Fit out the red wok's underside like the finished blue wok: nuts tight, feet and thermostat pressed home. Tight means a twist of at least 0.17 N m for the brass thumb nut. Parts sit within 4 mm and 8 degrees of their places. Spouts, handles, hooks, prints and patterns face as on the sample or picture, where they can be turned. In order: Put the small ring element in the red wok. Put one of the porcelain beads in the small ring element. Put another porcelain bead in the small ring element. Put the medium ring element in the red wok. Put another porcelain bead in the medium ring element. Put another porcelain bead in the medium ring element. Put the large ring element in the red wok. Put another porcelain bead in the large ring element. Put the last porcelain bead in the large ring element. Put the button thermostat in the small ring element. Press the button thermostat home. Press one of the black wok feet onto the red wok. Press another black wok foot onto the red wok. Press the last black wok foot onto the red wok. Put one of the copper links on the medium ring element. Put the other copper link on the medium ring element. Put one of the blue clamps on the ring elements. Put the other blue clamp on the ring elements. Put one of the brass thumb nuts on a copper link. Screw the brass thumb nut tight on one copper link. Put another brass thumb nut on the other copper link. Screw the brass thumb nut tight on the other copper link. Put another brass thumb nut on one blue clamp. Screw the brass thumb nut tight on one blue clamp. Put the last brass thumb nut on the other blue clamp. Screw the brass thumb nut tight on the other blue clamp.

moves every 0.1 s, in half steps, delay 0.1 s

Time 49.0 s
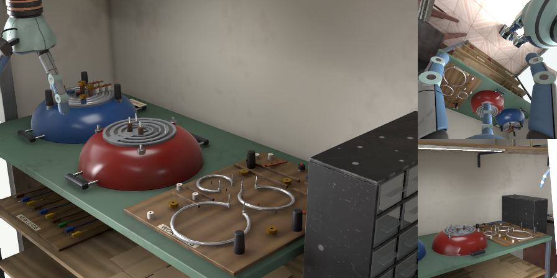C522 R420590520500600500425500567143t500418647i571541647m429541647e334518525

hold
R500492500
R501478502e499480498
R503464501e501460497
R503460503502500499500e501448496
R503472503500500500500e501456496
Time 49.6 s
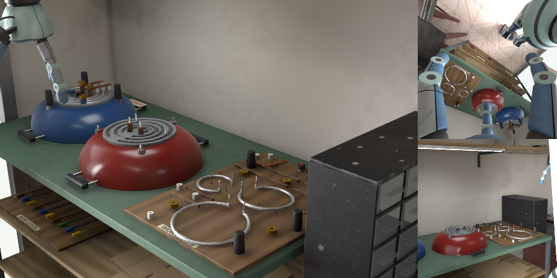C522 R421583520500600500425500567143t500418647i571541647m429541647e334511525

R499488498498500501500e501476497
hold
hold
R497498497
hold
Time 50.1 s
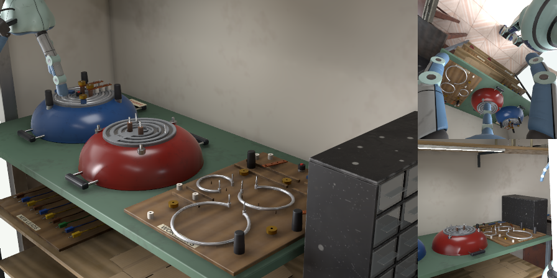C522 R420581520500600500425500567143t500418647i571541647m429541647e334508524

hold
B500499503
B501495509
B501491516
B502487523
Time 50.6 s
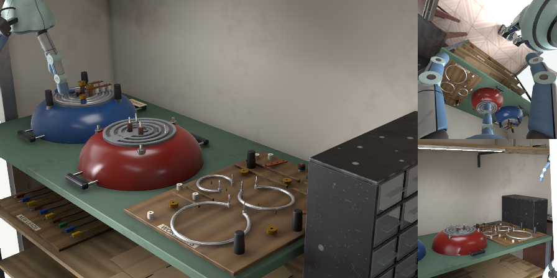C522 R422581522500600499424501565143t500418647i571541647m429541647e336508523

B502484530
B502480538
B503477544
B504474549
B505471555
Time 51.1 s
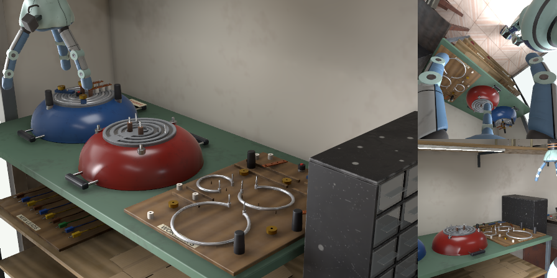C522 R430581528500600499415501553143t500418647i571541647m429541647e345508518

B505469559
B505467562
B506465567
B506464569
B506462572
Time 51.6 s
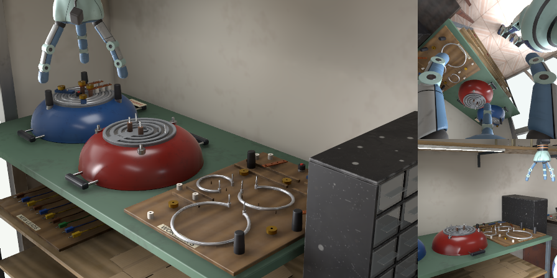C522 R442581542501600499405501531143t500418647i571541647m429541647e361508511

B506462572
B507462574
B507463572
B506462572
B506464569
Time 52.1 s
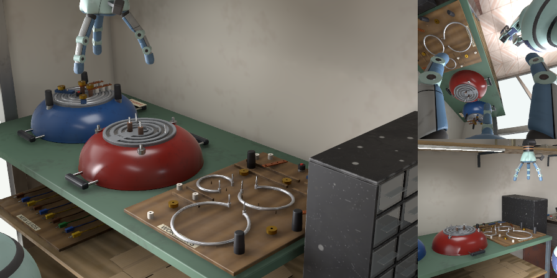C522 R450581561501600499400501504143t500418647i571541647m429541647e381508509

B506465567
B505466564
B505468560
B504471555
B504474550
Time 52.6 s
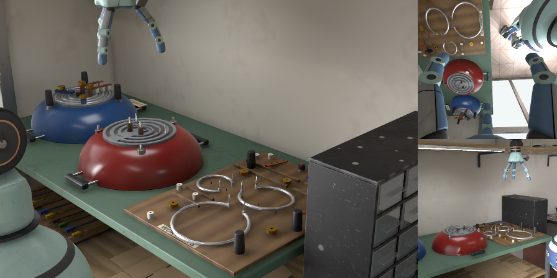C522 R454581578501600500402500481143t500418647i571541647m429541647e398508512

B503477545
B503480537
B502483532
B501487524
B501491518
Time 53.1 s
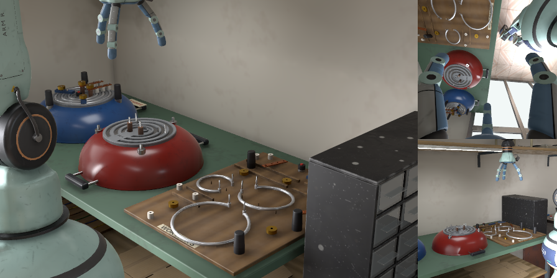C522 R453581589501600500405500468143t500418647i571541647m429541647e407508515

B501495510
hold
hold
hold
hold
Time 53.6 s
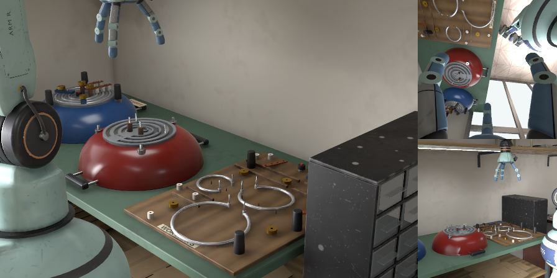C522 R453581590501600500406500466143t500418647i571541647m429541647e408508516

hold
hold
hold
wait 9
R501520502500508500500t500503500i497498500m503498500
R503542503500516500500t500512500i490494500m510494500
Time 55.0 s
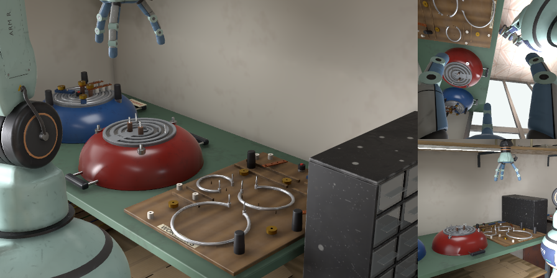C522 R453581590501600500406500466143t500418647i571541647m429541647e408508516

R507554508500520500500i490494500m510494500
R510554511499522498500t500510499i491495499m509495499
R514554514499522498500t500506500i491495500m509495500
R516554515500520500500t500505500i490495500m510495500
R519550517500520500500t500505500i490494500m510494500
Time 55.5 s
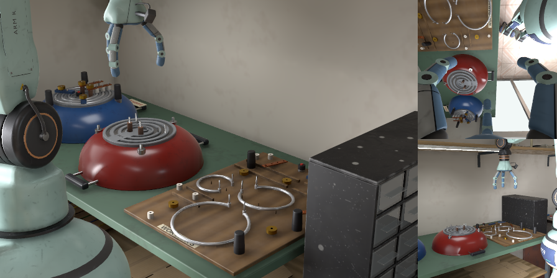C522 R455596592501600499401501485114t500434647i555532647m445532647e412508523

R520550520499522498500t500507500i490494500m510494500
R520548520501522497500t500508500i490494500m510494500
R520548520501520497500t500508500i490494499m510494499
R523548522500520500500t500508500i490494495m510494495
R523546523500522500500t500509500i490494491m510494491
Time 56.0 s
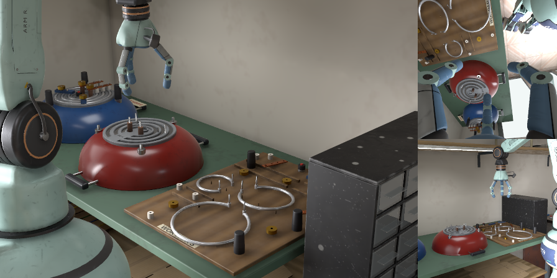C522 R461609597502600498400502505082t500445647i540523646m460523646e419511533

R523546523501522497500t500509500i489494488m511494488
R523546523501520497500t500511495i490494491m510494491
R524544525499520498500t500512491i491495495m509495495
R527546526500522500500t500512488i492495498m508495498
R526544525502522499500t500512491m505497499
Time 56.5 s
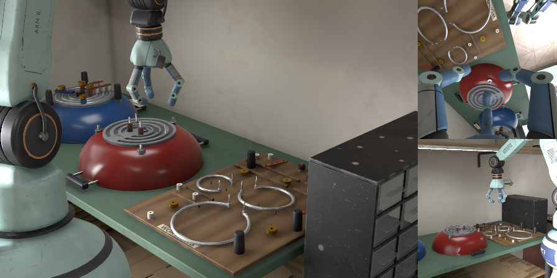C522 R468622604502600498403503524046t500462640i524514633m476514633e426515545

R526542525501522497500t500509495i495497500m505497500
R524542525501520497500t500507498
R525544527501520497500t500505499i498499500
R527544526499522498500t500504500
R529544526499522498500t500505500
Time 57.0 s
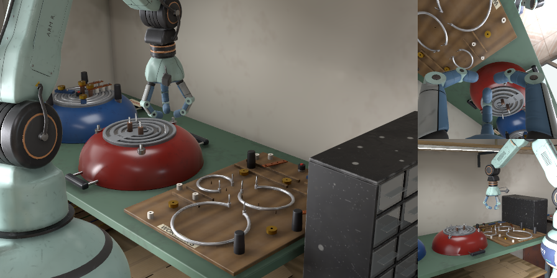C522 R475634611503600497410504543028t500475633i518510633m482510633e434522555

R526542525502520499500t500505498i495497497m505497497
R526542525502520499500t500503500i499500500m500500499
R527542526501522497500m499501500
R527542528501522497500t500500501i502501501
R527542526501520497500
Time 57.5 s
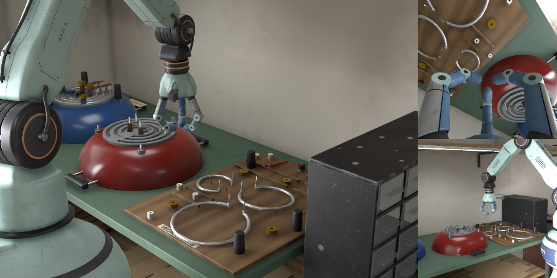C522 R482646618503600497421504561023t500480633i516510633m483510632e441530565

R527544526501520497500
R527544526501522497500
R527542526500522500500
R524542525500520500500
R524544525501520497500
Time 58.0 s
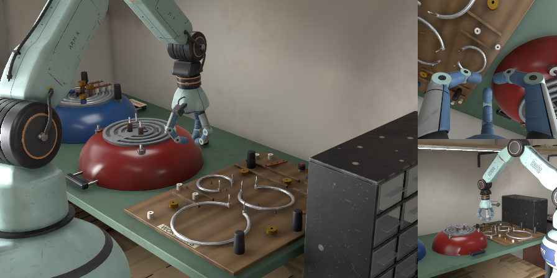C522 R489657625503600496434505575024t500480633i517510633m483510632e448541574

R524546525501522497500
R523546523501522497500
R519546518501520497500
R516540513502516499500
R510530509502512499500
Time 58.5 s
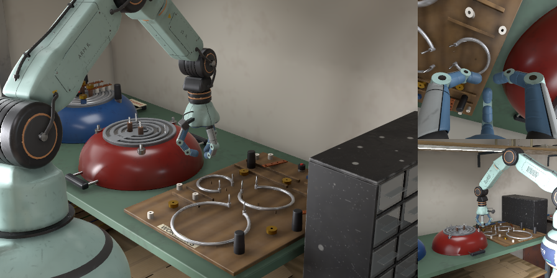C522 R495668631504600496448506586024t500480633i517510633m483510632e452550579

R504518505502508499500
R500508500
R500502500
hold
hold
R497494497498486501500
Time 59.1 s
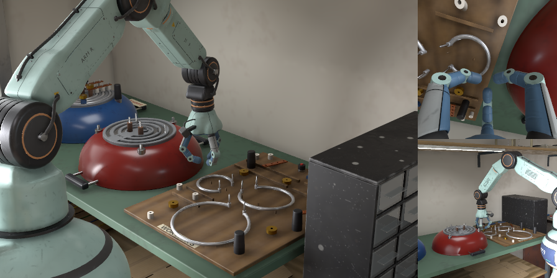C522 R496673632504600496454505589024t500480633i517510633m483510632e454554581

R493488492498468501500
R486486486498452501500
R481488482496444501500
R481494482497444503500
R481498483497448503500
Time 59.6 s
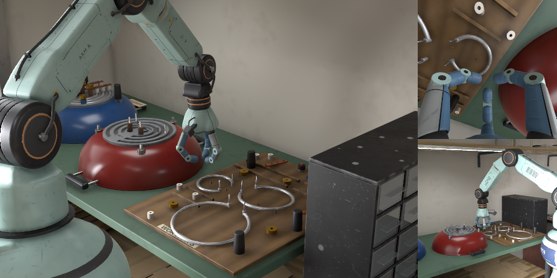C522 R493670629505600496425506566024t500480633i517510633m483510632e451549579

R486502486498460501500
R490504491498472501500
R494506496498482501500
R497506499500488500500
hold
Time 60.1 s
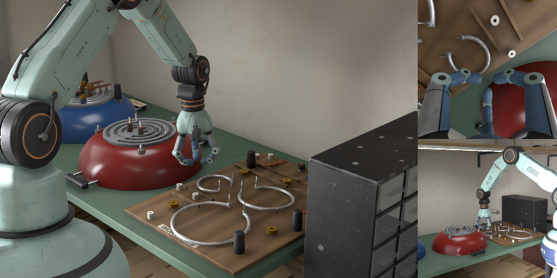C522 R490671626505600496409506541024t500480633i517510633m483510632e450548578

hold
hold
R503494503500516500500
R507490508502532499500
R514490514502548499500
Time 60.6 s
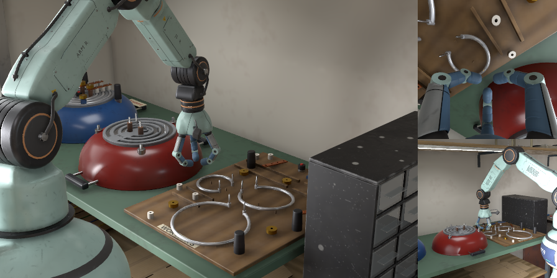C522 R490670627505600496412506547024t500480633i517510633m483510632e450548578

R517492517502558499500
R518496521503558497500
R517502517503552497500
R513506512501540497500
R507506508502528499500
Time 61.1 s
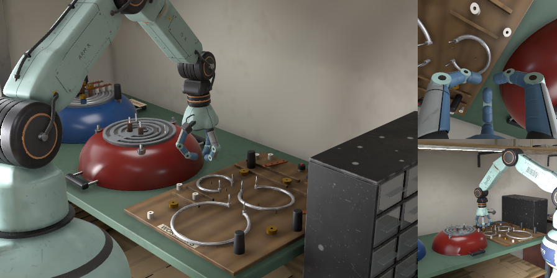C522 R495669631505600496444506583024t500480633i517510633m483510632e453552580

R504504505502518499500
R503504501502512499500
hold
R500502500
hold
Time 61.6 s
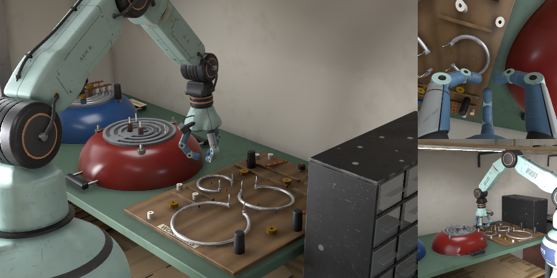C522 R496671632505600496455505589024t500480633i517510633m483510632e453552580

hold
R502514499
R503530497
R503542497
R502546499
R500542500
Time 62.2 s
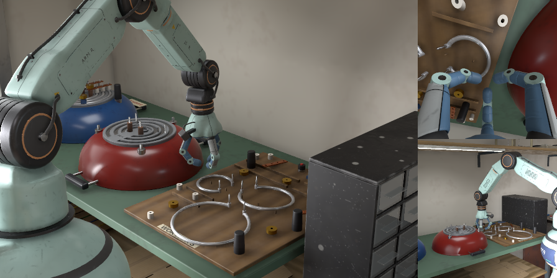C522 R496676632505600496455505589024t500480633i517510633m483510632e454556582

R500530500500500500500
R500520500
R500512500
R500506500
hold
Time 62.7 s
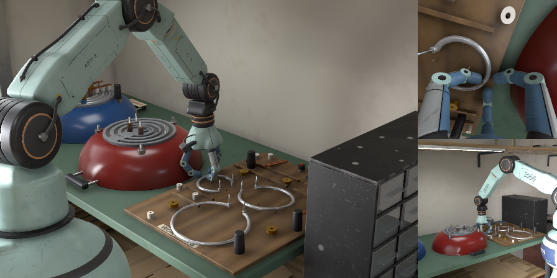C522 R496683631505600496455505589024t500480633i517509633m483510632e456561584

Ri500501500
hold
Rt500505500i495498500m504498500
hold
Rt500505500m504498500
Rt500504500i495497500m504497500
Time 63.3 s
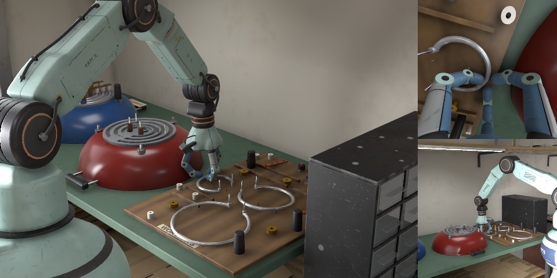C522 R496684632504600496455505589015t500485633i513508633m486508632e456561584

Rt500504500m504497500
Rt500504500i495497500m504497500
Rt500499500i500500499m504497500
R500502500t500503498i496497497m504497497
Rt500510493i488493490m511493490
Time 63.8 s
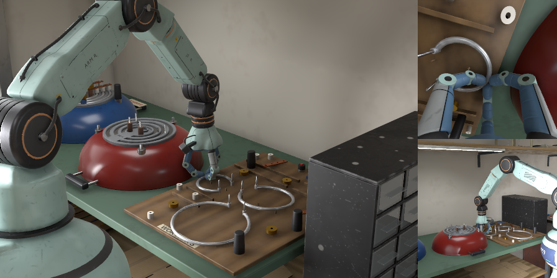C522 R496684631505600496455505589008t500487633i510506632m490506633e456561584

Rt500516488i482489483m517490483
Rt500516488i482487482m517488482
R500500500m515487484
R500502500t500514490
Ri485486483
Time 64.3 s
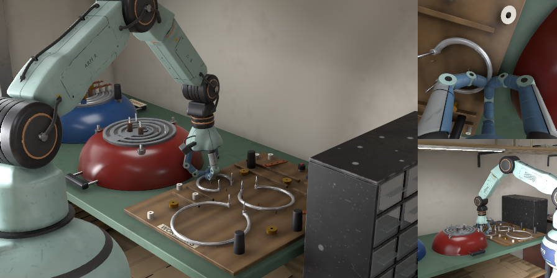C522 R496684631505600496455505589003t500490631i506507631m494507631e456561584

R500502500
R500502500
Rm513486484
R500504500
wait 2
R500494500i486485484
R500486500
R500474500
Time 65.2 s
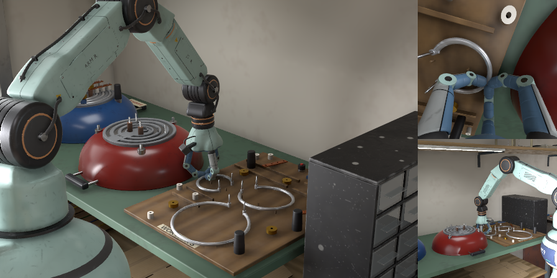C522 R496683632505600496455505589003t500490631i506506631m494507631e456560584

R500464500
R500456500m512485485
R500460500
R500476500
hold
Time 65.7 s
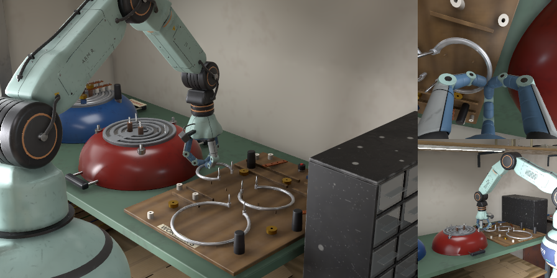C522 R496674632505600497455505589003t500489631i506506631m494507631e454554581

hold
hold
R496482506500514500500
R486464514500532500500
R474452527502546499500i487484484m511485485
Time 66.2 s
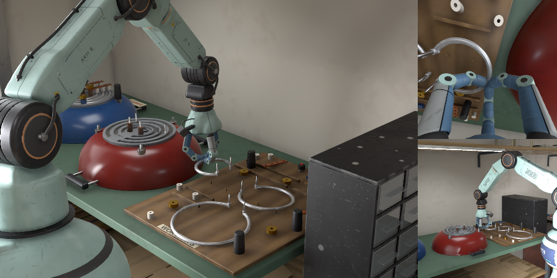C522 R495670633504600496466505594003t500489631i506506631m494507631e453553581

R461448538504558501500
R453446547504564501500
R450450550503566501500
R449452553503566501500
R447456553503566501500
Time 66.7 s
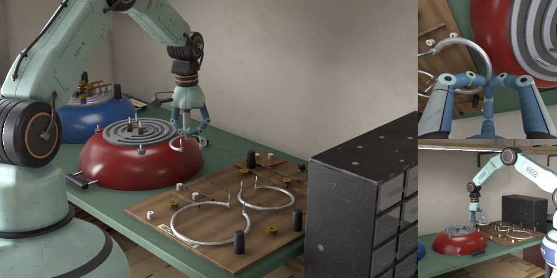C522 R484658644503600497517502599003t500489631i506506631m494506631e446549581

R447462553503566501500
R445466554501566502500i488484484m510484486
R444470557501566502500
R443476559503566501500
R447490553503560501500
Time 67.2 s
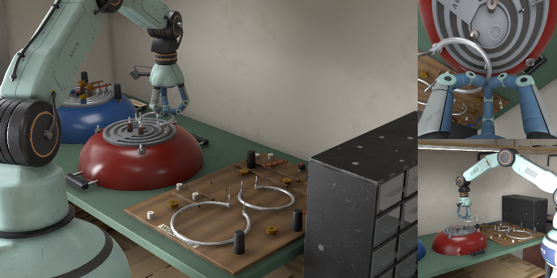C522 R468648661501600498575501566003t500489631i506506631m494506631e438552587

R453502545501554502500
R469516531501542502500
R485524516501528502500
R494524506501516502500
R498518501i489484485m509484487
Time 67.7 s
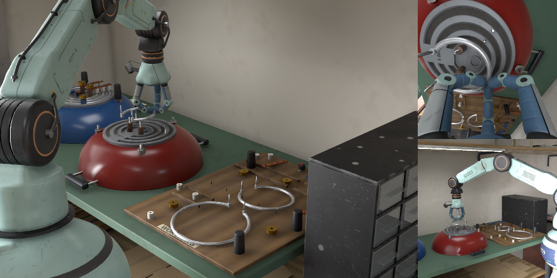C522 R460651668499600499593501537003t500489631i506506631m494506631e435559591

hold
R502502499
hold
hold
R503514497502498499500
R504526494
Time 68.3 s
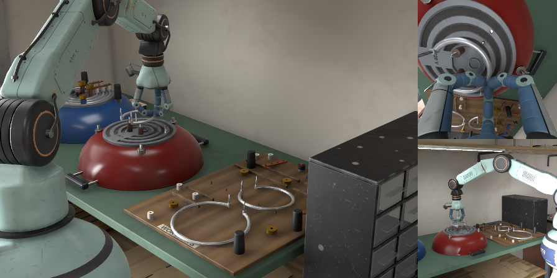C522 R461653668499600499593501537003t500489631i506505631m494506631e435559591

R502532495
R501532497502500499500
R500528500i490483485m508484487
R500518500
R500508500
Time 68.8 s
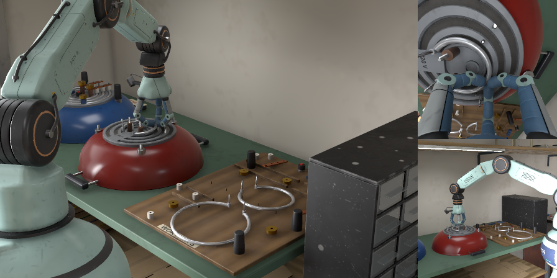C522 R461660667500600500593500538003t500489631i506505631m494506631e436561592

hold
hold
R500500500t500512493i490489489m508489491
Rt500504498i497495497m502496497
Rt500499500i501500500m499500500
Rt500497500i503501500m497501500
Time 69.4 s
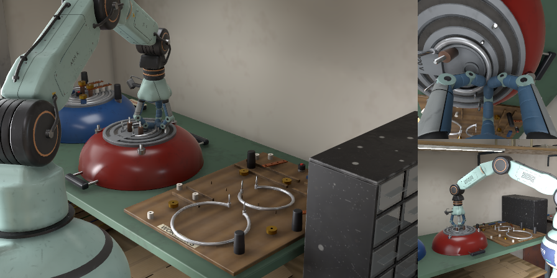C522 R461661667500600500593500538004t500488632i506506632m493506631e436561592

Rt500495500i504502500m496502500
Rt500494500i509504500m493503500
Rt500497501m494502501
Ri505502501
Ri502500501m498500501
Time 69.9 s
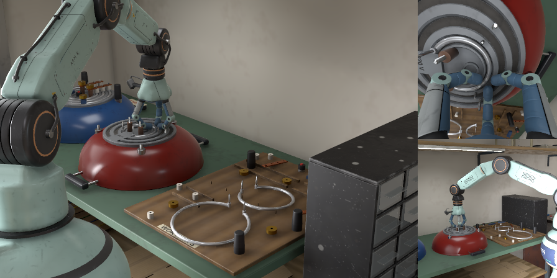C522 R461661667500600500593500538019t500482632i515509632m487509632e436561592

Rm498500501
hold
Rm498501501
Rm498501501
R500498500m498501501
R500484500m498501501
R500468500
R500450500m501500500
R500444500
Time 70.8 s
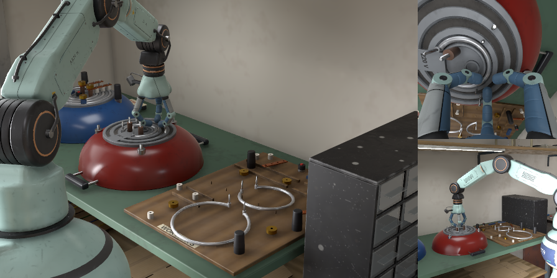C522 R461657667500600500593500538021t500482633i516509633m483510633e435558591

R500448500
R500460500
R500480500
R500492500
R500500500
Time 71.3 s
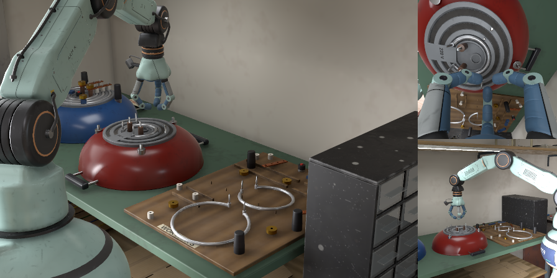C522 R461646667500600501593500538021t500482633i516509633m485509633e435555589

hold
R501500497t500498500i502501500m498501500
R506496481500502500500
R515494458500504500500
R524506432500506500500
R531522414498506501500
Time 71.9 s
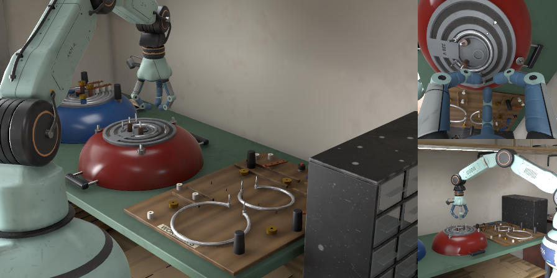C522 R463646663500600500593500537024t500480633i517510633m483510633e435551586

R532534407498508501500
R532540407500508500500
R532546407499508498500
R531548410497508499500
R531552414498508501500
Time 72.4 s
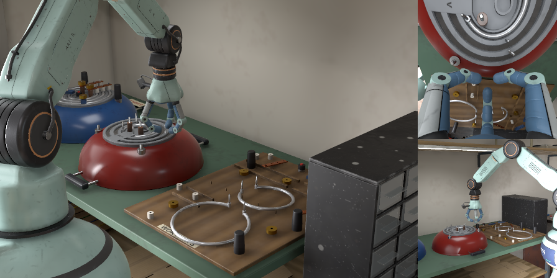C522 R472656636500600500596500529025t500480633i518510633m483510633e440539575

R529558417500508500500
R525558429499508498500
R520556444499506498500
R514550463497504499500
R508538480
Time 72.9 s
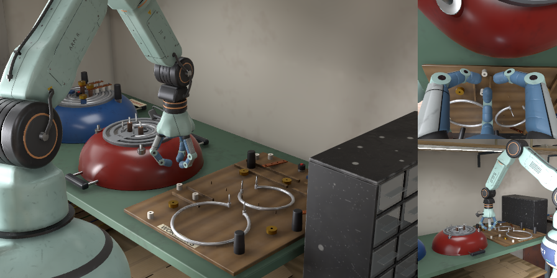C522 R478671617500600500597500523025t500480633i518510633m483510633e446541574

R503522490500502500500
hold
hold
hold
hold
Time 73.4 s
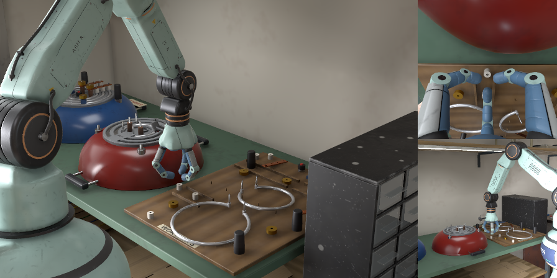C522 R479675615500600500598500522025t500480633i518510633m483510633e448542575

hold
R498512501
R498524501
R501532502
R501532502
R500524500
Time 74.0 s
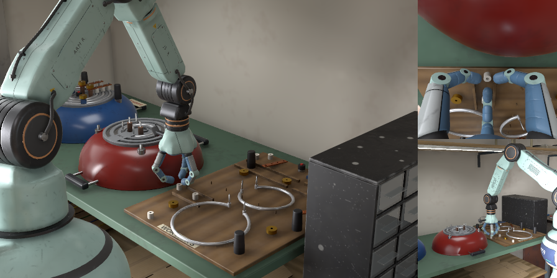C522 R479680615500600500598500522025t500480633i518510633m483510633e449546577

R499518498
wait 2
R500500500
hold
Rt500506500i495497500m505497500
hold
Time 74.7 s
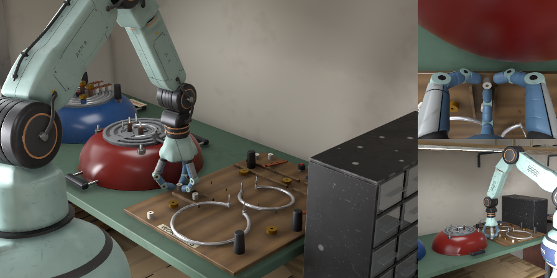C522 R479683615500600500598500522024t500480633i517510633m483510633e450547578

Rt500505500m505497500
Rt500504500i495497500m505497500
Rt500504500i495497500m505497500
Rt500500499i499500499m501499499
Rt500502497i496498496m505497495
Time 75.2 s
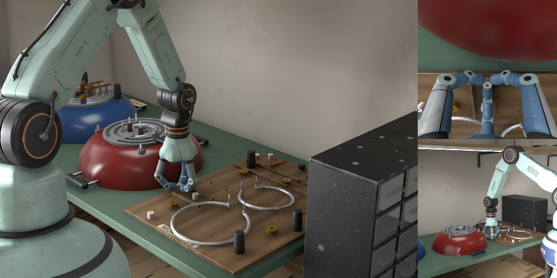C522 R479683615500600500598500522011t500487634i512507634m488507634e450547578

Rt500506495i492495493m509494492
Rt500508495i490494492m511493491
Rm510494493
hold
hold
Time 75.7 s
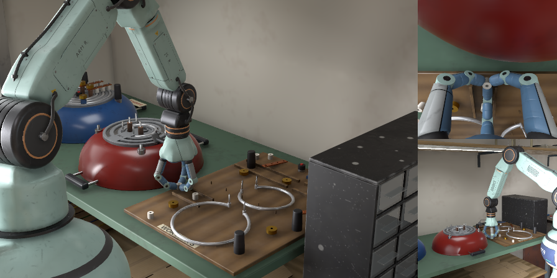C522 R479683615500600500598500522010t500487632i511506632m489507632e450547578

R500486500
R499470503500498500500
R493454509500494500500
R482442519500490500500
R470434534500488500500
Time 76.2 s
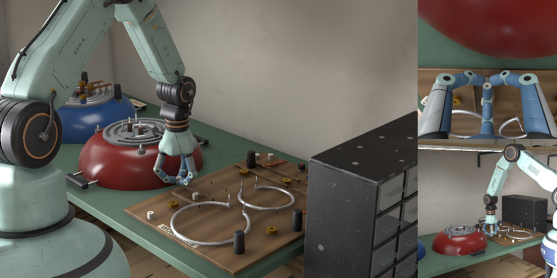C522 R478676616500600500597500525010t500487632i511506632m489507632e446542575

R460430547500486500500
R451436554498484501500
R447440560500484500500
R448448562500484500500
R444450563500484500500
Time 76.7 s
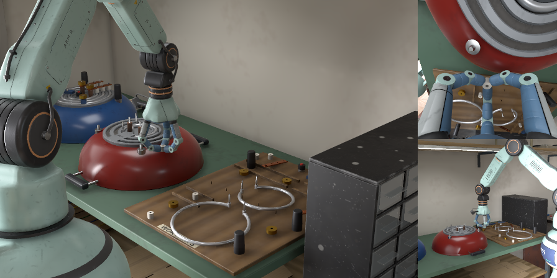C522 R467660628501600500593500536010t500487632i511506632m489507632e437537574

R441456566500484500500
R443462565500484500500
R448474562500486500500
R455486552500488500500
R467502538500490500500
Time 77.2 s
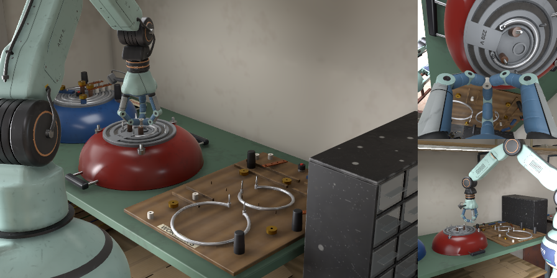C522 R451649647501600499586499550010t500487632i511506632m489507632e428539579

R480512522501494502500
R491512510
hold
Ri491494494m509493493
hold
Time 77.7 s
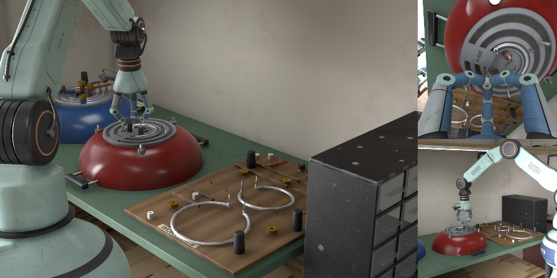C522 R447651652501600499584500554010t500487632i511506632m489507632e427541581

hold
R500504500
R500510500
R500512500
R500510500
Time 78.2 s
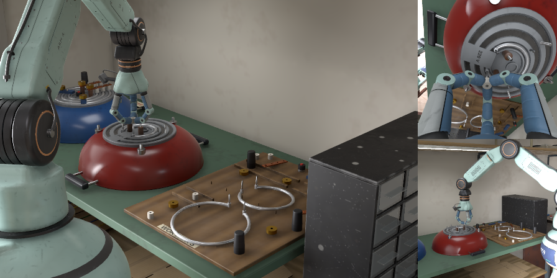C522 R447652651501600499584500554010t500487632i511506632m489506632e427542582

R500510500
R500512500
R500512500
R500510500
R500510500
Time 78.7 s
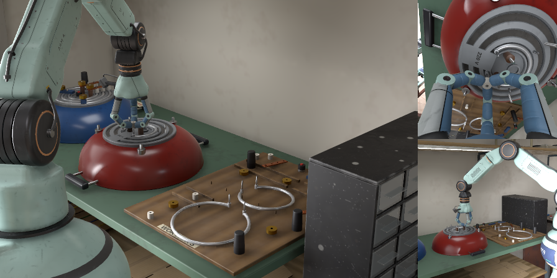C522 R447655652501600500584500554010t500487632i511506632m489506632e427543583

R500510500
R500510500
R500510500
R500512500
R500512500
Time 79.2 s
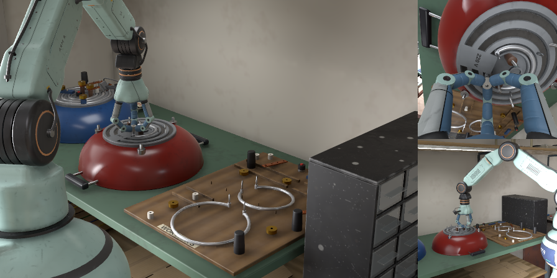C522 R447658652501600500584500554010t500487632i511506632m489506632e428545584

R499510498
R499508498
R500504500
hold
hold
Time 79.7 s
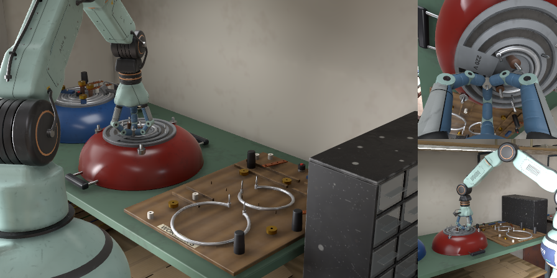C522 R447660651501600499584500554010t500487632i511506632m489506632e428545584

Rt500504498i495497497m505496497
Rt500501500i499500500m501500500
Rt500498500i502501500m498501500
Rt500496500i504502500m496502500
Rt500494500i505503500m494503500
Rt500494500i505503500m495503500
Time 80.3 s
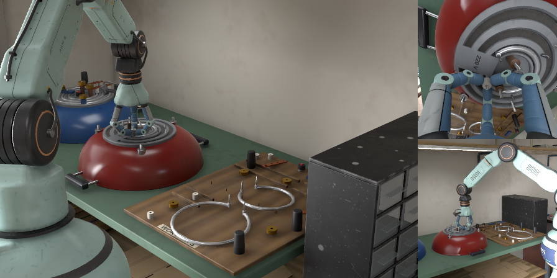C522 R447660651501600499584500554018t500483632i514508632m485508633e428545584

Rt500497500i503502500
hold
hold
hold
R500474500
R502450495
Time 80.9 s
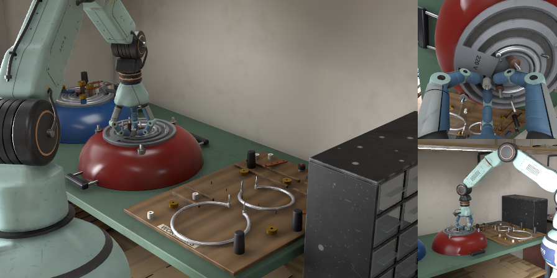C522 R447658652501600500584500554025t500480632i517510632m482510633e428544584

R509444465
R516452433499500503500
R522474407
R524498396499500503500
R524516396497500503500
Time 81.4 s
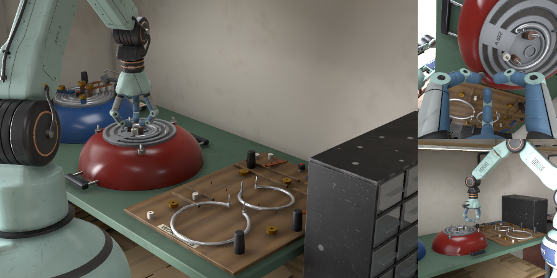C522 R451648636499600500584501554025t500480632i517510632m482510633e428533573

R524524396
R524528397496500501500
R524532397
R525536399497500503500
R523542400
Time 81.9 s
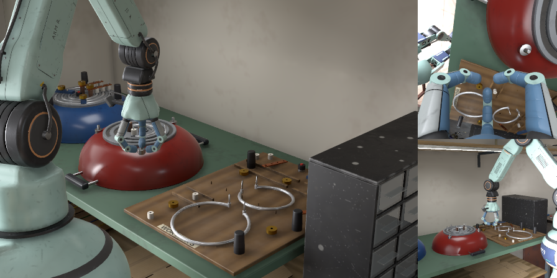C522 R458656605496600498584504554025t500480632i517510632m482510633e432525561

R523546404
R522548407498500501500
R519550417496500501500
R516552433
R511548454498500501500
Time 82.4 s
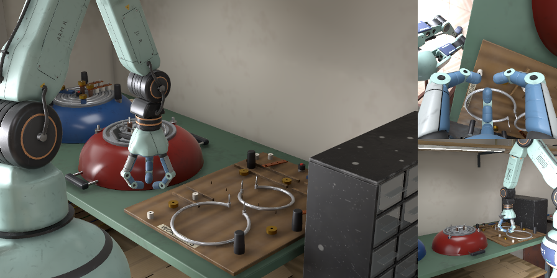C522 R463669582495600497584506554025t500480632i517510632m482510633e441527560

R507538472
R502520489
hold
hold
R500500500
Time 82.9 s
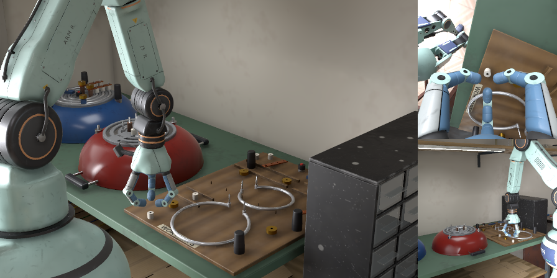C522 R463675578495600496584507554025t500480632i517510632m482510633e445530562

R500504500
R500514500
R498524501
R497530499
R497532499
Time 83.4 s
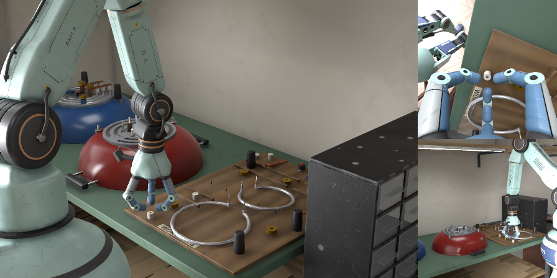C522 R463679578495600496584507554025t500480632i517510632m482510633e447533565

R500526500
R500520500
hold
hold
hold
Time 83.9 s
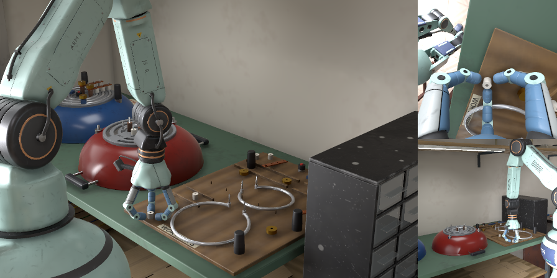C522 R463683578495600496584507554025t500480632i517510632m482510633e449536568

Rt500505500i496498500m504497500
hold
Rt500505500i496498500m504497500
Rt500504500i496498500m505498500
Rt500504500i496498500m505498500
Rt500504500i496497500m505497500
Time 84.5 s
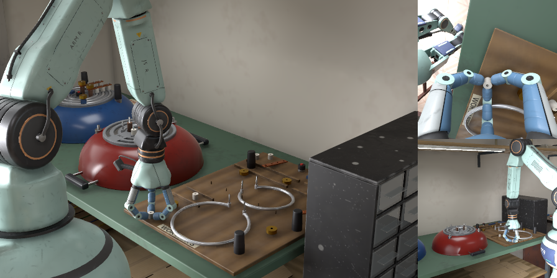C522 R463683578495600496584507554013t500486632i513508633m488507633e449536568

Rt500500499i498499498m502498498
Rt500503497i494496495m506496494
Rt500506495i490494492m510495491
Rt500507495m510495492
hold
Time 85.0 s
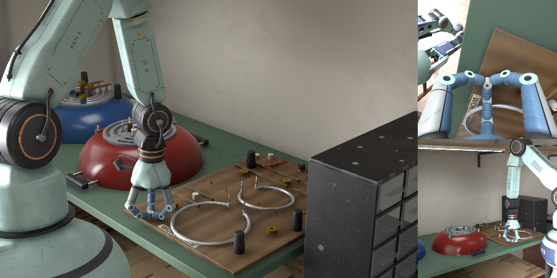C522 R463683578495600496584507554010t500487631i512506632m489506632e449536568

hold
R499484503
R498466507501498502500i490495493m510496493
R492448524500494500500
R485438546500492500500
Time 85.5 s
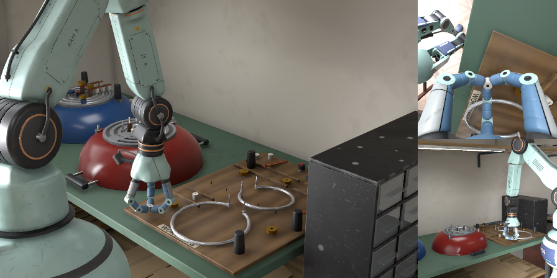C522 R462677580494600496583507555010t500488631i512506632m489506632e445532565

R478436570500490500500
R475440584498490501500
R471446591498488501500
R470452594500488500500
R469458596502488499500
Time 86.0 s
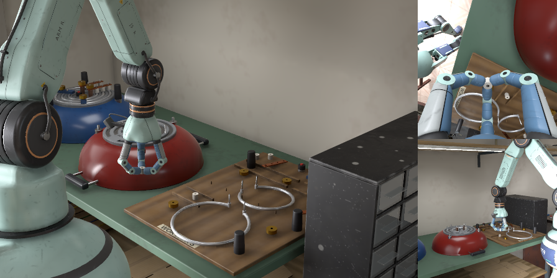C522 R456662600495600495578507563010t500488631i512506632m489506632e435527563

R470460598503488501500
R471462602501490502500
R471466602500490500500
R469470603500488500500
R469474601500488500500
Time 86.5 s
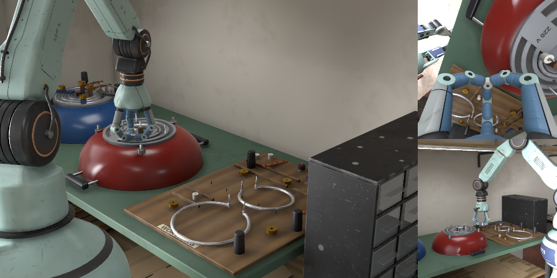C522 R448651630496600494570507571010t500488631i512506632m489506632e428532572

R469478603503488501500
R469482603503488501500
R472492593502490499500
R473500584502492499500
R481512560500494500500
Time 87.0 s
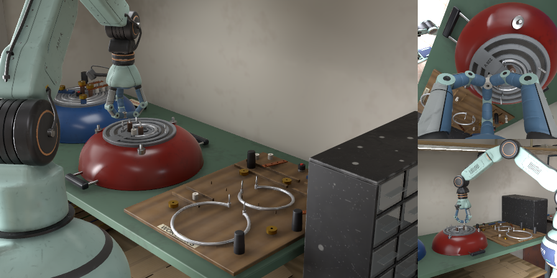C522 R441648653497600494563506577010t500488631i512506632m489506632e425541582

R491520535500496500500
R495516515503496501500
R498506505503498501500
R500500500
hold
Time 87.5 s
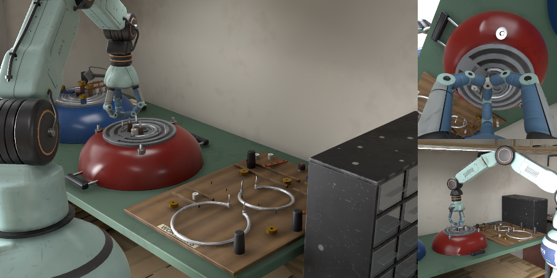C522 R439651660497600494561506579010t500488631i512506632m489506632e425549588

hold
R499504498
R499508498t500505497i489495492
R498512501499500498500
R498512501
R500512500
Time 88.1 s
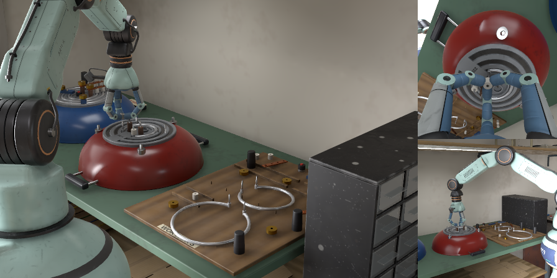C522 R439652660498600494561506579010t500488631i512506632m489506632e424550588

R502510499
R500510500
R500510500
R500512500
R500512500
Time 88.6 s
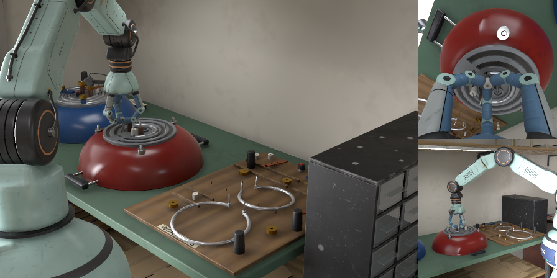C522 R439655660498600494561506579010t500488631i512506632m489506632e425551589

R500512500
R500510500
R500510500
R500510500
R500510500
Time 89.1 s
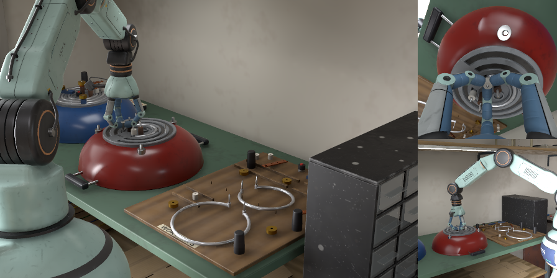C522 R439658660498600494561506579010t500488631i512506632m489506632e425553590

R500508500
R500506500
hold
hold
Rt500505498i491495493m509497495
Rt500502499i495498497m504499498
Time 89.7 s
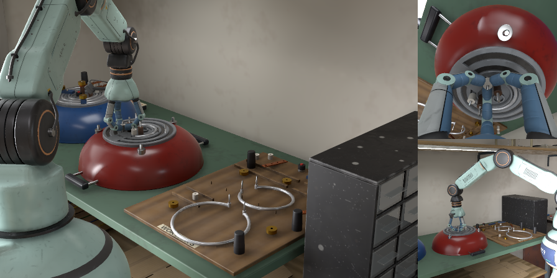C522 R439660660498600494561506579010t500488631i511506631m489506632e425553590

Rt500499500i501500500m499500500
Rt500497500i502501500m498501500
Rt500496500i504502500m496502500
Rt500494500i505503500m495504500
Rt500496501i504502501
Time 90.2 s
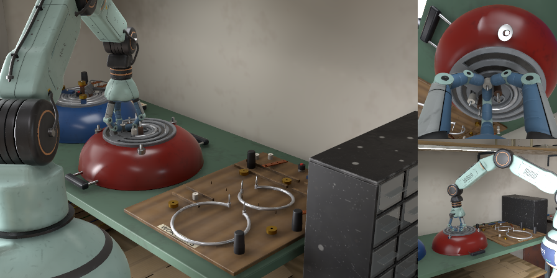C522 R439660660498600494561506579017t500484632i514508631m486507632e425553590

hold
Rm499501501
hold
hold
R500474500500502500500
R505452496500506500500
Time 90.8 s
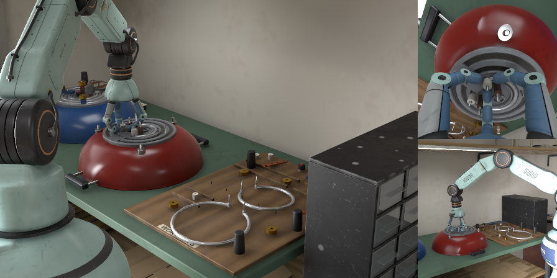C522 R439658660498600494561506579024t500480633i517509632m483510633e425552590

R528444477499524498500
R552452456499544498500
R572468440499554498500
R582484432499556498500
R584496431499558498500
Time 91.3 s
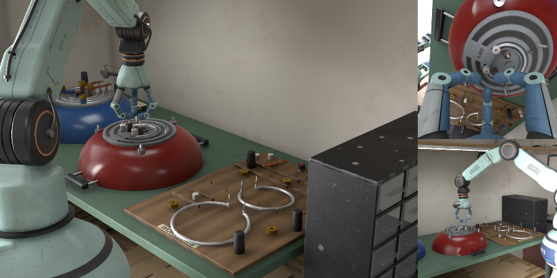C522 R451648650497600495583505555024t500480633i517509632m483510633e428543582

R582502432497558499500
R582506432497556499500
R584508431499556496500
R585510429499558496500
R582512432497556499500
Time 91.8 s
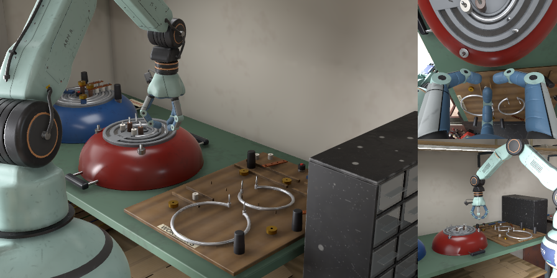C522 R475649629496600497600504499024t500480633i517509632m483510633e441535571

R582514432497556499500
R582516432497556499500
R582516434499556498500
R582518434499556496500
R582522432497556497500
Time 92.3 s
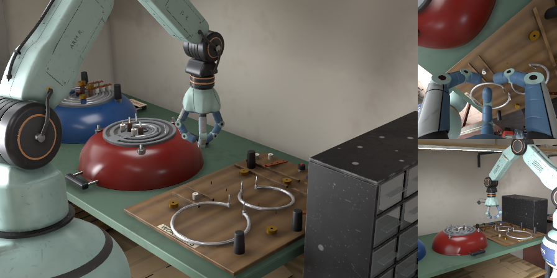C522 R495653613495600498588503453024t500480632i517509632m483510633e450535566

R580522433497556499500
R582524432497556499500
R580526435497556499500
R579528435497556499500
R577530436499554498500
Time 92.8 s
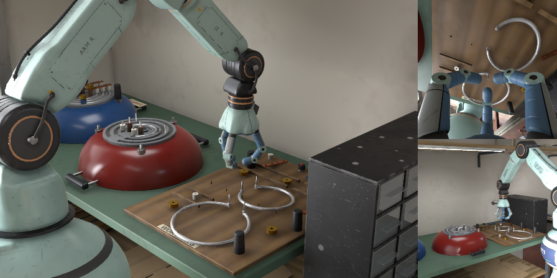C522 R519660593495600498547501412024t500480632i517509632m483510633e467541558

R572534440499550498500
R564534447497546499500
R546530462497536499500
R529528475499526498500
R515522488499516498500
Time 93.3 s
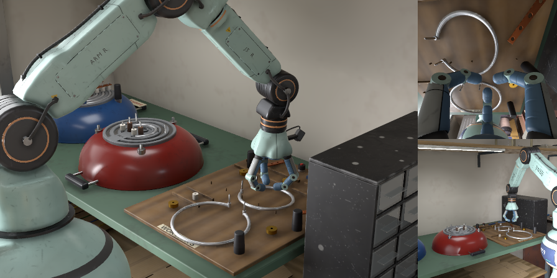C522 R533669580495600500511500401024t500480632i517509632m483510633e478548553

R506514494500510500500
R503506497
hold
hold
hold
R498516501
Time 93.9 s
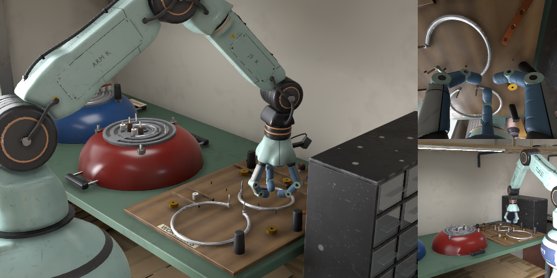C522 R534670579495600500506500400024t500480632i517509632m483510633e479550553

R498534501500498500500
R498544501
R499546503
R498538501
R500526500
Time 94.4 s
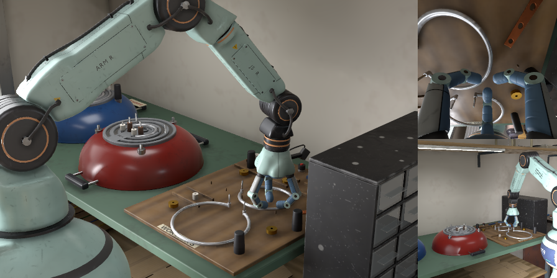C522 R534680580494600500507500400024t500480632i517509632m483510633e482556555

hold
hold
R500500500
hold
Rt500505500i496498500m505497500
hold
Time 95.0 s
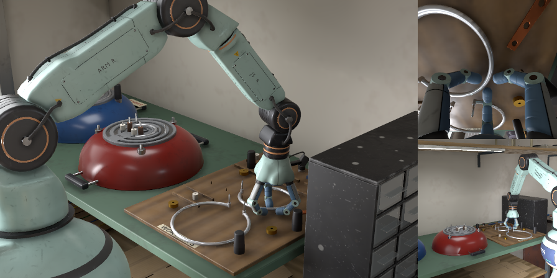C522 R534682580495600500507500400022t500482633i517509632m484510633e482557555

Rt500505500i496498500m505497500
Rt500504500i496498500m505497500
Rt500504500i496498500m505497500
Rt500499500i496498500m500500499
Rt500507494i490494492m511493491
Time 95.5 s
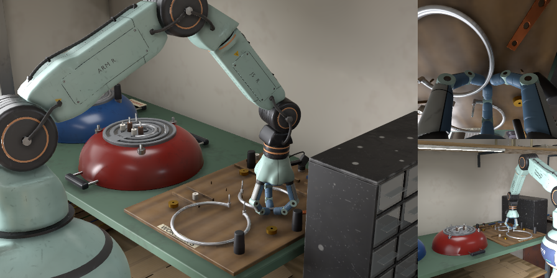C522 R534682580495600500507500400011t500486633i511507633m489507634e482557555

Rt500515488i481489482m520488480
Rt500521482i477486474m524485473
Rt500520484i480486477m521486476
Rt500520485i479485477m522485476
hold
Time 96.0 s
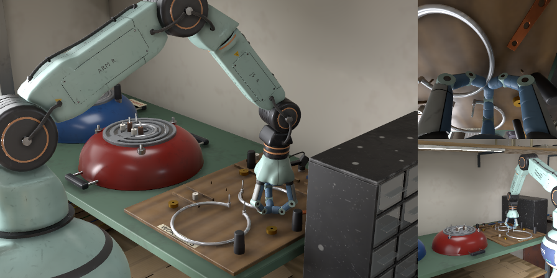C522 R534682580495600500507500400003t500489630i506506630m495506630e482557555

hold
R500494500
R500486500
R500478500
R500472500
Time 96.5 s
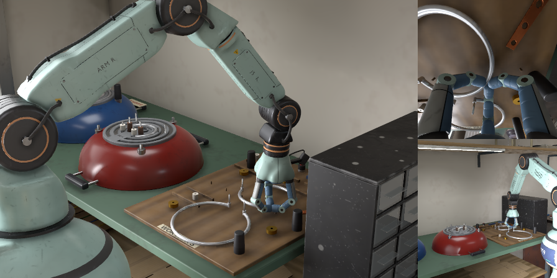C522 R534680580495600500507500400003t500489631i506506630m495506631e482555555

R500462500
R500452500
R500454500
R499466498
R500480500
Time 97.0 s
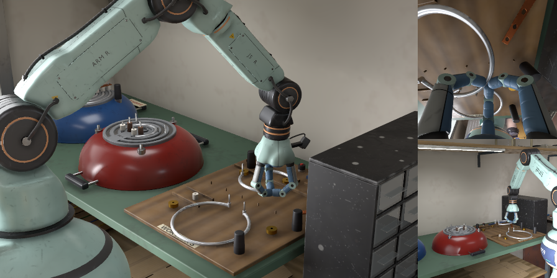C522 R534670580495600500507500400003t500489631i506506630m495506631e479549553

hold
hold
hold
R491486512500490500500
R479474525502482499500
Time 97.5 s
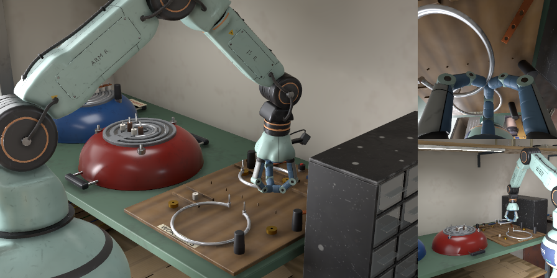C522 R533667581495600499510500400003t500489631i506506630m495506631e477547553

R464466543501474497500
R454464555501468497500
R449466563502466499500
R447468566502464499500
R447470566502464499500
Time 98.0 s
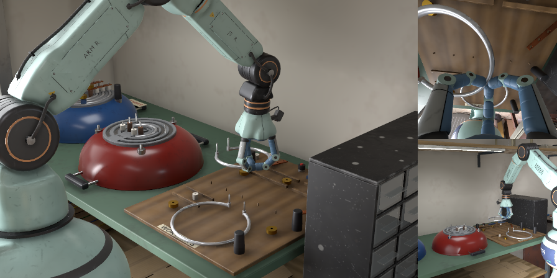C522 R522658595497600499538501407003t500489631i506506630m495506631e467541559

R446472569502464499500
R446474569502464499500
R444474569502464499500
R444476567500464500500
R444476567502464499500
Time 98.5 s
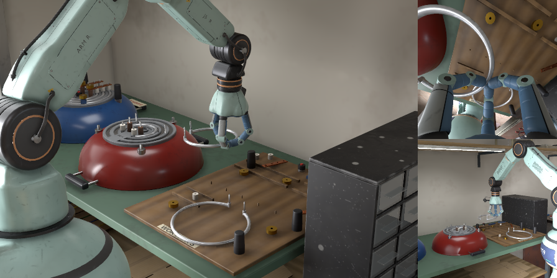C522 R507651614498600499567500426003t500489631i506506630m495506631e456539565

R446478569502464499500
R444480569502464499500
R444482569500464500500
R444482569500464500500
R444486569502464499500
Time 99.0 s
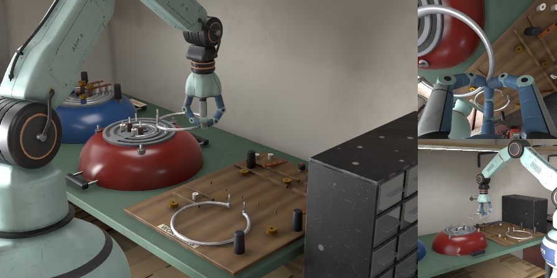C522 R492646633500600499588499452003t500489631i506506630m495506631e448540572

R442488570502464499500
R442490570500464500500
R442492570500464500500
R444498569502464499500
R444504569502464499500
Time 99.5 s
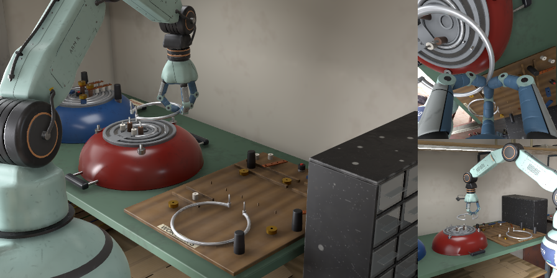C522 R477644652501600499599499485003t500489631i506506630m495506631e441546581

R449512563500468500500
R458522554500472500500
R473528536500478500500
R484528521500482500500
R491522510502488499500
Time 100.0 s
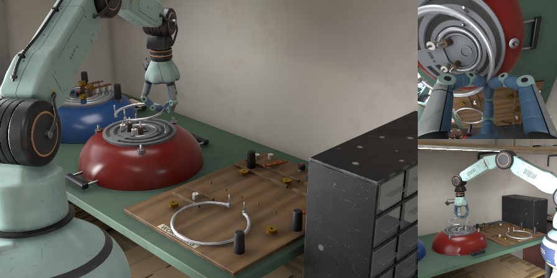C522 R467649664502600498600498509003t500489631i506506631m495506631e437556589

R497514503502494499500
R500506500
hold
R500500500
hold
R500502500
R501510497501500504500
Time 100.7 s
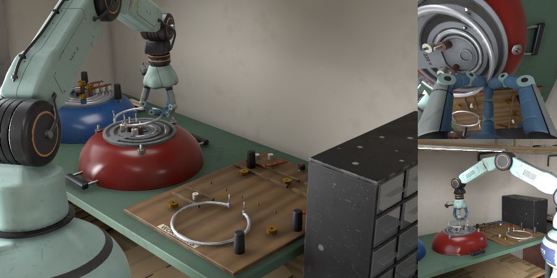C522 R467651665503600499599497512003t500489631i506506631m495506631e437556589

R501520497
R501526497501500504500
R498528501
R500526500
R500524500
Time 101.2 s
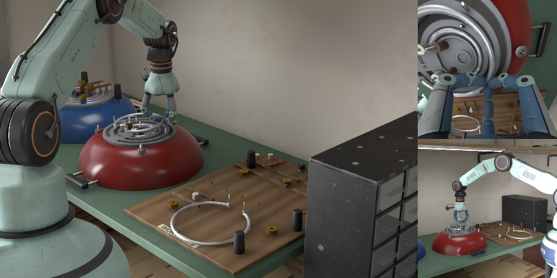C522 R467657664500600500599500512003t500489631i506506631m495506631e438559590

R500518500
R500512500
hold
R500502500
hold
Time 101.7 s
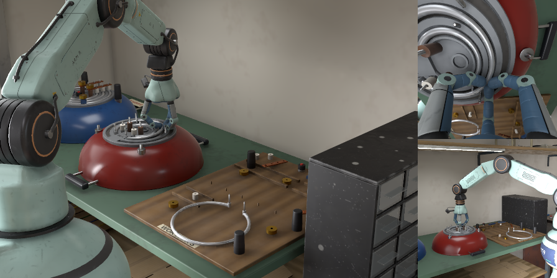C522 R467661664500600500599500512003t500489631i506506631m495506631e438560591

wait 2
Rt500513490i485488484m515488483
Rt500502497i498496495m502496495
Rt500494501i508502501m491502501
Rt500493502i510503502m489503502
Rt500494502m489503503
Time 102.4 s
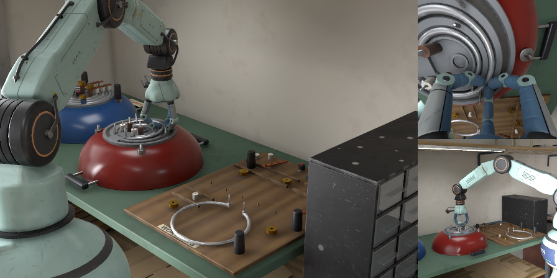C522 R467661664500600500599500512010t500485631i509507630m491507631e439560591

R500500500t500497501
Rm499501500
Rm501500500
Rt500501501
Rt500501500
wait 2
R500484500
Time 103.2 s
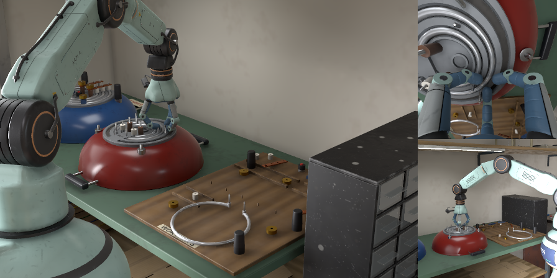C522 R467661664500600500599500512020t500482632i516509632m484509633e439560591

R500466500
R500450500
R499444498
R500448500
R500462500500500500500
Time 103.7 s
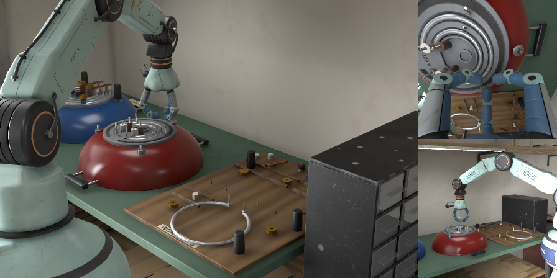C522 R467650664500600501599500512020t500482632i516509632m484509633e438555588

R500478500
hold
hold
hold
R517494500502514499500t500495500i504502500m496503500
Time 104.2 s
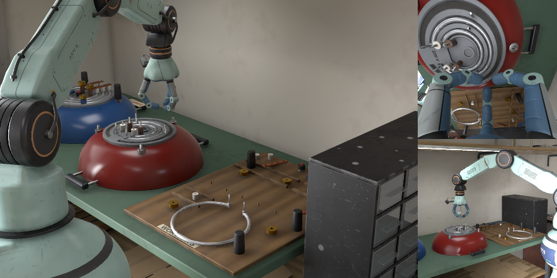C522 R467646664500600501599500512020t500482632i516509632m484509633e437553588

R538492499506532498500
R561500497508550499500t500496500
R574510494511560500500
R583518495513566502500m499500500
R583524495513566502500
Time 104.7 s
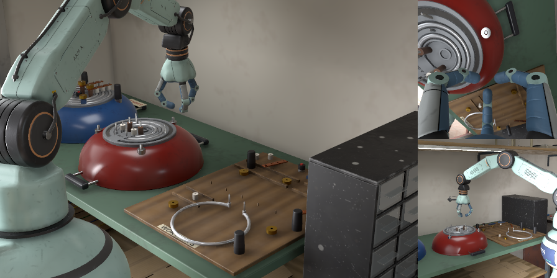C522 R483647663502600508594501466030t500477632i519511632m480512633e445555586

R583528495512566504500
R583530495512566504500
R582532496515566505500
R579534495515566507500
R579534495516566509500
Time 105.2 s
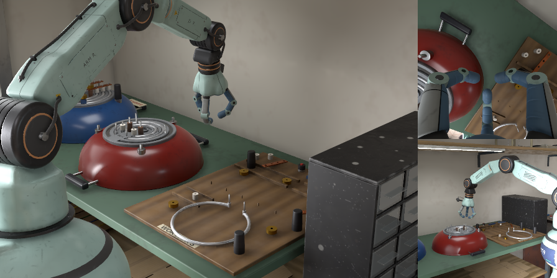C522 R505655662505598518557512418030t500477632i520511632m480511633e456562584

R579536495516566509500
R579542495515566512500
R574544494515564512500
R567546497515560512500
R556544497515554512500
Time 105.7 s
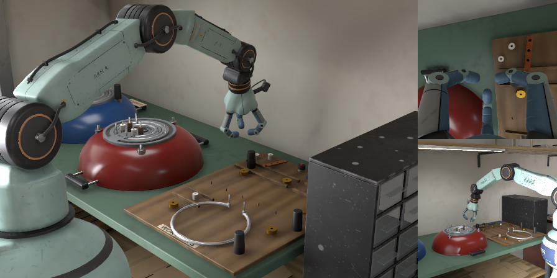C522 R524665661508596527504526404030t500477632i520511632m480511633e465572583

R539538496512540510500
R525532497509530507500
R513524500506520504500
R504516501503512503500
hold
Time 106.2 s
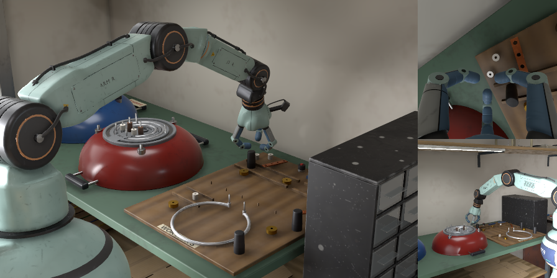C522 R532674661510594532473533410030t500477632i520511632m480511633e471581582

R500502500
hold
hold
R503512508
R505522515500502500500
R505532515
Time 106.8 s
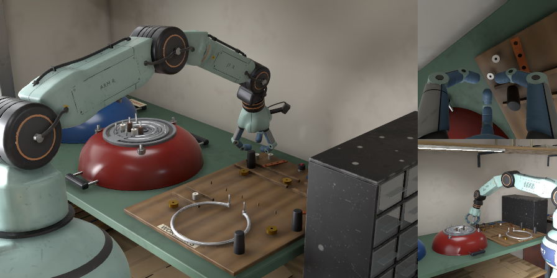C522 R532677662510594532471534410030t500477632i520511632m480511633e472586582

R504532511
R502528506
R501518502
R500508500
hold
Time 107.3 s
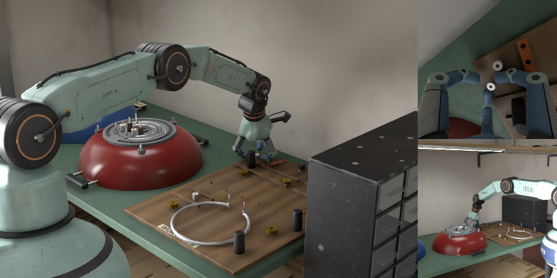C522 R533683664510594532471534410030t500477632i520511632m480511633e472593583

hold
hold
Rt500512500i490494500m510494500
hold
Rt500503500i498499500m503498499
Rt500500498i498499497m503499497
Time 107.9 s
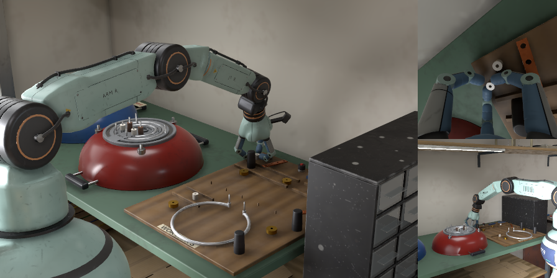C522 R533683664510594532471534410014t500487633i514507633m486507633e472593583

Rt500501497i495498495m506498495
Ri493497496m507497496
Rt500502499
hold
hold
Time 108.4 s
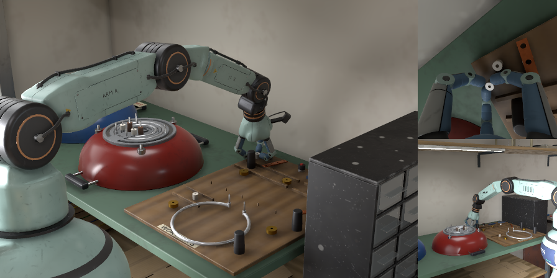C522 R533683664510594532471534410012t500488630i514506632m486505632e472593583

hold
hold
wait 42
R500492500
R498484501500498500500
R494470500497488499500
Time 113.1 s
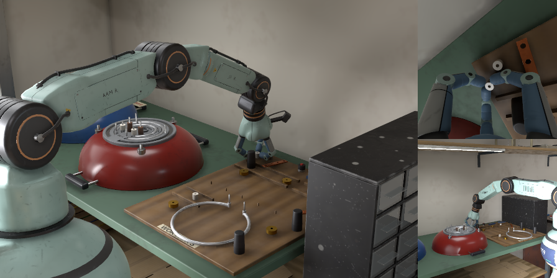C522 R533681664510594532472534410012t500488630i514506632m486505632e472591583

R484456497492476496500
R459446492488460496500
R432440489485446495500
R412438485485436495500
R405446484486434497500
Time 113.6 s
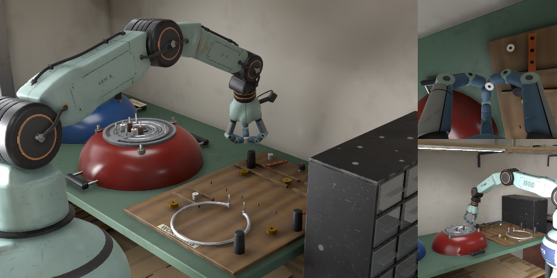C522 R520667662503597525511525404012t500488630i514506632m486505632e466574583

R402452482485432499500
R401458481485432501500
R397462480489432504500
R395464481491432505500
R396466483493432505500
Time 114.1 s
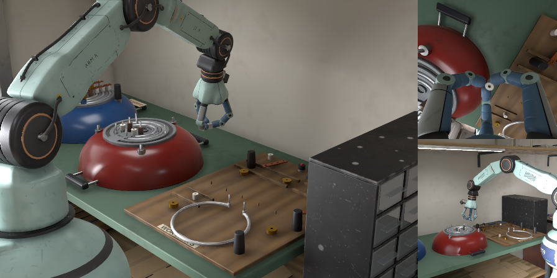C522 R495657657492599514561516423012t500488630i514506632m486505632e457560583

R396470483494432506500
R395474481495432510500
R395476481498432511500
R395478481498434513500
R395484481499434515500
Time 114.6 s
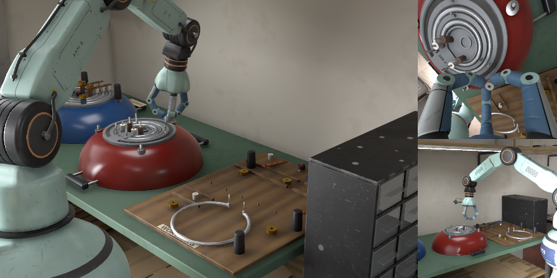C522 R464649651479598501595521478012t500488630i514506632m486505632e442548582

R398490482502438516500
R412498485504446516500
R429506487502456512500
R452512492503468509500
R473514497503480508500
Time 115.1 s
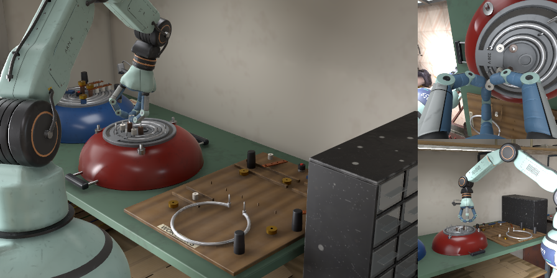C522 R443648647470595491592531523012t500488630i514506632m486505632e434545583

R489514498499490504500
R497510499499496503500
hold
hold
hold
hold
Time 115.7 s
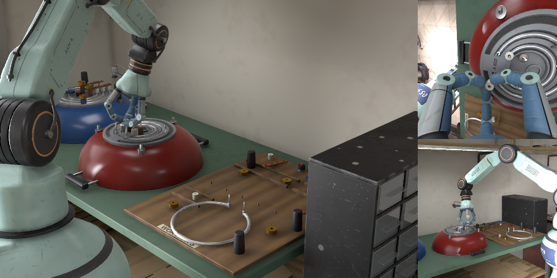C522 R441650647468594489590533528012t500488630i514506632m486505632e434547584

R500500500
R500504500502500499500
R499508498503500497500
R499510498
R500510500501502497500
R500510500
R500510500
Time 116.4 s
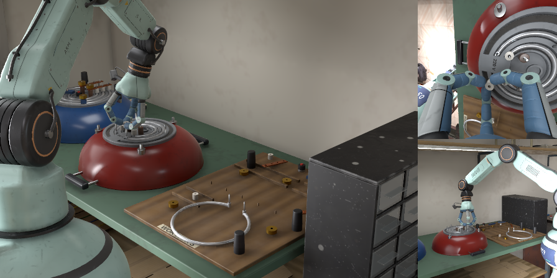C522 R441653647470595491591531527012t500488630i514506632m486505632e434546584

R500512500
R500512500
R500510500
R500510500
R500510500
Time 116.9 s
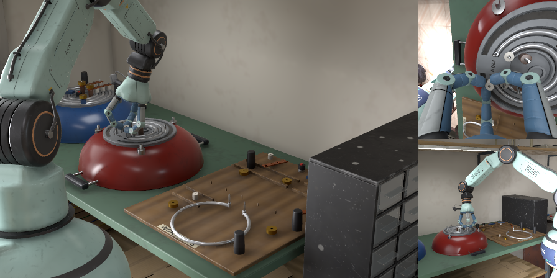C522 R441655647470595491591531527012t500488630i514506632m486505632e434547584

R500510500
R500510500
R500510500
R500510500
R500510500
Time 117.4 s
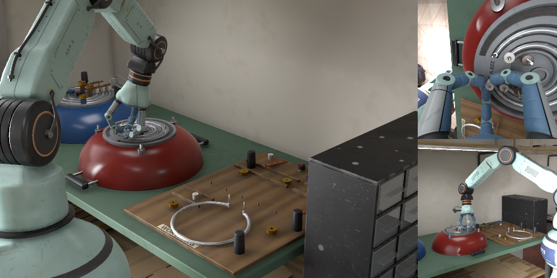C522 R441658647470595491591531527012t500488630i514506632m486505632e434549585

hold
hold
hold
hold
Rt500499500i495499497m505500497
Rt500495502i499502499m500503499
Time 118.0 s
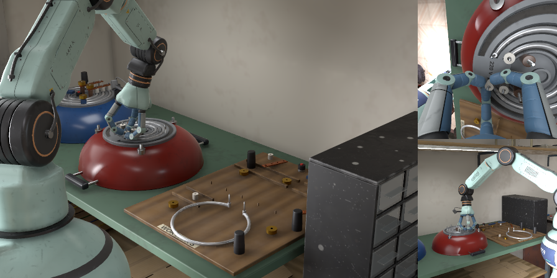C522 R441659647470595491591531527012t500488630i514505632m486505632e435549586

Rt500491503i504505501m496505501
Rt500491502i506506501m494506501
hold
hold
hold
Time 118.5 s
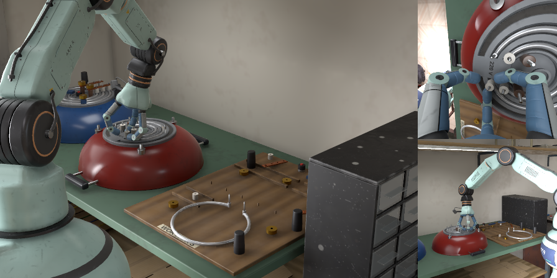C522 R441659647470595491591531527030t500478632i520511632m480511632e435549586

hold
hold
R500484500
R500466500
R500450500
R500442500
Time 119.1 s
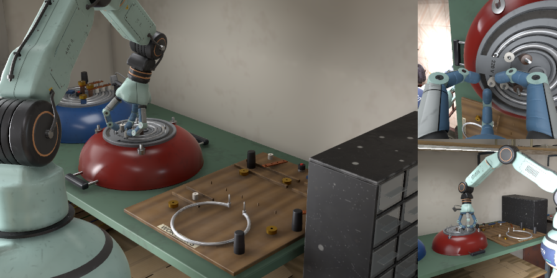C522 R441653647470595491591531527030t500477632i520512632m480511632e434546584

R500448500
R500460500
R500480500
R500492500
hold
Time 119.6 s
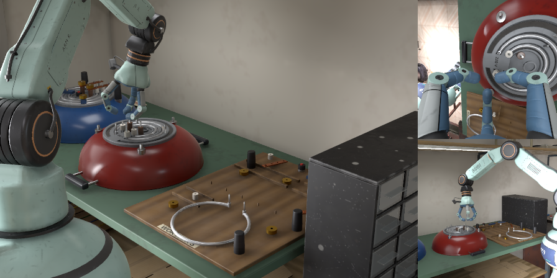C522 R441644647470595491591531527030t500477632i520512632m480511632e433542581

hold
Rt500500501m500500501
Rt500493506i506503506m494503506
Rt500478514i521512515m479513515
Rt500457515i536521515m464521515
Rt500456508i542524507m458524507
Rt500464499i531518499m469518499
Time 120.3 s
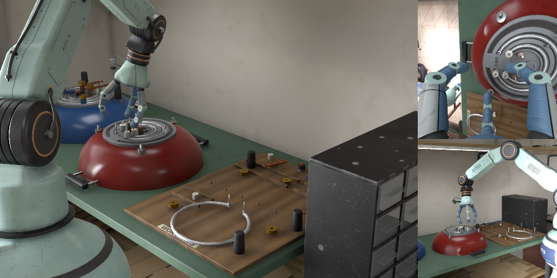C522 R441644647470595491591531527111t500437650i554531650m445532650e433542581

hold
Rt500492498
hold
hold
R508484493500496500500t500502500i497499500m502499500
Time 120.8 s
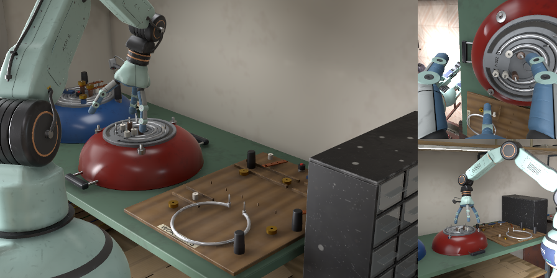C522 R441644647470595491591531527143t500418646i571541646m429541647e433542581

R518468485499490498500t500514500i489494500m510494500
R529472475499488498500t500513500i489494500m510494500
R537486467500486500500t500510500i490494500m509494500
R542500463500486500500t500506500i490494500m509495500
R544508463500488500500t500505500i490494500m510495500
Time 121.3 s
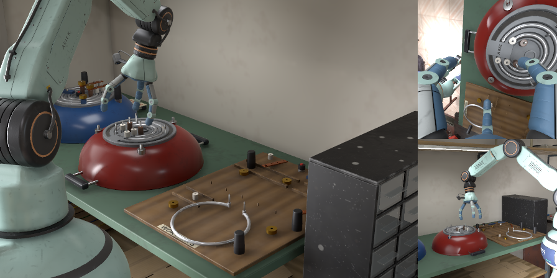C522 R448639641472595489588530536119t500432647i557533647m441534647e435539578

R542512463500488500500t500505500i490494500m510495500
R541514462499486498500t500506500i490494500m510494500
R540516464499486498500t500507500i490494500m510494500
R538518465498486501500t500508500i490494500m510494500
R540520464498488501500t500509500i490494500m510494500
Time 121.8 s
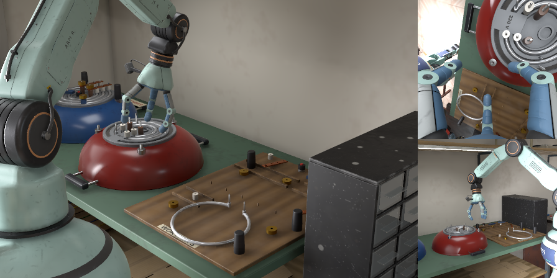C522 R460643629473595485582531548085t500444647i540523647m458524647e440538574

R541522466500488500500t500509500i490494500m510494500
R539524467500488500500t500509500i490494500m511494500
R538526465497486499500t500511500i489494500m511494500
R539526467497486499500t500512500i489494500m511493500
R537526467500486500500t500512500i495497500m509494500
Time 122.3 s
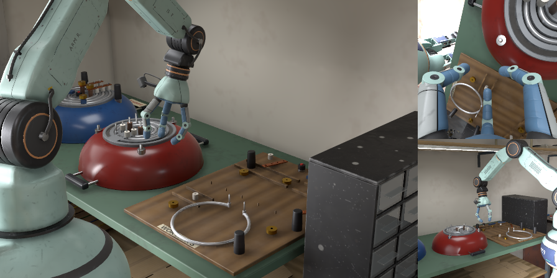C522 R471650620475595481576531557051t500460647i525515647m474515647e446540574

R538528465500486500500t500513500i495497500m505497500
R537528467498488501500t500513500m503498500
R537530467498488501500t500503499i495497498m505497498
R537532467498486501500t500504498i491495497m509495497
R534532471498488501500t500503499i498499499m502499499
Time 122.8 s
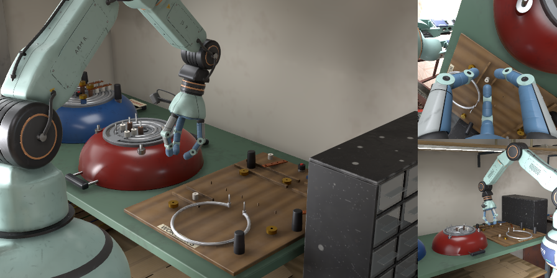C522 R481658611477594477568533566029t500473646i517510645m483510646e452543573

R534536471500488500500t500507499i497498499m504498499
R532538471500486500500t500508498i494497497m506497497
R529540475498486501500t500500501i504502501m496503501
R523538481498488501500i506503502
R515534488498492501500t500496502
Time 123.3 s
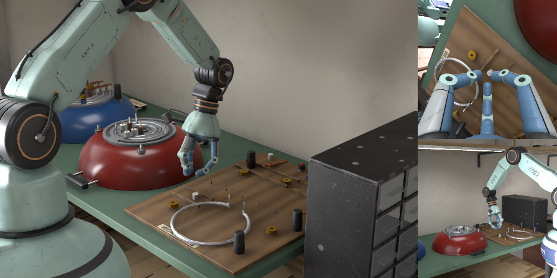C522 R489668603479594473559534573025t500479646i517510645m483510645e459549574

R506522494500496500500
Ri501501501
hold
hold
hold
hold
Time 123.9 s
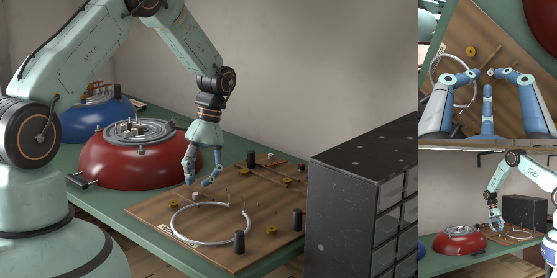C522 R490671603479594473558534574030t500477647i520512647m480512646e460551575

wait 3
R496510495500506500500
R494522489500512500500
R493530488500512500500
R495534491500508500500
R496528495
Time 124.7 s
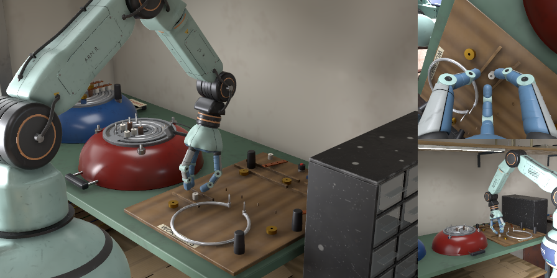C522 R488676601477594474563534570031t500477647i520512647m480512646e461553575

R499518498
hold
R500502500
hold
hold
Rt500512500i490494500m509494501
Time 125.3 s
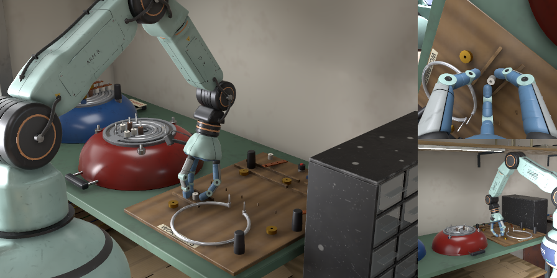C522 R488679600477594475563534569031t500477647i520512647m480512646e462555576

hold
Rt500506500i493496500
Rt500503498i495497497m505497497
Rt500504496i491496494m508496494
Rt500507496i489495493m511495493
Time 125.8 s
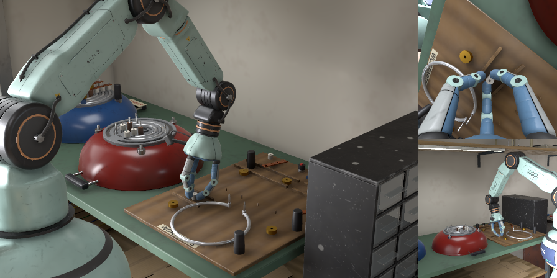C522 R488679600477594475563534569011t500489645i513505646m487506646e462555576

Rm510496494
Rt500503499
hold
hold
R500492500
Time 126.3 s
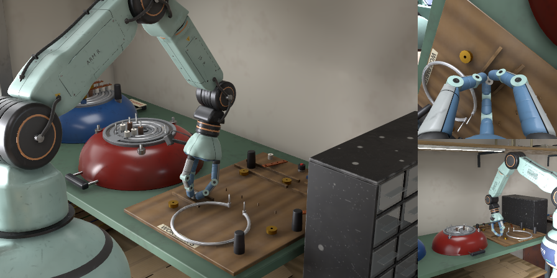C522 R488679600477594475563534569008t500491644i512504645m487505645e462555576

R500484500
R495470504
R488456513
R471444532i489499496
R453436547
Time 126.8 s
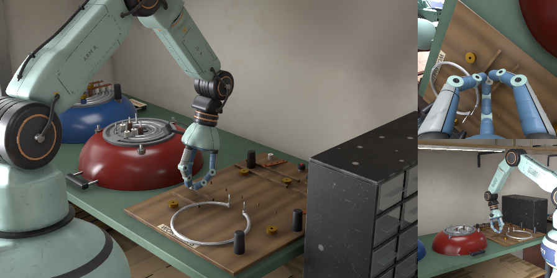C522 R486671602477594475563534569008t500491644i512504645m487505645e460551574

R441436560i489499495
R435442566i489498495
R430448570
R432454570501502502500
R429458573
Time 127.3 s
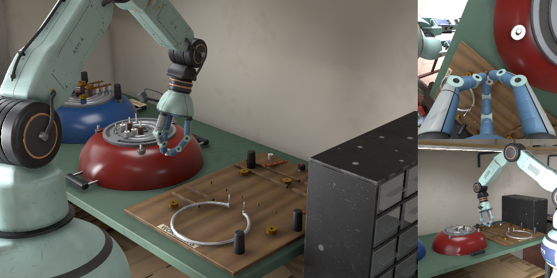C522 R468654621477594475564534569008t500491644i512504646m487505645e445544578

R429462573m510497496
R427466575
R427470575
R424474577
R424478577
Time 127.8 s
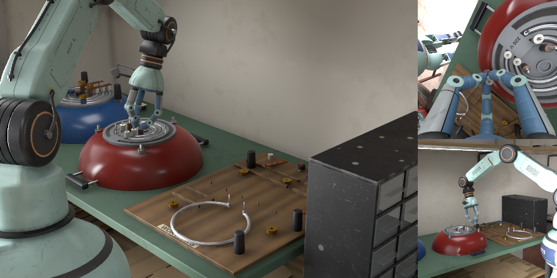C522 R448645642477594475564534569008t500491644i512504645m487505646e435548585

R432488570
R441500560
R456512544
R475520526i489499495m511497495
R491514510
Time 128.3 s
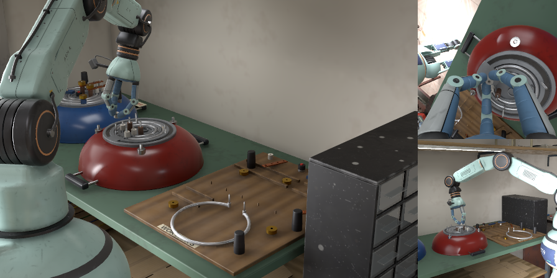C522 R435645655477594475564534569008t500491644i512504645m487505646e429556591

R499508503
R500500500
hold
R500500500
R500504500501500497500
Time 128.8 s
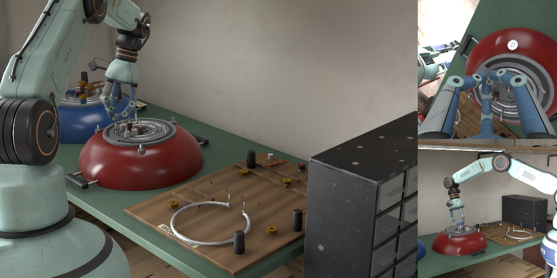C522 R434647656477594475564534569008t500491644i512504646m487505646e429558592

R498508501
R496510499501500497500
R496512499501498496500m511498495
R498510501
R500510500
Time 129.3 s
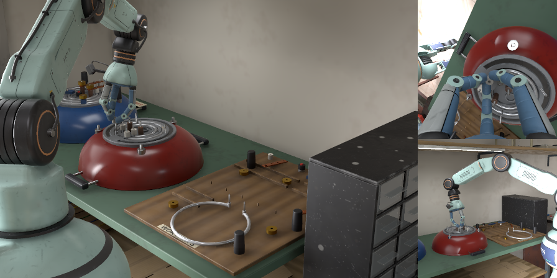C522 R433649656480595476564532570008t500491644i512504646m487506646e428558593

R500510500
R500512500
R500498500m510498496
hold
hold
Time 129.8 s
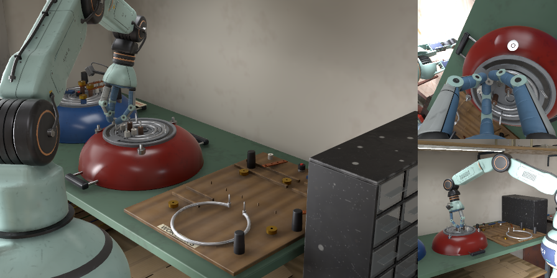C522 R433650656480595476564531570008t500491644i512504645m487505646e428558593

Rm511497495
Ri489500495
hold
R500502500
R500506500
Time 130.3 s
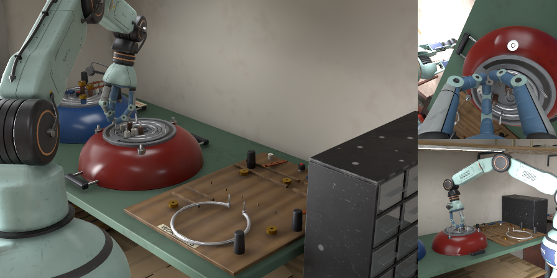C522 R433650656480595476564532570008t500491644i512504645m487505646e428558593

R502510499
R502512499i489500496
R500498500m510499495
Rm510499496
hold
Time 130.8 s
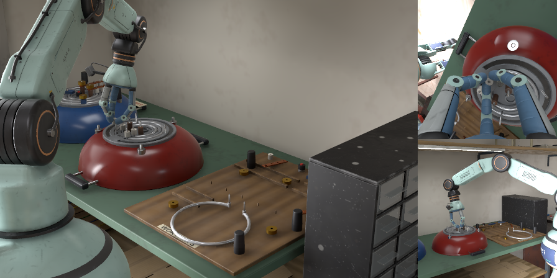C522 R433650656480595476564532570008t500491644i512505645m487505645e428558593

hold
Ri489499495
hold
R500502500
hold
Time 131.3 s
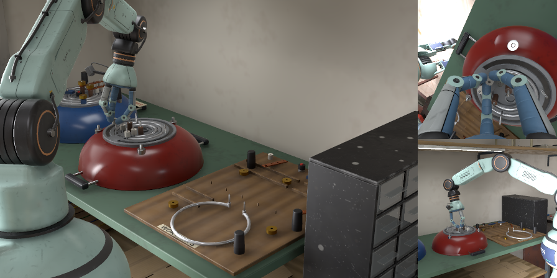C522 R433650656480595476564532570008t500491644i512505645m487505645e428558593

hold
hold
hold
R502498499
R500498500
R497498499
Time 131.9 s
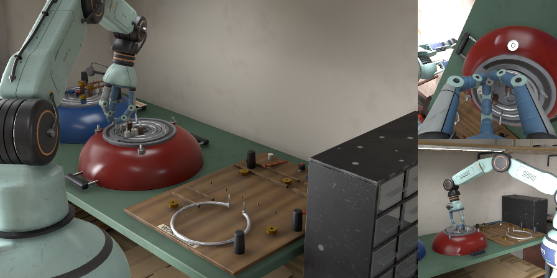C522 R433650656480595476564532570008t500491644i512505645m487506645e428558593

R496498501m511498495
hold
hold
R500502500
hold
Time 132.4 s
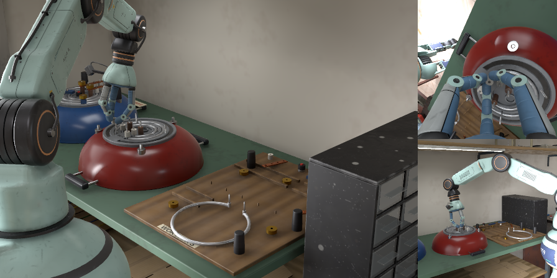C522 R433649656480595476564532570008t500491644i512505645m487506645e428558593

R500502500
R500502500
R500504500
hold
R502502499i489500496
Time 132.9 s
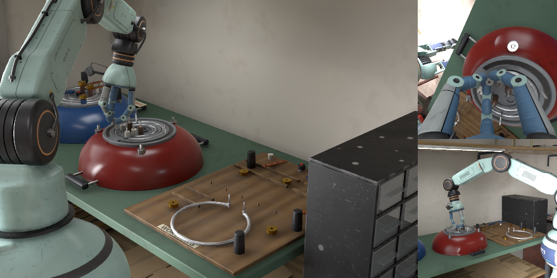C522 R433650656480595476564532570008t500491644i512505645m487506645e428558593

R503502501
R503500503
R504498501
Ri489499495
R502496499
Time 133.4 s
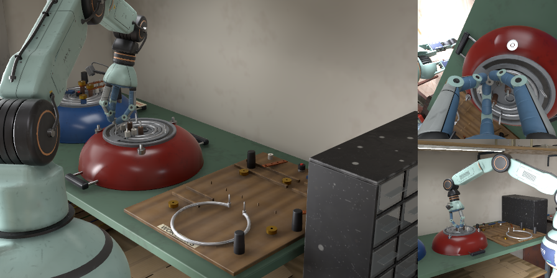C522 R434650656480595476564532570008t500491644i512505645m487506645e428558593

R501498497
hold
R500502500
hold
R500502500
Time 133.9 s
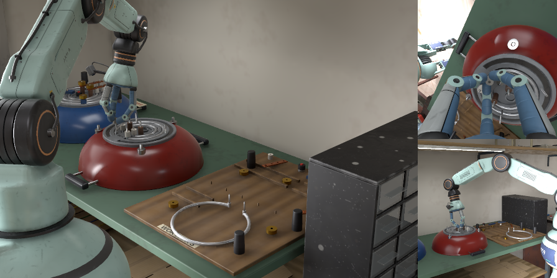C522 R434650656480595476564532570008t500491644i512505645m487506645e428558593

R500502500
R500504500
hold
R500502500
R500502500m511499496
R500504500
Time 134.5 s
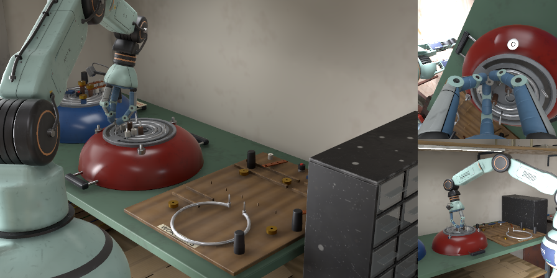C522 R434650656480595476564532570008t500491644i512505645m487506645e428559593

Rm511498495
R500502500
R500504500
hold
R500502500
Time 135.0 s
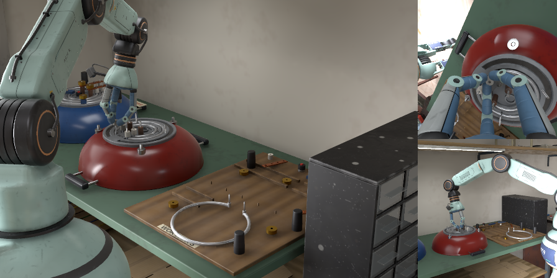C522 R434651656480595476564532570008t500492644i512505645m487507646e428559593

R500502500
R500504500
R500504500m511497495
Ri489500495
R500502500
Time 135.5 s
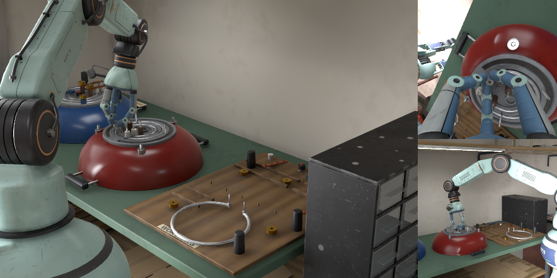C522 R434652656480595476564532570008t500492644i512505645m487506646e428559593

R500504500
R500504500
R500504500
hold
R500502500
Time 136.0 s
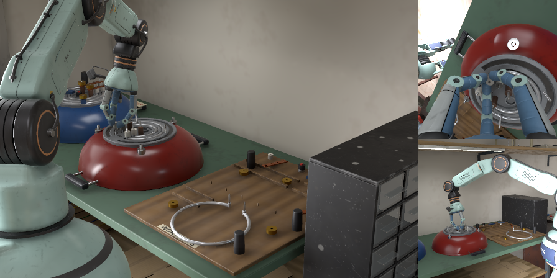C522 R434653656480595476564532570008t500492644i512505645m487506646e428560593

R500502500i489500496
R500504500
R500504500
hold
R500502500
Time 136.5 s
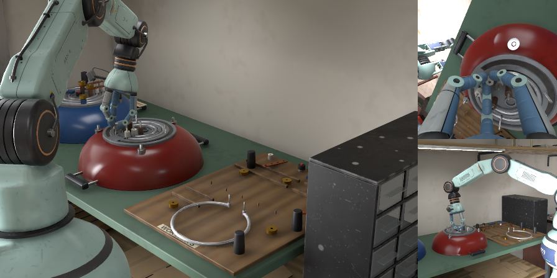C522 R434653656480595476564532570008t500492644i512505645m487506646e428560593

R500504500
hold
R500504500
hold
R500502500
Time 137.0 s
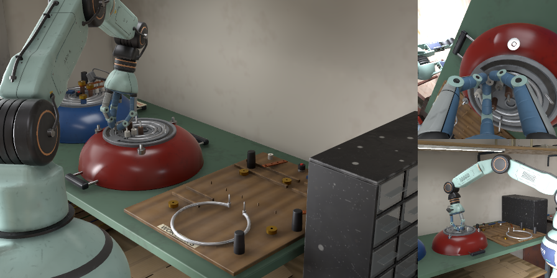C522 R434654656480595476564532570008t500492644i512505645m487506646e428560594

R500502500
R500504500
hold
R500502500
R500502500
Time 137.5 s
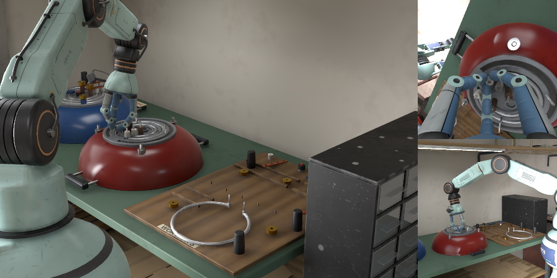C522 R434655656480595476564532570008t500492644i512505645m487506646e428560594

R500504500
hold
R500502500
R500502500
R500504500
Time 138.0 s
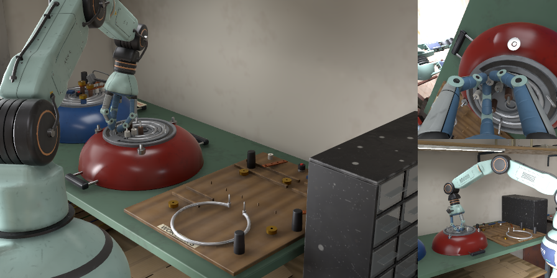C522 R434656656480595476564532570008t500492644i512506645m487506646e428561594

hold
R500504500
Ri489499495
R501504502
Rm511498496
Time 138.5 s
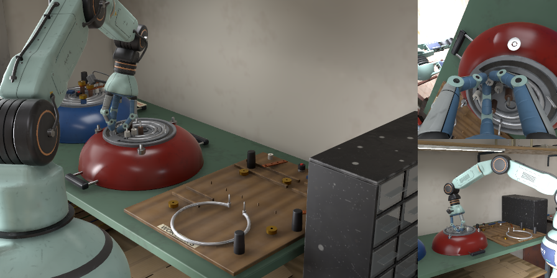C522 R434656656480595476564532570008t500491644i512505645m487506645e428561594

R500504500
R500502500
Rt499502499
Rt499502499m511498495
R500502500t499502499
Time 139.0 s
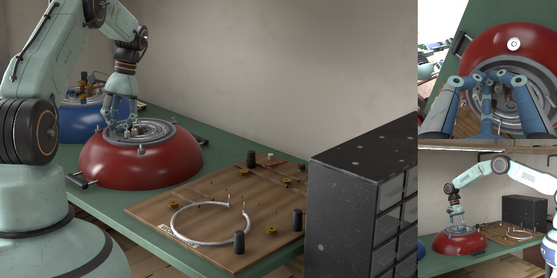C522 R434656656480595476564532570008t500491644i512505645m487506646e428561594

Rt499502499
Rt499502499m511499496
Rt499502499
Rt500501499i495500498m506499498
Rt500499500i499500500m500499500
Rt500498500i502501500m498501500
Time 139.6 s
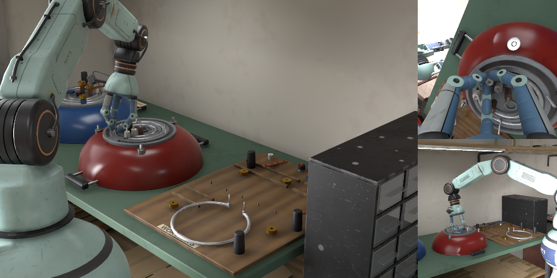C522 R434656656480595476564532570009t500491644i512505645m487506646e428561594

Rt500496500i503502500m497502500
Rt500491501i506505500m494505500
Rt500491502i506506501m495505500
Rt500493502i504504501m497503501
Rt500496501
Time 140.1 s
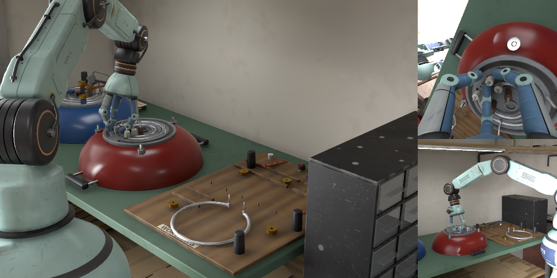C522 R434656656480595476564532570027t500480646i519510646m480511646e428561594

hold
hold
R500478500
R500460500
R500452500
R500458500t500499501
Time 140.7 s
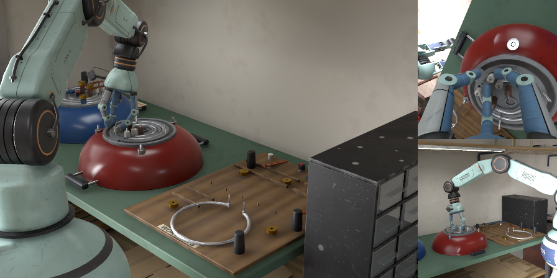C522 R434651656480595476564531570028t500478646i519510646m480511647e428558593

R500474500
R500492500
hold
hold
Rt500497501i503502502m498502501
Rt500483504i515509505m486509504
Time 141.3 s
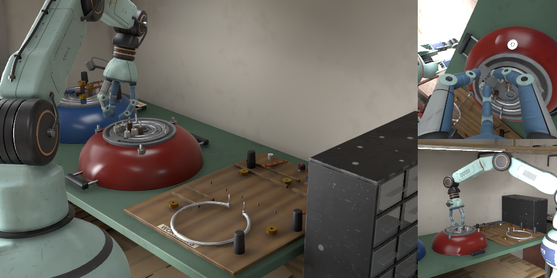C522 R434646656480595476564532570030t500477647i520511646m480511647e428557592

Rt500465504i533520505m467520504
Rt500450500i543525500m457525500
Rt500462496i537521495m463521495
Rt500476494
Rt500491497
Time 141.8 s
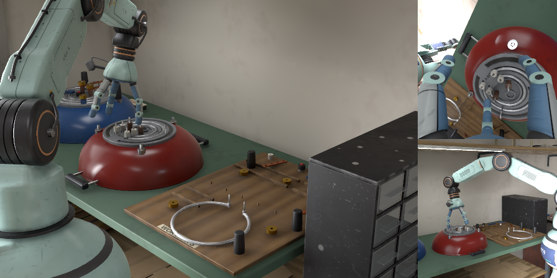C522 R434646656480595476564532570135t500424649i565537649m435538649e428557592

Rm497502499
Rt500499500
hold
R505496492502496499500t500513500i489494500m511494500
R515490477504488501500t500512500
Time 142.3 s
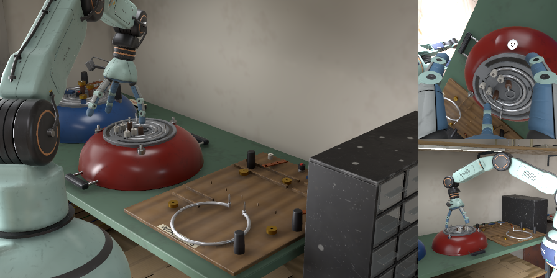C522 R434646656480595476564531570141t500422647i568539647m432539647e428556591

R524488466507480502500t500510499i490495499m509495499
R527496458510476503500t500506499i491495499m509495499
R530502455510476503500t500506500i490494500m510494500
R530504455509476501500t500506500i489494500m511494500
R530506455509476501500t500506500i489494500m511494500
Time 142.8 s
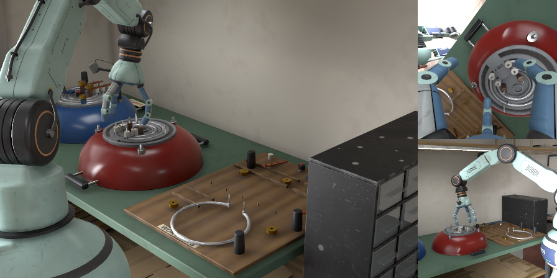C522 R442645645483596480547526584105t500436647i550529646m449529647e430545584

R530508455508476499500t500507500i489494500m511494500
R530508455506476500500t500508500i489494498m511494499
R531510457506476500500t500509500i489494494m510494494
R529510457508476499500t500509500i490494490m510494490
R529510456508476499500t500509500i489494489m511493488
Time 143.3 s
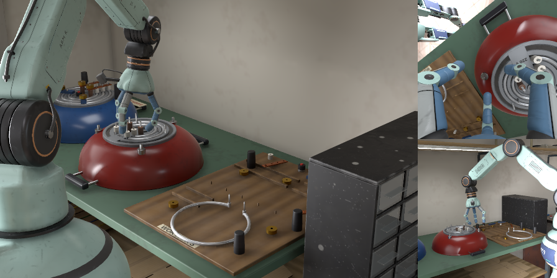C522 R450648633487598484526519595070t500449647i533519640m467520641e432537576

R530510455506476500500t500511495i490494492m510494492
R531512457506476500500t500512491i491495496m509494496
R531514457506476500500t500512489i492495499m508495499
R529512457506476500500t500513491i495497500
R529512457506476500500i496497500m505498500
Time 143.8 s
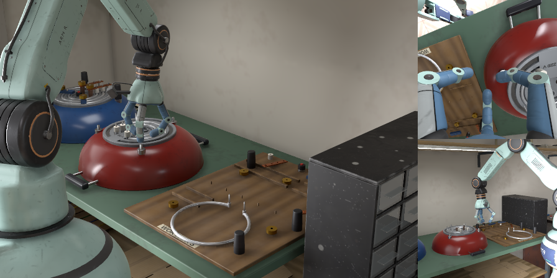C522 R457651622489599487506513599039t500466637i520512633m479512633e434533571

R530514455506476498500t500507498
R529514456506476498500t500505499
R529516457506474498500t500505500
R529516457508476497500t500503499i499500499m501499499
R529516457506476498500t500504499i496498498m504498498
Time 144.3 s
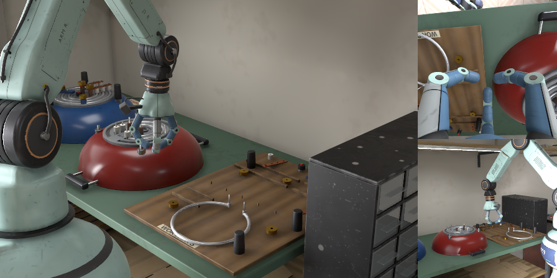C522 R466655609493599492481506598026t500477633i517510633m483510633e437529565

R529516457506476498500t500503500i500501500m499500500
R529518457505476496500t500502499i498499499m502499499
R529518457505476496500t500500501i502501501m498501501
R527518458505476496500
R529520457505474496500t500500501
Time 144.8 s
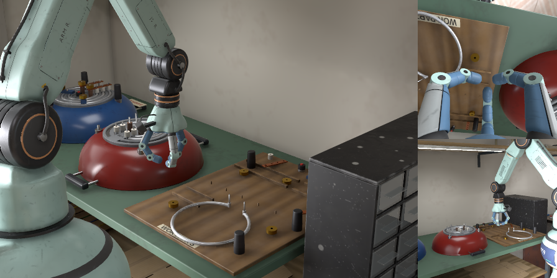C522 R474660598497600496459502591023t500480633i517510632m484510632e441527561

R529522457505474496500
R527526458503476497500
R526528461503476497500
R524528466503478497500
R519528472503480497500
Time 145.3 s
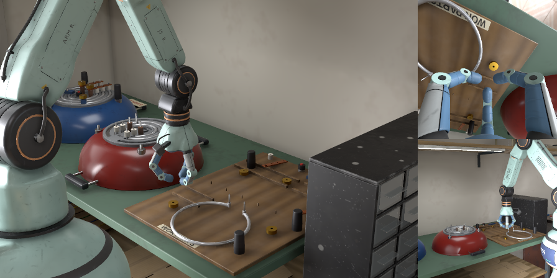C522 R481667587500600500440500580024t500480633i517510633m483510633e448529559

R512526481503484497500
R507520489503488497500
R501512496
hold
hold
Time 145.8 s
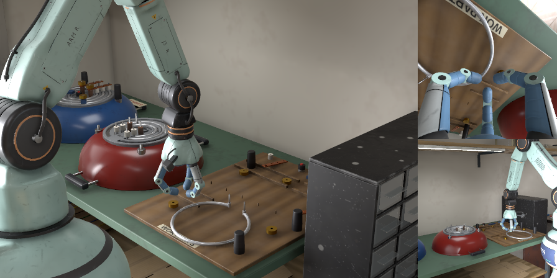C522 R483671584502600502433500574024t500480633i517510633m483510633e451531559

hold
R510492505498514501500
R523486511496532501500
R537486519496550499500
R547490523496560499500
R549494525496562499500
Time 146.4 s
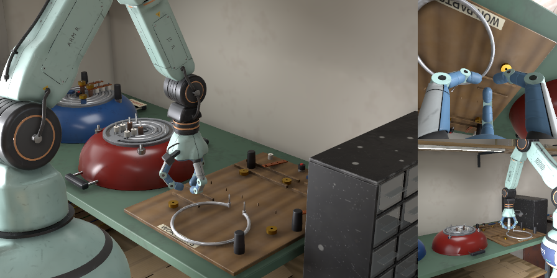C522 R487669586502600500450501586024t500480633i517510633m483510633e451531560

R546502522496558499500
R534508517496546499500
R521512511497532499500
R513512506497522499500
R505508502499514498500
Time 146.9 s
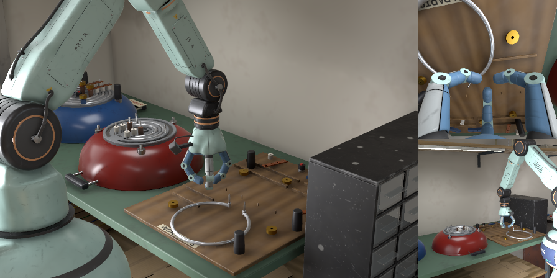C522 R498670591501600495497505600024t500480633i517510633m483510633e457537563

R500504500
hold
R500500500
hold
R500500500500498500500
R490494495500486500500
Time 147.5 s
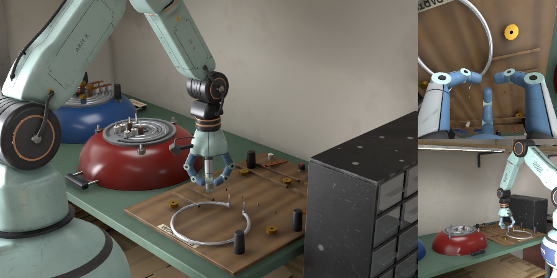C522 R498671592501600495501505600024t500480633i517510633m483510633e457538563

R479486490503470501500
R465486485505454502500
R455490480505444502500
R453496481504444501500
R460504483504450501500
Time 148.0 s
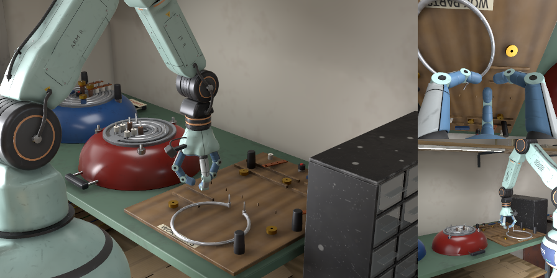C522 R490668588501600498464502593024t500480633i517510633m483510633e452532560

R470510488504460501500
R480512492502470499500
R490510495502480499500
R495508498500488500500
hold
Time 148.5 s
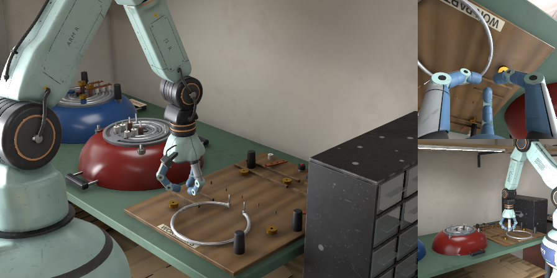C522 R484670586502600501439500579024t500480633i517510633m483510633e451531560

R500502500500498500500
hold
hold
R501516502496500499500
R501532502492498496500
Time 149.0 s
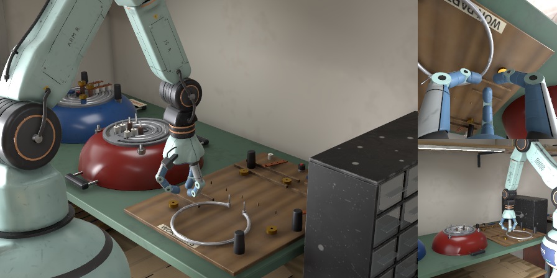C522 R484671586502600501437500578024t500480633i517510633m483510633e451532561

R501542502492498496500
R500542500495498498500
R500534500497500499500
R500524500
hold
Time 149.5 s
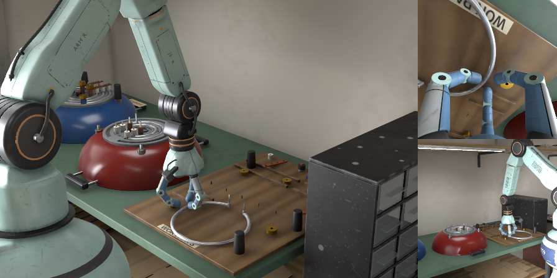C522 R484680586504600496436506577024t500480633i517510633m483510633e454538567

hold
R500500500
hold
Rt500506500i496497500m504497500
hold
Rt500505500i495497500m505497500
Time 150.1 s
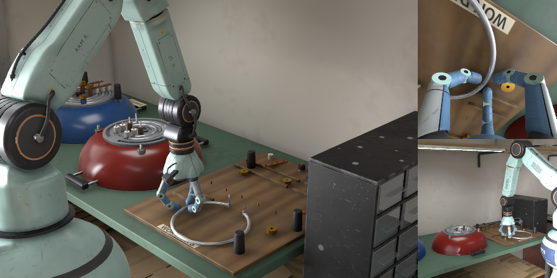C522 R484682586504600496437506577019t500483633i516509633m485509633e455539567

Rt500505500i495498500m505497500
Ri495498500m505498500
Rt500499500i498499500m500500499
Rt500508493i490493491m510493491
Rt500516487i481488481m519488481
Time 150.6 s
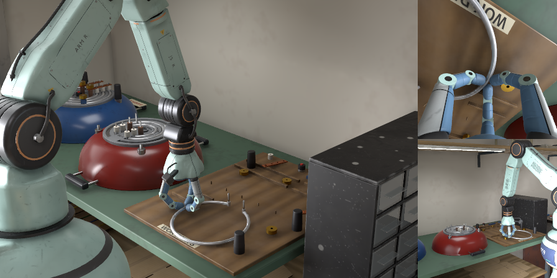C522 R484682586504600496437506577010t500487633i510507633m490507633e455539567

Rt500521482i476485472m525485473
Rt500520484i479485475m522485475
Rt500520485i479484475
hold
Rm521484475
hold
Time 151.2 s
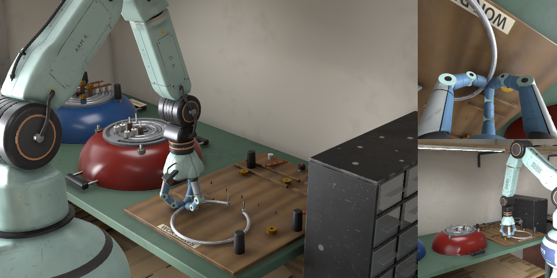C522 R484682586504600496437505577003t500490631i506507631m494507631e455539567

R500492500
R500484500
R500474500
R500466500
R500450500
R500440500
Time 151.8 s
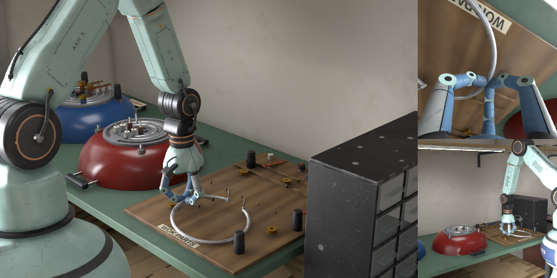C522 R484676586504600496437505577003t500490631i506507631m495507631e451534563

R500444500
R497458499
R500478500
R500492500
hold
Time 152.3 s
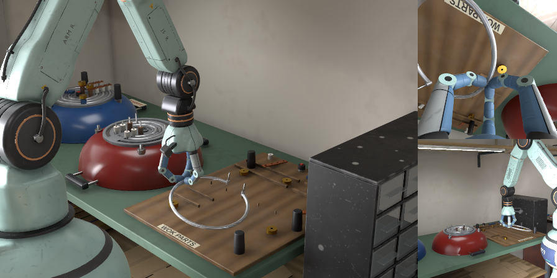C522 R484665586504600496437505577003t500490631i506507631m495507631e447528558

hold
R499486509500514500500
R494472519502532499500
R491462533502550499500
R489458546502560499500
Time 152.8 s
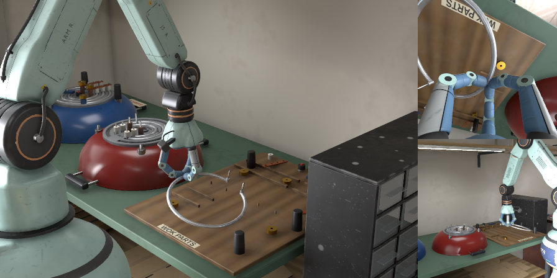C522 R483661588503600497450505586003t500490631i506507631m495507631e444526557

R488460553504566499500
R484460557504568501500
R484462557504568501500
R485464559503568501500
R485466559503568501500
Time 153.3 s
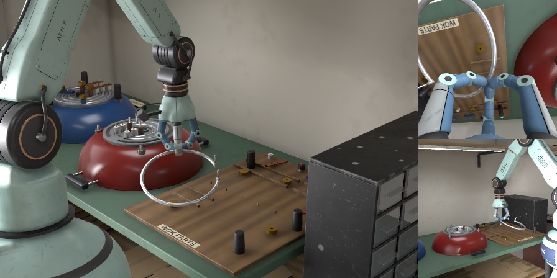C522 R479650603502600498510501599003t500490631i506507631m495507631e439525558

R485466559503568501500
R484466561503570501500
R484468561503568503500
R484470561503568503500
R485472563503570503500
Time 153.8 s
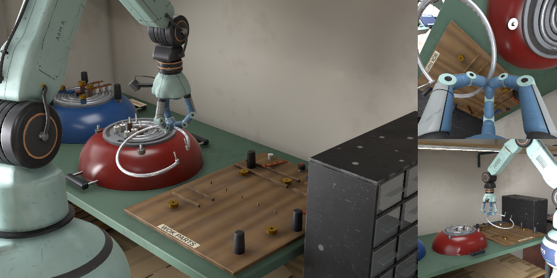C522 R475641620500600500567500574003t500490631i506507631m495507631e436527562

R485474563501568504500
R483476564501568504500
R483478566501568502500
R483484564501568502500
R483490566501568504500
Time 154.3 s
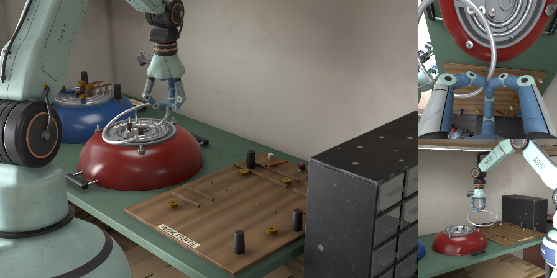C522 R471635635499600501597501526003t500490631i506507631m495507631e436530568

R483498566502568506500
R485512559501562504500
R487522547501558504500
R491528529501544504500
R497526514501532502500
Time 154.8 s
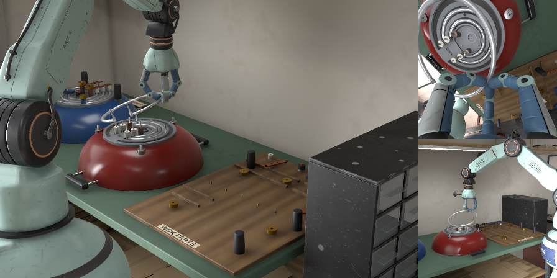C522 R467637652497600503593504462003t500490631i506507631m495507631e436540578

R499520504503520501500
R500514500
R501508497
R502504499500500500500
R500500500
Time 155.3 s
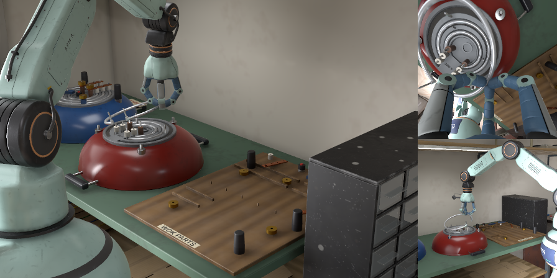C522 R467642653497600504587505452003t500490631i506507631m495507631e437542579

hold
hold
hold
R504512499499500503500
R508526497
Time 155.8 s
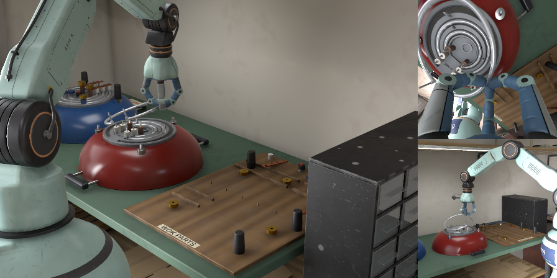C522 R467643653497600504587505451003t500490631i506507631m495507631e437542579

R508532497499500503500
R506532498
R506532498
R506532498
R507532495
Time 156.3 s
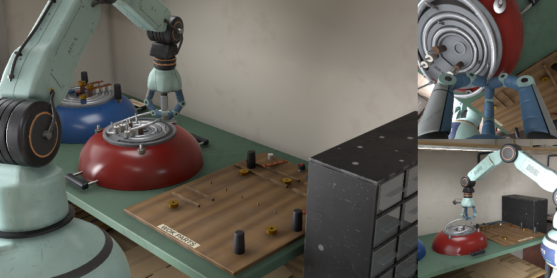C522 R469651653496600503587505451003t500490631i506507631m495507631e439546582

R507534495
R505534496
R506532498
R504526499
R502516499
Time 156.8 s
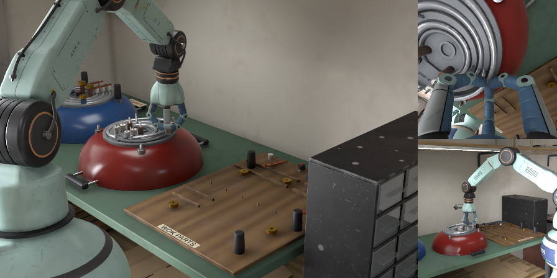C522 R470660652495600503587506451003t500490631i506507631m495507631e441550584

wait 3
Rt500517486i481486477m519485477
Rt500508494i491491489m509491489
Rt500497500i504499499m495499499
Rt500492502i510502502m490503502
R500500500t500492502m491502502
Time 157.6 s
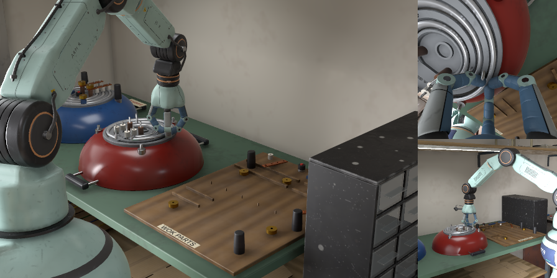C522 R470661652495600503587506451009t500486631i509507631m491507630e441551584

Rt500494502i507502502m493502502
Rt500499501
Rt500501500
hold
hold
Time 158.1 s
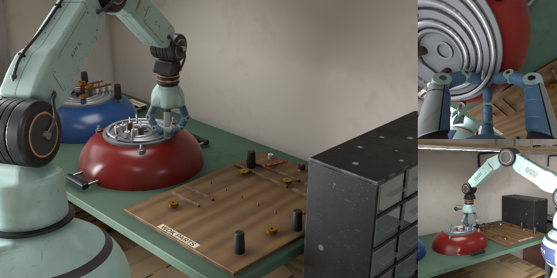C522 R470661652495600503587506451021t500482633i516509633m484509632e441550584

R500484500
R500466500
R500450500
R500444500
R500450500
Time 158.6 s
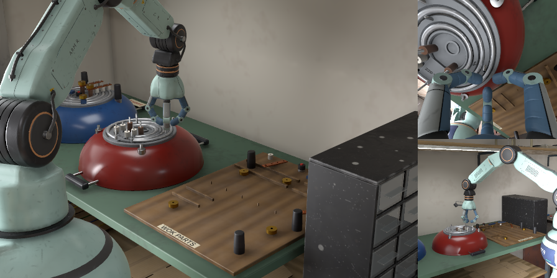C522 R470651652496600503587506451021t500482633i516509633m484509633e440546581

R500460500
R500478500
hold
hold
R486488497500504500500t500494500i505503500m495503500
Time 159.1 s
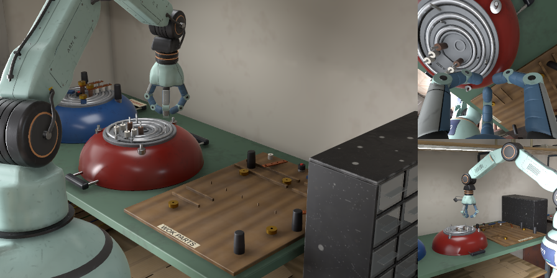C522 R470646652495600503587506451021t500482633i516509633m484509633e439544580

R471476491497506499500t500485502i515509504m485509504
R455474489497508499500t500481509i521512513m479512513
R448482487497510499500t500481513i518510513m482510513
R443488484499512498500
R443492483499510498500i503502502
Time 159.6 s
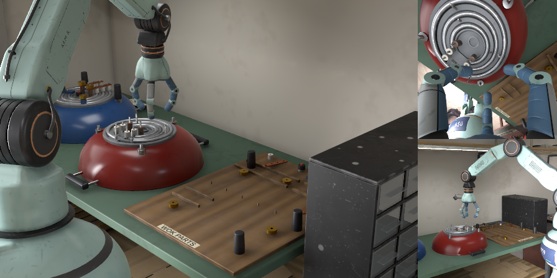C522 R458641649497600502583504444072t500458645i539522646m462522646e432537576

R441496483497510499500
R441498485497510499500
R441500485498510501500t500498500
R441504485498510501500
R443506484497510499500
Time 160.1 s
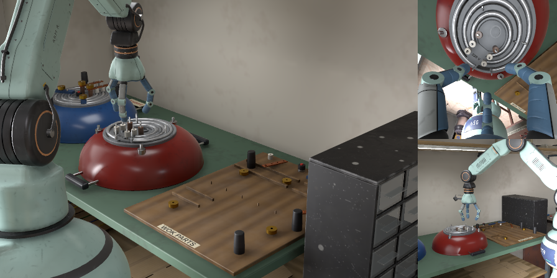C522 R442640644498600501577502437074t500455647i539522646m461523647e424532572

R443510484499510498500
R444516486499510498500
R448522485497508499500
R462526488498508501500
R476526494500506500500
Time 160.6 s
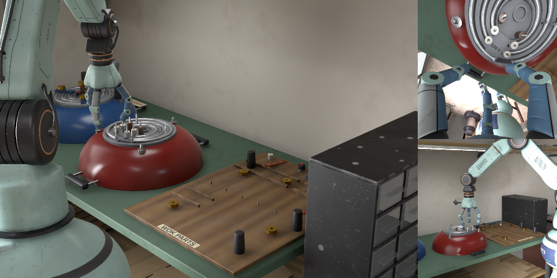C522 R429645641500600500572500430074t500455647i539522646m461523647e418531572

R490516497500504500500
hold
hold
R503508501
R503518501
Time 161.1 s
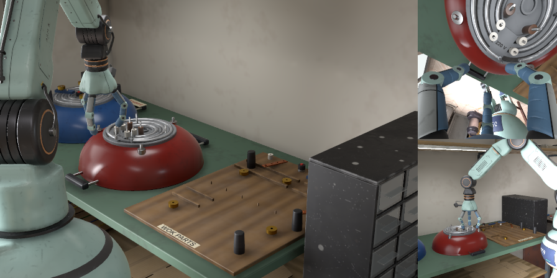C522 R428648640500600500570500429074t500455647i539522646m461523647e417531573

R503520501
R502520499
R502520499
R500518500
R495512504
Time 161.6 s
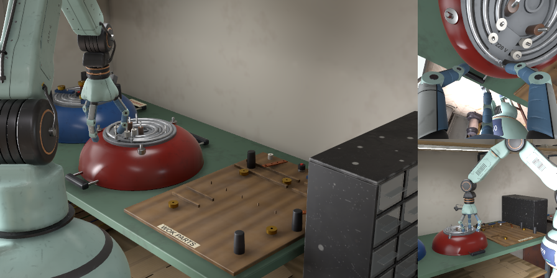C522 R428653640500600500570500429074t500455647i539522646m461523647e418534575

R488506509
R485502512
R485500512
R486500514
R486500514
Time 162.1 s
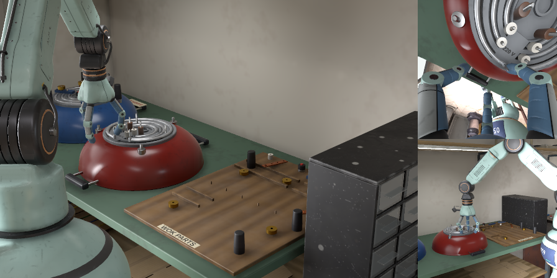C522 R425654643500600500570500429075t500455647i539524646m461523647e416535577

R484500514i500498500
R486500514
R491502512i500497500
R495500508
R496500506
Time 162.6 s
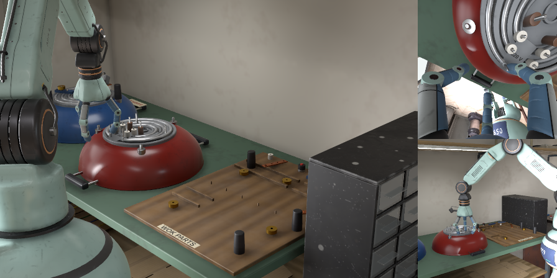C522 R422654646500600500570500429075t500455647i539523646m461523647e415537579

R496500506
R496500506
R498500505i499498500
R499500503
hold
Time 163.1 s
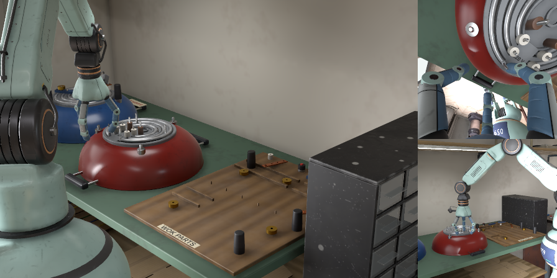C522 R421654648500600500570500429075t500455647i539522647m461523647e415538579

hold
Ri500501500
hold
R501494497
R502486495
R502480495
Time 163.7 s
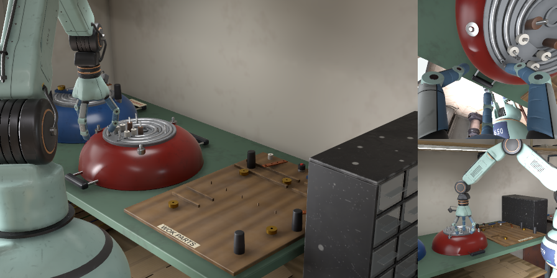C522 R421653647500600500570500429074t500455647i539522647m461523647e415537579

R501476497
R499482498
R500492500
hold
hold
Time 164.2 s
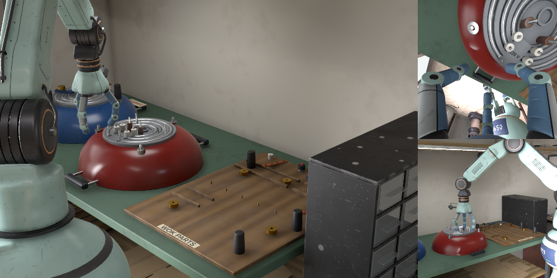C522 R421649647500600500570500429074t500455647i539522647m461523647e415535577

hold
Rt500497501i503502501m498501501
Rt500486503i512507503m489506503
Rt500477502i523513502m478513502
Rt500473500i526515499m473515499
Rt500477497i520512497m479512497
Rt500486497
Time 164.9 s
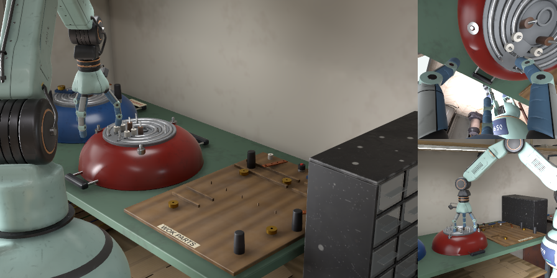C522 R421649647500600500570500429131t500428649i564537649m436537649e415535577

hold
hold
hold
R518490502502504499500t500502500i498499500m502499500
R537482503504510499500t500514500i490494500m510494500
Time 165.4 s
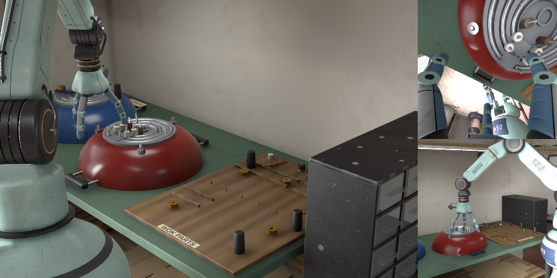C522 R422649647500600500570500429143t500418646i571541647m429541647e415535576

R553484504506514498500t500513500i490494500m510494500
R560492506506516498500t500510500i491495500m509495500
R564496506506516500500t500506500i491495500m509495500
R564500506506516500500t500505500i491495500m509495500
R562502505506516498500t500505500i491495500m509495500
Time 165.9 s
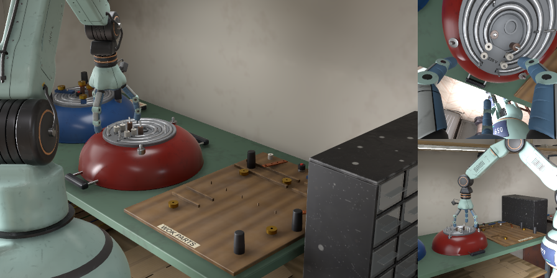C522 R435646648501600505561503421118t500433647i557533647m442533647e420534575

R562502505508516497500t500506500i491495500m509495500
R564504506508516497500t500507500i491494500m509495500
R564504506506516500500t500508500i491494500m510495500
R562506507506514500500t500508500i490494500m510494500
R562506505506514500500t500508500i490494500m510494500
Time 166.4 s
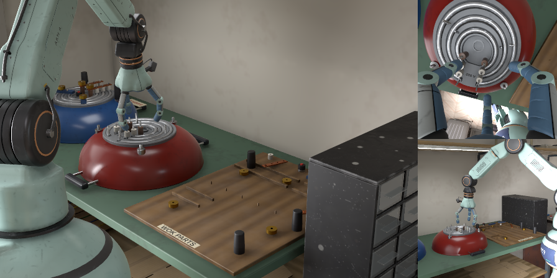C522 R454647650503599511547508412086t500445647i542524647m458525647e429536575

R562506505506516500500t500508500i489494500m510494500
R562506507508516499500t500511500i489494500m511494500
R562508507508516499500t500512500i489494500m511494500
R562508505506516500500t500512500i489494500m511493500
R562508505506516500500t500512500i494497500m505497500
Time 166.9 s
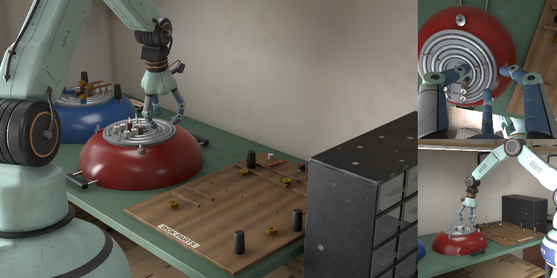C522 R470649652505598517534514407051t500461647i526515647m474515647e437539576

R564510506506516500500t500513499i495497499m505497499
R562510505507514502500t500504499i494496498m507496498
R562510505509514501500t500513495i480488490m521488490
R562510505508516499500t500504499i495497498m505497498
R562510507507516502500t500516494i484491491m515491491
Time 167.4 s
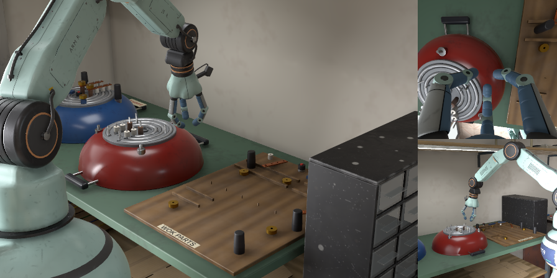C522 R486651653506597521522520404023t500475645i514508644m486508644e444543577

R562512505507516502500t500498503i511506505m489506505
R562512505509516501500i511507505
R562514505509514501500
R562514505507514502500
R562514505507516502500
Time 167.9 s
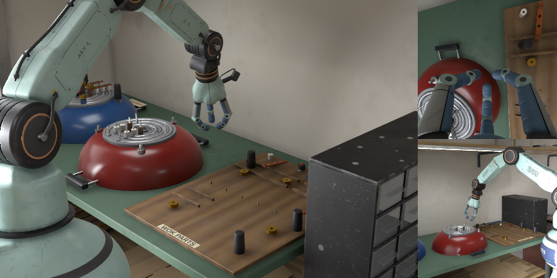C522 R502654655508596527508527404027t500478646i518510646m482510646e453549578

R560514506507516502500
R560516506510514503500
R562516507510514503500
R562518507507514502500
R560520506507516502500
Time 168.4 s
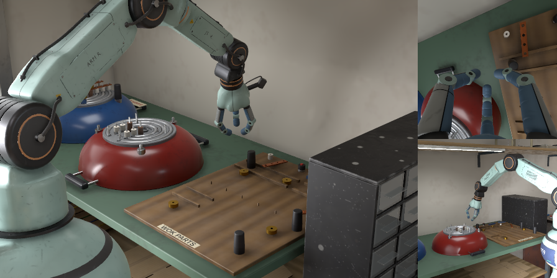C522 R521659657510594533492534406030t500477647i519511646m480511647e464561578

R557522505510516503500
R559524504510514503500
R555528505508514504500
R551532507508514504500
R537532503508512504500
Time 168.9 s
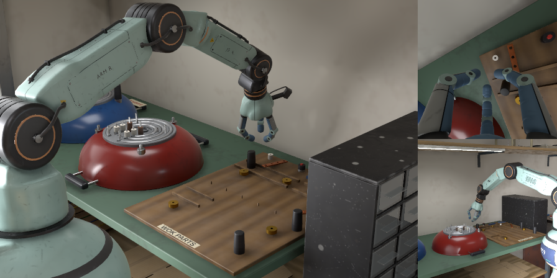C522 R536665658512592538478539411030t500477647i519511646m480511647e473575578

R524530502507510502500
R511516502
hold
R500500500
hold
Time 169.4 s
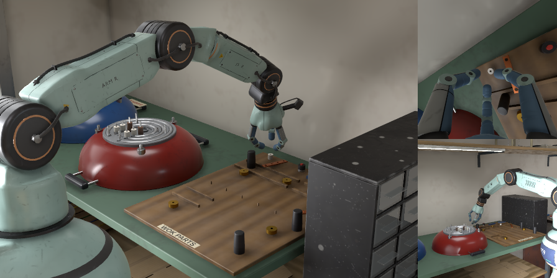C522 R541670659513591540473542414030t500477647i519511646m480511647e475579578

R501502502
R503510509
R507520514
R508530516
R505534515
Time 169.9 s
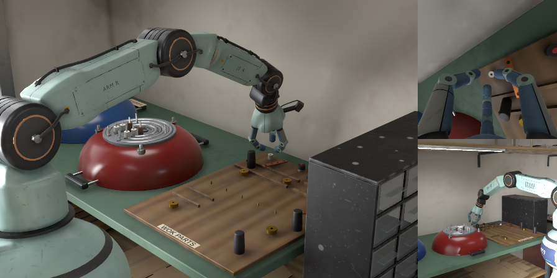C522 R542673661513591540473542414030t500477647i519511646m480511647e476584579

R503530509
R501520502
R500510500
hold
hold
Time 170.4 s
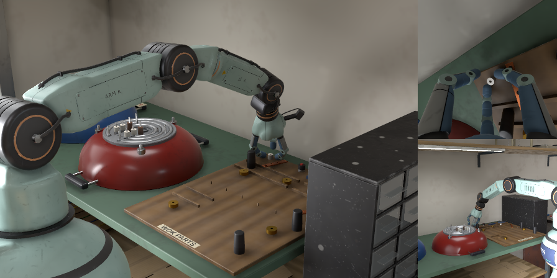C522 R542679662513591540473542414030t500477647i519511646m480511647e476592580

Rt500506500i495497500m505497500
Rt500513500i490494500m511494500
Rt500509500i492495500m508496500
Rt500504498i495497498m506497498
Rt500504497i492496495m509496495
Rt500506496i489495493m511495493
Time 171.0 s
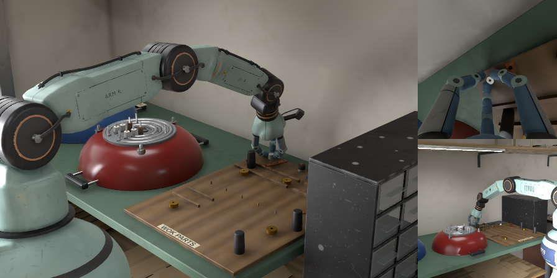C522 R542679662513591540473542414012t500488646i514506647m487507647e476592580

hold
hold
Rt500502499
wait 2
R500492500
R497482499498498501500
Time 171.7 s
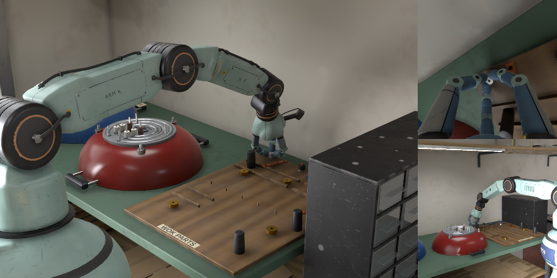C522 R542679662513591540473542414008t500491644i513504645m488505645e476591580

R490470497495488498500
R478462497490476495500i489499495
R453450494485462495500
R429444487483450494500
R414444485481442494500
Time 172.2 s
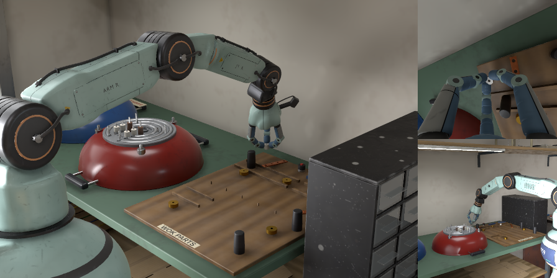C522 R535669661508593535494536407008t500491644i513504645m488505645e472579580

R405450484482440496500
R402456482483440500500
R401458481485438499500
R400462481485436501500
R396464483487436505500
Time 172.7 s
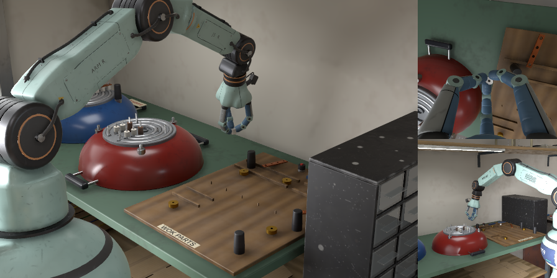C522 R509656656495598522547521414008t500491644i513504645m488505645e460560580

R398468484489438506500
R396470483492436507500
R395472481493436509500
R396476483493438511500
R396478483497438514500
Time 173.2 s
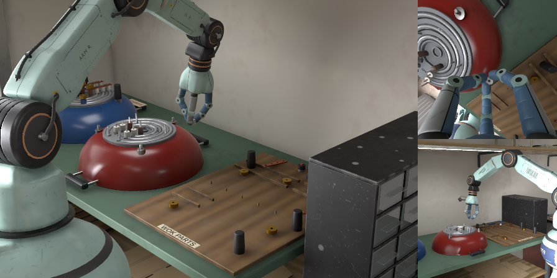C522 R481648651482598506586519453008t500491644i513504645m488505645e449550580

R396480483499438515500
R396482483500438517500
R396486483501440519500
R400494483503442520500
R414498485504450518500
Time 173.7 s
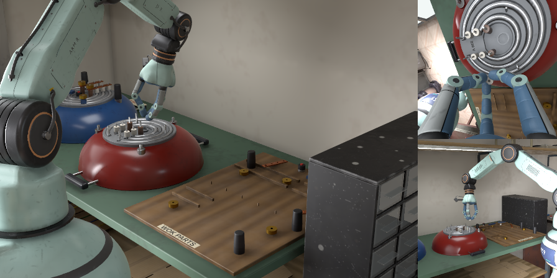C522 R452643646468595492594532506008t500491644i513504645m488505645e438544581

R432506489504462516500
R450512492502472512500
R473516495501482508500
R489514498500490506500m510498495
R497508499
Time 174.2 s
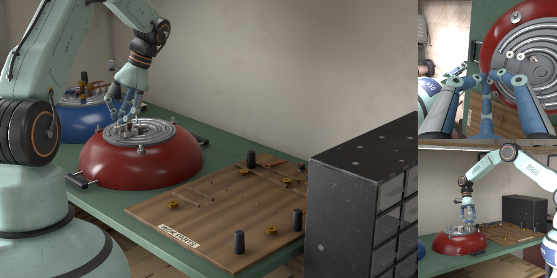C522 R438645643462591484585542533008t500491644i513504645m488505645e435546583

R500502500
R500500500500500500500i489499495
hold
hold
R500504500501500497500
R499508498503500497500
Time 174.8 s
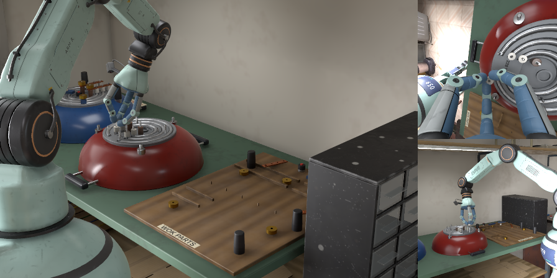C522 R438646643461591484584542534008t500491644i513504645m488505645e435546583

R499510498503500497500
R499510498503500497500
R500510500i489500495
R502508499501500497500
R502510499
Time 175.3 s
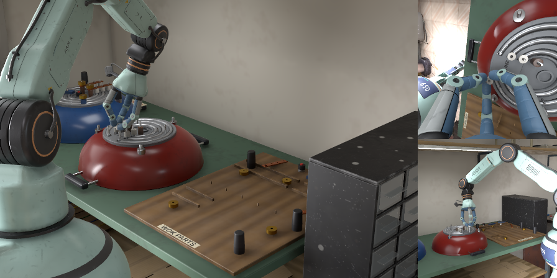C522 R438649643464592486585539535008t500491644i513505645m487505645e434545583

R500510500i489499495
R500512500
R500510500
R500510500
R500510500
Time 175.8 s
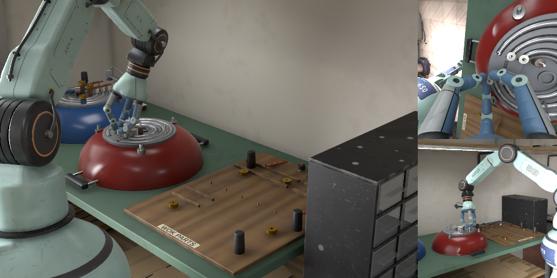C522 R438652643464592486585538535008t500491644i513505645m487505645e434546584

R500510500
R500512500
R500512500
R500510500
R500508500
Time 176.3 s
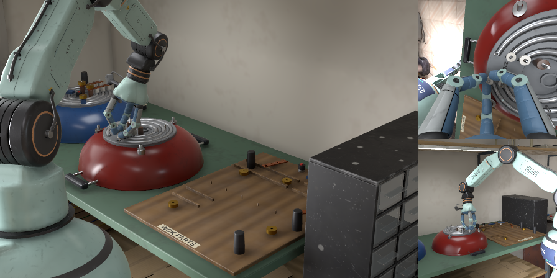C522 R438655643464592486585538535008t500491644i513505645m487505645e435548585

R500506500
R500504500
hold
Rm510498496
hold
Rt500501500i492499497m508499497
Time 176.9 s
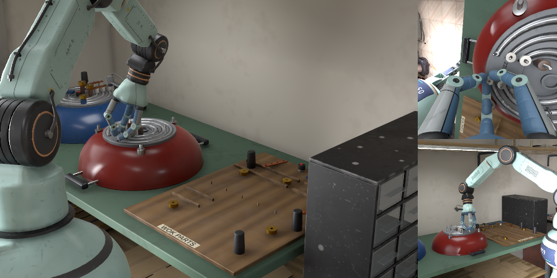C522 R438655643464592486585538535008t500491644i513505645m488505645e435548585

Ri497500499m503500499
Rt500499500i501501500m499500500
Rt500497500i503502500m497502500
Rt500495500i504503500m496503500
Rt500490502i506505501m494505501
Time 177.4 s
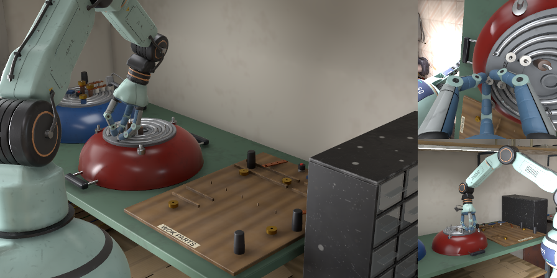C522 R438656643464592486585538535013t500489644i515506645m485506645e435548585

Rt500491502i504504501m496504501
Rt500493502i502503501
hold
hold
R500476500t500498500i501501500m499501500
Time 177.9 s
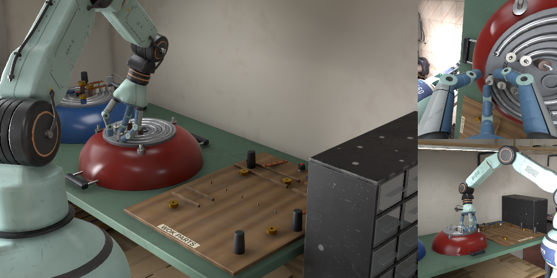C522 R438656643464592486585538535027t500479646i519510646m481510646e435548585

R506454498497504499500
R530446489495522491500
R561454480490544484500
R582468474488554483500
R593486470488556483500
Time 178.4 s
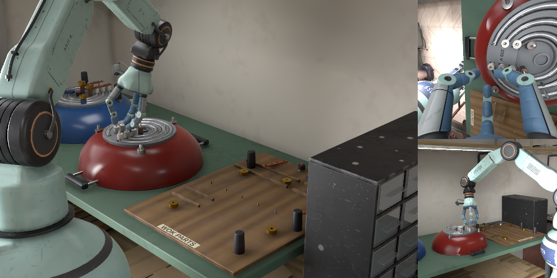C522 R447645640468594489593533514030t500477646i520511646m480511646e437541578

R599498468489558483500
R600502470489560483500
R598506471491560482500
R595510470492558484500
R597512469495560485500
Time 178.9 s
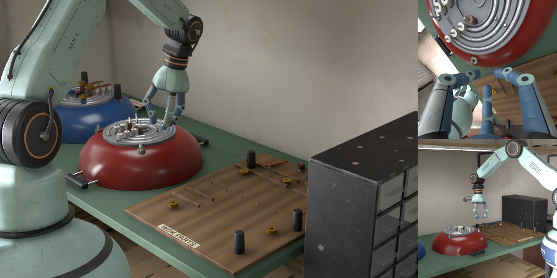C522 R473645632479598495590518459030t500477646i520511646m480511646e446539573

R599514468496560484500
R597514469497560486500
R597516469497560486500
R596518471500560487500
R598520471502562487500
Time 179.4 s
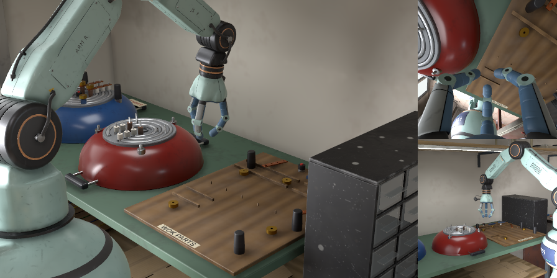C522 R500649624489599501555507417030t500477646i520511646m480511646e457542568

R597522469502562489500
R595522470505560490500
R595524470505560490500
R595524470507560491500
R595528470508562493500
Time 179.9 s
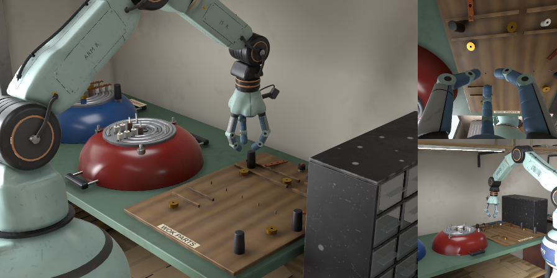C522 R524654616500600506507506400030t500477646i520511646m480511646e466547565

R595528470510560492500
R592530471510560492500
R590532472512560493500
R580534475513552495500
R571534478511546496500
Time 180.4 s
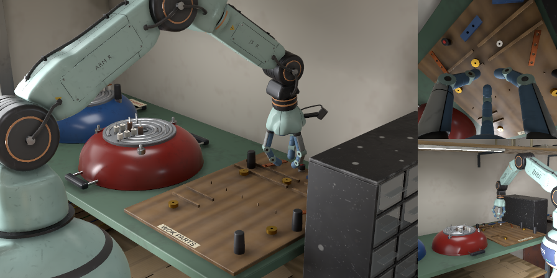C522 R552663607512598513449518416030t500477646i520511646m480511646e481559560

R552532485509536497500
R533526490508526497500
R517520494504516499500
R508514497502510499500
R502508499
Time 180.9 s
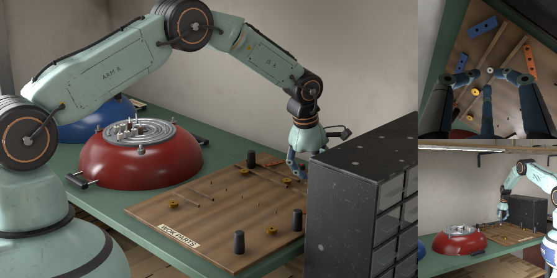C522 R562670604517597516429524434030t500477646i520511646m480511646e485565559

hold
hold
R503512503506500494500
R506522506511500490500t500503499i496498499m504498499
R506530506509500490500t500502500i498499500m502499500
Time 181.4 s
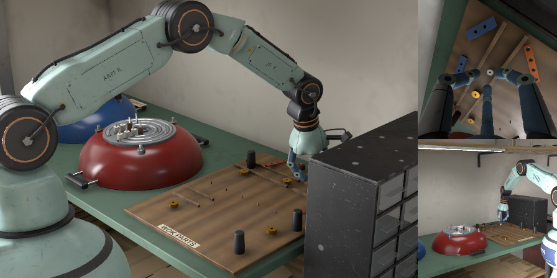C522 R563672605520596519429528435030t500477646i520511646m480511646e485565559

R504534505507500491500t500502499i497499499m503498499
R501530504t500501501i500500501m500500501
R501520502t500502500i497499499m503499499
Rt500498501i501501501m499501501
Rt500499501
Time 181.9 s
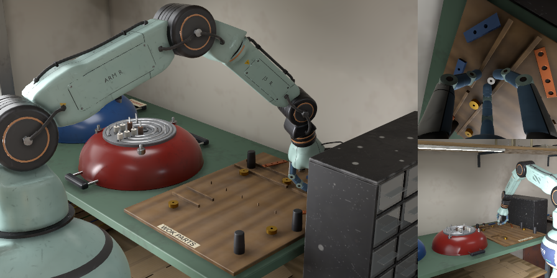C522 R564679606525594523430534437024t500480646i517510646m483510646e486568559

R500500500i501501501
Rt500501500
Rt500506500i495497500m505497500
Ri491495500m509495500
Rt500506500i495497500m504497500
Rt500506500i499499500m501499500
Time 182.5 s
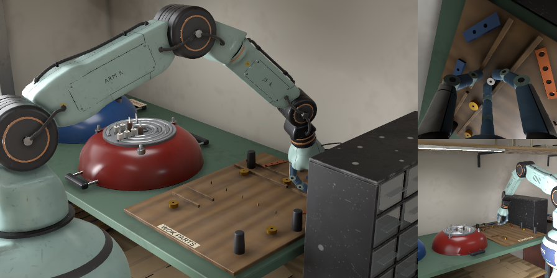C522 R564679606525594523430534437016t500484647i514508648m486508647e486568559

Rt500503499i495498498m504498498
Rt500504497i491496495m509496495
Rt500506496i487494493m513493493
hold
hold
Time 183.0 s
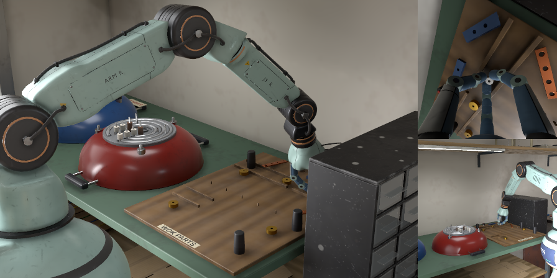C522 R564679606525594523430534437009t500491644i512504646m487505646e486568559

hold
Rm512496494
hold
hold
R500492500
R500484500500498500500
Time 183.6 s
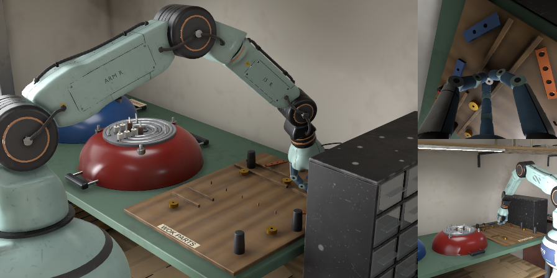C522 R564679606525594523430534437008t500491644i512504646m487505646e486568559

R491472503496488499500
R477462508491478499500i488497494
R453454517487464498500m512497494
R429450526480450499500
R412452532478442499500
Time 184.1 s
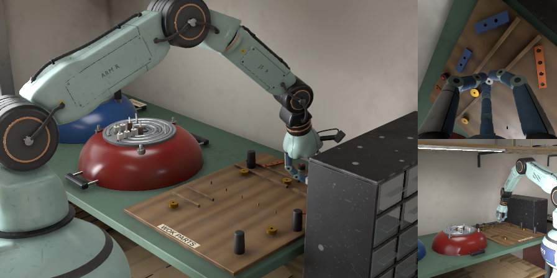C522 R557670608521595521446529421008t500491644i512504646m487505646e480558561

R406458534479440501500
R403464533482440502500i488498494
R402466534482440504500
R402468536484440504500
R400470536485438505500
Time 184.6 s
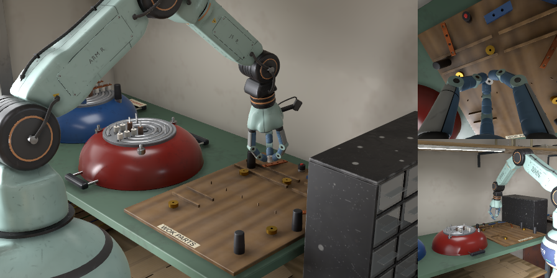C522 R531659617512599512497513401008t500491644i513504646m488505646e466547566

R402472536486438507500
R400474536488438509500i487499495
R402476536490440508500
R399476537491438510500
R400480534491438512500i487498494
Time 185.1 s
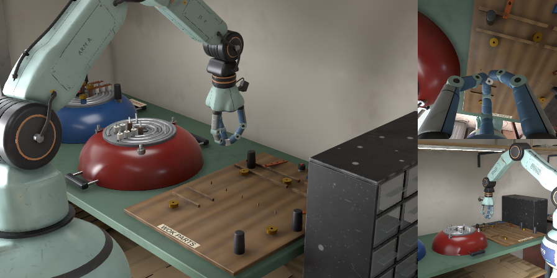C522 R504652627501600504552503415008t500491644i512504646m488505646e453541571

R402480536493438511500t500502499
R400480536494438513500
R399482537497440514500
R400484536499440515500
R400484536499440515500
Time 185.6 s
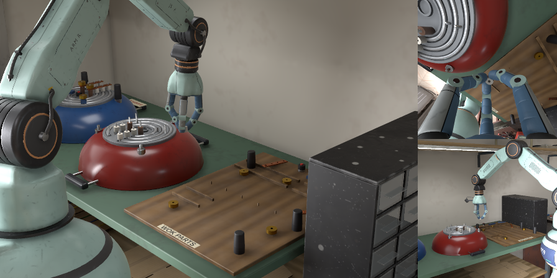C522 R476647636490599496590507457008t500491644i512504646m488505646e442540575

R398486535500438517500
R400488534500440517500m512496494
R400490536502440518500
R400494536505442519500
R406500534505444519500
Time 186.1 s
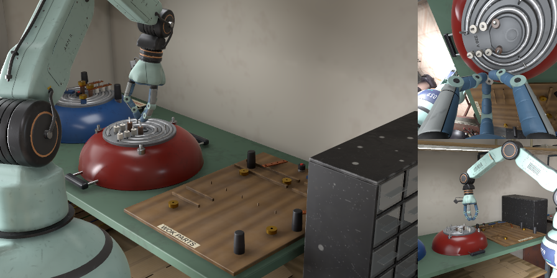C522 R451643645481597489598520507008t500491644i512504646m488505646e435542580

R417504530504450518500
R434508524504462516500i487499494
R455512516504474511500
R473514508503484508500
R489512504502490506500
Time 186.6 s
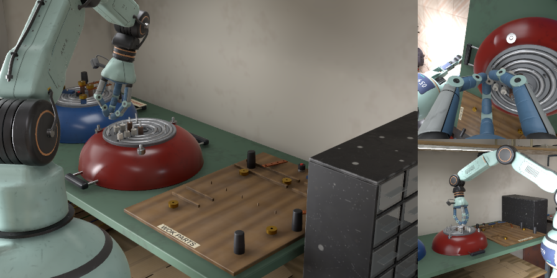C522 R430645652473595482582532547008t500491644i512504646m487505646e428549587

Rm513497494
hold
hold
hold
R499502498501500497500
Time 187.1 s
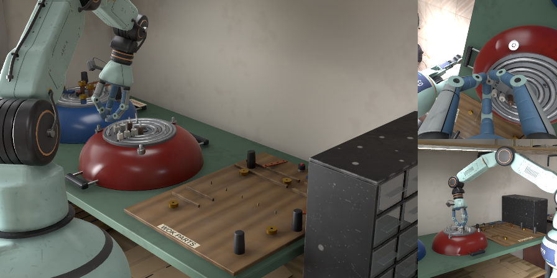C522 R430646653472594482580534549008t500491644i512504646m488505646e428550588

R499506498504500492500
R497508497504500488500
R497510497504500488500
R497510499503500490500
R500510500
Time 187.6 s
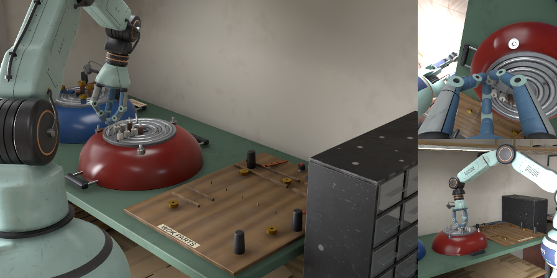C522 R429648652479597485582526550008t500491644i512504646m488505646e426548587

R500510500501500497500
R500510500
R500510500
R500510500i486499494
R500510500
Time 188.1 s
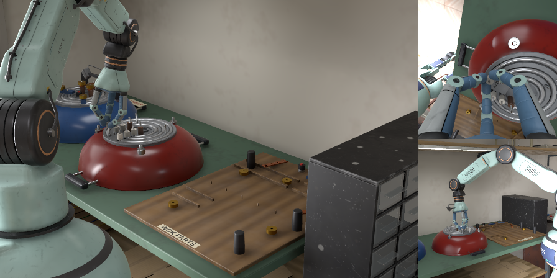C522 R429651652481597486583524551008t500491644i512504646m488505646e425548587

R500510500
R500510500
R500510500
R500510500
R499510498
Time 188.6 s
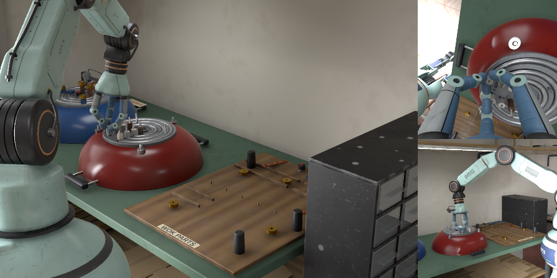C522 R429654652481597486583524551008t500491644i512504646m488505646e425549588

R499510498
R500508500t500501499
R500506500
hold
hold
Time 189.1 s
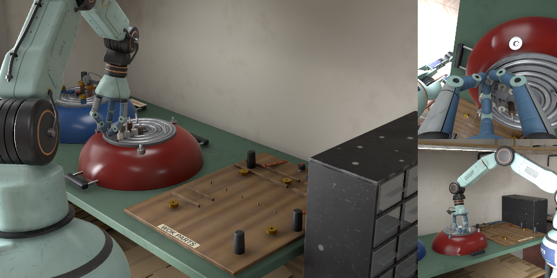C522 R429656652481597486583524551009t500490644i513504646m487505646e425550588

Ri490498496m510497496
Rt500501500i496500499m503499499
Rt500499500i501501500m499501500
Rt500497500i503502500m497502500
Rt500495500i504503500m496503500
Rt500491501i506506500m494505500
Rt500492502m496504500
Rt500494501i503504500
Rt500496501
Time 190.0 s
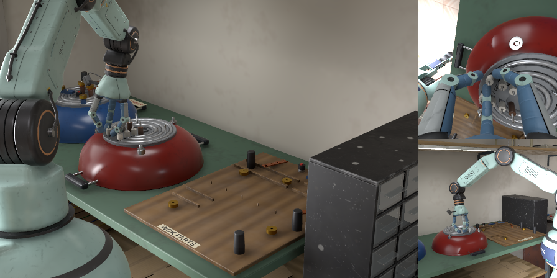C522 R429656652481597486583524551025t500482645i519509646m481510646e425550588

hold
hold
R503474501500494500500
R511452500502486499500
R541446496508468497500
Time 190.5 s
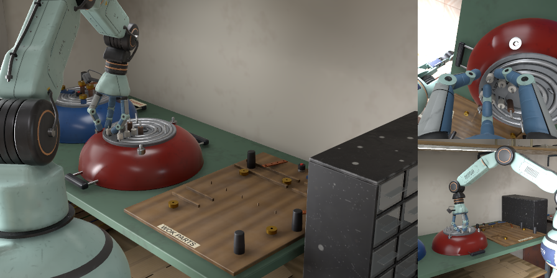C522 R430651652482597485580523555029t500478646i520511646m481511646e425548587

R576454492513450495500
R598472490515438495500
R607486489512434493500
R607496489510436492500
R605502491509436490500
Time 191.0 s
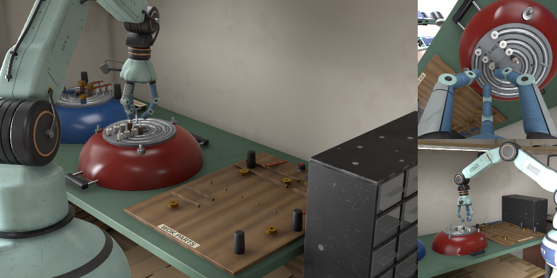C522 R455644649493599490541512591029t500478646i520511646m481511646e433544582

R607506491509434490500
R607510489507434489500
R607512489504436488500
R607512491502434489500
R607514491502434487500
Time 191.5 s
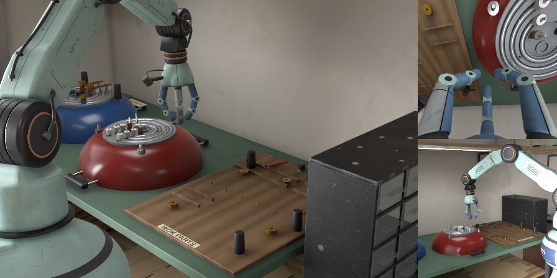C522 R482646647506600495488506599029t500478646i520511646m481511646e441546581

R607518489499436485500
R607520489497436486500
R605520491496434484500
R605522491495434485500
R605524490494436483500
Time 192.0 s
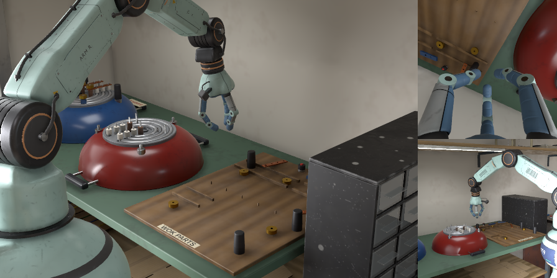C522 R514651644520598500430514570029t500478646i520511646m481511646e455554580

R605526490491436482500
R603528490489436483500
R603532490487438481500
R601534491487440481500
R593534492487444481500
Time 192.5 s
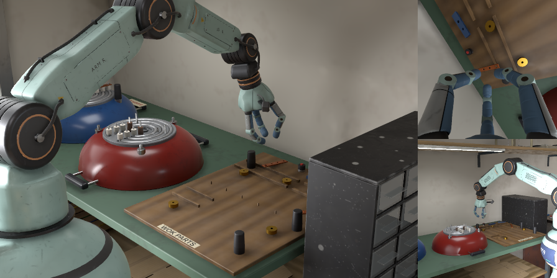C522 R543659641533594505407532517029t500478646i520511646m481511646e467566579

R580534492488450483500
R560534495488460485500
R542530498491470488500
R522522501495482493500
R509514501496490495500
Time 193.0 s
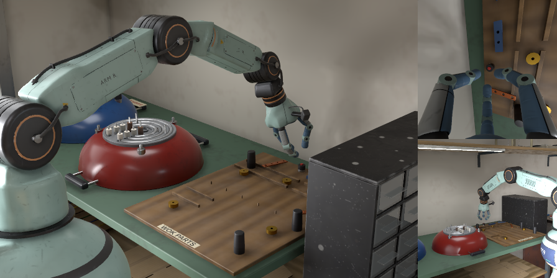C522 R557667640540591509411541483029t500478646i520511646m481511646e474578578

R504508499
hold
hold
hold
R510510505t500496500i503502500m497502500
R520522508
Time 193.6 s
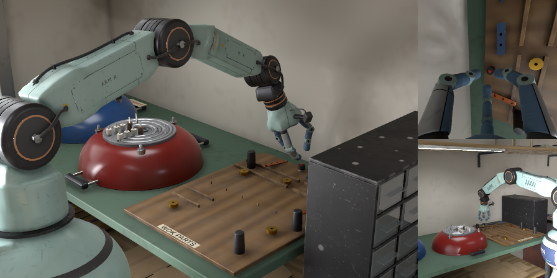C522 R558668640542591509412542481029t500478646i520511646m480511646e475580578

R522536507
R518538504
R511532502
R504522501
R500510500
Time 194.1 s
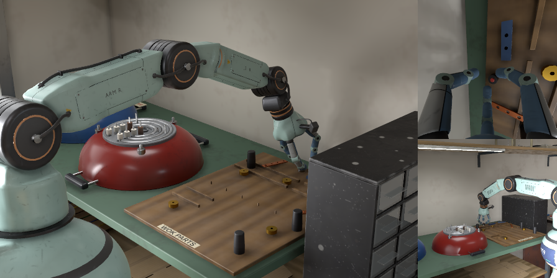C522 R563677641541591508411542481036t500474646i523513646m478513646e478592579

hold
hold
Rt500511500i490495500m510495500
hold
R500500500500498500500t500510500i491495500m509495500
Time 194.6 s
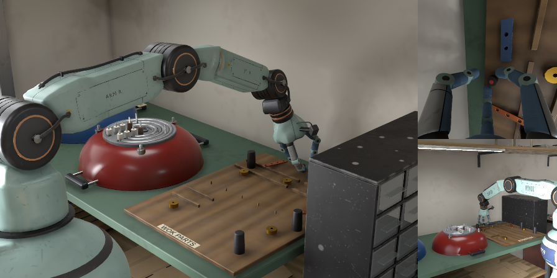C522 R563678641541591509411542481026t500480646i519511647m482511647e477592579

Rt500501499i497498498m503498498
Rt500502497i493496495m507497495
Rt500504497i490495494m510495494
Rt500504498m510496495
hold
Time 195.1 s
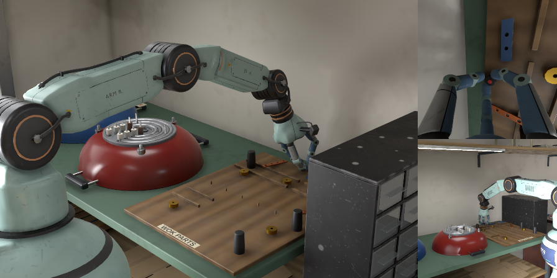C522 R563678641541591509412542480015t500487644i516506645m485506645e478592578

hold
hold
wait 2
R498494501500502500500
R496484501
R488474502500504500500
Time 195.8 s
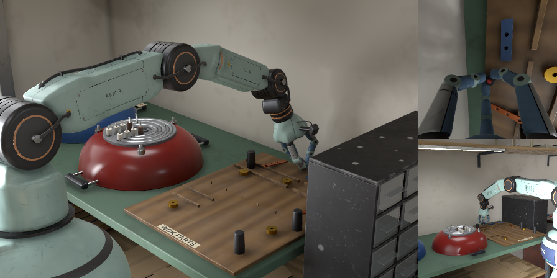C522 R562676641542591509412542481014t500488643i516505645m485505645e477590579

R476466504501506502500
R455454510501510502500
R431448515499514503500
R414450521498514501500
R408454521498516501500
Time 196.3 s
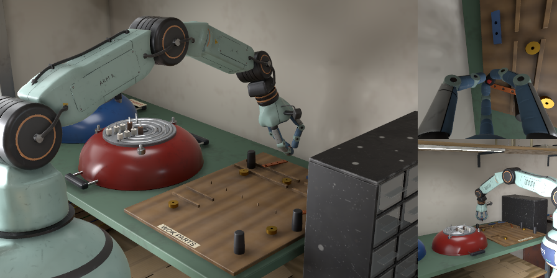C522 R548664644541591505410542490014t500488643i516505645m485505645e468574581

R403460520499516503500
R401464521499516503500
R401468521498516501500
R399472522498516501500
R399476522501516502500
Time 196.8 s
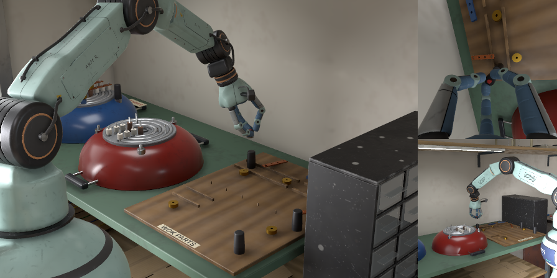C522 R522655650542591499409542503014t500488643i516505645m485505645e453560585

R397476522501516502500
R399478522498516501500
R399480522498514501500
R399484522498514501500
R397484522500516500500
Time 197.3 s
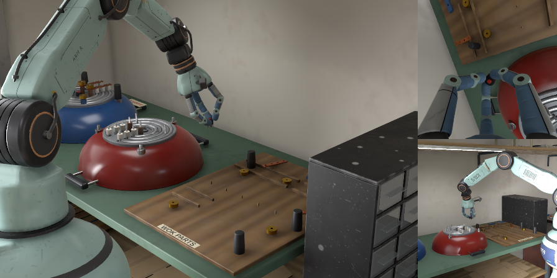C522 R494649656541591493410542516014t500488643i516505645m485505645e439554588

R397488522500516500500
R396492523498516501500
R396496523498516501500
R397502522499516498500
R408508521499514498500
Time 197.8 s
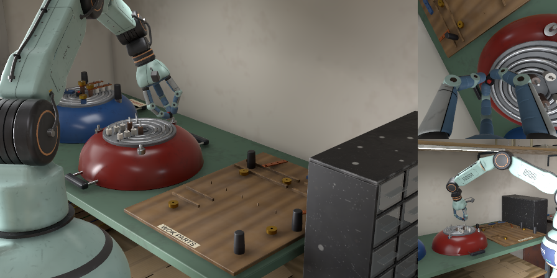C522 R469647661540591487414542527014t500488643i516505645m485505645e428555591

R421514518500512500500
R448522510500508500500
R470526507500506500500
R486518503
R496506501
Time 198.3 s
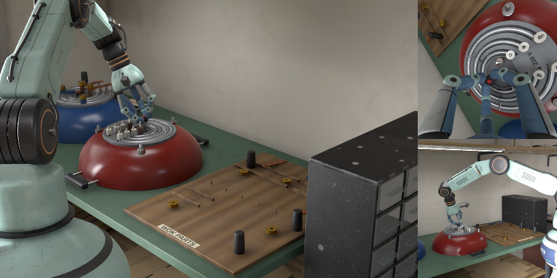C522 R453652665540590483417543535014t500488643i516505645m485505645e419562596

hold
hold
R500502500498500501500
R500504500495500504500
R501508502493500509500
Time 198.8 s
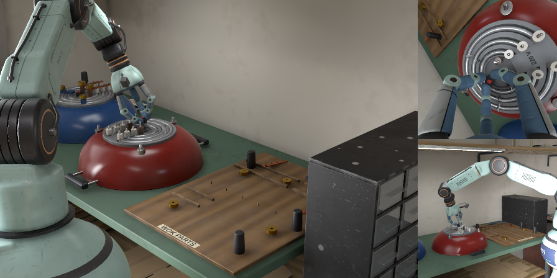C522 R453652665539590482417543535014t500488643i516505645m485505645e419562596

R501510502491500512500
R503510501493500511500
R502510499495500508500
R500510500
R500512500498500501500
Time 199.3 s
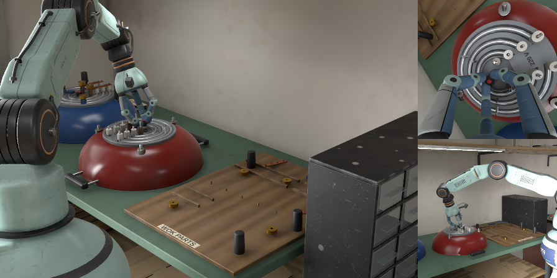C522 R453655665532592477413538532014t500488643i516505645m485505645e422568598

R500510500
R500508500
R500508500
R500500500i491500497
hold
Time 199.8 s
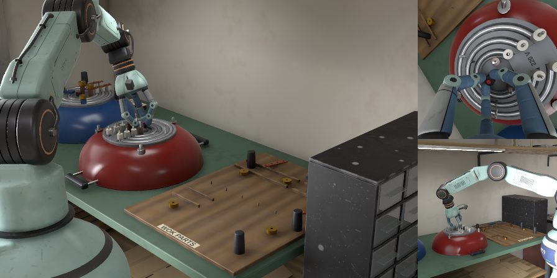C522 R453656665532592476413538532014t500488643i515504644m485505645e422570599

hold
hold
hold
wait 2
R501502502
R501502504
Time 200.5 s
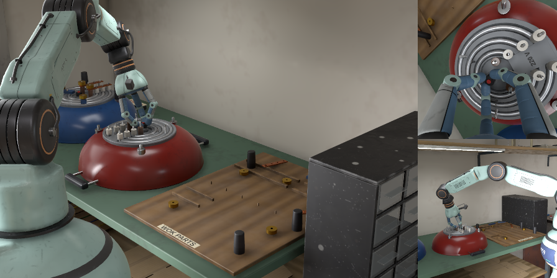C522 R453656665532592476413538532014t500488643i516504645m485505645e422570599

R502502506
hold
R501502502504500499500i490499496
R501502502509500497500
R500500500511500496500
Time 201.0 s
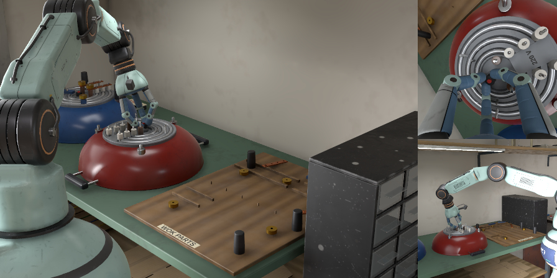C522 R454657665532592478414538533014t500488643i517504645m486505645e422569598

R500500500511500496500
R499502498511500494500
R499502498509500495500
R500500500508500497500
R500502500t500498501i493501498m505500498
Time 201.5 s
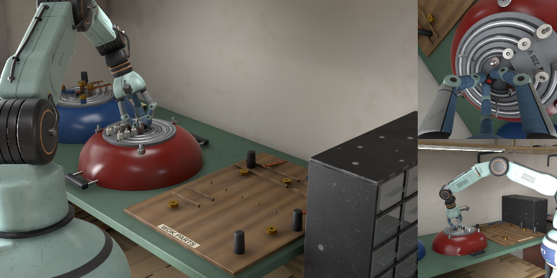C522 R453657665536592486415539536014t500488643i517504645m486505645e420562596

hold
Rt500498501
Ri492501498m506500498
Rt500501499i491500497m507499497
Rt500502499i490499496m508498497
Ri491498496
Rt500498501i495501498m504501498
Rt500492503i501504501m498505501
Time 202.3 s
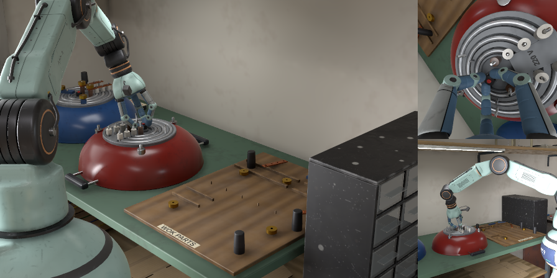C522 R453657665536592487415538536015t500487644i517504645m485505645e420562595

Rt500489503i505507502m494507502
Rt500491502i505507502m493507502
Ri504507501m495504501
Ri502505501
Ri500502500
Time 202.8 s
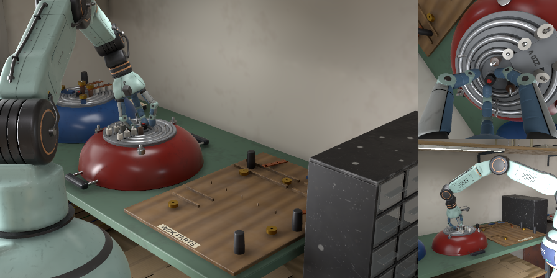C522 R453657665536592487415538536031t500476647i522512647m481511646e420562595

Ri499500500m497502501
Ri499499500m497503502
Rm496503502
hold
R500500500m496503502
R502490499502500506500m496504502
R502482499505500513500
R502482499506500521500m499501500
R502488499508500527500m501499499
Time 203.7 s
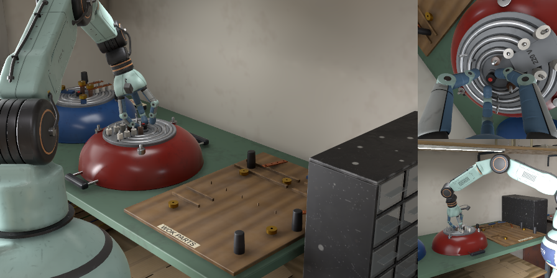C522 R453655665530595489413532537035t500476647i521512647m477514648e423558593

R502490499511500530500m502498499
R502490499511500530500
R500490500510500528500
R499492498509500524500
R500496500505500515500
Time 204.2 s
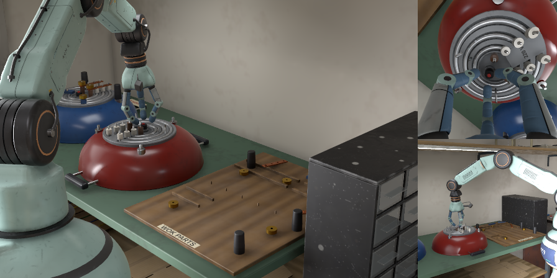C522 R453652665507600498408507539033t500476647i521512647m479513647e429554590

hold
hold
Rt500501500i499499500m502499500
Rt500505500i495497500m505497500
Rt500505500
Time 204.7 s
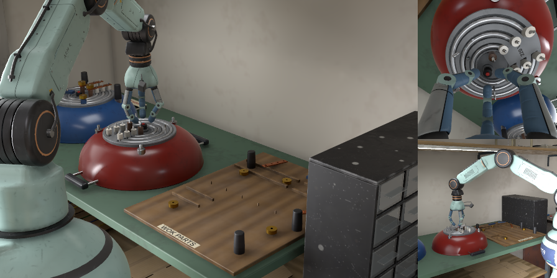C522 R453652665500600500408500539031t500476647i520512647m480512647e431553589

Rt500505500i495497500m505497500
Rt500505500i495497500m505497500
Rt500505500i495497500m505497500
Rt500505500i495497500m505497500
Rt500505500i495497500m505497500
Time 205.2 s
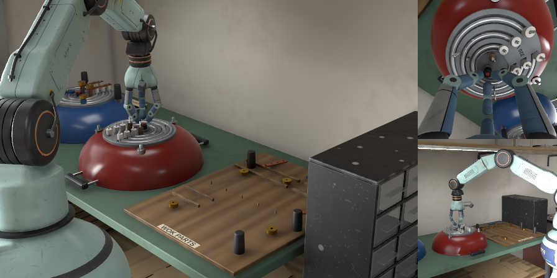C522 R453652665500600500408500539014t500485647i513507647m487508647e431553589

Rt500505500i495497500m505497500
Rt500505500i495497499m505497499
Rt500505500i494497499m506496499
Rt500505500
Rt500504498i495497497m505497497
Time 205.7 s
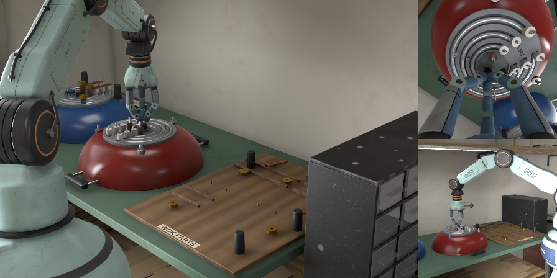C522 R453652665500600500408500539000t500492647i507504647m493504648e431553589

Rt500505497i493496496m507496496
Rt500505497
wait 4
R499502498
R497506499
R497510499
R497512499i494496497m506496497
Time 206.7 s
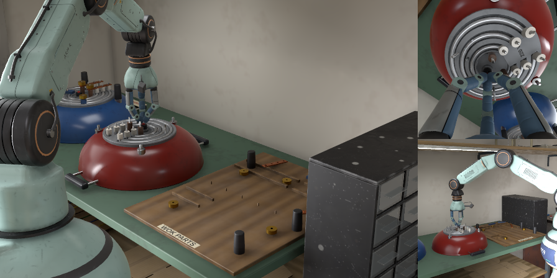C522 R452653665500600500408500539000t500492647i506504647m494504647e431553589

R500512500
R500512500
R500500500t500508496i490494494m510494494
Rt500514493i482490489m517490489
Rt500518490i478487484m522487484
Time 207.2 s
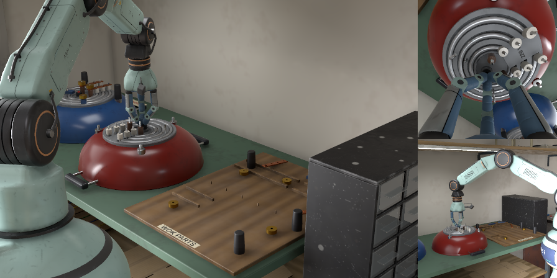C522 R452654665500600500408500539000t500493647i506503647m494503647e430554589

hold
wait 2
R500506500
R500510500
R500512500
R500516500
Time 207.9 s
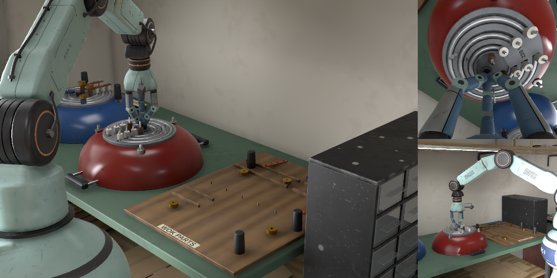C522 R452654665500600500408500539000t500494647i505503647m495503647e430554590

R500520500
R500524500
hold
hold
R500528500
R500530500
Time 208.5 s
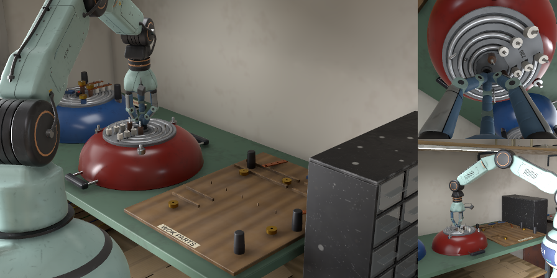C522 R452654665500600501408500539000t500494647i505503647m495503647e430554590

R500532500
R500534500
R500536500
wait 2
R500526500
R500518500
R500508500
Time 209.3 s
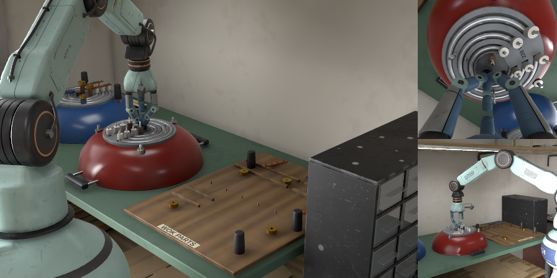C522 R452654665500600500408500539000t500494647i505503647m495503647e430554590

R500500500
R500490500
R500484500
R500488500t500517490
hold
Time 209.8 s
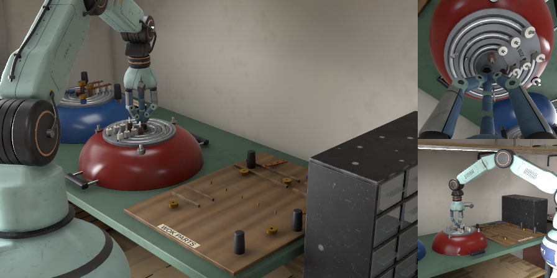C522 R452652665500600500408500539000t500494647i505503647m495503647e430553589

hold
R500500500
Rt500509494i487493490m513493490
Rt500494498i502502497m498502497
Rt500484500i513508500m487508500
Rt500484501i515508501m485508501
Ri512507501m488507501
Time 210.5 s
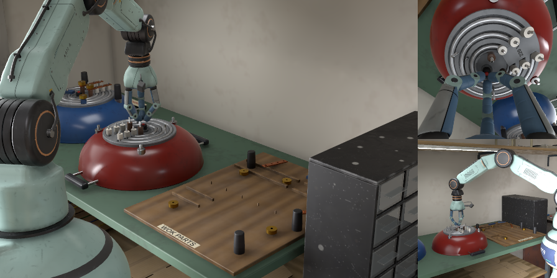C522 R452652665500600500408500539020t500480646i515508646m485509646e430553589

Rt500496500
Ri502501500m498501500
R504498499
R518490496
R537482491
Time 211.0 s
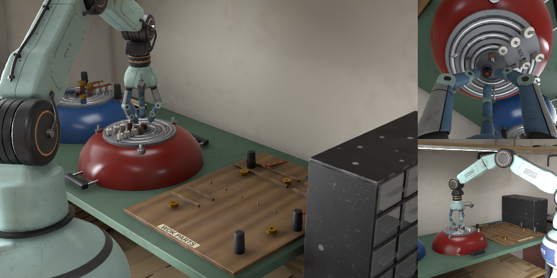C522 R454651665500600500408500539032t500476646i521511646m479512646e431552589

R562482484501500497500
R582488481503500497500
R592494477503500497500
R596498476502500495500
R596502476504498494500
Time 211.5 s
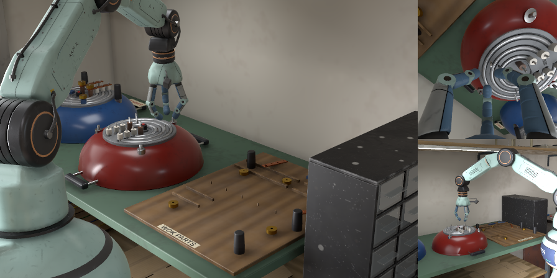C522 R475648659503600502408502539032t500476646i521511646m479512646e440551585

R598506477
R598510477502500495500
R594512477502500495500
R596514476504500494500
R596518476504500494500
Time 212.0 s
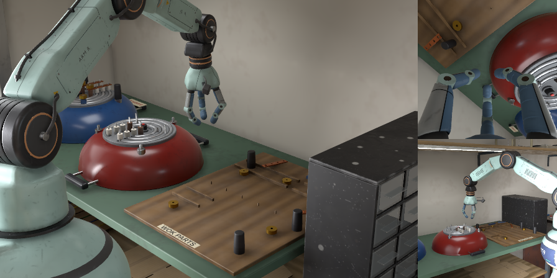C522 R498650653506600505408504538032t500476646i521511646m479512646e450554583

R594522478502500495500
R588528479502500495500
R576534481
R562536484503500497500
R539536490503500497500
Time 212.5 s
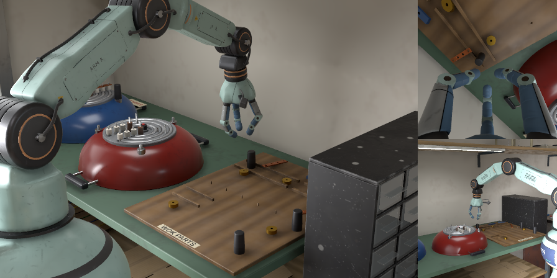C522 R523658647509599507408506538032t500476646i521511646m479512646e464565581

R519530495
R508518499
hold
hold
hold
R503514503
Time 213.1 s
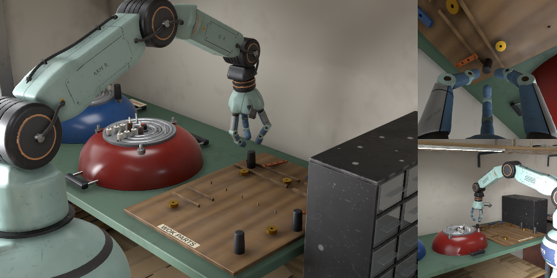C522 R526662647510599508408507538032t500476646i521511646m479512646e466568581

R506530504
R506544504
R504544505
R503536501
R500524500
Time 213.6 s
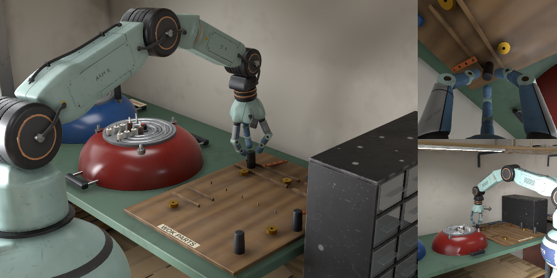C522 R527671648510599508408507538032t500476646i521511646m479512646e468575582

R500510500
hold
hold
Rt500505500i496498500m504498500
hold
Rt500505500i496498500m504498500
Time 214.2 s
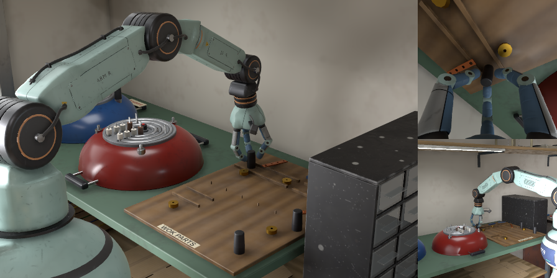C522 R527673648510599508408507538030t500477646i520511646m480511646e468576583

Rt500505500i496498500m504498500
Rt500505500i496498500m504498500
Rt500500501i496498500m504498500
Rt500504498i495497497m506497497
Rt500509495i489493493m512493493
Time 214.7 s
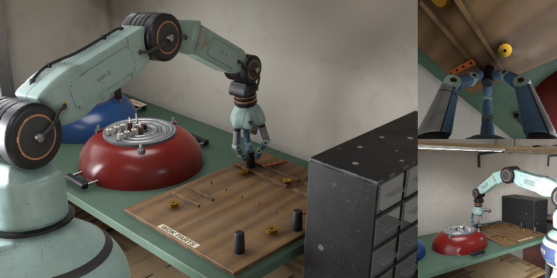C522 R527673648511599508408507538020t500483647i515509647m485509647e468576583

Rt500514493i484491490m516491490
Rt500512494
hold
hold
R500486500
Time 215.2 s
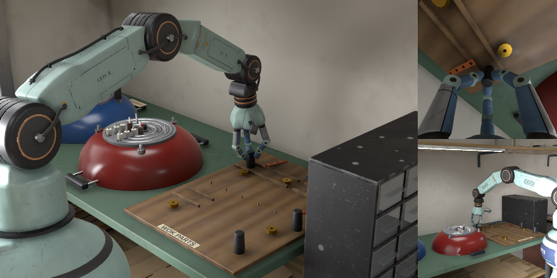C522 R527673648511599508408507538017t500484646i515508646m486508646e468576583

R499468503
R488450509
R474438516
R455434527
R438436540
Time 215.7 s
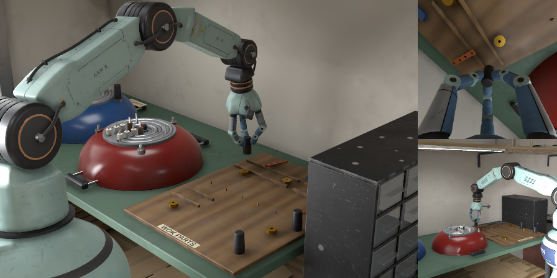C522 R521660651511599508408507539017t500484646i515508646m486508646e464568582

R427444546
R422450550
R420458550
R419462551
R419470551498502501500
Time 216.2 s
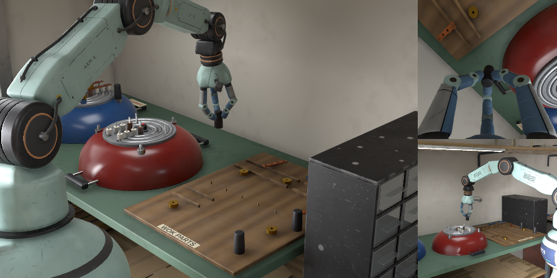C522 R501647664511599508408507539017t500484646i515508646m486508646e452562587

R417472554
R415478554
R415486554
R424498549
R436506540
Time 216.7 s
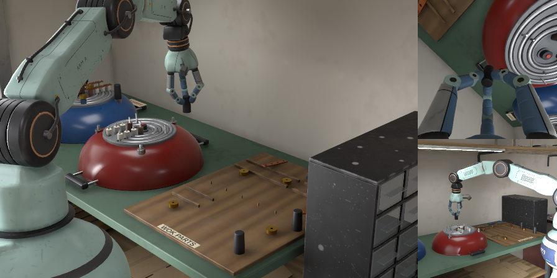C522 R481642678511599507408507539017t500484646i515508646m486508646e443566592

R456516526
R476522515
R492518507
R497506503
Rt500512494i485492492m514491492
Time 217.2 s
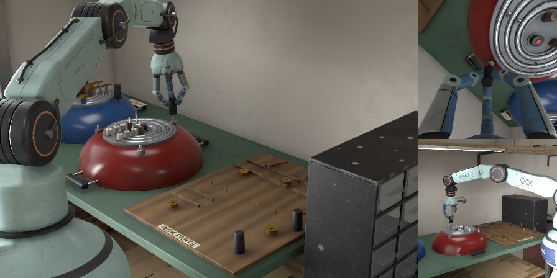C522 R472646683511599507408507539017t500484646i514508646m486508646e439573596

hold
hold
R502504499
R502508499
R502510499501500502500
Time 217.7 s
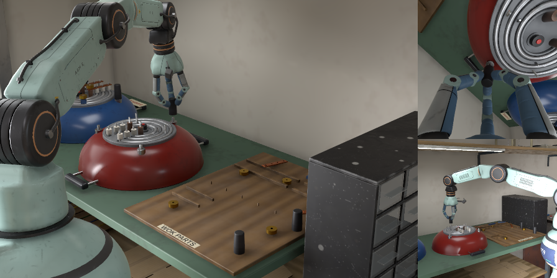C522 R472647683511599507408507539017t500484646i514508646m486508646e439573596

R499510498
R499510498
R500510500
R500510500
R500510500
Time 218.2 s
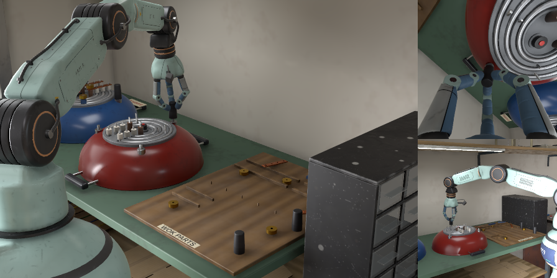C522 R472650683510599508408506539017t500484646i514508646m486508646e439573597

R500508500
R500508500
R500508500
R500508500
hold
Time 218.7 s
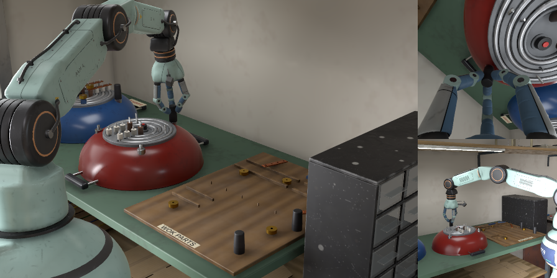C522 R472652683510599508408506539017t500484646i514508646m486508646e439574597

hold
R500506500t500520488i475486483m524485482
R500510500t500530479i464479469m536479468
R500512500t500532477i463478465m538478464
R500516500
R500518500m538477464
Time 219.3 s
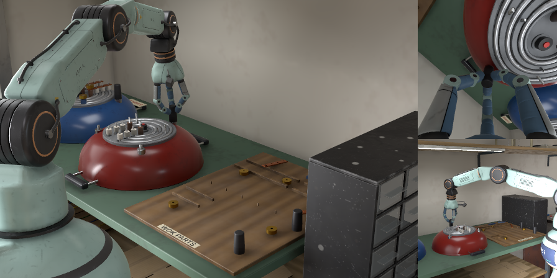C522 R472652683510599508408506539015t500486645i513508645m486508645e439574597

R500522500i463479466
R500524500
R500528500
hold
hold
R500530500
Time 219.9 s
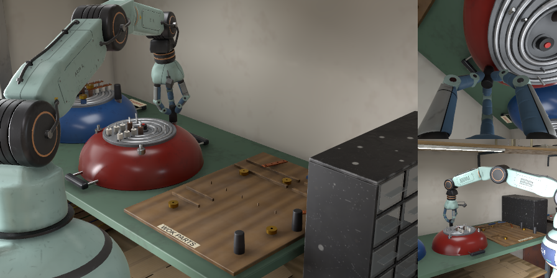C522 R472652683510599509408506539015t500486645i513508644m485508645e439574597

R500534500
R500538500
R500538500496500501500
Rm539479465
hold
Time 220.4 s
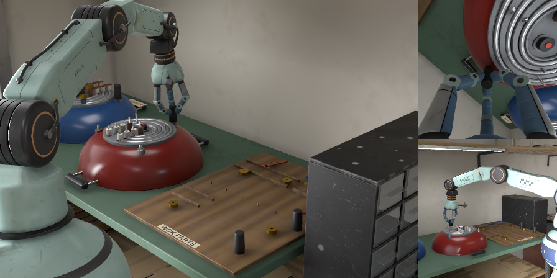C522 R472653683510599509408506539015t500486645i513508644m485507645e439575597

R500538500
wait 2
R500532500
R500524500
R500518500
R500512500
R500506500
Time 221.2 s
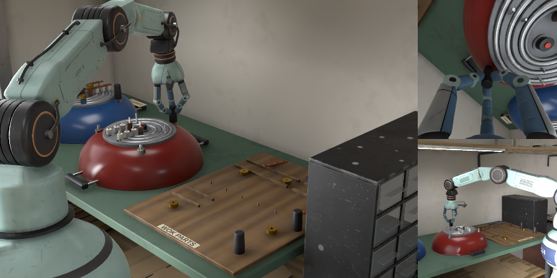C522 R472653683510599508408506539015t500486645i513508644m485508645e439575597

R500500500
R500500500
R500500500
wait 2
Rt500517491i479487486m522487486
Rt500500499i499500500m501500500
Rt500498500i501501500m499501500
Rt500497500i502501500m498502500
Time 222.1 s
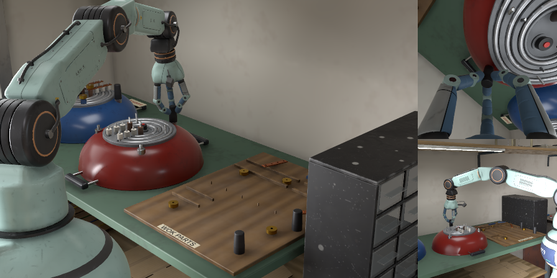C522 R472652683510599507408506539018t500484645i514509646m484508646e439575597

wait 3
Rt500501500
hold
hold
Rt500495500i505503500m496502500
Rt500493501i506503501m495503500
hold
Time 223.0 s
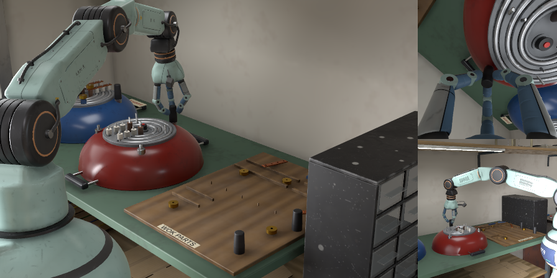C522 R472652683510599507408506539029t500478646i519511646m480511646e439575597

Rt500496501
hold
Ri501501500
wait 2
R500476500
R502452495
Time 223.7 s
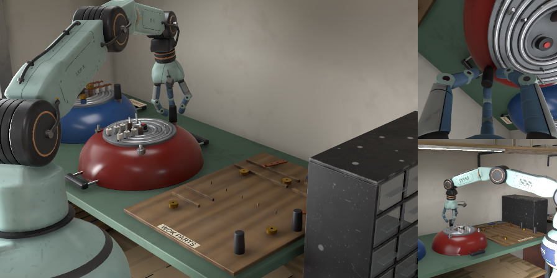C522 R472651683510599507408506539036t500474646i522513646m478513646e439574597

R511442466
R520452431499500503500
R526464408499502503500
R529482398497502503500
R532494395
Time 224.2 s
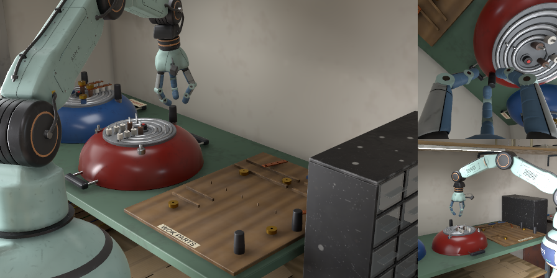C522 R478640665508599507408505540036t500474646i522513646m478513646e440550585

R532500395496502501500
R531504393
R531506393497502503500
R530506395497502503500
R530508395
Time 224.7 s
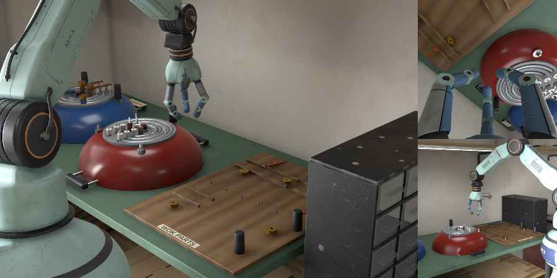C522 R486641636506600506409504541036t500474646i522513646m478513646e441534569

R532510395496502501500
R533512397
R533514397497502503500
R531514397
R530516395496502501500
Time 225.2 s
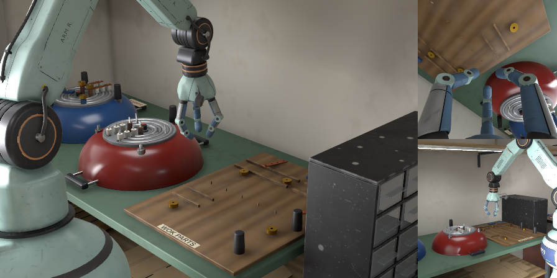C522 R493643610504600504409502542036t500474646i522513646m478513646e443527559

R530516395496502501500
R531516397
R529518398496502501500
R531520397
R531520399496502501500
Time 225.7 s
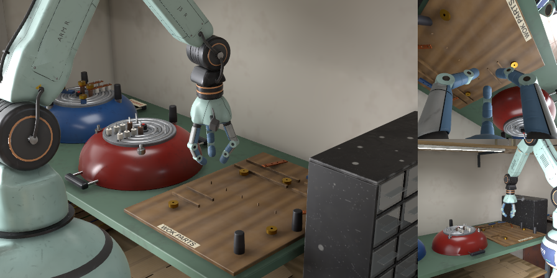C522 R502649579503600502410502544036t500474646i522513646m478513646e449523547

R530522400497502503500
R531526397
R531528397498502501500
R530530400496502501500
R526532408496502501500
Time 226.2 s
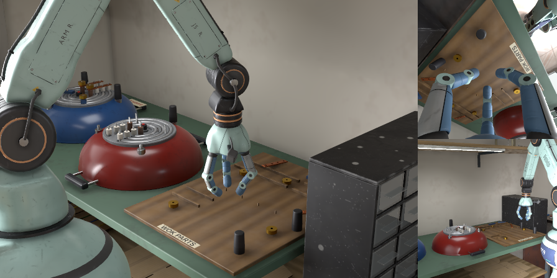C522 R510656552500600501411500545036t500474646i522513646m478513646e458524537

R523532423
R517532447
R510528469498502501500
R503516486
hold
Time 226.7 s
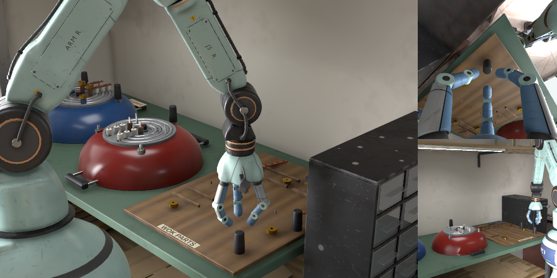C522 R513663539499600500411499546036t500474646i522513646m478513646e466527533

hold
R500500500
R500504500
R501516502t500509497i489493496m511494496
R499528504t500502500i498499500m502499500
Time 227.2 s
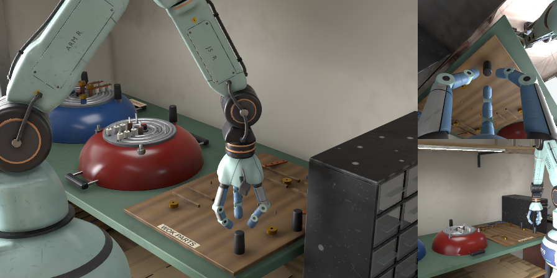C522 R513664539500600500411500546031t500476646i520512646m480511645e467528533

R499538504t500512495i485491493m515492493
R501542504t500497501i504502502m496502502
R501534502t500496502m495503503
R500522500i509505505m491505505
R500520500i507504504
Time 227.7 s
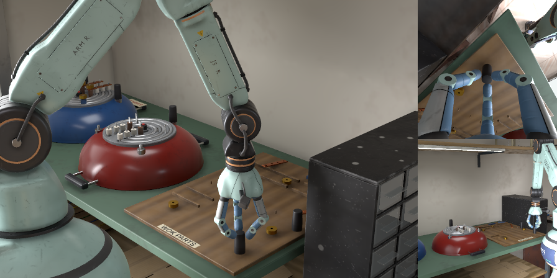C522 R513673539500600500411500546029t500477646i519511646m481511646e473533535

Ri502501501
Rm499500500
Rm501500500
Rt500505500i495497500m505497500
hold
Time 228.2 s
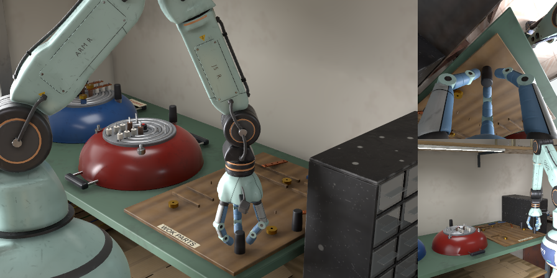C522 R513673540500600500411500546030t500478647i520511647m480511647e473534535

Rt500505500i495497500m505497500
Rt500505500i495497500m505497500
Rt500505500i495497500m505497500
Rt500501499i497499499m502499499
Rt500506497i492495495m508495495
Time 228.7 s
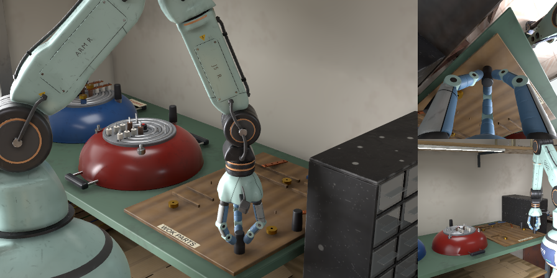C522 R513673540500600500411500546019t500483647i515509648m485509648e473534535

Rt500511494i486492491m514492491
Rt500514493i483490489m517490489
Ri484491490m516491490
Ri484491491m516491491
hold
hold
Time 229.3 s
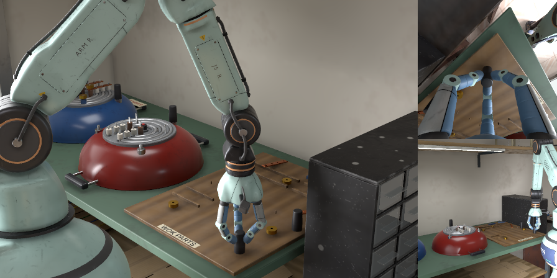C522 R513673540500600500411500546017t500483646i514508646m486508646e473534535

R499484503
R496468506
R485454523
R471444543
R459444564
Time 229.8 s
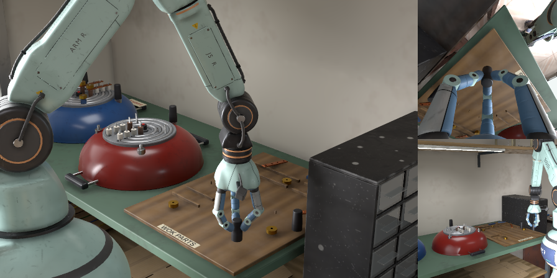C522 R511666543500600500411500546017t500483646i514508646m486508646e468530535

R451450577
R445458584
R443464584
R443468584
R442470587
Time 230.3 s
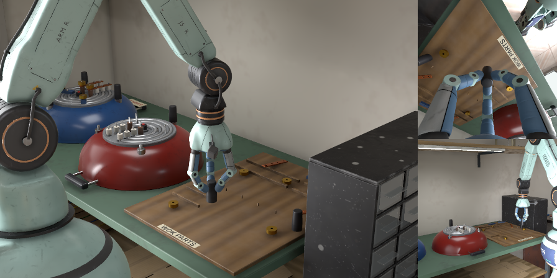C522 R496653566500600499411501546017t500483646i514508646m486508646e449521543

R444472591
R443474589
R443476589
R443480589
R441482590
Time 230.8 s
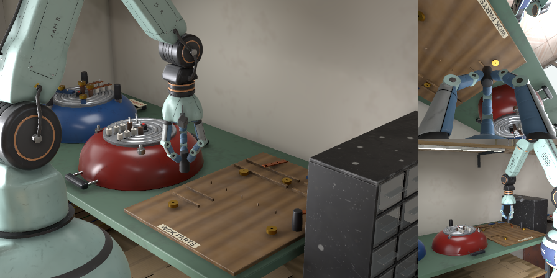C522 R480646591501600499411501546017t500483646i514508646m486508646e438520550

R441484590
R442486591501500502500
R442488591
R442490591i485490491
R442496587
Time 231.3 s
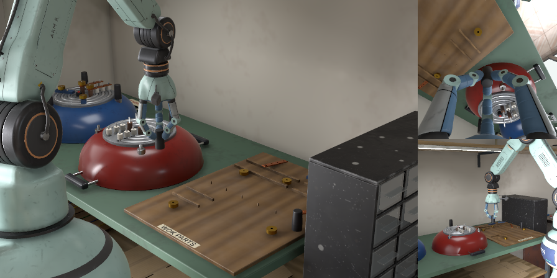C522 R465642615500600499411501547017t500483646i514508646m486508646e431523559

R447502581
R454508572
R468516552
R481522530
R492516514
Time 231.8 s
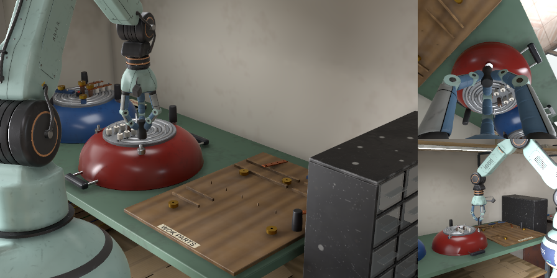C522 R454645632500600499411500547017t500483646i514508646m486508646e429529568

hold
hold
hold
R499502498
R499506498502500499500m515490491
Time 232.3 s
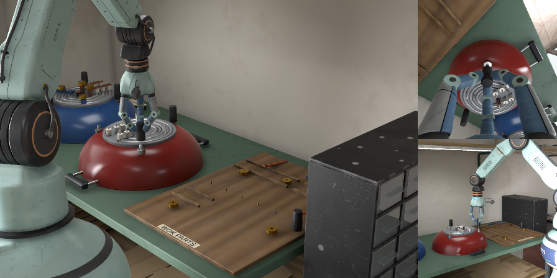C522 R454646632500600500411500546017t500483646i514508646m486508646e429530569

R497510499
R497510499502500499500
R499510498501500497500
R499510498
R499510498502500499500
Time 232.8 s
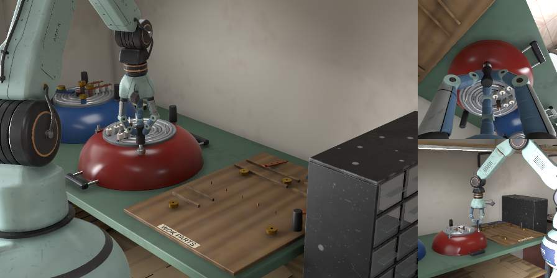C522 R453649632501600501411501546017t500483646i514508646m486508646e428530569

R500510500
R500510500
R500512500
R500510500
R500508500
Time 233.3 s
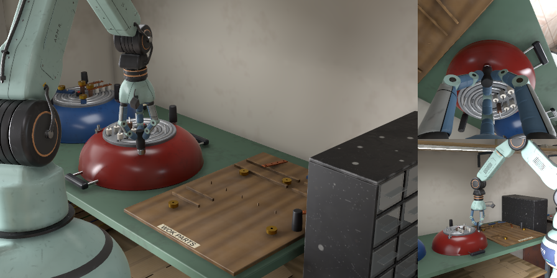C522 R453652632501600502411500546017t500483646i514508646m486508646e429531570

R500506500
hold
hold
R500500500
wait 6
R500502500
hold
hold
R500508500t500522487i475484482m525485482
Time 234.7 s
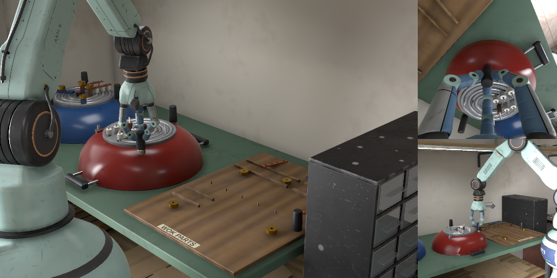C522 R453652632501600502411500546017t500483646i514508646m486508646e429531571

R500512500t500532478i464478467m536478468
R500514500t500534476i462477464m538477464
R500518500
R500520500m538477464
R499524498t500532477i462477463m539478463
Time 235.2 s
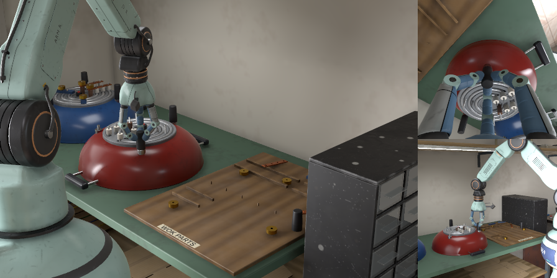C522 R454653632501600502411500546015t500485645i513508645m486508645e429531571

R500528500
R500532500
R498534501
R498536501
R500536500
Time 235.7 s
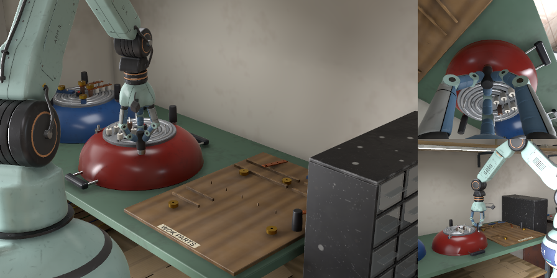C522 R454653632502600503411500546015t500485644i513508644m487508645e429532572

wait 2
R498530501
R498522501
R498516501
R500510500
R500504500
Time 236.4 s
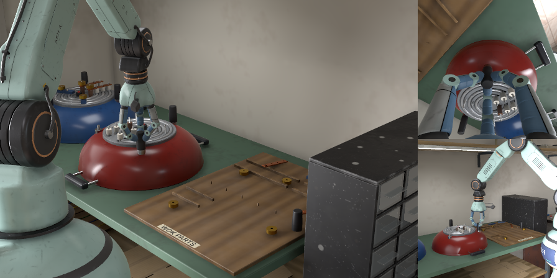C522 R454653632501600502411500546015t500485644i513508645m487508645e429532571

R500498500
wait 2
Rt500525485i469482475m531482475
Rt500509496i488493494m512493494
Rt500499500i501500500m499500500
Rt500497500i502501500m498501500
hold
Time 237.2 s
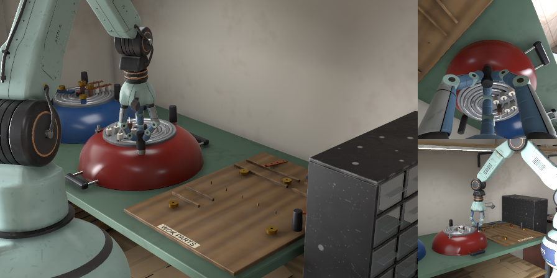C522 R454652632501600502411500546019t500482645i514509646m485509646e429531571

hold
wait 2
Rt500495500i506503500m495503500
Rt500493501i508504500m493504500
Rt500495501i507503501
Ri503501501m497502501
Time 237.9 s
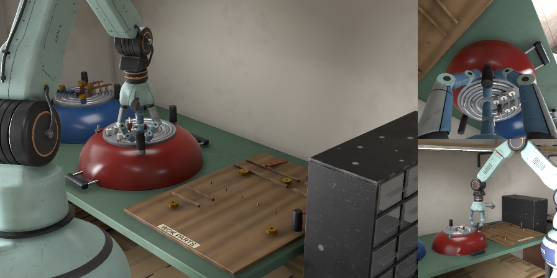C522 R454653632501600502411500546033t500476646i521512646m479512646e429531571

Rt500499501
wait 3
R499478498
R503454497500502500500
R525444480500510500500
R550452463498518501500
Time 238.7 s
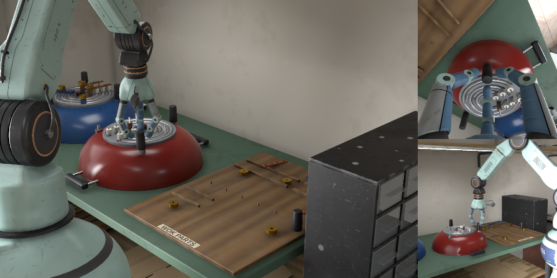C522 R454646631501600502412500548036t500474647i522513647m477513647e429528567

R571466451498522501500
R581482443500524500500
R583496440500522500500
R583502440498522501500
R584506439498522501500
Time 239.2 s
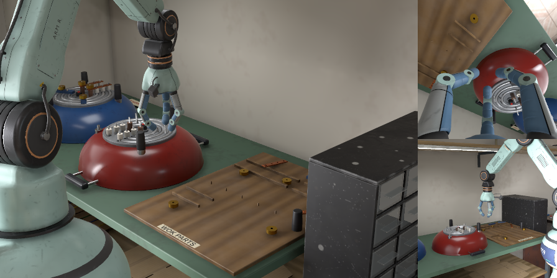C522 R474640617501600502424499565036t500474647i522513647m477513647e436524558

R583508440500524500500
R581510441499524498500
R583512440497522499500
R583514440498522501500
R583516440500522500500
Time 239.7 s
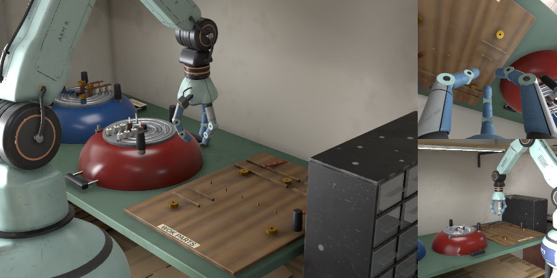C522 R494642602500600501438500578036t500474647i522513647m477513647e445525555

R583518440499522498500
R583520440497524499500
R581520443497524499500
R581522443499522498500
R581524441499522498500
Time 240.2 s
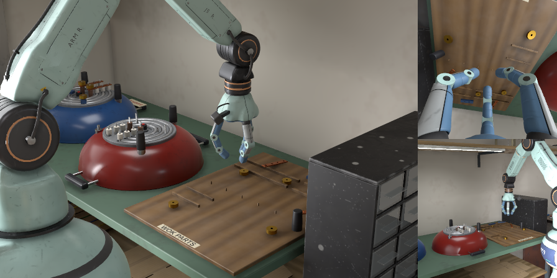C522 R519648584500600500458500591036t500474647i522513647m477513647e461531550

R581526441500522500500
R581530441500522500500
R578534444499522498500
R569536449499522498500
R557536458499518498500
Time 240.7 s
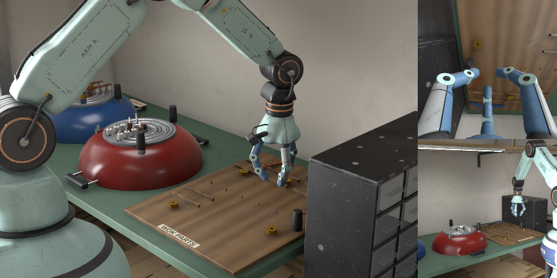C522 R540656568500600500478500597036t500474647i522513647m477513647e477541544

R538532471499514498500
R522528484499510498500
R509516495
R502506499
R500502500500500500500
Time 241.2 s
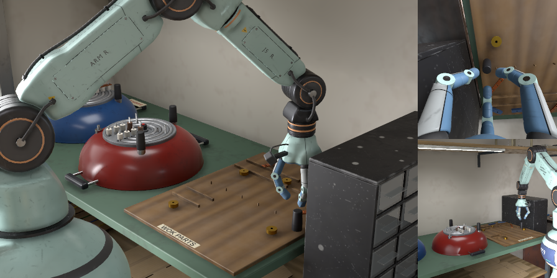C522 R547663563500600500487500599036t500474647i522513647m477513647e482546543

R500500500
hold
R500502500t500501500
R499514498t500508497i491495496m510494496
R499530498t500502500i498499500m503498500
R499540498t500510496i488493495m512493495
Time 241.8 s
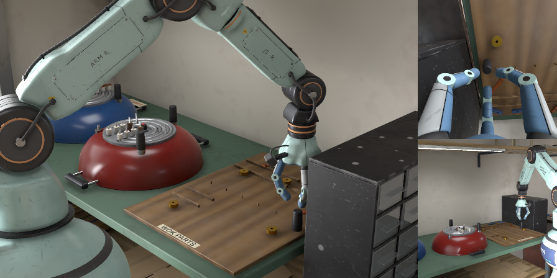C522 R547665563500600500487500599027t500479645i518510645m482511645e483548543

R499540498t500498501i502502502m497501502
R499532498m496502502
R500522500i506504503
R500512500
hold
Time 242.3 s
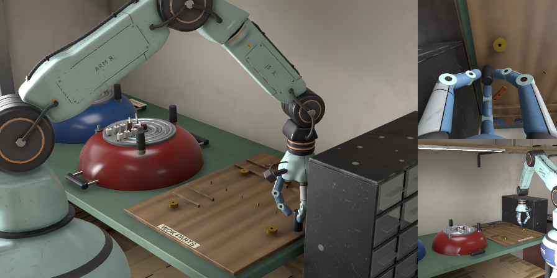C522 R547673562500600500487500599030t500477646i519512647m480511647e486552544

hold
hold
Rt500505500i496497500m505497500
hold
Rt500505500i495497500m505497500
Rt500505500i495497500m505497500
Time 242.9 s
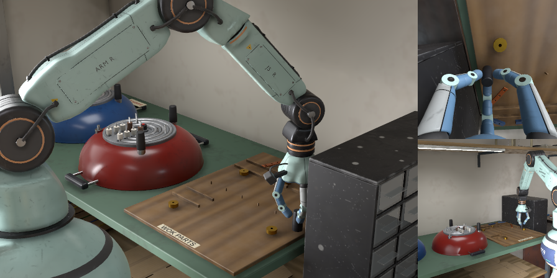C522 R547673562500600500487500599021t500482646i516509647m484509647e485552544

Rt500505500i495497500m505497500
Rt500502499i496498498m505498498
Rt500507496i490494494m511494494
Rt500512494i484491490m516491490
Rt500513494i483491490m517491490
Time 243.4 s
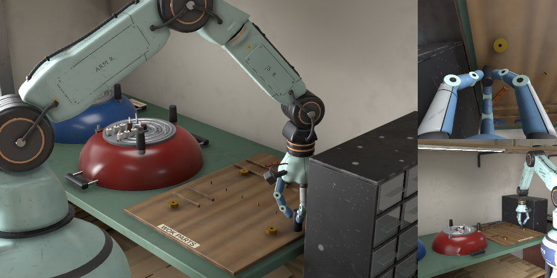C522 R547673562500600500487500599017t500484646i515508647m486508647e485552544

Rt500512494m516491490
hold
hold
R499486503
R495468504
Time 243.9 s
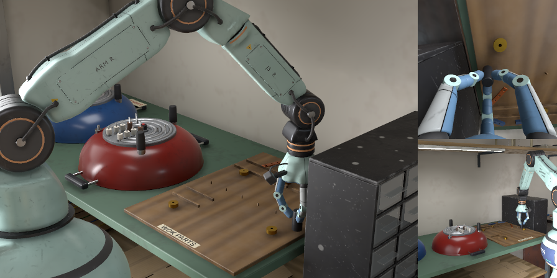C522 R547672562500600500487500599017t500484646i514508647m486508647e485551544

R477454519
R457448535
R438446552
R428452560
R423458564
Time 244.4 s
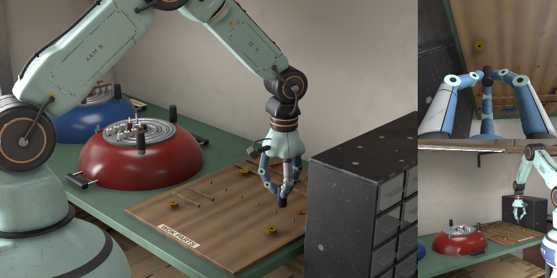C522 R537660571501600500487500599017t500484646i514508647m486508647e477542546

R421462565
R421466565
R420468565
R418470568
R420472567
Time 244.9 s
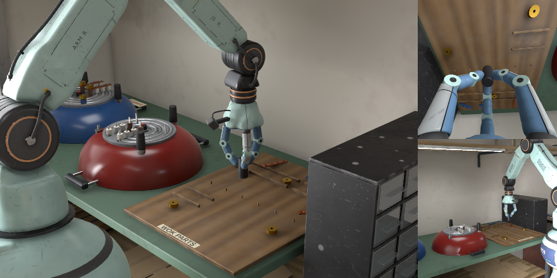C522 R513650591501600500487500599017t500484646i514508647m486508647e458531554

R420474567
R418474568
R416476569
R418478568
R418478568
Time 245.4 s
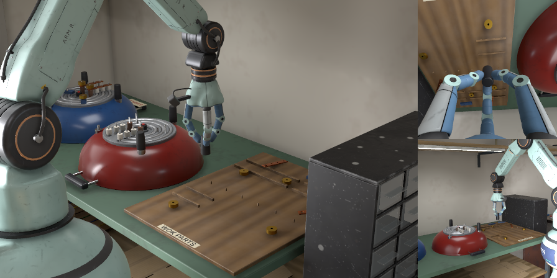C522 R492643609501600500487501599017t500484646i514508647m486508647e444527559

R418480568
R418482568
R417482571
R418484568
R418486568
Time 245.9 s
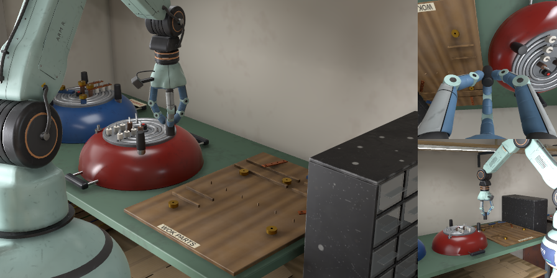C522 R470638628501600500487500599017t500484646i514508647m486508647e434527564

R415488569
R416490569501500502500
R416492569
R416494569
R416496569
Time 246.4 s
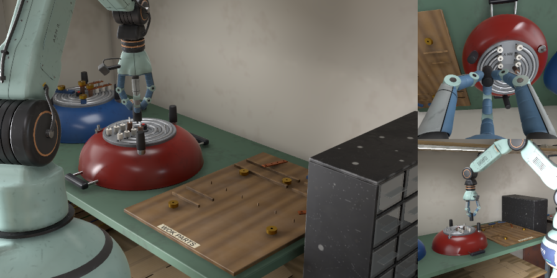C522 R447636647501600499487501599017t500484646i514508647m486508647e425532573

R418502568
R418508568
R420516567
R430526559
R442534546
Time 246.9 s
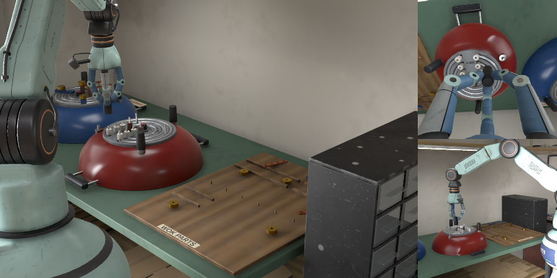C522 R426639665501600499487501599017t500484646i514508647m486508647e417544585

R462538531
R482534515
R493522505
hold
hold
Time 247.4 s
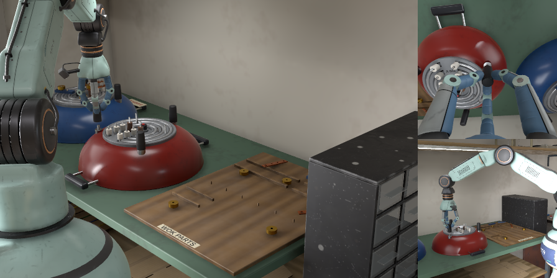C522 R420646669500600500487500599017t500484646i514508647m486508647e415550589

hold
R502502499
R500506500499500498500
R500510500501500497500
R500510500501500497500i484490491
R500510500501500497500
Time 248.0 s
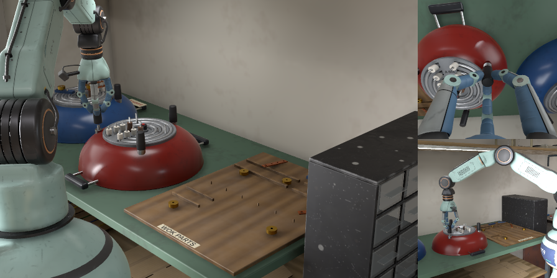C522 R420647669502600500487500599017t500484646i514508647m486508647e414550589

R500510500
R500510500
R500510500
R500510500
R500510500
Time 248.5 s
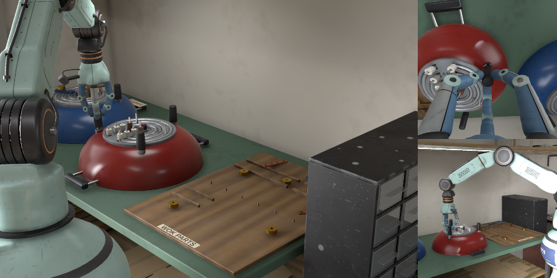C522 R420650669502600501487500599017t500484646i515508647m486508647e414551590

R500508500
R500508500
R500506500
hold
hold
R501506502t500521488i474485481m525486482
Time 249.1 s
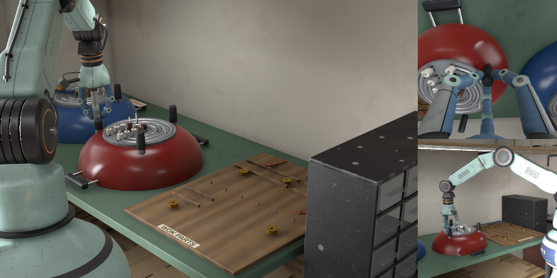C522 R420652669502600501487499599017t500484646i515508647m486508646e414552590

R501510502t500531479i463479466m536479467
R500514500t500532476i461478462m538478463
R500516500t500532477i461477463
R500520500
R500522500t500531478i462477464m538478464
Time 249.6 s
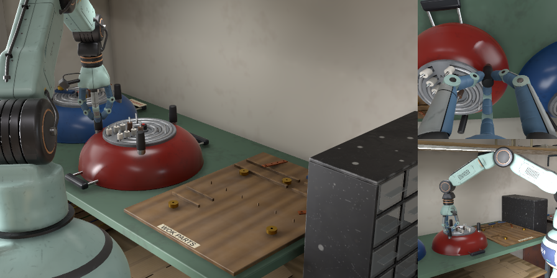C522 R420652669502600501487499599015t500485645i514508646m487507646e414552590

R500526500
R500530500
R501534502
R501536502
R500538500
hold
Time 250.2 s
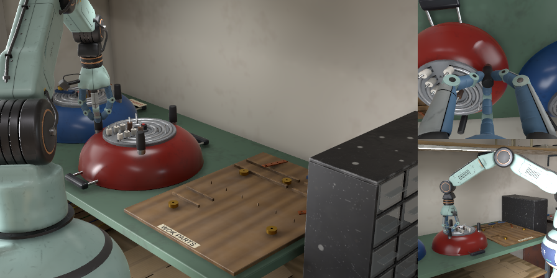C522 R420653669502600502487498599015t500485644i514508645m487507645e414552591

hold
R501530502
R501524502
R500516500
R500510500
R500504500
R500498500
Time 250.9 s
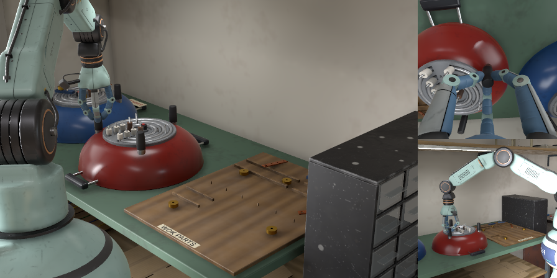C522 R420653669502600501487499599015t500485645i514508645m487507645e414552590

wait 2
Rt500517491i477487485m523487485
Rt500501500i499500500m501500500
Rt500498500i501501500m499501500
R500500500t500497500i502501500m498502500
Rt500498499
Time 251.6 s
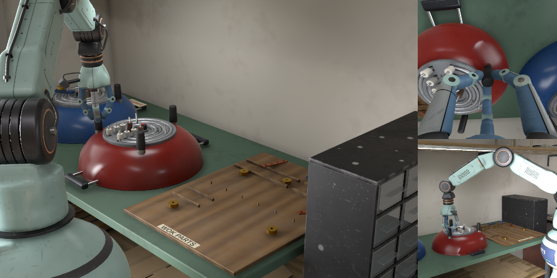C522 R420652669502600501487499599020t500482646i516509646m485508646e414552590

hold
hold
Rt500501500
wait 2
Rt500495501i505503500m494503500
Rt500494501
Rt500494501m495503500
Ri503502501
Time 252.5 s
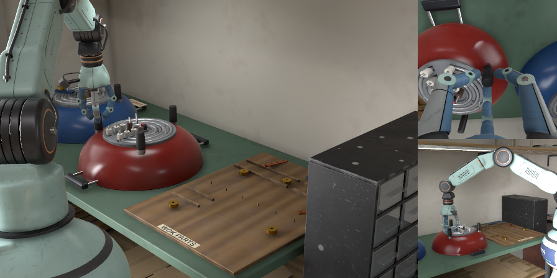C522 R420652669502600501487499599033t500476646i521512646m479512646e414552590

hold
hold
R500486500
R500470500
R500464500
R500468500
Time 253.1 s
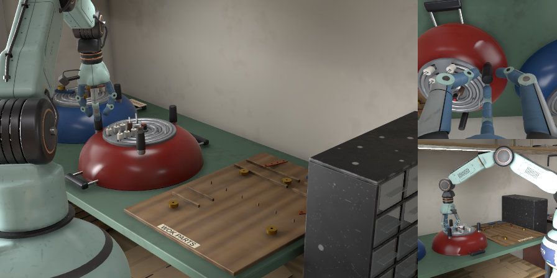C522 R420648669502600501487499599035t500475646i522513647m478513646e414550589

R500482500
R500494500
hold
hold
Rt500497501i502502500m497502501
Rt500483505i514508504m486508505
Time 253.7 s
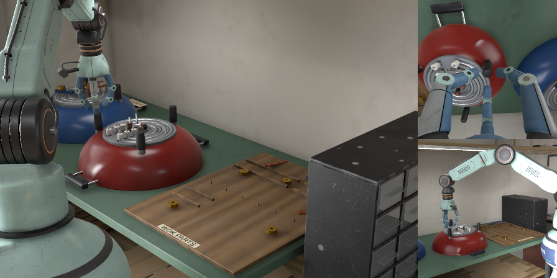C522 R420645669502600501487499599037t500474646i523513647m477513646e414549588

Rt500465505i531518504m469518504
Rt500457501i541524500m459524500
Rt500464496i535520496m465520496
Rt500477495
hold
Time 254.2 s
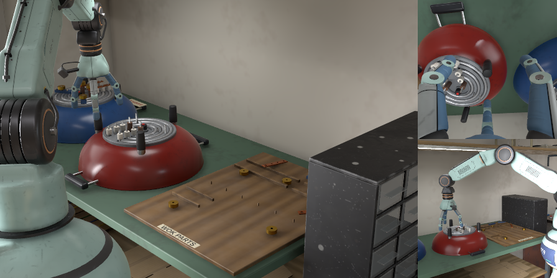C522 R420645669502600501487499599142t500422648i569540648m432539648e414549588

hold
hold
hold
R516486490500512500500t500513500i490494499m510494499
R535472479500526500500t500513500
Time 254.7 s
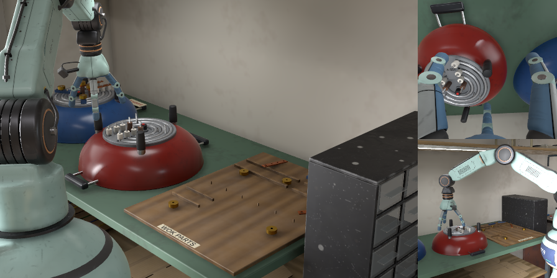C522 R421644669503600501490500600141t500421647i568539648m432539648e415548588

R557474464500540500500t500510499i492495499m508495499
R575484454501548502500t500506499i491495499m509495499
R586494450501552502500t500506500i490494500m510494500
R587500447500552500500t500506500i490494500m510494500
R585506448500552500500t500506500i489494500m511494500
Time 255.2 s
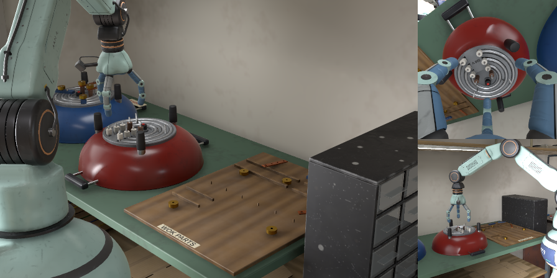C522 R441640656502600501533499594106t500436647i552530647m448529647e423539580

R585508448500552500500t500507500i489494500m511494500
R585510448500552500500t500508500i489494500m511494500
R585510448500552500500t500508500i490494495m510494495
R585512448500550500500t500509500i490494491m510494491
R586514450500550500500t500509500i488493487m511494487
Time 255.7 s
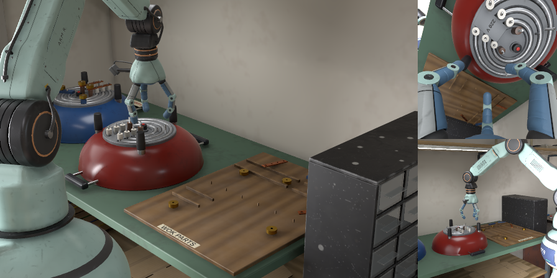C522 R464643642501600501574498568072t500448647i535520642m466520642e433535573

R585516448500552500500t500511496i490494491m510494491
R587516447500552500500t500512492i490494495m510495495
R585518448500552500500t500512489m507496498
R583518448500552500500t500513490i495497499
R585520448500552500500t500510494
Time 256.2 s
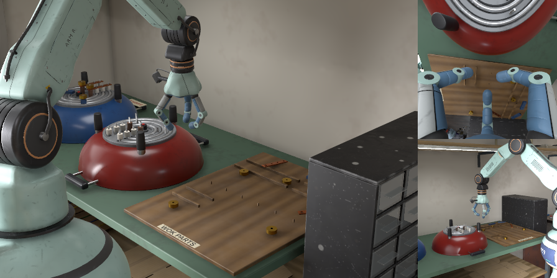C522 R487647628501600501597499525039t500468635i521512633m479512633e445535569

R584520450499552498500t500507497m501499500
R584520450499552498500t500505499
R583520448500550500500t500495502i497498498m503498498
R585522448500550500500t500504497i487493492m513493492
R585524448500552500500t500503500i501501501m500500501
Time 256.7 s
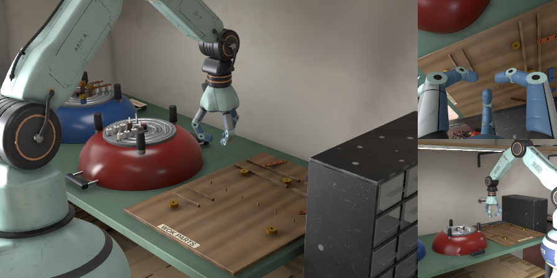C522 R510653613501600500597500476027t500473633i516509630m484509630e458539565

R584524450500552500500m496502503
R583526448500552500500i507504504
R583528448499552498500
R583528448499552498500
R581528449500552500500
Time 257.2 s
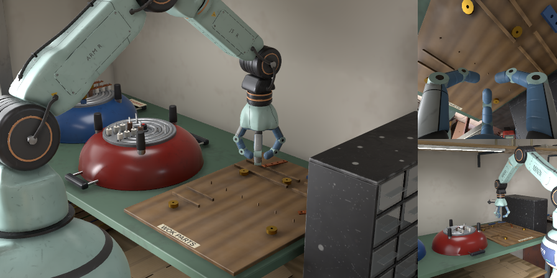C522 R530659601500600500577500437031t500477633i520512633m480511633e469546562

R581530449500552500500
R581534449500552500500
R580536452499550498500
R573540456499548498500
R565542462499544498500
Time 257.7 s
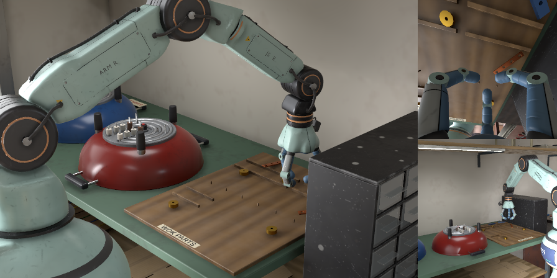C522 R554669586500600500535500406031t500477633i520512633m480511633e486562555

R549538470500536500500
R533532479500526500500
R517524489499518498500
R507518495499510498500
hold
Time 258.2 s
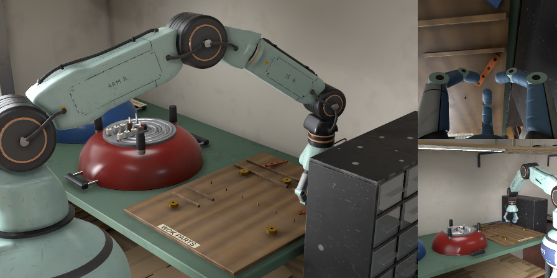C522 R562677581500600499513499401031t500477633i520512633m480511633e492571552

hold
hold
R499514498500502500500
R499526496
R499530496
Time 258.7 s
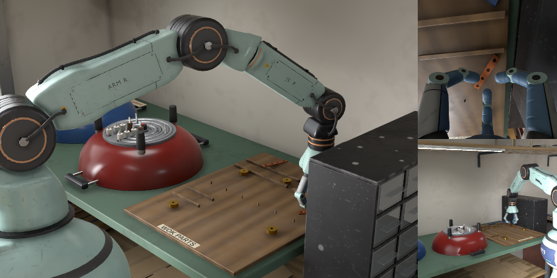C522 R562680581500600499512499401031t500477633i520512633m480511633e492573552

R499526496
R499518498
R500510500
R500506500
hold
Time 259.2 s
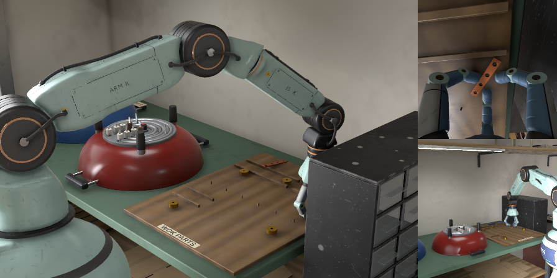C522 R561684580500600500512500401031t500477633i520512633m480511633e493575553

hold
R500504500t500506500i496497500m504498500
hold
R498502501i496498500m504498500
Rt500503500i496498500m504498500
Rt500503500i496498500m504498500
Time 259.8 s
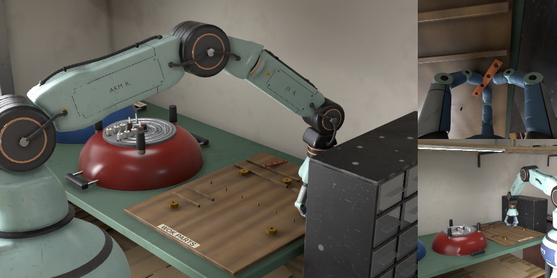C522 R561684580500600500512500401020t500483633i516509633m484509633e493575553

R500502500t500498500i501500500m504497500
Ri501500500m504497500
Rt500500499i499499499m500499499
Rt500504498i496498498m501499498
Rt500504499m500499499
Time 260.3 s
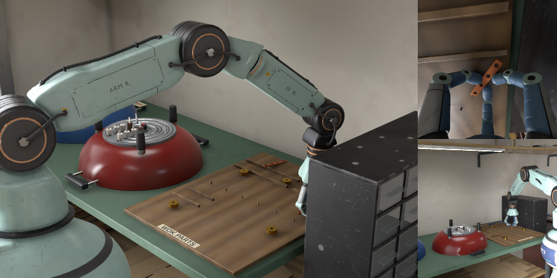C522 R561684580500600499512499401018t500482632i514509632m487508632e493576553

Rm502498499
Ri499497499
Rt500502499
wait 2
R500494500
R500484500
R494472502500498500500
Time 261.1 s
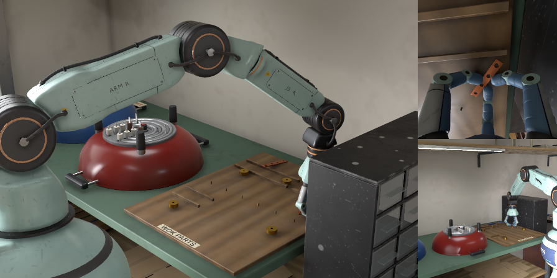C522 R561684580500600499512500401016t500483632i513509632m488508632e493575553

R486460507500496500500
R463450522500492500500
R441448536500488500500
R425450544500488500500
R417456547500488500500
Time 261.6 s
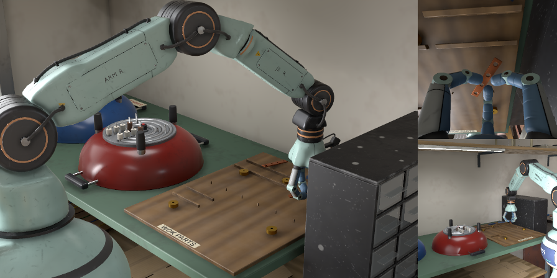C522 R554673585500600500518500402016t500482633i513508632m488508632e487563555

R414460550500486500500
R414464550500486500500
R412466551499488503500
R412468551499488503500
R412470551500486500500
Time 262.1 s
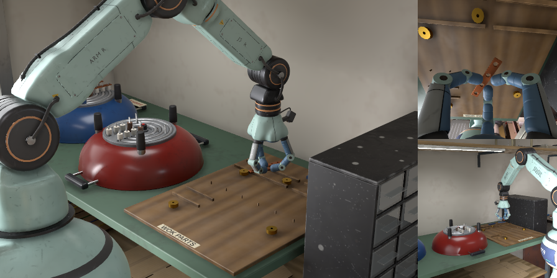C522 R528661600501600499531499405016t500482633i513508632m488508632e469546562

R410472552500486500500
R410474552501488502500
R411474554501488502500
R411476554501486502500
R410478552500486500500
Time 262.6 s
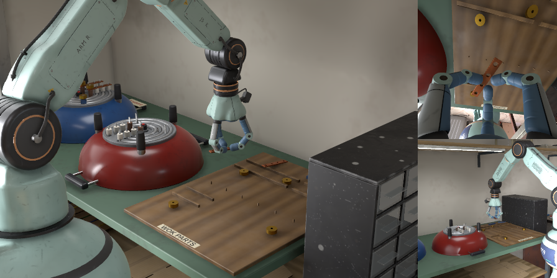C522 R504654614501600500542499409016t500482633i513508632m488508632e453537566

R410478552500486500500
R410480552499488503500
R410482552499488503500
R409482554501486502500
R407484553500486500500
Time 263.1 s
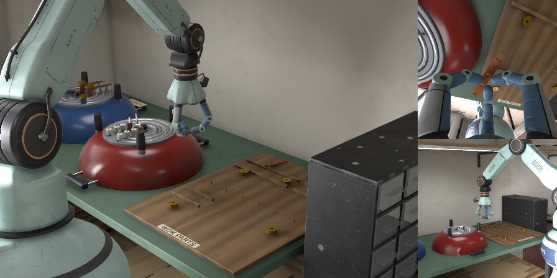C522 R480649628501600499553499415016t500482633i513508632m488508632e440534570

R408488552500488500500
R407490553501488502500
R412492551501488502500
R419498547500488500500
R428506543500488500500
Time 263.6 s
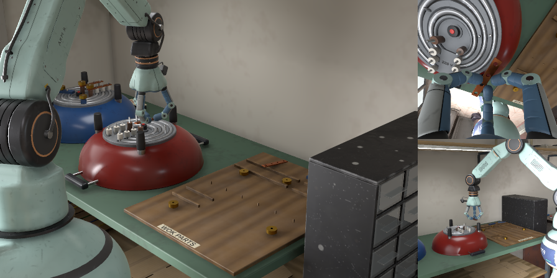C522 R455646643501600499563499422016t500482633i513508632m488508632e429535576

R450514531501492502500
R469518520501494502500
R486512507
R496504501
R500500500
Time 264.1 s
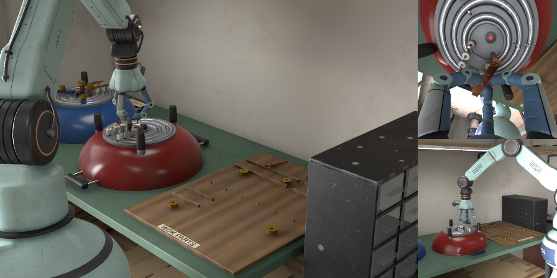C522 R446649649501600499568499426016t500482633i513508632m488508632e426538579

hold
hold
R502504499504500501500
R501508497507500502500
R501508497507500502500
R501510497506500500500
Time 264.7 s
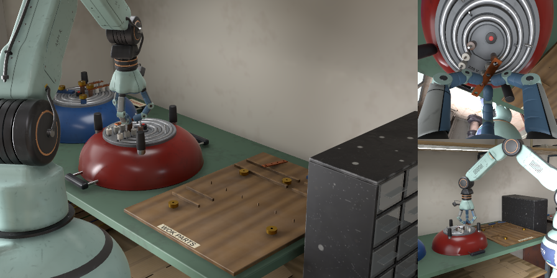C522 R446650648500600503567502426016t500482633i513508632m488508632e426537578

R502510499
R500510500
R500510500
R500510500
R500510500
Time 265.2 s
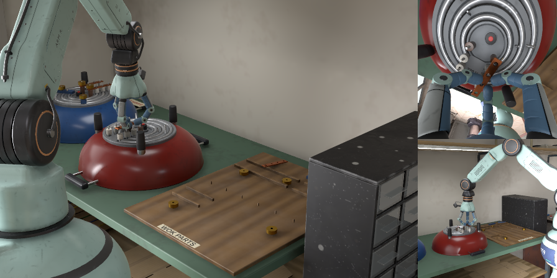C522 R446653648501600505568503426016t500482633i513508632m488508632e426538579

R500510500
R500510500
R500510500
R500508500
R500506500
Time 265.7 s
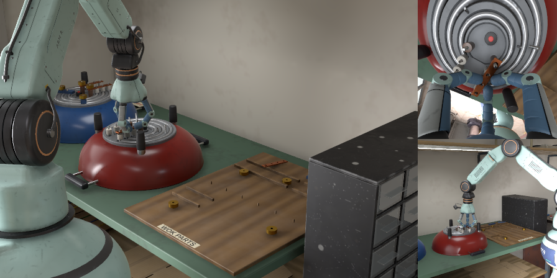C522 R446655648501600505568503426016t500482633i513508632m488508632e426539580

R500504500
hold
hold
R500502500t500502499i499499499m500499499
Rt500499500i502501500m497501500
Rt500496500i506502501m493502501
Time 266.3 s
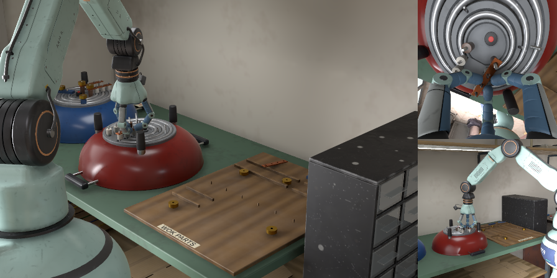C522 R446656648501600505568503426016t500483632i513508631m488508632e427540580

Rt500495500i507503501m492503501
hold
hold
hold
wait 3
R504478501500498500500
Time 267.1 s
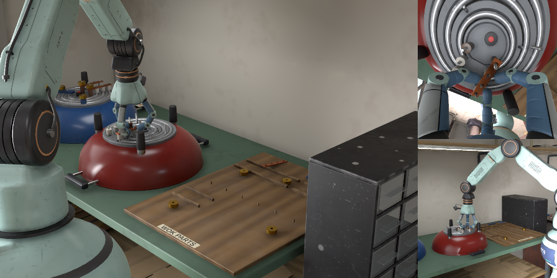C522 R446656648501600505568503426030t500477632i520511633m480511633e427540580

R515458501502496499500
R547456500503492497500
R581470500504490492500
R599488502504488492500
R605500502504488492500
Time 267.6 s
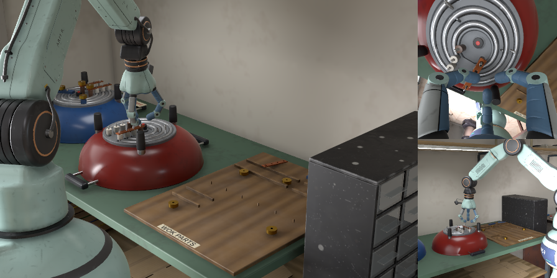C522 R458648649504600507572502431030t500477632i520511633m480511633e432537577

R604510500503488490500
R605514502503488490500
R601518502503488490500
R603520501505488490500
R604524500505488490500
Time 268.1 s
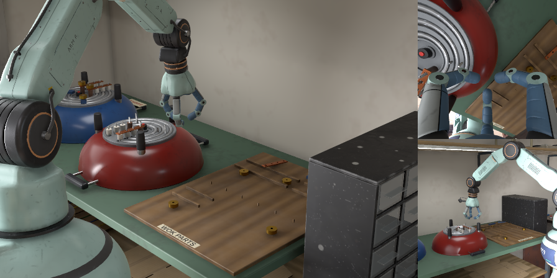C522 R483651649509599510579499439030t500477632i520511633m480511633e442543578

R603526501503488490500
R601528502503488490500
R599530502503488490500
R598534500502488489500
R598536500502488489500
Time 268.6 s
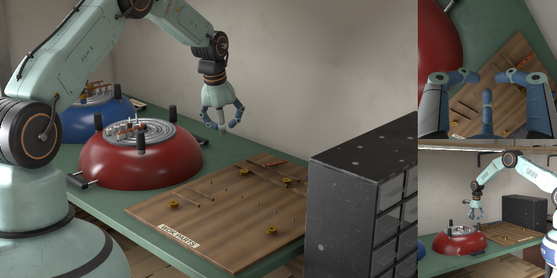C522 R514659649516598514586493449030t500477632i520511633m480511633e459557580

R596538501503488490500
R594542502503490490500
R584544502503490490500
R568544501503490490500
R545538501502494493500
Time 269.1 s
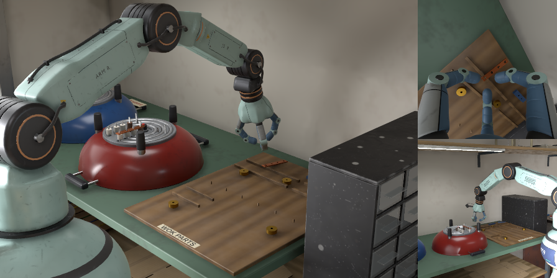C522 R538670649522596518590487458030t500477632i520511633m480511633e471576580

R526532501502496495500
R511518502
hold
R500500500
hold
R501502502t500501500i499500500m501499500
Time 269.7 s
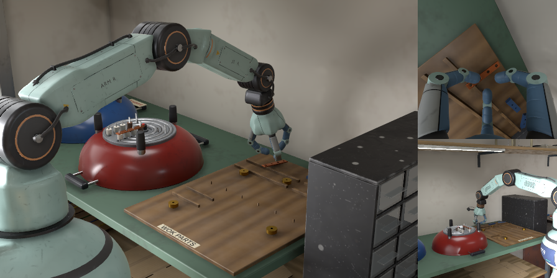C522 R544675650525595519590485460030t500477632i520511633m480511633e473581580

R508514505i499499500
R514528510
R511532507
R506526504499498498500
R501514502
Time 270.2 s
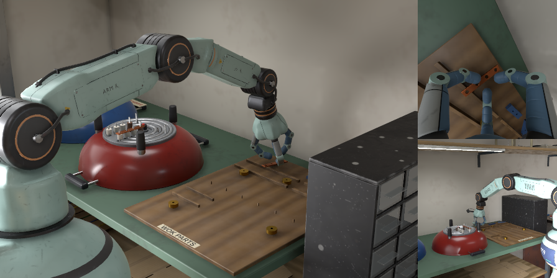C522 R546680651525595519590484460028t500478632i519511632m481511633e474589581

R500504500500500500500
R500500500
hold
Rt500504500i496498500m505498500
hold
Rt500504500i496498500m505498500
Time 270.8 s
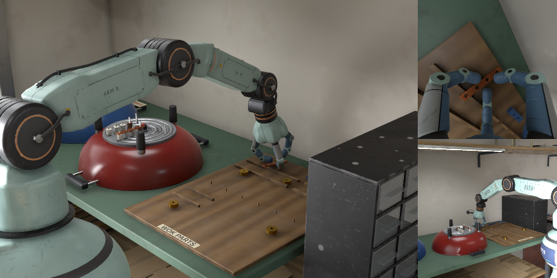C522 R546682651525595519591484461023t500481632i517510633m483510633e474590581

Rt500503500i496498500m505497500
Rt500503500i496498500m504497500
Rt500504500i496498500m504497500
Rt500504500i496497500m504497499
Rt500504500i496498500m500500499
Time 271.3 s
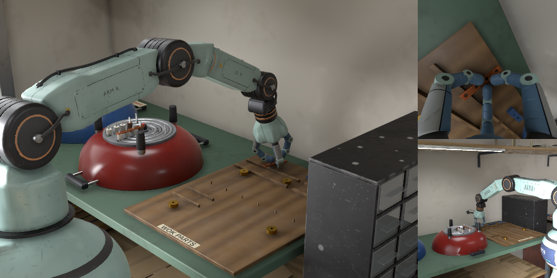C522 R546681651525595519591484461011t500486632i511507633m489506633e474590581

Rt500499500i499500499m501499499
Rt500501499i497499498m504497498
hold
hold
Rt500501500i499499499
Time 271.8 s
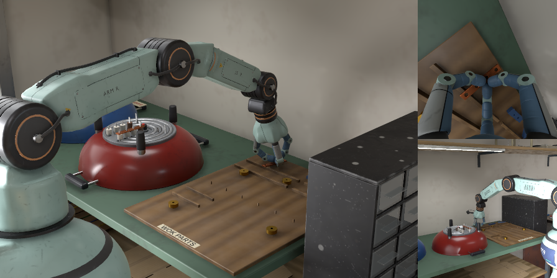C522 R546682651525595519591484461003t500489631i508505631m493503631e474590581

Rt500499501i500500501m500501501
Rt500501500i498499499m502500499
Ri498499499
Rt500500501i499500500m500501500
Rt500501500i498499499m501500499
hold
Rt500494501i507504501m493504501
Rt500489501i512507501m488507501
Rt500489500
Rt500492501
Rt500495500
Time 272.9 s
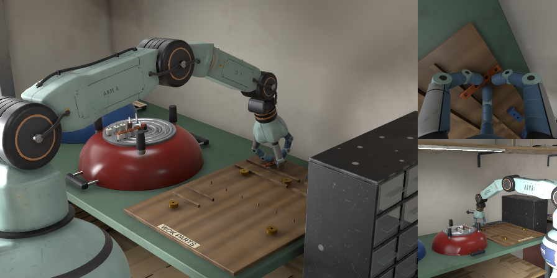C522 R546681651525595519591484461022t500481632i516509632m484509632e474590581

Rt500499500
Rt500501500
hold
Rt500501500
hold
R500496500
R497484499
R494470496
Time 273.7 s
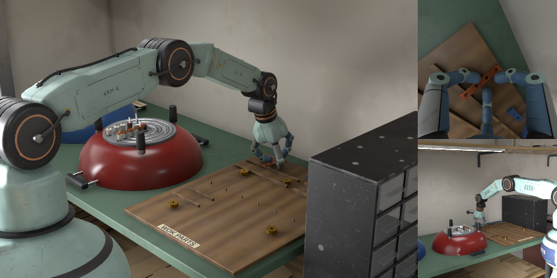C522 R546681651525595519591484461028t500478632i519511633m481510632e474588581

R491466493
R490472491
R494486494
hold
hold
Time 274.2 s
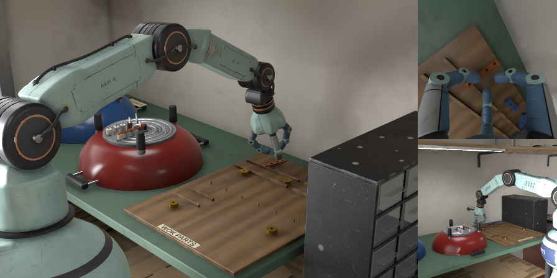C522 R544675650525595519591484461028t500478632i519511633m481510632e473581580

R505516509500494500500
R510530516500488500500
R509534514
R505526507
R501516502
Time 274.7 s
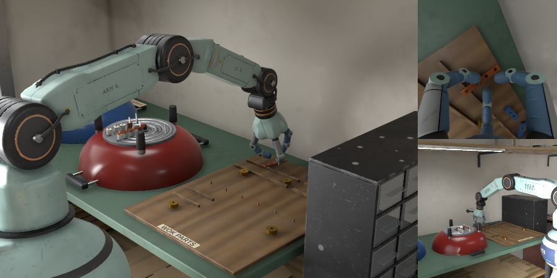C522 R546680652524595520593484466028t500478632i519511633m481510632e474590581

hold
hold
hold
Rt500505500i496498500m504498500
hold
Rt500504500i496498500m504498500
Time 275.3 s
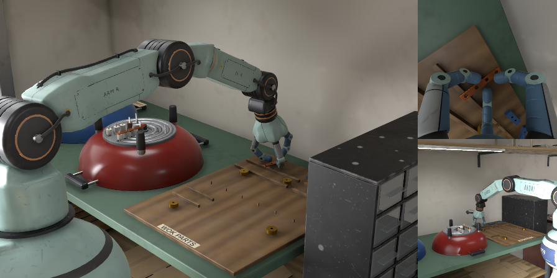C522 R546681652524595520593484466022t500482632i517510633m484509633e475590581

Rt500504500i496497500m504498500
Ri496497500m504498500
Rt500504500i496497500m504498500
Rt500504500i495498500m504498500
Rt500504500i496498500m504498500
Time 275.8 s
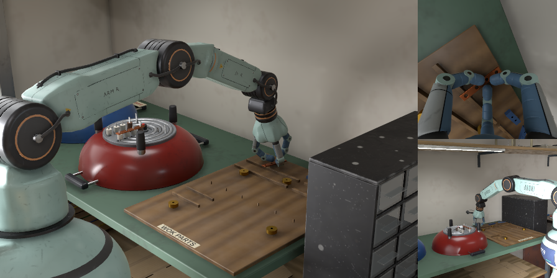C522 R546681652524595520593484466011t500487633i512506633m489507633e474590581

Rt500501500i498499499m502499499
Rt500502499i497498498m503498498
Rt500501499i498499499m501499499
Rt500502499i497499499m502498499
Ri498499499m502499499
hold
Rt500500501i501501501m499501501
Rt500487502i512507501m489507501
hold
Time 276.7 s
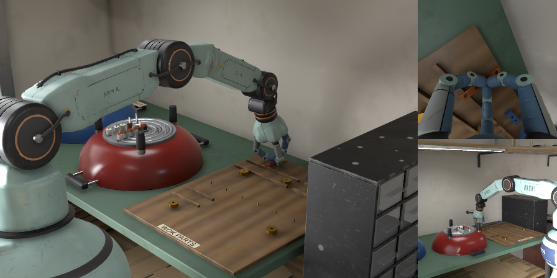C522 R546681652524595520593484466003t500490632i508505632m492504632e474590581

Rt500491500
hold
hold
hold
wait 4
R497492499
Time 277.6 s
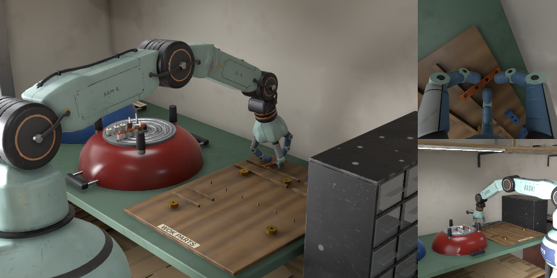C522 R546681652524595520593484466027t500478633i519511633m482511632e474590581

R497476497
R494466494
R490470491
R491480493
hold
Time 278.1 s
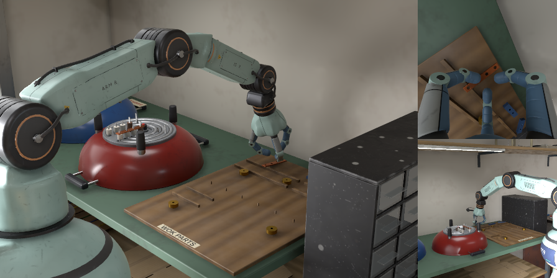C522 R544676651524595521593484466027t500478633i519511633m482511632e473583580

R499498498
hold
hold
R506516506
R512532510
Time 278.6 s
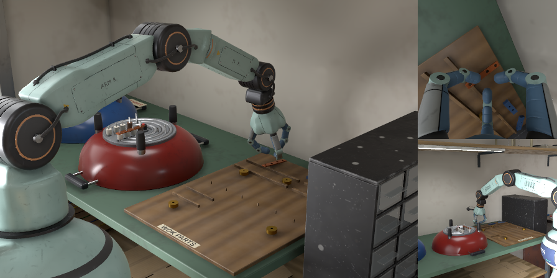C522 R544675651524595521593484466027t500478633i519511633m482511632e473581580

R512536509
R506526504
hold
R500504500
hold
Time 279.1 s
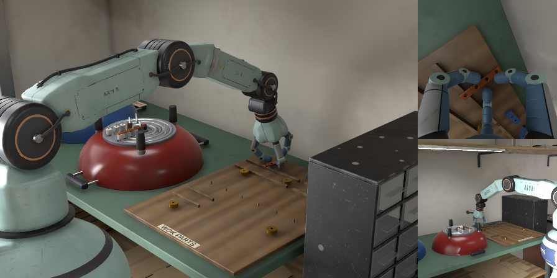C522 R546681652524595520593484466027t500478633i519511633m482511632e475590581

hold
Rt500506500i496497500m504498500
hold
Rt500505500i496498500m504498500
Rt500504500i496498500m504497500
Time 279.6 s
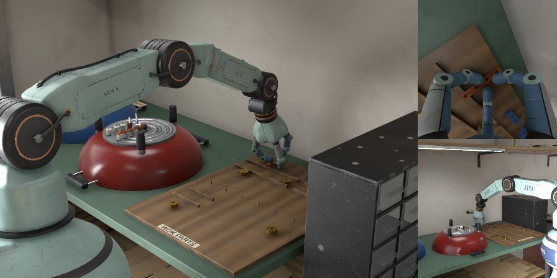C522 R546681652524595520593484466018t500484633i515508633m485509632e475590581

Rt500504500i496498500m504497500
Rt500504500i496498500m504497500
Rt500504500i496498500m504498500
Rt500501499i498499499m502499499
Rt500502498i497498498m503498498
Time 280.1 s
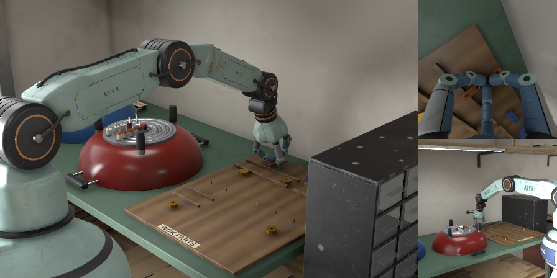C522 R546681652524595520593484466006t500490632i509506632m491505632e475590581

Rt500501499i498499499m501499499
Rt500502499i498499499m502499499
hold
Rt500501500
Rt500498501i501501501m499501501
Rt500501500i499499500m501499500
Rt500501500
Ri498499499
Rt500492501i506504501m493504501
Rt500487501i511507501m489507501
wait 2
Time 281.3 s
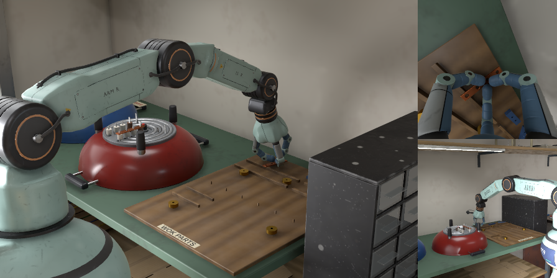C522 R546681652524595520593484466014t500484632i512507632m487507632e475590581

hold
Ri501500500
hold
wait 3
R500496500
R497484499
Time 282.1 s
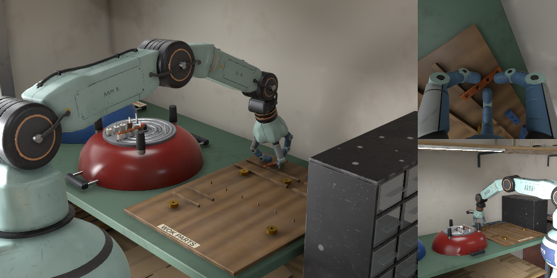C522 R546681652524595520593484466027t500478633i518511632m482511632e475590581

R494470496
R491466493
R490474491
R494486494
hold
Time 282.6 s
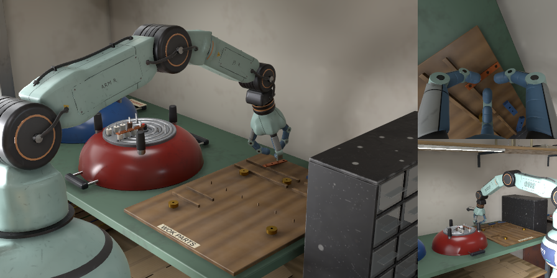C522 R544675650524595521593484466027t500478633i518511632m482511632e473581580

R500500500
hold
R501502502
R506516506499500498500
R512528510
R512530509499498498500
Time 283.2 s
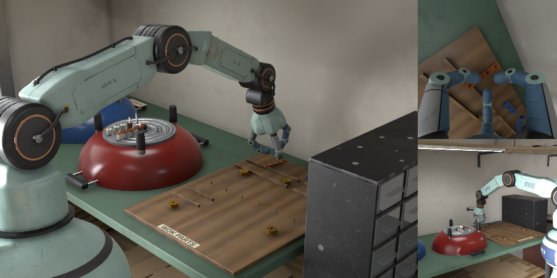C522 R545677651524595520592483466027t500478633i518511632m482511632e474586581

R506526504
R503516501
R501504502
hold
hold
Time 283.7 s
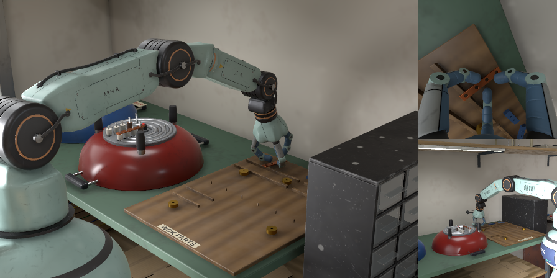C522 R546681652525595520593483466027t500478633i518511632m482511632e474590581

Rt500505500i496498500m504497500
hold
Rt500505500i496498500m504497500
Rt500504500i496497500m504498500
Rt500504500i496497500m504498500
Rt500504500i496497500m504498500
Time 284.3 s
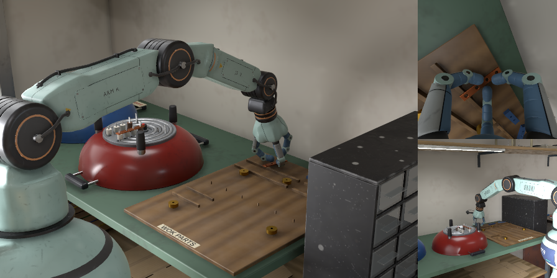C522 R546681652525595520593483466016t500484633i514508633m486508633e474590581

Rt500504500i496498500m504498500
Rt500501499i498499499m502499499
Rt500502499i497498498m503498498
Ri498499499m501499499
Rt500502499i498499499m502499499
Ri498499499m502499499
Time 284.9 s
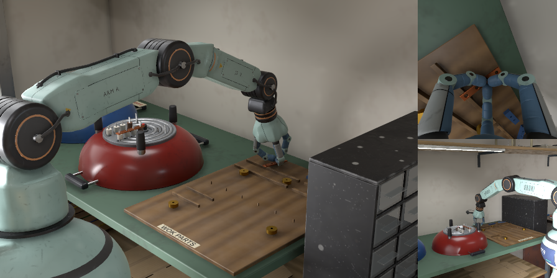C522 R546681652525595520593483466002t500491631i508504631m492504631e474590581

Rt500499501i501501501m499501501
Rt500501500i499499500m501499500
hold
Ri498499499m502499499
Rt500500501i501501501m499501501
Rt500487502i511507501m489507501
hold
Rt500491500
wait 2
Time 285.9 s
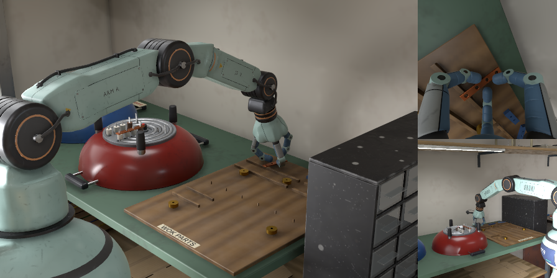C522 R546681652525595520593483466026t500479633i517510632m482510632e474590581

hold
Ri501500500
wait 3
R499492498
R497476497
R494466494
R490470491
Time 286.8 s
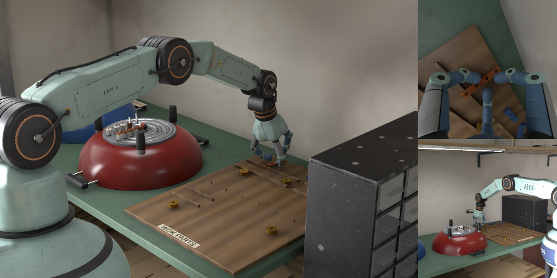C522 R546678652525595520593483466027t500479633i519511632m482511632e474585581

R490480491
hold
hold
hold
hold
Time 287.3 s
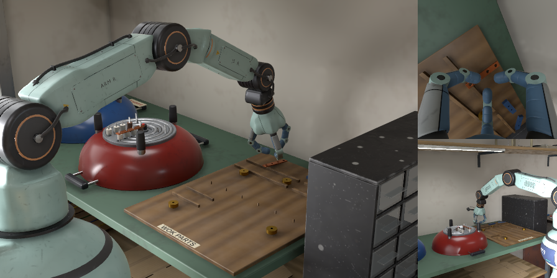C522 R544675650525595520593483466027t500479633i519511632m482511632e473581580

R509512507
R517526513503500501500
R517536513
R512532509
R504526505
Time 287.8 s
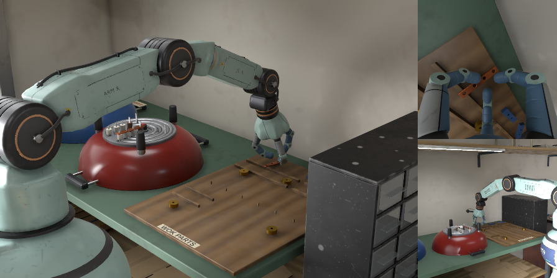C522 R547681653524595521593484466027t500479633i519511632m482511632e475592581

R501516502
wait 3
R500502500
hold
hold
R500504500
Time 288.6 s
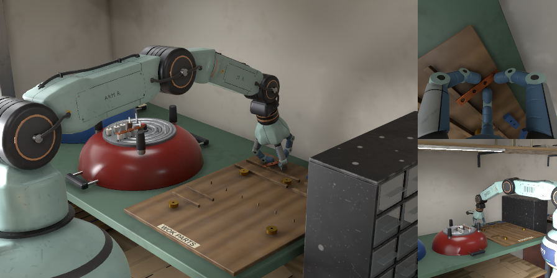C522 R547683653524595521593484466027t500479632i519511632m482511632e475594581

Rt500499500
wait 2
Rt500504500i496498500m504498500
Rt500504501
Rt500504501i496498500m503497501
Rt500503501i496498500m503497501
Rt500503500i496498500m504497500
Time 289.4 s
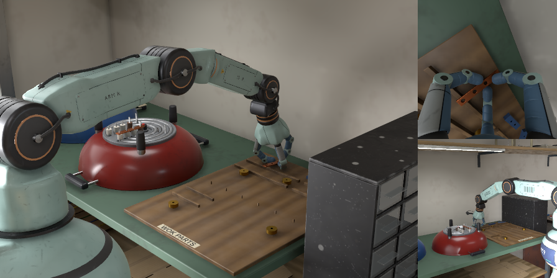C522 R547683653524595521593484466017t500484632i514508633m486508633e475594581

Rt500501500i496498500m502499500
Rt500498500i496498500m499500500
Ri496498500
R500500500i496497500
R500500500i496497500
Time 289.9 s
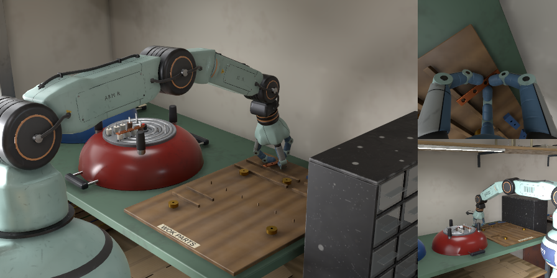C522 R547683653524595521593484466013t500483632i509505633m487508632e475594581

R500502500i496497500
Rt500501500i499500500m501499500
Rt500503499i498499498m504498498
R500502500i498499498
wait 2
R500492500t500502499i499500500
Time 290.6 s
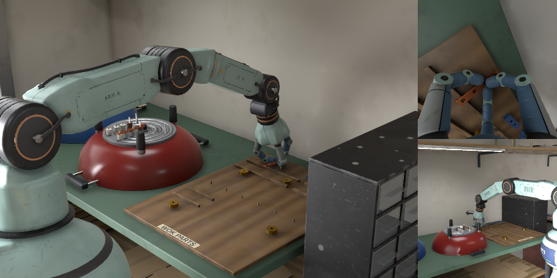C522 R547683653524595521593484466008t500484632i505503631m488508632e475594581

R498484501500498500500m501498499
R494474502496488499500
R485464501491476499500
R467454502485460499500
R448448502478448499500
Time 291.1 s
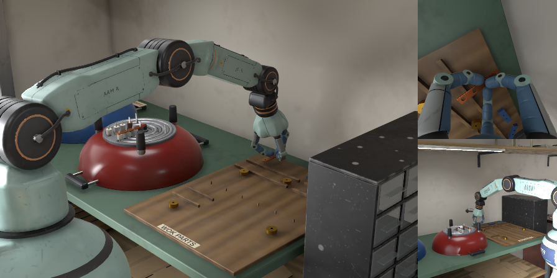C522 R543675653521596519597481484007t500484632i504503631m488507632e474587581

R433450503477440500500
R424456502477436502500
R420460502480434503500
R416462503481434505500
R416466503481436507500
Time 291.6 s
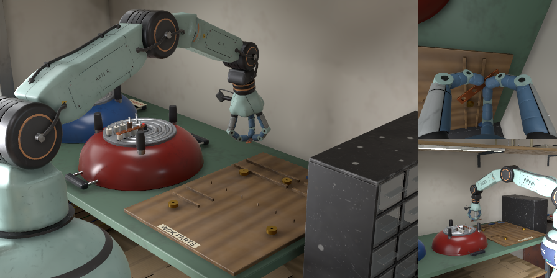C522 R523664654512599510588485544007t500484632i504503631m488507632e465572584

R416468503482434509500
R414472504484434510500
R414472504487434511500
R414474504487434511500
R413476502488434513500
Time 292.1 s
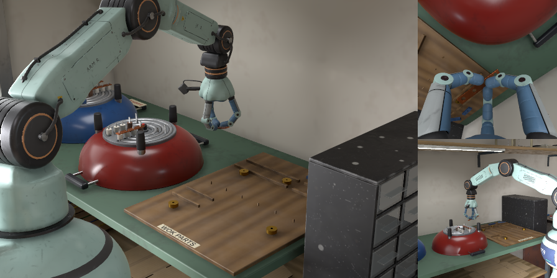C522 R502656654502600501552498585007t500484632i504503631m488507632e457565585

R413478502490434514500
R411478502493432515500t500503499i499499500m501497499
R412478504494434517500
R414482504494434519500
R414484504496436518500
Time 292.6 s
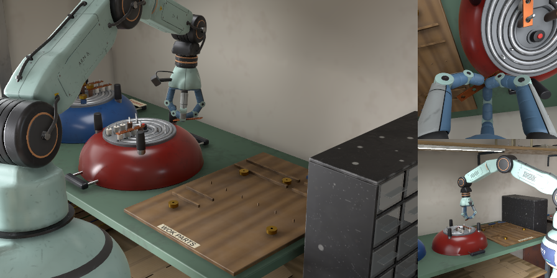C522 R476650655490599490486509599007t500485632i503502630m488507633e446560588

R411484502499434520500
R413486502499436522500
R411488502500436523500
R412490504501436525500
R412494504503436526500
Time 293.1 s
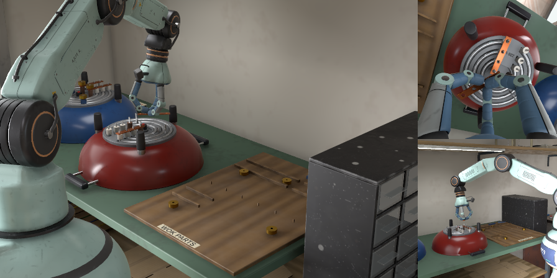C522 R454647656480596481435502576006t500485632i503502630m488507633e439558590

R420500502504444524500
R428504501504450524500
R443508502505460519500
R463512503503472514500
R477514502502482510500
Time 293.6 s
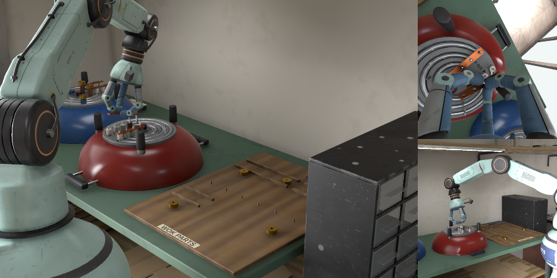C522 R434648656472592473409483538006t500485632i503502630m488507633e431562594

R490514502502488506500
hold
R500502500501500502500
hold
hold
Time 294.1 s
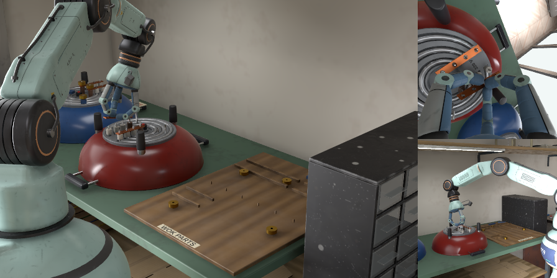C522 R433650656470591472408480533006t500485632i503502630m488507633e431563595

R500498500506500498500
R501498497512498493500
R501496496518498491500
R501496496518500491500
R501496497516500492500
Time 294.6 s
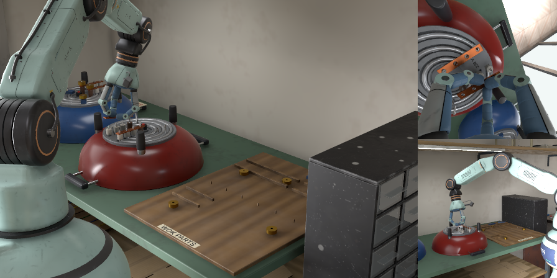C522 R433649656475595482406481530006t500485632i503502630m487507633e429554590

R501498497512500493500
R500498500
hold
hold
hold
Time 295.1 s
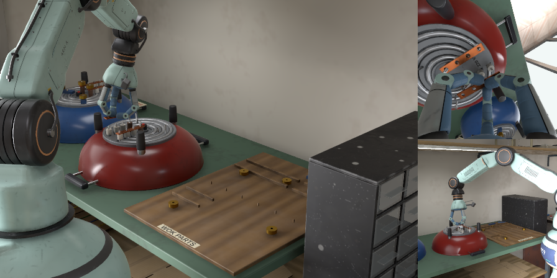C522 R433649656478597488406482529006t500485632i503502630m487507633e428550588

hold
R500504500503500497500
R498508501507500495500
R497510499508500493500
R497510499506502494500
R498510501505502496500
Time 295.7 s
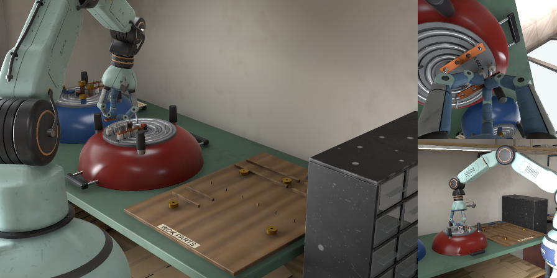C522 R433651656482598492405485528006t500485632i503502630m487507633e426548587

R500510500503500497500
R500510500
R500510500
R500512500
R500510500
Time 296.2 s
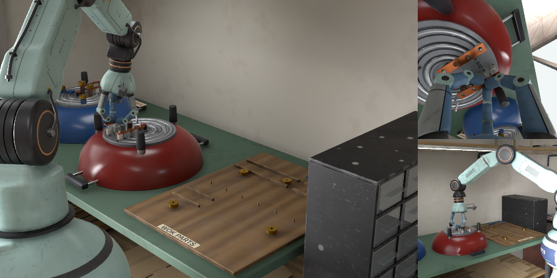C522 R433654656483598494405486528006t500485632i503502630m487507633e426548587

R501508502i500501501m503498499
R501508502
R500500500
hold
hold
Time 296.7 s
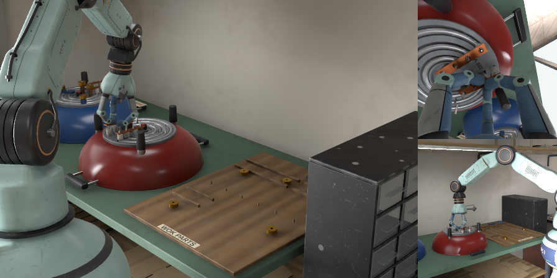C522 R433654656484598494405486528005t500486632i502502630m488507633e426549587

hold
R500500500i502501502m503497497
hold
hold
R500504500
R500506500
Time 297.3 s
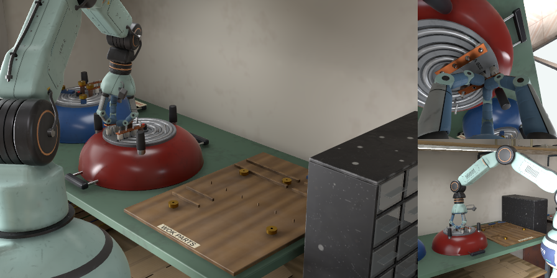C522 R433654656483598494405486528005t500486632i502502630m488507633e426549587

R500500500
hold
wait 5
Rt500501500i501500501m501499499
Rt500499500i501500500m499500500
Rt500497500i503502500m497502500
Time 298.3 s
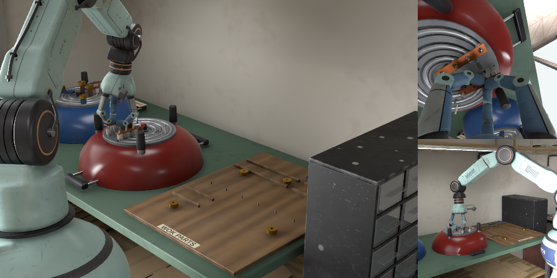C522 R433654656483598494405486528005t500486632i502502630m488507633e426549587

Rt500495500i505503500m495503500
Rt500494500i511506502m495503500
Rt500499500i510506503m498501500
Ri509505503
Ri507504503m501499500
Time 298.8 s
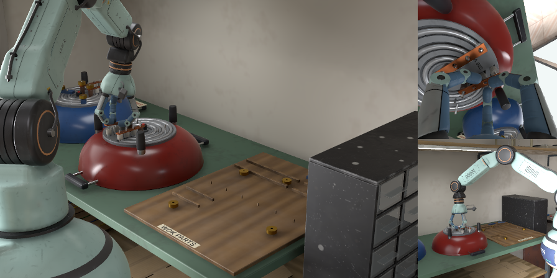C522 R433654656484598494405486528020t500480632i511507630m483510633e426549587

Ri507503503
Ri506503503
R500502500
Ri504502503
hold
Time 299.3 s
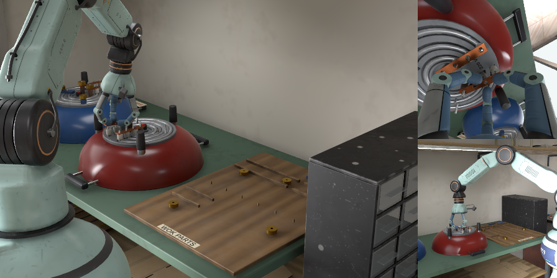C522 R433654656483598494405486528022t500482632i517510632m484509633e426549587

hold
hold
Ri503502503
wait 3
Ri502501504
hold
hold
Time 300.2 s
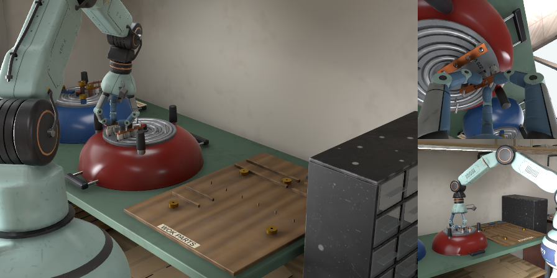C522 R433654656483598494405486528022t500482632i516509633m484509633e426549587

hold
R499506498
hold
R499506496
R501506496
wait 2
Ri505501503
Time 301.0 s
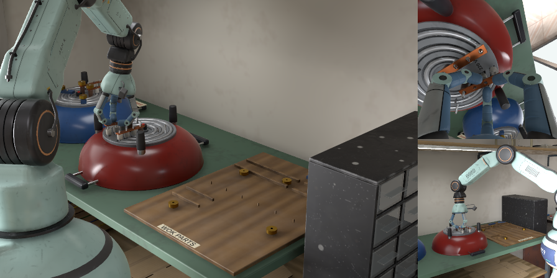C522 R433654656483598494405486528021t500482632i515510632m484509633e426548587

hold
R497504499t500497500i508502503m498502500
R494496494i509502503
R488488490i509502503
R480488486i506502502
R477492485i499500499
R485496488i496499498
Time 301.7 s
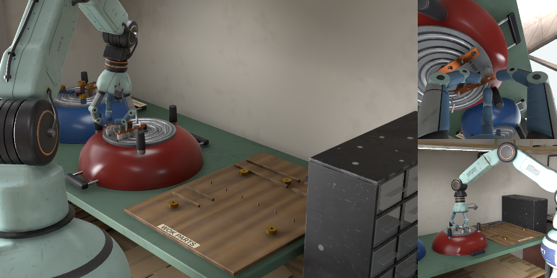C522 R430652653484598494405486528030t500479632i523512635m482511633e424544584

Ri495499498
hold
hold
R500508500
R498514501
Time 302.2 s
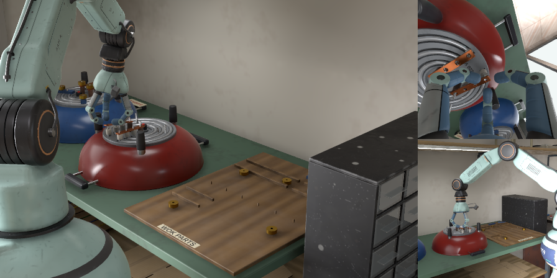C522 R429652652484598494405486528027t500479632i519511633m482511633e424544584

R498518501
R500516500
R501510497
R503502497
hold
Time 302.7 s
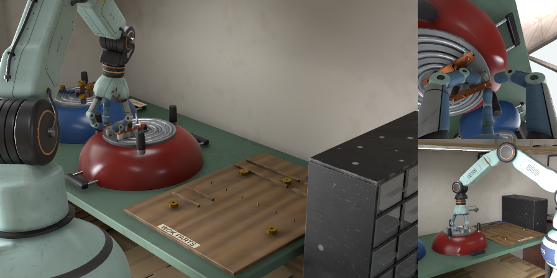C522 R429655652483598494405486528027t500479632i519511633m482511633e424545585

R501500497
R501500497
R503500497
hold
R502500499
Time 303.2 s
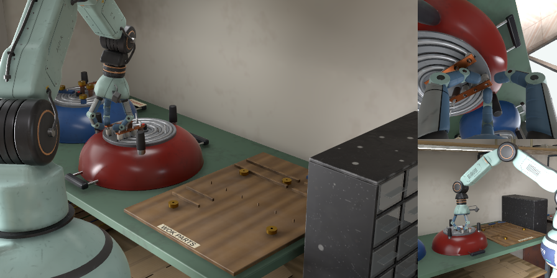C522 R430655651483598494405486528027t500479632i519511633m482511633e424545585

hold
hold
R499480498
R499460498
R500452500
R500458500
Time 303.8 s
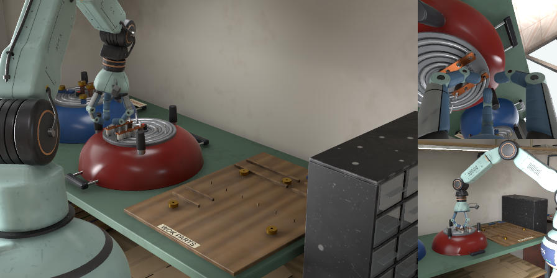C522 R430648651484598494405486528027t500479632i519511633m482511633e424542582

R500474500
hold
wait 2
Rt500498503i502501502m498501502
Rt500485510i513507510m487507510
Rt500467516i532518516m468518516
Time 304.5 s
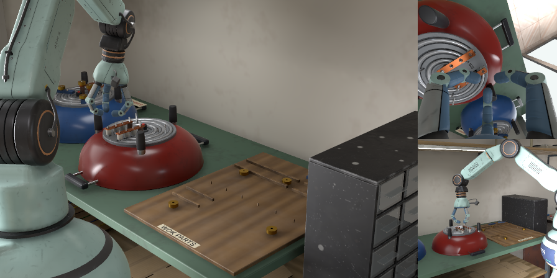C522 R430645651484598494405486528030t500477634i520512635m480512634e424541581

Rt500451511i544526511m455525511
Rt500461504i538522503m461522503
Rt500473498i522513497m477513497
Ri509505497
hold
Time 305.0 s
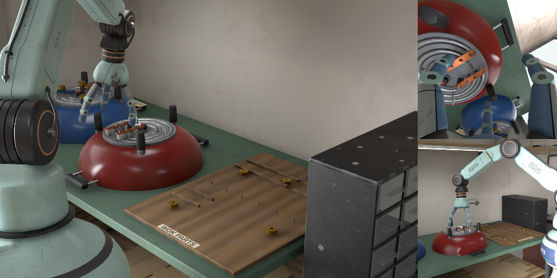C522 R430645651484598494405486528143t500421648i569540647m431540647e424541581

hold
R522492496501504497500t500512500i490494500m510494500
R548484491502510495500i489494500
R576486485504516494500t500510499i490494500m510495500
R594494483504518492500t500506499i491495499m509495499
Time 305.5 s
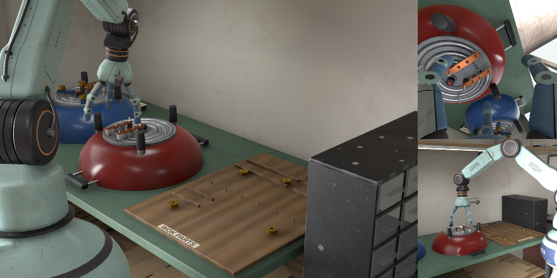C522 R437643650486599496406488533125t500429647i561535647m439535647e427538579

R604500481503520490500t500506500i490494500m509495500
R606504481505522490500t500505500i490494500m510494500
R608508480507522489500t500506500i495497500m510494500
R606510481505520490500t500507500i496498500m504498500
R606512481505520492500t500508500i496498500m504498500
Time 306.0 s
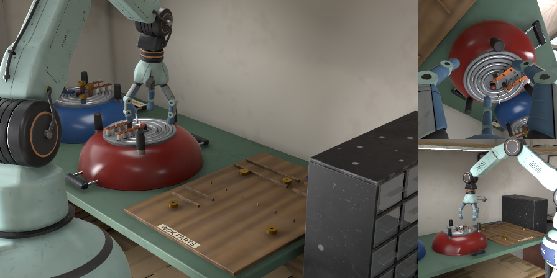C522 R465644645493600503414493550099t500439647i549528647m453527647e438538575

R606512481507522491500t500503500i499499500m501499500
R608512480507522491500i494497500m507496500
R603514479507520491500t500502500i498499500m501499500
R604516481507520491500t500504500
R604518481508522493500t500502500i498499500m501500500
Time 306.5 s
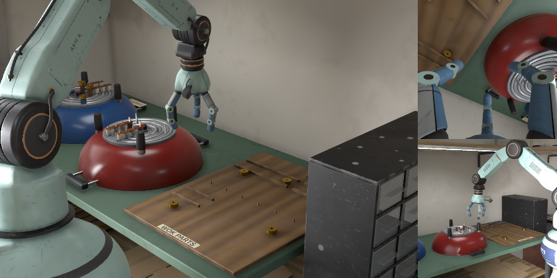C522 R494647640502600509424495565089t500445647i544526647m457525647e450542573

R606518481508522493500t500503500i496497500m504498500
R606518481508522493500i501501500m499501500
R606520481510522492500
R603522479510520492500i503502500
R606522481510520492500
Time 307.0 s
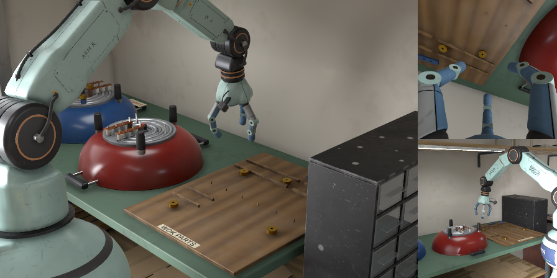C522 R522652634510598516439493579087t500448647i544526647m456526647e464550571

R604524481511520494500
R604526481511520494500
R601528480511520494500
R601530480511522494500
R599534481511520494500
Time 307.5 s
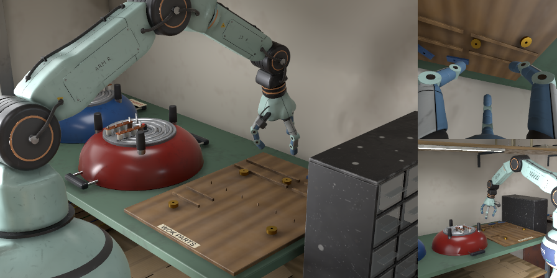C522 R551659629518596522454488588088t500448647i545526647m455526647e478564567

R588538485511518496500
R574538488511516496500
R552536492509512495500
R532532495505508496500
R514518497504504499500
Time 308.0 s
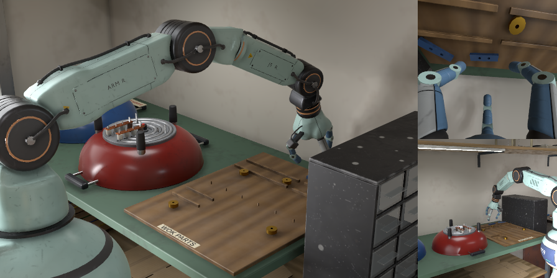C522 R571669626525593527467482593088t500448647i545526647m455526647e487580565

R502506499502502499500
hold
hold
R505512507
R509526514
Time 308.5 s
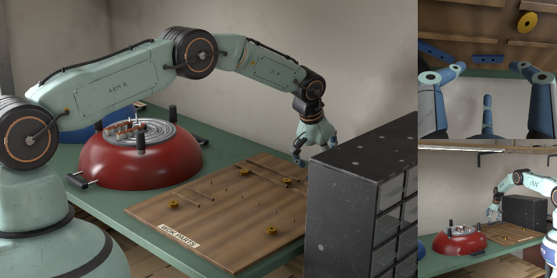C522 R572670626526593528468481593088t500448647i545526647m455526647e487582565

R507532514
R505528509
R501520504
R500514500
hold
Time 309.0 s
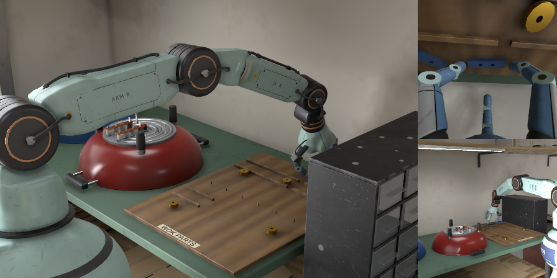C522 R573677628526593527468481593088t500448647i545526647m455526647e488590566

hold
R500498500t500505500i496497500m504497500
R500496500
Rt500505500i496497500m504497500
Ri497498500m503498500
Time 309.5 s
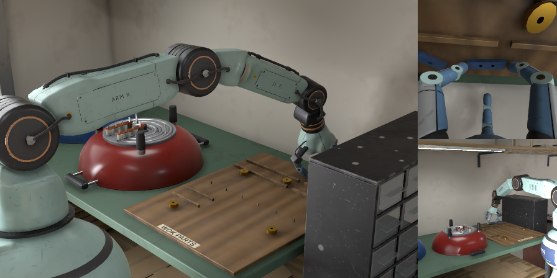C522 R573677628526593527468481593078t500454647i541523647m459523647e488590566

Rt500504499i495497499m505497499
Rt500502500i497499500m503499500
Rt500499500i500501500m500501500
Rt500507500i494497500m504498500
Rt500511500i491495500
Rt500501500i499499500m501499500
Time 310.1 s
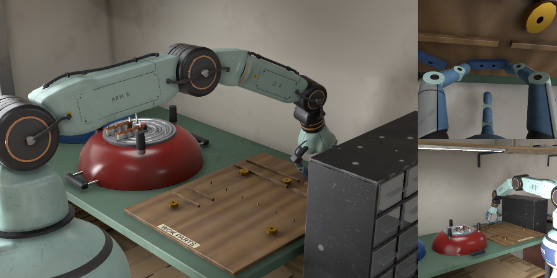C522 R573677628526593528468481593065t500461647i534521646m465521646e488590566

R500500500t500502499i495496499m506496499
Rt500503499i495495499m507496499
Rt500505499i493495499m508496499
hold
hold
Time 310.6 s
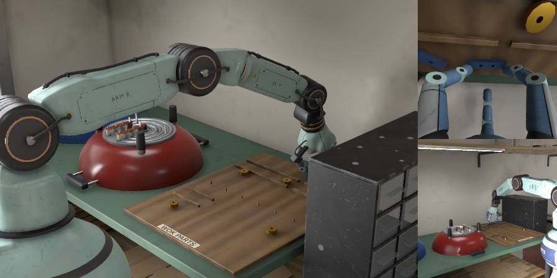C522 R573677628526593527468481593057t500461646i532521647m472516645e488590566

hold
R500494500501504502500
R498484501501508504500
R489474504500516506500
R475466507500526511500
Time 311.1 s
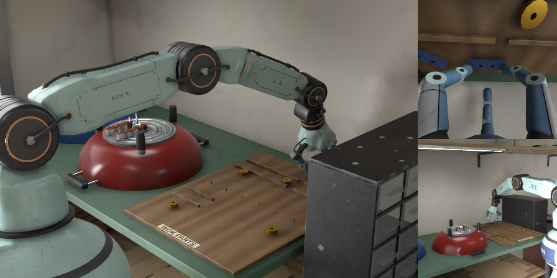C522 R572674628525593526475480595057t500461646i532521647m473516645e488588566

R453454511500540517500
R433448516499552520500
R418450521497560522500
R411454524495564521500
R408460523494566519500
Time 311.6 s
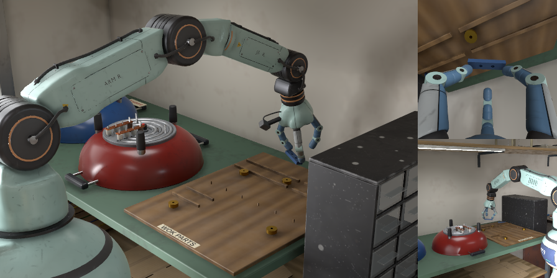C522 R554661633519597515525481595057t500461646i532521647m473516645e479572571

R406462522494566519500
R404464522494566517500
R404468524492566514500
R405470526491566512500
R404472524489566510500
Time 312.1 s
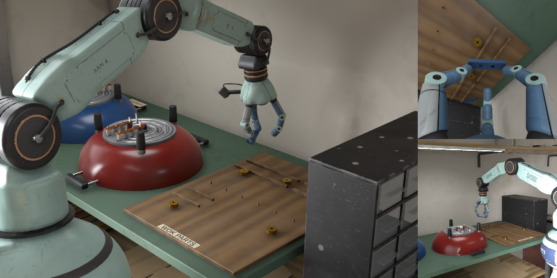C522 R528652638510599500578492563057t500461646i532521647m473516645e466562578

R403472525488568509500
R403474525488568507500
R404476524487566505500
R402480523485568501500
R402482523483566500500
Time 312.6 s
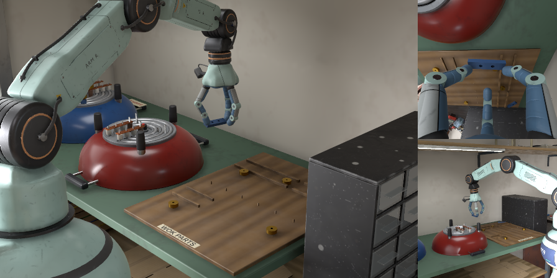C522 R504646644502599486599500512057t500461646i532521647m473516645e457560583

R400482524482566498500
R403486525482566496500
R403490525481566494500
R410496522483560494500
R420500519483552494500
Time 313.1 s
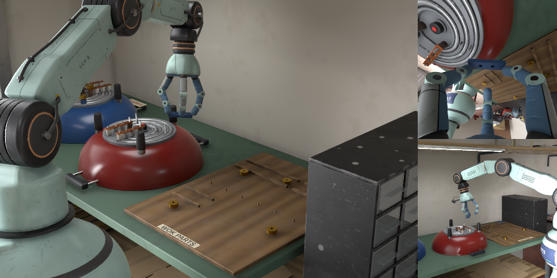C522 R475642651493595471585491449057t500461646i532521647m473516645e445566591

R437506514485542493500
R457514511490530495500
R477514506495518498500
R490512502495512498500
R496506501497506499500
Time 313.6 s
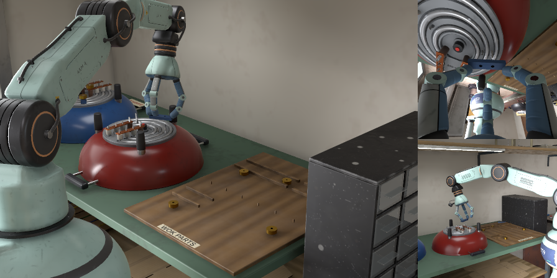C522 R465644653489593464569481430057t500461646i532521647m473516645e442572595

R498504501
hold
hold
R502500499
R502504499501498502500
R504508499501494502500
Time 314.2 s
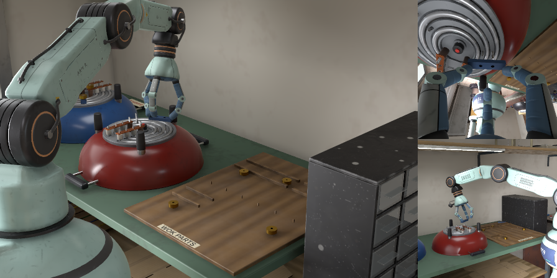C522 R465645653488593464568481429057t500461646i532521647m473516645e442573595

R504510501501494502500
R504510501501494502500
R502510499
R502510499
R500510500
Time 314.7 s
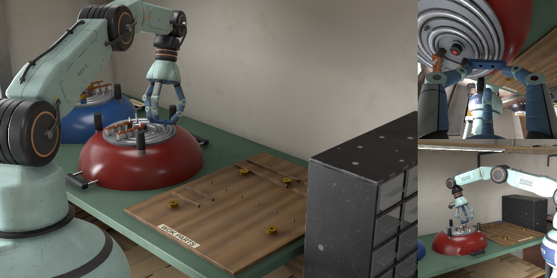C522 R465648653488593464572483432057t500461646i532521647m473516645e442574596

R500510500
R500512500
R500512500
R500512500
R500510500
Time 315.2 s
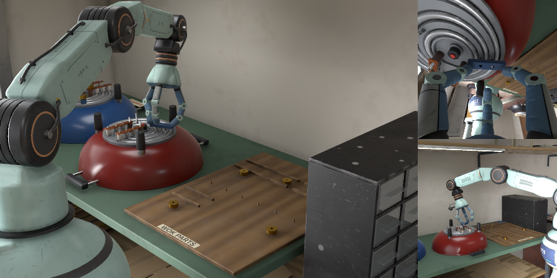C522 R465651653488593464572483432056t500461646i531521647m473516645e442575596

R500510500
R501512502
R501510502
R500508500
hold
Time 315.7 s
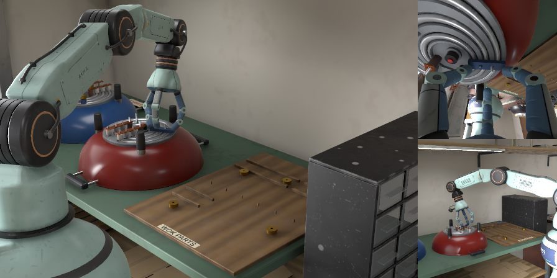C522 R465653653488593464572483432056t500461646i531522647m473516645e442577596

hold
hold
Rt500503499i499496499m497501500
Rt500498500i504499500m492504501
Rt500495500i508501500m489506501
Rt500494500i508501500m490505501
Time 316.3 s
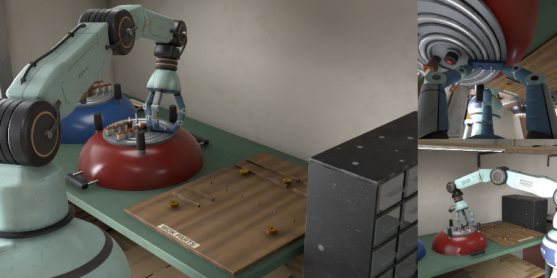C522 R465654653488593464572483432064t500459646i534521647m467519646e442576596

Ri507502500
Ri502501500
Rm499501500
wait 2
R500478500
R500456500
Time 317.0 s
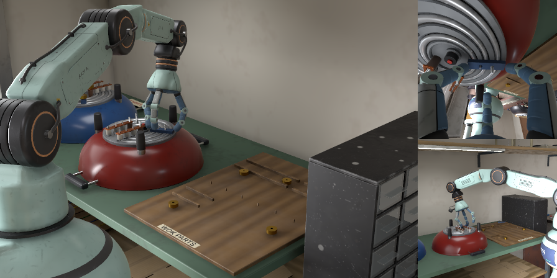C522 R465653653488593464572483432075t500455646i539523647m461522647e442576596

R500446500
R500452500
R500472500
hold
R500500500
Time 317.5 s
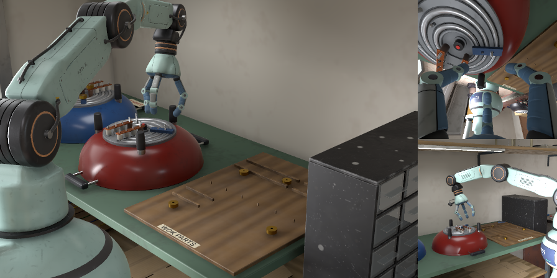C522 R465643653488593464572483432075t500455646i539523647m461522647e442572595

hold
R504498499502500499500t500506500i495497500m505497500
R523494492506498498500t500512500i490494500m510494500
R545490484509494497500t500512500i490494500m510494500
R571496472513492495500t500512500i490494500m511494500
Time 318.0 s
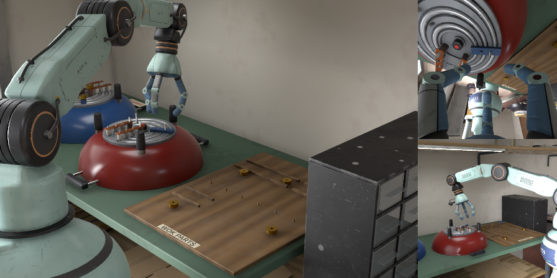C522 R469642652490594467572484433060t500463646i533519647m467519647e443567593

R590502465517490494500t500511500i489494500m511494500
R599508462516488492500t500511500i489494500m511494500
R601512463517486489500t500511500i489494500m511494500
R601514463517486489500t500501500i497498499m503498499
R599514462517486489500t500505498i493496497m507496497
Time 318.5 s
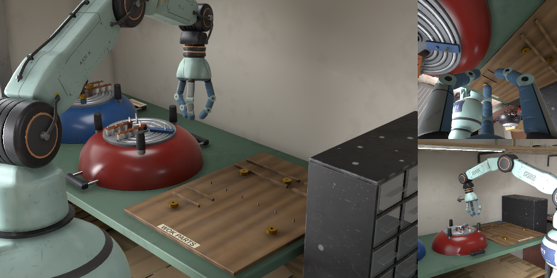C522 R491643644498598479578488438028t500479646i519511647m481511647e450558585

R603516460517486489500t500501500i498499500m502499500
R601518461517486489500t500505499i495497499m505497499
R601520461517488489500i496497498m504497498
R599520462517488488500t500499500i501500500m499500500
R599522462515486488500t500501499i498499499m502499499
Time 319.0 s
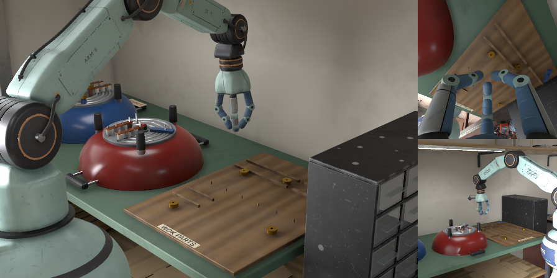C522 R518648634508600495584490447014t500484645i513507645m488507645e460553576

R603522462515486488500t500501501i501501502m498501502
R601524463517488488500t500501500i499500500m501500500
R601526461516488486500t500502500i497498499m503498499
R601526461516486486500t500499500i499500500m501500500
R599526462514486486500t500503499i497498499m503498499
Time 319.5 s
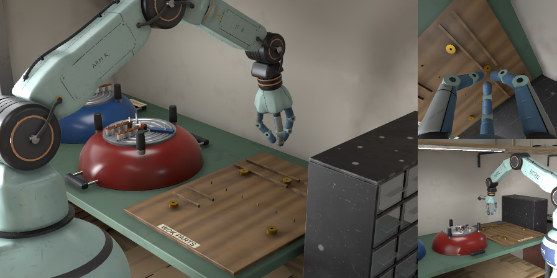C522 R549655623520597512589487457012t500485645i511506645m489506645e475558566

R595528463513488484500t500500501i501501501m499501501
R599532462515488484500t500503499i497498499m503498499
R595534463515488484500t500497501i503502501m497502501
R595536463513488484500t500499501i503502502m497502502
R586538469512488485500
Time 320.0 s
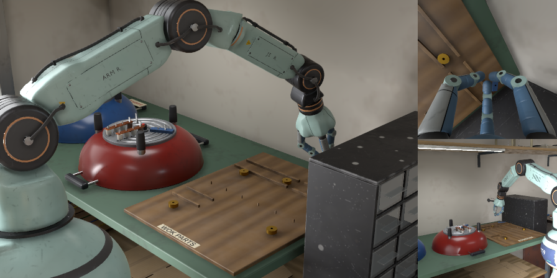C522 R575663613530591528592480466012t500485646i511507645m489506645e488570558

R573538473512490487500
R551536482509494490500
R530530489505496492500
R513518495
hold
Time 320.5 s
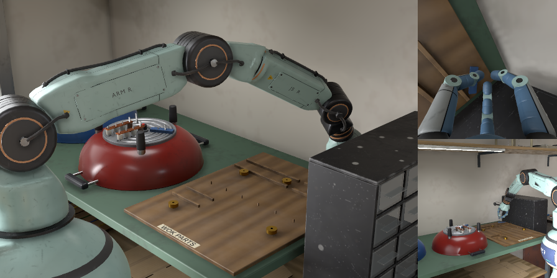C522 R590672607536586536592474470015t500485646i513508647m487508647e495582553

R498500501502500499500
hold
hold
R506510506
R511520513
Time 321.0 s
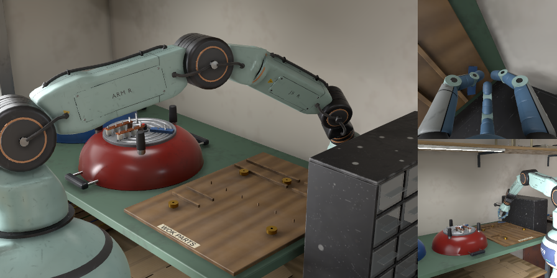C522 R590672607536585537592474470015t500485646i513508647m487508647e495583553

R510524511
R506520506
R503514503
R501510502
hold
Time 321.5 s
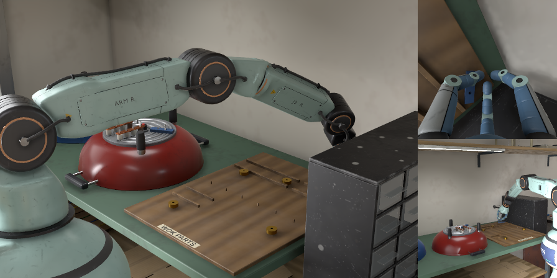C522 R592677609536586537592474470015t500485646i513508647m487508647e496590553

hold
hold
R496500495
R490500489
R486500486
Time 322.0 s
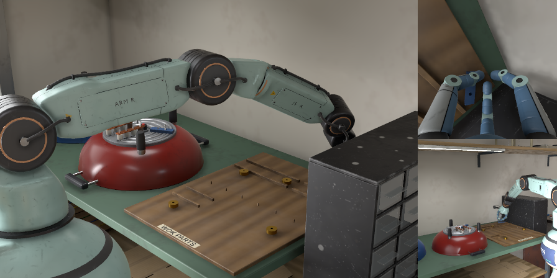C522 R591678609536586537592474470015t500485646i513508647m487508647e496588553

R487500488500502500500
R490500489500510500500
R490500491500520500500t500499500
R491500493498522501500
R492500495498520501500
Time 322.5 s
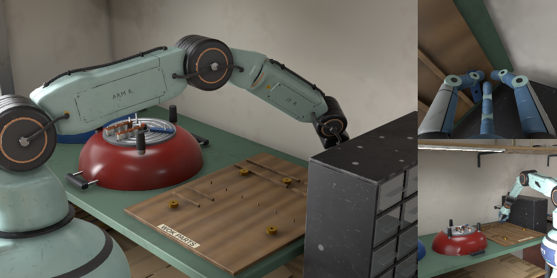C522 R588678606540585534588474461015t500485646i513508647m487508647e494581554

R494502496500514500500
R497500499
hold
hold
R497486499
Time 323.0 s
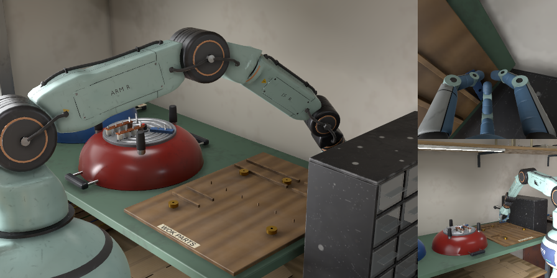C522 R587678605542585530585474454016t500484646i513508647m487508647e493579555

R494474496
R488472490
R483478487
R488488491
hold
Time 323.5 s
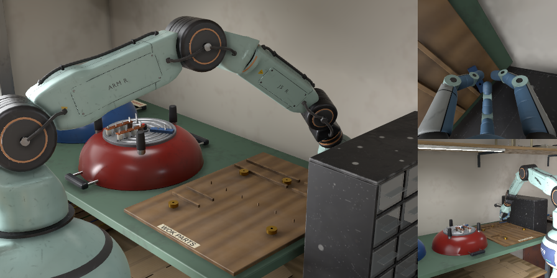C522 R585672603543585530585474454016t500484646i513508647m487508647e491572554

hold
hold
R500498500487478494500t500494501i505503500m495503500
R500496500474456488500t500482501i516509500m484509500
R501494502471448485500t500472500i525514500m475514500
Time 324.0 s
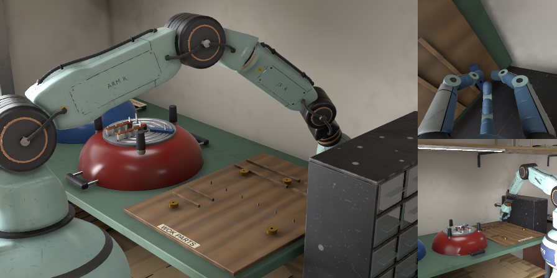C522 R584672603542586529589469466022t500481647i516509647m484509647e491572554

R501494502471448485500t500471500i526515500m474515500
R502494499469446486500t500481499
R502496499470446488500
R502496499472446487500
R502496499472446489500
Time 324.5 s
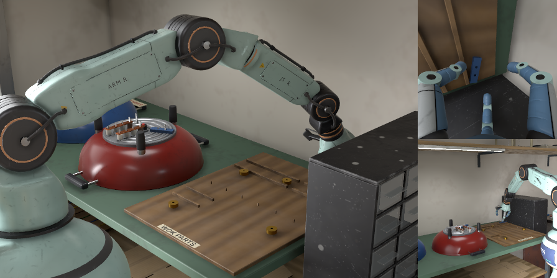C522 R585670603539589525587455522086t500448647i544525647m456525647e491573555

R502494499472448489500
R504496499472446489500
R504496499472444489500
R504498499472446489500
R504500499473446491500
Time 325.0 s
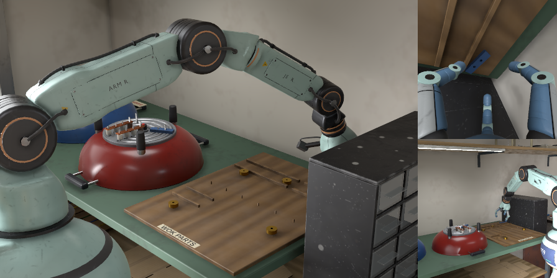C522 R586669602537591521557460572088t500448646i544526647m456526647e492575555

R504504501473446491500
R502506499476448492500
R500504500480454492500
R500502500483462494500
R500502500485468495500
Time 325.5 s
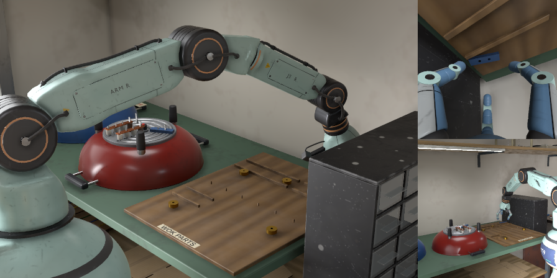C522 R586670602534592518518475595088t500448646i544526647m456526647e492578556

R500502500493482498500
hold
hold
hold
R508512505
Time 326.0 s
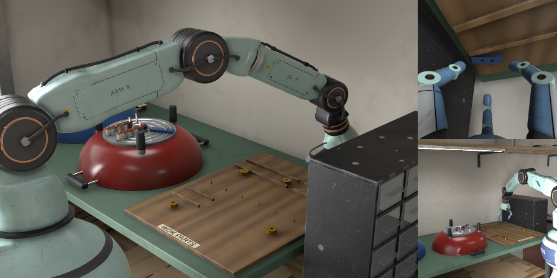C522 R586670602534593517503481598088t500448646i544526647m456526647e493580556

R515524507500502500500
R515532507
R510528505
R503520503
R500514500
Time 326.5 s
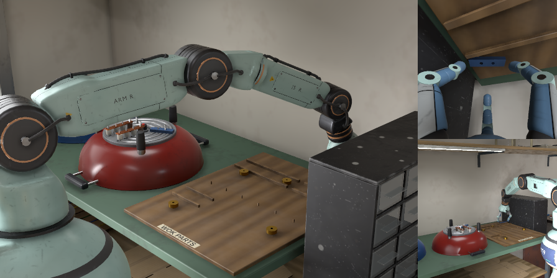C522 R589677603533593517504481598088t500448646i544526647m456526647e494590556

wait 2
Ri501500500
hold
R500500500t500505500i496497500m504498500
R500496500
Rt500505500i496497500m504498500
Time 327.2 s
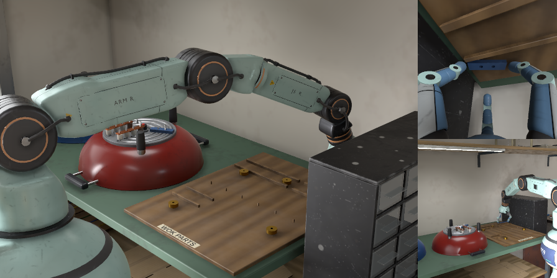C522 R589678603534593517504481598083t500450647i543525647m457525647e495590556

R501496502i497498500m503498500
Rt500506500i493496499m507496499
Rt500502500i497498500m503498500
Rt500499500i501501500m499500500
Rt500502500i498499500m502499500
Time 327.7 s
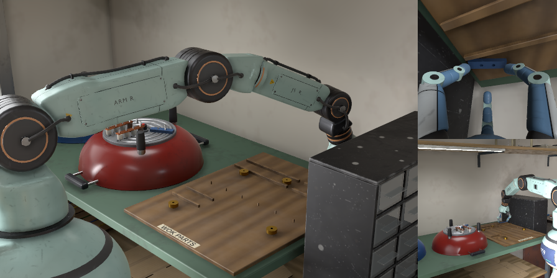C522 R589677604534593517504481598071t500456647i537521646m463522647e494590556

Rt500510500i496498500m504497500
hold
Rt500505500i496497500m504498500
Rt500500499i500499500m505498500
Rt500503499i497497499m503499499
Rt500506499i493495499m505497499
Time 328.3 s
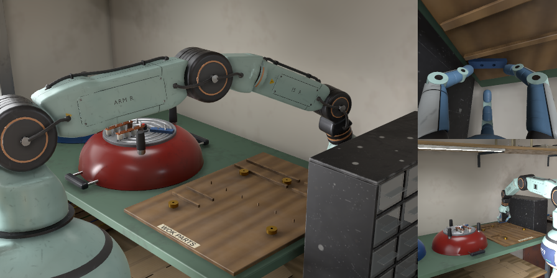C522 R589677604534593517504481598061t500462646i535521647m469518647e494590556

hold
Rm503498499
hold
Ri495494498
hold
R500496500
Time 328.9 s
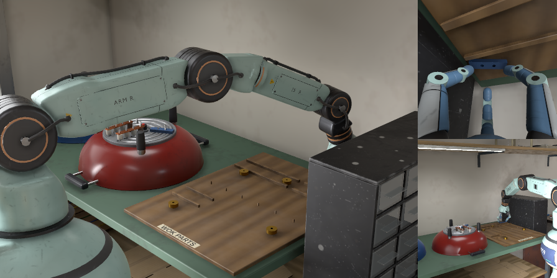C522 R589677604534593517504481598057t500463647i533523647m473516645e494590557

R500488500
R494476502
R486466507
R466460519500502500500
R443456531498504501500
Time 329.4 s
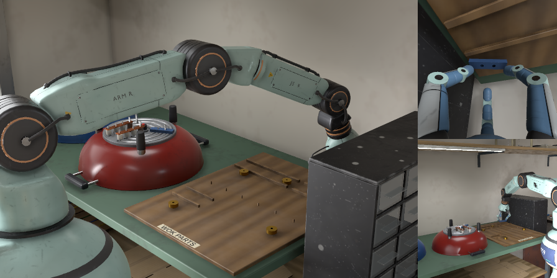C522 R588672604534593517504481598057t500463647i533522647m473516645e493585557

R423454541498504501500
R413458547498504501500
R411464547500506500500
R411468547501506502500
R413472547499504503500
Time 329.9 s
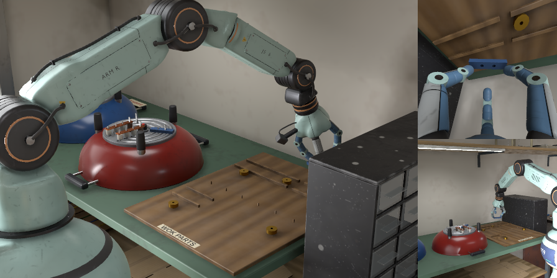C522 R565660616535592515508481598057t500463647i533523647m473516645e478560565

R413474547498504501500
R410474550500504500500
R410476550501504502500
R408478551499504503500
R408478551498504501500
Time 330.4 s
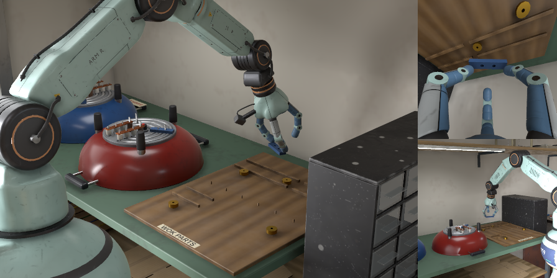C522 R544654628535593514512481597057t500463647i533523647m473516645e466551570

R410478550500504500500
R407480549501506502500
R407482549
R410482550500504500500
R408484551500504500500
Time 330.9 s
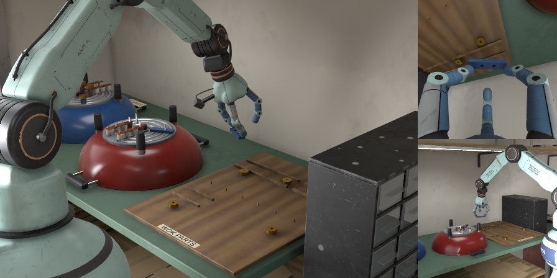C522 R517648643536593512516481597057t500463647i533523647m473516645e449544576

R408484551500504500500
R407484549499504503500
R409486548499504503500
R408488551500504500500
R410490550500504500500
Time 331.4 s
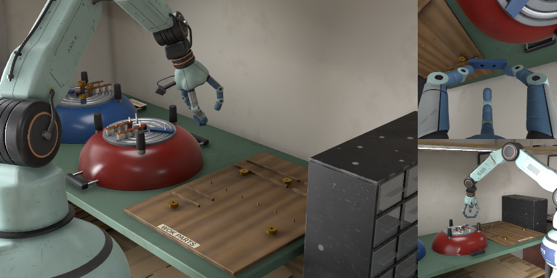C522 R492644656536593510520482596057t500463647i533523647m473516645e436544581

R408490551500504500500
R407492549500504500500
R406494551500504500500
R408498551501506502500
R415502546
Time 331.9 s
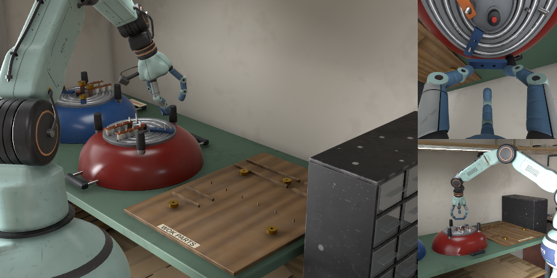C522 R467642670537593508524482595057t500463647i533523647m473516645e425550588

R423506541500504500500
R443512529
R463520520
R483514511
R495506504
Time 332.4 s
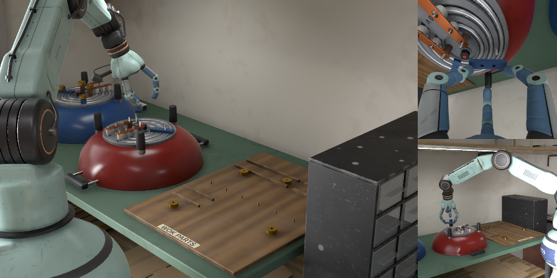C522 R451645679537593507527482595057t500463647i533523647m473516645e419557593

hold
hold
R500502500
R501504502500498500500
R499508504499496498500
R499510504501496497500
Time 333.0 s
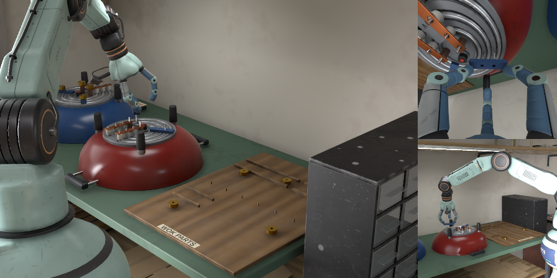C522 R451646679537593508526482595057t500463647i533523647m473516645e419557593

R499510503
R501510502500498500500
R500512500
R500510500
R500508500
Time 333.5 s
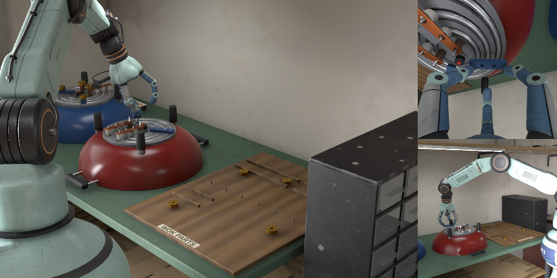C522 R451648680538592509524481595057t500463647i533523647m473516645e418558594

R500510500
R500510500
R500510500
R500510500
R500512500
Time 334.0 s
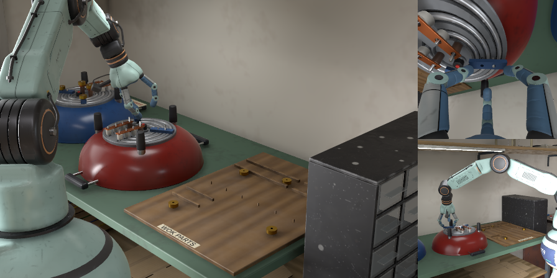C522 R451651680538592509524481595056t500463647i533523647m473516645e419560595

R500512500
R500510500
R500506500
hold
hold
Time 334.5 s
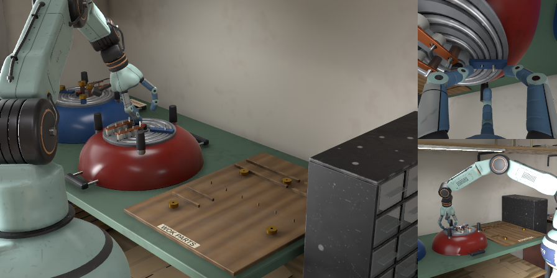C522 R451654680538592509524481595056t500463647i533523647m473516645e419561595

hold
Rt500501499i498496499m496502501
Rt500495500i503498500m491505501
Rt500492500i505500500m489506501
Rt500492500i506501500m491505501
R500502500
Rt500499500
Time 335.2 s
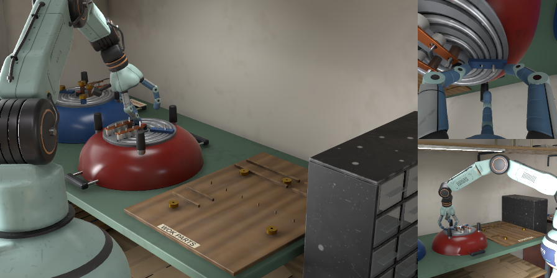C522 R451654680538592509524481595071t500456647i537522646m463521646e419561595

hold
hold
hold
R500476500
R500454500
R499446498
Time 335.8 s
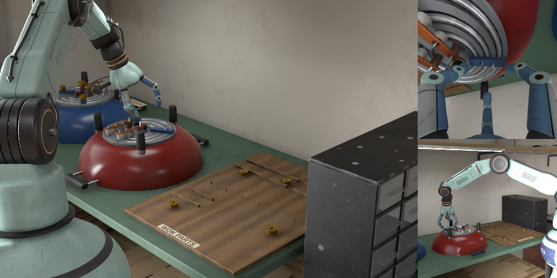C522 R451649680538592509524481595074t500455646i539522646m461522647e419559594

R499454498
R500470500
hold
hold
hold
R505490483494488502500t500512500i490494500m510494500
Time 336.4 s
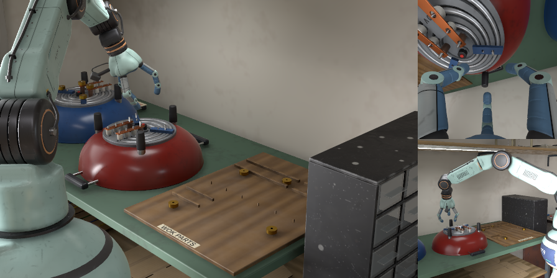C522 R451642680538592509524481595074t500455646i539522646m461522647e418556593

R512480462490476502500
R521480435484464504500t500512500i490494500m511494500
R527486416481454505500t500511500i490494500m511494500
R530492406479448508500t500505500i491495500m505497500
R530498402479448508500t500505500i496498500m505497500
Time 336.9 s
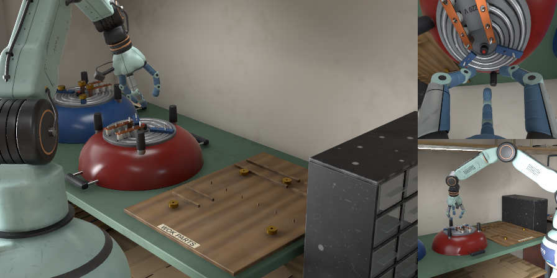C522 R455639664532594508493494600042t500472647i526515647m475515647e422540581

R530502402481446507500t500502500m503498499
R530504402481446507500t500506498i495498498m507496497
R530508402481446507500t500502499i497498499m503498499
R529514404483446506500t500499501i499500501m499501501
R529518404484444508500t500498501
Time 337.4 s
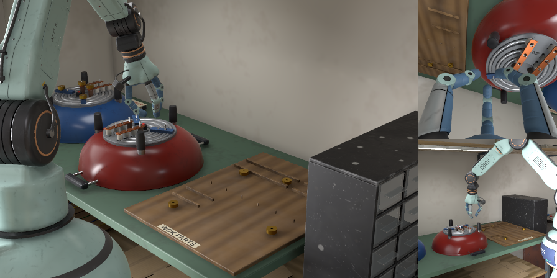C522 R462640640523597506451506587030t500477645i520512645m481511645e425529569

R531520404484444508500m498501501
R531526404486444507500
R528530407488442509500
R527538411490444508500
R528544413490444508500
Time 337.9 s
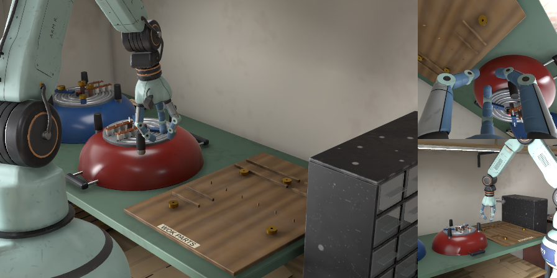C522 R469646614513599504414510549034t500475646i522513647m479512647e430523559

R524554421490444508500
R523564428493442509500
R518568444495448508500
R513568461496456506500
R507556478498464505500
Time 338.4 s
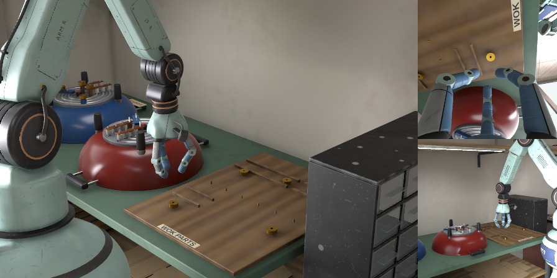C522 R475661594504600502400504500034t500475646i522513647m478512647e441526559

R503542490498474505500
R501528497499484503500
R500518500500490500500
R500506500
hold
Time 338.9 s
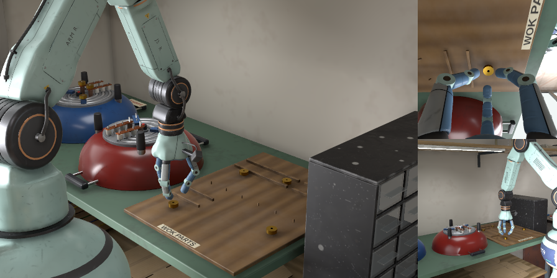C522 R476672591500600500402500479034t500475646i522513647m478512647e447532563

hold
R499520498
R497538497
R497538499
R499528498
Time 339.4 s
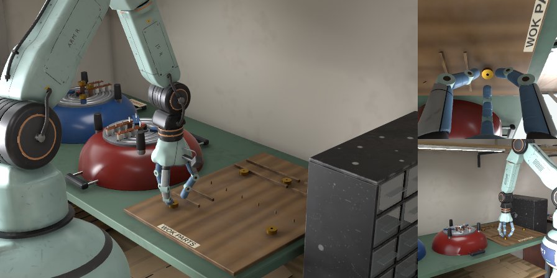C522 R476676591500600500402500478034t500475646i522513647m478512647e449534566

R500516500
hold
R500500500
Ri500499499
Rt500505500i495497500m505497500
hold
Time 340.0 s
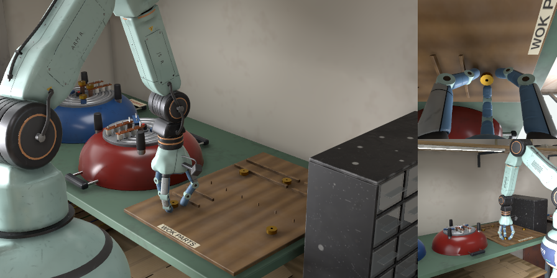C522 R476680590500600500402500478034t500475646i521512647m479512647e450537568

Rt500505500m505497500
Rt500505500i495497500m505497500
Rt500505500i495497500m505497500
Rt500499500i495497500m501500500
Rt500505497i494496496m507496496
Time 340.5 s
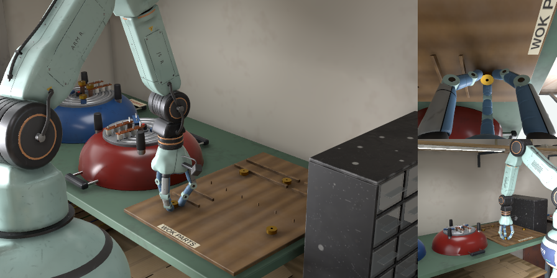C522 R476680590500600500402500478021t500482647i516509648m484509648e450537568

Rt500510495i488493493m513492493
Rt500513494i486492491m515491491
Rt500512495
hold
hold
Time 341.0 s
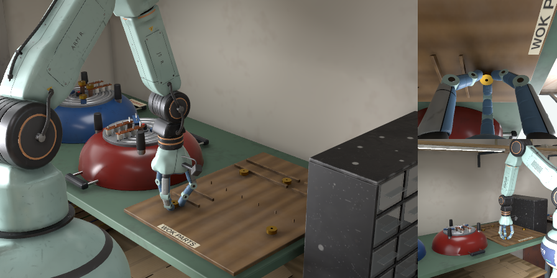C522 R476680590500600500402500478019t500482646i514508646m486509646e450537568

R500486500500498500500t500513494m514491492
R499468503500496500500
R496444508500492500500i486492492m514490492
R493428515498488501500
R485418529498484501500t500514494i486491492m515490491
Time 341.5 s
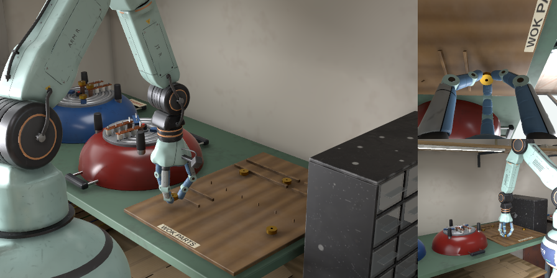C522 R475671592500600500403501474018t500482646i514508646m486508646e445530563

R480416545500484500500
R473424559500482500500
R468434569500482500500
R463442579500482500500
R462450584501482502500
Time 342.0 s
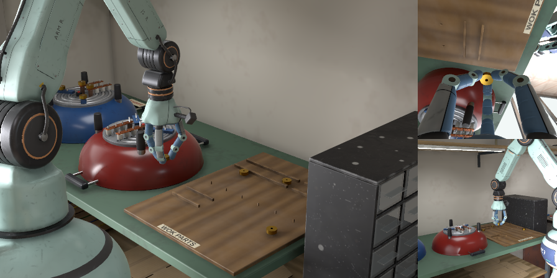C522 R469651606501600500409501459018t500482647i514508646m486509646e434524559

R461458586501482502500m514489491
R460464589500482500500
R459472592500482500500
R457478592501482502500
R458484594501482502500
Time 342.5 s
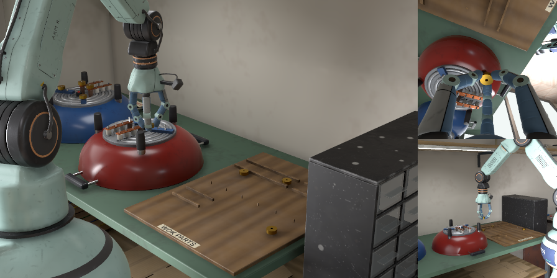C522 R459641628501600500416501446018t500482647i514508646m485508646e430527565

R458490594502484499500
R459498592502484499500
R459502592503482501500
R462512582501484502500
R468520569500486500500
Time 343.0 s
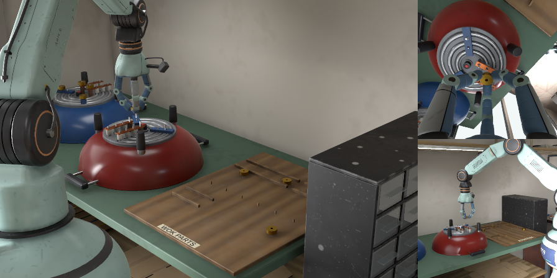C522 R447639655501600500427501431018t500482647i514508646m485508646e426541581

R479526548502490499500
R489524528502492499500
R495516510
hold
Rt500514493i487490492m514488491
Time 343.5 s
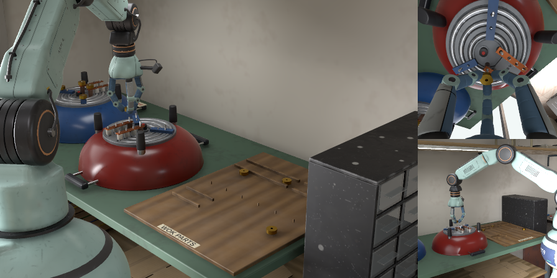C522 R443645665501600500432501426018t500482647i514508646m485508646e425548587

hold
hold
R502504499
R502508499500502500500
R499510498
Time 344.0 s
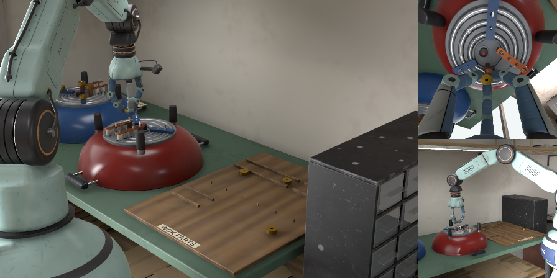C522 R443646665501600500432501427018t500482647i514508646m485508646e425548587

R499510498502502499500
R500510500
R500508500
R500510500
R500510500
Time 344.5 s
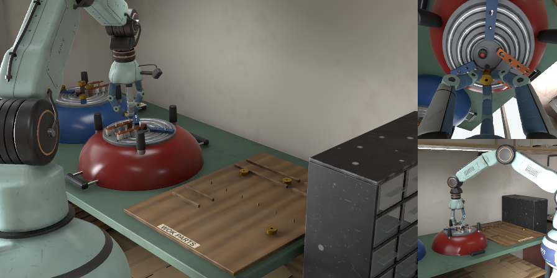C522 R443648664501600501431502427018t500482647i514508646m485508646e425548587

R500510500
R500510500
R500508500
R500506500
R500504500
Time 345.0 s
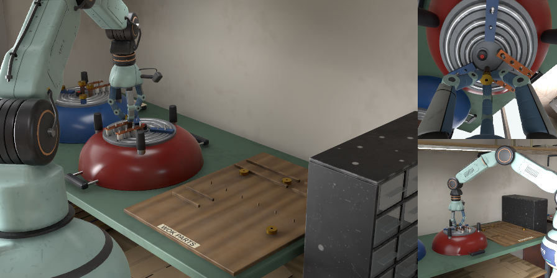C522 R443651664501600501431502427018t500482647i514508646m485508646e425549588

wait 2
Rt500507497i493495497m507494497
Rt500500501i499500500m501500500
Rt500498500i502501500m498501500
Rt500496499i503502499m496502499
Ri503502499
Rt500498500i502501500
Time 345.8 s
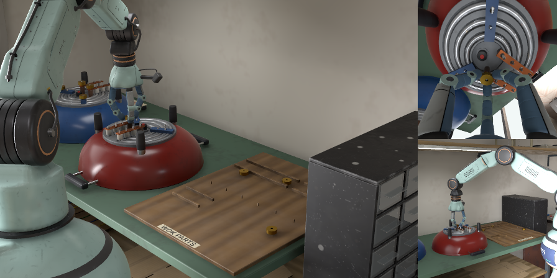C522 R443651664501600501431502427026t500478646i517510646m482510646e425549588

Ri502501500m498501500
Rm499501501
Ri501501500
hold
R500496500500496500500
R500490500498488501500
R500486500498480501500
R500488500501472502500
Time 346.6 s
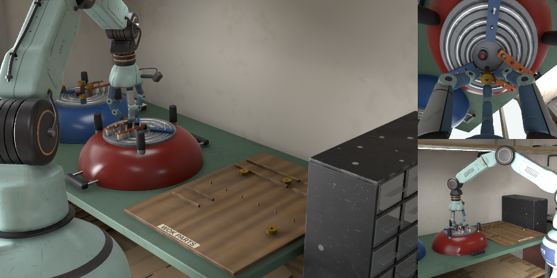C522 R443650664501600500436501423030t500477647i519511646m480511647e425549588

R501490502501468502500
R501492502498470501500
R501494502498478501500
R500496500500488500500
hold
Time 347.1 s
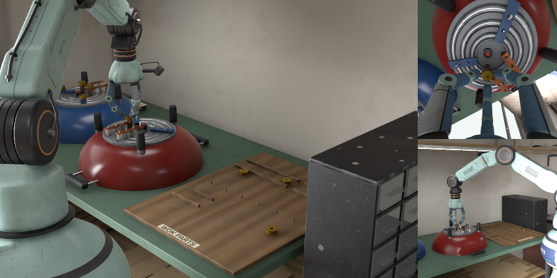C522 R443647665500600500455500410030t500477647i519511646m480511647e425549587

R500500500
hold
Rt500505500i497498501m505497500
hold
Rt500505500i496498500
Rt500505498i494496497m506496497
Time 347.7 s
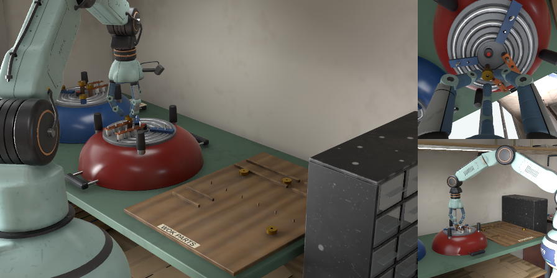C522 R443647665500600500457500410022t500482647i517510647m484509647e425549587

Rt500514494i483490490m518490490
Rt500500501i499500500m500500501
Rt500496502m495503503
hold
R500504500
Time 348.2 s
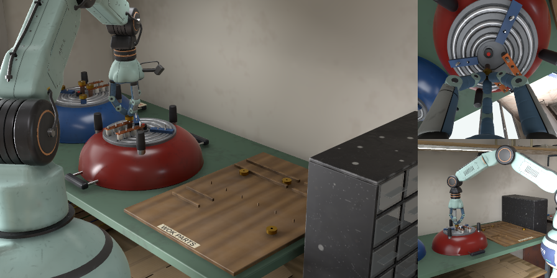C522 R443647665500600500457500410013t500485646i512507645m488507646e425549587

R500512500
R500514500500526500500
R500508500500570500500
R500506500500600500500i501500501m499500500
R498506501498612501500
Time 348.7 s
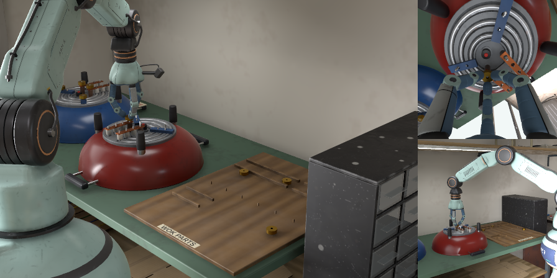C522 R443649665500600500430501429016t500484646i514507646m486508646e426549588

R498506501498614501500t500499501
R500506500500612500500i500502502
R500506500500612500500
R498506501501614502500i500503501
R498506501501616502500
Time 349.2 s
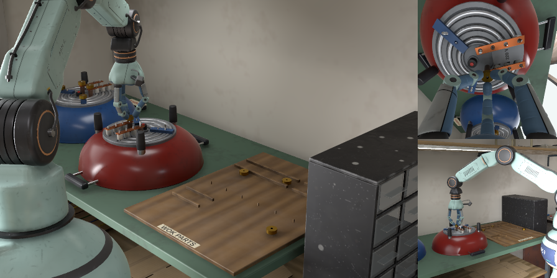C522 R443649665500600500403500524017t500483647i514506646m486509646e426549588

R500506500498614501500i501504502
R501506502498614501500i501505502
R501506502500612500500
R500506500500614500500t500501499
R497504499500616500500t500502499i499501500m499499501
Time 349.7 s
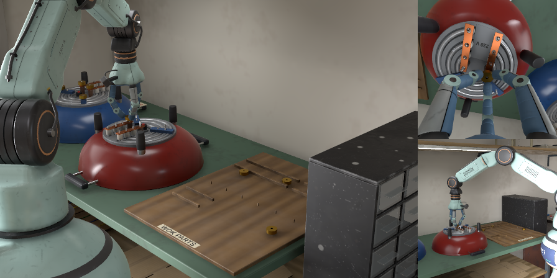C522 R443649665500600500472500596020t500482647i515511648m486509646e426549588

R498504501498614501500i499500500m499498501
R500504500498614501500t500502499i499499499
R500504500500612500500i500497499m500497500
R500502500500614500500
R498502501501612502500i499497499m502497499
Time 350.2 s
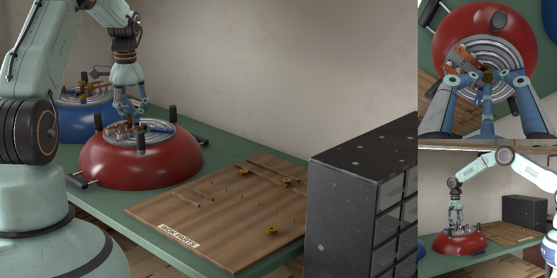C522 R443649665501600500568500573021t500483647i515510647m484510648e426550588

R498504501501614502500t500503500
R498502501500612500500t500503499m503496498
R498502501500614500500i498497498
R498502501500612500500
R501502502500612500500m503496498
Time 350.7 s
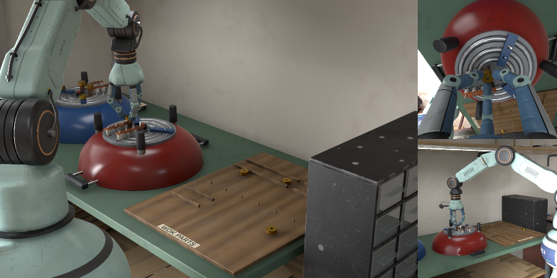C522 R443649664500600500597500477020t500484646i516509647m484508647e426549588

R501502502500614500500i496497498m504497498
R501502502500612500500
R500502500500610500500i496496498m504498498
R500502500498612501500i495496498
R500502500498588501500
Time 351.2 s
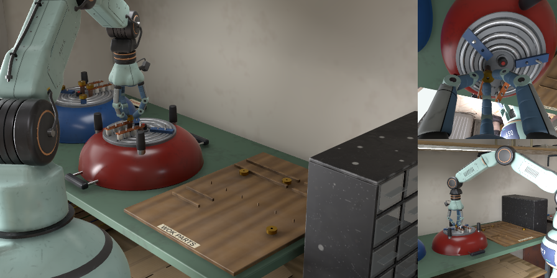C522 R443649665500600500529500404019t500483647i517508647m485507647e426550588

R502502499500542500500i494497498m504499499
Ri493497498
hold
Ri493497497
Rt500499499i497499497m500502498
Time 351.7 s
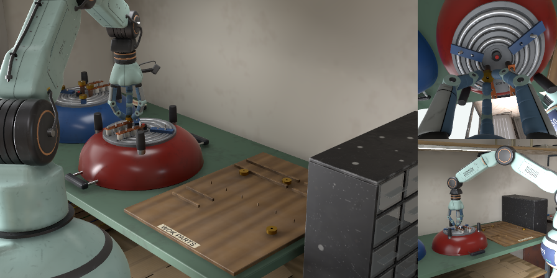C522 R443649665500600500500500400019t500483647i516508647m485507647e426549588

Rt500498499i497500497m500503498
Rt500498500m500503499
Rt500498500i498500498m499503500
R500496500i499500499
R498486501i499501500
R498484501500476500500m500499500
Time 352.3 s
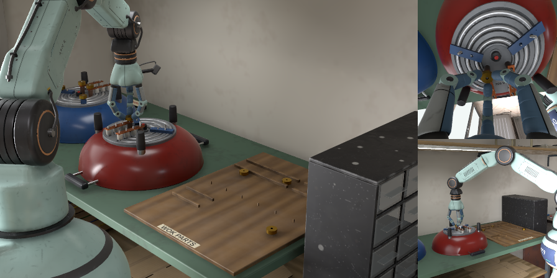C522 R443649664500600500500500400023t500480646i515509645m484511645e426549587

R500492500500432500500t500506498i495497498m506495497
R500498500500400500500t500499500i503500501m498500501
R500500500500390500500t500505498i495496498m505496498
R500500500500386500500t500497501i505502502m496502502
R500500500500388500500
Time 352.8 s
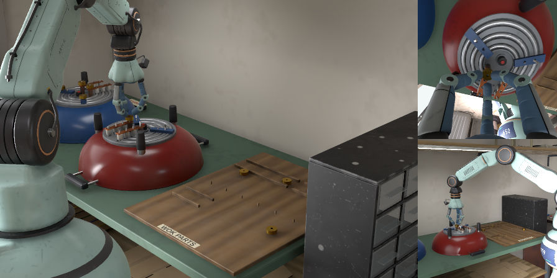C522 R443647665500600500560500420019t500482645i514508645m485509645e425549587

R500500500502388499500t500497502
R500500500502390499500
R500500500500390500500
R500500500500388500500
R500500500500386500500
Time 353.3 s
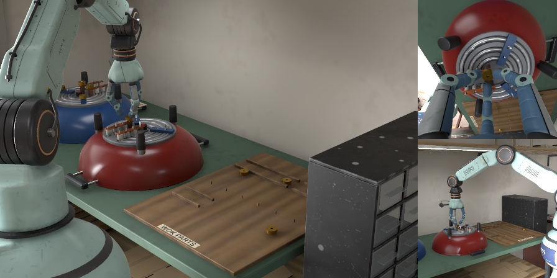C522 R443647665500600500598500521025t500480647i518510646m482510646e425549587

R500500500500386500500
R500500500500388500500
R500500500500390500500
R500500500500388500500
R500500500500388500500
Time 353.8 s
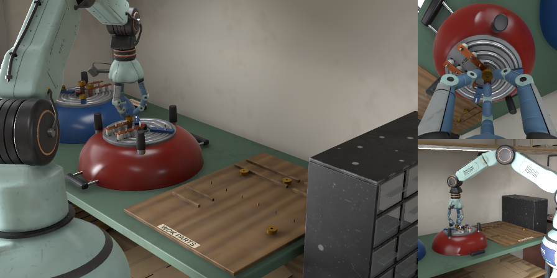C522 R443647665500600500530500595025t500480647i518510646m482510646e425549587

R500500500500390500500
R500500500500390500500
R500500500502390499500
R500500500502388499500
R500500500500386500500
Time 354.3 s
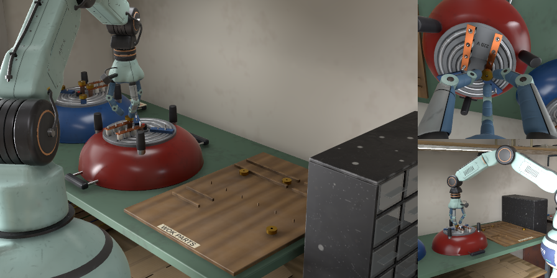C522 R443647665500600500433500575025t500480647i518510646m482510646e425548587

R500500500500388500500
R500500500500388500500
R500500500502390499500
R500500500502388499500
R500500500499388498500
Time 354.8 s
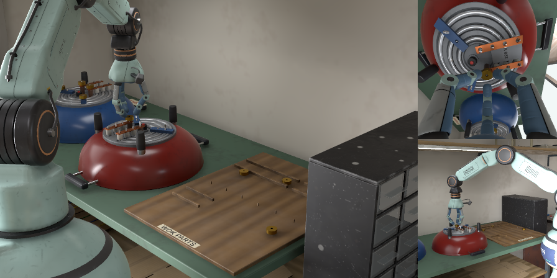C522 R443647665500600500402500480025t500480647i518510646m482510646e426548587

R500500500499390498500
R500500500500386500500
R500500500500412500500
R500500500500456500500
hold
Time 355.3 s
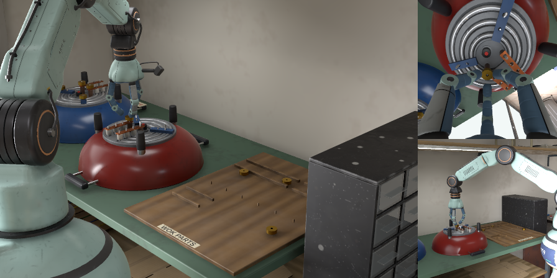C522 R443647665500600500452500412025t500480647i518510646m482510646e425549587

hold
Rt500504500i497498501m504498501
Rt500510496i488494495m512493495
Rt500503500i497499500m503498500
Rt500511495i486492492m514492492
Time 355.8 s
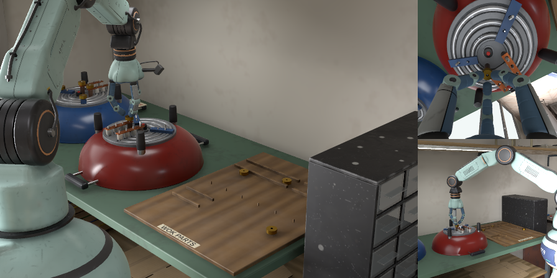C522 R443647665500600500456500410010t500486645i511506644m489506644e425549587

R502502499t500497502i503502502m496502502
R502508499
R502514499500508500500i507504504
R500512500500546500500
R500510500500588500500
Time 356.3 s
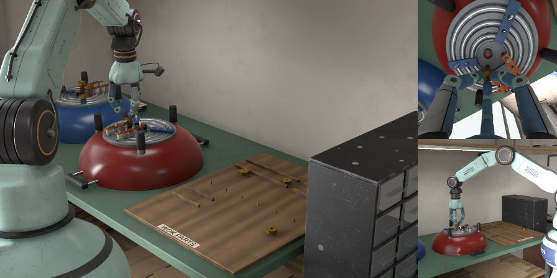C522 R443648665500600500444500417014t500484647i512506645m488508645e426549588

R500510500500608500500i503503502m497501502
R500510500500612500500i504503503
R500510500498612501500i504504503m496501503
R500510500498612501500i505504503m495501503
R500510500498614501500i505505503
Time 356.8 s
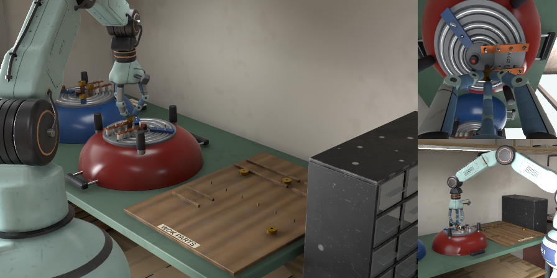C522 R443648665500600500400500493014t500484647i512506645m488508645e426549588

R500510500498616501500i506505503m494501503
R500510500498616501500m493501503
R500510500500614500500i506505503
R500510500500612500500i507506504m495501502
R500510500498612501500m501500499
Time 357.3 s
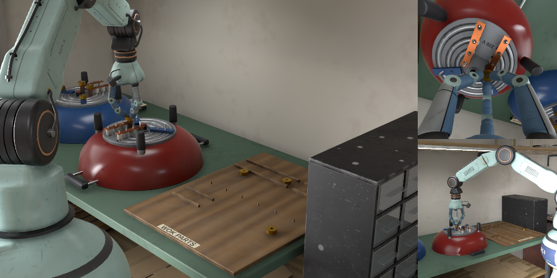C522 R443648664500600501444500583018t500484647i513506645m483509648e426549587

R500510500498614501500i507507505m503500499
R500510500498616501500i508508505
R500510500500612500500
R500510500500612500500
R500510500498612501500i508509505
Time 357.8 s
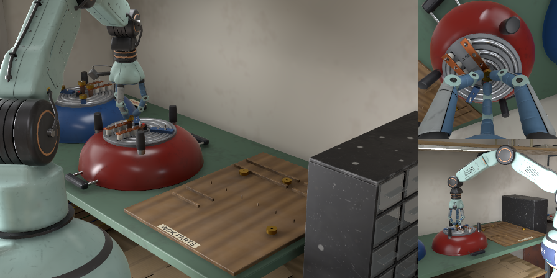C522 R443648664500600501552499585016t500484647i513506645m485509647e426549587

R501510502498612501500i509509505
R501510502498612501500i509509505
R501510502498614501500
R503510501498614501500i510510505
R503512501498614501500
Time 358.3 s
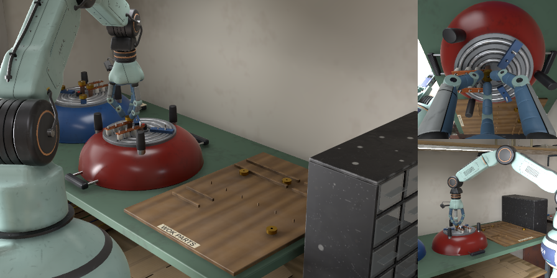C522 R443648664500600501600500498017t500484647i513507646m485509647e426549587

R503512501498614501500
R502512499498614501500i511511506
R502512499498614501500
R502512499498612501500
R502512499496614501500i512512506
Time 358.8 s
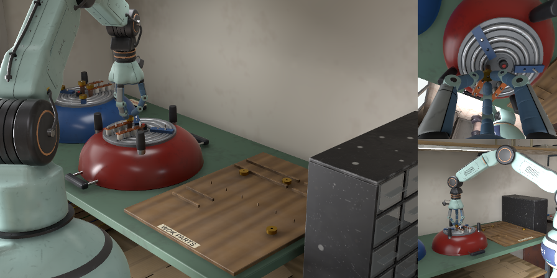C522 R443648665500600501548501412017t500484647i513507646m485509647e425549587

R502512499496604501500
R501512497498568501500
Ri513512506
hold
Ri514512506
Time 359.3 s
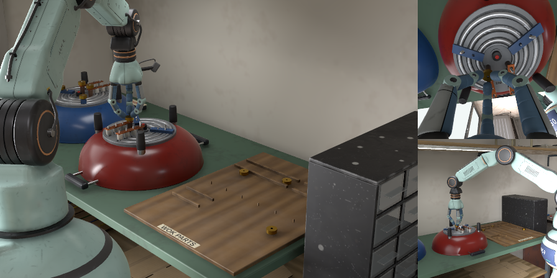C522 R443648665501600501501501400017t500484647i513508646m485509647e425549588

R503510497t500498500i516513506m499500500
R503502497
R502490499500494500500i506504502
R500486500500456500500i493493497
R497494499500412500500i490491496
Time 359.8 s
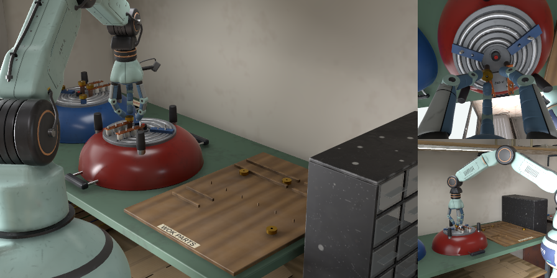C522 R443647664500600500514500401028t500482647i524516651m484509647e426549587

R500500500500392500500i492493496
R500500500500390500500
R500500500500388500500
R500500500500386500500
R500500500500388500500
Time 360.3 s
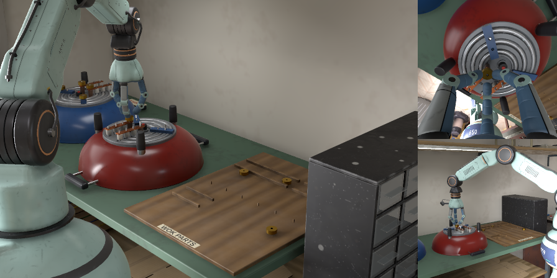C522 R443647664500600500592500460021t500482647i516509647m484509647e425548587

R500500500500388500500
R500500500500390500500
R500500500500388500500
R500502500500388500500
R500502500500386500500
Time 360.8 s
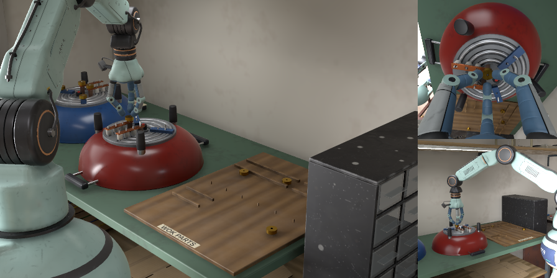C522 R443647664500600500580500560021t500482647i516509647m484509647e425548587

R500500500500388500500
R500500500500388500500
R502500499500388500500
R502500499500390500500
R500500500500388500500
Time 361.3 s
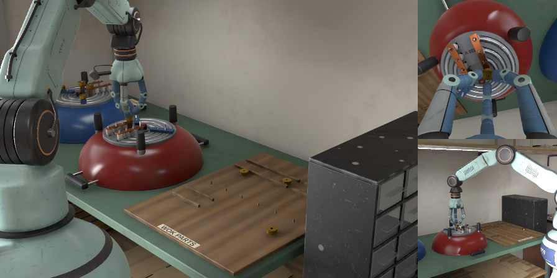C522 R443647664500600500489500599021t500482647i516509647m484509647e426548587

R500500500500388500500
R500500500500388500500
R500500500500388500500
R500500500500388500500
R500502500502390499500
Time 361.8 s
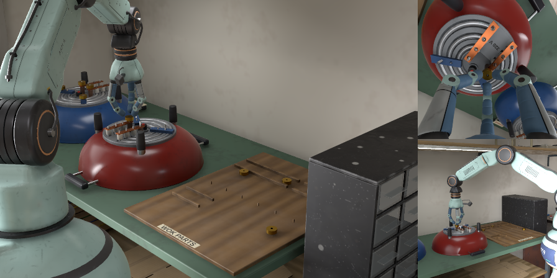C522 R443647664500600500409500541021t500482647i516509647m484509647e426549587

R500502500502390499500
R500500500500388500500
R500500500500390500500
R500500500502390499500
R500500500502388499500
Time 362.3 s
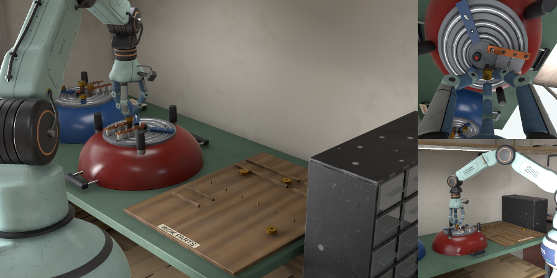C522 R443647665500600500419500442021t500482647i516509647m484509647e426548587

R500500500500396500500
R500500500500434500500
R500500500500478500500
hold
hold
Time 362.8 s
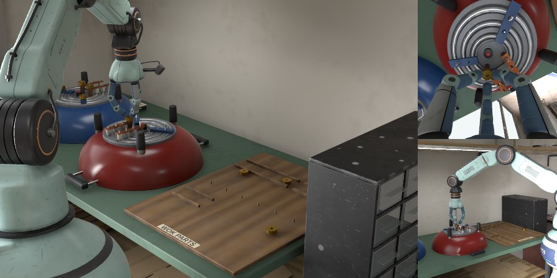C522 R443647664500600500457500410021t500482647i516509647m484509647e426549587

R498508501t500501499i499499499m502499499
R498516501500508500500t500505498i494496497m507496497
R498512501500546500500t500501500i499500500m502499499
R500504500500588500500t500506498i493496497m508496496
R500504500500608500500t500506498i492496497m507495496
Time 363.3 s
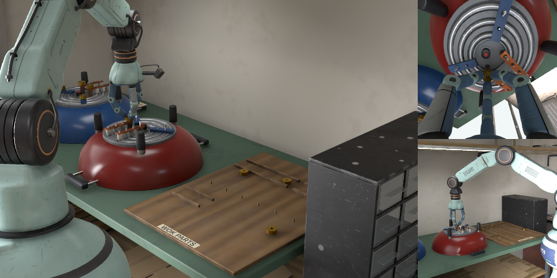C522 R443649665500600500437500422015t500484646i514507645m488507646e426549588

R500504500500612500500t500506497i491496496m508495496
R501504502498612501500t500504498i491497496m509494495
R501504502498612501500
R502504499500614500500t500502499i493498497m507496497
R502504499500614500500t500501500i495499498m505497498
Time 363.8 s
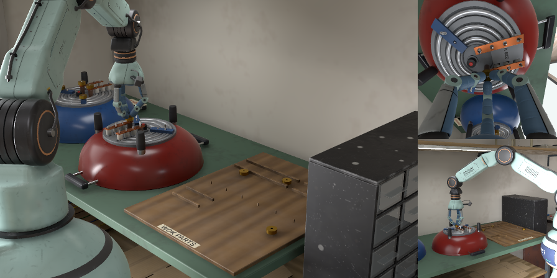C522 R443649665500600501403500524011t500488645i513505645m488507645e426549588

R502504499498614501500t500499500i496500499m504497498
R502504499498612501500i498501500m503498499
R500504500498614501500t500498501i499501500m501499500
R499504498498612501500t500498501
R501504497498612501500t500497502i502503501m496500501
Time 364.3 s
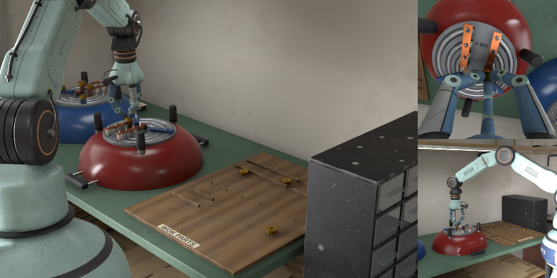C522 R443649665500600500473500596012t500487645i512506645m489508646e426549588

R501504497500608500500t500496502
R499504498500568500500t500496502m495500501
R497504499498526501500t500495502i501500501m496500501
Rt500495503m499500501
R500504500500500500500t500495502m501500500
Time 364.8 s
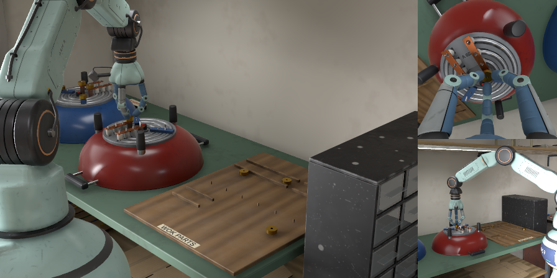C522 R443649665500600500524500597019t500483647i514508647m484508647e426550588

hold
Rt500499500
R500500500t500502500
Rt500503499m502500500
R500500500500514500500
R500502500500554500500
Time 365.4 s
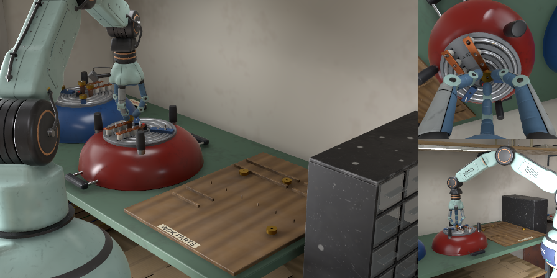C522 R443649665500600500528500596019t500482647i515508647m485509647e426549588

R500502500500592500500t500502499
R500502500500608500500t500502499i499501499m501499499
R500502500500612500500t500502499
R500502500500612500500i498501499m500497499
R500502500500610500500
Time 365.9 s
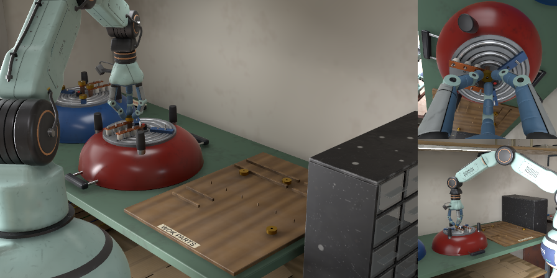C522 R443649665501600500594500533018t500483646i514509646m487510646e426549588

R500502500500612500500i499500500
R500502500500614500500m499497500
R500502500500610500500m499496500
R500502500500610500500
R500502500500612500500
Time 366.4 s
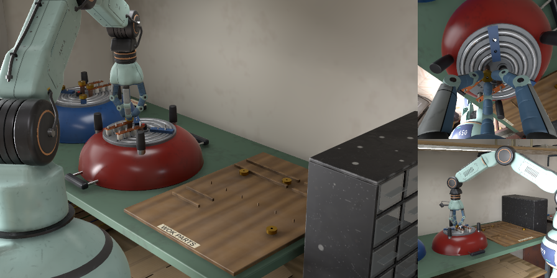C522 R443649665501600500583499444018t500483646i514509646m486509646e426550588

R500502500500610500500
R500502500500610500500
R500502500500598500500
R500502500500556500500
Ri499500501
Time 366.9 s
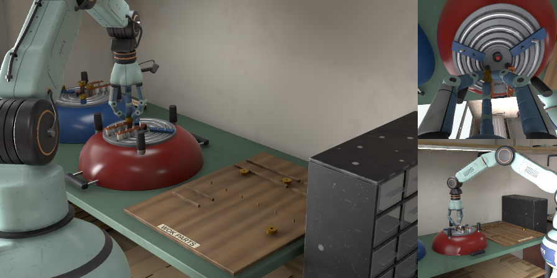C522 R443649665500600500501500400017t500484646i514509646m485507647e426549588

Rm501500500
hold
R500500500t500499500i500501500m499501500
R500492500m499502500
R500488500500486500500t500499500i501501499
R500492500500444500500t500499500
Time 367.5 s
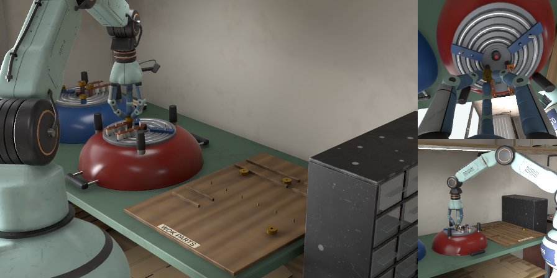C522 R443648665500600500501500400019t500483646i514509647m484508647e425549588

R500498500500406500500
R501500502500390500500i501500500
R501500502500388500500
R500500500500388500500
R500500500500386500500
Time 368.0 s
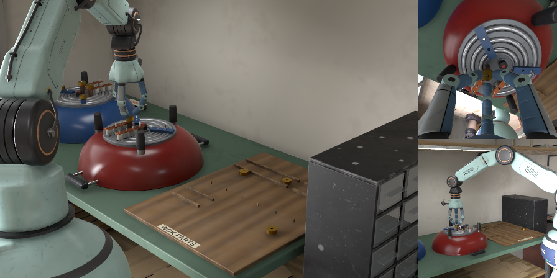C522 R443648665501600500584499446021t500482646i516509646m484509647e425549587

R500500500500388500500
R500500500501390502500
R500500500501388502500
R502500499500390500500
R500500500500388500500
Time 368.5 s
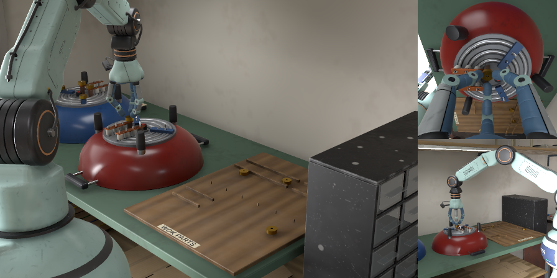C522 R443647665500600500593500536021t500482646i516509646m484509647e426549587

R500500500500388500500
R500500500500390500500
R500500500500388500500
R500500500500386500500
R500500500500388500500
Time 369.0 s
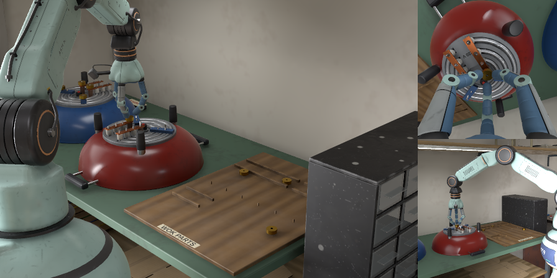C522 R443647665500600500505500600021t500482646i516509646m484509647e426549587

R500500500500390500500
R500500500500388500500
R500500500500388500500
R500500500500388500500
R500500500500388500500
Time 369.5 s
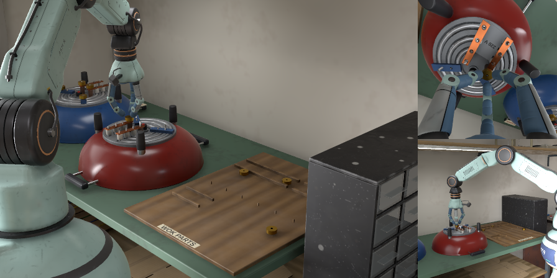C522 R443647665500600500423500563021t500482646i516509646m484509647e426549587

R500500500500388500500
R500500500500390500500
R500500500502390499500
R500500500502388499500
R500500500500388500500
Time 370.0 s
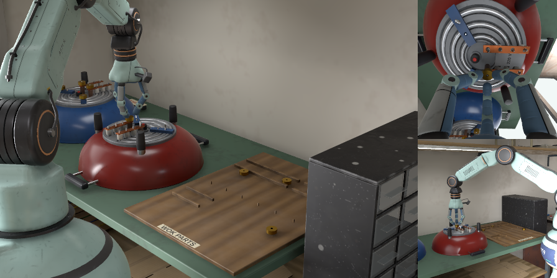C522 R443647665500600500406500465021t500482646i516509646m484509647e425549587

R500500500500390500500
R500500500500402500500
R500500500500442500500
R500500500500482500500
hold
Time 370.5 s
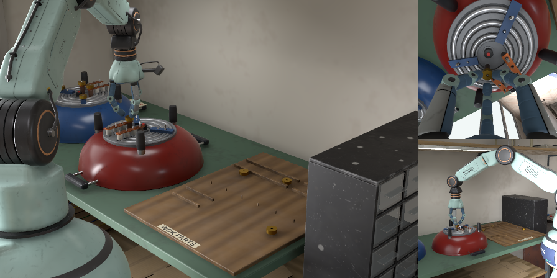C522 R443647665500600500457500410021t500482646i516509646m484509647e426549587

hold
R499508498t500502499i498498499m503498499
R499516498500508500500t500510496i488493494m513493493
R498514501500546500500t500505498i494496497m507496497
R500506500500588500500t500511494i485492491m515491491
R501506502500610500500t500512493i481490488m519489488
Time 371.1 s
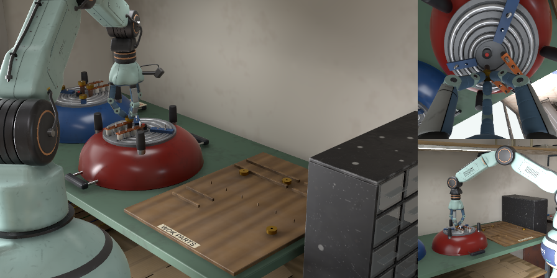C522 R443649664500600500438500421011t500488644i513506645m488507645e425549588

R501506502500614500500t500512494i482491489m518490489
R501506502500614500500m518489488
R503506501498612501500
R502506499498614501500m518490489
R502506499500614500500t500510495i483491490m517490490
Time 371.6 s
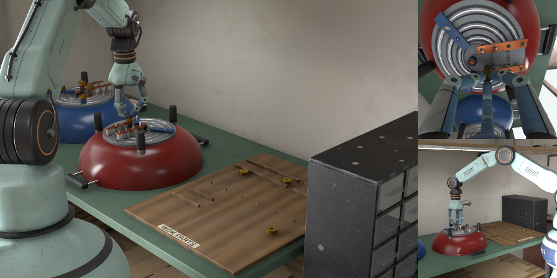C522 R443649665500600500401500513011t500488644i513506645m488507645e425550588

R502506499500614500500i484492490m516491490
R501506497498612501500t500509495i485492491m515491491
R499506498498614501500t500508496i486493492m514492492
R499506498498614501500t500507497i487494493m513493493
R499506498498614501500t500506497i488494494m512493493
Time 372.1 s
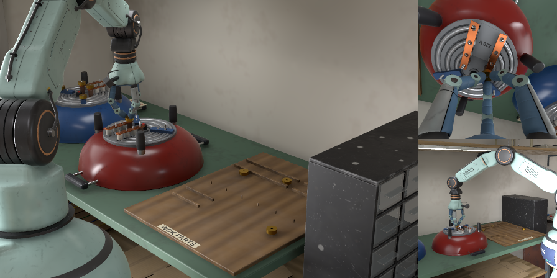C522 R443649665500600500452500588011t500488644i513506645m488507645e425549588

R499506498500614500500i489494494m511493494
R499506498500614500500t500504498i490495495m510494495
R499506498499614503500i492496495m509495495
R499506498499614503500t500503498i492496496m508496496
R497506499498612501500t500502499i493497497m507496497
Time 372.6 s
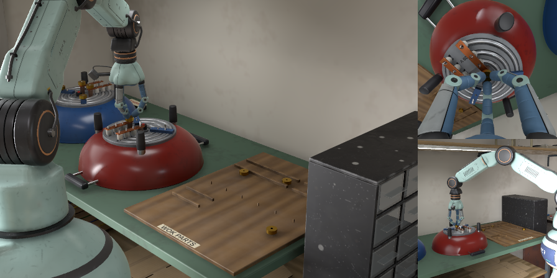C522 R443649665500600500560500580011t500488644i513506645m488507645e426550588

R497506499500614500500
R497506499500616500500t500503499i492496496m508495496
R497508499500616500500
R496508499498612501500i493497496m507496496
R496508501499614503500t500502499i494497497m506496497
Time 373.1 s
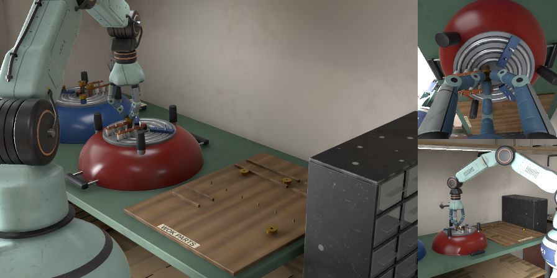C522 R443649664501600500599499488011t500488644i513506645m488507645e426549588

R498508501501614502500t500501499i494498497m505496497
R498508501500614500500i495498498
R496506501500612500500i494497497m506496497
R497506503500614500500t500505498i490495495m510494495
R499506503500604500500t500508496i486493492m514492492
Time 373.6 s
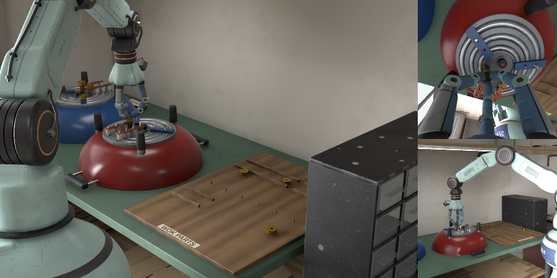C522 R443649664500600500539500408011t500488644i513506645m489507645e425549588

R499506503500566500500i485493492m514491492
R499506503500526500500i486493492
Rm513492492
Rt500507497i487494493m512492493
Rm512493493
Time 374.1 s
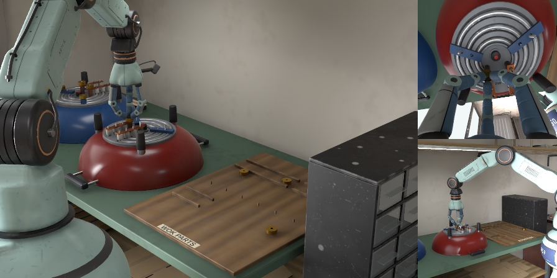C522 R443649664501600500500500400011t500488644i513506645m489507645e425549588

R499498503t500504498i491496495m508495495
R501492502500492500500t500498500i498500499m501499499
R501490502500454500500t500494502i502503501m496501501
R498492501500412500500i503503502m496502502
R499498498500392500500i504502502m496502502
R500500500500388500500
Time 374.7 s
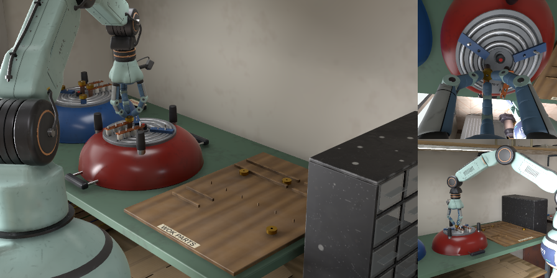C522 R443648665501600500551500414019t500482646i515509646m485509647e425549587

R500500500500386500500
R500500500500388500500
R500500500500388500500
R500500500500388500500
R500500500500390500500
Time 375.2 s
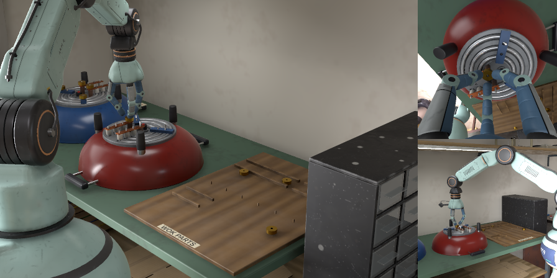C522 R443648665501600500600499502020t500482646i516509647m484509647e425549587

R500500500500388500500
R500500500500388500500
R500500500500390500500
R500500500500386500500
R502502499500388500500
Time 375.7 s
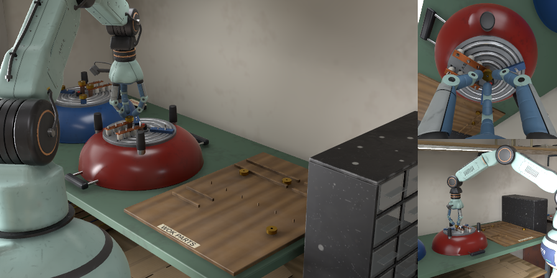C522 R443648665500600500558500581020t500482646i516509647m484509647e425549587

R502502499500388500500
R500500500500386500500
R498500501500388500500
R500500500500388500500
R500500500499388498500
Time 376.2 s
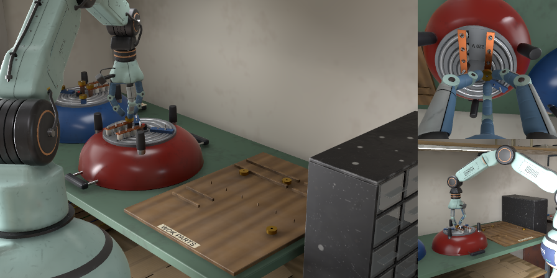C522 R443648665500600500459500591020t500482646i516509647m484509647e426549587

R500500500499388498500
R500500500500390500500
R500500500500390500500
R500500500500386500500
R500500500500388500500
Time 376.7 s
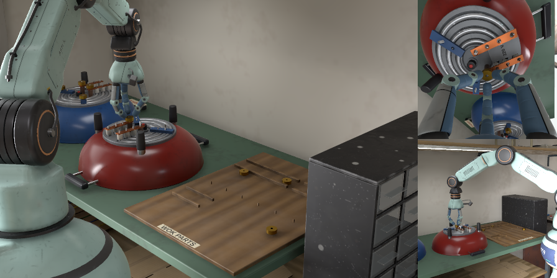C522 R443648665500600500400500499020t500482646i516509647m484509647e425549587

R500500500500390500500
R500500500500390500500
R500500500500388500500
R500500500500394500500
R500500500500432500500
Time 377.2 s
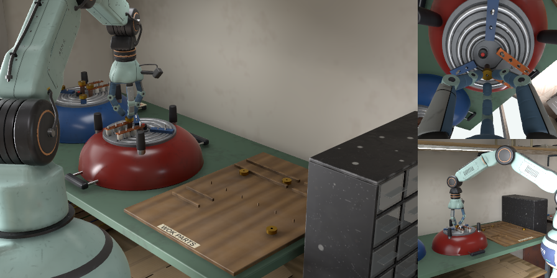C522 R443648665500600500440500420020t500482646i516509647m484509647e425549588

R500502500500474500500
hold
R500500500
R500500500i499500500m501499500
R500508500t500506498i492496496m508495496
R500514500500508500500t500501500i499499500m501499500
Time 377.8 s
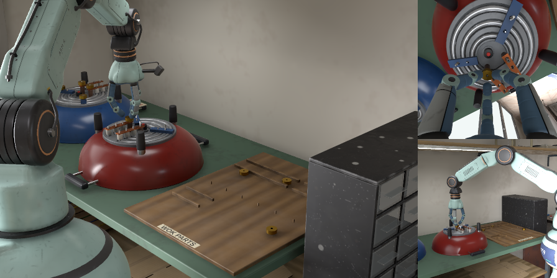C522 R443648665500600499457500410020t500482646i516509647m484509647e425549588

R500510500500546500500t500508497i490494495m510495495
R500506500500588500500t500498501i502501502m497502502
R500506500500608500500m496502502
R500508500500612500500t500495502i502503502
R500508500500616500500t500496502m496502502
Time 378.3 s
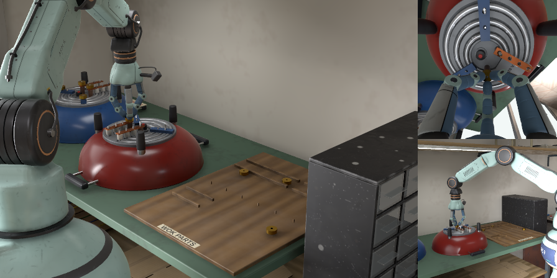C522 R443649664500600500412500453014t500485646i513506645m488508646e426549588

R500510500500614500500t500498501i503504502m496501502
R500510500500612500500t500501500i503505503m495501502
R500510500498614501500i504505503
R501510502498614501500i504505503
R501510502500614500500i505505503m495501502
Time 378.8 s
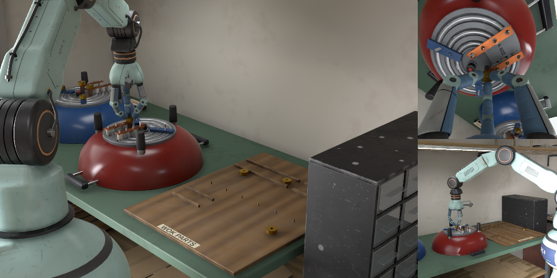C522 R443649664500600500410500543015t500483647i512507645m487508646e426549588

R500510500500614500500
R500510500500616500500i505506504m501499500
R501510502500616500500i505506504m503499499
R501510502498614501500i506506504
R501510502498612501500
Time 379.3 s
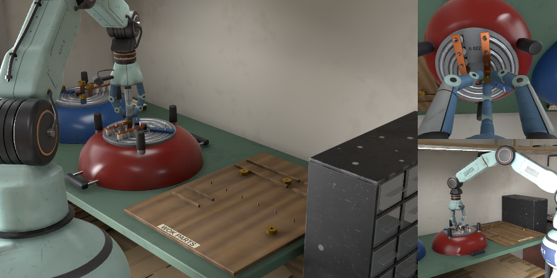C522 R443649664500600500503500600018t500484647i513507646m484509647e426550588

R501510502500612500500
R500510500500614500500i506507504m502499499
R500510500498614501500i507507504
R502510499498612501500m502499499
R502510499498612501500m502499499
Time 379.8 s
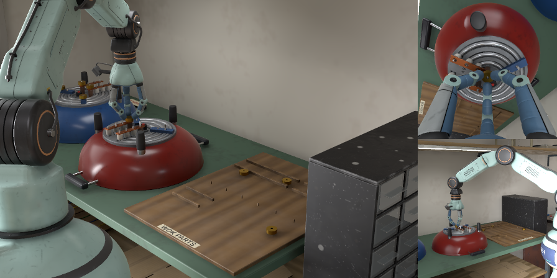C522 R443649665500600501582500557017t500484647i513508646m485509647e426549588

R502510499498614501500
R500510500498616501500i507507505
R500510500498614501500i507508505
R502510499498614501500i506508504
R501506502498612501500i498498499
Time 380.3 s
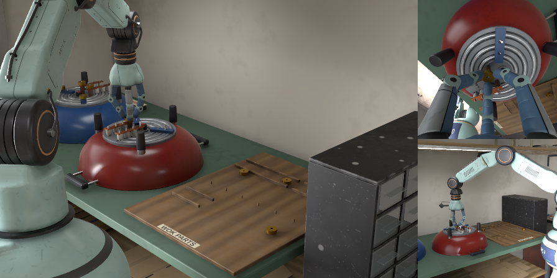C522 R443650664500600500591500458021t500483647i519513650m488509645e426549588

R501506502500612500500i495495497m499498501
R503504501500614500500i495494497
R503502501500608500500t500502499
R501500502500566500500i497497498m500497500
Ri496498498
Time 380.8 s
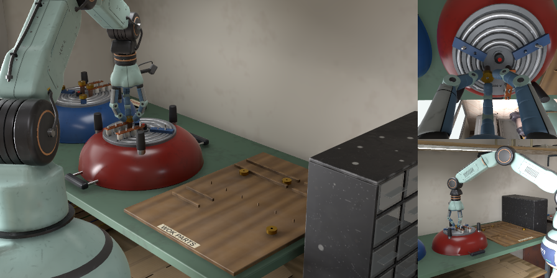C522 R443650665500600500505500400021t500481647i517509648m485510647e426550588

R502500499t500504498m501497499
Ri495499498m502497499
hold
Ri495499497
Rt500500498i498501497m499500498
Ri499501497
Rt500500499m499501498
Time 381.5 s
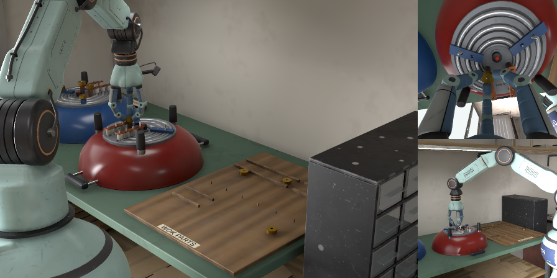C522 R443650665500600500501500400022t500481646i516509646m483509647e426550588

Ri500501499m499501499
R500494500m501500500
R499482498t500506498i494496498m509496497
R499480498500476500500t500511495i487492494m516492493
R500490500500434500500t500514493i483489490m519489489
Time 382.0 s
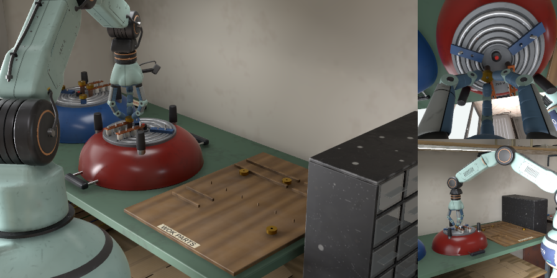C522 R443649665500600500501500400019t500482645i515510644m485508645e426549587

R501498502499402498500t500493503i507504504m492505504
R500500500499392498500
R500500500500390500500
R500500500500390500500
R500502500500388500500
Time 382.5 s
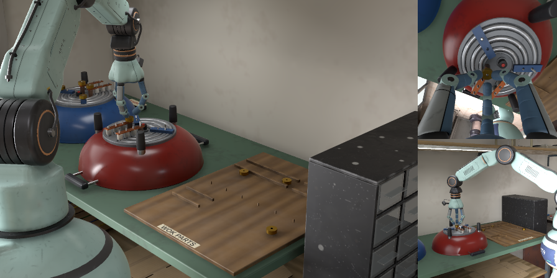C522 R443647665500600500581500441023t500480646i516510646m484510646e425549587

R500502500500388500500
R500500500500390500500
R500500500500390500500
R500500500500388500500
R500500500500390500500
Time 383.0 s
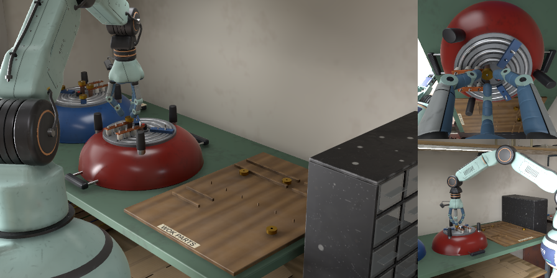C522 R443647665500600500592500539025t500480647i517510646m483510647e425549587

R500500500500390500500
R500500500500390500500
R500500500500392500500
R500500500500390500500
R500500500500390500500
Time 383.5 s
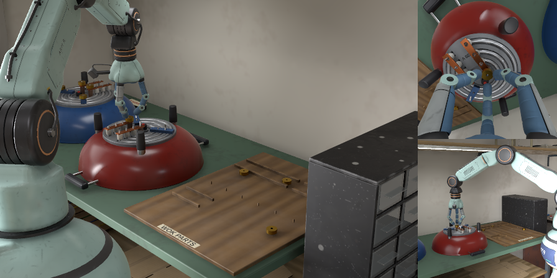C522 R443647665500600500514500599025t500480647i517510646m483510647e426549587

R500500500500390500500
R500500500500392500500
R500500500500392500500
R500500500500416500500
R500500500499458498500
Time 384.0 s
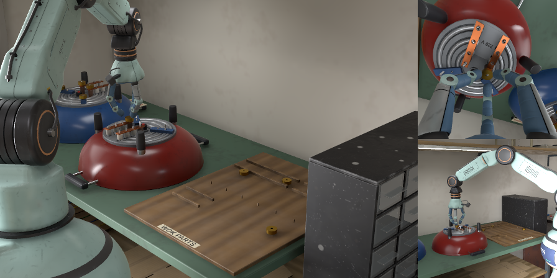C522 R443647665500600500430500571025t500480647i517510646m483510647e426549587

hold
hold
Rt500504500i497498500m503498500
Rt500510496i488493494m512493494
Rt500503500i497498500m503498500
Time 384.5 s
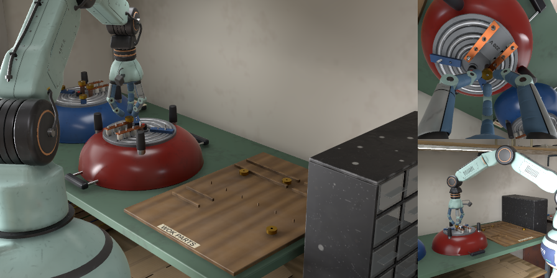C522 R443647665501600500418501557021t500482646i516509646m484509647e425549587

Rt500511495i486492492m514491492
R500502500t500497501i504502502m497502502
R500510500t500496502i505503503m495503503
R498518501501508502500i507504504
R498514501500546500500
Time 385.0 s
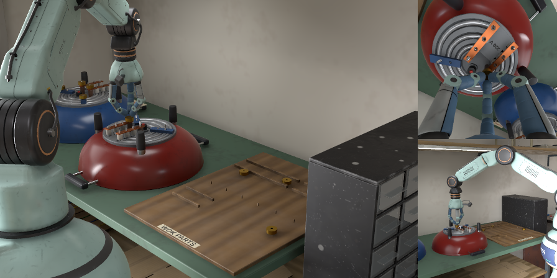C522 R443649665500600500418501558013t500485646i512507645m488507646e426549588

R500510500500586500500
R500510500500606500500m495502502
R499510498498612501500
R499506498498612501500
R500506500500612500500m497499501
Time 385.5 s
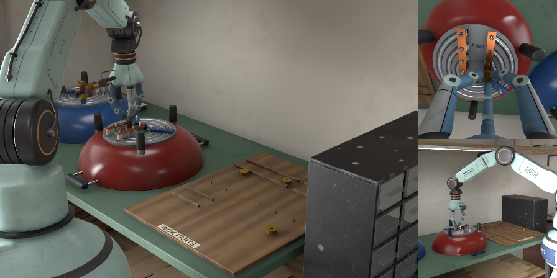C522 R443650665501600500476500597017t500483646i514508646m486509646e425550588

R498506501500612500500
R498506501501610502500
R500504500501610502500t500502500i498502500m501498500
R500502500500610500500
R501500502500612500500m503497499
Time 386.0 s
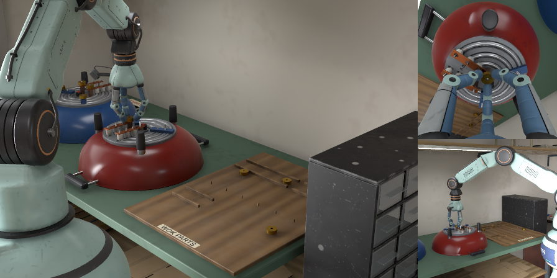C522 R443650665500600500571500570022t500482647i516508647m482510648e426550588

R501500502500610500500t500502499i497501500
R500500500500610500500m503496499
R500500500500612500500i497500499m504495498
R500500500500610500500t500503499i496499499
R500500500500610500500m505496497
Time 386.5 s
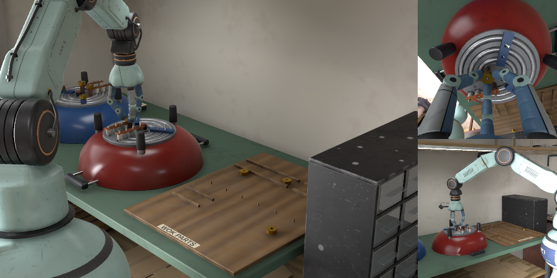C522 R443650665500600500597500475021t500483647i516509648m483510648e426550588

R498500501500612500500t500503498i495499498m504494497
R500500500500610500500m505494497
R500500500500610500500
R500500500500604500500i493500497
R500500500500566500500t500503499
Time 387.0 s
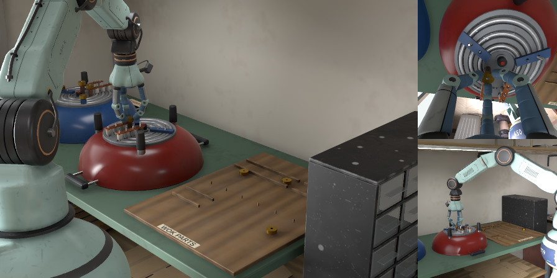C522 R443650665500600500529500404020t500483646i517508648m485510647e426550588

Rt500503499i492501497m504493497
Ri491502497
Rm504492497
R497498499t500497499i496506497m499495497
R497492499t500496499i497507497m498495497
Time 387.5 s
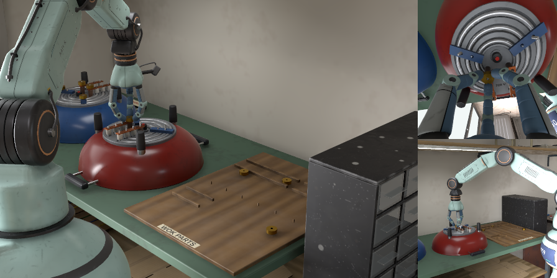C522 R443650665500600500501500400021t500482646i517509647m485510647e426550588

R499488496500494500500t500495499m497496497
R501492497500462500500t500496501i502501500m497501500
R502498499500428500500t500498501i505499502m497505502
R500500500500410500500i505498502
R500500500500408500500
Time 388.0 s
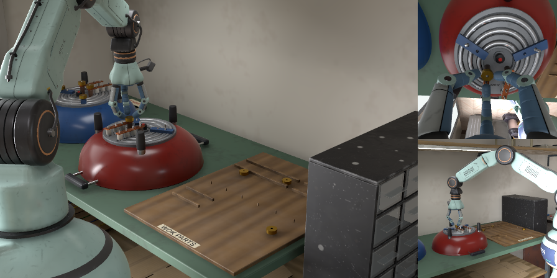C522 R443649664500600500544500410028t500477646i518512646m481510646e425549587

R500498500500406500500m499502501
R500500500500406500500
R500500500500408500500
R500500500500406500500
R500500500500406500500
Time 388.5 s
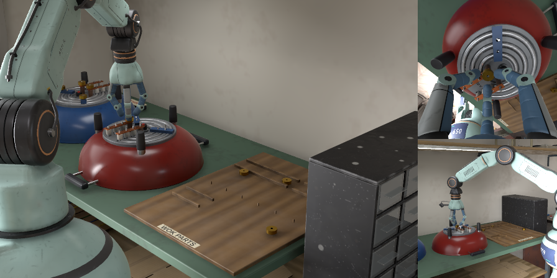C522 R443649664500600500597500475030t500477646i519511646m480511647e425549587

R500502500500412500500
R500508500500444500500
R500512500
R500512500
R500510500
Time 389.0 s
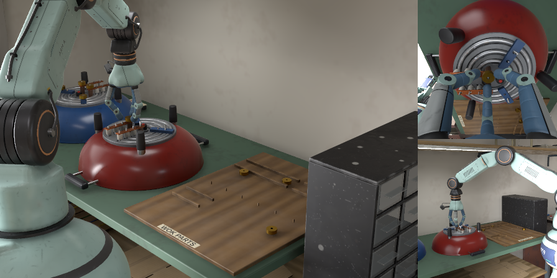C522 R443651664500600500598500518030t500477646i519511646m480511647e426550588

R500506500
hold
hold
Rt500505500i497498500m504497500
hold
Rt500505500i496498500m505497500
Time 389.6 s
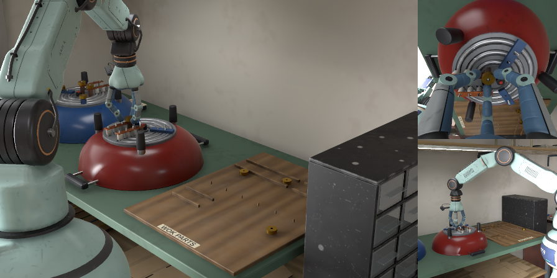C522 R443651664500600500598500518024t500481646i518511647m483510647e426550588

Rt500505500i501500500m505498500
Rt500505500m501500500
Rt500506497i490494495m509495495
Rt500511494i482490491m516490490
Rt500510494
Rt500512494i482491491m517490490
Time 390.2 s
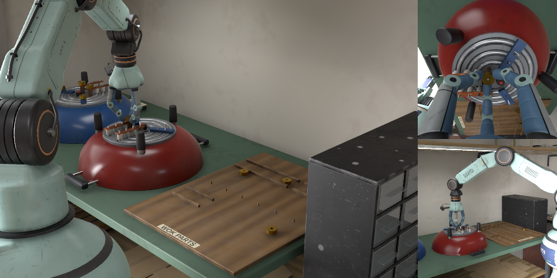C522 R443651664500600500598500518019t500484646i517509646m485508646e426550588

hold
R502500499500502500500
R502500499500514500500i483492491
R499500498500530500500
R499500498500536500500i482494491
R500500500500538500500t500514493i479493490m518488489
R500500500500538500500t500515492i476493488m519485487
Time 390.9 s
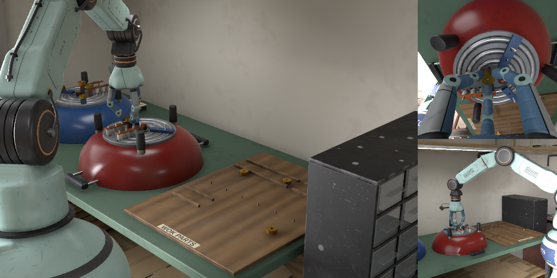C522 R443652664500600500600500496019t500484646i518507646m487510646e426550588

R500500500500536500500t500517490i473491485m521484485
R500500500500538500500i473492485
R500498500500536500500m520483485
R500498500500528500500m519482485
R500498500500518500500
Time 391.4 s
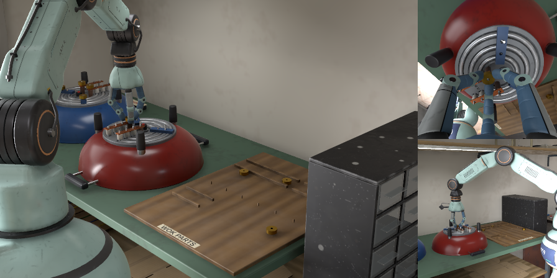C522 R443652664500600500594500466018t500484646i517509646m488511646e426550588

R500498500500514500500m517481486
R501498502500514500500
R501498502500514500500
R500498500500512500500
R500498500500512500500
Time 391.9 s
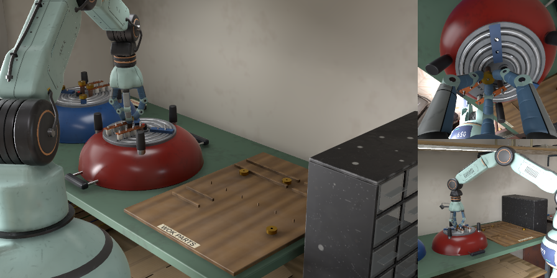C522 R443652664500600500588500453018t500484646i516509646m488510646e426550588

R501498502500514500500
R501498502500514500500m517480486
R500498500500512500500
R500500500500514500500
R501500502500514500500
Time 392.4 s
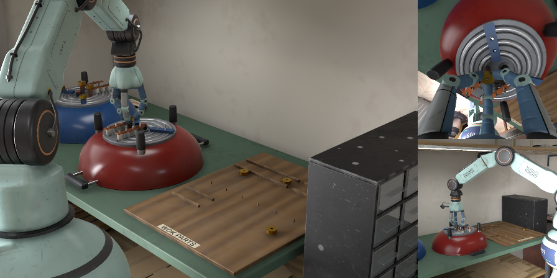C522 R443652664500600500582500443018t500484646i516509646m487509646e426550588

R501498502500514500500
R502498499500514500500t501517491m518486487
R502498499500514500500t501517491m519490488
R502500499500514500500
R502500499500512500500t501517491m520491488
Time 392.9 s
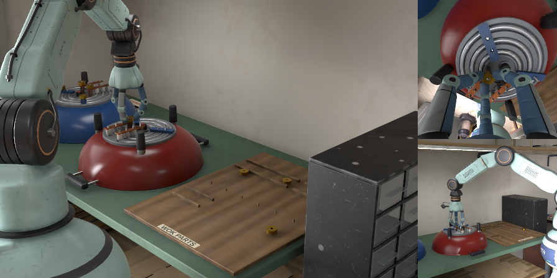C522 R442652664500600500575500434017t500484645i516509646m486503645e425550588

R502498499500514500500
R502498499500524500500
R504500499500534500500
R504500499500538500500t501517491m519491488
R504500501500536500500
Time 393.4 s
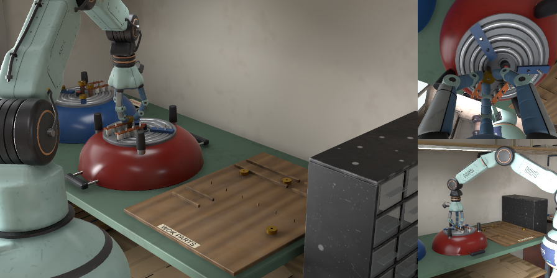C522 R442652664500600500562500422017t500484645i518507646m487505645e425550588

R502500499500496500500
R502500499t501517491i471494485m517487488
hold
hold
Rt501516491m519489488
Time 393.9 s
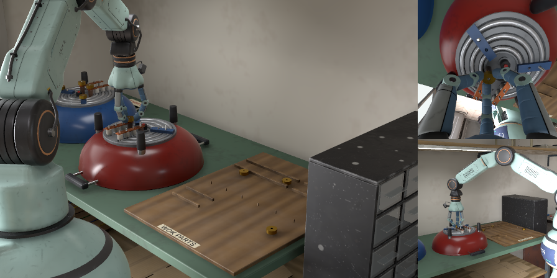C522 R442652664500600500558500419017t500485645i518508646m487506645e425550588

Rt501513493i478491488m515491491
Rt500505498i490498497m506496497
Rt500499500i500501500m499500500
Rt500497500i502502500m497501500
Rt500496500i502502500m497502500
hold
Rm498501500
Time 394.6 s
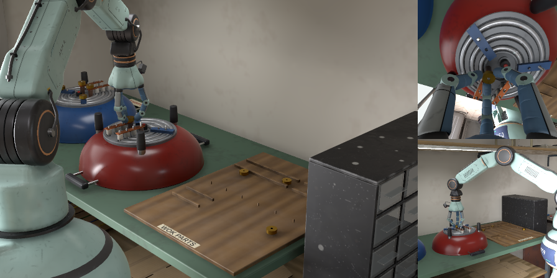C522 R443651664500600500558500419024t500481646i521509647m485508645e425550588

Ri499500500m498500500
Rm498500500
R503490501m498500500
R505480502500494500500
R504484501500462500500m497502501
R502494499500424500500t500498501i500501500
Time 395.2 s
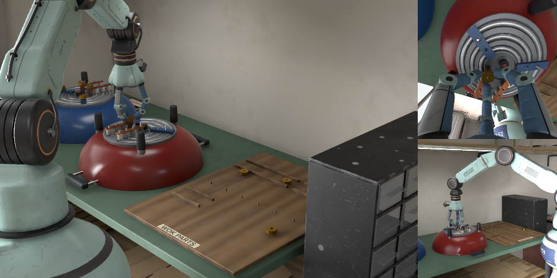C522 R443649664500600500562500422026t500480646i521510647m483508645e426549588

R502500499500404500500m498503501
R501500502500402500500i500502500
R500500500500400500500t500499500
R500500500500404500500t500499500
R500506500500438500500
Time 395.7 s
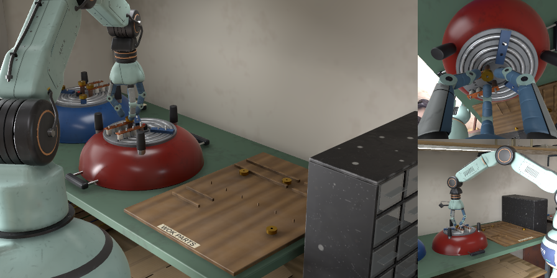C522 R443649664500600500600500498030t500478647i520511647m480511646e426549588

R500512500
R500514500
R500510500
R500506500
hold
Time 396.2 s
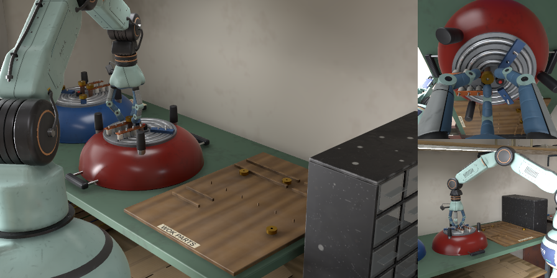C522 R443651664500600500599500517030t500477647i520512647m480511646e426550588

hold
hold
Rt500505500i495497500m504498500
hold
Rt500505500i495497500m504498500
Rt500505500i494497499m504498500
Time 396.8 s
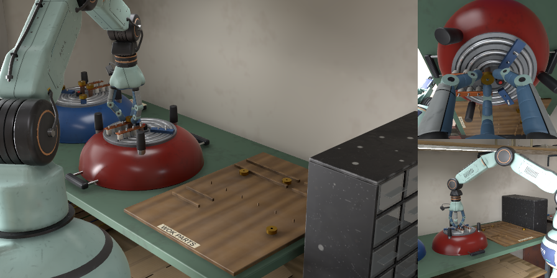C522 R443651664500600500599500516022t500482647i517509647m483510647e426550588

Rt500503499i495498498m503498499
Rt500510495i486492492m512493493
Rt500516491i478487486m521488487
Rt500519489i476486483m523486484
Rt500518490i476486484m522487485
hold
R501498502500506500500t500516492i479487487m520488488
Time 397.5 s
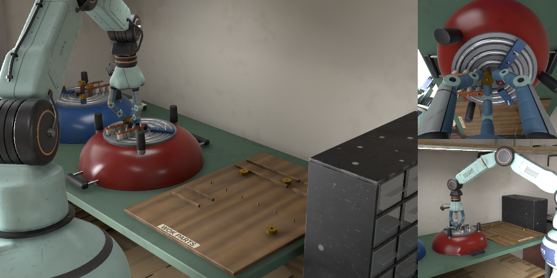C522 R443652664500600500599500516018t500484646i515509646m486509646e426550588

R500498500500520500500t500515492i480487487m518488488
R500498500500534500500t500513493i483489489m516490490
R501498502500538500500t500512494i483490490m515490491
R501498502500538500500t500514493i480490489m516489490
R501498502500538500500t500517491i477490486m518487488
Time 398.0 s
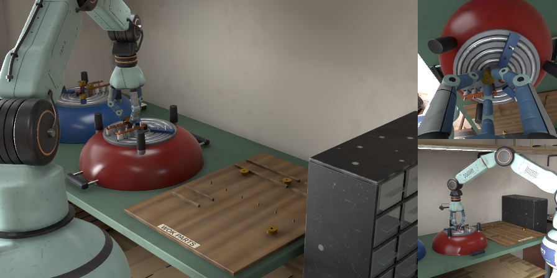C522 R443652664500600500600500493019t500483646i517506646m487510646e426550588

R501498502502538499500t500518490i474490484m519485486
R501498504502538499500i473491484m518484487
R501498504500534500500i472492484m517483487
R501498502500524500500i473494485m517482487
R500498500500516500500i474496486m518480486
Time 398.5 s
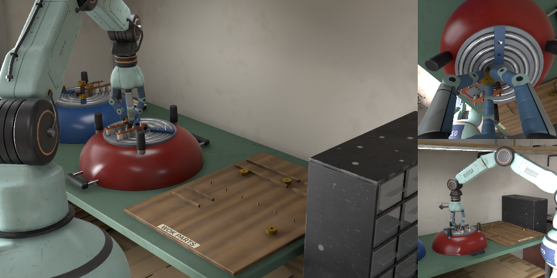C522 R443652665500600500592500460017t500484646i516503646m487512646e426550588

R499498498500514500500
R501498497500514500500i474497486m517478486
R501498497500512500500
R499498498500518500500i473499486m516477485
R499498498500528500500
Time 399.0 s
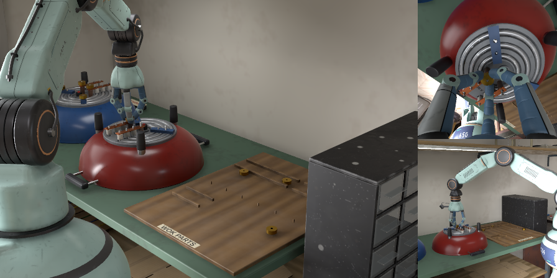C522 R443652665500600500586500448017t500484645i516503646m488512646e426551588

R499498498500530500500i472501486m515475485
R501498497500524500500
R500500500500498500500t501517491i472503486m515474485
hold
Rt501517491i472504486m515473484
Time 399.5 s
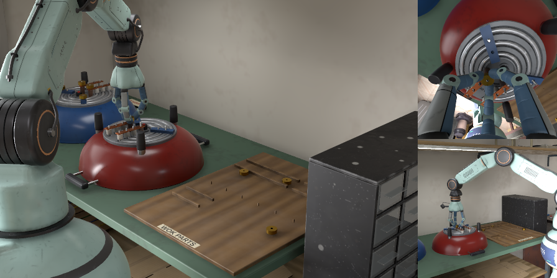C522 R443652665500600500580500441017t500484645i515503645m487512646e426551589

R499500498500502500500
Rt501517491i472505486m515473484
Rt501515492i474501487m517477485
Rt500507497i489499495m509491495
Rt500499500i501500500m500501500
Rt500497500i502502500m498501500
Rt500496500i503503500m496501500
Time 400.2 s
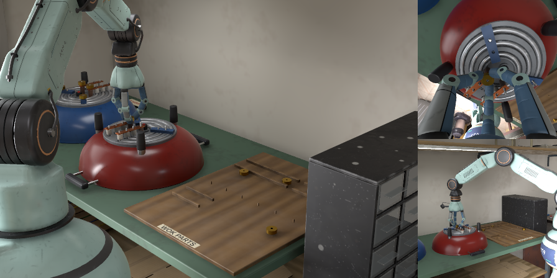C522 R443652665500600500580500440021t500482646i518503646m486513646e426551589

Rt500493500i505507500m493501500
Ri505508500m494500500
Rt500497501i502507501
R500498500t500499501
R500482500500498500500
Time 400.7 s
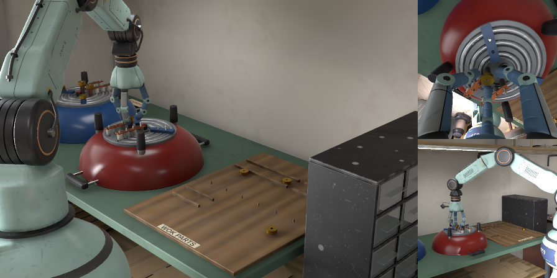C522 R443652665500600500580500440034t500476646i522512647m479513646e426551588

R501458497500494500500
R521450475500476500500
R544458446500456500500
R561474427500442500500
R570488417500436500500
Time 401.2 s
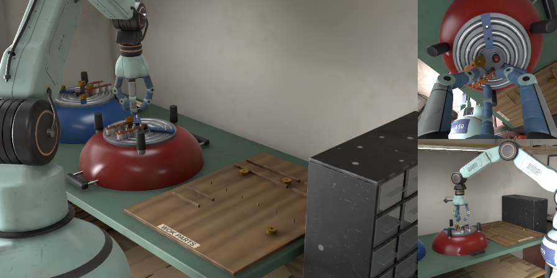C522 R451642655500600500594500466034t500475647i522513647m479513646e428540580

R570502417500436500500
R568508418499438498500
R570510417499438498500
R570512417497438499500
R570514417498436501500
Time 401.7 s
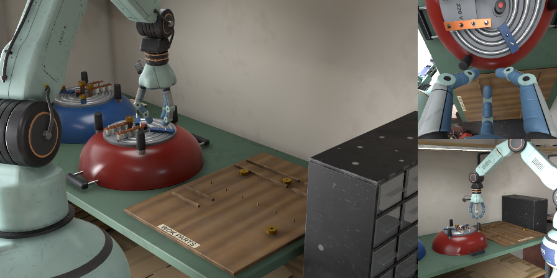C522 R470643632500600501597500523034t500475647i522513647m479513646e436531569

R568516418500436500500
R568518418499436498500
R569518415499436498500
R568520418499436498500
R568522418499436498500
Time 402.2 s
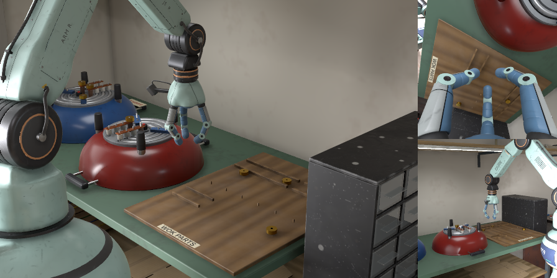C522 R486648611500600501572500570034t500475647i522513647m479513646e443529562

R568524418497436499500
R567524420499436498500
R567526420499436498500
R568526418499436498500
R567528420499438498500
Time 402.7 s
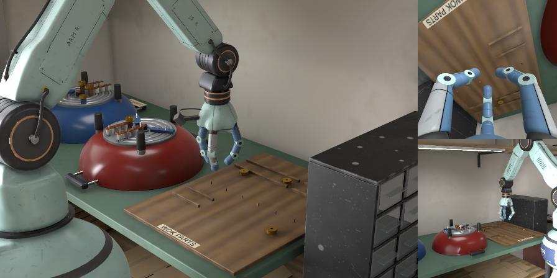C522 R506655587500600501514499599034t500475647i522513647m479513646e456530553

R567530420499436498500
R566532418497436499500
R567534420499436498500
R561536427499440498500
R554538433499444498500
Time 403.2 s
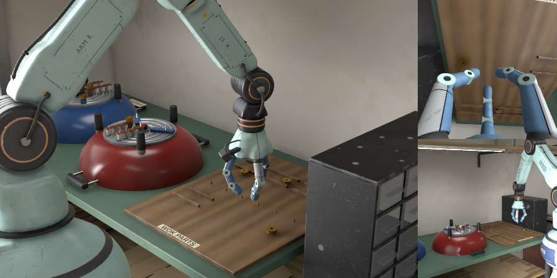C522 R524664566500600501458499591034t500475647i522513647m479513646e470536546

R545534448499454498500
R530530466499468498500
R518524479499478498500
R507518489500486500500
R503510497
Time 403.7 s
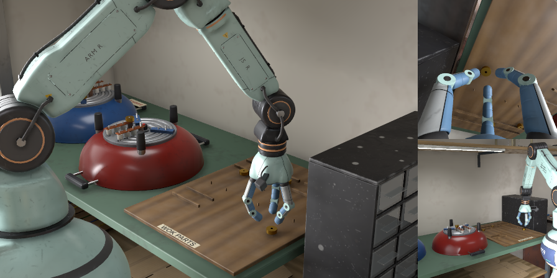C522 R531671557500600501434499575034t500475647i522513647m479513646e477541542

hold
R500500500499500498500
hold
hold
R501512504498498501500
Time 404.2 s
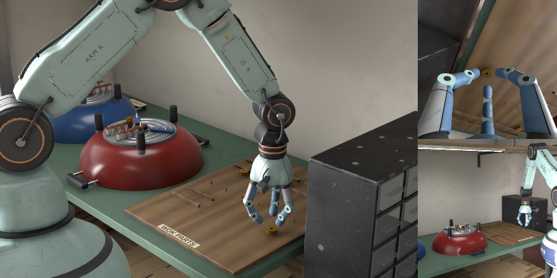C522 R531672557500600501433500574034t500475647i522513647m479513646e478542542

R503524508
R503530509
R503530508
R501526502
R500518500
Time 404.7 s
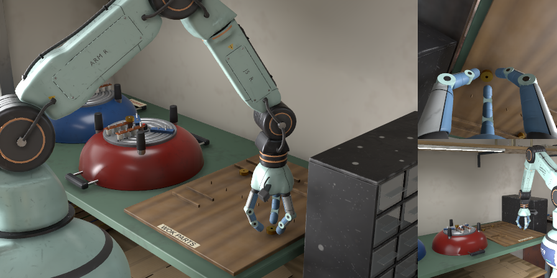C522 R532679558500600500432500574034t500475647i522513647m479513646e481547545

hold
R500502500
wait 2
Rt500505500i495497500m503498501
hold
Rt500505500i495497500m504497500
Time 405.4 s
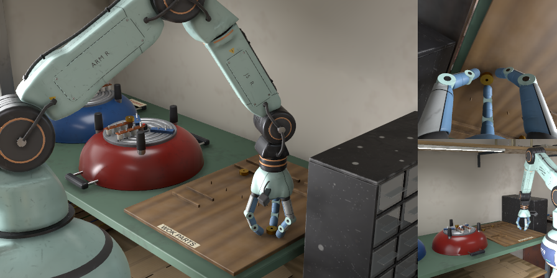C522 R532680558500600500432500574030t500478647i520511647m480512647e482547545

Rt500505500i495497500m505497500
Rt500505500i495497500m505497500
Rt500501500i497499500m502499500
Rt500505497i493496496m507496496
Rt500510495i487493493m513493493
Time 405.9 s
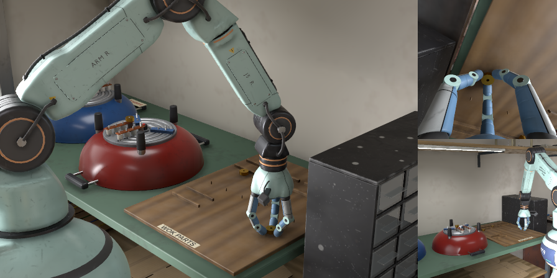C522 R532680558500600500432500574022t500482647i516509648m483510648e482547545

Rt500514493i483490489m517490490
Rt500513494m516491491
Rt500512494
Ri484491491
hold
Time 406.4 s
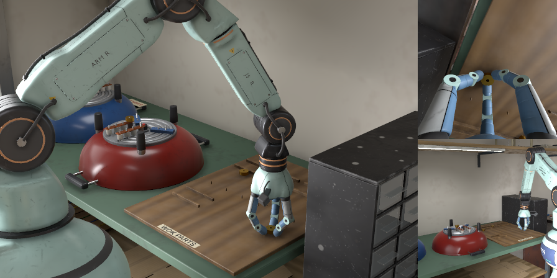C522 R532680558500600500432500574019t500483646i515508646m484508646e482547545

hold
R500486500500498500500
R498470505500494500500
R483454519500484500500
R469448537500476500500
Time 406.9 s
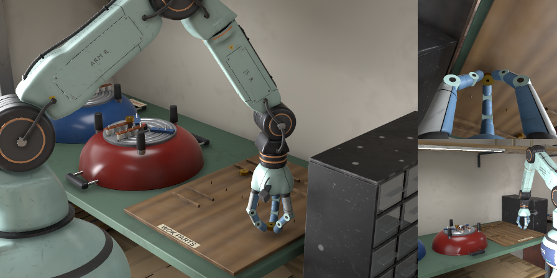C522 R532677559500600500431500572019t500484646i515509646m484508646e480545544

R454446555500470500500
R447452564500466500500
R442456570501464502500i485490491m516493491
R439462571499464503500
R437464574500464500500
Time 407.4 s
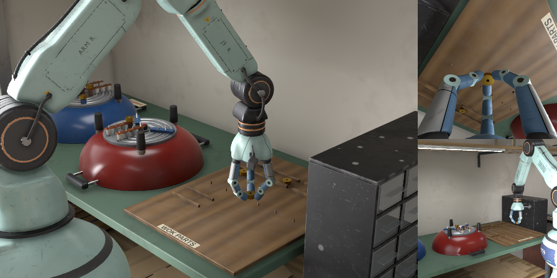C522 R520664573500600500413500550019t500484646i515509646m484508646e467535550

R436466576500464500500
R438468576501464502500
R437470574501464502500
R436472576500464500500
R436474576500466500500
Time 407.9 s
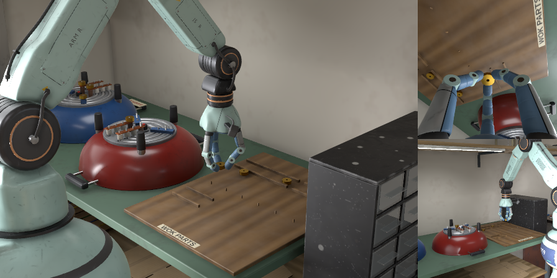C522 R501654595501600499401501515019t500484646i516508646m485509646e451530558

R436474576501464502500
R436476576501464502500
R436478576501464502500
R436478576501464502500
R434480577500464500500
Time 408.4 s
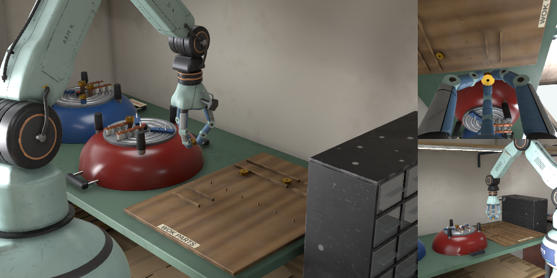C522 R484647616500600499402500481019t500484646i516508646m485509646e442530564

R434482577500464500500
R434484577501464502500i483491490m514492492
R434486577501464502500
R435488579503464501500
R435490579502466499500
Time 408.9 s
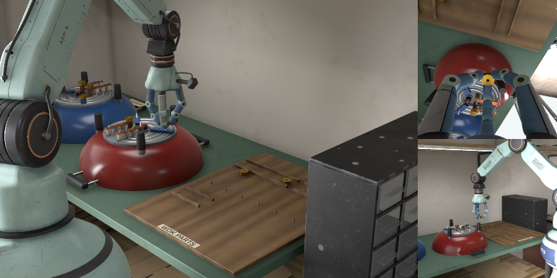C522 R467643637501600499413500450019t500484646i515508646m485509646e434534573

R439496571500468500500
R449502559501472502500
R461508546501478502500
R472510534501484502500
R485512518500490500500
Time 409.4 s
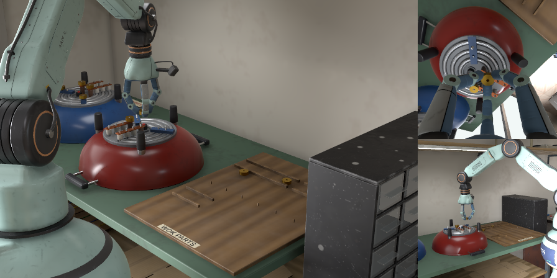C522 R453643654501600499429500430019t500484646i515508646m485509646e429541581

R493512509502494499500
R499508503
hold
hold
Rm515493493
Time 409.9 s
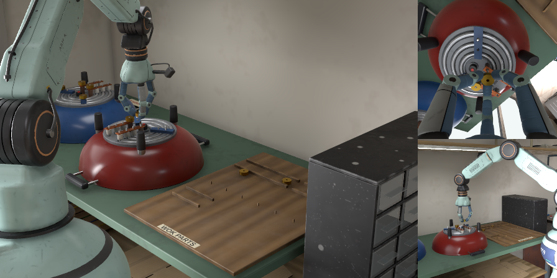C522 R452645655501600499432500427019t500484646i515508646m485509646e429542582

hold
R500504500
R502508499501500502500
R502510499
R502510499501500502500
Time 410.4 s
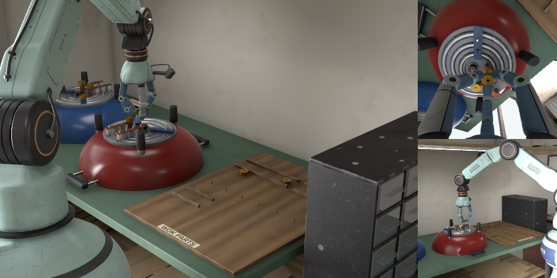C522 R452646655500600499432500427019t500484646i515509646m485509646e429543582

R500510500
R500510500
R500510500
R500510500
R500510500
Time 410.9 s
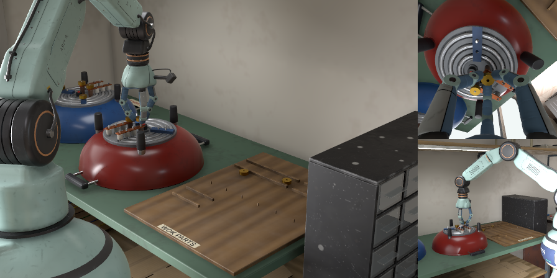C522 R452649655500600500432500427019t500484646i515509646m485509646e430544583

R500510500
R500508500
R500508500
hold
hold
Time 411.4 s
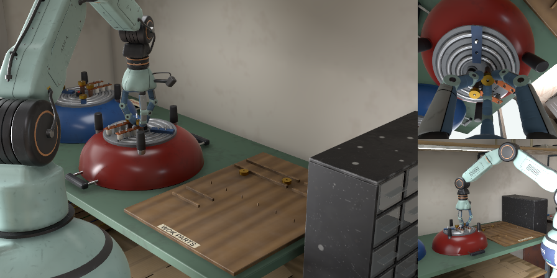C522 R452651655500600500432500427019t500484646i515509646m484509646e430545584

R500500500
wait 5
R502502499
Rm516493492
hold
hold
Rt500506498i492495496m509496496
Rt500499500i499500500m501500500
Rt500498500i502501500m498501500
Rt500496500i503502500m497502500
hold
R500502500i502501500
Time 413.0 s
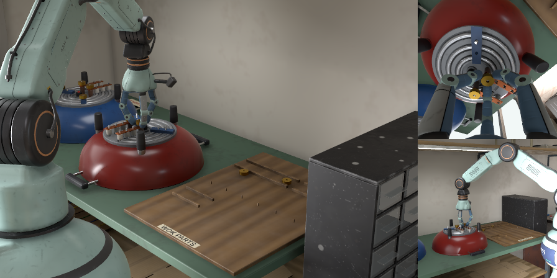C522 R452651655500600500432499427026t500480646i518511646m481511647e430545584

hold
Rt500499500i501500500
Rt500498500i501500500
Rm499500500
R500494500500494500500
R500486500500484500500i501501500
R500482500500476500500
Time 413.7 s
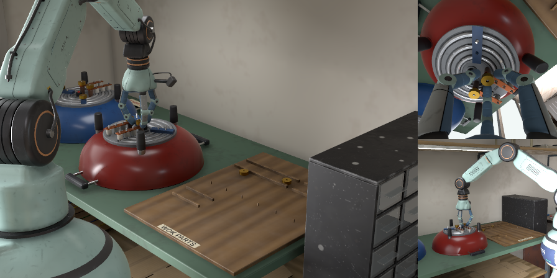C522 R452650655500600500436499423030t500477646i519511646m480511647e430544583

R499484498500470500500
R499490498500474500500
hold
R500498500
hold
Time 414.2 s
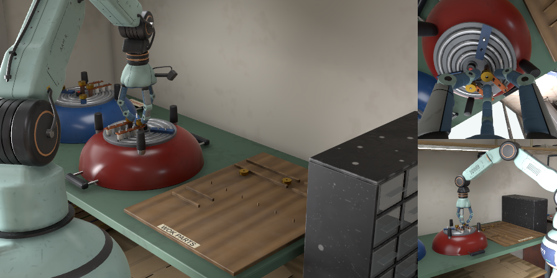C522 R452648655500600500449499414030t500477646i520512646m480511647e429543582

hold
Rt500504500i496497500m505497500
hold
Rt500504500i496497500m505497500
Rt500503499i495497498m505497498
Rt500516493i480489489m520489488
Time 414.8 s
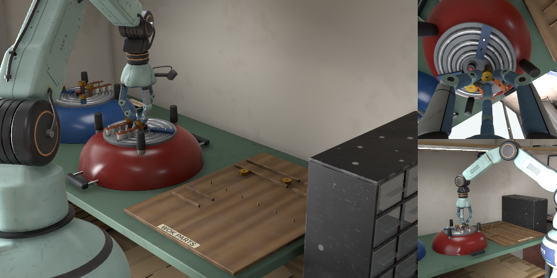C522 R452647655500600500449499414020t500482646i516509646m485509647e429543582

Rt500505498i493496497m508496496
Rt500513494i484491490m516491490
Rt500493504i508505505m492505505
R500504500
R500510500
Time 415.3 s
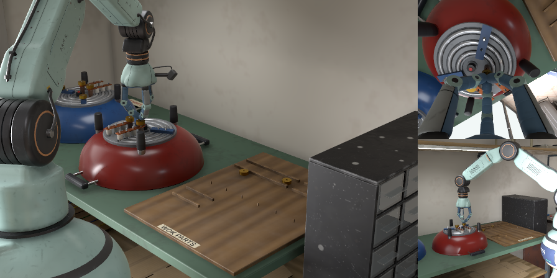C522 R452648655500600500449499414000t500490643i507503642m494503642e429543582

R500512500500524500500m496503502
R500510500500568500500m496503502
R500508500498600501500m494503503
R500508500498612501500
R500508500497616499500m492502504
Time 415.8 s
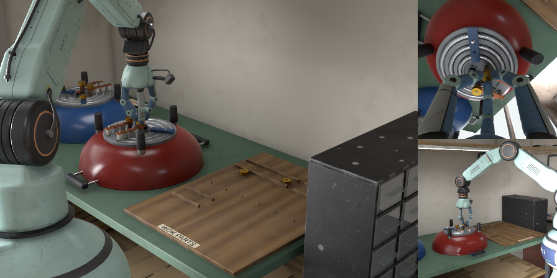C522 R452648655499600500413499451015t500483647i514508647m490508644e430543583

R500508500497614499500m491502504
R500508500497614499500m490502505
R503508501498612501500m489502505
R503510501498614501500m488502505
R503510501498616501500
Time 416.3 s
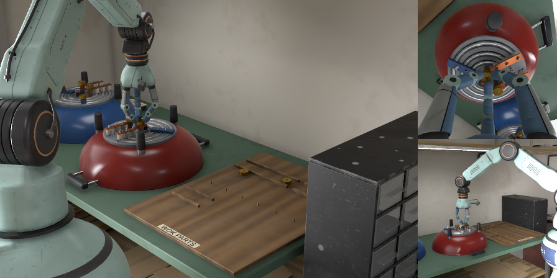C522 R452648655499600500409499541015t500483647i514508647m490508644e429543583

R502510499497612499500m486502506
R502510499497614499500m485502506
R503510501498614501500m484502506
R504510501498612501500
R504510499498614501500m483503507
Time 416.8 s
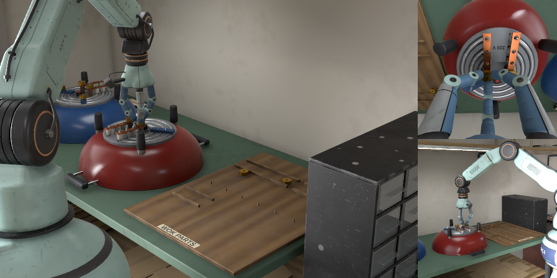C522 R451648655500600500501500600015t500483647i514508647m490507645e429543583

R504510499498612501500m482504507
R503510497498614501500m482504507
R503512497498614501500m481505507
R503512497498614501500m480505507
R503512497498614501500
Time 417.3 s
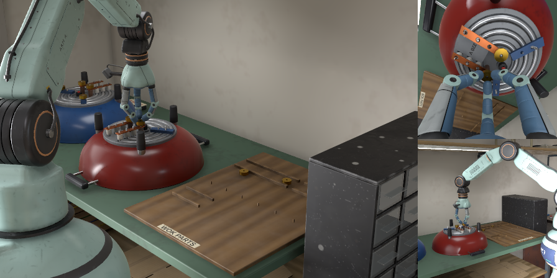C522 R452648656500600500587500550015t500483647i514508647m489507645e429543583

R502512495498614501500m479506507
R501512496498612501500m479506507
R501512496498614501500m478507507
R499512496498612501500m478508507
R499512496499614503500m477508507
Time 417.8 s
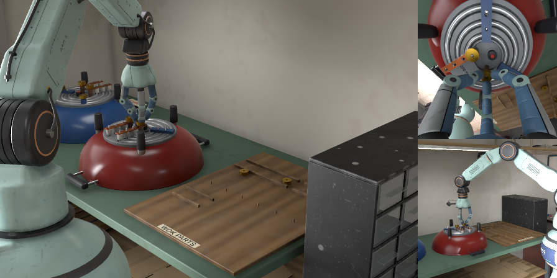C522 R452648656500600500587500451016t500483647i514508647m488506645e429544583

R499512496499614503500m477509507
R499512496498612501500
R497514497497612499500m480510507
R495514498497590499500m480511507
R495514498500546500500
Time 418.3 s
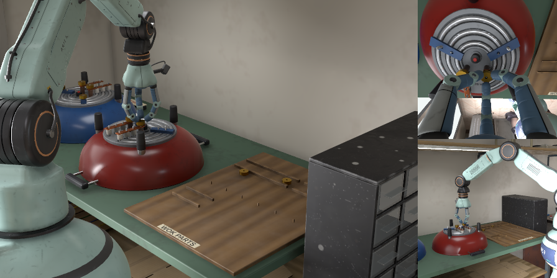C522 R452648655500600500503500400018t500483647i514508647m485506646e430544583

R498508501m498503501
Rm514495495
Rm517493494
R500500500i499500500
hold
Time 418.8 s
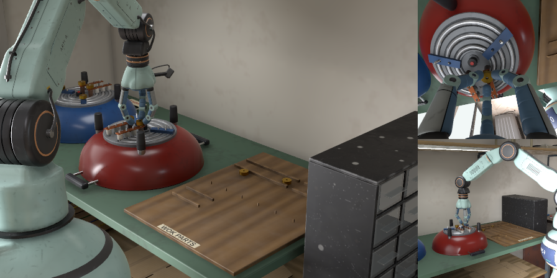C522 R452649655500600500492500400022t500483646i515508647m480510649e430544583

Ri499500499m503499499
Rm503499499
Rt500496500i502502499m499501499
Rt500495500i503502500
Rt500495500m498502499
Rt500499500m499501500
R500498500
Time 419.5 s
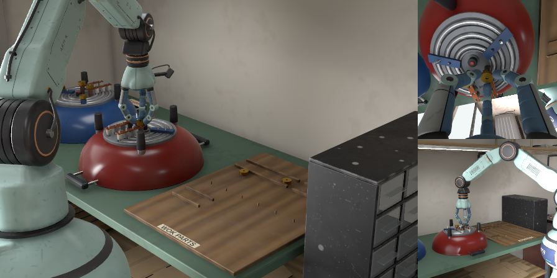C522 R452649655500600500492500400026t500478647i517510646m482510646e430544583

R500490500
R500488500500482500500t500501500
R500492500500440500500
R500498500500406500500
R500500500500392500500
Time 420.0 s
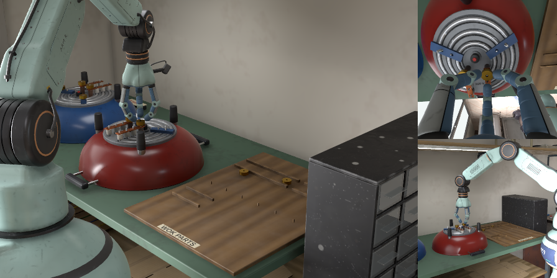C522 R452647655500600500531500405025t500480647i517510646m482510646e429543582

R500500500500388500500
R500500500502390499500
R500500500503390501500
R500500500501388502500
R502502499500386500500
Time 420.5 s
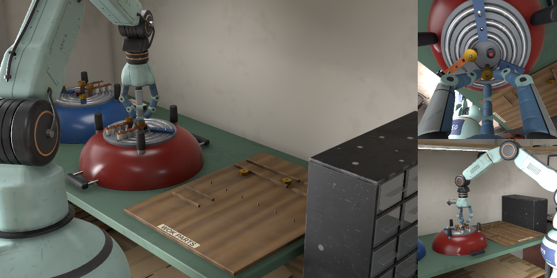C522 R452647655499600500597501478025t500480647i517510646m482510646e429543582

R500502500500386500500
R500500500500388500500
R500500500502388499500
R500500500502388499500
R499500498500390500500
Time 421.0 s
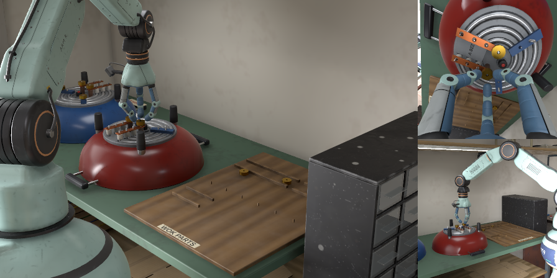C522 R452647655500600500568500573025t500480647i517510646m482510646e429543582

R500500500500388500500
R500500500500386500500
R500500500500388500500
R500500500500390500500
R500500500500388500500
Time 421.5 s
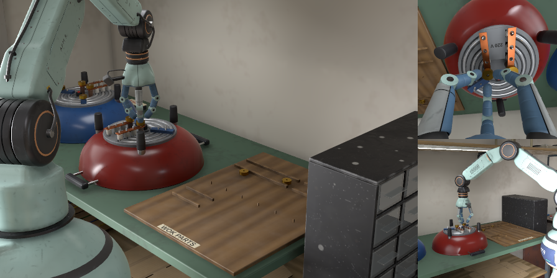C522 R452647655500600500472500596025t500480647i517510646m482510646e429543582

R500500500500388500500
R500500500500390500500
R500500500501390502500
R500500500501388502500
R500500500502390499500
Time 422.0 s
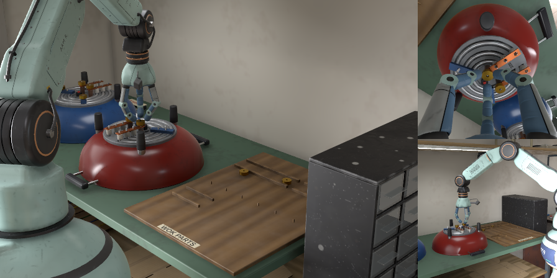C522 R452647655499600499403499523025t500480647i517510646m482510646e430543582

R500500500502390499500
R500500500502388499500
R500500500500388500500
R500500500500388500500
R500500500500406500500
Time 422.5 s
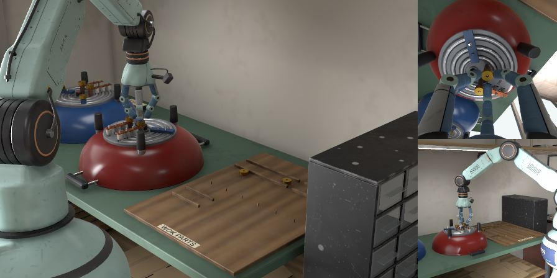C522 R452647655500600499431499428025t500480647i517510646m482510646e429543582

R500500500502448499500
hold
hold
hold
Rt500502499i498498499m502499499
Rt500514494i483490491m517490491
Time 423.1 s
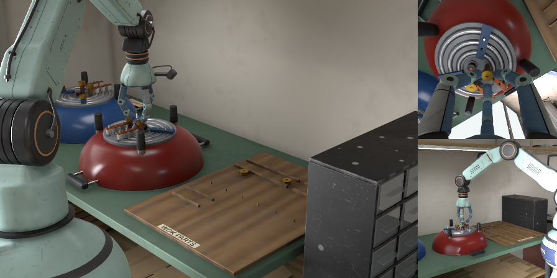C522 R452647655500600500449500414025t500480646i517510646m482510646e429543582

Rt500503499i497498499m503498499
Rt500514493i482490489m518489489
Rt500498502i502501502m498501502
Rt500511495i487492492m513492492
R500504500t500493504i507505505m493505505
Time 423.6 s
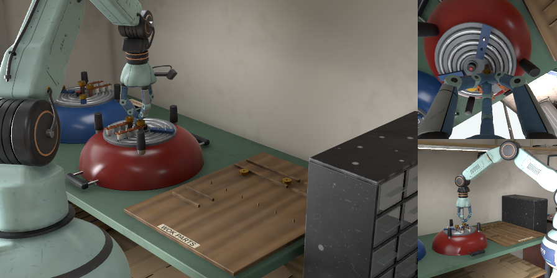C522 R452647655500600500449500414002t500490643i507503642m493503642e429543582

R498512501i508505505m492505505
R496514501498516501500
R498508501498560501500m496503502
R498508501500596500500i504504502m495503502
R498508501500610500500i505505503m494503503
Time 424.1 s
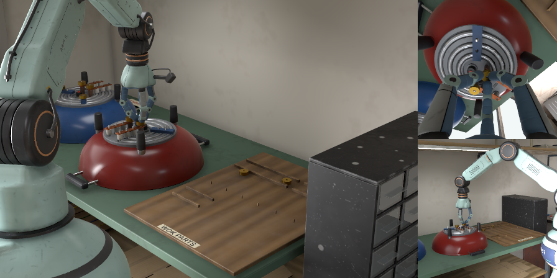C522 R452648655500600500420500440012t500484646i511505644m490507644e429544583

R498508501498612501500
R500508500498614501500i506506504m493503504
R500508500498616501500i507507504m492503504
R498510501498612501500i507507504m491503504
R498510501498614501500i507507504m491503504
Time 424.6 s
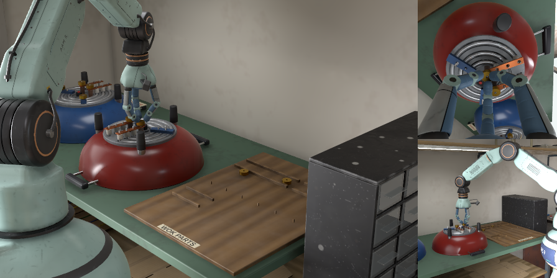C522 R452648655499600500408499539013t500483646i512506645m489507645e429544583

R498510501497612499500i508507504m490504504
R500510500497614499500m490504505
R500510500498612501500i499499499m489504505
R502510499498616501500i496497498m488504505
R502510499498614501500i496496498m488504505
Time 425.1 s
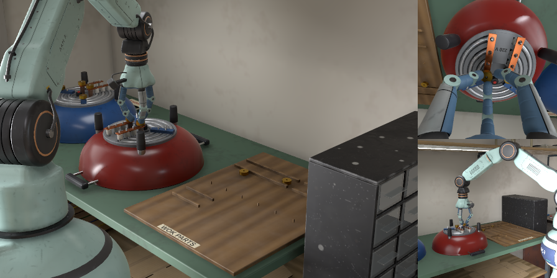C522 R451648655500600500487500599018t500483646i517511647m488508645e429543583

R502510499498612501500
R502510499498614501500m487504506
R501510497498614501500m487504506
R501510497498614501500m486504506
R501512497498612501500m485504506
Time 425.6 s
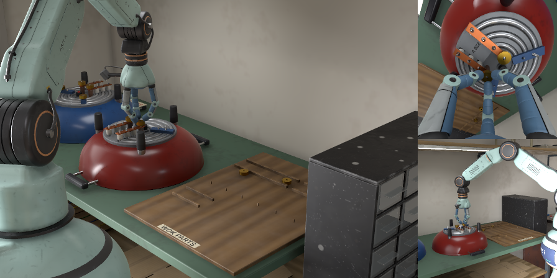C522 R451648655500600500578500562016t500483646i515508647m488509646e429543583

R501512497498614501500
R501512497499612503500m484503506
R501512497499614503500m483503506
R499512496498614501500
R499512496498614501500m482504506
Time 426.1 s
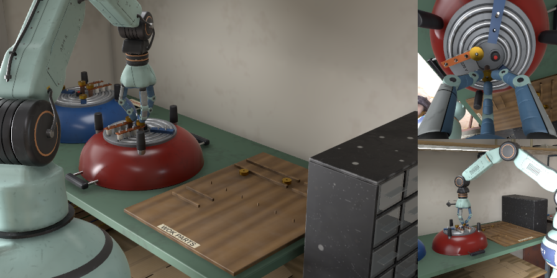C522 R452648656500600500593500463016t500483646i515508647m488508646e429544583

R499512496498614501500m481504506
R499512496500616500500
R497512497500612500500m481504506
R495512498498614501500m480505507
R496512499498596501500
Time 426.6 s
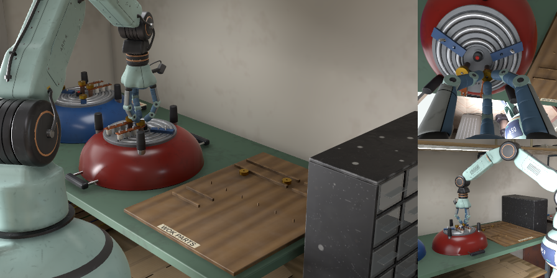C522 R452648655500600500516500401016t500483646i515508647m487506646e429544583

R498512501500554500500m480507507
Rm480507507
R496512499
Rm480508506
R496504501t500498500i501501500m495504501
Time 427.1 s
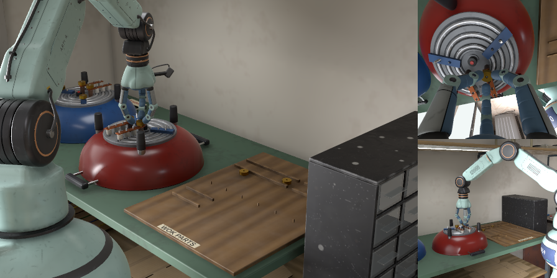C522 R452649655500600500492500400028t500484646i515509647m471512652e429544583

R498490501m510498496
R500484500500484500500m513496495
R500488500500440500500m510497496
R500496500500404500500
R500502500500390500500
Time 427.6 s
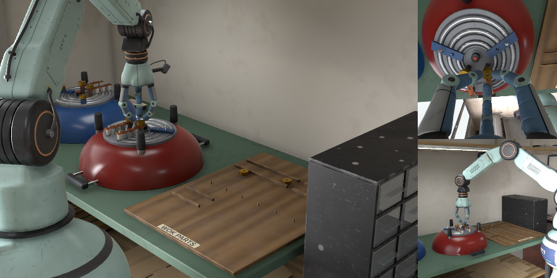C522 R451647655500600500532500405022t500482646i516509647m483510647e429543582

R502502499500390500500
R502500499500386500500
R500500500501388502500
R500500500503390501500
R500500500502388499500
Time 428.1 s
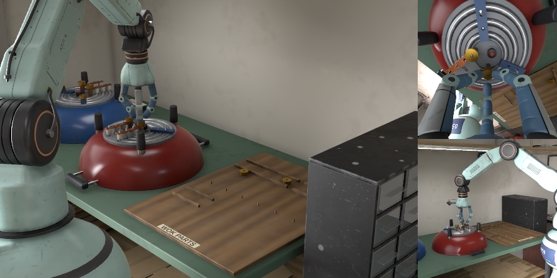C522 R451647655499600500598501478021t500482646i516509647m484510647e429543582

R500500500500386500500
R500502500500386500500
R500500500500388500500
R500500500500388500500
R500500500501388502500
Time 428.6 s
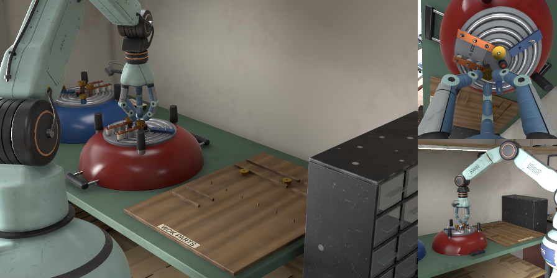C522 R451647655500600499568500573021t500482646i516509647m484510647e429543582

R500500500501388502500
R500500500502390499500
R500500500502388499500
R500500500500388500500
R500500500500390500500
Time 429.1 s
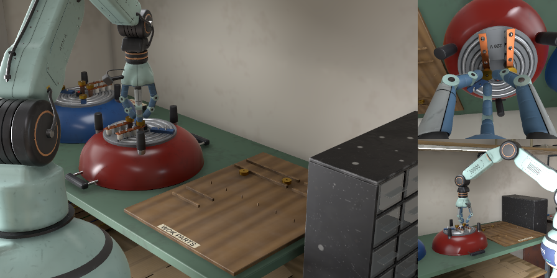C522 R451647655500600500472500596021t500482646i516509647m484510647e429543582

R500502500500388500500
R500500500502388499500
R500500500502388499500
R500500500500388500500
R500502500500388500500
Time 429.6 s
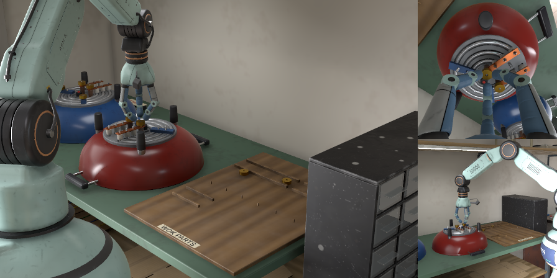C522 R451647655500600500403500524021t500482646i516509647m484510647e429543582

R500500500500388500500
R500498500500388500500
R500500500502390499500
R500500500503388501500
R500500500500404500500
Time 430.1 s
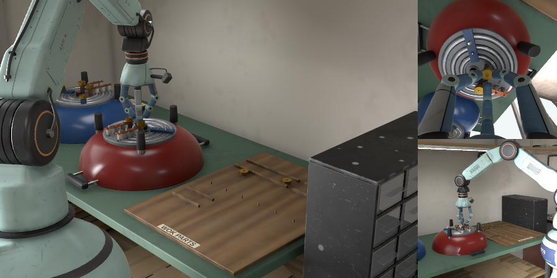C522 R451647655500600500430500428021t500482646i516509647m484510647e429543582

R500500500500448500500
R500500500500486500500
hold
R500500500500500500500
hold
R500504500t500502499i497498499m503498499
R502512499t500510495i487492493m513492493
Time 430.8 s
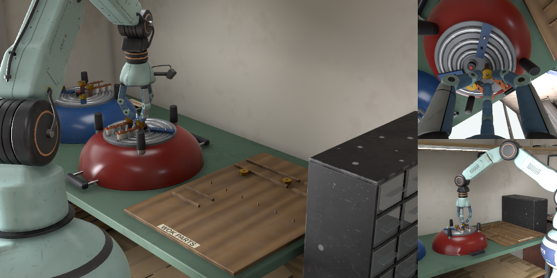C522 R451647655500600500449500414021t500482646i516509647m484510647e429543582

R502516499500518500500t500504499i495497498m505497498
R500510500500560500500t500511495i486492491m514492491
R500504500500596500500t500497502i502501502m498501502
R500504500498610501500t500493504i508505504m493504504
R501502497498614501500t500491505
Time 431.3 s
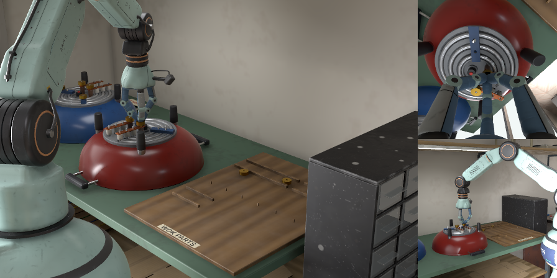C522 R451649655500600500420500440000t500491642i506503642m493503642e429544583

R501504497498612501500t500490505i506504503m494504503
R501506497498612501500t500490505i505503503m495503503
R502506499498612501500t500490505i505503503
R501508497498614501500t500489504m499500500
R503508497498612501500t500489504i501501500m501500499
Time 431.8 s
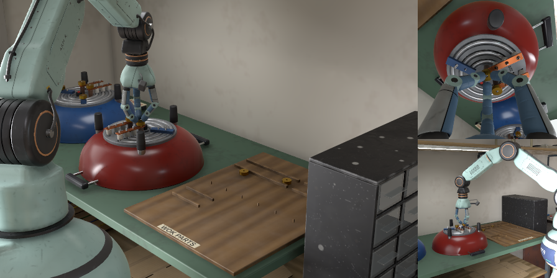C522 R451648656500600500408499539015t500487645i514508647m485509647e429543583

R501508497498612501500t500488504i499500499
R502504499498612501500t500496501i498499499
R500500500498612501500t500504499
R500500500500612500500t500506498m500499500
R500502500500612500500t500505498m500498500
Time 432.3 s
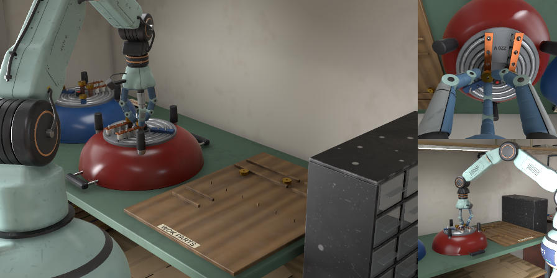C522 R452649655500600500497500600021t500480648i515508647m486510646e429544583

R499502498498612501500
R500502500498612501500t500502499i498500500
R500502500500612500500m501498500
R500502500500612500500m501497500
R500502500498612501500
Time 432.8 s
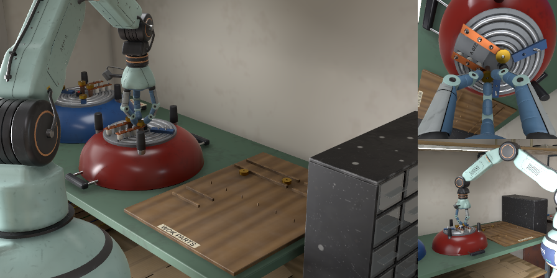C522 R451649655500600500585500553019t500483647i515507647m485509647e429544583

R502502499498610501500t500501500
R500502500498612501500i497501499
R499502498499614498500t500502500i497502499m502498499
R499502498499614498500
R499502498498612501500
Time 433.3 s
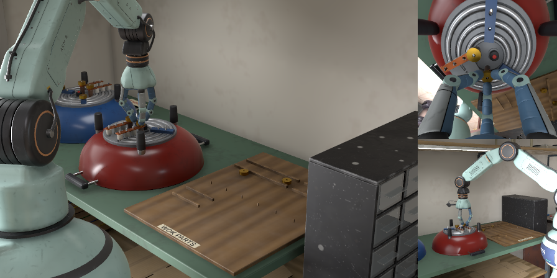C522 R452649655500600500589500454018t500483647i515508647m485508647e429544583

R500502500498612501500i496502499m502497499
R500502500500612500500
R499502498500612500500t500502499
R499502498500596500500
R500502500500552500500
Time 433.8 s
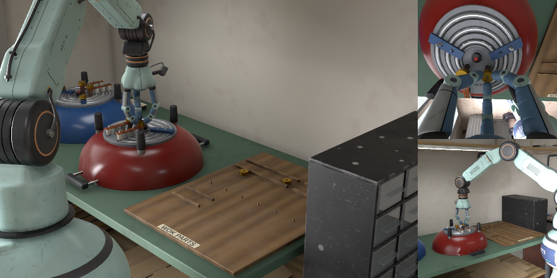C522 R452649655500600500506500400017t500483647i513510646m486508647e429544583

Ri499499500m501498499
hold
Rt500502498i499498500
R500500500t500500498i501499500m499499499
R500494500m498500500
R501490502500482500500i502499500m498500500
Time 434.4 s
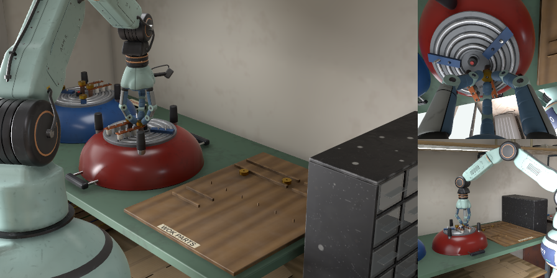C522 R452649655500600500492500400017t500483646i513510647m486508646e429543583

R501492502500440500500t500499501m499501500
R500496500500404500500i502500500m499502500
R500500500500392500500t500499501
R500500500500390500500
R500500500500386500500
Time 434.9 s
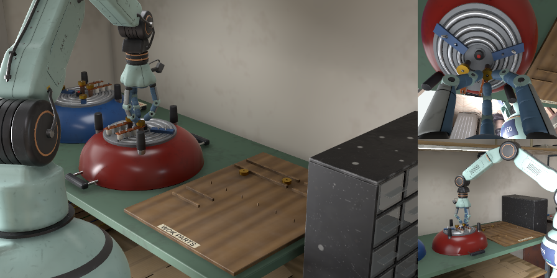C522 R452648655500600500549500413020t500482646i516509647m484509646e429543582

R500500500502386499500
R500500500503388501500
R500500500501390502500
R500500500500390500500
R500500500500388500500
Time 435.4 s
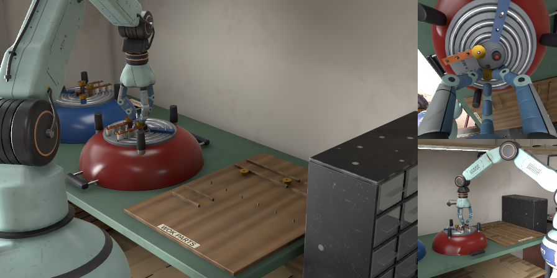C522 R452648655499600500600501500021t500482646i516509647m484509646e429543582

R500500500500388500500
R500500500502390499500
R500500500502388499500
R500500500500388500500
R500500500500388500500
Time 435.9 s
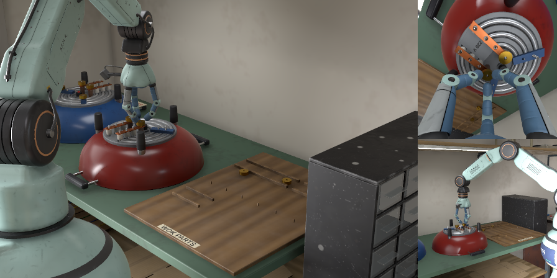C522 R452648655500600500542500591021t500482646i516509647m484509646e429543582

R500500500500388500500
R500500500500388500500
R500500500500388500500
R500500500500388500500
R500500500500386500500
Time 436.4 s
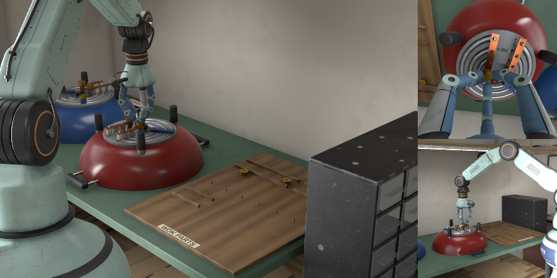C522 R452648655500600500443500582021t500482646i516509647m484509646e429543582

R500500500500388500500
R500500500501386502500
R500500500503388501500
R500500500502390499500
R500500500502388499500
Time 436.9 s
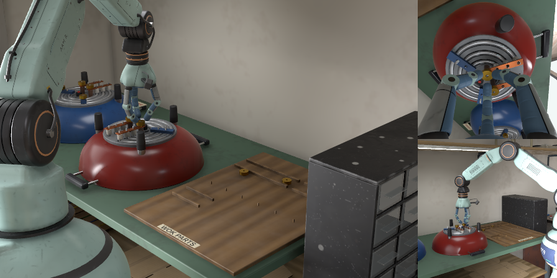C522 R452648655499600500400499492021t500482646i516509647m484509646e429543582

R500500500500390500500
R500500500500388500500
R500500500500406500500
R500500500502448499500
hold
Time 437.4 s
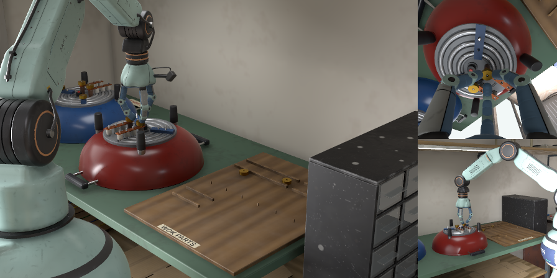C522 R452648655500600499444499417021t500482646i516509647m484509646e429543583

hold
hold
R500508500t500502499i496498498m503498499
R499516498498508501500t500512494i484491491m515492492
R499512498498546501500t500505498i493496497m506496497
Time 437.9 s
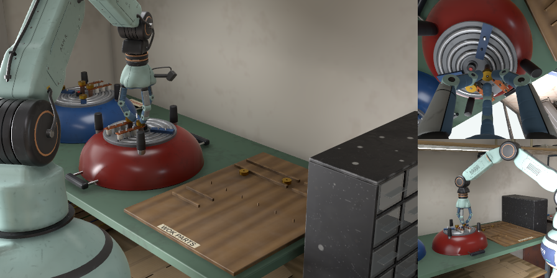C522 R452649655500600500447499415012t500486645i512507644m488507644e429544583

R500506500500588500500t500513494i483490490m517491490
R500506500500608500500t500521488i472485479m527485479
R500506500498614501500t500522487i471484477m528484478
R502506499498612501500t500520488i473485479m526485480
R502506499498612501500t500518489i475486481m524486482
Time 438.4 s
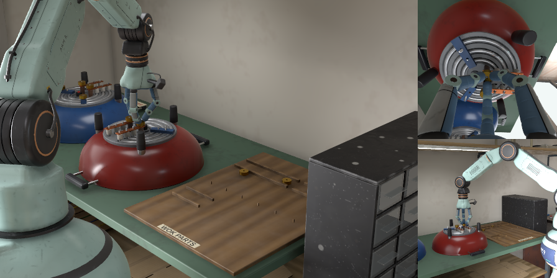C522 R451649655500600500400500492011t500487644i512506645m488507645e429544583

R502506499498612501500t500516491i477487484m522487484
R502506499498616501500t500515491i478488485m520488485
R501506497498614501500t500514492i479488486m520488486
R501506497497612499500i480489486m519489487
R501506497497614499500t500513493i480489487
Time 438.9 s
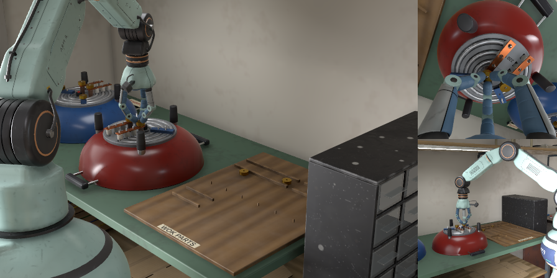C522 R452649655500600500442500582011t500487644i512506645m488507645e429544583

R501506497498612501500m518489488
R501506497498612501500i481490487
R499506498498614501500
R499506496498614501500t500512493i482490488m517490489
R499506496498612501500t500511494i482490489m516490490
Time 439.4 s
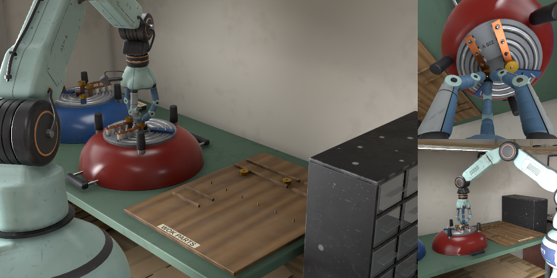C522 R452649655499600500542500591011t500488644i512506645m489507645e430544583

R499506498497612499500
R499508498498614501500i483491489
R497508497498614501500
R497508499498614501500t500510495i483491490m515491491
R497508499498614501500m514491491
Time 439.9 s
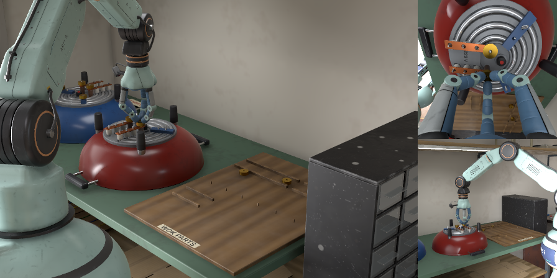C522 R452649655500600500598500520011t500487644i513506645m489507645e429544583

R497508499498612501500
R497508499498614501500i484492491
R497508499498616501500t500509495m513492492
R498508501498612501500i485492491
R498508501498614501500
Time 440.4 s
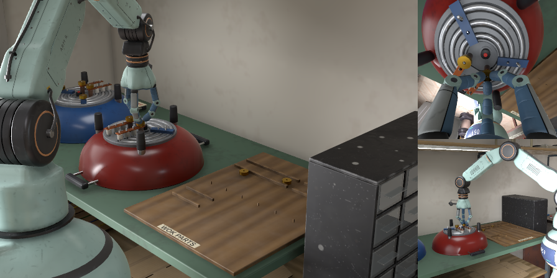C522 R452649655500600500560500420011t500487644i513506645m489507645e429544583

R498508501498614501500i485493492
R498508501500606500500
R498508501500568500500
R500508500498526501500
hold
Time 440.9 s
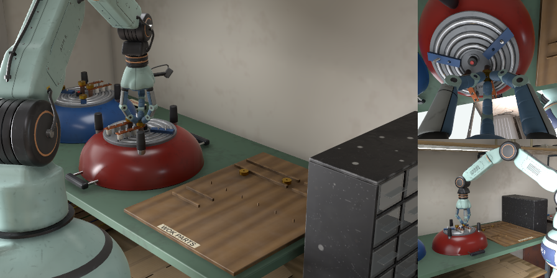C522 R452649655500600500492500400011t500487644i512506645m489507645e429544583

hold
R500498500i485492491
R500490500500492500500t500506497i489495494m509494494
R500490500500454500500t500499500i497499499m502499499
R498490501503412501500t500495502i503502502m497502502
R500494500503394501500i506504503m494504503
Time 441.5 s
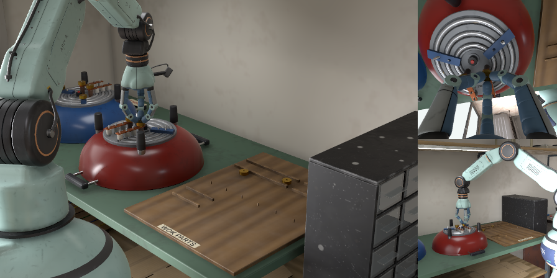C522 R452648655500600499507499400007t500488644i510505644m490505644e429543583

R500500500500388500500
R500502500500388500500
R500502500500386500500
R502500499500390500500
R500500500500388500500
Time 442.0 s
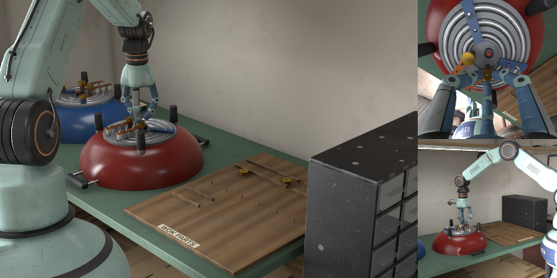C522 R452648655500600500588500453020t500482646i515509647m485509646e429543582

R500500500503388501500
R500500500503386501500
R500500500500388500500
R500500500500388500500
R500502500500388500500
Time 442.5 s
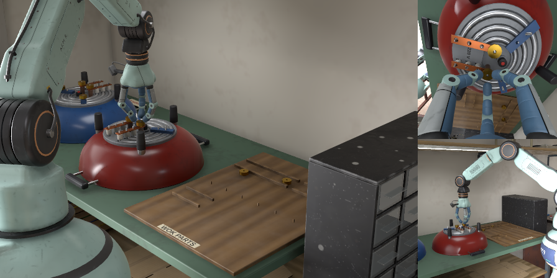C522 R452648655500600500579500561020t500482647i515509647m484509647e429543582

R500500500500388500500
R500500500500388500500
R500500500502388499500
R500500500502388499500
R500500500500388500500
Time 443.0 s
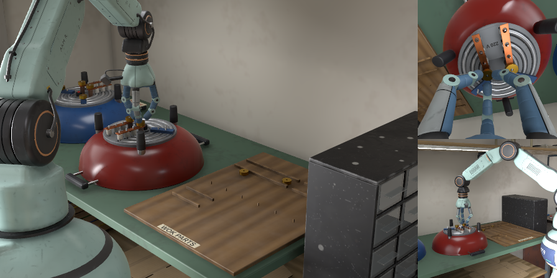C522 R452648655500600500487500599020t500482647i515509647m484509647e429543582

R500500500500390500500
R500500500500390500500
R500500500500390500500
R500500500500388500500
R500500500500388500500
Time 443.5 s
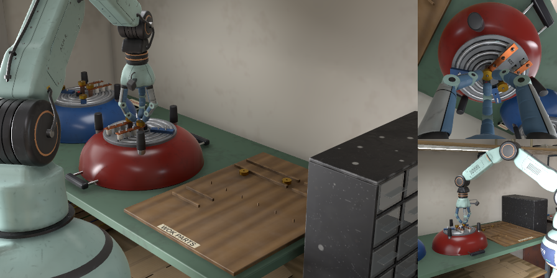C522 R452648655500600500408500539020t500482647i515509647m484509647e429543582

R500500500500388500500
R500500500503388501500
R500500500503388501500
R500500500500388500500
R500500500500396500500
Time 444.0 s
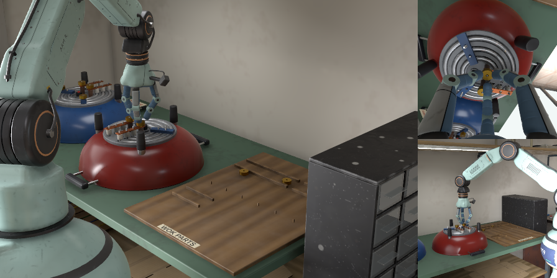C522 R452648655499600500414499449020t500482647i515509647m484509647e429543582

R500500500502436499500
R500500500502476499500
R499500498500496500500
hold
R500502500t500501500i499499500m501499500
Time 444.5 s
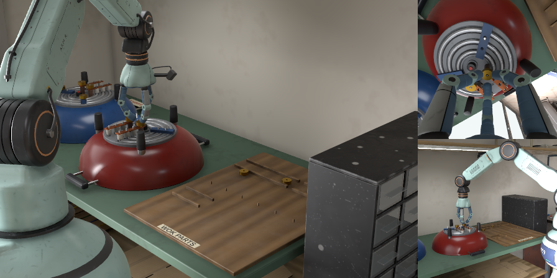C522 R452648655500600500450500414020t500482647i515509647m484509647e429543582

R500508500t500506498i493496497m507496497
R500514500500508500500t500501500i499499500m501499500
R500512500500546500500
R500506500500588500500
R500508500498610501500i503502502m497501502
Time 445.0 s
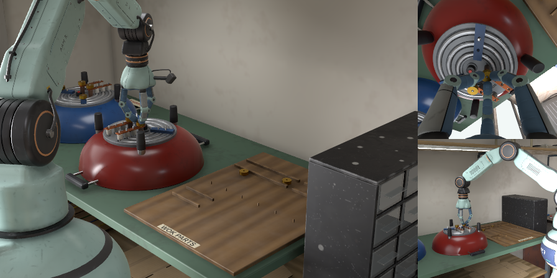C522 R451649655500600500425500434013t500485646i512507645m488507645e429543583

R502508499498614501500t500497502m496501502
R502508499498612501500i503503502
R502510499498614501500i501501501
R502510499497614499500t500497501i500500499m495501503
R502510499497612499500i499499499
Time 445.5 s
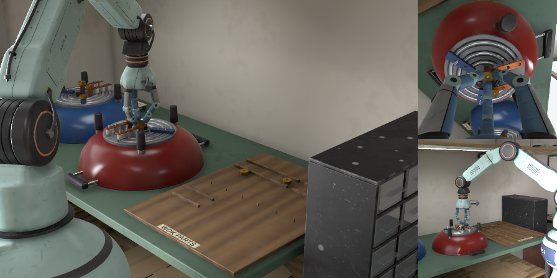C522 R452649655500600500405500532017t500484647i515509647m488508645e429544583

R500510500498614501500m494501503
R499510498498612501500
R501510497498616501500m493501503
R501510497498614501500m492501503
R501510497496614501500t500501500m492500504
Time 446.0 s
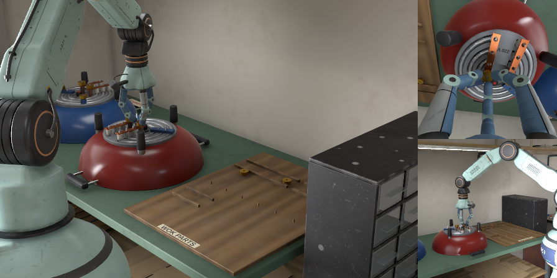C522 R452649655500600501479499598018t500482647i514508646m488509645e429543583

R500510500496614501500
R500510500498612501500m491500504
R501510497498614501500t500501499
R501510497499616503500t500502499m490500504
R499510498499614503500
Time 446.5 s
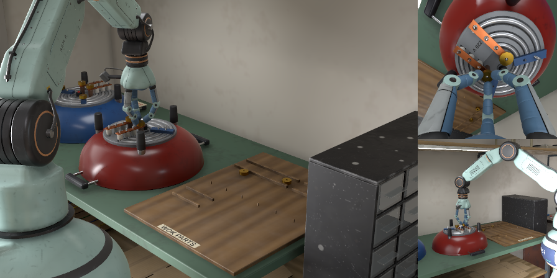C522 R452649655500600500567500574017t500483647i514508646m488508646e429544583

R499510498498612501500
R499510498498614501500m489501504
R500508500498612501500m493501503
R500506500500612500500m504500498
R502506499500614500500i499502500m507500497
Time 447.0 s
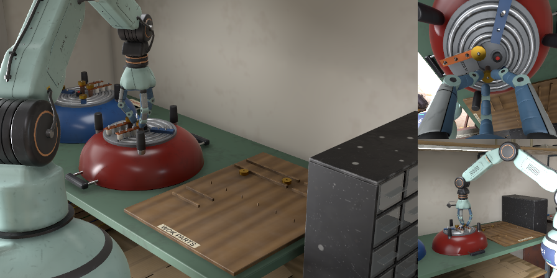C522 R451650655500600500598500479023t500484647i516506646m478509650e429544583

R501504497498614501500m507499497
R501504497498612501500i498504501
R501504497498612501500m504499499
R501504497498612501500i497505501m504499499
R501504497497606499500i496503500m504498499
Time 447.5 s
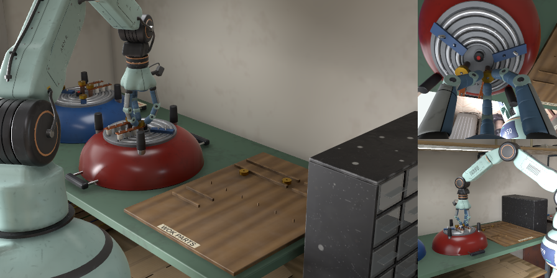C522 R451650655499600500521500402021t500482647i517509648m485509647e430544583

R501504497499566498500i495502499
R500502500500524500500m503498498
Rt500503499i497499499
Ri497497499m502497499
Rt500499499i501499499m498498499
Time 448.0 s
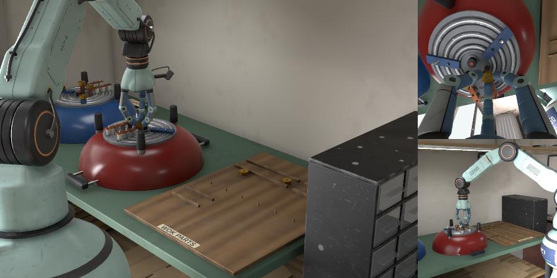C522 R452650655499600500491500400020t500482647i514512648m486510647e430544583

Ri502499498m497498499
Ri503499498m497498499
Rt500500499m497499500
R500498500i502499501
R500488500t500499500m499500500
R500480500500492500500m500501501
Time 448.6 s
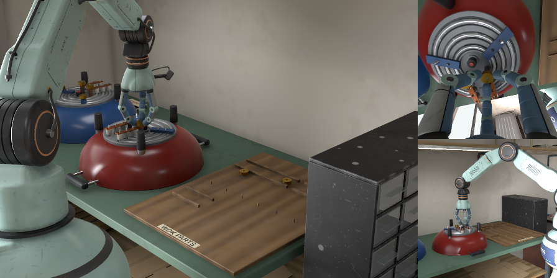C522 R452650655499600500491500400024t500480646i517510646m482509646e430544583

R500484500500454500500
R500494500500414500500
R500500500502392499500m500501500
R500500500502390499500
R500500500500388500500
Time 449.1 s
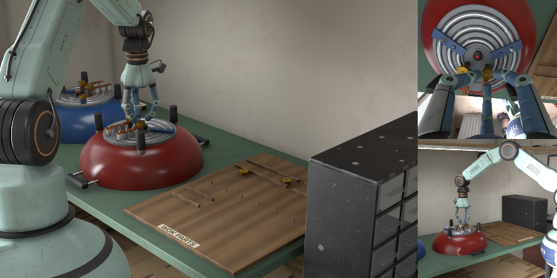C522 R452647655500600500553500415025t500480646i518510647m482510647e429543582

R500500500500390500500
R500500500501390502500
R500500500501390502500
R500502500500392500500
R500500500502390499500
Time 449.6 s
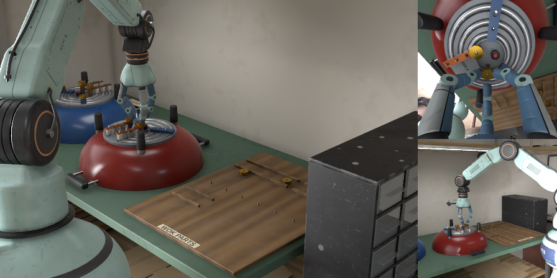C522 R452647655500600500600500500025t500480646i518510647m482510647e429543582

R500500500502388499500
R500500500500392500500
R500500500500390500500
R500500500500388500500
R500500500500390500500
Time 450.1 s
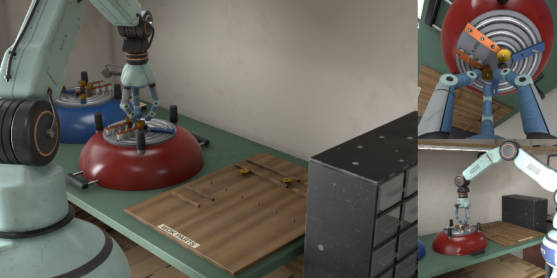C522 R452647655500600500552500585025t500480646i518510647m482510647e429543582

R500500500500388500500
R500500500500388500500
R500500500500390500500
R500500500501390502500
R500500500501398502500
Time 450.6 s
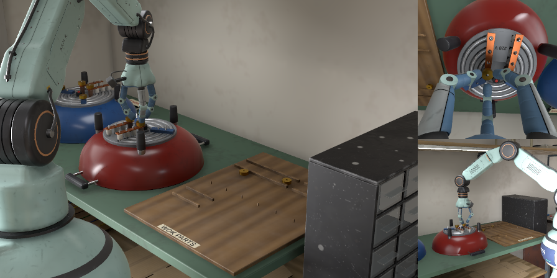C522 R452647655500600500453500588025t500480646i518510647m482510647e429543582

R500500500500436500500
hold
R500500500502496499500
hold
R500500500500500500500
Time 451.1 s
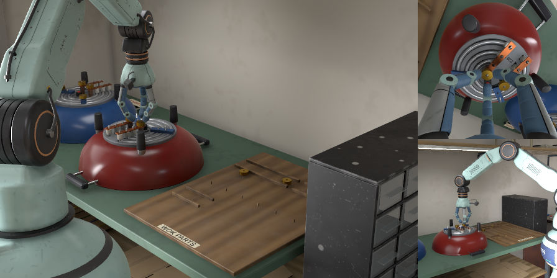C522 R452647655500600500423500564025t500480646i518510647m482510647e429543582

hold
Rt500504501i497498500m504498500
Rt500509497i487493494m513493494
Rt500503500i497499500m503498500
Rt500511495i485492492m514492492
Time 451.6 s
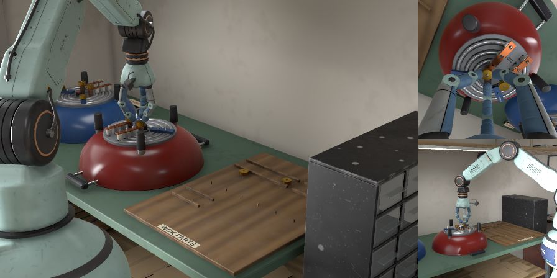C522 R452647655500600500423500564016t500484646i514508646m487508646e429543582

R500502500t500498501i504502502m496502502
R500510500
R500516500500508500500t500494503
R500512500500546500500m497502502
R499508498498586501500m497502502
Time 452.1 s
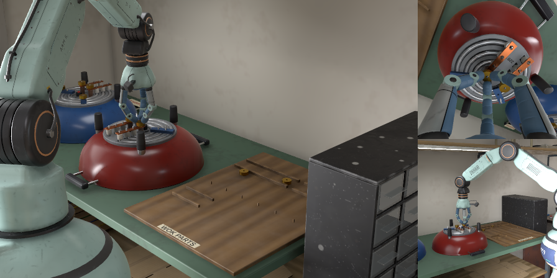C522 R452649655500600500428500569014t500484646i513508646m489507645e429544583

R499508498498606501500
R501508497498612501500m495500503
R501510497498612501500m494499503
R501510497498612501500m493499504
R501510497498610501500
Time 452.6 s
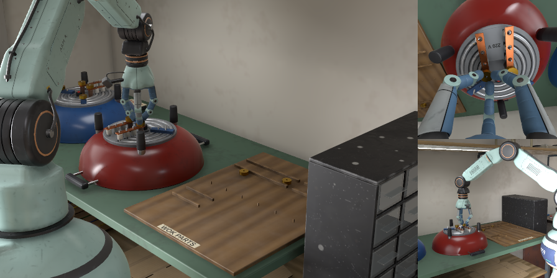C522 R451649656500600501516499599016t500483647i514508646m491511644e429544583

R501512496496612501500m490499505
R501512496496612501500m487496505
R501510496498612501500m485495506
R501510496498612501500m483495506
R498510494499610503500m481495506
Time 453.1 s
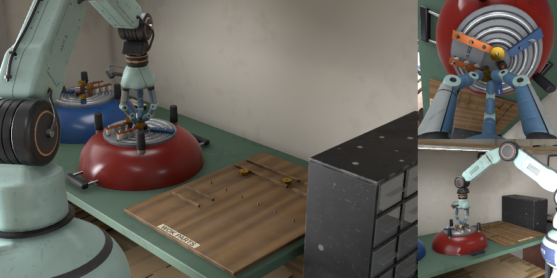C522 R452649656501600500593499538014t500483647i514508646m494510644e429544583

R498512494499612503500m481498506
R497512497498612501500m480498506
R497512497498614501500m479498506
R495512498499612503500m478498506
R495512498499614503500m477498506
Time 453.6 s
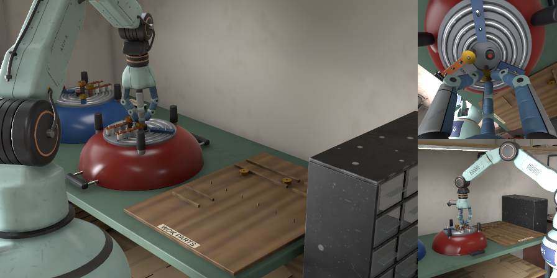C522 R452649655500600500580500440014t500483647i514508646m491508645e430544583

R493512498498612501500m476498506
R494512500498612501500m476499506
R494512502498604501500m477501506
R494512502500568500500
hold
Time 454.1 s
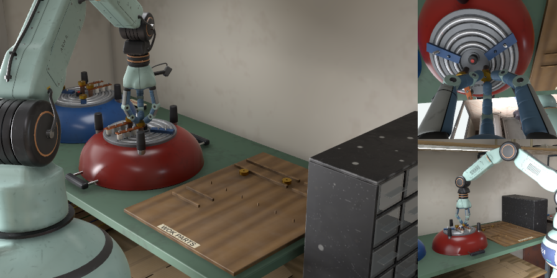C522 R452649655500600499497499400018t500483647i514508646m484507647e430544583

Rm502501499
Rm515501497
R500500500m516501496
hold
Rt500499501m505500499
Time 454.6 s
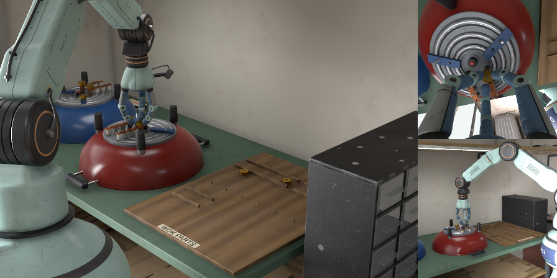C522 R452649655500600500492500400019t500484646i515508646m482508648e429544583

Rm502500499
R500500500t500499501
hold
Rt500499500m501500500
hold
Rt500498500i501500500m499501500
Rt500495500i503502500m497502500
Rt500495500
Rt500498499
hold
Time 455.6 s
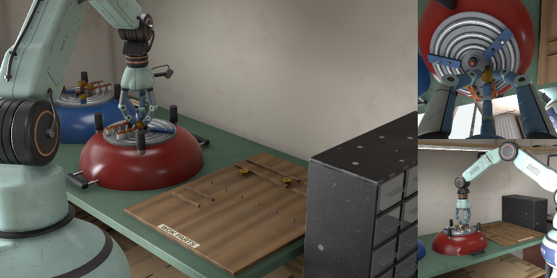C522 R452649655500600500492500400024t500479647i517510646m483510647e429544583

R500496500t500501500
R499488498
R499486498500472500500
R500492500500428500500
R500498500500400500500
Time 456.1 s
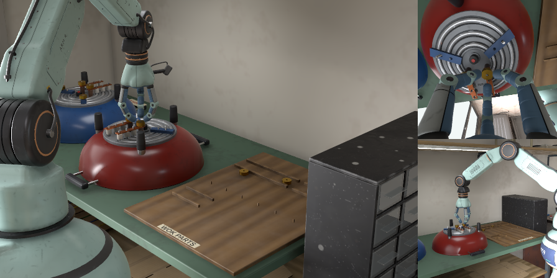C522 R452647655500600500517500401025t500479647i517510646m482510647e429543582

R500502500500392500500
R500500500501388502500
R500500500501388502500
R500500500502390499500
R500500500502390499500
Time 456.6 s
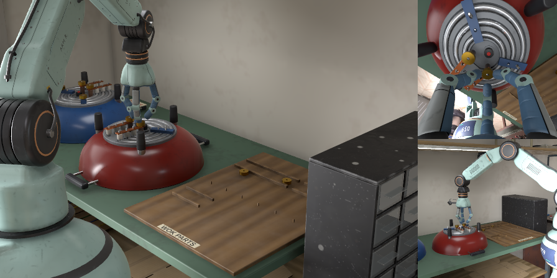C522 R452647655500600500593500463025t500479647i517510646m482510647e429543582

R500500500500392500500
R500500500500390500500
R500502500500390500500
R500500500500390500500
R500500500501392502500
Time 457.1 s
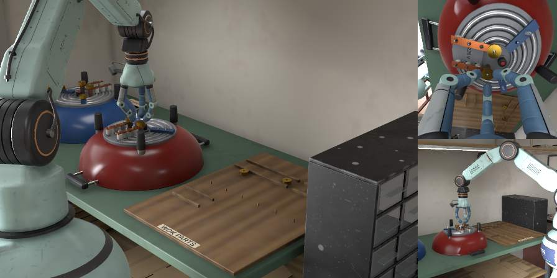C522 R452647655500600500580500560025t500479647i517510646m482510647e429543582

R500500500501392502500
R502500499502390499500
R500500500502388499500
R500500500500388500500
R500500500500390500500
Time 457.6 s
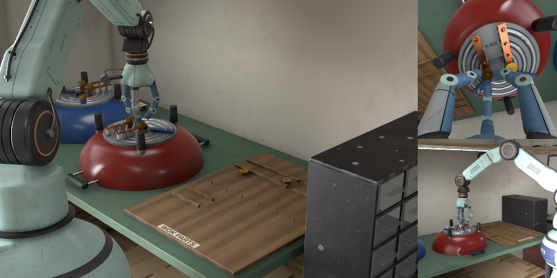C522 R452647655500600500491500600025t500479647i517510646m482510647e429543582

R500500500500388500500
R500500500500390500500
R500500500500416500500
R500500500500462500500
hold
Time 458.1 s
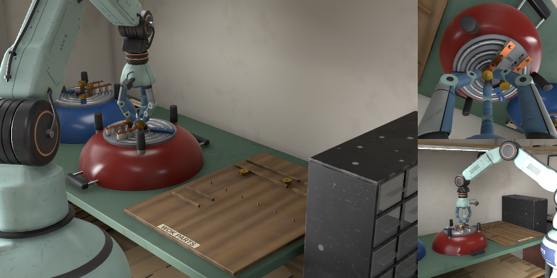C522 R452647655500600499424500565025t500479647i517510646m482510647e429543582

hold
Rt500502500i499499500m501499500
Rt500511495i487492493m514492493
Rt500504500i497498500m503498500
Rt500513494i484491491m517490490
Rt500497501i504502502m497502502
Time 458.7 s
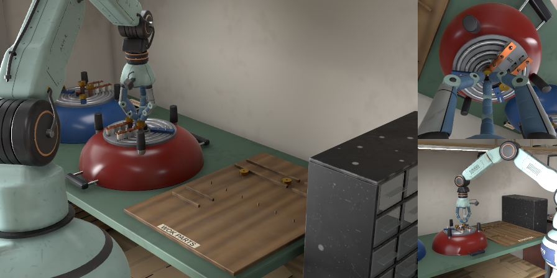C522 R452647655500600499423500564006t500488644i509505643m491505643e429543582

Rt500496502i505503503m494503503
R500502500
R500510500
R501516502500510500500
R501512502500550500500
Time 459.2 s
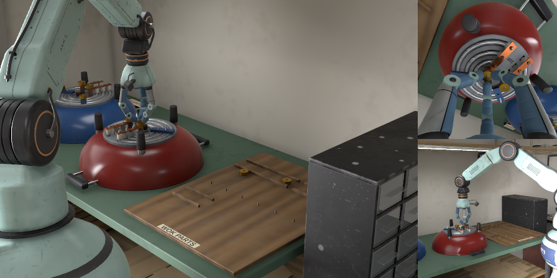C522 R452649655500600499424500565016t500484646i514508646m486508646e429543583

R500504500500588500500
R499502498500606500500
R500504500500610500500i500501501m500500501
R500504500500608500500
R500504500498610501500t500500501
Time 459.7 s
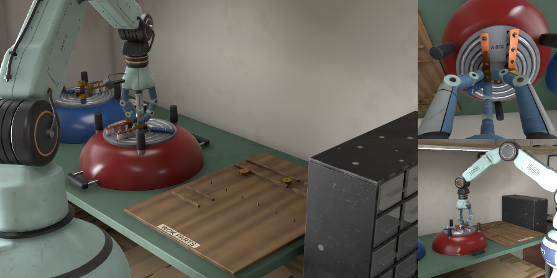C522 R452649655500600500507500600018t500483646i515508647m486510647e429544583

R500504500498612501500
R500504500498612501500
R500504500500610500500m501498499
R500504500500610500500t500501499i498501499
R500502500500610500500i497500499m501496499
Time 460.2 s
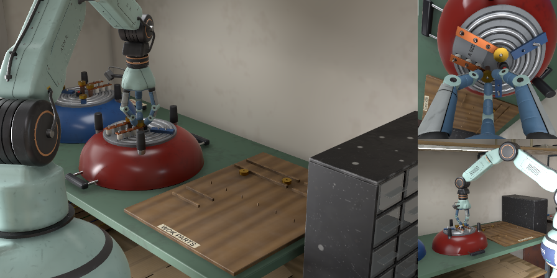C522 R452650655500600500589500545021t500482648i516508647m485510647e429544583

R500502500498612501500t500502499m501497499
R500502500498610501500t500502499m502496499
R500502500498610501500i496500499
R500502500499608498500i496500498m502497498
R500502500499610498500t500503499i495500498m503497498
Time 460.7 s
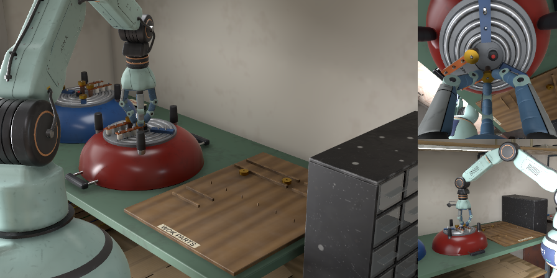C522 R452650655500600500585500447020t500482647i516509647m485509647e430544583

R500500500500610500500
R500500500500610500500i495499498m502495498
R500502500498610501500t500504498
R500502500498598501500
R500502500500562500500m502496499
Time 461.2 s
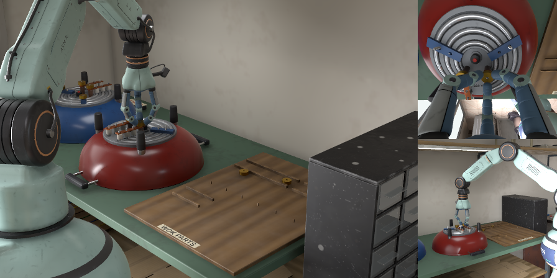C522 R452650655499600500501500400018t500483647i515509646m485509646e430544583

Ri495499499m502496499
Rt500505498i493496497m507498497
hold
R500502500t500503499i495497498m505499498
R500494500t500501500i499500500m501500500
R500486500500490500500t500499500i501501500m498500500
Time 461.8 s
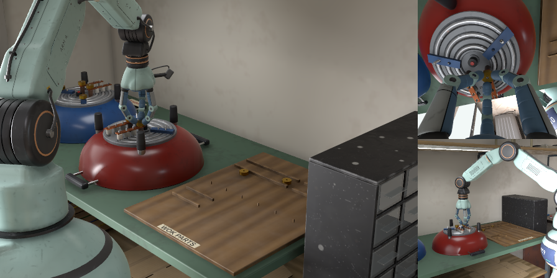C522 R452649655500600500492500400015t500484646i514508646m487507645e429544583

R500488500500450500500m497500501
R500494500500410500500m497501501
R500500500500394500500t500499500m499502501
R500500500500390500500i501500500
R500500500502388499500
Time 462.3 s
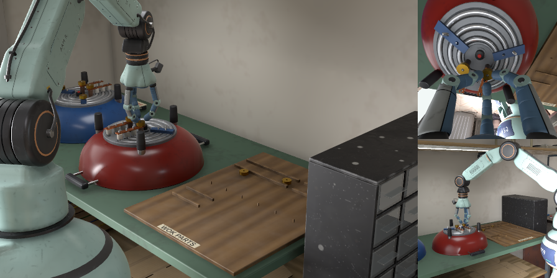C522 R452648655500600499562500421020t500483646i515509646m485508646e429543583

R500500500502388499500
R500500500500388500500
R500500500500390500500
R500500500501390502500
R500500500501388502500
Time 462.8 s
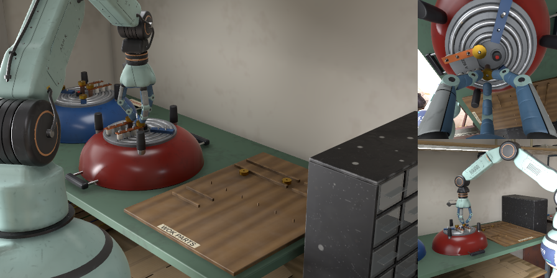C522 R452648655500600500599500513020t500482646i516509646m485509646e429543582

R500500500500390500500
R500500500502392499500
R500500500502388499500
R502500499500388500500
R500500500500388500500t500499500
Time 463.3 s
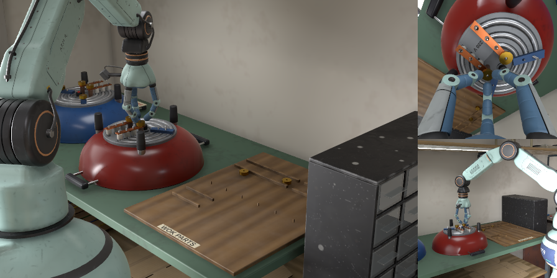C522 R452648655500600500550500587020t500482646i516509646m485509646e429543582

R500500500500388500500
R500500500500388500500
R500500500500390500500
R500500500500390500500
R500500500500400500500
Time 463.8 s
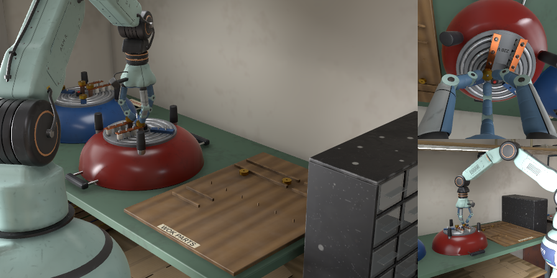C522 R452648655500600500451500587020t500482646i516509646m485509646e429543582

R500500500500440500500
R500500500500478500500
hold
hold
R500510500m501500500
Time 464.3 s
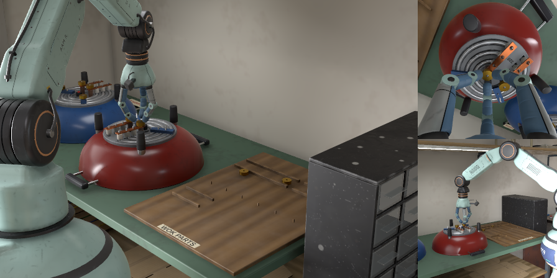C522 R452648655500600499423500563021t500482646i516509646m485509646e429543583

R499518503500508500500t500507497i490494495m510494495
R499514503500546500500t500502500i498499500m501499500
R500506500500586500500t500503499i495497498m505497498
R501506497500606500500t500502499i495499498m505496498
R499508498498614501500t500503499i493498497m506495497
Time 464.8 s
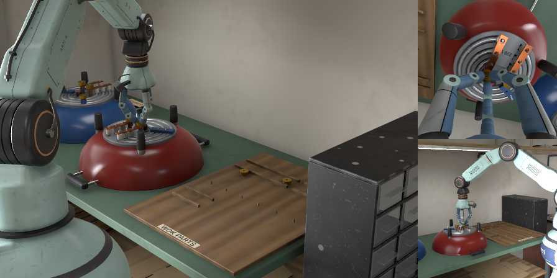C522 R452649655500600500455500589013t500486645i513505645m489508645e429544583

R499508498498612501500t500503499i492498497m506494497
R501510497498610501500t500504499i492498497m507493496
R499510498498614501500t500505498i491497496m507491495
R499510498498608501500i489497495m507489495
R499510498500580500500t500506497m507487494
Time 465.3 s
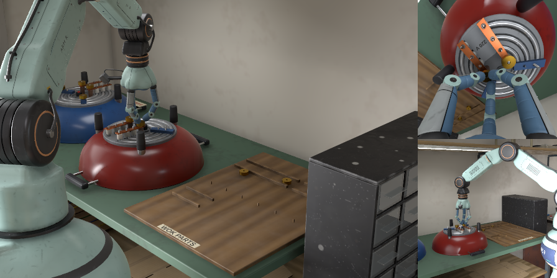C522 R452649656500600500560500580012t500487644i514502644m494514644e430544583

R499510498500556500500t500507497i486498494m507486494
R499510496498544501500i485499493m507485493
R499510498498538501500
R501500502500492500500i486501494m504484494
Rt500505498
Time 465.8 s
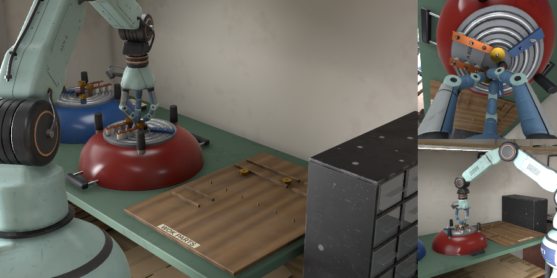C522 R451649656499600500581501559012t500488644i513499644m496515644e430544583

hold
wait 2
R501498496i490498495m508489494
R502496493500504500500t500501499i495501498m503492497
R502494493500528500500t500494501i503506501m495497500
R502494493500552500500t500490503i508509503m488501502
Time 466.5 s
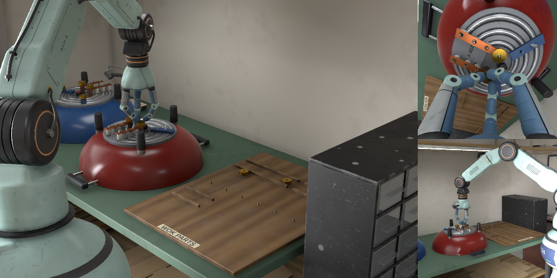C522 R452649656499600500583500556013t500486644i513500644m495515644e430544583

R501496496500564500500t500490503i507512503m486501503
R500500500500562500500m488498502
R499508503500540500500t500498500i502504501m494497501
R498514501
R499514498
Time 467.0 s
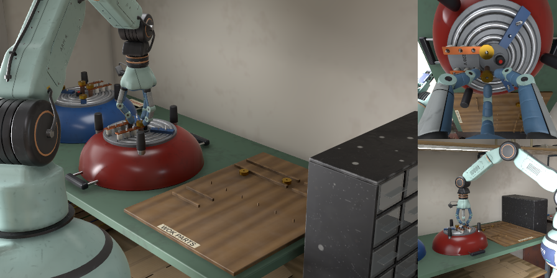C522 R452650655499600501598500518031t500477647i520512647m480512647e430544583

R500510500
hold
R500502500
hold
hold
R501498502t500505500i495497500m505497500
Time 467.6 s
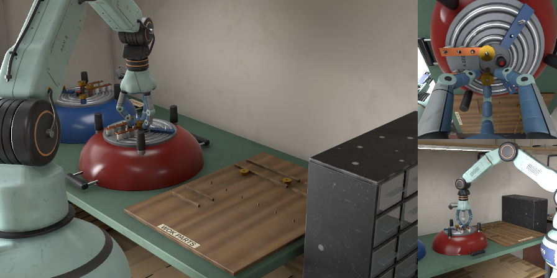C522 R452652655499600501598500519031t500477646i520512647m480512647e430544583

hold
Rt500505500i495497500m505497500
R500500500500502500500t500505500i494497499m501500499
R500500500500516500500t500499500i497498499m500500499
R500500500498530501500t500507497i490494495m511494495
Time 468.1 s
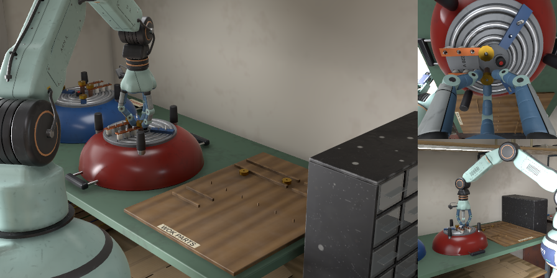C522 R452651655499600501599500514022t500482647i515509647m483511647e430544583

R500502500498536501500t500513493i483491490m518489490
R500500500500538500500t500514493i482491489m519488490
R500500500500538500500i482493490m517487490
R500500500500538500500t500514493i479493488m518485489
R500500500500538500500t500516492i476493486m519483487
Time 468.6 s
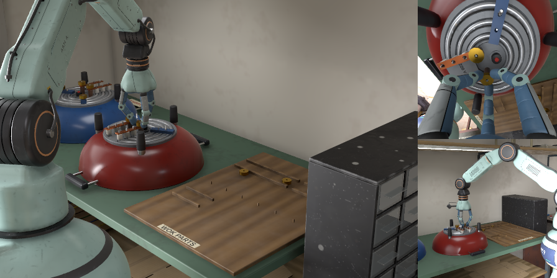C522 R452651655499600500598501483018t500483646i516505646m487512646e430545583

R500500500500536500500t500518490i473492484m519480485
R501498502500526500500i473493484
R501498502500518500500m517478486
R501500502500514500500i472494484m516477486
R499500503500514500500
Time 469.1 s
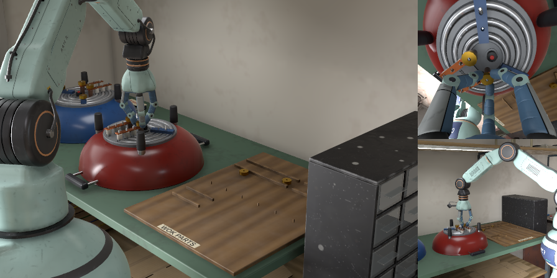C522 R452651655499600500591501458018t500483646i515505646m488513646e430545583

R499498503500512500500
R501498502500512500500m516476485
R500500500500498500500
R500500500500494500500m515475485
hold
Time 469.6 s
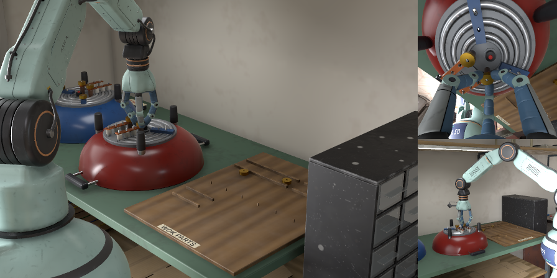C522 R452651655499600500589501455018t500483646i514507646m488512646e430545583

R498500501
hold
Rt500515492i480492488m514481488
Rt500506498i492497497m506493497
Rt500499500i501500500m499500500
Rt500497500i502502500m497501500
Rt500496500i502502500m496501500
hold
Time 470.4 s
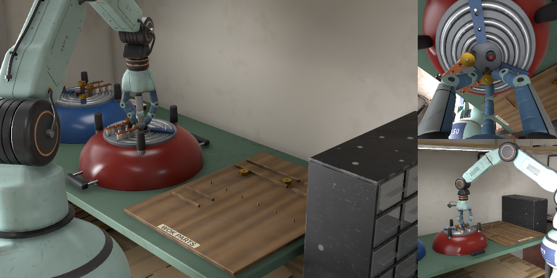C522 R452651655499600500589501455023t500480646i516509647m485514646e430545583

Rt500499500i501501500
hold
R500498500i502501500m499499500
R502478499500498500500m498498500
R506456498500494500500i502501500
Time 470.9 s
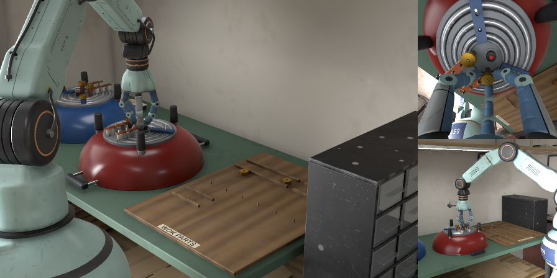C522 R452651655499600500589501455027t500478646i518510647m483513647e430544583

R526452490500484500500t500499500
R553462483500470500500
R573482478500464500500m499500500
R584500474500462500500
R582514474500462500500
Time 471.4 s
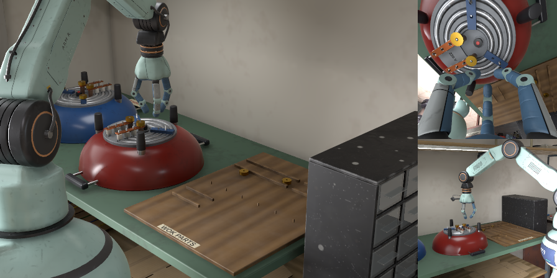C522 R466642650499600500598501479029t500477646i519511647m481512647e436541579

R584520474499462498500
R581526472499462498500
R581530472502462499500
R580534473502462499500
R578536476499462498500
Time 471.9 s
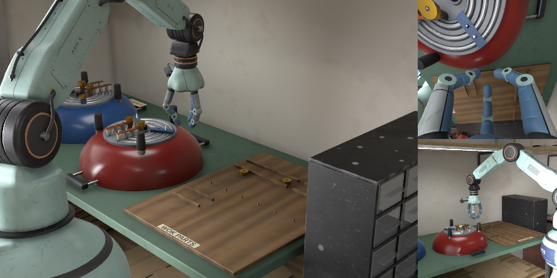C522 R486648644499600500599501511030t500477646i519511647m481512647e445544578

R578538476499462498500
R574538475500462500500
R572542476502462499500
R570546477501464497500
R566548478499466498500
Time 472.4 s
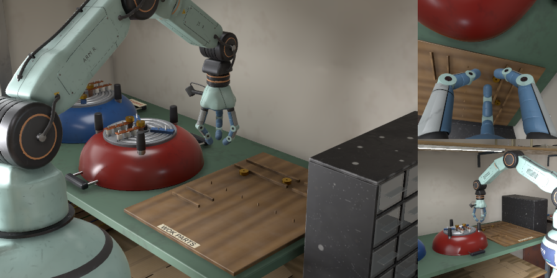C522 R508661636499600500588500548030t500477646i519511647m481512647e460555578

R557546481499468498500
R540542488499474498500
R525534493502482499500
R513526495502488499500
R506516498500492500500
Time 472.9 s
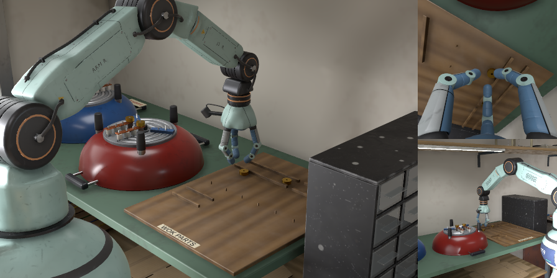C522 R518671633500600500575500566030t500477646i519511647m481512647e467564578

hold
R500502500
hold
hold
Rt500494500i506503500m494503500
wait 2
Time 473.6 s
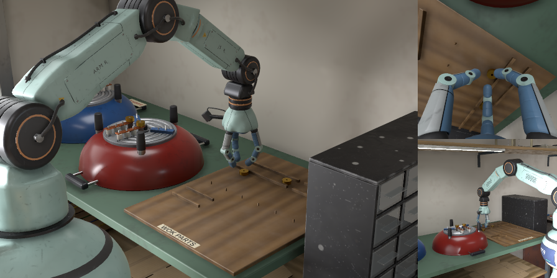C522 R518672633500600500574500567036t500474646i522512647m478513647e467565578

hold
R502506499
R504516501
R504526501
R504532501
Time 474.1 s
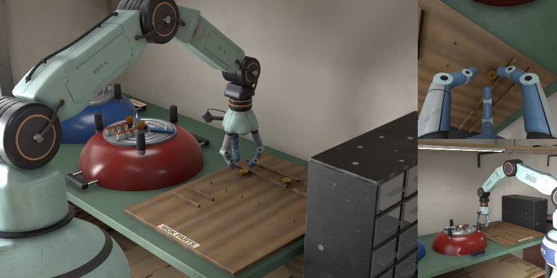C522 R519674633500600500574500567042t500471646i525514647m475515647e468567579

R504530501
R502524499
R500514500
hold
hold
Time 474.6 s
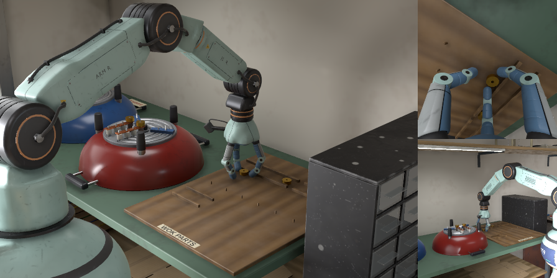C522 R519680633500600500574500567042t500471646i525514647m475515647e469571580

hold
Rt500510500i490495500m509494500
Rt500512500i489494500m510494500
Rt500506500i495497499m505497500
Rt500502498i495497497m505497497
Rt500503497i491496495m509496495
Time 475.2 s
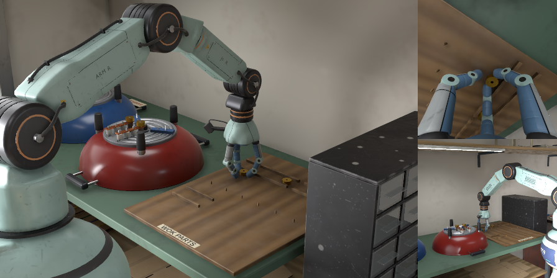C522 R519680633500600500574500567026t500481646i519510647m480510647e469571580

Rt500506497i489495495m511495495
Rt500504498
hold
hold
hold
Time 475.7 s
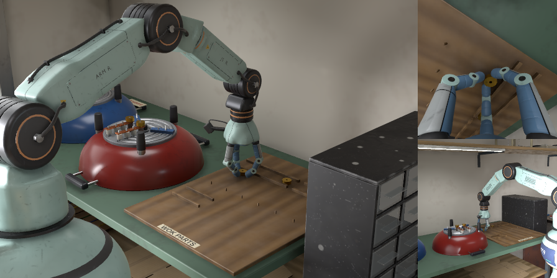C522 R519680633500600500574500567019t500486643i518506645m482508646e469571580

hold
hold
hold
hold
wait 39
R500492500
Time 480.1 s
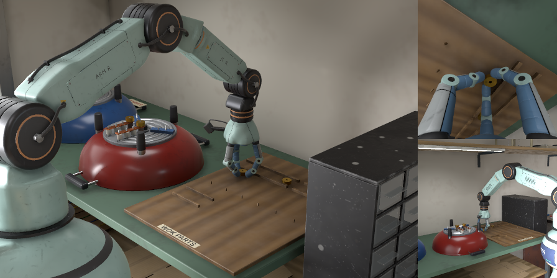C522 R519680633500600500574500567019t500486643i518505645m482508646e469571580

R500484500
R496472501499492498500
R489462506499484498500
R471448519500472500500m510497496
R450440533500460500500
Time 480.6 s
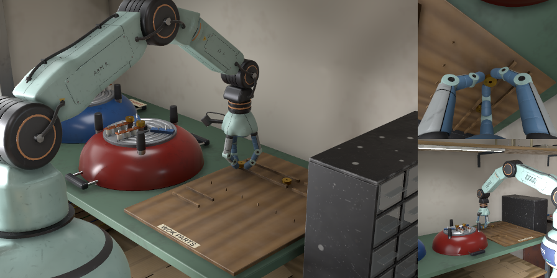C522 R516671635500600500566500576019t500486643i518505645m482508646e466565579

R435440543500452500500
R426446548500450500500
R422454550500450500500
R419456551500450500500
R419460551500450500500
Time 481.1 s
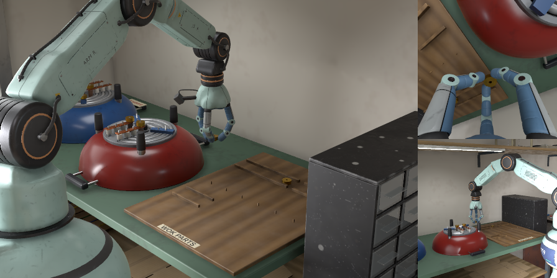C522 R497657647501600500525500597019t500486643i518505645m482508646e453556583

R417464554500448500500
R415468554500448500500
R415470554501450502500
R414470557501450502500
R417476554500452500500
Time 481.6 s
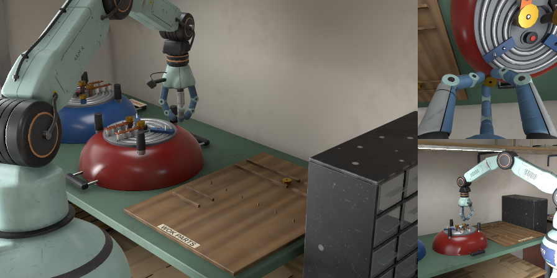C522 R474649662501600500478500597019t500486643i518505645m482508646e441555587

R414480555500450500500
R414484555500450500500
R421492552500454500500
R431498544500460500500
R450508533500470500500
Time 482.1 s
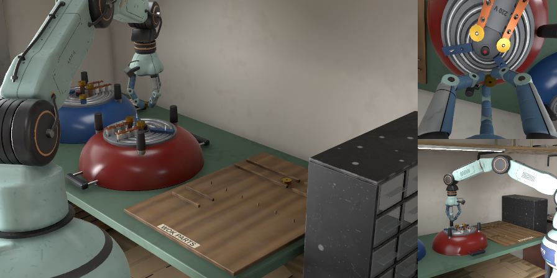C522 R453645676501600500438501579019t500486643i518505645m482508646e431563594

R466514523500478500500
R481516513501486502500
R491514505501492502500
hold
hold
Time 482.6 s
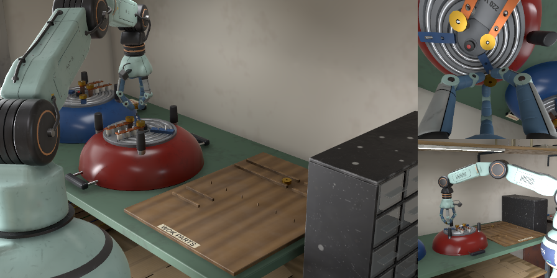C522 R448648680501600500429500571019t500486643i518505645m482508646e429567597

R500500500500500500500
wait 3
R502502499502500499500
R500506500506500500500
R500508500509500501500
R500510500510500503500
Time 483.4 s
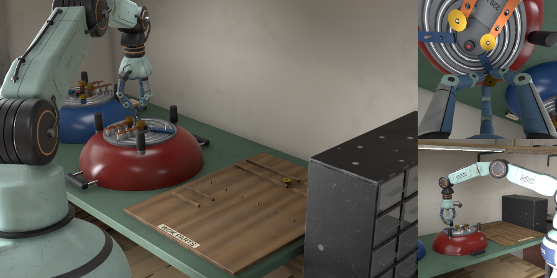C522 R448649680501600503429498570019t500486643i518505645m482508646e429564595

R500510500507500502500
R500510500504500501500
R500510500503498501500
R500512500
R501510502
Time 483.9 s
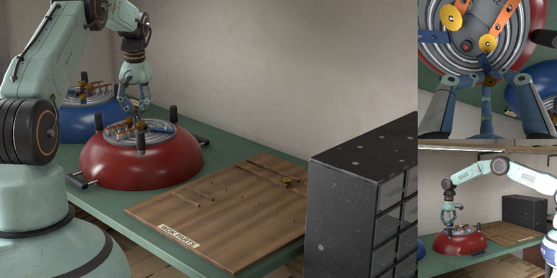C522 R448652680499600508429494570019t500486643i518505645m482508646e429563595

R500512500
R500510500
R500510500
hold
R501502502
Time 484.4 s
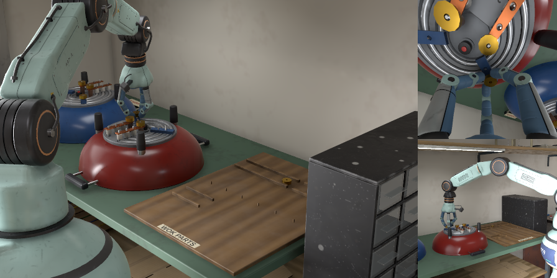C522 R448655680499600508429494570018t500486643i518504645m483507645e429564595

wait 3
Rt500500501i491499497
Rt500497502i495501498m505500498
Rt500491503i501505501m499504500
Rt500489503i505507502m495506502
Rt500491502i505507502m494506502
Ri504507501m495504501
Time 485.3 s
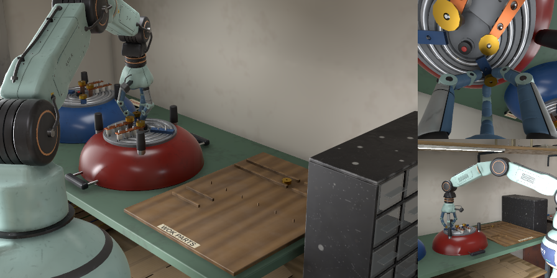C522 R448655680499600508429494570030t500477646i521509646m480511646e429564595

Ri501504500m498501500
Ri500502500
Ri499500500
hold
R500498500
R500492500499494498500
R500484500497484499500
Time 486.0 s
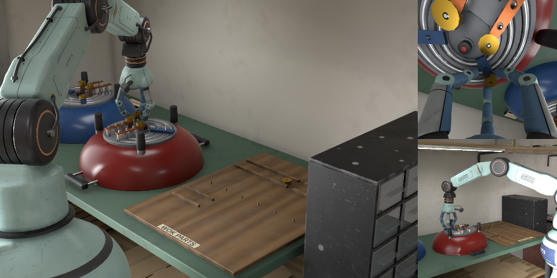C522 R448655680499600508428494569037t500474647i523513647m477513647e429564595

R500484500495474498500
R500490500495468498500
R497494503495468498500
R496494506495468498500
R496494506493468498500
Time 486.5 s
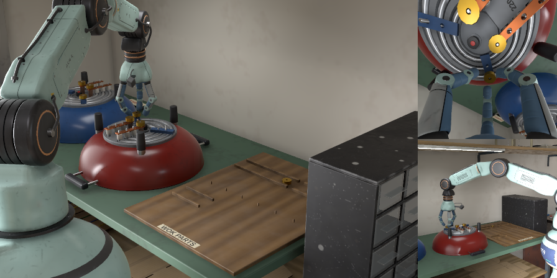C522 R447651680500600503413498549037t500474647i523513647m477513647e429567597

R496494506494470500500
hold
R498500501500494500500
hold
R500500500
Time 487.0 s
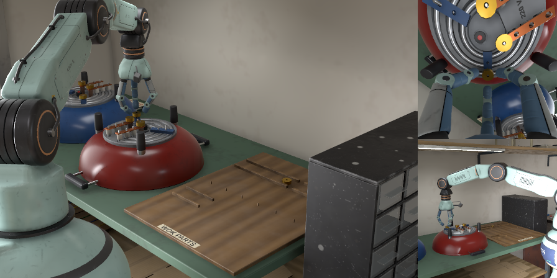C522 R447651681500600500406500533037t500474647i523513647m477513647e429570598

R502500499500492500500t500505500i496497500m505497500
R502500499500456500500
R500500500500422500500t500505500i495497500
R500502500500406500500t500502499i498499499m502499499
R500500500502402499500t500505498i494497497m506497497
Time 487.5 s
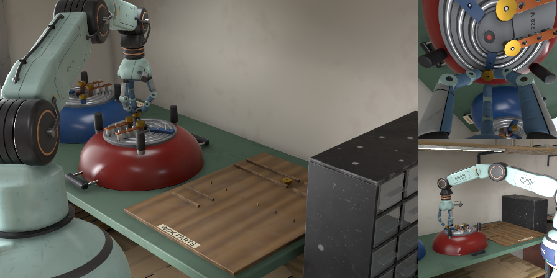C522 R447651681500600500400500494027t500479647i518510647m482511647e429571598

R500500500502402499500t500501500i499500500m501500500
R500500500500402500500t500502499i497498499m503498499
R500500500500402500500t500504498i494496497m506496497
R500500500500410500500t500507497i490494495m509494495
R500500500500446500500m507496497
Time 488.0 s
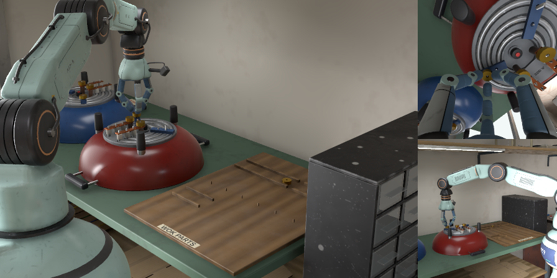C522 R447651681500600500443500418014t500484644i512507644m488507644e429570598

Ri496498499
Rt500495503i506503504m494503504
R500500500502500499500t500494504i509505505m492505505
Rt500495503
R500500500500500500500
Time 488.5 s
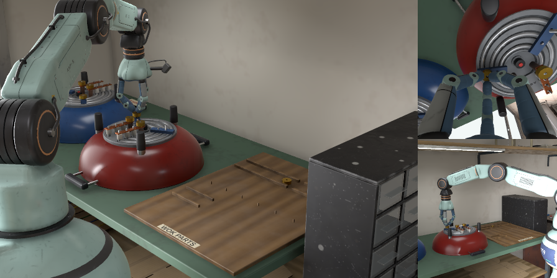C522 R447651681500600500457500410016t500483646i513507645m486508646e429570598

R500500500
hold
Rt500501500i499500500m501499500
R500508500t500507497i492496496m508495496
R498512501500510500500t500502499i499499499m502499499
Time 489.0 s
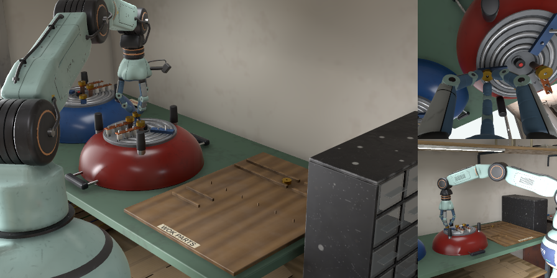C522 R447651681500600500457500410016t500484646i514508646m487508646e429570598

R498510501500550500500t500508497i491495496m509495495
R500506500500590500500t500497502i502501502m498501502
R500504500498610501500t500501500i496499499m503497499
R501506502498612501500t500506497i489495494m510493494
R501506502500616500500t500508496i487494493m512492493
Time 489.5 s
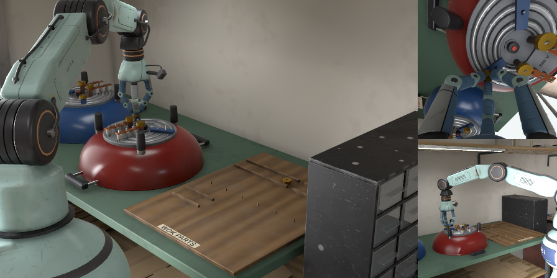C522 R446652681500600500407500464011t500488645i513506645m489508645e429571598

R503506501500616500500t500504498i491496496m508494496
R503506501498614501500t500502499i493498497m505496497
R503506501498612501500t500501500i495499498m504497498
R503506501500612500500t500500501i497500499m502498499
R502506499500614500500t500499501m501498500
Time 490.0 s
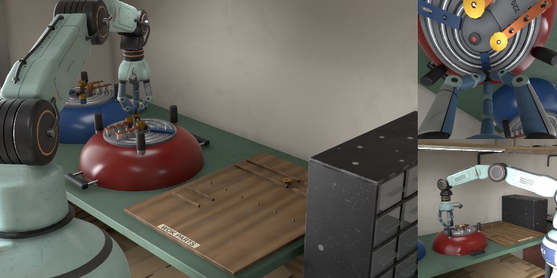C522 R446652681500600500422500562011t500488645i513506645m489508645e429571598

R500506500498614501500t500498501i498501500m500498500
R501506502498616501500i499501500m500499500
R500506500500614500500m499499500
R502506499500614500500t500498501
R500506500498614501500
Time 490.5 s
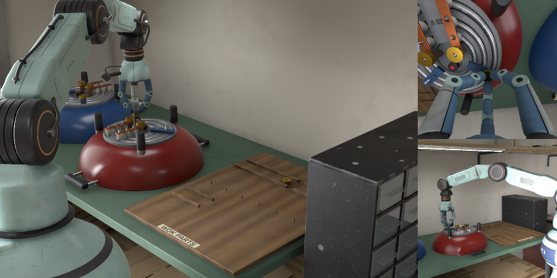C522 R446652681500600500515500599011t500488645i513506645m489507645e429571598

R500506500498612501500t500497501i500501500
R500506500500612500500m499500501
R500506500500614500500
R500506500500612500500
R500506500500612500500i500501501
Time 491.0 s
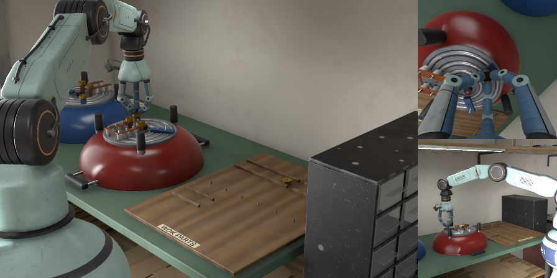C522 R447652681500600500589500546012t500487645i513506645m489507645e429571598

R498506501500612500500
R498506501498612501500
R498506501498612501500
R500508500500614500500
R500506500500616500500
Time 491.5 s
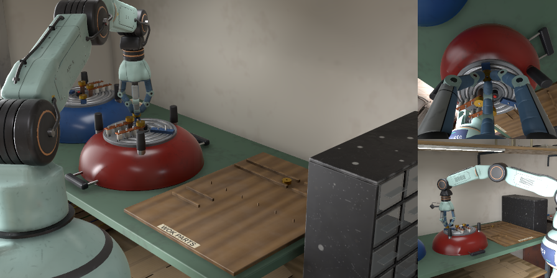C522 R447652681500600500579500439013t500486646i513507646m488508646e429571598

R499506503500614500500
R499506503500612500500
R501508502500604500500
R501508502500564500500
hold
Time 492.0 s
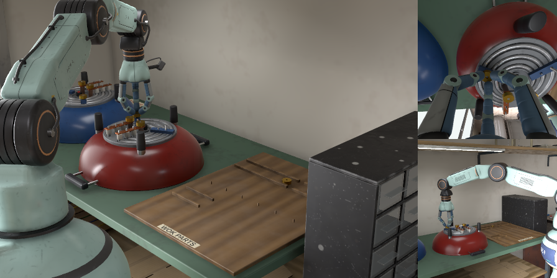C522 R446652681500600500503500400014t500485646i513507646m488509646e429571598

R501506502500504500500
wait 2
R501498502t500499500i501501500m498499500
R501492502500490500500t500497501i502502501m497500501
R501492502500450500500t500497501i503502501m496500501
R500494500500410500500
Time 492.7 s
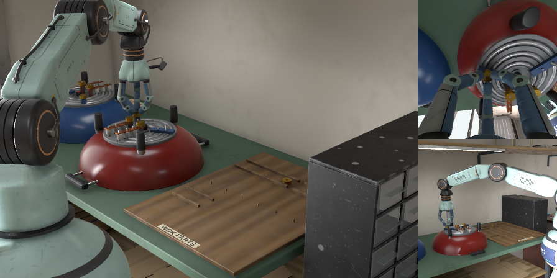C522 R447651681500600500509500400017t500483646i514508646m486509646e429571598

R500498500500392500500
R500500500502390499500
R500502500502388499500
R500500500500386500500
R500500500500388500500
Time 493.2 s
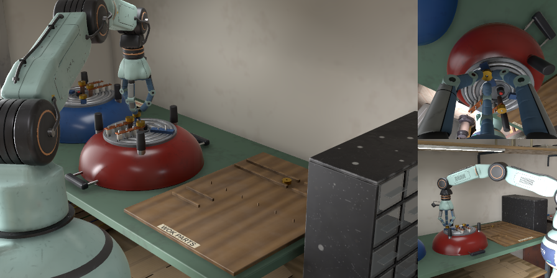C522 R447650681500600500583500445020t500482647i516509647m484509647e429570598

R500500500500390500500
R500500500500390500500
R500500500500388500500
R500500500500388500500
R500500500500386500500
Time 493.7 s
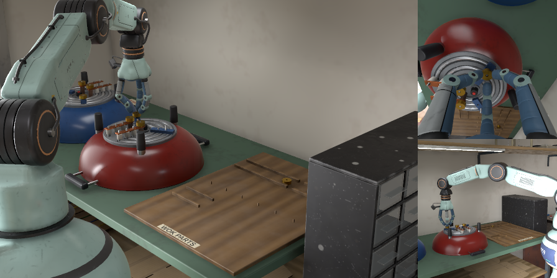C522 R447650681500600500584500554020t500482647i516509647m484509647e429570598

R500502500500390500500
R500500500500390500500
R500500500500388500500
R500500500500390500500
R500500500500388500500
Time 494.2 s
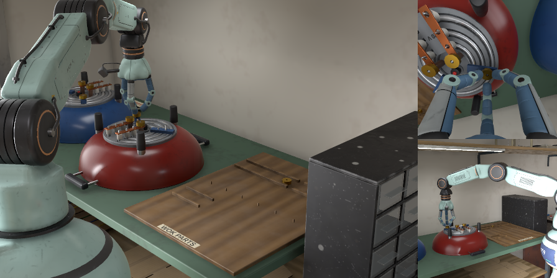C522 R447650681500600500508500600020t500482647i516509647m484509647e429571598

R500500500500388500500
R500500500500386500500
R500500500500388500500
R500500500500388500500
R500502500500386500500
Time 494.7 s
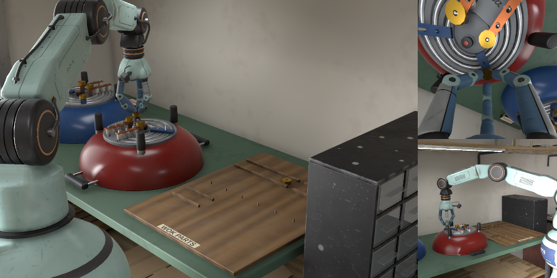C522 R447650681500600500412500548020t500482647i516509647m484509647e429571598

R499502498502390499500
R499500498502390499500
R500498500500386500500
R500500500500388500500
R501500502500390500500
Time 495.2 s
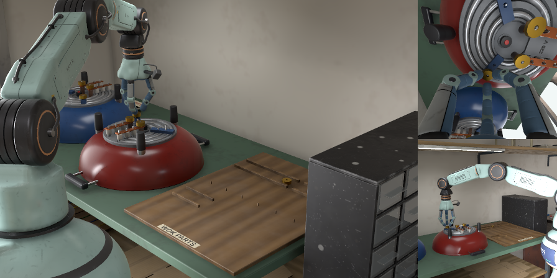C522 R446651681500600500415500448020t500482647i516509647m484509647e429570598

R500500500500400500500
R500500500500438500500
R500500500500478500500
hold
hold
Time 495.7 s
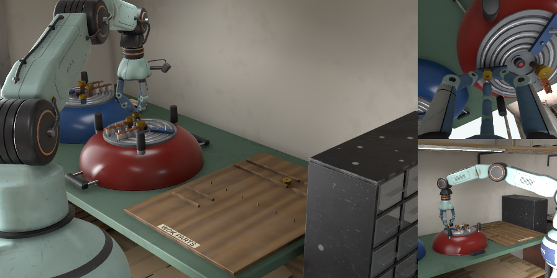C522 R446650681500600500458500409020t500482647i516509647m484509647e429571598

R500508500t500501500i498499500m501500500
R499516498500508500500
R499512498500548500500
R500504500500588500500
R500504500500608500500t500501500m501499500
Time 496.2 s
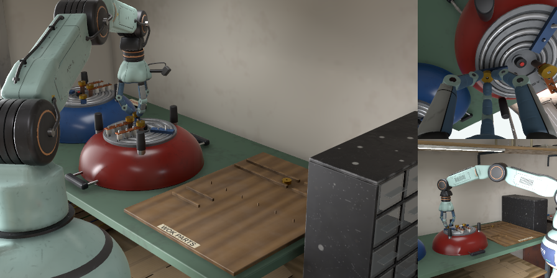C522 R446652681500600500438500422019t500483647i515508647m485509647e429571598

R500504500500612500500
R500504500500612500500i498501499m501498499
R500504500500612500500
R500504500498614501500m501497499
R501502502498614501500t500501499
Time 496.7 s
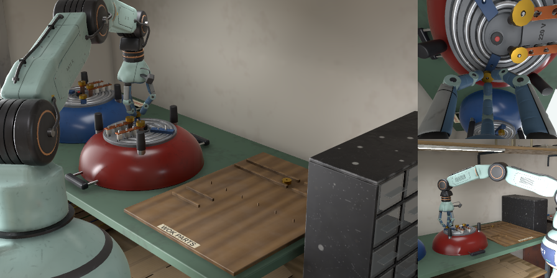C522 R446652681500600500401500514019t500483647i515508647m485510647e429571598

R501502502500612500500m502497499
R500504500500610500500i497501499
R500504500500612500500m501497499
R500502500500612500500
R502502499498612501500i497501500m502496500
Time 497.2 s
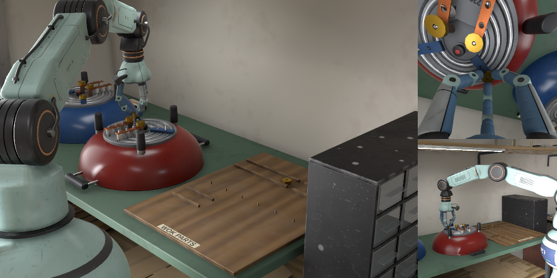C522 R446653681500600500462500592019t500483646i515508646m485509647e428570598

R502502499498612501500t500504498i494497497m506496497
R502504499500612500500t500505498i493496497m507495496
R500504500500612500500
R500504500500612500500m505496497
R500504500500610500500
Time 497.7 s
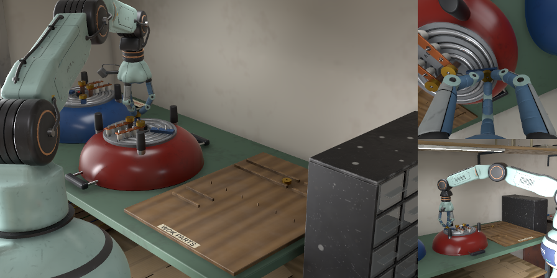C522 R446652681500600500561500579014t500485645i513507646m488508645e429571598

R499506498498612501500t500503499i494498498m505496498
R499506498498614501500t500504498i493497497m506495497
R499506498500612500500t500504498i493497496m507494496
R499506498500612500500t500504498i491496496m508494496
R500506500498612501500t500505498m508494495
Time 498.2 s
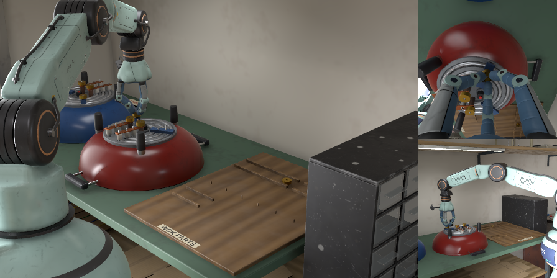C522 R447652681500600500600500499011t500487645i512506645m489508645e429571598

R500506500498614501500t500504498m508494496
R498506501500614500500i492497496m507495496
R498506501500612500500t500503499i494498497m506495497
R498506501500612500500t500502499m505496497
R501506502500606500500i495499498
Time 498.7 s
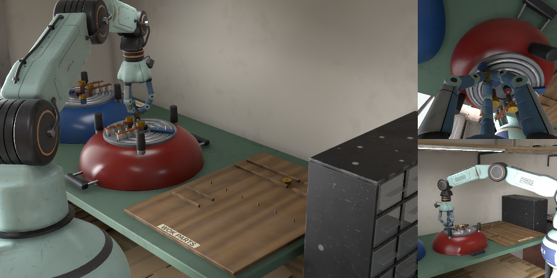C522 R446652681500600500549500413011t500487645i512506645m489508645e429571598

R501506502500564500500i496499498m504496498
R501506502500526500500
Ri495498497m505496497
Rt500503499i494497497m506495497
Ri493497497m507495497
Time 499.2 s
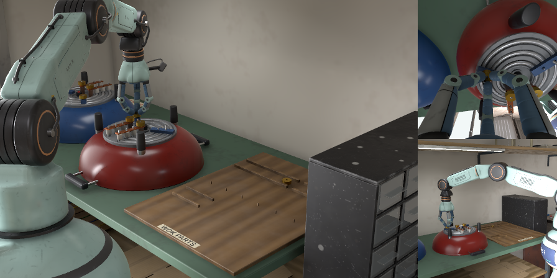C522 R446652681500600500500500400011t500487645i512506645m488508645e429570598

R501498502t500501500i496499498m504496498
R501492502500490500500t500497501i500501500m499499500
R501490502500452500500t500495502i503503502m496501501
R500492500500412500500t500495502i504503502
R500500500500392500500m497502501
R500502500500388500500i502501500
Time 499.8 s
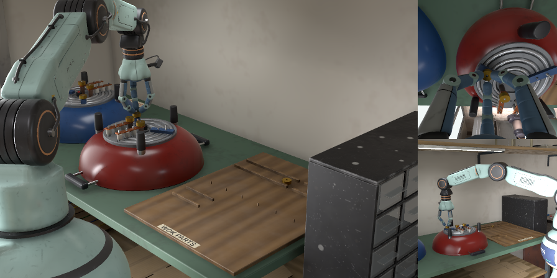C522 R446651681500600500543500410019t500483647i515509647m485508646e429570598

R500500500500386500500
R500500500500388500500
R500500500500388500500
R500500500500388500500
R500500500500388500500
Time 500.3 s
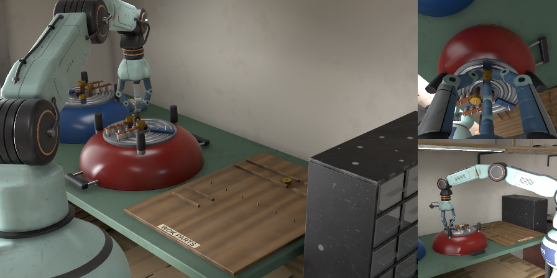C522 R446651681500600500600500491021t500482647i516509646m484509646e429570598

R500500500501386502500
R500500500501388502500
R502500499502390499500
R500500500502388499500
R500500500500388500500
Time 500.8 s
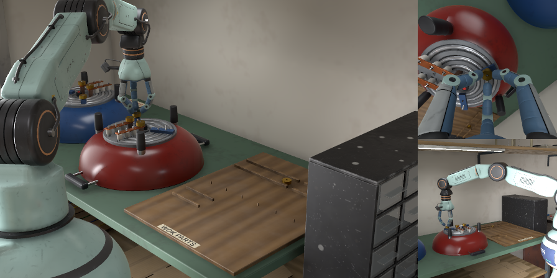C522 R447651681500600500558500582021t500482647i516509646m484509646e429570598

R500500500500386500500
R500502500500388500500
R500500500500388500500
R500500500500386500500
R500500500500388500500
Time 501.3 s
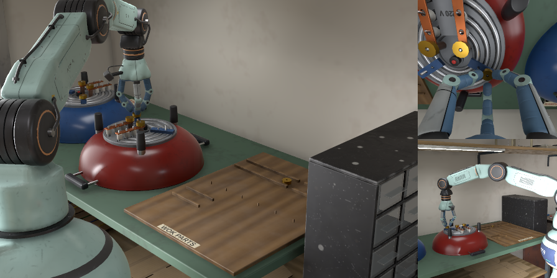C522 R446651681500600500458500591021t500482647i516509646m484509646e429570598

R500502500502388499500
R500500500502388499500
R499500498500388500500
R500500500499388498500
R500500500502388499500
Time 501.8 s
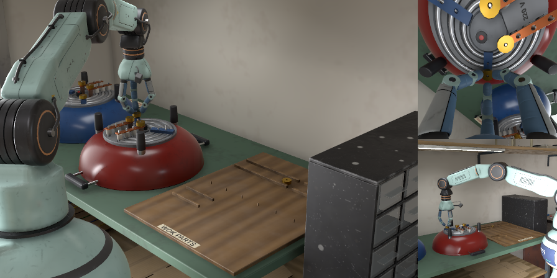C522 R446651681500600500400500510021t500482647i516509646m484509647e429570598

R500500500502386499500
R500500500500390500500
R500500500500388500500
R500500500500396500500
R500500500502434499500
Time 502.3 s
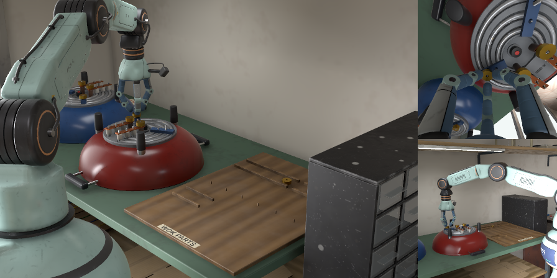C522 R446651681500600500441500419021t500482647i516509646m484509647e429570598

R500500500500476500500
R500500500500496500500
hold
hold
R499508498t500501500m501499500
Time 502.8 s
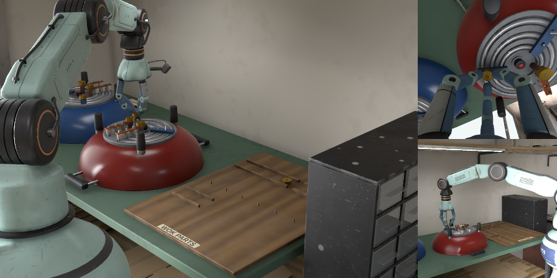C522 R446651681500600500459500409021t500482647i516509646m484509647e429570598

R499514498500508500500t500506498i493496497m507496497
R500512500500546500500t500501500i499500500m501499500
R500506500500588500500t500505497i494497497m506497497
R500506500498608501500t500505498i495498498m505496497
R500506500498614501500
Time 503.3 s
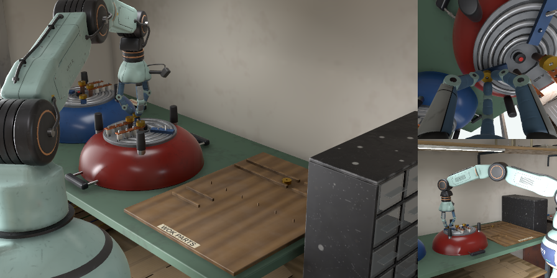C522 R446652681500600501425500434015t500485646i513508645m487509646e429570598

R500506500498616501500i496498498
R500506500500614500500i495497498m505496498
R502506499500614500500t500504499i495497498m506495497
R502506499498612501500t500504498i494496497m507494496
R502506499498614501500t500504498i493496496m508493495
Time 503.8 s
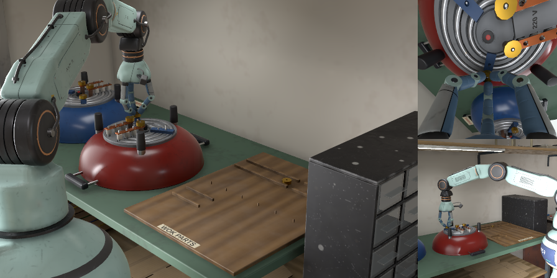C522 R446652681500600501405500532011t500489645i512507645m488509645e429570598

R502506499498614501500i492496496m509493495
R502506499498614501500t500503499i494497497m507494496
R502506499498616501500t500502499m506495497
R501506497500614500500i495498498m505495497
R501506497500612500500t500501499i496498498m504495497
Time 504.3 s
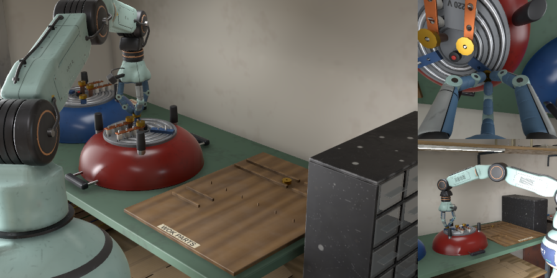C522 R446652681500600500471500596011t500488645i512506645m488509645e429571598

R501508497498614501500i497499499m504496498
R501508497498614501500
R501506497498614501500t500503499i494497497m507494496
R501506497498614501500t500505497i490495495m509492494
R501508497498612501500m510492494
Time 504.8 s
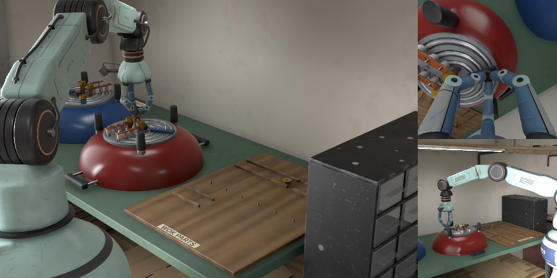C522 R446652681500600500575500566011t500488644i513506645m489509645e429571598

R501508497498614501500m509492494
R499506496498616501500t500507497i488495494m511491493
R499506496498616501500t500510496i485493492m514490491
R499506498498614501500t500511495i484492491m515489490
R499508498498612501500t500510495m515489491
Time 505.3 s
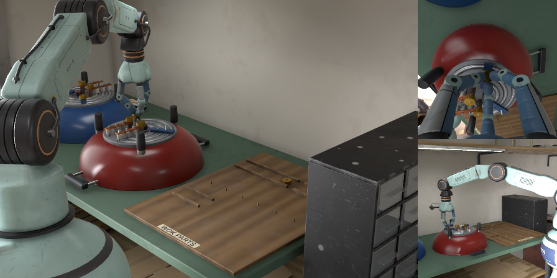C522 R447652681500600500595500468011t500488644i513506645m489509645e429571598

R499508498498614501500t500508496i487494493m512491492
R499508498498612501500t500506497i490495495m510492494
R497508499498612501500t500504498i492497496m508494495
R497508499498608501500t500503498i493498497m506494496
R498508501498566501500t500503499i494498498m505495497
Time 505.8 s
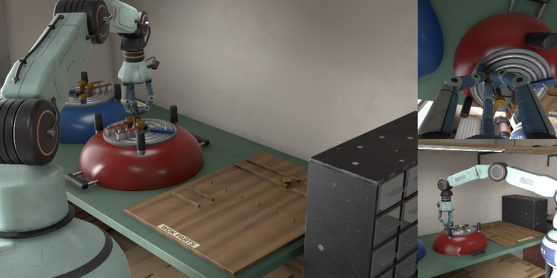C522 R447652681500600500521500402011t500488645i512506645m489508645e429570598

R500508500499526498500t500503499
Rt500505498i492497496m508494495
Rt500504498i493497497m507494496
R500506500t500503498i494498497m506495496
R500498500t500501500i496499499m504496498
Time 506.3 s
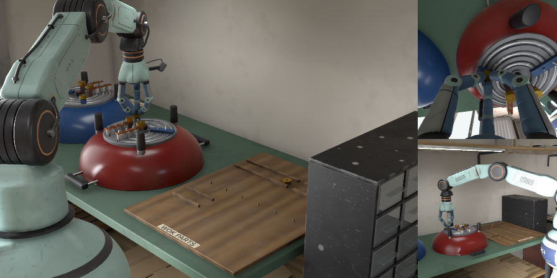C522 R446652681501600500501500400011t500488645i512506645m488508645e428570598

R498492501498492501500t500497501i500502501m499499500
R499490503500454500500t500495502i503503502m496501501
R500494500500412500500t500495502i504503502
R502498499500392500500i504502501m497502501
R500500500500388500500i502501500
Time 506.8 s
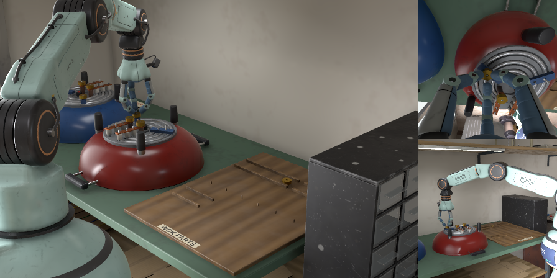C522 R446651681500600500552500415019t500483647i515509647m485508646e429570598

R500500500500388500500
R500500500500388500500
R500500500500388500500
R500502500500388500500
R500502500500390500500
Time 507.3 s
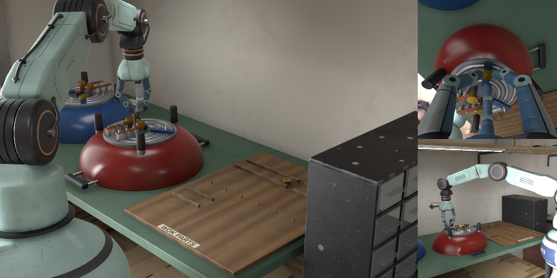C522 R446651681500600500600500502020t500482647i516509646m485509646e428570598

R500500500500388500500
R500500500500388500500
R500500500500388500500
R500500500500388500500
R500500500500388500500
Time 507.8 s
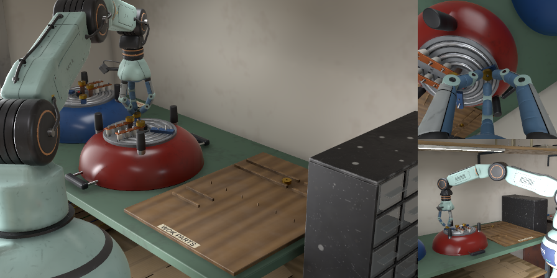C522 R446651681500600500549500587020t500482647i516509646m485509646e429570598

R500500500500388500500
R502500499500388500500
R502500499500386500500
R499500498500388500500
R499500498500388500500
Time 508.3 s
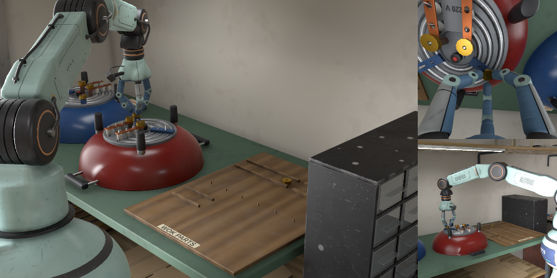C522 R446651681500600500449500586020t500482647i516509646m485509646e429570598

R500500500500386500500
R501500502500388500500
R500502500500388500500
R500502500502386499500
R500500500502388499500
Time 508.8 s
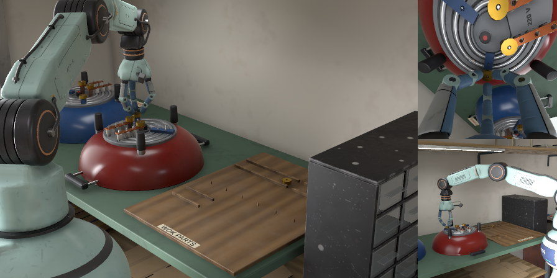C522 R446651681500600500400500499020t500482647i516509646m485509646e429570598

R500500500500388500500
R500500500500388500500
R500500500500388500500
R500500500502398499500
R500500500502434499500
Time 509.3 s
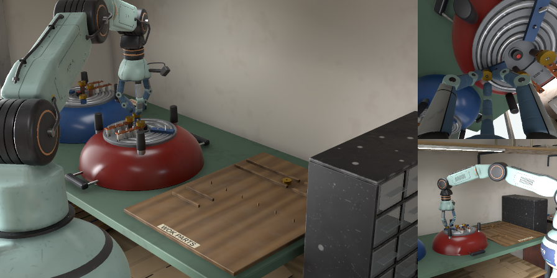C522 R446651681500600500448500414020t500482647i516509646m485509646e429570598

R500500500500476500500
R500500500500496500500
hold
hold
R498508501t500501500i499500500
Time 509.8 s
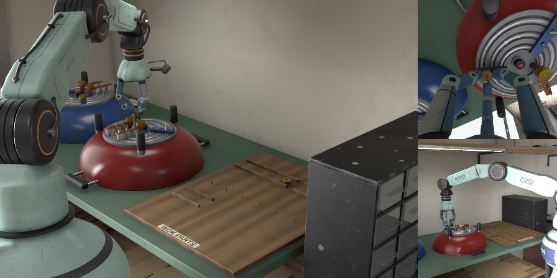C522 R446651681500600500458500409020t500482647i516509646m485509646e429570598

R498514501500508500500t500506497i493496497m506496497
R500512500500546500500t500501500i499500500m501500500
R500506500500588500500t500505498i495497498m505497498
R500506500498608501500
R500506500498614501500t500505498i495497498
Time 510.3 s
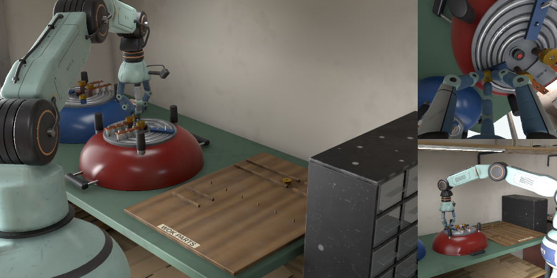C522 R446653681500600501424501435015t500485646i514507646m487508645e429570598

R500506500498614501500m504497498
R500506500498612501500
R500506500500614500500t500503499i494498497m505496498
R500506500500614500500t500503499i493498497m506496497
R502508499498612501500t500504498i492497496m507495496
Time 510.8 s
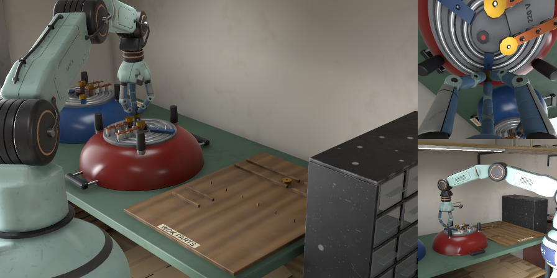C522 R446652681500600501406500534011t500488645i513506645m488508645e429570598

R502508499498612501500t500505498m508494496
R502508499498614501500t500503499i493497497m506495497
R502508499500614500500i494498497m505496497
R501508497500612500500t500501500i495499498m504496498
R501508497498614501500i496499499m503497499
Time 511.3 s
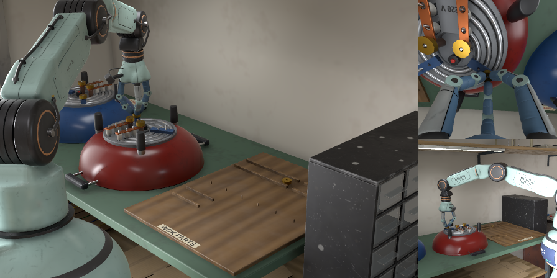C522 R446652681500600501481500598011t500489645i513506645m488509645e429571598

R502508499498614501500t500499500i497499499m502497499
R502508499498612501500i498500499m501498499
R501508497500614500500t500498501i499501500m499498500
R501508497500614500500
R499508498498612501500t500501500i495499498m503496498
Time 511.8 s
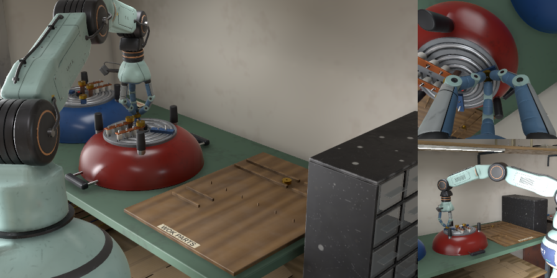C522 R446653681500600501581499558012t500488644i514506645m488509645e429570598

R499508498498614501500t500503499i493498497m505495497
R499508498498616501500t500502499
R499508498500612500500i494499498m504496498
R499508498500614500500t500501500i495499498m503496498
R499508498498612501500
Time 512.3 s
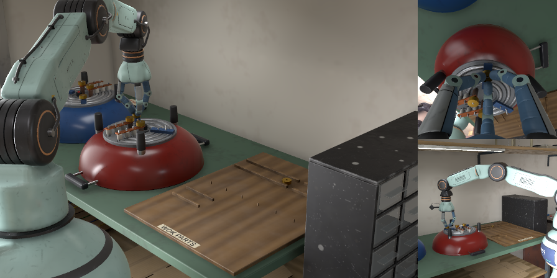C522 R446653681500600501591500458011t500488644i514506645m488508645e429570598

R500508500498612501500
R500508500498614501500
R499508498498614501500m503497499
R499508498498604501500t500501500i496500499m502497499
R499508498500566500500t500499500m502498499
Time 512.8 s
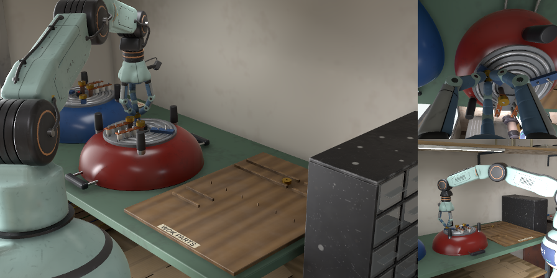C522 R446653681500600500521500402011t500488645i513506645m488508645e429571598

R499508498500526500500i497501499m501498499
Rt500499501i498501500m500499500
R500508500t500501500i497501499m502498499
R500506500i495500499m503497499
R500500500t500499500i497500499m502498499
R500492500498492501500t500496501i500502500m498500500
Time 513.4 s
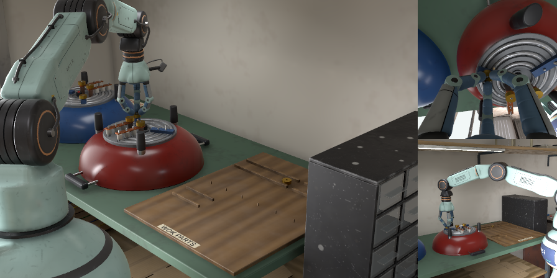C522 R446652681500600500501500400011t500488645i513505645m488507645e429570598

R500492500500454500500t500494501i503504501m496502501
R500496500500412500500t500495502
R500500500500394500500
R500500500500390500500i501501501
R500500500500386500500
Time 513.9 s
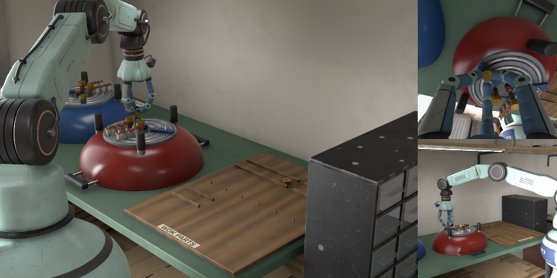C522 R446651681500600500569500427021t500482647i516509646m484509646e429570598

R499500498502388499500
R500502500502390499500
R500500500500388500500
R500500500500386500500
R500500500500388500500
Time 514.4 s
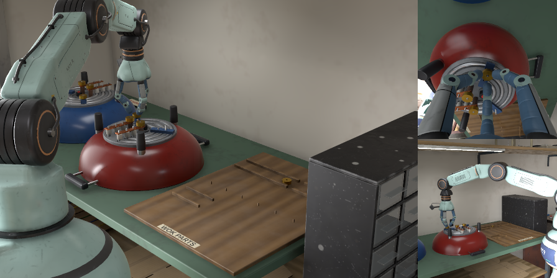C522 R446651681500600500598500522021t500482647i516509647m484509646e429570598

R500500500500386500500
R500500500500386500500
R500500500500388500500
R500500500500390500500
R500502500500386500500
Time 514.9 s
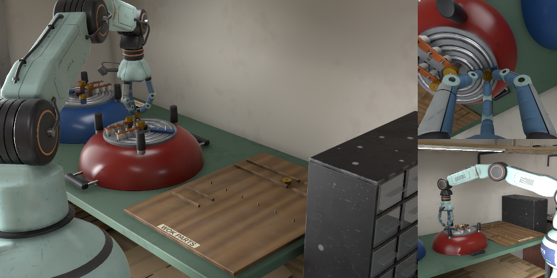C522 R446651681500600500539500592021t500482647i516509647m484509646e429570598

R500502500500388500500
R500500500500390500500
R500500500500390500500
R500500500502388499500
R500500500502388499500
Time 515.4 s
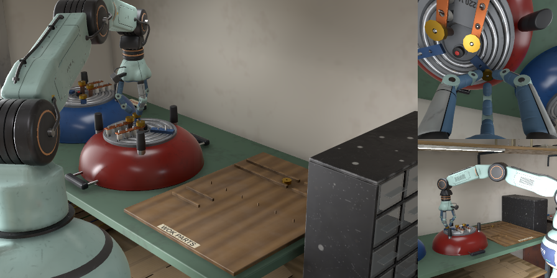C522 R446651681500600500433500574021t500482647i516509647m484509646e429570598

R499500498500386500500
R500500500500390500500
R500500500500388500500
R502500499500388500500
R500500500502388499500
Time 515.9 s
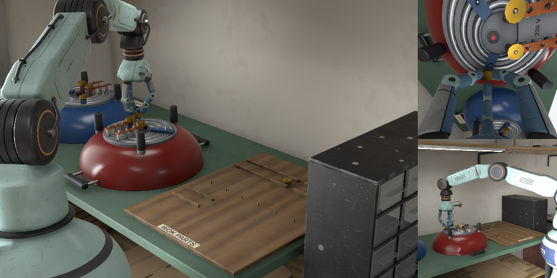C522 R446651681500600500402500479021t500482647i516509647m484509646e429570598

R500500500502388499500
R500500500500388500500
R500500500500394500500
R500500500500434500500
R500500500
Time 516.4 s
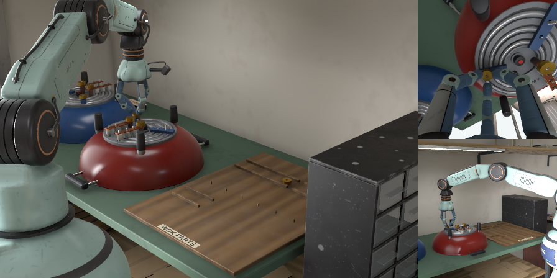C522 R446651681500600500456500410021t500482647i516509647m484509646e429570598

hold
hold
R500508500t500501500
R502516499500508500500t500507497i492495496m506496497
R502514499500546500500t500502500i498499500m501499501
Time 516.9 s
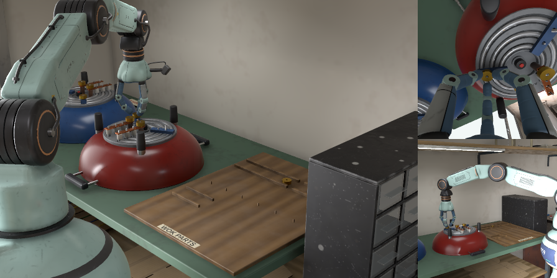C522 R446653681500600500455500410018t500483646i514508646m485508646e429571598

R500506500500588500500t500505498i494497498m505497498
R499506498500608500500
R500508500498612501500
R500508500498614501500
R500508500498612501500m504496498
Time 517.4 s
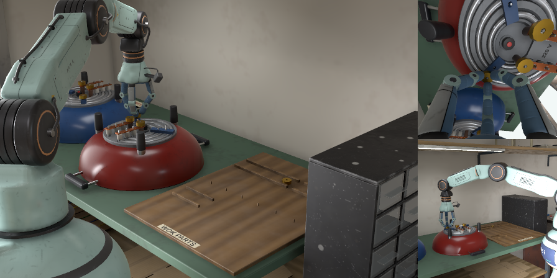C522 R446653681500600500402500482015t500485646i513507646m487509645e429571598

R500510500498612501500
R500510500498614501500
R500510500500616500500m504495498
R500510500500616500500
R502510499498614501500
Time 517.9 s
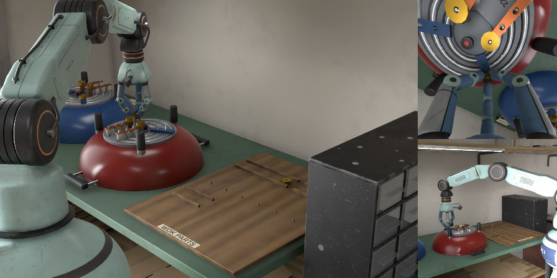C522 R446653681500600501435499576015t500485646i513507646m487509645e429570598

R502510499498612501500m503495498
R502510499498616501500
R502510499498612501500i494499497
R502510499498612501500m503494498
R502510499498612501500
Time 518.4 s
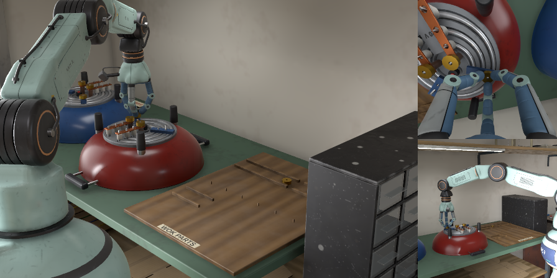C522 R446653681500600500532500595015t500485646i514508645m487509645e429571598

R502510499500614500500
R502510499500614500500
R502510499498614501500i493500498
R502510499498614501500i495499498m503497498
R502510499498612501500t500504498i494499498
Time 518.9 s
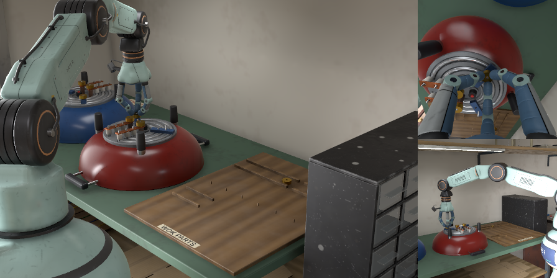C522 R446653681500600500598500520013t500486645i514504645m488509645e429571598

R501510497498614501500i493500498m504496498
R499512498498614501500t500504499i492499498m504494498
R500512500500612500500t500504498i490499496m505494497
R502512499500614500500t500505498i488500495m506494496
R502512499498608501500t500505498i487500495m507492496
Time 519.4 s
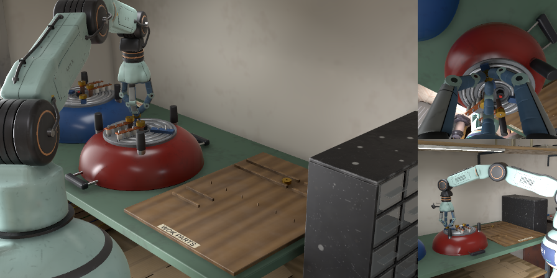C522 R446653681500600501567501426012t500489644i516500644m491511644e429570598

R502510499498584501500t500506498i485501495m507491495
R502512499498556501500t500507497i484500494m508490494
R501500502500500500500i483500493m509489494
Rt500508496i482499492m509488493
Rt500509495i481498491m511488491
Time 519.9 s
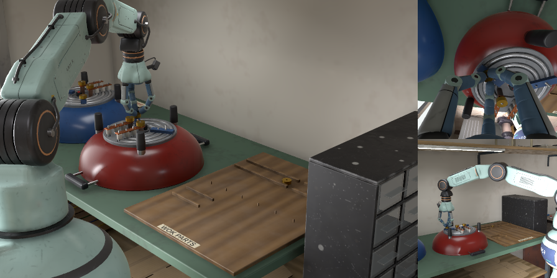C522 R446653681500600501540501409012t500489644i515500645m490511645e429570598

R500502500m513487491
hold
Ri482496491m513488491
R500500500t500507496i484498492m511490492
R498498501t500499499i493503497m502495497
R497496499500472500500t500491502i502508501m493500501
R497496499500428500500t500488503i505510502m491502502
R497498499502400499500i507509502m490502503
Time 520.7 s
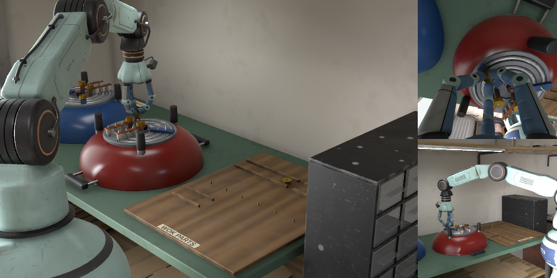C522 R446652681500600500561501421021t500481646i516507645m485510645e429570598

R500500500502392499500i504506501m494501501
R501500502502390499500i501503500m498500500
R500500500499390498500
R500500500499390498500
R500500500502390499500
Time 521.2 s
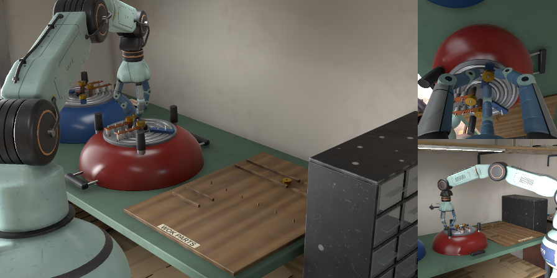C522 R446652681500600500600500510031t500477647i520512646m480512646e428570598

R500500500502390499500
R500500500500390500500
R500502500500392500500
R502502499502392499500
R502504499502418499500
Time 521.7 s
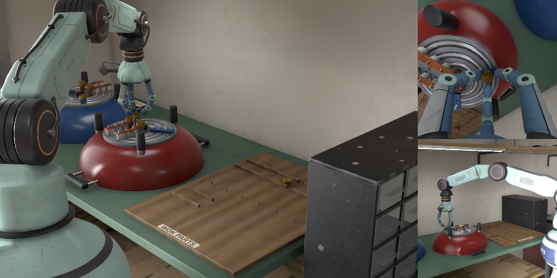C522 R446652681499600501543499590031t500477647i520512646m480512646e429570598

R500510500499464498500
R500514500
R498512501
R500508500500500500500
hold
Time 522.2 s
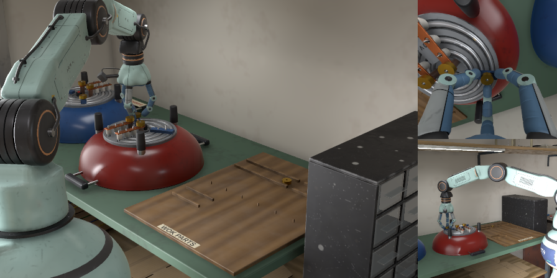C522 R446655681500600501528499596031t500477647i520512646m480512646e429571598

hold
Rt500505500i497498500m504498500
hold
R499500498t500506499i496498500m504498500
Rt500505500i496498500m504497500
Rt500505500i496498500m499500500
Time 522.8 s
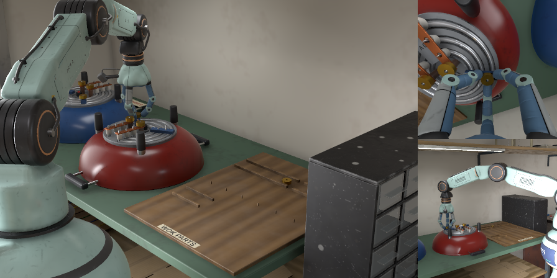C522 R446655681500600501528499596023t500482647i517510646m483510647e429571598

Rt500503498i495497497m505496497
Rt500510494i487492492m515491491
Rt500513493i484490490m519489489
Rt500512494m517489490
hold
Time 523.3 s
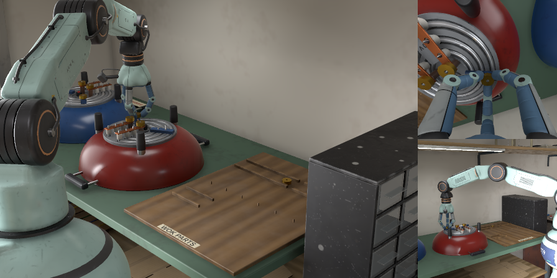C522 R446655681500600501528499596019t500484646i515509646m484510646e428571598

R500500500500504500500i485492492m516489491
R500500500500516500500
R500498500500530500500
R500498500501536502500
R500500500501538502500t500513494i483492491m516487491
R500500500500538500500t500515492i480492489m517485489
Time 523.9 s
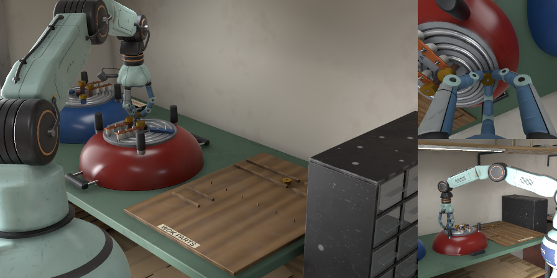C522 R446655681500600501548499588019t500484646i516508646m487512646e429571598

R498498501500538500500t500517491i477492487m518483487
R498500501500538500500t500518490i475492486m517481487
R498500501500536500500i475493486m516479487
R498498501500528500500i474494486m515478487
R499498503500518500500i473495486
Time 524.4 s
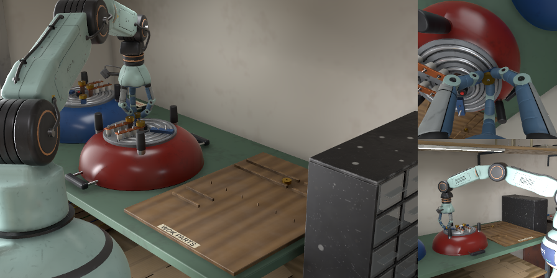C522 R446655681500600501574500567019t500484646i518505646m489513645e429570598

R499498503500514500500i472496485
R499500503500514500500
R501500502500514500500i473497486m518482486
R500500500500514500500
R502498499501524502500i474500487
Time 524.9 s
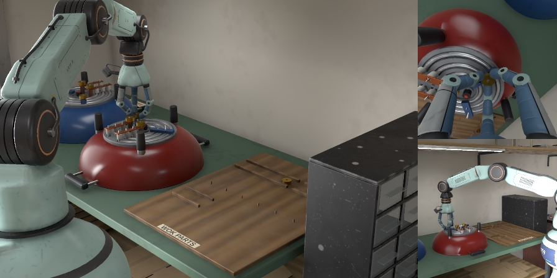C522 R446655681500600500582500558017t500485645i516504645m485510646e428571598

R502498499501534502500
R502500499500538500500i473501486m518479485
R502500499500538500500
R502500499500538500500i472502486m517476485
R502500499500536500500
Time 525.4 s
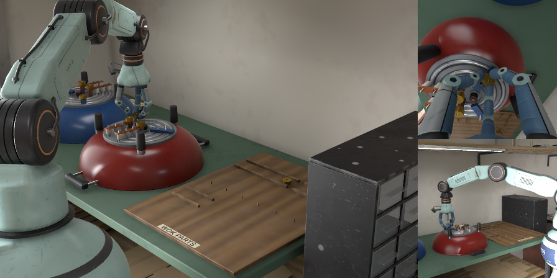C522 R446655681500600501594500533017t500486645i516504645m486512646e428571598

R502500499500528500500i472504487
R501500497500518500500
R500500500500498500500t501516492i472505487m516475485
hold
Rt501515492m517474484
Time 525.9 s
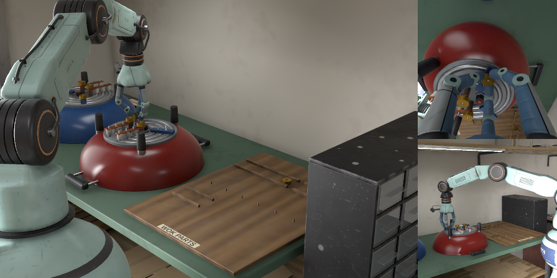C522 R446655681500600501599500516017t500486645i515505645m485512646e428571598

hold
hold
Rt501515492i476503488m519474483
hold
hold
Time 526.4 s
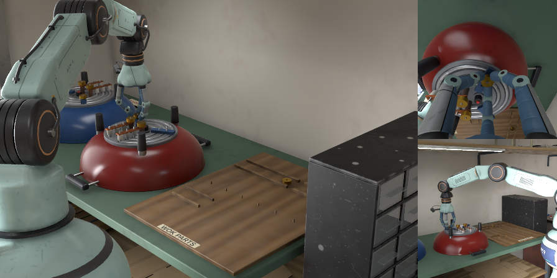C522 R446655681500600500598500518017t500486645i512508645m482511647e428571598

hold
Ri479500489m522475483
hold
hold
hold
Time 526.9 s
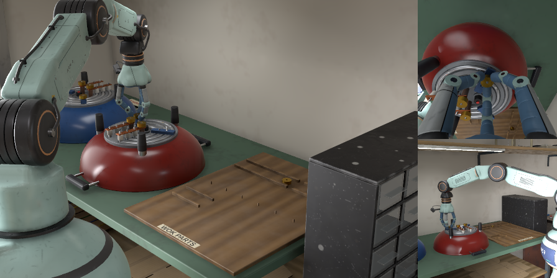C522 R446655681500600500598499518017t500486645i510509644m480510647e428571598

Rt500514492i480500490m523476482
hold
hold
Ri481500490m524477482
hold
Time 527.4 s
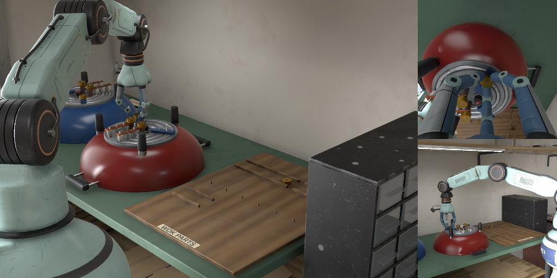C522 R446655681500600500598499518017t500486645i510509644m480510647e428571598

Ri482500491
hold
hold
hold
Ri483500492m525478482
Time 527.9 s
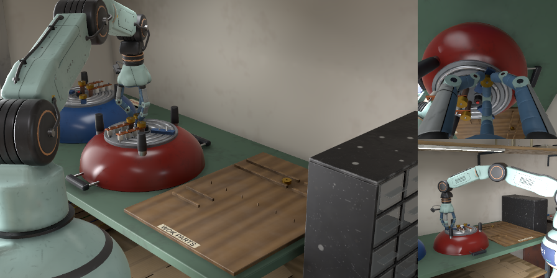C522 R446655681500600500598500518017t500486645i510509644m480510647e428571598

hold
hold
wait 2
Rt499514492i484500492m526479481
Rt499513493
Rt499513493
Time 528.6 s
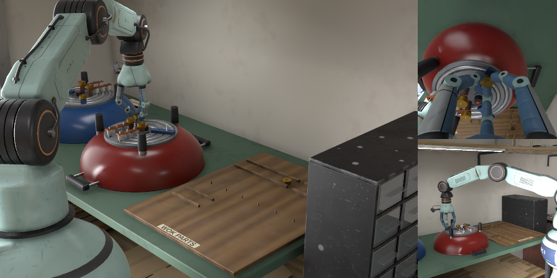C522 R446655681500600500598500517017t500486645i510509645m480510647e428571598

Rt499513493i485499493
Rt498513493
Rt498513493m526480481
Rt498513493
Rt498513493i486499493
Rt498513493m526480481
Rt498513493
Rt498513493m526480481
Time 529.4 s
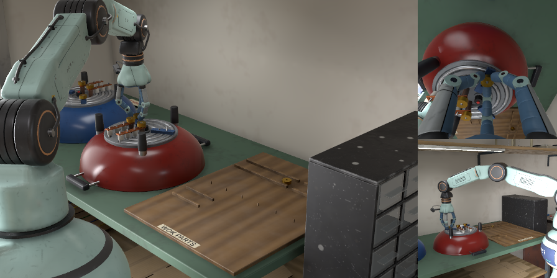C522 R446655681500600501598500517017t500486645i511509645m481510646e428571598

Rt499507497i493499497m514489492
Rt500501500i499500500m500500501
Rt500498500i501501500m498501500
Rt500497500i503502500m497501500
hold
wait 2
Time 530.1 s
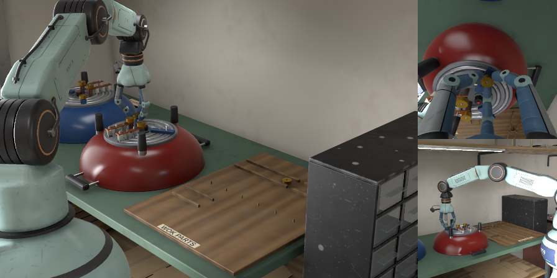C522 R446655681500600501599500517025t500483646i515511645m478512647e428571598

hold
R500488500
R502466499m498500500
R519452489500496500500m499500500
R547452470500492500500t500497500i502501500m502499500
R571468455500488500500t500496501i503500501m503499500
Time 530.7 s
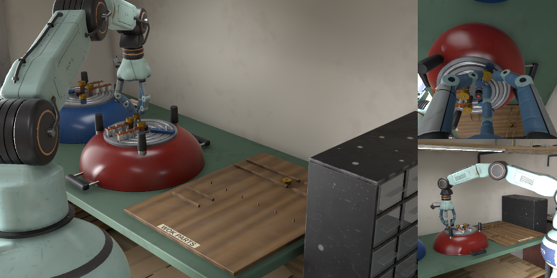C522 R447649680500600501598500518025t500483646i515511645m477512647e429567597

R585482448500486500500t500496501i504500501
R586498445500486500500
R586504445500486500500m501500500
R586508445500486500500t500499500
R588512444497488499500
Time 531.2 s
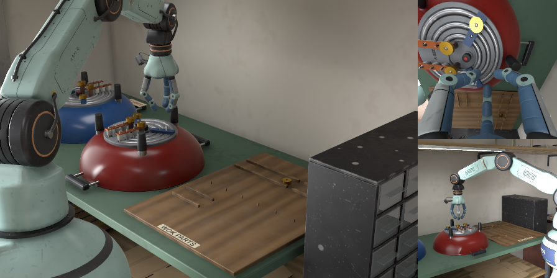C522 R469645666500600501595500530029t500478647i519511646m480511647e439556589

R589514446497488499500
R587518447500486500500
R586520445500486500500
R586520445499486498500
R585522448499488498500
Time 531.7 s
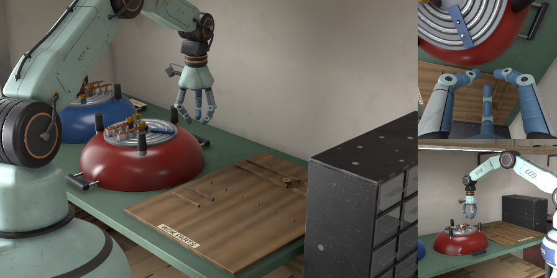C522 R495650650499600501590500543029t500478647i519511646m480511647e453554581

R586524445500488500500
R586526445500486500500
R585526446499486498500
R585528448499488498500
R585530448500488500500
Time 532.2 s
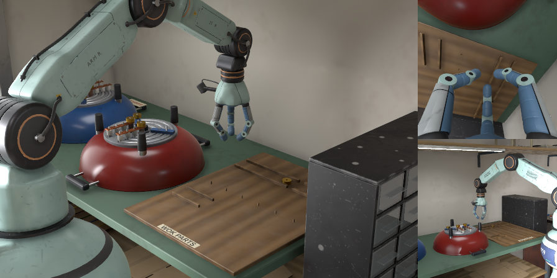C522 R518656635500600500584500554029t500478647i519511646m480511647e466559576

R583534448500486500500
R585536446499486498500
R574538452499488498500
R566538459500488500500
R550538469500490500500
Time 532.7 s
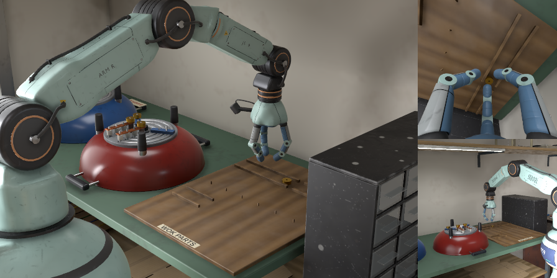C522 R539666621499600500577501564029t500478647i519511646m480511647e479571570

R531534480499494498500
R516524490
R506510498
hold
R500500500
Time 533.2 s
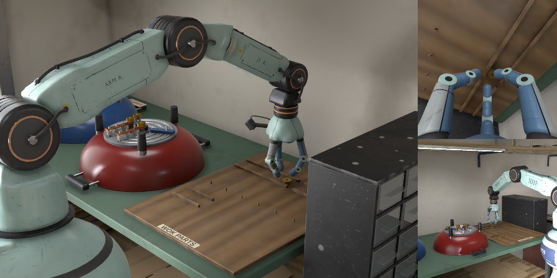C522 R546672617500600500575501567029t500478647i519511646m480511647e482576570

hold
Rt500494500i506503501m495503500
hold
Rt500495500i505503500
hold
hold
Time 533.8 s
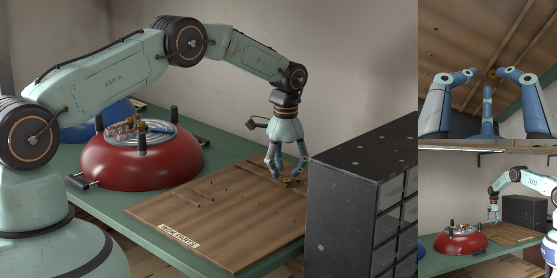C522 R546672617500600500575500567041t500471647i525514646m476514647e482576570

hold
R501510502502498499500
R503528503
R506538504500498500500
R503534503
R501522502
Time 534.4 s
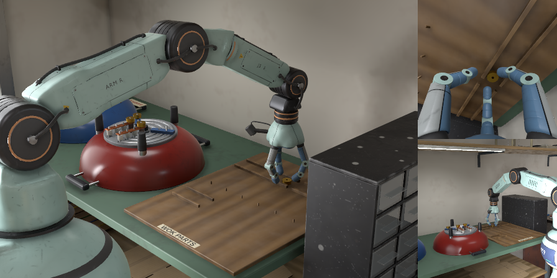C522 R546678618500600500574500568042t500471647i525514646m475514647e483581570

R500510500
hold
R500500500
hold
Rt500512500i490494500m511494500
hold
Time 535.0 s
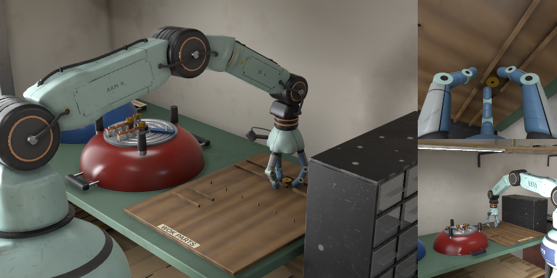C522 R546680618500600500574500568037t500474647i523513647m477513647e483581570

Rt500508500i493496500m504498500
Rt500502498i496498498m505497497
Rt500504497i492496495m509495495
Rt500505497i490494494m512494494
Ri490495495m511495495
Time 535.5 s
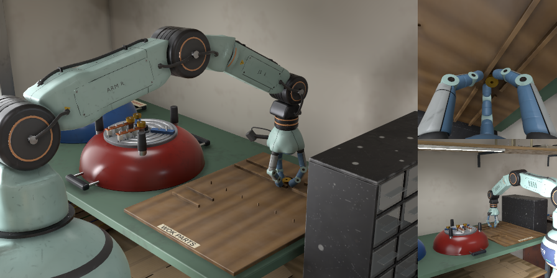C522 R546680618500600500574500568020t500485644i517509645m483508646e483581570

hold
hold
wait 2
Rm511497495
hold
hold
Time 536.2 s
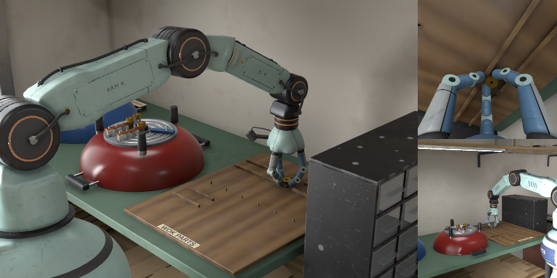C522 R546680618500600500574500568019t500486644i517509645m483508646e483581570

hold
Rm511497495
Ri490497496
hold
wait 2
Rm512498496
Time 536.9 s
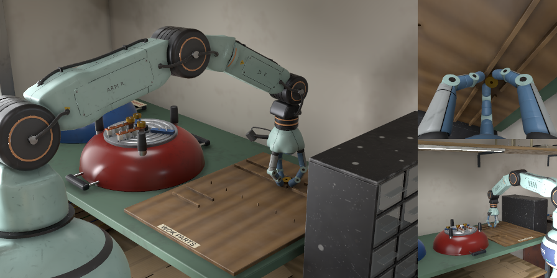C522 R546680618500600500574500568019t500486644i517509645m483508646e483581570

hold
Rm512498495
Rt500501500
hold
hold
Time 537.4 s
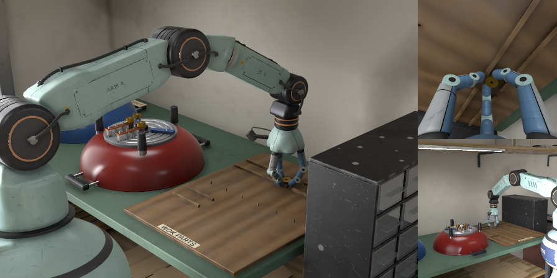C522 R546680618500600500574500568019t500486644i517509645m483508646e483581570

hold
hold
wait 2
Ri489497496
Rm512498495
hold
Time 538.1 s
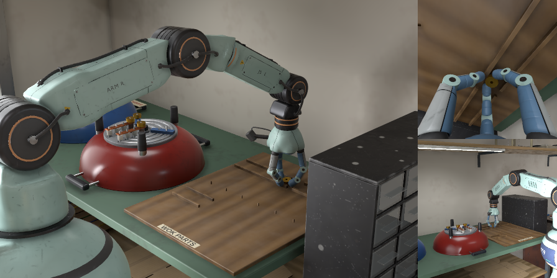C522 R546680618500600500574500568019t500486644i517510646m483508646e483581570

Ri489496495
hold
hold
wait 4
Rm513498495
hold
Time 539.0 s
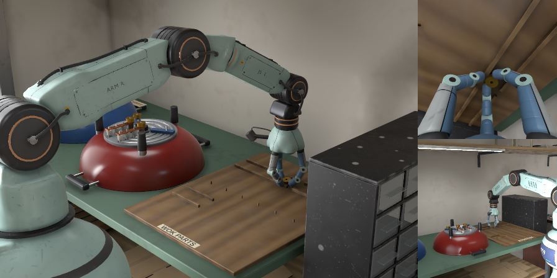C522 R546680618500600500574500568019t500486644i517509646m483508646e483581570

Rt500500499
Rt500500499i488497495m512498495
Rt501500500
hold
hold
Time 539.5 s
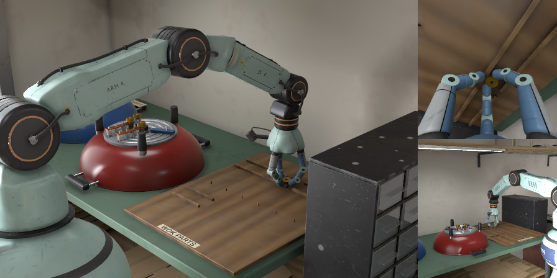C522 R546680618500600500574500568020t500486644i517509646m483509646e483581570

hold
hold
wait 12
Rt500499500i488497494
hold
Ri488497495
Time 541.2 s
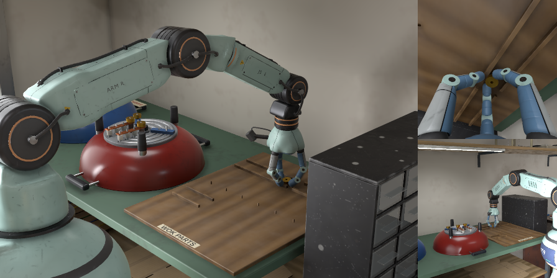C522 R546680618500600500574500568020t500485644i517509645m483509646e483581570

Rt500502499i491495496m510495495
Rt500503499
hold
Rt500501500m511497495
Ri490496496
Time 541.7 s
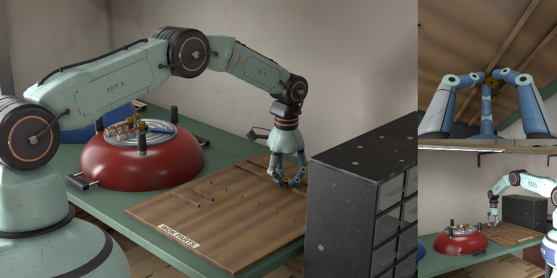C522 R546680618500600500574500568019t500487643i517509645m483507646e483581570

hold
hold
hold
Ri490497496m511498496
hold
hold
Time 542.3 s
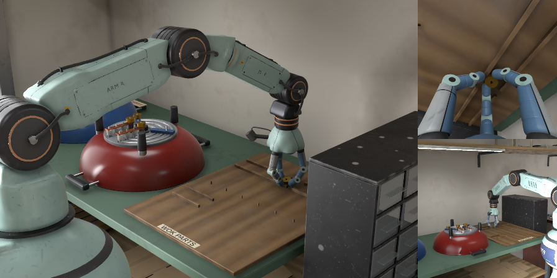C522 R546680618500600500574500568019t500486644i517509645m483508646e483581570

hold
R500494500
R500484500m512498495
R498470501500494500500i491496496m510496495
R492460503500486500500
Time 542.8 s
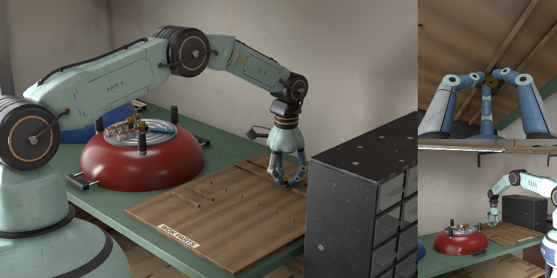C522 R546678618500600500574500568018t500487643i518508645m483508646e483581570

R474448511500468500500t500501500
R453438522500450500500
R433436531499440498500
R421442535499438498500
R418450538500438500500
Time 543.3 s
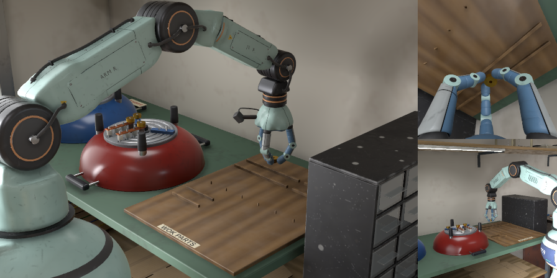C522 R535663623501600500541499591017t500488644i518507645m483505645e473562572

R414456540498436501500
R413460540498436501500
R413464542500438500500
R411466543500436500500
R411468541498436501500
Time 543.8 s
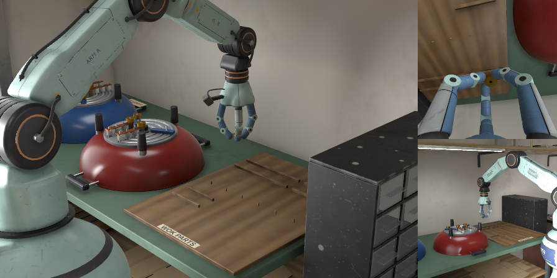C522 R512652634501600500483500599017t500488644i518507645m483505645e458550575

R409472542498436501500
R409476542498438501500
R407480542498436501500
R409484544501438502500
R414492540501444502500
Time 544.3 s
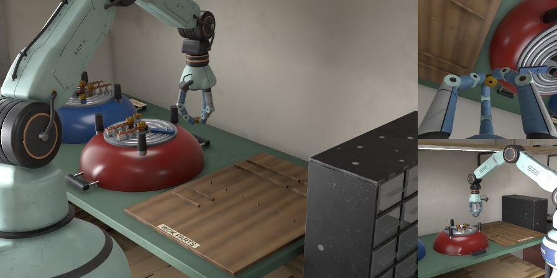C522 R487645646502600500430501571017t500488644i518507645m483505645e445545579

R429500532500452500500
R448508525500462500500
R464512517501472502500
R480514509501482502500
R491514505500490500500
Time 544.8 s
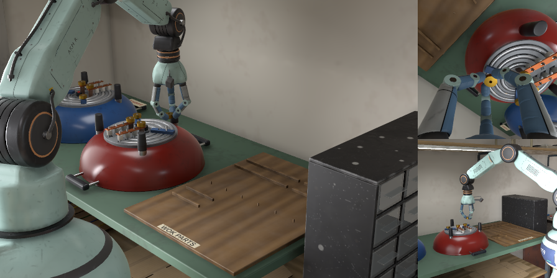C522 R472646653501600500409501541017t500488644i518507645m483505645e439546582

R498508501500496500500
hold
hold
R500500500
hold
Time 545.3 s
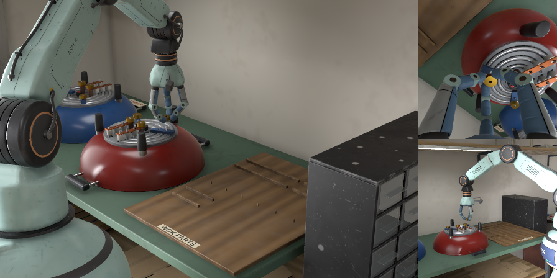C522 R471648654501600500408501538017t500488644i518507645m483505645e439546582

R500504500498500501500
R499508503
R499510503
R499510503498500501500
R499508503
R499510503
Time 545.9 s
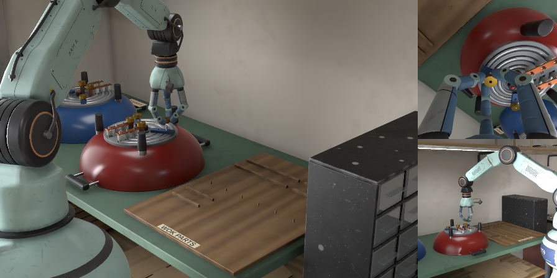C522 R471650654500600498408501538017t500488644i518507645m483505645e439549584

R498510501
R500510500
R500508500
R500508500
R500510500
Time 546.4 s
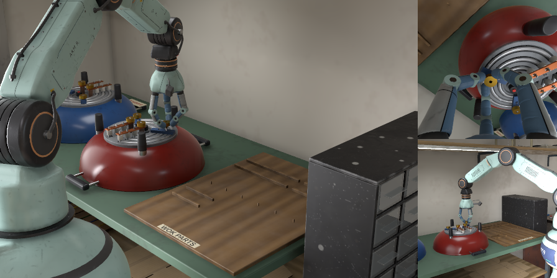C522 R471652654500600498408501538017t500488644i518507645m483505645e439550585

R500510500
R500508500
R500506500
R500504500
hold
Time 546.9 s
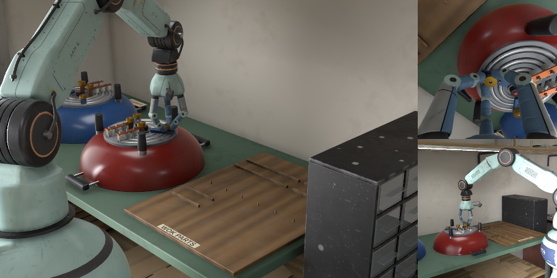C522 R471655654500600498408501538017t500488644i517507645m483505645e439551585

hold
Rt500499500i492499497m508499497
Rt500494501i497502499m503502499
Rt500489503i503505501m496506501
Rt500488503i505506502m494507502
Ri505506502m495508502
Ri504503501
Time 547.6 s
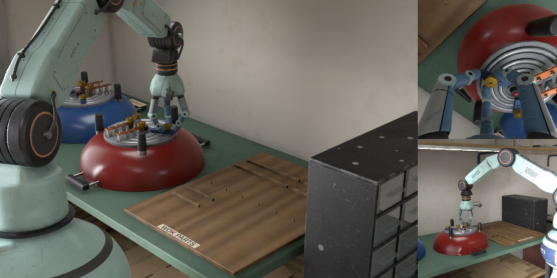C522 R471655654500600498408501538034t500475647i521512647m478512647e439551585

Ri501501500m499502500
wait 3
R500496500500498500500
R500488500500490500500
R500486500500480500500
R499488498502472499500
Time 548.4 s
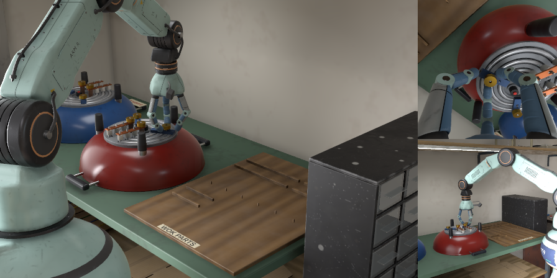C522 R471653654500600498406501533037t500474647i523513647m477514647e439550585

R497490499503468501500
R496492501503466501500
R494494502500466500500
R492496501502468499500
R494498500503476501500
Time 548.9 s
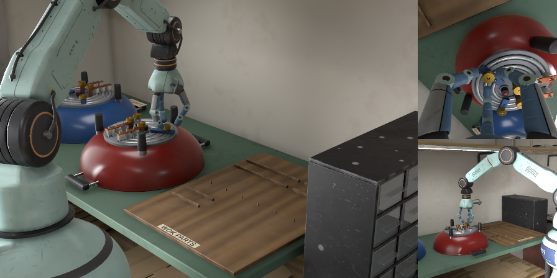C522 R470651654500600500400500504037t500474647i523513647m477514647e438548584

hold
hold
hold
R498500501499468498500t500506500i496497500m504497500
R498500501499434498500
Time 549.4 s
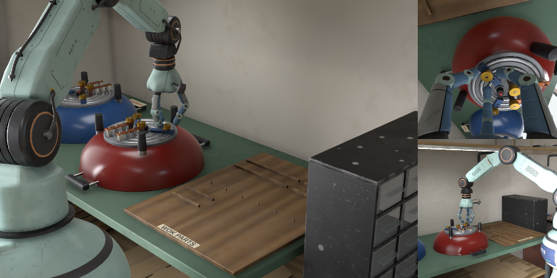C522 R469651654500600501400500496037t500474647i523513647m477514647e438548583

R500500500500420500500t500506500i496497500m504497500
R502500499500420500500t500504500i496498500m505497500
R500500500500422500500t500504498i496498498m504498498
R500500500500428500500t500501500i498499500m502499500
R500500500502454499500
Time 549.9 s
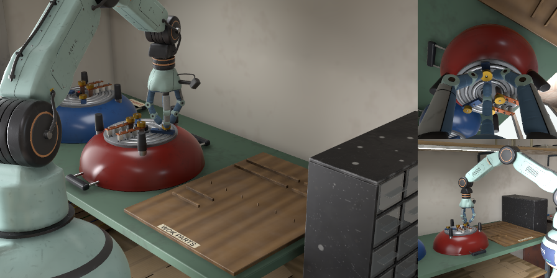C522 R469651654500600500429500429021t500483646i516509646m484509646e438548584

R500500500502484499500m500500501
hold
hold
R501506502t500504498i496498498m504498498
R501512502500508500500t500511496i488493494m512493494
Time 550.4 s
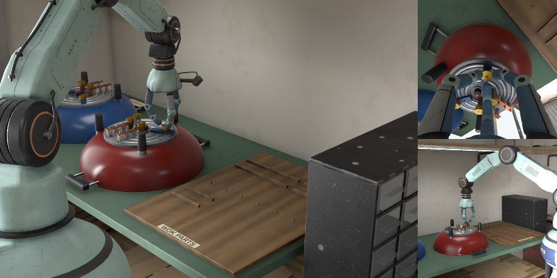C522 R469651655500600501439501420020t500483646i515509646m485509646e438548584

R500510500498546501500t500505498i495497497m506497497
R500504500498588501500t500506497i492495496m509494495
R500506500498610501500t500505497i491495495m509495495
R500506500500612500500t500506497i490495495m510494495
R499506498500612500500t500507497i489494494m511493494
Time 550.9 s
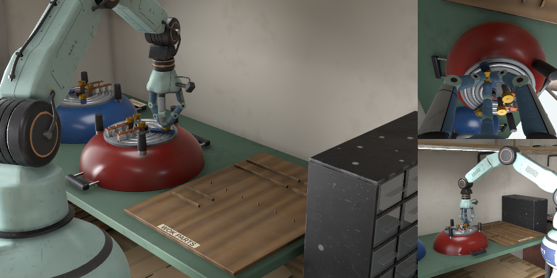C522 R469652655500600501402501482011t500487644i512506644m488507645e438549584

R499506498499614503500t500508496i488494493m512493493
R502506499499614503500t500509496i487493493m513492493
R501506497499614503500t500510495i486492492m515492492
R499506498498612501500t500510495i485492491m515491491
R499506498498614501500t500509495i487493492m514492491
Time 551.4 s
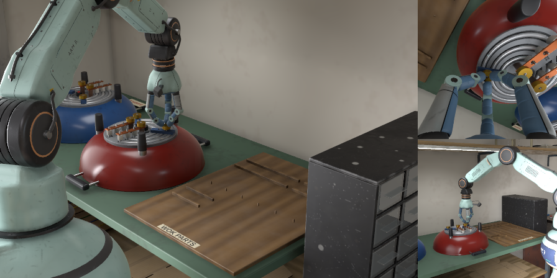C522 R469652655500600501435500576011t500488645i512506645m488507645e438549584

R499506498499614503500t500507496i489494493m512493493
R499506498499614503500t500506497i490495494m510494494
R499506498499614503500i491495495m510494495
R499506498498612501500
R499506496498614501500
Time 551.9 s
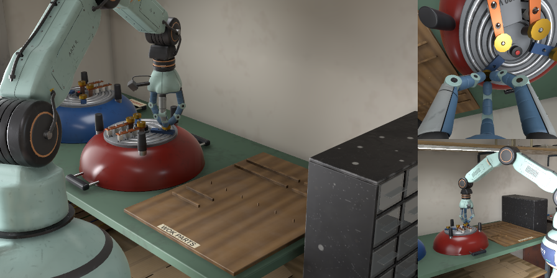C522 R469652655500600501533499594011t500488645i512506645m488507645e438549584

R499506496499612503500
R497506499499612503500t500505498m509495496
R497506499499616503500i492496496m508495496
R497508499498614501500t500504498
R497508499500612500500t500503499i493497497m506496497
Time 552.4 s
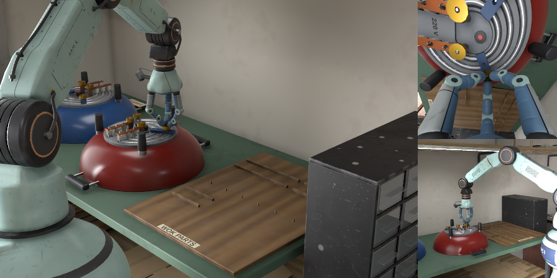C522 R469652655500600501596500529011t500488645i512506645m488507645e438549584

R497508499501612502500t500502499i495498498m505497498
R497508499499614503500t500501499i496498498m504497498
R498508501499614503500t500500499i497499499m502498499
R498508501498614501500t500499500i498500499
R498508501498614501500t500502499i496498498m504497498
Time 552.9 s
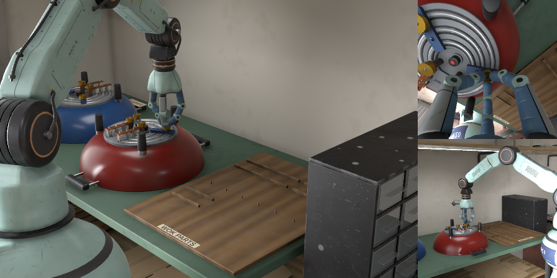C522 R469652655500600501574500433011t500487644i512506645m488507645e438549584

R498508501501616502500t500505498i491496496m509494496
R498508501501612502500t500510496i485493492m514491492
R498508501500606500500t500510495i485492491m515491491
R500508500498568501500t500509495i486493492m513492492
R500508500t500506497i489495494m510493494
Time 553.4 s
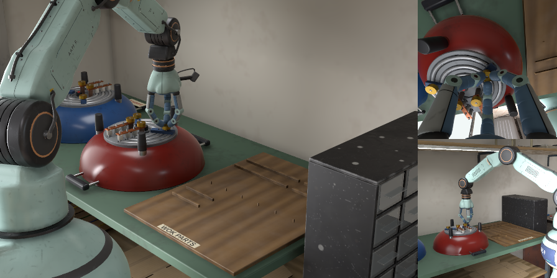C522 R469652655500600501483501401011t500488645i512506645m488507645e438549584

Rt500505498i491496496m508495496
R500508500500502500500t500504498i493497496m507495496
Rt500503499i493497497m506496497
Rt500502499i494498497m505496497
R500506500i495498498
R500498500t500500499i497499499m503498499
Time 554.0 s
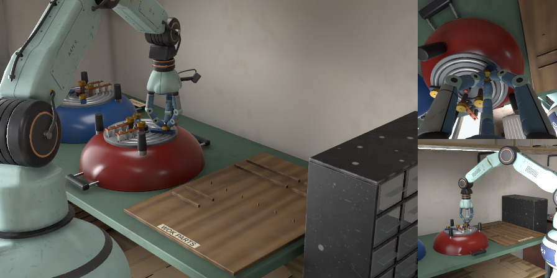C522 R469652655500600501480501402011t500487645i512506645m488507645e438549584

R500492500500492500500t500497501i501501500m499500500
R500490500500454500500t500495502i503503502m496502502
R500494500500412500500t500495502i504503502
R500500500500392500500
R500500500502388499500
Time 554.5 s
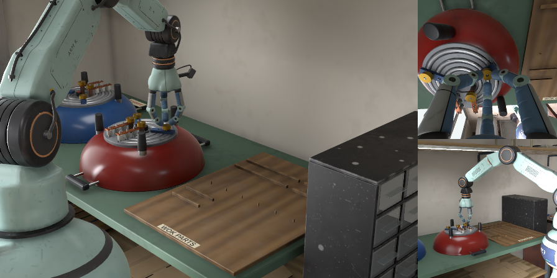C522 R469651655500600500533500406020t500482646i515509647m485509647e438548584

R500500500502388499500m499500500
R500500500499388498500
R500500500499388498500
R500500500500388500500
R500500500500386500500
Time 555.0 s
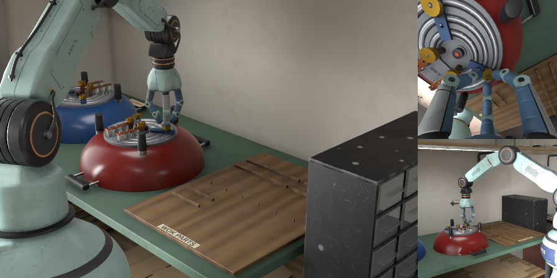C522 R469650655500600500598500481021t500482647i516509647m484509647e438548584

R500502500502388499500
R500500500502388499500
R500500500500388500500
R500500500499388498500
R500500500499386498500
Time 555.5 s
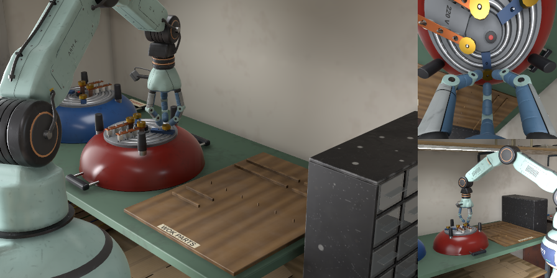C522 R469651655500600501573500568021t500482647i516509647m484509647e438548584

R500500500500388500500
R500500500500390500500
R500500500500388500500
R500500500500388500500
R500502500502388499500
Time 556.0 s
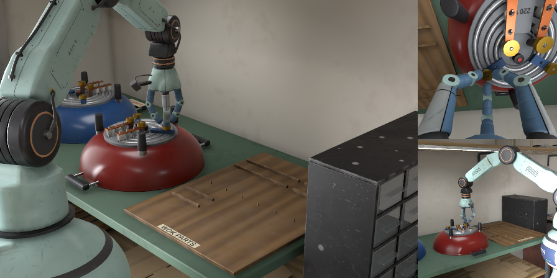C522 R469650655500600500468500595021t500482647i516509647m484509647e438548584

R500500500502388499500
R500500500499390498500
R500500500499388498500
R500500500500390500500
R500500500502386499500
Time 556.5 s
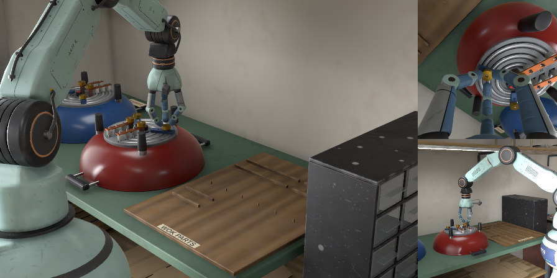C522 R469651655500600500405500531021t500482647i516509647m484509647e438548584

R500500500502386499500
R500500500499388498500
R500500500499388498500
R500500500502396499500
R500500500502436499500
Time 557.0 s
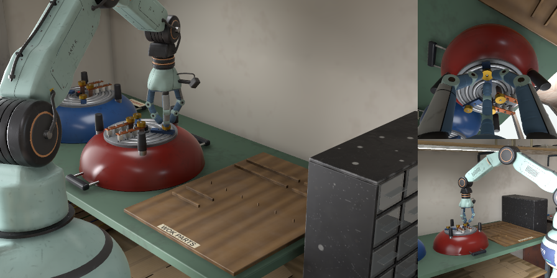C522 R469651655500600501432500426021t500482647i516509647m484509647e438548584

R499500498500478500500
R500500500
hold
R500502500t500501500i499499500m501499500
R500510500t500506497i492496496m508496496
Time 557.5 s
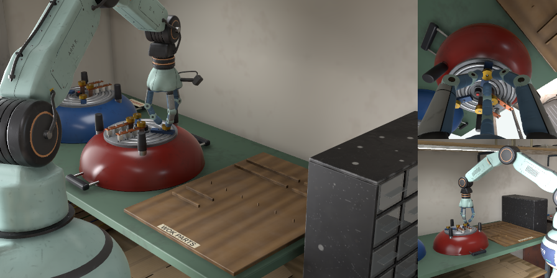C522 R469651655500600500440500420020t500482647i516509647m484509647e438548584

R500516500500508500500t500501500i499499500m502499500
R500512500500546500500t500506498i491495496m509495496
R500508500500588500500t500511495i485492492m515492492
R502508499498608501500t500512494i483492490m516490490
R503508501498614501500t500507496i487495493m512492493
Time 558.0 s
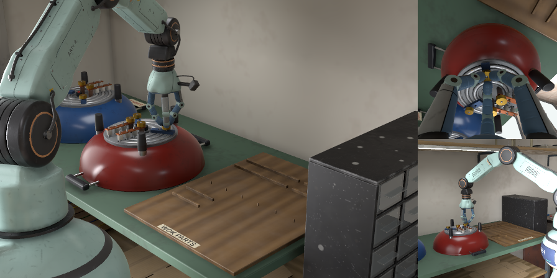C522 R469652655500600501408500462011t500487645i512505645m488507645e438549584

R502508499498614501500t500504498i491497496m509495495
R502508499500612500500t500502499i493498497m506496497
R502508499500614500500t500501500i495499498m505497498
R502508499499614503500i496499498m504497498
R502508499499612503500t500499500m503497498
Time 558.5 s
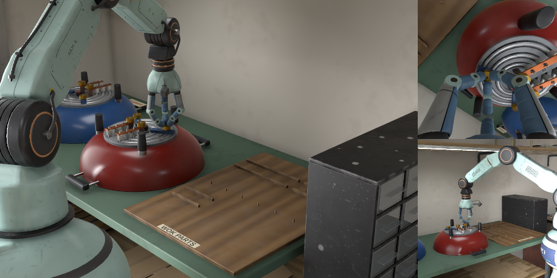C522 R469652655500600501414500552011t500487645i512506645m488508645e438548584

R501508497498614501500i498500499m502498499
R501508497498614501500t500498501i498501500m501498500
R501508497499612503500t500501500i495499498m504496498
R501508497499614503500t500504498i491496495m508494495
R501508497498614501500i490496495m509493495
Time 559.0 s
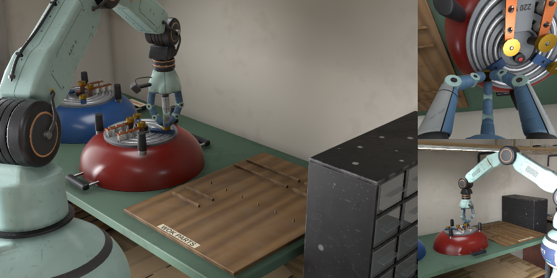C522 R469652655500600501511499599011t500487644i513506645m489508645e438549584

R499508498498616501500i491497496m508494496
R499508496499614503500i490496495m508494495
R499508496499612503500t500505498i489496495m510493495
R499508498499614503500
R497508499499614503500t500506497i488495494m510492494
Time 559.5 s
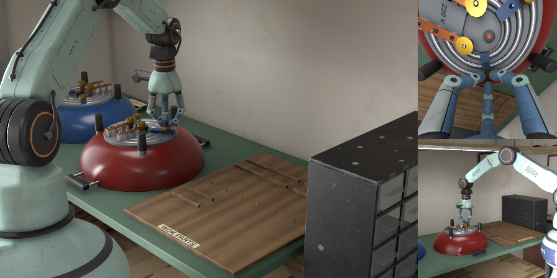C522 R470652655500600501592499539011t500487645i513505645m489508645e439549584

R497508499498612501500t500505498i489496495m509493495
R497508499498612501500t500504498i491497496m508494496
R497508499499614503500t500503498i492498496m507495496
R497510499501614502500t500502499i493498497m506495497
R498510501499614503500m505496497
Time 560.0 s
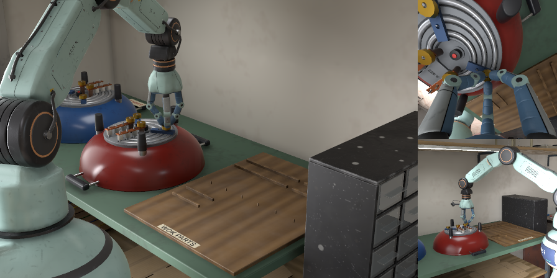C522 R469652655500600501580500441011t500487644i513505645m489508645e438549584

R498508501499612503500t500504498i491497496m507494496
R498508501498612501500t500505498i490497495m509494495
R498508501500614500500
R499510503500606500500m509493495
R501508502499566503500
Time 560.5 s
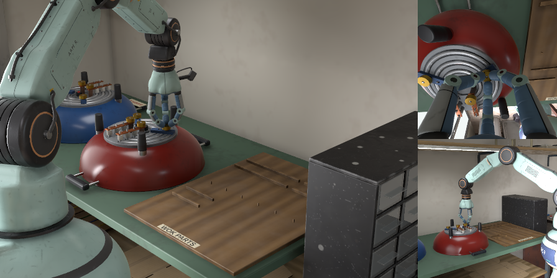C522 R469652655500600501501501400011t500487645i513505645m489508645e438549584

R501508502498526501500m509494496
R501510502500506500500t500504498i491497496m508494496
Ri492497496
Rt500503499i492497497m507495497
R501508502i493498497
R500500500t500501500i495499498m504496498
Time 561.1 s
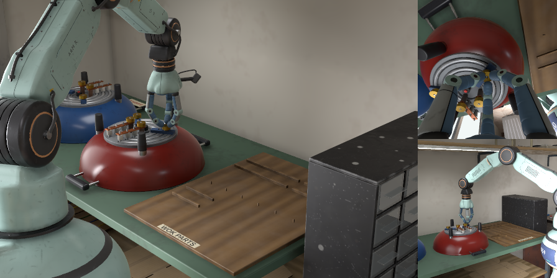C522 R469652655500600501481501402011t500487645i512505645m488508645e438549584

R500492500500492500500t500497501i500502500m499499500
R501490502500454500500t500495501i503504501m496501501
R501494502500414500500m496502501
R500500500499394498500t500497501
R500500500501388497500i502501501
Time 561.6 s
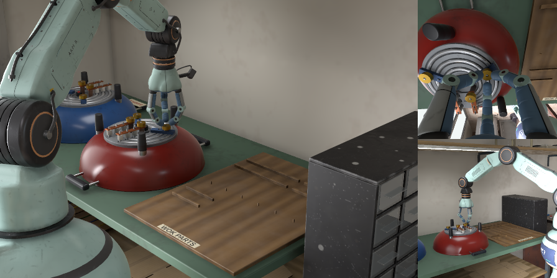C522 R469651655500600500533500406019t500482646i515509646m485509646e438548584

R500500500502386499500
R500500500500388500500
R500500500500388500500
R500500500500388500500
R500500500500386500500
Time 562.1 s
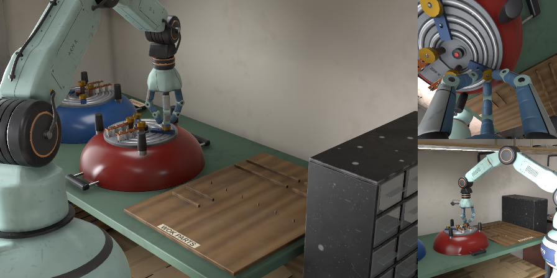C522 R469651655500600500598500481021t500482647i516509646m485509646e438548584

R500502500500388500500
R500502500502388499500
R500500500502386499500
R499498498499386498500
R500500500499390498500
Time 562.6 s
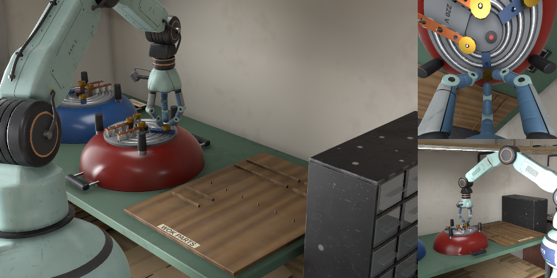C522 R469651655500600500565500576021t500482647i516509646m484509646e438548584

R500500500500390500500
R500500500500388500500
R500500500500390500500
R500500500500388500500
R500502500502388499500
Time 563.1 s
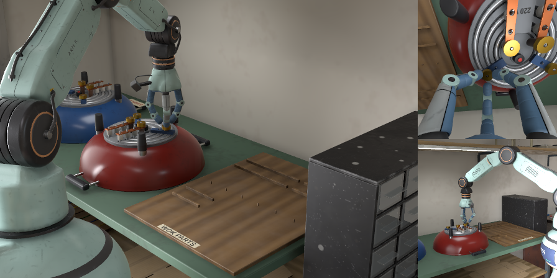C522 R469651655500600500468500595021t500482647i516509646m485509646e438548584

R500502500502390499500
R500500500499388498500
R500500500499388498500
R500500500502388499500
R500500500502388499500
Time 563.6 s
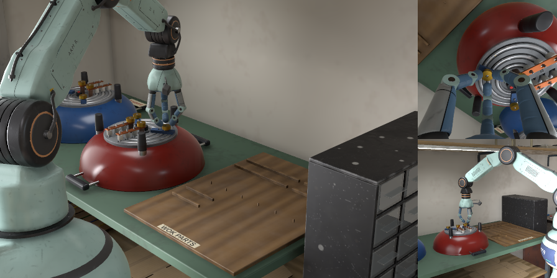C522 R469651655500600501402500519021t500482647i516509646m485509646e438548584

R500500500499390498500
R500500500499388498500
R500500500500388500500
R500500500500396500500
R500500500502432499500
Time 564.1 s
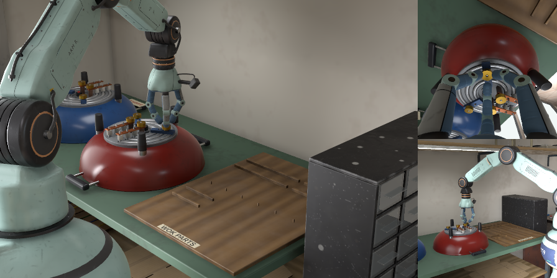C522 R469651655500600500431500427021t500482647i516509646m485509646e438548584

hold
R500500500500496500500
hold
hold
R499508498t500501500i499500500
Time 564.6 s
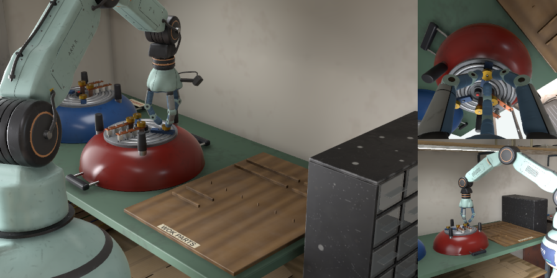C522 R469651655500600500440500420021t500482647i516509646m484509646e438548584

R501514497500508500500t500507497i491495496m509495496
R499512498500548500500t500501500i499499500m501500500
R499506498500588500500t500504498i495497497m505497497
R500504500498608501500
R500504500499614503500
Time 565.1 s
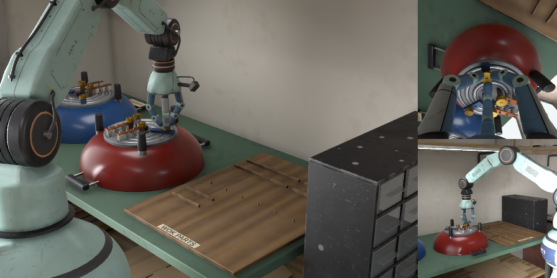C522 R469652655500600501408500461013t500485645i512507644m488508645e438549584

R502506499499614503500t500503499i496498499m504496498
R502506499498612501500t500504499i495497498m505495497
R502506499498614501500t500504499i494497498m507495497
R502506499500616500500t500504499i493496497m508494496
R501506497500614500500t500504498i492495496m509493495
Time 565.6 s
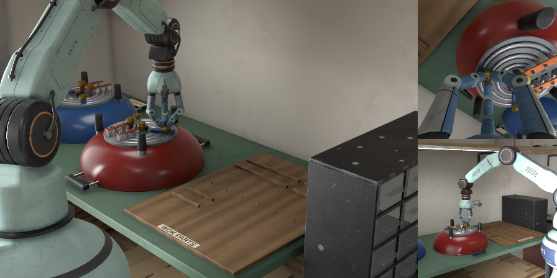C522 R469652655500600501421500561011t500488644i511507645m488509645e438548584

R501506497499612503500t500505497i491495495m510492494
R501506497499612503500i490494494m511491493
R501506497498614501500t500506497i489493494m512491493
R501506497498614501500t500507496i488493493m513490492
R502506495499612503500t500508496i487492492m514490491
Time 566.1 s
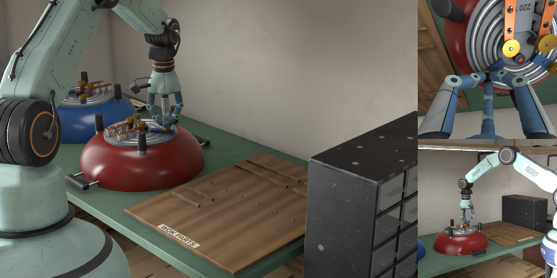C522 R469652655500600501513499599011t500488644i511507645m488509645e438549584

R502506495499612503500m513490492
R501506496498614501500
R501506496498612501500
R501506496499614503500i487493493
R498506494499614503500
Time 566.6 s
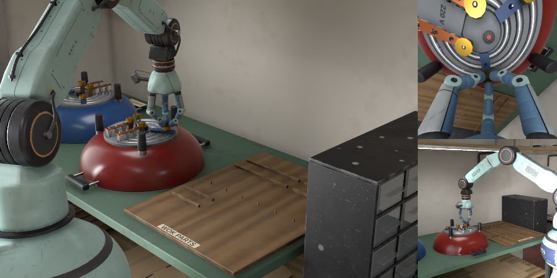C522 R469652655500600501592499539011t500488644i512506645m489510645e438549584

R498506494499614503500
R499506496499612503500t500507496i488494493m511490493
R499506496499612503500t500507497i488495494
R497506497496612501500t500506497m510491494
R497506497496614501500
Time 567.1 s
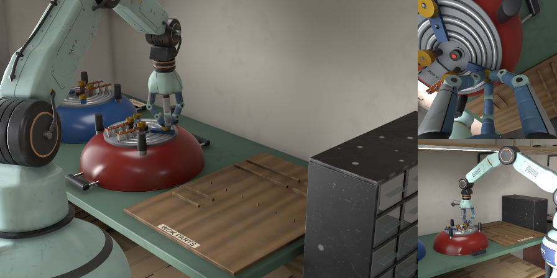C522 R470652655500600501580500440011t500487645i512505645m489509645e438549584

R497508497499612503500i489496494m509491494
R497508499501614502500t500506497i490496495m508492494
R497508499498616501500t500505498m508492495
R497508499498606501500
R498508501498566501500t500506497
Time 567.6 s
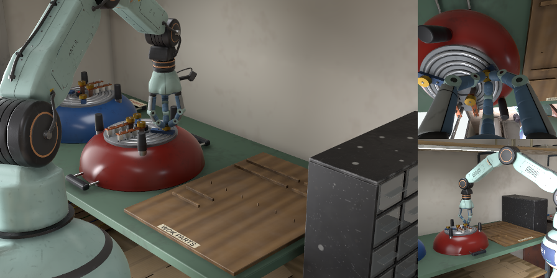C522 R469652654500600501500501400011t500487645i512505645m489509645e438549584

R498508501498524501500
hold
hold
R498498501t500505498
R498490501500492500500t500503499i494498498m505494497
R498490501500454500500t500498500i500502500m500498499
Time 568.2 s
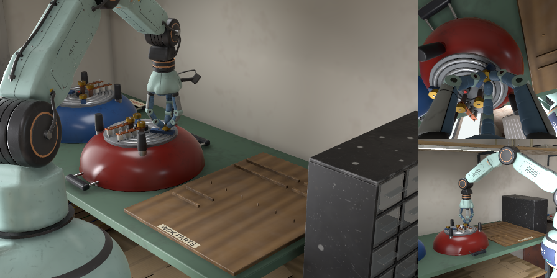C522 R469652654500600500480500402011t500487645i512505645m489509645e438549584

R500490500500412500500t500495501i504503501m496501501
R500498500500392500500t500494502i506504502
R500502500500390500500
R500500500500388500500m498501501
R500500500502388499500
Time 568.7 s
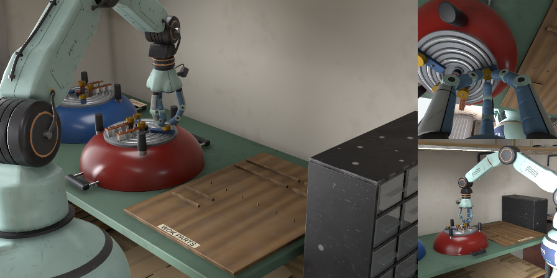C522 R469651655500600500561500420020t500482646i515509646m485509646e438548584

R502500499502388499500
R502500499500388500500
R500500500500388500500
R500500500500386500500
R500500500501388497500
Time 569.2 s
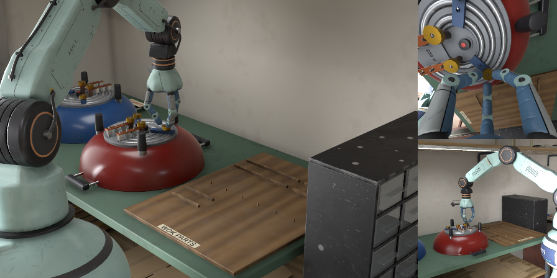C522 R469651654500600500599500513020t500482646i516509646m485509647e438548584

R500500500501388497500
R500500500500390500500
R500500500500388500500
R500500500500388500500
R500500500499390498500
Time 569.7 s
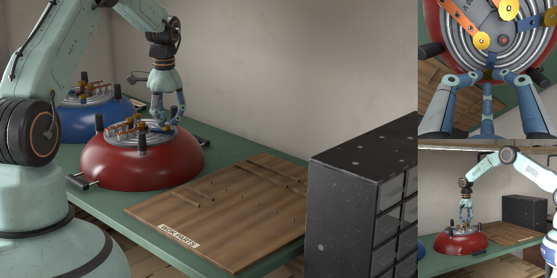C522 R469651654500600501539499592020t500482646i516509646m485509647e438548583

R500500500499390498500
R500502500500386500500
R500500500500386500500
R500500500502388499500
R500500500502390499500
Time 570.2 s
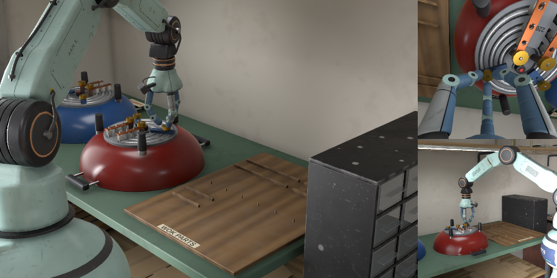C522 R469651655500600500440500580020t500482646i516509646m485509647e438548584

R500500500499388498500
R500500500499388498500
R500500500500386500500
R499500498500388500500
R500500500502388499500
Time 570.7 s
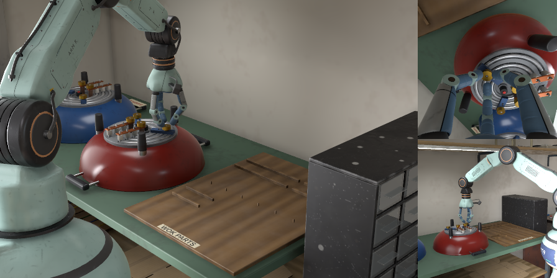C522 R469651654500600500401500488020t500482646i516509646m485509647e438548584

R500500500502390499500
R500500500501396497500
R500500500499434498500
R500500500500476500500
hold
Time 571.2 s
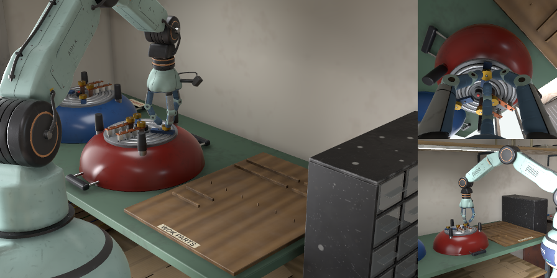C522 R469651654500600500440500420020t500482646i516509646m485509647e438548584

hold
R500508500
R498516501500508500500t500507497i492495496m509495495
R498514501500548500500t500501500i498499500m501499500
R500504500500588500500t500504499i495497498m505497498
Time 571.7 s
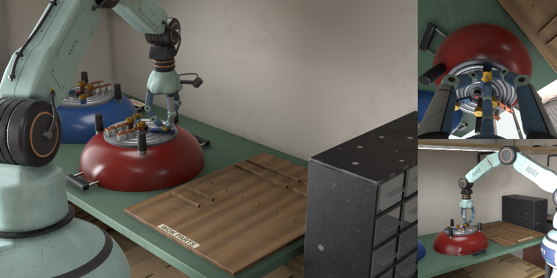C522 R469653655500600501435501424015t500484645i514507645m488508645e438548584

R500504500498608501500
R500504500499612503500i495498498m505496498
R502506499499612503500t500504498i495498498m505496497
R501506497498612501500t500504498m506495497
R501506497498612501500t500504498i494497497m507494496
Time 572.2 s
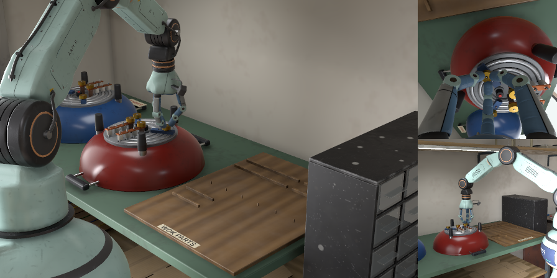C522 R469652655500600501401500512012t500487644i512506645m488509645e438549584

R501506497498616501500t500504498i493496496m508493495
R501506497498614501500t500505498i492496496m510492495
R501506497498614501500i491495495m511492494
R501506497499616503500t500506497i490494494m512491493
R501506496499614503500t500507497i489494494
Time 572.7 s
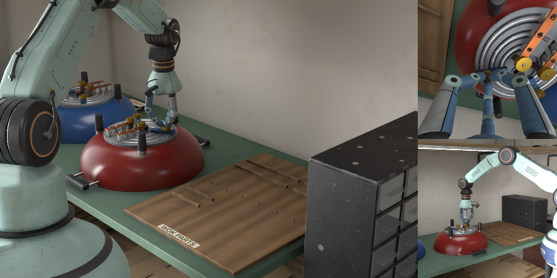C522 R469652655500600501461499592011t500488644i512506645m488509645e438549584

R501506496498612501500
R501506496498612501500t500506497i490494494m511491493
R501506496499614503500t500504498i492495496m509492495
R501506496499614503500t500502499i494496497m507493496
R499506496498616501500t500501499i495497497m506493496
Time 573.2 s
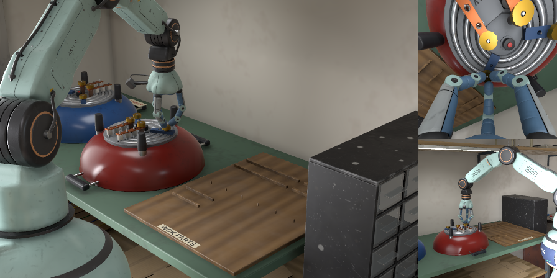C522 R469652655500600501551499586011t500488644i512506645m489510645e438549584

R499506496498614501500t500501500i496498498m504494498
R499506496499612503500t500501500
R499506496499612503500i495498498m505494497
R497508497499614503500m504494497
R497508497499614503500t500499500i497500499m502495498
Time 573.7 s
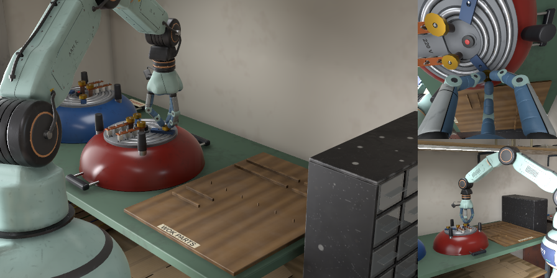C522 R469652655500600501600500499011t500488645i513506645m490510645e438549584

R497508497498614501500i499501500m500496499
R497508497498612501500t500498501
R497508499499614503500t500500501i497500499m502496498
R497508499499614503500t500503499i493498497m506493496
R497508499498612501500t500504498i492497497m507493496
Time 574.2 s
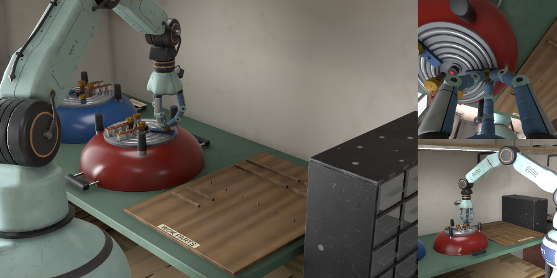C522 R469653655500600501540501408011t500487645i513506645m489510645e439549584

R497508499498606501500t500503499i494498498m506493497
R497508499498568501500t500502499m505494497
R498508501498526501500i495499498
Rt500501500i497500499m503496498
Rt500499500i498501499m502496498
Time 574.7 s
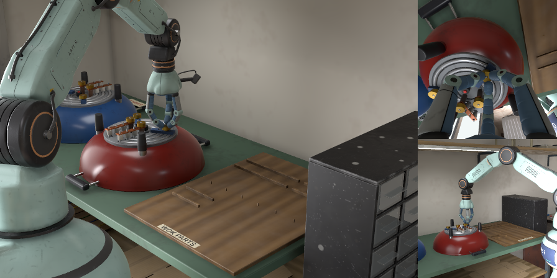C522 R469653654500600500480501402011t500487645i512505645m489509645e438549584

R500506500
R500498500i499502500m500497499
R500490500500494500500t500497502i502503502m497499501
R500490500500454500500t500496502i504503502m495501501
R500496500500412500500
R500500500500392500500
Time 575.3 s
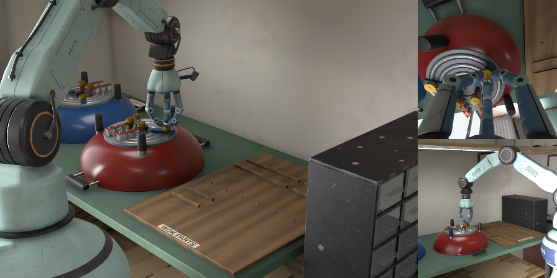C522 R469651654500600500513500401019t500483646i515508646m485508646e438548584

R500500500502388499500t500499500
R500500500502388499500
R500500500500386500500
R500500500500388500500
R500500500500388500500
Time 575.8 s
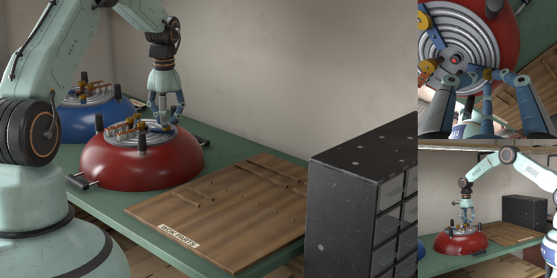C522 R469651654500600500592500462021t500482646i516509646m484509646e438548584

R500500500500388500500
R500500500502390499500
R500500500502388499500
R500500500499388498500
R500500500499388498500
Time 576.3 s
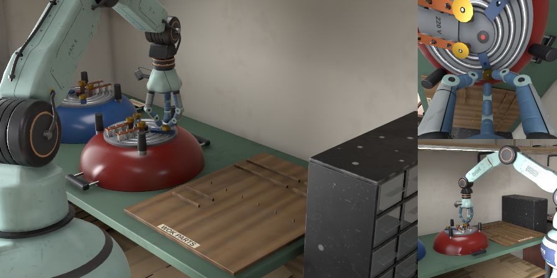C522 R469651654500600500580500560021t500482646i516509646m484509646e438548584

R500500500500390500500
R500500500500386500500
R500502500502388499500
R500502500502390499500
R500500500499388498500
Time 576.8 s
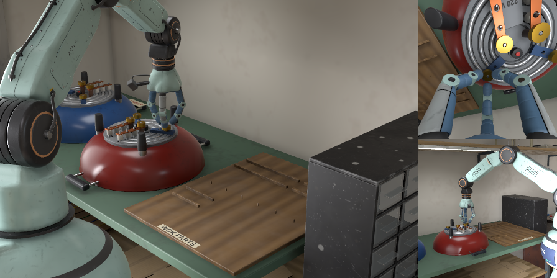C522 R469651654500600501500499600021t500482646i516509646m484509646e438548584

R500498500499386498500
R500500500500388500500
R500500500500388500500
R500500500502388499500
R500500500501388497500
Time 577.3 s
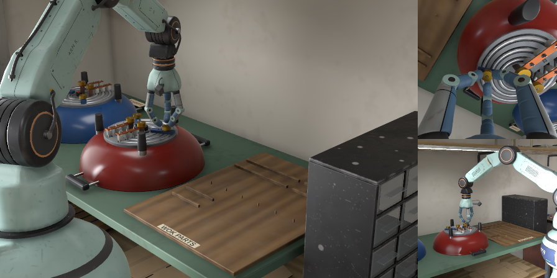C522 R469651655500600500413500549021t500482646i516509646m484509646e438548584

R500500500499390498500
R500500500500388500500
R500500500500390500500
R500500500502388499500
R500500500502396499500
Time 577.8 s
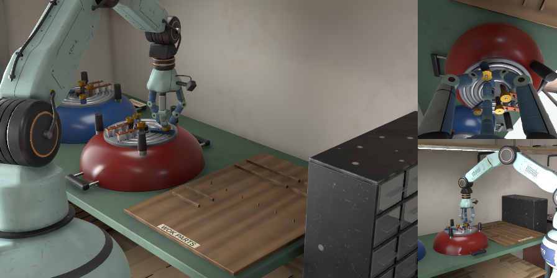C522 R469651655500600500419500441021t500482646i516509646m484509646e438548584

R500500500499434498500
R500500500499476498500
hold
hold
R501508497
R501516497500508500500t500507497i491495496m508495496
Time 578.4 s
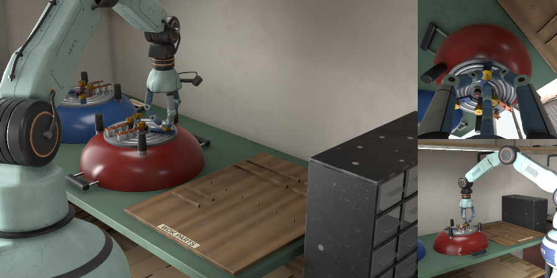C522 R469651654500600500440501420021t500482646i516509646m484509646e438548584

R500512500501546502500t500501500i499499500m501499500
R500504500501588502500t500507497i490495495m509495496
R499506498498610501500t500503499i496498498m504497498
R500506500498612501500t500503499i496498498
R502508499498614501500t500502499i496498498m505495497
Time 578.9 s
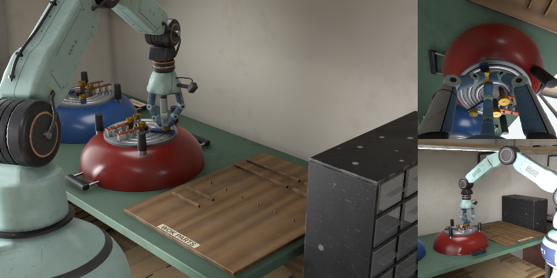C522 R469653654500600501408500462011t500487644i511506644m488509645e438548584

R502508499499614503500t500503499i495498498m506494497
R502508499499614503500t500504499i494497497m507493496
R503510497498614501500t500505498i493496496m508493495
R503510497498614501500i492495496m509492495
R501510497498616501500t500505498i491494495m510491494
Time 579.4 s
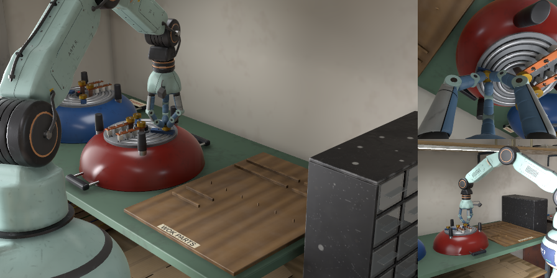C522 R469653655500600501426499568012t500488644i511506644m488511645e438549584

R503510497498616501500t500506497i489494494m511490493
R502510495498614501500t500507496m511489492
R502510495499614503500t500508496i487493493m512488492
R502510495499614503500
R501510496498614501500
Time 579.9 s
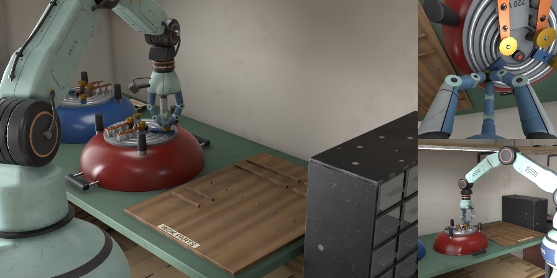C522 R469653655500600501522499598012t500488644i512506645m490512645e439549584

R501510496498614501500
R500510494498612501500t500507497i487494493m510488493
R500510494499614503500
R500510494497616503500t500506497i488495494m509489494
R499510496496610501500i488496494m507490494
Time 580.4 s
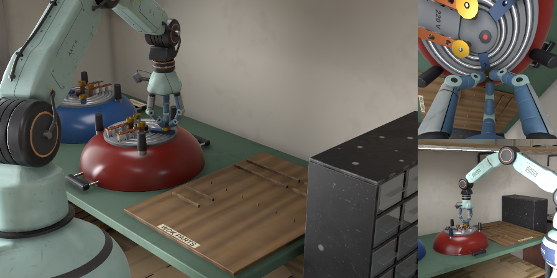C522 R469653655500600502591499541012t500488644i513505645m491511645e438548584

R499510496498582501500t500505498i488498495m505491496
R499510496498556501500t500504498m504492496
R499510498498542501500
R499510498498540501500t500503499i487502496
R500500500500492500500m503491497
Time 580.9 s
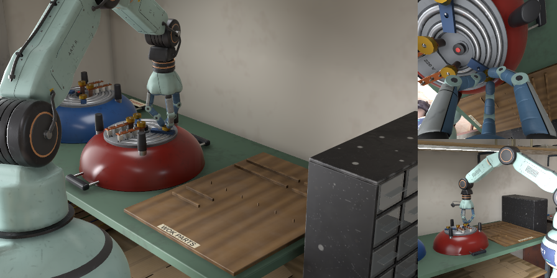C522 R469653655500600501595500470013t500488644i517500645m492511644e438549584

hold
hold
hold
hold
R499500496i491498496m505493497
R499498496500494500500t500499500i495501498m501496498
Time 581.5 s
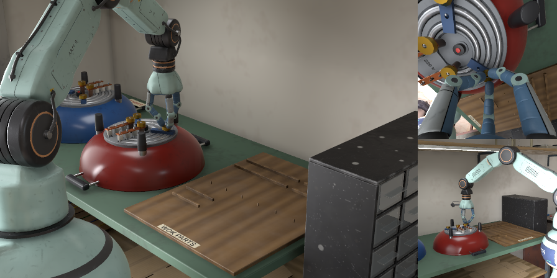C522 R469653655500600501597500477012t500488644i515501645m490510645e438548584

R499498496500460500500t500493501i501505500m494499500
R499498496499424498500t500489502i506507501m490502502
R499498498499406498500i506508501m490503502
R500500500499400498500i503507501m494502502
R500500500500402500500
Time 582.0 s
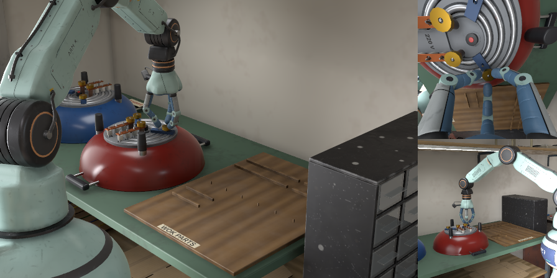C522 R469652654500600501594499533028t500478646i520509646m481511646e438548584

R500500500500404500500i499502500
R500500500499402498500
R500502500499410498500
R500506500500440500500
R500512500
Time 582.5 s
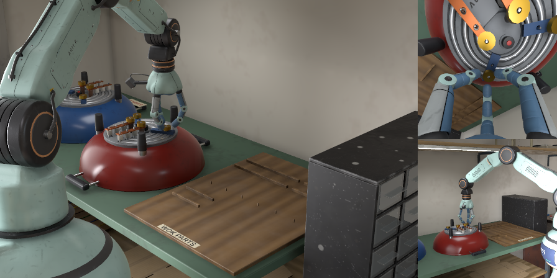C522 R469652654500600501537499593030t500477646i520512646m480511647e438548584

R500514500
R500512500
hold
hold
hold
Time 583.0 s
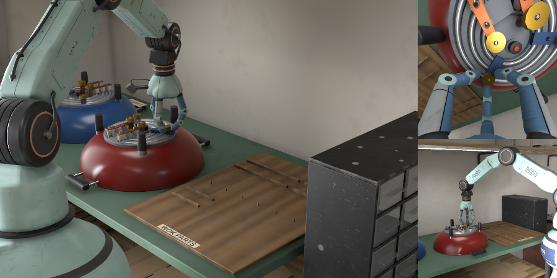C522 R469655654500600501533499594030t500477646i520512646m480511647e439549584

Rt500505500i496497500m505498500
hold
Rt500505500m505497500
Rt500505500i501500500m501500500
R500502500t500505500
Rt500505500
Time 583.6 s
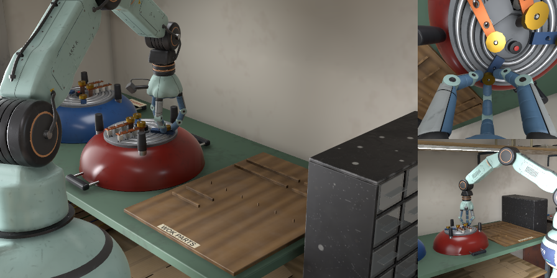C522 R469655654500600501533499594022t500484647i519511647m483510647e439549584

Rt500506497i489494495m510494495
Rt500512493i480489490m519488489
Rt500517489i474485484m526484483
Ri476486485m525487484
Rm525488485
Rm524489485
R500498500500508500500
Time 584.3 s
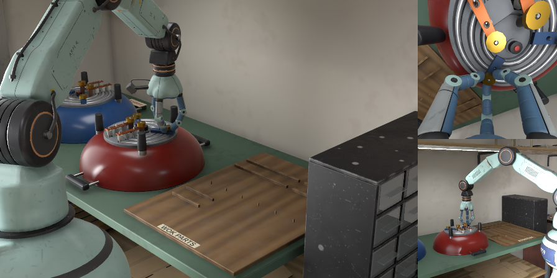C522 R469655654500600501534499594018t500486646i516510646m485507646e439549584

R500498500500522500500
R500500500500532500500
R498500501500536500500
R499498503500538500500t500514492i478490488m520489488
R499498503500538500500t500512494i480493490m516489491
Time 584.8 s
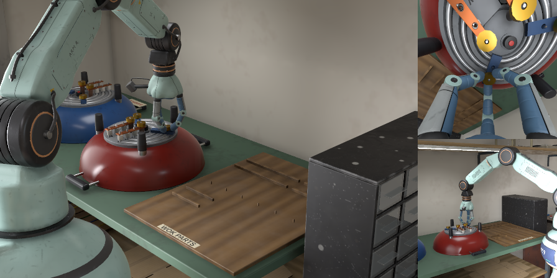C522 R469655654500600501555499583018t500486646i518507646m487510646e439549584

R499500503500538500500t500515492i476493488m517487489
R499500503500538500500t500517491i473493486m518485488
R499498503500532500500t500518490i472493485m518484487
R499498503500522500500i471494485m517483487
R501500502500516500500i471495485
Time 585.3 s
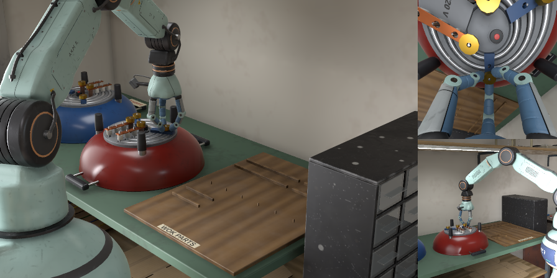C522 R469655654500600501577499563018t500486646i520505646m489511646e439549585

R501500502502514499500
R500498500502512499500t501517490i470496484m516482487
R500498500500512500500
R500500500500514500500
R501500502500514500500t501517490i469497484m516482487
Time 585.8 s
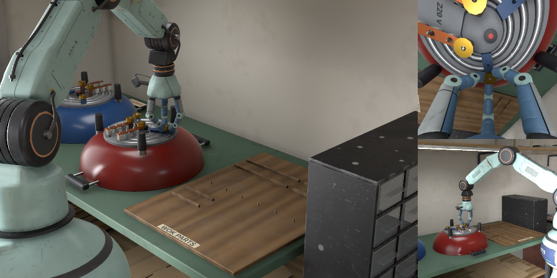C522 R469655654501600501585499552017t500486645i520506646m488509646e438549584

R502498499500514500500
R502498499500514500500t501517491i468498484m516482487
R502500499501514502500
R500500500500496500500t501517491
Rt501517491
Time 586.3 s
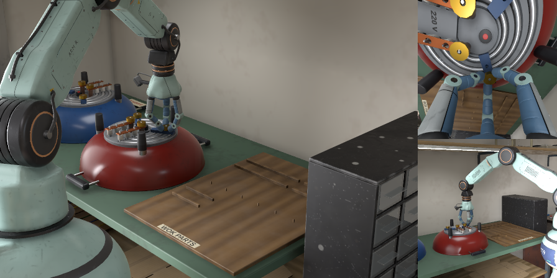C522 R469655654500600502590499544017t500487645i519507646m487508646e438549584

Rt501516491
Rt502516491
Rt502516491
Rt501511494i479495490m512490492
Rt500503499i495499499m503498499
Rt500498500i501501500m499501500
Rt500496500i502502500m497501500
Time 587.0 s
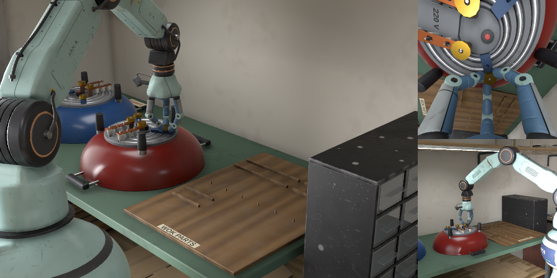C522 R469655654501600501588499547019t500486646i520508647m486508646e438549584

R500500500500502500500t500492500i504504500m494503500
Rt500478500i515512499m482510500
Rt500473500i520514499m477514500
Rt500480500i514510499m482511500
Ri507505500m490506500
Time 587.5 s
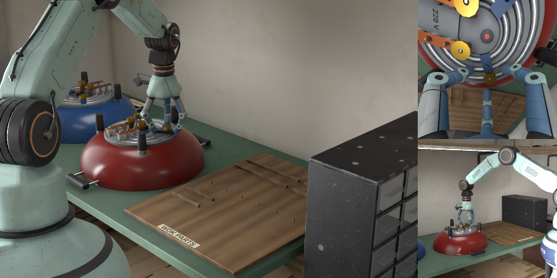C522 R469655654501600501589499546069t500458646i538521646m465521646e438549584

hold
R500494500
R500476500
R496454501
R485432501
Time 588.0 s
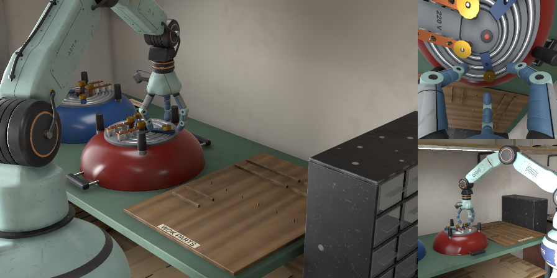C522 R469650654501600502589499546075t500455646i540523647m461523646e438547583

R472422504
R448426508
R428438511498500501500
R416446514
R414450514
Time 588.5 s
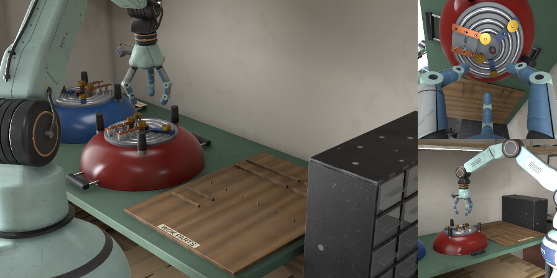C522 R454632657501600501589499546075t500455646i540523647m461523646e429538578

R414452514
R417456513499500503500
R425460510
R438466510
R452476509498500501500
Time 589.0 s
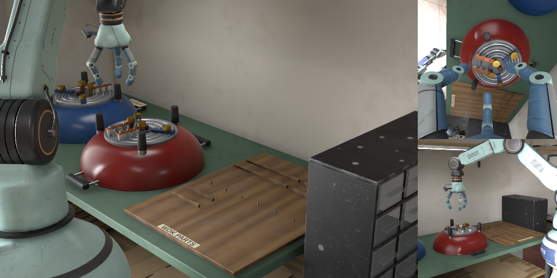C522 R433620660500600501589499546075t500455646i540523647m461523646e420535577

R470484505
R485492501
hold
R500500500
hold
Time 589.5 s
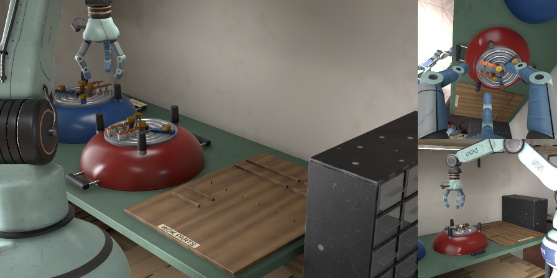C522 R429618661500600500589500546075t500455646i540523647m461523646e418535577

hold
hold
hold
hold
hold
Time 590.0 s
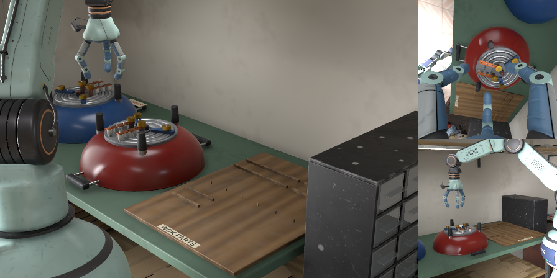C522 R429618661500600500589500546075t500455646i540523647m461523646e418535577

done
